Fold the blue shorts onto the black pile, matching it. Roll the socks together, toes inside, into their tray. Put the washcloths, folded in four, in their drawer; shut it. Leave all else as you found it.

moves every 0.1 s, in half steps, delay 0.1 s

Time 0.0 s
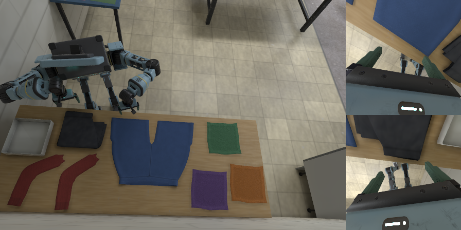C565 R361815405501600500405501468110e287781400 L457835405500600501405500468110e497791470

hold
B504501504
B514503515
B528507529
B542511543
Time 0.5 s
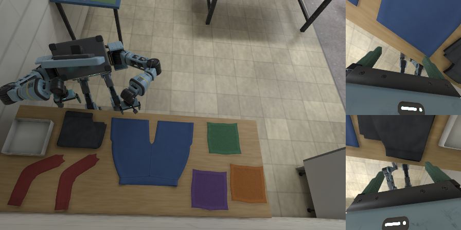C565 R366815403501600500406501465110e290781397 L461834405500600500406500465110e499791471

B552514553
B557516559
B558517560
B556516558
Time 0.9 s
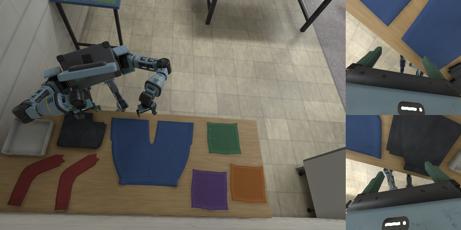C565 R398815385501600500413501451110e320781370 L492835402500600501413500451110e516791474

B550514553
B541511544
B529507530
B515504516
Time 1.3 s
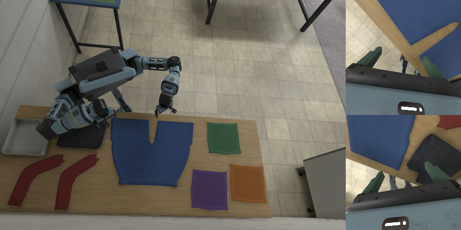C565 R429815375500600500421500439110e357781347 L519835405499600501421500438110e534791480

hold
hold
hold
hold
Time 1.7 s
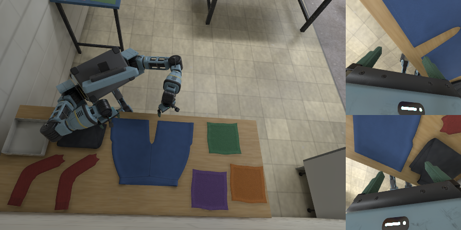C565 R432815375500600500422500437110e364781344 L521835407500600500422500437110e537791482

hold
hold
hold
R503502485500502500460 L491500498500502500460
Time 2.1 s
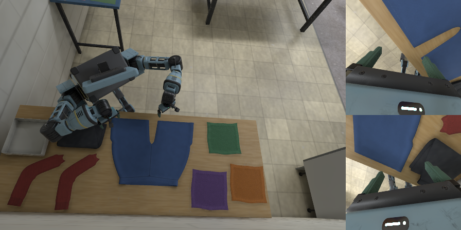C565 R432815374500600500422501437110e363781344 L522835406500600501422500437110e536791482

R506506470498506500460 L480500494500504500460
R510512451496510499460 L465502489500508500460
R513514436496512499460 L452502488500512500460
R515518421496514499500 L442502486500514500471
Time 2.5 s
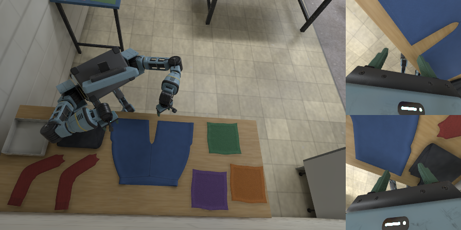C565 R434817367501600498419500441069e363782343 L516835405500600501420500441071e536790480

R518522412494516499500e499514494 L433504484500514500500
R519524410492518500500e501510496 L429506483500516500500
R519526410492518500500e507514494 L425506484498516500500
R522530411491518498500e509516494 L421506486498516500500
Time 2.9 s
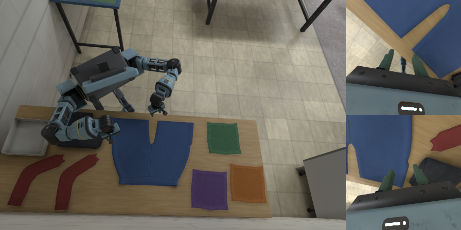C565 R438822346500600494412497453050e363787341 L500836401500600500413500451050e533789471

R524532411491518498500 L419510487500518500500
R524532413492518500500 L415510488500518500500e473488453
R524536415492520500500 L412512489500518502500e471488453
R525538417491520498500 L410512491500520502500
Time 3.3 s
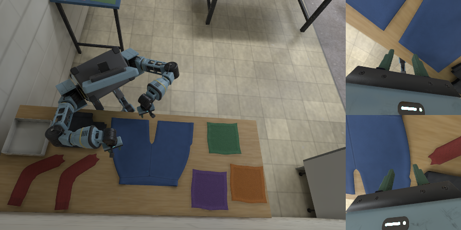C565 R443829327499599488406496467050e368790340 L482838399500600500407500463050e527787461

R525540419491520496500 L407516496500520500500
R527540425491518496500 L409518495498520500500
R525540429491518496500 L409522495500520500500
R527542435491518496500 L409526495500520500500e456498446
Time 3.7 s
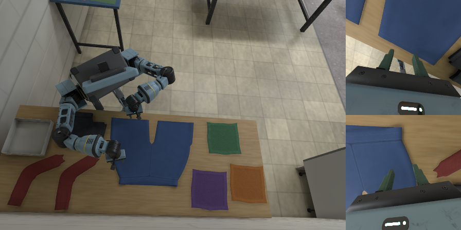C565 R448837312499599483402496479050e373794339 L464842398500600500403500476050e522786453

R525544437489518494500 L409530497500520502500e452500447
R526546441489518496500 L411532497500520502500
R525546447491516496500 L414534498500520500500
R525542456493514495500 L420532499498518500500
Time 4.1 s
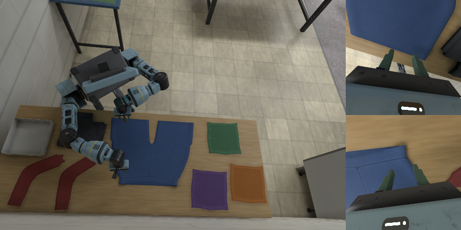C565 R453846299499597477400497492050e380799340 L445848397500600500400500491050e512787441

R518536461493512495500 L433526500498514500500
R514526472495510497500 L449520501500510502500
R511518483496506499500 L465514499500506502500
R507510492 L484508500500504500500
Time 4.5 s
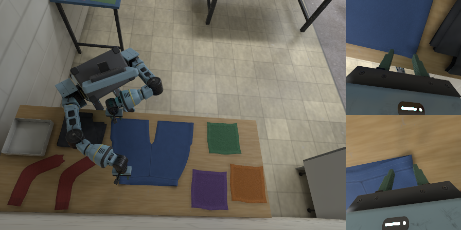C565 R457854291499596473400500501050e388804341 L431854397500600500400500501050e501790431

hold
hold
hold
R498500498500500498500 L498502500
R494502499 L493504504500500498500
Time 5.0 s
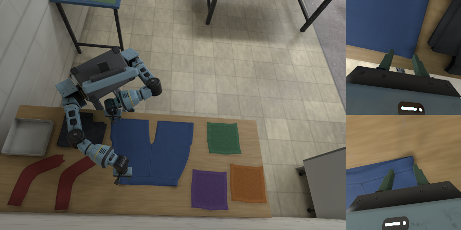C565 R457854291499596472400500501050e388804341 L430854397500600500400500502050e500790431

R489506498501500496500 L487506507499500496500
R489508496501500496500 L485510507499500496500
R489514494501502494500 L487516505501500494500
R491520496499500494500 L489522505501500494500e479496490
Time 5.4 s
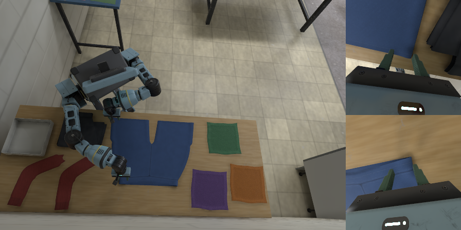C565 R455856290502596473400503501050e384805339 L428856398503600500400503502050e496790429

R493522495499500496500 L493522504
R497520495 L497520503
R499518496 L500516500
R500512498 L500512500
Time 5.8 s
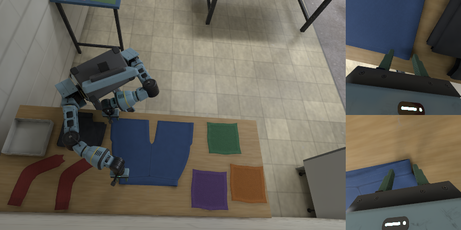C565 R454859289505596472400505502050e382807339 L426860399505600500400505501050e495790428

L500506500
hold
R500500500
hold
hold
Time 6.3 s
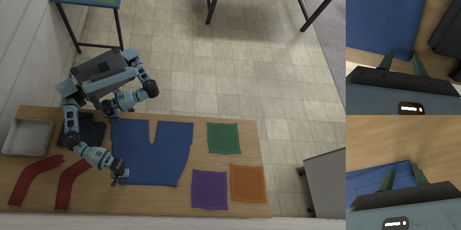C565 R454861289504596472400505502050e382808339 L427862399505600500400505502050e495791427

R500502500 L500502500
R502506498 L500504500
R502508498 L500506500
R500506498 L500506500
R500506498 L500506500
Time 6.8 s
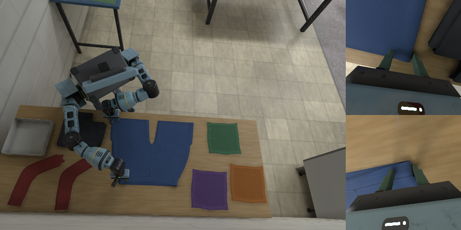C565 R454862288504596472400505502050e382808339 L427863399505600500400505501050e495792427

R500508498 L500506500
R502508498 L500506500
R502508498 L500506500
L500506500
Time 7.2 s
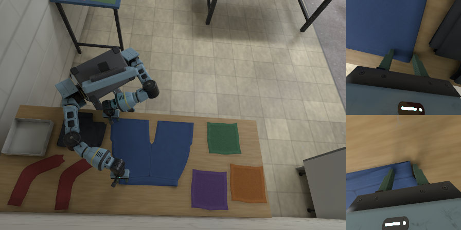C565 R454863288505596472400505502050e382809339 L427864399505600500400505502050e495792427

L500506500
hold
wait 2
R504508499500500500460 L506502499500500500490
R512508497500500500460 L514506499500500500490
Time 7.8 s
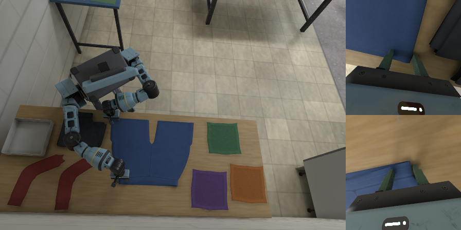C565 R454863288505596472400506502050e382809339 L427864399505600500400505502050e495793427

R518508498500500502460 L520506498500500500490
R516508499500500502490 L522506497502500500490
R514508497500500502490 L518504498502500500490
R514508499500500502490 L514506499500500500490
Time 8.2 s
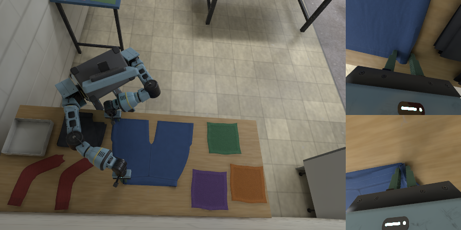C565 R457863288505596472400506502022e386809340 L430865399505600500400505502030e497793428

R510508500500500502491 L514506499500500500490
R506510499500500502494 L506506501500500500490
R502508498500500500495 L502506500500500500490
L502506500500500500494
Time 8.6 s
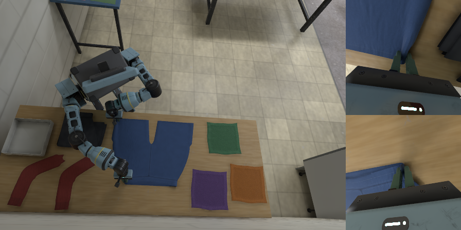C565 R459863288505596472400505502008e389809340 L432864399505600500400505502012e499793429

L502506500500500500494
L500506500
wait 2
R502504500 L502498500500500502500
R504500499498500502500 L506488499501500504500
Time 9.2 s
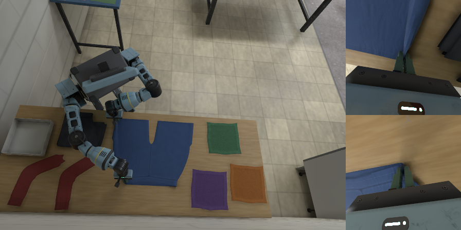C565 R459863288505596472400506502008e389809340 L432864399505600499400505502004e499793429

R506494499497500503500 L510476498501500506500
R506486499 L514466499502500508500
R506478499496500501500 L518458498500500510500
R508476500494500501500 L520454500500500510500
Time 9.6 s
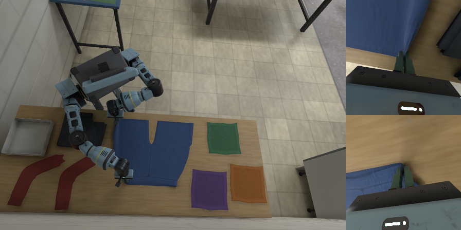C565 R460861288504596471400504502008e390809341 L434860399501600500400501501004e503792431

R509478502495500503500 L522452499500500510500
R508478500495500503500 L524452499501500512500
R510478498 L526452496501500514500
R510480500496500501500 L526454496501500514500e529494529
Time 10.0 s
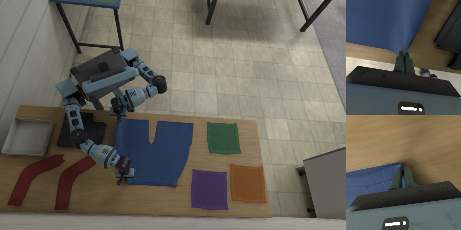C565 R461856288502595467400503501008e392806342 L439849398493600500400493502004e510791437

R511480502497500503500 L526456498501500514500
R511480502497500503500 L526456498501500514500
R510482500496500501500 L530456498501500514500
R512484499496500501500 L530456498501500514500
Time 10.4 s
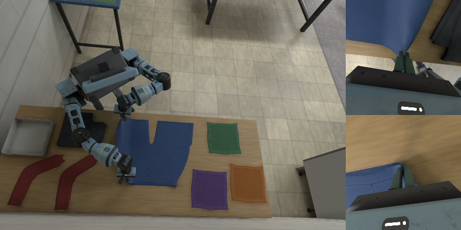C565 R464852288501594465400502502008e395804344 L444840398482598501402482501004e516791444

R510484500497500503500 L530458498501500514500
R513484501497500503500 L533460499499500513500
R511486502497500503500 L531464499500500510500
R508490500 L526470498500500510500
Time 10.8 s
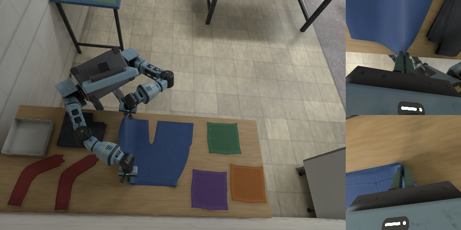C565 R466849288500593463400500501008e398803346 L451830397472596501404472502004e522792449

R506492499498500500500 L518478498500500508500
R506494499 L514484499501500506500
R502496500498500500500 L508492498
R500500500 L502498500
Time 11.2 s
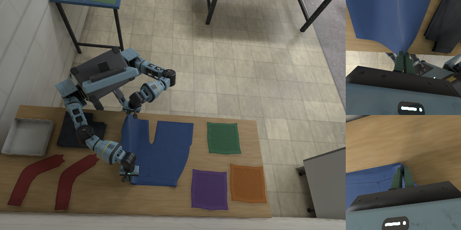C565 R468847288499592461400500501008e401802347 L456825397466594501406466501004e524793452

hold
hold
hold
hold
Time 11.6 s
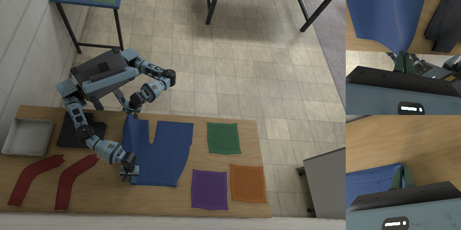C565 R468847288499592461400499502008e401802347 L456825397466594501406466501004e525793452

hold
hold
hold
hold
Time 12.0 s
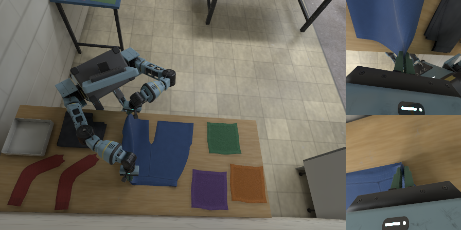C565 R468847288499592461400499501008e401802347 L456825397466594501406466501004e524793452

hold
hold
hold
hold
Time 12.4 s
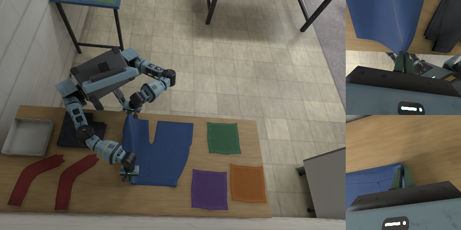C565 R468847288499592461400499502008e401802347 L456825397466594501406466501004e524793452

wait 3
R496500501 B501501500
R492500500 B502503500
R487500499 B504505500
R484500501 B505507500
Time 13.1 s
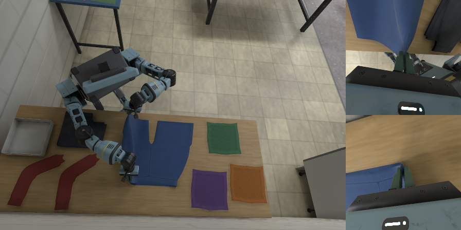C565 R467847288499592461400500502008e400802346 L457825397466594501406466501004e525793452

R482500502 B506508500
R478500501 B507509500
R475500499 B508509500
R471500500 B509510500
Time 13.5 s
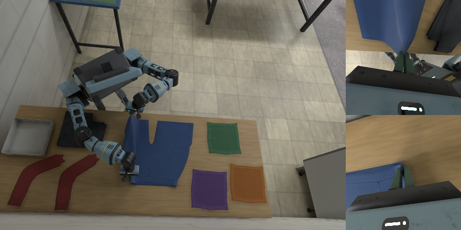C565 R467847288499592461400500502008e398801343 L462825397466594501406466501004e531793452

R469500501 B510511500
R469500501 B510512500
R469500501 B510513500
R467500501 B510513500
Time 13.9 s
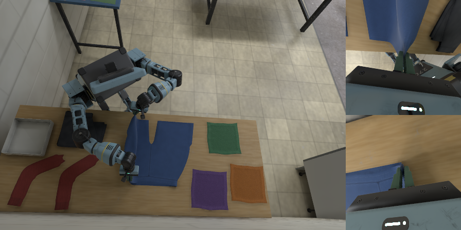C565 R467847288499592461400499501008e397800341 L468825397466594501406466501004e535793452

R467498501 B510513500
R469500501 B510512500
R469500501 B510511500
R471500500 B510511500
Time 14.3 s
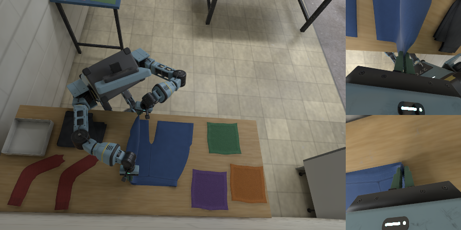C565 R468847289499592461400500501008e396800339 L475825397466594501406466501004e542793452

R473500500 B509511500
R476500501 B507510500
R478500501 B506508500
R480498500 L498498500 B506507500
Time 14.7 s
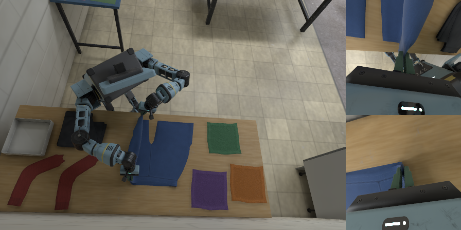C565 R468847289499592461400499501008e396800338 L481825397466594501406466501004e548793452

R485500499 B505505500
R492500500 B504504500
R494500499 B502503500
hold
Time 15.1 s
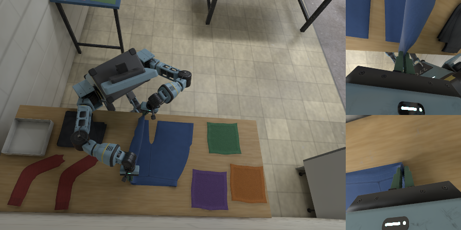C565 R468847288499592461400499502008e396800337 L483825397466594501406466501004e552793452

R498500500
hold
hold
hold
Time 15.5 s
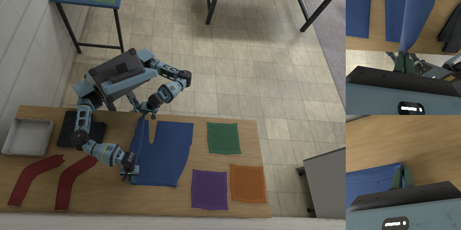C565 R468847289499592461400499502008e396800337 L483825397466594501406466501004e552793452

hold
B501501500
B505505500
B510512500
B516518500
B521524500
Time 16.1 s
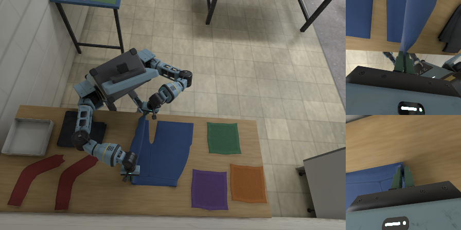C565 R472847288499592461400500502008e402800337 L487825397466594501406466501004e558793452

B525529499
B528532499
B531534499
B531535500
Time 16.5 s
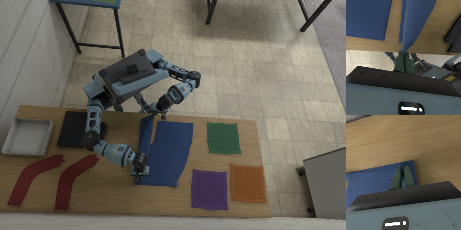C565 R486847288499592461400500502008e414800337 L502825396466594501406466502004e571793451

B531535500
B529533500
B526530499
B523526499
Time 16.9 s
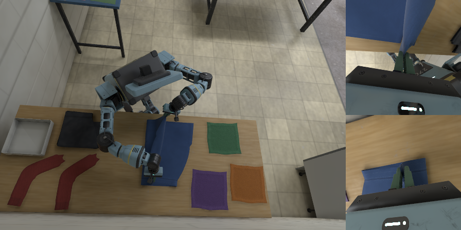C565 R508847287499592461400499502008e438800336 L524825395466594501406466502004e595793450

B519521500
B513515500
B507508500
hold
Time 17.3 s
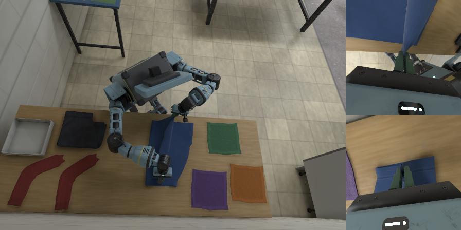C565 R519847286498592461400499502008e448800335 L535825394466594502406466502004e604793450

hold
hold
hold
hold
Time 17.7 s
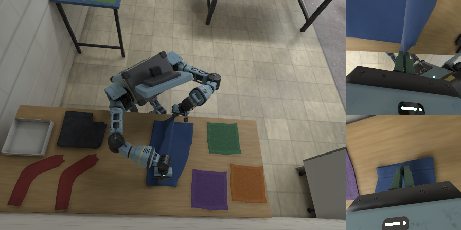C565 R519847286499592461400499502008e447800335 L535825394466594502406466502004e604793449

hold
hold
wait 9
R496500501 B501501500
R492500500 B502503500
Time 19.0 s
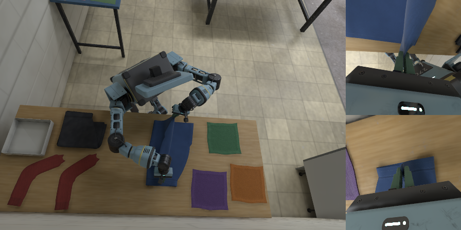C565 R519847286499592461400499502008e447800335 L535825394466594502406466502004e604793449

R486500501 B504505500
R482500502 B506507500
R478500501 B508508500
R474500502 B509510500
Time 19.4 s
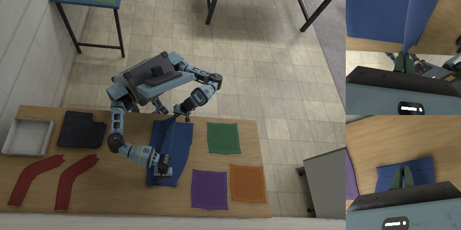C565 R519847286499592461400500502008e447800335 L538825394466594502406466502004e606793449

R472500502 B510511500
R472500502 B510511500
R472500502 B510511500
R472500502 B509510500
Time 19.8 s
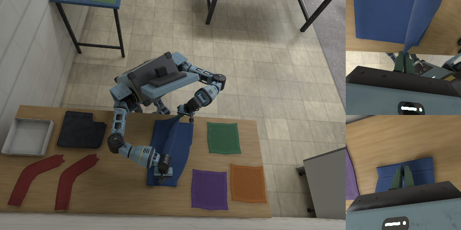C565 R519847286499592461400499502008e447800334 L544825394466594501406466502004e612793449

R476500501 B508508500
R480500500 B506507500
R485500499 B504505500
R492500500 B503503500
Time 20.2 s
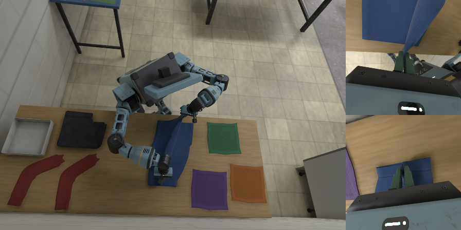C565 R519847286499592461400499502008e447801334 L549825393466594501406466502004e618793449

R496498501
hold
hold
R500500500
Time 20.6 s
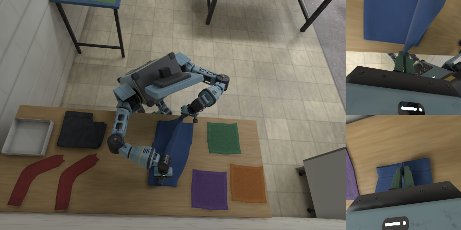C565 R519847286499592461400499502008e447801334 L550825393466594501406466502004e619793449

hold
hold
hold
R502500500501500504500 L502504502500500502500
R504502499499500506500 L504508501501500504500
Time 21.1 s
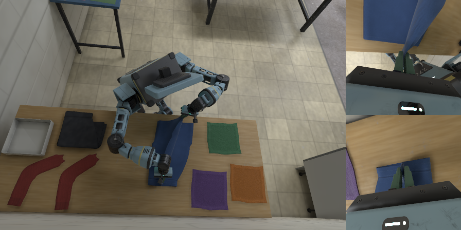C565 R519847286499592461400499502008e447801334 L550825393466594501406466502004e619793449

R508504498500500510500 L509514502500500508500
R510506498499500515500 L511518504500500510500
R514506499500500518500 L513524503501500512500
R514508499500500520500 L515526503499500513500
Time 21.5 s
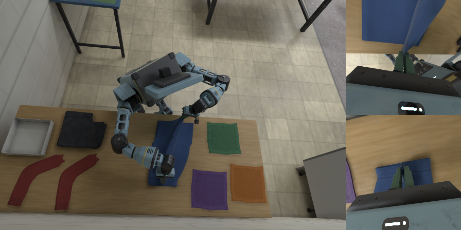C565 R521848286489591461401489502008e455800334 L552829394459591502409459502004e622799451

R514508497501500522500 L515528505499500513500
R514510497499500523500 L515530505501500514500
R516510499499500523500 L515532503501500514500
R516512499501500522500 L517532502501498514500
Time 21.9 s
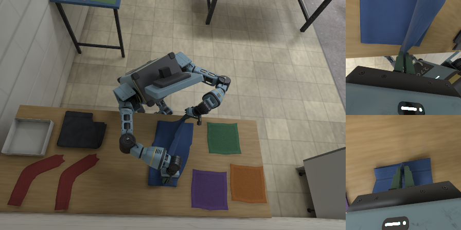C565 R524849286476589461403474502008e463800334 L555835394451587501413451502004e625805454

R516510499500498520500 L517532502499500513500
R516510499500498520500 L517534502499500513500
R516512499500500520500 L517536502501500512500e513532524
R516514499500502520500 L519536502501500512500e511528522
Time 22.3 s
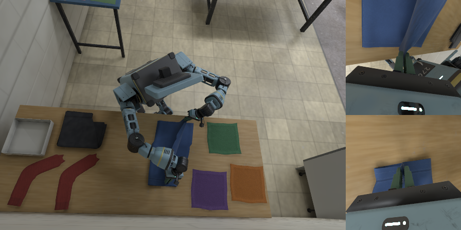C565 R527852285462584462409460501008e475801336 L558842395443582501418443502004e629813459

R516514497503502522500 L518536500501500512500
R518514498503502522500 L517538502501500512500
R518516498503502522500 L519540502500500510500
R518518498502502520500 L519540502500500510500
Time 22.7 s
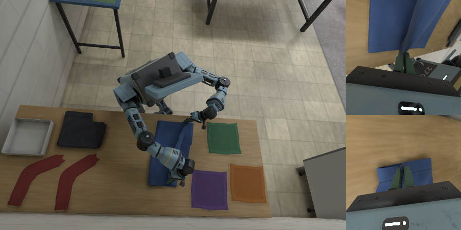C565 R531855285447577464417444502008e494806342 L563851395435576501424435501004e631822464

R516518499504502518500 L516538500500500510500
R514516499503500516500 L516534500500500508500
R512510499501500512500 L513526501501500506500
R508506500500500508500 L508518500501500504500
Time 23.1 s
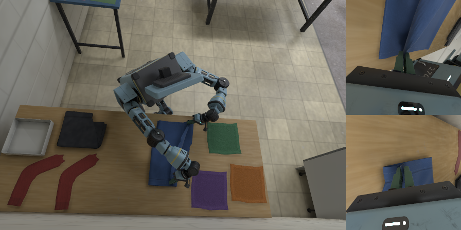C565 R534858285439571466424435501008e505813349 L566858395430572501428430501004e631827467

R502502502e545530537
R500500500500500502500e521514520
hold
hold
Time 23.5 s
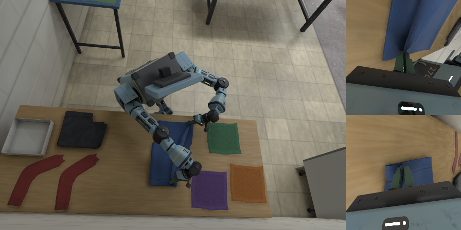C565 R535859285436570467426433501008e514819357 L566860395429571501429429501004e631829467

hold
L500500502
hold
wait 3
R500496500500500498537e491490486 L502496500500500500540
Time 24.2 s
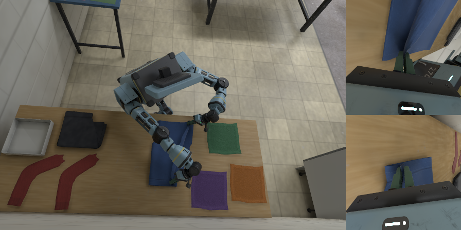C565 R535859285437570467426433501008e514819356 L566859395430571501429430501004e631829467

R500492498499500496500e478480476 L502492500500500500540
R500490498501500494500e478476476 L504488499500500500533
R500492500 L504490501
R502494502
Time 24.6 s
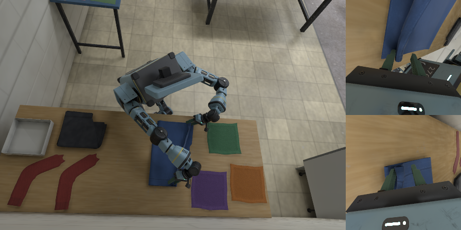C565 R535857285438571467424435501045e510815353 L567858395429571501429429501045e631828467

L500498500
R500500500
hold
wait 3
R508500500499500494500 L508500500500500498500
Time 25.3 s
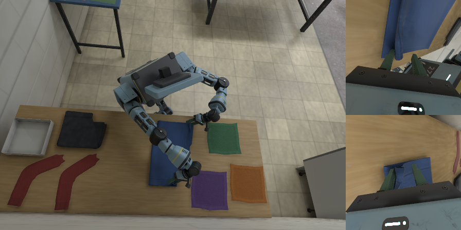C565 R535857285439572467424435501045e509814352 L567857395429571501429429501045e631828468

R516500500498500490500 L516500500501500496500
R526498498499500486500 L526498498500500492500
R534496499498498482500 L533496499500500490500
R539494500497498478500 L537492500499500488500
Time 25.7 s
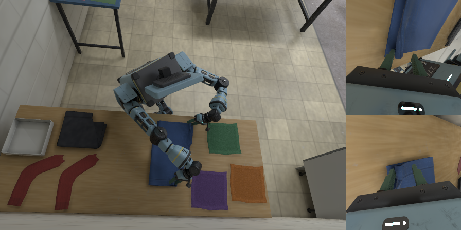C565 R538857285443575466420440502045e511814354 L570857395432573501427432501045e632827468

R534490499496498474500 L535488501499500486500e505472505
R529486500496498472500 L529486500501500485500
R520482500498498472500 L520484500500500484500
R511478504499500476500 L512478497500500480500
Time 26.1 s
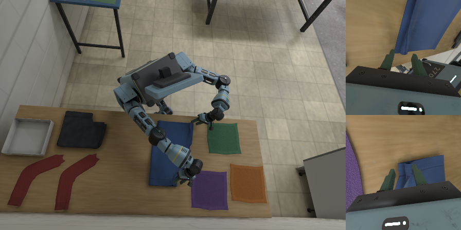C565 R546855285458583464410456502045e506809350 L578855395439579501421439501045e633822469

R504474509502500479500 L507472496499500476500
R497466515502500481500 L507466492500500473500
R494460518502502481500 L506460490500500473500
R491458523504502481500 L506456489500500471500
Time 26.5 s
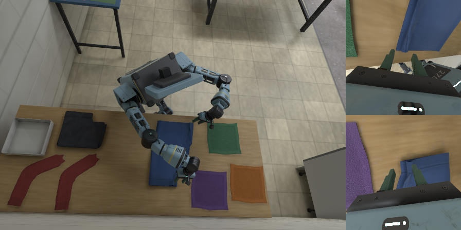C565 R547849287473589464404471501045e494802343 L580849394454589501411454501045e632814466

R489458525504500481500 L506454489500500471500
R486456528504500483500 L503454487499500476500
R482456531507502486500 L501454487499500478500
R474460532510502488500 L495458487500500480500e479452478
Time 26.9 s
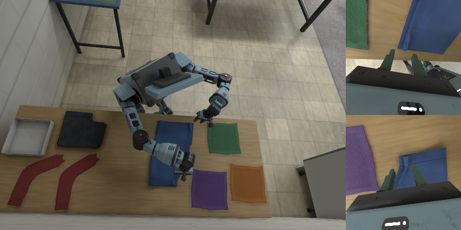C565 R544838293486593467401486501045e479795339 L581838391474597500403474502045e627802459

R469460535512500489500 L488460484500500482500
R463462535512500491500 L482462483500500484500
R461466535511500494500 L479466486501500485500
R459468536508502492500 L477466487499500486500
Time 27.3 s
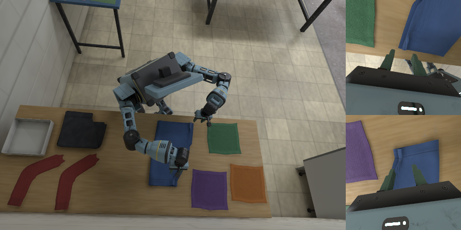C565 R537830300493596474400493501045e467791337 L578830388488599500401488501045e622793453

R457470536508502492500 L474468485499500486500
R460472531509500494500 L475474487499500488500
R467478526507500496500 L479480488500500492500
R476484520505500497500 L486484491499500494500
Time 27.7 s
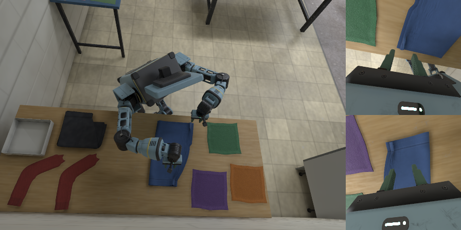C565 R529824307498598479400498501045e458790337 L573824386496600500400496502045e617789449

R483490514503500497500 L490488494499500496500
R490494508
hold
L500500500
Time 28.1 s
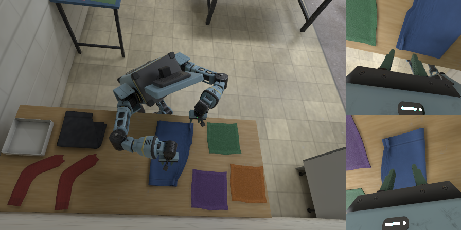C565 R525822310500598482400500501045e453790337 L571822384500600500400500501045e614786446

hold
R502502498500500500460 L498502500500500498460
R503506493500500500460 L497506503500500498460
R505512487500500500460 L493512508500500498462
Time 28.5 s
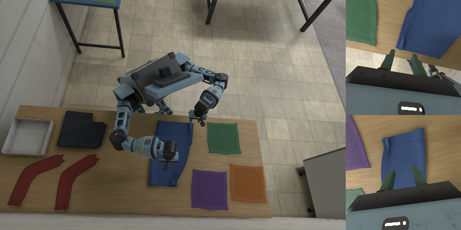C565 R525822310500598482400500501045e453790337 L571822384500600500400500501038e614786446

R507522478500500498469 L490522512
R510528469497500497500 L487530517502500498500e505504505
R508534463497502497500 L484536520501500496500
R510540461497500495500 L482542520
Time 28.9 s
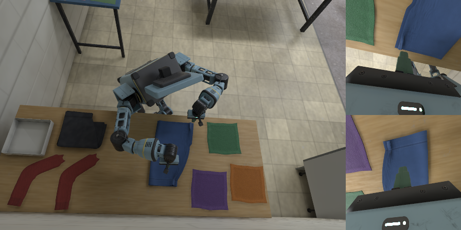C565 R527827304501598481400502502000e454793336 L569827387502600500400502501000e615787447

R512546461497500495500 L482546520499500496500
R510546461495500495500e505516495 L485548518501500496500
R509548465495500497500e502514498 L487550515501500496500
R507548468495500495500 L488552513499500496500
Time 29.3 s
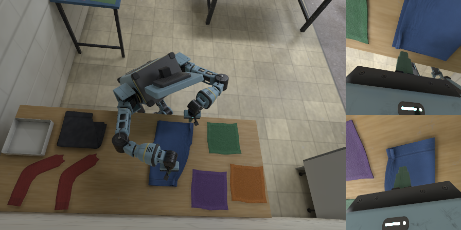C565 R529835297504598479400505502000e455797335 L565836391505600500400505501000e616790447

R508552470497500495500 L492554512499500496500e503518495
R508552472497500495500 L496556509501500496500e503514497
R507554474 L500556508
R505554478 L499558506
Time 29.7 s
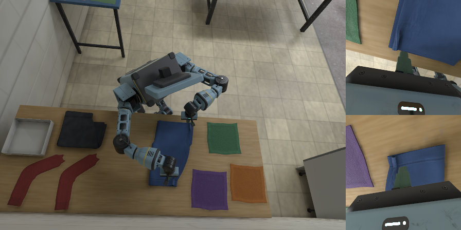C565 R531847290508597476400508501000e456803333 L564849394508600500400508501000e617795446

R504550483 L501552504
R501544485 L500546502
R500532492 L500534502
R501522496 L500524500
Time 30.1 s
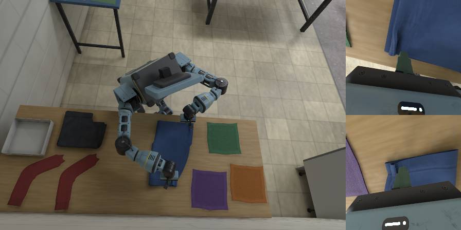C565 R531857286508597476400508501000e457806333 L564858394508600500400508501000e618800445

R502510498 L500512500
hold
hold
hold
R500502500
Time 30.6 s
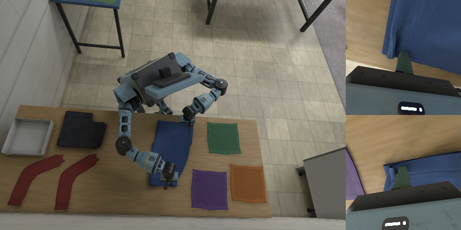C565 R532860286508597476400509501000e458808333 L564862395508600500400508501000e618802445

L500502500
R500504498 L500504500
R500504498 L500504500
R500504498 L500504500
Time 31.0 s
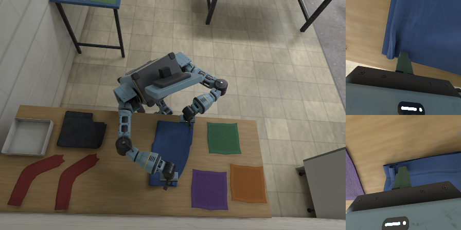C565 R532860285508597476400509502000e458808333 L564862395508600500400508501000e619802445

R500504500 L500504500
R502504500 L500504500
R502504500 L500504500
R500504498
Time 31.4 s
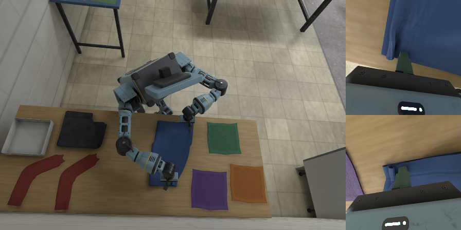C565 R532861285508597476400509502000e458808333 L564863395508600500400508501000e619803445

R500504498 L502504500
R500504498
R502504500
L500502500
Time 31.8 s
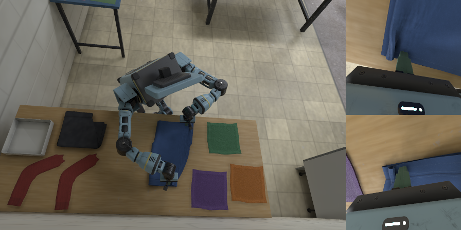C565 R532862285508597476400509501000e458809333 L564863395508600500400508502000e619803445

hold
hold
R508502498500500500540 L510502500500500498540
R524500499500500500540 L524500499500500498540
R533500499500500500540 L531498499500500500540
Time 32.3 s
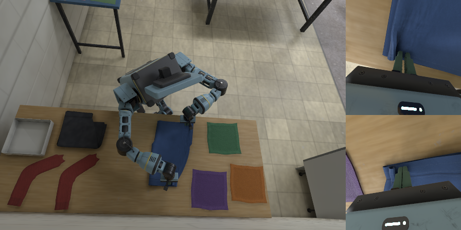C565 R533862285508597476400509502007e459809333 L565863395509600500400509501014e619803445

R526500498498500500533 L527500500500500500526
R514500499 L516502500
R504502499 L506502499500500500500
R500502500500500502500 L502502500500500502500
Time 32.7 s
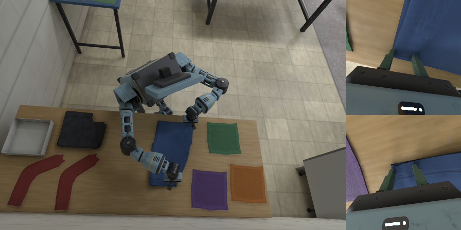C565 R538861285508597475400508501048e464809333 L570863395509600500400509502048e621803448

R502504500502500508500 L502504500500500508500
R502506498501500512500 L502506500501500512500
R500506500501500512500 L502506500501500512500
R500504500500500510500 L500504500500500508500
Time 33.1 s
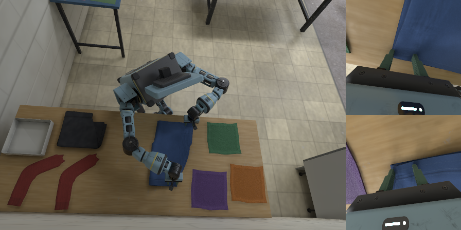C565 R538862285502597476400502501048e467808334 L570863395502600500400502502048e623805450

hold
hold
L500502500500500500500
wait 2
R498492500 L502490500
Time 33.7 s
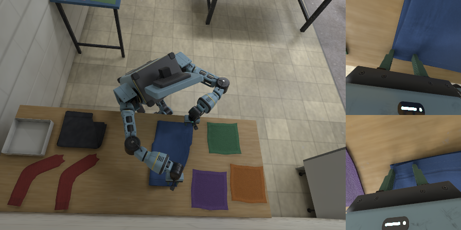C565 R538862285498597476400499501048e470808334 L570864395499600500400499501048e624806451

R498478502 L502476500
R497460507500500498500 L500460500
R496448511499502496500 L500448500
R493444514501510496500 L500442498500504498500
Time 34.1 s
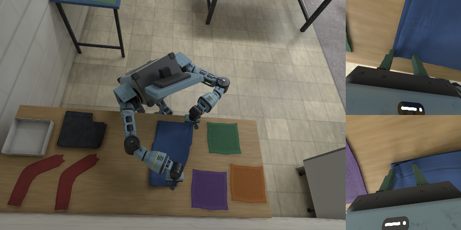C565 R537856286499597476400500501048e468805334 L570857395499600500400499501048e623803452

R491448514505516493500 L503446497500510498500
R485454516507520492500 L505452497500514500500e495472503
R481458514507524492500 L507458496500514500500
R479462515506526490500 L511460495500514500500
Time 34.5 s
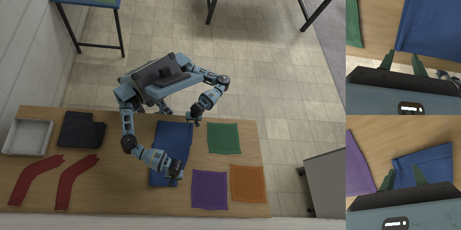C565 R535847289501598478401504512048e465801334 L571847394500600500400500508048e623798452

R476466513506526490500 L513462495502514500500
R472468512506526490500 L517464492502514500500
R468468513506526490500 L517468492500516500500
R462470514506526490500 L523470491500516500500
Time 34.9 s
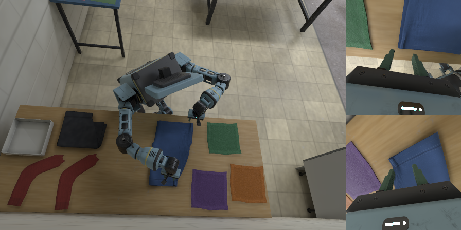C565 R529838292505598483406510533048e457798334 L574838393500600500402500520048e622795453

R458474513507528492500 L524472489500514500500
R455478512507528492500 L526476488500514498500
R454482512506526490500 L528480488500514498500
R450484513506526490500 L532482487500514500500
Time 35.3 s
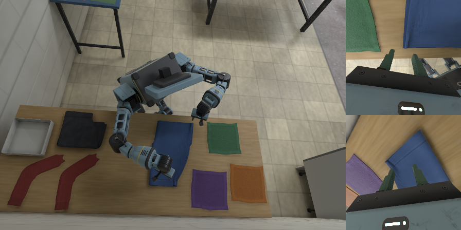C565 R520832295508599486416514552048e447798335 L579832390500600500405500531048e622793453

R447486512506526490500e444500508 L532486487500516500500
R449490509507522492500e447502510 L532492487500514500500
R453496508507520492500e449504511 L528494488500512500500
R464500506505516495500 L523498491500508500500
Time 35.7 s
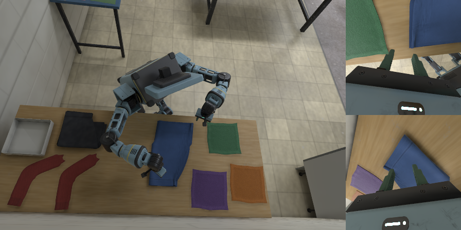C565 R510830297512599488426517565048e437798336 L585830388500600500408500540048e622794454

R474500504503510497500 L515500495500506498500
R488498503 L509500496
hold
R500500500500500500500
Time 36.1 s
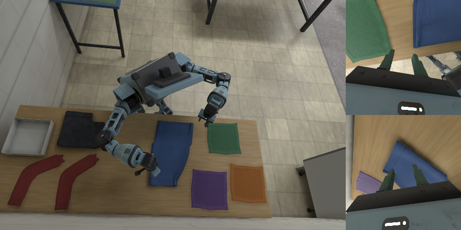C565 R505830298514598490432517572048e432799338 L589830386500600500410500544048e622794454

hold
hold
R502500500
R504500501 B500500498
R506500501500498500500 B501501496
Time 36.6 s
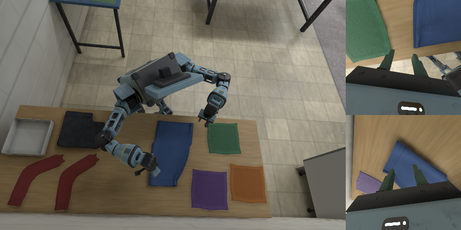C565 R505830298514598490432517572048e432799338 L589830386500600500410500544048e622794454

R508500500 B502501495
R511500502500498500500 B502502494
R513502503500496500500 B502502493
R515500505 B502502491
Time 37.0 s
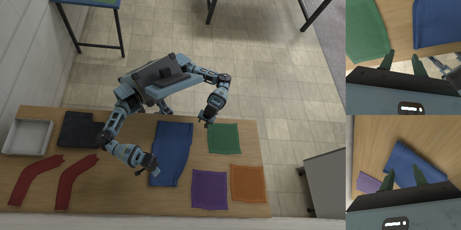C565 R505830298514598490433517572048e432799338 L588830384500600500411500545048e623794452

R517500504500496500500 B503502490
R519500502500494500500 L500500500 B504503489
R521500504500494500500 B504503488
R526500505500496500500 B504504486
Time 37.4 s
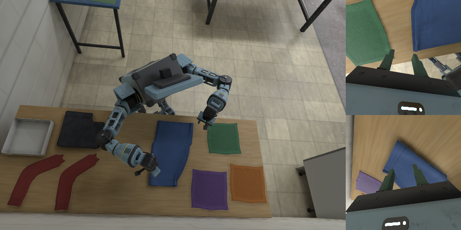C565 R505830298514598490432517571048e432799339 L587830381500600500412500548048e624794447

R526500505500494500500 B504504485
R528500504500494500500 B505504484
R530500506500494500500 B505504483
R530500506500492500500 B505504482
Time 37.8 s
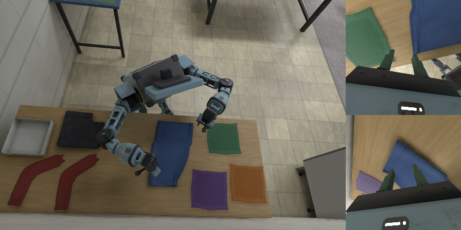C565 R505830298514599490432517572048e433798340 L585830376500600500415500552048e625794441

R532500507500492500500 B506505481
R535500509500492498500 B506505480
R537500508500492500500 B506505479
R536500506500490500500 B506505479
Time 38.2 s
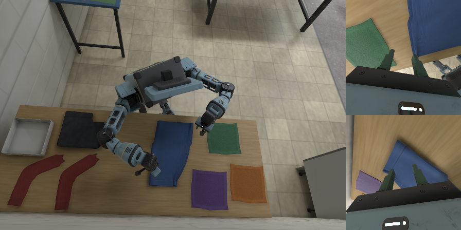C565 R505830298514598489432517572048e433798341 L583830370500600500418500557048e626794433

R536500506500490500500 B507506478
R539500508500492500500 B507506477
R541500509500492500500 B507506477
R541500509500490500500e528490496 B507506477
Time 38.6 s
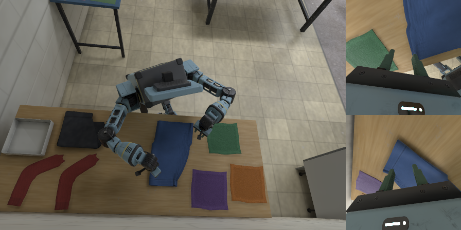C565 R505830298514599489432517572048e434797343 L579830363500600500422500562048e627794423

R541500509500490500500 B507506476
R541500509500490500500 B507506475
R541502509500490500500 B508506475
R542500507500490498500 B508506475
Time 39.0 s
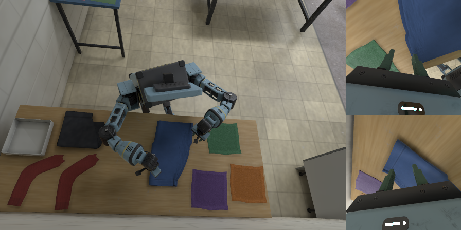C565 R505830298514599490432517571048e436795345 L574830356500600500427500569048e627794410

R542500507500490498500 B508506475
R543500509500490500500 B507506475
R543500511500490500500 B507506475
R541500509500490500500 B508506475
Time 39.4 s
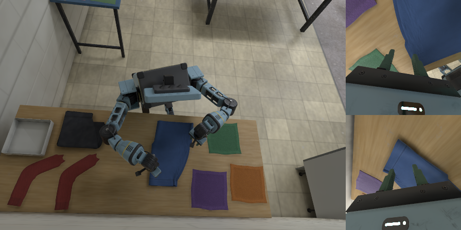C565 R506830298514598489432517571048e436795346 L570830349500600500432500573048e626794401

R541498509500490500500 B508506475
R543500509500490500500 B507506476
R541500509500490500500 B507506476
R539500510500490500500 B507506476
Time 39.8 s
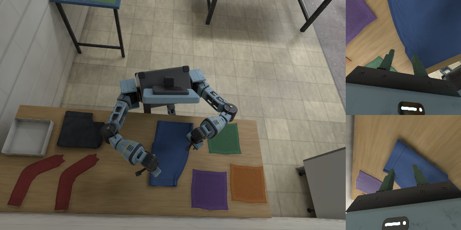C565 R506830298514598489432517571048e438795348 L565830343500600500438500578048e624794391

R539500508500490500500 B507506477
R539502508500490500500 B507506477
R539500508500492500500 B507505478
R536500506500492500500 B506505479
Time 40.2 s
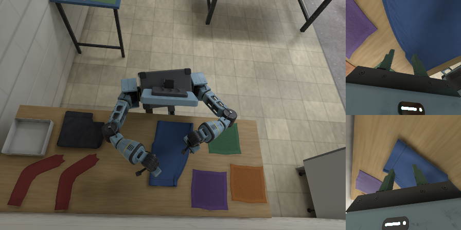C565 R506830298514598489432517571048e439795349 L559830337500600500443500582048e622794381

R534500507500492500500 B506505480
R533500509500492500500e522494497 B506505480
R532498507500492500500e520490500 B506505481
R530500506500492500500 B505505482
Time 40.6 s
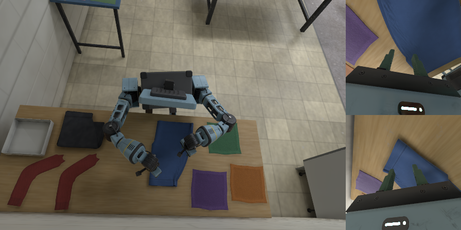C565 R506830298514599490432517571048e440794351 L554830332500600500448500586048e619794372

R528500506500494500500 B505504483
R526500507500494498500 B505504484
R524500505500494498500 B504504486
R523500503500494500500 B504503487
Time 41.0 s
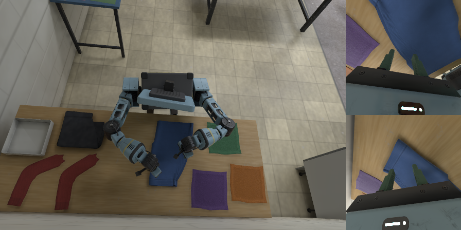C565 R506830297514598489432518571048e441793353 L549830328500600500453500588048e616794363

R522498505 B504503488
R517500504500496500500 B503503489
R515500503500496500500 B503503490
R515500503500496500500 B503502491
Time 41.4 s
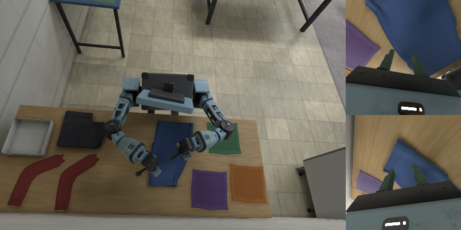C565 R506830297514598489432517571048e442793353 L547830326500600500456500590048e614794359

R513500503500496500500 B502501492
R511502502 B502501494
R507500503 B501501496
R506500501 B501501497
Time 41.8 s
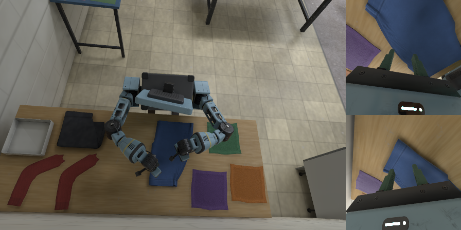C565 R506830297514598489432517571048e442793353 L545830325500600500458500591048e613794356

R504500501500498500500
hold
hold
hold
R500502498502504500492 L500502492500502502492
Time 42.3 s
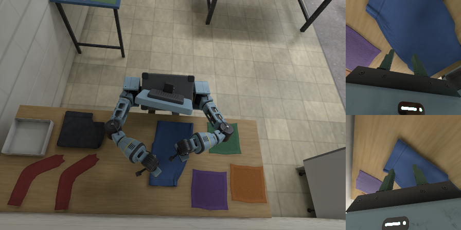C565 R506830297514598489432517571048e442793354 L544830325500600500458500591048e613794356

R497504497504508499500 L499506484500504502500
R497510495505512497500 L496510474501508504500
R496512493507516496500 L495512466501512506500
R495516489509520496500 L493514460501512506500
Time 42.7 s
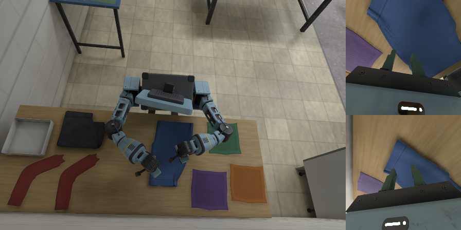C565 R506831297515599491436516575040e443794353 L544831321499600500461499592040e612795355

R495518489511524495500 L493518457502514508500
R493522487513524493500 L492522453502516508500
R495522487511524494500 L492524453502516508500
R495524487511524495500 L488524454502514508500
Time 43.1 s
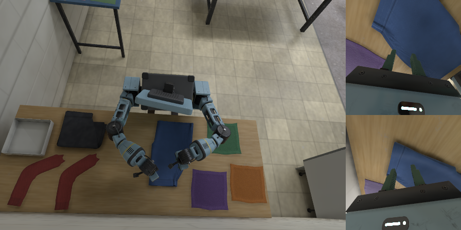C565 R505835294517598497449512585040e444797352 L543834312493600502471496596040e609799353

R497524486511524495500 L488526454502514508500
R497528484511524495500 L488528455502514508500
R497528484511524495500 L488528455502516508500
R497530484511524495500 L486528456501516506500e459510491
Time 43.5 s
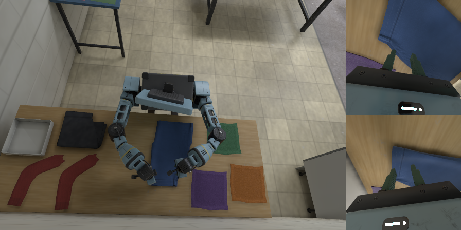C565 R504840291521598502466506594040e446800351 L540840302488599506482492598040e603804350

R496532482513524495500 L484530454501514506500e454510494
R496534482514524497500 L484534456502514508500e449514491
R498532482512522497500 L482536457502516508500
R499538484512520497500 L483536461501514506500
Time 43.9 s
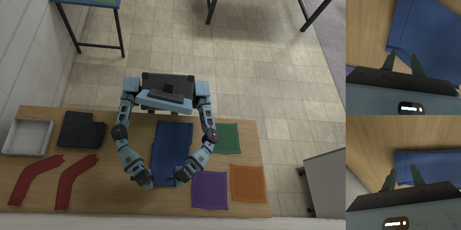C565 R503848287525597508486496599040e452806349 L536848292482598510495489599040e589808348

R499528484510518498500 L483528467501512506500
R499524488508514500500 L489524476501508504500
R498516492504510501500 L492516483500506502500
R499508496502504500500 L496508491
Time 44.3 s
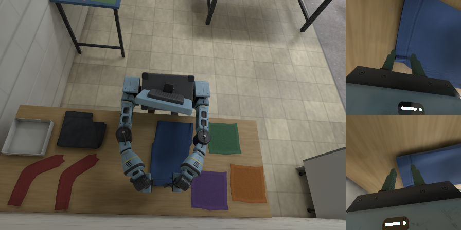C565 R503853284527596511497489599040e457809349 L533853286480597513504488599040e578809348

hold
hold
hold
hold
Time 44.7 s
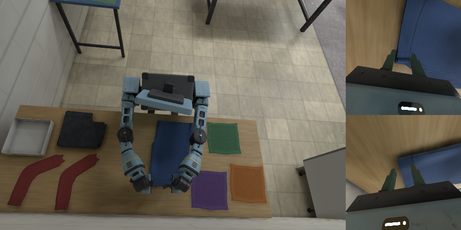C565 R503854284528595512499488599040e459809349 L533854285480597513505488599040e573809349

R500504500 L500502500
R502506502 L498506500
R504510501 L496512499
R506514501 L496516499
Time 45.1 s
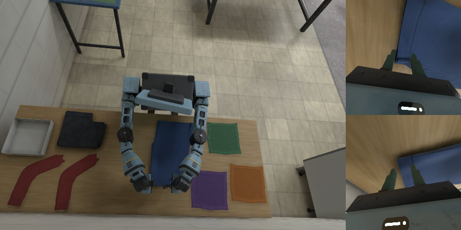C565 R503855284528595512498488599040e458810349 L533855285480597513505488599040e574810349

R507518503 L494518501
R509518504 L494520501
R507516503 L494520501
R504514501 L494516501
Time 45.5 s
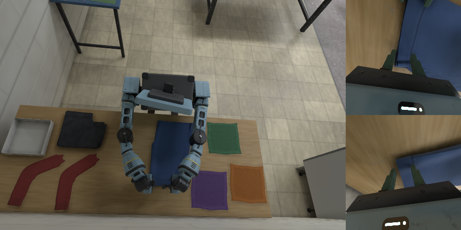C565 R504858284527595512498488599040e458811348 L532859285480597513505488599040e573812349

R504512501 L496512501
R504508501 L498508498
R502504502 L498504498
L498502500
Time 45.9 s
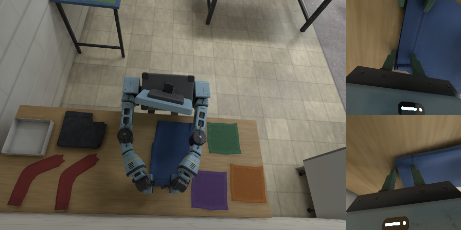C565 R505861285527595512498488599040e458813348 L531861285480597513505488599040e573813349

hold
hold
hold
R500502500 L500502500
R502506500 L498506500
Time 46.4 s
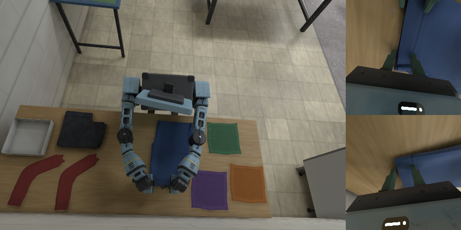C565 R505861285527595512498488599040e458813348 L530862285480597513505488599040e573813349

R502508502 L498508502
R502508502 L498508502
R502508502 L500508500
R502508500 L498508500
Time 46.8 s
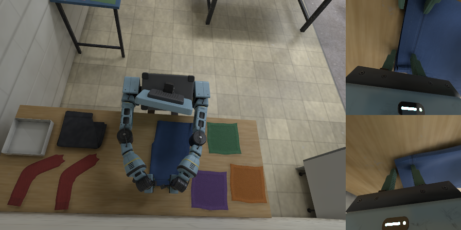C565 R506862285527595512498488599040e458814348 L530863285480597513505488599040e574815348

R502508500 L498508500
R502508500 L498508500
hold
R502510502
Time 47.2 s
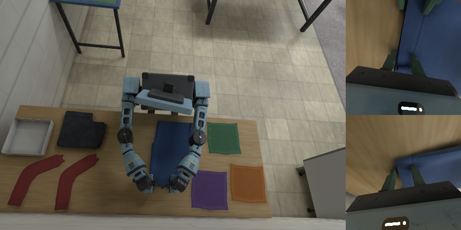C565 R506863285527595511499489599040e458814348 L530864285480597512505488599039e574815348

hold
R502508500
hold
hold
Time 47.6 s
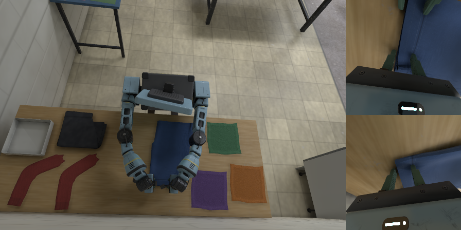C565 R506863285527596511499489599040e458814348 L530864285480597512505488599039e574815348

hold
R502508502500500500497 L498508502500500500497
R501508506 L499508506
R502508510502500500497 L500508508500500500497
R502508510 L498508509
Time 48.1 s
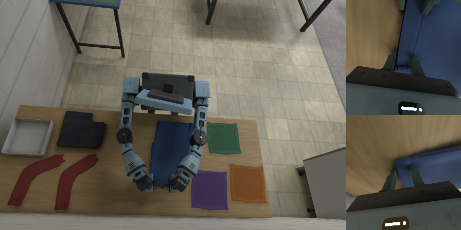C565 R506863286527596511499489599034e456814348 L530864286480597512505488599034e577815348

R502508510500500500497 L500508508502500500497
R502508510 L500508508
R499508506500500500497 L499508506500500502497
R499508506 L499508506
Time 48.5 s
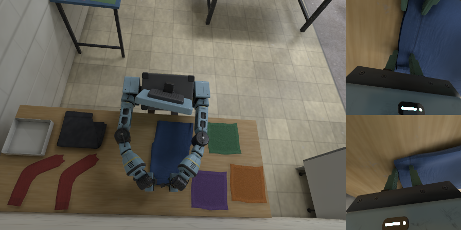C565 R506863287527596511499489599031e453814349 L530864288480597513505488599031e579815348

R501508504500500500497 L499508504500500500497
hold
R500510500502500500497 L498510500500500500497
hold
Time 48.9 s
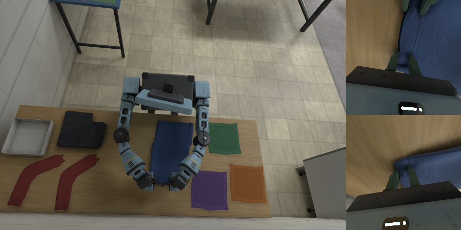C565 R506863288528595511499489599025e452814349 L530863289480597513505488599026e581816348

R500510498500500500497 L500508498500500500497
hold
R500510498500500500497 L500510498500500500497
hold
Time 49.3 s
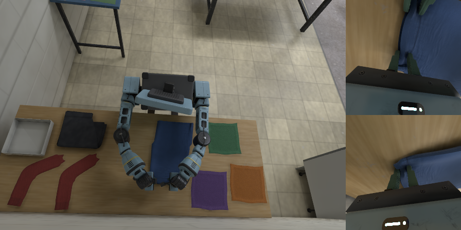C565 R506863289528595512498488599018e452814349 L530863289480597512505488599020e581816348

R500510498500500500497 L500510498500500500497
hold
R500510498500500500497 L500510498500500500497
hold
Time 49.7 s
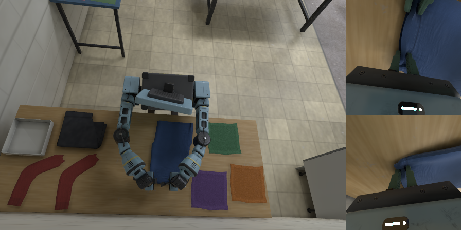C565 R506862289528595512498488599014e452814349 L530863289480597512505488599016e581816348

R500510498500502502497 L500510498500500500497
hold
R500510498500500500497 L500512498500500500497
hold
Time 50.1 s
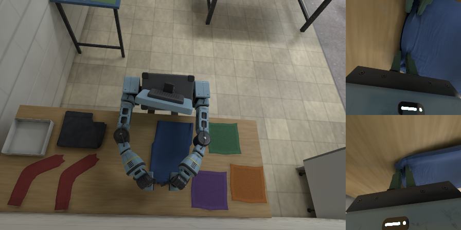C565 R506862289528595512499488599010e452814349 L530863289480597512505488599013e581816348

R500510500500500500497 L500512500502500500497
L500510500
R498510498 L500510498500500500497
L502508498
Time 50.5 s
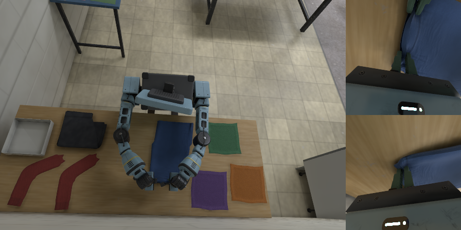C565 R507862289528595511499489599007e452814349 L530863289480597513504488599012e581816348

R498510498500500502497
R498508498
hold
hold
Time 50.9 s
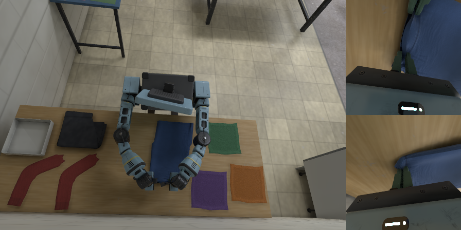C565 R507862289528595511499488599004e452813349 L530863289479597512505488599011e581816348

R495510497500500500500
R495510497500500500507
hold
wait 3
R496504501 L500502502
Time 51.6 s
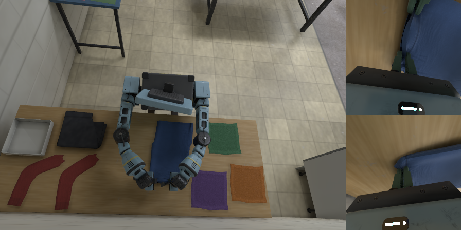C565 R507862288528595511499489599004e452813349 L530863289479597512505488599011e581816348

R497496503498502502500 L501494504498500498500
R495484507494502501500 L501482506496500499500
R496474511494502501500 L502470510494498499500
R500464516492502502500 L501460514492498500500
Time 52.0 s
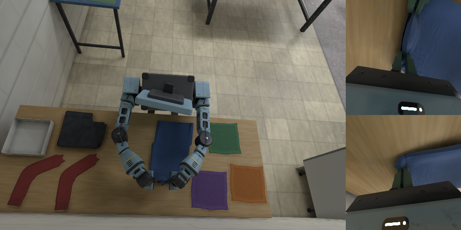C565 R506859290528596508500492600004e447811349 L530859290480597510504491600010e586814348

R502460518492502502500 L501456516492498500500
R500458520490502500500 L500454518490498500500
R499460523490504500500 L500456520490498500500
R499458525488504501500 L501456522488498501500
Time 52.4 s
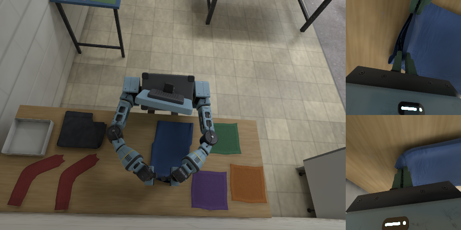C565 R506850294527596501502499600004e440806351 L530850294480598502502499600010e594811348

R501460524488504501500 L501458522486498501500e539476508
R501460524486504501500 L501460524486496501500e537472508
R500462527486504501500 L500462527488496501500
R500464529488504501500 L500464529488498501500
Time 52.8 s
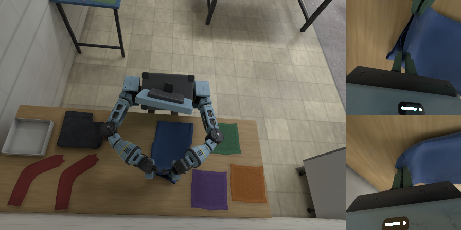C565 R506843299526596491505508600004e435802353 L530842298479598492500508600010e600806350

R500462529487504499500 L500462529486498501500
R501464531488502501500 L501464531488498501500
R501466533488502501500 L499466533488498501500
R500468529488504501500 L501470531488498501500
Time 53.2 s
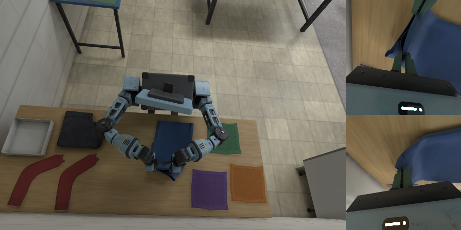C565 R506835306526595481507517598004e429797357 L530834305479596483498518598010e606803351

R501474524490504500500 L500476527490498500500
R502480518494502499500 L500482518494498499500
R501488514496500501500 L499488513496498499500
R499494506 L500494508
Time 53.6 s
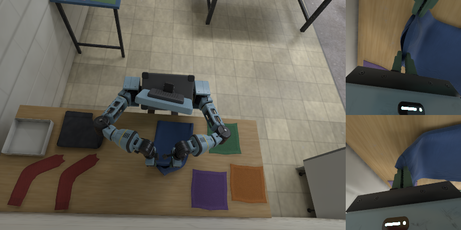C565 R507830310526593475509524597004e425794359 L530829310480595475497524597010e610800353

hold
hold
R500500500
hold
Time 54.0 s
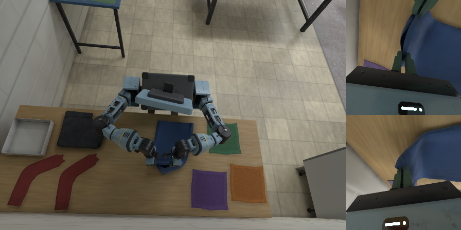C565 R507829311525593474509524597004e425793359 L530829311480595475496525597010e610800353

hold
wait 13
R499504494 L501504494502502500500
R499510488504500499500 L499510488504502501500
R500518480507498496500 L500518480506502501500
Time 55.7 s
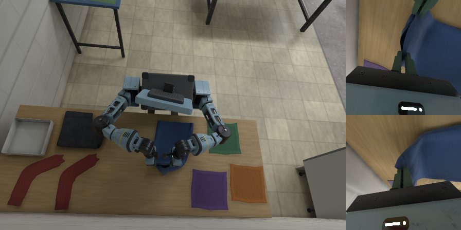C565 R507829311525593474509524597004e425793359 L530829310480595475497524597010e610800353

R500522473509496496500 L500524471510502500500
R499528469511496495500 L499530467512502499500
R501532467512496497500 L499534466512502499500
R499536467514496497500 L499536467514504499500
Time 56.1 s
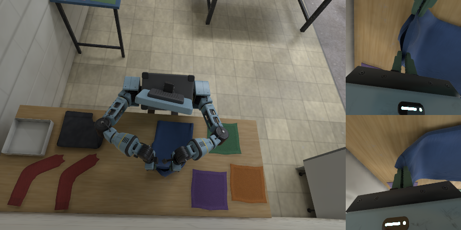C565 R507835304529594483507516598004e429799356 L530835304479597484499516599010e605804351

R499538467513496495500 L499538467515504501500
R499540467513496495500 L499540469515502501500
R500540471513494495500 L500542471514502499500
R500542473513496495500 L500544473514504499500
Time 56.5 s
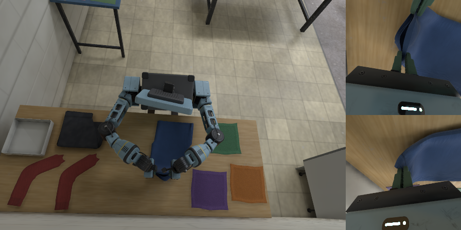C565 R507842298532595492504507600004e433803354 L530842298479598494501507600010e600807349

R499544476513496495500 L500542473515504501500
R499544476511496494500 L499544476512502499500
R499542478508496492500 L499544476508502500500
R500540482507498492500 L500540480506502499500
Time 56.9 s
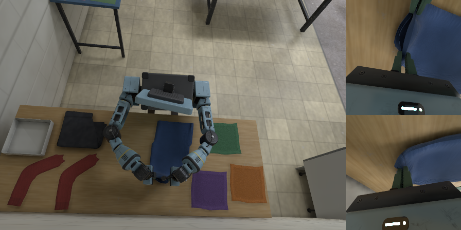C565 R506853292536593503501496600004e440811351 L530853292479598506503495600010e589813348

R500536484505498493500 L501536485504500499500
R500528490503498495500 L500526490502500500500
R499520494 L501520494
R501508496500500498500 L499510496
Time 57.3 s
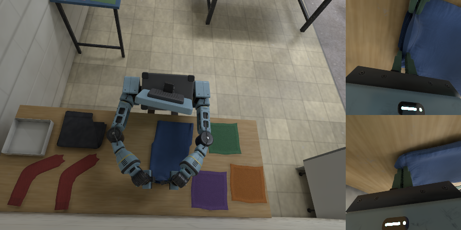C565 R506859289540591507499493600004e442815350 L530859289479597509504492600010e585815348

L500504498500500500500
R500500500
hold
L500498502
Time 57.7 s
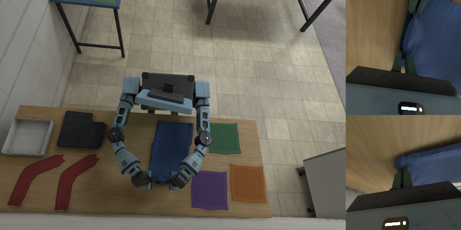C565 R506860289541591507499493600004e443816350 L530861288479597509504492600010e584815348

R501492504 L501490504e510488500
R500482508498500502500e492484500 L501480506498500500500
R499470513495502505500 L501470512496500499500
R500458516493504506500 L500458518492498500500
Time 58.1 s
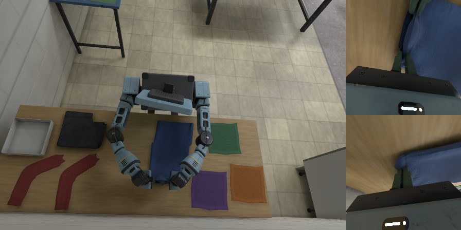C565 R506858290540592506499494600004e440813351 L530858289479598508504493600010e587813348

R501452522493504508500 L501452522492498502500
R501446524492504508500 L502446526490498502500
R502446528489504506500 L500446529488498501500
R501446533485504505500 L501446531485496499500
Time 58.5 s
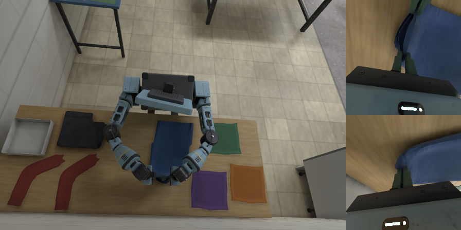C565 R507849294535594500502499600004e437808352 L530849294479598502503499600010e594810348

R499448535485504505500 L499448533484496500500
R499448535485504505500 L500450537484496501500
R502450536484506503500 L502450536484496501500e537472512
R502452538484506503500 L500452539484498501500e534468513
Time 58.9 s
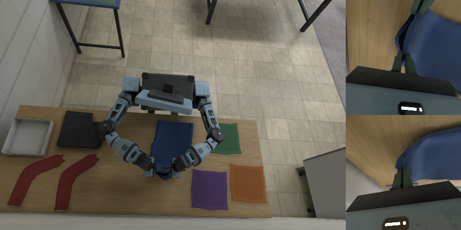C565 R507837301532594488505511599004e430800355 L530838301479597489500511599010e603805350

R501454541484506503500 L499454543484498501500
R501456543485504505500 L501456543486496501500
R501462541487504505500 L502462538488496501500
R501468534488504503500e487470517 L501468534487498499500
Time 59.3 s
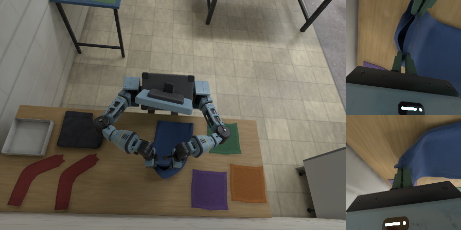C565 R507827310528593475509523597003e425793359 L530827309479595477497523597010e610799353

R500476527492502502500 L500476527492498500500
R500484518494502501500 L500484518494500499500
R500492508 L500492508
L500498502500500500500
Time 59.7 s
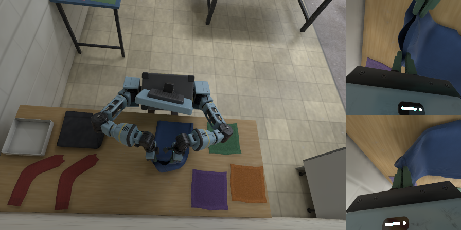C565 R507822316526591468511530595003e423789362 L531822316479593470496530595010e612796355

hold
hold
hold
hold
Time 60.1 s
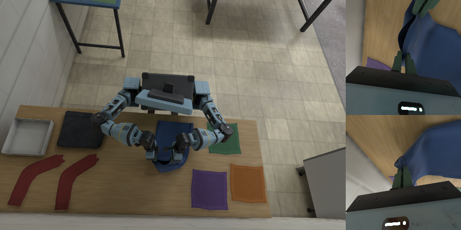C565 R507822316526591468511530595003e423788362 L531822316479593470496530595010e612795355

hold
hold
hold
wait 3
B496500500
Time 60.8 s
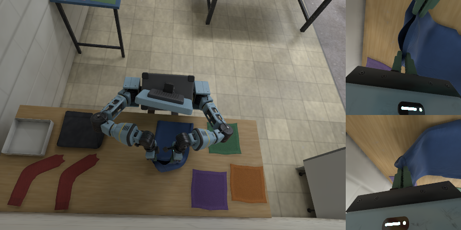C565 R507822316526591468511530595003e423788362 L531822316479593470496530595010e612795355

B487500500
B475500500
R499496506498500500500 B462500500
B451501500
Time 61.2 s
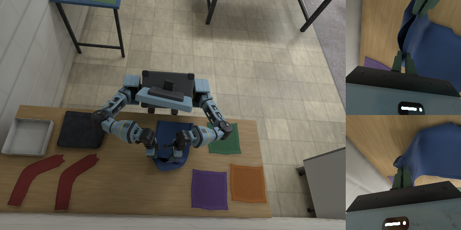C565 R507822323526591469511530595003e423788367 L531822322479593470496530595010e612795360

B443501501
B438501501
R500498502 B436500500
B437500500
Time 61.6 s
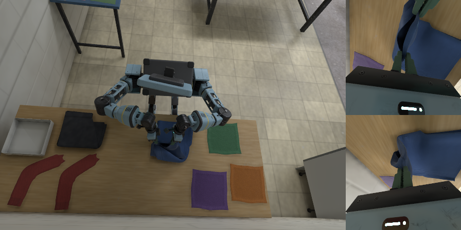C565 R508822352526591468511530595003e423788398 L531822351479593470496530595010e613795391

B440500500
B445501500
B453501500
B463500501
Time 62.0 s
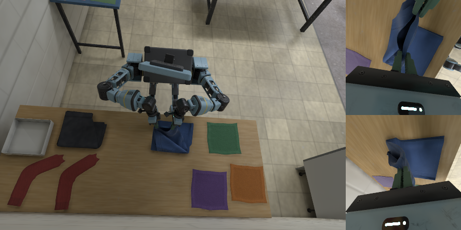C565 R508822374526591468511530595003e423788417 L532822373479593470496530595010e613795410

B475500501
B488500500
hold
hold
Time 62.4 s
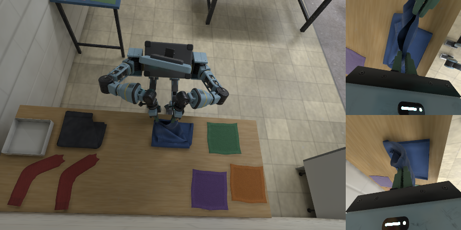C565 R508821384526591468511531595003e424788429 L532822383479593469496530595010e613795422

hold
hold
hold
hold
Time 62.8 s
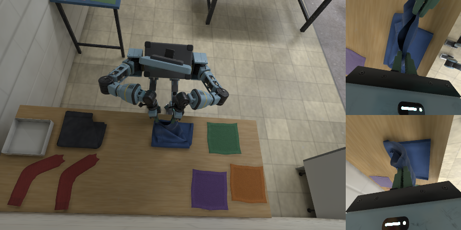C565 R508822383526591468511530595003e424788428 L532822382479593470496530595010e613795421

hold
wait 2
R501504504 L499504506498500500500
R500510510498500500500 L500510510496500501500
R500518518496502501500 L501518516494498499500
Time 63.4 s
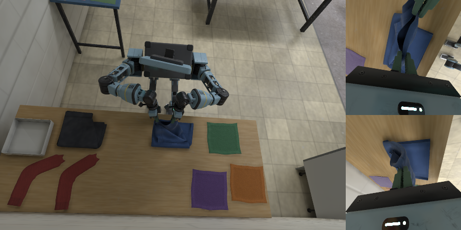C565 R508823384526591467511531595003e423789429 L532823383479593468496531595010e614796422

R501524522494502499500 L501522522492498500500
R500528527492502500500 L500528529488498501500
R501532531492502500500 L501532531488498501500
R502534530492502500500 L501534531488498501500
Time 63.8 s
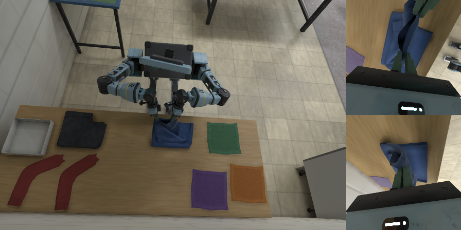C565 R508829389525589462512536593003e420790430 L532829389480590461494539592011e618798422

R501534531492502502500 L499536531488498501500
R501534531492502502500 L501536531488496501500
R501536531492502500500 L501536531488496501500
R502538528492504500500 L500536529487498499500
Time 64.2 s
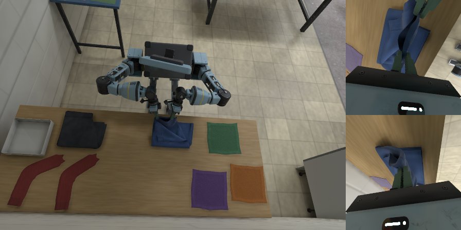C565 R508835395524587457513541590003e419792430 L532835394480586453492546588011e619801423

R502538526494504499500e500506498 L500536527487498499500e503506497
R502536526492502500500e502506498 L500538527488498501500
R500536527492502500500e503506497 L502536526488498501500
R500538527492502502500e507512492 L502538526488496501500
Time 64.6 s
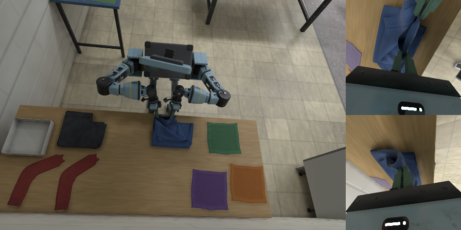C565 R509843401523584451515546587003e418794430 L532844400481581445490555583011e620803422

R501538524490502500500e506516490 L499540525488496501500
R501538524490502500500 L499542525487498499500
R501538524492504500500 L501538522487498499500
R500536520492504500500 L500536520488498501500
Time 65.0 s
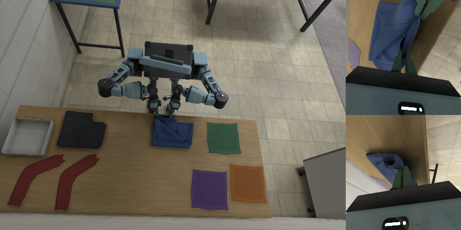C565 R509852406522581445517552584003e420797428 L532852406483575437489562577011e617807421

R500532516494502501500 L500532518490498500500
R501524512496500501500 L501524514494498499500
R500516510496500501500 L500516508496498501500
R501508506 L499508504498500500500
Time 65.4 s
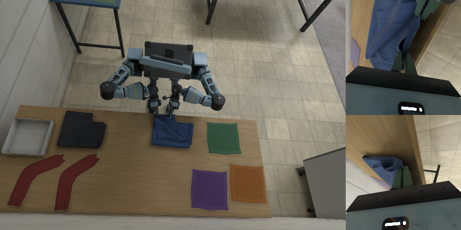C565 R509858409521578442517556581003e423801425 L532858409484571431487567573011e614812419

R500502502500502500500
hold
hold
L500496502500500500529
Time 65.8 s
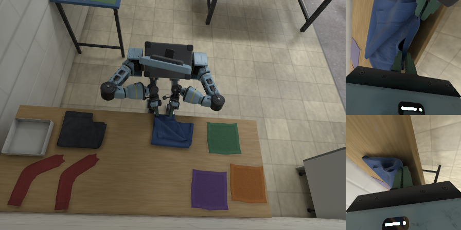C565 R509859410521578441518556581003e423802425 L532859410483571431487568572011e613812419

L501492504
R500500500 L501492504
L501492504
L500494502
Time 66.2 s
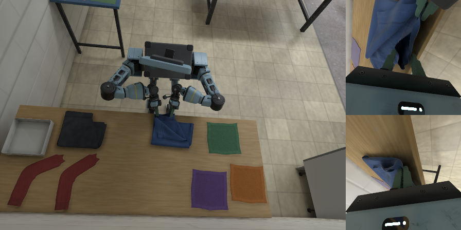C565 R509859410521578441518556581003e423802425 L532857410483571431487568572040e613812419

hold
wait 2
L501500506504500499500
L505500513508502500500
L508498519512502499500
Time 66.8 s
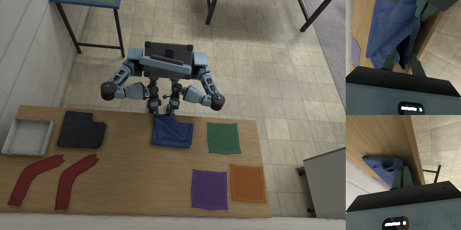C565 R509859410521578441518556581003e423802425 L533857411483571432487567573040e613811419

L509496523518504500500e520490508
L509490521522504499500e524486509
L512486518524506499500e530484514
L513480512524506499500
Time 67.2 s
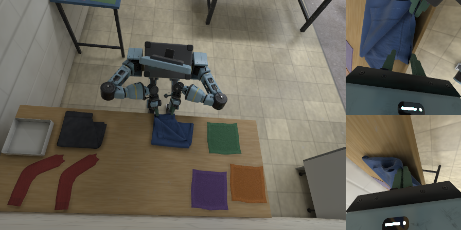C565 R509859410521578441518556581003e423802425 L534856415482579442489557581040e617810420

L511472506526504498500
L509458496526504498500
L510444488524504497500
L510438479522504497500
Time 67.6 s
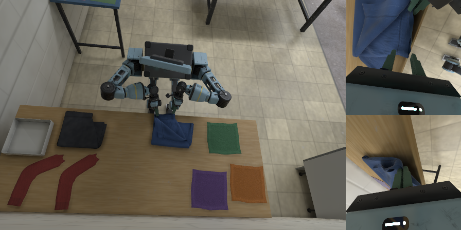C565 R509859410521578441518556581003e423802425 L537848416481590461494539592040e624804424

L506442472520504498500
L504460462521504495500
L500480451521504493500
L492494442519504494500
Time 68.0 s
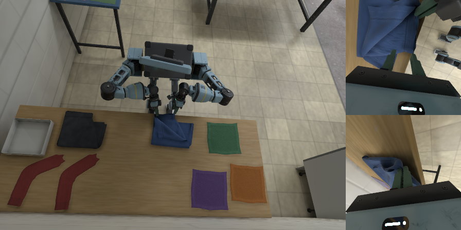C565 R509859410521578441518556581003e423802425 L538837409483596476498524597040e623802424

L484502436516502497500
L480504435514502497500e459502482
L476506436511502495500e455496483
L472506437509502496500
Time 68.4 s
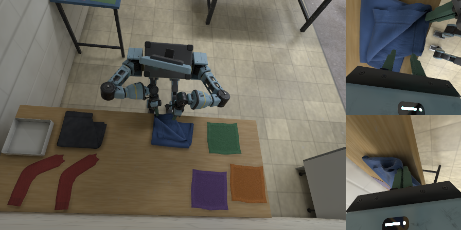C565 R509859410521578441518556581003e423802425 L535837397485598488500513599040e617802421

L470506437507500496500
L470508437507500496500
L470508439508500498500
L472508445508502498500
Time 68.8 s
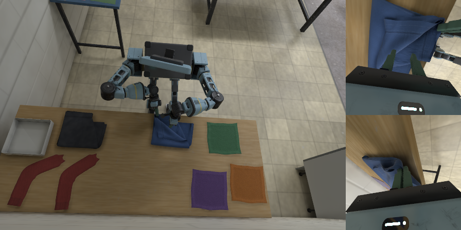C565 R509859410521578441518556581003e423802425 L529839384488599495501505600040e605803417

L473508453505502497500
L480506465
L487504476502500500500
L495502487
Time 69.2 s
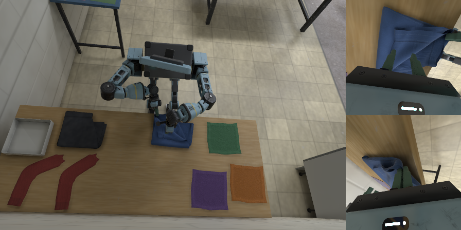C565 R509859410521578441518556581003e423802425 L523840374490599500503500600040e592803415

hold
hold
hold
L498500498500494500500
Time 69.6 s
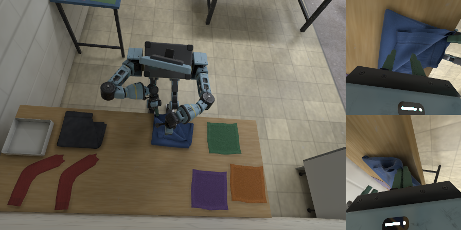C565 R509859410521578441518556581003e423802425 L523841372489599501503500600040e590803415

L496502499500488498500
L493504497500482498500
L493504497500476498500
L493506497502470498500e492492502
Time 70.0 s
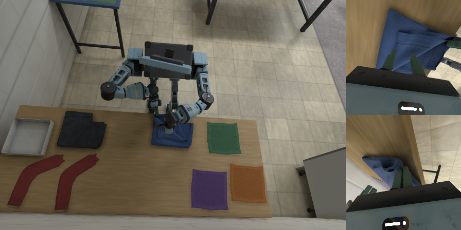C565 R509859410521578441518556581003e423802425 L522841371490600499492500600040e589803415

L491508498501468496500
L491508498501466496500
L491508498501466496500
L493508497502466498500
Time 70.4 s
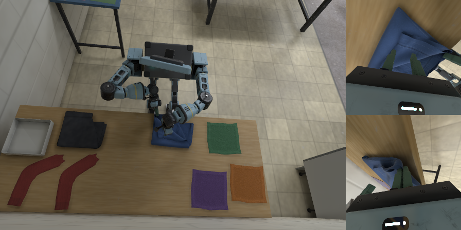C565 R509859410521578441518556581003e423802425 L520843371494600498468500595040e587802415

L491508498502466498500
L491508498501466496500
L492510500501466496500
L494510499501466496500
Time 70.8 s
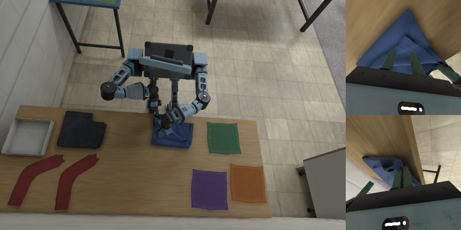C565 R509859410521578441518556581003e423802425 L518845370497600498442500582040e582803415

L496510499502466498500
L494510499502466498500e486496501
L494512499501466496500
L492510500501466496500
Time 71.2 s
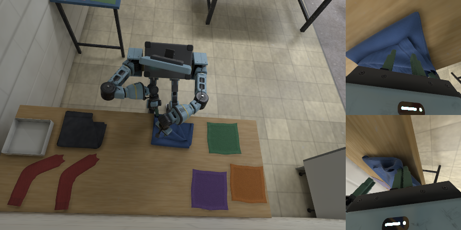C565 R509859410521578441518556581003e423802425 L517847370500600499426501567040e580803415

L494512499501466496500
L494510499500468498500
L496510501500466498500
L496512501499466496500
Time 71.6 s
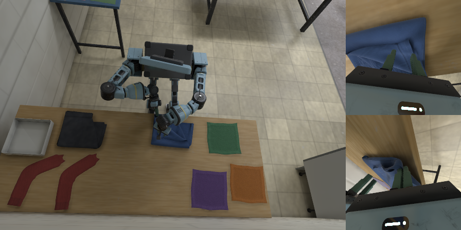C565 R509859410521578441518556581003e423802425 L516849370503600500410503543040e576804416

L494514499499466496500
L494514499498466498500
L496512501498466498500
L496512501500470498500e490496502
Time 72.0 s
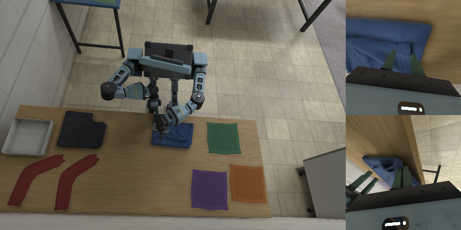C565 R509859410521578441518556581003e423802425 L515852370505600500403505522040e574805416

L496512501500474498500e492500502
L498508498498480498500e496500501
L498506500498488498500e498500500
L498500500500494500500
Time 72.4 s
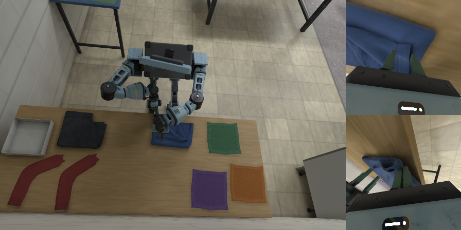C565 R509859410521578441518556581003e423802425 L514854370507600500400507504040e573805416

L498500500500498500500
hold
hold
hold
L500502500500500500506
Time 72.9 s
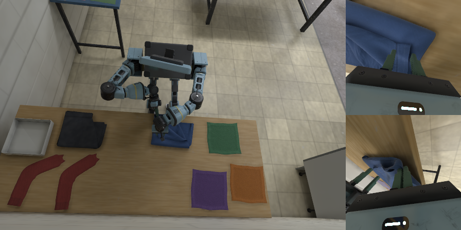C565 R509859410521578441518556581003e423802425 L514854370507600500400507502040e572805416

L500506500
L498510500
L496512501
L496514499
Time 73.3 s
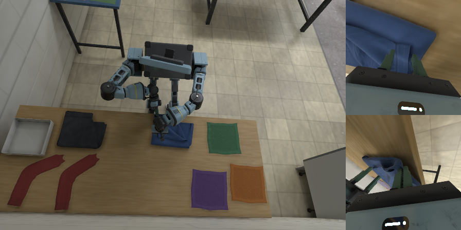C565 R509859410521578441518556581003e423802425 L513856370507600500400507502046e572806416

L496516499
L496516499
L496512499
L496508501
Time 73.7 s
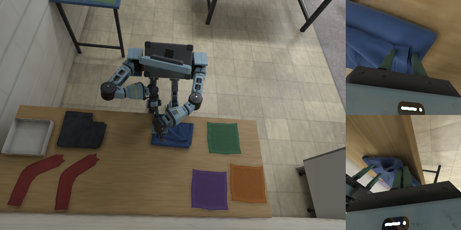C565 R509859410521578441518556581003e423802425 L513859370507600500400507502046e571807416

L496506501
L498504500
hold
hold
hold
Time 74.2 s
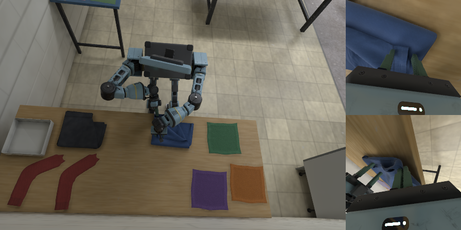C565 R509859410521578441518556581003e423802425 L512860370507600500400507502046e571808416

L500502500
L500504500
L500506500
L500506500
hold
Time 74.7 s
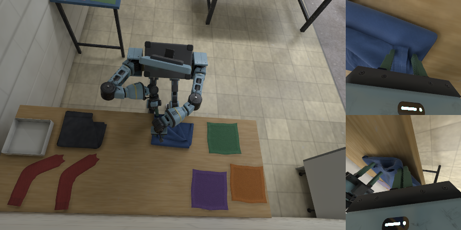C565 R509859410521578441518556581003e423802425 L512861370507600500400507502046e571809416

L500504500
L500506500
L502506500
L502504500
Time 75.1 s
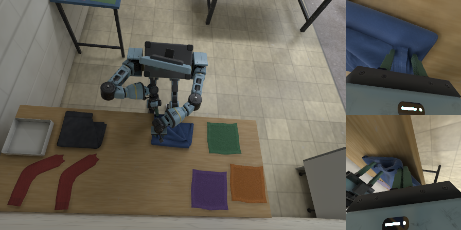C565 R509859410521578441518556581003e423802425 L512862370507600500400507502046e571809416

L500504500
hold
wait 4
L500502500500500500497
L498502500
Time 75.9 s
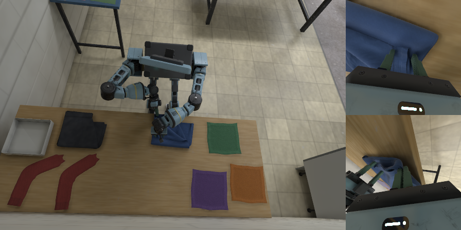C565 R509859410521578441518556581003e423802425 L512862370507600500400507502046e571809416

L498502500500500500497
L496504501500500500497
L494502501
L494502499500500500497
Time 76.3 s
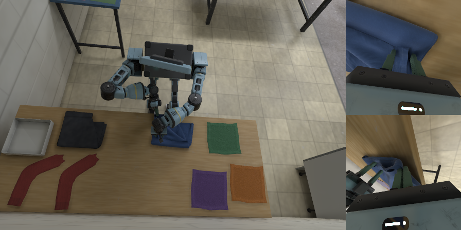C565 R509859410521578441518556581003e423802425 L512862370507600499400507502040e571810416

L494502499
L494504501500500500497
hold
L496502499500500500497
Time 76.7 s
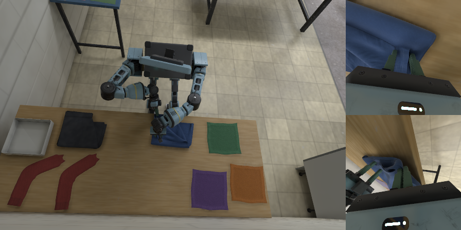C565 R509859410521578441518556581003e423802425 L511862370507600499400507502034e569810416

L494502499
L494504499500500500497
L494504501
L494502501500500502497
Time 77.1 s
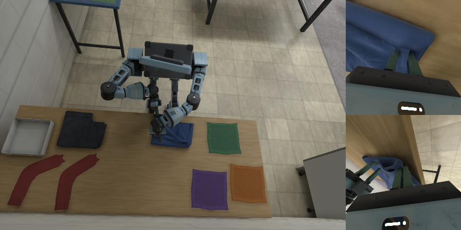C565 R509859410521578441518556581003e423802425 L510862370507600499400507502029e568810416

L492502500
L494504499500500500497
L494502501
L494502501500500500497
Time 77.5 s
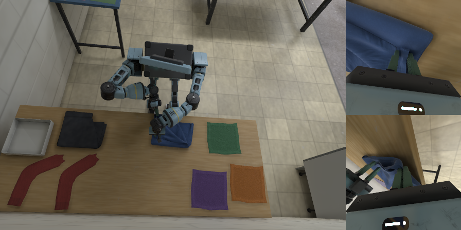C565 R509859410521578441518556581003e423802425 L509862370507600499400507502023e567810417

L494504499
L494504499500500502497
L494502499
L494502501500502500497
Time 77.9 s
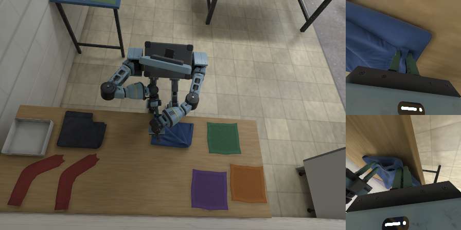C565 R509859410521578441518556581003e423802425 L508862370507600500400507502018e566810417

hold
L498504500500500502497
hold
L498502500500500500497
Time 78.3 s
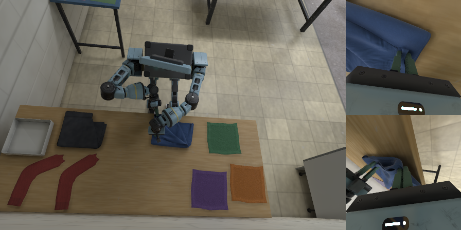C565 R509859410521578441518556581003e423802425 L508862370507600500400507502013e566810417

hold
L498502500500500500497
hold
hold
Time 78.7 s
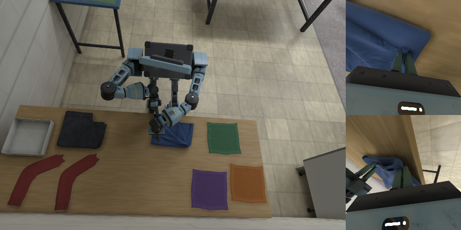C565 R509859410521578441518556581003e423802425 L508862370507600499400507502010e566810417

hold
R500496502502498500532
R500494502506498499500
R498492502506498499500
R498492502506498501500
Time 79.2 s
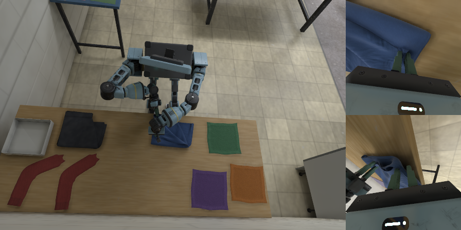C565 R509858410522579443517555582026e423801425 L508862370507600499400507502010e566810417

hold
hold
hold
hold
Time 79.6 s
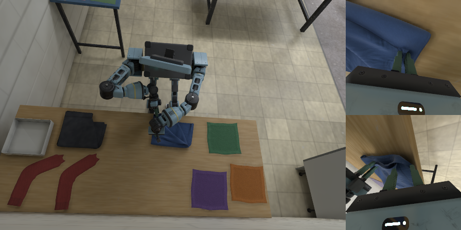C565 R509857411522581445517552584035e422800426 L508862370507600499400507502010e566810417

hold
R499498504504500499500 L502494502500498502500
R498496509508498500500e493490506 L505486505499494504500
R497494513510496500500e494486510 L510474506497490507500
R496492517514496499500 L514464509496486509500
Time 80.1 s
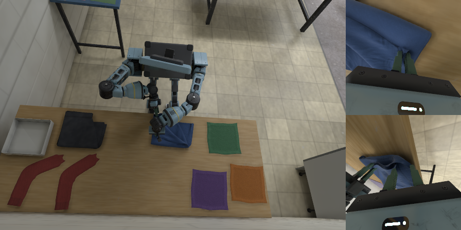C565 R508856412523583449515548586035e421799427 L509859371505600499400505498010e570808416

R493488522518496500500 L519458512494482510500
R490482521520494500500 L523454513492480512500
R489482517520494500500 L524462517494478511497
R486482509518496500500 L525472519494476511500
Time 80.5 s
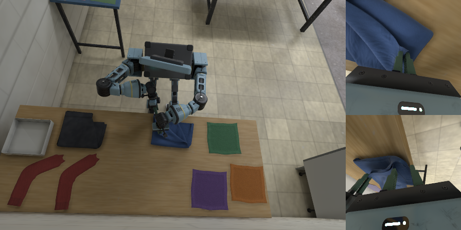C565 R507853416525589461513537592035e417797429 L513851373498600494401497485006e579805415

R482480504515496501500 L525478521494476511500e560488501
R480476500511496502500 L528480525494474510500e558488504
R479474498509498502500 L526484527494474510500e557490506
R477474497509498502500 L526486527494474510500e553490507
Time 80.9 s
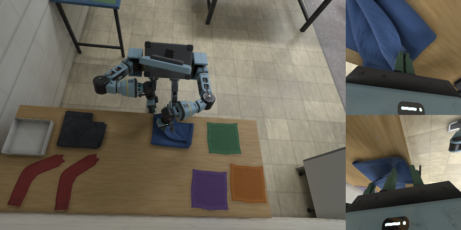C565 R503848417525592470510528595035e412796433 L518846378492599488406489467003e592803415

R474474495510498500500 L526486527494474510500
R474474495510498500500 L527486529494474510500
R474474493509498502500 L527490529496474509500
R474474493509498502500 L526492527496474509500
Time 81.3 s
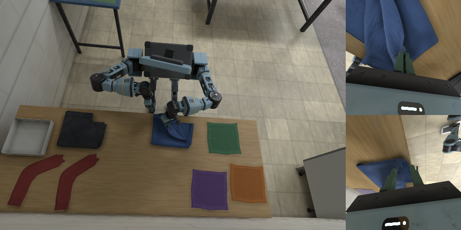C565 R497842416525594478508521598035e407795438 L525843385488597481417479449003e606801418

R474476491509498502500 L524494527494474510500
R476478491509496502500 L522494528494474510500
R477480491509498502500 L522498526494476510500
R479482488509498502500 L521500522493476508500
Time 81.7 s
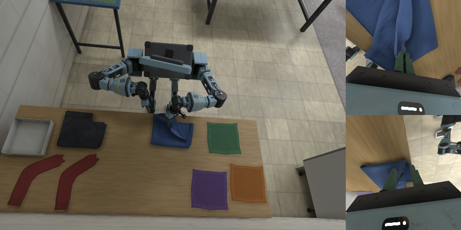C565 R492837414524596485506514599035e404795440 L530842391485595473430471435003e614801420

R476482485509498502500 L521504522492476510500
R475482481507498505500 L521508522490476510500e532500514
R476482476507500505500 L521514522490476510500e532500514
R478484472507500505500 L521518522490476510500
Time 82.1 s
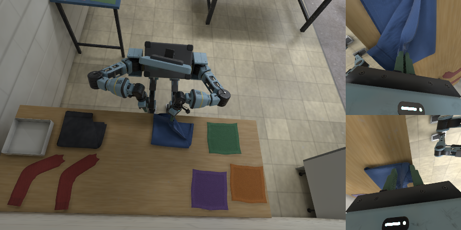C565 R487833410522597491504509600035e403795441 L535844396484592464445461426003e621801423

R479486468507498503500e504492499 L519522520490476510500
R480486465507498503500 L519522520490476510500
R482488463507498505500 L518524519490476510500
R486492462507498505500 L516524517492476508500
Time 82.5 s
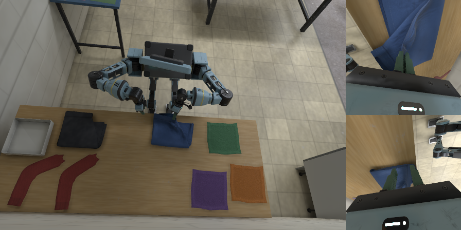C565 R483830404520598496503504600035e404793441 L538848400484588455460453422003e624803425

R490496465505500503500 L511520514492480508500
R493498469502500502500 L507516513493484508500e499548494
R498498470502500502500 L506516511493486506500e495602489
R500498461 L508520510493486506500e486632493
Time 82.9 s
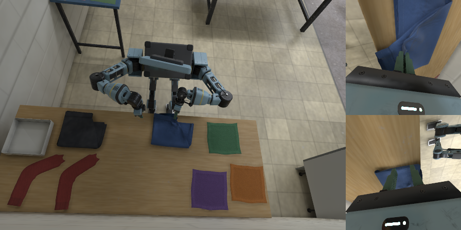C565 R481829395518598500502500600035e408794437 L541852403486584447475445420003e625815424

R500500451 L510522510492486508500e484630503
R497502449 L508522510492486508500e484608510
R498502453 L506518509491488506500e484582512
R498500464 L503512505493492506500e488554511
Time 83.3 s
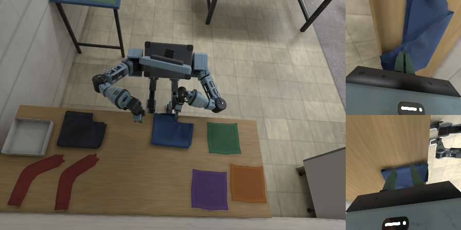C565 R480829385518598500502500600035e413794433 L542857405487580441486440422003e622839425

R499500476 L503510503497494503500e493532508
R499500486 L500506502e497514503
hold
hold
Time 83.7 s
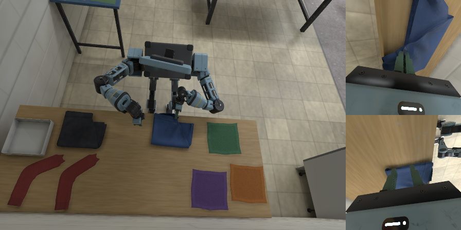C565 R480829381518598500502500600035e415794432 L543858405487579439489438422003e621843426

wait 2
L500500502
L499500504502502500500
L500500508505504497500
L499502513507506496500
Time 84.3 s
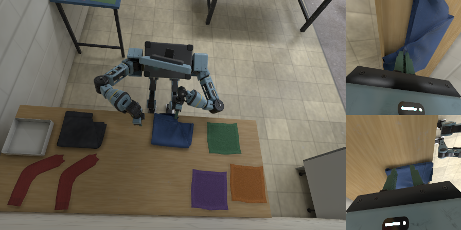C565 R480829381518598499502500600035e415794432 L543858406487579440489439422003e621843426

L499502515509508496500
L500502516511508495500
L499500515509508496500
L499500513507508496500
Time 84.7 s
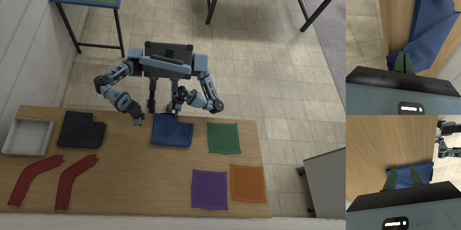C565 R480829381518598499502500600035e415794432 L542858409487583446483444419003e620842426

L498502511507506496500
L499502506
hold
L500500502
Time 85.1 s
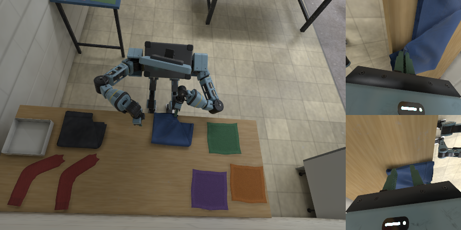C565 R480829381518598499502500600035e415794432 L542859411486586450478448417003e620842425

hold
hold
L500500500502502500500
hold
L500500500500500500532
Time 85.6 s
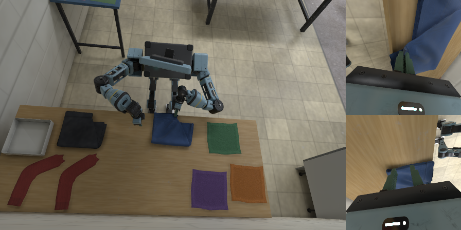C565 R480829381518598499502500600035e415794432 L542859411486586451477449417003e620842426

L500498502
L501496504504500499500
L501494504
L498494502504500501500
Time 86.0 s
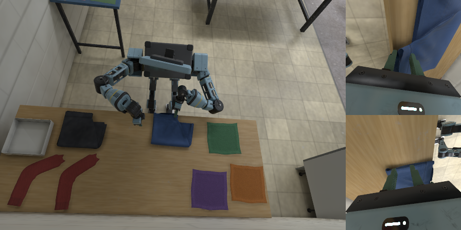C565 R480829382518598499502500600035e415794432 L542858411487587452477450416035e620842425

L498496502
L500498500502500500500
hold
hold
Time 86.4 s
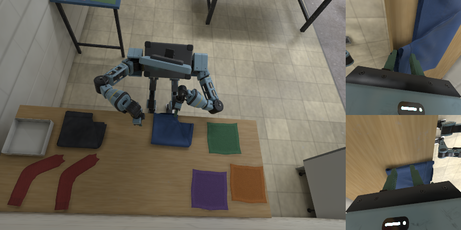C565 R480829381518598499502500600035e415794432 L542857412486587453477452416035e619842425

R502500500500500500518 L500500508504502499518e505488497
R503500497 L501498514508504500500e510480498
R505498495 L502492518514504499500e511470495
R507500492 L505488521518504498500e509462494
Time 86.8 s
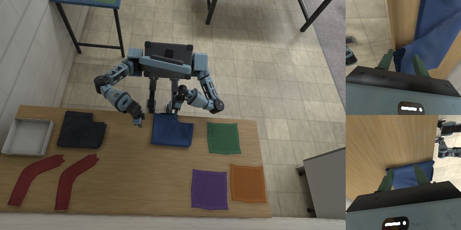C565 R481829381518598499502500600053e415794432 L542857414486589457476455414053e620839425

R510500490 L506482519522506497500e515454495
R513502487 L511474512524508499500e520448500
R519502482502500500500 L516456499523504501500e532434505
R522506477504498499500 L521444485517500504500e537424512
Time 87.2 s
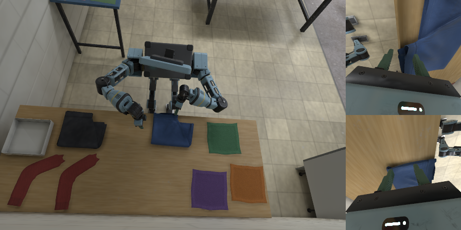C565 R483829379518598500502500600053e418794430 L544852417485595473471470409053e623830424

R523506474 L525438472513500505500e536426517
R523510474503500497500 L525444464513500503500e530442516
R527512472503500497500 L525456454515496503500
R530514471 L525472445515494503500e514480509
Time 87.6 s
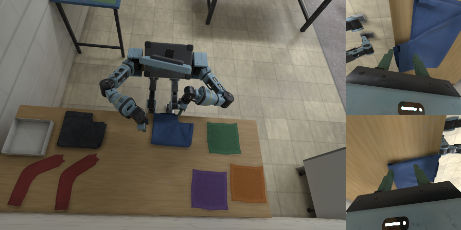C565 R489831372519598503502497600053e426795425 L550839409483597485473481406053e631814427

R532516470502500498500 L525488437515492505500e510480508
R533516472503500497500 L524498431513490503500
R532518477 L520504430513488503500
R530518479502498500500 L515506429513490501500
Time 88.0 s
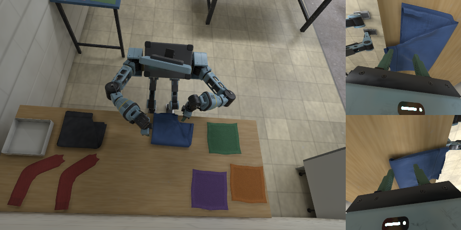C565 R495834367520598505501494600053e433796422 L554837397481598493479489403053e632811428

R528518479502498498500 L513508430511490502500
R527518482502500498500 L513508430511490502500
R525518484 L511510428511490502500
R524518487502500500500 L507512429509490502500
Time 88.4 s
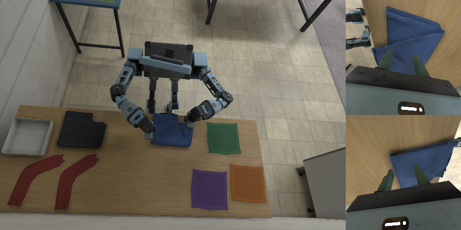C565 R502839363521597506501493600053e442799418 L558839379479598502487500401053e625813424

R524520487 L505516429508492500500
R522518489502500498500 L505518429508492500500e455492481
R519516492 L502518436506494501500
R517514494 L503514446506494501500
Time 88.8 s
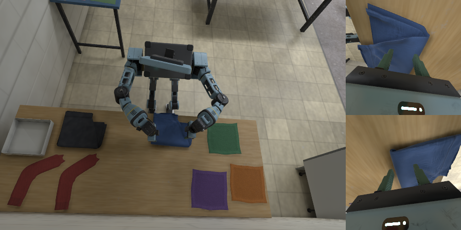C565 R506842360522597508501492600053e447801417 L559842366478597507493506400053e618812421

R513512495 L501512459504496501500
R507508496502500500500 L500508471502496502500
L499504486
R502500500 L499502496
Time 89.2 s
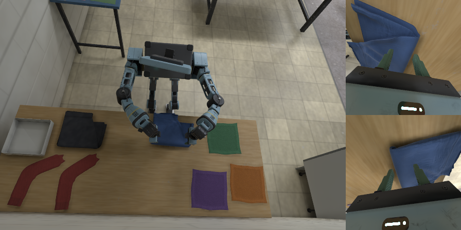C565 R509844360522597509500491600053e450802416 L559845358477597510496509401053e610812418

hold
hold
R500504498 L499506496
R499512496 L499512494
R501520494 L496518493
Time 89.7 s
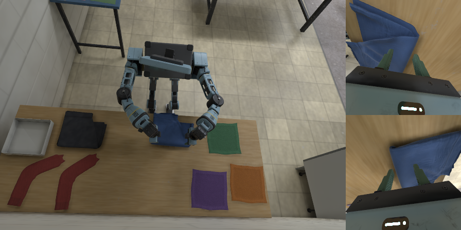C565 R509845359523597509500491600053e451802416 L559845358477597510496509400053e609812417

R502526491 L496524491
R502532491 L495530489
R502536491 L495536489
R503536493 L494538491
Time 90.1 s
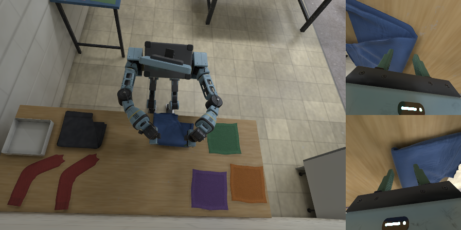C565 R509850358523597509500491600053e452805416 L558850356477597510496509401053e607814417

R503536497 L495538495
R504532499 L496534499
R504528499 L496530501
R504522501 L498522500
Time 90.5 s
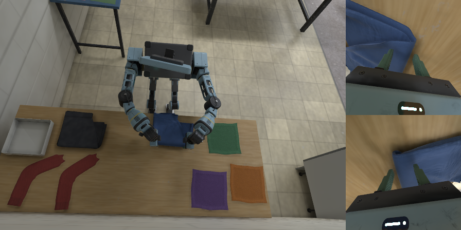C565 R510857357522597509500491600053e453809415 L557858355477597510496509401053e606818417

R502514502 L498516498
hold
hold
hold
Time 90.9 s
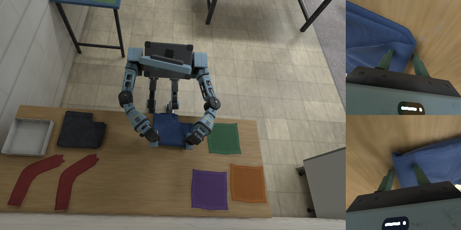C565 R510861357523597509500491600053e453811415 L556862355477597510496509400053e606820417

hold
R500502500 L500502500
R500504500 L500504500
R500506500 L498506502
R502506500 L498506502
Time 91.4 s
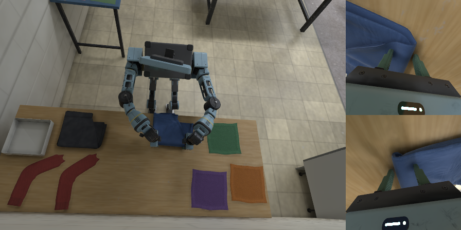C565 R510861357523597509500491600053e453811415 L556862355477597510496509400053e606820417

R502506500 L498506500
R502508500
R500508500 L500504500
R502506502 L500504500
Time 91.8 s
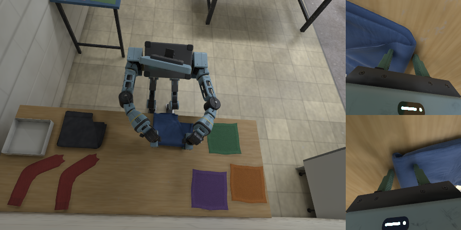C565 R510862357523597509500491600053e453812415 L556863355477597510496509400053e606821417

R502506502
L498506500
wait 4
R502506500500500500496 L500506500500500500496
hold
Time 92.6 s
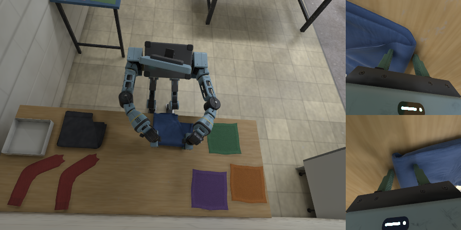C565 R511862357522597509500491600050e453812415 L556863355477597510496509401051e606821417

R500506502498500500496 L498506502500500500496
R501506504 L498506502500500500496
R501506504500500500496 L498506502498500500496
R501506504 L499506504498500500496
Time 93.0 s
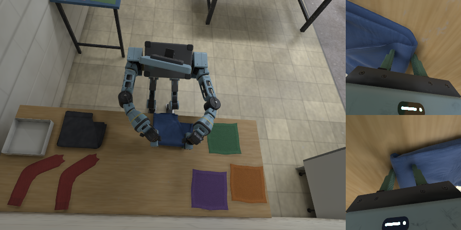C565 R511862358522597509500491600042e452811415 L556863356477597510496509401043e607821417

R501506504500500500496 L501506504500500500496
R501506504 L499506504500500500496
R501506504500500500496 L499506504500500500496
R501506506 L499506504500500500496
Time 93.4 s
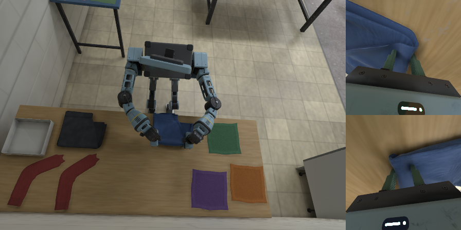C565 R511862359522597509500491600035e451811415 L556863357477597510496509401035e608821417

R501508504500500500496 L499508504500500500496
R499506504 L501506504500500500496
R499506504500500500496 L501506504500500500496
R501508504 L501508504
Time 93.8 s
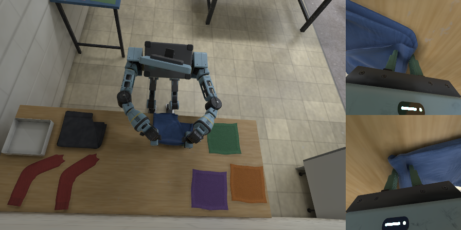C565 R511862360522597509500491600028e450811415 L556863358477597509496509400029e609821417

R499508504500500500496 L501508506500500500496
R499506506 L499508506
R499506506500500500496 L499508506502500500496
R501508506 L501508506
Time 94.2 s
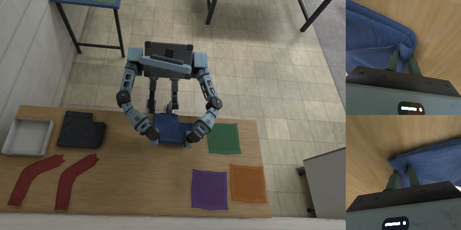C565 R511862361523597508500491600022e449811415 L556863358477597509496508400023e610822418

R499506506500500500496 L501508506502500500496
R499506506 L501506506
R499508506500500500496 L501508506500500500496
L501508506
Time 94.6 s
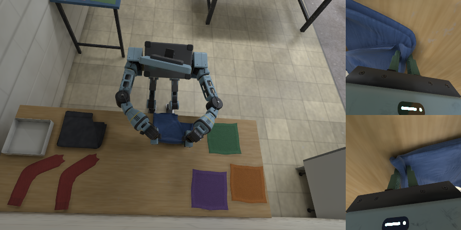C565 R511862362523597508500492600017e448811416 L556862359477597509496509400017e611822418

R500506502502500502496 L503508503502500500496
hold
R500508502500500500496 L502508502502500498496
R498508502500500500500
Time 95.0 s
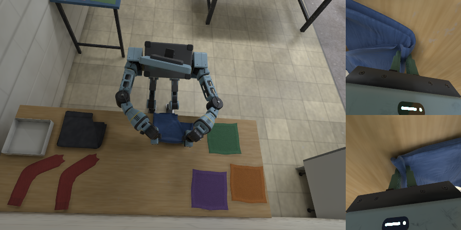C565 R511862362523597508500492600014e448811416 L556862360477597509495508400013e611822418

R498508500 L502510502502500500497
L502508500502500500500
R498506500502500502496 L502508500502500498497
L502508502500500498497
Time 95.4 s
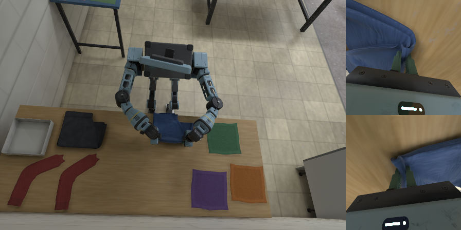C565 R511862362523597508500492600013e447811416 L556862360477597509496509400012e611822418

R500508500 L504508501500500500497
hold
R498508500500500500497 L502510500502500500497
R498508500500500500506
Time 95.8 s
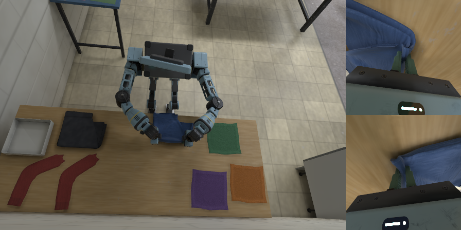C565 R511862362523597508500491600013e447811416 L556862360476597509495508400011e611822418

L502510502502500498500
hold
hold
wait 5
R498500500 L502500502
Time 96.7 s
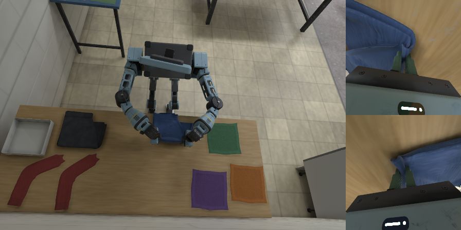C565 R511862362523597508500492600012e447811416 L556862360477597509496508400011e611822418

R498490502498502502500 L503490503
R499476504498502502506 L503478505500500498500
R500464508 L501464506498498498497
R500452510498500500506 L500452508496498499500
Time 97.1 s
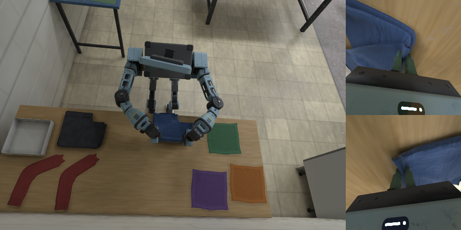C565 R511858363522597507501492600011e447810416 L556859361478597509496508400010e612821418

R501448512496502501500 L501446512
R501444512496502501500 L501444514498500498500
R499446515496500501500 L501444514498500498500
R500446516 L500446516496500501500
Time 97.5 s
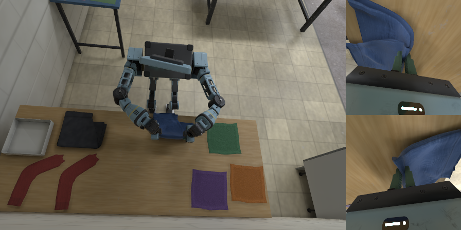C565 R511845366522597504501495600011e444802417 L556846364479597506497506400010e614815419

R502448518498500500500 L500448518
R503448522498502500500 L500448520498500500500e509470504
R501448522 L499448523498500498500e510468506
R499448525498500498500 L499448525e512466510
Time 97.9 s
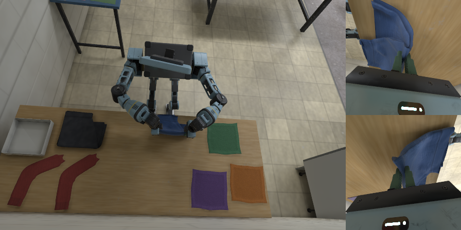C565 R511836370522598503502497600011e443798419 L556836367478598504497504400010e615811420

R501448524496500499500 L499448525498498500500e515458511
R502450526e490468512 L502448526496498501500e518454515
R502450528498500500500e492468512 L500450527e514456517
R500446527 L500448527e512458516
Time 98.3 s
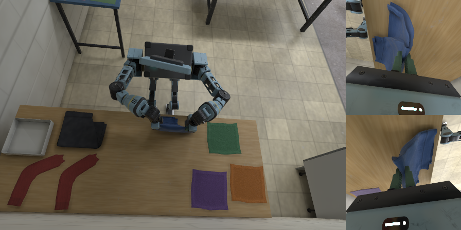C565 R511824375522597501502499600011e440792421 L556825373479598502498501400010e618803422

R500454527 L500454529500500500500e509462514
R502452526 L500452529e510462516
R502450530 L500450529e505466513
R501452531 L501450531e505472513
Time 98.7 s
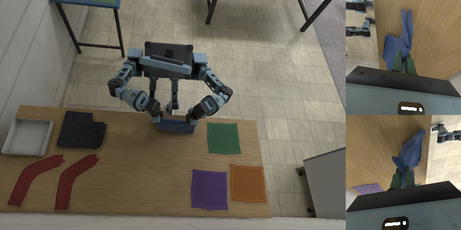C565 R511814381522598500502499600011e439786423 L556814379479598501498501400010e621794425

R501452531498500500500 L501450531
R501454533 L501452531
R501452533 L499452533
R501452533 L499454535
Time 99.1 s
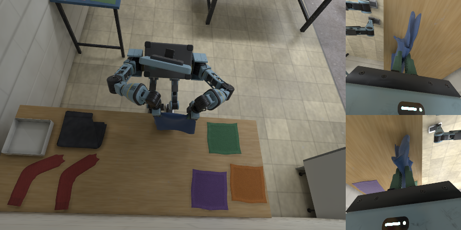C565 R511804388522598499502500600011e439781426 L556804385479598501498501400010e621788427

R503452534 L499454535
R502454536 L501454534
R501456534 L501456534
R501460531 L501460531
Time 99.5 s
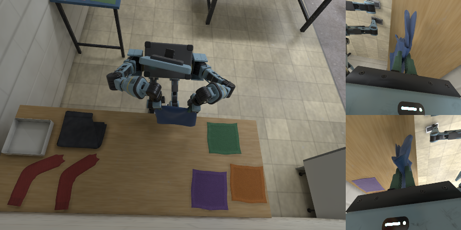C565 R512793396522598499502500600011e439775429 L556793394479598501498501400010e621782430

R502466526 L500466527
R500476520 L500474520
R501484514 L501482514
R500492508 L500492508
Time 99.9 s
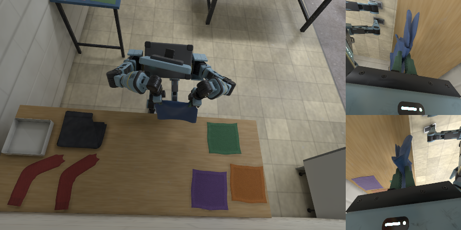C565 R512787401522598499502500600011e439772431 L556787398479598501498501400010e621779432

R500496502
hold
hold
hold
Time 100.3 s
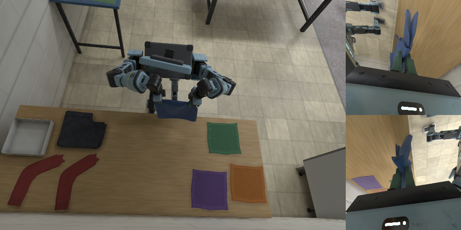C565 R512787401522598500502500600011e439771431 L556787399479598501498501400010e621779432

hold
hold
hold
hold
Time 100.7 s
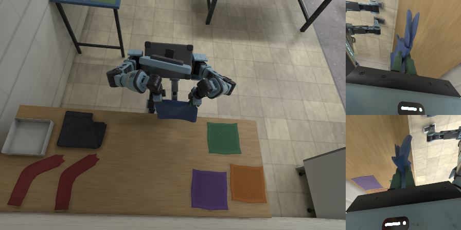C565 R512787401522598499502500600011e439771431 L556787399479598501498501400010e621779432

hold
hold
hold
hold
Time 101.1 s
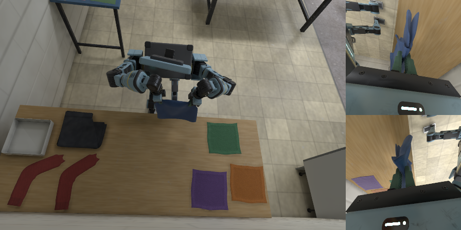C565 R512787401522598499502500600011e439771431 L556787399479598501498501400010e621779432

hold
hold
hold
B500499500
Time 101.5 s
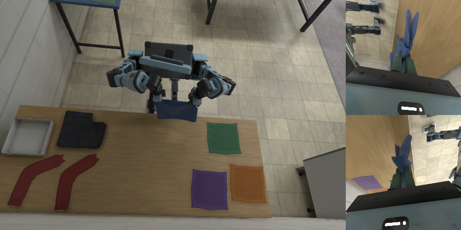C565 R512787401522598499502500600011e439772431 L556787399479598501498501400010e621779432

B500497500
B500494500
B500492500
B500490500
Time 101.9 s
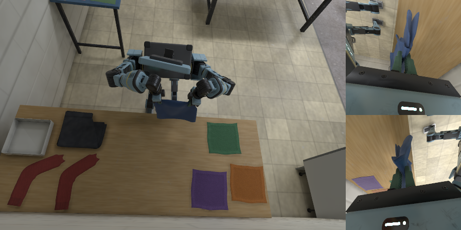C565 R510787401522598499502500600011e438772431 L555787399479598501498501400010e620779432

B500488500
B500486500
B500484500
B500482500
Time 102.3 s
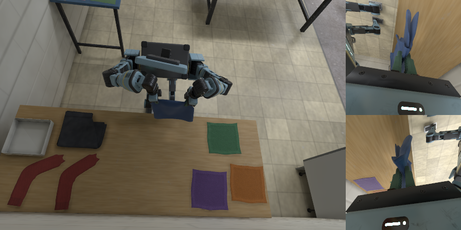C565 R505787401522598499502500600011e433771431 L549787399479598501498501400010e615779432

B500479500
B500477500
B500476500
B500475501
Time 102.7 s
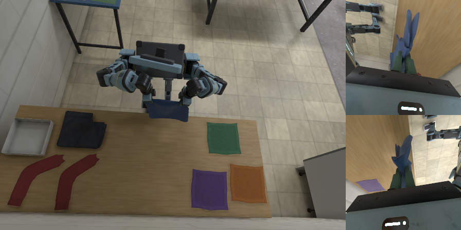C565 R496787401522598499502500600011e425771431 L540787399479598501498501400010e606779432

B500473501
B499471500
B499469500
B500468500
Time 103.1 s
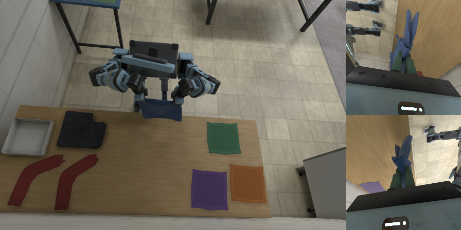C565 R484787401522598500502500600011e413771431 L528787399479598501498501400010e595779432

B500467500
B500466500
B500464500
B500463500
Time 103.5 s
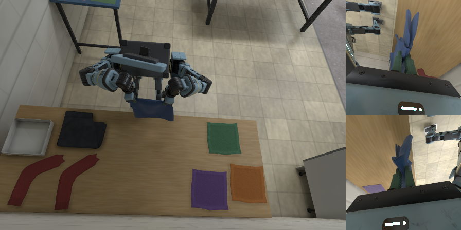C565 R470787401522598500502500600011e399772431 L514787399479598501498501400010e580779432

B499462500
B499462501
B500461501
L500498500 B500460500
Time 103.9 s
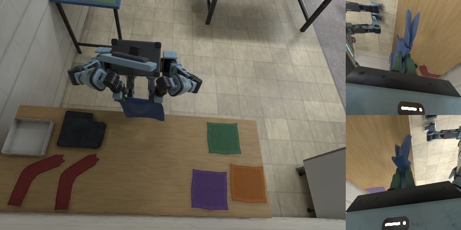C565 R451787402522598499502500600011e379771431 L496787400479598501498501400010e560779433

B500459500
B499459500
B499459500
B500460500
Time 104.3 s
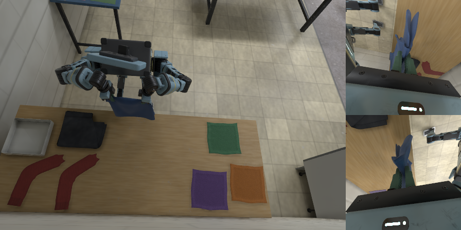C565 R433787402522598500502500600011e361772432 L478787400479598501498501400010e542779433

B500460501
B500460501
B500459500
B499460500
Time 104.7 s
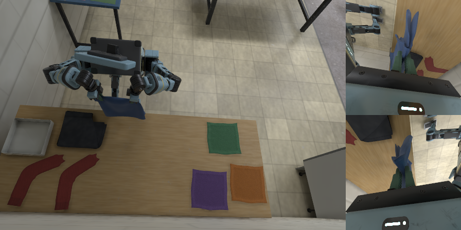C565 R418787402522598500502500600011e348772431 L463787400479598501498501400010e529779433

B499460500
B500461500
B500461500
B500462500
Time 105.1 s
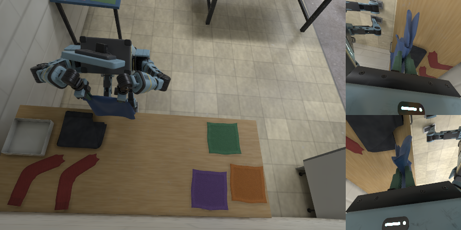C565 R401787402522598500502500600011e331772432 L446787400479598501498501400010e512779433

B500463500
B500465501
B499466501
B499467500
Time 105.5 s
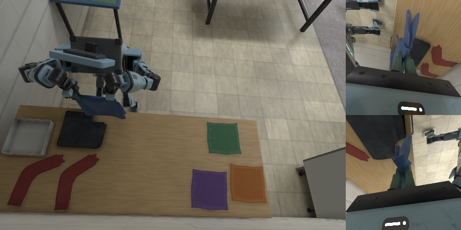C565 R384787402522598500502500600011e311772432 L428787400479598501498501400010e493779434

B500469500
B500470500
B500471500
B500473500
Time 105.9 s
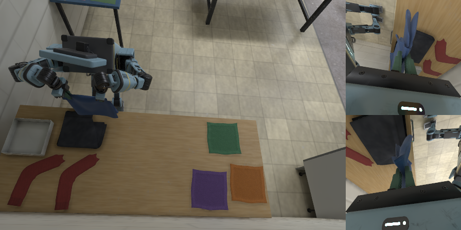C565 R372787402522598500502500600011e301771432 L416787400479598501498501400010e483779434

B500475500
B499476500
B499478500
B500480500
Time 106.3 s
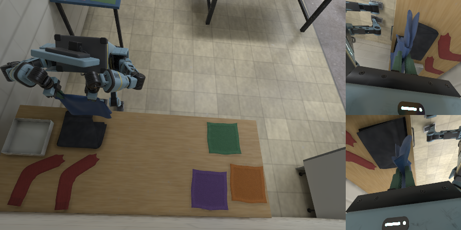C565 R361787402522598500502500600011e290772432 L406787400479598501498501400010e471779434

B500482500
B500484501
B500487501
B500489500
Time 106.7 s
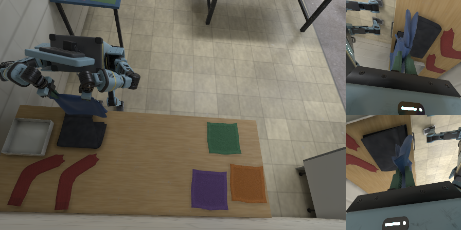C565 R354787402522598500502500600011e282772432 L398787400479598501499501400010e463779434

B500491500
B500492500
B500494500
hold
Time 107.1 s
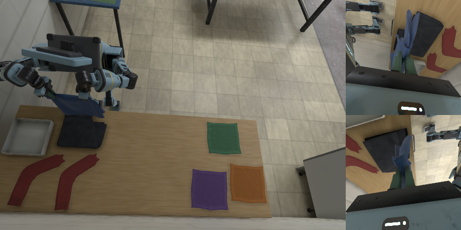C565 R350787402522598500502500600011e278772432 L395787400479598501499501400010e459779434

hold
hold
hold
hold
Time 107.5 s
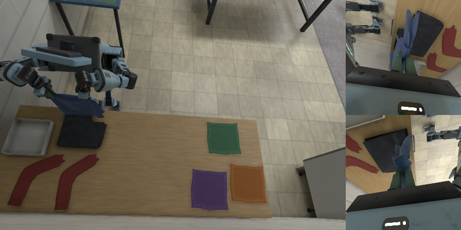C565 R350787402522598500502500600011e277772432 L394787400479598501499501400010e459779434

hold
hold
hold
hold
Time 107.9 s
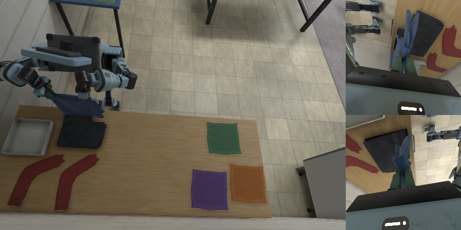C565 R350787402522598500502500600011e277772432 L394787400479598501499501400010e459779434

hold
hold
hold
hold
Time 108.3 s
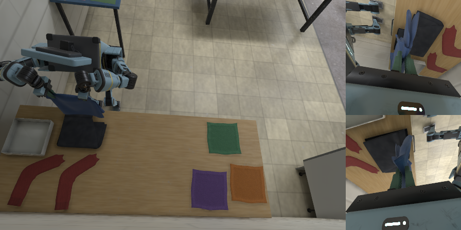C565 R350787402522598500502500600011e277772432 L394787400479598501499501400010e459779434

hold
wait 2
R502500508 L502500508
R501500516 L502500518e513492512
R503500524 L504500528e523486522
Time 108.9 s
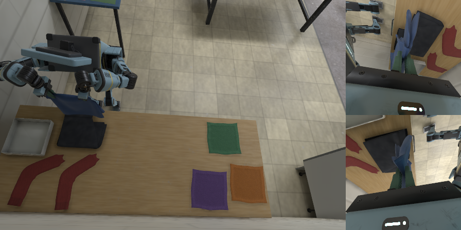C565 R350787403522598500502500600011e277772432 L394787401479598501498501400010e459779434

R505502532 L506502536e525492521
R507506540 L505506542498502502500e528502516
R505510542 L505512544e530508514
R503516540 L503518542e530510514
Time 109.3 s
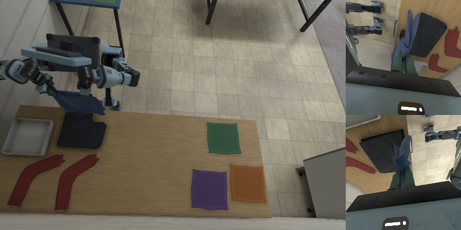C565 R351788411522598499502500600011e274771433 L395788409478598500498500400010e466778439

R502528538 L502528538
R501536531 L501536531
R500542520 L500542520
R501546506 L499546506
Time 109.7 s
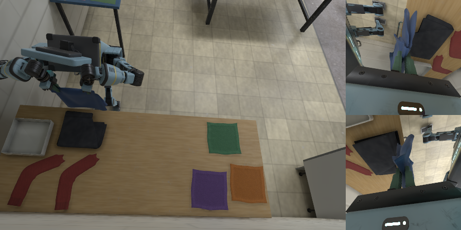C565 R351793417522598499502500600011e271773433 L396794416478598500498500400010e470780440

R499546494500502500500 L501546494
R498542482 L500542482
R498540472 L500540473
R499538466 L499536467
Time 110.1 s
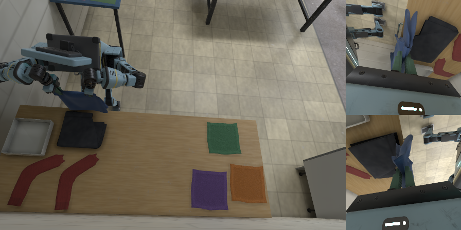C565 R351803417522598499502500600011e268777431 L396803416478598501498500400010e473785440

R499536466 L500536463
R500532463 L500534461
R500530461e502516491 L498532462
R500530461e503512493 L497530460
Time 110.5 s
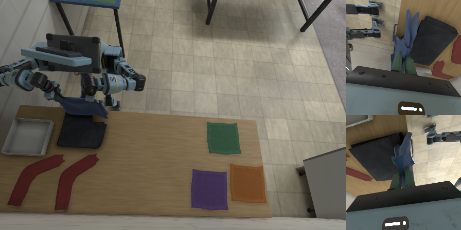C565 R351811409522598499502500600011e268782429 L396811408478598501498500400010e472790437

R497528460 L499528459
R499528459 L499526459
R499528459 L499528459
R499528459 L499528459e490508490
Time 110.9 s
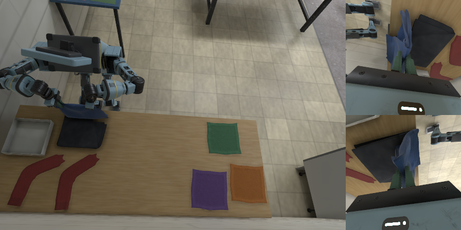C565 R351818399522598499502500600011e270787426 L395818398478597501498500400010e470794434

R499528459502500500500 L499528459
R497528458 L499526459
R497528458 L499528457500500500500
R499528459 L499528457
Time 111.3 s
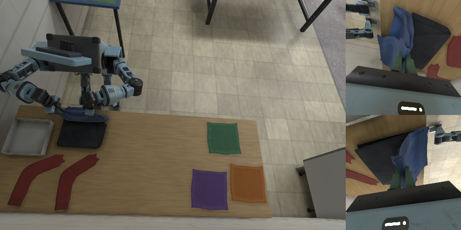C565 R351824391522598501502499600011e271790424 L395824390478597501498500400010e468796432

R499528459500500500500 L499528459500500500500
R499528459 L500526461
R499528459 L499526459500500500500
R500528461 L499528459
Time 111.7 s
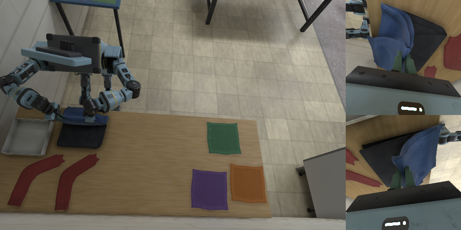C565 R351830381522598501502499600011e275795421 L395830380478597502497501400010e463800428

R498528462502500500500 L501530459502500500500
R499528459 L499528459
R499530459 L499530459
R499530459 L500530461e477508487
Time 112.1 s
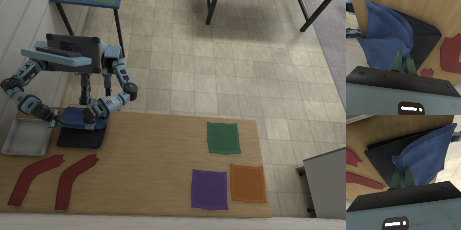C565 R350837373522597502502497600011e280799419 L395837372478597503497503400010e458803425

R500532461500498500500 L500530461500500500500e475508487
R498532462 L498532462e473508488
R498532462500500500500 L500534461
R498530462 L500532461500500500500
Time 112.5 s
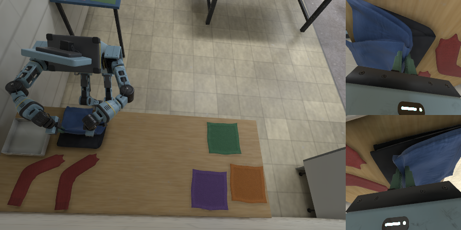C565 R350843365522598503501497600011e284802418 L395843364478597504497503400010e454805423

R499534466 L498532464
R499532467 L499530467
R500528471 L500528473
R502520479 L500520480
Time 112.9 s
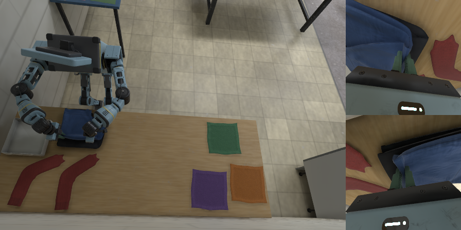C565 R350850358522597503502497600011e290806416 L394850356478597504497504400010e447808420

R499514488 L501514485
R499508494
R499506496
hold
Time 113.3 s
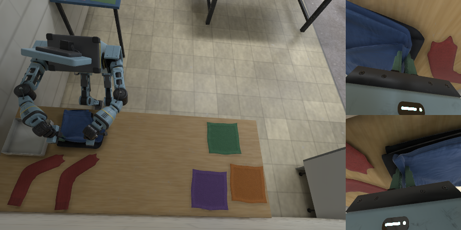C565 R350853355522597503502497600011e293807416 L394853354477597504497504400010e444809419

hold
L500504498
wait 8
R501502496 L501500496
R501500496 L501498496
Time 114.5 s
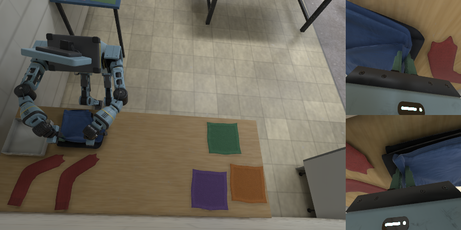C565 R350853355522597503502497600011e293807416 L394853354478597504497503400010e444809419

R503496497 L502496498498500500500
R503494497 L503494497
R505490497498500498500 L505490497
R505490495 L505490495496500499500
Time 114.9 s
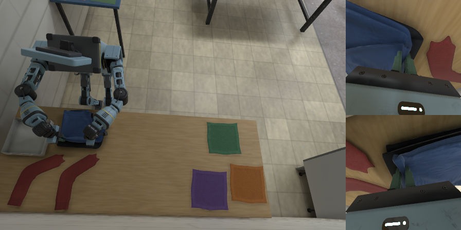C565 R350852354522597502502497600011e294807416 L395852353477597503497503400010e444809419

R502494491496502501500 L502494491
R502498489496502501500 L501498487496500501500
R501500487 L499500488
R499502488 L500502490
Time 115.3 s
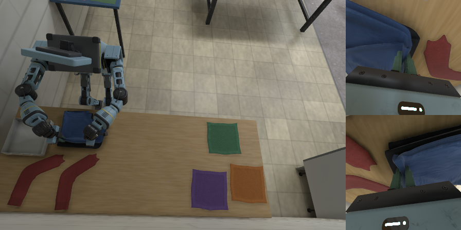C565 R351850352522597500502499600011e296806416 L396850351477597501497500400010e443808419

R500502492498500500500 L500502492
R499502494 L499502494
hold
hold
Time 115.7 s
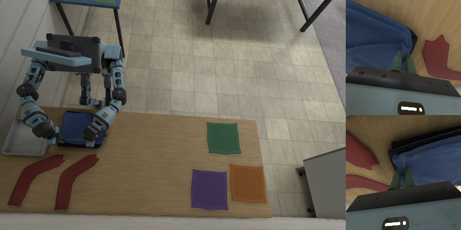C565 R351851351522598499502500600011e297806416 L395851350477597501497500400010e442808418

hold
R500500490498500500540 L501498487498498498540
R499498478496500499540 L501496477496498499540
R500496473496502499535 L498496474494500501539
R499496476496502501500 L499496476494500501500
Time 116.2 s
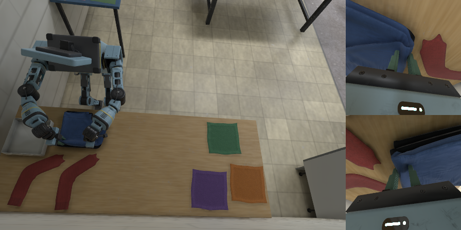C565 R351850348523597497503502600041e301806416 L395850347478597499498498400038e438808418

R501496485
L499498496
hold
hold
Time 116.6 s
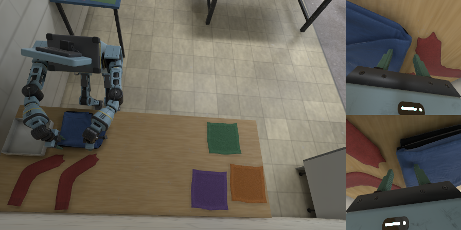C565 R351850345522597496503503600055e305806416 L395850344477597497498496400055e436807417

hold
R500490500498500500500 L500490500
R500478500 L500478500498498498500
R500460500494502499500 L500460500494498499500
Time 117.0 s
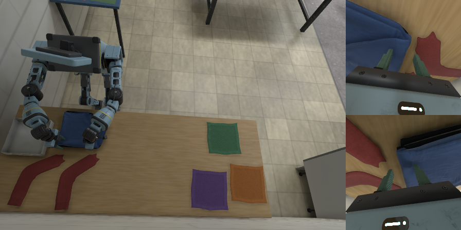C565 R351848345522597495503504600055e305806416 L395848344477597497499496400055e436807417

R500448502492502500500 L502450500492500500500
R495438503494496501500 L503440503494504499500
R493434506498492502500 L504434507498508498500
R486434511499490504500 L511432512499510496500e489454506
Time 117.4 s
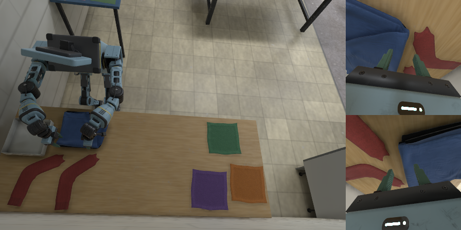C565 R350835346521597492501508600055e304798418 L396835345478597493496491400055e437800419

R477436517499488504500 L518434515499512496500
R467438519501486504500 L525438519499512496500
R466442522501488504500 L527442521501512496500
R466450522501490504500 L529450520501510496500
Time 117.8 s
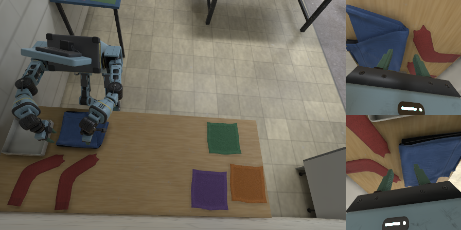C565 R345823349519598493493509599055e302793419 L400823348480598494488491401055e437794420

R465460520501492504500 L525460519501508496500
R473472516500494502500 L519472514499506496500
R482480512500494502500 L514482509500506498500
R489490506
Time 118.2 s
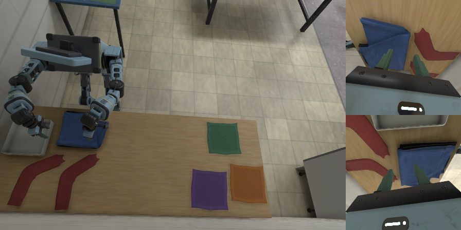C565 R339815353518598494487508599055e295788421 L405815352483598495482491402055e439789422

L500498502
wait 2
B501500500
B507499502
B518498504
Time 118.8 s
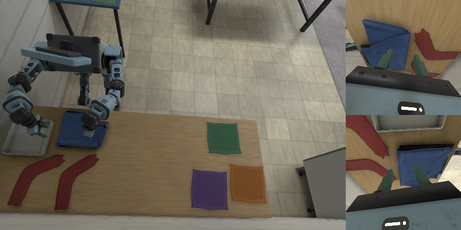C565 R338814354517598494486508599055e294787420 L405814352483598495481492402055e440789422

B531497507
B544496510
B554496512
B560495513
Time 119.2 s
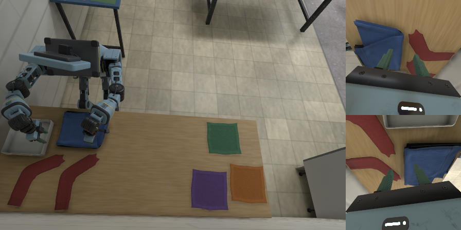C565 R340814342517598495484508598055e295787407 L407814341483598494483491402055e441789412

B563495514
L500500500 B563495515
B561496514
B555496512
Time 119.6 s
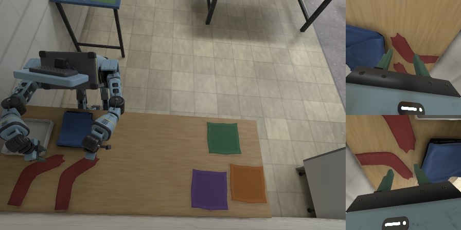C565 R347815311517598496479508598055e299787371 L414815313483598494488492401055e445789383

B547496510
B536497508
B524498506
B511499503
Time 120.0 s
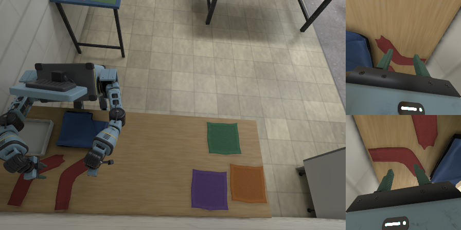C565 R351815292517598496477508597055e302787355 L418815297483598494490492401055e446789371

hold
hold
hold
hold
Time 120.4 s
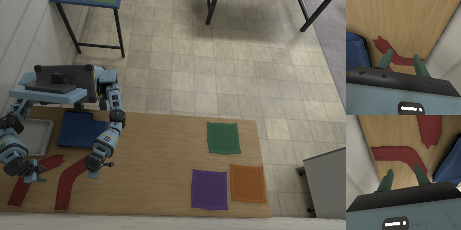C565 R352814290517598496476508597055e302787352 L419814295483598493491492401055e447789368

hold
hold
R500500500
hold
hold
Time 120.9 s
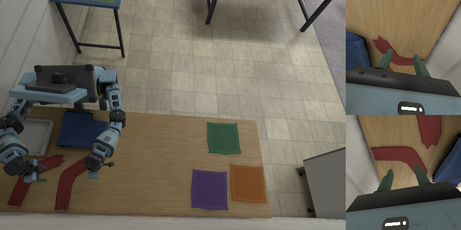C565 R352814290518598496476508597055e302787352 L419815295483598493491492401055e447789368

R489502496498496502496 L492502502500504498496
R476504493499490504500 L480504504500508498500
R461508490497484507496 L467508507501514496496
R450512486496480511496 L459510511501520494500
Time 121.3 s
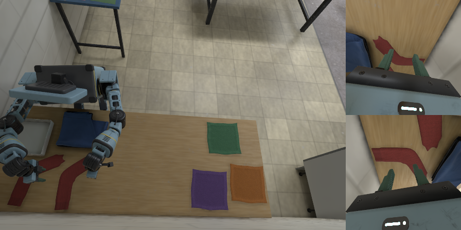C565 R349815289516599496471508595050e300788352 L417815296484599494487492401047e446789368

R438516481497474513500 L450514515500524492496
R436518479495472513496 L446518516500526492500
R434520480495470513500 L442522517500528492500
R436522479495470515496 L440522517500528492500
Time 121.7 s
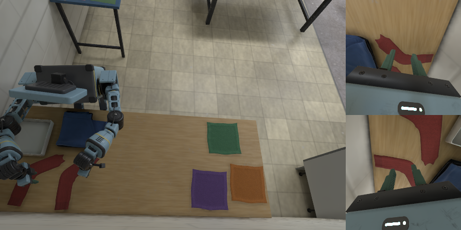C565 R338818285508600495455508589043e297789352 L407818298488599496471493404043e443790367

R438524479495470515500 L441524519500528492500
R442524480495470515496 L443524521502528491500e474502495
R444526479495470515500 L443526521503528493500
R449526481493470514500 L441526521501528494500
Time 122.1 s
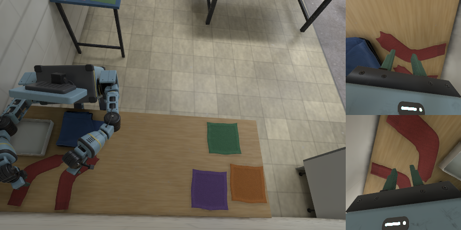C565 R323824280497600492434504575035e291791351 L393824303495600499449497414043e437792365

R453528482493470514500 L441530521500528492500
R455530481493470514500 L441530521500526492500
R458532478492472510500 L438532524499524496500
R458534478489474506500 L436534524498524502500
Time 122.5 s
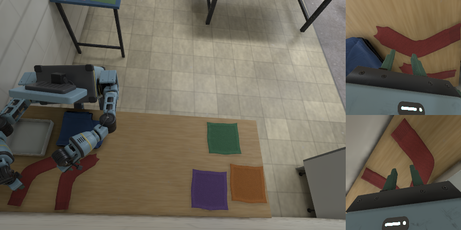C565 R312830276490598485418500558035e283794351 L380830308500600500433500426043e431795363

R463538479487474505500 L436538526498524502500e483512496
R465540481487474505500 L437540528498522502500
R469540480489476505500 L439540528498522502500
R469544482489476505500 L440544527498522502500
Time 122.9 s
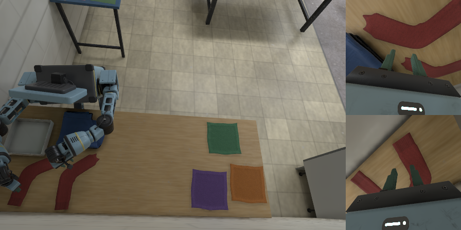C565 R305838271490596474409501541035e272799353 L367838314498600499421498439043e427798362

R473546481489476505500 L441544529498522502500
R476544483489476505500 L441544529498520502500
R481540486491478504500 L449540528498518502500
R485534489493482504500 L458536522498516502500
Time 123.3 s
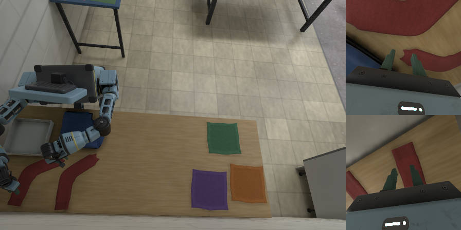C565 R300847268492594466403501526035e267803354 L355847319497600498413496450043e422802361

R490526492492488502500 L467526517500512502500
R494518493494490501500 L476518513500508502500
R495510497 L489510506
hold
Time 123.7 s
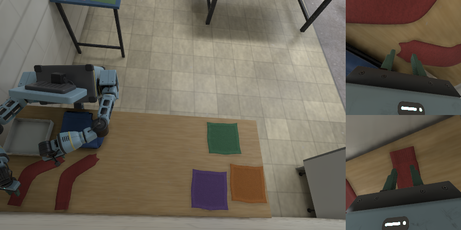C565 R297852266494591460401500515035e262806355 L348853323495600498409495459043e419806361

hold
hold
R500502498 L498504500
R499506494 L498508500
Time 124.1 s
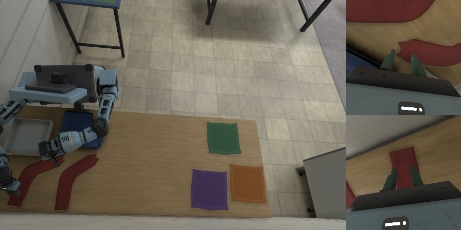C565 R297853266494591460401500515035e262806355 L347853323495600498409495459043e419806361

R498512492 L497514503
R496516491 L495518503
R495520487 L493524504e496504499
R495522487 L491526504
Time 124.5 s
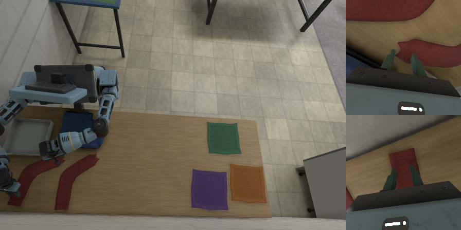C565 R296856264494591460401500515035e264808354 L346857324495600498409495459043e418808360

R495522487 L493524504
R495516489 L495520503
R496512493 L497516503
R497508495 L497510503
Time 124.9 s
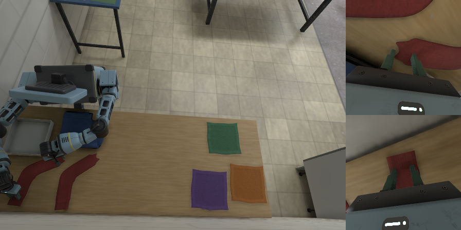C565 R295860261494591460401500515035e265810354 L345861325495600498409495459043e418809360

hold
L500502500
hold
R500502500
hold
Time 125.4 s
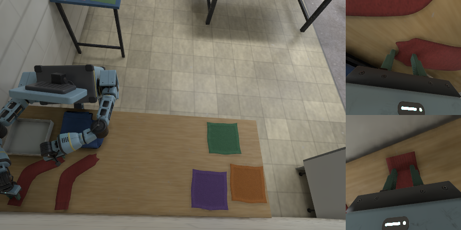C565 R295861261494591460401500515035e266811353 L345862325495600498409495459043e417810360

R500500500
R500500500 L500500500
R500504498 L500504500
R500506498 L500506500
R499506496 L500508500
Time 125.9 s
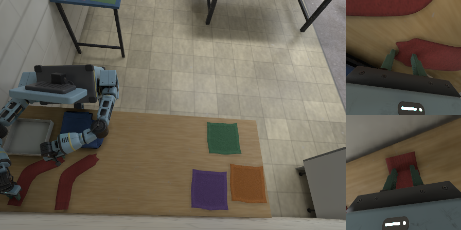C565 R295861261494591460401500515035e266811353 L345863325495600498409495459043e417811360

R499506496 L500506500
R502506498 L500506500
R502506498 L500506500
R499508496 L500508500
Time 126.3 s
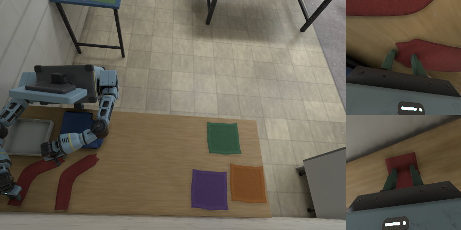C565 R295863260494591460401500515035e267812353 L345864325495600498409495459043e417811360

R499510496 L500508500
L498510498
R500508498
L500508498
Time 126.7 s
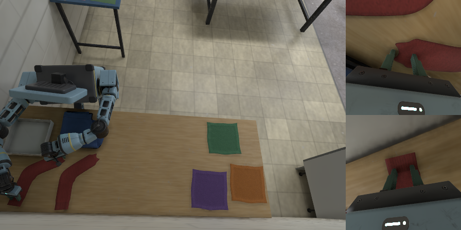C565 R295863260494591459401500515035e267812353 L345864325495600498409495459043e417812360

hold
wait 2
R500510498500500500497 L500508498500500500497
L498508498500500500497
R498508500502500502497 L496506499500500500497
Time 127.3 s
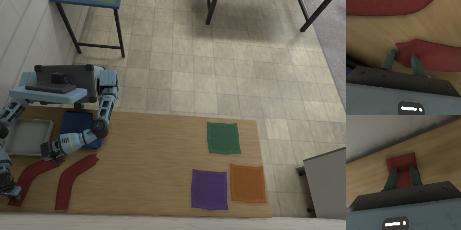C565 R295863260494591459401500515032e267812353 L345864325496600498409495459043e417812360

L495506497
R500510498502500500497 L493506497
L493506495498502502497
R498510498500500500497 L493506497498502502497
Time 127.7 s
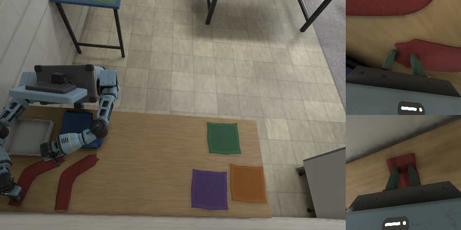C565 R295863260494591460401500515026e267812353 L344865325496600498409496459040e416812360

L493506495
R498510498500500502497 L491506496500500500497
L491508496
R498512498502500500497 L493506497498500500497
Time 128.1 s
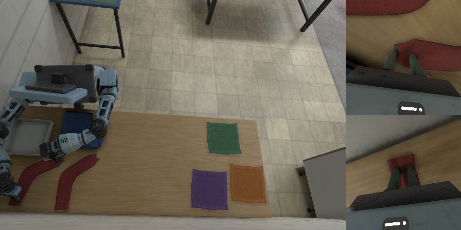C565 R295863260494591459401500515020e267812353 L343865324496600498409496459035e415812360

L493506497
R498510500502500502497 L493508497500500502497
L493508495
R498512498500500500497 L493506495500500500497
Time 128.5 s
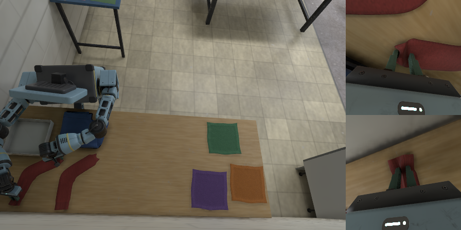C565 R295863260494591460401500515015e267812353 L343865324495600498409495459030e414812360

L493506495
R498512498502500500497 L493506497500500500497
R498510500 L495508497
R498510500502500502497 L495508497500500500497
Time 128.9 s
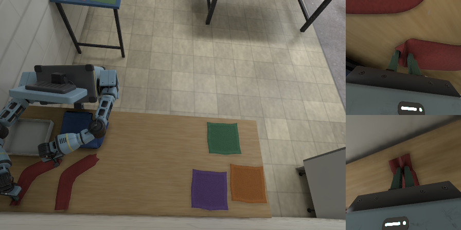C565 R295863260494591459401501515008e267812353 L342865324495600498409495459024e413812360

L495508497
R498512498 L495506497500500500497
hold
L498508498502500500497
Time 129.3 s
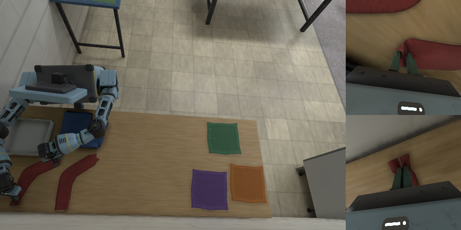C565 R295863260494591460401500515004e267812353 L341865323495600497409494459017e412812360

hold
R498510498 L500508500500500498497
hold
L500508500502500500497
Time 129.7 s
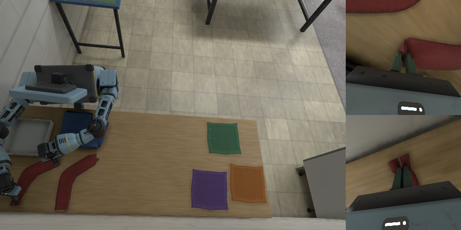C565 R295863260494591460401500515004e267812353 L341864323495600497409494459012e412812361

L500508500502500500500
L502508500502500500497
hold
hold
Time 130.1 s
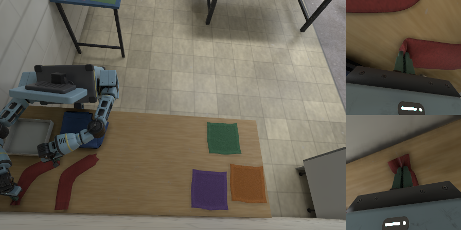C565 R295863260494591460401500515004e268812353 L341864323494600498409494459003e412812360

hold
L502508500500500498500
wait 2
L502506500
R500504498500500500500 L502500500
R502494500 L504490499
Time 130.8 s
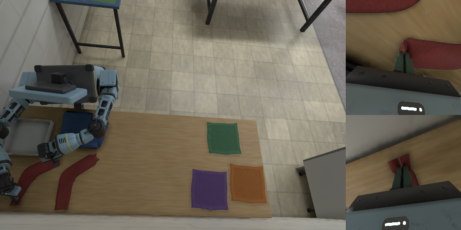C565 R295863260494591460401500515004e267812353 L341864323495600497409494459003e412812361

R506478499 L506474499
R510464498498498498500 L508462500502498498500
R514454499 L513454501
R518452500498498498500 L515450501
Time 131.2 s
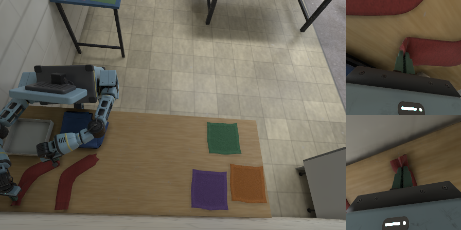C565 R297858259495591459401501514004e268810353 L342860323496600498409495459003e413810361

R528452498498496498500 L521452502502498500500
R533456499498496498500 L525454501502496498500
R536458498497496497500 L529458500500496498500e523472503
R538462498497496497500 L531462501500496498500e525472503
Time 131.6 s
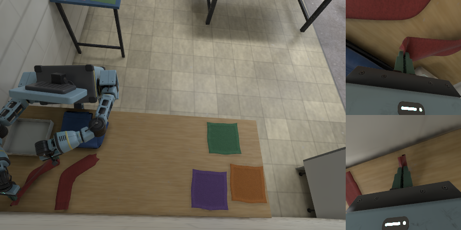C565 R303847259497590457401502511004e271805352 L347848323497600498410497457003e417803361

R542466497497496497500 L535466501502496500500
R546470496 L537470502502496500500
R548474496497498497500 L541474501500496500500
R553480497495496497500 L541480501500496500500
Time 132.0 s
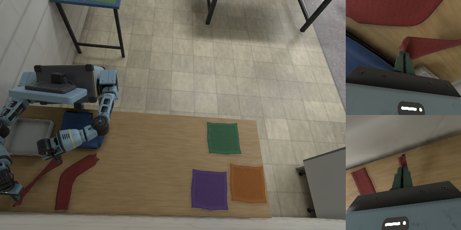C565 R311841259500590456401505509004e275802351 L353842323498600499411497454003e422800361

R554490496495496497500 L543490501502496498500
R556498494497496497500 L545498500502496498500
R556504494497496495500 L545502500502494498500
R556504494495494495500 L548504502
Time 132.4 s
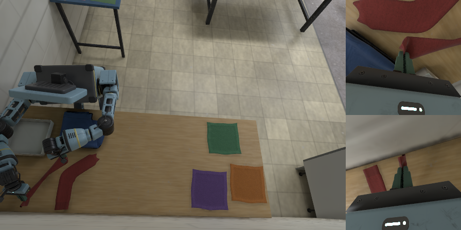C565 R322838258504588453400508506004e282802350 L363839324498600499412498452003e430799362

R554504494495494497500 L546504502500496500500e540498506
R556506496497496497500 L545506500500494500500e542498507
R556510494497496495500 L545510500502494498500
R552514495497496495500 L543514501502496498500
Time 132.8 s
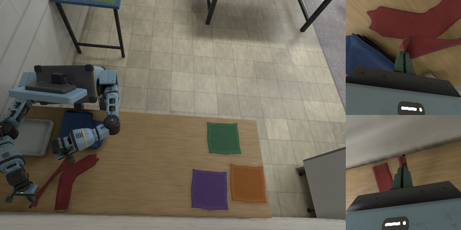C565 R334839257508587451401511502004e289803348 L373840324499600499414499448003e439799363

R548526496497496497500 L539524502502496500500
R544532495497496497500 L537532502500496500500
R540538493 L535536501
R540538495498498498500 L531538501502498498500
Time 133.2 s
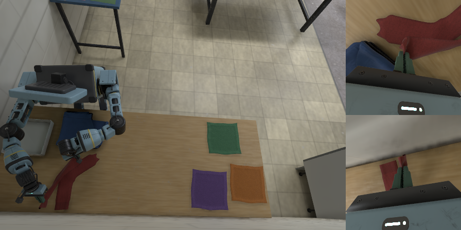C565 R346845256513585450401514499004e298807347 L382846324500600499416499446003e449804365

R540540495497496497500 L531540501502496498500
R538538494 L531538499
R538540496498498498500 L533538501500498500500
R540536495498498498500 L533536501500498500500e529514510
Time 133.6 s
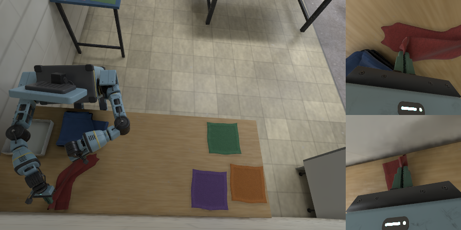C565 R354853255515585449401516497004e305812347 L389854324501600500417501444003e454808366

R534534497498498498500 L531534501e527512511
R530530498 L525530501500498500500e520512508
R522522497 L516522500
R516516499500500498500 L512514499
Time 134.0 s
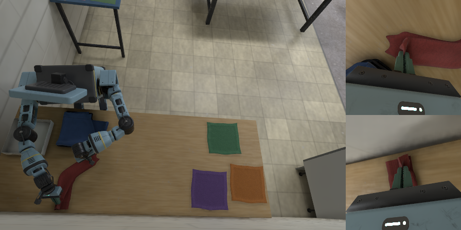C565 R361860254516584448401516496004e312815348 L395861325501600500418501443003e459811368

R508506498 L506508501
hold
hold
hold
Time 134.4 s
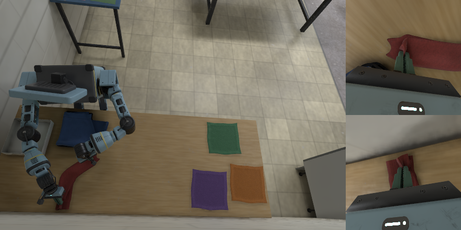C565 R363861254517583448402517496004e313816348 L396862325501600500418500443003e460812369

R500502500500500500536 L505498503500500500539
R500498500 L510498506
R500496500 L514498507500500498500
R498498498 L511498506
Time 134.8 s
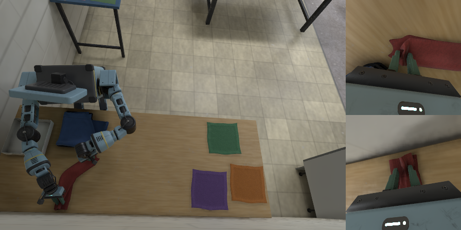C565 R363860254517583447402517496033e313816348 L397862326501600500418500443028e461811369

R498498498 L507498503
hold
hold
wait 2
R499490504 L500490500
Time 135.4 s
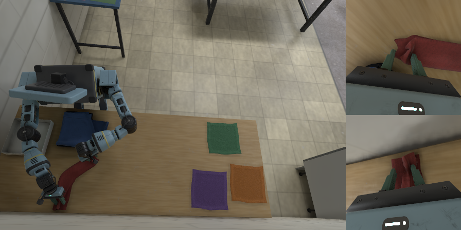C565 R363860254517583448402517496040e313815348 L399862326502600500418501443042e462811370

R496478511 L500480502
R494464518 L500466502
R493456524 L502454502
R496448536505496503500 L504440501500498500500
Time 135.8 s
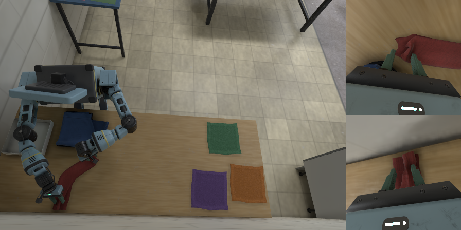C565 R362856256517583447402517496040e308813348 L399858326502600500418501443042e462810370

R500446547510492506500 L509432502502494500500e499464504
R506448554512486510500 L515428501500492500500e504458509
R508454558515482511500 L522428499500490500500
R512454557517482511500 L531430499500490502500
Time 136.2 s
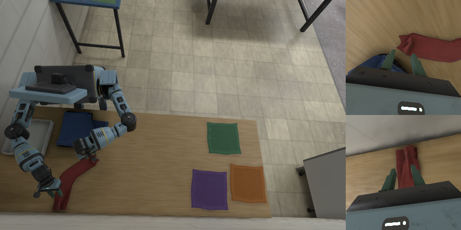C565 R362845265516587453401513491040e301805348 L401844327502600500420501440042e462802371

R515464560517484511500 L539438500502488502500e514464517
R521464559515484511500 L545438498500490500500e515452523
R521468559515484511500 L547440498500490500500e518460525
R523472558514484509500 L551444499500490500500e519474522
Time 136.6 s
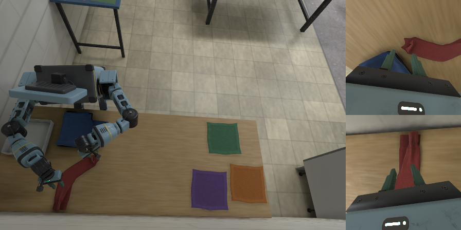C565 R365836278514593465402507480040e302799349 L408829326501600500425501434042e465794375

R525478558514486509500 L555448498500490500500e519480520
R527484560512486510500 L559452497500492500500e519480520
R529486559512488510500 L557454500500492500500
R528490553512490508500 L553460499500492500500
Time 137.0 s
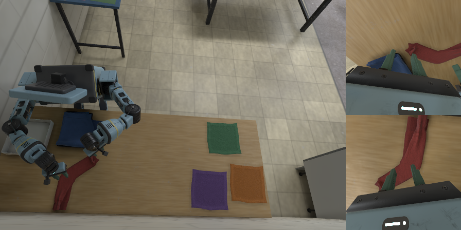C565 R371831291510596476405502469040e305795350 L420818326501600500430501429042e469789380

R526494545510490506500 L549466498500494500500
R519498533507492505500 L538476498500496498500
R513500524505494503500 L524486499500496498500
R507500513502498502500 L512492499
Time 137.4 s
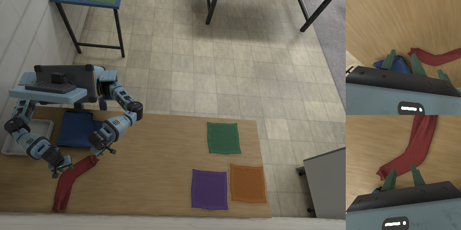C565 R376830301507598483408500462040e309793351 L431810326501600500433501426042e472786383

L504496499500500500500
L500500500
hold
hold
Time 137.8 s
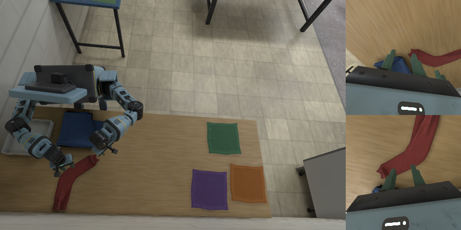C565 R377830302506598484408500462040e309793351 L432809326501600500434501425042e472786383

hold
L500502500498500502500
L502504500
L504504499497500505500
L506506499495502507500
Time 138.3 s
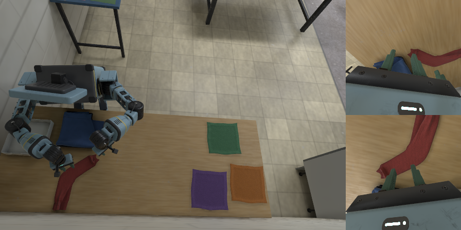C565 R377830302506598484408500462040e309793351 L432810325499600499434498425042e474787384

L508508498495502507500
L508508498494502510500
L510510498492502512500e525508519
L510510500492502512500
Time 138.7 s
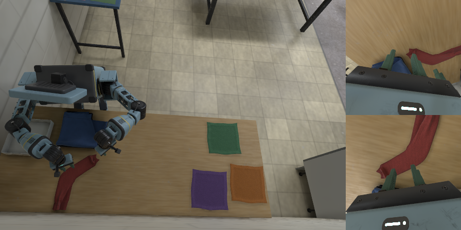C565 R377830302507599484408500462040e309793351 L434812325492599494433490427042e478789387

L511510502490502512500
L512510499489502515500
L515510501487502517500
L515510503487502517500
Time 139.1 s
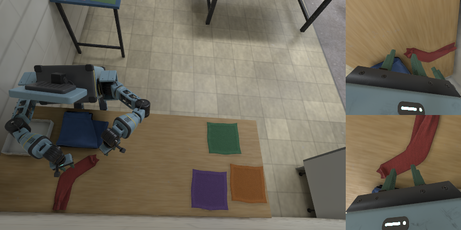C565 R377830302507598484408500462040e309793351 L437814325481597487433477429042e485794392

L515510503485502518500e534520535
L515508505483500518500e536518541
L518506508481500518500e537522545
L519504510480500519500e537528549
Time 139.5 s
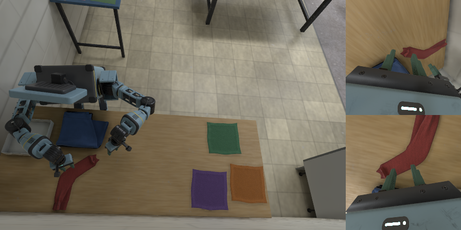C565 R377830302507598484408500462040e309793351 L440816326468592475437460433042e492798401

L519504510480500519500e536530553
L519500514478498519500e536528560
L522498516478498519500
L522494518475498518500
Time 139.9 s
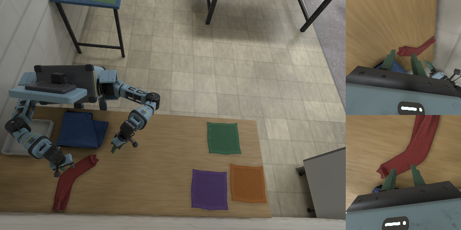C565 R377829302507598484408500462040e309793351 L444816329458582462444444440042e498803410

L525494519473496516500
L529490518468494513500
L538488514463490510500
L548486506457488501500
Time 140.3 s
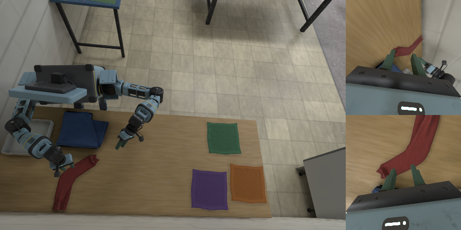C565 R377830302507599484408500462040e309793351 L451814333451565441454424455042e505810430

L558484495455486491500
L563482486457486481500
L561480479461486474500
L558480477465486469500
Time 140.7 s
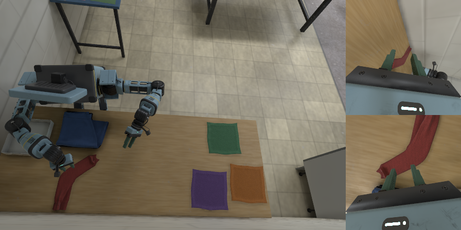C565 R377830302507598484408500462040e309793351 L462811331463549421449418473042e506813441

L556478477466488466500
L555472478465490463500
L549468481467490460500
L542466485468492458500e500502510
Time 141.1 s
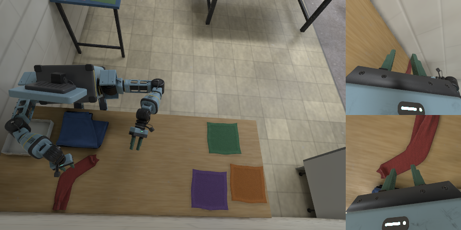C565 R377830302506598484408500462040e309793351 L474805326481534408431429488042e506814446

L534462488468494456500e498502511
L527460492469498453500e498500511
Re502500500 L517458494471500451500e498476517
L507460496470502449500e495470515
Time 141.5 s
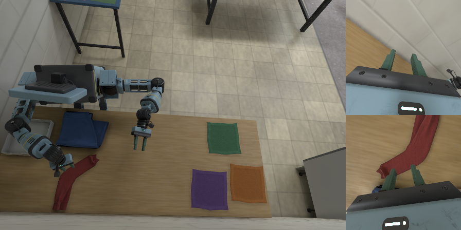C565 R377829302506598484408500462040e309793351 L481797324492516402412453500042e506814448

L497454497468504437500e497468515
L483440496461508423500e496462511
L467438497458514413500e495458507
L450450497462518410500e497462503
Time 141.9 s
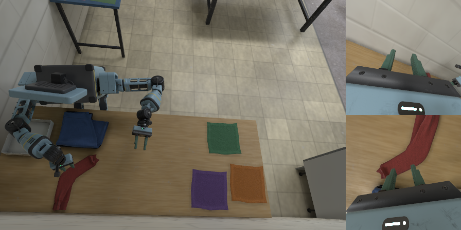C565 R377829302507598484408500462040e309793351 L482792324494503400403478505042e506811450

L436460500467520413500e495462497
L434476500473520424500e497470495
L441492501480518437500e496476491
L451498500483516442500
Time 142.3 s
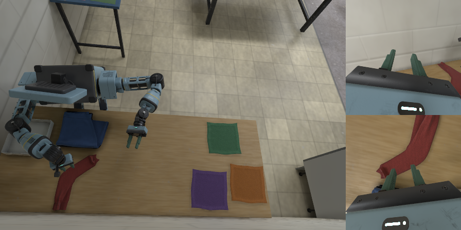C565 R377830302506598484408500462040e309793351 L469785324476489404411541517042e505802450

L454506498485514440500
L465510491484508434500
L478514484485502430500
L491512479485498430500
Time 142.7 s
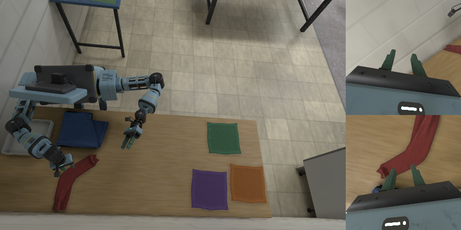C565 R377830302506598484408500462040e309793351 L462786323466492406437576517042e504799448

L503506475485494430500
L510500469483492432500
L511494467481490432500e487458476
L513490466480490435500e484458475
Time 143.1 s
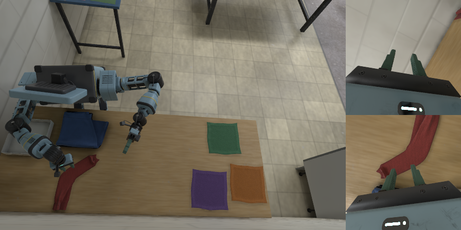C565 R377830302506598484408500462040e309793351 L463787317468498405483599504042e502791444

L509482467478492437500e484462475
L505482466478492437500e483466471
L499478466477494440500e483468469
L493478467477496444500
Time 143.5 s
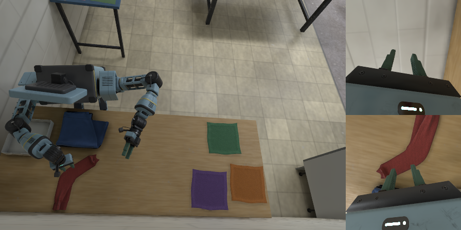C565 R377830302506599484408500462040e309793351 L465784309473497404531595489042e499782438

L485478468478498445500
L481480471478500447500e481474469
L476482473479500451500e481476469
L470484476480502455500e481480469
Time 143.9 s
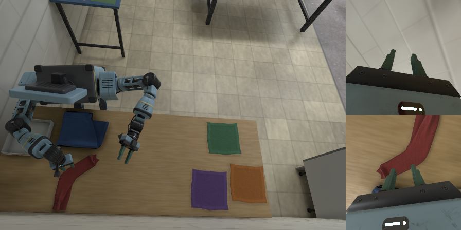C565 R377830302506599484408500462040e309793351 L461779303472493404565572476042e495777431

L468486476480504457500e483484469
L467490479481506459500e483486471
L465492481482506463500e483488471
L464494483484506467500
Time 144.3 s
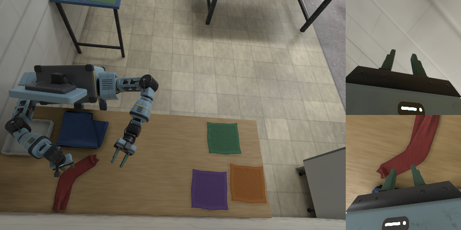C565 R377830302506598484408500462040e309793351 L455777298466489406583544465042e491773424

L466496483485506470500
L466498487486506472500
L469500488489506476500
L471502490489506478500
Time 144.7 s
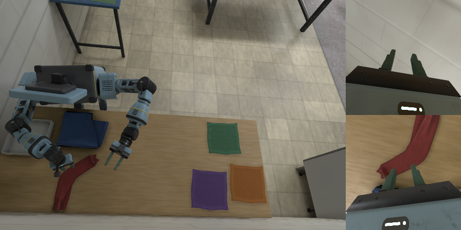C565 R377830302506598484408500462040e309793351 L447776294460487409588520458042e488771419

L474502491490506482500
L478502493492506483500
L481502496493504487500
L485502497496504491500
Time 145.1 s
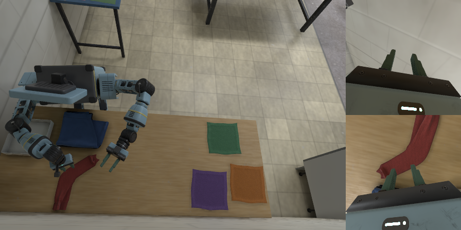C565 R377830302506598484408500462040e309793351 L442776292454488412588505453042e486770415

L489502496496502493500
L493502497
L496502499500500498500
hold
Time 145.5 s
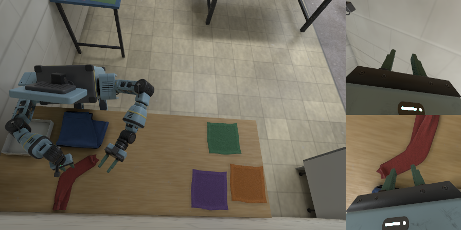C565 R377830302506598484408500462040e309793351 L440776292453488413588500452042e485770413

hold
R500500500500500500504 L502500500501502504523
R502502502 L502500500510504518500
R505504505502498502500 L500500500523506538500
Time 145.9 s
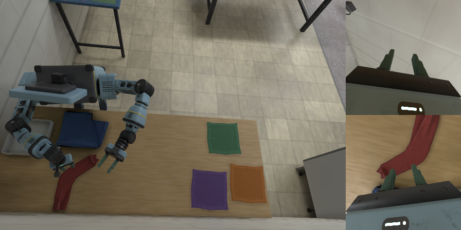C565 R377830302506598484408500462044e309793351 L440776292452487413587503451055e485770413

R510504510 L500498502536508564500
R513506513500498500500 L500500500547510582500
R514508515500496500500 L500502500550512589500
R514510515502496502500 L500500500551512591500
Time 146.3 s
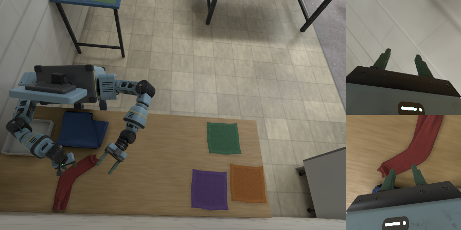C565 R379831305506599485408500460044e311794351 L440776292452488413569557454065e487772413

R516510517502496502500 L500500500551512591500
R518512517502496500500e505496503 L500500500551514591500
R516512517502496500500e506498501 L500500500551514591500
R516512515502496502500 L500500500553512591500
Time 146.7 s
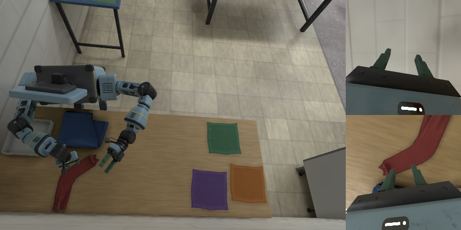C565 R383834309506599487410500457044e312794351 L440776292452487413501599485065e490778413

R516512515502496502500 L498500500553512591500
R516514515500496500500 L500502500553512591500
R516514515500496500500 L500500500551514591500
R513514513502496502500 L500498500548512588500
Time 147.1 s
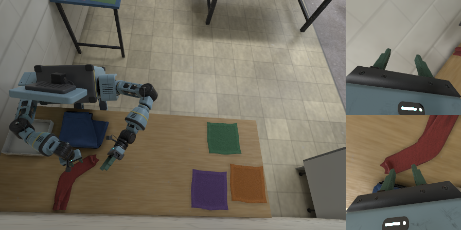C565 R386836311506599488411500455044e314795351 L440776292452488413446582519065e491780412

R510510510502496502500 L500500500536508564500
R505506505 L500500500520506537500
R503504503 L498500500513504524500e509524494
R503504503 L498500500511504522500e518554490
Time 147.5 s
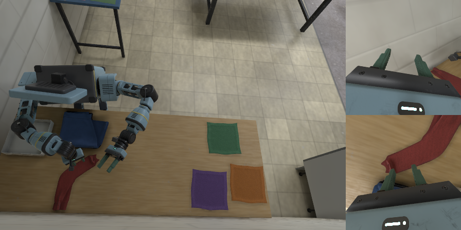C565 R387838313505599489412499453044e315796351 L440776292452488413420547537065e492783412

R505504503500498500500 L500502500511502520500e520558487
R505504503 L502502500513502520500e512542491
R503504503 L498498502513504520500
R503502503 L498498502511504522500
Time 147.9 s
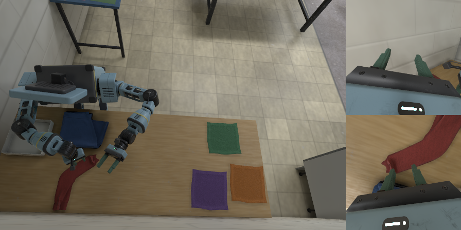C565 R388839314505599489412499452044e316797351 L440776292452488413415530543065e495793410

R505506505502498500500 L500500500520506537500
R510512508502496502500 L500500498534508562500
R513516512502496502500 L500502500544510578500
R513516513502496502500 L498498502547512586500
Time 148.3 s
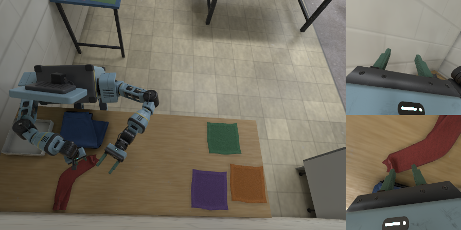C565 R390841315505599490413499450044e316797351 L440776292453488413413490549065e496794409

R513516512502496500500 L500500500550514587500
R515518511502496500500 L500500498549512585500
R515518511502496502500 L500500500550512587500
R513516512500496502500 L498498502548512588500
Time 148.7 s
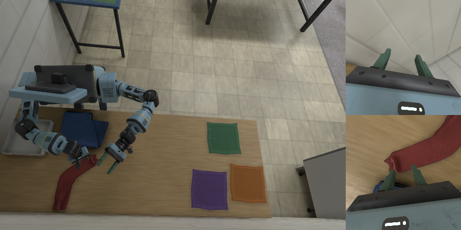C565 R393844318505600492415500448044e318799351 L440776292452488413446426540065e496794409

R512518510500496502500 L500502500549512585500
R512520508502496502500 L500500500550512587500
R512518508502496502500 L500498500548512588500
R512518510500496502500 L502502500547512586500
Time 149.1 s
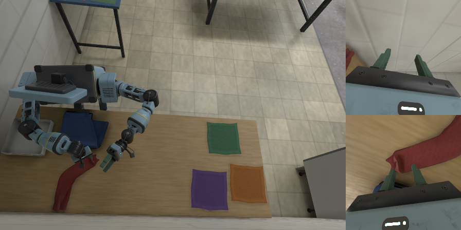C565 R395848320504600493416499445044e321801352 L440776292453488413508401509065e496794410

R512520508501498504500 L502500500549514585500
R510522506501498506500 L500500500550514587500
R508520507501498506500 L500496500548512588500
R508520507501498504500 L500500500550512587500
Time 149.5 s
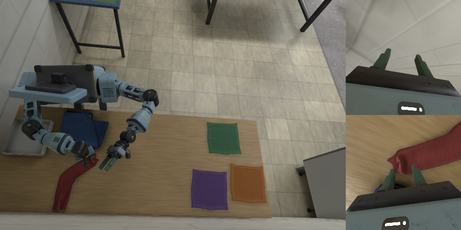C565 R398853322501600494418497443044e325803353 L440776292452488413565429474065e496793410

R507518505503498503500 L500500500549512585500
R505514503 L500500500543510575500
R504510501500500502500 L502502500533508556500
R502506502 L500500500520504535500
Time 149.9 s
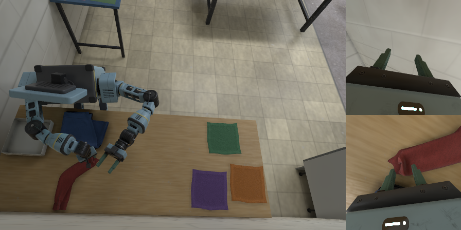C565 R399856323498600495418496443044e328805354 L440776292452488413588493453065e496795409

hold
hold
hold
hold
hold
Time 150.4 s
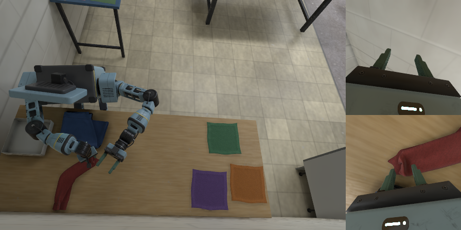C565 R399857323498600495418495443044e328806354 L440776292452488413588500452065e496793410

Re502516498
hold
R500504500e503522497
R500512500500500502500e508514500
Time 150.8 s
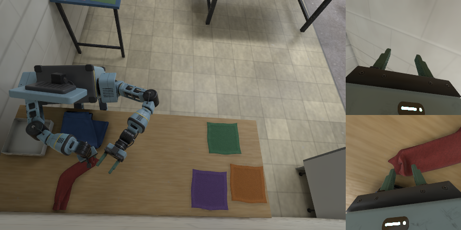C565 R399857323498600495418495443044e328808353 L440776292452488413588500452065e496793410

R500524500503500505500e511508506
R500526498
R498522500503500503500
R498510498
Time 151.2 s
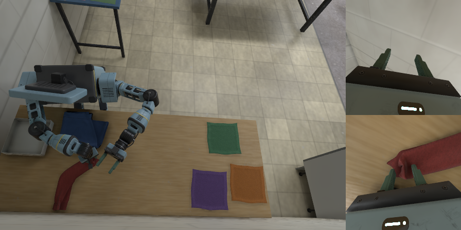C565 R399861323496600497418494443044e330810354 L440777292452488413588500452065e496793410

hold
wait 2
R500502500
R500504500
R500506500
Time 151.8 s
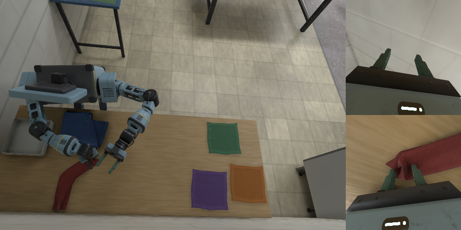C565 R399862323495600497418494443044e331811354 L440776292452488413588500452065e496793410

R500506500
R500506500
R500508500
R500508500
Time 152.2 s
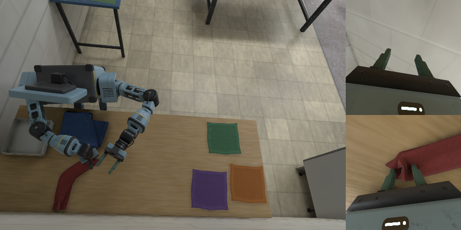C565 R399863323495600497418494443044e331812354 L440776292452488413588500452065e496793410

R500508500
hold
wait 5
R498506500500500502497
R498506498498500502500
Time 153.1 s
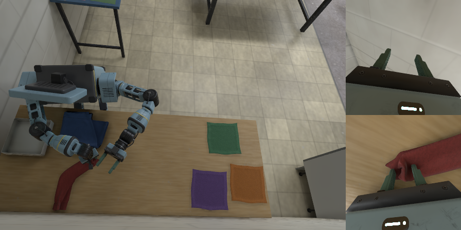C565 R399864323495600497418494443044e330812354 L440776292452488413588500452065e496793410

R497506497
R495506497498500502497
R495506495
R495506497498500502497
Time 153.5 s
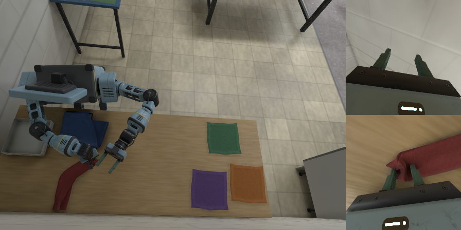C565 R399864322494600496418493443038e330812354 L440776292452488413588500452065e496793410

R495508497
R495506495500500502497
R493506495
R493506497498500502497
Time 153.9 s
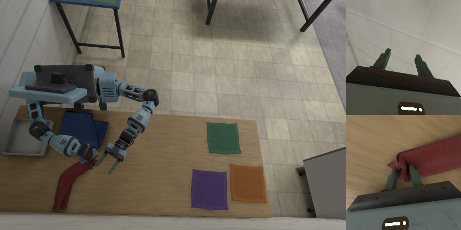C565 R398864322494600496419493442032e330812354 L440776292452488413588500452065e496793410

R495506497
R495506495498500502497
hold
R493508495498500502497
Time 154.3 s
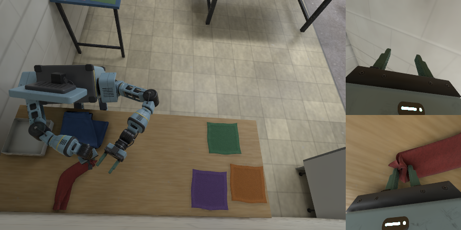C565 R397864321493600495419491442026e330811354 L440776292452488413588500452065e496793410

R493508495
R493506495499502504497
hold
R495506495498500502497
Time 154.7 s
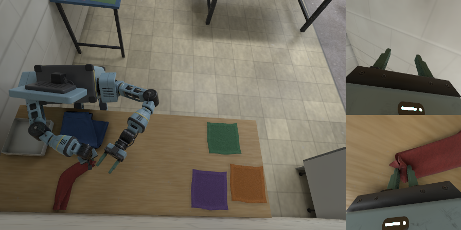C565 R397864321492599494419490443020e330811354 L440776292452488413588500452065e496793410

hold
R493506495498500502497
hold
R495506497500500502497
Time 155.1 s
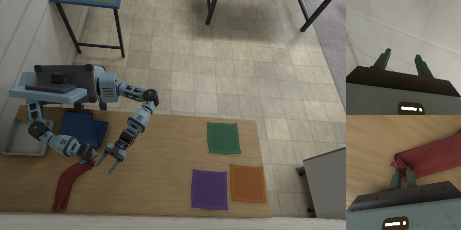C565 R396864321491599494419489443015e329811354 L440776292452488413588500452065e496793410

hold
R498508498500500500497
hold
R500506498500500502497
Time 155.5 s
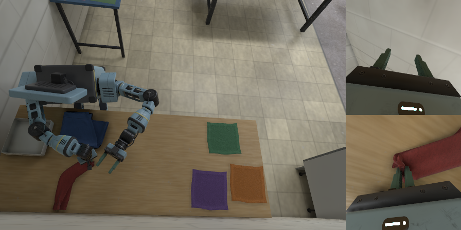C565 R396864320491599494419489443009e329811353 L440776292452488413588500452065e496793410

hold
hold
hold
R500508500
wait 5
R495498497502502498500
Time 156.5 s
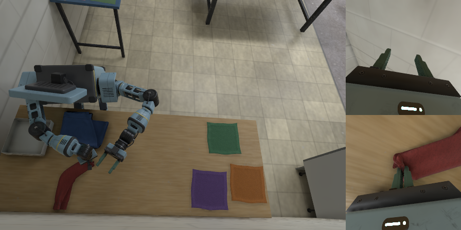C565 R396864320490599493419488443006e330811354 L440776292452488413588500452065e496793410

R490488494503502495500
R486476491503502495500
R483464489503502495500
R481452486505502493500
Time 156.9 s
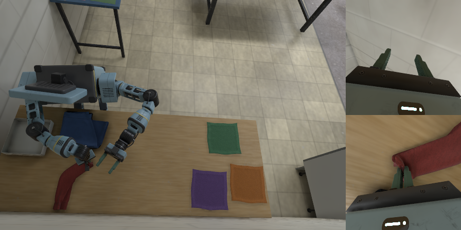C565 R393859319493600496418492444005e326809352 L440776292452488413588500452065e496793410

R476446485504504491500
R472446484505506493500
R472446484503508493500
R472448484503508493500
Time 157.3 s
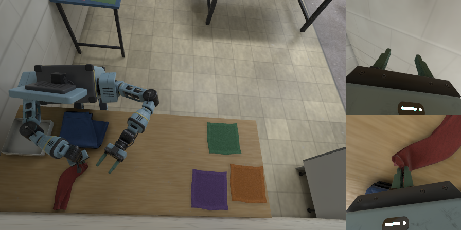C565 R388849315498600498416498446005e322805351 L440776292452488413588500452065e496793410

R472448484503508493500
R471450482501510494500
R471450482501510494500
R469450482503510495500
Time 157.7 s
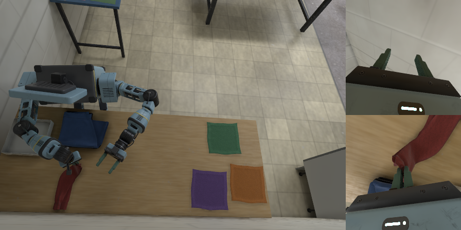C565 R381836311504600499412503453005e315799351 L440776292452488413588500452065e496793410

R469448482503510493500
R469446482501512494500
R472446484501512494500
R479446486503512493500
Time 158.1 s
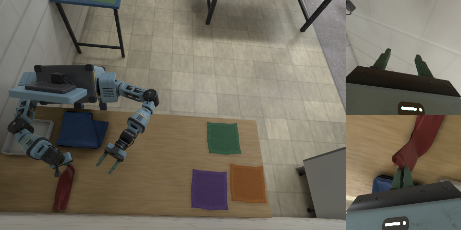C565 R375825307508600500408508460005e311794351 L440776292452488413588500452065e496793410

R481448488502514491500
R486450491500520492500
R488454492500526492500
R492456493500528492500
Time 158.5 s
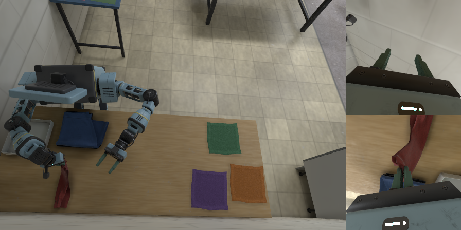C565 R372814305514599500404514474005e310789353 L440776292452488413588500452065e496793410

R492458492500528490500
R494460491500526490500
R492462493500526490500
R494464493500528492500
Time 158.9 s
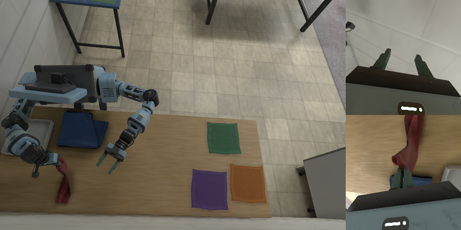C565 R370805304521598496402521494005e308785354 L440776292452488413588500452065e496793410

R494462493500528492500
R497462495500528490500
R495464495498528490500
R495464497498526492500
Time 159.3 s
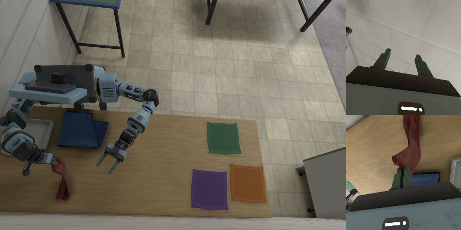C565 R369798302526596492404527512005e307782355 L440776292452488413588500452065e496793410

R497464497500526492500
R499464496500526490500
R501464496500528490500
R499464496498528492500
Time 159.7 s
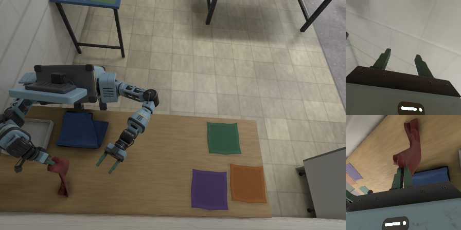C565 R369790302530594486410533530005e306779356 L440776292452488413588500452065e496793410

R501464496496528493500
R502462498496528491500
R500464498496526491500
R499464496496526491500
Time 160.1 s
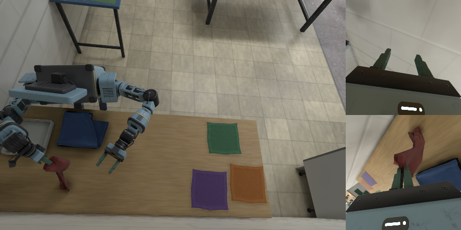C565 R369782301533592478421539547005e305775358 L440776292452488413588500452065e496793410

R499466496496526491500
R502464498494526493500
R500464500494528493500
R500468500496526493500
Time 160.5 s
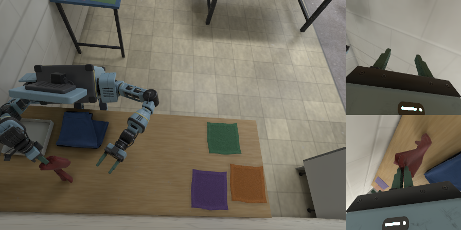C565 R369774300533589468434546559005e305771361 L440776292452488413588500452065e496793410

R498474498496520493500
R500482498497516495500
R500486500499512496500
hold
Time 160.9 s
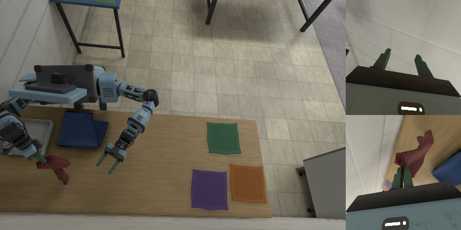C565 R368769300532587461445550567005e305769362 L440776292452488413588500452065e496793410

hold
hold
hold
hold
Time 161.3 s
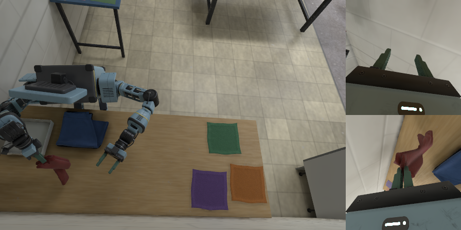C565 R368769300532587461446550568005e305768363 L440776292452488413588500452065e496793410

hold
hold
hold
hold
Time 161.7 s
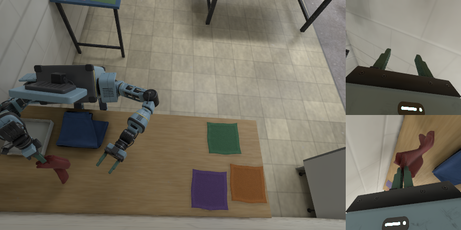C565 R369769301532587461446550568005e305768363 L440776292452488413588500452065e496793410

hold
hold
hold
hold
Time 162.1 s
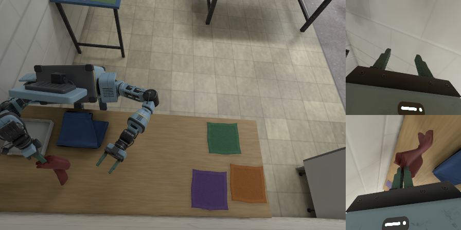C565 R368769300532587461446550568005e305768363 L440776292452488413588500452065e496793410

hold
hold
hold
hold
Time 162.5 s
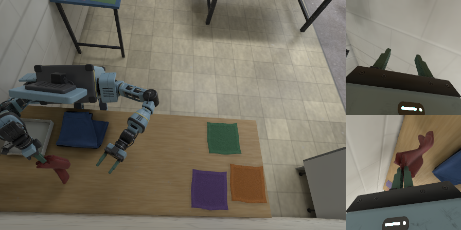C565 R368769300532587461446550568005e305768363 L440776292452488413588500452065e496793410

hold
hold
hold
hold
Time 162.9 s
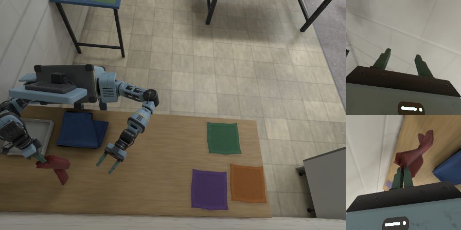C565 R368769300532587461446550568005e305768363 L440776292452488413588500452065e496793410

hold
hold
hold
hold
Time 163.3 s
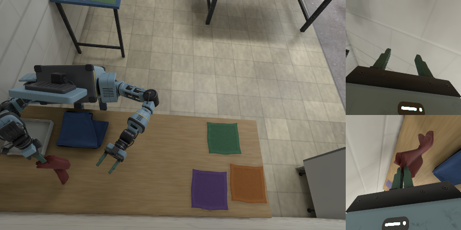C565 R368769300532587461446550568005e305768363 L440776292452488413588500452065e496793410

hold
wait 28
L489498505500504500500
L475498508500506500500
L462498512502508500500
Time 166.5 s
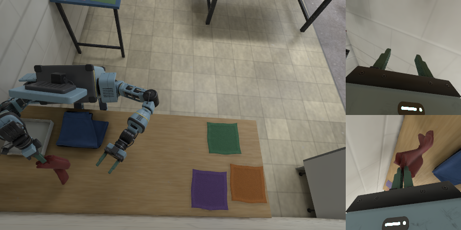C565 R368769301532587461446550568005e305768363 L439776292451488413587499451065e496794409

L449494517504510499500
L435494522503514497500
L428496526503516497500
L428498526503516497500
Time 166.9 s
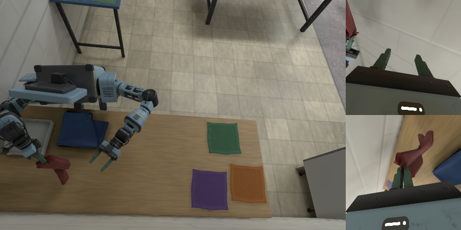C565 R368769301532587461446550568005e305768363 L428775296445490417583500445065e494791408

L424496527503516497500
L426498524503514497500
L424498527503516497500
L426498526503516497500
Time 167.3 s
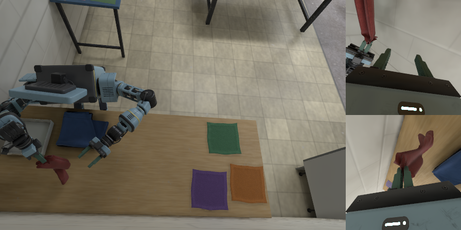C565 R369769300532587461446550568005e305768363 L412775301436493424576500436065e491787405

L426500526503514497500
L426500526503514497500
L426498526503514497500
L435502522503512497500
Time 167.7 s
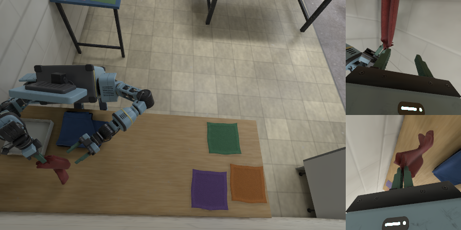C565 R368769301532587461446550568005e305768363 L396774307427497431569500427065e486782402

L443500519502510498500
L458500515502508498500
L472500510
L485500505500502500500
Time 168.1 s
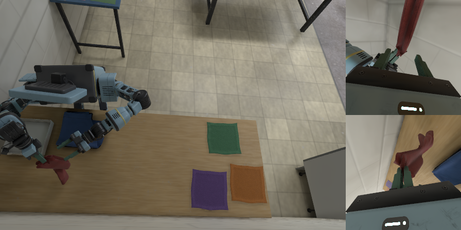C565 R368769300532587461446550568005e305768363 L384774311422499437563500422065e481778398

L494500501500502500500
hold
L502500500
hold
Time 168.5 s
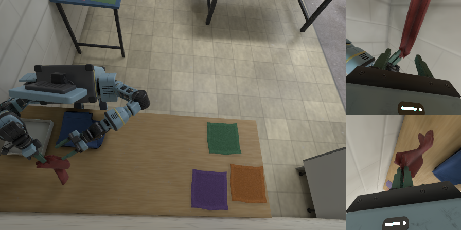C565 R369769300532587461446550568005e305768363 L382774311421500438562500421065e481777398

hold
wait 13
R503500503
R508500508
R515498513
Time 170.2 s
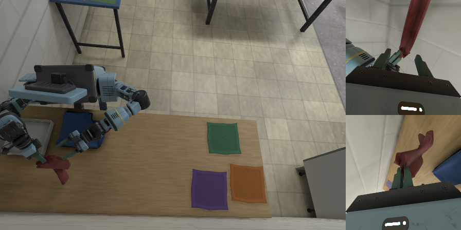C565 R369769301532587461446550568005e305768363 L382774311422500438562500422065e481777398

R520498516
R525498519
R527500521498500500500
R528500525
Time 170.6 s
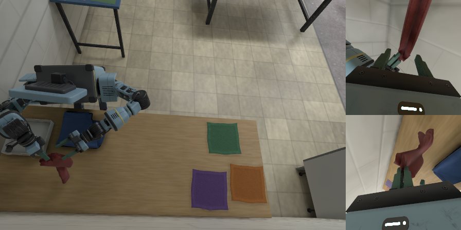C565 R373769304532587461446550568005e306768363 L382774311422499438562500422065e481777398

R526498525
R527498523
R527498523
R525498521
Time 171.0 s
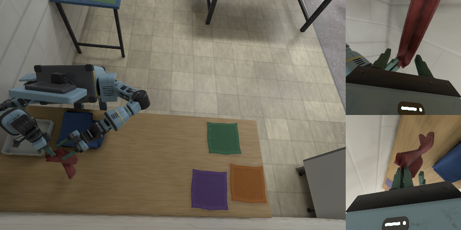C565 R379769310531586461446550568005e309767365 L382774311421499438562500421065e481777398

R520498518
R515500513
R510500510
R505500505
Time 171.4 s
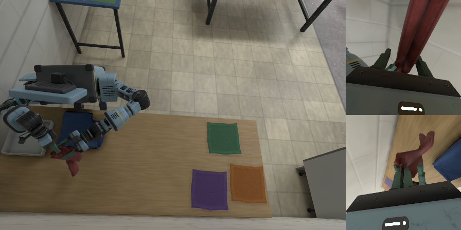C565 R383768313531586461446550568005e311766365 L382774311421499438562500421065e481777398

R502500502
hold
hold
hold
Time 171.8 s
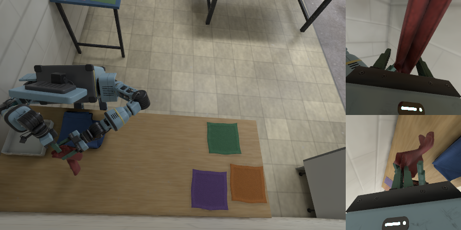C565 R384768314532586461446550568005e311766365 L382774311421500438562500421065e481777398

hold
hold
hold
hold
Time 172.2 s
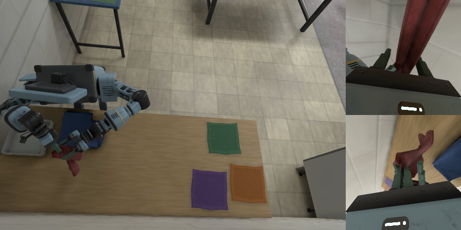C565 R384768314532586461446550568005e311766365 L382774311421500438562500421065e481777398

hold
L500500500500500500497
hold
L500500500500500500497
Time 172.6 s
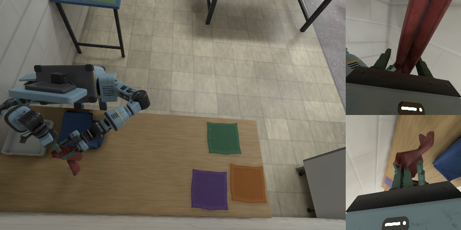C565 R384768314532586461446550568005e311766365 L382774311422500438562500421062e481777398

hold
L500500500500500500497
hold
L500500500500500500497
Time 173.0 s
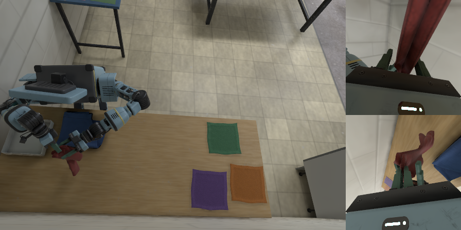C565 R384768314532586461446550568005e311766365 L382774311422500438562500421056e481777398

hold
L500500500500500500497
hold
L500500500500500500497
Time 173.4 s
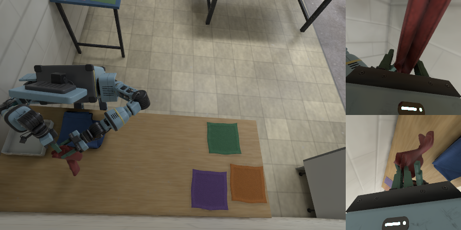C565 R384768314532586461446550568005e311766365 L382774311422500438562500421050e481777398

hold
L500500500500500500497
hold
L500500500500500500497
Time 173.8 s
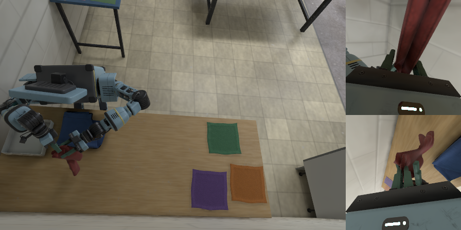C565 R384768314532586461446550568005e311766365 L382774311422500438562500421044e481777398

hold
L500500500500500500497
hold
L500500500500500500497
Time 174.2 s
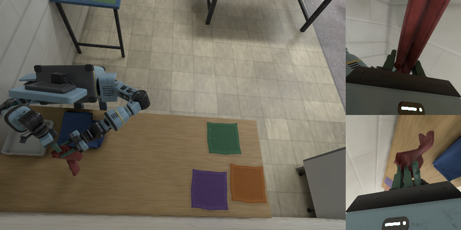C565 R384768314532586461446550568005e311766365 L382774311421500438562500421038e481777398

hold
L500500500500500500497
hold
L500500500500500500497
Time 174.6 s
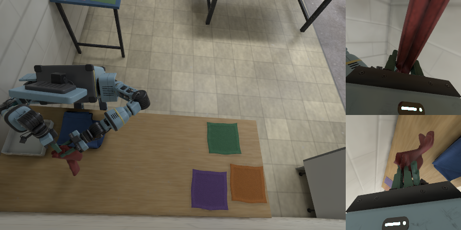C565 R384768314532586461446550568005e311766365 L382774311421500438562500421032e481777398

hold
L500500500500500500497
hold
L500500500500500500497
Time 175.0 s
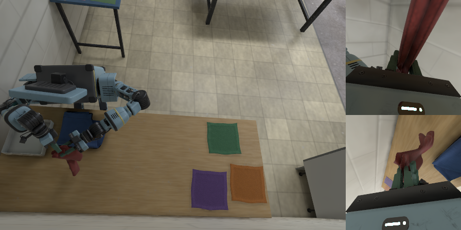C565 R384768314532586461446550568005e311766365 L382774311421500438562500421026e481777398

hold
L500500500500500500497
hold
L500500500500500500497
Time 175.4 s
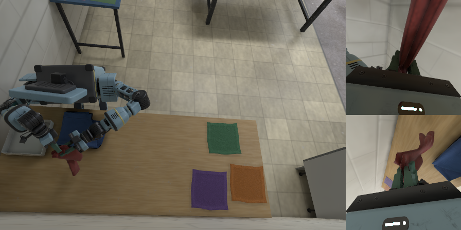C565 R384768314532586461446550568005e311766365 L382774311421500438562500421020e481777398

hold
L500500500500500500497
hold
L500500500500500500497
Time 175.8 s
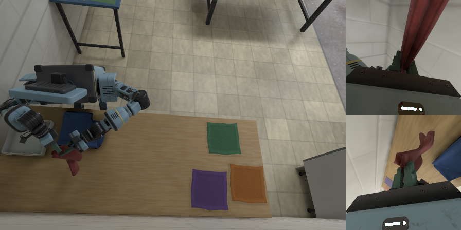C565 R384768314532586461446550568005e311766365 L382774311422500438562500422014e481777398

hold
L500500500500500500497
hold
L500500500500500500497
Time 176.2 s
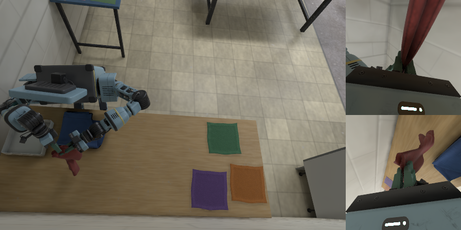C565 R384768314532586461446550568005e311766365 L382774311422500438562500422007e481777398

hold
hold
hold
hold
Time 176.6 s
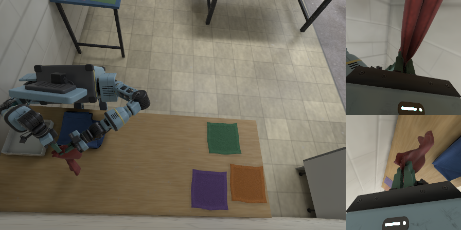C565 R384768314531586461446550568005e311766365 L382774311422499438562500422004e481777398

L500500500500500500507
hold
hold
hold
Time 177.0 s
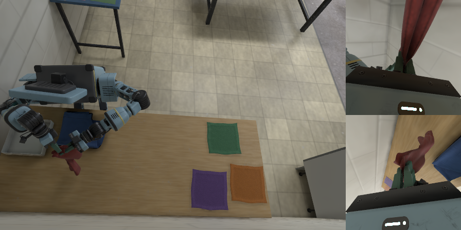C565 R384768314531586461446550568005e311766365 L382774311422499438562500422005e481777398

hold
hold
hold
hold
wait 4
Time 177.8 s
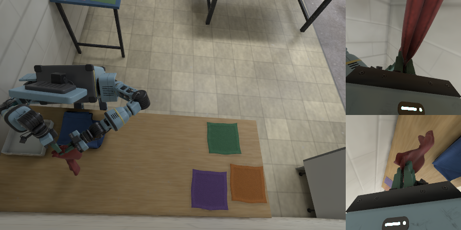C565 R384768314531586461446550568005e311766365 L382774311422499438562500422005e481777398

hold
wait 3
R500500500500500500517
R500498500
hold
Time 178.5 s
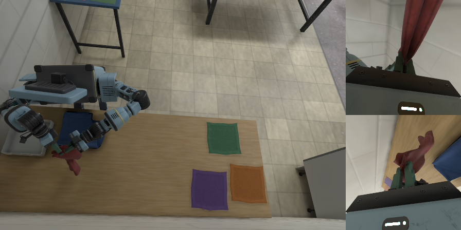C565 R384768314531586461446550568015e311766365 L382774311422500438562500422004e481777398

R498498502
R498498502
R498496500
hold
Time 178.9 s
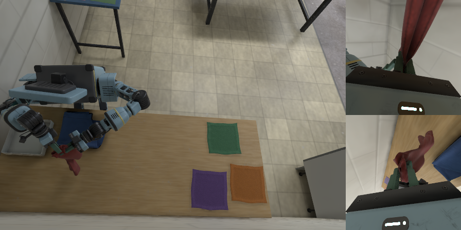C565 R383768314531586461446550568022e311766366 L382774311422500438562500422004e481777398

hold
hold
R497492505
R494482510
R488470513
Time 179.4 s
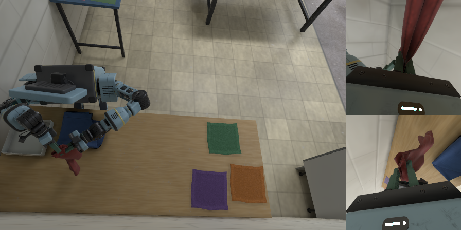C565 R383767314531586461446550568022e311765366 L382774311422500438562500422004e481777398

R482462512
R469460507503496493500
R458464497507490486500
R448472487509490484500
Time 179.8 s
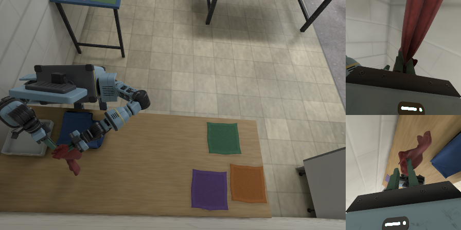C565 R378759317535586463446551567022e310762368 L382774311422499438562500422004e481777398

R449480481507490486500
R454486477506492489500
R460492476506494490500
R471498482505496495500
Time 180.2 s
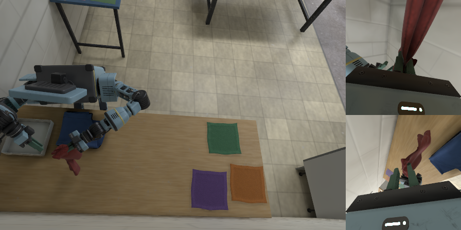C565 R367754312546584470447553566022e303763367 L382774311422500438562500422004e481777398

R481500486502498498500
R490500492500498498500
hold
hold
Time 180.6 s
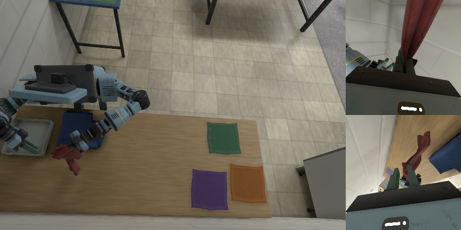C565 R364754310549583472447553566022e301764366 L382774311422500438562500422004e481777398

hold
hold
L500500500490500490500
L500500500475500481500
L500500500463500471500
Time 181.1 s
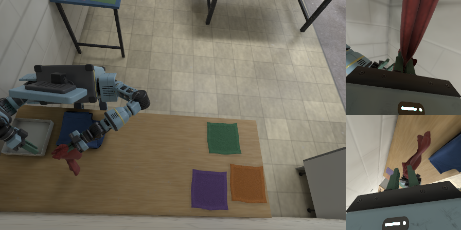C565 R364754310549583472447553566022e301764366 L382774311422500438562493422004e481777398

L500500500453500465500
L500500500448500460500
L500500500446500459500
L498500500446500459500e500498500
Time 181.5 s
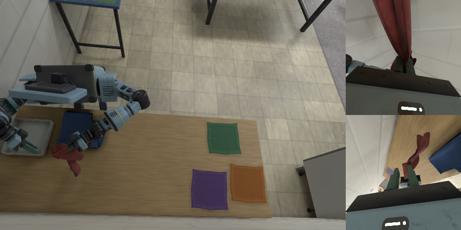C565 R364754310549583472447553566022e301764366 L382774311422500438552446434004e480777398

L498500500448500460500
L500500500448500460500
L500498502446500459500e500498502
L500498500446500459500
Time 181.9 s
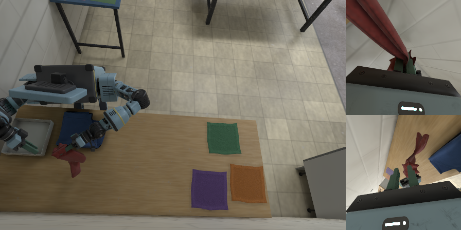C565 R364754310549583472447553566022e301764366 L382774311422500438533415458004e480776398

L500500500448500458500
L500500500448500460500e490476510
L500500500446500461500
L500500500446500459500e487470513
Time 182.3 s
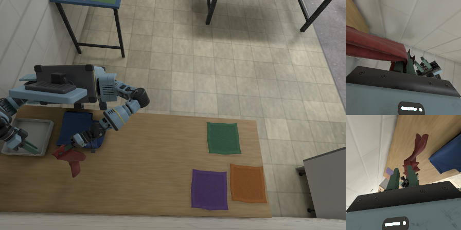C565 R364754310549583472447553566022e301764366 L382774311421499438500400501004e479772400

L500502500448500458500
R500500500 L500500500448500458500e488476511
L502500500448498460500
L500498500446500461500
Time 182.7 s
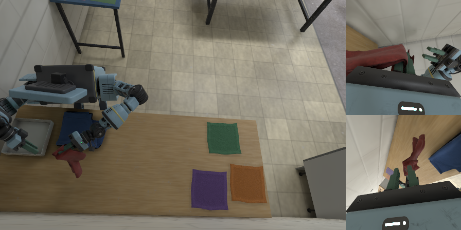C565 R364754310549583472447553566022e301764366 L382774311422500438470412538004e476767402

L500500500446500459500
L500500500448500458500
L500500500448500460500
L500500500446500459500e500498500
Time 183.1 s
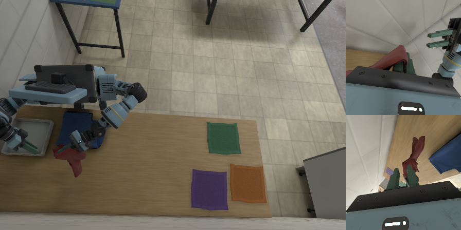C565 R364754310549583472447553566022e301764366 L382774311422500438448446566004e474765403

L500500500446500459500
L500500500448500458500
L498500500446500459500e502504500
L500500500446500459500
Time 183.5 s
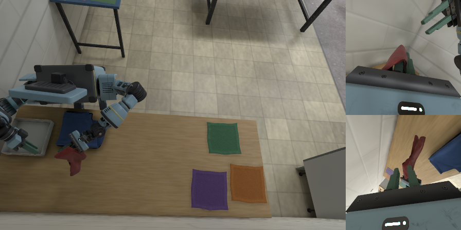C565 R364754310549583472447553566022e301764366 L382774311421500438439487578004e474764403

L502500500449500462500
L500498500458500468500e500500500
L500500500470500476500e507512494
L502500500483500487500
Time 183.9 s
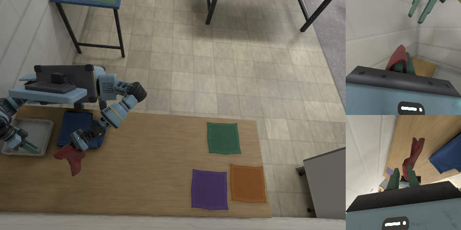C565 R364754310549583472447553566022e301764366 L382774311421500438441532574004e475765403

L500500500
hold
hold
hold
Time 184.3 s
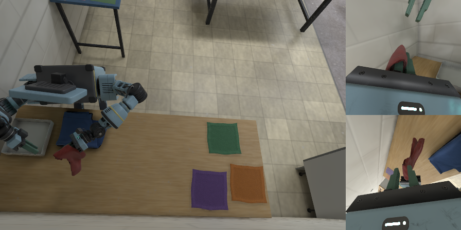C565 R364754310549583472447553566022e301764366 L382774311421499438442535574004e475766403

hold
hold
hold
hold
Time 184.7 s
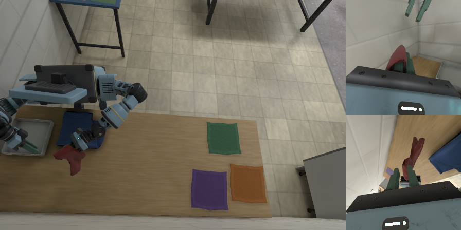C565 R364754310549583472447553566022e301764366 L382774311421499438442535574004e475766403

hold
hold
hold
hold
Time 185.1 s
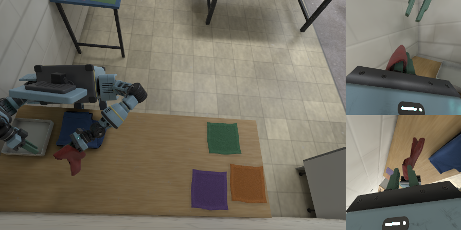C565 R364754310549583472447553566022e301764366 L382774311421499438442535574004e475766403

L500500500498500498500
L500500500492500493500
L502502502487500488500
L502502502478500484500
L502504502473500479500
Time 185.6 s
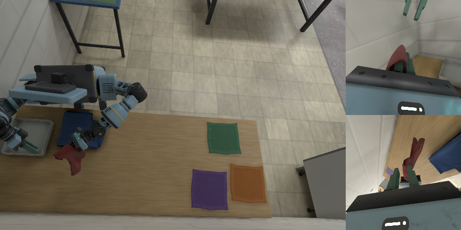C565 R364754310549583472447553566022e301764366 L382775311421499438445546570004e475765403

L503504503470500476500
L503504503468500476500e503500503
L503504503468500476500e508508498
L502504502468500476500
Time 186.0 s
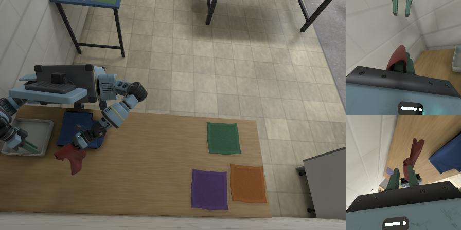C565 R364754310549583472447553566022e301764366 L383775312421499438454567558004e475765404

L502504502468500476500
L503504503470500476500
L503502503470498476500e501498506
L503502503468500476500e508508500
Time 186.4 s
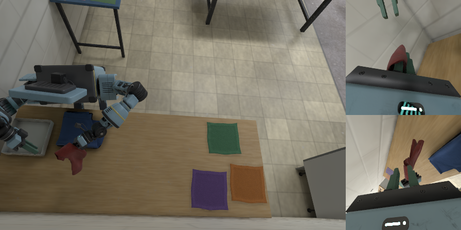C565 R364754310549583472447553566022e301764366 L383776313421500438467585541004e475765404

L504504501468500476500
L504504501468500476500
L501504504470500476500
L503504503470500476500e506506501
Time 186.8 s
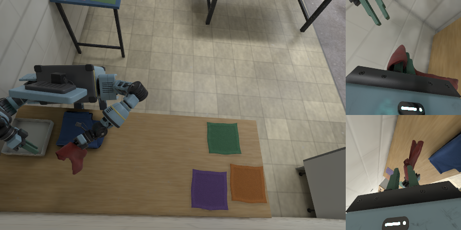C565 R364754310549583472447553566022e301764366 L384777313422499438484597519004e476765405

L502504502468500476500e512514497
L504504501468500476500
L503504503470500476500
L501502504470500476500
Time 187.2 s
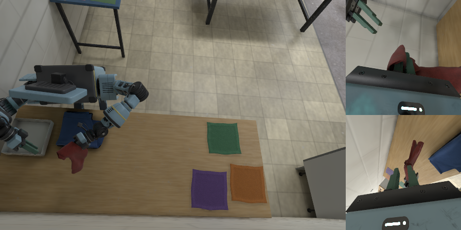C565 R364754309549583472447553566022e301764366 L385778313422500438502600497004e477766405

L502504502468500476500e506508499
L504504501468500476500e512514497
L504504501470500476500
L503502503468500476500
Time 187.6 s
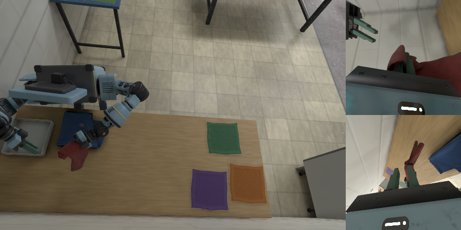C565 R364754310548583472447553566022e301764366 L385779314422500438522593472004e477766406

L501504504468500476500e501498504
L502504502470500476500e508510498
L504504501470500476500
L505504503468500476500
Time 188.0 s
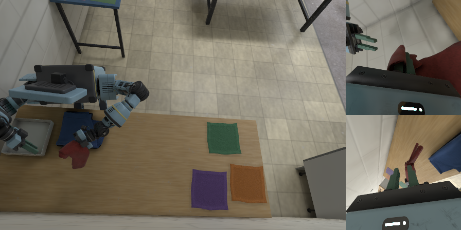C565 R364754310549583472447553566022e301764366 L386779314422500438536581454004e478766406

L501504504468500476500
L502504502470500476500e504504501
L502502502470500476500e512514497
L504504501468500476500
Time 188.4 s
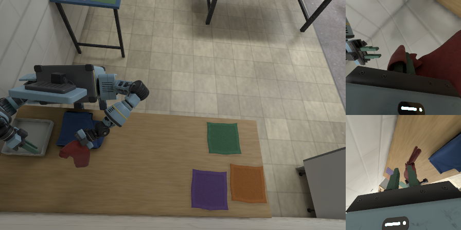C565 R364754310549583472447553566022e301764366 L386780315422500438549561438004e478765407

L503504503468500476500
L501504504468500476500
L503502503470500476500
L504504501470500476500
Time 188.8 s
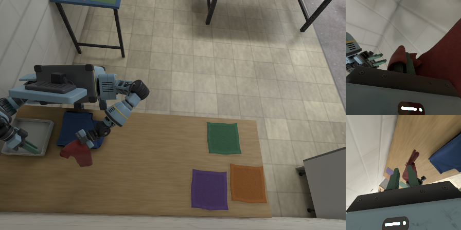C565 R364754310549583472447553566022e301764366 L387781316422500438558535427004e478765407

L503504503468500476500
L503504503471500478500
L502504502475500481500
L500502500482500485500
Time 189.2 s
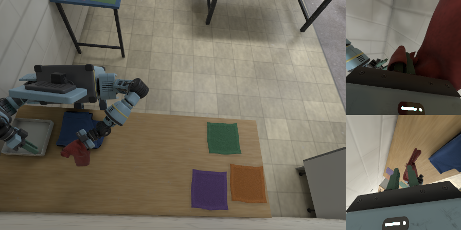C565 R364754310549583472447553566022e301764366 L388782316422500438562508422004e477763409

L500500500
L500500500498500498500
hold
hold
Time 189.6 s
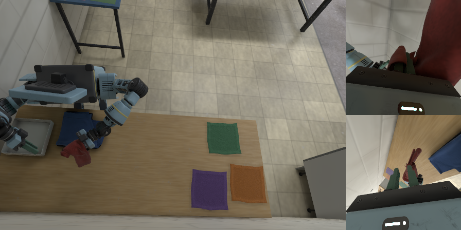C565 R364754310549583472447553566022e301764366 L387782316422500438562501422004e476762409

hold
hold
hold
hold
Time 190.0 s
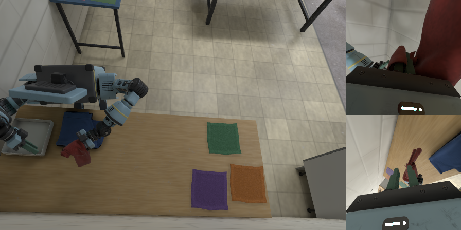C565 R364754310549583472447553566022e301764366 L387782316422500438562501422004e476762409

hold
hold
hold
hold
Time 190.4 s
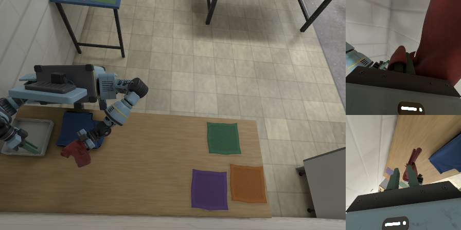C565 R364754310549583472447553566022e301764366 L388782316422500438562501422004e476762409

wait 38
L504508499501498496500
L507518496502498491500
L513528493503496487500
L516538490504494483500
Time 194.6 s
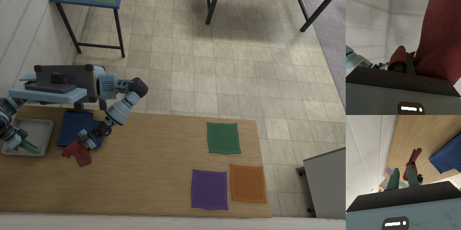C565 R364754310549583472447553566022e301764366 L389785316422504437563499422004e476762409

L520546487505492478500e498498500
L522550487507490476500
L520548487509490474500
L516542490508490472500
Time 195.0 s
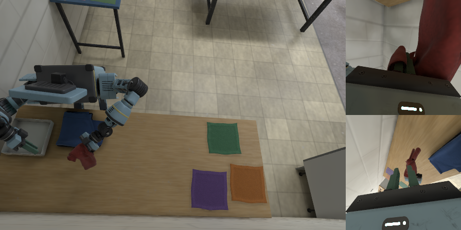C565 R364754310549583472447553566022e301764366 L393796313429521433567492427004e474760410

L513526493500494473500e490492502
L507512496492500475500e500500500
L504504499487504476500e506506499
L500500500481508478500e510510498
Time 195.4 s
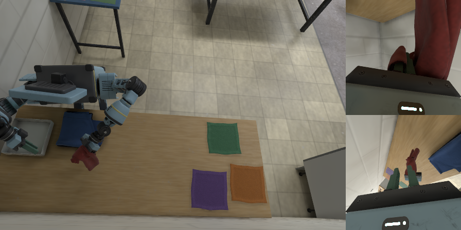C565 R364754310549583472447553566022e301764366 L395800312435531431566479428004e473759410

L498500500479510478500e509512496
L498498500478510476500e507508496
L500500500478510476500e504504499
L500500500479512478500e502502500
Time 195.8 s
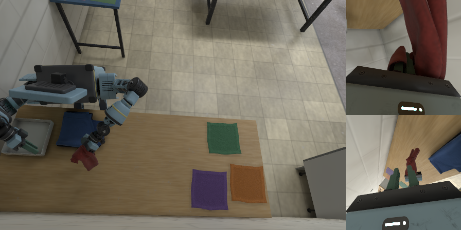C565 R364754310549583472447553566022e301764366 L395799312436532430556457429004e475761409

L500500500479512478500
L500500500479510478500
L500500500479510478500
L500500500481510478500
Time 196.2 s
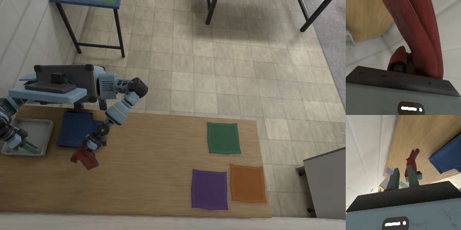C565 R364754310549583472447553566022e301764366 L395800312435531430541438433004e476762409

L500500500479510478500
L498500500479510478500
L500502500479510478500
L500498500479510478500
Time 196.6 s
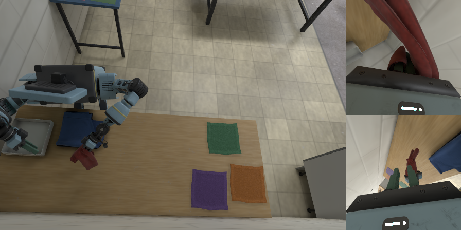C565 R364754310549583472447553566022e301764366 L395800312435532430525423442004e476762409

L500500502481510480500
L500500500484508483500
L500500500489506488500
L502500500492504492500
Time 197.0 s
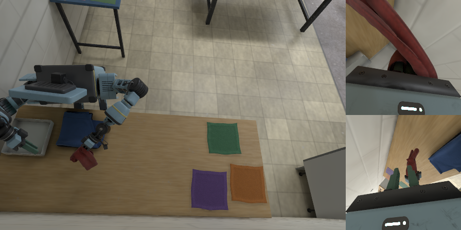C565 R364754310549583472447553566022e301764366 L395800312435532431509413452004e476762409

hold
L500500500
hold
hold
L500500500492504490500
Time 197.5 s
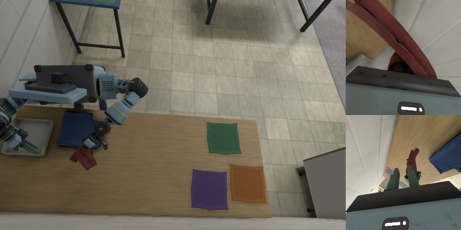C565 R364754310549583472447553566022e301764366 L395800312435532431507412453004e476762409

L500500500481510478500
L500500500468516468500
L500500500460520460500
L500500500457520454500
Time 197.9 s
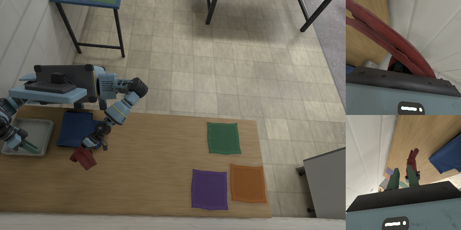C565 R364754310549583472447553566022e301764366 L395800312435532431487406469004e476762409

L500500500457522454500
L500500500457522454500
L500500500455522455500
L500500500455522455500
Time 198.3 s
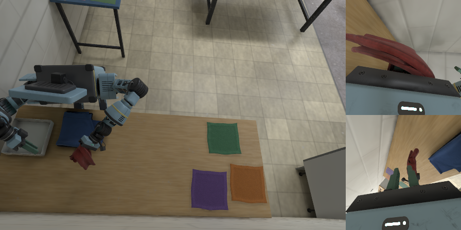C565 R364754310549583472447553566022e301764366 L395800312435532431449414509004e476762409

L500500500457520454500
L500500500457520452500
L500500500455522453500
L500500500455522455500
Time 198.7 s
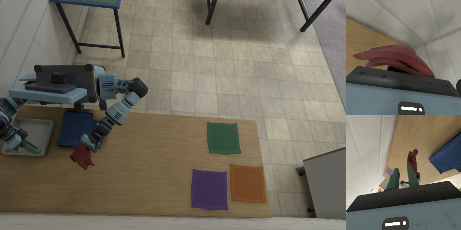C565 R364754310549583472447553566022e301764366 L395800312436532430429440538004e476762409

L502500500457522454500
L500500500457522454500
L500500500458520456500
L500500500465516463500
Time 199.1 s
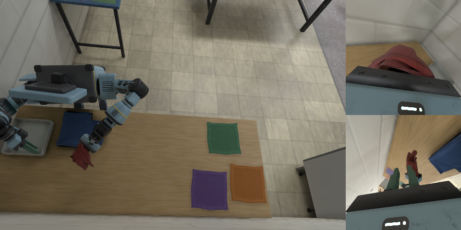C565 R364754310549583472447553566022e301764366 L395800312435531431425487565004e476763409

L498500500476512473500
L500500500486506485500
hold
hold
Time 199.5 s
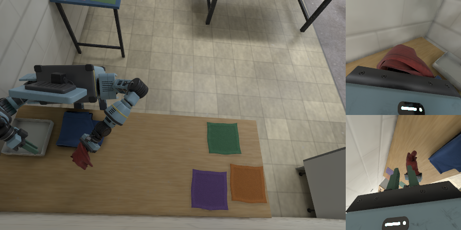C565 R364754310549583472447553566022e301764366 L395800312436532430428505569004e476762409

hold
hold
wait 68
Le511514495
hold
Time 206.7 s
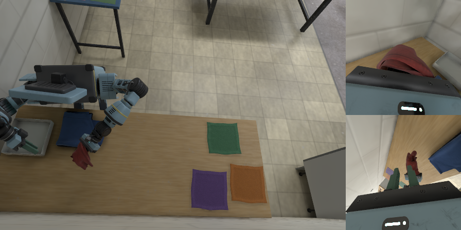C565 R364754310549583472447553566022e301764366 L395800312436532431428505569004e476763409

L500498500
L498496498496502499500e511512495
L496492499493504497500e507510494
L497486495489506494500e509514494
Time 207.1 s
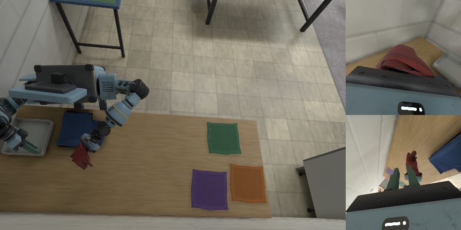C565 R364754310549583472447553566022e301764366 L395799312435531430429507570004e478765408

L493480495482506492500e514524489
L490474494476508491500e517530486
L488468492469510488500
L490470492468510486500
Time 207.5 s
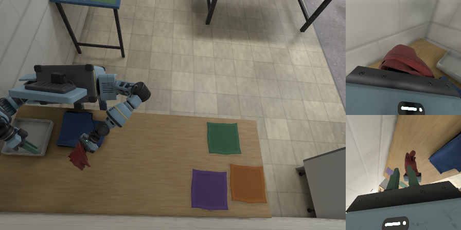C565 R364754310549583472447553566022e301764366 L393795311433525430433521571004e480768406

L490474494471510488500
L491478496471512488500
L493484497470510486500
L496490499471508482500
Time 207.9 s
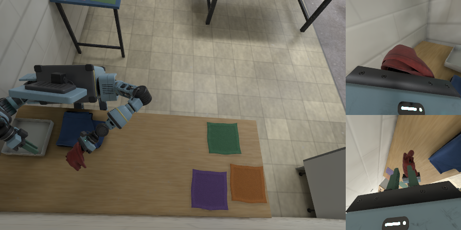C565 R364754310549583472447553566022e301764366 L391789310430517430442543569004e482773403

L498494498475506479500
L498496498475506479500
L498496500475506479500
L500498500474506477500
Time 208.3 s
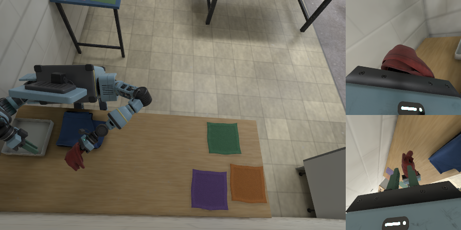C565 R364754310549583472447553566022e301764366 L390788309429514431453564561004e483775402

L500496500474504477500
L500498498476504476500
L500498498477504478500
L500498498475504479500
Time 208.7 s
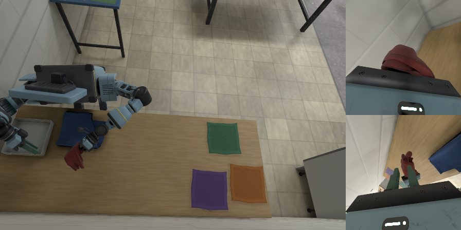C565 R364754310549583472447553566022e301764366 L390788309429514431469582548004e482774402

L500498500474504477500
L500498500476506476500
L498498500476506476500
L498498500475504479500
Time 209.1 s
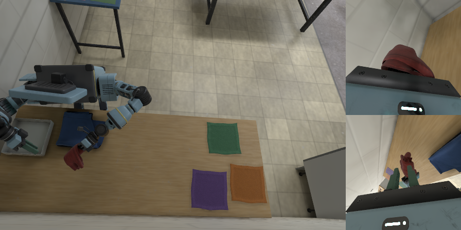C565 R364754310549583472447553566022e301764366 L390787309429513431484592535004e482774403

L500498500475504479500
L502500500474504477500
L500500500474506477500
L498500500477506478500
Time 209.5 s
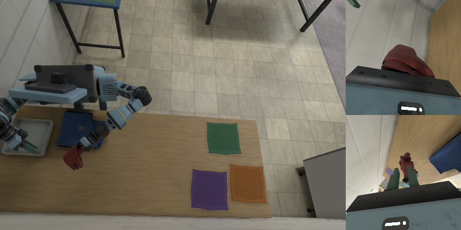C565 R364754310549583472447553566022e301764366 L390787309429512431501599517004e482774402

L500500500480504482500
L500498500484502485500
L500500500490502490500
L500500500492502493500
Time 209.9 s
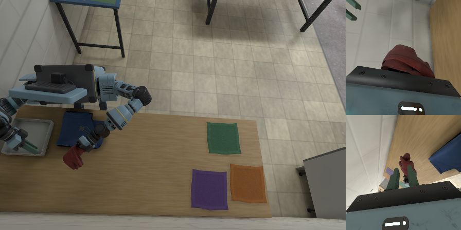C565 R364754310549583472447553566022e301764366 L390787309428512431515599502004e482774403

hold
hold
hold
hold
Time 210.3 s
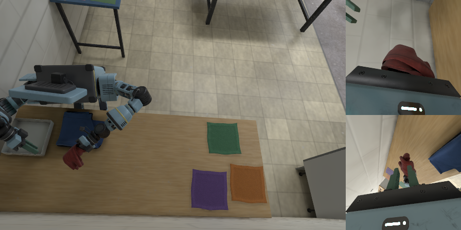C565 R364754310549583472447553566022e301764366 L390787309428512431516599501004e482774402

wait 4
R506506499502500502540
R512512497502500502540
R520520498502500502540
R524528497503498503540
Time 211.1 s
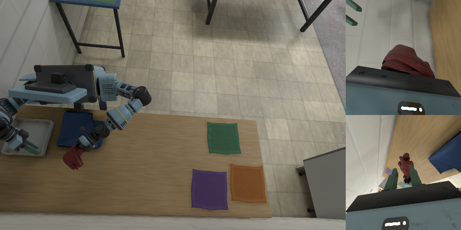C565 R365756309548583473447552566038e302764366 L390787309428512431516599501004e482774402

R532534495505498505540
R536538494505498505540
R538540494505498505529
R536540494505498505500
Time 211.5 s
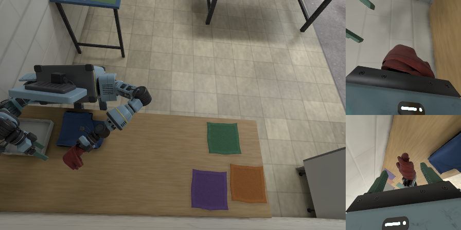C565 R371762308546586476444549567095e307766364 L390787309428512431516599501004e482774402

R536540494505498505500
R536540494505498505500
R532536495505498503500
R528530496505498503500
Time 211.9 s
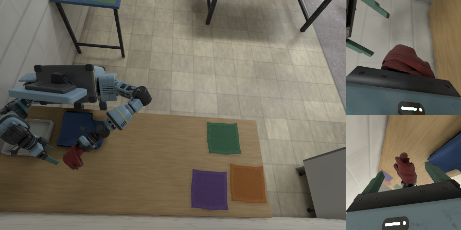C565 R379771307543588480441544568110e314770363 L390787309428512431516599501004e482774402

R520522496
R516514499502500502500
R506508499
hold
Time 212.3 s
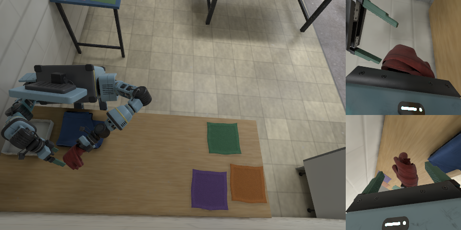C565 R384776306541589483440541569110e320771364 L390787309428512431516599501004e482774402

hold
hold
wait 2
R502500500
R504506499
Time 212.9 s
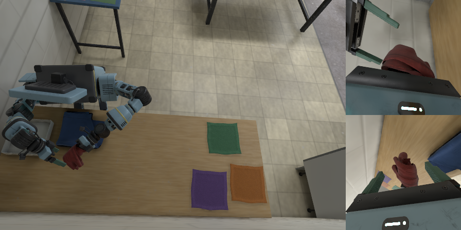C565 R384777306541589483440541569110e320772364 L390787309428512431516599501004e482774402

R506512499
R507520494
R511526494
R515532495
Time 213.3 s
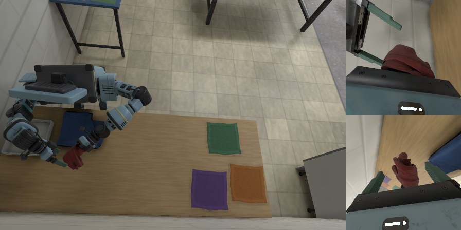C565 R385779306541589483440541569110e319773362 L390787309428512431516599501004e482774402

R517534494
R517536492
R515536493
R515534493
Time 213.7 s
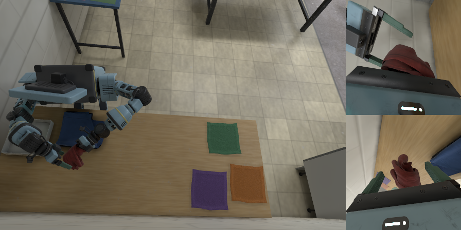C565 R389786305541590483440541569110e319777360 L390787309428512431516599501004e482774402

R513528495
R510522498
R505514497
R502506498
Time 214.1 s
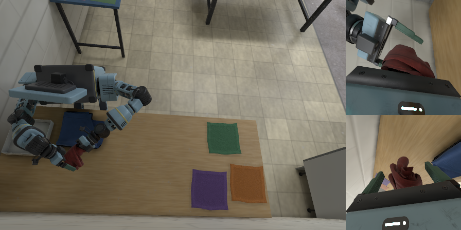C565 R392793304541590483440541569110e318781358 L390787309428512431516599501004e482774402

R502502500
hold
hold
hold
R500500500500500500497
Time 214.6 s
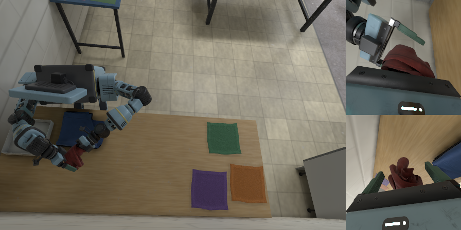C565 R392793303541589483440541569110e318781358 L390787309428512431516599501004e482774402

hold
R500500500500500500497
hold
R498500500500500500497
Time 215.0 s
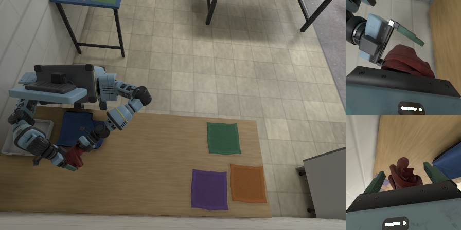C565 R392793303541589483440541569104e318781358 L390787309428512431516599501004e482774402

hold
R500500500500500500497
hold
R500500502500500500497
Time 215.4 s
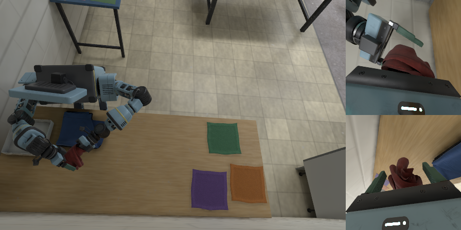C565 R392793303541589483440541569098e318781358 L390787309428512431516599501004e482774402

R500500500
R500500500500500500497
hold
R500500500500500500497
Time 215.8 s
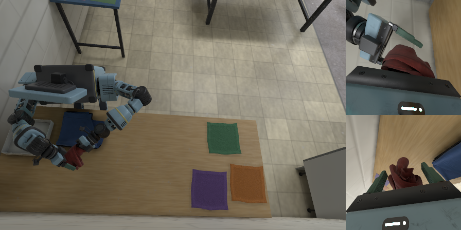C565 R392793303541590483440541569092e318781358 L390787309428512431516599501004e482774402

hold
R500500500500500500497
hold
R500500500500500500497
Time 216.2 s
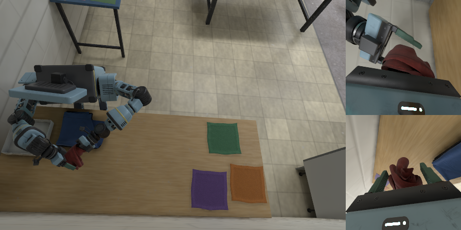C565 R392793303541589483440541569086e318781358 L390787309428512431516599501004e482774402

hold
R500500500500500500497
hold
R500500500500500500497
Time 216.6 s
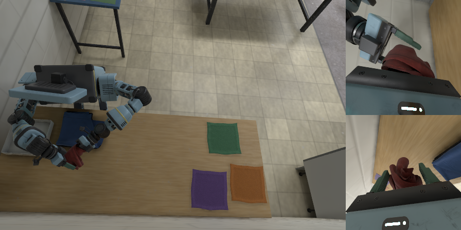C565 R392793303541589483440541569080e318781358 L390787309428512431516599501004e482774402

hold
R500500500500500500497
hold
R500500500500500500497
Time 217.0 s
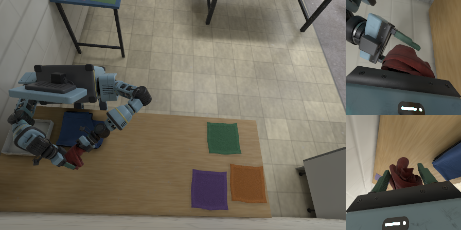C565 R392793303541589483440541569074e318781358 L390787309428512431516599501004e482774402

hold
R500500500500500500497
hold
R500500500500500500497
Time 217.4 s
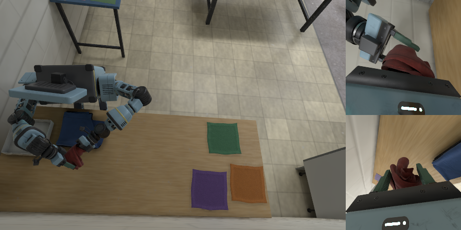C565 R392793303541589483440541569068e318781358 L390787309428512431516599501004e482774402

hold
R500500500500500500497
hold
R500500500500500500497
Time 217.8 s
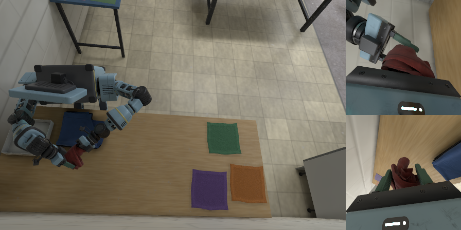C565 R392793303541590483440541569062e318781358 L390787309428512431516599501004e482774402

hold
R500500500500500500497
hold
R500500500500500500497
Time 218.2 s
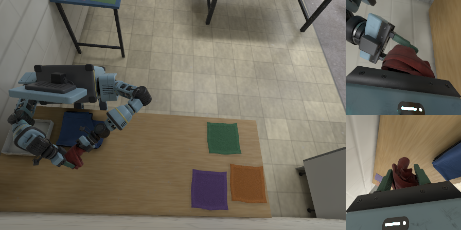C565 R392793303541590483440541569056e318781358 L390787309428512431516599501004e482774402

hold
R500500500500500500497
hold
R500500500500500500497
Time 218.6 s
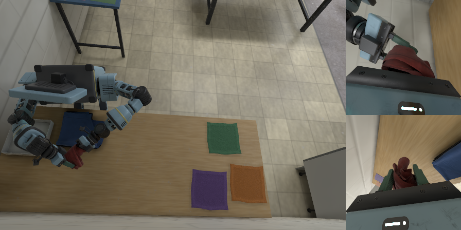C565 R392793303541590483440541569050e318781358 L390787309428512431516599501004e482774402

hold
R500500500500500500497
hold
R500500500500500500497
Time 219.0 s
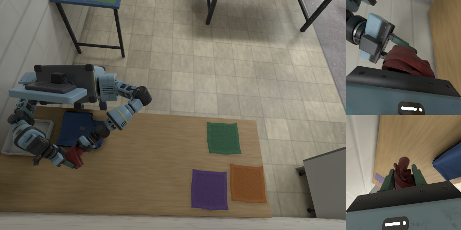C565 R392793303541590483440541569044e318781358 L390787309428512431516599501004e482774402

hold
R500500500500500500497 L498500500
hold
R500500500500500500497
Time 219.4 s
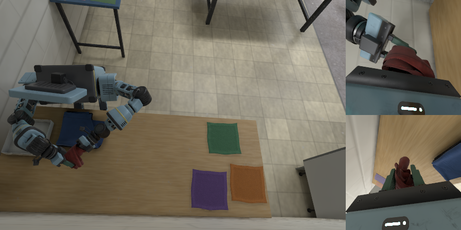C565 R392794303541589483440541569039e318781358 L390787309428512431515599501004e482774402

hold
R502500500500500500497
R500500502
R500500502500500500497
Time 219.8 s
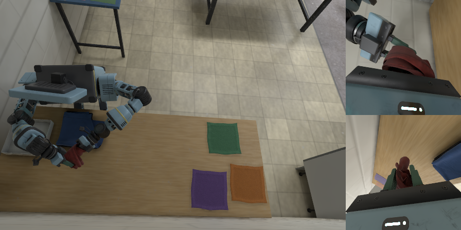C565 R392794303541589483440541569033e318781358 L390787309429512431515599501004e482774402

R498500502
R498502502500500500497
R499502504
R499502504500500500497
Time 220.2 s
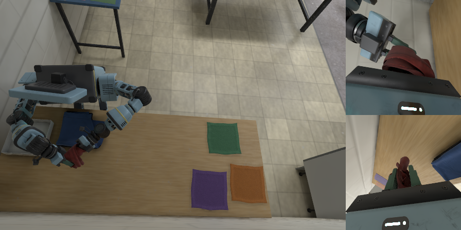C565 R391794304541589483440541569028e317781357 L390787309428512431515599501004e482774403

hold
R498502502500500502497
hold
R500500502500500500497
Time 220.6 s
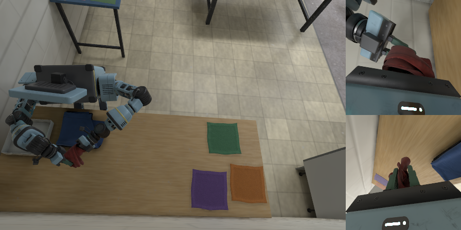C565 R391794304541590483440540569024e316782357 L390787309428512432516599501004e482774403

R500500502
R500500502500500500497
hold
R500500502500500500497
hold
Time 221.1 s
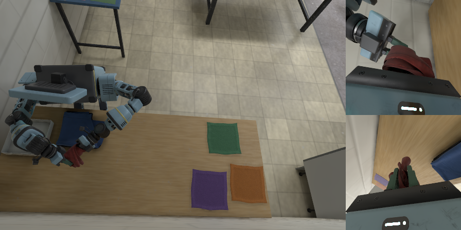C565 R391794304541590483440541569022e315782357 L390787309428512432516599501004e482774403

R500500502500500500497
hold
R503500503500500500497
hold
R501500504500500500497
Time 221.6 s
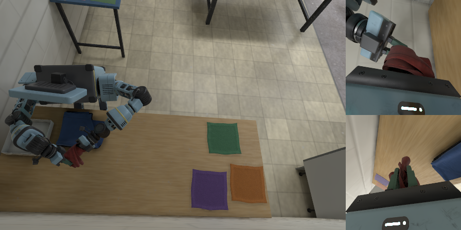C565 R391794304541589483440541569019e315782356 L390787309428512432516599501004e482774403

hold
R502500502500500502497
hold
R503500503500498500497
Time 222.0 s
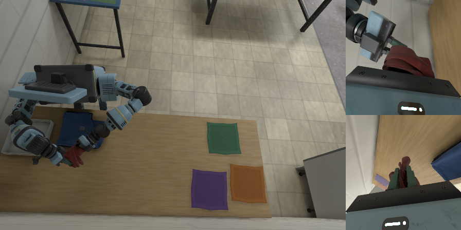C565 R390794304541590483440541569018e315782357 L390787309428512432516599501004e482774403

hold
hold
R501500504500500500497
hold
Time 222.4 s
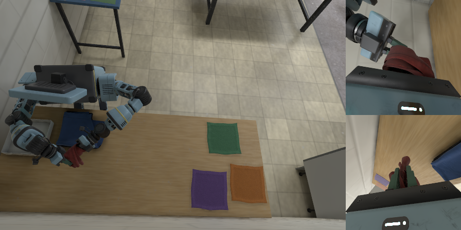C565 R390794304541589482440541569017e315782356 L390787310428512432516599501004e482774403

hold
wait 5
L501498496500498500510
L501498496500498500505
R503502503502498502497
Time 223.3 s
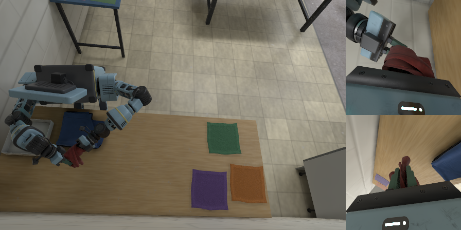C565 R390794304541589482441541569016e315782356 L390787310428512432516599501010e482774403

hold
R503502503500500500497
L501496496
R500502502500500500497
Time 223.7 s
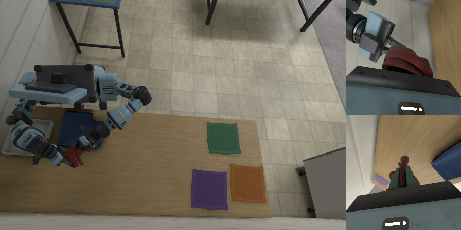C565 R391794304541590483440540569015e315782357 L390787310428512432516599501009e482774403

hold
hold
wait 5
R498502500
R496502499
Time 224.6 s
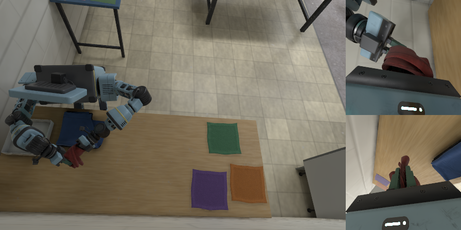C565 R391794304541589483441541570014e315782356 L390787310428512432516599501009e482774403

R493502495500498502497
R490502494
R490502492498500500497
R487504488
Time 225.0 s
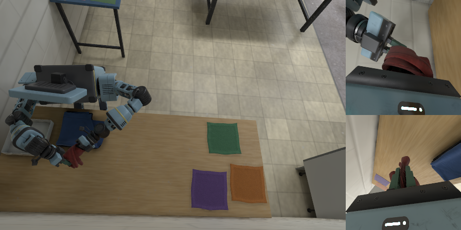C565 R390794303541590484440540569013e315782357 L390787309428512432516599501009e482774402

R487504488500500500497
R485502487
R485502487500500502497
R485502489
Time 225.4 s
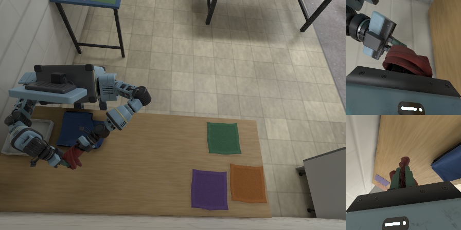C565 R388795302541589483440541569011e314782356 L390787309428512432516599501009e482774402

R487502488
R487502488
R490502490
R492502493
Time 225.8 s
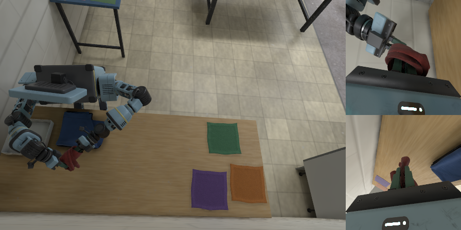C565 R385795299541590483440540569009e314782356 L390787309428512431516599501009e482774402

hold
R498500498
hold
hold
hold
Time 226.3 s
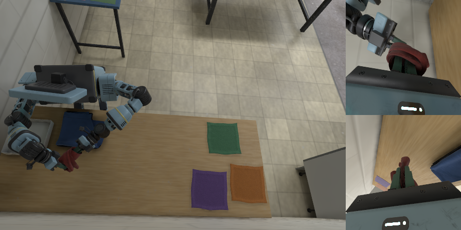C565 R384795299541590483440540569009e314782356 L390787309428512431516599501009e482774403

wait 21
R495500497
R492502493
R487502487
R484504483
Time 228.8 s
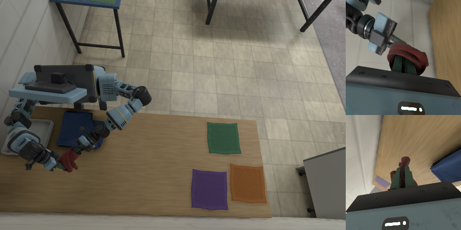C565 R383795297541590483440540569009e314783356 L390787309428512431516599501009e482774403

R480504482
R477504478
R474504477
R477504478
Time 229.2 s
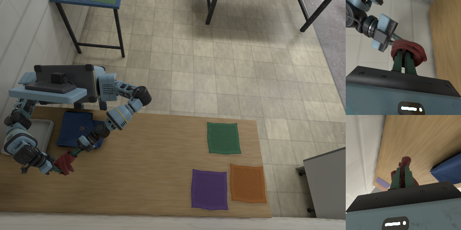C565 R379796293541590483440540569009e313783356 L390787309428512431516599501009e482774403

R476504476
R477504478
R479502480
R482502483
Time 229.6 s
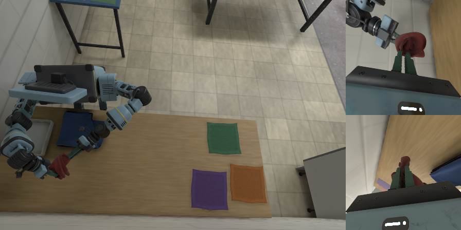C565 R373797288541590483440540569009e315783356 L390787309428512431516599501009e482774403

R489502488
R492502490
R495500495
hold
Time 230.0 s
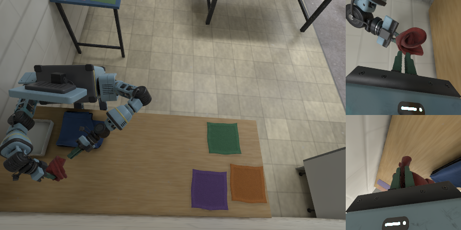C565 R371798286541590483440540569009e318782357 L390787309428512431516599501009e482774403

hold
hold
hold
hold
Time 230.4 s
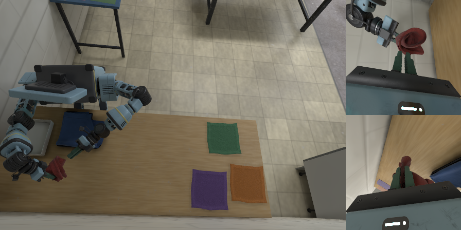C565 R371797286541590483440540569009e318782357 L390787309428512431516599501009e482774403

hold
hold
hold
hold
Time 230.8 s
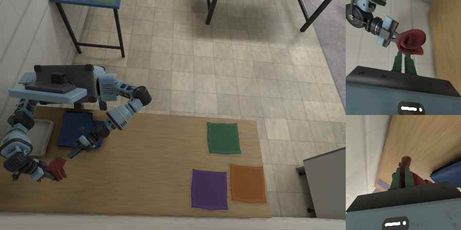C565 R371797286541590483440540569009e318782357 L390787309428512431516599501009e482774403

hold
hold
hold
hold
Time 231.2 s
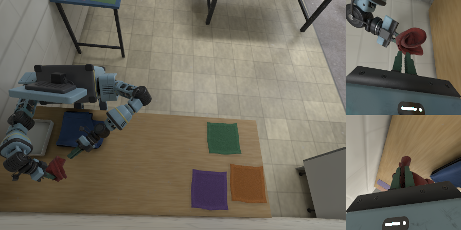C565 R371797286541590483440540569009e318782357 L390787309428512431516599501009e482774403

hold
hold
hold
hold
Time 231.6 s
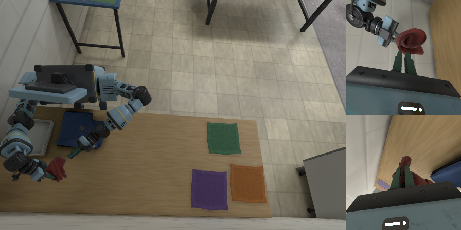C565 R371797286541590483440540569009e318782357 L390787309428512431516599501009e482774403

hold
hold
hold
hold
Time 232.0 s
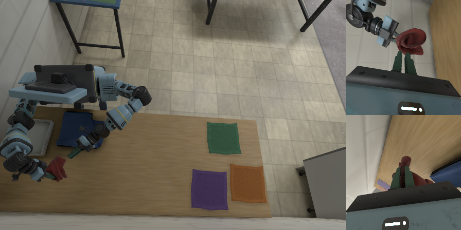C565 R371797286541590483440540569009e318782357 L390787309428512431516599501009e482774403

hold
hold
hold
hold
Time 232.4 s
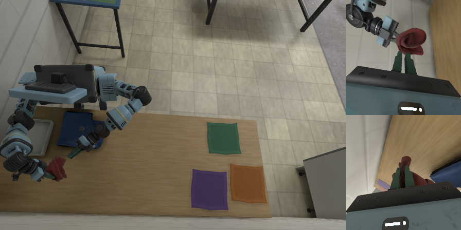C565 R371797286541590483440540569009e318782357 L390787309428512431516599501009e482774403

hold
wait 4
B499501500
B499502499
B499504498
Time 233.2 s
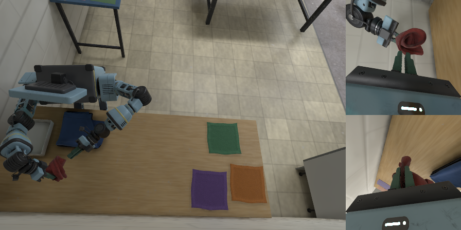C565 R371798286541590483440540569009e318782357 L390787309428512431516599501009e482774403

B498505498
B497505498
B497506498
B497507497
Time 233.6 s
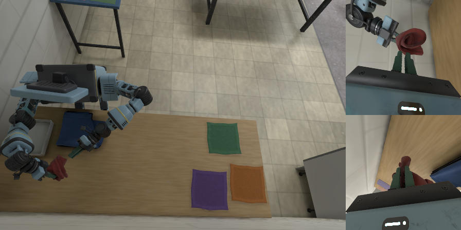C565 R372797287540590483440540569009e319782359 L392787310428512432516599501009e484774403

B497507496
B497508496
B496509497
B496509496
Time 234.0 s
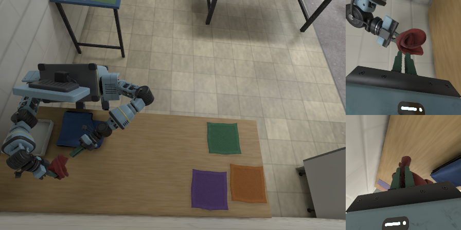C565 R374798289540590482441540570009e322782361 L393787312427512433516599501009e487774404

B496509496
B496510496
B495510496
B495510496
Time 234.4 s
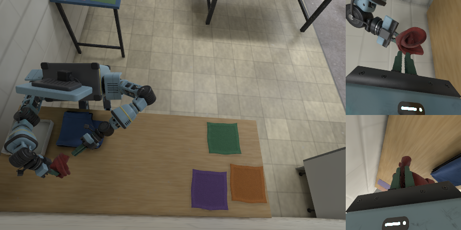C565 R376798291540590482442540571009e324782364 L395787313426512433516599501009e490774404

B496510496
B496509496
B496509496
B496509496
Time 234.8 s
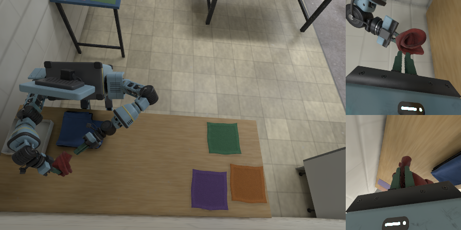C565 R377798293540590481443540571009e327782366 L398787315426512434516599501009e493774405

B497508496
B497507497
B497506498
B497506498
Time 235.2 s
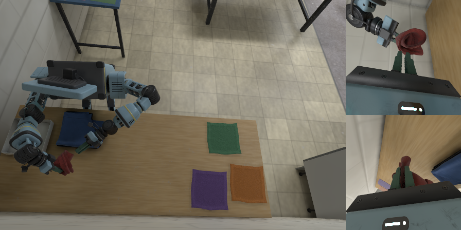C565 R379798294540590481443540572009e329782368 L399787316425512435516599500009e495774405

B498505498
B499504498
B499503499
hold
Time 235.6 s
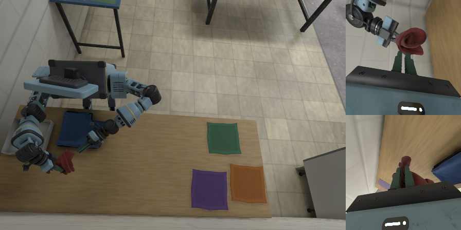C565 R380797295539590481444540572009e330782369 L400787317425512435516599500009e497774405

B499501499
hold
B500501499
B499502499
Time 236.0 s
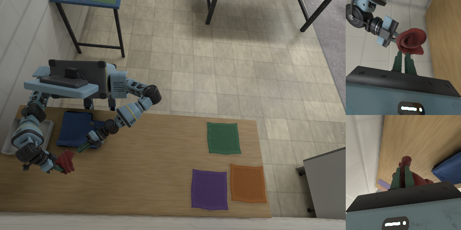C565 R380797295539590481444540572009e331782370 L400787318424512436516599500009e497774405

B498504499
B498505498
B498505498
B497506497
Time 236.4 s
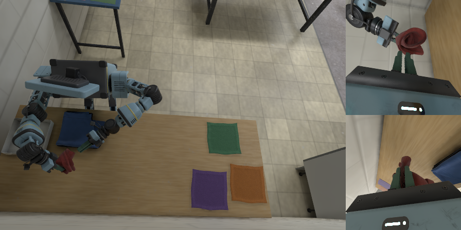C565 R381797296539590480444540572009e332782371 L401787318424512436516599500009e498774406

B497507497
B497508497
B496508497
B496509496
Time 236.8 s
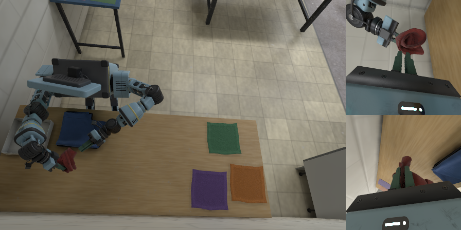C565 R382797298539590480445540573009e334782372 L403787319424512437516599500009e501774406

B496509496
B496510496
B496510496
B496510496
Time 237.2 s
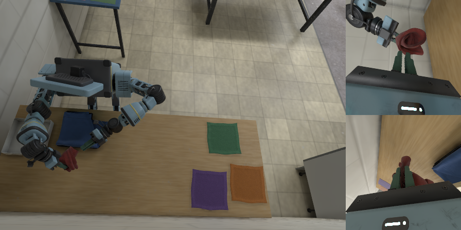C565 R384797299539590480446540574009e336782375 L405787321423512438516599500009e504774407

B496510496
B495509496
B495509496
B496509496
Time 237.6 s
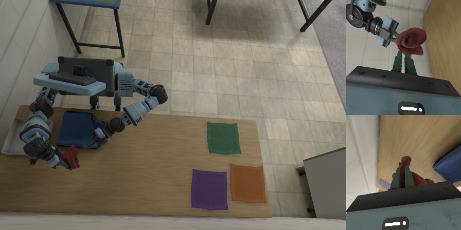C565 R386797302539590479447540574009e340782378 L408787323422512439516599500009e508774407

B497509496
B497508496
B497507497
B497506497
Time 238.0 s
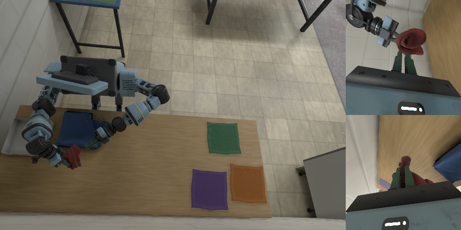C565 R388798303538590479447540575009e342782379 L409787324421512439516599499009e510774407

B497506498
B498505498
B498504498
B499503499
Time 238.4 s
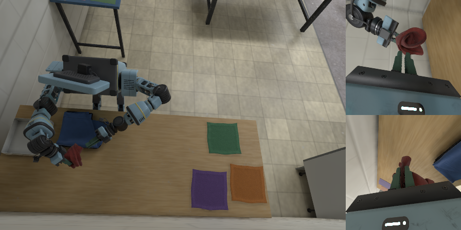C565 R389797304538590478448540575009e344782381 L411787325421512440516599499009e512774408

hold
B499501500
B498504498
B495511495
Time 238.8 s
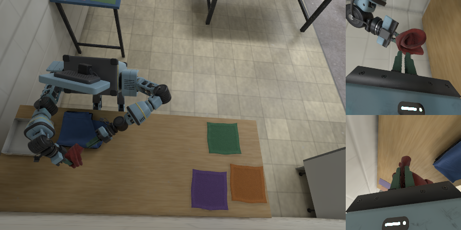C565 R389798304538590478448540575009e345782381 L411787325421512440516599499009e513774408

B494515493
B494514494
hold
hold
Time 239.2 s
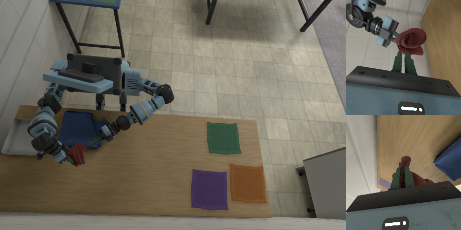C565 R393797307538590478449540576009e348782384 L415787328420512441515599499009e517774408

hold
hold
hold
hold
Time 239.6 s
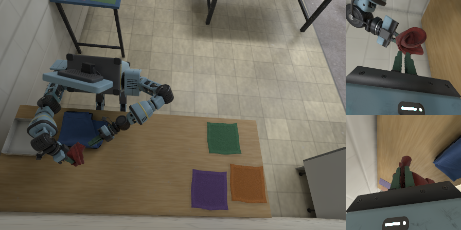C565 R392798307538590478449540576009e348782385 L414787327420512441516599499009e517774408

hold
hold
hold
hold
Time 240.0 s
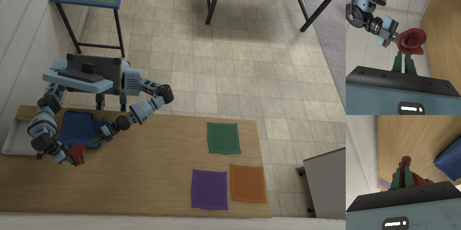C565 R392797307538590478449540576009e348782385 L414787327420512441516599499009e517774408

hold
hold
hold
hold
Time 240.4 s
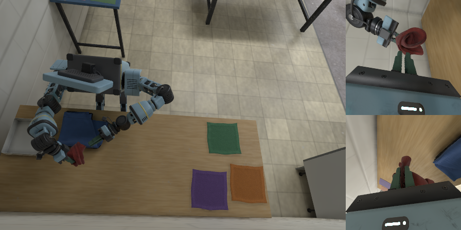C565 R392797307538590478449540576009e348782385 L414787327420512441516599499009e517774408

hold
hold
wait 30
R488502503500498502500
R475504508501496504500
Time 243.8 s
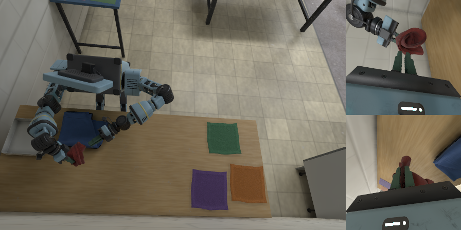C565 R392797307538590478449540576009e348782385 L414787327420512441516599499009e517774408

R459506511499494504500
R448508513499492506500
R436510518500490508500
R431512521500486508500
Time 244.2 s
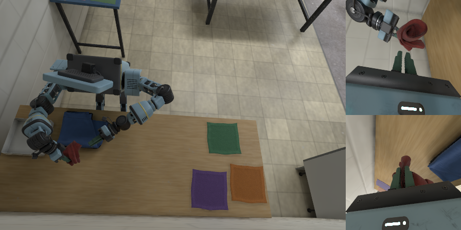C565 R384799309535591479445539574009e336784383 L414787327420512441516599499009e517774408

R427512524500486508500
R427514524500488510500
R426514526500488510500
R428514526500486510500
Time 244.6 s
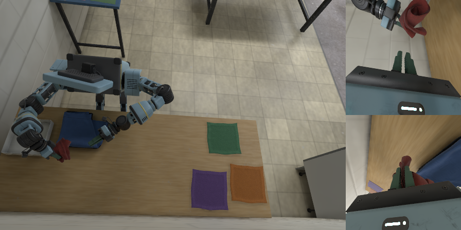C565 R367802314530594482434534567009e316788385 L414787327420512441516599499009e517774408

R428514526500486510500
R430514526500486510500
R428516526500486510500
R428516528500488510500
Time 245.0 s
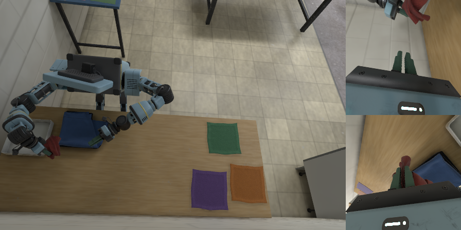C565 R353805319526595483426530560009e307790387 L414787327420512441516599499009e517774408

R429516530502488508500
R431514529504490507500
R433512531504490507500e455504528
R434512533503492505500e450498535
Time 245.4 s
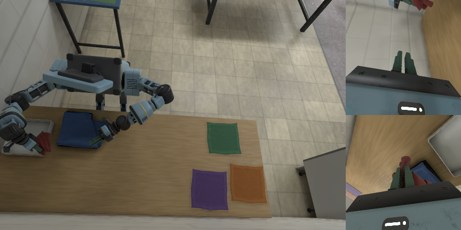C565 R338808325521597486420525554009e295793392 L414787327420512441516599499009e517774408

R432512535503492505500e451500537
R430512536503492505500e455502537
R432512535503492505497
R434510535503492505500
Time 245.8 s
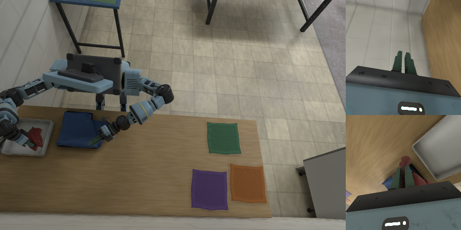C565 R323811332518598489415521549009e284794400 L414787327420512441516599499009e517774408

R434510537503492505500
R434512537503492505500
R435512539503492505500
R436512536503492505500e467500544
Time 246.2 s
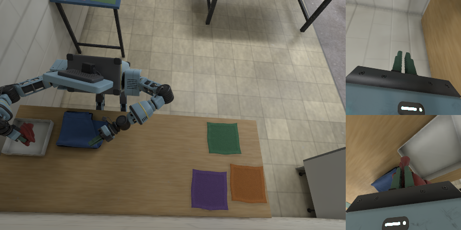C565 R308813340514599492412517544008e276797408 L414787327420512441516599499009e517774408

R435514539503492505500e467500546
R435516539503492505500e469506546
R435522539504490507500
R436524536504490507500
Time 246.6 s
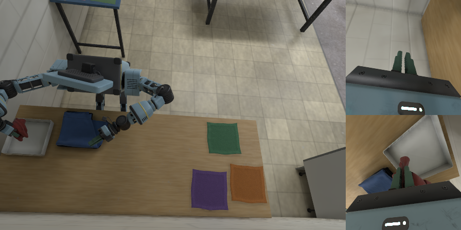C565 R293817349511599494409512539008e267798419 L414787327420512441516599499009e517774408

R442532535504488509500
R448540532506486509500
R465554520506488509500
R484566510504492507500
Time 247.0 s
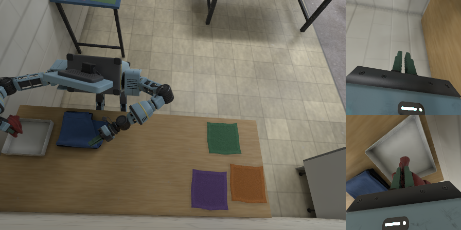C565 R281825356505600498405505531008e263803426 L414787327420512441516599499009e517774408

R495568503502496508500
R498560500
R498544500
R500528500500500502500
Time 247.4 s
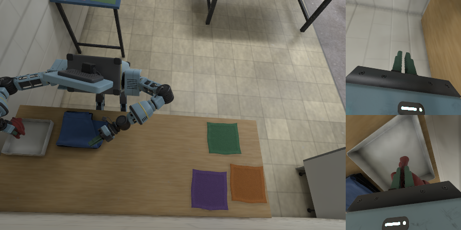C565 R279837357501600500404501528008e261807428 L414787327420512441516599499009e517774408

R500514500
hold
hold
hold
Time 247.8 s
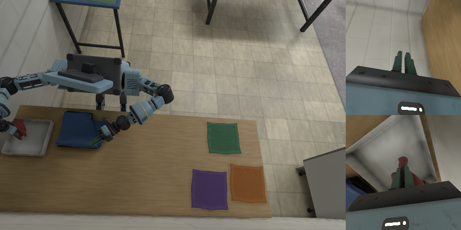C565 R279841357500600500404500528008e261808429 L414787327420512441516599499009e517774408

hold
hold
hold
hold
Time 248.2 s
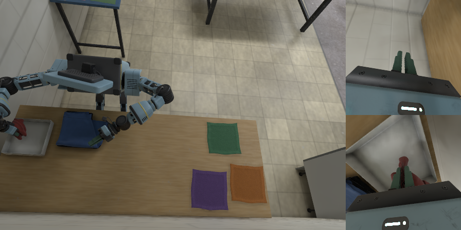C565 R279841357500600500404500529008e261808429 L414787327420512441516599499009e517774408

hold
R502504500
R504508499
R504512499
R506516499
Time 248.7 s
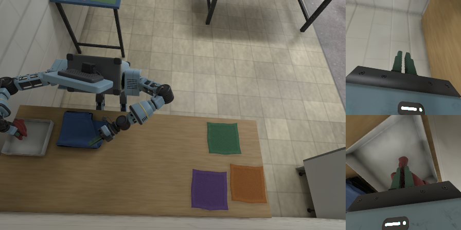C565 R280842357500600500404500528008e261808429 L414787327420512441516599499009e517774408

R508520498
R511522495
R513522495
R516520497
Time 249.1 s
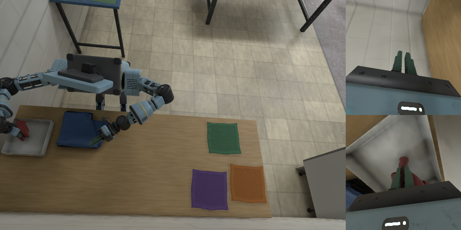C565 R282846356500600500404500529008e261810429 L414787327420512441516599499009e517774408

R517518494
R519516494e502496491
R521516493
R521514493
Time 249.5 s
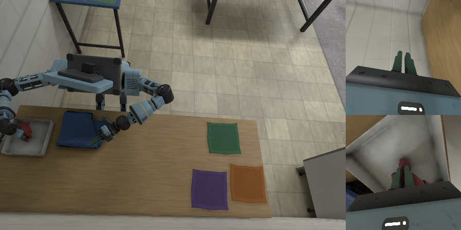C565 R286850355500600500404500529008e261810427 L414787327420512441516599499009e517774408

R521514493500500498500
R521514493499500494500
R523514493498500492500
R525512492497500488500
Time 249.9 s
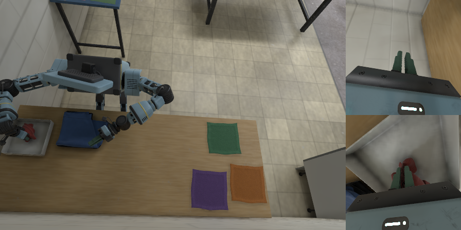C565 R290854353503600499404503529008e262811426 L414787327420512441516599499009e517774408

R525512492495500487500
R523512493495500489500
R521510495497500488500
R519508494498498490500
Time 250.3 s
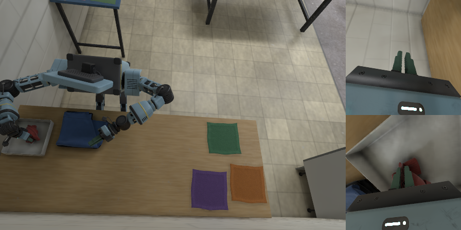C565 R296856352512599497405512529008e262812426 L414787327420512441516599499009e517774408

R515506495496498493500
R512504497
R504502499500500498500
hold
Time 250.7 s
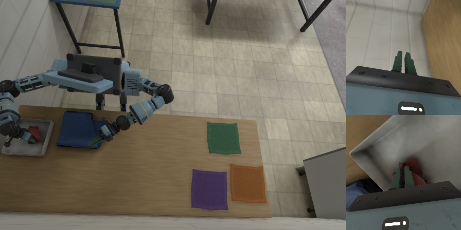C565 R298857351516599495406517528008e262813426 L414787327420512441516599499009e517774408

hold
hold
R502502500500500502500
R502502500501500504500
R502504500501500506500
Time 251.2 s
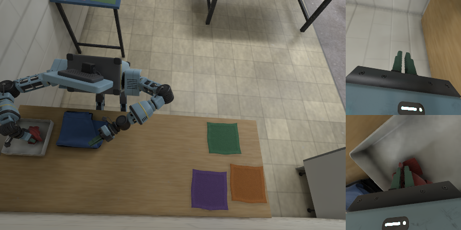C565 R299858351516599495405516528008e262813425 L414787327420512441516599499009e517774408

R502504500502500510500
R504504499505500511500
R504504499505500511500
R506506499503500514500
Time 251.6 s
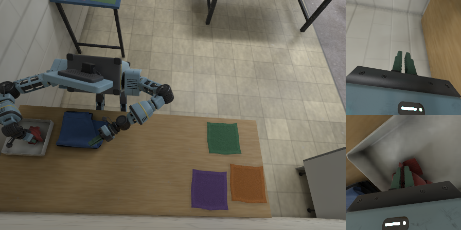C565 R299858351509600498405509529008e263813423 L414787327420512441516599499009e517774408

R508504498503498514500
R508504498505498513500
R507504496505500513500
R511502495505500513500
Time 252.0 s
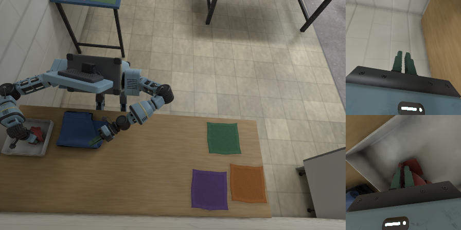C565 R301860350499600500404499528008e265812419 L414787327420512441516599499009e517774408

R513500495503500514500e515486476
R514502497503500512500
R512500497502500510500
R508500498504500507500
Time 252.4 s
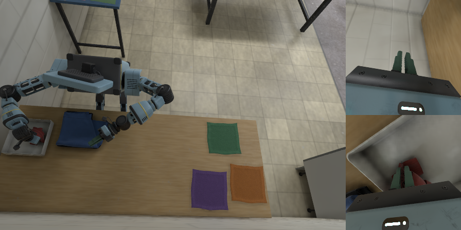C565 R303860350490599503405490529008e268810415 L414787327420512441516599499009e517774408

R505500497503500505500
hold
R502500500
hold
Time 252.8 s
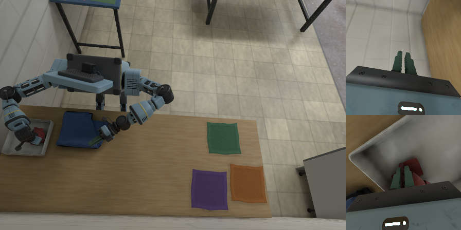C565 R305860349487599504405486529008e270810412 L414787327420512441516599499009e517774408

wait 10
R500500500500500500522
hold
hold
hold
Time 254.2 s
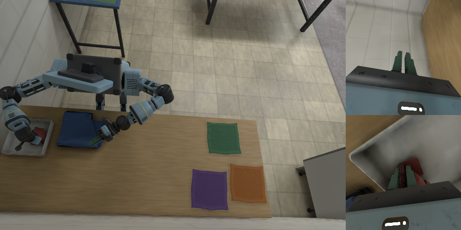C565 R305860349487599504405487529023e270810412 L414787327420512441516599499009e517774408

hold
R498498498
hold
R500500500
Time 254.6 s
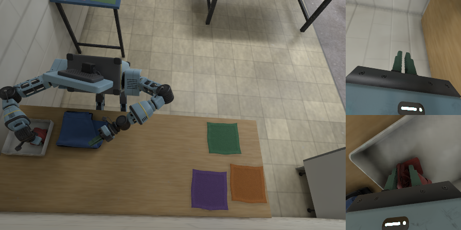C565 R304860349487599504405486529030e270810412 L414787327420512441516599499009e517774408

hold
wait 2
R499500494
R497498486
R493496479
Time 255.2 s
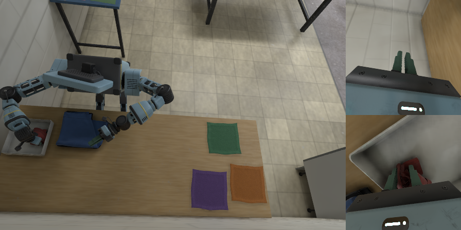C565 R304860349487599504405486529030e270810412 L414787327420512441516599499009e517774408

R492494473
R491488469
R492480471500500498500
R491468479499500496500
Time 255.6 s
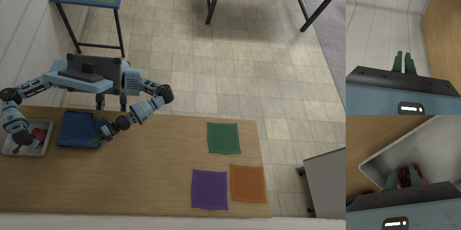C565 R303858342487599504405487528030e273809408 L414787327420512441516599499009e517774408

R495460487497500495500
R498458492497500495500
R499460496499500494500
R500458498499500494500
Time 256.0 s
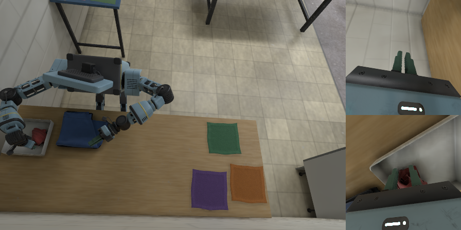C565 R302850340491600503405490529030e274807407 L414787327420512441516599499009e517774408

R500458498497500495500
R500458502
R501458504499500496500
R501460506499500496500
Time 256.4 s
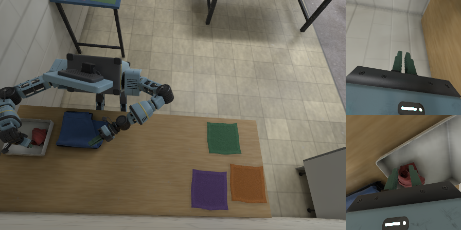C565 R302840340495600501404495529030e274803408 L414787327420512441516599499009e517774408

R502460508499500496500
R502458510499500496500
R503460512499500496500
R505466511e498480511
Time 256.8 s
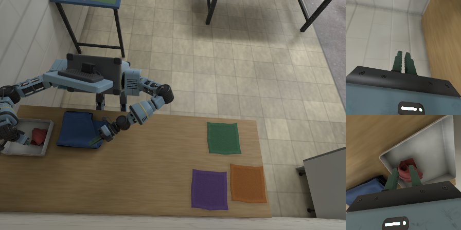C565 R302831342498600501404498529030e274801409 L414787327420512441516599499009e517774408

R505470511500500498500e498480511
R504478509500500498500e499492504
R502484508
R501494504
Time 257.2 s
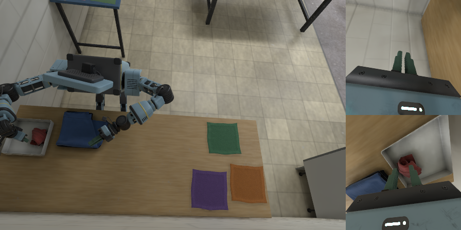C565 R303826344499600500404500529030e274798410 L414787327420512441516599499009e517774408

hold
hold
hold
B499501500
B495504499
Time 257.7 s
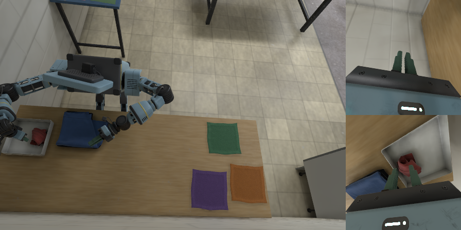C565 R303825344500600500404500529030e274798410 L414787327420512441516599499009e517774408

B489508497
B482513495
B476517494
B471521493
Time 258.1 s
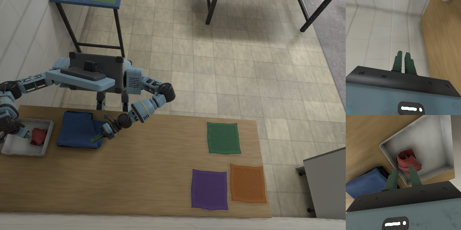C565 R306825350500600500404500530030e276798415 L416787332419512442516599499009e520774411

B466525492
B461528491
B458531490
B455534489
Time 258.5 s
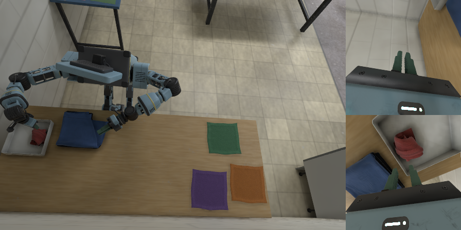C565 R316825371500600500405500532030e289798438 L426787349418512445516599498009e532774426

B452536488
B449537487
B448538487
B448539487
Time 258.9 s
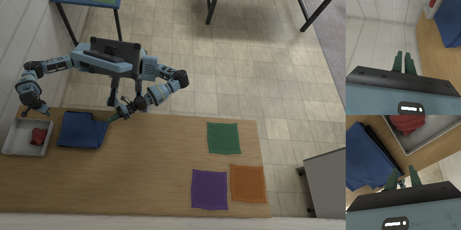C565 R326825392500600500406500535030e300798456 L436787367416512447516599498009e543774438

B448539487
B448538487
B449537487
B452536488
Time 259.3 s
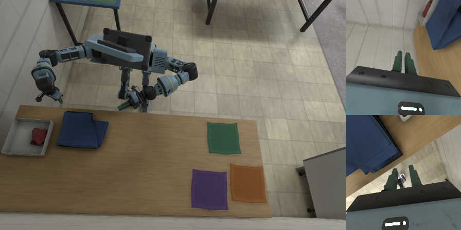C565 R342825420500600500408500540030e321798489 L450787390414512451515599497009e562774458

B455534489
B458531490
B462528490
B466525491
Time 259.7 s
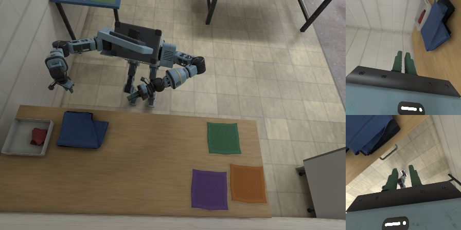C565 R354825437499600500409500542030e332798504 L461787405412512453515599497009e573774468

B471521493
B477517495
B483513496
R498502498 B488508497
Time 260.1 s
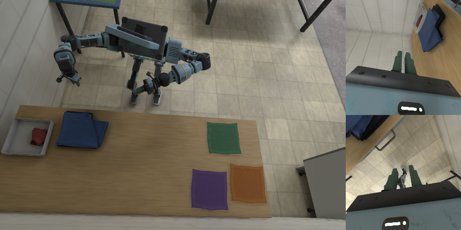C565 R362825450499600500410500544030e343798518 L469787415411512455515599496009e582774477

B494504498
hold
hold
hold
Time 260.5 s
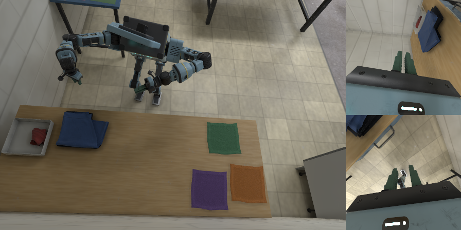C565 R363825452500600500410500544030e345798522 L470787417411512456515599496009e585774479

hold
R500506502498504498508
R502514502493506497500
R502522502490510494500
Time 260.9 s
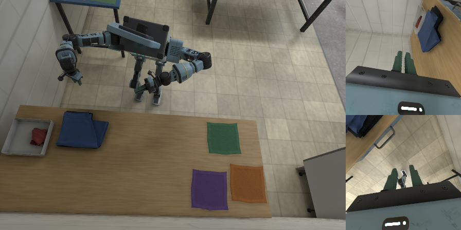C565 R363826452500600498411501546038e344799523 L470787417411512456515599496009e585774479

R503526503488514492500
R505534503484518491500
R505540503481520490500
R506540501481522488500
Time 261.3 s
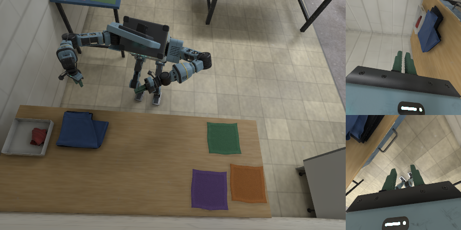C565 R364832453505599488417511555038e341802528 L470787417411512456515599496009e585774479

R506540501483522487500
R506540499483520489500
R505542497481520490500
R507540496481520490500
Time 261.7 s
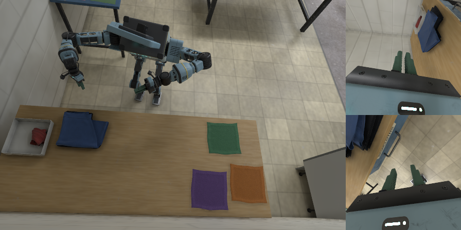C565 R365841453510596474428525565038e337808537 L470787417411512456515599496009e585774479

R507540496481520490500
R507540496481522488500
R507540496481522488500
R507540496481520490500
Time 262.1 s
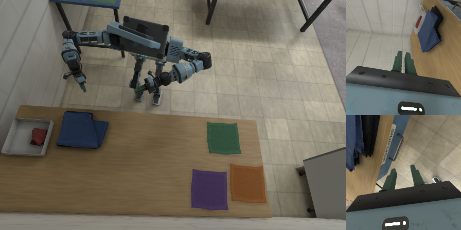C565 R367851452513589457444542571038e335814547 L470787417411512456515599496009e585774479

R507540496481520490500
R507540496481520490500
R507540494481520490500
R507540492481522490500
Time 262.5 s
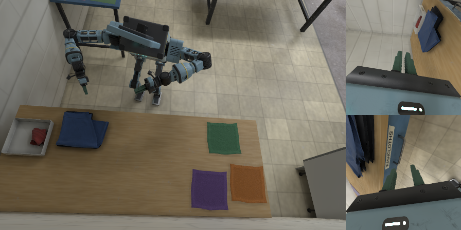C565 R369859451513583445457554572038e334816552 L470787417411512456515599496009e585774479

R508540490481522490500
R508540488481520490500
R509540484481520490500
R510540481481522488500
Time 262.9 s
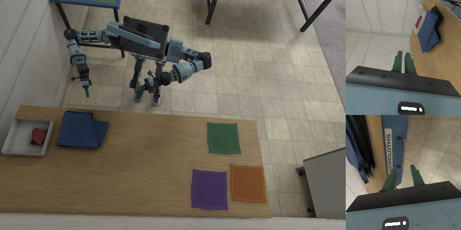C565 R370868448509572431475568569038e334820556 L470787417411512456515599496009e585774479

R509540477481522488500
R509540476481520490500e502518481
R511538475481520490500e504518472
R509534477483520489500
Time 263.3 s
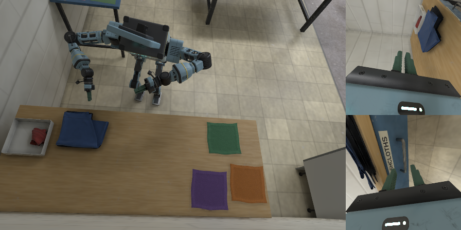C565 R373876444504563423489577562038e334823553 L470787417411512456515599496009e585774479

R508530480486518491500
R507524484489512494500e507532484
R504514489491508496500e507538496
R501508496
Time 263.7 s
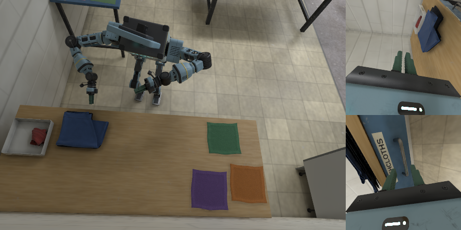C565 R374882440498555416501584555038e336831548 L470787417411512456515599496009e585774479

hold
hold
hold
R499502496
R498506492
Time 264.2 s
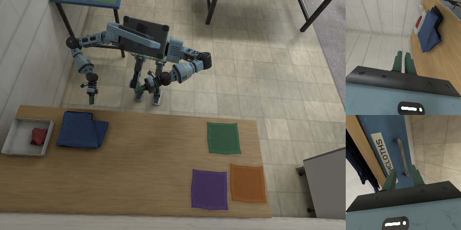C565 R374883439498554416501584554038e336832549 L470787417411512456515599496009e585774479

R500506490
R500506490
R500506490
R500508492
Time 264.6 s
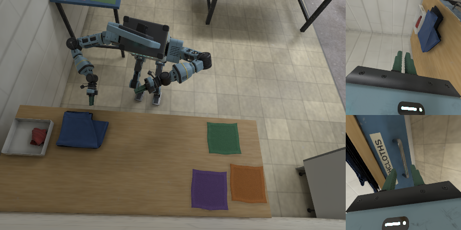C565 R374884437498554416501584554038e336833547 L470787417411512456515599496009e585774479

R500508492
R500506490e505514493
R500506490
R500508492
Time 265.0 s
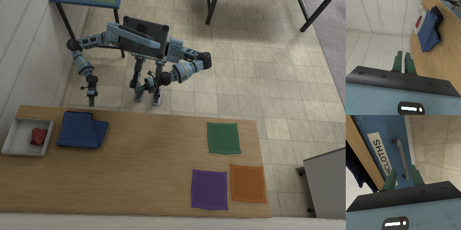C565 R374885435498554416501584554038e337835545 L470787417411512456515599496009e585774479

R500506490
R500506490
R498506490
R498506492
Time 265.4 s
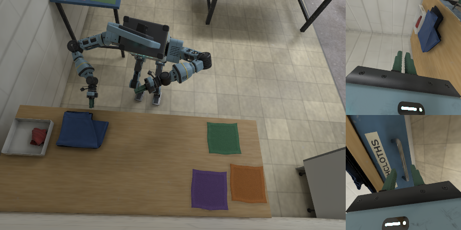C565 R374887433498554416501584554038e338836543 L470787417411512456515599496009e585774479

R500508492
R500508490
R500506490
R500506492
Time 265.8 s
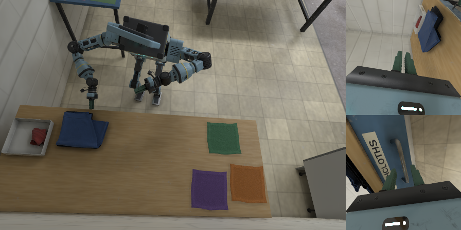C565 R374888431498554416501584554038e338837542 L470787417411512456515599496009e585774479

R500506492
R500506490
R500506490
R500506490
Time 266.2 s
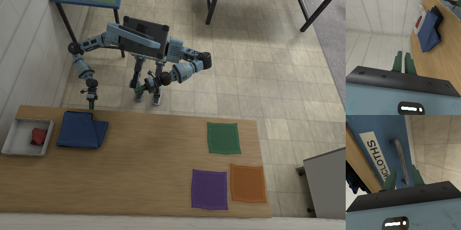C565 R374890429498554416501584554038e339838540 L470787417411512456515599496009e585774479

R500508492
R500508492
R500506490
R498506490
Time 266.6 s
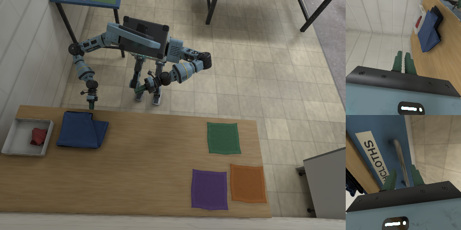C565 R374891427498554416501584554038e340840538 L470787417411512456515599496009e585774479

R498506492
R500508492
R502508489
R500506490
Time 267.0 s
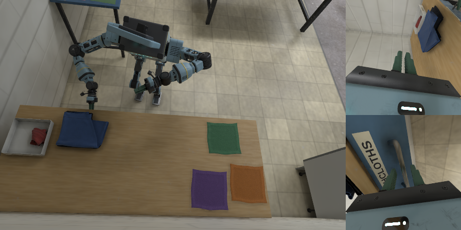C565 R374892425498554416501584554038e340840537 L470787417411512456515599496009e585774479

R498506492
R500506492
hold
R500502498
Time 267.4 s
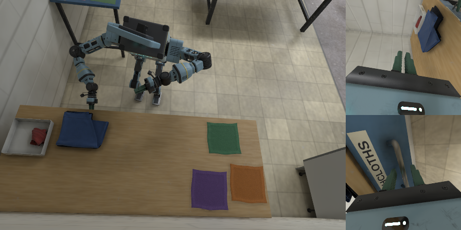C565 R374894423498554416501584554038e341842535 L470787417411512456515599496009e585774479

hold
hold
R500500500500500500462
hold
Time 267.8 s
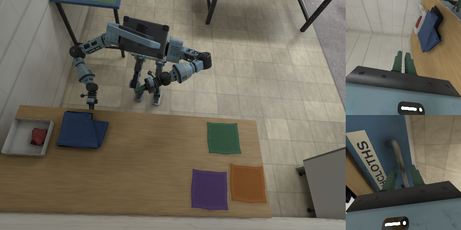C565 R374894423498554416501584554038e341842535 L470787417411512456515599496009e585774479

hold
hold
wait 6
R501500504
R500500508
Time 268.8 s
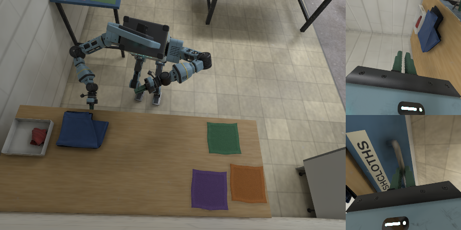C565 R374894423498554416501584554012e341842535 L470787417411512456515599496009e585774479

R500500518
R502500528
R503500540
R502500549
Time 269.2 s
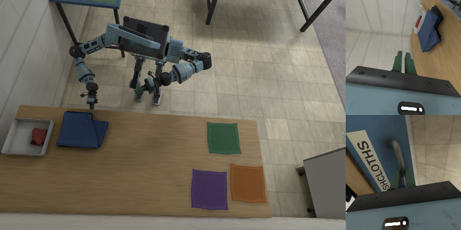C565 R374894424498554416501584554012e341843537 L470787416411512456515599497009e585774479

R503500551
R502500549
R502500549
R503500551
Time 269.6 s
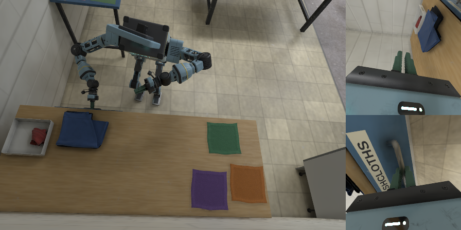C565 R374894432498554416502584554012e341848546 L470787416411512456515599497009e585774479

R503500551
R504500548
R504500548
R504500548
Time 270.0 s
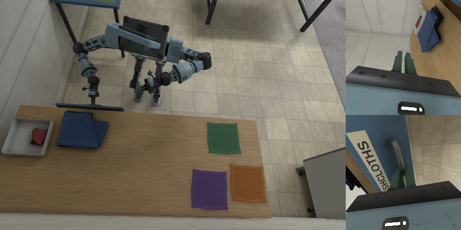C565 R374894441498554416502584554012e342853558 L470787416411512456515599497009e585774479

R504500548
R504500548
R504500548
R504500548
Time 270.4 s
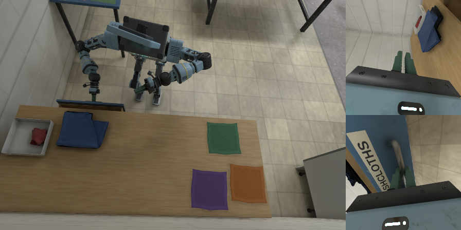C565 R374894448498554416502584554012e343856565 L469787416411512456515599497009e585774479

R504500548
R506500548
R506500548
R506500548
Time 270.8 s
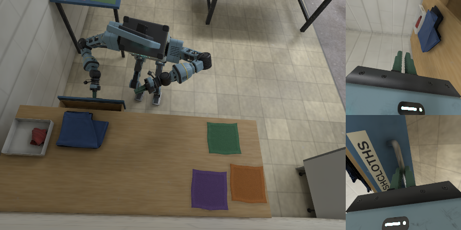C565 R375894456498554416502584554012e346858574 L469787416411512456515599497009e585774479

R506500546
R505500544
R506500536
R506500529
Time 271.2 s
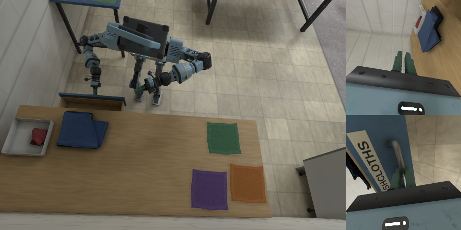C565 R375894464498554416502584554012e348859583 L469787417411512456515599497009e585774479

R505500521
hold
hold
hold
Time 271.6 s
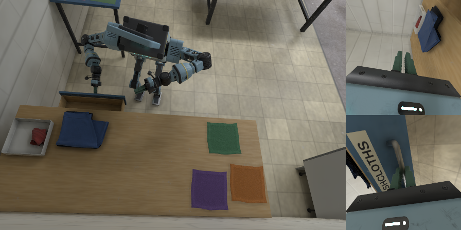C565 R375894467498554416502584554012e349859586 L469787417411512456515599497009e585774479

R505500513
R506500519
R505500523
R505500523
R505500521
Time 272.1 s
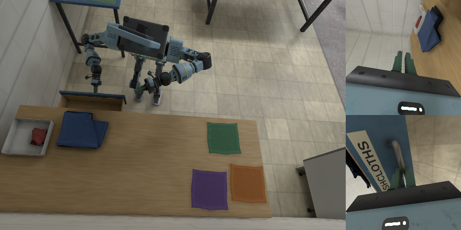C565 R375894469498554416502584554012e350859588 L469787417411512456515599496009e585774479

R507500521
R505500523
R505500523
R505500523
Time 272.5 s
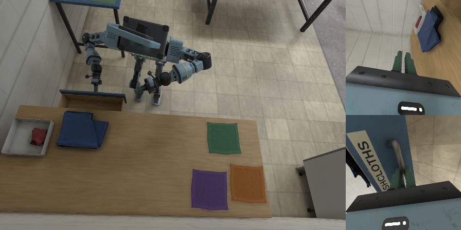C565 R375894471498554416502584554012e351858591 L469787417411512456515599496009e585774479

R505500523
R505500523
R507500521
R507500521
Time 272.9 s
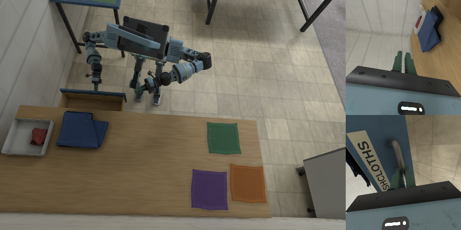C565 R375894473498554416502584554012e352858593 L469787417411512456515599497009e585774479

R505500523
R505500523
R505500523
R507500523
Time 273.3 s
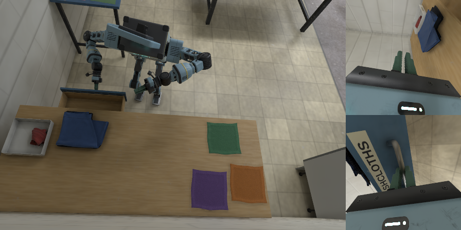C565 R375894476498554416502584554012e353858595 L469787417411512456515599497009e585774479

R507500523
R507500523
R507500523
R507500523
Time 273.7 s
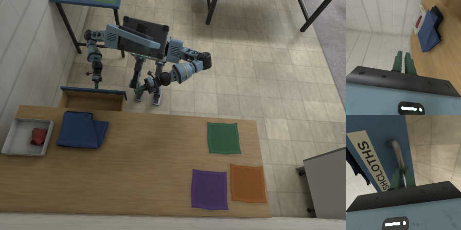C565 R375894478498554416502584554012e355857598 L469787416411512456515599497009e585774479

R505500523
R505500523
R507498523
R507498523
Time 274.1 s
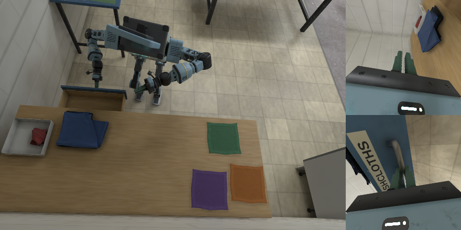C565 R375894481498554416502584554012e356856601 L470787416411512456515599497009e585774479

R507498521
R507498521
R507498523
R507498523
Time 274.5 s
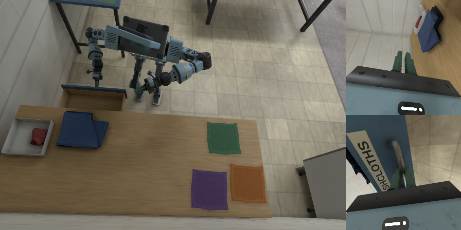C565 R375894483497554416502584554012e357855604 L469787416411512456515599497009e585774479

R507498523
R507498523
R507498523
R507498523
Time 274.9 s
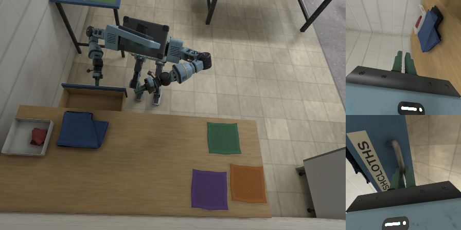C565 R375894486497554416502584554012e359854607 L469787417411512456515599497009e585774479

R507498523
R507498523
R507498523
R507498523
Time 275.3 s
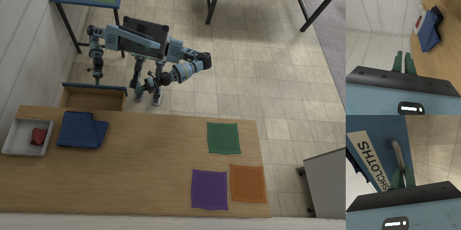C565 R375894488497554416502584554012e360853609 L469787416411512456515599497009e585774479

R507498523
R507498523
R507498523
R507498523
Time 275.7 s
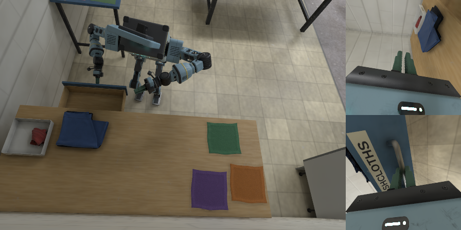C565 R375894491497554416502584554012e361852612 L469787416411512456515599497009e585774479

R507498521
R506498519
hold
hold
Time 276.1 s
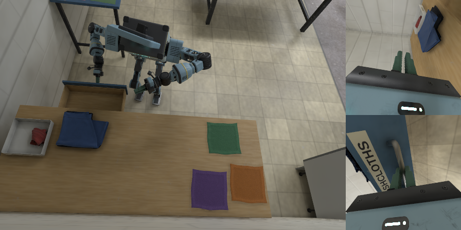C565 R375894493497554416502584554012e362850614 L469787417411512456515599497009e585774479

R500498502500500500500
hold
hold
hold
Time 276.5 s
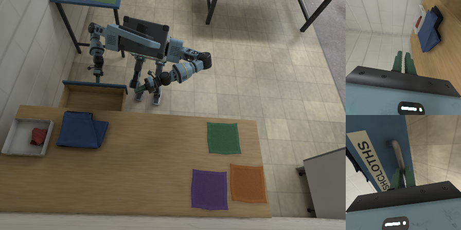C565 R375894493497554416502584554012e362850614 L470787417411512456515599496009e585774479

hold
R500500500
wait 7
R500500500500500500522
hold
hold
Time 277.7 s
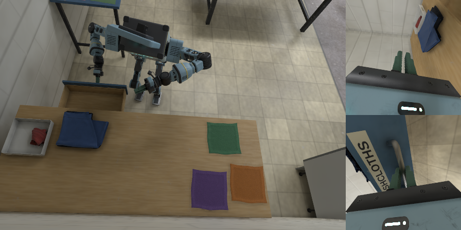C565 R375894493497554416502584554021e362850614 L470787417411512456515599496009e585774479

hold
hold
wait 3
R499498513502494500500
R495492526502488500500e487448517
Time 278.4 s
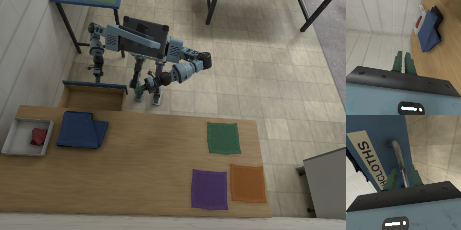C565 R375894493498554416502584554034e362850614 L470787417411512456515599496009e585774479

R489488533502482500500e481424518
R481484533500478500500e473406510
R477480527500480500500
R476476520502486500500
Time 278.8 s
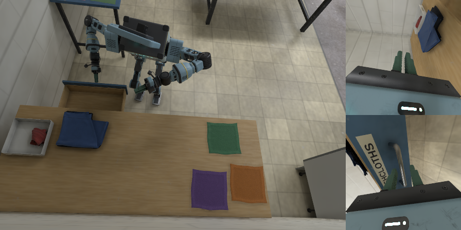C565 R371890501510555417493584554034e356829616 L469787417411512456515599496009e585774479

R477474517502488500500
R480478513502492500500e482426483
R485482507e494456493
R485484505502500502500e502474502
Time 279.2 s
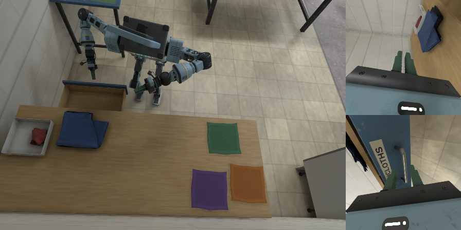C565 R367885503515556418490583555034e352813613 L470787417411512456515599496009e585774479

R485484505e508486508
R487484505502500500500e511494514
R487484505e511496514
R489482505502500500500e511494514
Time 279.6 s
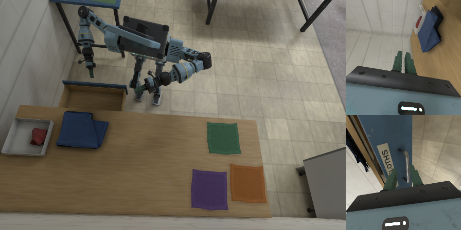C565 R364882504515557419490582556034e353811614 L470787417411512456515599496009e585774479

R481470506504500499500e522506526
R469450509506500499500e538530541
R467434509506498501500e540540542
R472430510508500500500e531538528
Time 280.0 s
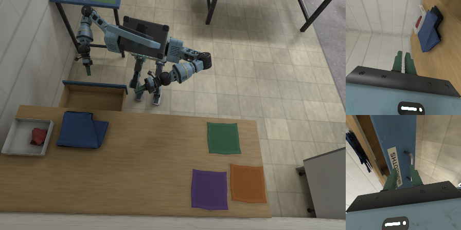C565 R359874506515559421491580559034e358813620 L470787417411512456515599496009e585774479

R482430502512502499500e510526510
R496430493516506500500e492522493
R508432482521508502500e469516472
R515434474521508502500e453520453
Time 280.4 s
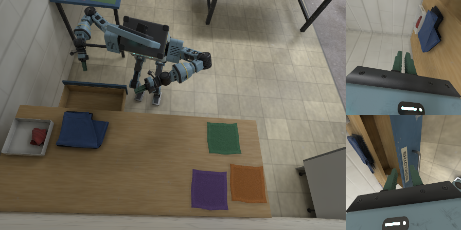C565 R357859506513567427492574567034e361819622 L470787417411512456515599496009e585774479

R519436465518508500500e442506433
R522442460518508500500
R527446457518508500500
R529444455518508500500
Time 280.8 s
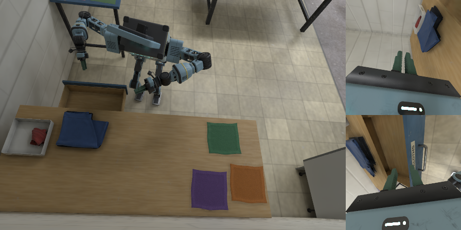C565 R361845498509577437496563577034e350820610 L470787417411512456515599497009e585774479

R531450456518508500500
R533452456520508500500
R538456457522508499500
R544458458525508501500
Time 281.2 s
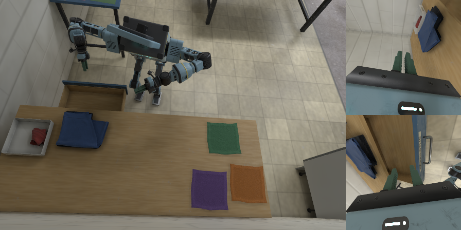C565 R368834489506586449500551586034e337816586 L469787417411512456515599496009e585774479

R546458459525510501500
R551460460525510501500
R553466460525510501500
R555468461525508501500e522452385
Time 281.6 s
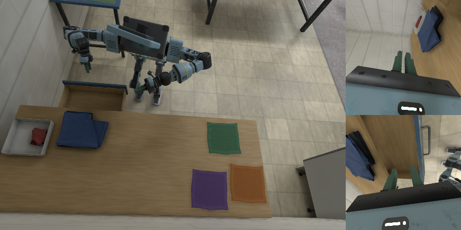C565 R379825480503594466507534594034e334810556 L469787417411512456515599496009e585774479

R557470463523508501500e530440403
R560472464523508501500e537436414
R562476464523508501500e545432423
R566478463522508499500e550432430
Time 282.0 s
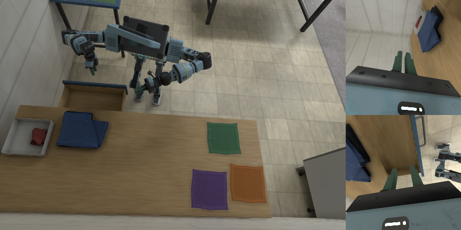C565 R391819472501599483513517598034e340798533 L470787417411512456515599496009e585774479

R560482466518508500500e553436441
R555486470516508500500e551440454
R544490478512506499500e544450468
R532492485508504500500e532466479
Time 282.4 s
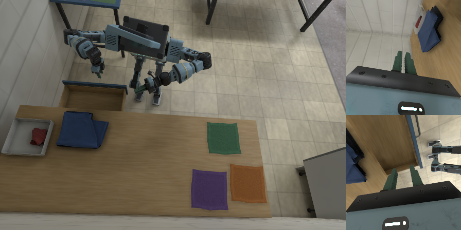C565 R404815465500600498518502598034e351784520 L470787417411512456515599496009e585774479

R517496492506502499500e518484488
R505500497502500500500
hold
R500500500
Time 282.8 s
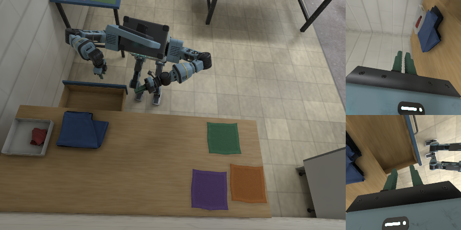C565 R407815464500600501520499598034e356779517 L470787417411512456515599496009e585774479

hold
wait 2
L502500500504498501500
L505500497507496503500
L505498497507496505500
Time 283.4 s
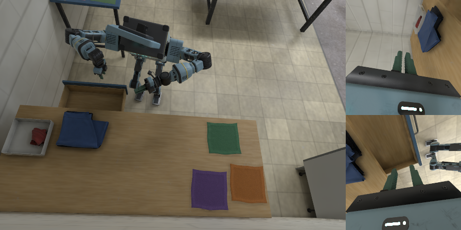C565 R407815464500600501520500598034e356779517 L470787417411512455515599498009e585773479

L507498496509494504500
L509498496513494505500
L511498495516492507500
L515498493518490508500
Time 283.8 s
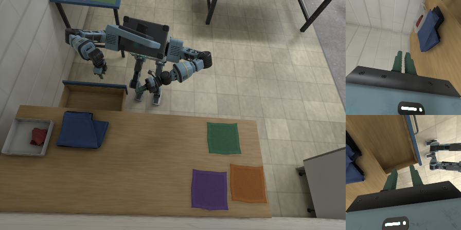C565 R407815464500600501520500598034e356779517 L471787416413513453511599505009e585772480

L517496492518488508500
L519496492521488510500
L521498491523486511500
L525498491525484513500
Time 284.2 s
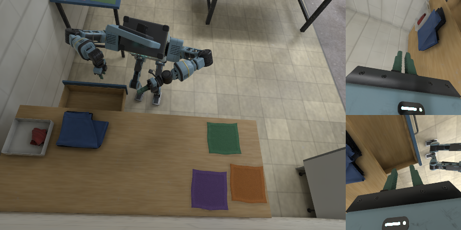C565 R407815464500600501520500598034e356779517 L475786414416514447502597522009e587770484

L527496490528482514500e505480521
L530496489528482516500e503480524
L533498491531480520500e505482523
L537498490533478521500
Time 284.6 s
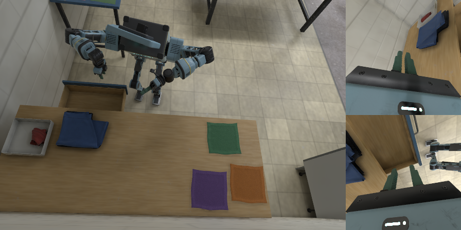C565 R407815464500600500520500598034e356779517 L481785412421516440489592539009e587767487

L541496489534476523500
L545500488534474525500
L549500489537472527500e507482531
L551500491537470529500e504476538
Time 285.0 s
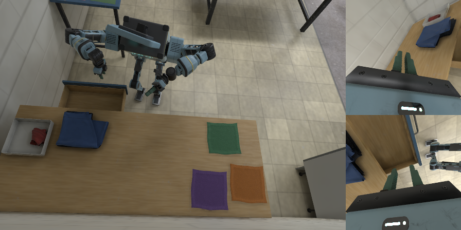C565 R407815464500600500520500598034e356779517 L489785410429519432466575556009e590765492

L556498492537468531500e506480538
L562502493538464535500e510484537
L565504496539462539500e512486538
L567510498540462544500e514490536
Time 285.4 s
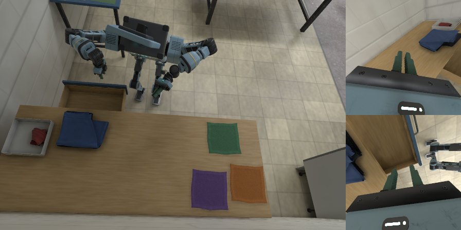C565 R407815464500600500520500598034e356779517 L501785409442524422436546562009e592761500

L571514499544462550500e516496535
L570522501549460557500e521504532
L564532504552460562500e526514525
L555540506553464566500e529520518
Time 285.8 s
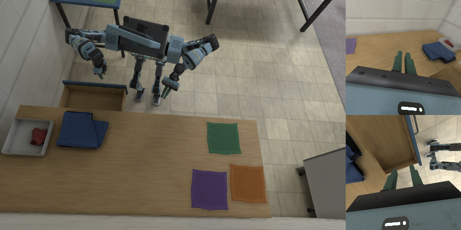C565 R407815464500600501520500598034e356779517 L516788409455532417412498547009e596760508

L545544509554466568500e531528512
L535548511555468572500e532534505
L526550515557470574500e533538503
L520548516559470573500e531540501
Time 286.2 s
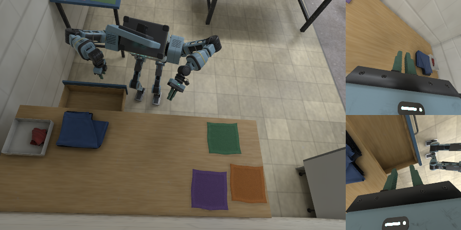C565 R407815464500600500520500598034e356779517 L526798411457542420421440511009e602766510

L514548519559470573500e531544501
L509546521561470575500e531548501
L503542524566470576500e529548500
L501540524568472575500e527550500
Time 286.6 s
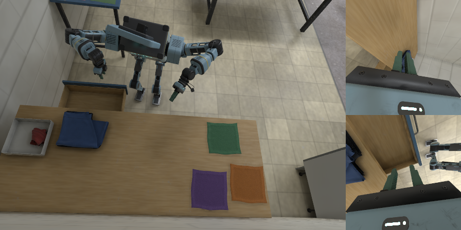C565 R407815464500600500520500598034e356779517 L529809416446549432474413457009e610778511

L496534528570472575500
L492528528572472576500
L488522529574474576500
L486516528578476577500e521556502
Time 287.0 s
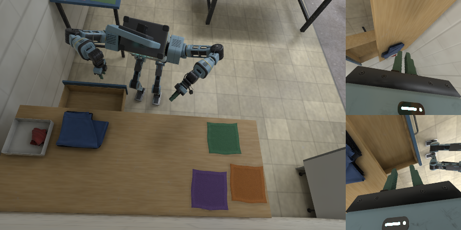C565 R407815464500600500520500598034e356779517 L528815421432547444524442422009e615787511

L485504526581474583500e517554504
L486488521584472586500e516556507
L490474512582474584500e514554507
L495464503577476579500e509548504
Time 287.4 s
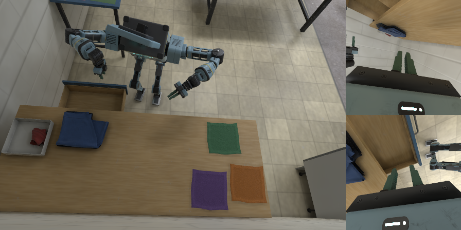C565 R407815464500600500520500598034e356779517 L525816426417531453554519418009e619799512

L498458498570478575500
L499456494567478573500
L500456492569482571500e505528503
L500462492569488571500e503536497
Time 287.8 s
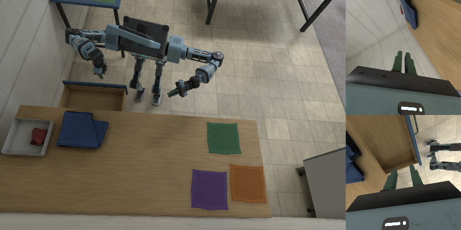C565 R407815464500600501520500598034e356779517 L525807426414507450534582455009e621808513

L498464492569492571500e503534493
L496468491571496571500
L494474491571498571500
L490478492573502570500
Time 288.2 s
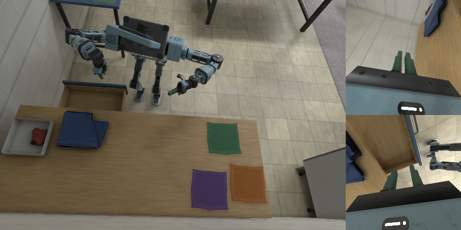C565 R407815464500600501520500598034e356779517 L524800424418491444485599505009e621814512

L486482493572504568500
L482484492572508566500
L476492493573510564500e490516472
L472494494573512562500e490512472
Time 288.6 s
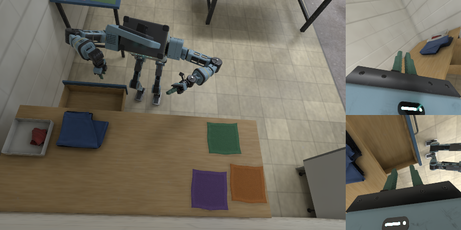C565 R407815464500600500520500598034e356779517 L521796422423482438443563553009e619820508

L468490495568512559500e484512465
L461486490558512551500e478514454
L451472482539512537500e471514441
L441454474516512519500e457510425
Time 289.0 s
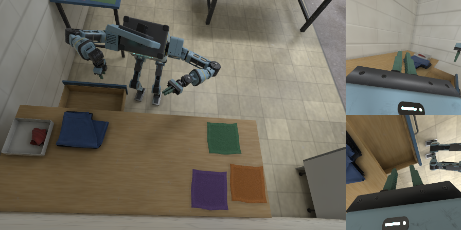C565 R407815464500600501520500598034e356779517 L514794421426481436434502575009e616823500

L429440475497512505500e444508414
L424436478487510497500e438498415
L420438483484510493500e436490422
L420442483486510491500e431486427
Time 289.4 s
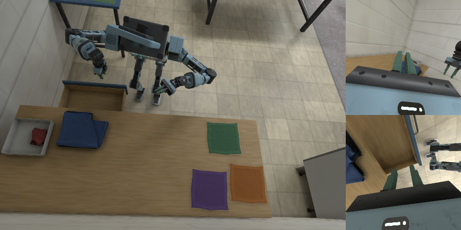C565 R407815464500600501520499598034e356779517 L499782416422478442441495581009e605824482

L422456478490508490500e426488432
L422468472493506487500e421490437
L424482470497506486500e423494445
L422490472499508484500e415496449
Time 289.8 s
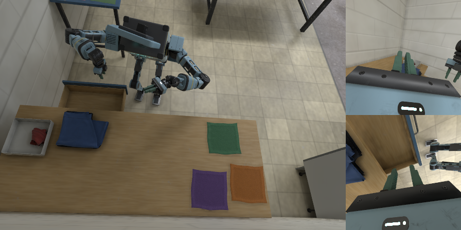C565 R407815464500600500520500598034e356779517 L479771410416481450448507585009e585821465

L420496481500510484500e414498455
L414496492499514484500e414498462
L411500503499518484500e415496467
L411502513499522484500e416492473
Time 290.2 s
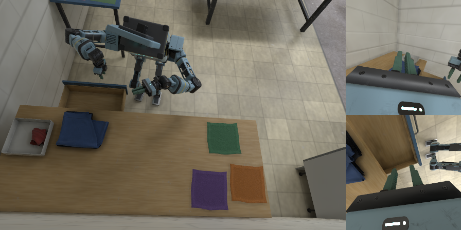C565 R407815464500600500520500598034e356779517 L464771407410490457456513589009e571820458

L407508524498526482500e413490478
L406522537504530479500e417484483
L414546547516530468500e432472490
L441570548528522459500e456466495
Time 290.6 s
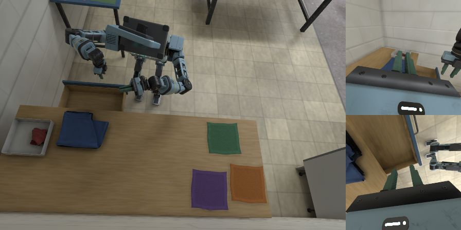C565 R407815464500600500520500598034e356779517 L444773412403503475476517595009e553818453

L474580540535512455500e477464499
L501584531537502453500e492468502
L516584525536496451500e498462502
L529580518534492452500e503464503
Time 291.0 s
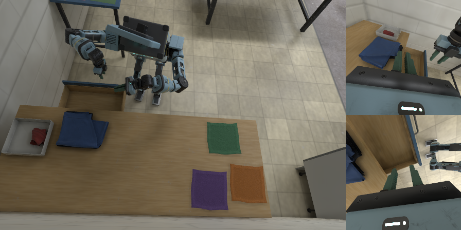C565 R407814464500600500519500598034e356779517 L436789421408538490489499599009e546811452

L540574514532486452500e505466505
L548564512531484454500e508468507
L554558511529482455500
L557552508526480458500
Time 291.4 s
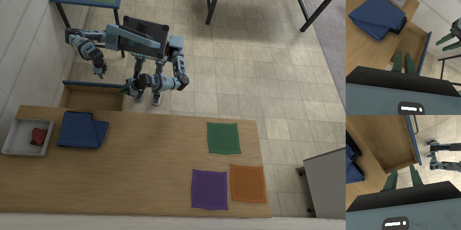C565 R407814464500600500519500598034e356779517 L445807425430572497474479594009e548802453

L557544508522478460500
L559536510520478461500e506472507
L559530510519478463500e506472507
L559522508517478466500e506476507
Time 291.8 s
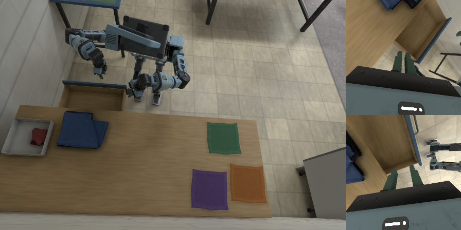C565 R407815464500600501520500598034e356779517 L458816427454589501453475584009e549797455

L557518506513478466500e501478506
L555514506512478469500e501476506
L553512507510480471500
L550506505511480473500
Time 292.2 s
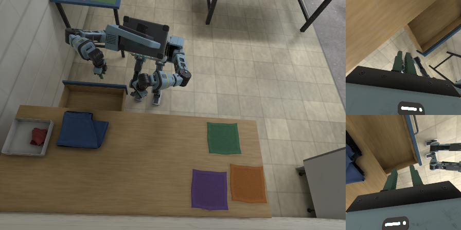C565 R407815464500600500520500598034e356779517 L469819428474596504436480574009e550794456

L546504504509482476500
L542502505507484478500
L538500506506484480500
L534500505504486483500e503484505
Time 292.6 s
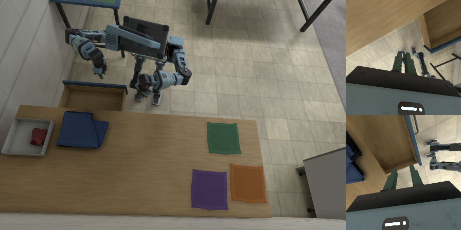C565 R407815464500600501520500598034e356779517 L479820429491599508424488564009e550791456

L529500504503488485500
L526498505503490487500
L521498504504492489500
L517498502502494489500
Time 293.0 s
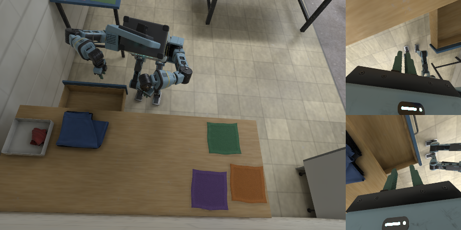C565 R407815464500600501520500598034e356779517 L486820430503599511417496555009e551788457

L513498501501494494500
L509498502501496496500
hold
hold
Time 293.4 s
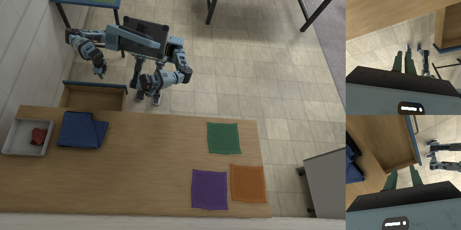C565 R407815464500600500520500598034e356779517 L489820431507599512415500552009e551788458

hold
B500501500
B501503500
B501505501
B502508502
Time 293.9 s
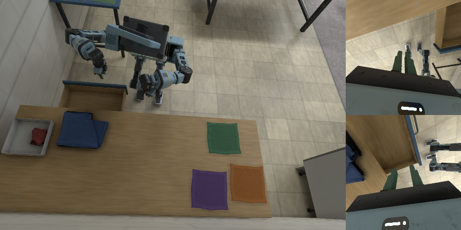C565 R407815463500600500520500598034e356779517 L489820431507599512415500552009e552788457

B502511502
B503513502
B504515502
B504517503
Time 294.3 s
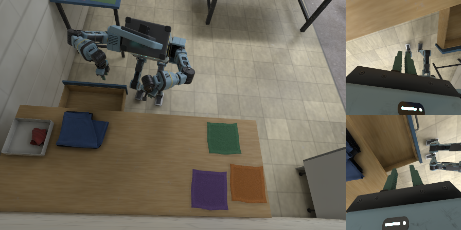C565 R413815461500600500519500598034e362779514 L495820429507599512414500551009e558788455

B505519503
B505521504
B506523504
B506525504
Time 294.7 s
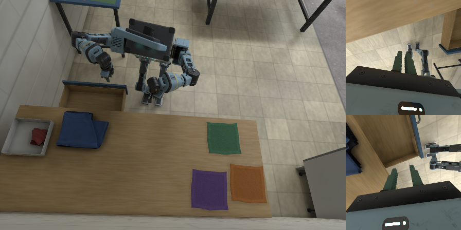C565 R420815457500600500518500598034e369779510 L503820425507599512414500551009e565788453

B506527504
B507529505
B507530506
B507532506
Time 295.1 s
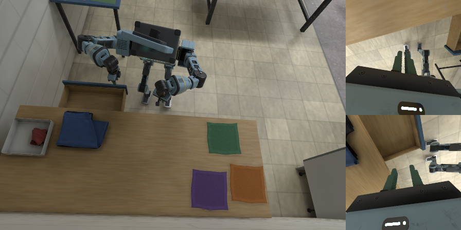C565 R435815450500600500517500599034e384779501 L517819420507599512413500549009e581788448

B508533505
B509535505
B509536506
B508537507
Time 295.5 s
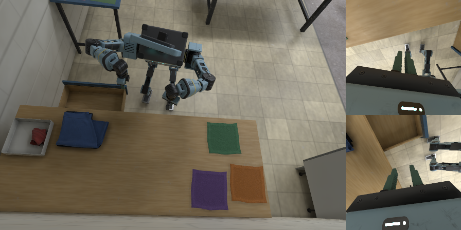C565 R448815444500600500515500599034e395779496 L531820415507599512412500548009e593788445

B509538507
B509539507
B509540506
B509540506
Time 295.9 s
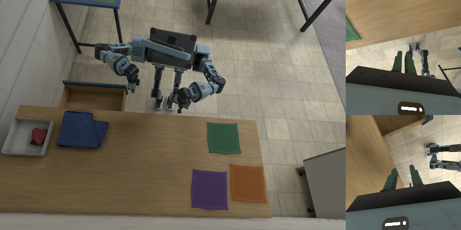C565 R466815437500600500513500599034e412779487 L550819409506599512411500546009e610788440

B510540507
B510540507
B510541507
B510541507
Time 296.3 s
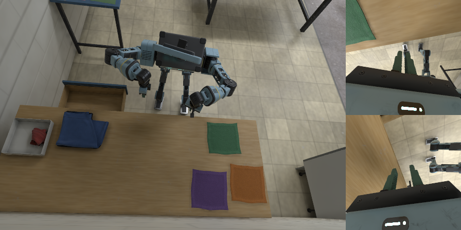C565 R485815429500600500511500599034e430779478 L569820403506599512410500545009e629788435

B509541507
B509540507
B509540507
B510540507
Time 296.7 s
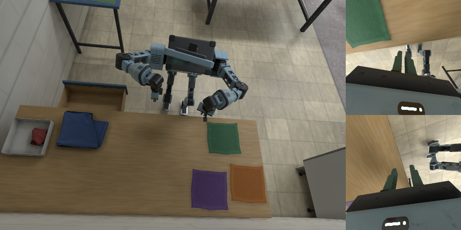C565 R507815421500600500509500600034e453779467 L592820397506599513409500542009e653788430

B509539507
B509537506
B509536506
B509535506
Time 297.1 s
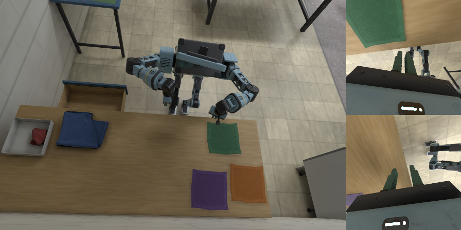C565 R523815415500600500507500600034e466779462 L609820392505599513409500541009e667788427

B508535506
B508534506
B507532505
B507530505
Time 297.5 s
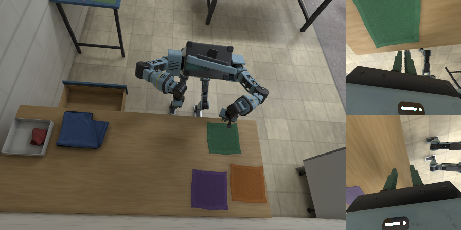C565 R542815408499600500505500600034e485779453 L628820388505599513408500539009e687788423

B507528505
B506526505
B506524504
B505523504
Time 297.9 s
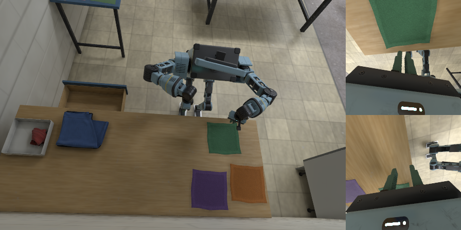C565 R554815404500600500504500600034e495779449 L640820385505599513407500538009e697788422

B505521503
B505519503
B504516503
B503514503
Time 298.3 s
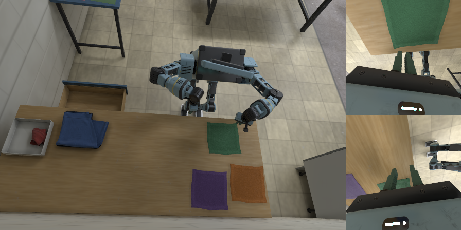C565 R565815401499600500503500600034e507779445 L651820383505599513407500537009e709788420

B503512502
B502509501
B502507501
B501505501
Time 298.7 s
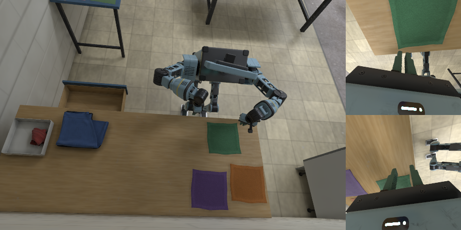C565 R571815399499600500502500600034e511779443 L657820382505599513407500536009e714788419

hold
hold
hold
hold
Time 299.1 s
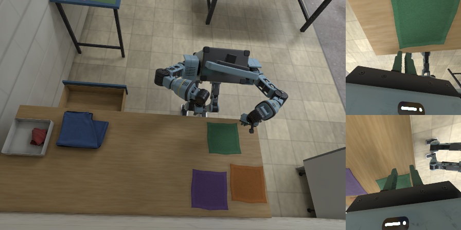C565 R571815399500600500502500600034e512779443 L658820382505599513407500536009e715788419

hold
L500500500500500500523
L500500498500504500500
L502502498500508500500e501492504
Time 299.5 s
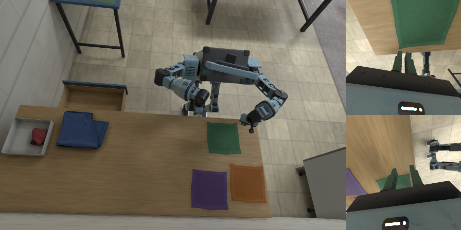C565 R571815399500600500502500600034e512779443 L658820381505599513407500536017e714788419

L501502496498514502500e501484506
L503502493498520502500
L502504491498524502500
L502504489498524502500
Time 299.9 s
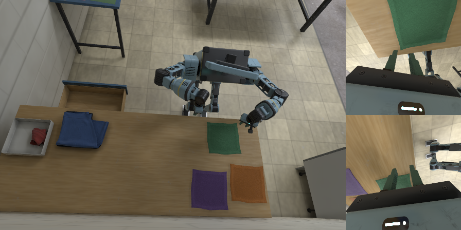C565 R571815399500600500502500600034e512779443 L658820380505599512412499547032e715787420

L502504489498526502500
L502504491498528502500
L502504491497528503500
L502504491497526503500
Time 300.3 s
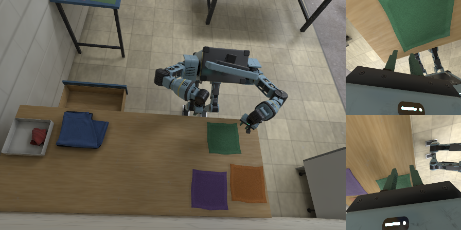C565 R571815399500600500502500600034e512779443 L658821378505599509423498564032e715788419

L502504489498526502500e500496502
L502504489498526502500e499486504
L502502491498526502500e501486506
L502504491498526502500e503494503
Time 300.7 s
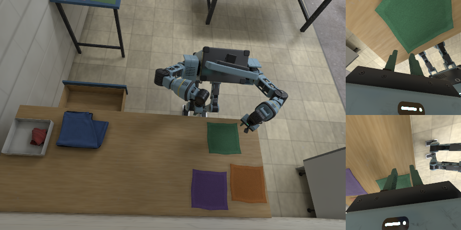C565 R571815399500600500502500600034e512779443 L659822376505600507435498576032e715787419

L502504491498526502500
L502504489497526503500
L502504489497528503500
L502504491498528502500
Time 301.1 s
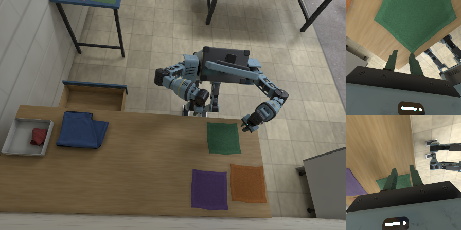C565 R571815399500600500502500600034e512779443 L659822374504600505451498587032e715787420

L502504491498526502500
L502502489498526502500
L500504490498526502500
L500504492498526502500
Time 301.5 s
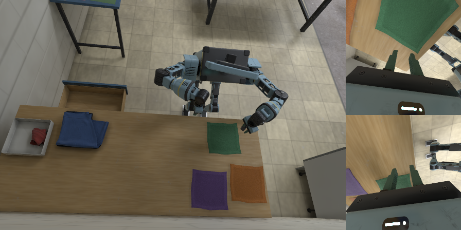C565 R571815399500600500502500600034e512779443 L660823372503600503470498595032e716789419

L502504491497526503500
L502504489497526503500
L502504491498524502500e500498500
L501502494498520502500
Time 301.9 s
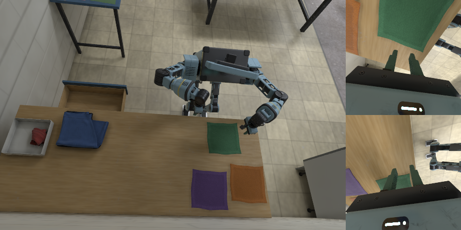C565 R571815399500600500502500600034e512779443 L660824370501600501490499599032e716790419

L501500496498516500500
L501502496500512500500
hold
hold
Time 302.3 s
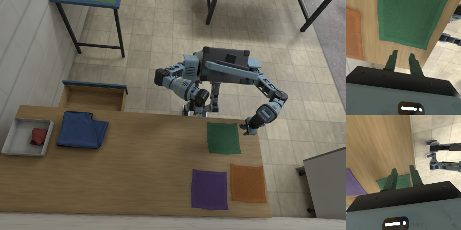C565 R571815399500600500502500600034e512779443 L660825369500600500502500600032e716790419

hold
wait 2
R498500498
R494500499498500500500
R489500498e492494512
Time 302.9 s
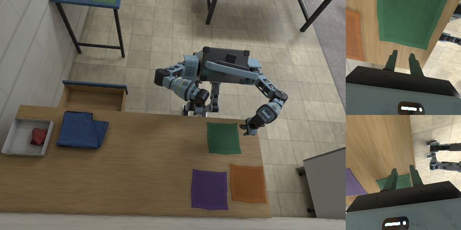C565 R571815399499600500502500600034e511779443 L660825369500600500503500600032e716790419

R487498499498502498500e493490514
R485498497496502499500e491490516
R481498496e490490519
R477500497496502501500e488490521
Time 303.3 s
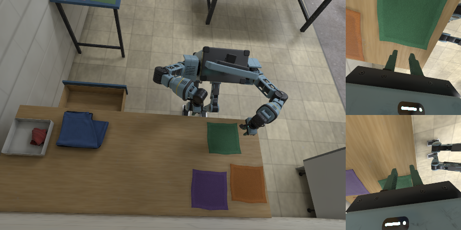C565 R568814399500600498503502600034e510777447 L660825369500600500503500600032e716790419

R474498495494502499500e487490525
R472498496493502497500e484490530
R469498497493502497500e483490532
R464498496493502497500e481490535
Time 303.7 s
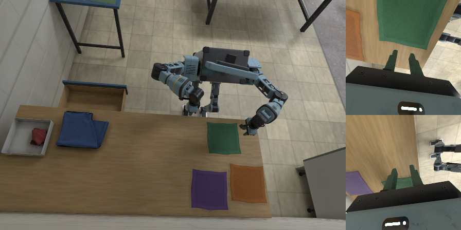C565 R562814398501600494504506600034e507776451 L660825369500600500503500600032e716790419

R462500496491502498500e481490537
R461500498491502496500e478492542
R459500499491502496500e477496544
R455500500490502494500e477498546
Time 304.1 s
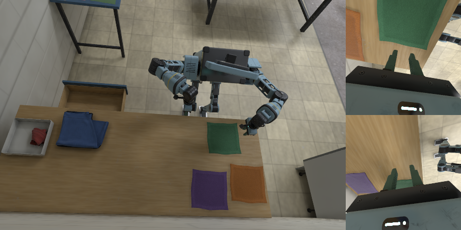C565 R553814397504599486506513599034e502774462 L660825369500600500503500600032e716790419

R453502500490502494500e478500548
R453504500490502492500e476504548
R453506502488502492500e476508548
R453508502488500490500e474512551
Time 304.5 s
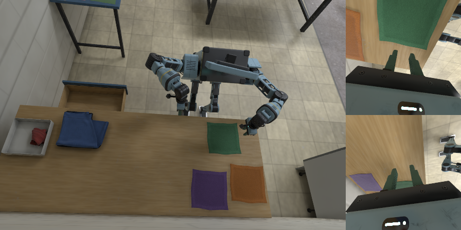C565 R544815397509598480508519598034e498774469 L660825369500600500503500600032e716790419

R456512504487498488500e476516550
R460514503487498488500e476522550
R462516504485498487500e476528548
R466518503485498487500e475532546
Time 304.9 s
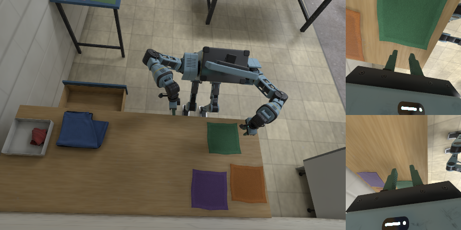C565 R535817397517594470509528595034e492778480 L660825369500600500503500600032e716790419

R472522502484496485500e478534542
R479526498484494485500e479538537
R487526499484492483500e481542533
R495528497482490483500e482546529
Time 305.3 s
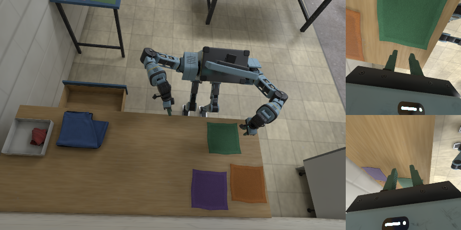C565 R530822398529587460510539592034e487785490 L660825369500600500503500600032e716790419

R503528495482490483500e483550524
R510528492482490481500e483556518
R518526490482488481500e486558509
R528524488482488481500
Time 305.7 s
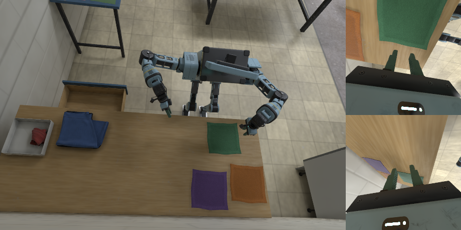C565 R531828396543576452509550586034e483796495 L660825369500600500503500600032e716790419

R536520488486492481500e490562494
R540514487491494479500e491564488 L500500500
R542510487499496478500e496562474
R544504486507498478500e500564461 Le498500500
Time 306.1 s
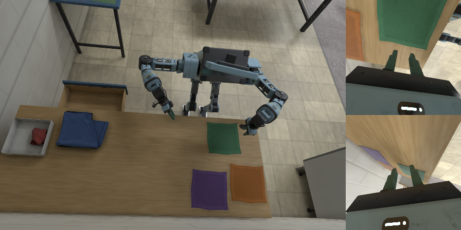C565 R539832394557564449511556582034e481809494 L660825369500600500503500600032e716790419

R546502484516502478500e505562446
R547496480522502481500e509558437
R546500476527504484500e518554422
R549500471530504487500e524546415
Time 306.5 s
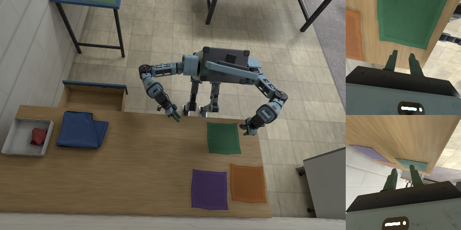C565 R550832389567561458521539590034e483825478 L660824369500600500503500600032e716790419

R553502470531500491500e531536409
R558504467532498495500e538522404
R562506466529496500500e545512404
R567506469526494505500e549500407
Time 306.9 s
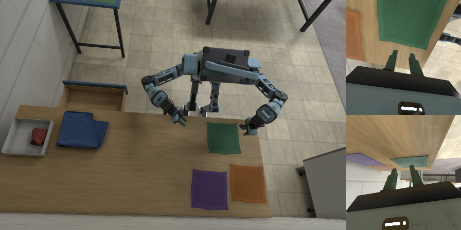C565 R561833383570566472521519596034e489830463 L660825369500600500503500600032e716790419

R570506472523492509500e553490413
R570504474521492514500e557482416
R569502479520492516500e561476421
R568500483516490519500e560466429
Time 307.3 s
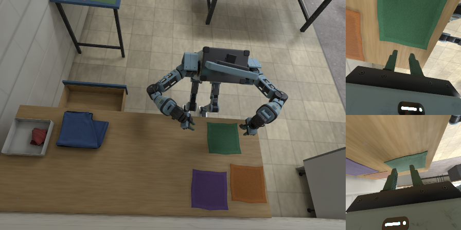C565 R578834377564576490513502599034e504827440 L660825369500600500503500600032e716790419

R566500485513490522500e564462435
R563500486509492525500e563460443
R557500490508492525500e563454449
R551500491506492527500e562456458
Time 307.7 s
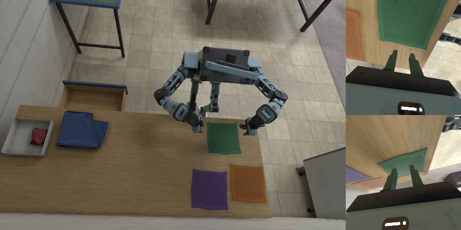C565 R590834374552585500507496600034e514821430 L660825369500600500503500600032e716790419

R545498492504494528500e562456464
R541496493502494526500e557452471
R536496494501496524500e554454476
R531494493499496525500e555454480
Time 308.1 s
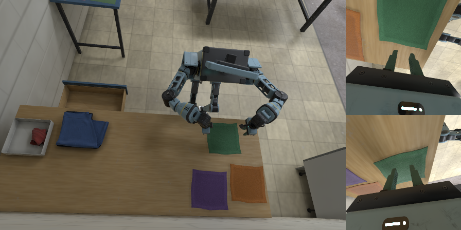C565 R600833373532595505503494600034e530809420 L660825369500600500503500600032e716790419

R525494494497496525500e552456485
R521492495497498523500e545462490
R515492495498500521500e541470491
R513492495498500519500e536472496
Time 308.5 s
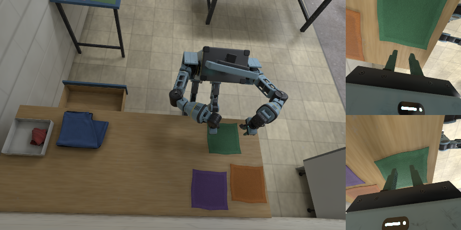C565 R605832372515599504503496600034e541800418 L660825369500600500503500600032e716790419

R511492495495500515500e534472495
R509492496495500513500e526476498
R505494497497500513500e524482499
R503494497498500511500
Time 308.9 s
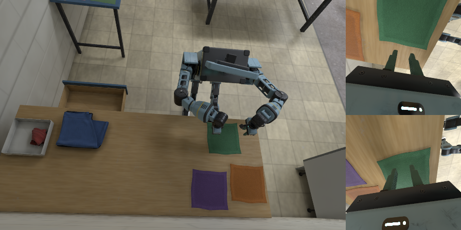C565 R607831371505600501503499600034e546796417 L660825369500600500503500600032e716790419

R503496497499500506500
R502496498499500504500
R502498500
hold
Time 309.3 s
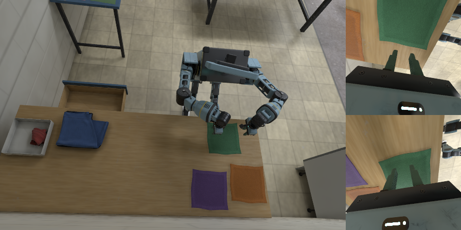C565 R607830370500600500503500600034e549794417 L660824369500600500503500600032e716790419

hold
hold
R502508500 L500510500
R504518501 L498522500
R506530501 L498536500
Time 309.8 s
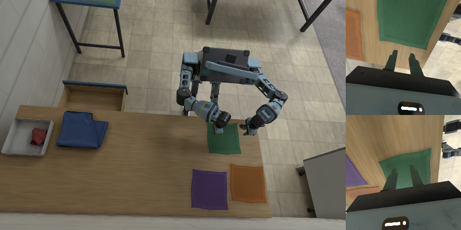C565 R608830370500600500503500600034e549794417 L660825369500600500503500600032e716791419

R508540500 L498546500
R510548498500498500500 L497556503500498500500
R512552497 L495562503e512526497
R514556499500498498500 L494566501e510524498
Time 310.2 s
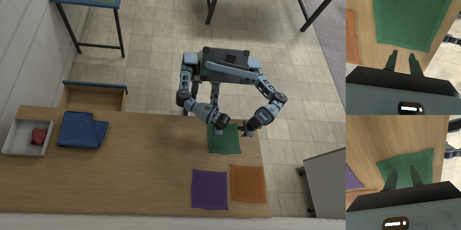C565 R610840370500600500502500600034e549800416 L659836369500600500502500600032e719797418

R515556501 L496566501500498500500
R512558499500498500500 L497564503
R512554499 L495564503
R510550500 L494558501
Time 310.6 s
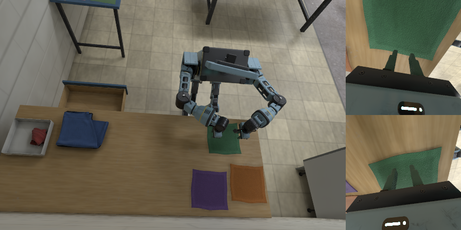C565 R612850370500600500501500600034e550805415 L658849370500600500501500600032e720802417

R508542500 L496550501
R508532500e502510500 L498538502500498500500
R506522499 L498526502
R502510500 L498512500
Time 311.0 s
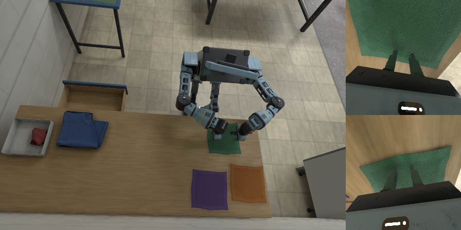C565 R614860370500600500501500600034e551809414 L658860370500600500500500600032e720807416

R500504500
L500500500
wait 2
R500502500 L500502500
R500504500 L500506500
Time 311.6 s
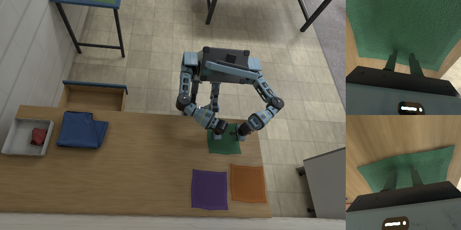C565 R615861370500600500501500600034e551809414 L657861370500600500500500600032e720808416

R500508500 L500508500
R500508500 L500506500
R500506500 L500506500
R500506500 L500508500
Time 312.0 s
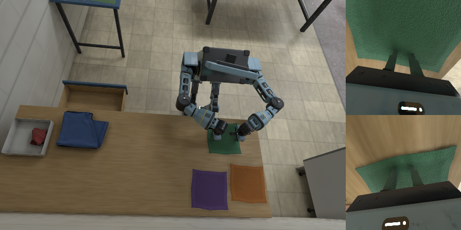C565 R615863370500600500501500600034e551810414 L657863370500600500500500600032e720809416

R500506500 L500508500
R500506500500498500497 L500506500
R500508500 L500506500
L500508500
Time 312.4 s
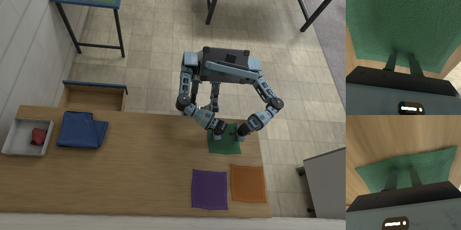C565 R615863370500600500500500600031e551811414 L657864370500600500500500600032e720810416

hold
L500506500
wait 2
R500508500502500500497 L500506500500500500497
hold
R500506500500500500497
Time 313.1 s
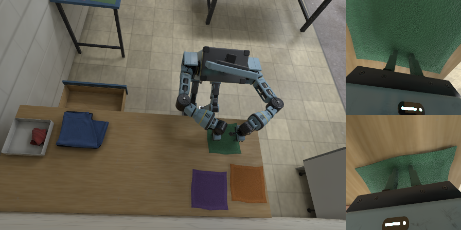C565 R615863370501600500500500600028e551811414 L657864370500600500500500600029e720810416

L500508500500500500497
R500508500500500500497
L500506500500500500497
R500508500502500500497
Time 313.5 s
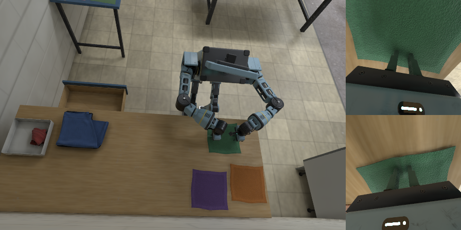C565 R615863370501600499500501600023e551811414 L657864370500600499500501600024e720810416

L502506498502500500497
R500508500500500502497
L500508498500500500497
R500508500500500500497
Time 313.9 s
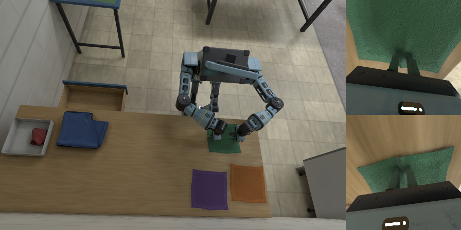C565 R615863370500600499500501600017e551811414 L657864370500600500500500600018e720810416

L500508500500500500497
R500508498502500500497
L502506500500500500497
R500508500500500500497
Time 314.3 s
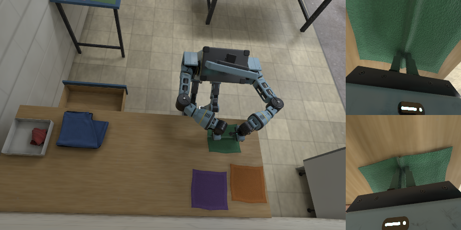C565 R615863370500600500500500600012e551811414 L657864370500600499500501600013e720810416

L500508498502500500497
R498508500502500500497
L502508500500500500497
hold
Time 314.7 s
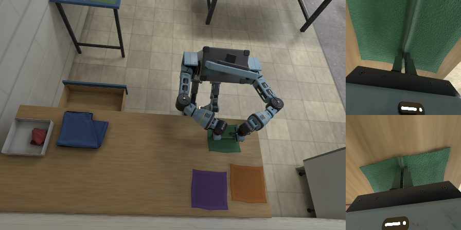C565 R615863370501600500500500600005e551811414 L657864370500600500500500600005e720810416

R500508500500500502500
hold
R498508500500500502508
hold
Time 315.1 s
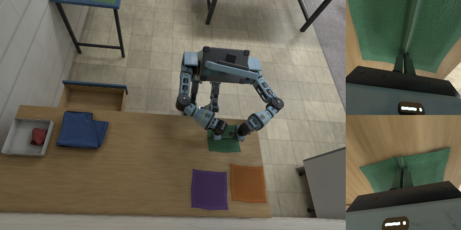C565 R615863370500600499500501600005e551811414 L657864370500600499500501600005e721810416

hold
hold
L502506500
hold
L502508500
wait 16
R500502498500502500500 L500500498
R499494496 L499492496500500500500
R499482494498500500500 L501480494498500500500
R501468494494500501500 L501468494496500499500
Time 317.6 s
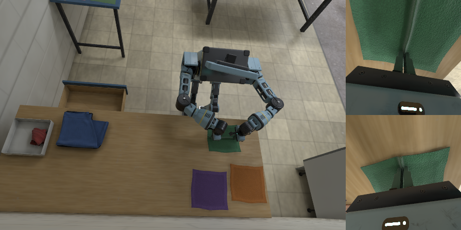C565 R615862369500600499500501600005e551810414 L657862370500600499500501600005e720809416

R502460491492500500500 L498460490492500500500
R501456487490500500500 L497456486490500500500
R500454482486500501500 L498454482485500499500
R500456480482500500500 L500454480484500500500
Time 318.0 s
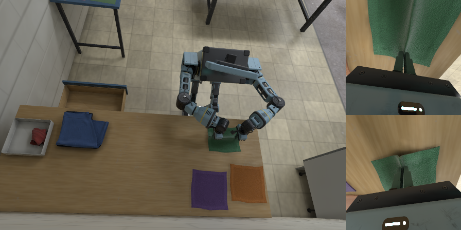C565 R615854367500600493501507600005e551806415 L657854367500600493500507600005e720806416

R499456476480500500500 L499454478482500500500
R498456474480500500500 L501458475480500500500e503476505
R500460471480500500500 L500460471478500501500e504472507
R499464469476500501500 L499462469476500501500e506478507
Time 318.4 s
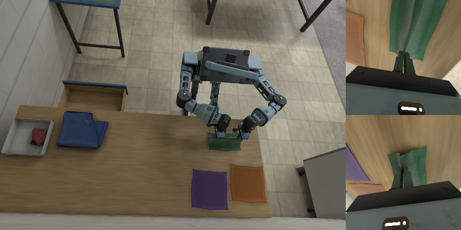C565 R615843361500597476500524597005e550799416 L657843361500597477500523597005e721799418

R497468468473500500500 L499466469473500500500
R497464468473500500500 L499466467471500500500
R499474469476500501500 L499474469475500499500
R500478471478500501500 L500480471480500500500
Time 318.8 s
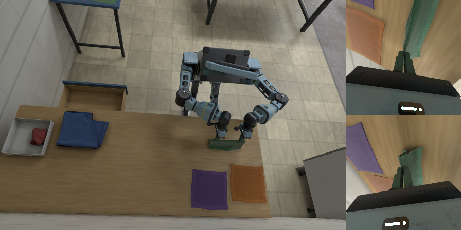C565 R614837355500592461500539592005e549797417 L657837356500592460500540592005e722797419

R500486480484500500500 L499486478484500500500
R499490486488500501500 L499490486488500501500
R498496492 L499494494
hold
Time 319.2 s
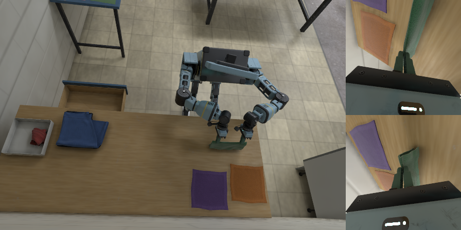C565 R614834351499587451500549587005e548796417 L657834351500587451500549587005e722797419

L500500498
hold
L500500500
hold
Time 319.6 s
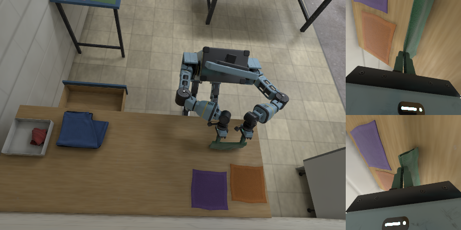C565 R614834351499587450500550587005e548795417 L656834351500587451500549587005e722797419

hold
hold
hold
hold
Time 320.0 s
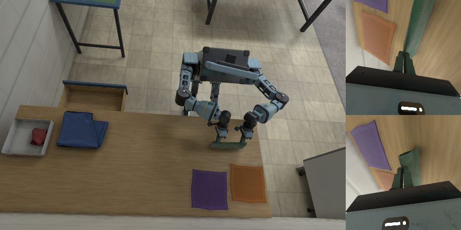C565 R614834351499587451500549587005e548795417 L656834351500587451500549587005e722797419

R501502504498500498500 L501504504498500500500
R502506508 L500508508
R501510514496500499500 L499512515496500499500
R502514518494500499500 L500514520494498499500
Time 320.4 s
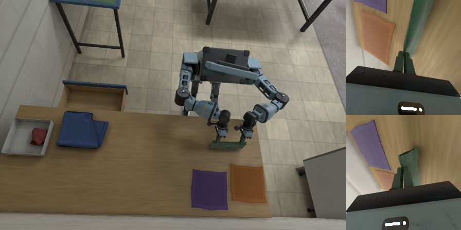C565 R615835352500586449501551586005e547796417 L656835352500586450500550586005e723797419

R503518522492500500500 L501518524492498500500
R501520524492500500500 L502520526492500500500
R500522527494500499500 L502522526492500500500
R502522526494500499500 L502524526494500499500
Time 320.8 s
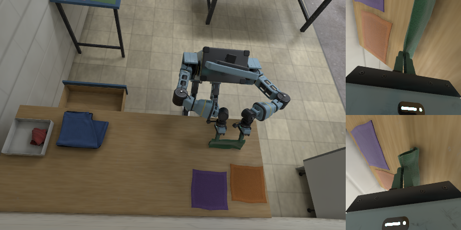C565 R615839357500583445501555583005e544797418 L657839358500583445500555583005e727799421

R502522526494500501500 L500524527494500499500e511502506
R502522526494500501500e492502502 L500522527494500501500
R502522528494500499500e492502502 L500520527494500501500
R502522526494500499500e492502502 L500524527494500499500
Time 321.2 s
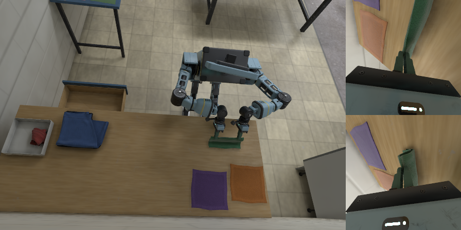C565 R615844363500581441501559581005e541798418 L657844364500581441500559581005e730800422

R500524527494500499500 L502524526494500499500
R500522527494500501500 L502524526494500499500
R502524526494500501500 L502524526494500499500
R501524524492500500500 L500524527494500499500
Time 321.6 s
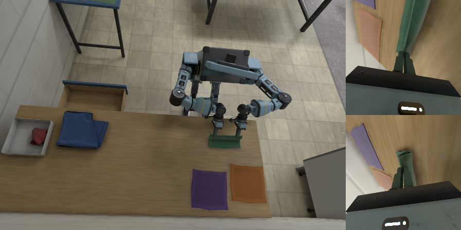C565 R615849370500577437500563577005e539800418 L657850370500577436500564577005e732803423

R501524524492500500500 L501524524492500500500
R502524526492500500500 L501524524492500500500
R502524526494500499500 L501526524494500501500
R501524524494500501500 L499524525494500501500
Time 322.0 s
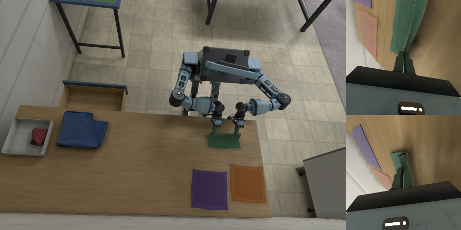C565 R616854375500574433501567574005e539802418 L657854375500574433500567574005e733805423

R500524520494500501500 L499524523494500499500
R502520518 L500520518
R501516514496500499500 L501516512496500501500
R500512508 L502510508
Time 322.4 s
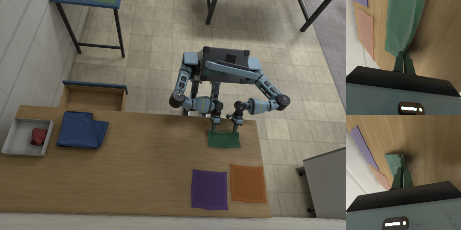C565 R616858379500572430501570572005e539805417 L657859379500571430500570571005e734808423

R499506504 L501506504
hold
hold
hold
R500498500500500500517 L500498502500500498517
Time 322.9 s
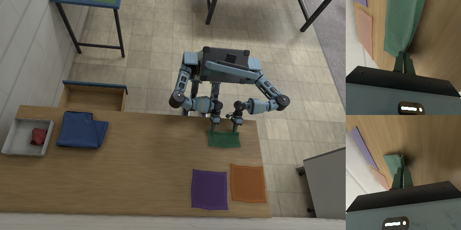C565 R616860380500571429501571571005e539806417 L657860380500571429499571571005e734810423

R500498502
R500496502 L498498502
L498496502
R500498502
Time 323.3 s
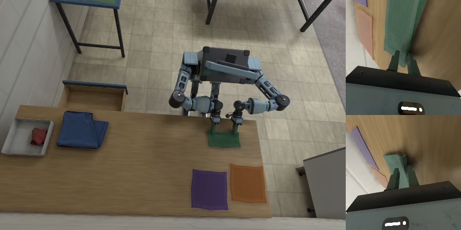C565 R616859380500571429501571571022e539805417 L657860380501571429500571571022e734809423

R500498502 L500498500
L500498500
hold
R500500500
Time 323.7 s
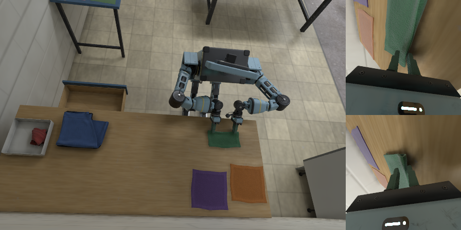C565 R616859380500571429501571571022e539805417 L657859380501571429500571571022e734809423

hold
R500498502 L500500502
R500494508 L502494508
R501488516502500502500 L501488516502500502500
R501478524 L500480527504500501500
R501470531504498501500 L501472531504500501500
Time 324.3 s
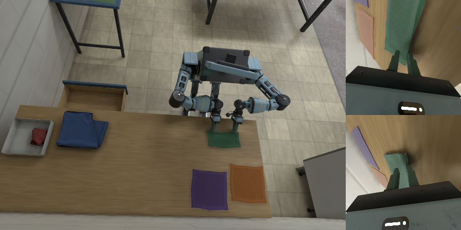C565 R616857382500571430501570571022e540804417 L657858382500571430500570571022e734808423

R501466524510492500500 L501466524509500502500e504472507
R503468512515484503500e482472512 L505462511513498503500e506466509
R504470501515478505500 L507462503515496503500
R505470497515476505500 L512464499515496505500
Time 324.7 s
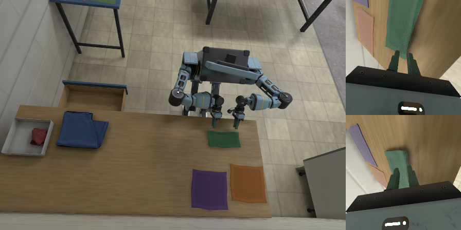C565 R616851387503576435495565576022e538800419 L658851387500575434499566575022e736803425

R505474497517476504500 L516470497515496505500
R507474494517476504500 L520470496515496505500
R509478494517474504500 L521470495515496505500
R508480492517474504500 L525472494515496505500
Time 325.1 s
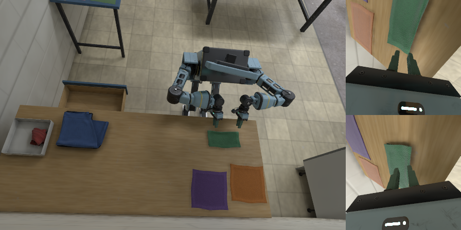C565 R617845386511583446479555581022e534796421 L661844387499582443494557582022e739800428

R508482492517474504500 L527474492515496505500
R508484492517474504500 L525476492515496505500
R508490492518474506500 L525478494515496505500
R508492492516474507500 L525480494515496505500
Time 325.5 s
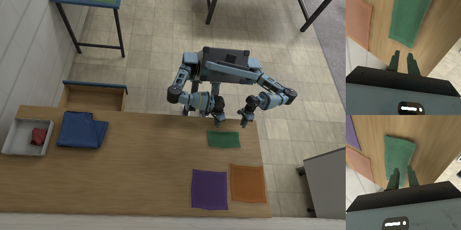C565 R619841384517590460461544581022e534796421 L666838385497588453490546588022e742798431

R508496492514474507500 L525480494515494505500
R507500492510474508500 L523482495513492505500
R508502492508472508500 L523482495511492506500
R510500490506472509500 L523482495510490506500
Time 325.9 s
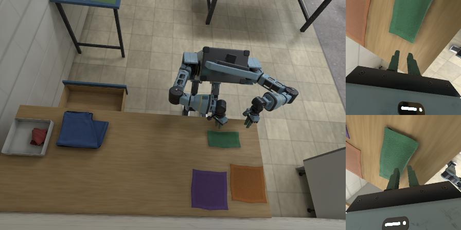C565 R621839383519594473444533576022e537797420 L672834384495593463484536592022e745798433

R510500490506472509500 L525482494510490506500
R512500489506472509500 L525484492510490506500
R512500489504470509500 L525484492511490506500
R514500489504470509500 L525484494511490506500e506492509
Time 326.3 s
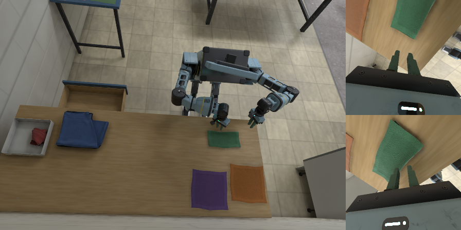C565 R623840380517597481427525563022e542798418 L677830383493595470476528593022e747798435

R516500488505472511500 L525484494510490506500
R516500488506472511500 L525486494510490506500
R516500488506472509500 L527486494511490506500
R515500486504470509500 L527488494511490504500
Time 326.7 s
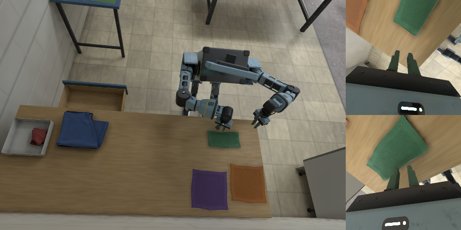C565 R627839378513599490412516544022e552798416 L683826381491597478467518593022e748797437

R517500486504470509500 L525488494509490504500
R519500486506472509500 L527488494510490506500
R519500486506472509500 L529490494510490506500
R519500486504472509500 L529494494511490506500
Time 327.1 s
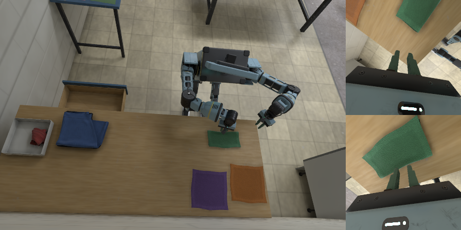C565 R630839375508600495404509527022e559798415 L688824380489598484461510591022e749797438

R517500486504474509500 L525494494509490504500
R516500488504478507500 L521494495507492505500
R512500491503484505500 L516496497507494503500
R507500494501490504500 L512500497504496501500
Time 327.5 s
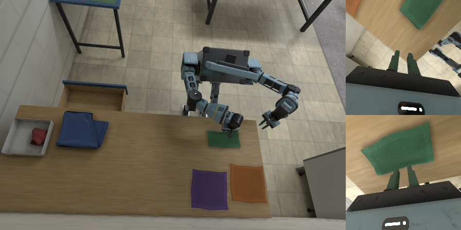C565 R634839372502600500400502507022e571798415 L694822379485598490454502589022e750797438

R503500497500494502500 L506500499
hold
hold
hold
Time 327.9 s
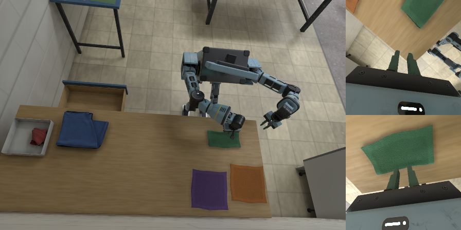C565 R635839371501600500400501503022e573798415 L695822379485599492453500588022e750797438

R500508498500500500522
R502514498
R502524498
R503532495
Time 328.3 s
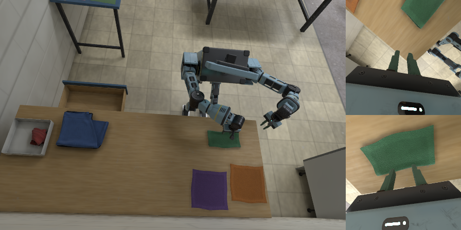C565 R635842371500600500400500503044e573799415 L695822379485599491453501588022e750797438

R505538493500498500500
R505542495
R505544495
R505544493
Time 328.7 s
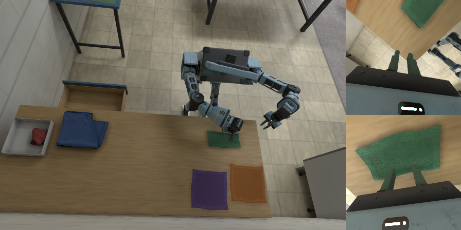C565 R636851370500600500400500502044e573804414 L695822379485599491453501588022e750797438

R505540495500498500500e504516499
R503534495e504510499
R502526498
R502518498
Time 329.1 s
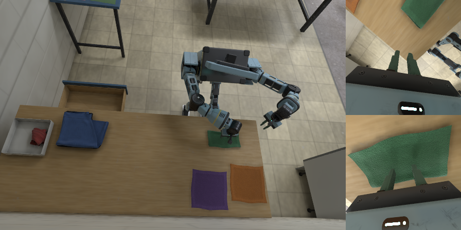C565 R637858369500600500400500501044e574806414 L695822379485599491453501588022e750797439

R502508498
hold
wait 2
R500502500
R500506500
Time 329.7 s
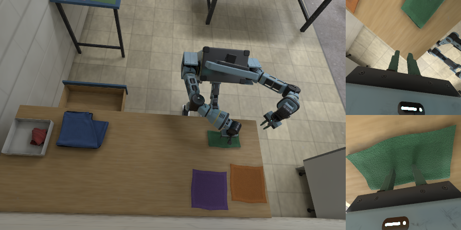C565 R637860369500600500400500501044e575808414 L695822379485599491453501588022e750797439

R500508500
R500508500
R500510500
R500510500
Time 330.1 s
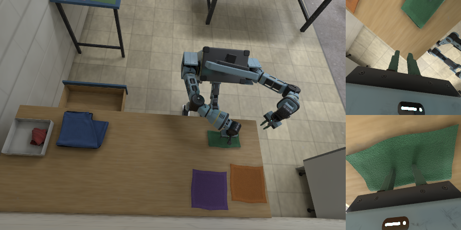C565 R637862369500600500400500501044e575809414 L695822379485599491453501588022e750797439

R500510500
R500510500
R500510500
hold
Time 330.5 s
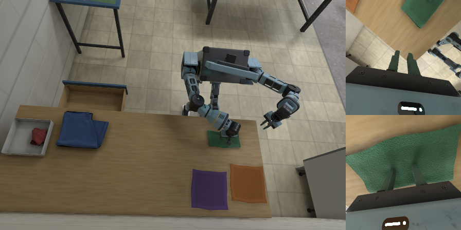C565 R637863369501600500400501501044e575809414 L695822379485599491453501588022e750797439

hold
hold
R500510500
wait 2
R500508500500498500497
hold
R500510500500500500497
R500510500500500500497
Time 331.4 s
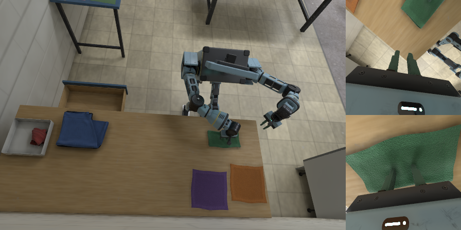C565 R637863369501600500400501500041e574809414 L695822379485599491453501588022e750797439

R498508500
R498508500500500500497
R500510500
R500510500502500502497
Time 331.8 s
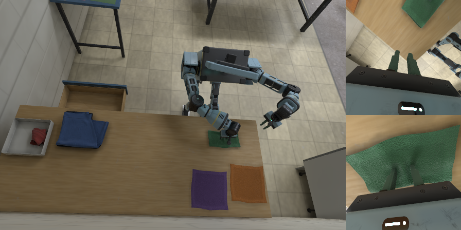C565 R637863369501600499400501500036e574809414 L695822379485599491453501588022e750797439

hold
R500508500500500500497
hold
R500510500500500500497
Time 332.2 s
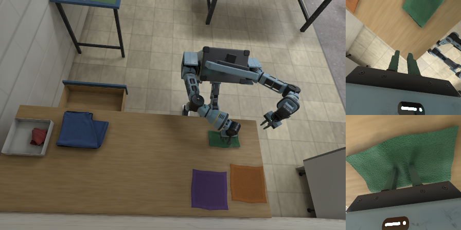C565 R637863369501600500400501500031e574809414 L695822379485599491453501588022e750797439

hold
R498508500500500502497
hold
R500510500502500500497
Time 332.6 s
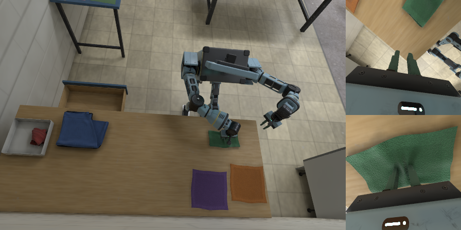C565 R637863369500600499400500500027e574809414 L695822379485599491453501588022e750797439

hold
R500510500500500500497
hold
R500508500500500500497
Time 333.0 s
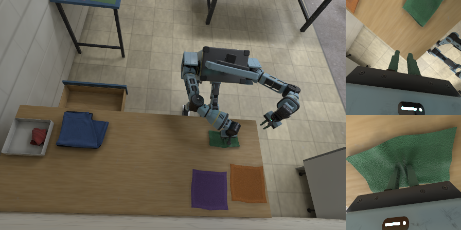C565 R637863369501600500400501500022e574809414 L695822379485599491453501588022e750797439

hold
R500510500500500500497
hold
R500510500502500502497
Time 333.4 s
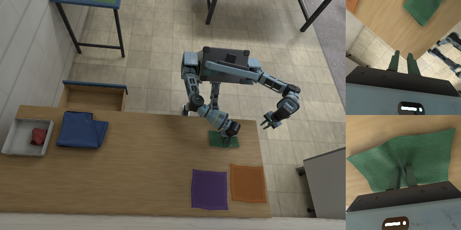C565 R637863369501600499400501500017e574809414 L695822379485599491453501588022e750797439

hold
R500510500500500500497
hold
R498508500500500500497
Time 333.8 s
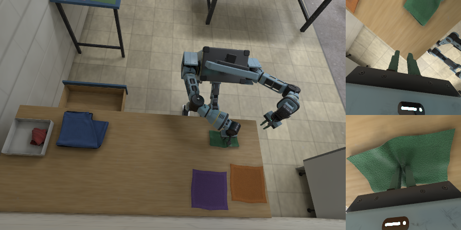C565 R637863369501600500400501500013e574809414 L695822379485599491453501588022e750797439

hold
R500510500502500500497
hold
R500508500
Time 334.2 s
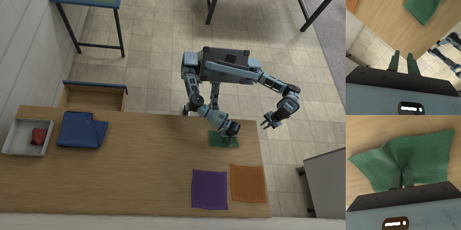C565 R637863369501600500400501501007e574809414 L695822379485599491453501588022e750797439

R500508500500500502500
R500510500500500502497
hold
hold
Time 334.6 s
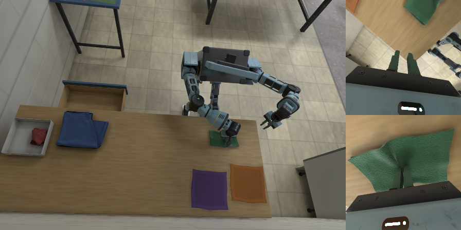C565 R637863369500600500400500501005e574809414 L695822379485599491453501588022e750797439

R500508500
hold
R500510500500500500507
hold
hold
R500508500
hold
hold
R500510500
hold
hold
hold
hold
R500508500
hold
hold
R500510500
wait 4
R500508500
hold
hold
R500510500
hold
hold
R500504500
R500498500
R500488500
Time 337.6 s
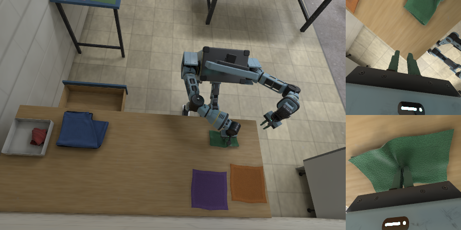C565 R637862369500600500400500501006e574809414 L695822379485599491453501588022e750797439

R500478500
R500470500
R500466500
R500464500
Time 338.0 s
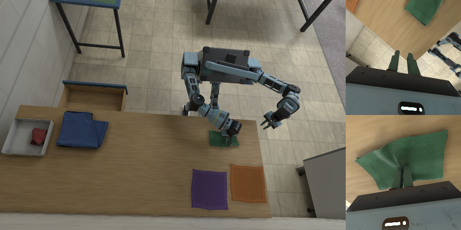C565 R637857369500600500400500501005e575807414 L695822379485599491453501588022e750797439

R500464500
R500466500
R500472500
R500480500
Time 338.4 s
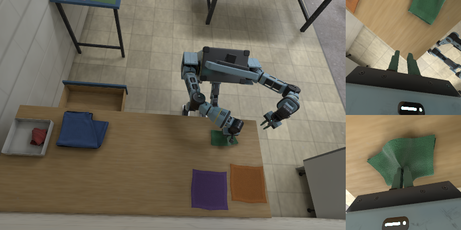C565 R637850369500600500400500501005e575803415 L695822379485599491453501588022e750797439

R500486500
hold
hold
R500500500
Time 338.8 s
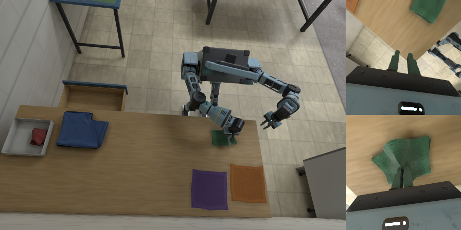C565 R637848369500600500400500501005e576802415 L695822379485599491453501588022e750797439

hold
R500498500
R500494500 L498494500498502502500
R500490500 L498488500498506502500
R500482500 L498478502496510501500
R500476500 L497472503494514501500
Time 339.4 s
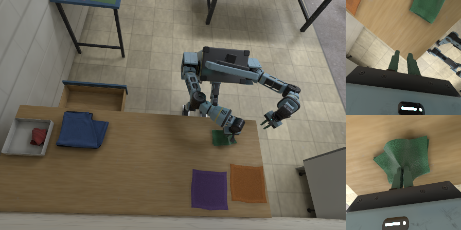C565 R637845368500600500400500501005e576801415 L695820379484598491456501590022e750797439

R500470500 L495466505492518502500
R500468500 L495464505493518504500e499482506
R500466500 L497460505493520504500
R500466500 L497458505490520502500
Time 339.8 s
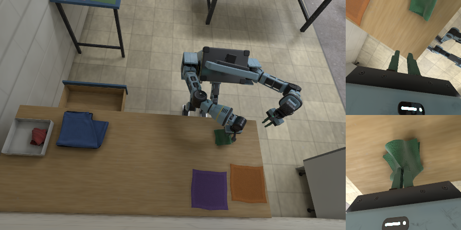C565 R637840369500600500400500501005e577798416 L694813380481597488467505594022e750795439

R502464500 L495460505490520502500
R502466500 L495460505493520504500
R500470500 L497466505493518504500
R500474500 L497470503492514502500
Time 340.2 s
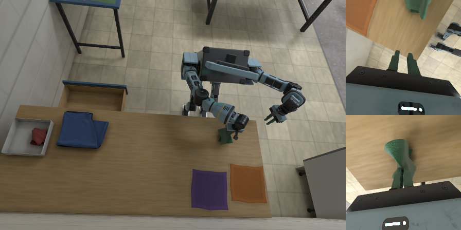C565 R637832369500600500400500501005e580794417 L693804381477596485481511598022e749792440

R500480500 L498476502496512501500
R500486500 L498484502498508500500
L498492500498504500500
R500498500
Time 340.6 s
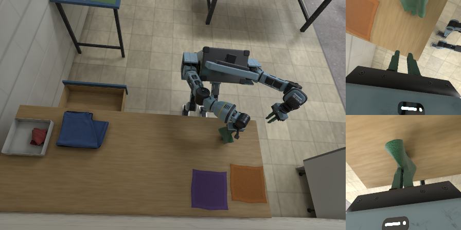C565 R637828368500600500400500501005e581792418 L693800381475595484489514598022e748790440

hold
hold
hold
hold
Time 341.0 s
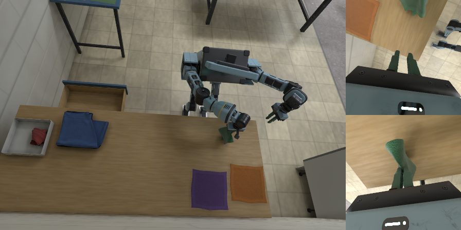C565 R637828369500600500400500501005e581792418 L693800381475595483489514598022e748790440

hold
L500500500500500500540
L500500500500500500540
L500500500500500500540
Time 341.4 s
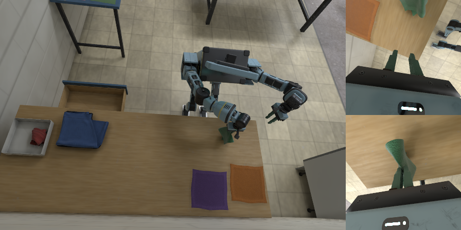C565 R637828368500600500400500501005e581792418 L693800381475595483489514598039e748790440

L500500500500500500540
L500500500500500500530
hold
hold
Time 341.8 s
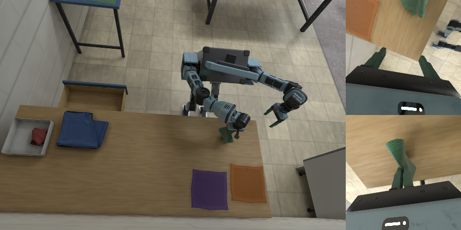C565 R637828368500600500400500501005e581792418 L693800381475595483489514598090e748790440

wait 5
R498496502500504500500 L496502499501500504505
R497492503502508500500 L490504500501502506500
R493486504502514500500 L484506500500504510500
R491484506502520500500 L477506499501504512500
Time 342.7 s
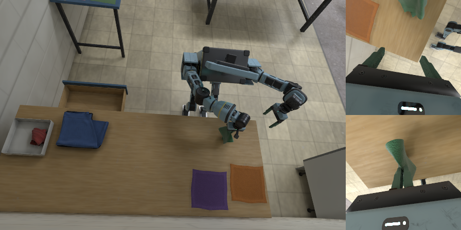C565 R637827369501600501400501506005e580791418 L691800381470594484490513599095e749792440

R489482506502524500500 L475508497501504516500
R487480507504526499500 L471508498502504518500
R487480507504528499500 L469510499502506518500
R487480507504530499500 L469510499502506518500e501512496
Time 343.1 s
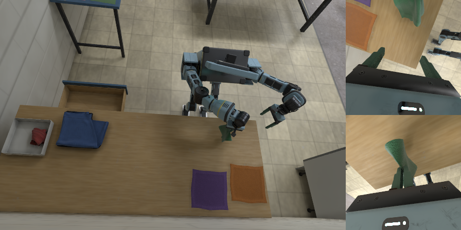C565 R634823370501600502403501523005e579790419 L686802381460591486491511599095e749794439

R486482509504528499500 L469510499502506518500e501512496
R486484509504528499500 L469508499502506518500e501514496
R487488507504528499500 L469508499502506518500e501516496
R487490507504528499500 L469508499502504518500e501516496
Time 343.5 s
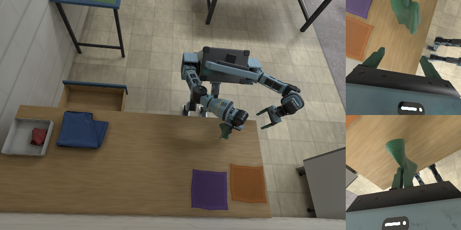C565 R631819372503600505411501545005e575788419 L678804381446584490495508600095e749798438

R488492509504528499500 L469508499501504516500e502514498
R487492507503528497500 L469508501501504516500e499512494
R487494507501528496500 L469508501503502514500
R487494507501528496500 L469508499503502514500
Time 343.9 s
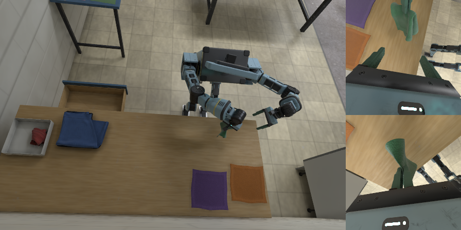C565 R629818374506600506421501561005e571787418 L672806381438578493496506600095e749800437

R488494509502528498500 L469508499501502514500
R487494507503528497500 L469508499501502514500
R487496507503528497500 L469508499501502514500
R487496507501528496500 L469508499501502514500
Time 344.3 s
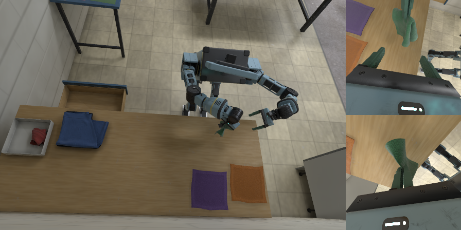C565 R626816375509599506435501576005e565787418 L665807380430571495497505600095e749804436

R487496507501528496500 L469508501501504514500
R485496507502528498500 L469508501501504514500
R485496507502528498500e469492507 L469508499503502514500
R487496507501528496500 L469506499503502516500
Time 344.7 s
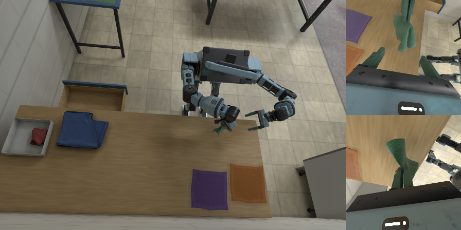C565 R623816377513599505452502588005e559787419 L659809380423563497499504600095e748808434

R486496509503528495500 L469506501501502514500
R485498507503526497500 L469508501501502514500
R487498507502526498500 L467508501501502514500
R487498507501528496500 L467508499501502514500e492514492
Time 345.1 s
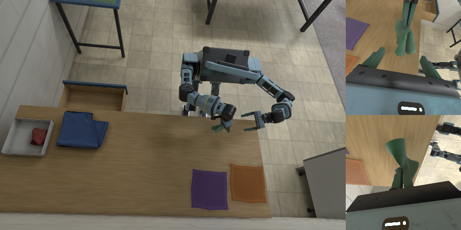C565 R620815378516599504471501596005e553785420 L652810380416555499500502600095e747811432

R485498507501528496500 L467506499501502514500e495512495
R485498507503528497500 L469506501503502514500
R487498507502526498500 L474506502503502514500
R489500506502522498500 L477504499501502512500
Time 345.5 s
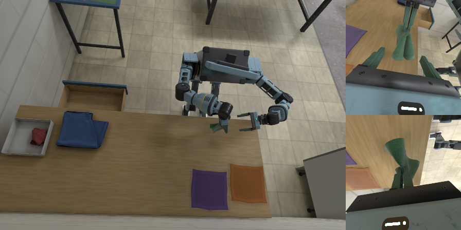C565 R617815380519598501492500600005e547785421 L645812380411546501501500600095e745815431

R491498504502516498500 L482504500500502508500
R495498503502510498500 L486502501
R496500501500506500500 L494502501500500502500
R498500500
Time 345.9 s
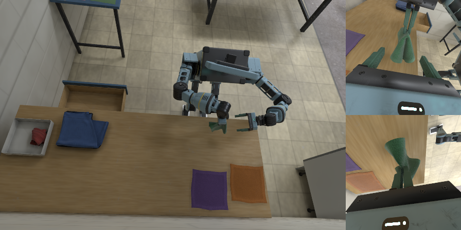C565 R615814381521598500502500600005e543785422 L641813380409541502502500600095e744818430

hold
hold
hold
hold
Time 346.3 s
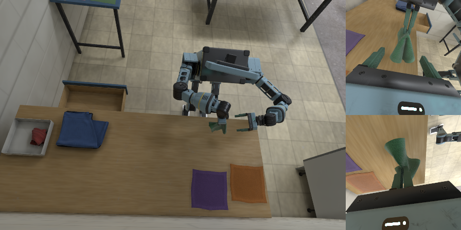C565 R615815381521598500503500600005e543785422 L641813380409541502502500600095e744818430

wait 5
L494500499500500500475
L486502501
L476504501
L468506503
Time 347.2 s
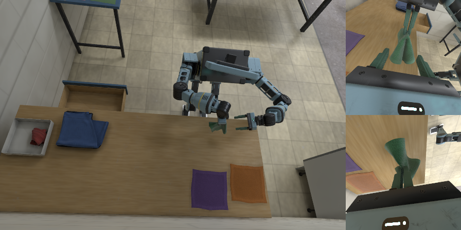C565 R615815381521598500503500600005e543785422 L640813380409541502502500600070e743818429

L462508502
L458508503
L454508504e478494484
L456508504e478492484
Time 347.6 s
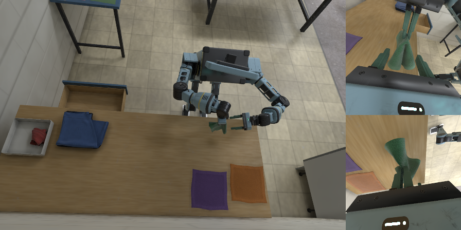C565 R615815381521598500503500600005e543785422 L631814381409541502502500600070e739818426

L460506505e479496486
L466506503e481498488
L474502502
L482504500
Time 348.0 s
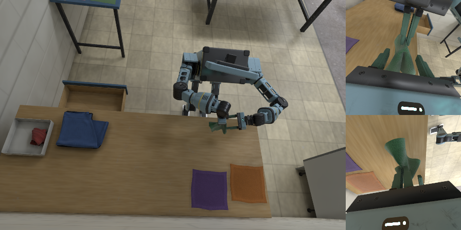C565 R615815381521598500503500600005e543785422 L622816382409541502502500600070e734817422

hold
hold
hold
L500500500500500500497
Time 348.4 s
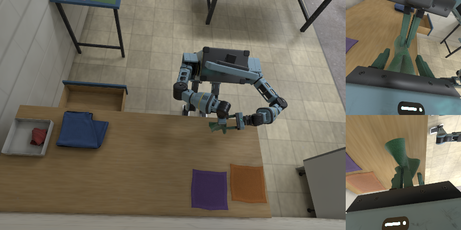C565 R615814381521598500503500600005e543785422 L621816382409541502502500600070e733817422

L500500500500500500496
L500500500500500500497
hold
L500500500500500500497
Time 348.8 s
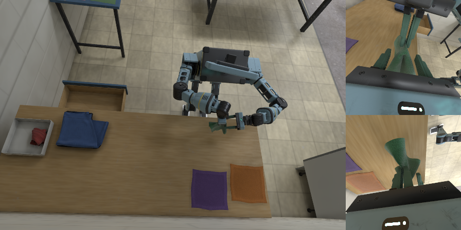C565 R615815381521598500503500600005e543785422 L621816382409541502502500600064e733817422

hold
L500500500500500500497
hold
L500500500500500500497
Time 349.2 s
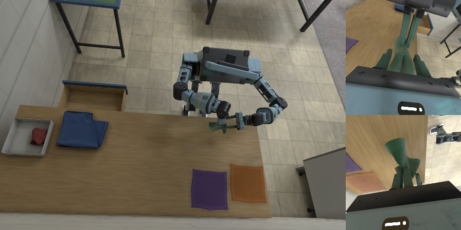C565 R615815381521598500503500600005e543785422 L621816382409541502502500600058e733817422

hold
L500500500500500500497
hold
L500500500500500500497
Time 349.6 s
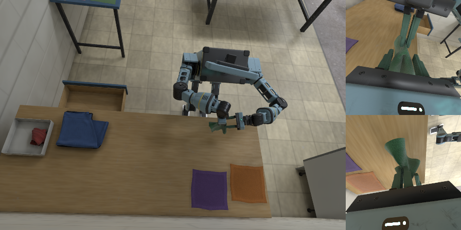C565 R615815381521598500503500600005e543785422 L621816382409541502502500600052e733817422

hold
L500500500500500500497
hold
L500500500500500500497
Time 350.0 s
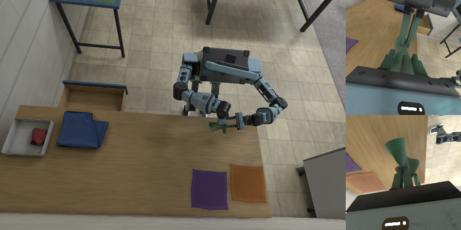C565 R615815381521598500503500600005e543785422 L621816382409541502502500600046e733817422

hold
L500500500500500500497
hold
L500500500500500500497
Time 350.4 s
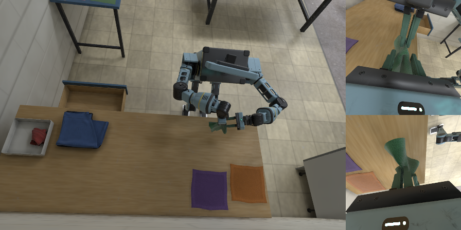C565 R615815381521598500503500600005e543785422 L621816382409541502502500600040e733817422

hold
L500500500500500500497
hold
L500500500500500500497
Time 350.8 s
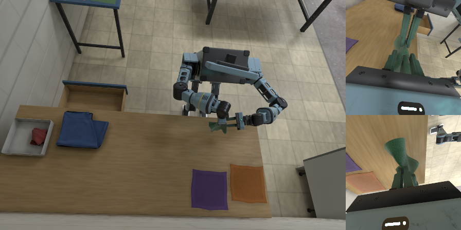C565 R615815381521598500503500600005e543785422 L621816382409541502502500600034e733817422

hold
L500500500500500500497
hold
L500500500500500500497
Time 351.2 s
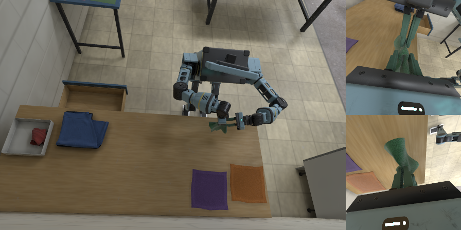C565 R615815381521598500503500600005e543785422 L621816382409541502502500600028e733817422

hold
L500500500500500500497
hold
L500500500500500500497
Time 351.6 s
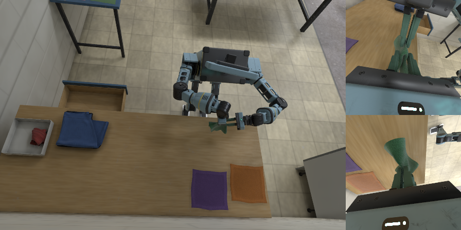C565 R615815381521598500503500600005e543785422 L621816382409541502502500600023e733817422

hold
L500500500500500500497
hold
L500500500500500500497
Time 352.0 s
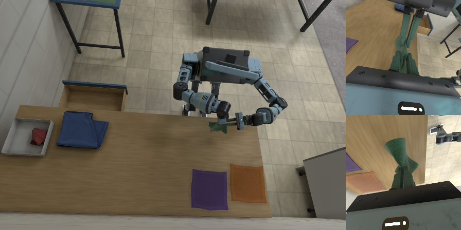C565 R615815381521598500503500600005e543785422 L621816382409541502502500600017e733817422

hold
L500500500500500500497
hold
L498500500500500500497
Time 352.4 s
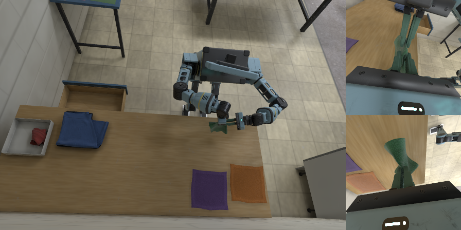C565 R615815381521598500503500600005e543785422 L621816382409541502502500600012e733817422

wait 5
L500500500
hold
R502500500500500500530
hold
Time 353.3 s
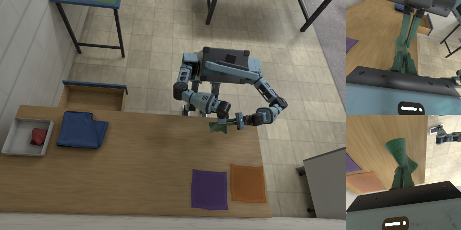C565 R615815381521598500503500600005e543785422 L621816382409541502502500600011e733817422

R500498500
hold
R498496500
hold
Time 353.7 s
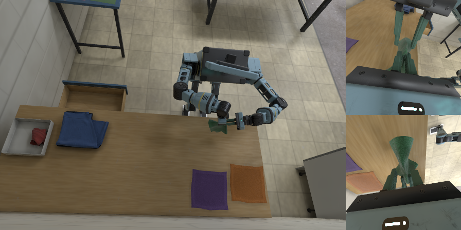C565 R615814381520598500503500600035e543785422 L621816382409541502502500600011e733817422

R500498498
hold
R500500500
hold
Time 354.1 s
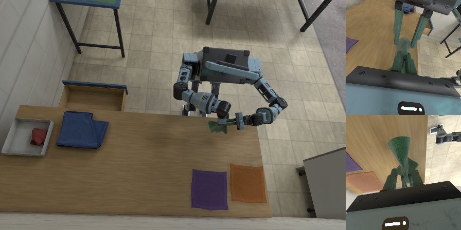C565 R615814381521598500503500600035e543785422 L621816382409541502502500600011e733817422

hold
hold
hold
R494494499499500496500 L500500500500500498500
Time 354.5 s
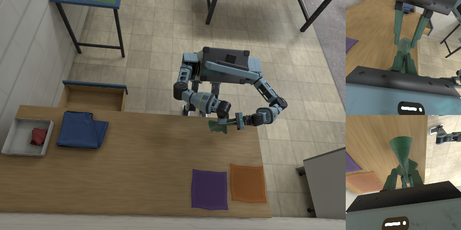C565 R615814381520598500503500600035e543785422 L621816382409541502502500600011e733817422

R486486501501500494500 L502498500501500494500
R478480501500500490500 L502498502500500490500
R474476502499500486500 L502498502499500488500
R470478502500500482500 L502496500500498482500
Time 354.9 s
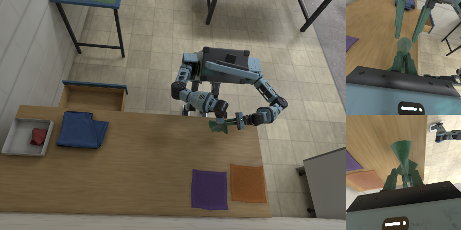C565 R612811381526597499503500600035e540785423 L622816382411546502502500600011e732815422

R467482501499500478500 L503496497501496477500
R469492501499500478500e450516515 L504496499503492475500
R474498502500500480500 L506496499503488475500
R478502503500500482500 L506492499503486475500
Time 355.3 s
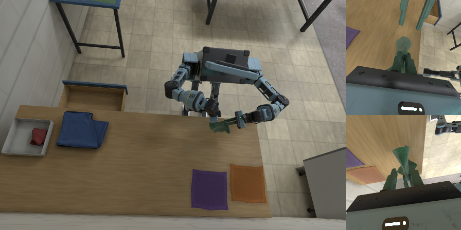C565 R605808381541591499503500600035e529788426 L622815381420560499498499600011e730807421

R480504500500500480500 L505492497503486475500e484446503
R482504500500500480500 L505492497503486475500
R482504502500500480500 L506492499503488475500
R486506501500500480500 L506494499503488475500
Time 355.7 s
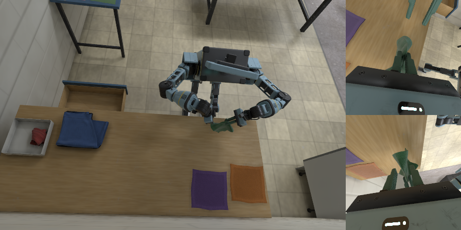C565 R601808381554584499503500600035e520793429 L624814381433574493487499599011e726796421

R485506499500500482500 L506494499503486475500
R488506501500500482500 L506494499503486475500
R488506503498500482500 L506494499505484476500
R488508501499500484500 L506494499505482478500
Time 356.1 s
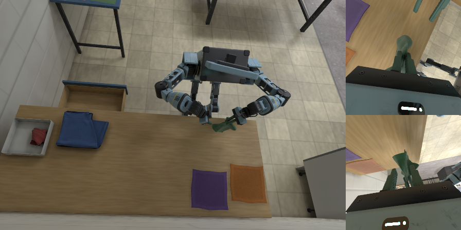C565 R598809381565576498503500600035e514800432 L625812381449585489478499597011e720788421

R490508500499500486500 L506496499508480482500
R492512500501500485500 L506496501509478484500
R490512500501500485500 L508496498509476484500
R490512500499500486500 L506494499509478484500
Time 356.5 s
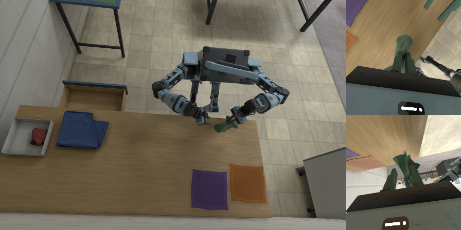C565 R596812381573568498503500600035e509805435 L626812381463592487463498593011e714782422

R492514500499500488500 L506494501509478484500e471490498
R494516499499500488500 L508496500509478484500
R494516499499500486500 L508498500509478484500
R492516502499500486500 L508496500509478484500
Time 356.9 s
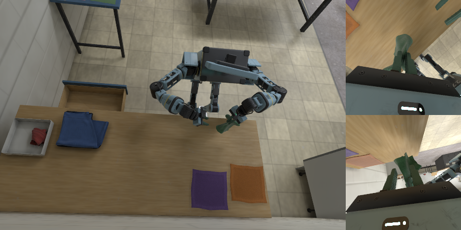C565 R594814381580561497503500600035e505811437 L628811380477597489448497585011e708779421

R494518501499500488500 L506496501509478484500
R496516501499500488500 L506498501509480484500
R498516500500500490500 L506498501507484486500
R498512500500500492500 L504498501504488491500
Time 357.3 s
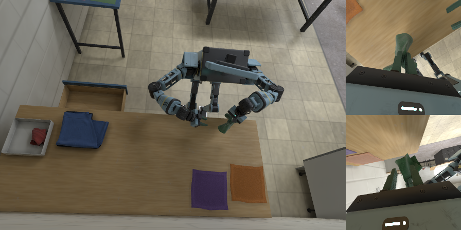C565 R593818381585553497503500600035e502816440 L630810380490599492435499576011e701776422

R500508500 L504498499503490495500
hold
hold
hold
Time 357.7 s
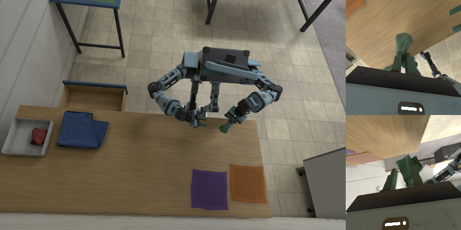C565 R593820381586550497503500600035e502818441 L630810380493600494431500572011e699775422

hold
R500500500500500498500
hold
hold
hold
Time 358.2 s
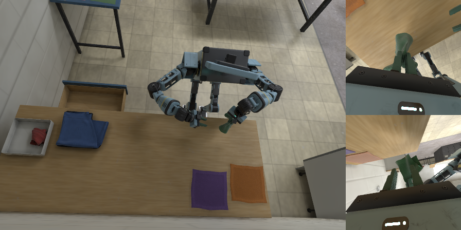C565 R593820381587550497503500600035e501818441 L630810380493600494431500572011e699775422

hold
R498500500500498502500 L500500498502494500500
R496500501501498504500 L501502494502488500500
R496500501501496504500 L499502488502482500500
R494500499499496506500 L501500485502478502500
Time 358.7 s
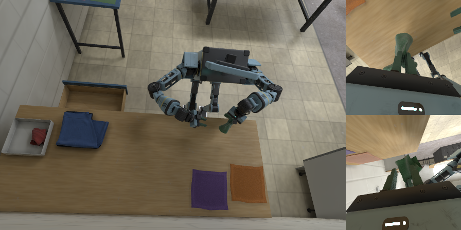C565 R592820381586551498502500600035e502818441 L630810380494600494428500570011e698775422

R492500500500494508500 L500502484502472502500
R490500500500494510500 L500504482504468501500e486496501
R490502500500494510500 L498504480504466501500
R490500500498494509500 L500502482502466502500
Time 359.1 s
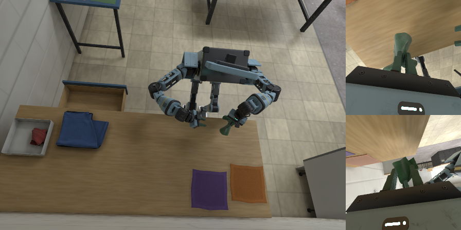C565 R591820381583556502498500600035e503816440 L630810376494600496416497554011e695775421

R490500500500494508500 L500506484502466502500
R492500500500494508500 L500506484504466501500
R492500502500494510500 L499508484504466501500
R490500500498494511500 L499508486504466501500
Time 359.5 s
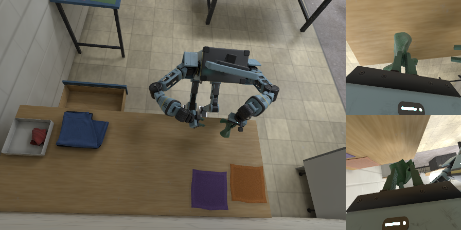C565 R589820381579561505494500600035e504815438 L630811372494600497405496531011e693775421

R490500500498494509500 L499508488502466502500
R492500500500494508500 L499508488502466502500e492498502
R492500500500494510500 L499508488504466501500
R492500502500494510500e507482494 L500508490505468503500
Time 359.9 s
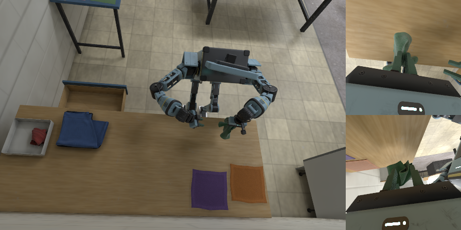C565 R586820381574567508489500599035e506812436 L630813369494600498400494503011e689776420

R492500500498492511500 L500510492503466503500
R492498500497488513500 L498510492499466504500
R492500502496484517500 L498512492497466507500
R490500500494482518500 L498514492497466507500
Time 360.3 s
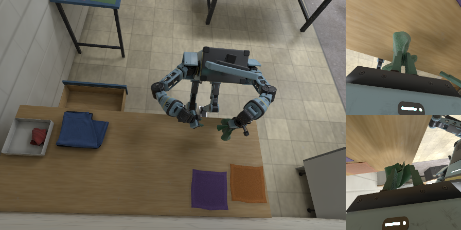C565 R585820382568572512482501598035e508809435 L630815368492600498402492481011e690777420

R490500500494482518500 L498516492497468507500
R488500501496482517500 L496518493497468507500e515496503
R490500500496480517500 L498520492498468509500
R490500500494480520500 L498518492496468509500
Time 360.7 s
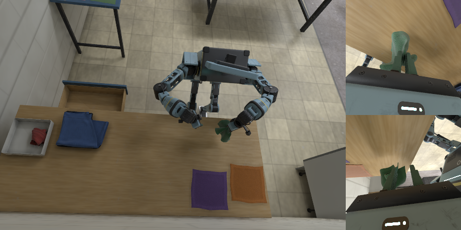C565 R583820382556581517469502595035e512805432 L629819366489599493410487458011e693777420

R492498500494482520500 L499522494495466507500
R492498500494482518500 L499522496495468507500
R494500501493480516500 L502526502494476510500
R496502501493480516500 L508532507492484512500e549518498
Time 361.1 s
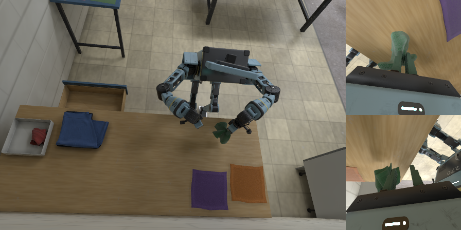C565 R581819382542589520456501590035e517802429 L629823365485598487424481438011e697777420

R500500500494484511500e513484495 L518534515490492512500
R502500498494486510500 L523532520490498510500
R500498500493486508500e508478500 L524526525492500510500
R500502502495488507500 L526532525494500510500
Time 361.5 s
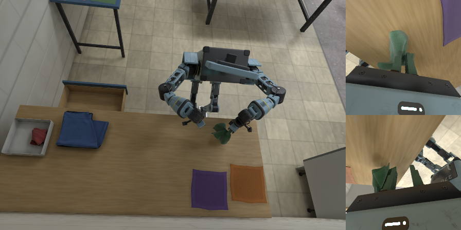C565 R580820382530593520443500582035e521797428 L633831368478595478431469435011e712780422

R500500500495488507500e508480500 L526530523492500508500
R502500500495488507500 L526530523492500508500e556522512
R500498500493488508500e507480503 L526532525493500508500e555538506
R500500500493488508500 L524534524493500508500
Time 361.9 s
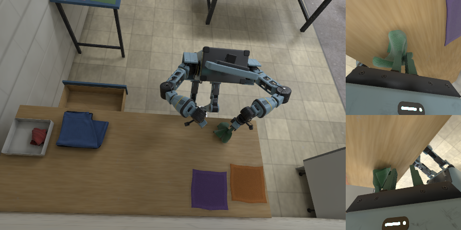C565 R580820382523596519436500577035e522794428 L638838373472592473433461436011e724786424

R500500500493488508500 L523534522493500508500
R500500500493488508500 L523534522493500508500
R500500500493488508500 L524532524493500508500
R500500500493488508500 L526534523493500508500
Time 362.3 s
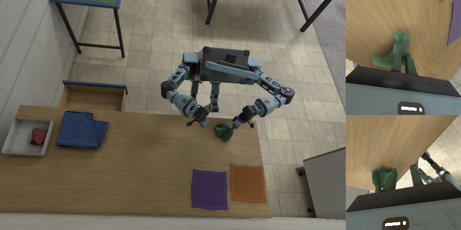C565 R580820382517597516430500572035e523792428 L643844378468589469435455438011e731789426

R500500500493486506500 L526534523493500508500
R500500500493484506500e503486503 L524532524493500508500
R500500500491484506500 L524532524493500508500
R500498500491484506500 L526532523493500508500
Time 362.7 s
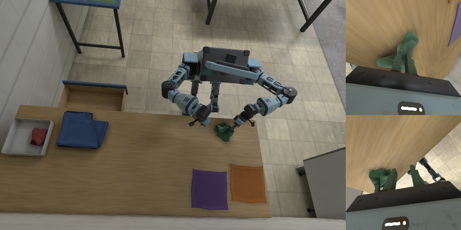C565 R580820382510599512422500563035e524790428 L649852383462585464438448441011e742796432

R500500500493484506500 L523530522493500506500
R500500500495486505500 L518524519495500505500e525516519
R500500500495490503500 L513518513497500505500e520510516
R500500500497494503500 L510512510497502503500
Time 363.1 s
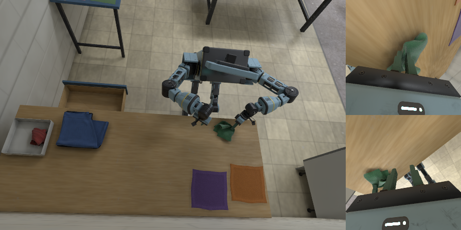C565 R580820382505600507416500554035e524789428 L653858388459582460441443443011e748800436

hold
hold
hold
hold
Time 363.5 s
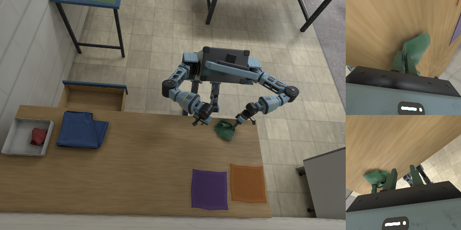C565 R580820382504600506415500552035e524789428 L654859389458581460441441445011e749800437

hold
hold
hold
hold
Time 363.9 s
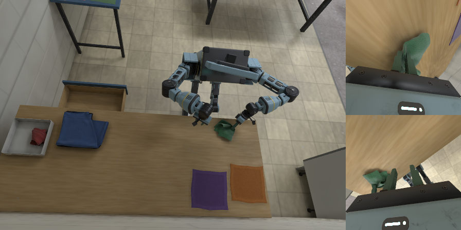C565 R580820382504600506415500553035e524789428 L654859389458581460441442445011e749800437

hold
L500500500500500500521
L500498500
hold
L500496500
hold
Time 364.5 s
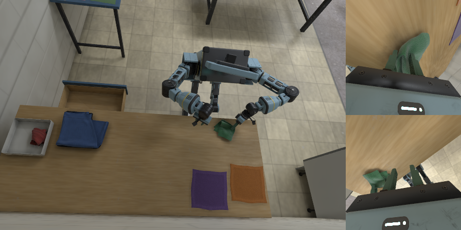C565 R580820382504600506415500553035e524789428 L654859389458581460441442445032e749800437

L500498502
hold
L500498500
hold
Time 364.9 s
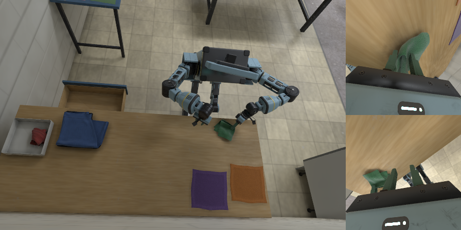C565 R580820382504600506415500553035e524789428 L654858389458581460441442445032e749800437

hold
L505494505
L510484510
L516474515
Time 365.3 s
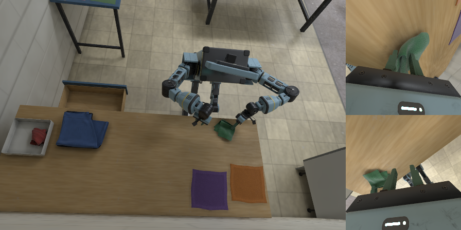C565 R580820382504600506415500553035e524789428 L655858389458581460441442444032e750800438

L518466517
L513460513503504495500
L506458511506508490500
L499460506508514488500
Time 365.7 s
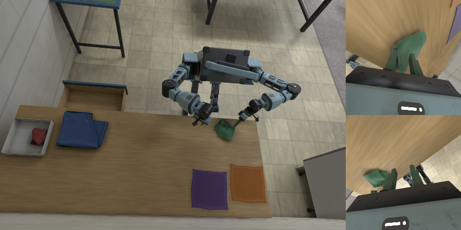C565 R580820382504600506415500553035e524789428 L658850392459583462438444445032e753796442

L495466503509516486500e480486484
L488470501511518483500
L484474500513518483500
L481472498511518483500
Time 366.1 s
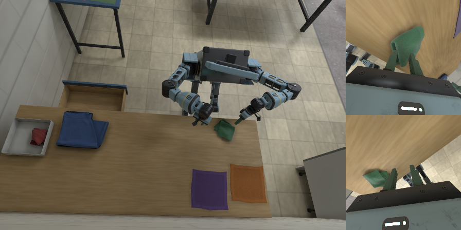C565 R580820382504600506415500553035e524789428 L657843393463588471428453449032e749794439

L481474498511518483500
L481476496511518485500
L481478496511518485500
L481478496509518484500
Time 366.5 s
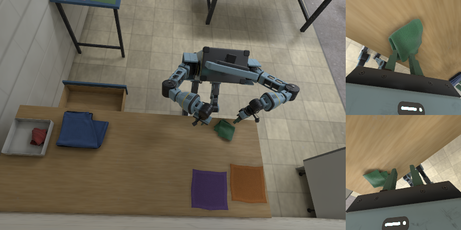C565 R580820382504600506415500553035e524789428 L653837393471594483417467456032e740788433

L481478496508520482500
L482478494506520482500e450496470
L484480491506518482500e447496471
L483482487506518480500e445492475
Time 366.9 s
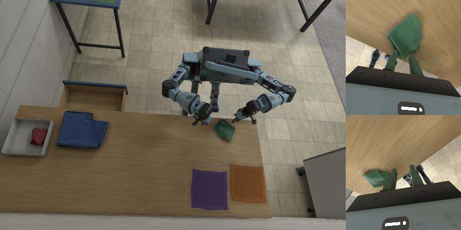C565 R580820382504600506415500553035e524789428 L649832392482598493408480467032e730785427

L481482486504518481500e442484480
L481484488502516483500
L483488489503514487500
L488492490504510489500
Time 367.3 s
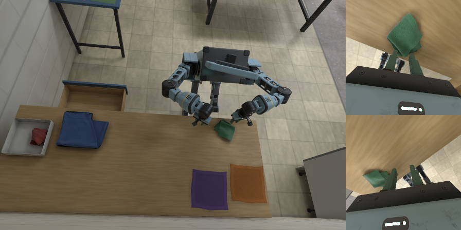C565 R580820382504600506415500553035e524789428 L644828389496600498402496481032e716782422

L492494493503508493500
L495496497
hold
hold
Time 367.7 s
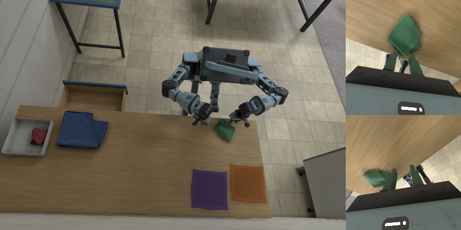C565 R580820382504600506415500553035e524789428 L643827388500600500401500485032e713782421

hold
L497508497500498498512
L494514493500496498500
L487524488501492496500
L484532485501490496500
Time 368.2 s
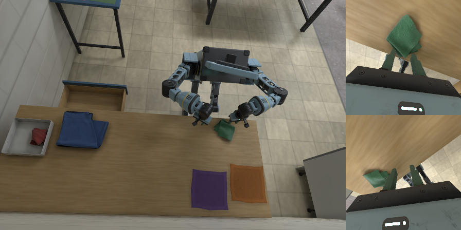C565 R580820382504600506415500553035e524789428 L642829387501600500401500484044e712782420

L480538484501488496500
L479542480501488496500
L477544480501488496500
L477546478501486496500e463516488
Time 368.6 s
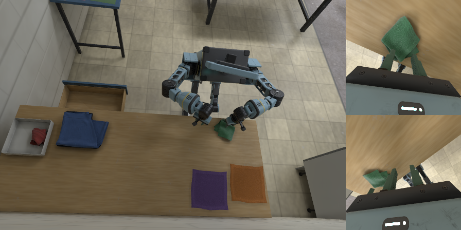C565 R580820382504600506415500553035e524789428 L638836383504600501403504476044e706786418

L477544478501486496500e459514489
L477544480501486494500
L480538482501488496500
L482534485501490496500
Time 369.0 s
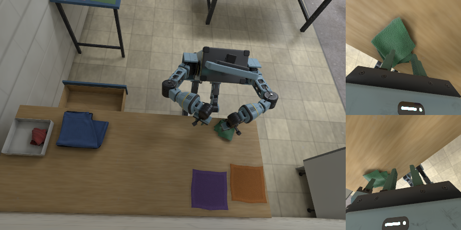C565 R580820382504600506415500553035e524789428 L633847379508600503407509465044e695791414

R500500500 L487526488500492498500
L490518492500496498500
hold
L500502498
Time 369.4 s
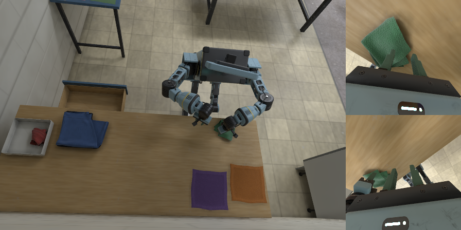C565 R580820382504600506415500553035e524789428 L630852376510599504409511461044e692793413

L500500500
hold
hold
L500504500500498500500
L500508500
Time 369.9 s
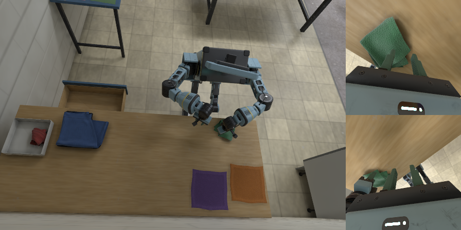C565 R580820382504600506415500553035e524789428 L630853376510599504409511460044e691793413

L500512500500498498500
L500516498502496498500
L500522498502496498500
L500524500502496498500
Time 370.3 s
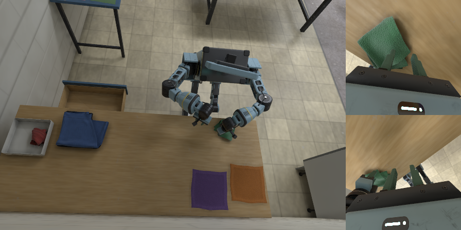C565 R580820382504600506415500553035e524789428 L630855376511599505410512458044e691795413

L500522500502496498500
L500518498
L500514498500498500500
L500510500500498500500
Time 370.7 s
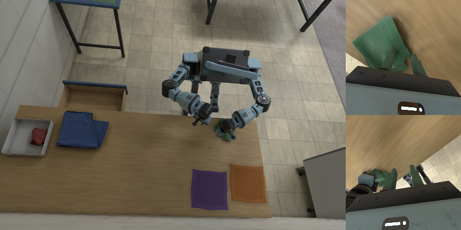C565 R580820382504600506415500553035e524789428 L630860376512599506411514457044e690797412

L500506500
hold
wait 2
L500502500
L500504500
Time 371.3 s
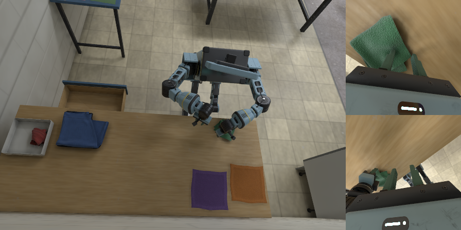C565 R580820382504600506415500553035e524789428 L630861376512599506411514456044e690798412

L500506500
hold
L500504500
hold
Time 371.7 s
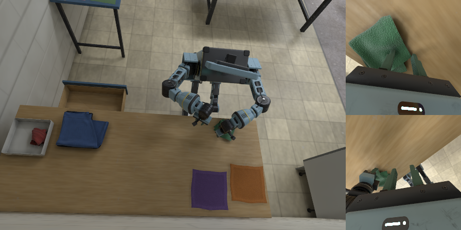C565 R580820382504600506415500553035e524789428 L630861376512599506411514456044e690798412

L500504500
hold
L500504500
L500504500
hold
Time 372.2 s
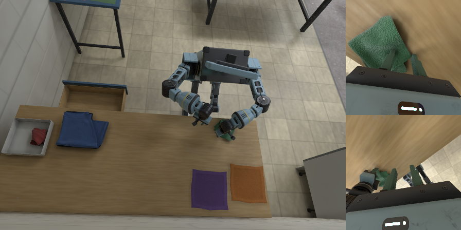C565 R580820382504600506415500553035e524789428 L630862376512599506411514456044e690799412

L500504500
hold
L502504500
hold
L500504500500500500500
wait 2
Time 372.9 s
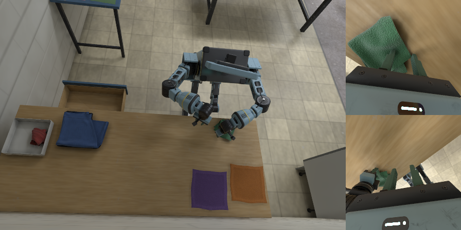C565 R580820382504600506415500553035e524789428 L630862376513599506411514456044e690799412

hold
L500506500502500498500
L500506500503500493500
L500506500505500493500
L502506500505500493500
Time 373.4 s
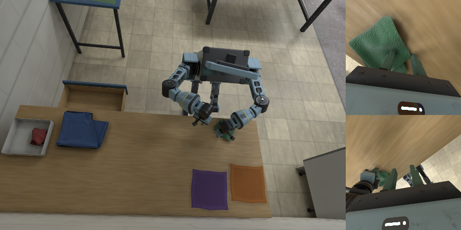C565 R580820382504600506415500553035e524789428 L630863376517598508412518456044e687799412

hold
L500504500
L500504500500500500500
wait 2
L502506500500500500497
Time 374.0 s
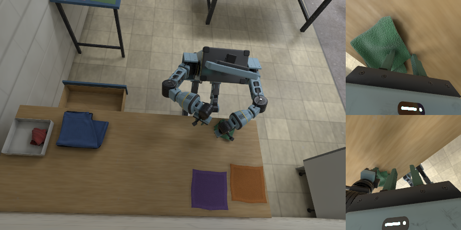C565 R580820382504600506415500553035e524789428 L630863376519598509412521457044e685800412

hold
L500504500500500500497
hold
L500506500500500502497
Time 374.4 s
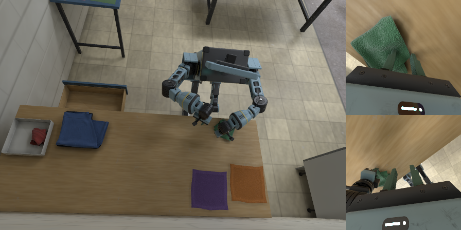C565 R580820382504600506415500553035e524789428 L630863376519598510413522456038e685800412

hold
L498506500498500500497
hold
L498504498500500502497
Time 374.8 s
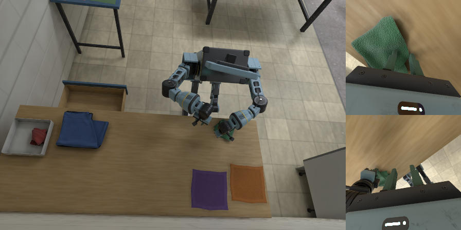C565 R580820382504600506415500553035e524789428 L630863376519598509413521456033e685800412

L500506498500500502500
L500506500500500502497
hold
L498506498498500500497
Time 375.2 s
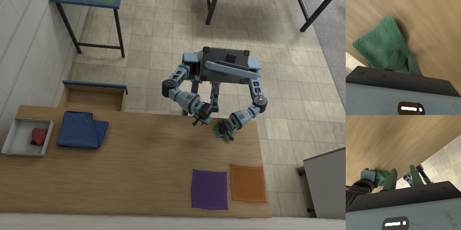C565 R580820382504600506415500553035e524789428 L630863376519598510413521456027e685800412

hold
L498506500500500502497
L500506500500500502500
L500506500500500502497
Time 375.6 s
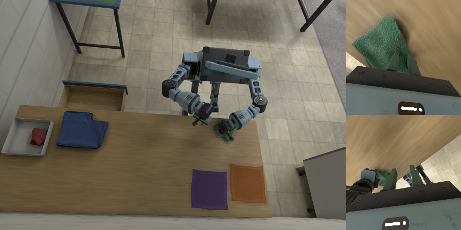C565 R580820382504600506415500553035e524789428 L630863376519598509413521456022e685800412

hold
L498504500500500500497
hold
L498506500498500502497
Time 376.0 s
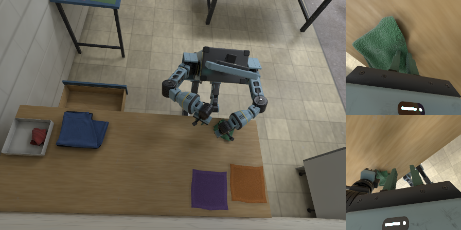C565 R580820382504600506415500553035e524789428 L630863376519598510413522456017e685800412

hold
L500506500500500502497
hold
L498504498500500500497
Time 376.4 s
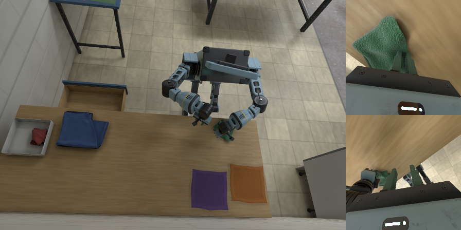C565 R580820382504600506415500553035e524789428 L630863376519598509412521456012e686800412

hold
L500506500500500500497
hold
hold
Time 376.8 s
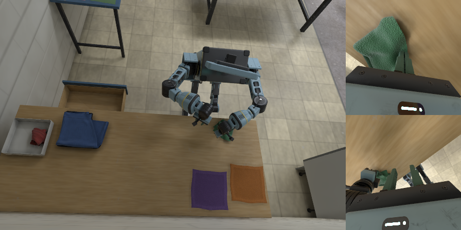C565 R580820382504600506415500553035e524789428 L630863376519598510413521456000e685800412

hold
L500506500
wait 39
L500504502498500502500
L500500502
L502494502497500505500
L502488502497500507500
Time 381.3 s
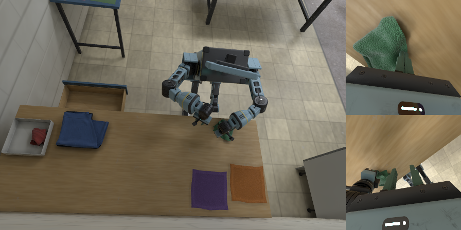C565 R580820382504600506415500553035e524789428 L630863376518598509412520456000e686800412

L504486501496500511500
L507484503494500511500
L511486506494500511500
L514488507494500511500
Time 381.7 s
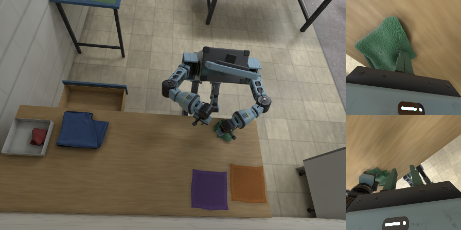C565 R580820382504600506415500553035e524789428 L632860377511599505411512456000e694798412

L514492507496500509500
L511496506495500507500
L509498504497500505500
L507500503499500504500
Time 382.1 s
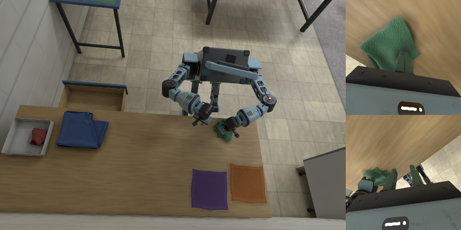C565 R580820382504600506415500553035e524789428 L634858378504600501411504455000e701797413

hold
hold
hold
L500500502500500500534
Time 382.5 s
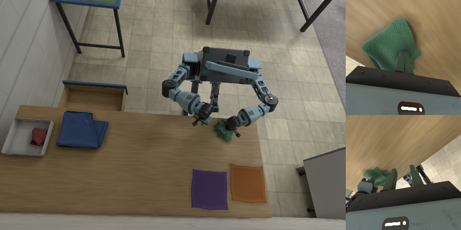C565 R580820382504600506415500553035e524789428 L635858378503600501410503455000e702797413

L502500502498500502500
L504502501
L504502501498500502500
L502502502499500504500
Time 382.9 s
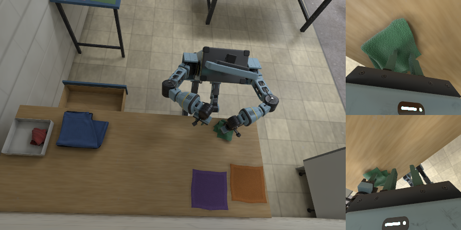C565 R580820382504600506415500553035e524789428 L636859379501600500410501456034e704797414

L502502502
hold
hold
hold
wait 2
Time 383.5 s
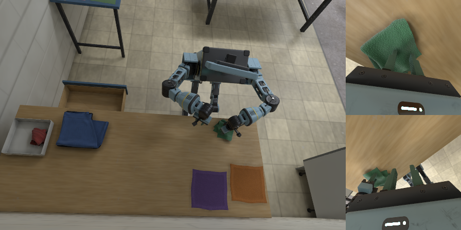C565 R580820382504600506415500553035e524789428 L636859379500600500410500456034e705798414

hold
L500500500500506500497
L500500500500512500500
L498500500500518500500
L498500500500524500500e498498500
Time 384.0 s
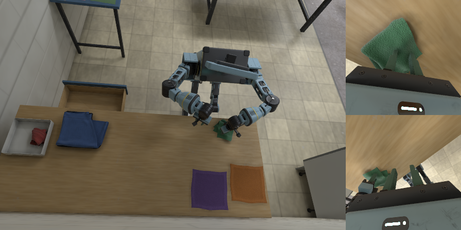C565 R580820382504600506415500553035e524789428 L636859379500600500408500461031e705798414

L498500500500530500500
L498500500498534500500
L496500501498534500500
L498500500500534500500
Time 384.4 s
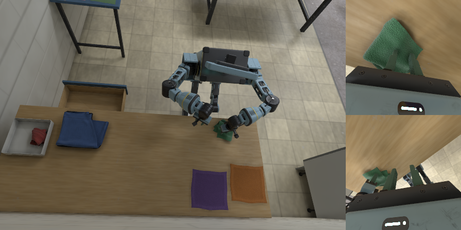C565 R580820382504600506415500553035e524790428 L635859379499600499401499483031e705798414

L498500500500536500500
L496500501500536500500e496500499
L496500501500534498500
L496500501500534498500
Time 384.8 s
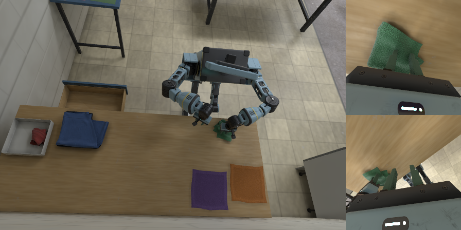C565 R580819382504600506415500553035e524789428 L635859379500600500401500512031e705799413

L498500500500534500500
L498500500500534500500
L498502502500536500500
L497502503500534500500
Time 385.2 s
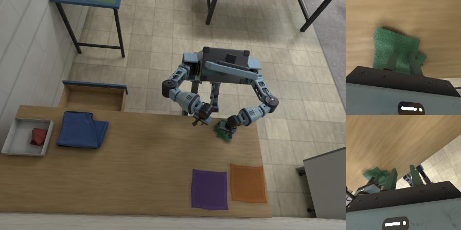C565 R580820382504600506415500553035e524789428 L634859380500600500407500538031e704800413

L498506502500530500500e500500500
L498512500500526500500
L498514500500518500500
L500512500500512500500
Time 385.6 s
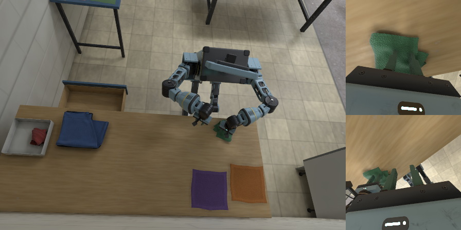C565 R580820382504600506415500553035e524789428 L634861380500600500416500555031e704801413

hold
L500506500500502500500
hold
hold
L500504500
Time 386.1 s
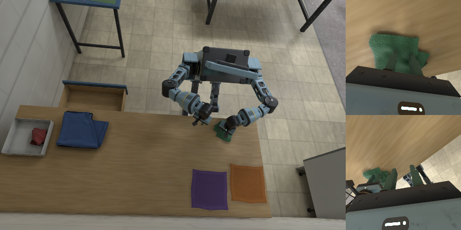C565 R580820382504600506415500553035e524789428 L634861380500600500418500557031e704802413

hold
L500506500
hold
hold
L500506500
hold
hold
L500508500
hold
L500506500
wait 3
L500506500500500500497
hold
L500508500500498500497
hold
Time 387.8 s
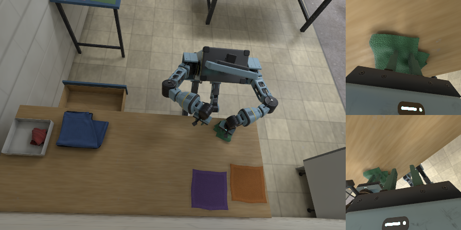C565 R580820382504600506415500553035e524789428 L634861380500600499418500557028e704802413

L500506500500500500497
hold
L500506500502498500497
hold
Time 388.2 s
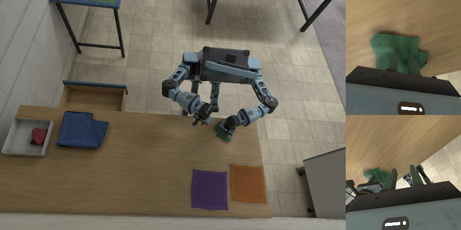C565 R580820382504600506415500553035e524789428 L634861380500600499418500557021e704802413

L500508502500500502497
hold
L500506502500500500497
hold
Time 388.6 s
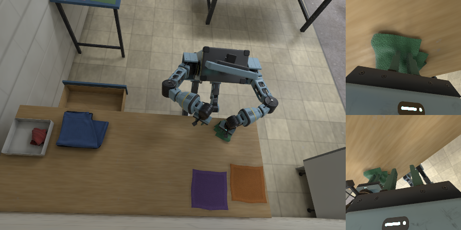C565 R580820382504600506415500553035e524789428 L634861380499600499418500557018e705802413

L498508500502498500497
hold
L500506502500500500497
L500506502500500500500
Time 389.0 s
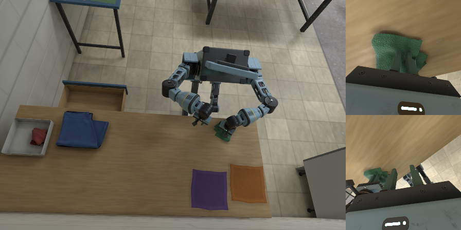C565 R580820382504600506415500553035e524789428 L634861380500600500418500557014e704802413

L500508502500498500497
hold
L502506500502500502497
hold
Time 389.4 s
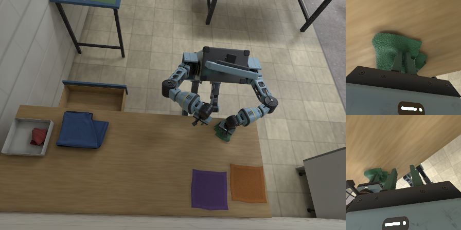C565 R580820382504600506415500553035e524789428 L634861380500600499418501557010e704802413

hold
L500508500500498500500
hold
hold
L500506500
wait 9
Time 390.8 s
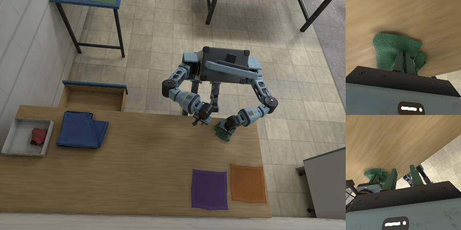C565 R580820382504600506415500553035e524789428 L633861380499600500418500557006e704802413

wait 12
R502504500 L502502500502498500500
R506508501 L504494501502496502500
R513512501498500500500 L506484501503492503500
R517516504 L510474500505490505500
R524522505498498500500 L512468499506488507500
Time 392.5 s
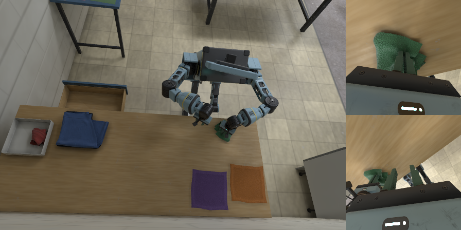C565 R582821382503600505415500553035e525790428 L634859380498600501416497554006e706801413

R528526506498498500500 L514464499506486509500
R532528505496498499500 L516464500506486511500
R532526505496498499500 L521466502506486511500
R532526505496498499500 L521470504505486511500
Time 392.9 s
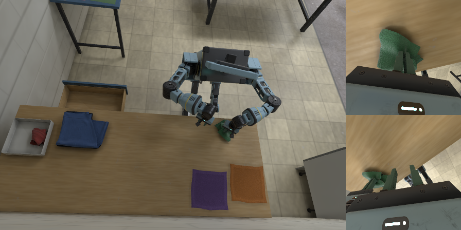C565 R587826383503600504414501551035e526792426 L637852380491600505412490547005e710800414

R534526507495498497500 L523474503505486511500
R534526507495498497500 L523476501507486513500
R534526505496498499500 L521478502507486513500
R533526503498498498500 L521480502505488511500e532494514
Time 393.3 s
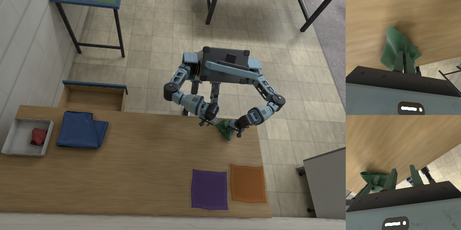C565 R595832385505600500414504550035e528794425 L642846380482598507409481537005e718800417

R533528503497496497500 L521482504504490509500
R534528505497496497500 L523484503502490510500
R531526503497496497500 L521486504502490510500
R533526503497496497500 L521488502504490509500
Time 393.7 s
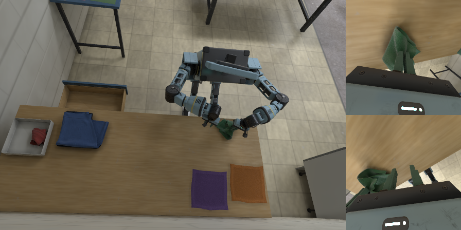C565 R602838385506600498413507548035e531796422 L646842381474596508408473528005e725799420

R533528503497496497500 L521490502504490509500
R529524502498498498500 L519490502502492508500
R525520503498498498500 L517492502502494508500
R519516502498498498500e509502496 L513496501501494506500
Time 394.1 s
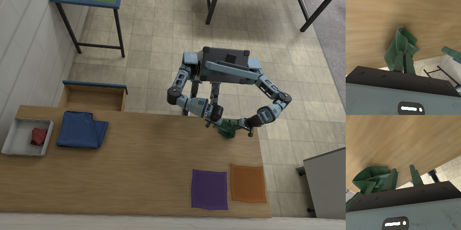C565 R609843386508600497412509546035e534799420 L651840381467594508408466521005e731800423

R513512501498498498500e506496499 L509500502501496504500
Re502498500
R502502500 L500500500
hold
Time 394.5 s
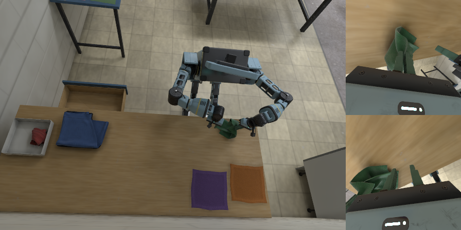C565 R612846386509599495411510544035e536799420 L653839382464593508409463519005e734801424

hold
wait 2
R502498500 L503500495500502500500
R503496497500502502500 L508500488500504500500
R507494496 L512500481500508500500
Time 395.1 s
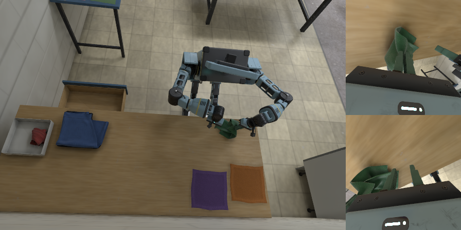C565 R612846386509599495411511544035e536799420 L653839381464593508409463519005e734801424

R509494496503502503500 L517502476500512500500
R511492494503504503500 L522504471500516500500
R513492493503504505500 L524506468500518500500
R513492495 L524508468500518500500
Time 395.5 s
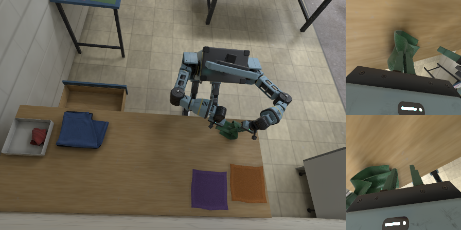C565 R614844385507600496412508546035e540798419 L657840376464593511411463527005e732803423

R513494495503502503500 L524512468500516500500
R515494495503504503500 L526516468500512500500
R515496495501504504500 L524522470500510500500
R513496495501502504500 L523526473500510498500
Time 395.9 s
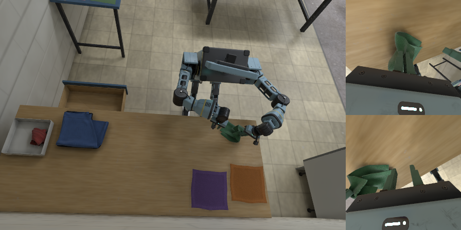C565 R617843384503600499413504549035e546797417 L662843368466593516415462538005e728806420

R511496495501502504500 L519526475500510498497
R510498498503502503500 L518526478500510500500e489506494
R508498498 L515526482500508500500
R506500499500502502500 L512520487
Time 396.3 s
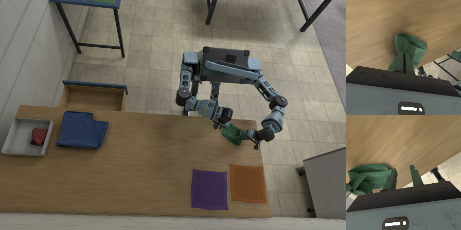C565 R620842383501600500414501550035e550796417 L667848363467593518418462544003e725807418

R504498499 L507514492500504500500
R502500500 L503506495498504500507
hold
hold
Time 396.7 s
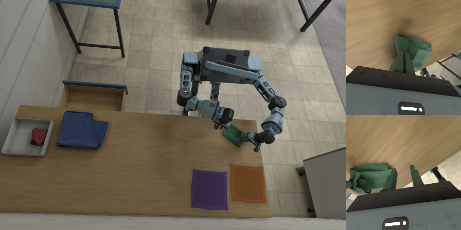C565 R620842383500600500414500551035e551796416 L668851362467593519419462546003e725808418

L500500500500500500507
hold
hold
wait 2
R505502497500502500500 L500500500502500502500
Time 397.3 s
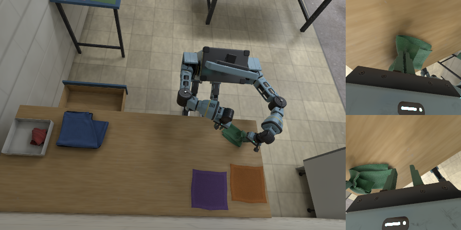C565 R620842383500600500414500551035e551796416 L668851362467593518419463546004e725808418

R511504494 L500500500503500503500
R518508490500506500500 L502500500503500505500
R524510487500508500500 L502500500504500507500
R529514483500510500500 L500500500504500509500
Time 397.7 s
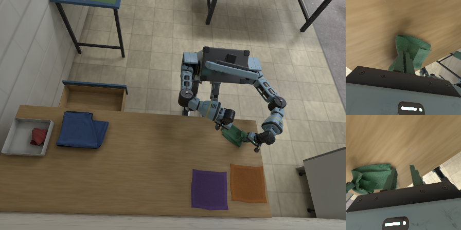C565 R623843381500600500416500554035e553796416 L668851362465591520421459545004e725809418

R531516483500510500500 L500500500506500511500
R531518483500510500500 L500500500506500511500
R533520483500510500500 L500500500506500511500
R533520483500510500500 L500500500506500509500
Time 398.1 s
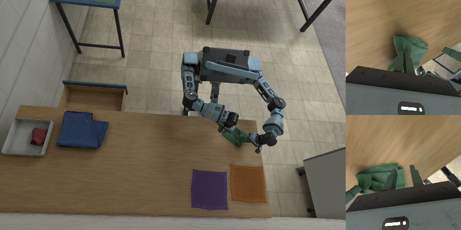C565 R630847378500600500420500560035e561798415 L668851362458587524424451543004e725811418

R533520483500510500500 L500500500506500509500
R531520483498508500500 L500500500504500509500
R532520485498506500500 L500500500504500509500
R530522485500506500500 L500500502506500509500
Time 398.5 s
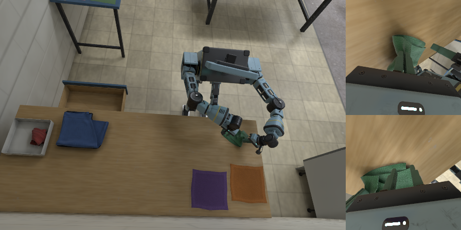C565 R638852374500600500424500565035e572802415 L668851362451583528428444541004e725813418

R526526486500508500500 L500500500506500509500
R516530490 L500500500504500507500
R507530496500504498500 L498500500503500505500
R502524500
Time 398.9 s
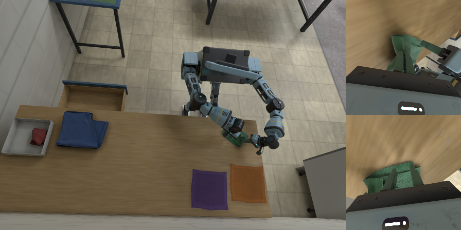C565 R641857372500600500427500568035e577804415 L668851362447579530431439539004e724815417

R500516500
hold
R500502500
hold
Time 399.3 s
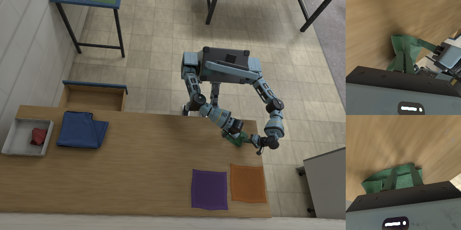C565 R642860372500600500427500569035e577806414 L668851362447579531431439539004e724815417

hold
R500506500
R502512500
R502514500
R502512498
R502508498
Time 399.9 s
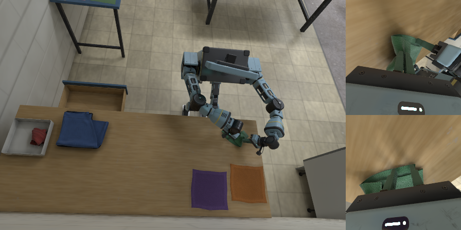C565 R642862372500600500427500569035e577807414 L668851362447579531431439539004e724815417

R502502500
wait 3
R500500500
R500502500
R500506500
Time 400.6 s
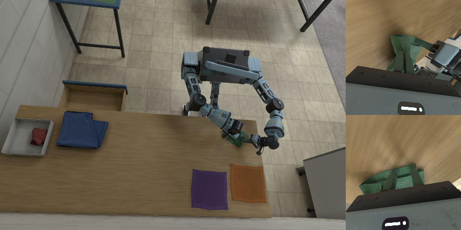C565 R642863372500600500427500569035e577808414 L668851362447579531431439539004e724815417

R500508500
R500508500
R500508500
hold
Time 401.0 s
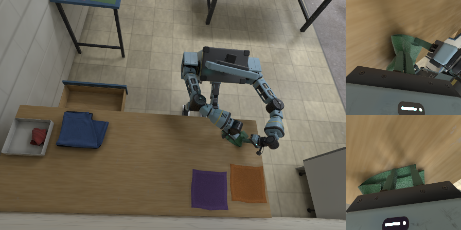C565 R642863372501600500427500569035e577808414 L668851362447579531431439539004e724815417

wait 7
R500506500500500502497
hold
hold
R500508500500500500497
hold
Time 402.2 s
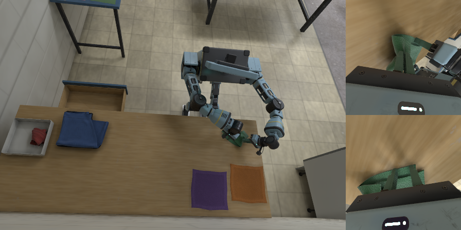C565 R642863371500600500427500569029e578808414 L668851362447579531431439539004e724815417

R498506500500500500497
hold
R500508500500500500497
hold
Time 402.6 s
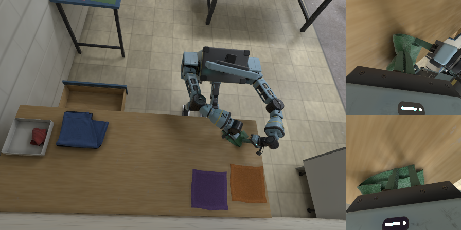C565 R642863372500600500427501569024e577808414 L668851362447579531431439539004e724815417

R500506500500500502497
hold
R500508500502500500497
hold
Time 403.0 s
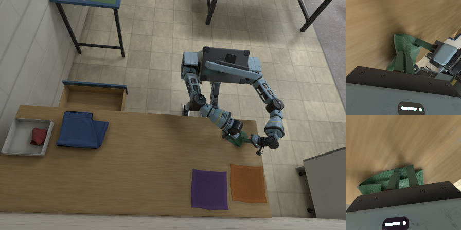C565 R642863372500600500427500569021e578808414 L668851362447579531431439539004e724815417

R500508500500500500497
hold
R500506500500500500497
hold
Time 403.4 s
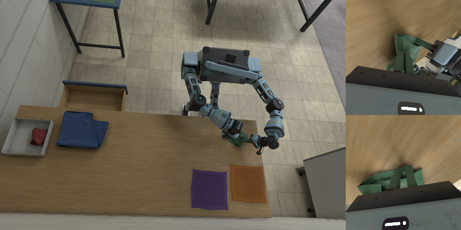C565 R642863372500600500427500569016e578808414 L668851362447579531431439539004e724815417

R500508500500500500497
hold
R500506500500500500497
hold
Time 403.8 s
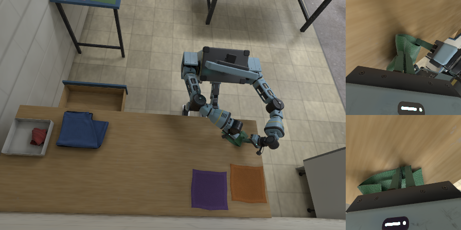C565 R642863372500600500427501569011e577808414 L668851362447579531431439539004e724815417

R500508500500500502497
hold
hold
R500506500
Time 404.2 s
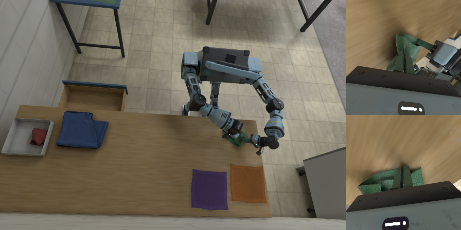C565 R642863372500600499427500569004e578808414 L668851362447579531431439539004e724815417

hold
R500508500502500500507
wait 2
R500506500500500500500
hold
R500508500
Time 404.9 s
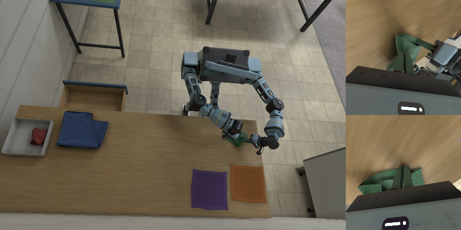C565 R642863372500600500427500569004e578808414 L668851362447579531431439539004e724815417

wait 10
R500506500
hold
R500508500
hold
hold
hold
R498500500498500498500 L502496498
R494490501497498497500 L501488496
R488478503495496495500 L501480496498498498500
R487464505492494492500 L501474496497498497500
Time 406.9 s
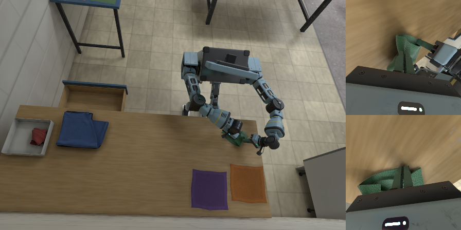C565 R642863372501600499427502568004e576808414 L668850361447579531431438539004e724815417

R485456507492494490500 L503468495
R483450506492492490500 L502466498499498496500
R481448506490490492500 L498466500497494497500e507476505
R479450509490488494500 L497464503495492497500e514474509
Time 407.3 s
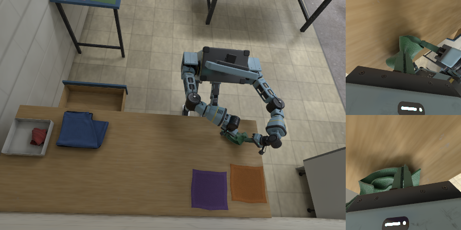C565 R638854373508599493424511564004e566803414 L668843361448581529429441538004e723811417

R480448511493488497500 L495466505493488497500
R480448511493488497500 L490466510493488497500
R480450511493488497500 L487468515493488497500
R478452511494488499500 L486466519493488497500
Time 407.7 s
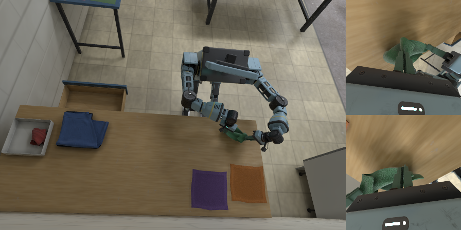C565 R634842375512598487419518557004e558798415 L667836362448583521425444535004e727806419

R478450513492488500500 L484468522493488497500
R478450513491488498500 L482466522493488497500
R476452513493488497500 L482466522493488497500
R476452513493486497500 L481466525493488497500
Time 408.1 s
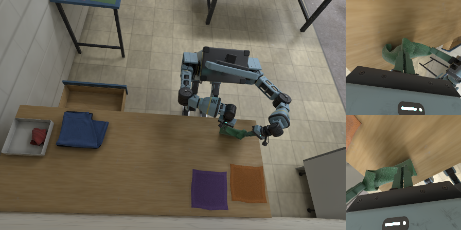C565 R629832378515597482415522548004e551793417 L664829366449585512421448531004e732803423

R476454513491486498500 L481468525493486495500e513474513
R475454516492484500500 L479466527493486495500e514470517
R473454516494484499500 L478466529493484495500
R473454516493484497500 L478468531493482495500
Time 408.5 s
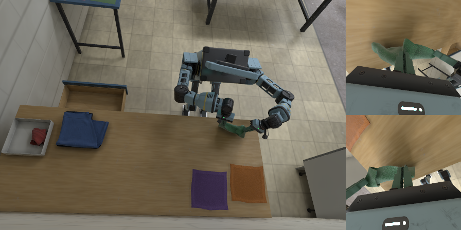C565 R623820381519596478410526536004e543788421 L659821373451587501416453525004e736796427

R473458516493484497500e467482517 L476468532493484495500
R471460519493482497500 L474468532495484495500
R472460521493484497500 L472470533495484495500
R470462521493484497500 L471472535493484495500
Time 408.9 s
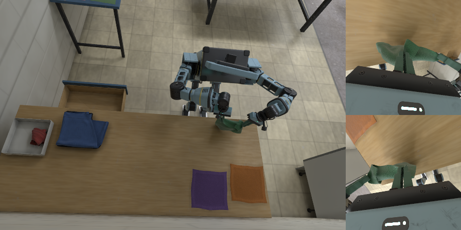C565 R618812384523594476407529524004e537786424 L654815379455589492412456517004e737792429

R468462521491484498500 L471472535493484495500
R466464522493484497500 L471474535493484495500
R468470521495484497500 L472478533493486495500
R471476519495486497500 L477482527495488497500e487488497
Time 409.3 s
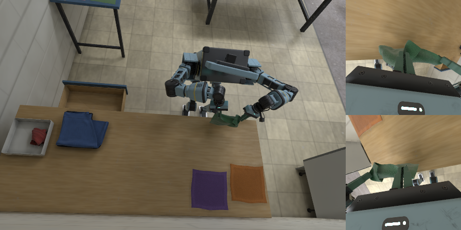C565 R611804389528592474406532512004e529785427 L648809386460590481409461509004e735786430

R478484513495490497500 L484488520498490498500e489496494
R486488509498494498500 L488494513498492498500
L493496508
R498498502
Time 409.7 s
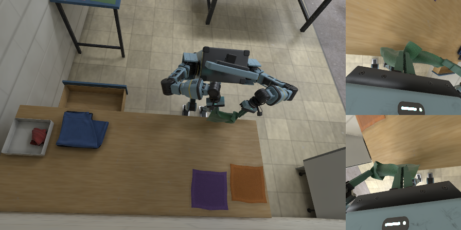C565 R606800392532591473406534504004e524785430 L644806391463590476407462503004e733783430

hold
hold
hold
hold
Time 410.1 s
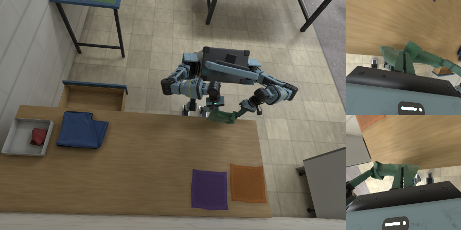C565 R606800392532591473406534503004e524785430 L644806391463590475407463503004e733783430

hold
hold
hold
hold
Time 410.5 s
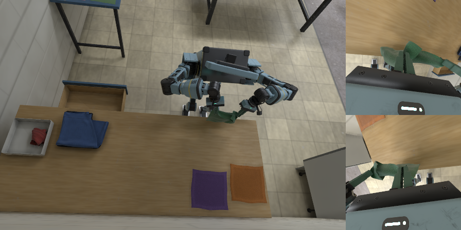C565 R606800392532591473406534504004e524785430 L644806391463590475407462503004e733783430

hold
hold
hold
hold
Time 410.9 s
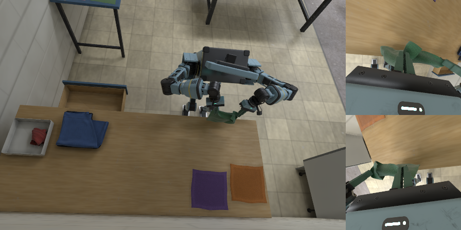C565 R606800392532591473406534504004e524785430 L644806391463590475407462503004e733783430

hold
hold
hold
hold
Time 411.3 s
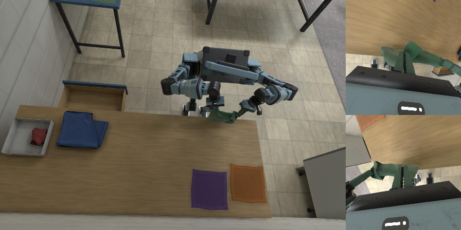C565 R606800392532591473406534504004e524785430 L644806391463590475407462503004e733783430

hold
L500500500500504498500
L500500500497510497500
L500498500495516495500
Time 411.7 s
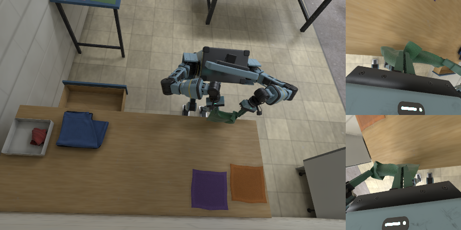C565 R606800392532591473406534504004e524785430 L644806391463590476407464506004e733783430

R500500502 L500498502492522493500
L498500502490526492500
R500498502 L498500502488530490500
R498498502 L498498502488530490500
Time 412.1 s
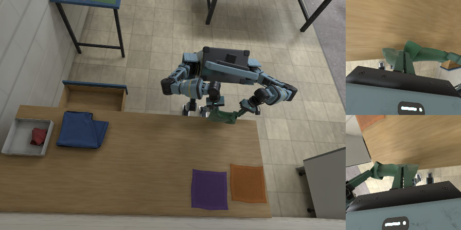C565 R606800393532591473406534504004e524785430 L644806391463590476408469523004e732784429

L498498502490530490500
R500500502 L500500502490532490500
R500500502 L500500502488532490500
R500500502 L500500502488532490500
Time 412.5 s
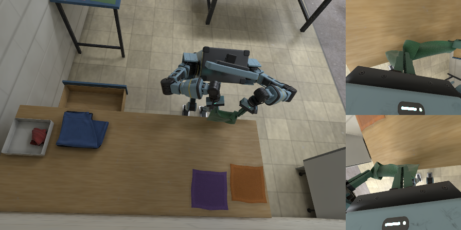C565 R606800393532591473406534504004e524785430 L643805392464591477414478546004e731785428

L498500502490530490500e498500498
R498500502 L498500500490530492500
L500498500488532492500
R500500502 L500498502488532492500
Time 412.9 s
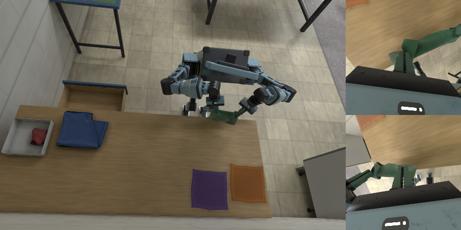C565 R606800394532591473406534504004e523785431 L643805392465591478426487566004e731785428

R500500502 L500500502488532490500
L500502502490532492500e498500498
L500500502490530492500
R500500502 L500498502488530492500
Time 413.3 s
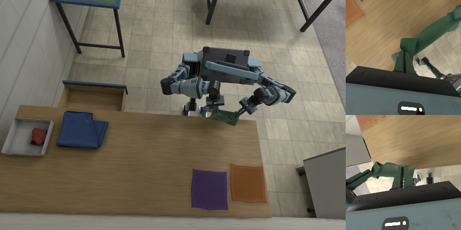C565 R606800394532591473406534504004e523785431 L643805393465591479444497583004e730786427

L498500500488532492500
L498500500490532492500
R498500500 L500500502490532492500
R498500502 L500500502490532492500
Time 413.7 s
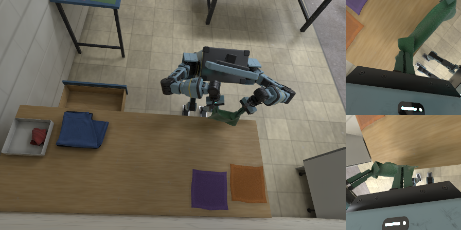C565 R606800394532591473406534504004e523785431 L643805393465591480465507593004e730787426

L500500502490532494500
L500500502489532494500
R500498502 L500500502488532492500e500500500
L500500502490532492500
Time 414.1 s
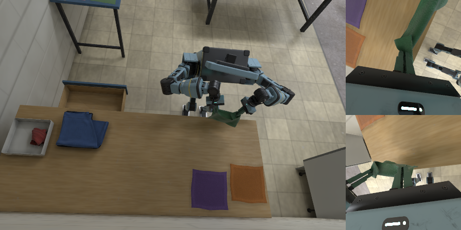C565 R606800394532591473406534504004e523785431 L643805393464591481489516598004e729789425

R498500502 L500498500490530492500
L500500500490528492500
L500500502490524494500
L500500502493518495500
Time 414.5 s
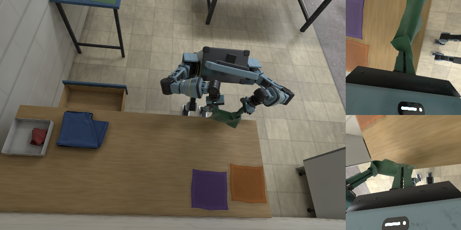C565 R606800395532591473406534504004e523785431 L643805393465592482511523597004e728789425

R500498502 L502500500495514497500
hold
hold
hold
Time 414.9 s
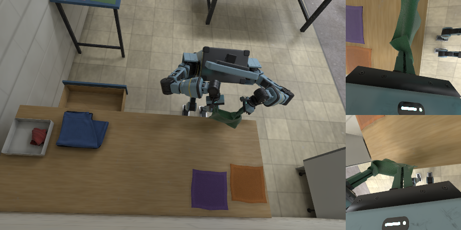C565 R606800395532591473406534504004e523785431 L643805394465592482519526595004e728790424

hold
hold
hold
hold
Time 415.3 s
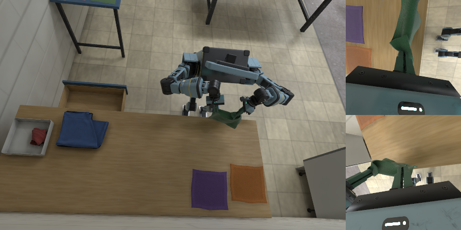C565 R606800395532591473406534504004e523785431 L643805394465592482519526595004e728790424

hold
R499506496 L500506498
R500514492 L499514494
R501520487 L495522489500498500500
R502526483 L495526485500496500500
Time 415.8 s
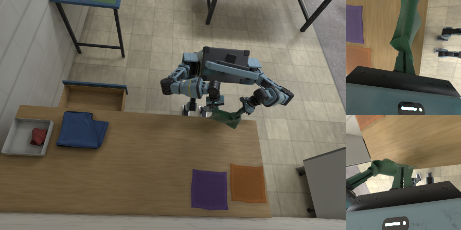C565 R606801394532591473406534504004e523786430 L643806393465592482519526595004e728790424

R502530479 L494530483500496500500e499510496
R501534477 L496534480500496500500e502510498
R501536475498498500500 L497534478
R498536474e497514497 L499534476500498500500
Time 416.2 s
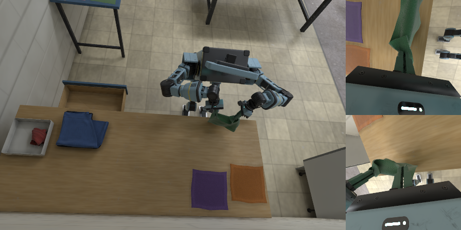C565 R606807390532591474406534504004e523789429 L641813389465592481516525595004e728793423

R498534472 L499532476500496500500
R498532472 L499532476
R498532472498502500500 L499530476500498498500
R500532471 L499532476500498498500
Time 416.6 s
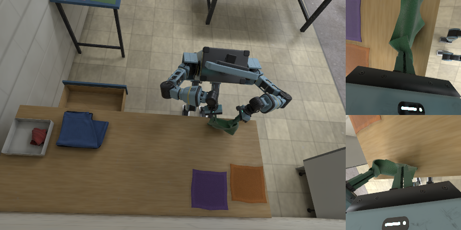C565 R606816383532591473406534503004e523794427 L641821384466592481514525596004e727798421

R500532471498500502500 L499530476498496500500
R498532472 L501530475
R498532470 L501528475500498500500
R499532469 L498528474500498500500
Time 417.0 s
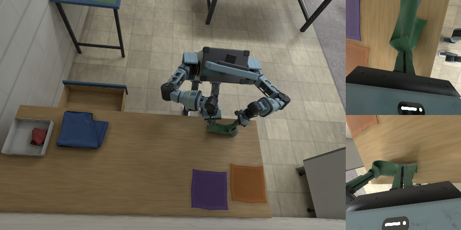C565 R606822377530591472405533503004e524798426 L641827378466592480512526596004e727801420

R499532469498500500500 L498528474500496500500
R499532469498500502500 L500528473
R498532470 L500528473500498500500e495506497
R498530470498500502500 L501528475500498500500
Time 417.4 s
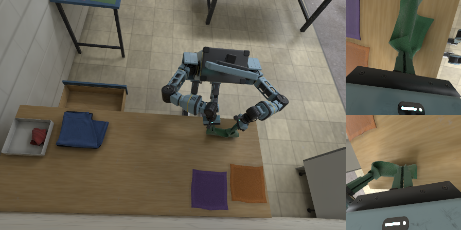C565 R606829371530591472405532503004e525800424 L641832373467592479511525596004e725804419

R498530470 L501526475
R500532471 L498528474500496500500
R499532469498500502500 L498528472
R499532469 L500526473
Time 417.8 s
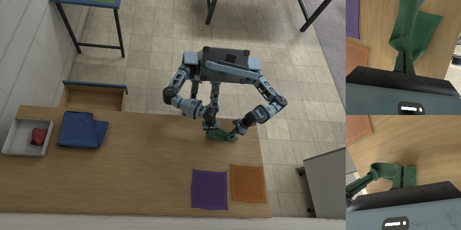C565 R606835364529591471405531503004e527803423 L641839368467592479509525596004e724806418

R498530470 L502526473498498500500
R498530470 L500526473498496500500
R499532469498500502500 L498526474
R499532469 L498524474500498498500
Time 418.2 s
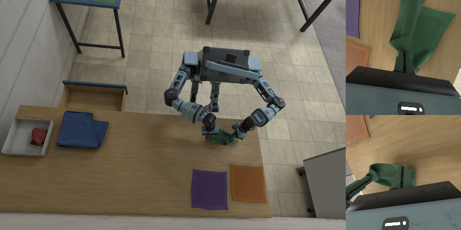C565 R605843357528591471405530503004e531808420 L641845361467592478507526596004e721810416

R498532470498500502500 L500524473502498500500
R498532470498500502500 L500522473502496500500
R499530469 L500522473502496500500
R499532469498500502500 L500522471504498499500
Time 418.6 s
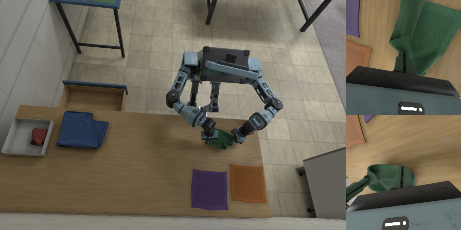C565 R605849351526592470404528503004e534810419 L640850356468592478505525597004e719812415

R498532470 L500522471504498499500
R498530470498500502500 L500522473
R498528474 L499518476502498500500
R499526478498502502500 L500516480
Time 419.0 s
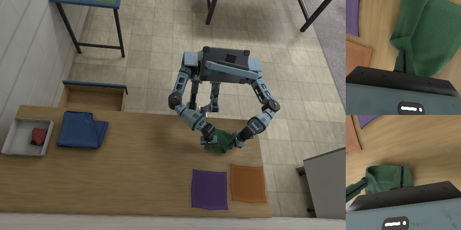C565 R605857344525592469404527503004e539814417 L640855350469593480504522597004e713814413

R498518482498500502500 L500512484502498500500
R499512488 L500508490
hold
L500500498
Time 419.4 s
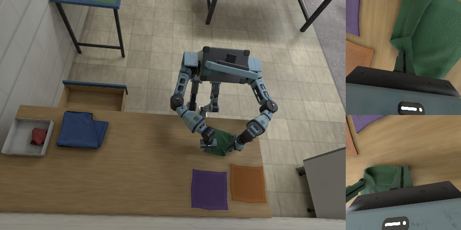C565 R605860340524592469403526503004e541815416 L640857347469593481503521598004e711815413

hold
R500500500
hold
R500500500500500500528 L502500500500500502528
L503498497
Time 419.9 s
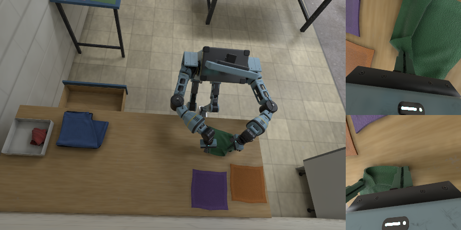C565 R605860340524592468403526503004e541815416 L640857346469593481503521598004e710815413

L503498497
L502496498
R498498500 L502496498
L503496497
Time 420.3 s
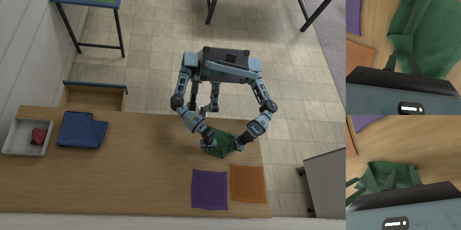C565 R605860340524592469403526503032e541815416 L641856346468593481503521598032e711815413

R500498500 L503496497
R500498500 L503496497
L502498498
hold
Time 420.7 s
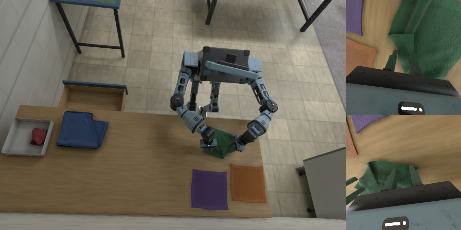C565 R605860340524592468403526503032e541815416 L641856345468593481503521598032e711815413

hold
R498492502500504502500 L502492500502498498500
R497482505502506502500 L504484499
R497472507505506503500 L504474499501500496500e494476499
R495464507507508503500 L506468501503500493500
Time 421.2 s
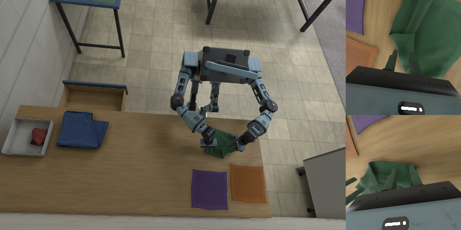C565 R604857341522592469403525506032e541813416 L642853345470593482502520598032e709812412

R494456511507512505500e508462500 L508460500505498493500
R493452514508518507500e512462499 L510456500505498493500
R496456517509524504500e512470499 L509460502504498491500
R498464517511530502500e514476499 L507468505505500493500
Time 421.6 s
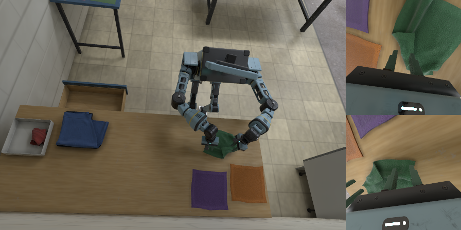C565 R603849343517594472403521515032e543807416 L644846345474595484502517598032e707807412

R498466517511532502500e515472501 L506472507505500493500
R500470518511532502500 L507476513505500493500
R498472521511534502500 L505476515505498493500
R498476521511534502500 L506480517505498493500
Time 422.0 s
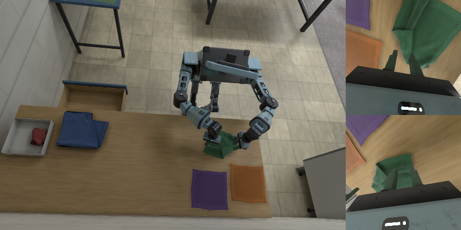C565 R603841348509597477411518541032e546801416 L645839347480597487503514599032e704802413

R498474521510532500500 L504480520505500493500
R499476523510532500500 L505482521505500493500
R499478523511534502500 L505482521505498495500
R500482520511534502500 L505484521505498495500
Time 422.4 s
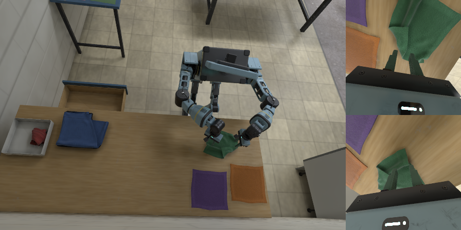C565 R602836352504598482422514561032e548798416 L646835351485598490503511599032e704800413

R500486520508534500500 L506486519505500493500
R501486522508532500500 L504486518505500493500
R499486523508532498500 L504488520505500495500
R500486520506534499500 L504488520505500495500
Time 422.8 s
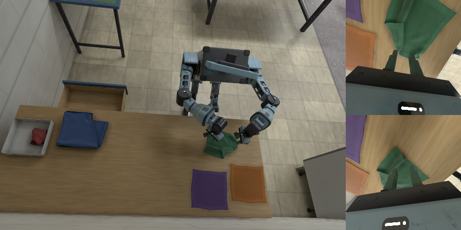C565 R602832357499599490442508581032e550795417 L647832355490599494503507600032e704797414

R500488520506534499500 L506490519503500495500
R501490522506534499500 L505490521503500495500
R500490520504534499500 L505490521505500493500
R500490520503534497500 L503490522
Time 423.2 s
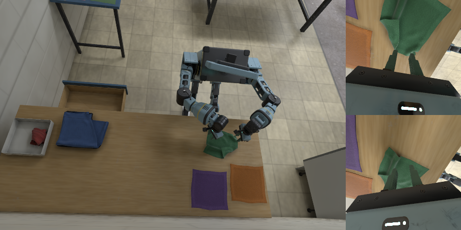C565 R602830362498600494465505593032e549794417 L649829360494600496503504600032e705795414

R501492522505534497500 L505492521503500495500
R501492522506534499500 L507494521503498495500
R502494520506530499500 L504494520503500495500
R501496516504526499500 L504496518503500495500
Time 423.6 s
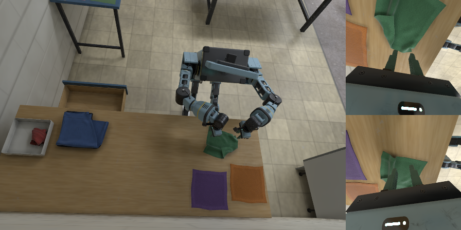C565 R603828366499600498489502599032e548793418 L649828365498600499503502600032e707794415

R498500511502520500500 L503498514
R500500508502514500500 L502500510502500498500
hold
L498500502
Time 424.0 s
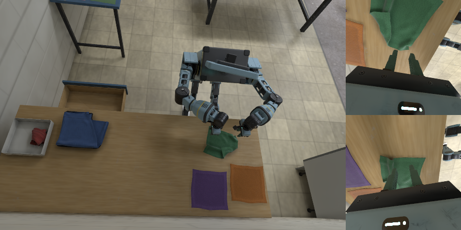C565 R602828369499600500502500600032e547793418 L650827367500600500503500600032e707794415

hold
hold
R500500500500502498500 L497504495500500500497
R498500500 L492510490
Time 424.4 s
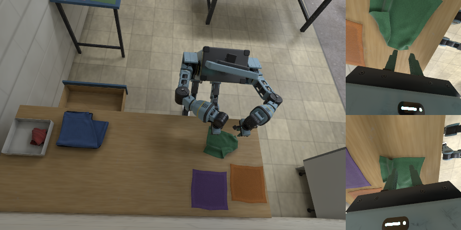C565 R603828369499600500503500600032e547793418 L650827367500600500503500600031e707794415

R494500501500502498500 L486516483498500502497e485498497
R494500499500504498500e491496504 L481522478e481502498
R492500500501504496500 L478526474497500503497e476510493
R490498500501504496500 L473530471495500503500
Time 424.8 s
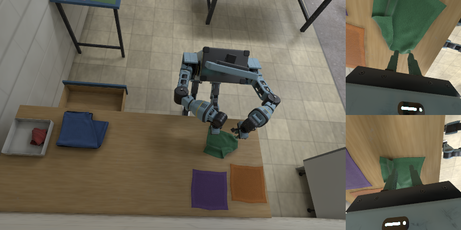C565 R602828369501600500506500600032e545793418 L646831363499600499503501600023e704795414

R490500500499506496500 L473534471495500503497
R490500500499506496500 L472534473
R488502501499506494500 L474534475497500503497
R487502499499506494500 L472536475495500503500
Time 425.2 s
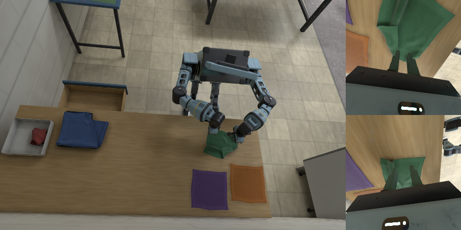C565 R599828369505600500509500600032e542793419 L641838357497600496503504600017e698798413

R489504496499506494500 L474538475493500504497
R488508492500506492500 L475538479495500503500
R488510492500506492500 L477536480495500503497
R488510492498506492500 L478530484
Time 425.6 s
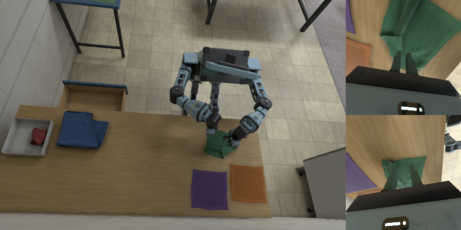C565 R596829368511599499515500599032e537796420 L634847352494599492503508600011e692804411

R492506493 L485524489497500503497
R495504495499502496500 L490516492
R497502497500502498500 L497508497498500500497
hold
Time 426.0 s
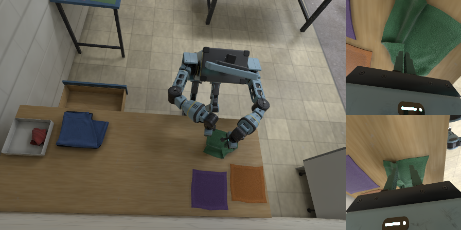C565 R595830366514599498517500599032e535797421 L632851350493599490502510599000e690806411

hold
hold
L498502498
L497504495
L494508491
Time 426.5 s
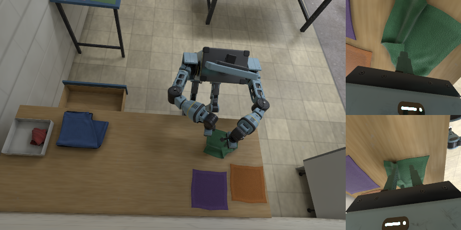C565 R595830366513599497517500599032e535797421 L632851350493599490503510599000e689806411

L494512491
L492516490
L494518489
L494520489
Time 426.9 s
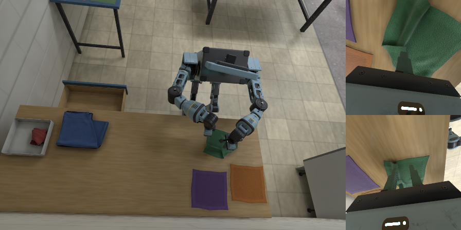C565 R595830366513599497517500599032e535797421 L631854348493599490503510599000e686808411

L496520491
L496522493
L499522494
L499520494
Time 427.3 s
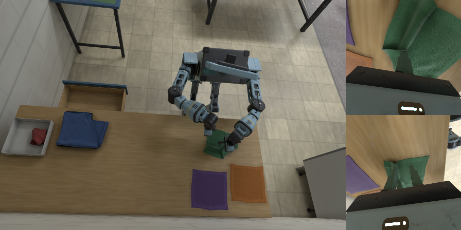C565 R595830366513599497517500599032e535797421 L630858346493599490502510599000e683810411

L499518496
L500516498
L502512500
hold
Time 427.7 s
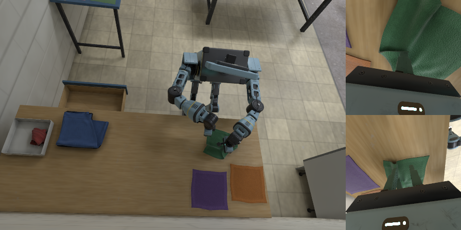C565 R595830366513599497517500599032e535797421 L629862345493599490503510599000e683812410

hold
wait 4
L500502498
hold
hold
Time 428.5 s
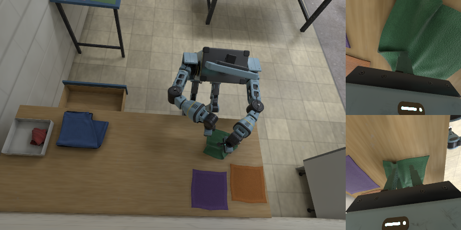C565 R595830366513599497517500599032e535797421 L630862345493599490503510599000e683813410

L500502500
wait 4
L502502498
L505502493
L506502490498502500500
L508502488
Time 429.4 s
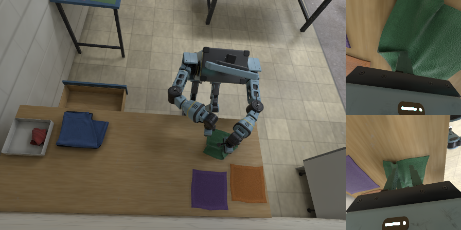C565 R595830366513599497517500599032e535797421 L630863345493599490502510599000e682813410

L510500488498500500500
L509502486
L511502485498500500500
L509500486496500501500
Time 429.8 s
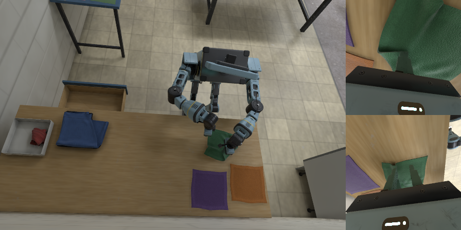C565 R595830366513599497517500599032e535797421 L632863342493599489503512599000e681813411

L509500486
L509502486
L510502488498500500500
L510500488496500499500
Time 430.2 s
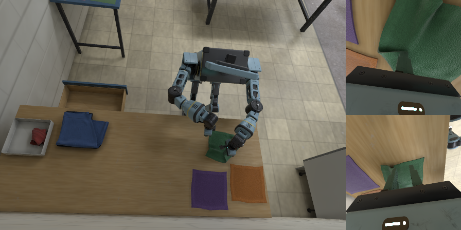C565 R595830366513599497517500599032e535797421 L634863339492599487503513599000e681813411

L511502485
L509502486498500500500
L509500486498500500500
L509500486
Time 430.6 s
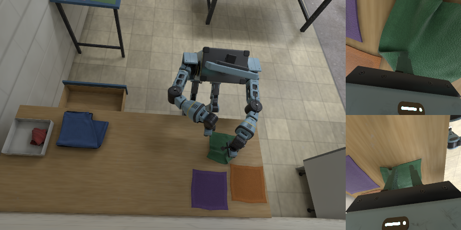C565 R595830366513599497517500599032e535797421 L636863336492599485503515599000e680813411

L509502486496500499500
L509502486
L511500485498500500500
L509500486498500500500
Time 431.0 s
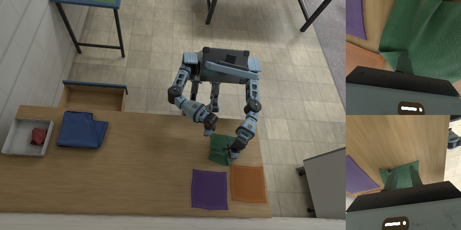C565 R595830366513599497517500599032e535797421 L638863333493598483503517598000e677813411

L509500486
L510502488498500500500
L510500488496500501500
L511500485
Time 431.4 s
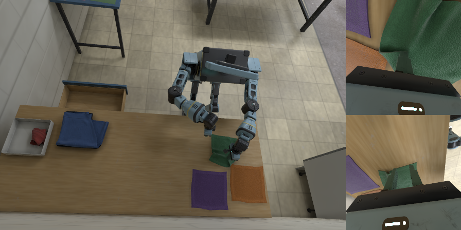C565 R595830366513599497517500599032e535797421 L640863330492598482503519598000e675813412

L510502488498500498500
L503502495
hold
hold
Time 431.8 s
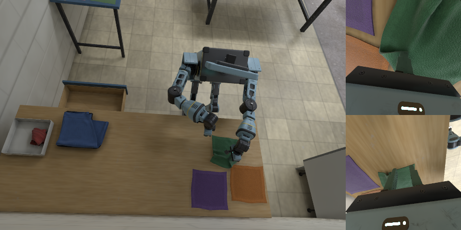C565 R595830366514599497517500599032e535797421 L641863329493598480503520598000e671813412

R504500501500502502500 L500492498500500500532
R508500500 L500482500
R510500500501504504500 L501470504498500500500
R512500499501506506500 L506462509
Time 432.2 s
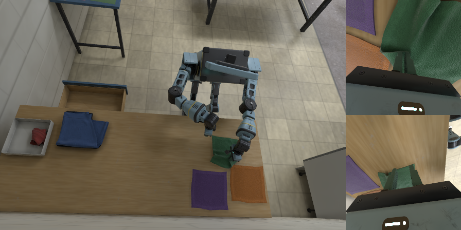C565 R596830366513599497518500598032e536797420 L642861328492598480503520598015e669812413

R513500501501504506500 L514458517502502500500
R507502503501502504500 L513454524508506498500
R503502503501502504500 L517454531510508498500
R503502505501504504500 L520458535508508498500
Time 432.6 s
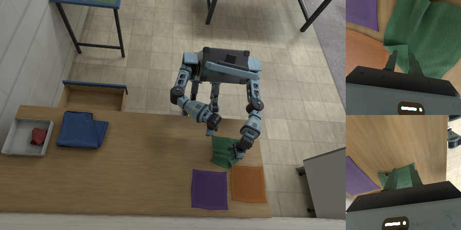C565 R598830367509600498521500598032e539796420 L644852332493598482505519598032e681808411

R505504505501504504500 L524460536508508498500
R504504507501502504500 L521464538509508496500e540478504
R502504508501502504500 L514466544509508496500e540476506
R502502508501502504500 L508466547509510496500
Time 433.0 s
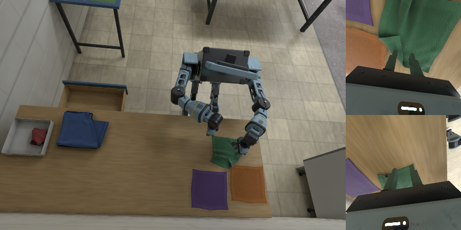C565 R599831368506600499523500597032e540795419 L649843341495599489512512599032e693802411

R504504509501502504500 L502470549509510496500
R505506511501504504500 L495476550507510496500
R502504510501504504500 L488476550507510496500
R502502510501502504500 L484478549507510496500
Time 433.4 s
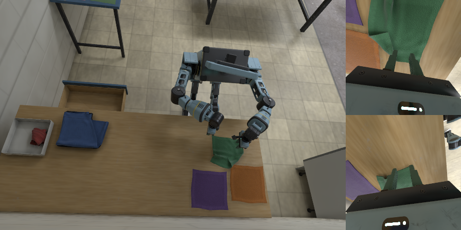C565 R599832370503600499525500597032e540795419 L649837350496600494519507598032e698800412

R502502510503502503500 L481482545507508496500
R504502509 L482488539505508497500
R503502505500502502500 L484492528503506497500
R501502504 L490496519
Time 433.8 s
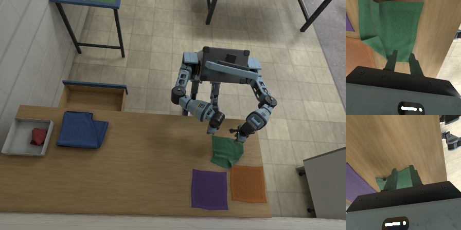C565 R600833372500600500527500596032e541795419 L645833360499600499526501597032e699798413

L494498510502502500500
hold
L500500500
hold
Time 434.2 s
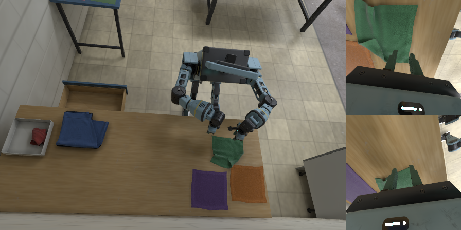C565 R600833372500600500527500596032e541795419 L644832362500600500527500596032e699798413

B501500500
L500500500 B507505500
B519513499
B531521498
B539526498
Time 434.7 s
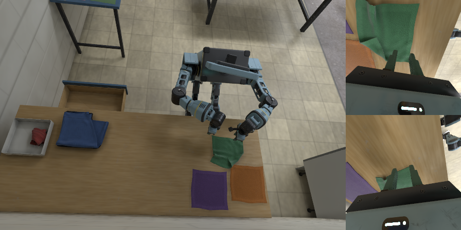C565 R601832370500600500527500596032e543795416 L645832360500600499527501596032e701798409

B541527499
B536524499
B524517499
R499498504 B511508499
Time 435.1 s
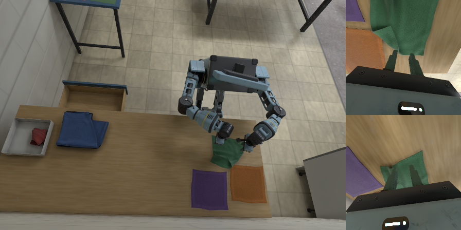C565 R612833352500600500528500596032e553795400 L656833341500600500527500596032e711798392

R497496507
hold
hold
hold
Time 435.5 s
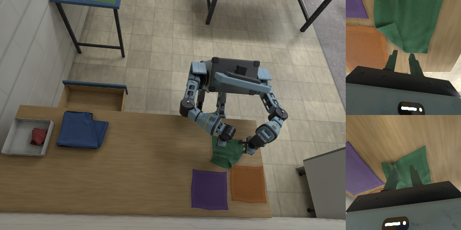C565 R614833350500600500528500596032e555795397 L657832339500600500528500596032e713798389

hold
hold
hold
R503504503 L501504506
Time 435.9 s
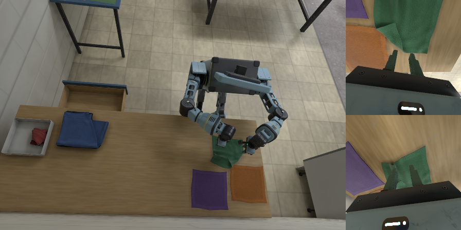C565 R614833350500600500528500596032e555795397 L657832339500600500528500596032e713798389

R506510507500498500500 L504510509500498500500
R507514513500496500500 L505516515500496500500
R510518516500496500500 L507520521500496500500
R510524518500494500500 L508524527500494500500
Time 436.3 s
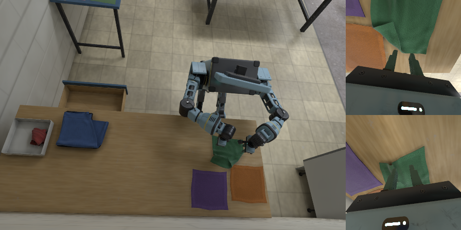C565 R615835352500600500526500597032e554795397 L658835341500600500526500597032e716800389

R513530520500494500500 L508528529500494500500
R513530520500494500500 L508532529500494500500
R513530520500494500500 L510532528502494500500
R513532522500494500500 L508532529502494500500
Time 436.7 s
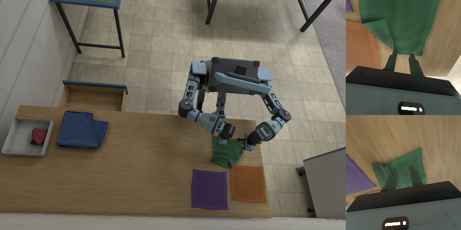C565 R618841356500600500522500598032e553798397 L660841348500600499522501598032e722804390

R513532522500494500500 L506532527500494500500
R513532520500494500500 L506534527500494500500
R512532518500492500500 L508534527502494500500e526512507
R512534518 L508534525502494500500
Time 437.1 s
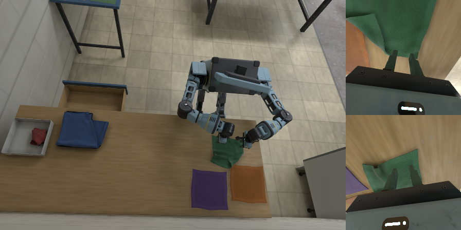C565 R621849361500600500516501599032e552802396 L662849354500600500517500599032e729808391

R511532520502494500500 L506532525500494500500
R511532520 L504534526500494500500
R510534516500496500500 L503536524
R506534509 L503536514500498500500
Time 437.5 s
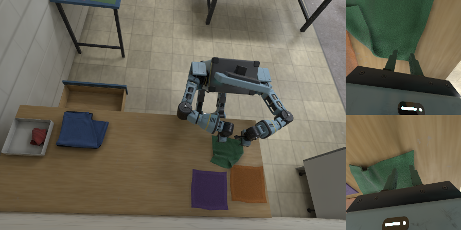C565 R623856365500600500513500599032e552806395 L663856360500600500513500599032e733812392

R503532505500498500500 L501532506500498500500
R500524502 L500524502
R500516500 L500516500
R500508500 L500508500
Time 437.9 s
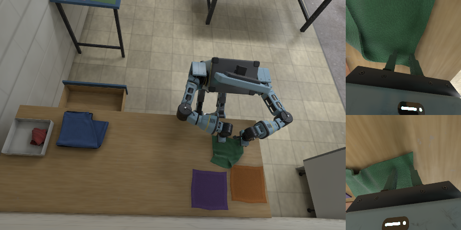C565 R623862365500600500512500599032e552809395 L663862361500600500512500599032e734815392

hold
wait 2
R500504500 L500504500
R500506500 L500506500
R500508500 L500506500
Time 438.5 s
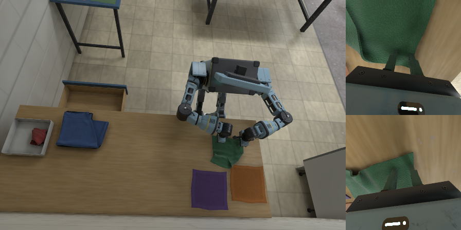C565 R623863366500600500512500599032e552810395 L663863361500600500512500599032e734816392

R500506500 L500506500
R500506500 L500508500
R500508500 L500508500
L500508500
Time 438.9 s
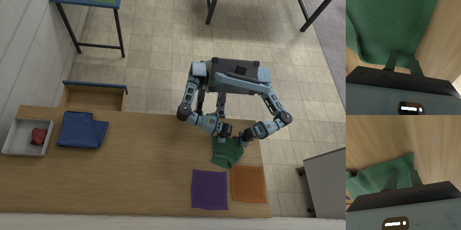C565 R623863366500600500512500599032e552810395 L663864361500600500512500599032e734816392

hold
hold
hold
L500506500
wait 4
R500506500500498500497 L500506500500500500497
hold
R498506500500500500497 L500506500500500500497
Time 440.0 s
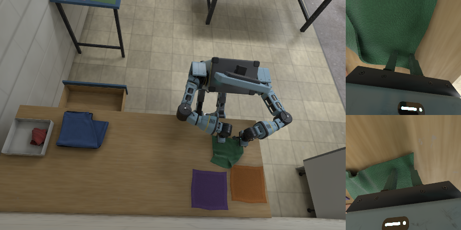C565 R623863366500600500512500599030e552810395 L663864361500600500512500599029e734816392

hold
R500506498502500500497 L500506500502500500497
hold
R500506500500500500497 L500508498500500500497
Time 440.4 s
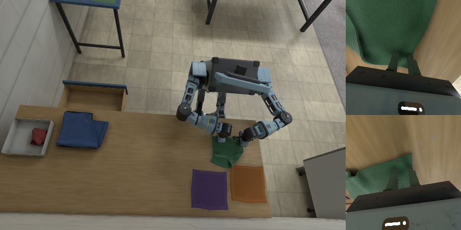C565 R623863366500600500512500599025e552810395 L663864361500600500512500599024e734816392

hold
R500508500500500500497 L500506500500500500497
hold
R500506498500500502497 L502506500500500500497
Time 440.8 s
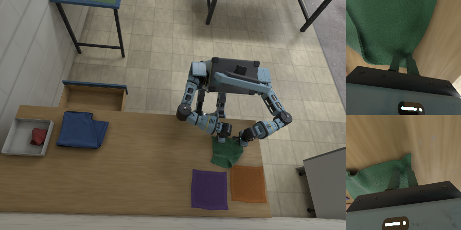C565 R623863366500600500512500599020e552810395 L663864361500600500512500599018e734816392

hold
R500506498500500500497 L500508498500500500497
hold
R498508500500500500497 L500506500502500500497
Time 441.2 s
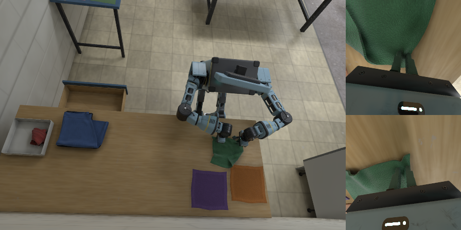C565 R623863366500600500512500599014e552810395 L663864361500600499512501599013e734817392

hold
R500506500502500500497 L500508500500500500497
hold
R500508498500500502497 L502506500
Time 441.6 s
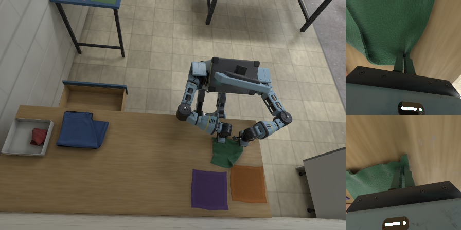C565 R623863366500600500512500599009e552810395 L663864361500600499512501599005e734816392

hold
R500506498500500500500
L500508500
hold
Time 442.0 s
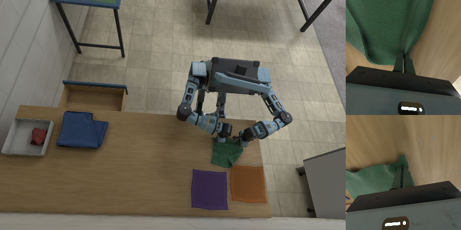C565 R623863366500600500512500599004e552810395 L663864361500600499512501599005e734817392

hold
hold
R500508500 L500506500
hold
hold
R500506498
hold
L500508500
hold
R500508500
L500506500
hold
hold
R500506498
L500508500
hold
hold
L500506500
R500508500
hold
hold
R500506498
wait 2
R500498498 L500500498
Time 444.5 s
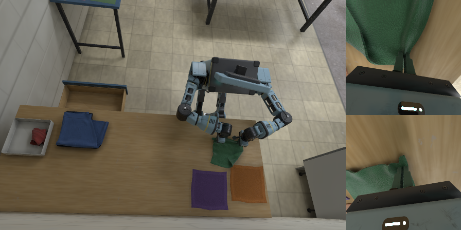C565 R623863366500600500512500599004e552810395 L663864361500600499512501599005e734817392

R497488497 L502490498502500500500
R496476493 L501476496
R496462493 L499462494
R498452490 L498452492
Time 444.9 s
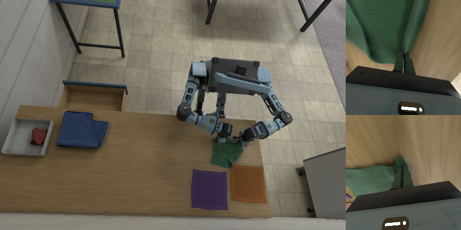C565 R623860365500600500512500599004e552808395 L663860360500600500512500599005e733814392

R497448486500498500500 L499448488
R496448482 L501448485498498502500
R496448480498498498500 L499448484e494470501
R497448478495496497500 L498448482497496505500e494470501
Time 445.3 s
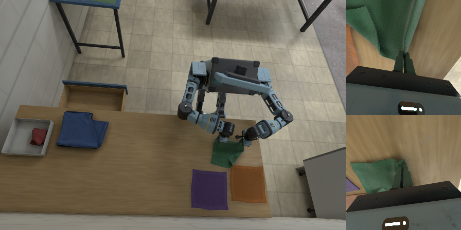C565 R622850362500600500511500599004e553804395 L663851358499600500511500599005e732811391

R495450477495496495500 L498448480497496505500e497472503
R497452476495496495500 L500452480497498505500
R496450472495498497500 L497450478497498503500
R496450472495498497500 L499450476495496503500
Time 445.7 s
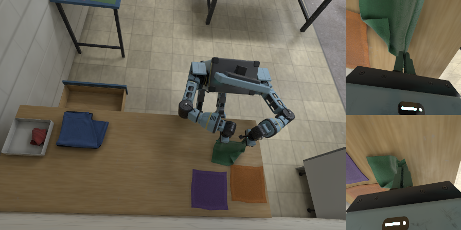C565 R621838356504600496508504600004e554798396 L663838353496600497509503600005e730803392

R496452472495496497500 L499452476495496505500
R496452472495496497500 L498454474495498505500
R496452470495498497500 L498452474495498503500
R494452471494498499500 L498452474494498501500
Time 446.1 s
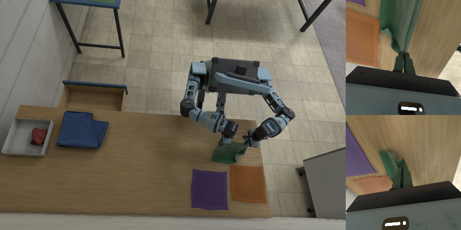C565 R621828351506600493506506600004e556795397 L662829348493600494507506600005e728800392

R494452471494498499500 L496452472494498501500
R495454468494498499500 L496454470494498501500
R495454466494498499500 L498454470494498501500
R493456467494498499500 L498456470492498502500e479472505
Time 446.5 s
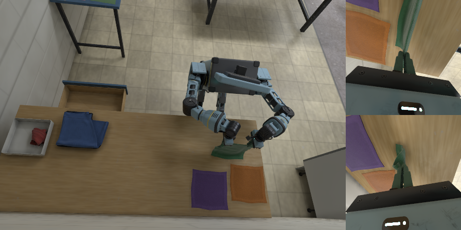C565 R620817344508599489505511599004e561789397 L661818342491599490505511599005e721793392

R495456466493496497500 L496456470492498502500e475468506
R495460468493498497500 L496462472494498501500
R494468473494498499500 L496468474496498501497
R495474479 L497476478496498501500
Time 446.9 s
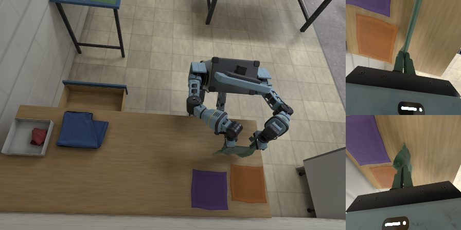C565 R619808337510598485503515599004e566785398 L660809335490598486504515599005e715787393

R497482486 L499482486
R498490492498500500500 L501492494498500500500
L502498498498500500500
L502500500498500500507
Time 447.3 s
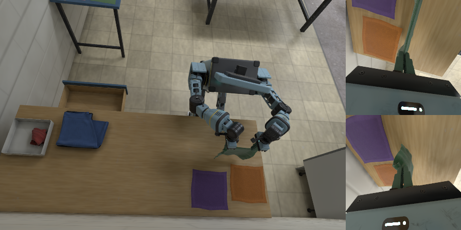C565 R618804334510598483503516599004e569783398 L660806333489598484503516599004e713786393

L502500500
L502500500500500500507
hold
L500502500
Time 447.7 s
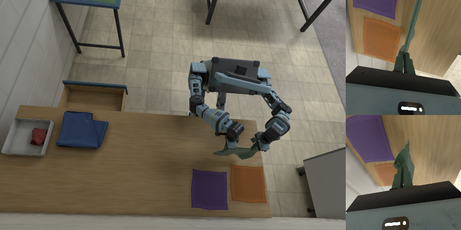C565 R618804334510598483502517599004e569783398 L660806333489598484503517599005e713786393

hold
hold
hold
hold
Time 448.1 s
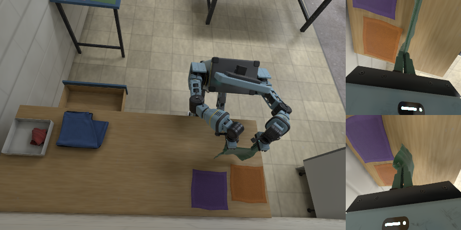C565 R618804334510598483502517599004e569783398 L660806333489598484503517599005e713786393

hold
hold
hold
R502506498 L499504496498498498500
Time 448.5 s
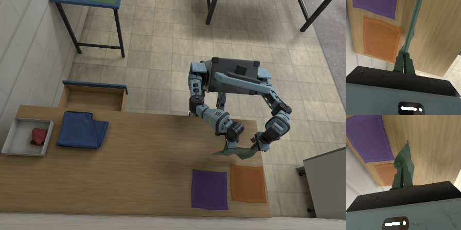C565 R618804334510598483502517599004e569783398 L660806333489598484503517599005e713786393

R501512494498500502500 L499510494497498497500
R502520491495502505500 L498518492497498495500
R504528491495502505500 L496524491494498493500
R503534495495502505500 L495530495492498493500
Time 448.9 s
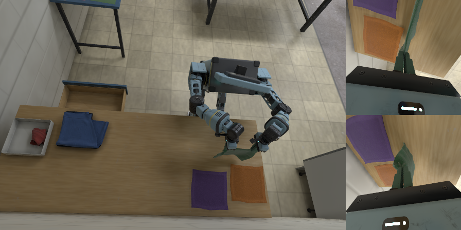C565 R619807333508598481503518598004e569784397 L660808332491598482502518598005e713787392

R502538502493500506500 L498534500493500495500
R501536512493500504500 L500534510496500499500
R500532518494500501500 L500532520496500501500
R501530524496500499500 L500528527496500501500
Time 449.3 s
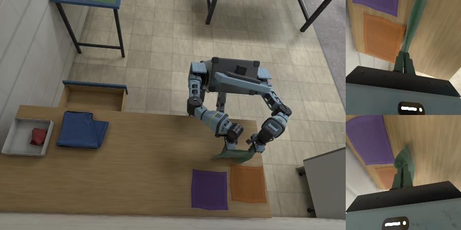C565 R619814333504597477503523597004e564788397 L659815332495597478502523597005e716791392

R502528528496500499500e464506506 L500528529496500501500e536512504
R501526531 L500526529496500499500
R501524531496500501500 L501526531496500499500
R501526531 L501528531496500501500
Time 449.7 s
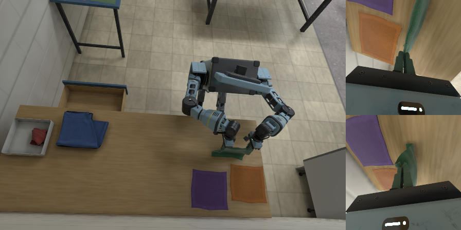C565 R619821339505596474503526597004e557790398 L659821338495596474502526597005e723794392

R500528529498500498500 L502528528
R502530528498500498500 L502528528498500500500
R502528528498500500500 L500528529
R502528528498500500500 L500530529
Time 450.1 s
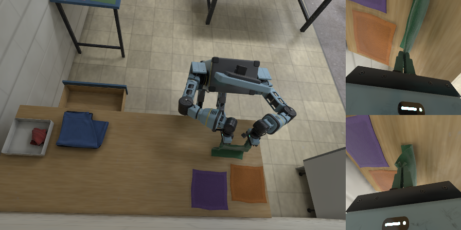C565 R619827345505596472503528596004e551792399 L659827344494596472502528596005e729797393

R500528529 L500528529498500500500
R501528531498500500500 L501528531
R501526531 L501528531
R502526530 L502526530498500500500e515504505
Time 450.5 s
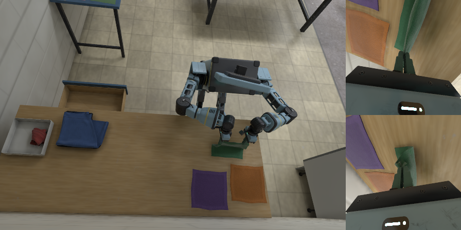C565 R620833352505595470503530595004e548795399 L659833351494595471502529596004e733801393

R501528531498500500500 L501528531
R501526531 L501526531
R502526530 L501526531
R502528530 L501526531500500498500
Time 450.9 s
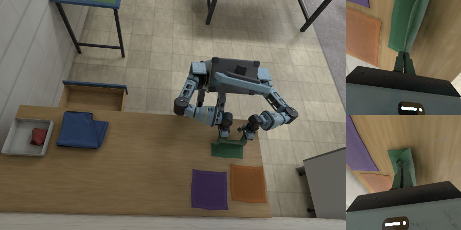C565 R620838359504595469503531595004e545797400 L660839357494595470502530595004e736803394

R501528531 L501528531
R499526531 L501526531
R501526533 L501526531
R502526530e492506502 L501526533
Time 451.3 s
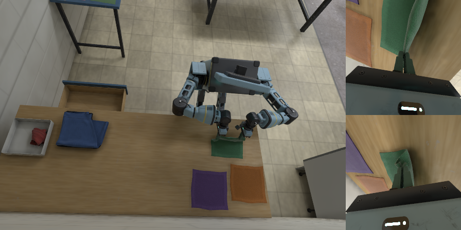C565 R620844365504595469503531595004e543800400 L660845364495595469502531595004e738805394

R502524530e492504502 L501526533
R501524533e492504502 L501526531
R501526533 L501526533
R501524533 L501526533
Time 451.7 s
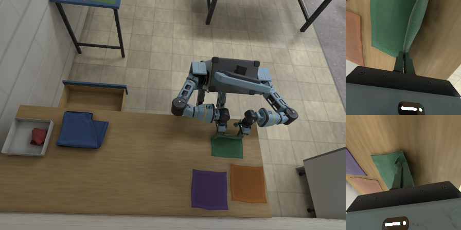C565 R620850372504595469503531595004e541801401 L660850371495595469502531595004e740808395

R501524533 L501524533
R501524534502500500500 L501524533502500502500
R501524534504500499500 L501524534504500501500
R501524534504500499500 L500524537504500499500
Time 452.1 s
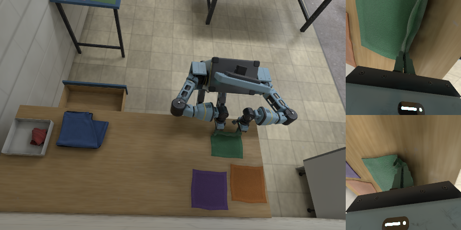C565 R620855379504595470503530595004e541803401 L660855378495595470502530595004e741811395

R501522534504500499500 L499520535504500499500e502502500
R501516534506498501500 L499516533506500501500
R501512533506498501500 L501512533506500501500
R501508524504500499500 L501508524506500499500
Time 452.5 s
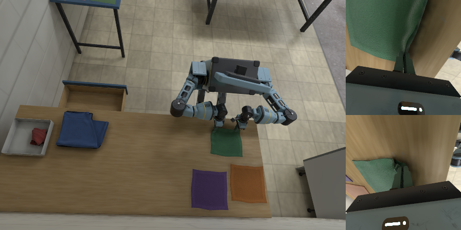C565 R621860388505596474503526596004e541806400 L660860386494596474502526596005e741813395

R501504516 L501504516
R500502508502500500500 L500504508
hold
R500500500
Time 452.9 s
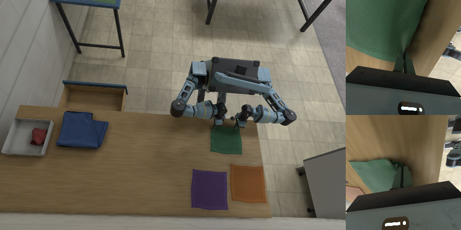C565 R621861391505597475503525597004e541806400 L661861389495597476502525597005e740813395

hold
L500500500
R500494498502500502500 L500494498504500501500
R500488498506500501500 L500488498506500501500
R502486498506500501500 L500486498506500501500
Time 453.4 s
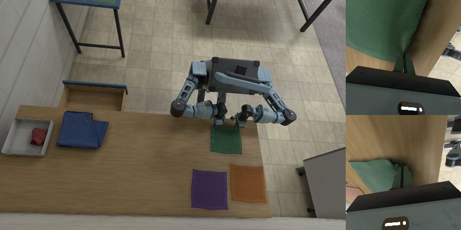C565 R621860390505597477503523597004e541806400 L660860389495597477502523597005e741813395

R500486500506500499500 L500486498506500499500
R500486500506500499500 L500486500506500499500
R500486498506500499500 L500486500506500501500
hold
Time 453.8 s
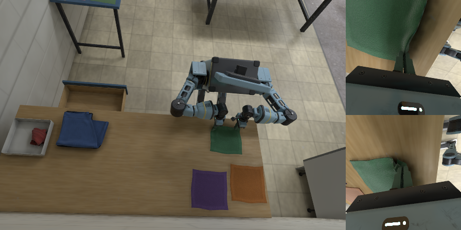C565 R621857390505598481503519598004e541805400 L660857389495598482502519598004e740811395

hold
hold
R500500500
R500500500502500500528 L500500498500500500527
R500498500 L500498498
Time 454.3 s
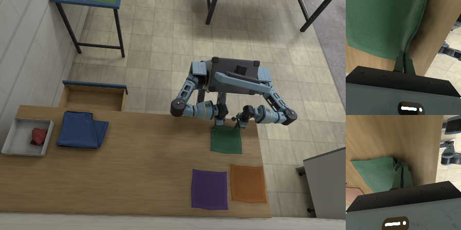C565 R621856390505598482503518598004e541805401 L660857389495598483502517598004e741811395

R500498498502500502500 L500498498502500500500
R500498498502500502500
R500498498 L500498500502500500500
R500498500502500500500 L500496500504500499500
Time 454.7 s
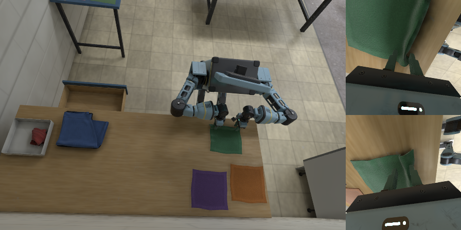C565 R621856390505599484503516599032e541804400 L660856389495598483502517599031e740811395

R500498500502500500500 L500496498
R500498498502500500500 L500498498502500500500
R500498498502500500500
hold
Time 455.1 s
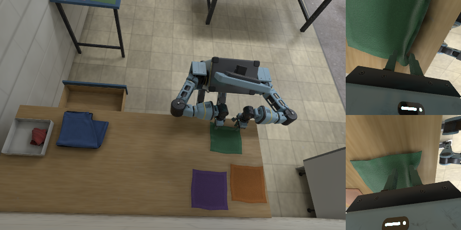C565 R621855390505599485503515599032e541804400 L660856388495599485502515599031e740811395

hold
R502492498502500500500 L502492498502500502500
R501484494504500499500 L501484494504500501500
R499474488506500501500e500480502 L501474487506500501500
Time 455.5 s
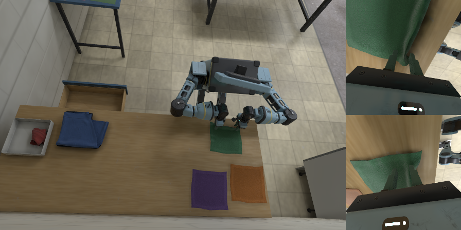C565 R621855389505599486503514599032e541804400 L660855388495599486502514599031e740811395

R498468482506500501500 L498468482506500499500
R499462476506500501500 L498462474506500499500
R497462468507500503500 L501462469508500498500
R496464462507500503500 L502464463507500496500
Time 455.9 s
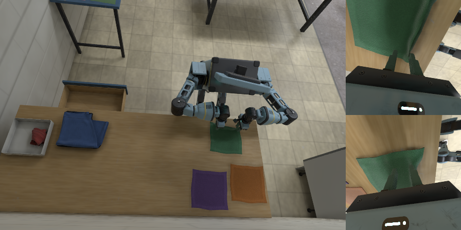C565 R621848386505599490503509600032e541801401 L660848384495599491502510600031e739808395

R495468458507500505500 L503468458507500494500
R495474456507500505500 L502474454505500495500e483480496
R496482452507500503500 L504480452505500497500e485480497
R496488454505500503500 L502488454505500497500e487478499
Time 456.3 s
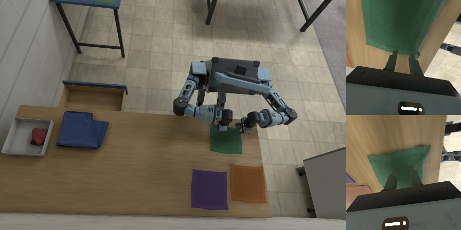C565 R620841377502600496503504600032e545798400 L661842376498600496503504600031e736804394

R495494460503500503500 L501492459503498497500e487476499
R498498470502500502500 L501498469e488484501
R498498480502500502500 L502498479502500500500
R500500490 L502500489
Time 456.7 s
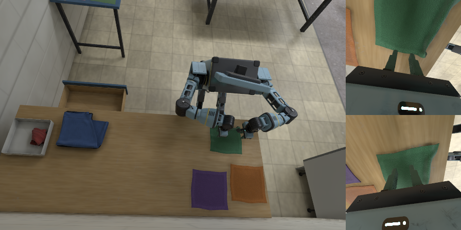C565 R619839368501600500503500600032e549798398 L661840366500600499502501600031e733800393

R499500496
hold
hold
R501504504 L498506502
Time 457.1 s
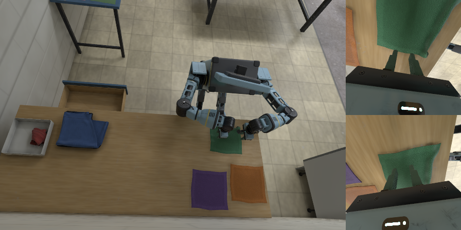C565 R619839367500600500503500600032e549798398 L661840366500600500502500600031e732800393

R503512505 L499512506
R504520509500502500500 L500518508
R505526513 L500524510500502500500
R506532517 L501532514
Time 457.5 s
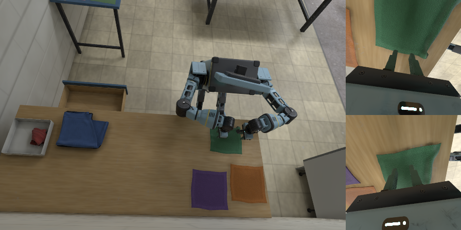C565 R619842368500600500503500600032e549799398 L661842367500600500502500600031e733801393

R506538517500502500500 L501538514
R505540515 L501540512500502500500
R505542511500502500500 L500540510
R502542508 L501542506500502500500
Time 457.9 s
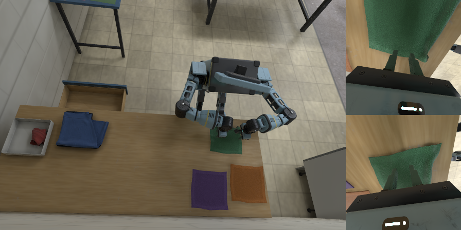C565 R620849372500600500504500600032e548803397 L661849370500600500504500600031e735806393

R501542506500502500500 L501542504e506514501
R500538502 L500540502
R500532500 L500532500
R500524500 L500524500
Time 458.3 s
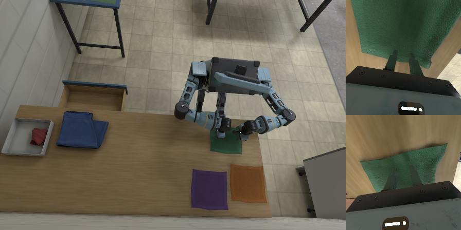C565 R621859373500600500506500600032e547808397 L662859371500600500505500600031e736810393

R500516500 L500516500
R500508500 L500510500
L500504500
hold
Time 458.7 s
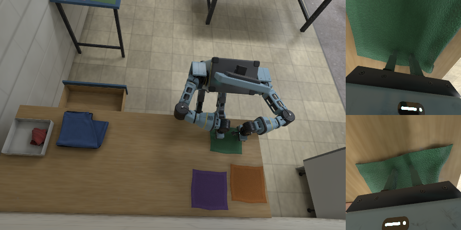C565 R621862373500600500506500600032e547809397 L662862371500600500505500600031e736812393

hold
R500502500 L500500500
R500504500 L500504500
R500506500 L500506500
R500508500 L500506500
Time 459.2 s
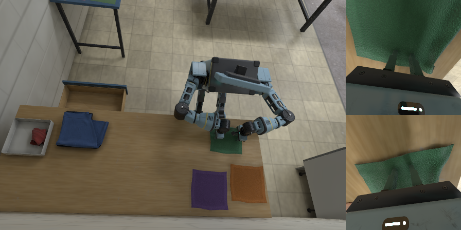C565 R621863373500600500506500600032e547810397 L662863371500600500505500600031e736812393

R500508500 L500506500
R500506500 L500506500
R500508500 L500508500
hold
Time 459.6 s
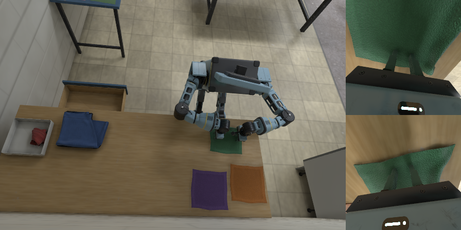C565 R621863373500600499506501600032e547810397 L662864371500600500505500600031e736813393

hold
R500506500
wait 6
R500506500502500500497 L500506500500500500497
hold
L500506500500500500497
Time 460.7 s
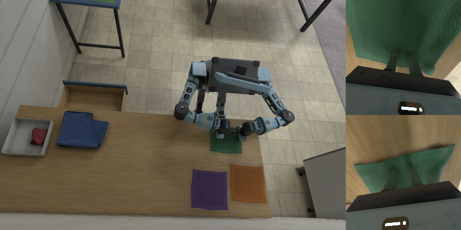C565 R621863373500600500506500600029e547810397 L662864371500600499505501600029e736813393

R500506500500500500497
L500508500502500500497
R500508500500500500497
L500506500500500500497
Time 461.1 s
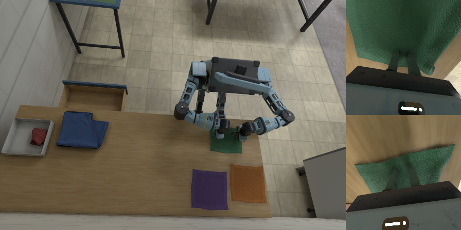C565 R621863373500600499506501600024e547810397 L662864371500600500505500600023e736813393

R500506500500500500497
L502506498500500500497
R500506500502500500497
L500506500500500500497
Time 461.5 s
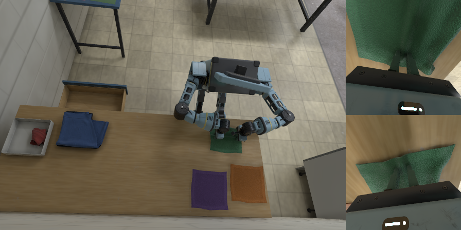C565 R621863373500600499506501600018e547810397 L662864371500600500505500600018e736813393

R500508500500500500497
R500506500500500500500 L500506500500500498497
R498506500502500500497
L502508498502500500497
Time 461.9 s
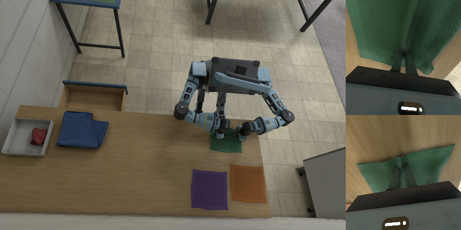C565 R621863373500600499506501600013e547810397 L662864371501600499505501600012e736812393

R500508500500500500497
L500506500500500500497
R500506500502500502497
hold
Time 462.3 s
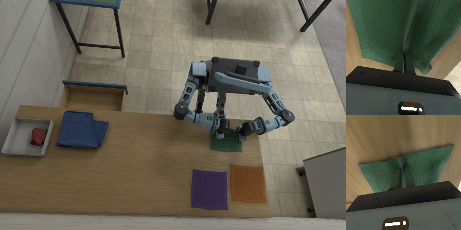C565 R621863373500600499506501600006e547810397 L662864371500600499505501600005e736813393

R500508500500500500497
hold
hold
R498506500
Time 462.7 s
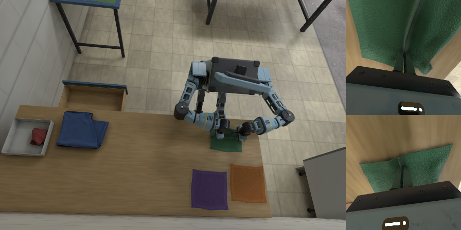C565 R621863373500600499506501600004e547810397 L662864371500600499505501600005e736812393

hold
R500506500502500500508
hold
hold
R500508500
hold
hold
R500506500
L500508500
hold
hold
R500508500 L500506500
hold
hold
R500506500
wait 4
R500508500 L500508500
hold
hold
hold
R500500498 L500500498
R500494498500498500500 L502494498500500500500
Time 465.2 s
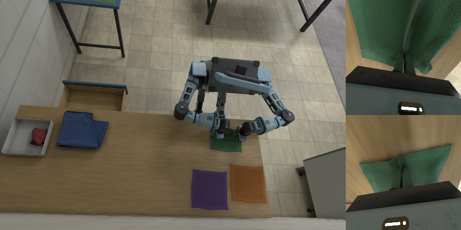C565 R621863373500600499506501600005e547810397 L662864371500600499505501600005e736813393

R499484494498498500500 L501484496498500500500
R498472492496498501500 L499472496496498501500
R497464488494498501500 L498464492494498501500
R499462486494498501500 L498462490494498501500
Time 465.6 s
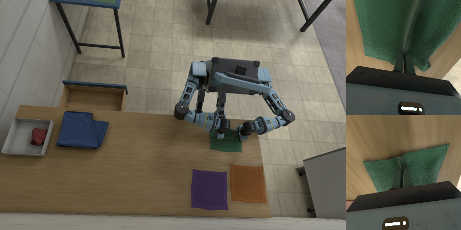C565 R621860372500600498504502600005e547809397 L662860370500600498504502600005e736811393

R500462484490498502500 L499462486492498500500
R500462482486498501500 L500460482488500501500
R499462478485500499500 L500462480486500501500
R499462476485500499500 L499464478484500501500
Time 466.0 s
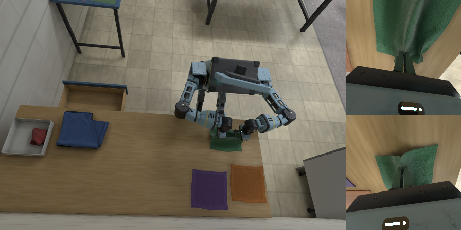C565 R621851368500599489503511599005e548803397 L661851366500600490503510599005e736806393

R498466474486500501500 L498466474484500501500
R498466472484500501500 L500466471484500500500e497474503
R499468469482500502500 L499466469484500500500
R499468467480500500500 L499468466482500500500
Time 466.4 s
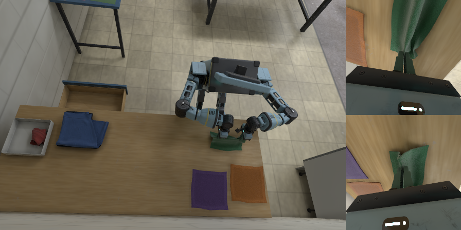C565 R620844363499598480503520598005e548800398 L661845361499598480503520598005e736802394

R501470465480500500500 L500472463480500500500
R500474461480500500500 L500474461480500500500
R499476459480500500500e503482503 L499474459480500500500
R497478460480500500500 L497478460480500500500
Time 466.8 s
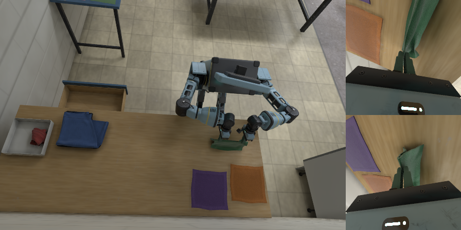C565 R620837354499593464503536593005e548796399 L661837353499594465503535594005e735798394

R498482464480500502500 L498482464480500502500
R499486467484500501500 L499486469484500501500
R499488476488500501500 L501488475488500501500
R499492484492500500500 L500494482492500500500
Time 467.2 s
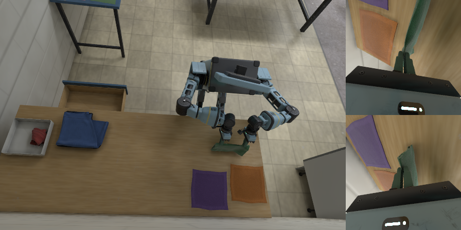C565 R620834347498589454502546589005e549795399 L661834346498589454503546589005e735798395

R498498490
R499500496 L500500498498500500500
hold
hold
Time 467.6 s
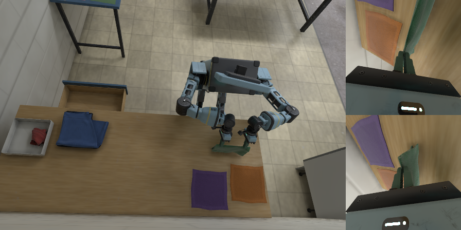C565 R620833345498587451502550587005e549794399 L661833343498587451503549587005e735798395

hold
hold
hold
hold
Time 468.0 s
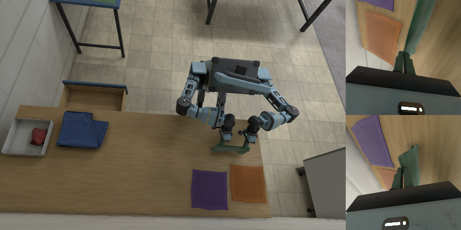C565 R620833345498587451502549587005e549794399 L661833343498587451503550587005e735798395

R501504504498500500500 L501502504
R502508508 L499506506498500500500
R500514510496500499500 L500512510496500499500
R501516514494500499500 L501518514494500499500
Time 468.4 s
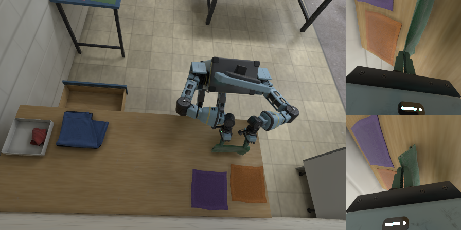C565 R620834346498586450502550586005e548795399 L661834344498586450503550586005e735798395

R500520518494500499500 L500520520492500500500
R500522520492500500500 L501522522492500500500
R501522522492500500500 L501522524494500499500e509500504
R501522524494500501500 L501522524494500501500
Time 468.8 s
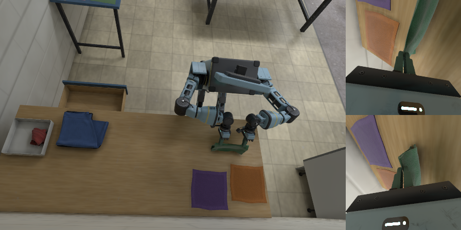C565 R620838350499583445503555583005e546797400 L661839349499584445503555584005e738800395

R502520526496500501500 L501520524494500501500
R502520526494500501500 L499522525494500501500
R501520524494500499500 L499520525494500499500
R501520524494500499500 L499520525496500499500
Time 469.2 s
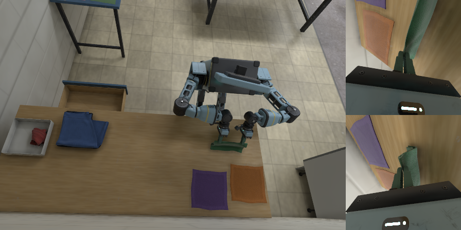C565 R620843355498581441502559581005e545799400 L661843354498581441502559581005e739802396

R501520524494500499500 L501520524496500499500
R501522524494500501500 L501522524494500499500
R501522524494500501500e500504498 L501522524494500501500
R501522524494500501500e502500498 L501522524494500501500
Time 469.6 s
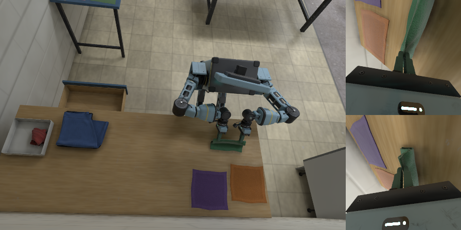C565 R620847360498579438502562579005e544801399 L661847359499579439503561579005e740803396

R501520522494500499500 L501522524492500500500
R501522522494500499500 L501522524492500500500
R499522523494500499500 L499522523494500499500
R501522524492500502500 L501522522494500499500
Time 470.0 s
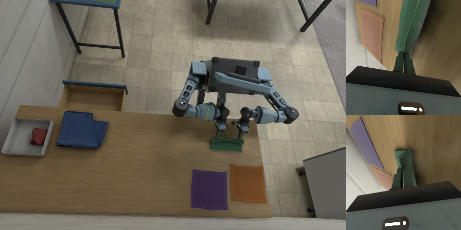C565 R621852366499575434502566575005e544803399 L661852365498575434502566575005e740806395

R501522524492500502500 L501524522494500501500
R503522522494500499500 L501522522494500501500
R502520520496500499500 L500520520
R500518518496500501500 L500518518496500499500
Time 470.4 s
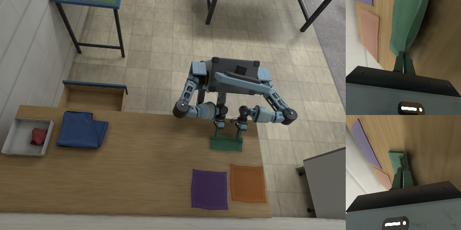C565 R621857371499572431502569572005e546805398 L662857369498572431502569572005e739810394

R501514514 L499514515
R500510508498500500500 L500510510498500500500
hold
hold
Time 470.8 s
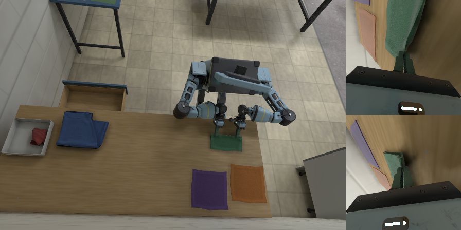C565 R621859373498571429502571571005e547807397 L662860372498571430502570571005e738811394

hold
R500498500500500500517 L500498500500500500517
hold
R500498500 L500498500
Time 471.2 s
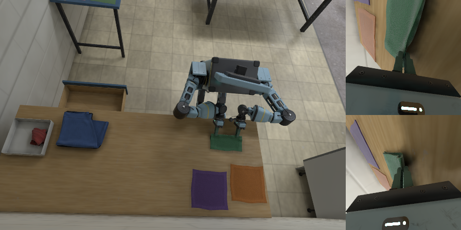C565 R621859373498571429502571571013e547807397 L662860372498571430502570571020e738811394

R500498502 L500498500
L500498500
R500498500 L500498500
R500496500 L500498500
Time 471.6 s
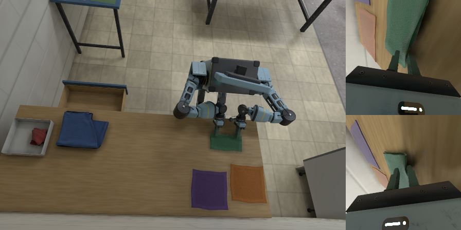C565 R621859373498571429502571571022e547807397 L662859372498571430502571571022e738811394

L500498502
L500498502
hold
hold
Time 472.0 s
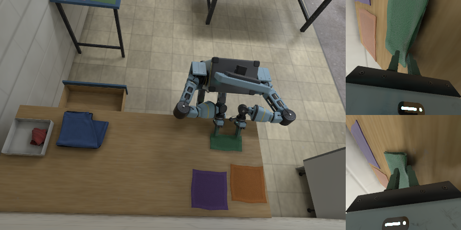C565 R621858373498571429502571571022e547806397 L662859372498571429502571571022e738811394

hold
R501492506502500500500 L499492506502500500500e500484500
R501484514504500499500 L499484513504500499500e500480500
R500480518504500499500 L500480516504500499500
R500482516504500501500 L502482518504500499500
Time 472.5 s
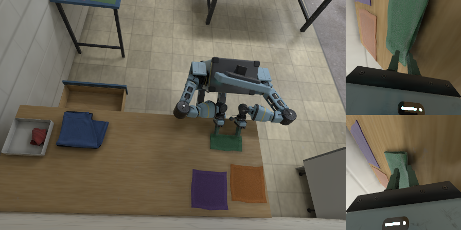C565 R621857375499572430502570572022e547805397 L662857374498572430502570572022e738808394

R501480514504500501500 L501482516504500501500
R501482514504500499500 L501482514504500501500
R500488510 L500488510
hold
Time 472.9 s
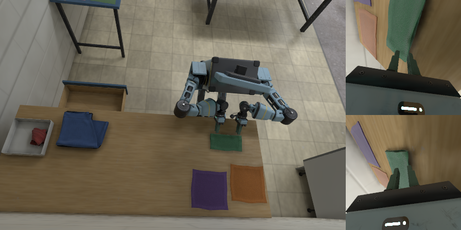C565 R621853378499574432502568574022e547803398 L662853377498574433502567574022e738806394

hold
hold
R500494498504498501540 L503494497504500499500
R502486498511494502540 L505486497508500500500
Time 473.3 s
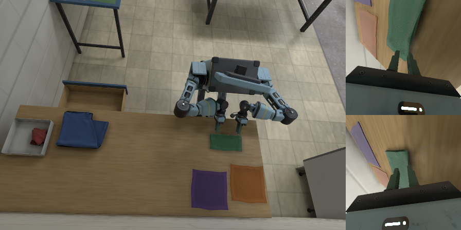C565 R621852379499575434502566575029e547802398 L662852377498575434502566575022e738806395

R503478497516490500540 L512476497513502503500
R503472495521486502540 L516470497517502502500
R505468495525482503528 L519466494523502503500
R505466493527478502500 L521466493525502503500
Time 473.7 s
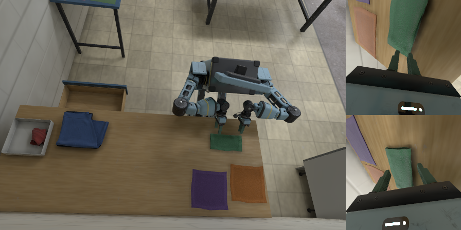C565 R622847378503582443494557582079e544800400 L665847377496581442502559581022e743803397

R507472492525476503500 L523468491523504503500
R506478490522474505500e493490506 L522472489519504504500
R508482488516470509500e500490502 L524474487517504504500
R509482486512468510500e508488500 L525476484515502505500
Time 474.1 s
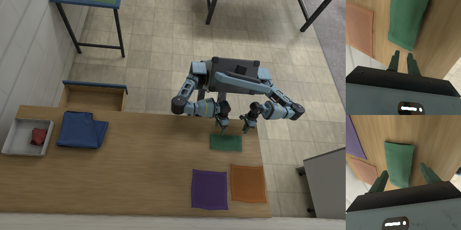C565 R623840376509592461474540588086e541797402 L670840374492590457503543590022e751801403

R513486485513468512500e515492495 L523480485515502503500e521498514
R513486485513468512500e522500489 L523480483513504503500
R515486484513468512500e522498489 L522480481513504503500
R515492484512468510500e528500488 L523486483515502503500
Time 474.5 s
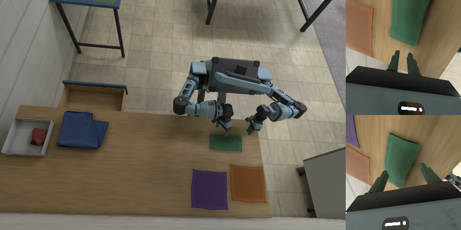C565 R626837373510595471453530583086e544796401 L674835371489593466504535594022e754801405

R515492482512468510500e530500487 L521486483515502503500
R517494482512468510500e532494489 L519486484513504503500
R517498482511468512500e532496489 L519490484513504503500
R515498482510468510500e530500489 L519490484513502503500
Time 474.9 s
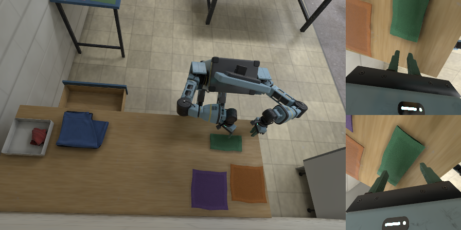C565 R629836369508598482433518572086e550795398 L679833368486596477506524597022e756801406

R515498482508466508500e528504490 L517492484511502504500
R515504482508464507500 L515496486511502502500
R519504482505464505500 L515494486511502502500
R519506482505466505500 L513492487511504502500
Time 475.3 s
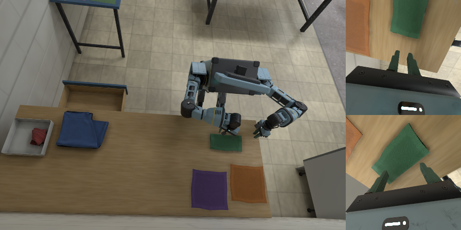C565 R633836365505599490414509550086e558797395 L683831364483598487507515599022e757802406

R517510484505466505500 L513494487511504502500
R517512482505466505500 L513496487511502502500
R519512482505464505500 L512498487511502504500
R519514482505464505500 L512498487511504504500
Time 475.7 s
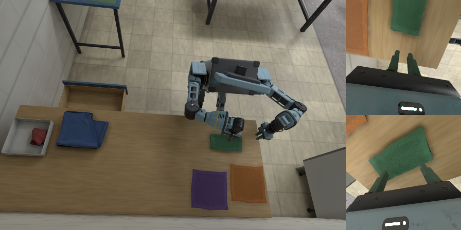C565 R636838362504600495405505529086e563798394 L685830362481598494509508599022e756803406

R519516484505468505500 L510498488509504502500
R515514486505474505500 L508498490506502501500
R510510490503480503500 L505500493506500501500
R507508492502486502500 L503500495504500501500
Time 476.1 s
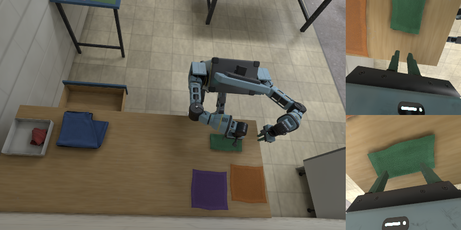C565 R640841358500600500400500506086e571800392 L687829359480598501511501599022e755803405

hold
R502502500
hold
hold
R500506502
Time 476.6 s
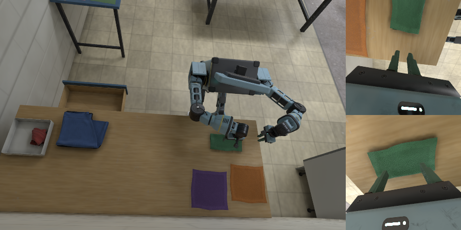C565 R641842358500600500400500503086e572801392 L687829359479598502511500599022e754803404

R500512502
R501522504
R503530505500502500500
R502538508
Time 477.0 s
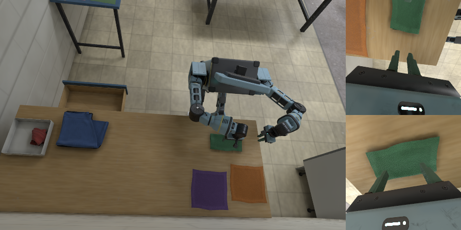C565 R641846359500600500400500503086e572802392 L687829359479598502511500599022e754803404

R501540506500502500500
R501542504500502500500
R502542502
R502540502
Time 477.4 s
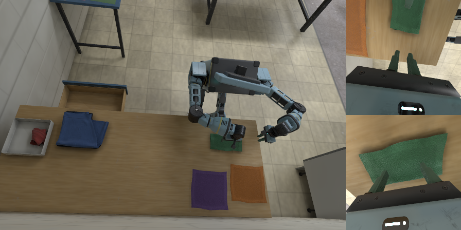C565 R641854359500600500400500505086e571807391 L687829359479598502511500599022e754803404

R500534502
R500526500
R500516500
R500508500
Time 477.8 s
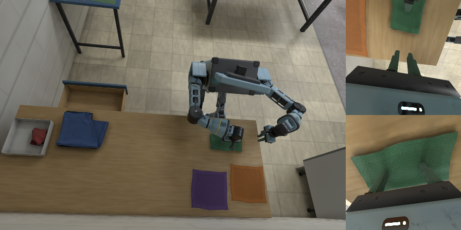C565 R641861360500600500400500505086e571811391 L687829359479598502511500599022e754803404

hold
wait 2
R500502500
R500506500
R500510500
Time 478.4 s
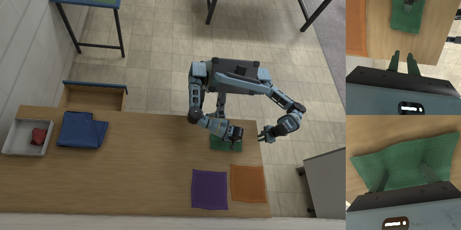C565 R641862360500600500400500505086e571811391 L687829359479598502511500599022e754803404

R500510500
R500510500
R500510500
hold
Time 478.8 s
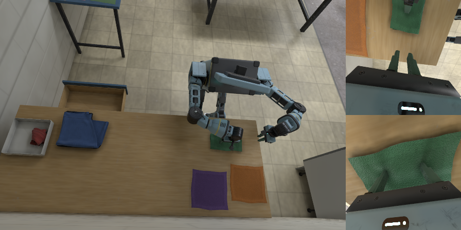C565 R641863360500600500400500505086e570812391 L687829359479598502511500599022e754803404

hold
hold
R500510500
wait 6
R500508500500502500494
hold
R500510500
R500510500500500500494
hold
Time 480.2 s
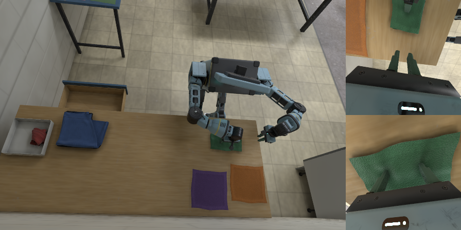C565 R641863360501600500400501506080e570812391 L687829359479598502511500599022e754803404

R498510500500500502494
hold
R500510500500500500494
hold
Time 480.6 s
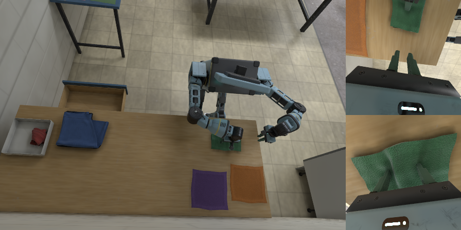C565 R641863360500600499400500506063e570812391 L687829359479598502511500599022e754803404

R498510500502500500494
hold
R500508500500500502497
R500510500
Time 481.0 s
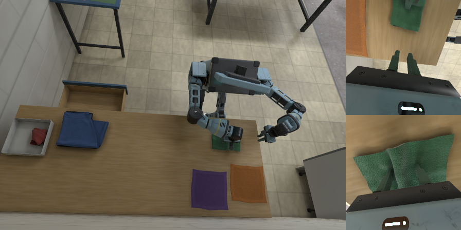C565 R641863360501600500400501506055e570812391 L687829359479598502511500599022e754803404

hold
hold
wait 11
R500510500500500500497
hold
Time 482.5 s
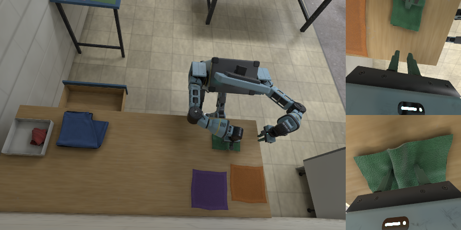C565 R641863360500600500400500506054e570812391 L687829359479598502511500599022e754803404

R498510500502500500497
hold
R500510500500500502497
hold
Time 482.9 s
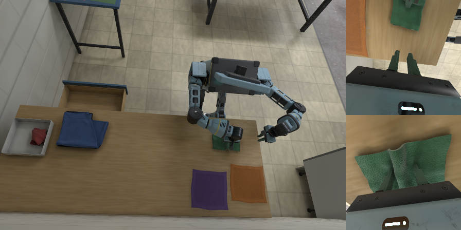C565 R641863360501600500400501506047e570812391 L687829359479598502511500599022e754803404

R500510498500500500497
hold
R498510500500500500497
hold
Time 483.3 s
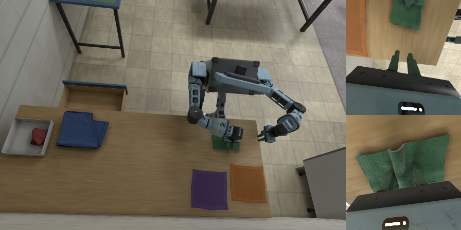C565 R641863360501600500400501505042e570812391 L687829359479598502511500599022e754803404

R500510500500500502497
hold
R500510500502500500497
hold
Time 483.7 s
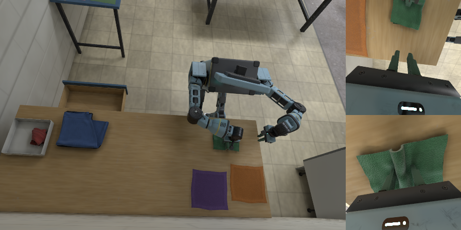C565 R642863360500600500400500505037e570812391 L687829359479598502511500599022e754803404

R498510500500500500497
hold
R500510500500500502497
hold
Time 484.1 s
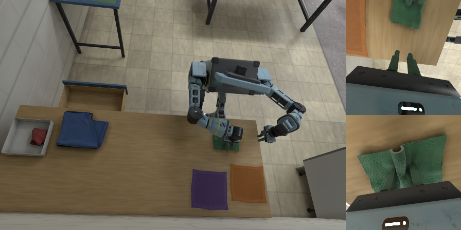C565 R642863360500600500400500505032e570812391 L687829359479598502511500599022e754803404

R500510500500500500497
hold
R498510498502500500497
hold
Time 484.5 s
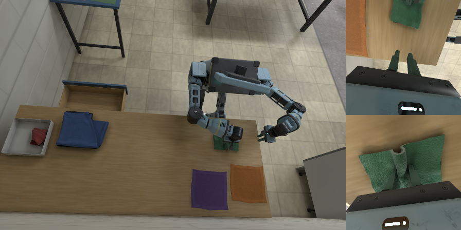C565 R642863360501600499400501505027e570812391 L687829359479598502511500599022e754803404

R500510500500500502497
hold
R500510500500500500497
hold
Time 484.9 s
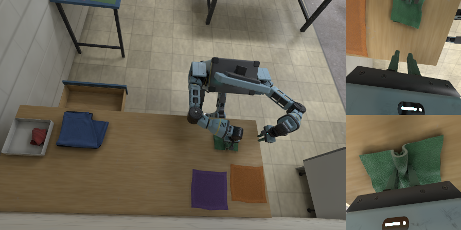C565 R642863360500600500400500505023e571812391 L687829359479598502511500599022e754803404

R498510500500500500497
hold
R498510498500500502497
hold
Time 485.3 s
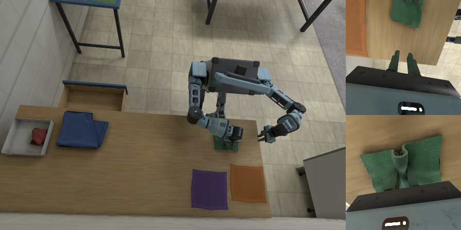C565 R641863360501600499400501505019e570812391 L687829359479598502511500599022e754803404

R500510500500500500497
hold
R498512500502500500497
hold
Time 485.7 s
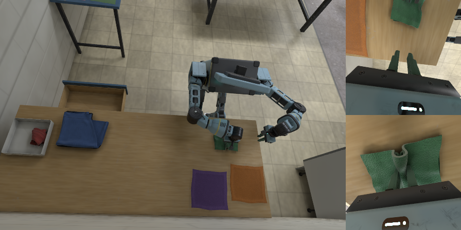C565 R641863360501600500400501505016e570812391 L687829359479598502511500599022e754803404

R500510500500500502497
hold
R500510500500500500497
R498510500500500500497
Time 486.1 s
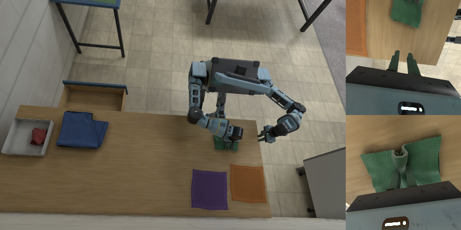C565 R642863360500600500400500505015e570812391 L687829359479598502511500599022e754803404

R498510500502500500497
R500510500502500502497
R500510500500500502497
R500510500500500500497
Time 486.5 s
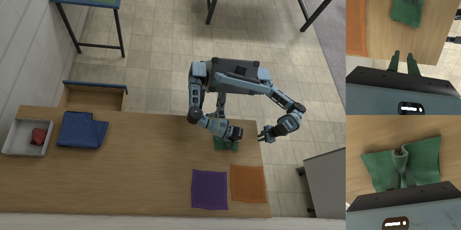C565 R642863360500600500400500505014e570812391 L687829359479598502511500599022e754803404

R498510498500500500497
R498510500500500500497
R500510500500502502497
R500510500502502502497
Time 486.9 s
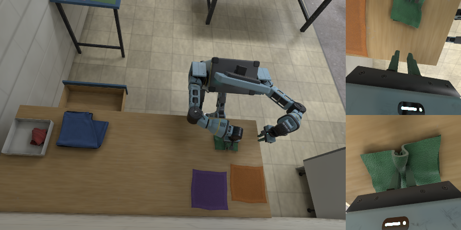C565 R641863360501600499400501505014e570812391 L687829359479598502511500599022e754803404

R500510500502500500497
R500510500500500500497
R500510500500500500497
R500510500500500502497
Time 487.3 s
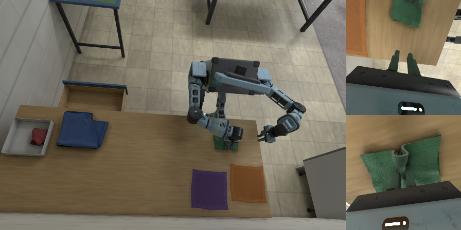C565 R641863360501600500400501506013e570812391 L687829359479598502511500599022e754803404

R500510500500500502497
R500510498500500500497
R498510500500500500497
R498510500500500500497
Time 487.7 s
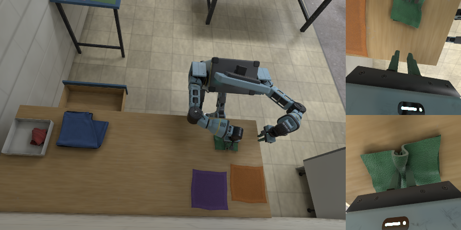C565 R641863360500600499400501505013e570812391 L687829359479598502511500599022e754803404

R500510498502500500497
R500510500502500502497
R500510500500500502497
R500510500500500500497
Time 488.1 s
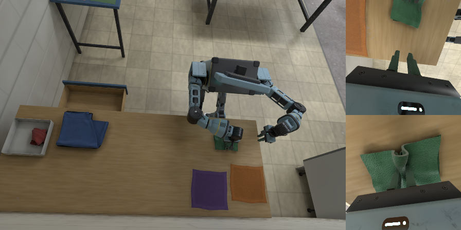C565 R641863360500600500400500505013e571812391 L687829359479598502511500599022e754803404

hold
R500512500500500500497
hold
R500508500
R500502500
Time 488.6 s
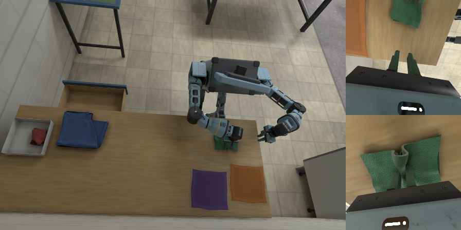C565 R641863360501600499400501505013e570812391 L687829359479598502511500599022e754803404

R500494500502500502497 L500500498500498500500
R500482500502500502497 L500500500500498502500
R500472500500500500497 L500500500500496502500
R500464500 L500500500501496504500
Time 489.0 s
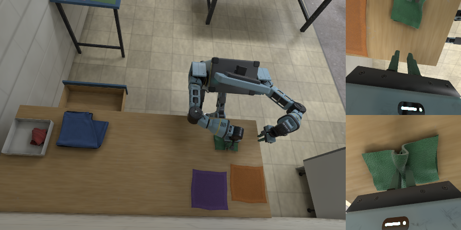C565 R641859360500600500400500505012e571810391 L687829359478598502510500600022e755803405

R498462498500500500497 L500500500501496504500
R498462498500500502500 L502502500500496502500
R500462500 L500502500501494504500
R500460502 L500502502500492508500
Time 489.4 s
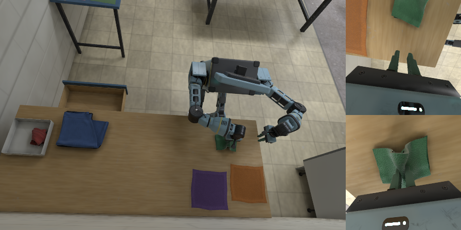C565 R641852360500600500400500505011e571807391 L687830359476597502507500600022e755804405

R497462503 L498502502499490513500e519506514
R497464503500498500500 L499504504499488515500
R495462503 L500506508501488514500
R495462503 L500510508501490512500
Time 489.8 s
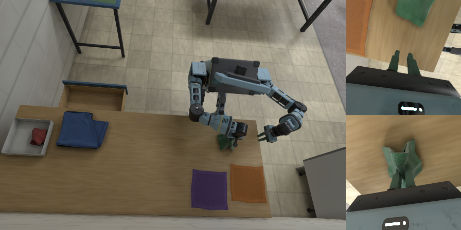C565 R640843360500600500400500504011e571802392 L687830360467594499498500600022e760806409

R493464504 L500510510499490513500
R491464506e493470508 L501512512499488513500
R492466508500498500500e490462510 L503512512499490513500
R493468508e494466510 L503510512501492512500
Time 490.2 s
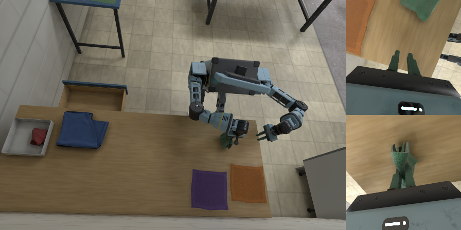C565 R639836361500600500400500504011e571798393 L687833362459591495490501600022e764809412

R493476506e493476508 L500510510500492510500
R495484503 L501508506499494506500
R496488501 L501504504
hold
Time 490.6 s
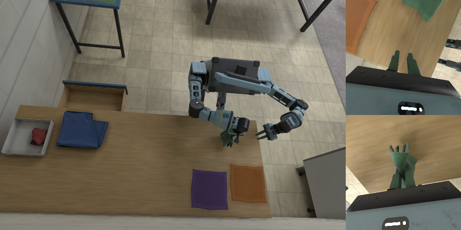C565 R638831362500600500400500503011e569792394 L688834364454589493486500599022e768811416

hold
hold
hold
hold
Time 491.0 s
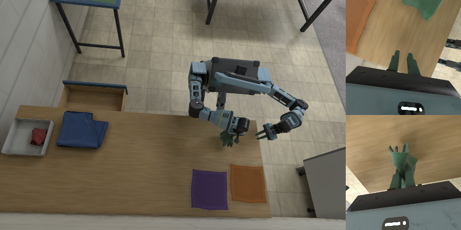C565 R638831362500600500400500503011e569792394 L688834364454589493486500599022e768811416

hold
hold
hold
hold
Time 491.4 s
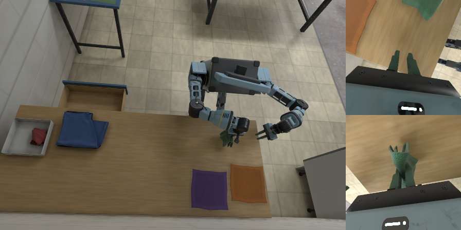C565 R638831362500600500400500503011e569792394 L688834364454589493486500599022e768811416

hold
hold
hold
hold
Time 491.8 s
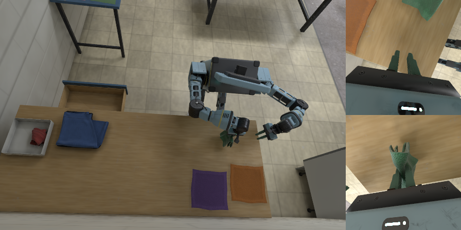C565 R638831362500600500400500503011e569792394 L688834364454589493486500599022e768811416

hold
hold
hold
hold
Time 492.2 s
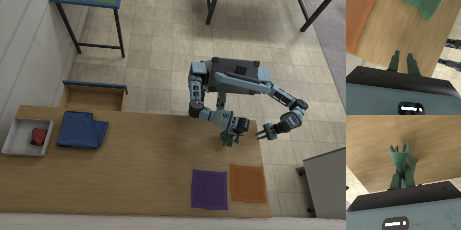C565 R638831362500600500400500503011e569792394 L688834364454589493486500599022e768811416

hold
hold
hold
hold
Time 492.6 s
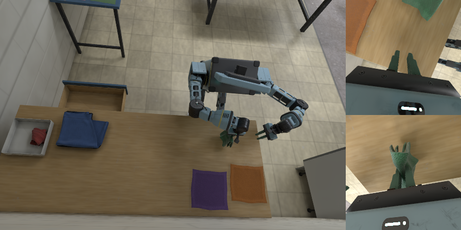C565 R638831362500600500400500503011e569792394 L688834364454589493486500599022e768811416

hold
hold
hold
hold
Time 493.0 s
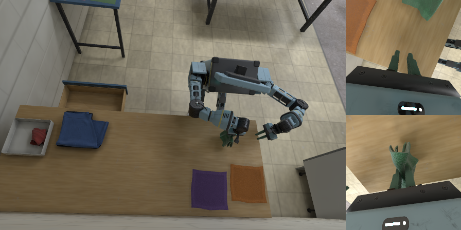C565 R638831362500600500400500503011e569792394 L688834364454589493486500599022e768811416

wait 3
B499499500
B499498500
B498496500
B498493500
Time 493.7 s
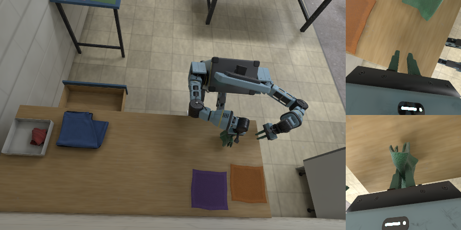C565 R637831363500600500400500503011e569792395 L687834364454589493486500599022e768811416

B497491500
B496490500
B495488500
B494486501
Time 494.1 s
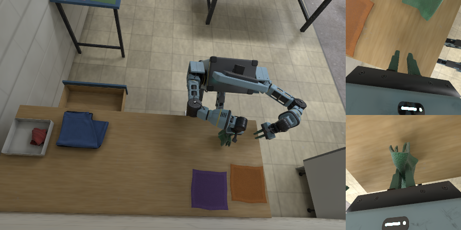C565 R634831364500600500400500503011e565792396 L684834365454589493486500599022e764811418

B494484501
B493483500
B493481500
B492479500
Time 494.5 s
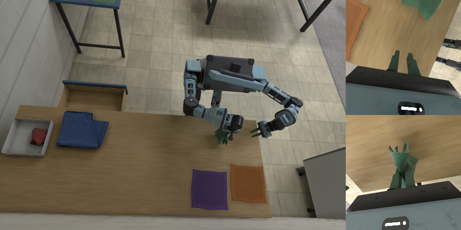C565 R627831367500600500400500503011e559792399 L677834368454589493486500599022e758811421

B491477500
B490475500
B490474501
B489473501
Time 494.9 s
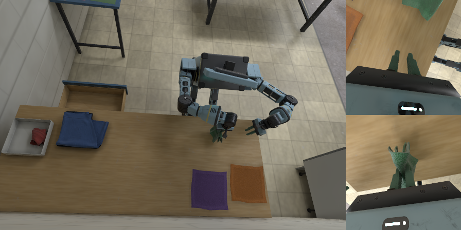C565 R618831371499600500400499503011e549792403 L668834372454589493486500599022e748811425

B489471500
B488470500
B488469501
B487467501
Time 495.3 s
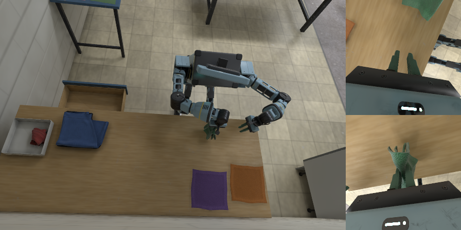C565 R606831376500600500400500503011e537792408 L656834378454589493486500599022e736811430

B487466500
B486465500
B486464501
B486463501
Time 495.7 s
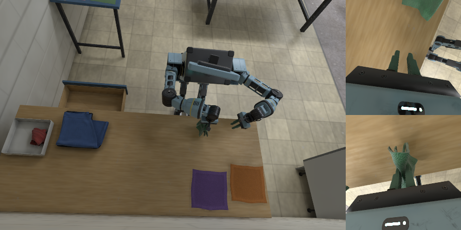C565 R590831383500600500400500503011e519792415 L640834384454589493485500599022e718811438

B485462500
B485461500
B485461501
B485460501
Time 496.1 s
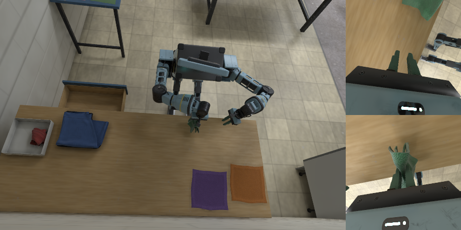C565 R574831390500600500400500503011e503792422 L624834391454589493485500599022e702811445

B484460501
B484460500
B484459500
B484459501
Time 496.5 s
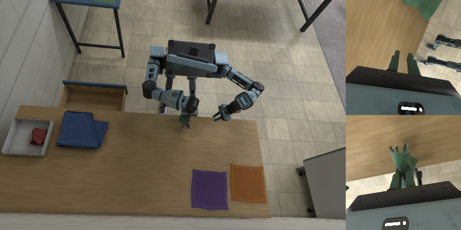C565 R557831397500600500400500502011e486792429 L607834399454589493485500599022e684811453

B484459501
B484459501
B484458500
B484459500
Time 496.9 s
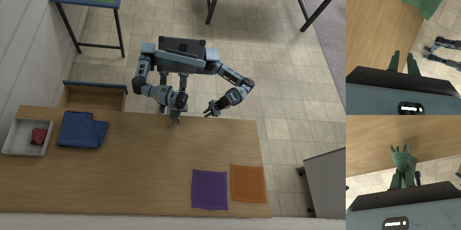C565 R539831404500600500400500502011e468792436 L589834406454589493485500599022e667811460

B484459501
B484460501
B484460501
B485460500
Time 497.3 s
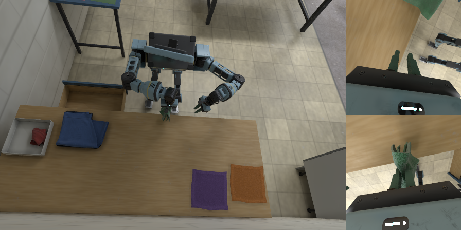C565 R524831410500600500400500502011e456792442 L574834412454589493485500599022e654811466

B485461500
B485462501
B485463501
B486464501
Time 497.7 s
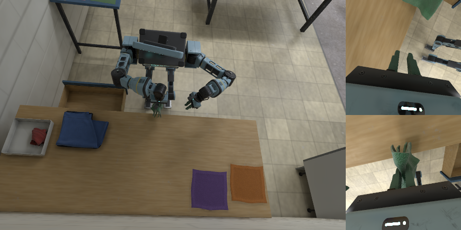C565 R506831418500600500400500502011e435792450 L556834420454589492484500599022e634811475

B486465500
B487465500
B487467500
B488468501
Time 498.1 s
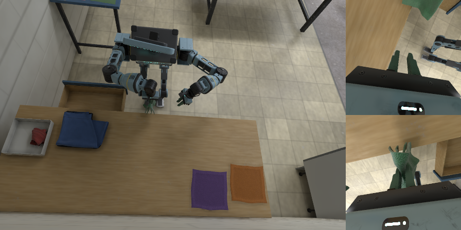C565 R492831423500600500400500502011e424792454 L542834426454589492484500599022e622811479

B488469501
B489471501
B489472500
B490474500
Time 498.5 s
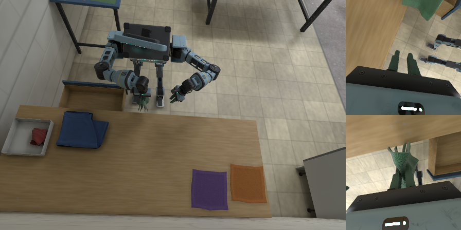C565 R478831429500600500400500502011e408792461 L528834432454589492484500599022e606811486

B490475500
B491477500
B491478501
B492480501
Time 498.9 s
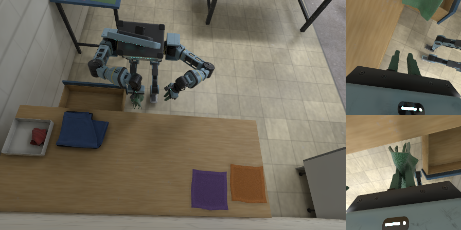C565 R469831433500600500400500502011e400792464 L519834435454589492484500599022e598811489

B493482500
B494484500
B494486500
B495487500
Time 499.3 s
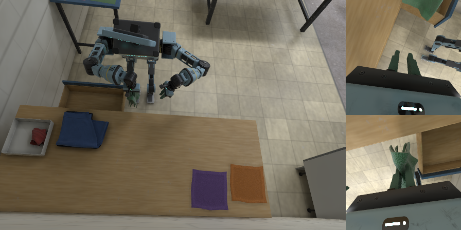C565 R461831436500600500400500501011e392792467 L511834439454589492484500599022e590811492

B496489500
R500500500 B497491500
B497493500
B498495500
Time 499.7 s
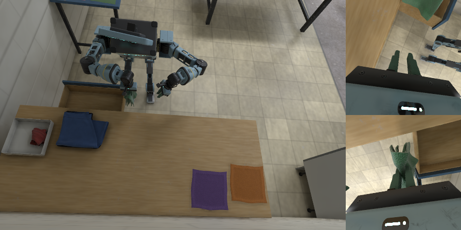C565 R456831438500600500400500501011e387792469 L506834441454589492484500599022e586811494

hold
hold
hold
hold
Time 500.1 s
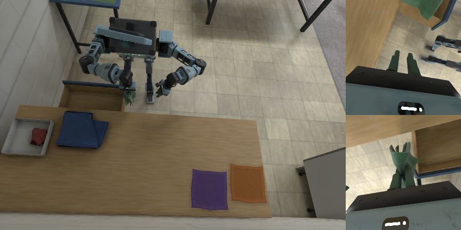C565 R455831439500600500400500501011e386792470 L505834441454589492484500599022e584811495

hold
hold
R494500501
R486500503
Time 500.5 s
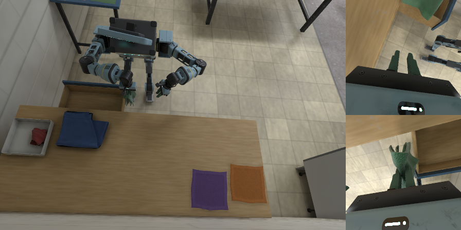C565 R455831439500600500400500501011e386792469 L505834441454589492484500599022e584811495

R477502505500500498500
R469504509
R461506510501502496500
R459508511
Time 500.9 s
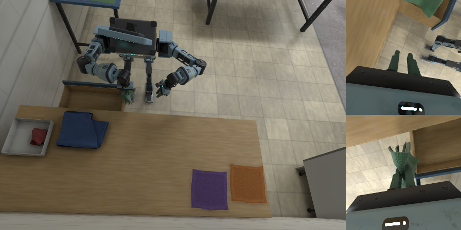C565 R450831440500600500400500501011e381793470 L505834441454589492484500599022e584811495

R457512511499500496500
R459514511499500496500
R459518511
R461520510502502498500
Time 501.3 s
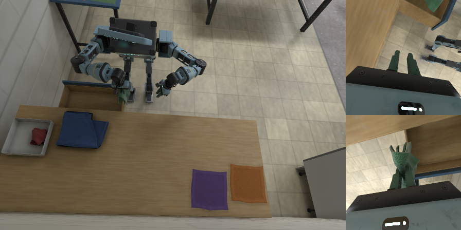C565 R440834442504600500400504502011e367797472 L505834441454589492484500599022e584811495

R461522510501502496500
R463526510501502494500
R467530509501500494500
R473534508498500492500
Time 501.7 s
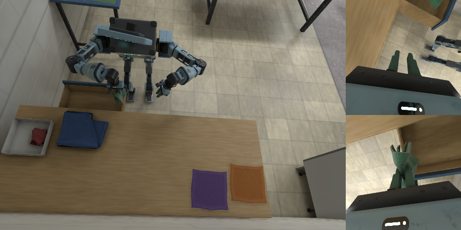C565 R432840445507600500400507504011e358801475 L505834441454589492484500599022e584811495

R477536507498500492500e463520516
R479538507500500492500e461520519
R483540506500500492500
R485544505500500492500
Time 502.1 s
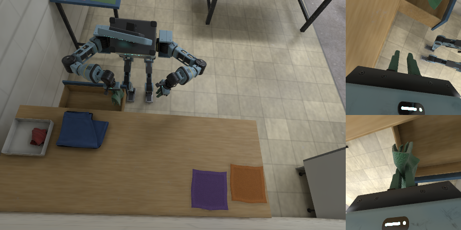C565 R428846446512599499401512503011e352805478 L505834441454589492484500599022e584811495

R487542505500500492500
R489542505500500492500
R495540503499500494500
R497536503499502496500
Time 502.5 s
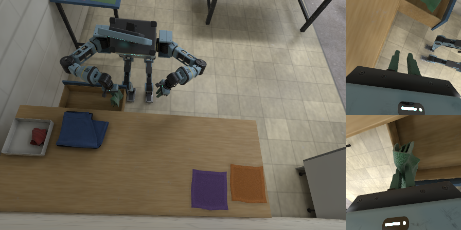C565 R425856447518598500402518503011e346811481 L505834441454589492484500599022e584811495

R497526503499500496500
R498518500501500496500
hold
R500502500
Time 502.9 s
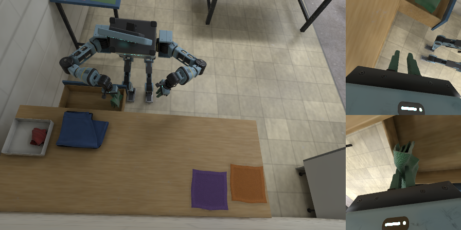C565 R424862447521598500402521504011e344815482 L505834441454589492484500599022e584811495

hold
hold
hold
hold
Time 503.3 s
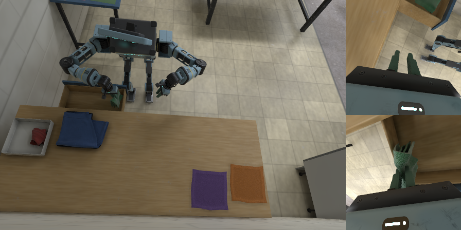C565 R424862447521598500402521504011e344815482 L505834441454589492484500599022e584811495

hold
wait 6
R500504500500500498500
R502510500499500494500
R502516502498500492500
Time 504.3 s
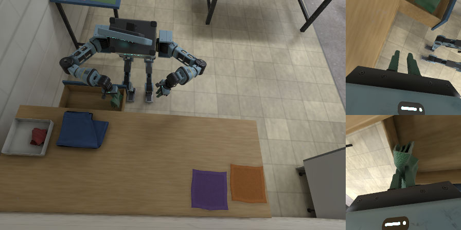C565 R424862447521598499402521504011e344815482 L505834441454589492484500599022e584811495

R500520502500500490500
R500524502499500488500
R500528502499500486500
R500530502500500484500
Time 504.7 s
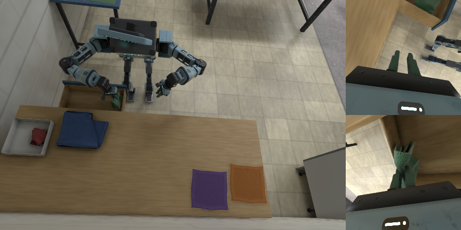C565 R424867448528596499404528504011e341819485 L505834441454589492484500599022e584811495

R498530500500500484500
R498528500499500486500
R498528500499500486500e483514518
R496528501499500486497
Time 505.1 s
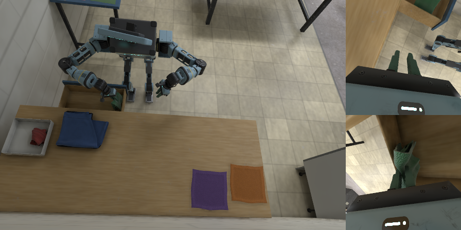C565 R424873448538592499408538503011e337825489 L505834441454589492484500599022e584811495

R492526500499500486500
R488524501499500486500
R482520502499500488500
R478516503500500492500
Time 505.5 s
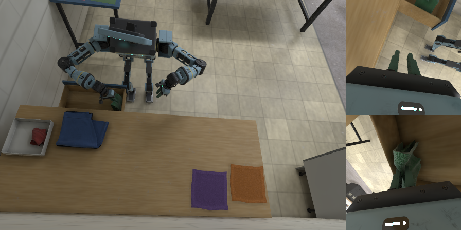C565 R423879448548588498412548503010e333828493 L505834441454589492484500599022e584811495

R476512501501500494500
R473512500499500494500
R474512502499500494500
R474512502501500496500
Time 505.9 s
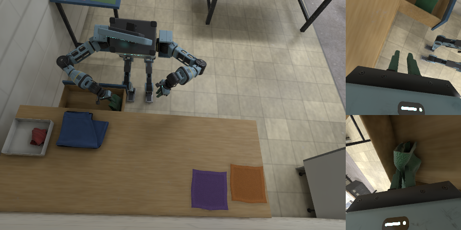C565 R417882448552585498415552503010e329830498 L505834441454589492484500599022e584811495

R474514502501500496500
R478514501499500496500
R482514502499500496500
R488510501501500496500
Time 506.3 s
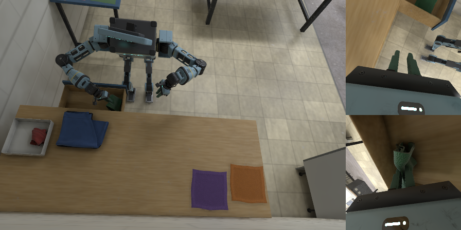C565 R412885448554584498416555503010e326831503 L505834441454589492484500599022e584811495

R492506500
R496504501500500498500
R498502500
hold
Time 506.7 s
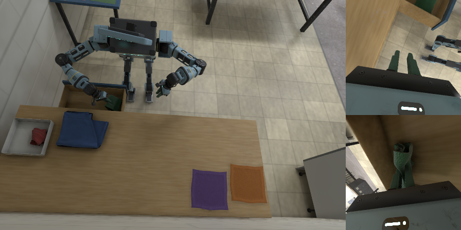C565 R410886448556583498417556503010e325832504 L505834441454589492484500599022e584811495

hold
R498502500
R496504501500500498500
R490508502
R488510501499500496500
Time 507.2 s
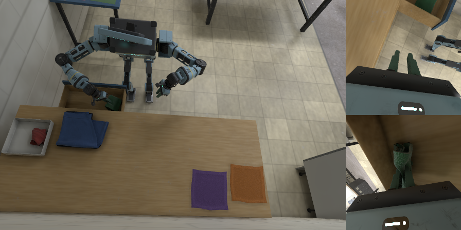C565 R409887448556583498417556503010e325832505 L505834441454589492484500599022e584811495

R485514499
R484514500501500496500
R484514501501500494500
R482514502
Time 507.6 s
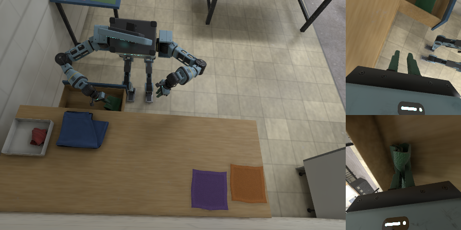C565 R406890449558581498419558503010e323833508 L505834441454589492484500599022e584811495

R482514502499500496500
R484514501499500494500
R482514500501500494500
R482514500501500494500
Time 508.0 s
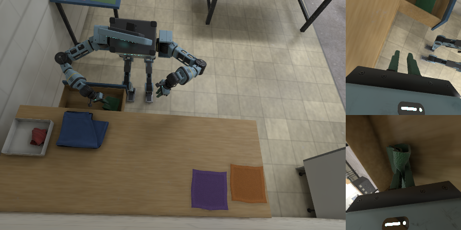C565 R402893449561579498421561503010e322834510 L505834441454589492484500599022e584811495

R484512501499500494500
R486510501499500494500
R490508500
R494506499
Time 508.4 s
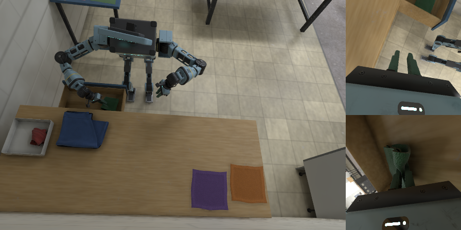C565 R399895449564577497423564503010e321835512 L505834441454589492484500599022e584811495

R498502500500500498500
hold
hold
hold
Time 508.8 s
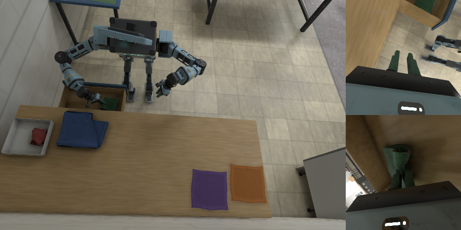C565 R398896449564577497423564503010e321835513 L505834441454589492484500599022e584811495

R500500500500500500520
R498500500
hold
hold
R500498500
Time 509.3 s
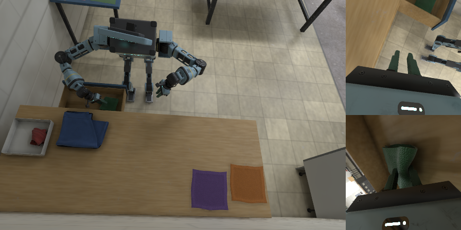C565 R398896449564577497423564503030e321835513 L505834441454589492484500599022e584811495

hold
hold
R498498500
hold
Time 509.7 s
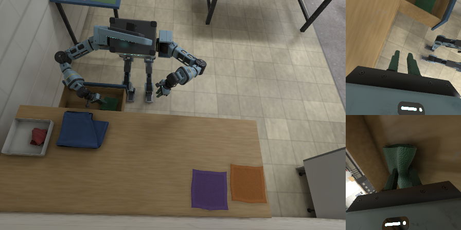C565 R398896449564577497423564503030e321835513 L505834441454589492484500599022e584811495

hold
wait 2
R494498499
R488494501
R482490500
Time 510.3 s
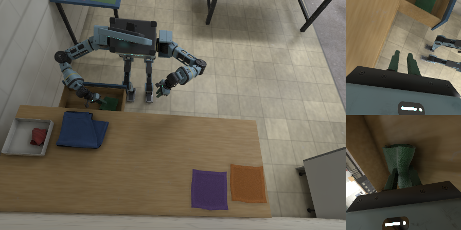C565 R396895449564577497423564503030e320834514 L505834441454589492484500599022e584811495

R478486501
R474480502500500502500
R470476502
R469474501501500506500
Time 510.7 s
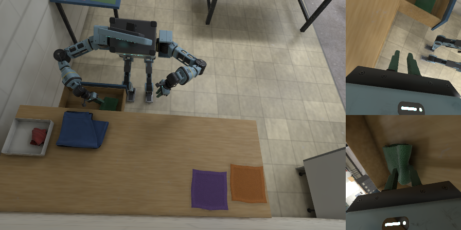C565 R392892449564577497423564503030e319833516 L505834441454589492484500599022e584811495

R471472500502500508500e493476506
R478470501500500510500
R482468502500500510500
R488466501501500512500
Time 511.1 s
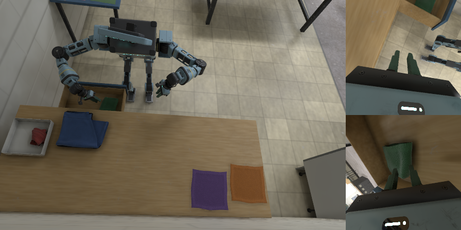C565 R386886449559581498419559503030e317828518 L505834441454589492484500599022e584811495

R494464499501500514500
R500462498501500514500
R500462498501500514500
R502464500501500516500
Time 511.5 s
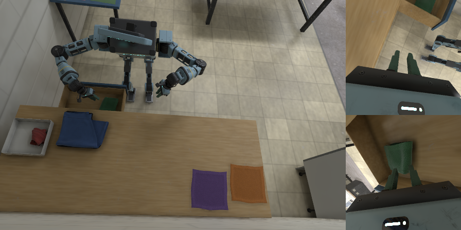C565 R385878449551586498414551504030e317825517 L505834441454589492484500599022e584811495

R502464500501500514500
R503462497501500514500
R503464497501500514500
R504464499501500514500
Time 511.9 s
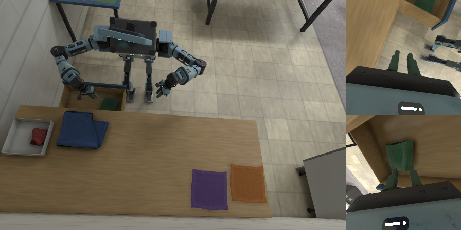C565 R385869449540592498408540504030e319822513 L505834441454589492484500599022e584811495

R506464499501500514500
R508464498501498514500
R510464498501500514500
R513466495499500515500
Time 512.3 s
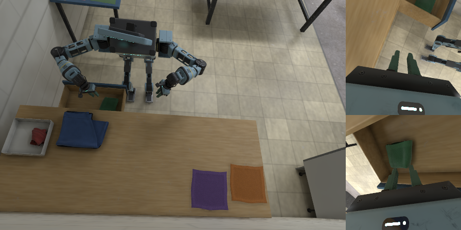C565 R387861449530595499405530504030e321819508 L505834441454589492484500599022e584811495

R515466495499500515500e518478469
R518468496501500514500e516476472
R518468496501500512500
R518474496502500510500
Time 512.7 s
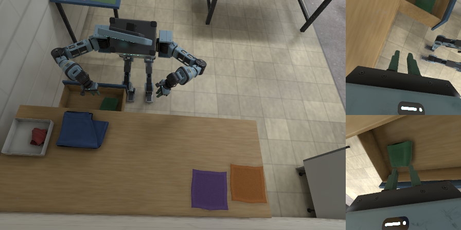C565 R391854448520598499402520504030e325815502 L505835441454589492484500599022e584811495

R516476497500500510500
R512482497500500508500
R508488498
R504496499500500502500
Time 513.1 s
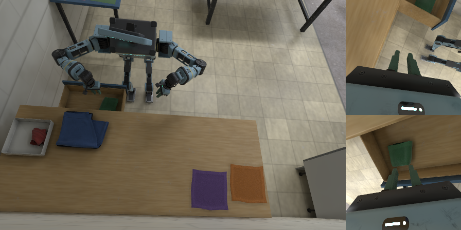C565 R393850447514599499401514504030e328813497 L505834441454589492484500599022e584811495

hold
hold
hold
R505494497500504500503 L498498498500500498510
R511486495500510500500 L493498495499502496500
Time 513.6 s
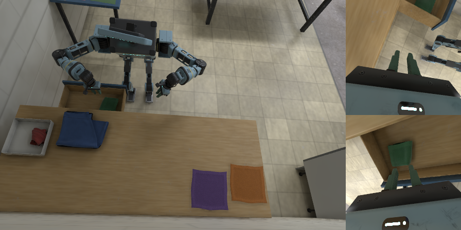C565 R393850447514599499401514504030e329812497 L505834441454589492484500599022e584811495

R518480490500518502500 L488496492500502492500
R522476487502524502500 L486496491500502490500
R527472484503528503500 L483494487500504490500
R531468481501532504500 L482494485499504488500
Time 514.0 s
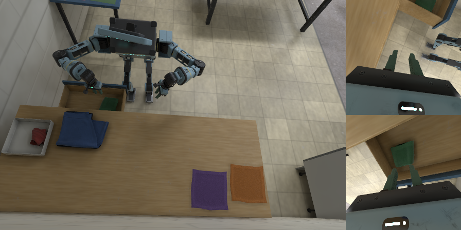C565 R397846445513599498402513516033e332811494 L503834440459591493485501599032e581810491

R532468479501534504500 L480496484499504486500
R530470479500534502500 L480496484499504486500
R532474477500534502500 L480496482499506488500
R532478477501534504500 L479496480499506488500
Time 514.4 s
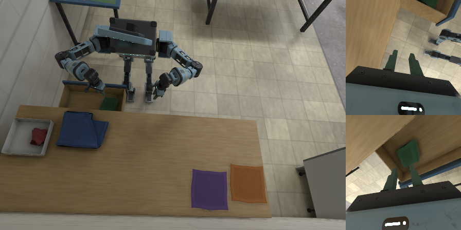C565 R404839441510599497409510540033e339806487 L499833436468594494489503599032e574806485

R531482475501534504500e536476476 L479498480499504486500
R529488475500532502500 L479498480497504486500
R529492475500532502500 L479500478497504488500
R531498473500534502500 L479504478500504490500
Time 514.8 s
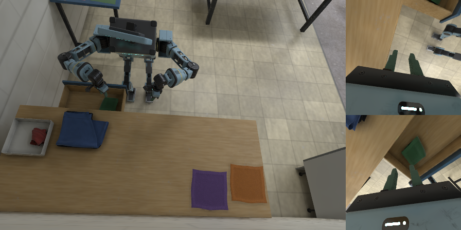C565 R410835436507600496421508561033e346802482 L494832432477597494493505600032e566803480

R532498470498534500500 L478502476498502490500
R530500471496534499500 L478500474496502491500
R528502469496534499500 L476500475496502491500
R528502467498534498500 L478502472496502493500
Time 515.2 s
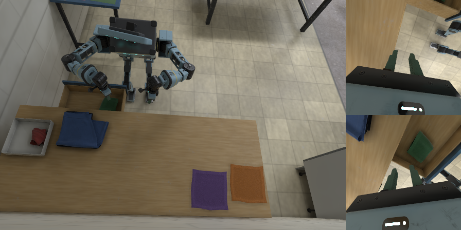C565 R417834430505600494439508579033e354800477 L489832427484598493496506600032e558801475

R530502467498532500500 L477504470498502492500
R531500465498532500500 L479506468498502492500
R531500463498534498500 L477506468496502493500
R529502463498534498500 L477506468496502491500
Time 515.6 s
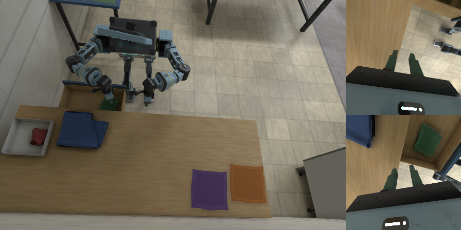C565 R424835422503600491464509593033e365799473 L484833420490599492498508600032e547799471

R527504463496534499500 L476506466496502491500
R526502461496532499500 L476508466496502493500
R525502464498530498500 L479508468496502493500
R522502469498526500500 L481508471498502492500
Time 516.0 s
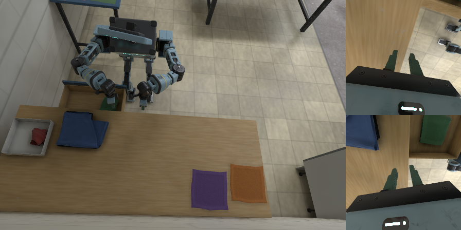C565 R429835415501599489485511598033e372799470 L479835414496599489500511599032e539799468

R515504476498520500500 L485504479
R511502483498514500500 L491502486497500497500
R506502490 L496502493
R503500497
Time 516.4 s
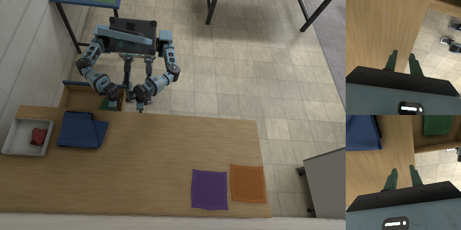C565 R433836409500599488501512599033e379798469 L476836409500599488501512599032e532798467

hold
L500500500
hold
B501502500
B504506500
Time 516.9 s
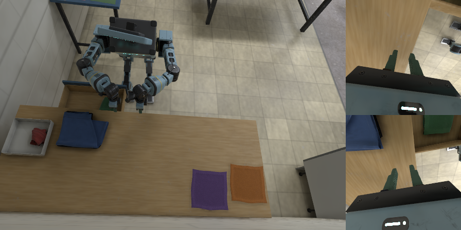C565 R433836409499599488501512599033e380798469 L476836408500599488501512599032e531798467

B506511500
B509515499
B511519499
B513523499
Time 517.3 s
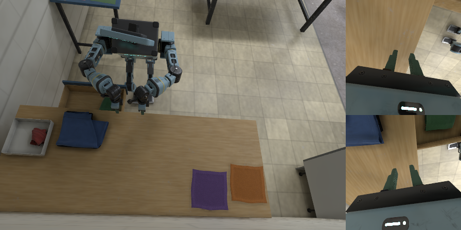C565 R438836406500599488501512599033e384798466 L481836405500599488501512599032e535798465

B515526499
B517529499
B518532499
B519534499
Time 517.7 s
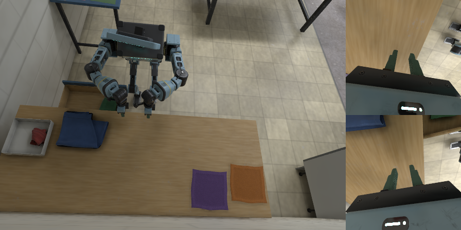C565 R449836399500599488502512599033e394798460 L492836398500599488502512599032e546798458

B520536499
B521537498
B522538498
B522538499
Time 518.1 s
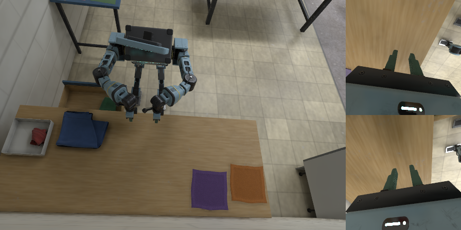C565 R464836390499599488502512599033e409798452 L507836389500599488502512599032e561798449

B522538499
B522537498
B521536498
B520534499
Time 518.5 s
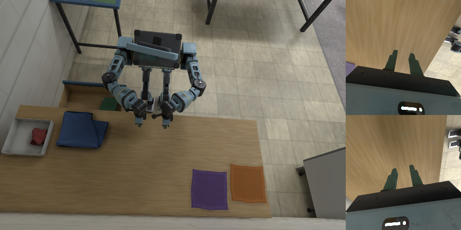C565 R480836380499599488503512599033e425798442 L522836379500599488503512599032e576798439

B518532499
B517529499
B515527499
B513523499
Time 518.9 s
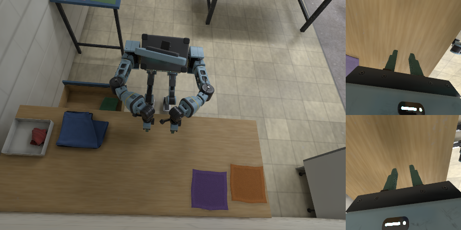C565 R492836372499599488503512599033e438798434 L535836371500599488503512599032e590798430

B511520499
B509515500
B507511500
B504507500
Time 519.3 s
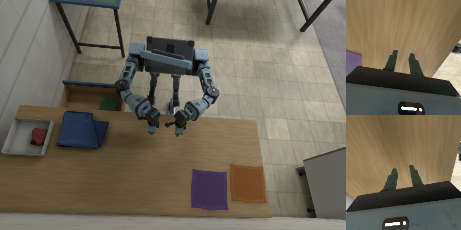C565 R501836367499599488503512599033e448798428 L543836366500599488503512599032e599798424

B502504499
B502503500
B505505500
B509509500
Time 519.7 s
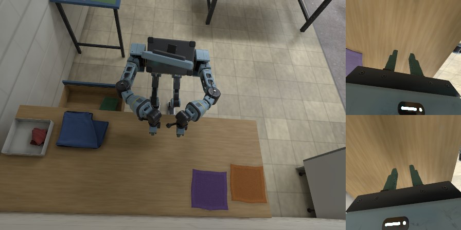C565 R501836367499599488503512599033e449798428 L544836365500599488503512599032e600798423

B513513500
B516517500
B519521500
B523525500
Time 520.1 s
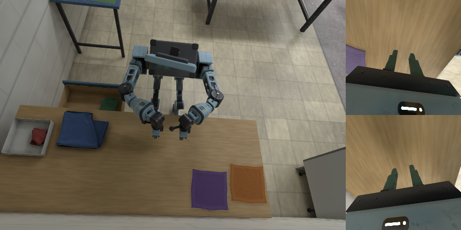C565 R507836361499599488503512599033e454798422 L550836359500599488503512599032e605798418

B526528501
B528530501
B530532500
B531534500
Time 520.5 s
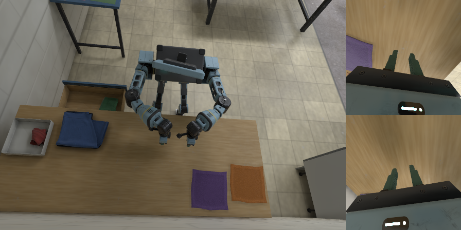C565 R520836349499599488503512599033e466798411 L562836348500599488503512599032e617798407

B533536500
B535537500
B536538500
B536539501
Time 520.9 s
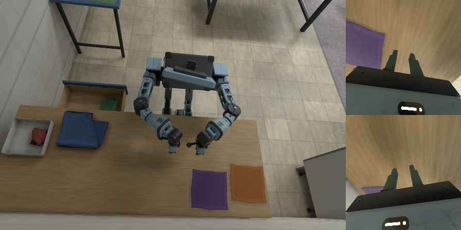C565 R535836334499599488503512599033e480798397 L577836333500599488503512599032e632798392

B536539501
B536538500
B535537500
B534537500
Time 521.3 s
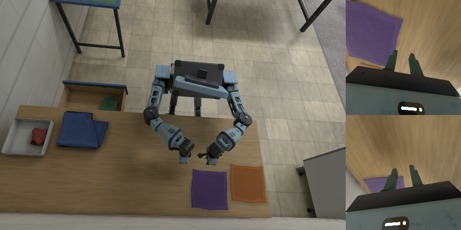C565 R551836318499599488503512599033e497798380 L594836317500599488503512599032e648798376

B533535500
B531533500
B528531501
B526528501
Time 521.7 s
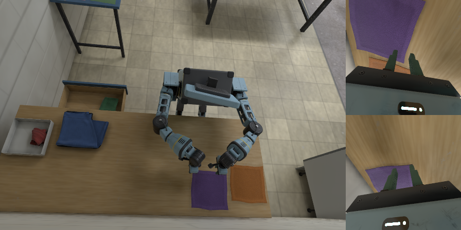C565 R566836303499599488503512599033e512798366 L609836302500599488503512599032e663798362

B524525500
B521522500
B518519500
B514516500
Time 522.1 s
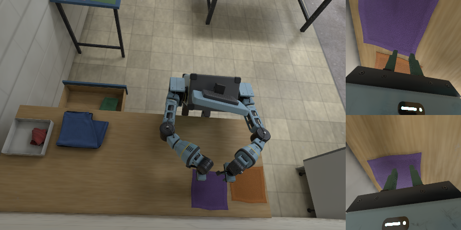C565 R576836293499599488503512599033e523798355 L619836292500599488503512599032e674798351

B510512500
B507508500
hold
hold
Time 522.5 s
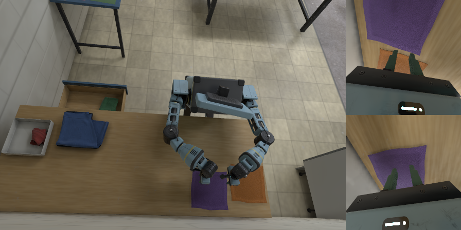C565 R581836289499599488503512599033e528798350 L624836288500599488503512599032e680798346

hold
hold
hold
R499506496 L501506496
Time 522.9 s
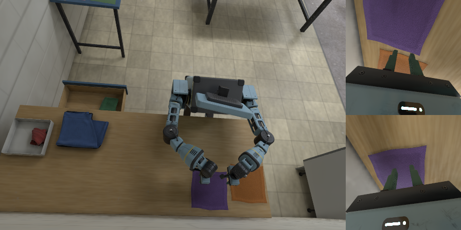C565 R581836289499599488503512599033e528798350 L623836288500599488503512599032e679798346

R498512492502500500500 L498512492
R499520488 L497520486502500502500
R499526484503500497500 L498526482504500501500
R498532482 L498532480504502501500
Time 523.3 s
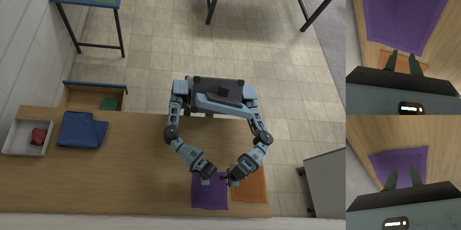C565 R581839287500599489503511599033e529799349 L623839286499599489503511599032e678800346

R498536480503502497500 L497536478504502501500
R498538480503502497500 L497538478505502503500
R498538480503500497500 L497538478
R498538482504500499500 L497540478502500502500
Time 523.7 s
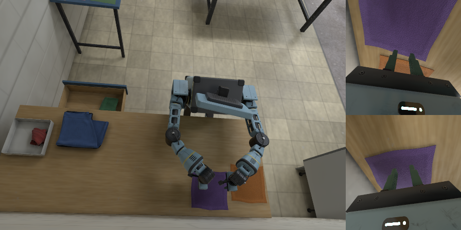C565 R580848282502600492504508600033e533805348 L623848281497600493504507600032e672805344

R499540484504500499500 L496540480504500501500
R500540484505500497500 L496542482506500501500
R499540484506500499500 L497540484506500501500
R499536488506500499500 L499536486504500501500
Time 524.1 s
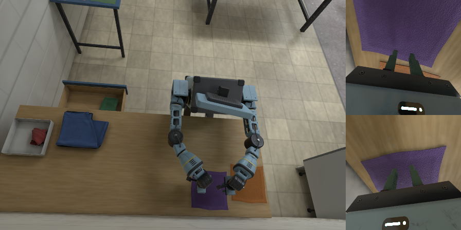C565 R580856279503600496504504600033e539809347 L622857277497600497504503600032e665810344

R500532490506500499500 L500532490504500501500
R501524494 L499524494504500499500
R501516496502500502500 L499518496504500499500
hold
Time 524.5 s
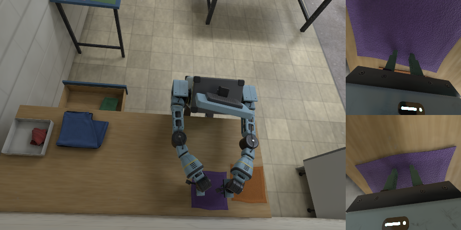C565 R580861277504600499504501600033e543812347 L622862275496600500504500600032e660812344

R500504500
R500500500
hold
hold
hold
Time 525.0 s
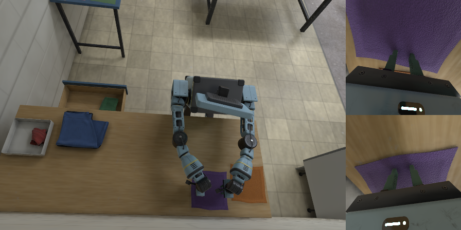C565 R580862277503600500504500600033e544812347 L622862275496600500504500600032e658812344

R500502500 L500502500
R500504500 L500504500
R500506500 L500506500
R500508500 L500506500
R500508500 L500508500
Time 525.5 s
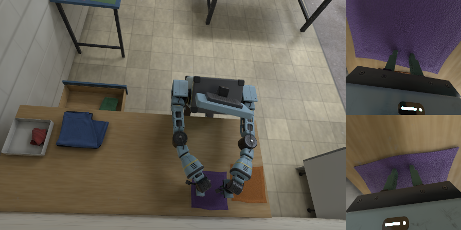C565 R580863277503600500504500600033e544812347 L622863275496600500504500600032e658813344

R500508500 L500508500
L500508498
R500508500
hold
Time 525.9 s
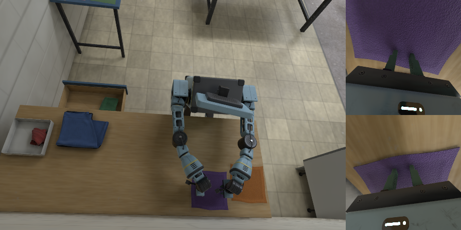C565 R580863277503600499504501600033e544813347 L622864275496600500504500600032e657813344

hold
L500508500
hold
hold
hold
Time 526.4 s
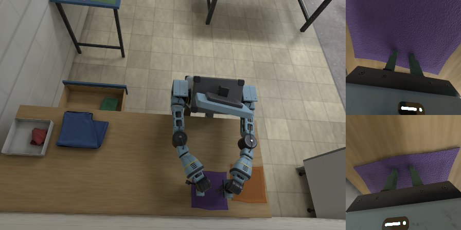C565 R580863277503600499504501600033e544813347 L622864275496600500504500600032e658813344

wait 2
R500508500502500500497 L500506500500500500497
hold
L500508498500500500497
R500508500500500500497
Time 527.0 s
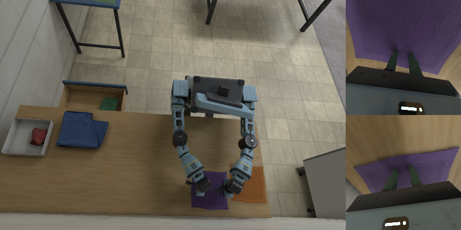C565 R580863277503600500504500600030e544813347 L622864275497600500504500600026e658813344

L500508498502500500497
R500508500502500500497
L500508500500500500497
R500508500500500500497
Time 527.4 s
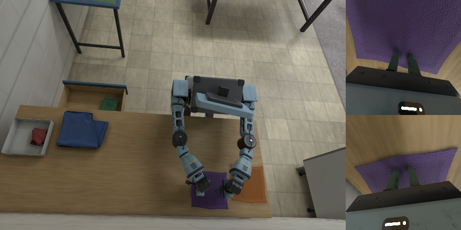C565 R580863277504600500504500600025e544813347 L622864275497600500504500600021e658813344

L500508500500500500497
R500508498500500500497
L500508498502500500497
R500508498502500500497
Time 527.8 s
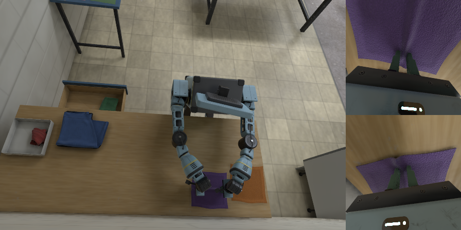C565 R580863277503600499504501600019e544813347 L622864275497600500504500600015e657813344

L500508500500500500497
R500508500500500500497
L500508500502500502497
R500508498500500500497
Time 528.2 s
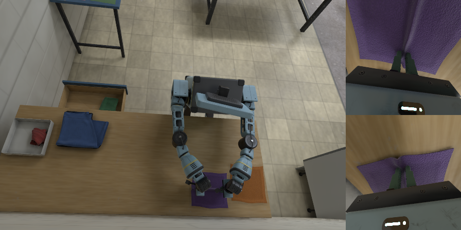C565 R580863277504600499504501600014e544813347 L622864275497600500504501600009e658813344

L500508500500500500497
R500508498502500500497
hold
R500508500500500500497
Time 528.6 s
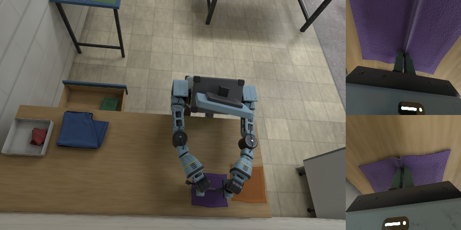C565 R580863277504600500504500600007e544813347 L621864275496600499504501600005e659813344

hold
hold
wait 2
R500510498502500500508
hold
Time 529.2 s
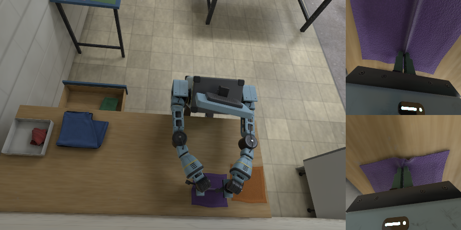C565 R580863277504600499504501600004e543813347 L621864275496600500504501600005e659813344

R500508500
hold
hold
hold
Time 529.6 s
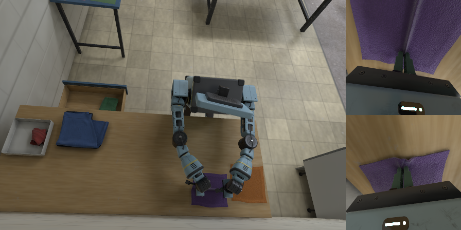C565 R580863277504600500504500600005e544813347 L621864275496600500504501600005e659813344

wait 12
R500502500498500502500 L500502498500500500500
R500494500497500503500 L500494500498500498500
R500484500492502502500 L500482500494500499500
R500472500490502502500 L500470500492500500500
R498462502488500503500 L498462502489500498500
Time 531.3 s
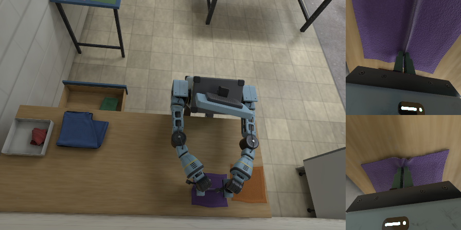C565 R580862277503600497504503600005e541812347 L621862275497600497504503600005e661813344

R498458502486500503500 L499458504487500499500
R499458504486500503500 L501458506485500499500
R501458506486500501500 L501458506484502501500
R502456508486500501500 L500458508484500501500
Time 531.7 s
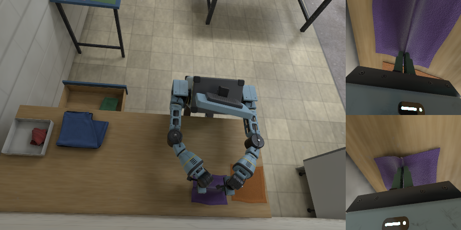C565 R580853278500599487504513599005e535807347 L621854276498599488504512599005e669809344

R500458508486500501500 L500458510486500501500
R500458510484500500500 L500458510486500501500e532474505
R501460514484500500500 L501460512486500501500
R501460516484500501500 L501460516484500501500
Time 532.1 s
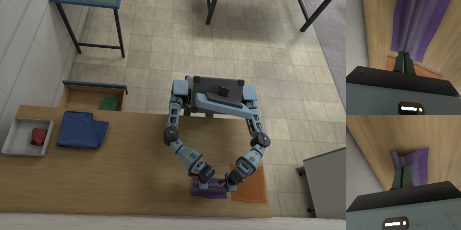C565 R580843280500597474504526597005e526801350 L621843278497597475504525597005e679803345

R501464516486500501500 L500462518484500501500
R500464518484500501500 L500464520484500500500
R499466525484500501500 L501468524484500500500
R501478533484500501500 L501478531484500501500
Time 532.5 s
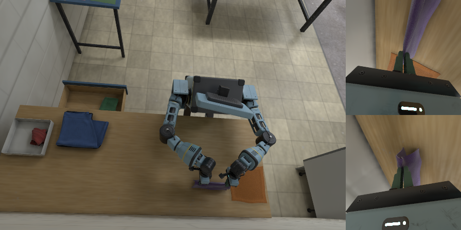C565 R580836284500594465504535593005e522798351 L622836282497594465504535594005e685801346

R504488536484500500500 L501488534484500501500
R501498534486500501500 L501496534486500501500
R500500529490500500500 L501500531490500500500
R501500522494500499500 L501502522494500499500
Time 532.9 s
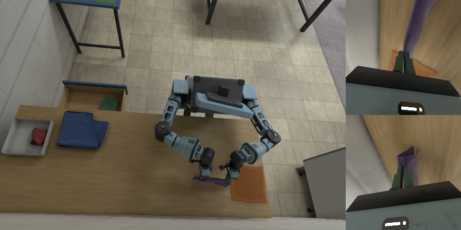C565 R581832291499589454504546589005e515797354 L622833289496589454504546589005e692800348

R501500516496500501500 L501502516
L502500508498500500500
R500502502498500500500 L500500502
hold
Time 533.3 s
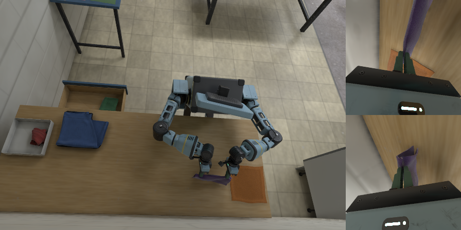C565 R581832295499587451504549587005e512796355 L622833293496587451504549587005e695800349

hold
hold
hold
hold
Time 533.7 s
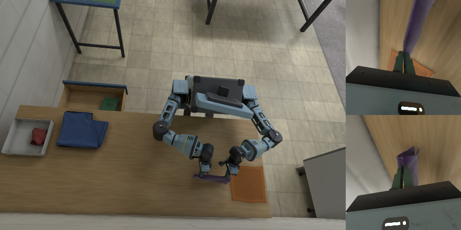C565 R581833295499587450504550587005e512797355 L622833293496587451504549587005e695800349

hold
R498502502 L501502504e504494501
R499506506498500500500 L502506508498500498500
R499510513496500499500 L501510512494500499500
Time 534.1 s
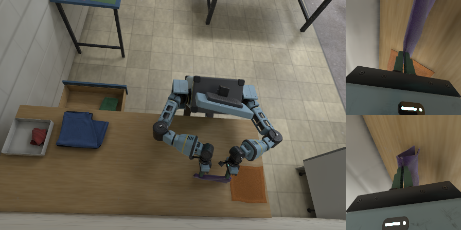C565 R581833295499587450504550587005e512797355 L622833293496587451504549587005e695800349

R500514516494500499500 L501516516494500501500
R498518521494500499500 L503520522494500501500
R501520522492500500500 L501520524492500500500
R499522523494500501500 L501522524494500499500
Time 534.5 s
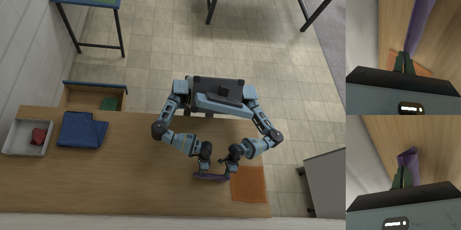C565 R581836299500584446504554584005e508799356 L623837297496584447504553584005e699802350

R499522525494500501500 L502522526494500499500
R501522524494500501500 L501522524494500499500
R502520526494500501500 L501520524494500499500
R501520524494500499500 L502520526494500501500
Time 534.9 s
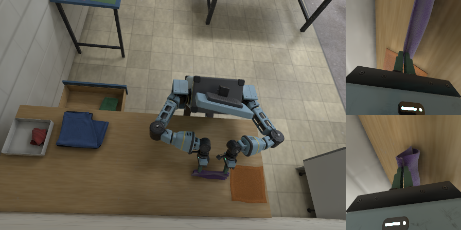C565 R581840303499582443503557582005e507800357 L623841302496582443504557582005e700804350

R501522524494500499500 L502522526494500501500
R502522526494500501500 L501524524496500499500e509504502
R501520524494500501500e498504500 L501522524496500499500
R501522524494500499500e494502501 L501520524494500499500e502506502
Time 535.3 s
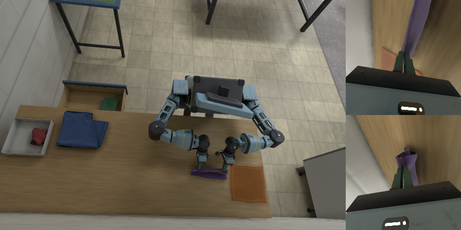C565 R581845309499579439503561579005e505803357 L623846307496580440504561580005e702806351

R501522524494500499500 L501522524492500502500
R501522522494500501500 L501522522492500502500
R501526522494500501500 L501526524494500499500
R501522522492500500500 L501522522494500499500
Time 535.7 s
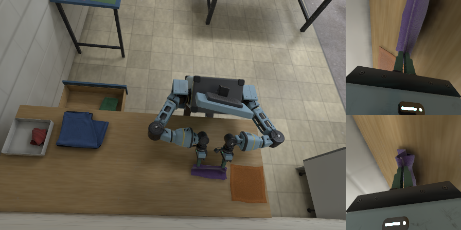C565 R581850314499576436503564576005e505804357 L623850313495576435503565576005e704808351

R501522524492500500500 L499522523494500499500
R501522524494500501500 L501524524494500501500
R501524524496500501500 L501524524494500501500
R501520522496500499500 L503520522
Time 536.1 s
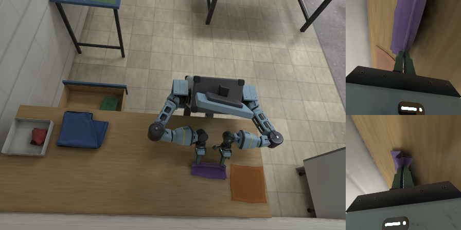C565 R581855320499573431503569573005e505808356 L623856318495573432503569573005e704812351

R500518518496500501500 L500518518496500499500
R501514514496500501500 L499514515
R502510510 L500510510
hold
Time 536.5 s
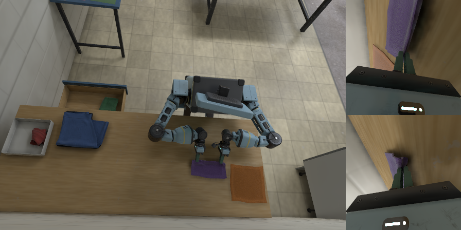C565 R581859323499571430503570571005e506810356 L623859322495571430503570571005e703814351

hold
L500500500
R500500500
R500500500500500500519 L500500500500500500519
hold
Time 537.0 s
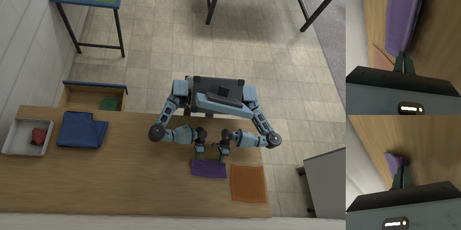C565 R582859324499571429503571571005e506810356 L624860322495571430503570571006e703814351

R500498500 L500498500
hold
R500496500 L500498500
L500498502
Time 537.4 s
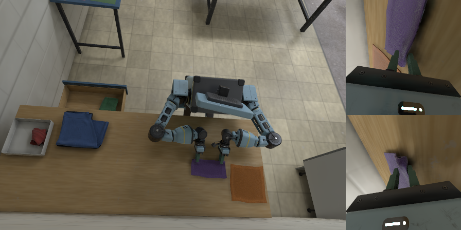C565 R582859324499571429503571571024e506810356 L624859322495571430503570571024e703814351

R498498502 L500496502
R498498502
L500498500
R502498500
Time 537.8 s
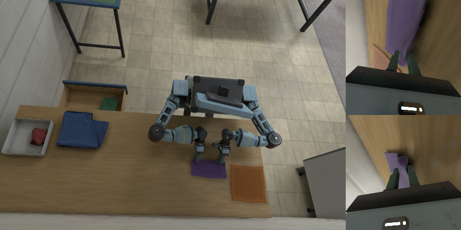C565 R581858324499571429503571571024e505810356 L624859323495571430503570571024e703814351

hold
R500500500
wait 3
R499494506 L499496506
R501488514502500500500 L501490514502500500500
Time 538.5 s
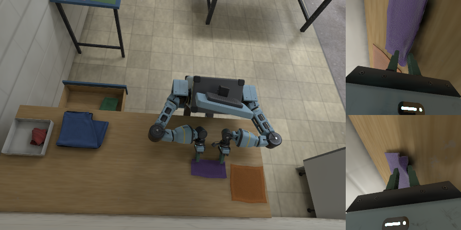C565 R581858324499571429503571571024e506810356 L624859322495571430503570571024e703814351

R502480520504500499500 L500480520504500499500
R501476522508500500500 L501472522506500501500e498478500
R500468516515500501500e501468504 L500466516515500501500e505468503
R500460508520500500500 L502460508522500499500
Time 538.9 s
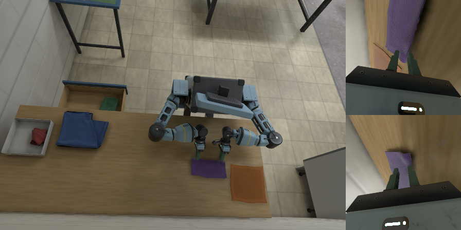C565 R582855328499573432503568573024e506807356 L624855326495573432503568573024e703811351

R502454498526502498500 L502456498526500498500
R500458490530500498500 L499458488528500498500
R498460482530500498500 L498460480530500498500
R497466476531500499500 L497464478531500499500
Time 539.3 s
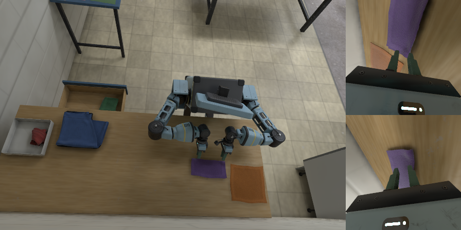C565 R582845328499584446504554584024e505801358 L624846326496584446504554584024e704805352

R499470469529500500500 L498468472529500500500
R501472465526500498500 L501474465526500498500
R498478462524500499500 L499478459524500499500
R497482458522500499500 L499484457520500500500
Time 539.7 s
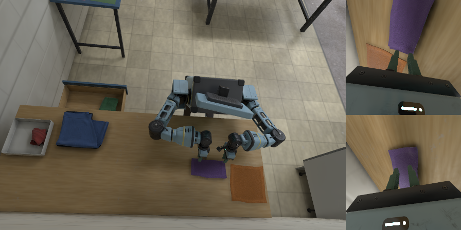C565 R582838322500594465504535594024e506798357 L624839320497594466504534594024e701802351

R497488460518500498500 L499488459518500500500
R499494466514500499500 L499492466516500499500
R498496472510500500500 L498496474510500498500
R500498480506500501500 L498498480506500499500
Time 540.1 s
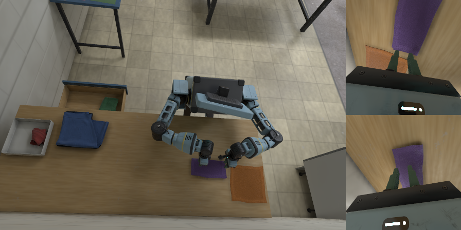C565 R581836314501598479504521598024e511798355 L623836312497598480505520598024e695801349

L500500490
R500500498500500500500
hold
hold
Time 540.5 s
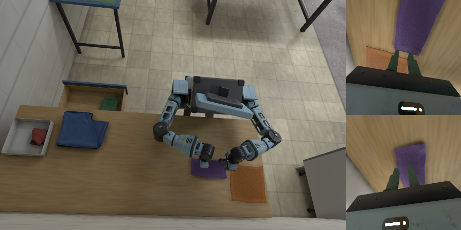C565 R581835311501598482504518598024e513798354 L623836309498598483505517598024e693801348

R507500494500500500508 L507500494500500500508
R516500490502502498500 L516500488
R527500484 L526500480502500500500
R532500479502502498500 L534500476502502500500
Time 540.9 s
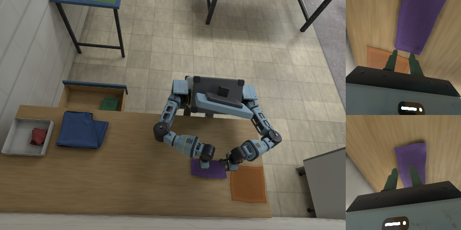C565 R583835310502599483505517598032e516798353 L625836308498599483505517598032e695801349

R540502475501502496500 L541500471502504500500e518494506
R545502472503502495500 L546500467502504500500e518494506
R547502471503502495500 L548498465502504500500
R549502471501504496500 L548502465504502499500
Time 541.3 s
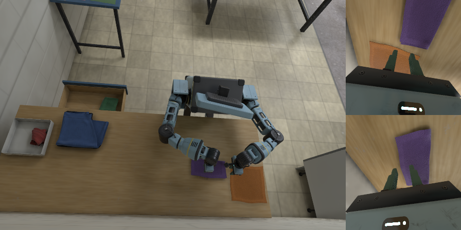C565 R591835305504599484506515599032e523798351 L633836302498599485507516599032e698801350

R548500469501504496500 L548500465503502497500
R547500471501502496500 L546500465502504498500
R542502475501502496500 L543500470
R536502478501502496500 L537500473502502500500
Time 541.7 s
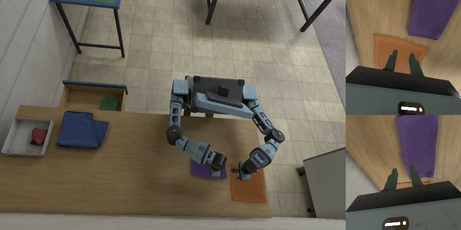C565 R601836298507599486509513599032e535799349 L643836294499599487510513599032e700802351

R527500482501502496500 L528498479
R518500488 L517500486
R511500494 L509500494500502498500
hold
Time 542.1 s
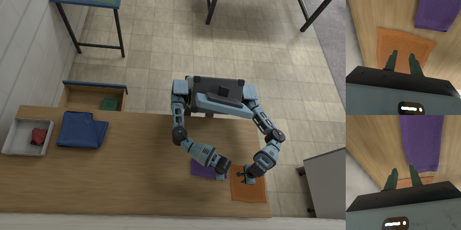C565 R607836295509599487511512599032e543799348 L649836290499599488511512599032e701802351

L500498500500500500500
hold
hold
B500504501
B499510504
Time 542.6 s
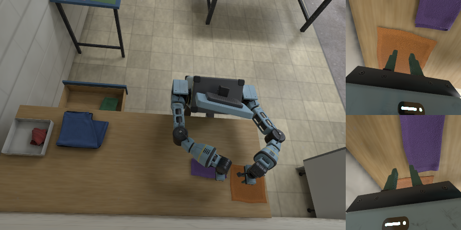C565 R608836294509599487511512599032e543799348 L650836290499599488511512599032e701802351

L502502500 B499518506
B498525509
B498530510
B498532511
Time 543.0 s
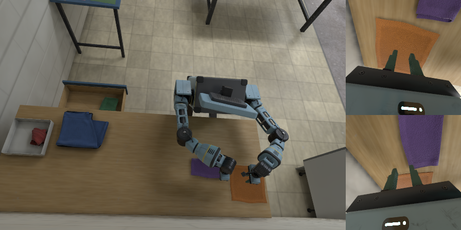C565 R617836295509599487509512599032e552799348 L659836291499599488510512599032e710802353

B498533511
B498532511
B498530510
B498525509
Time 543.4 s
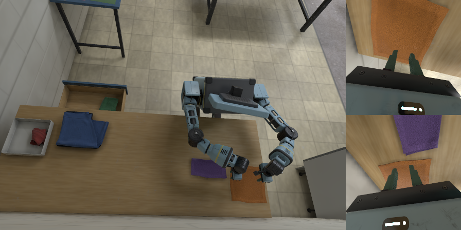C565 R637836296510599487506512599032e569799346 L679836293499599488506512599032e727802357

B498519507
B499512505
hold
hold
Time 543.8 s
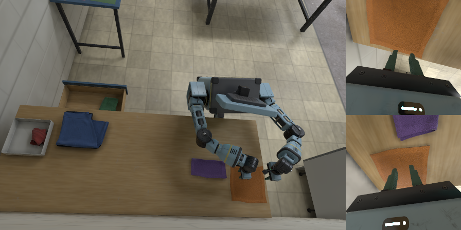C565 R649836297510599487504512599032e581799346 L691836296499599488504512599032e738802360

hold
hold
hold
hold
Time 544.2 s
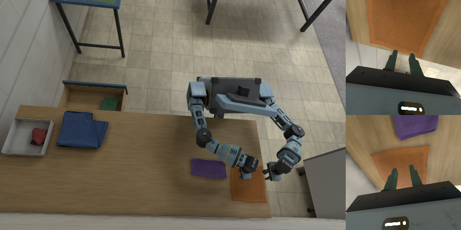C565 R649836297510599487504512599032e581799346 L691836295500599488504512599032e738802360

hold
hold
R502506498 L502506498
R501512494502500500500 L501512494502500500500
R502520491504500501500 L501520487
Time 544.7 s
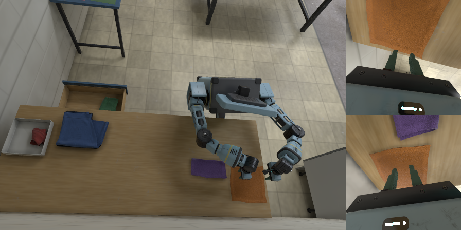C565 R649837296510599488504512599032e581800346 L691837295500599489504511599032e737803360

R501526487504502501500 L501526485504502499500
R503532487504502501500 L502532483504502501500
R501536485505502503500 L502536481504500501500
R503538485505502503500 L502540481504500499500
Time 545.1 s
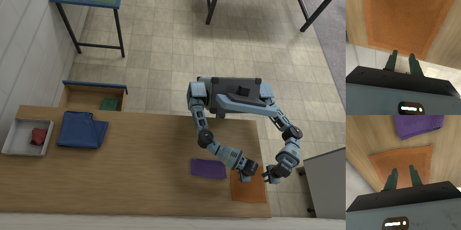C565 R649843294509599491505508600032e585803346 L691843291499600492505508600032e735806358

R503538485504502501500 L502540483506502499500
R501540487504500501500 L501540485
R501540487504500501500 L501540487504500499500
R501540487506502501500 L501540487506500499500
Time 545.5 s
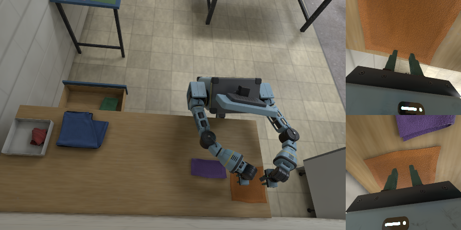C565 R650851291508600494505505600032e589806346 L691851288500600495506505600032e732809357

R502540489506502501500 L501538487506500501500
R500536490504500501500 L500538490504500501500
R501532494 L503532493502500500500
R501522496502500500500 L501522496502500500500
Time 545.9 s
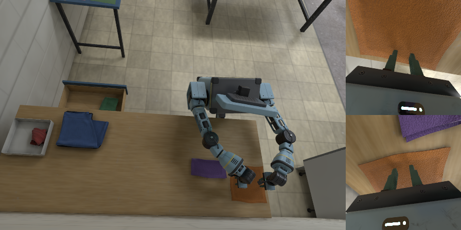C565 R650859289507600498506501600032e594810347 L692859286500600499506501600032e728813355

R499516496 L499516496502500500500
R500508498502500500500 L500510498
hold
hold
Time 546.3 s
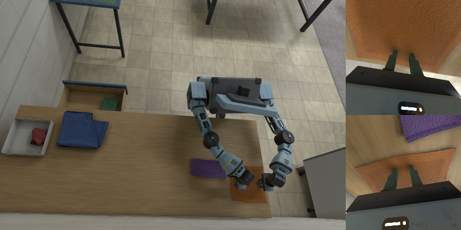C565 R650862288507600500506500600032e596812347 L692862285500600500506500600032e726815354

hold
R500502500 L500500500
R502504500 L500504500
R502506500 L500506500
R500508500 L500506500
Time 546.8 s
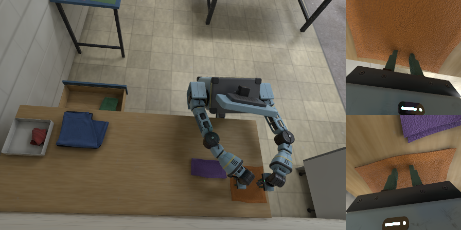C565 R650862288507600500506500600032e596812347 L692863285500600500506500600032e727815355

R500508500 L500506500
R500508500 L500508500
L500508500
L500508500
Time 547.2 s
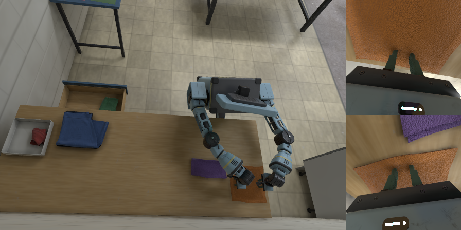C565 R650863288507600499506500600032e596813347 L692864285500600500506500600032e727815355

hold
L500508500
hold
R500508500
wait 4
R500508500500500500497 L500508500502500500497
hold
R500506500 L500508500500500500497
R500506500502500500497
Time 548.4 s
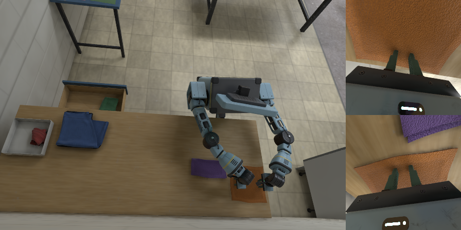C565 R650863288507600499506501600029e596813347 L692864285500600500506500600027e727816355

R500508500 L500508500500500500497
R500508498500500500497
L500508498502500500497
R500508500500500502497
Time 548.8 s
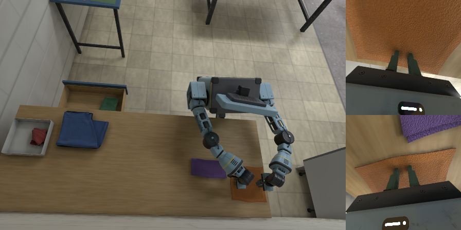C565 R650863288507600499506501600023e596813347 L692864286500600499506501600022e727816355

L500510500500500500497
R500506498502500500497
L500508500502500500497
R500508500500500500497
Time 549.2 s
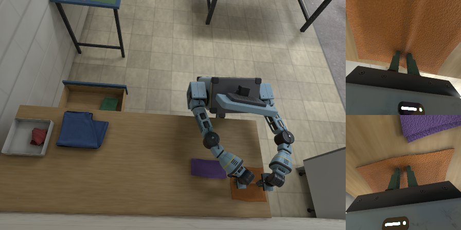C565 R650863288507600499506500600018e596813347 L692864285500600499506501600019e727816355

L500510500502500500497
R500508498500500500497
L500508500500500500497
R500508498502500500497
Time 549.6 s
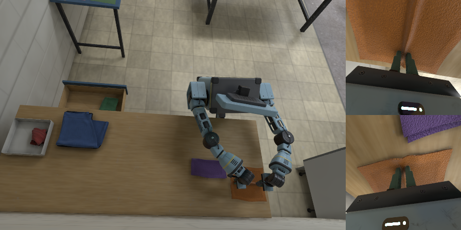C565 R650863288507600499506501600013e596813347 L692864285500600500505500600014e726816354

L502510500502500500497
R500508500500500500497
L502508500502500500497
hold
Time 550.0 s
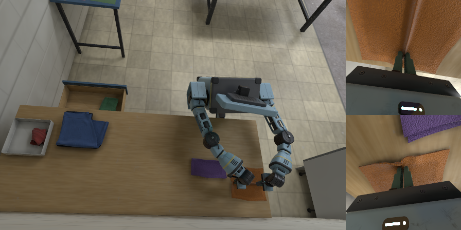C565 R650863288508600499506501600005e596813347 L692864285500600500505500600004e726816354

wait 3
L502510500500500500508
hold
L502508500
hold
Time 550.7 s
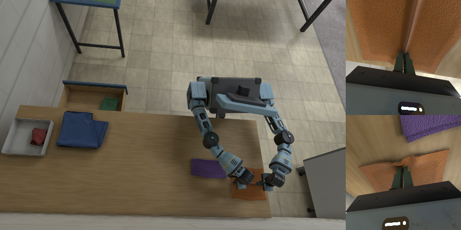C565 R650863288507600499506501600005e596813347 L692864285500600499506501600004e727816355

hold
hold
L502510500
hold
hold
L502508500
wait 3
L502510500
hold
hold
L502508500
hold
hold
R500502498500500502500 L502502500500500500500
R500494498498500502500 L502496500498500500500
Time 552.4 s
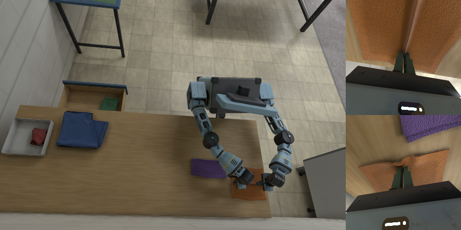C565 R650863288507600499506501600005e596813347 L692864285500600499506501600005e727816355

R500484498497500503500 L502484500496500499500
R497474497494500501500 L502472500494498499500
R497466497494500501500 L500462502494498499500
R497460497493498504500 L500460502492498500500
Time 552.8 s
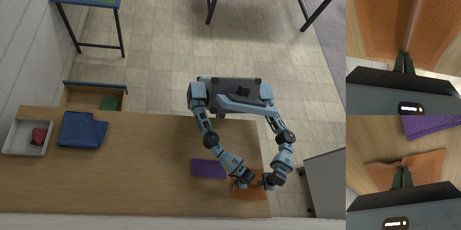C565 R650859288506600496505504600005e595811347 L692860285500600496505504600005e729814355

R498458498488498503500 L500460502488500501500
R498460500486500501500 L501460504486500501500
R497458503484500501500 L499458504484500501500
R497460505484500501500 L499458504484500501500
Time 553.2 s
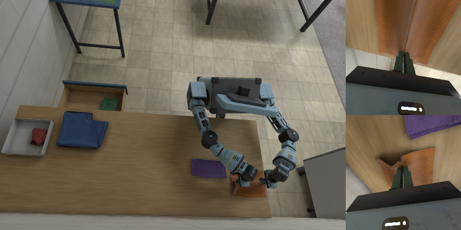C565 R650850287505599487505513599005e591806346 L692851286499599487504513599005e733811357

R499460504484500501500 L499460504484500500500
R499460506484500501500 L499460504484500500500e523482513
R498460509482500502500 L499460506482500500500e526478515
R498460509480500502500 L500458508480500502500
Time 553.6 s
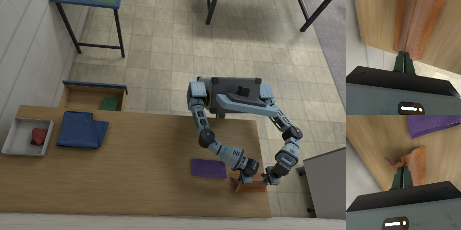C565 R649840289504596473504527596005e584799346 L691841287499596473504527596005e740807361

R498460511478500501500 L498462511480500500500
R499464513478500501500 L499464513478500501500
R497476515480500500500 L499476515480500500500
R499488515482500502500 L500488516482500502500
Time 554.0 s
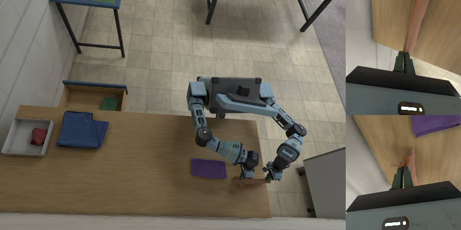C565 R649833292503591458504542591005e578795347 L691833290498591458504542591005e746805365

R499496513486500501500 L499498515486500501500
R500498510490500500500 L500500510490500500500
R499500506494500501500 L499500506494500499500
hold
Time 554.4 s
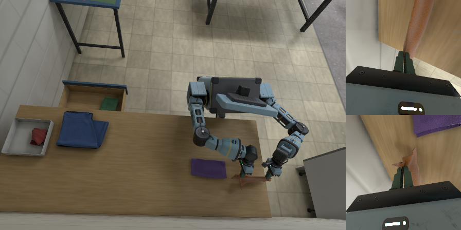C565 R649832294503587451504549587005e575794347 L691833292498587451504549587005e750806367

hold
hold
hold
hold
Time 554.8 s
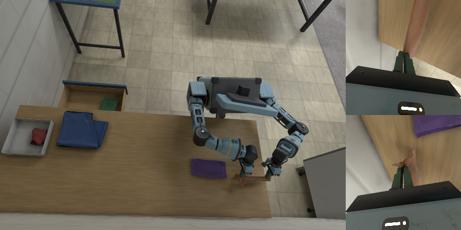C565 R649832294503587451504549587005e575794347 L691833292498587451504549587005e750807367

hold
hold
hold
hold
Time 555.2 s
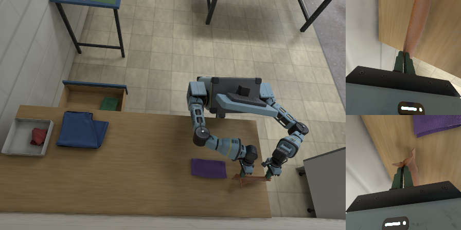C565 R649832294503587451504549587005e575794347 L691833292498587451504549587005e750807367

hold
hold
hold
hold
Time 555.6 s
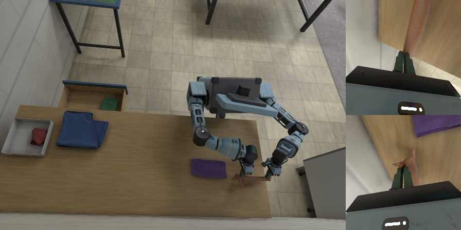C565 R649833294503587451504549587005e575794347 L691833292498587451504549587005e750807367

hold
hold
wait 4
R501502504498500500500 L500502502
R500506508 L501506506498500500500
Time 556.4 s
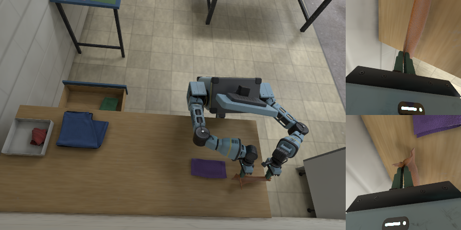C565 R649833294503587451504549587005e575794347 L691833292498587451504549587005e750807367

R501512512496502501500 L501512512496500501500
R501516516494502501500 L500516516494500501500
R502518520492500502500 L500518520492500500500
R501520522492500502500 L501520522492500500500
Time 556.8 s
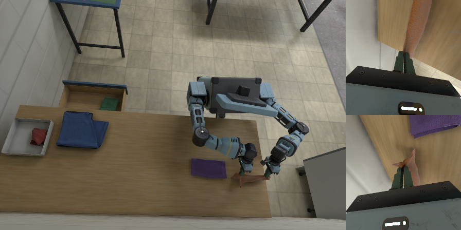C565 R649835297502585448504552585005e574794347 L691836295498585448504552585005e752808369

R501522524492500502500 L501522524494500499500
R502522526494500501500 L501522524494500501500
R502520526494500499500 L499522525494500501500
R501520524494500499500 L500520527494500501500
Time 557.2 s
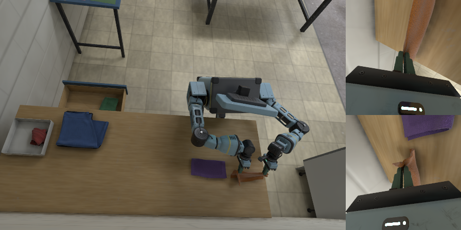C565 R650840303501582443503557582005e573795347 L691840301497582443504557582005e756811372

R501522524494500501500 L500520527494500499500
R501522524494502501500 L502522526494500499500
R502522526494500499500 L501522524494500501500
R502522526494500499500 L501522524494500501500e516508515
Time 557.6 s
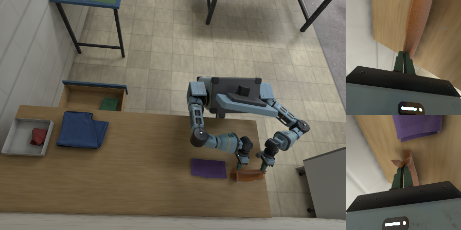C565 R650845309501579439503561579005e572797346 L691846307497579439503561579005e761815376

R501522524494500501500 L501522524494500499500e516506515
R501522524494500501500 L501522524494500499500
R501520524494500499500 L501522524494500499500
R501524524494500501500 L501524524494500499500
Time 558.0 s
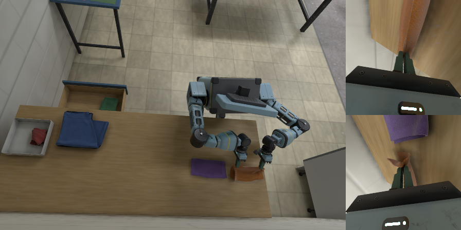C565 R650849313501577436503564577005e573799346 L692850311497577436503564577005e763816378

R503522522492500502500 L501524522494500501500
R503524522494500499500 L501524522494500501500
R501524524494500499500 L501522522494500499500
R501522524494500501500e512502499 L501522524494500499500
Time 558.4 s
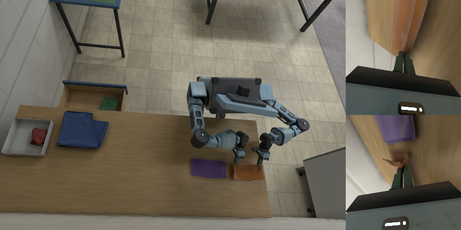C565 R650854318501573432503568573005e574801345 L692855316497574432503568574005e765819381

R501520522496500501500 L501520522494500501500
R502516518496500501500 L500518518496500501500
R501514514 L501514512
R500510508498500500500 L502510510498500500500
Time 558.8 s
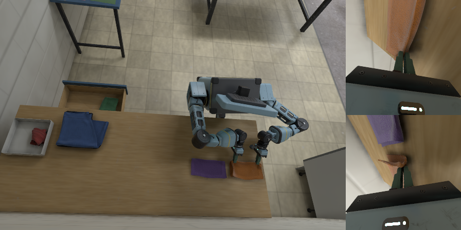C565 R651858323500571430503570571005e576802345 L692859321497571430503570571005e767822384

R499504504
hold
R500500500
hold
R500500500500500500519 L500500500500500500519
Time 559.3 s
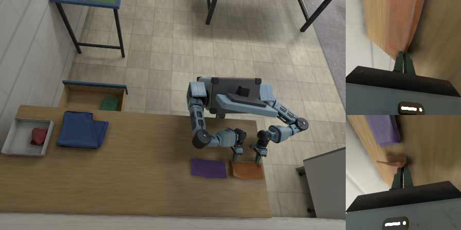C565 R650859324500571429503571571005e577803345 L692860322497571429503571571005e768823385

hold
R500498500 L500498500
hold
R500496500 L500498500
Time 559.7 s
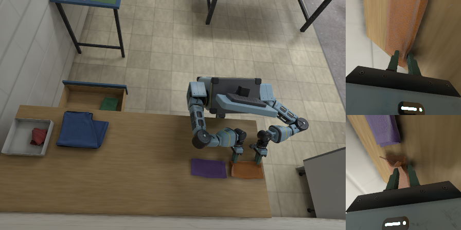C565 R651859324500571429503571571024e577803345 L692860322497571429503571571024e768823385

L500498500
L500496500
R500498500
L498498502
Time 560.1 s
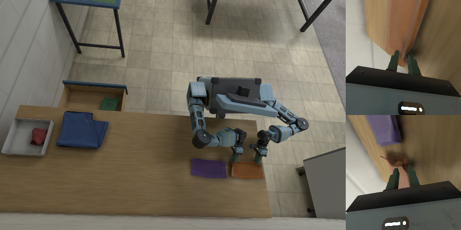C565 R651859324500571429503571571024e577802345 L692859322497571429503571571024e768823385

R500498500
hold
hold
hold
R499492506502500500500 L501492506502500500500
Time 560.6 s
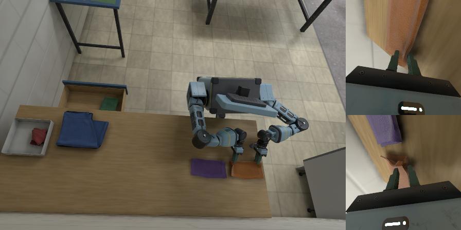C565 R651858324500571429503571571024e577802345 L692859322497571429503571571024e768823385

R501484514506500499500 L501484512506500499500
R501480516506500499500 L501480514506500499500
R501480514506500501500 L499480515506500501500
R499482515506500501500 L501482514506500501500
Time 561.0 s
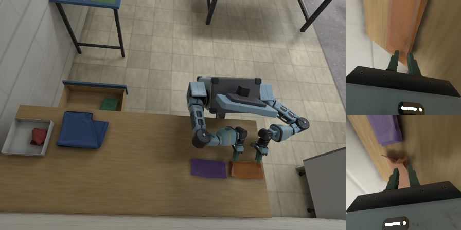C565 R651855326501573432503568573024e576801345 L692856325497573432503568573024e768821385

R501482514506500499500 L501482514506500499500
L500488508e502484500
R500496502
R500500500
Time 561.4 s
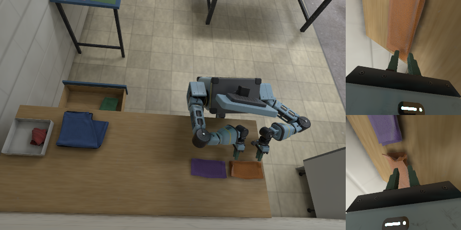C565 R651852329501575434503566575024e576799346 L692853327497575434504566575024e768818385

hold
R500498500500500500540 L500500500502500500540
R496494499504498501540 L500494498504496501540
R491488498509494502540 L499486496509494502540
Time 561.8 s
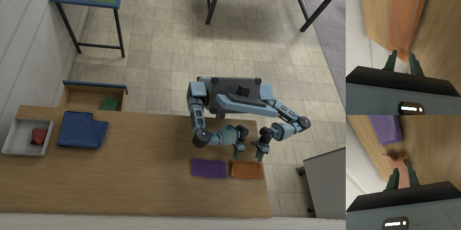C565 R650852329501576435503565576038e575799346 L692852327498576436502564576048e768817384

R487478495515490503540 L497476495513490501537
R480472494519488502532 L494470493518486500500
R474468491523484503500 L492466492525482501500
R471468490528480504500 L492466490527478502500
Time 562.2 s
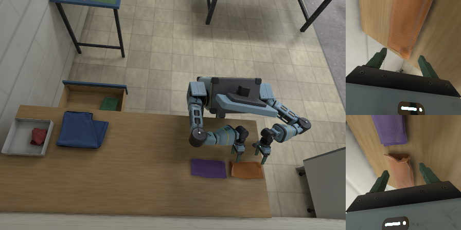C565 R647847328504583444496556583085e570797346 L691847325502583444496556583085e764814380

R469472488526478507500 L491470488526476505500
R469478488522476507500 L489476488522474505500
R466482487518472508500 L489480486516472509500
R464482485514470509500 L488482482512470510500
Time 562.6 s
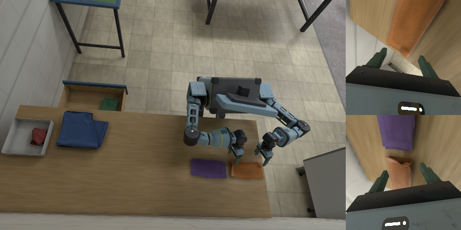C565 R640841325508592462475539589085e558796348 L689841323508592462475539589085e755809371

R464484483513468512500 L488486482512468510500e471486478
R464486483511468512500 L488486482512468510500e474474483
R464488483510466510500 L486486481511468512500e477470487
R462490484512466510500 L486488481511468512500e474480485
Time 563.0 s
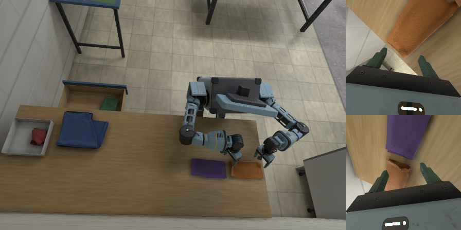C565 R632837321509596472452528583085e551796350 L686837319508596473452528583085e749804367

R462492484513468512500 L486494483512468510500
R464492483510468510500 L486492483510468510500e474480485
R466500485510468510500e490506502 L484498485510468510500e477474491
R466498485510468510500e489500505 L482496485510466510500e479482490
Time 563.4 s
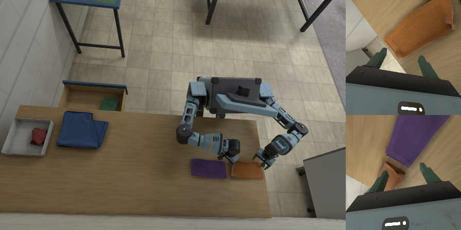C565 R624836318507598483431517571085e548797351 L683836315507598483431517571085e744800364

R466500485510466508500 L483500487508466508500e477492489
R466504485508464507500 L485504487508466507500
R468504486505464505500 L485504487505466505500
R470506486505466505500 L483508487505464505500
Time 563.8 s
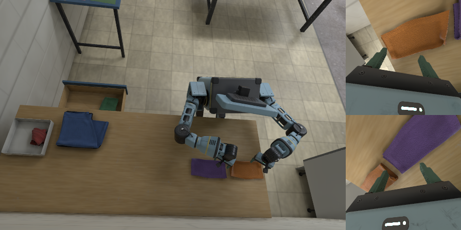C565 R617836315505599489416510554085e546798351 L680836312505599490416510554085e740799362

R470508486506466507500 L483510489505464505500
R470510486508464507500 L481510490505466505500
R470514486507464505500 L481512490505466505500
R471516488505466505500 L482514492505466505500
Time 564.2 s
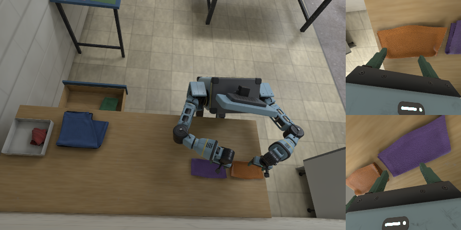C565 R611838312503600495405505530085e544800352 L676838310504600495405505530085e735800359

R473514489505470505500 L484516493505468505500
R479512490505472505500 L484514493505474505500
R484512491503480503500 L489512494503480503500
R491510496502486502500 L491508498502486502500
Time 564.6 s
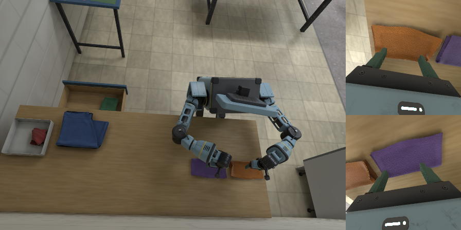C565 R606842309500600500400500508085e542802352 L672842308501600500400501507085e731803357

R496504499
hold
hold
L497502503500500502460
L492504508
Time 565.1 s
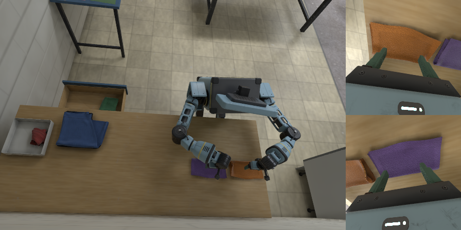C565 R605842309500600500400500505085e542803352 L672842308500600500400500504085e730803357

L486506511498500502500e502496502
L481510514499500504500
L477514517
L478518519501500504500
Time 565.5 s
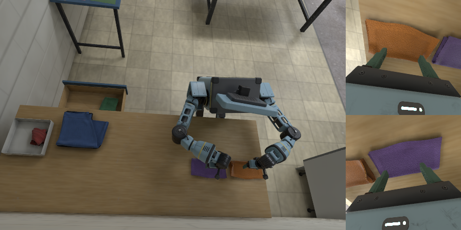C565 R605842309500600500400500505085e542802352 L668844311498600500400498504084e731804357

L476518520501500506500
L478522519501500506500
L480524519501500506500
L479524517499500506500
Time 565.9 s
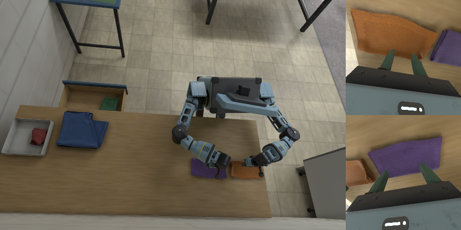C565 R605842309500600500400500505085e542802352 L664848315495600501400495504045e731806357

L481528514499500506500
L484530512
L490532508501500504500
L491534504
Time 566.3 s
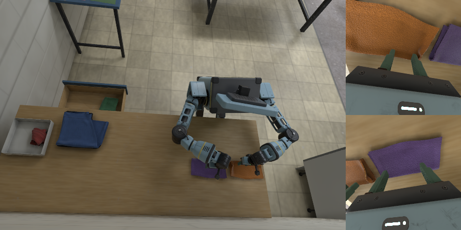C565 R605842309500600500400500505085e542802352 L660854318491600500401491504045e732811357

L496532501
L498528500
L498520500
L500514500
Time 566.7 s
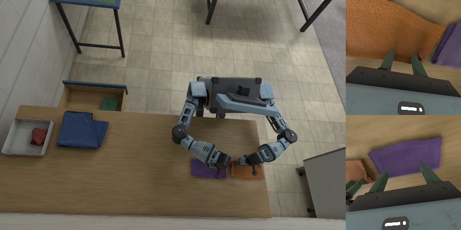C565 R605842309500600500400500505085e542802352 L659860319490599501401490504045e732814356

hold
hold
hold
L500502500
hold
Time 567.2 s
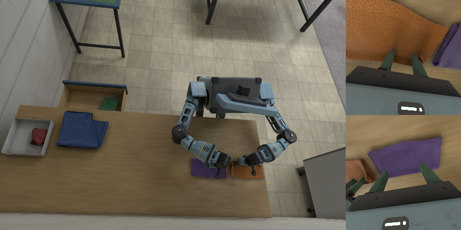C565 R605842309500600500400500505085e542802352 L659862319490599501401490504045e732815356

hold
hold
L500502500
hold
hold
L500502500
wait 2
L494502501500500500540
L486500501
L478500501
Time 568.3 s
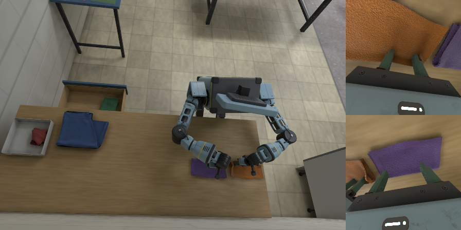C565 R605842309500600500400500505085e542802352 L657862319490599501401490504063e731815356

L478500501
L484500501
L492500500
hold
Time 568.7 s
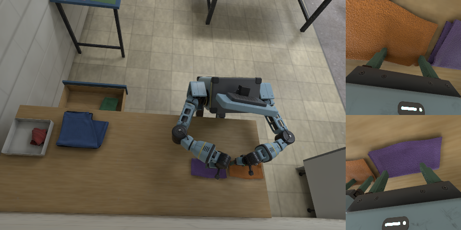C565 R605842309500600500400500505085e542802352 L654862319490600501401490504085e728815355

L498502498
hold
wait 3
R500502500 L500496500
R498504500 L500490500
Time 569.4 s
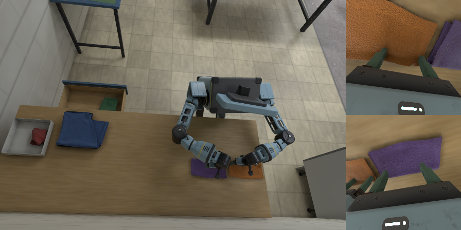C565 R605842309500600500400500505085e542802352 L654862319490600501401490504085e727815355

R498506500 L500482500
R498508500 L500476500
R498512502 L502470498500500498500
R497514505 L505468497
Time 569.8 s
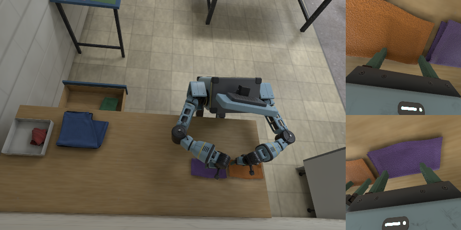C565 R605844309500600500400500505085e542803352 L654858319490600501401490504085e727814355

R497514503 L515472493499500496500
R496512501 L524480487499500494500
R498512500 L529484483501500494500
R498510502 L529490483501500496500
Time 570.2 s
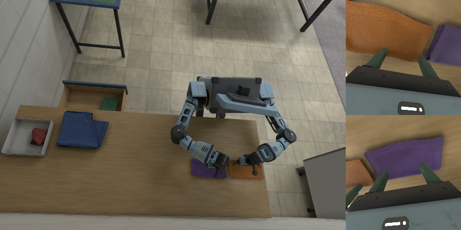C565 R604846310500600500400500505085e541804352 L657852317494600500400494504085e727810355

R498510502 L532494485499500496500
R498510502 L532498485499500496500
R497512503 L531500483499500496500
R496512501 L531502483501500496500
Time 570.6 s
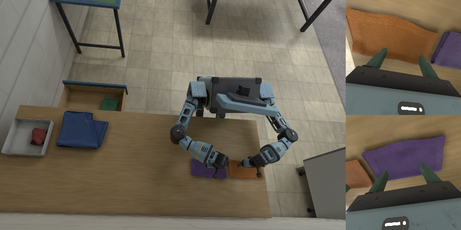C565 R604849310500600500400500505085e540806352 L664851313496600500400496504085e730809356

R496510501 L530502485501500496500
R498508502 L524502489
L518502490500500498500
R498504500 L513502493
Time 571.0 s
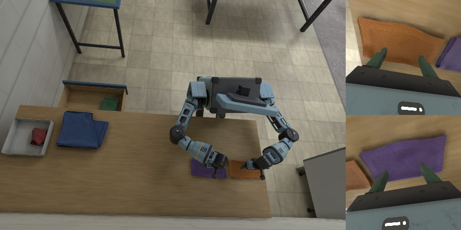C565 R603851311500600500400500505085e539807353 L670852310499600501400499504085e731809357

hold
hold
hold
R500504500 L498504500
R500508500 L498510500
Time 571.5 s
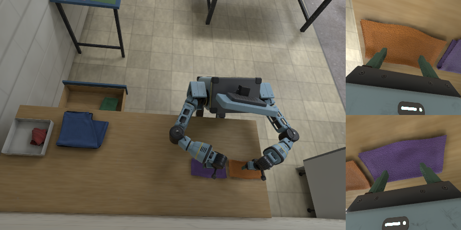C565 R603851310500600500400500505085e539807353 L671852310499600500400499504085e732810357

R500516498500502500500 L498516500
R500522498 L498520500
R500526500500502500500 L498526500
R500528500500502500500 L498530500
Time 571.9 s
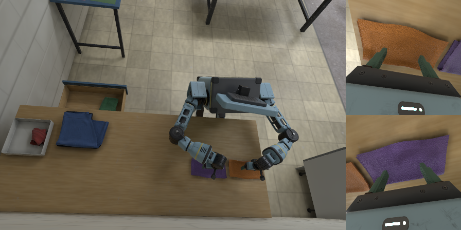C565 R603854310500600500400500506085e539809353 L670855310499600501400499504085e732811357

R500526500500502500500 L500528500500498500500e502506500
R500524500 L500524500
R500518500 L500516500
R500512500 L500512500
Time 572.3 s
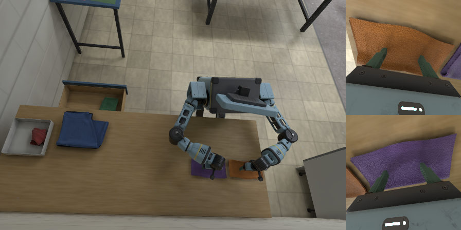C565 R603860310500600500400500507085e538812353 L670861310499600501400499503085e732813357

L500508500
R500502500
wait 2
R500502500 L500502500
R500506500 L500506500
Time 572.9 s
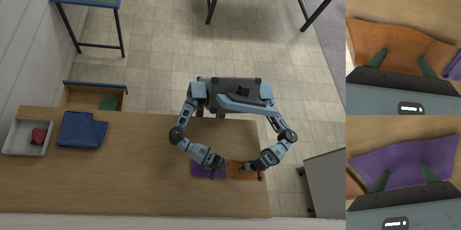C565 R603861310500600500400500507085e538812353 L670862310499600500400499503085e732814357

R500510500 L500508500
R500510500 L500510500
R500510500 L500510500
R500512500
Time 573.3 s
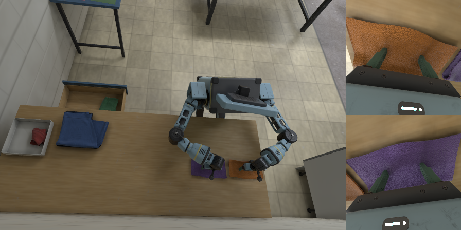C565 R603863310500600500400500507085e538813353 L670863310499600500400499503085e732815357

hold
L500510500
L500510500500500500500
hold
hold
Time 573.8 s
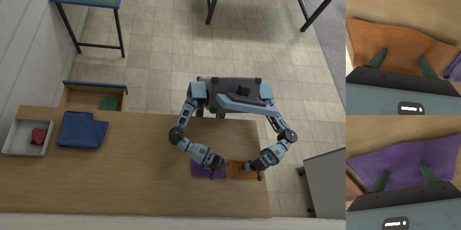C565 R603863310500600500400500507085e538813353 L670863310499600500400499503085e732815357

L500510500
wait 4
R500510500500500502494 L500510500502500500494
hold
R500512500500500500494 L500510500500500500494
hold
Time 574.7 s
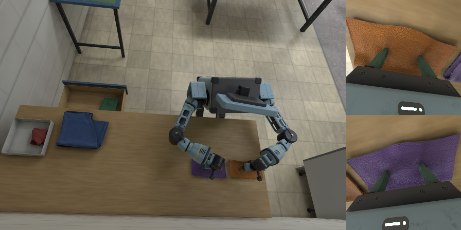C565 R603863310500600499400500507075e538813353 L670863310500600500400500503074e732815357

R498510500502500500494 L500510500500500500494
R498510500502500502500
R498510498502500502494 L500510500502500500494
hold
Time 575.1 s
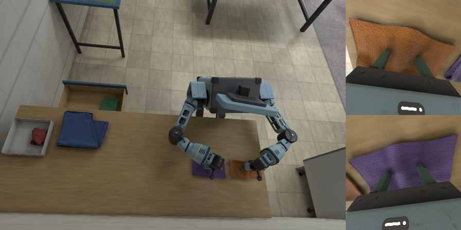C565 R603863310500600500400501507070e538813353 L670863310500600499400500503068e733815357

R500512500500500500494 L500512498502500500494
hold
R498510500500500502496 L502510500500500500497
hold
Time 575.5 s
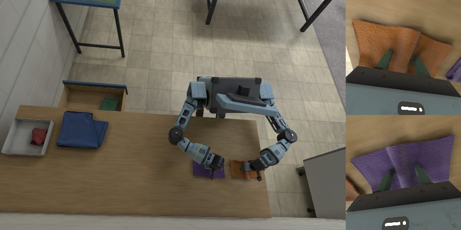C565 R603863310501600499400501507058e538813353 L670863310500600500400500503057e732815357

R500512498
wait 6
R498510500
hold
hold
L502512500
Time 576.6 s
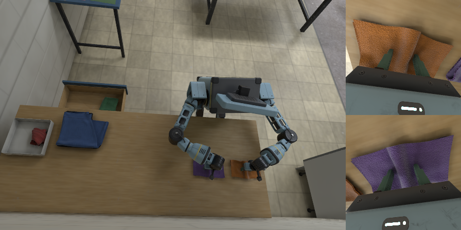C565 R603863310500600499400500507055e538813353 L670863310499600499400499503054e733815357

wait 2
R500512498502500500497 L502512498502500500497
L502510498502500500497
L500510500502500500497
R498510500500500502497
L500512500500500500497
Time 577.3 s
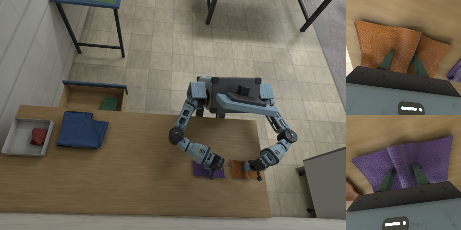C565 R603863310501600500400501507052e538813353 L670863310500600500400500503049e732815357

R500512500500500500497
L502510500502500500497
R498510500502500500497
R498512500502500502500 L500510498500500500497
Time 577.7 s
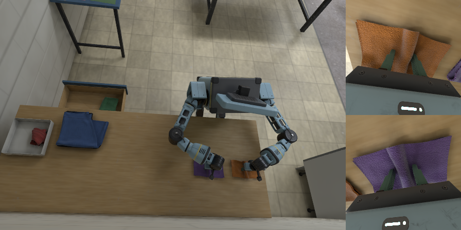C565 R603863310501600499400501507047e538813353 L670863310500600500400500503043e732815357

R500512500502500502497
L502512500500500500497
R500512498500500500497
L502510500502500500497
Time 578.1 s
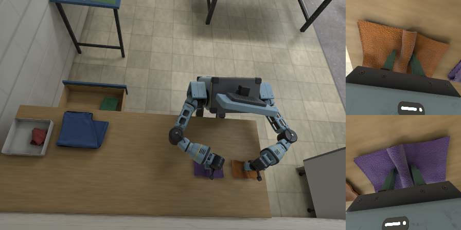C565 R603863310500600500400500507041e538813353 L670863310499600499400499503038e733815357

R498510498500500502497
L500512498502500500497
R498512500502500500497
L500510500500500500497
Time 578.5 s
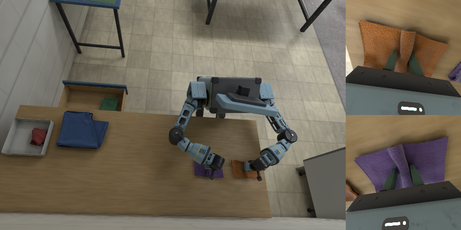C565 R603863310500600499400500507036e538813353 L670863310499600500400499503033e732815357

R500512498500500500497
R500512500500500502500 L502510500502500500497
R498510500500500502497
L500512498502500500497
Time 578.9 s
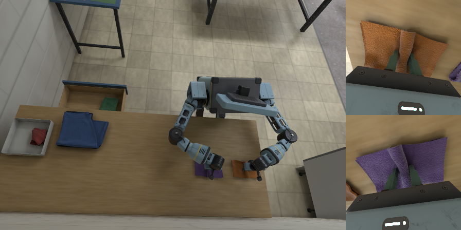C565 R603863310500600499400500507031e538813353 L670863310499600500400499503028e732815357

R500512498502500500497
L500510500500500500497
R500510498500500502497
R498512500500500502500 L502512498500502500497
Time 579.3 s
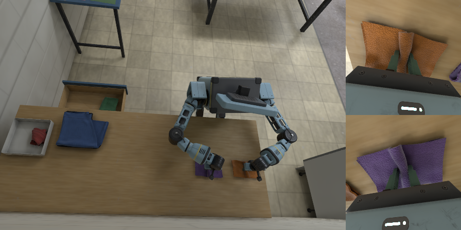C565 R603863310501600500400501507026e538813353 L670863310499600500400499503024e732815357

R498512500500500500497
L502512500502500500497
R500510498502500502497
L500510500500500500497
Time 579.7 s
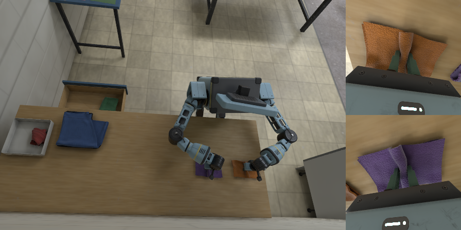C565 R603863310501600499400501507021e538813353 L670863310499600500400499504020e732815357

R500512498500500500497
R498512498500500500500 L500512498502500500497
R498512500500500500497
L500510498502500500497
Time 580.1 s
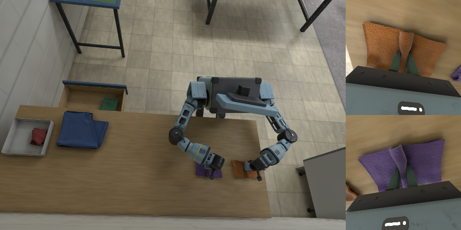C565 R603863310500600499400501507017e538813353 L670863310499600500400499504017e732815357

R498510498502500502497
L500512500500500500497
R498512500500500502497
R498512500500500500497 L500510498500500500497
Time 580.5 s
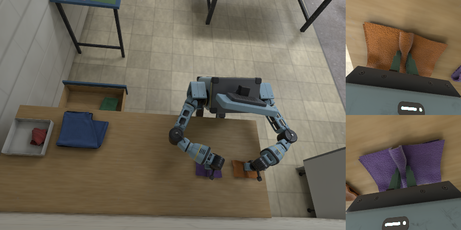C565 R603863310500600500400500507014e538813353 L670863310499600500400499504015e733815357

R498512498502500500497 L500510498500500500497
R498512498502500502497 L498510498502500500497
R498512500500500502497 L498512498502500500497
R498512498500500502497 L498510500500500500497
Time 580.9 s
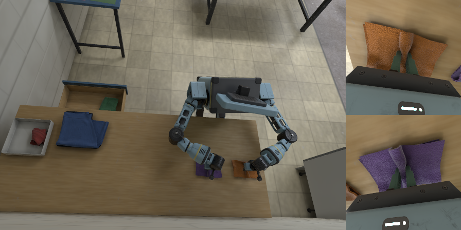C565 R603863310500600500400500507014e538813353 L670863310500600500400500504015e732815357

R498512498502500500497 L500510500500500500497
R498512500502500500497 L500512498500500502497
R496510499500502502497 L498510498502500500497
L500510500502500500497
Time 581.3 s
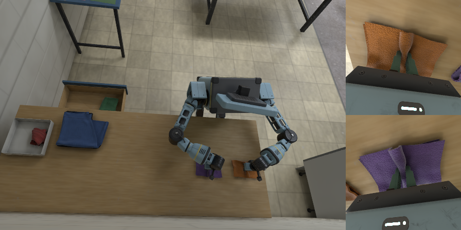C565 R603863310501600500400501507014e538813353 L670863310499600499400499504014e732815357

R498512500502500502497 L500512500500500500497
R498512500502500500497 L500510498500500500497
R498512498500500500497 L500510498502500500497
R498512498500500502497 L498512498502500500497
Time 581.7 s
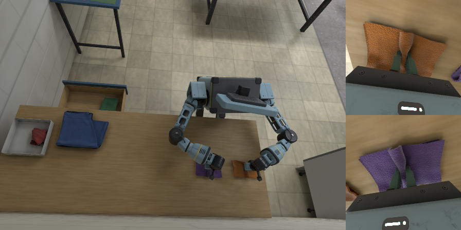C565 R603863310501600500400501507014e538814353 L670863310500600500400500504014e732815357

R498512500502500502497
R498512500502500502497 L500510500
R496512499500500500497
L500512498500500502497
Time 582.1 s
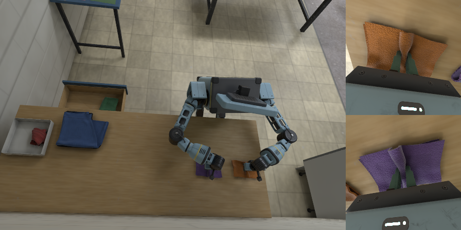C565 R603863310500600500400500507014e538814353 L670863310500600500400500504014e732815357

hold
hold
R498506500502500502500 L500504500
R498498500 L498498500
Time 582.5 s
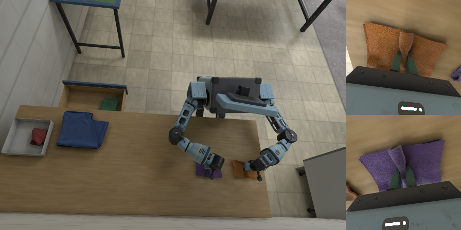C565 R603863310501600499400501507014e538814353 L670863310499600500400499504014e733815357

R498488498502500502497 L498486498502500498497
R498476498500500502497 L498474498500500498497
R498464500500500502497 L500464500500500500497
R500460502500500500497 L500460502500500500497
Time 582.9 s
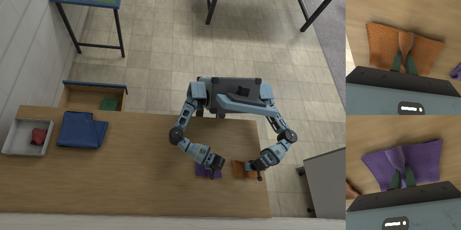C565 R603860310500600500400500507013e538812353 L670860310500600500400500504013e732814356

R500458500502500500497 L500458500500500500497
R498458498502500502497 L498460500500500500497
R498460500500500500497 L498460500500498500497
R498460500500498500500 L498460500
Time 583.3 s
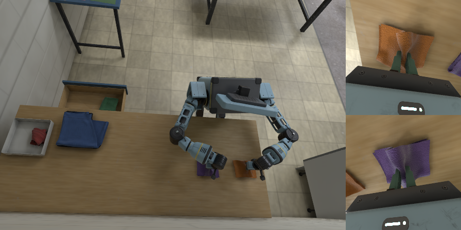C565 R602851310499600501400499507013e539808352 L670852310500600500400500504013e731810356

R497458503 L498458502502498500497
R497460503500496500500 L497460505
R497460503e499466506 L497460505500498500500e497468503
R495460503500498500500e498456509 L497460507e499462504
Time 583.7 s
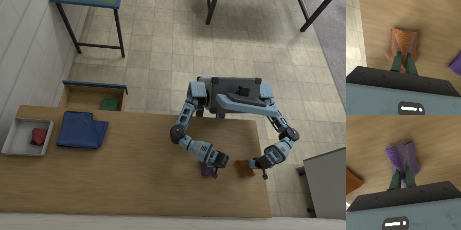C565 R602842311499600501400499505013e540804353 L670843310500600501400500502013e730806356

R491462506500496500500 L496460509500498500500
R486466509500494500500 L491466514500496500500e495466505
R477474515500494500500e479476517 L486474521500494500500
R469482519500494500500e470476523 L486480528500494500500
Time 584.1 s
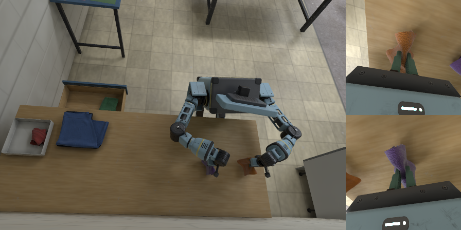C565 R600834312499600501400499502013e539797355 L668835312500600501400500500013e729798357

R466490522502494500500e470486521 L484488530500496500500
R465492520502494500500 L484490530500496500500e503484505
R467496519500494500500 L485494526e501480506
R473496516 L487498523500498500500e501482506
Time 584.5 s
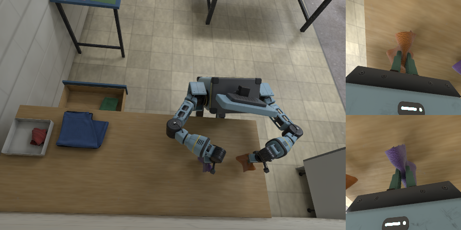C565 R592831317499600501400499497013e530794360 L665831319500600500400500496013e730794359

R480498513500498500500 L490500519500498500500e501488504
R487500507500498500500 L494498511
R493500504 L497498505
hold
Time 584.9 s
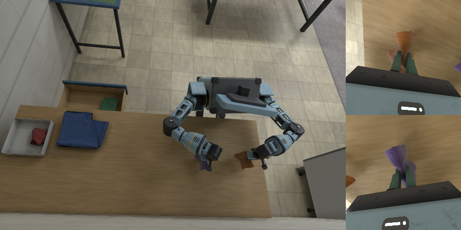C565 R588831319499600501400499495013e527794362 L663831323500600500400500495013e730792359

L500502500502498500497
hold
L500500500500500500500
hold
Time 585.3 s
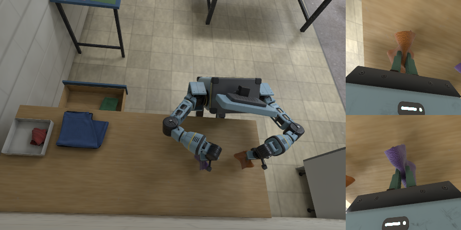C565 R588831319499600501400499495013e527794362 L663831323500600501400500495012e729792359

hold
hold
hold
hold
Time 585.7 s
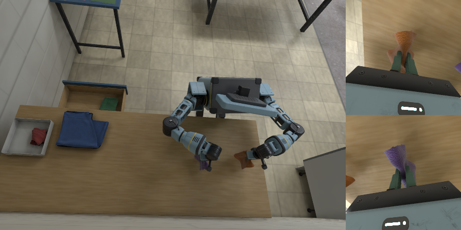C565 R588831319499600501400499495013e527794362 L663831323500600500400500495012e730792359

hold
hold
hold
hold
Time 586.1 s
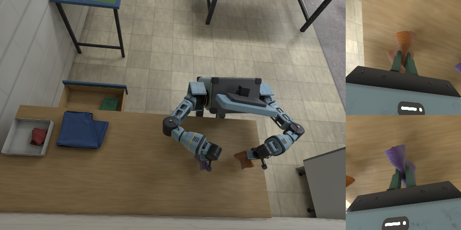C565 R588831319499600501400499495013e527794362 L663831323500600500400500495012e730792359

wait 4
B498498500
B496495500
B494492499
B491490499
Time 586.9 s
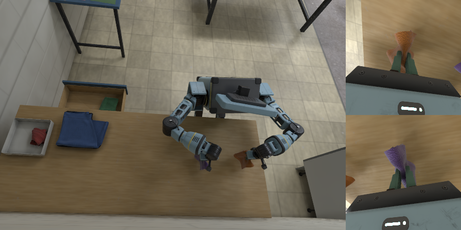C565 R587831320499600501400499495013e526794363 L662831323500600501400500495012e729792360

B488487499
B486484499
B484482498
B481480498
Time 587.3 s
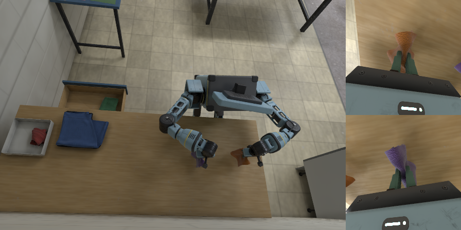C565 R581831324499600501400499496013e520794368 L656831328500600501400500495012e723792364

B479477498
B478474498
B476472497
B474471497
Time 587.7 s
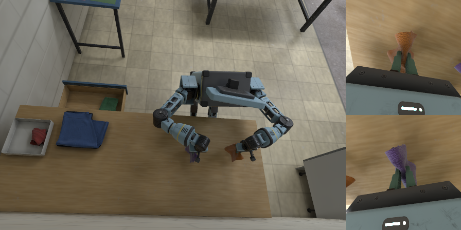C565 R568831334499600501400499496013e506794380 L643831337500600500400500496012e709792374

B472469497
B470467497
B469465497
B468464497
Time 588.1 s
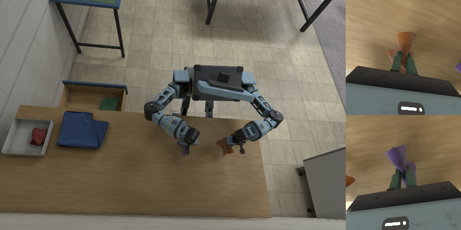C565 R553831346499600501400499497013e491794393 L628831349500600501400500497012e693792385

B467463496
B466462496
B465461496
B464461497
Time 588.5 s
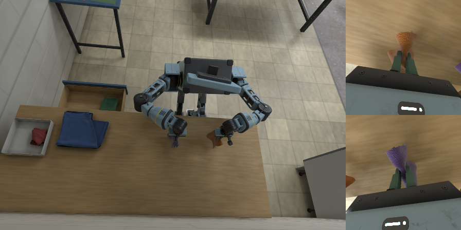C565 R537831359499600501400499498013e478794404 L612831361500600501400500498012e680792395

B464460497
B464460496
B464460496
B465460496
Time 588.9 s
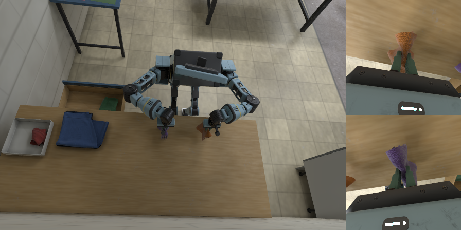C565 R516831377499600501400499500013e455794425 L591831378500600501400500499012e657792413

B465460496
B466461496
B466462497
B467463497
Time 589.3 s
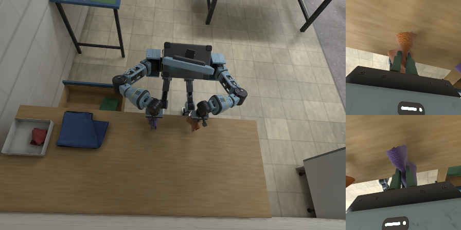C565 R497831393499600501400499501013e437794441 L572831392500600500400500500012e639792427

B468465497
B469466497
B470467497
B472468497
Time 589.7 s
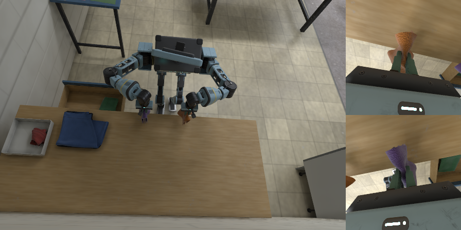C565 R481831407499600501400499502013e421794456 L556831406500600500400500501012e623792440

B474470497
B476473497
R502500500500500500497 B477475498
R502500500 B479477498
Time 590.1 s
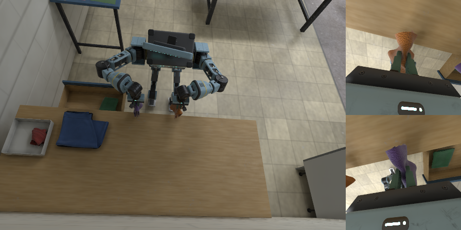C565 R467831419499600501400499502013e409794468 L542831417500600500400500502012e610792450

B482479498
B484482498
B486485499
B488487499
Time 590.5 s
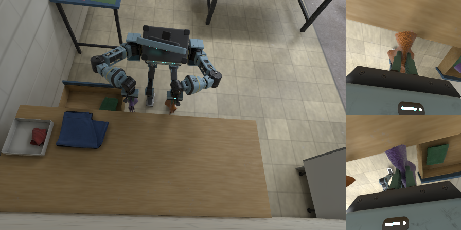C565 R459831426500600501400500503013e402794474 L534831424500600500400500503012e603792455

B491490499
B494492499
B496495499
hold
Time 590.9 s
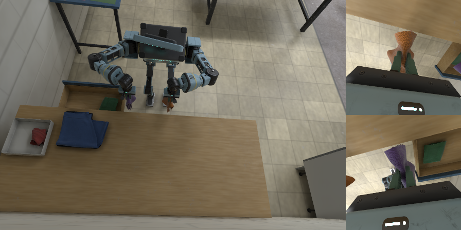C565 R454831431500600501400500503013e397795479 L529831429500600500400500503012e599792459

B499499500
B500496500
B500493500
B499490500
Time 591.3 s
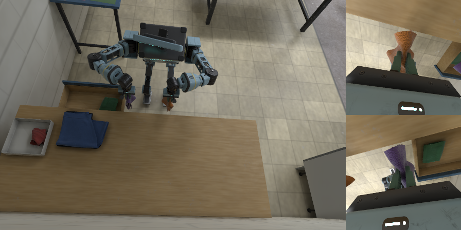C565 R454831431499600501400499503013e396795479 L528831429500600500400500503012e597792460

B499487500
B499484500
B499482499
B498479499
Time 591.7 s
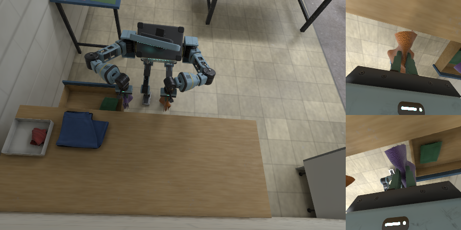C565 R447831432499600501400499503013e389794480 L522831430500600500400500503012e590792460

B498477500
B498475500
B498473499
B498470499
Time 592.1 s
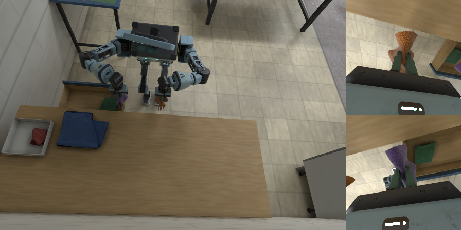C565 R438831433499600501400499503013e381794481 L513831431500600500400500503012e582792461

B497468499
B497467499
B497465499
B497464500
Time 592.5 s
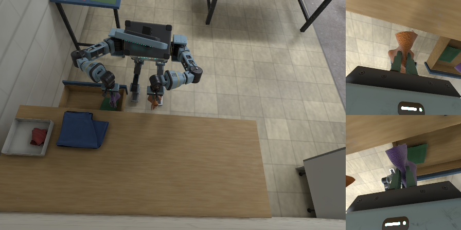C565 R424831435499600501400499504013e367795483 L499831432500600500400500503012e569792462

B497463500
B497462499
B497461499
B497460499
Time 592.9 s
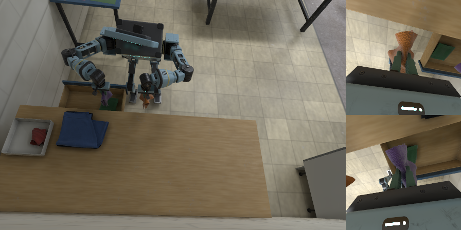C565 R408831437499600501400499504013e351794485 L483831434500600500400500503012e553792464

B497460499
B497460499
B497460499
B497460499
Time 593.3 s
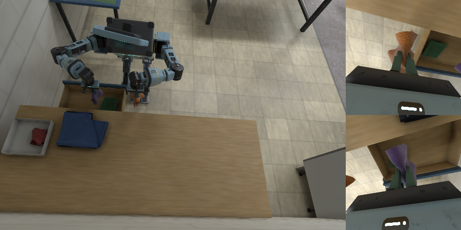C565 R390831439500600501400499504013e334795487 L465831436500600500400500504012e535792466

B497460499
B497461499
B497462499
B497463499
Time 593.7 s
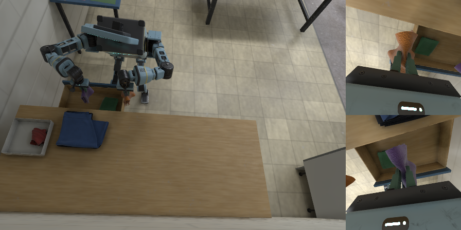C565 R371831441499600501400499505013e312795490 L446831438500600500400500504012e513792468

B497465499
B498466499
B498468499
B498470500
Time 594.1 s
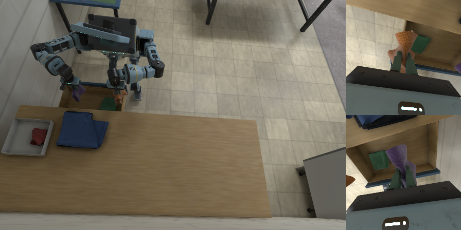C565 R357831443499600501400499505013e301795492 L432831440500600500400500504012e502792469

B497472500
B498473500
B498476499
B498478499
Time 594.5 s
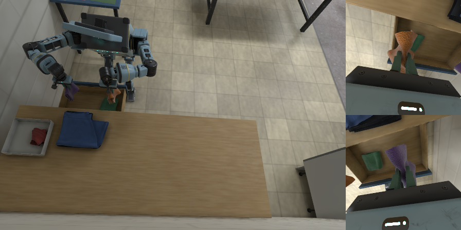C565 R345831445500600501400499505013e288795493 L420831441500600500400500504012e490792471

B498481499
B499484500
B499486500
B499489500
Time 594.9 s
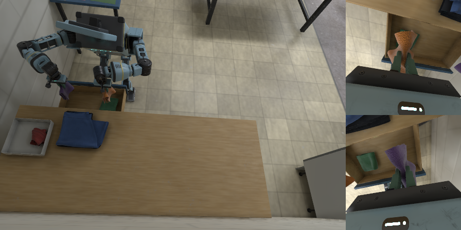C565 R335831446500600501400500505013e278795495 L410831442500600500400500505012e479792472

B500492500
B500495500
hold
hold
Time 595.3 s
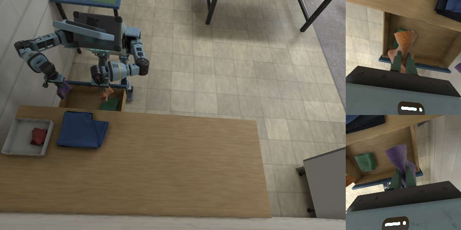C565 R332831446500600501400500505013e276795495 L407831443500600500400500505012e477792472

hold
hold
hold
R496500499 L492500502
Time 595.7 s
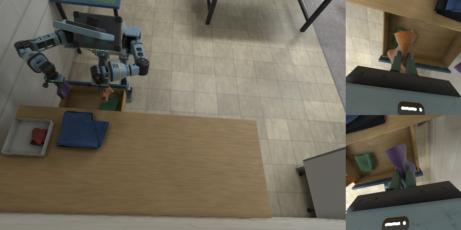C565 R332831446499600501400499505013e276795495 L407831443500600500400500505012e477792472

R491498498 L484500503
R485498495 L474500504500500502500
R478496493 L466502505501500504500
R476496491 L459504509499500504500
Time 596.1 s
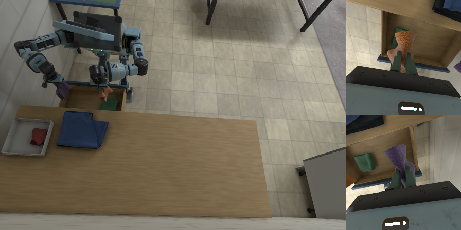C565 R331831446500600501400499505013e275795496 L404831443500600501400500504012e475792472

R473494489 L455504510499500504500
R471494490 L453504508
R471494490 L452506506501502504500
R471496490 L453508508499500506500
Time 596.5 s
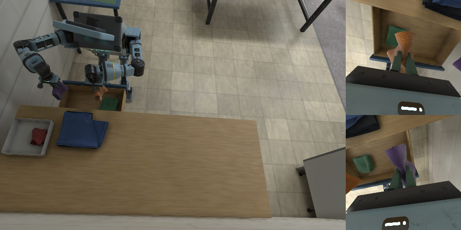C565 R325830443500600501400499505013e274795497 L395832445497600500400497504012e468793470

R474496491 L453510508499500506500e469498497
R474494491498500500500 L453510508
R473494489 L453510508501500504500
R473494489 L453514508501500506500
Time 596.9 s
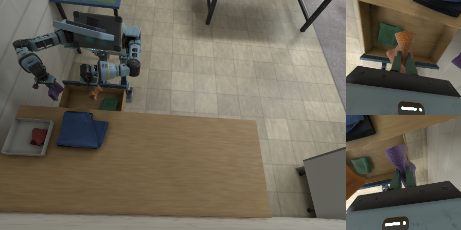C565 R319829441500600500400500505013e272795499 L385834447494600500400494505012e461793469

R475494489 L454514506499500506500
R475492489 L454514506499500506500
R477492491 L454514506500500508500
R477494491 L456518505500500510500
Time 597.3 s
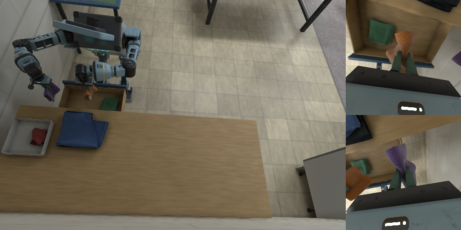C565 R313827439500600500400500505013e271795500 L373837448489599501401489504012e452796468

R479494490 L456522505501500512500
R479494490 L458526503501500512500
R479494490 L460528503500500510500e481516498
R482494492 L460528505500500510500e484512500
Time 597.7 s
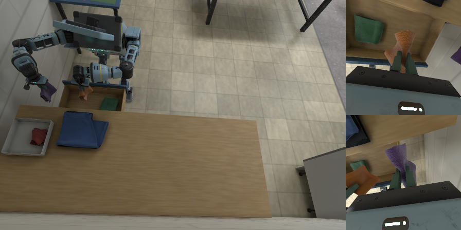C565 R308826436499600500400499505013e271795500 L364842449481598501402481504012e448800468

R484494491500500498500 L462530506500500510500
R486494491 L466534505500500510500
R484494491500500500500 L466536503500502510500
R486494493 L468534503500502510500
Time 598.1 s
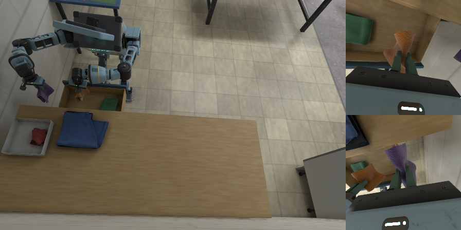C565 R305824435500600500400500505013e271795500 L357848450475597501403475504012e446803467

R486494493 L468534503500500510497
R488494492 L470538502500500510500
R488494492 L472538502500500510500
R490494494 L476534501500500508500
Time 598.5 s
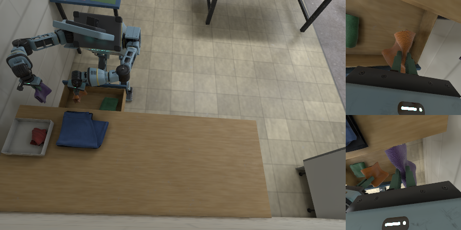C565 R302823433500600500400500505013e272795499 L350856451469595502405468505012e443809467

R493494495 L480530500500500508500
R495496497 L484524501499500506500
R495498497 L490516502
L494506501500500502500
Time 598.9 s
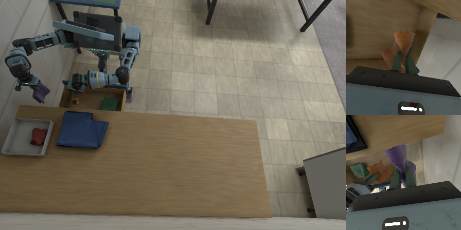C565 R300822432500600500400500505013e272794499 L345862451463593502407463505012e442815467

hold
hold
hold
hold
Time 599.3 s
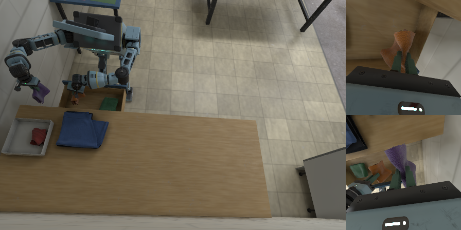C565 R300822432500600500400500505013e272794499 L345863451463593502407463504012e441815467

hold
hold
hold
hold
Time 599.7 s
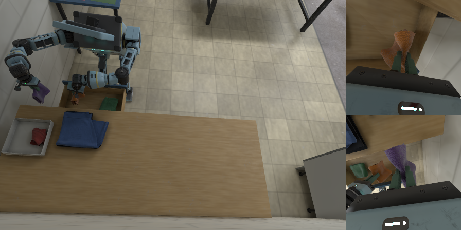C565 R300822432500600500400500505013e272794499 L345863451463593502407463504012e441815467

hold
hold
L498504500500500502500
L494510499499500504500
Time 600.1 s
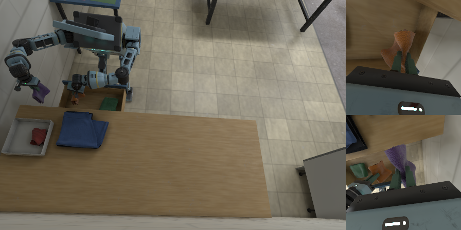C565 R300822432500600500400500505013e272794499 L345863451463593502407463504012e441815467

L492516500500500508500
L490520500500500510500
L490524500501500512500e508518498
L490526500501500512500
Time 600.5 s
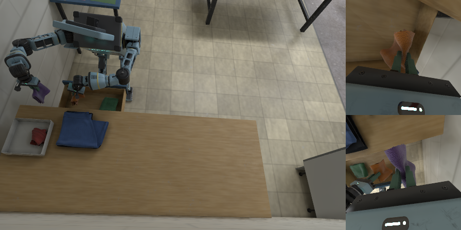C565 R300822432500600500400500505013e272794499 L343866451458591502409458504012e442819467

L492528502501500512500
L494530501501500514500
L496530501501500512500
L500530500500500510500
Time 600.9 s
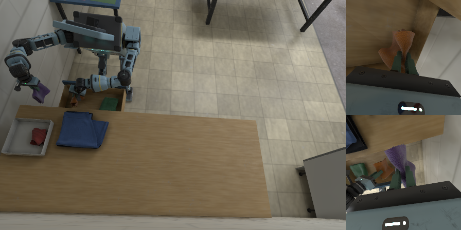C565 R300822432500600500400500505013e272794499 L341872452450587502414450504012e445824467

L502530500500500510497
L508528498500500510500
L514524499
L520518500501500504500
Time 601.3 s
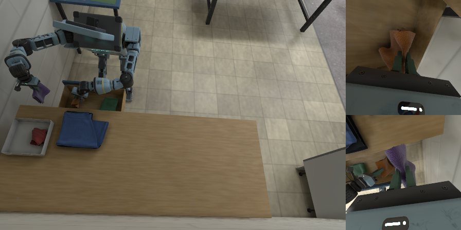C565 R300822432500600500400500505013e272794499 L342879451444583502417444504010e448830468

L524512499501500504500
L528508498
L531508499500500502500e533500499
L531506499500500502500
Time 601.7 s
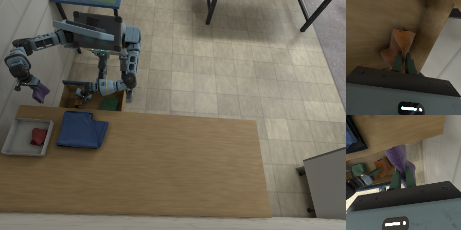C565 R300822432500600500400500505013e272794499 L347882451442581503419442504010e454833468

L530508498500500502500
L531510499
L531512499500500502500
L526512498
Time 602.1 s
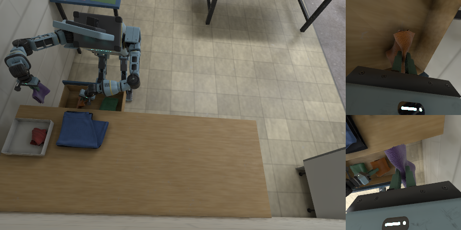C565 R300822432500600500400500505013e272794499 L354884451441581503419441504010e461834468

L524514499500500502500
L520512500
L516510500500500502500
L510506500
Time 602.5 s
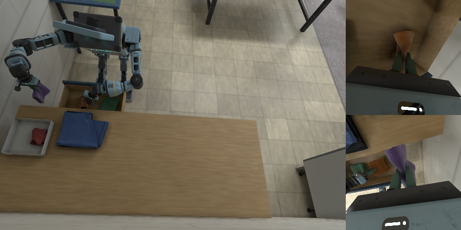C565 R300822432500600500400500505013e272794499 L359886451441580503420440503010e466836469

hold
L500500500
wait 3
L502502500
L506504501500500502500
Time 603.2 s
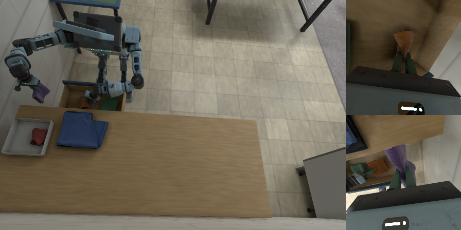C565 R300822432500600500400500505013e272794499 L360887451440580503420440503010e468836470

L512506499
L514508499498500502500
L516512499499500504500
L518514500
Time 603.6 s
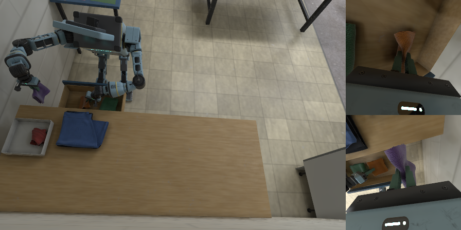C565 R300822432500600500400500505013e272794499 L363889450439579502421439504010e470837470

L520514500501500504500
L520512500e520502506
L520514500
L520512498500500502500
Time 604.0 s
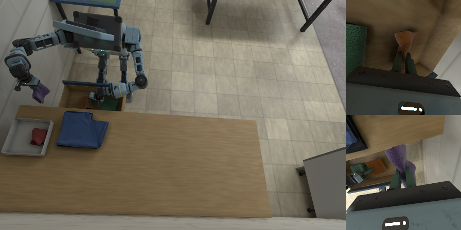C565 R300822432500600500400500505013e272794499 L367892450438578503422438504010e475839472

L520514500501500504500
L518512498
L518512498
L515510501
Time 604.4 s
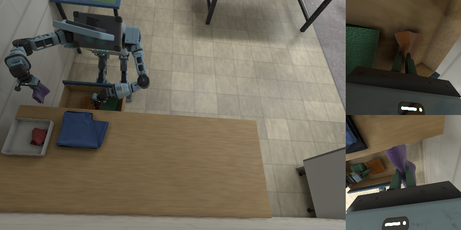C565 R300822432500600500400500505013e272794499 L372895450436577503423436503010e479841474

L512508499500500502500
L508506500
L504502499
hold
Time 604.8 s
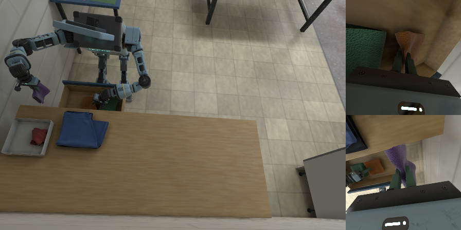C565 R300822432500600500400500505013e272794499 L373896450436577503423436503010e481842475

hold
hold
hold
hold
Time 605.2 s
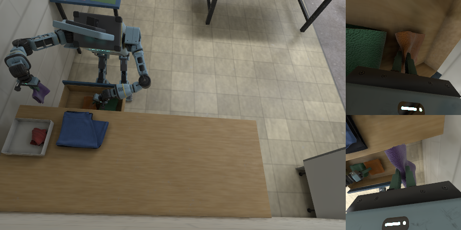C565 R300822432500600500400500505013e272794499 L374896450436577503423436503010e481842475

hold
hold
hold
hold
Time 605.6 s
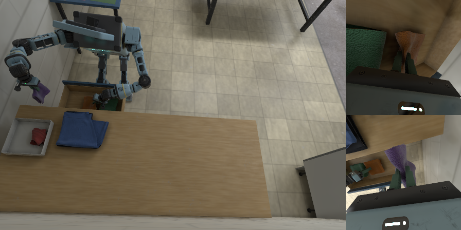C565 R300822432500600500400500505013e272794499 L373896450436577503423436503010e481842475

L504500501
L510500500
L512500499
L512500499
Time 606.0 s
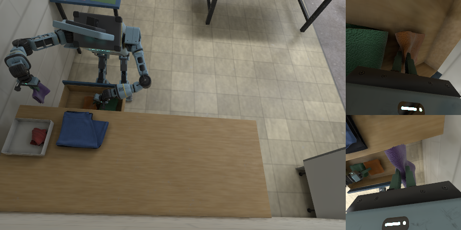C565 R300822432500600500400500505013e272794499 L375896450436577503423436503010e482842475

hold
hold
hold
L500500500500500500519
hold
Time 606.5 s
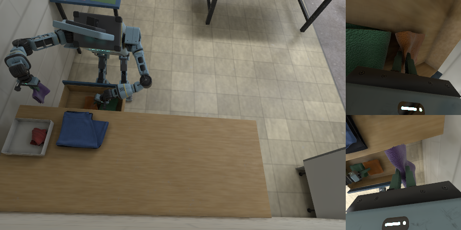C565 R300822432500600500400500505013e272794499 L376896450436577503423436503010e483842475

hold
hold
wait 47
L502498500
hold
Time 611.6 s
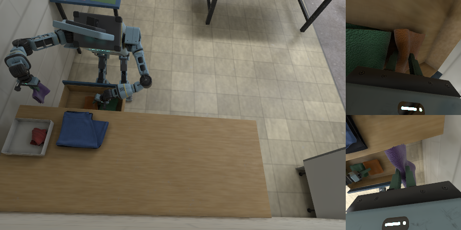C565 R300822432500600500400500505013e272794499 L376896450436577503423436503029e483842475

hold
L500498500
hold
L502498500
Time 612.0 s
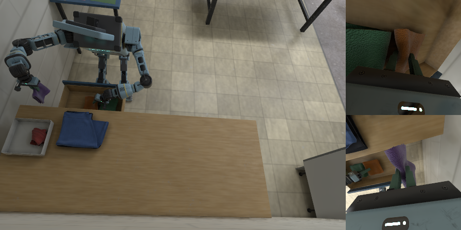C565 R300822432500600500400500505013e272794499 L376896450436577503423436503029e484842475

hold
hold
hold
L504496501
L510490500
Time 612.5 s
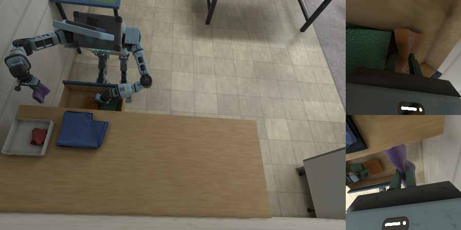C565 R300822432500600500400500505013e272794499 L377895450436577503423436503029e484842476

L516484499
L520482498
L522476499
L524472499500500498500
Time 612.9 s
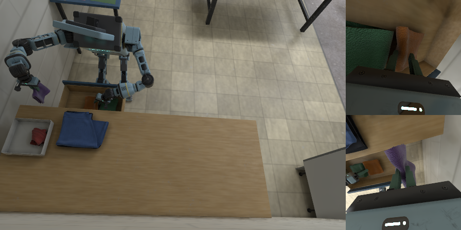C565 R300822432500600500400500505013e272794499 L380892450436577503423436503029e487840476

L526472498499500494500e520472500
L527472500500500492500
L524470499500500492500
L518466500500500490500
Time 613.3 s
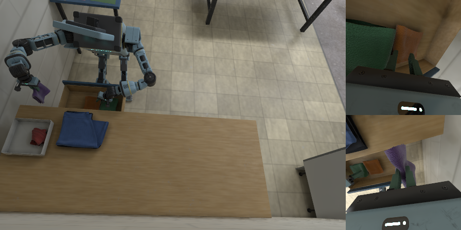C565 R300822432500600500400500505013e272794499 L386885449440580502420440503029e492834476

L512466499499500486500
L506464499500500482500
R500500500 L504464499500500480500
L502464498500500480500
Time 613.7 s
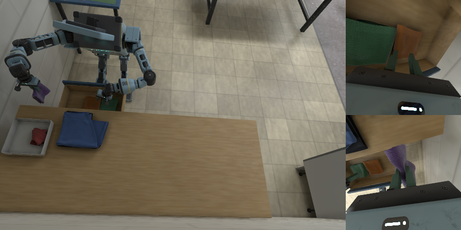C565 R300822432500600500400500505013e272794499 L388877449450587502413450504029e489826474

L500464498500500480500
L500462498500500480500e466452483
L500462498499500478500
L498464500499500478500
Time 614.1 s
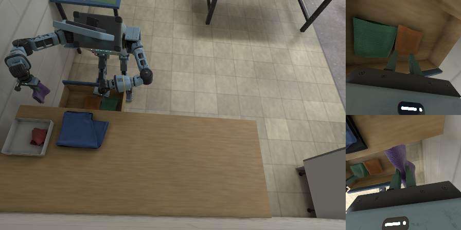C565 R300822432500600500400500505013e272794499 L389869449465593502407465504029e483817470

L496466501499500476500
L494468499498500474500
L490472500499500476500
L490476502499500478500
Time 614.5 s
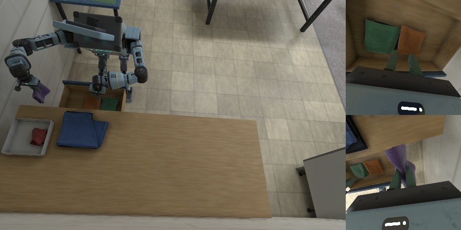C565 R300822432500600500400500505013e272794499 L388863449480598501402480504029e475811468

L492482500499500484500
L494486499500500490500
L498494500501500494500
hold
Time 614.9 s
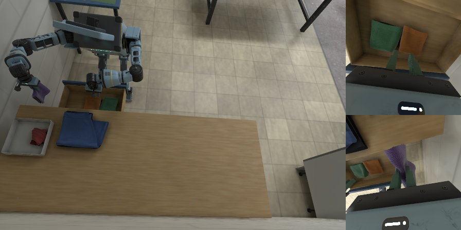C565 R300822432500600500400500505013e272794499 L386860449491600501401491504029e467806467

hold
hold
hold
L500502500500500500540
L500508500500500500540
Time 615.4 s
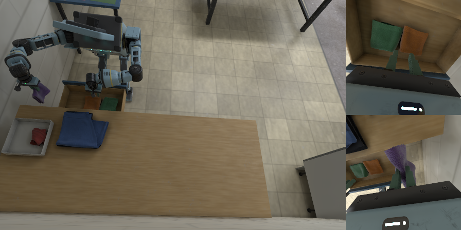C565 R300822432500600500400500505013e272794499 L386860449492600500400492504036e466805467

L498512500500500500540
L498512502500500500540
L500512502500500498540
L500512500500500498531
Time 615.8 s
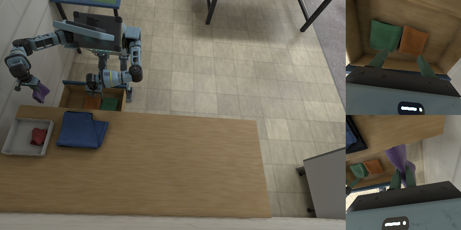C565 R300822432500600500400500505013e272794499 L386862449492600500400492504087e466806467

L500512500
L500512502
L500510502
L500510500500500498500
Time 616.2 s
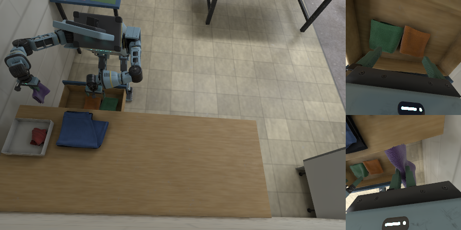C565 R300822432500600500400500505013e272794499 L386864449493600500400493504110e466807467

L500512500e494496499
Re500492502 L498512502
L498510502
L500512502500500498500
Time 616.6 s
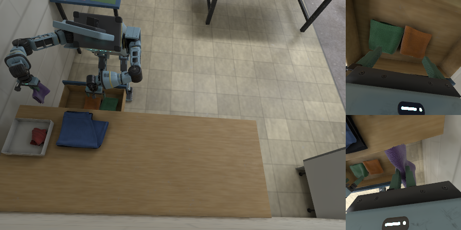C565 R300822432500600500400500505013e272793499 L386867450493600500400493504110e465808467

L500512500
L500512500
L500512500
L500512502500500498500
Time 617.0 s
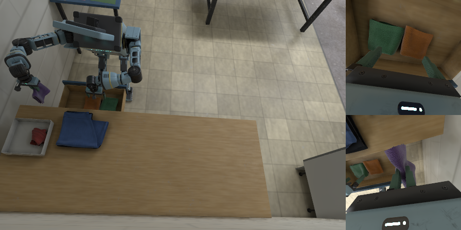C565 R300822432500600500400500505013e272793499 L386869450494600500400494504110e465809467

L500510500
L500510500
L500512500
L500512502502500498500
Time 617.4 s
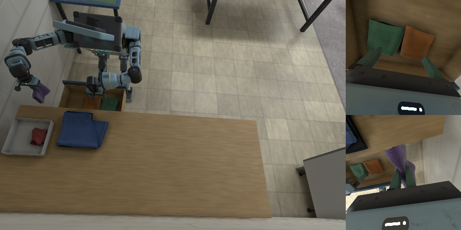C565 R300822432500600500400500505013e272793499 L386872450495600500400495504110e464810467

L500512502
L500512502
L500512500
L500510500
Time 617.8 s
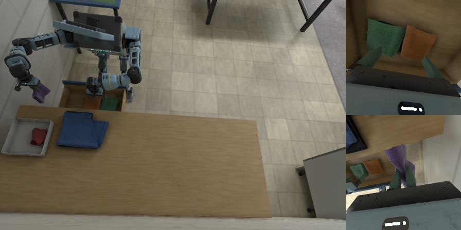C565 R300822432500600500400500505013e272793499 L386874450496600500400496504110e464811466

L500510500500500498500
L500512500
L500512500
L500512502
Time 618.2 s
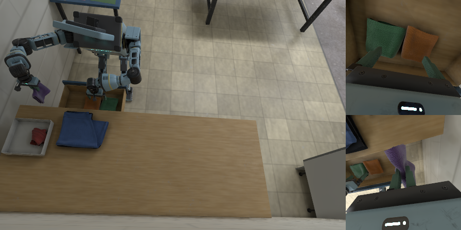C565 R300822432500600500400500505013e272793499 L386877450497600500400497504110e463812466

L498512502500500498500
L498512500
L500512500
L500512500
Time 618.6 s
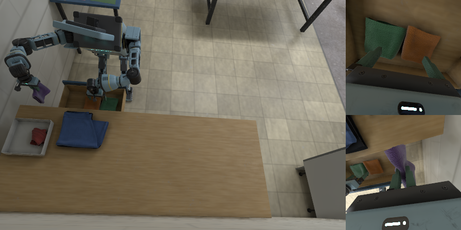C565 R300822432500600500400500505013e272793499 L386880451498600500400498504110e462814466

L500510500
L500510500
L500512500
L500512502500500498500
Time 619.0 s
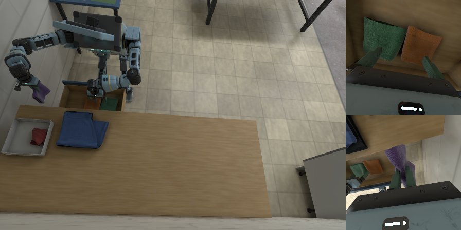C565 R300822432500600500400500505013e272793499 L386882451498600500400498504110e462815466

L500512502
L500512500
L500512500
L500510500
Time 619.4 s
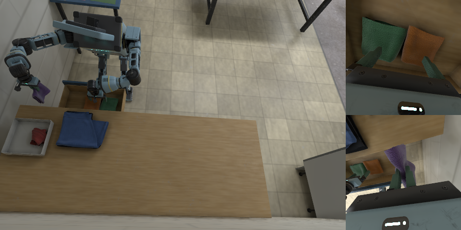C565 R300822432500600500400500505013e272793499 L386884451499600500400499504110e462816466

L500510500
L500512500
L500512502
L498512502e494498499
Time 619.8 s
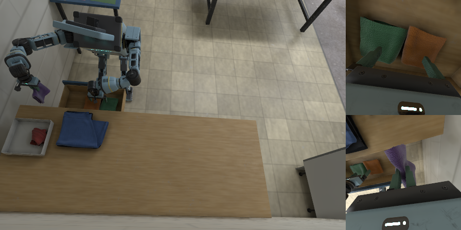C565 R300822432500600500400500505013e272793499 L386887451499600500400499504110e461818466

L498512500
L500510500500500498500
L502512500
L500512500
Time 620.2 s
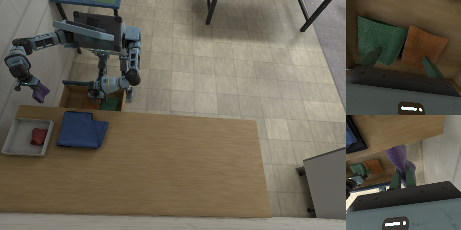C565 R300822432500600500400500505013e272793499 L386889451500600500400500504110e461818466

L500512500
L500510500
L500510500
L498512500
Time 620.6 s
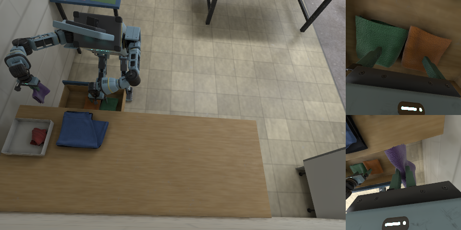C565 R300822432500600500400500505013e272793499 L386892451500600500400500504110e460820466

L500512500
L500512500
L500512500
L500512500
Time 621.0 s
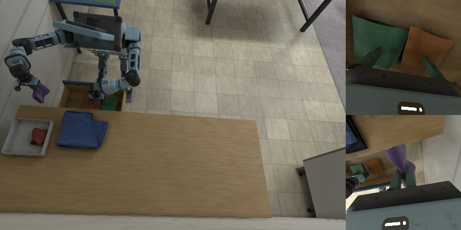C565 R300822432500600500400500505013e272793499 L385895451500600500400500504110e460821466

L500512500
L500512500
L500510500
L500506500
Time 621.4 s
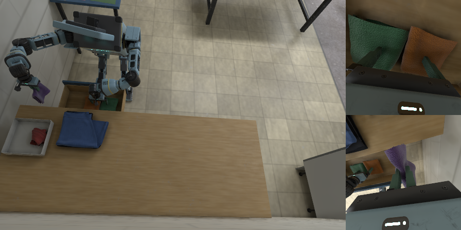C565 R300822432500600500400500505013e272793499 L385897451500600500400500504110e460823466

hold
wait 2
L500502500
hold
L500504500
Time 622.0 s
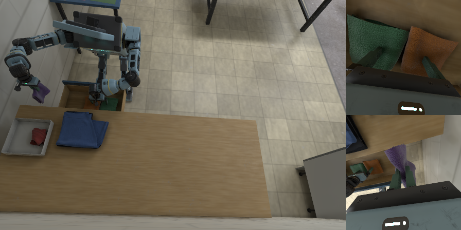C565 R300822432500600500400500505013e272793499 L385897451500600500400500504110e459823466

hold
L500502500
L500502500
L500504500
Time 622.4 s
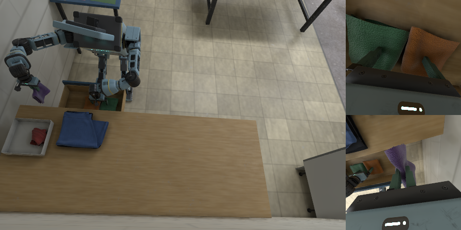C565 R300822432500600500400500505013e272793499 L385898451500600500400500504110e459824466

L500504500
L500504500
hold
L500502500
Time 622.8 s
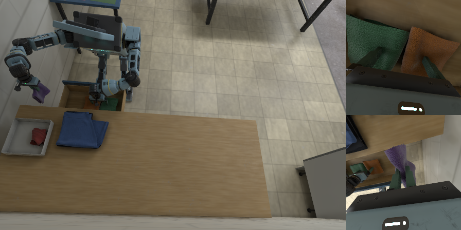C565 R300822432500600500400500505013e272793499 L385899451500600500400500504110e459824466

L500502500
hold
L500502500
hold
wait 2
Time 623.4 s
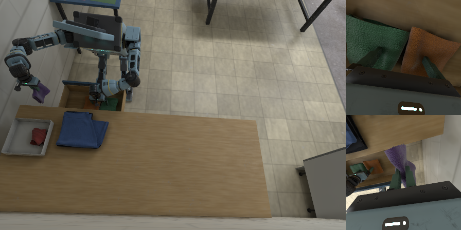C565 R300822432500600500400500505013e272793499 L385899451500600500400500504110e459824467

hold
L502502500
hold
L500504500
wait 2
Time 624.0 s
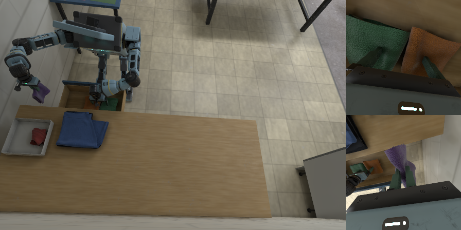C565 R300822432500600500400500505013e272793499 L385900451500600500400500504110e459825467

L504500499
L506502499
L512502499
L516502500
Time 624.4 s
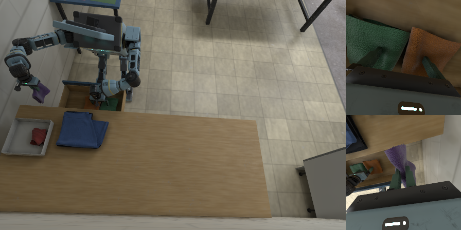C565 R300822432500600500400500505013e272793499 L386900451500600500400500504110e460825467

L518502498
L518504498
L520502500
L520502500
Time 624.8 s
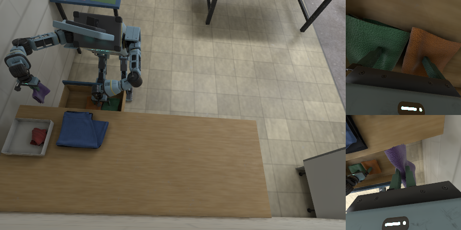C565 R300822432500600500400500505013e272793499 L390900451500600500400500504110e463825467

L518502498
L514504499
L510502500
L506502501
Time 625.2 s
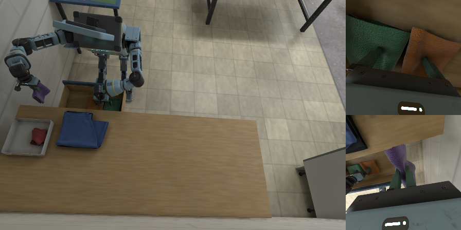C565 R300822432500600500400500505013e272793499 L393900451500600500400500504110e467825467

hold
hold
L502494500
R500500502 L502484500
R503502503 L500470500
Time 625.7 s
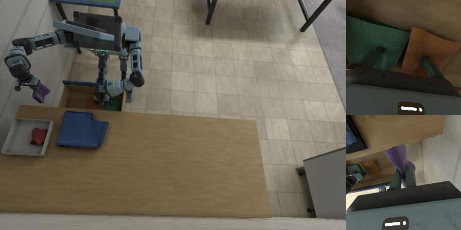C565 R300822432500600500400500505013e272793499 L394899450500600500400500504110e468824467

R503502505 L498460500502502500500
R504504507 L498452500
R506504509 L498446500
R508506510 L500444500
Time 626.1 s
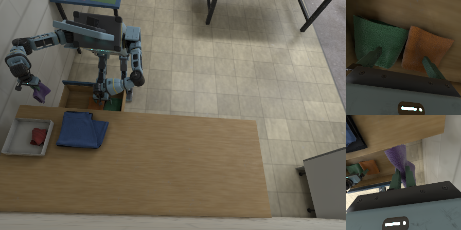C565 R300823433500600500400500505013e271794500 L394892450500600500400500505110e468821467

R509506512 L500444500e502464500
R511508514500500502500 L504444499
R513510513 L506444499
R518512515500500502500 L508444498
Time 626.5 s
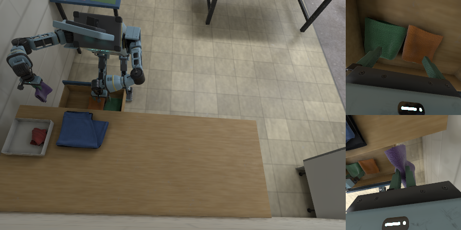C565 R303824436499600500400499505013e270795501 L394878450500600500400500505110e470812467

R520512516 L508446498
R524514515500500502500 L510444500
R524516517 L512446499
R527518519501500504500 L516446499e516468507
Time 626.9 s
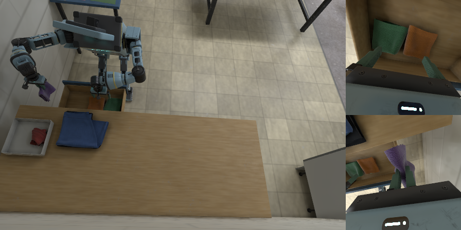C565 R307827439498600500400498505013e269795502 L396868450500600501400500505110e472808468

R529520518501500504500 L522450497e518466508
R532524516501500504500 L530454498
R532524516501500506500 L536460496
R532524516501500506500 L542464497
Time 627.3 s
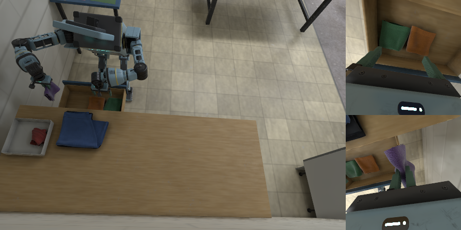C565 R313831443495600500400495505013e269797501 L401856450500600500400500505110e476801470

R530522514499500506500 L546466496
R527524512 L549472498
R527524512501500504500 L549474498
R527524511501500506500 L551476497
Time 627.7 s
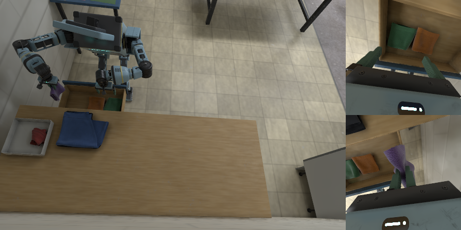C565 R319836446491600500401491505013e271798499 L411849449500600500400500505110e484799473

R524524509 L553478497
R524526509501500504500 L553480497
R521528510499500506500 L553482497e540488524
R519532510500500508500e512500489 L553484497e540492524
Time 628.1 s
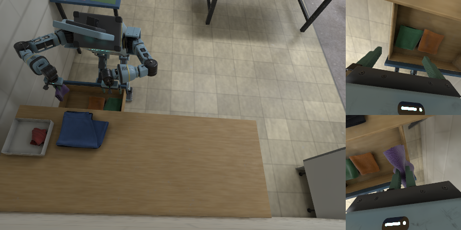C565 R325842448487599501401487505013e273799497 L422844448500600500400500505110e493798477

R516532509500500508500 L553484497e538500522
R516532507500500508500 L553486497e536500523
R512536508502500510497 L555486498
R511538506501500512500 L555486498
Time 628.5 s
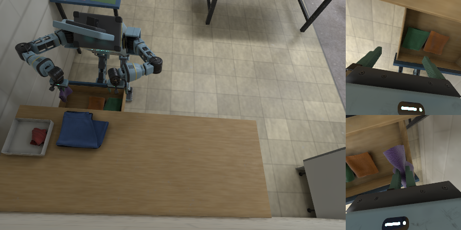C565 R328849450481598501402481505013e275800494 L433841448500600500400500505110e502797482

R510538506501500512500 L555488498
R510540506500500510500 L557490498
R507542505500500510500 L554492496
R505540503500500510500 L551494497
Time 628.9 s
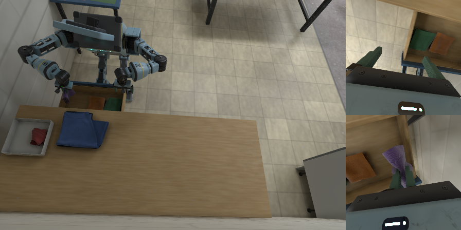C565 R331857451473596501404473505012e279803491 L445838447500600500400500505110e509798488

R505534503502500510500 L544496496
R502524502501500506500 L532496497
R500516502499498504500 L520498500
R500508500 L510500500e506496507
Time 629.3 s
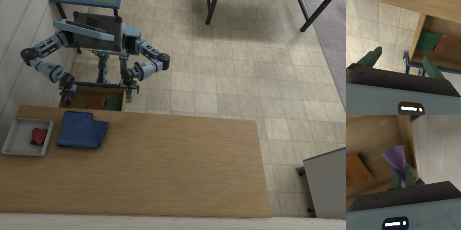C565 R332865452467594502406467505012e282806488 L454837447500600501400500505110e515799492

R500502500500500500500 Le503492505
R500500500
hold
hold
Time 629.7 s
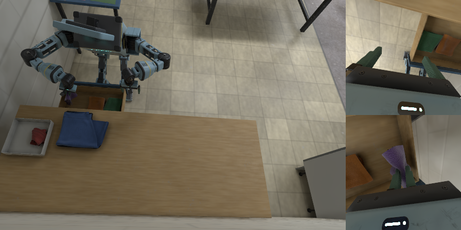C565 R331866452466594501406466504012e282806488 L456837447500600501400500505110e515799493

hold
hold
hold
hold
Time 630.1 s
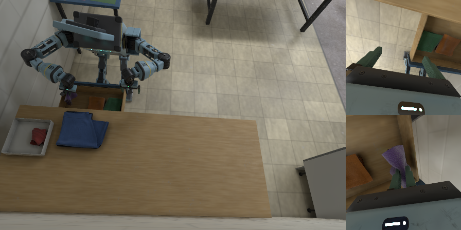C565 R332866452466594501406466504012e282806488 L456837446500600501400500505110e515799493

R498504500501500504500
R494508499501500506500
R490514500500500508500e507490496
R488518501501500512500e513488493
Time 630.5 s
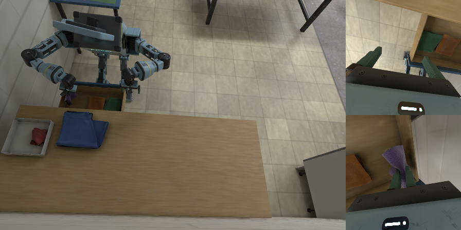C565 R331867452464593502407464504012e283806487 L456837446500600501400500505110e515799493

R488522501501500516500e516490490
R488526501501500516500e522494487
R488528501500500516500e524492487
R490528500499500515500e526490486
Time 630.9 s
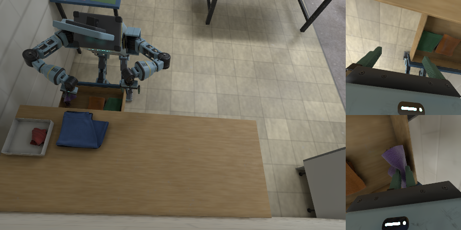C565 R328871452455589502411455504012e286804485 L456837446500600501400500505110e515798493

R490528500501500512497e524498487
R492530502503500512500e520510487
R498528500500500510500e520514487 L500498500
R504524499500500508500
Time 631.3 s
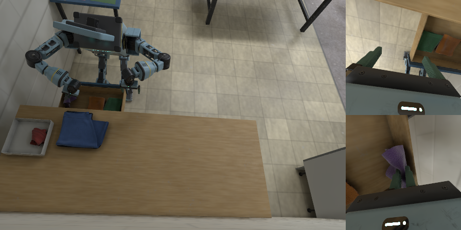C565 R326878452446584503416446504012e291804483 L456837446500600501400500505110e515799493

R516520500501500506500
R526512498
R530508498498500502500
R531508499
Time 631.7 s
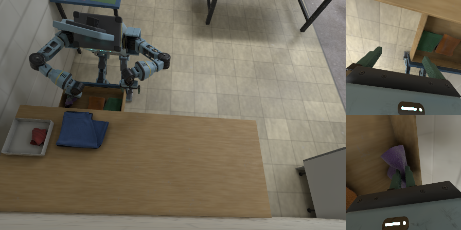C565 R329882452442582503419442504012e296807480 L456837446500600501400500505110e515799493

R531510499
R528512498500500502500
R528514498
R528514498
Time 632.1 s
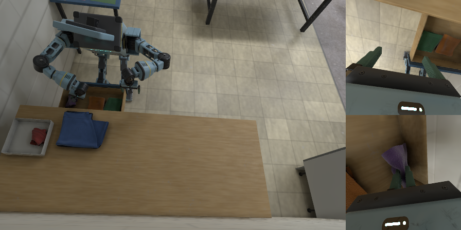C565 R335884452441581503419441504012e302809477 L456837447500600501400500505110e515799493

R526516498500500502500
R524518499
R524518499501500504500
R524518499
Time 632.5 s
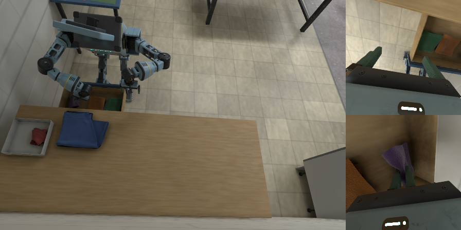C565 R341888452440580503420440504012e308812475 L456837447500600501400500505110e515799493

R525520501501498504500
R522520499
R524518497499500504500
R524518499
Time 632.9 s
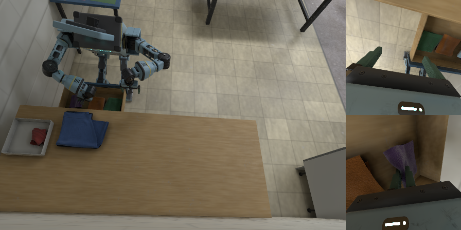C565 R346892451438578503422438503012e315816473 L456837447500600501400500505110e515799493

R522516499500500502500
R520514500500500502500
R514510499
R510508500
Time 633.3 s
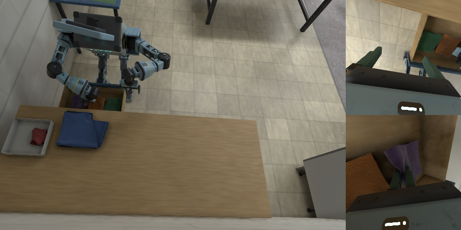C565 R351895451436577503423436504012e321819473 L456837447500600501400500505110e515799493

hold
hold
hold
hold
R500498500500500502518
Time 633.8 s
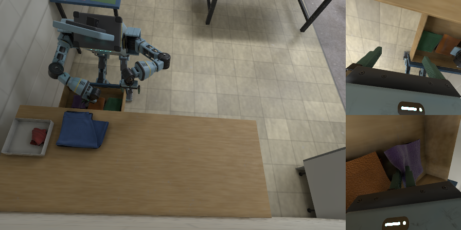C565 R353896451436577503423436504012e322820473 L456837447500600501400500505110e515799493

R502498500
hold
R502498500
hold
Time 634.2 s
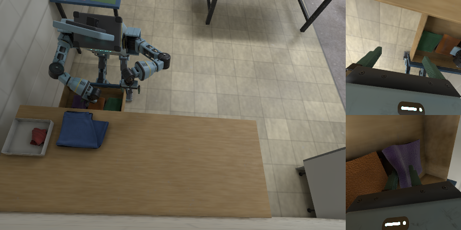C565 R353896451436576503424436504030e323820472 L456837447500600501400500505110e515799493

R502498500
R502498500
hold
hold
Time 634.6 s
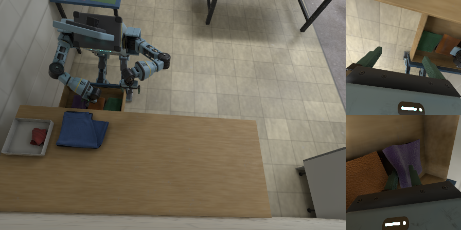C565 R353896451436576503424436504030e323820472 L456837447500600501400500505110e515799493

hold
R504496499
R510490500
R516482499e518476498
R518478498e524464499
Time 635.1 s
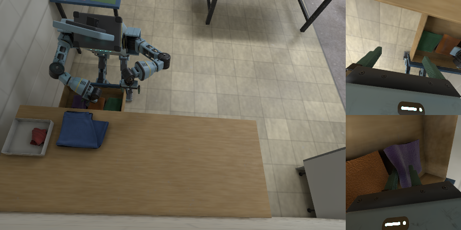C565 R355894451436576503424436504030e325817472 L456837446500600501400500505110e515799493

R522474499500500498500e520468500
R524472499499500496500
R526470498499500494500
R526468498500500492500
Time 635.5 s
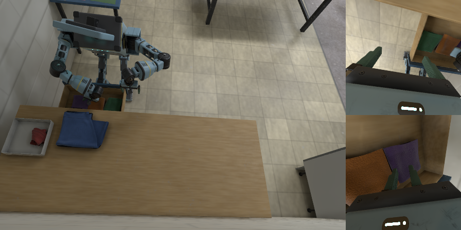C565 R359888450437578503422437504030e328813472 L456837447500600501400500505110e515798493

R522468499500500490500
R516466499500500490500
R510466500499500484500
R504464501500500480500
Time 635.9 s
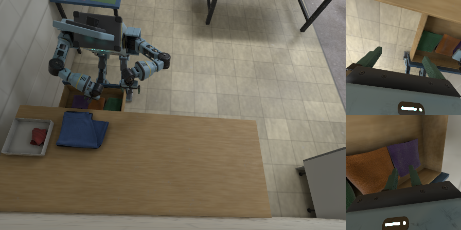C565 R364880450445583502417445504030e326807473 L456837446500600501400500505110e515798493

R498464500499500478500
R494464501499500478500
R493464504499500478500
R493466504499500478500
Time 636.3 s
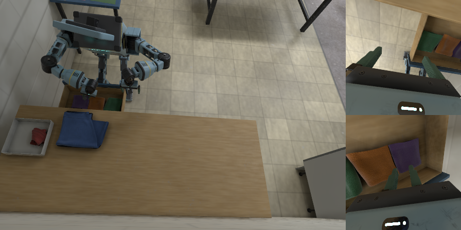C565 R363873451458591502409458504030e318804474 L456837446500600501400500505110e515798493

R491466504499500476500
R487468505499500476500
R483470508499500476500
R482474510499500478500
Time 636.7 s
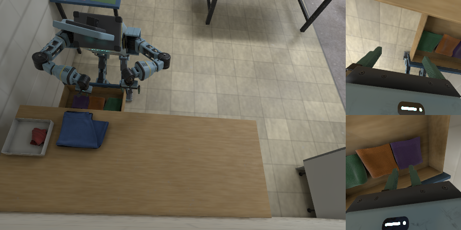C565 R361865452477597501403477504030e302800478 L456837447500600501400500505110e515798493

R481478508500500480500
R481482508500500484500
R485488507499500488500
R489492505500500492500
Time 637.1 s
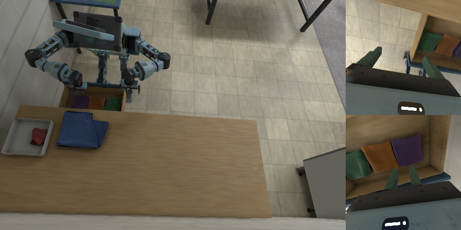C565 R357861454489599500401489505030e293800482 L456837447500600501400500505110e515798493

hold
hold
hold
R504498507
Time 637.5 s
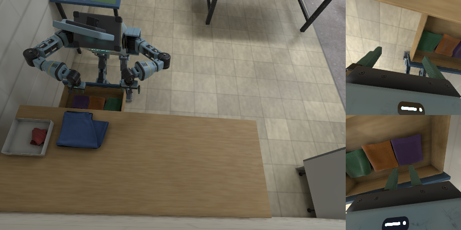C565 R356861454491600500400491504030e290800484 L456837447500600501400500505110e515798493

R505498515500500498500e500494502
R511496522499500496500e495490505
R513496530499500496500
R516496537499500496500
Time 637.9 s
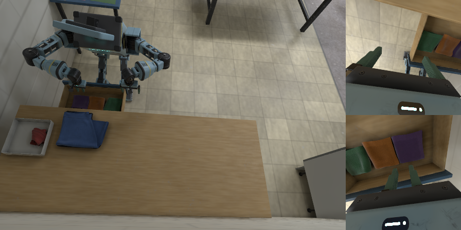C565 R358860458493600500400493504030e289799484 L456837447500600501400500505110e515798493

R519496541501500494500
R520498543
R520500545499500496500
R522502544
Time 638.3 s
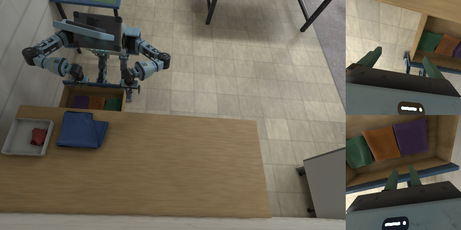C565 R362860467496600500400496504030e289799485 L456837447500600501400500505110e515799493

R522504542500500498500
R522506542500500498500
R522508542499500496500e513496495
R522508542e515492495
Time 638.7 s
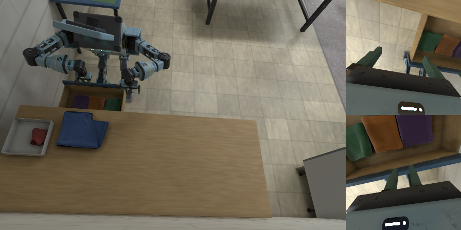C565 R366861476498600499400498504030e290799484 L456837446500600501400500505110e515799493

R522510542500500498500
R521512540500500498500
R523514538
R522522536498500498500
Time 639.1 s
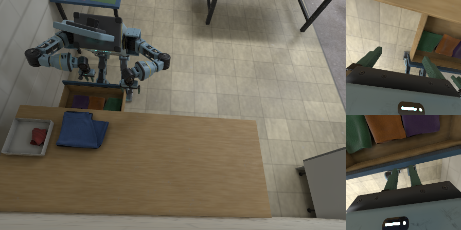C565 R371863486500600498400500504030e295799482 L456837446500600500400500505110e515799493

R521528532
R518534527
R512538518498500500500
R506544509
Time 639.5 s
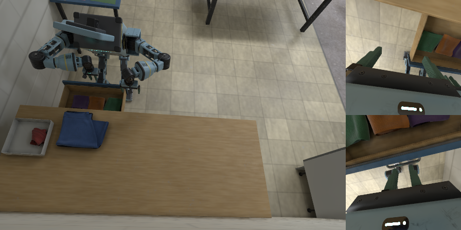C565 R375869491500600497400500505030e300801479 L456837447500600501400500505110e515799493

R503546503498500498500
R500544500
R500536500498500500500e507516496
R500526500e505508497
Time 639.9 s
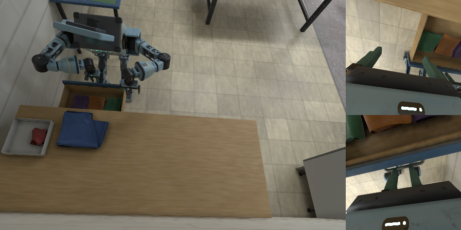C565 R375879492500600496400500505030e302807477 L456837446500600501400500505110e515799493

R500518500
R500512500
hold
hold
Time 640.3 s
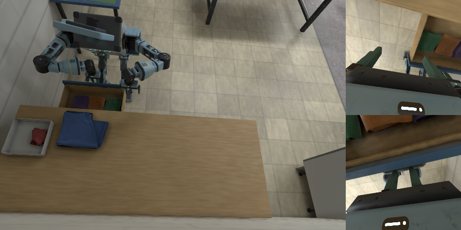C565 R376882492500600495400500505030e303809477 L456837446500600501400500505110e515799493

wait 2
R500500498
R499500496
R499500494
R500500492
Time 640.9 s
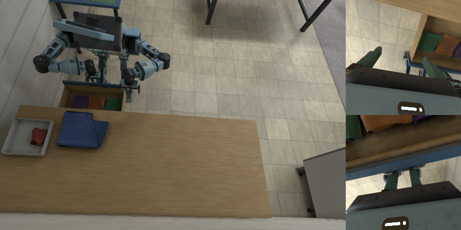C565 R375882492500600495400500505030e303809477 L456837447500600501400500505110e515799493

R500500490
R500500490
R500500490
R500500492
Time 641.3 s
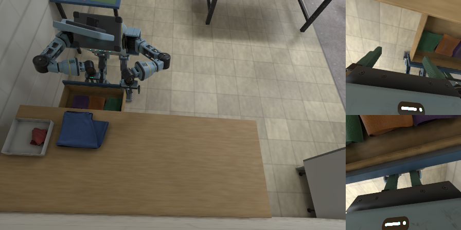C565 R375882489500600495400500505030e302809477 L456837447500600501400500505110e515799493

R500500490
R500500500
hold
hold
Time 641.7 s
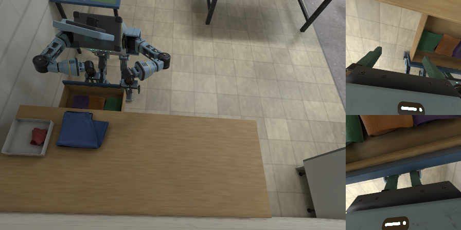C565 R375882489500600495400500504030e302809477 L456837446500600501400500505110e515799493

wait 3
R499500494
R497500488498500500500
R495500479496502501500
R495500466492502500500
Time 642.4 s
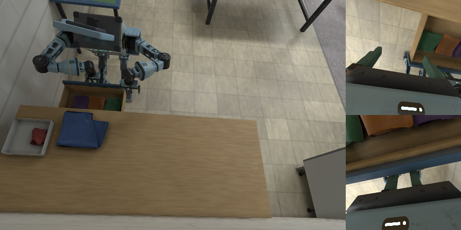C565 R375882489500600495400500504030e302809477 L456837447500600500400500505110e515799493

R494500452488502501500
R494500446486504501500
R494500444484504501500
R494500444484504501500
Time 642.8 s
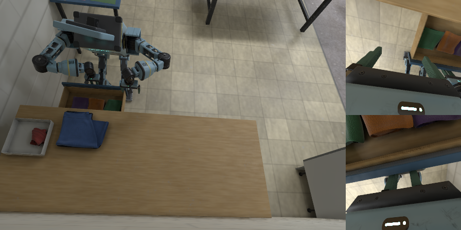C565 R375882484500600491400500503030e301809478 L456837447500600500400500505110e515799493

R494500444482504502500
R494500444482504502500
R492500444482504502500
R492500444482504502500e498490500
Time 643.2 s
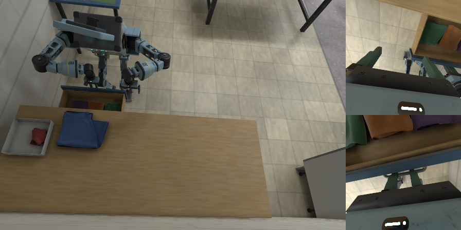C565 R375883476500598482400500503030e301808478 L456837447500600500400500505110e515799493

R492500442482504502500e504490501
R492500442482504502500
R492500442480504502500
R492500444480504502500
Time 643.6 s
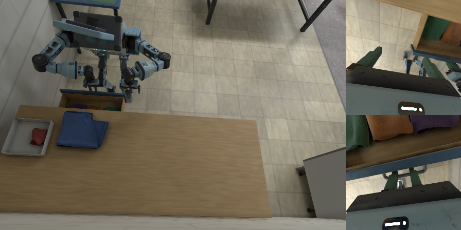C565 R375883466500596472400501503030e301807478 L456837447500600500400500505110e515798494

R492500444480504502500
R492500444480504502500
R492500444480504502500
R490500445482504502500
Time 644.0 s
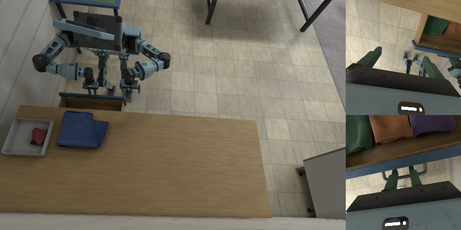C565 R374883458499592462400500503030e302808477 L456837447500600500400500505110e515798494

R490500445482504502500
R490500443480504502500
R492500442480504502500
R490500445482504502500
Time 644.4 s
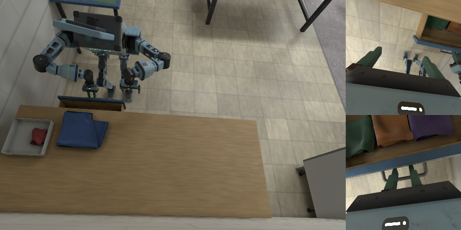C565 R374883450499588452400500503030e302808477 L456837447500600500400500505110e515798494

R490500445482504502500
R490500445482504502500
R490500445484504501500e503500497
R490500445484504501500e503500497
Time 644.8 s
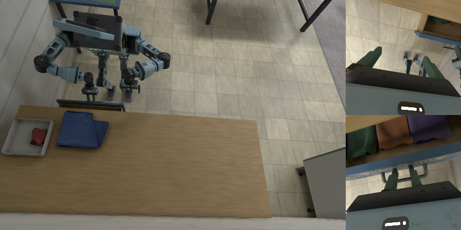C565 R374883443498583444400500503030e303809477 L456837447500600500400500505110e515798494

R490500445486504501500e506500499
R490500445488504501500e508502498
R488500447490504502500e505506497
R489500449490504502500e503510497
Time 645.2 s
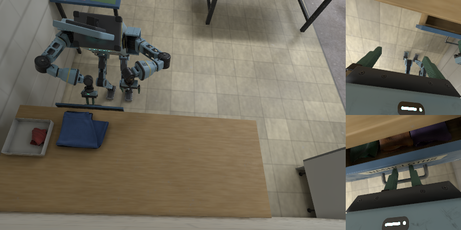C565 R373884435499579438400501503030e304809477 L456837447500600500400500505110e515798493

R489500449490504502500e504506499
R490500453490504502500e506502499
R490500461
R489500470494504501500
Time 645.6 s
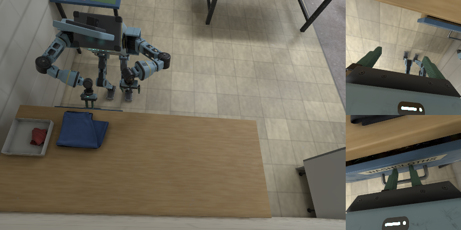C565 R373884428498576435400500503030e305810476 L456837447500600500400500505110e515798493

hold
hold
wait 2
R490500482
R489500480
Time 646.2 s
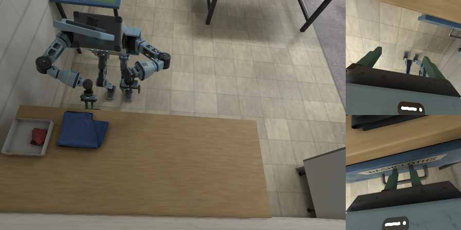C565 R373884426498575434400500503030e305811476 L456837447500600500400500505110e515799493

R489500480
R489500478
R489500478
R489500476496506501500
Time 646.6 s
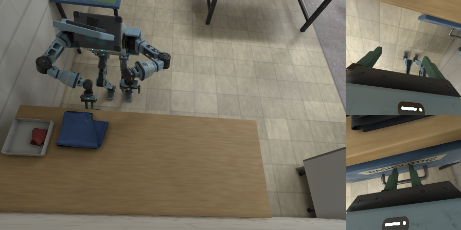C565 R373884425498575434400500503030e305811476 L456837447500600500400500505110e515799493

R489500476
R489500476
R489500478496504501500
R489500476
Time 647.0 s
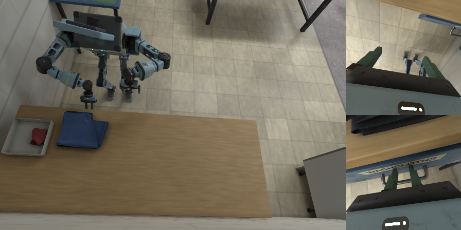C565 R373884423498575434400500503030e305811476 L456837447500600500400500505110e515799493

R489500476
R489500476
R489500478496506501500
R487500476
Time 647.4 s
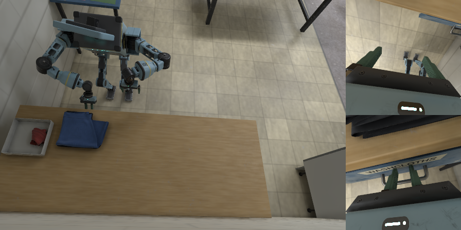C565 R373884422498575434400500503030e305811476 L456837447500600500400500505110e515799493

R487500476
R487500476
R487500476
R487500476
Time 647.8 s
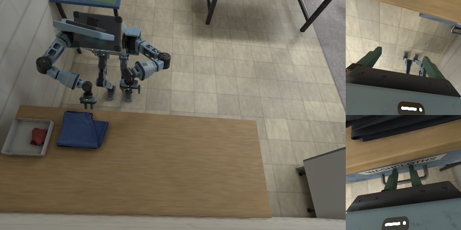C565 R373884421498575434400501503030e305811476 L456837447500600500400500505110e515799493

R487500476
R489500476
R489500476
R487500476
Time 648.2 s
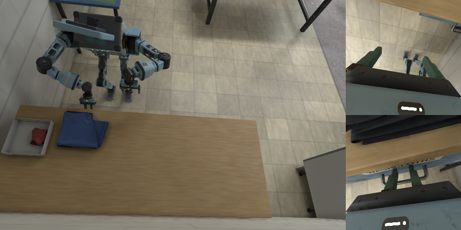C565 R372884419498575434400501503030e306811476 L456837447500600500400500505110e515799493

R487500476
R486500474
R485500470
R485500468494508501500
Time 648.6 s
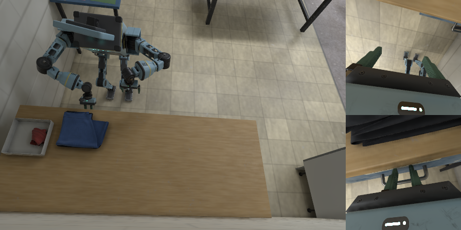C565 R372884419498575434400501503030e306811476 L456837447500600500400500505110e515799493

R500502498500500500500
hold
hold
hold
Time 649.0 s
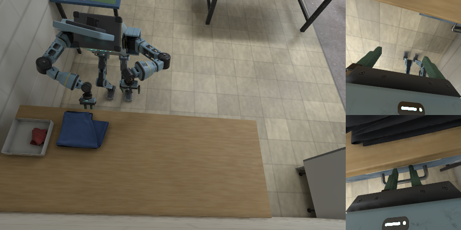C565 R373884419499576435400501502030e305811476 L456837446500600501400500505110e515799493

hold
hold
R499498504498500500540
R499494513498502500540
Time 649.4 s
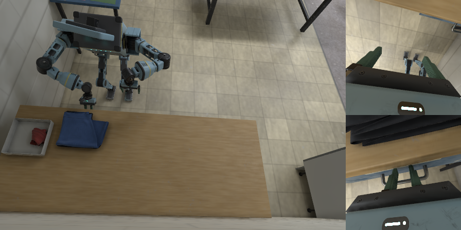C565 R373884419499575434400501503030e306811476 L456837447500600501400500505110e515799493

R500488527500502500540
R500480537498502500500
R499474543
R498470548500502502500
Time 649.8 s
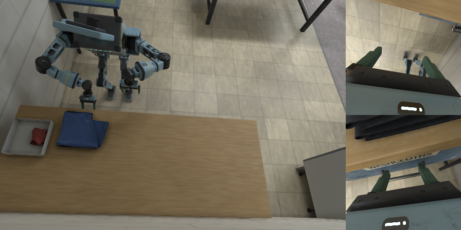C565 R372881424498575433400501504079e304810476 L456837446500600501400500505110e515799493

R496464548508502500500
R491464545514502499500
R485462542518500500500
R480462541518500500500
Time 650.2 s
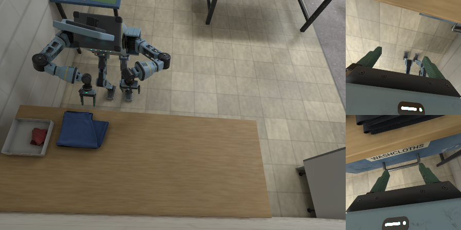C565 R371874434497578437400500505079e301805478 L456837447500600501400500505110e515799493

R477460536516500499500
R475460534516500499500e470462523
R475460534516500499500e466468524
R472460533516500500500e466474524
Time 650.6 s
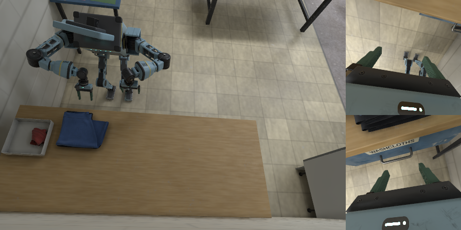C565 R366865442497585447400500505079e294797482 L456837446500600501400500505110e515799493

R470460529518500500500e467476526
R468460530518500500500
R468460530518500500500
R465460528518500498500
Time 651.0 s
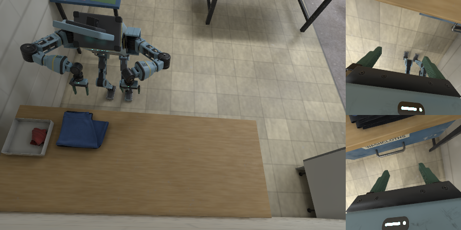C565 R360857449498591459400500505079e287792488 L456837447500600501400500505110e515799493

R462464525518500498500
R460464523518500500500
R460464523518500500500
R458466522518500500500
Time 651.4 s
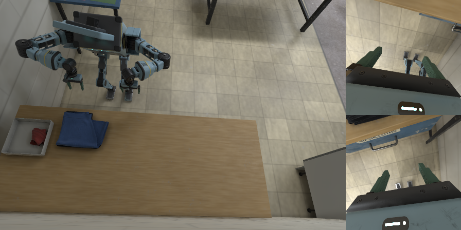C565 R352848455499596471400500505079e279790494 L456837447500600501400500505110e515798493

R459470519516502499500
R464474514514502499500
R473480510510500500500e489492517
R483486506506500501500
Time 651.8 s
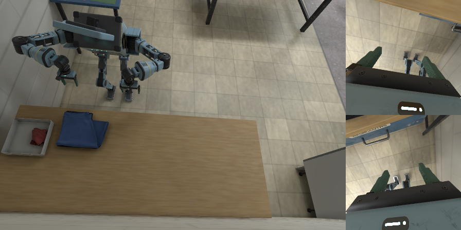C565 R344842459500598482400500505079e273789500 L456837447500600501400500505110e515798493

R493494504504500501500
hold
hold
hold
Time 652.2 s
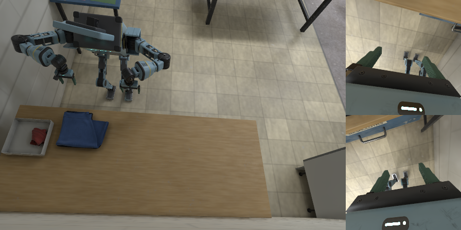C565 R341840460499599486400500505079e272788501 L456837447500600501400500505110e515799493

hold
hold
hold
hold
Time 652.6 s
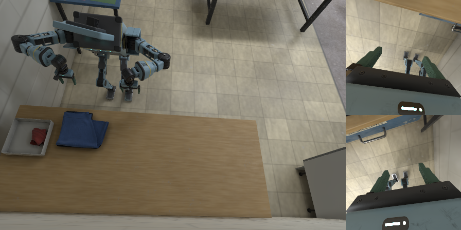C565 R341840460499599486400500505079e272788501 L456837447500600501400500505110e515799493

hold
hold
hold
hold
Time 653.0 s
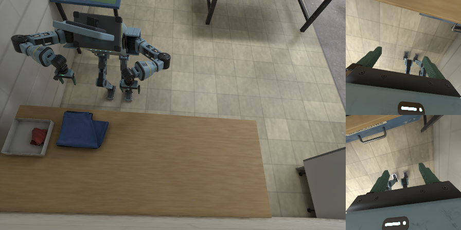C565 R341840460499599486400500505079e272788501 L456837447500600501400500505110e515799493

done
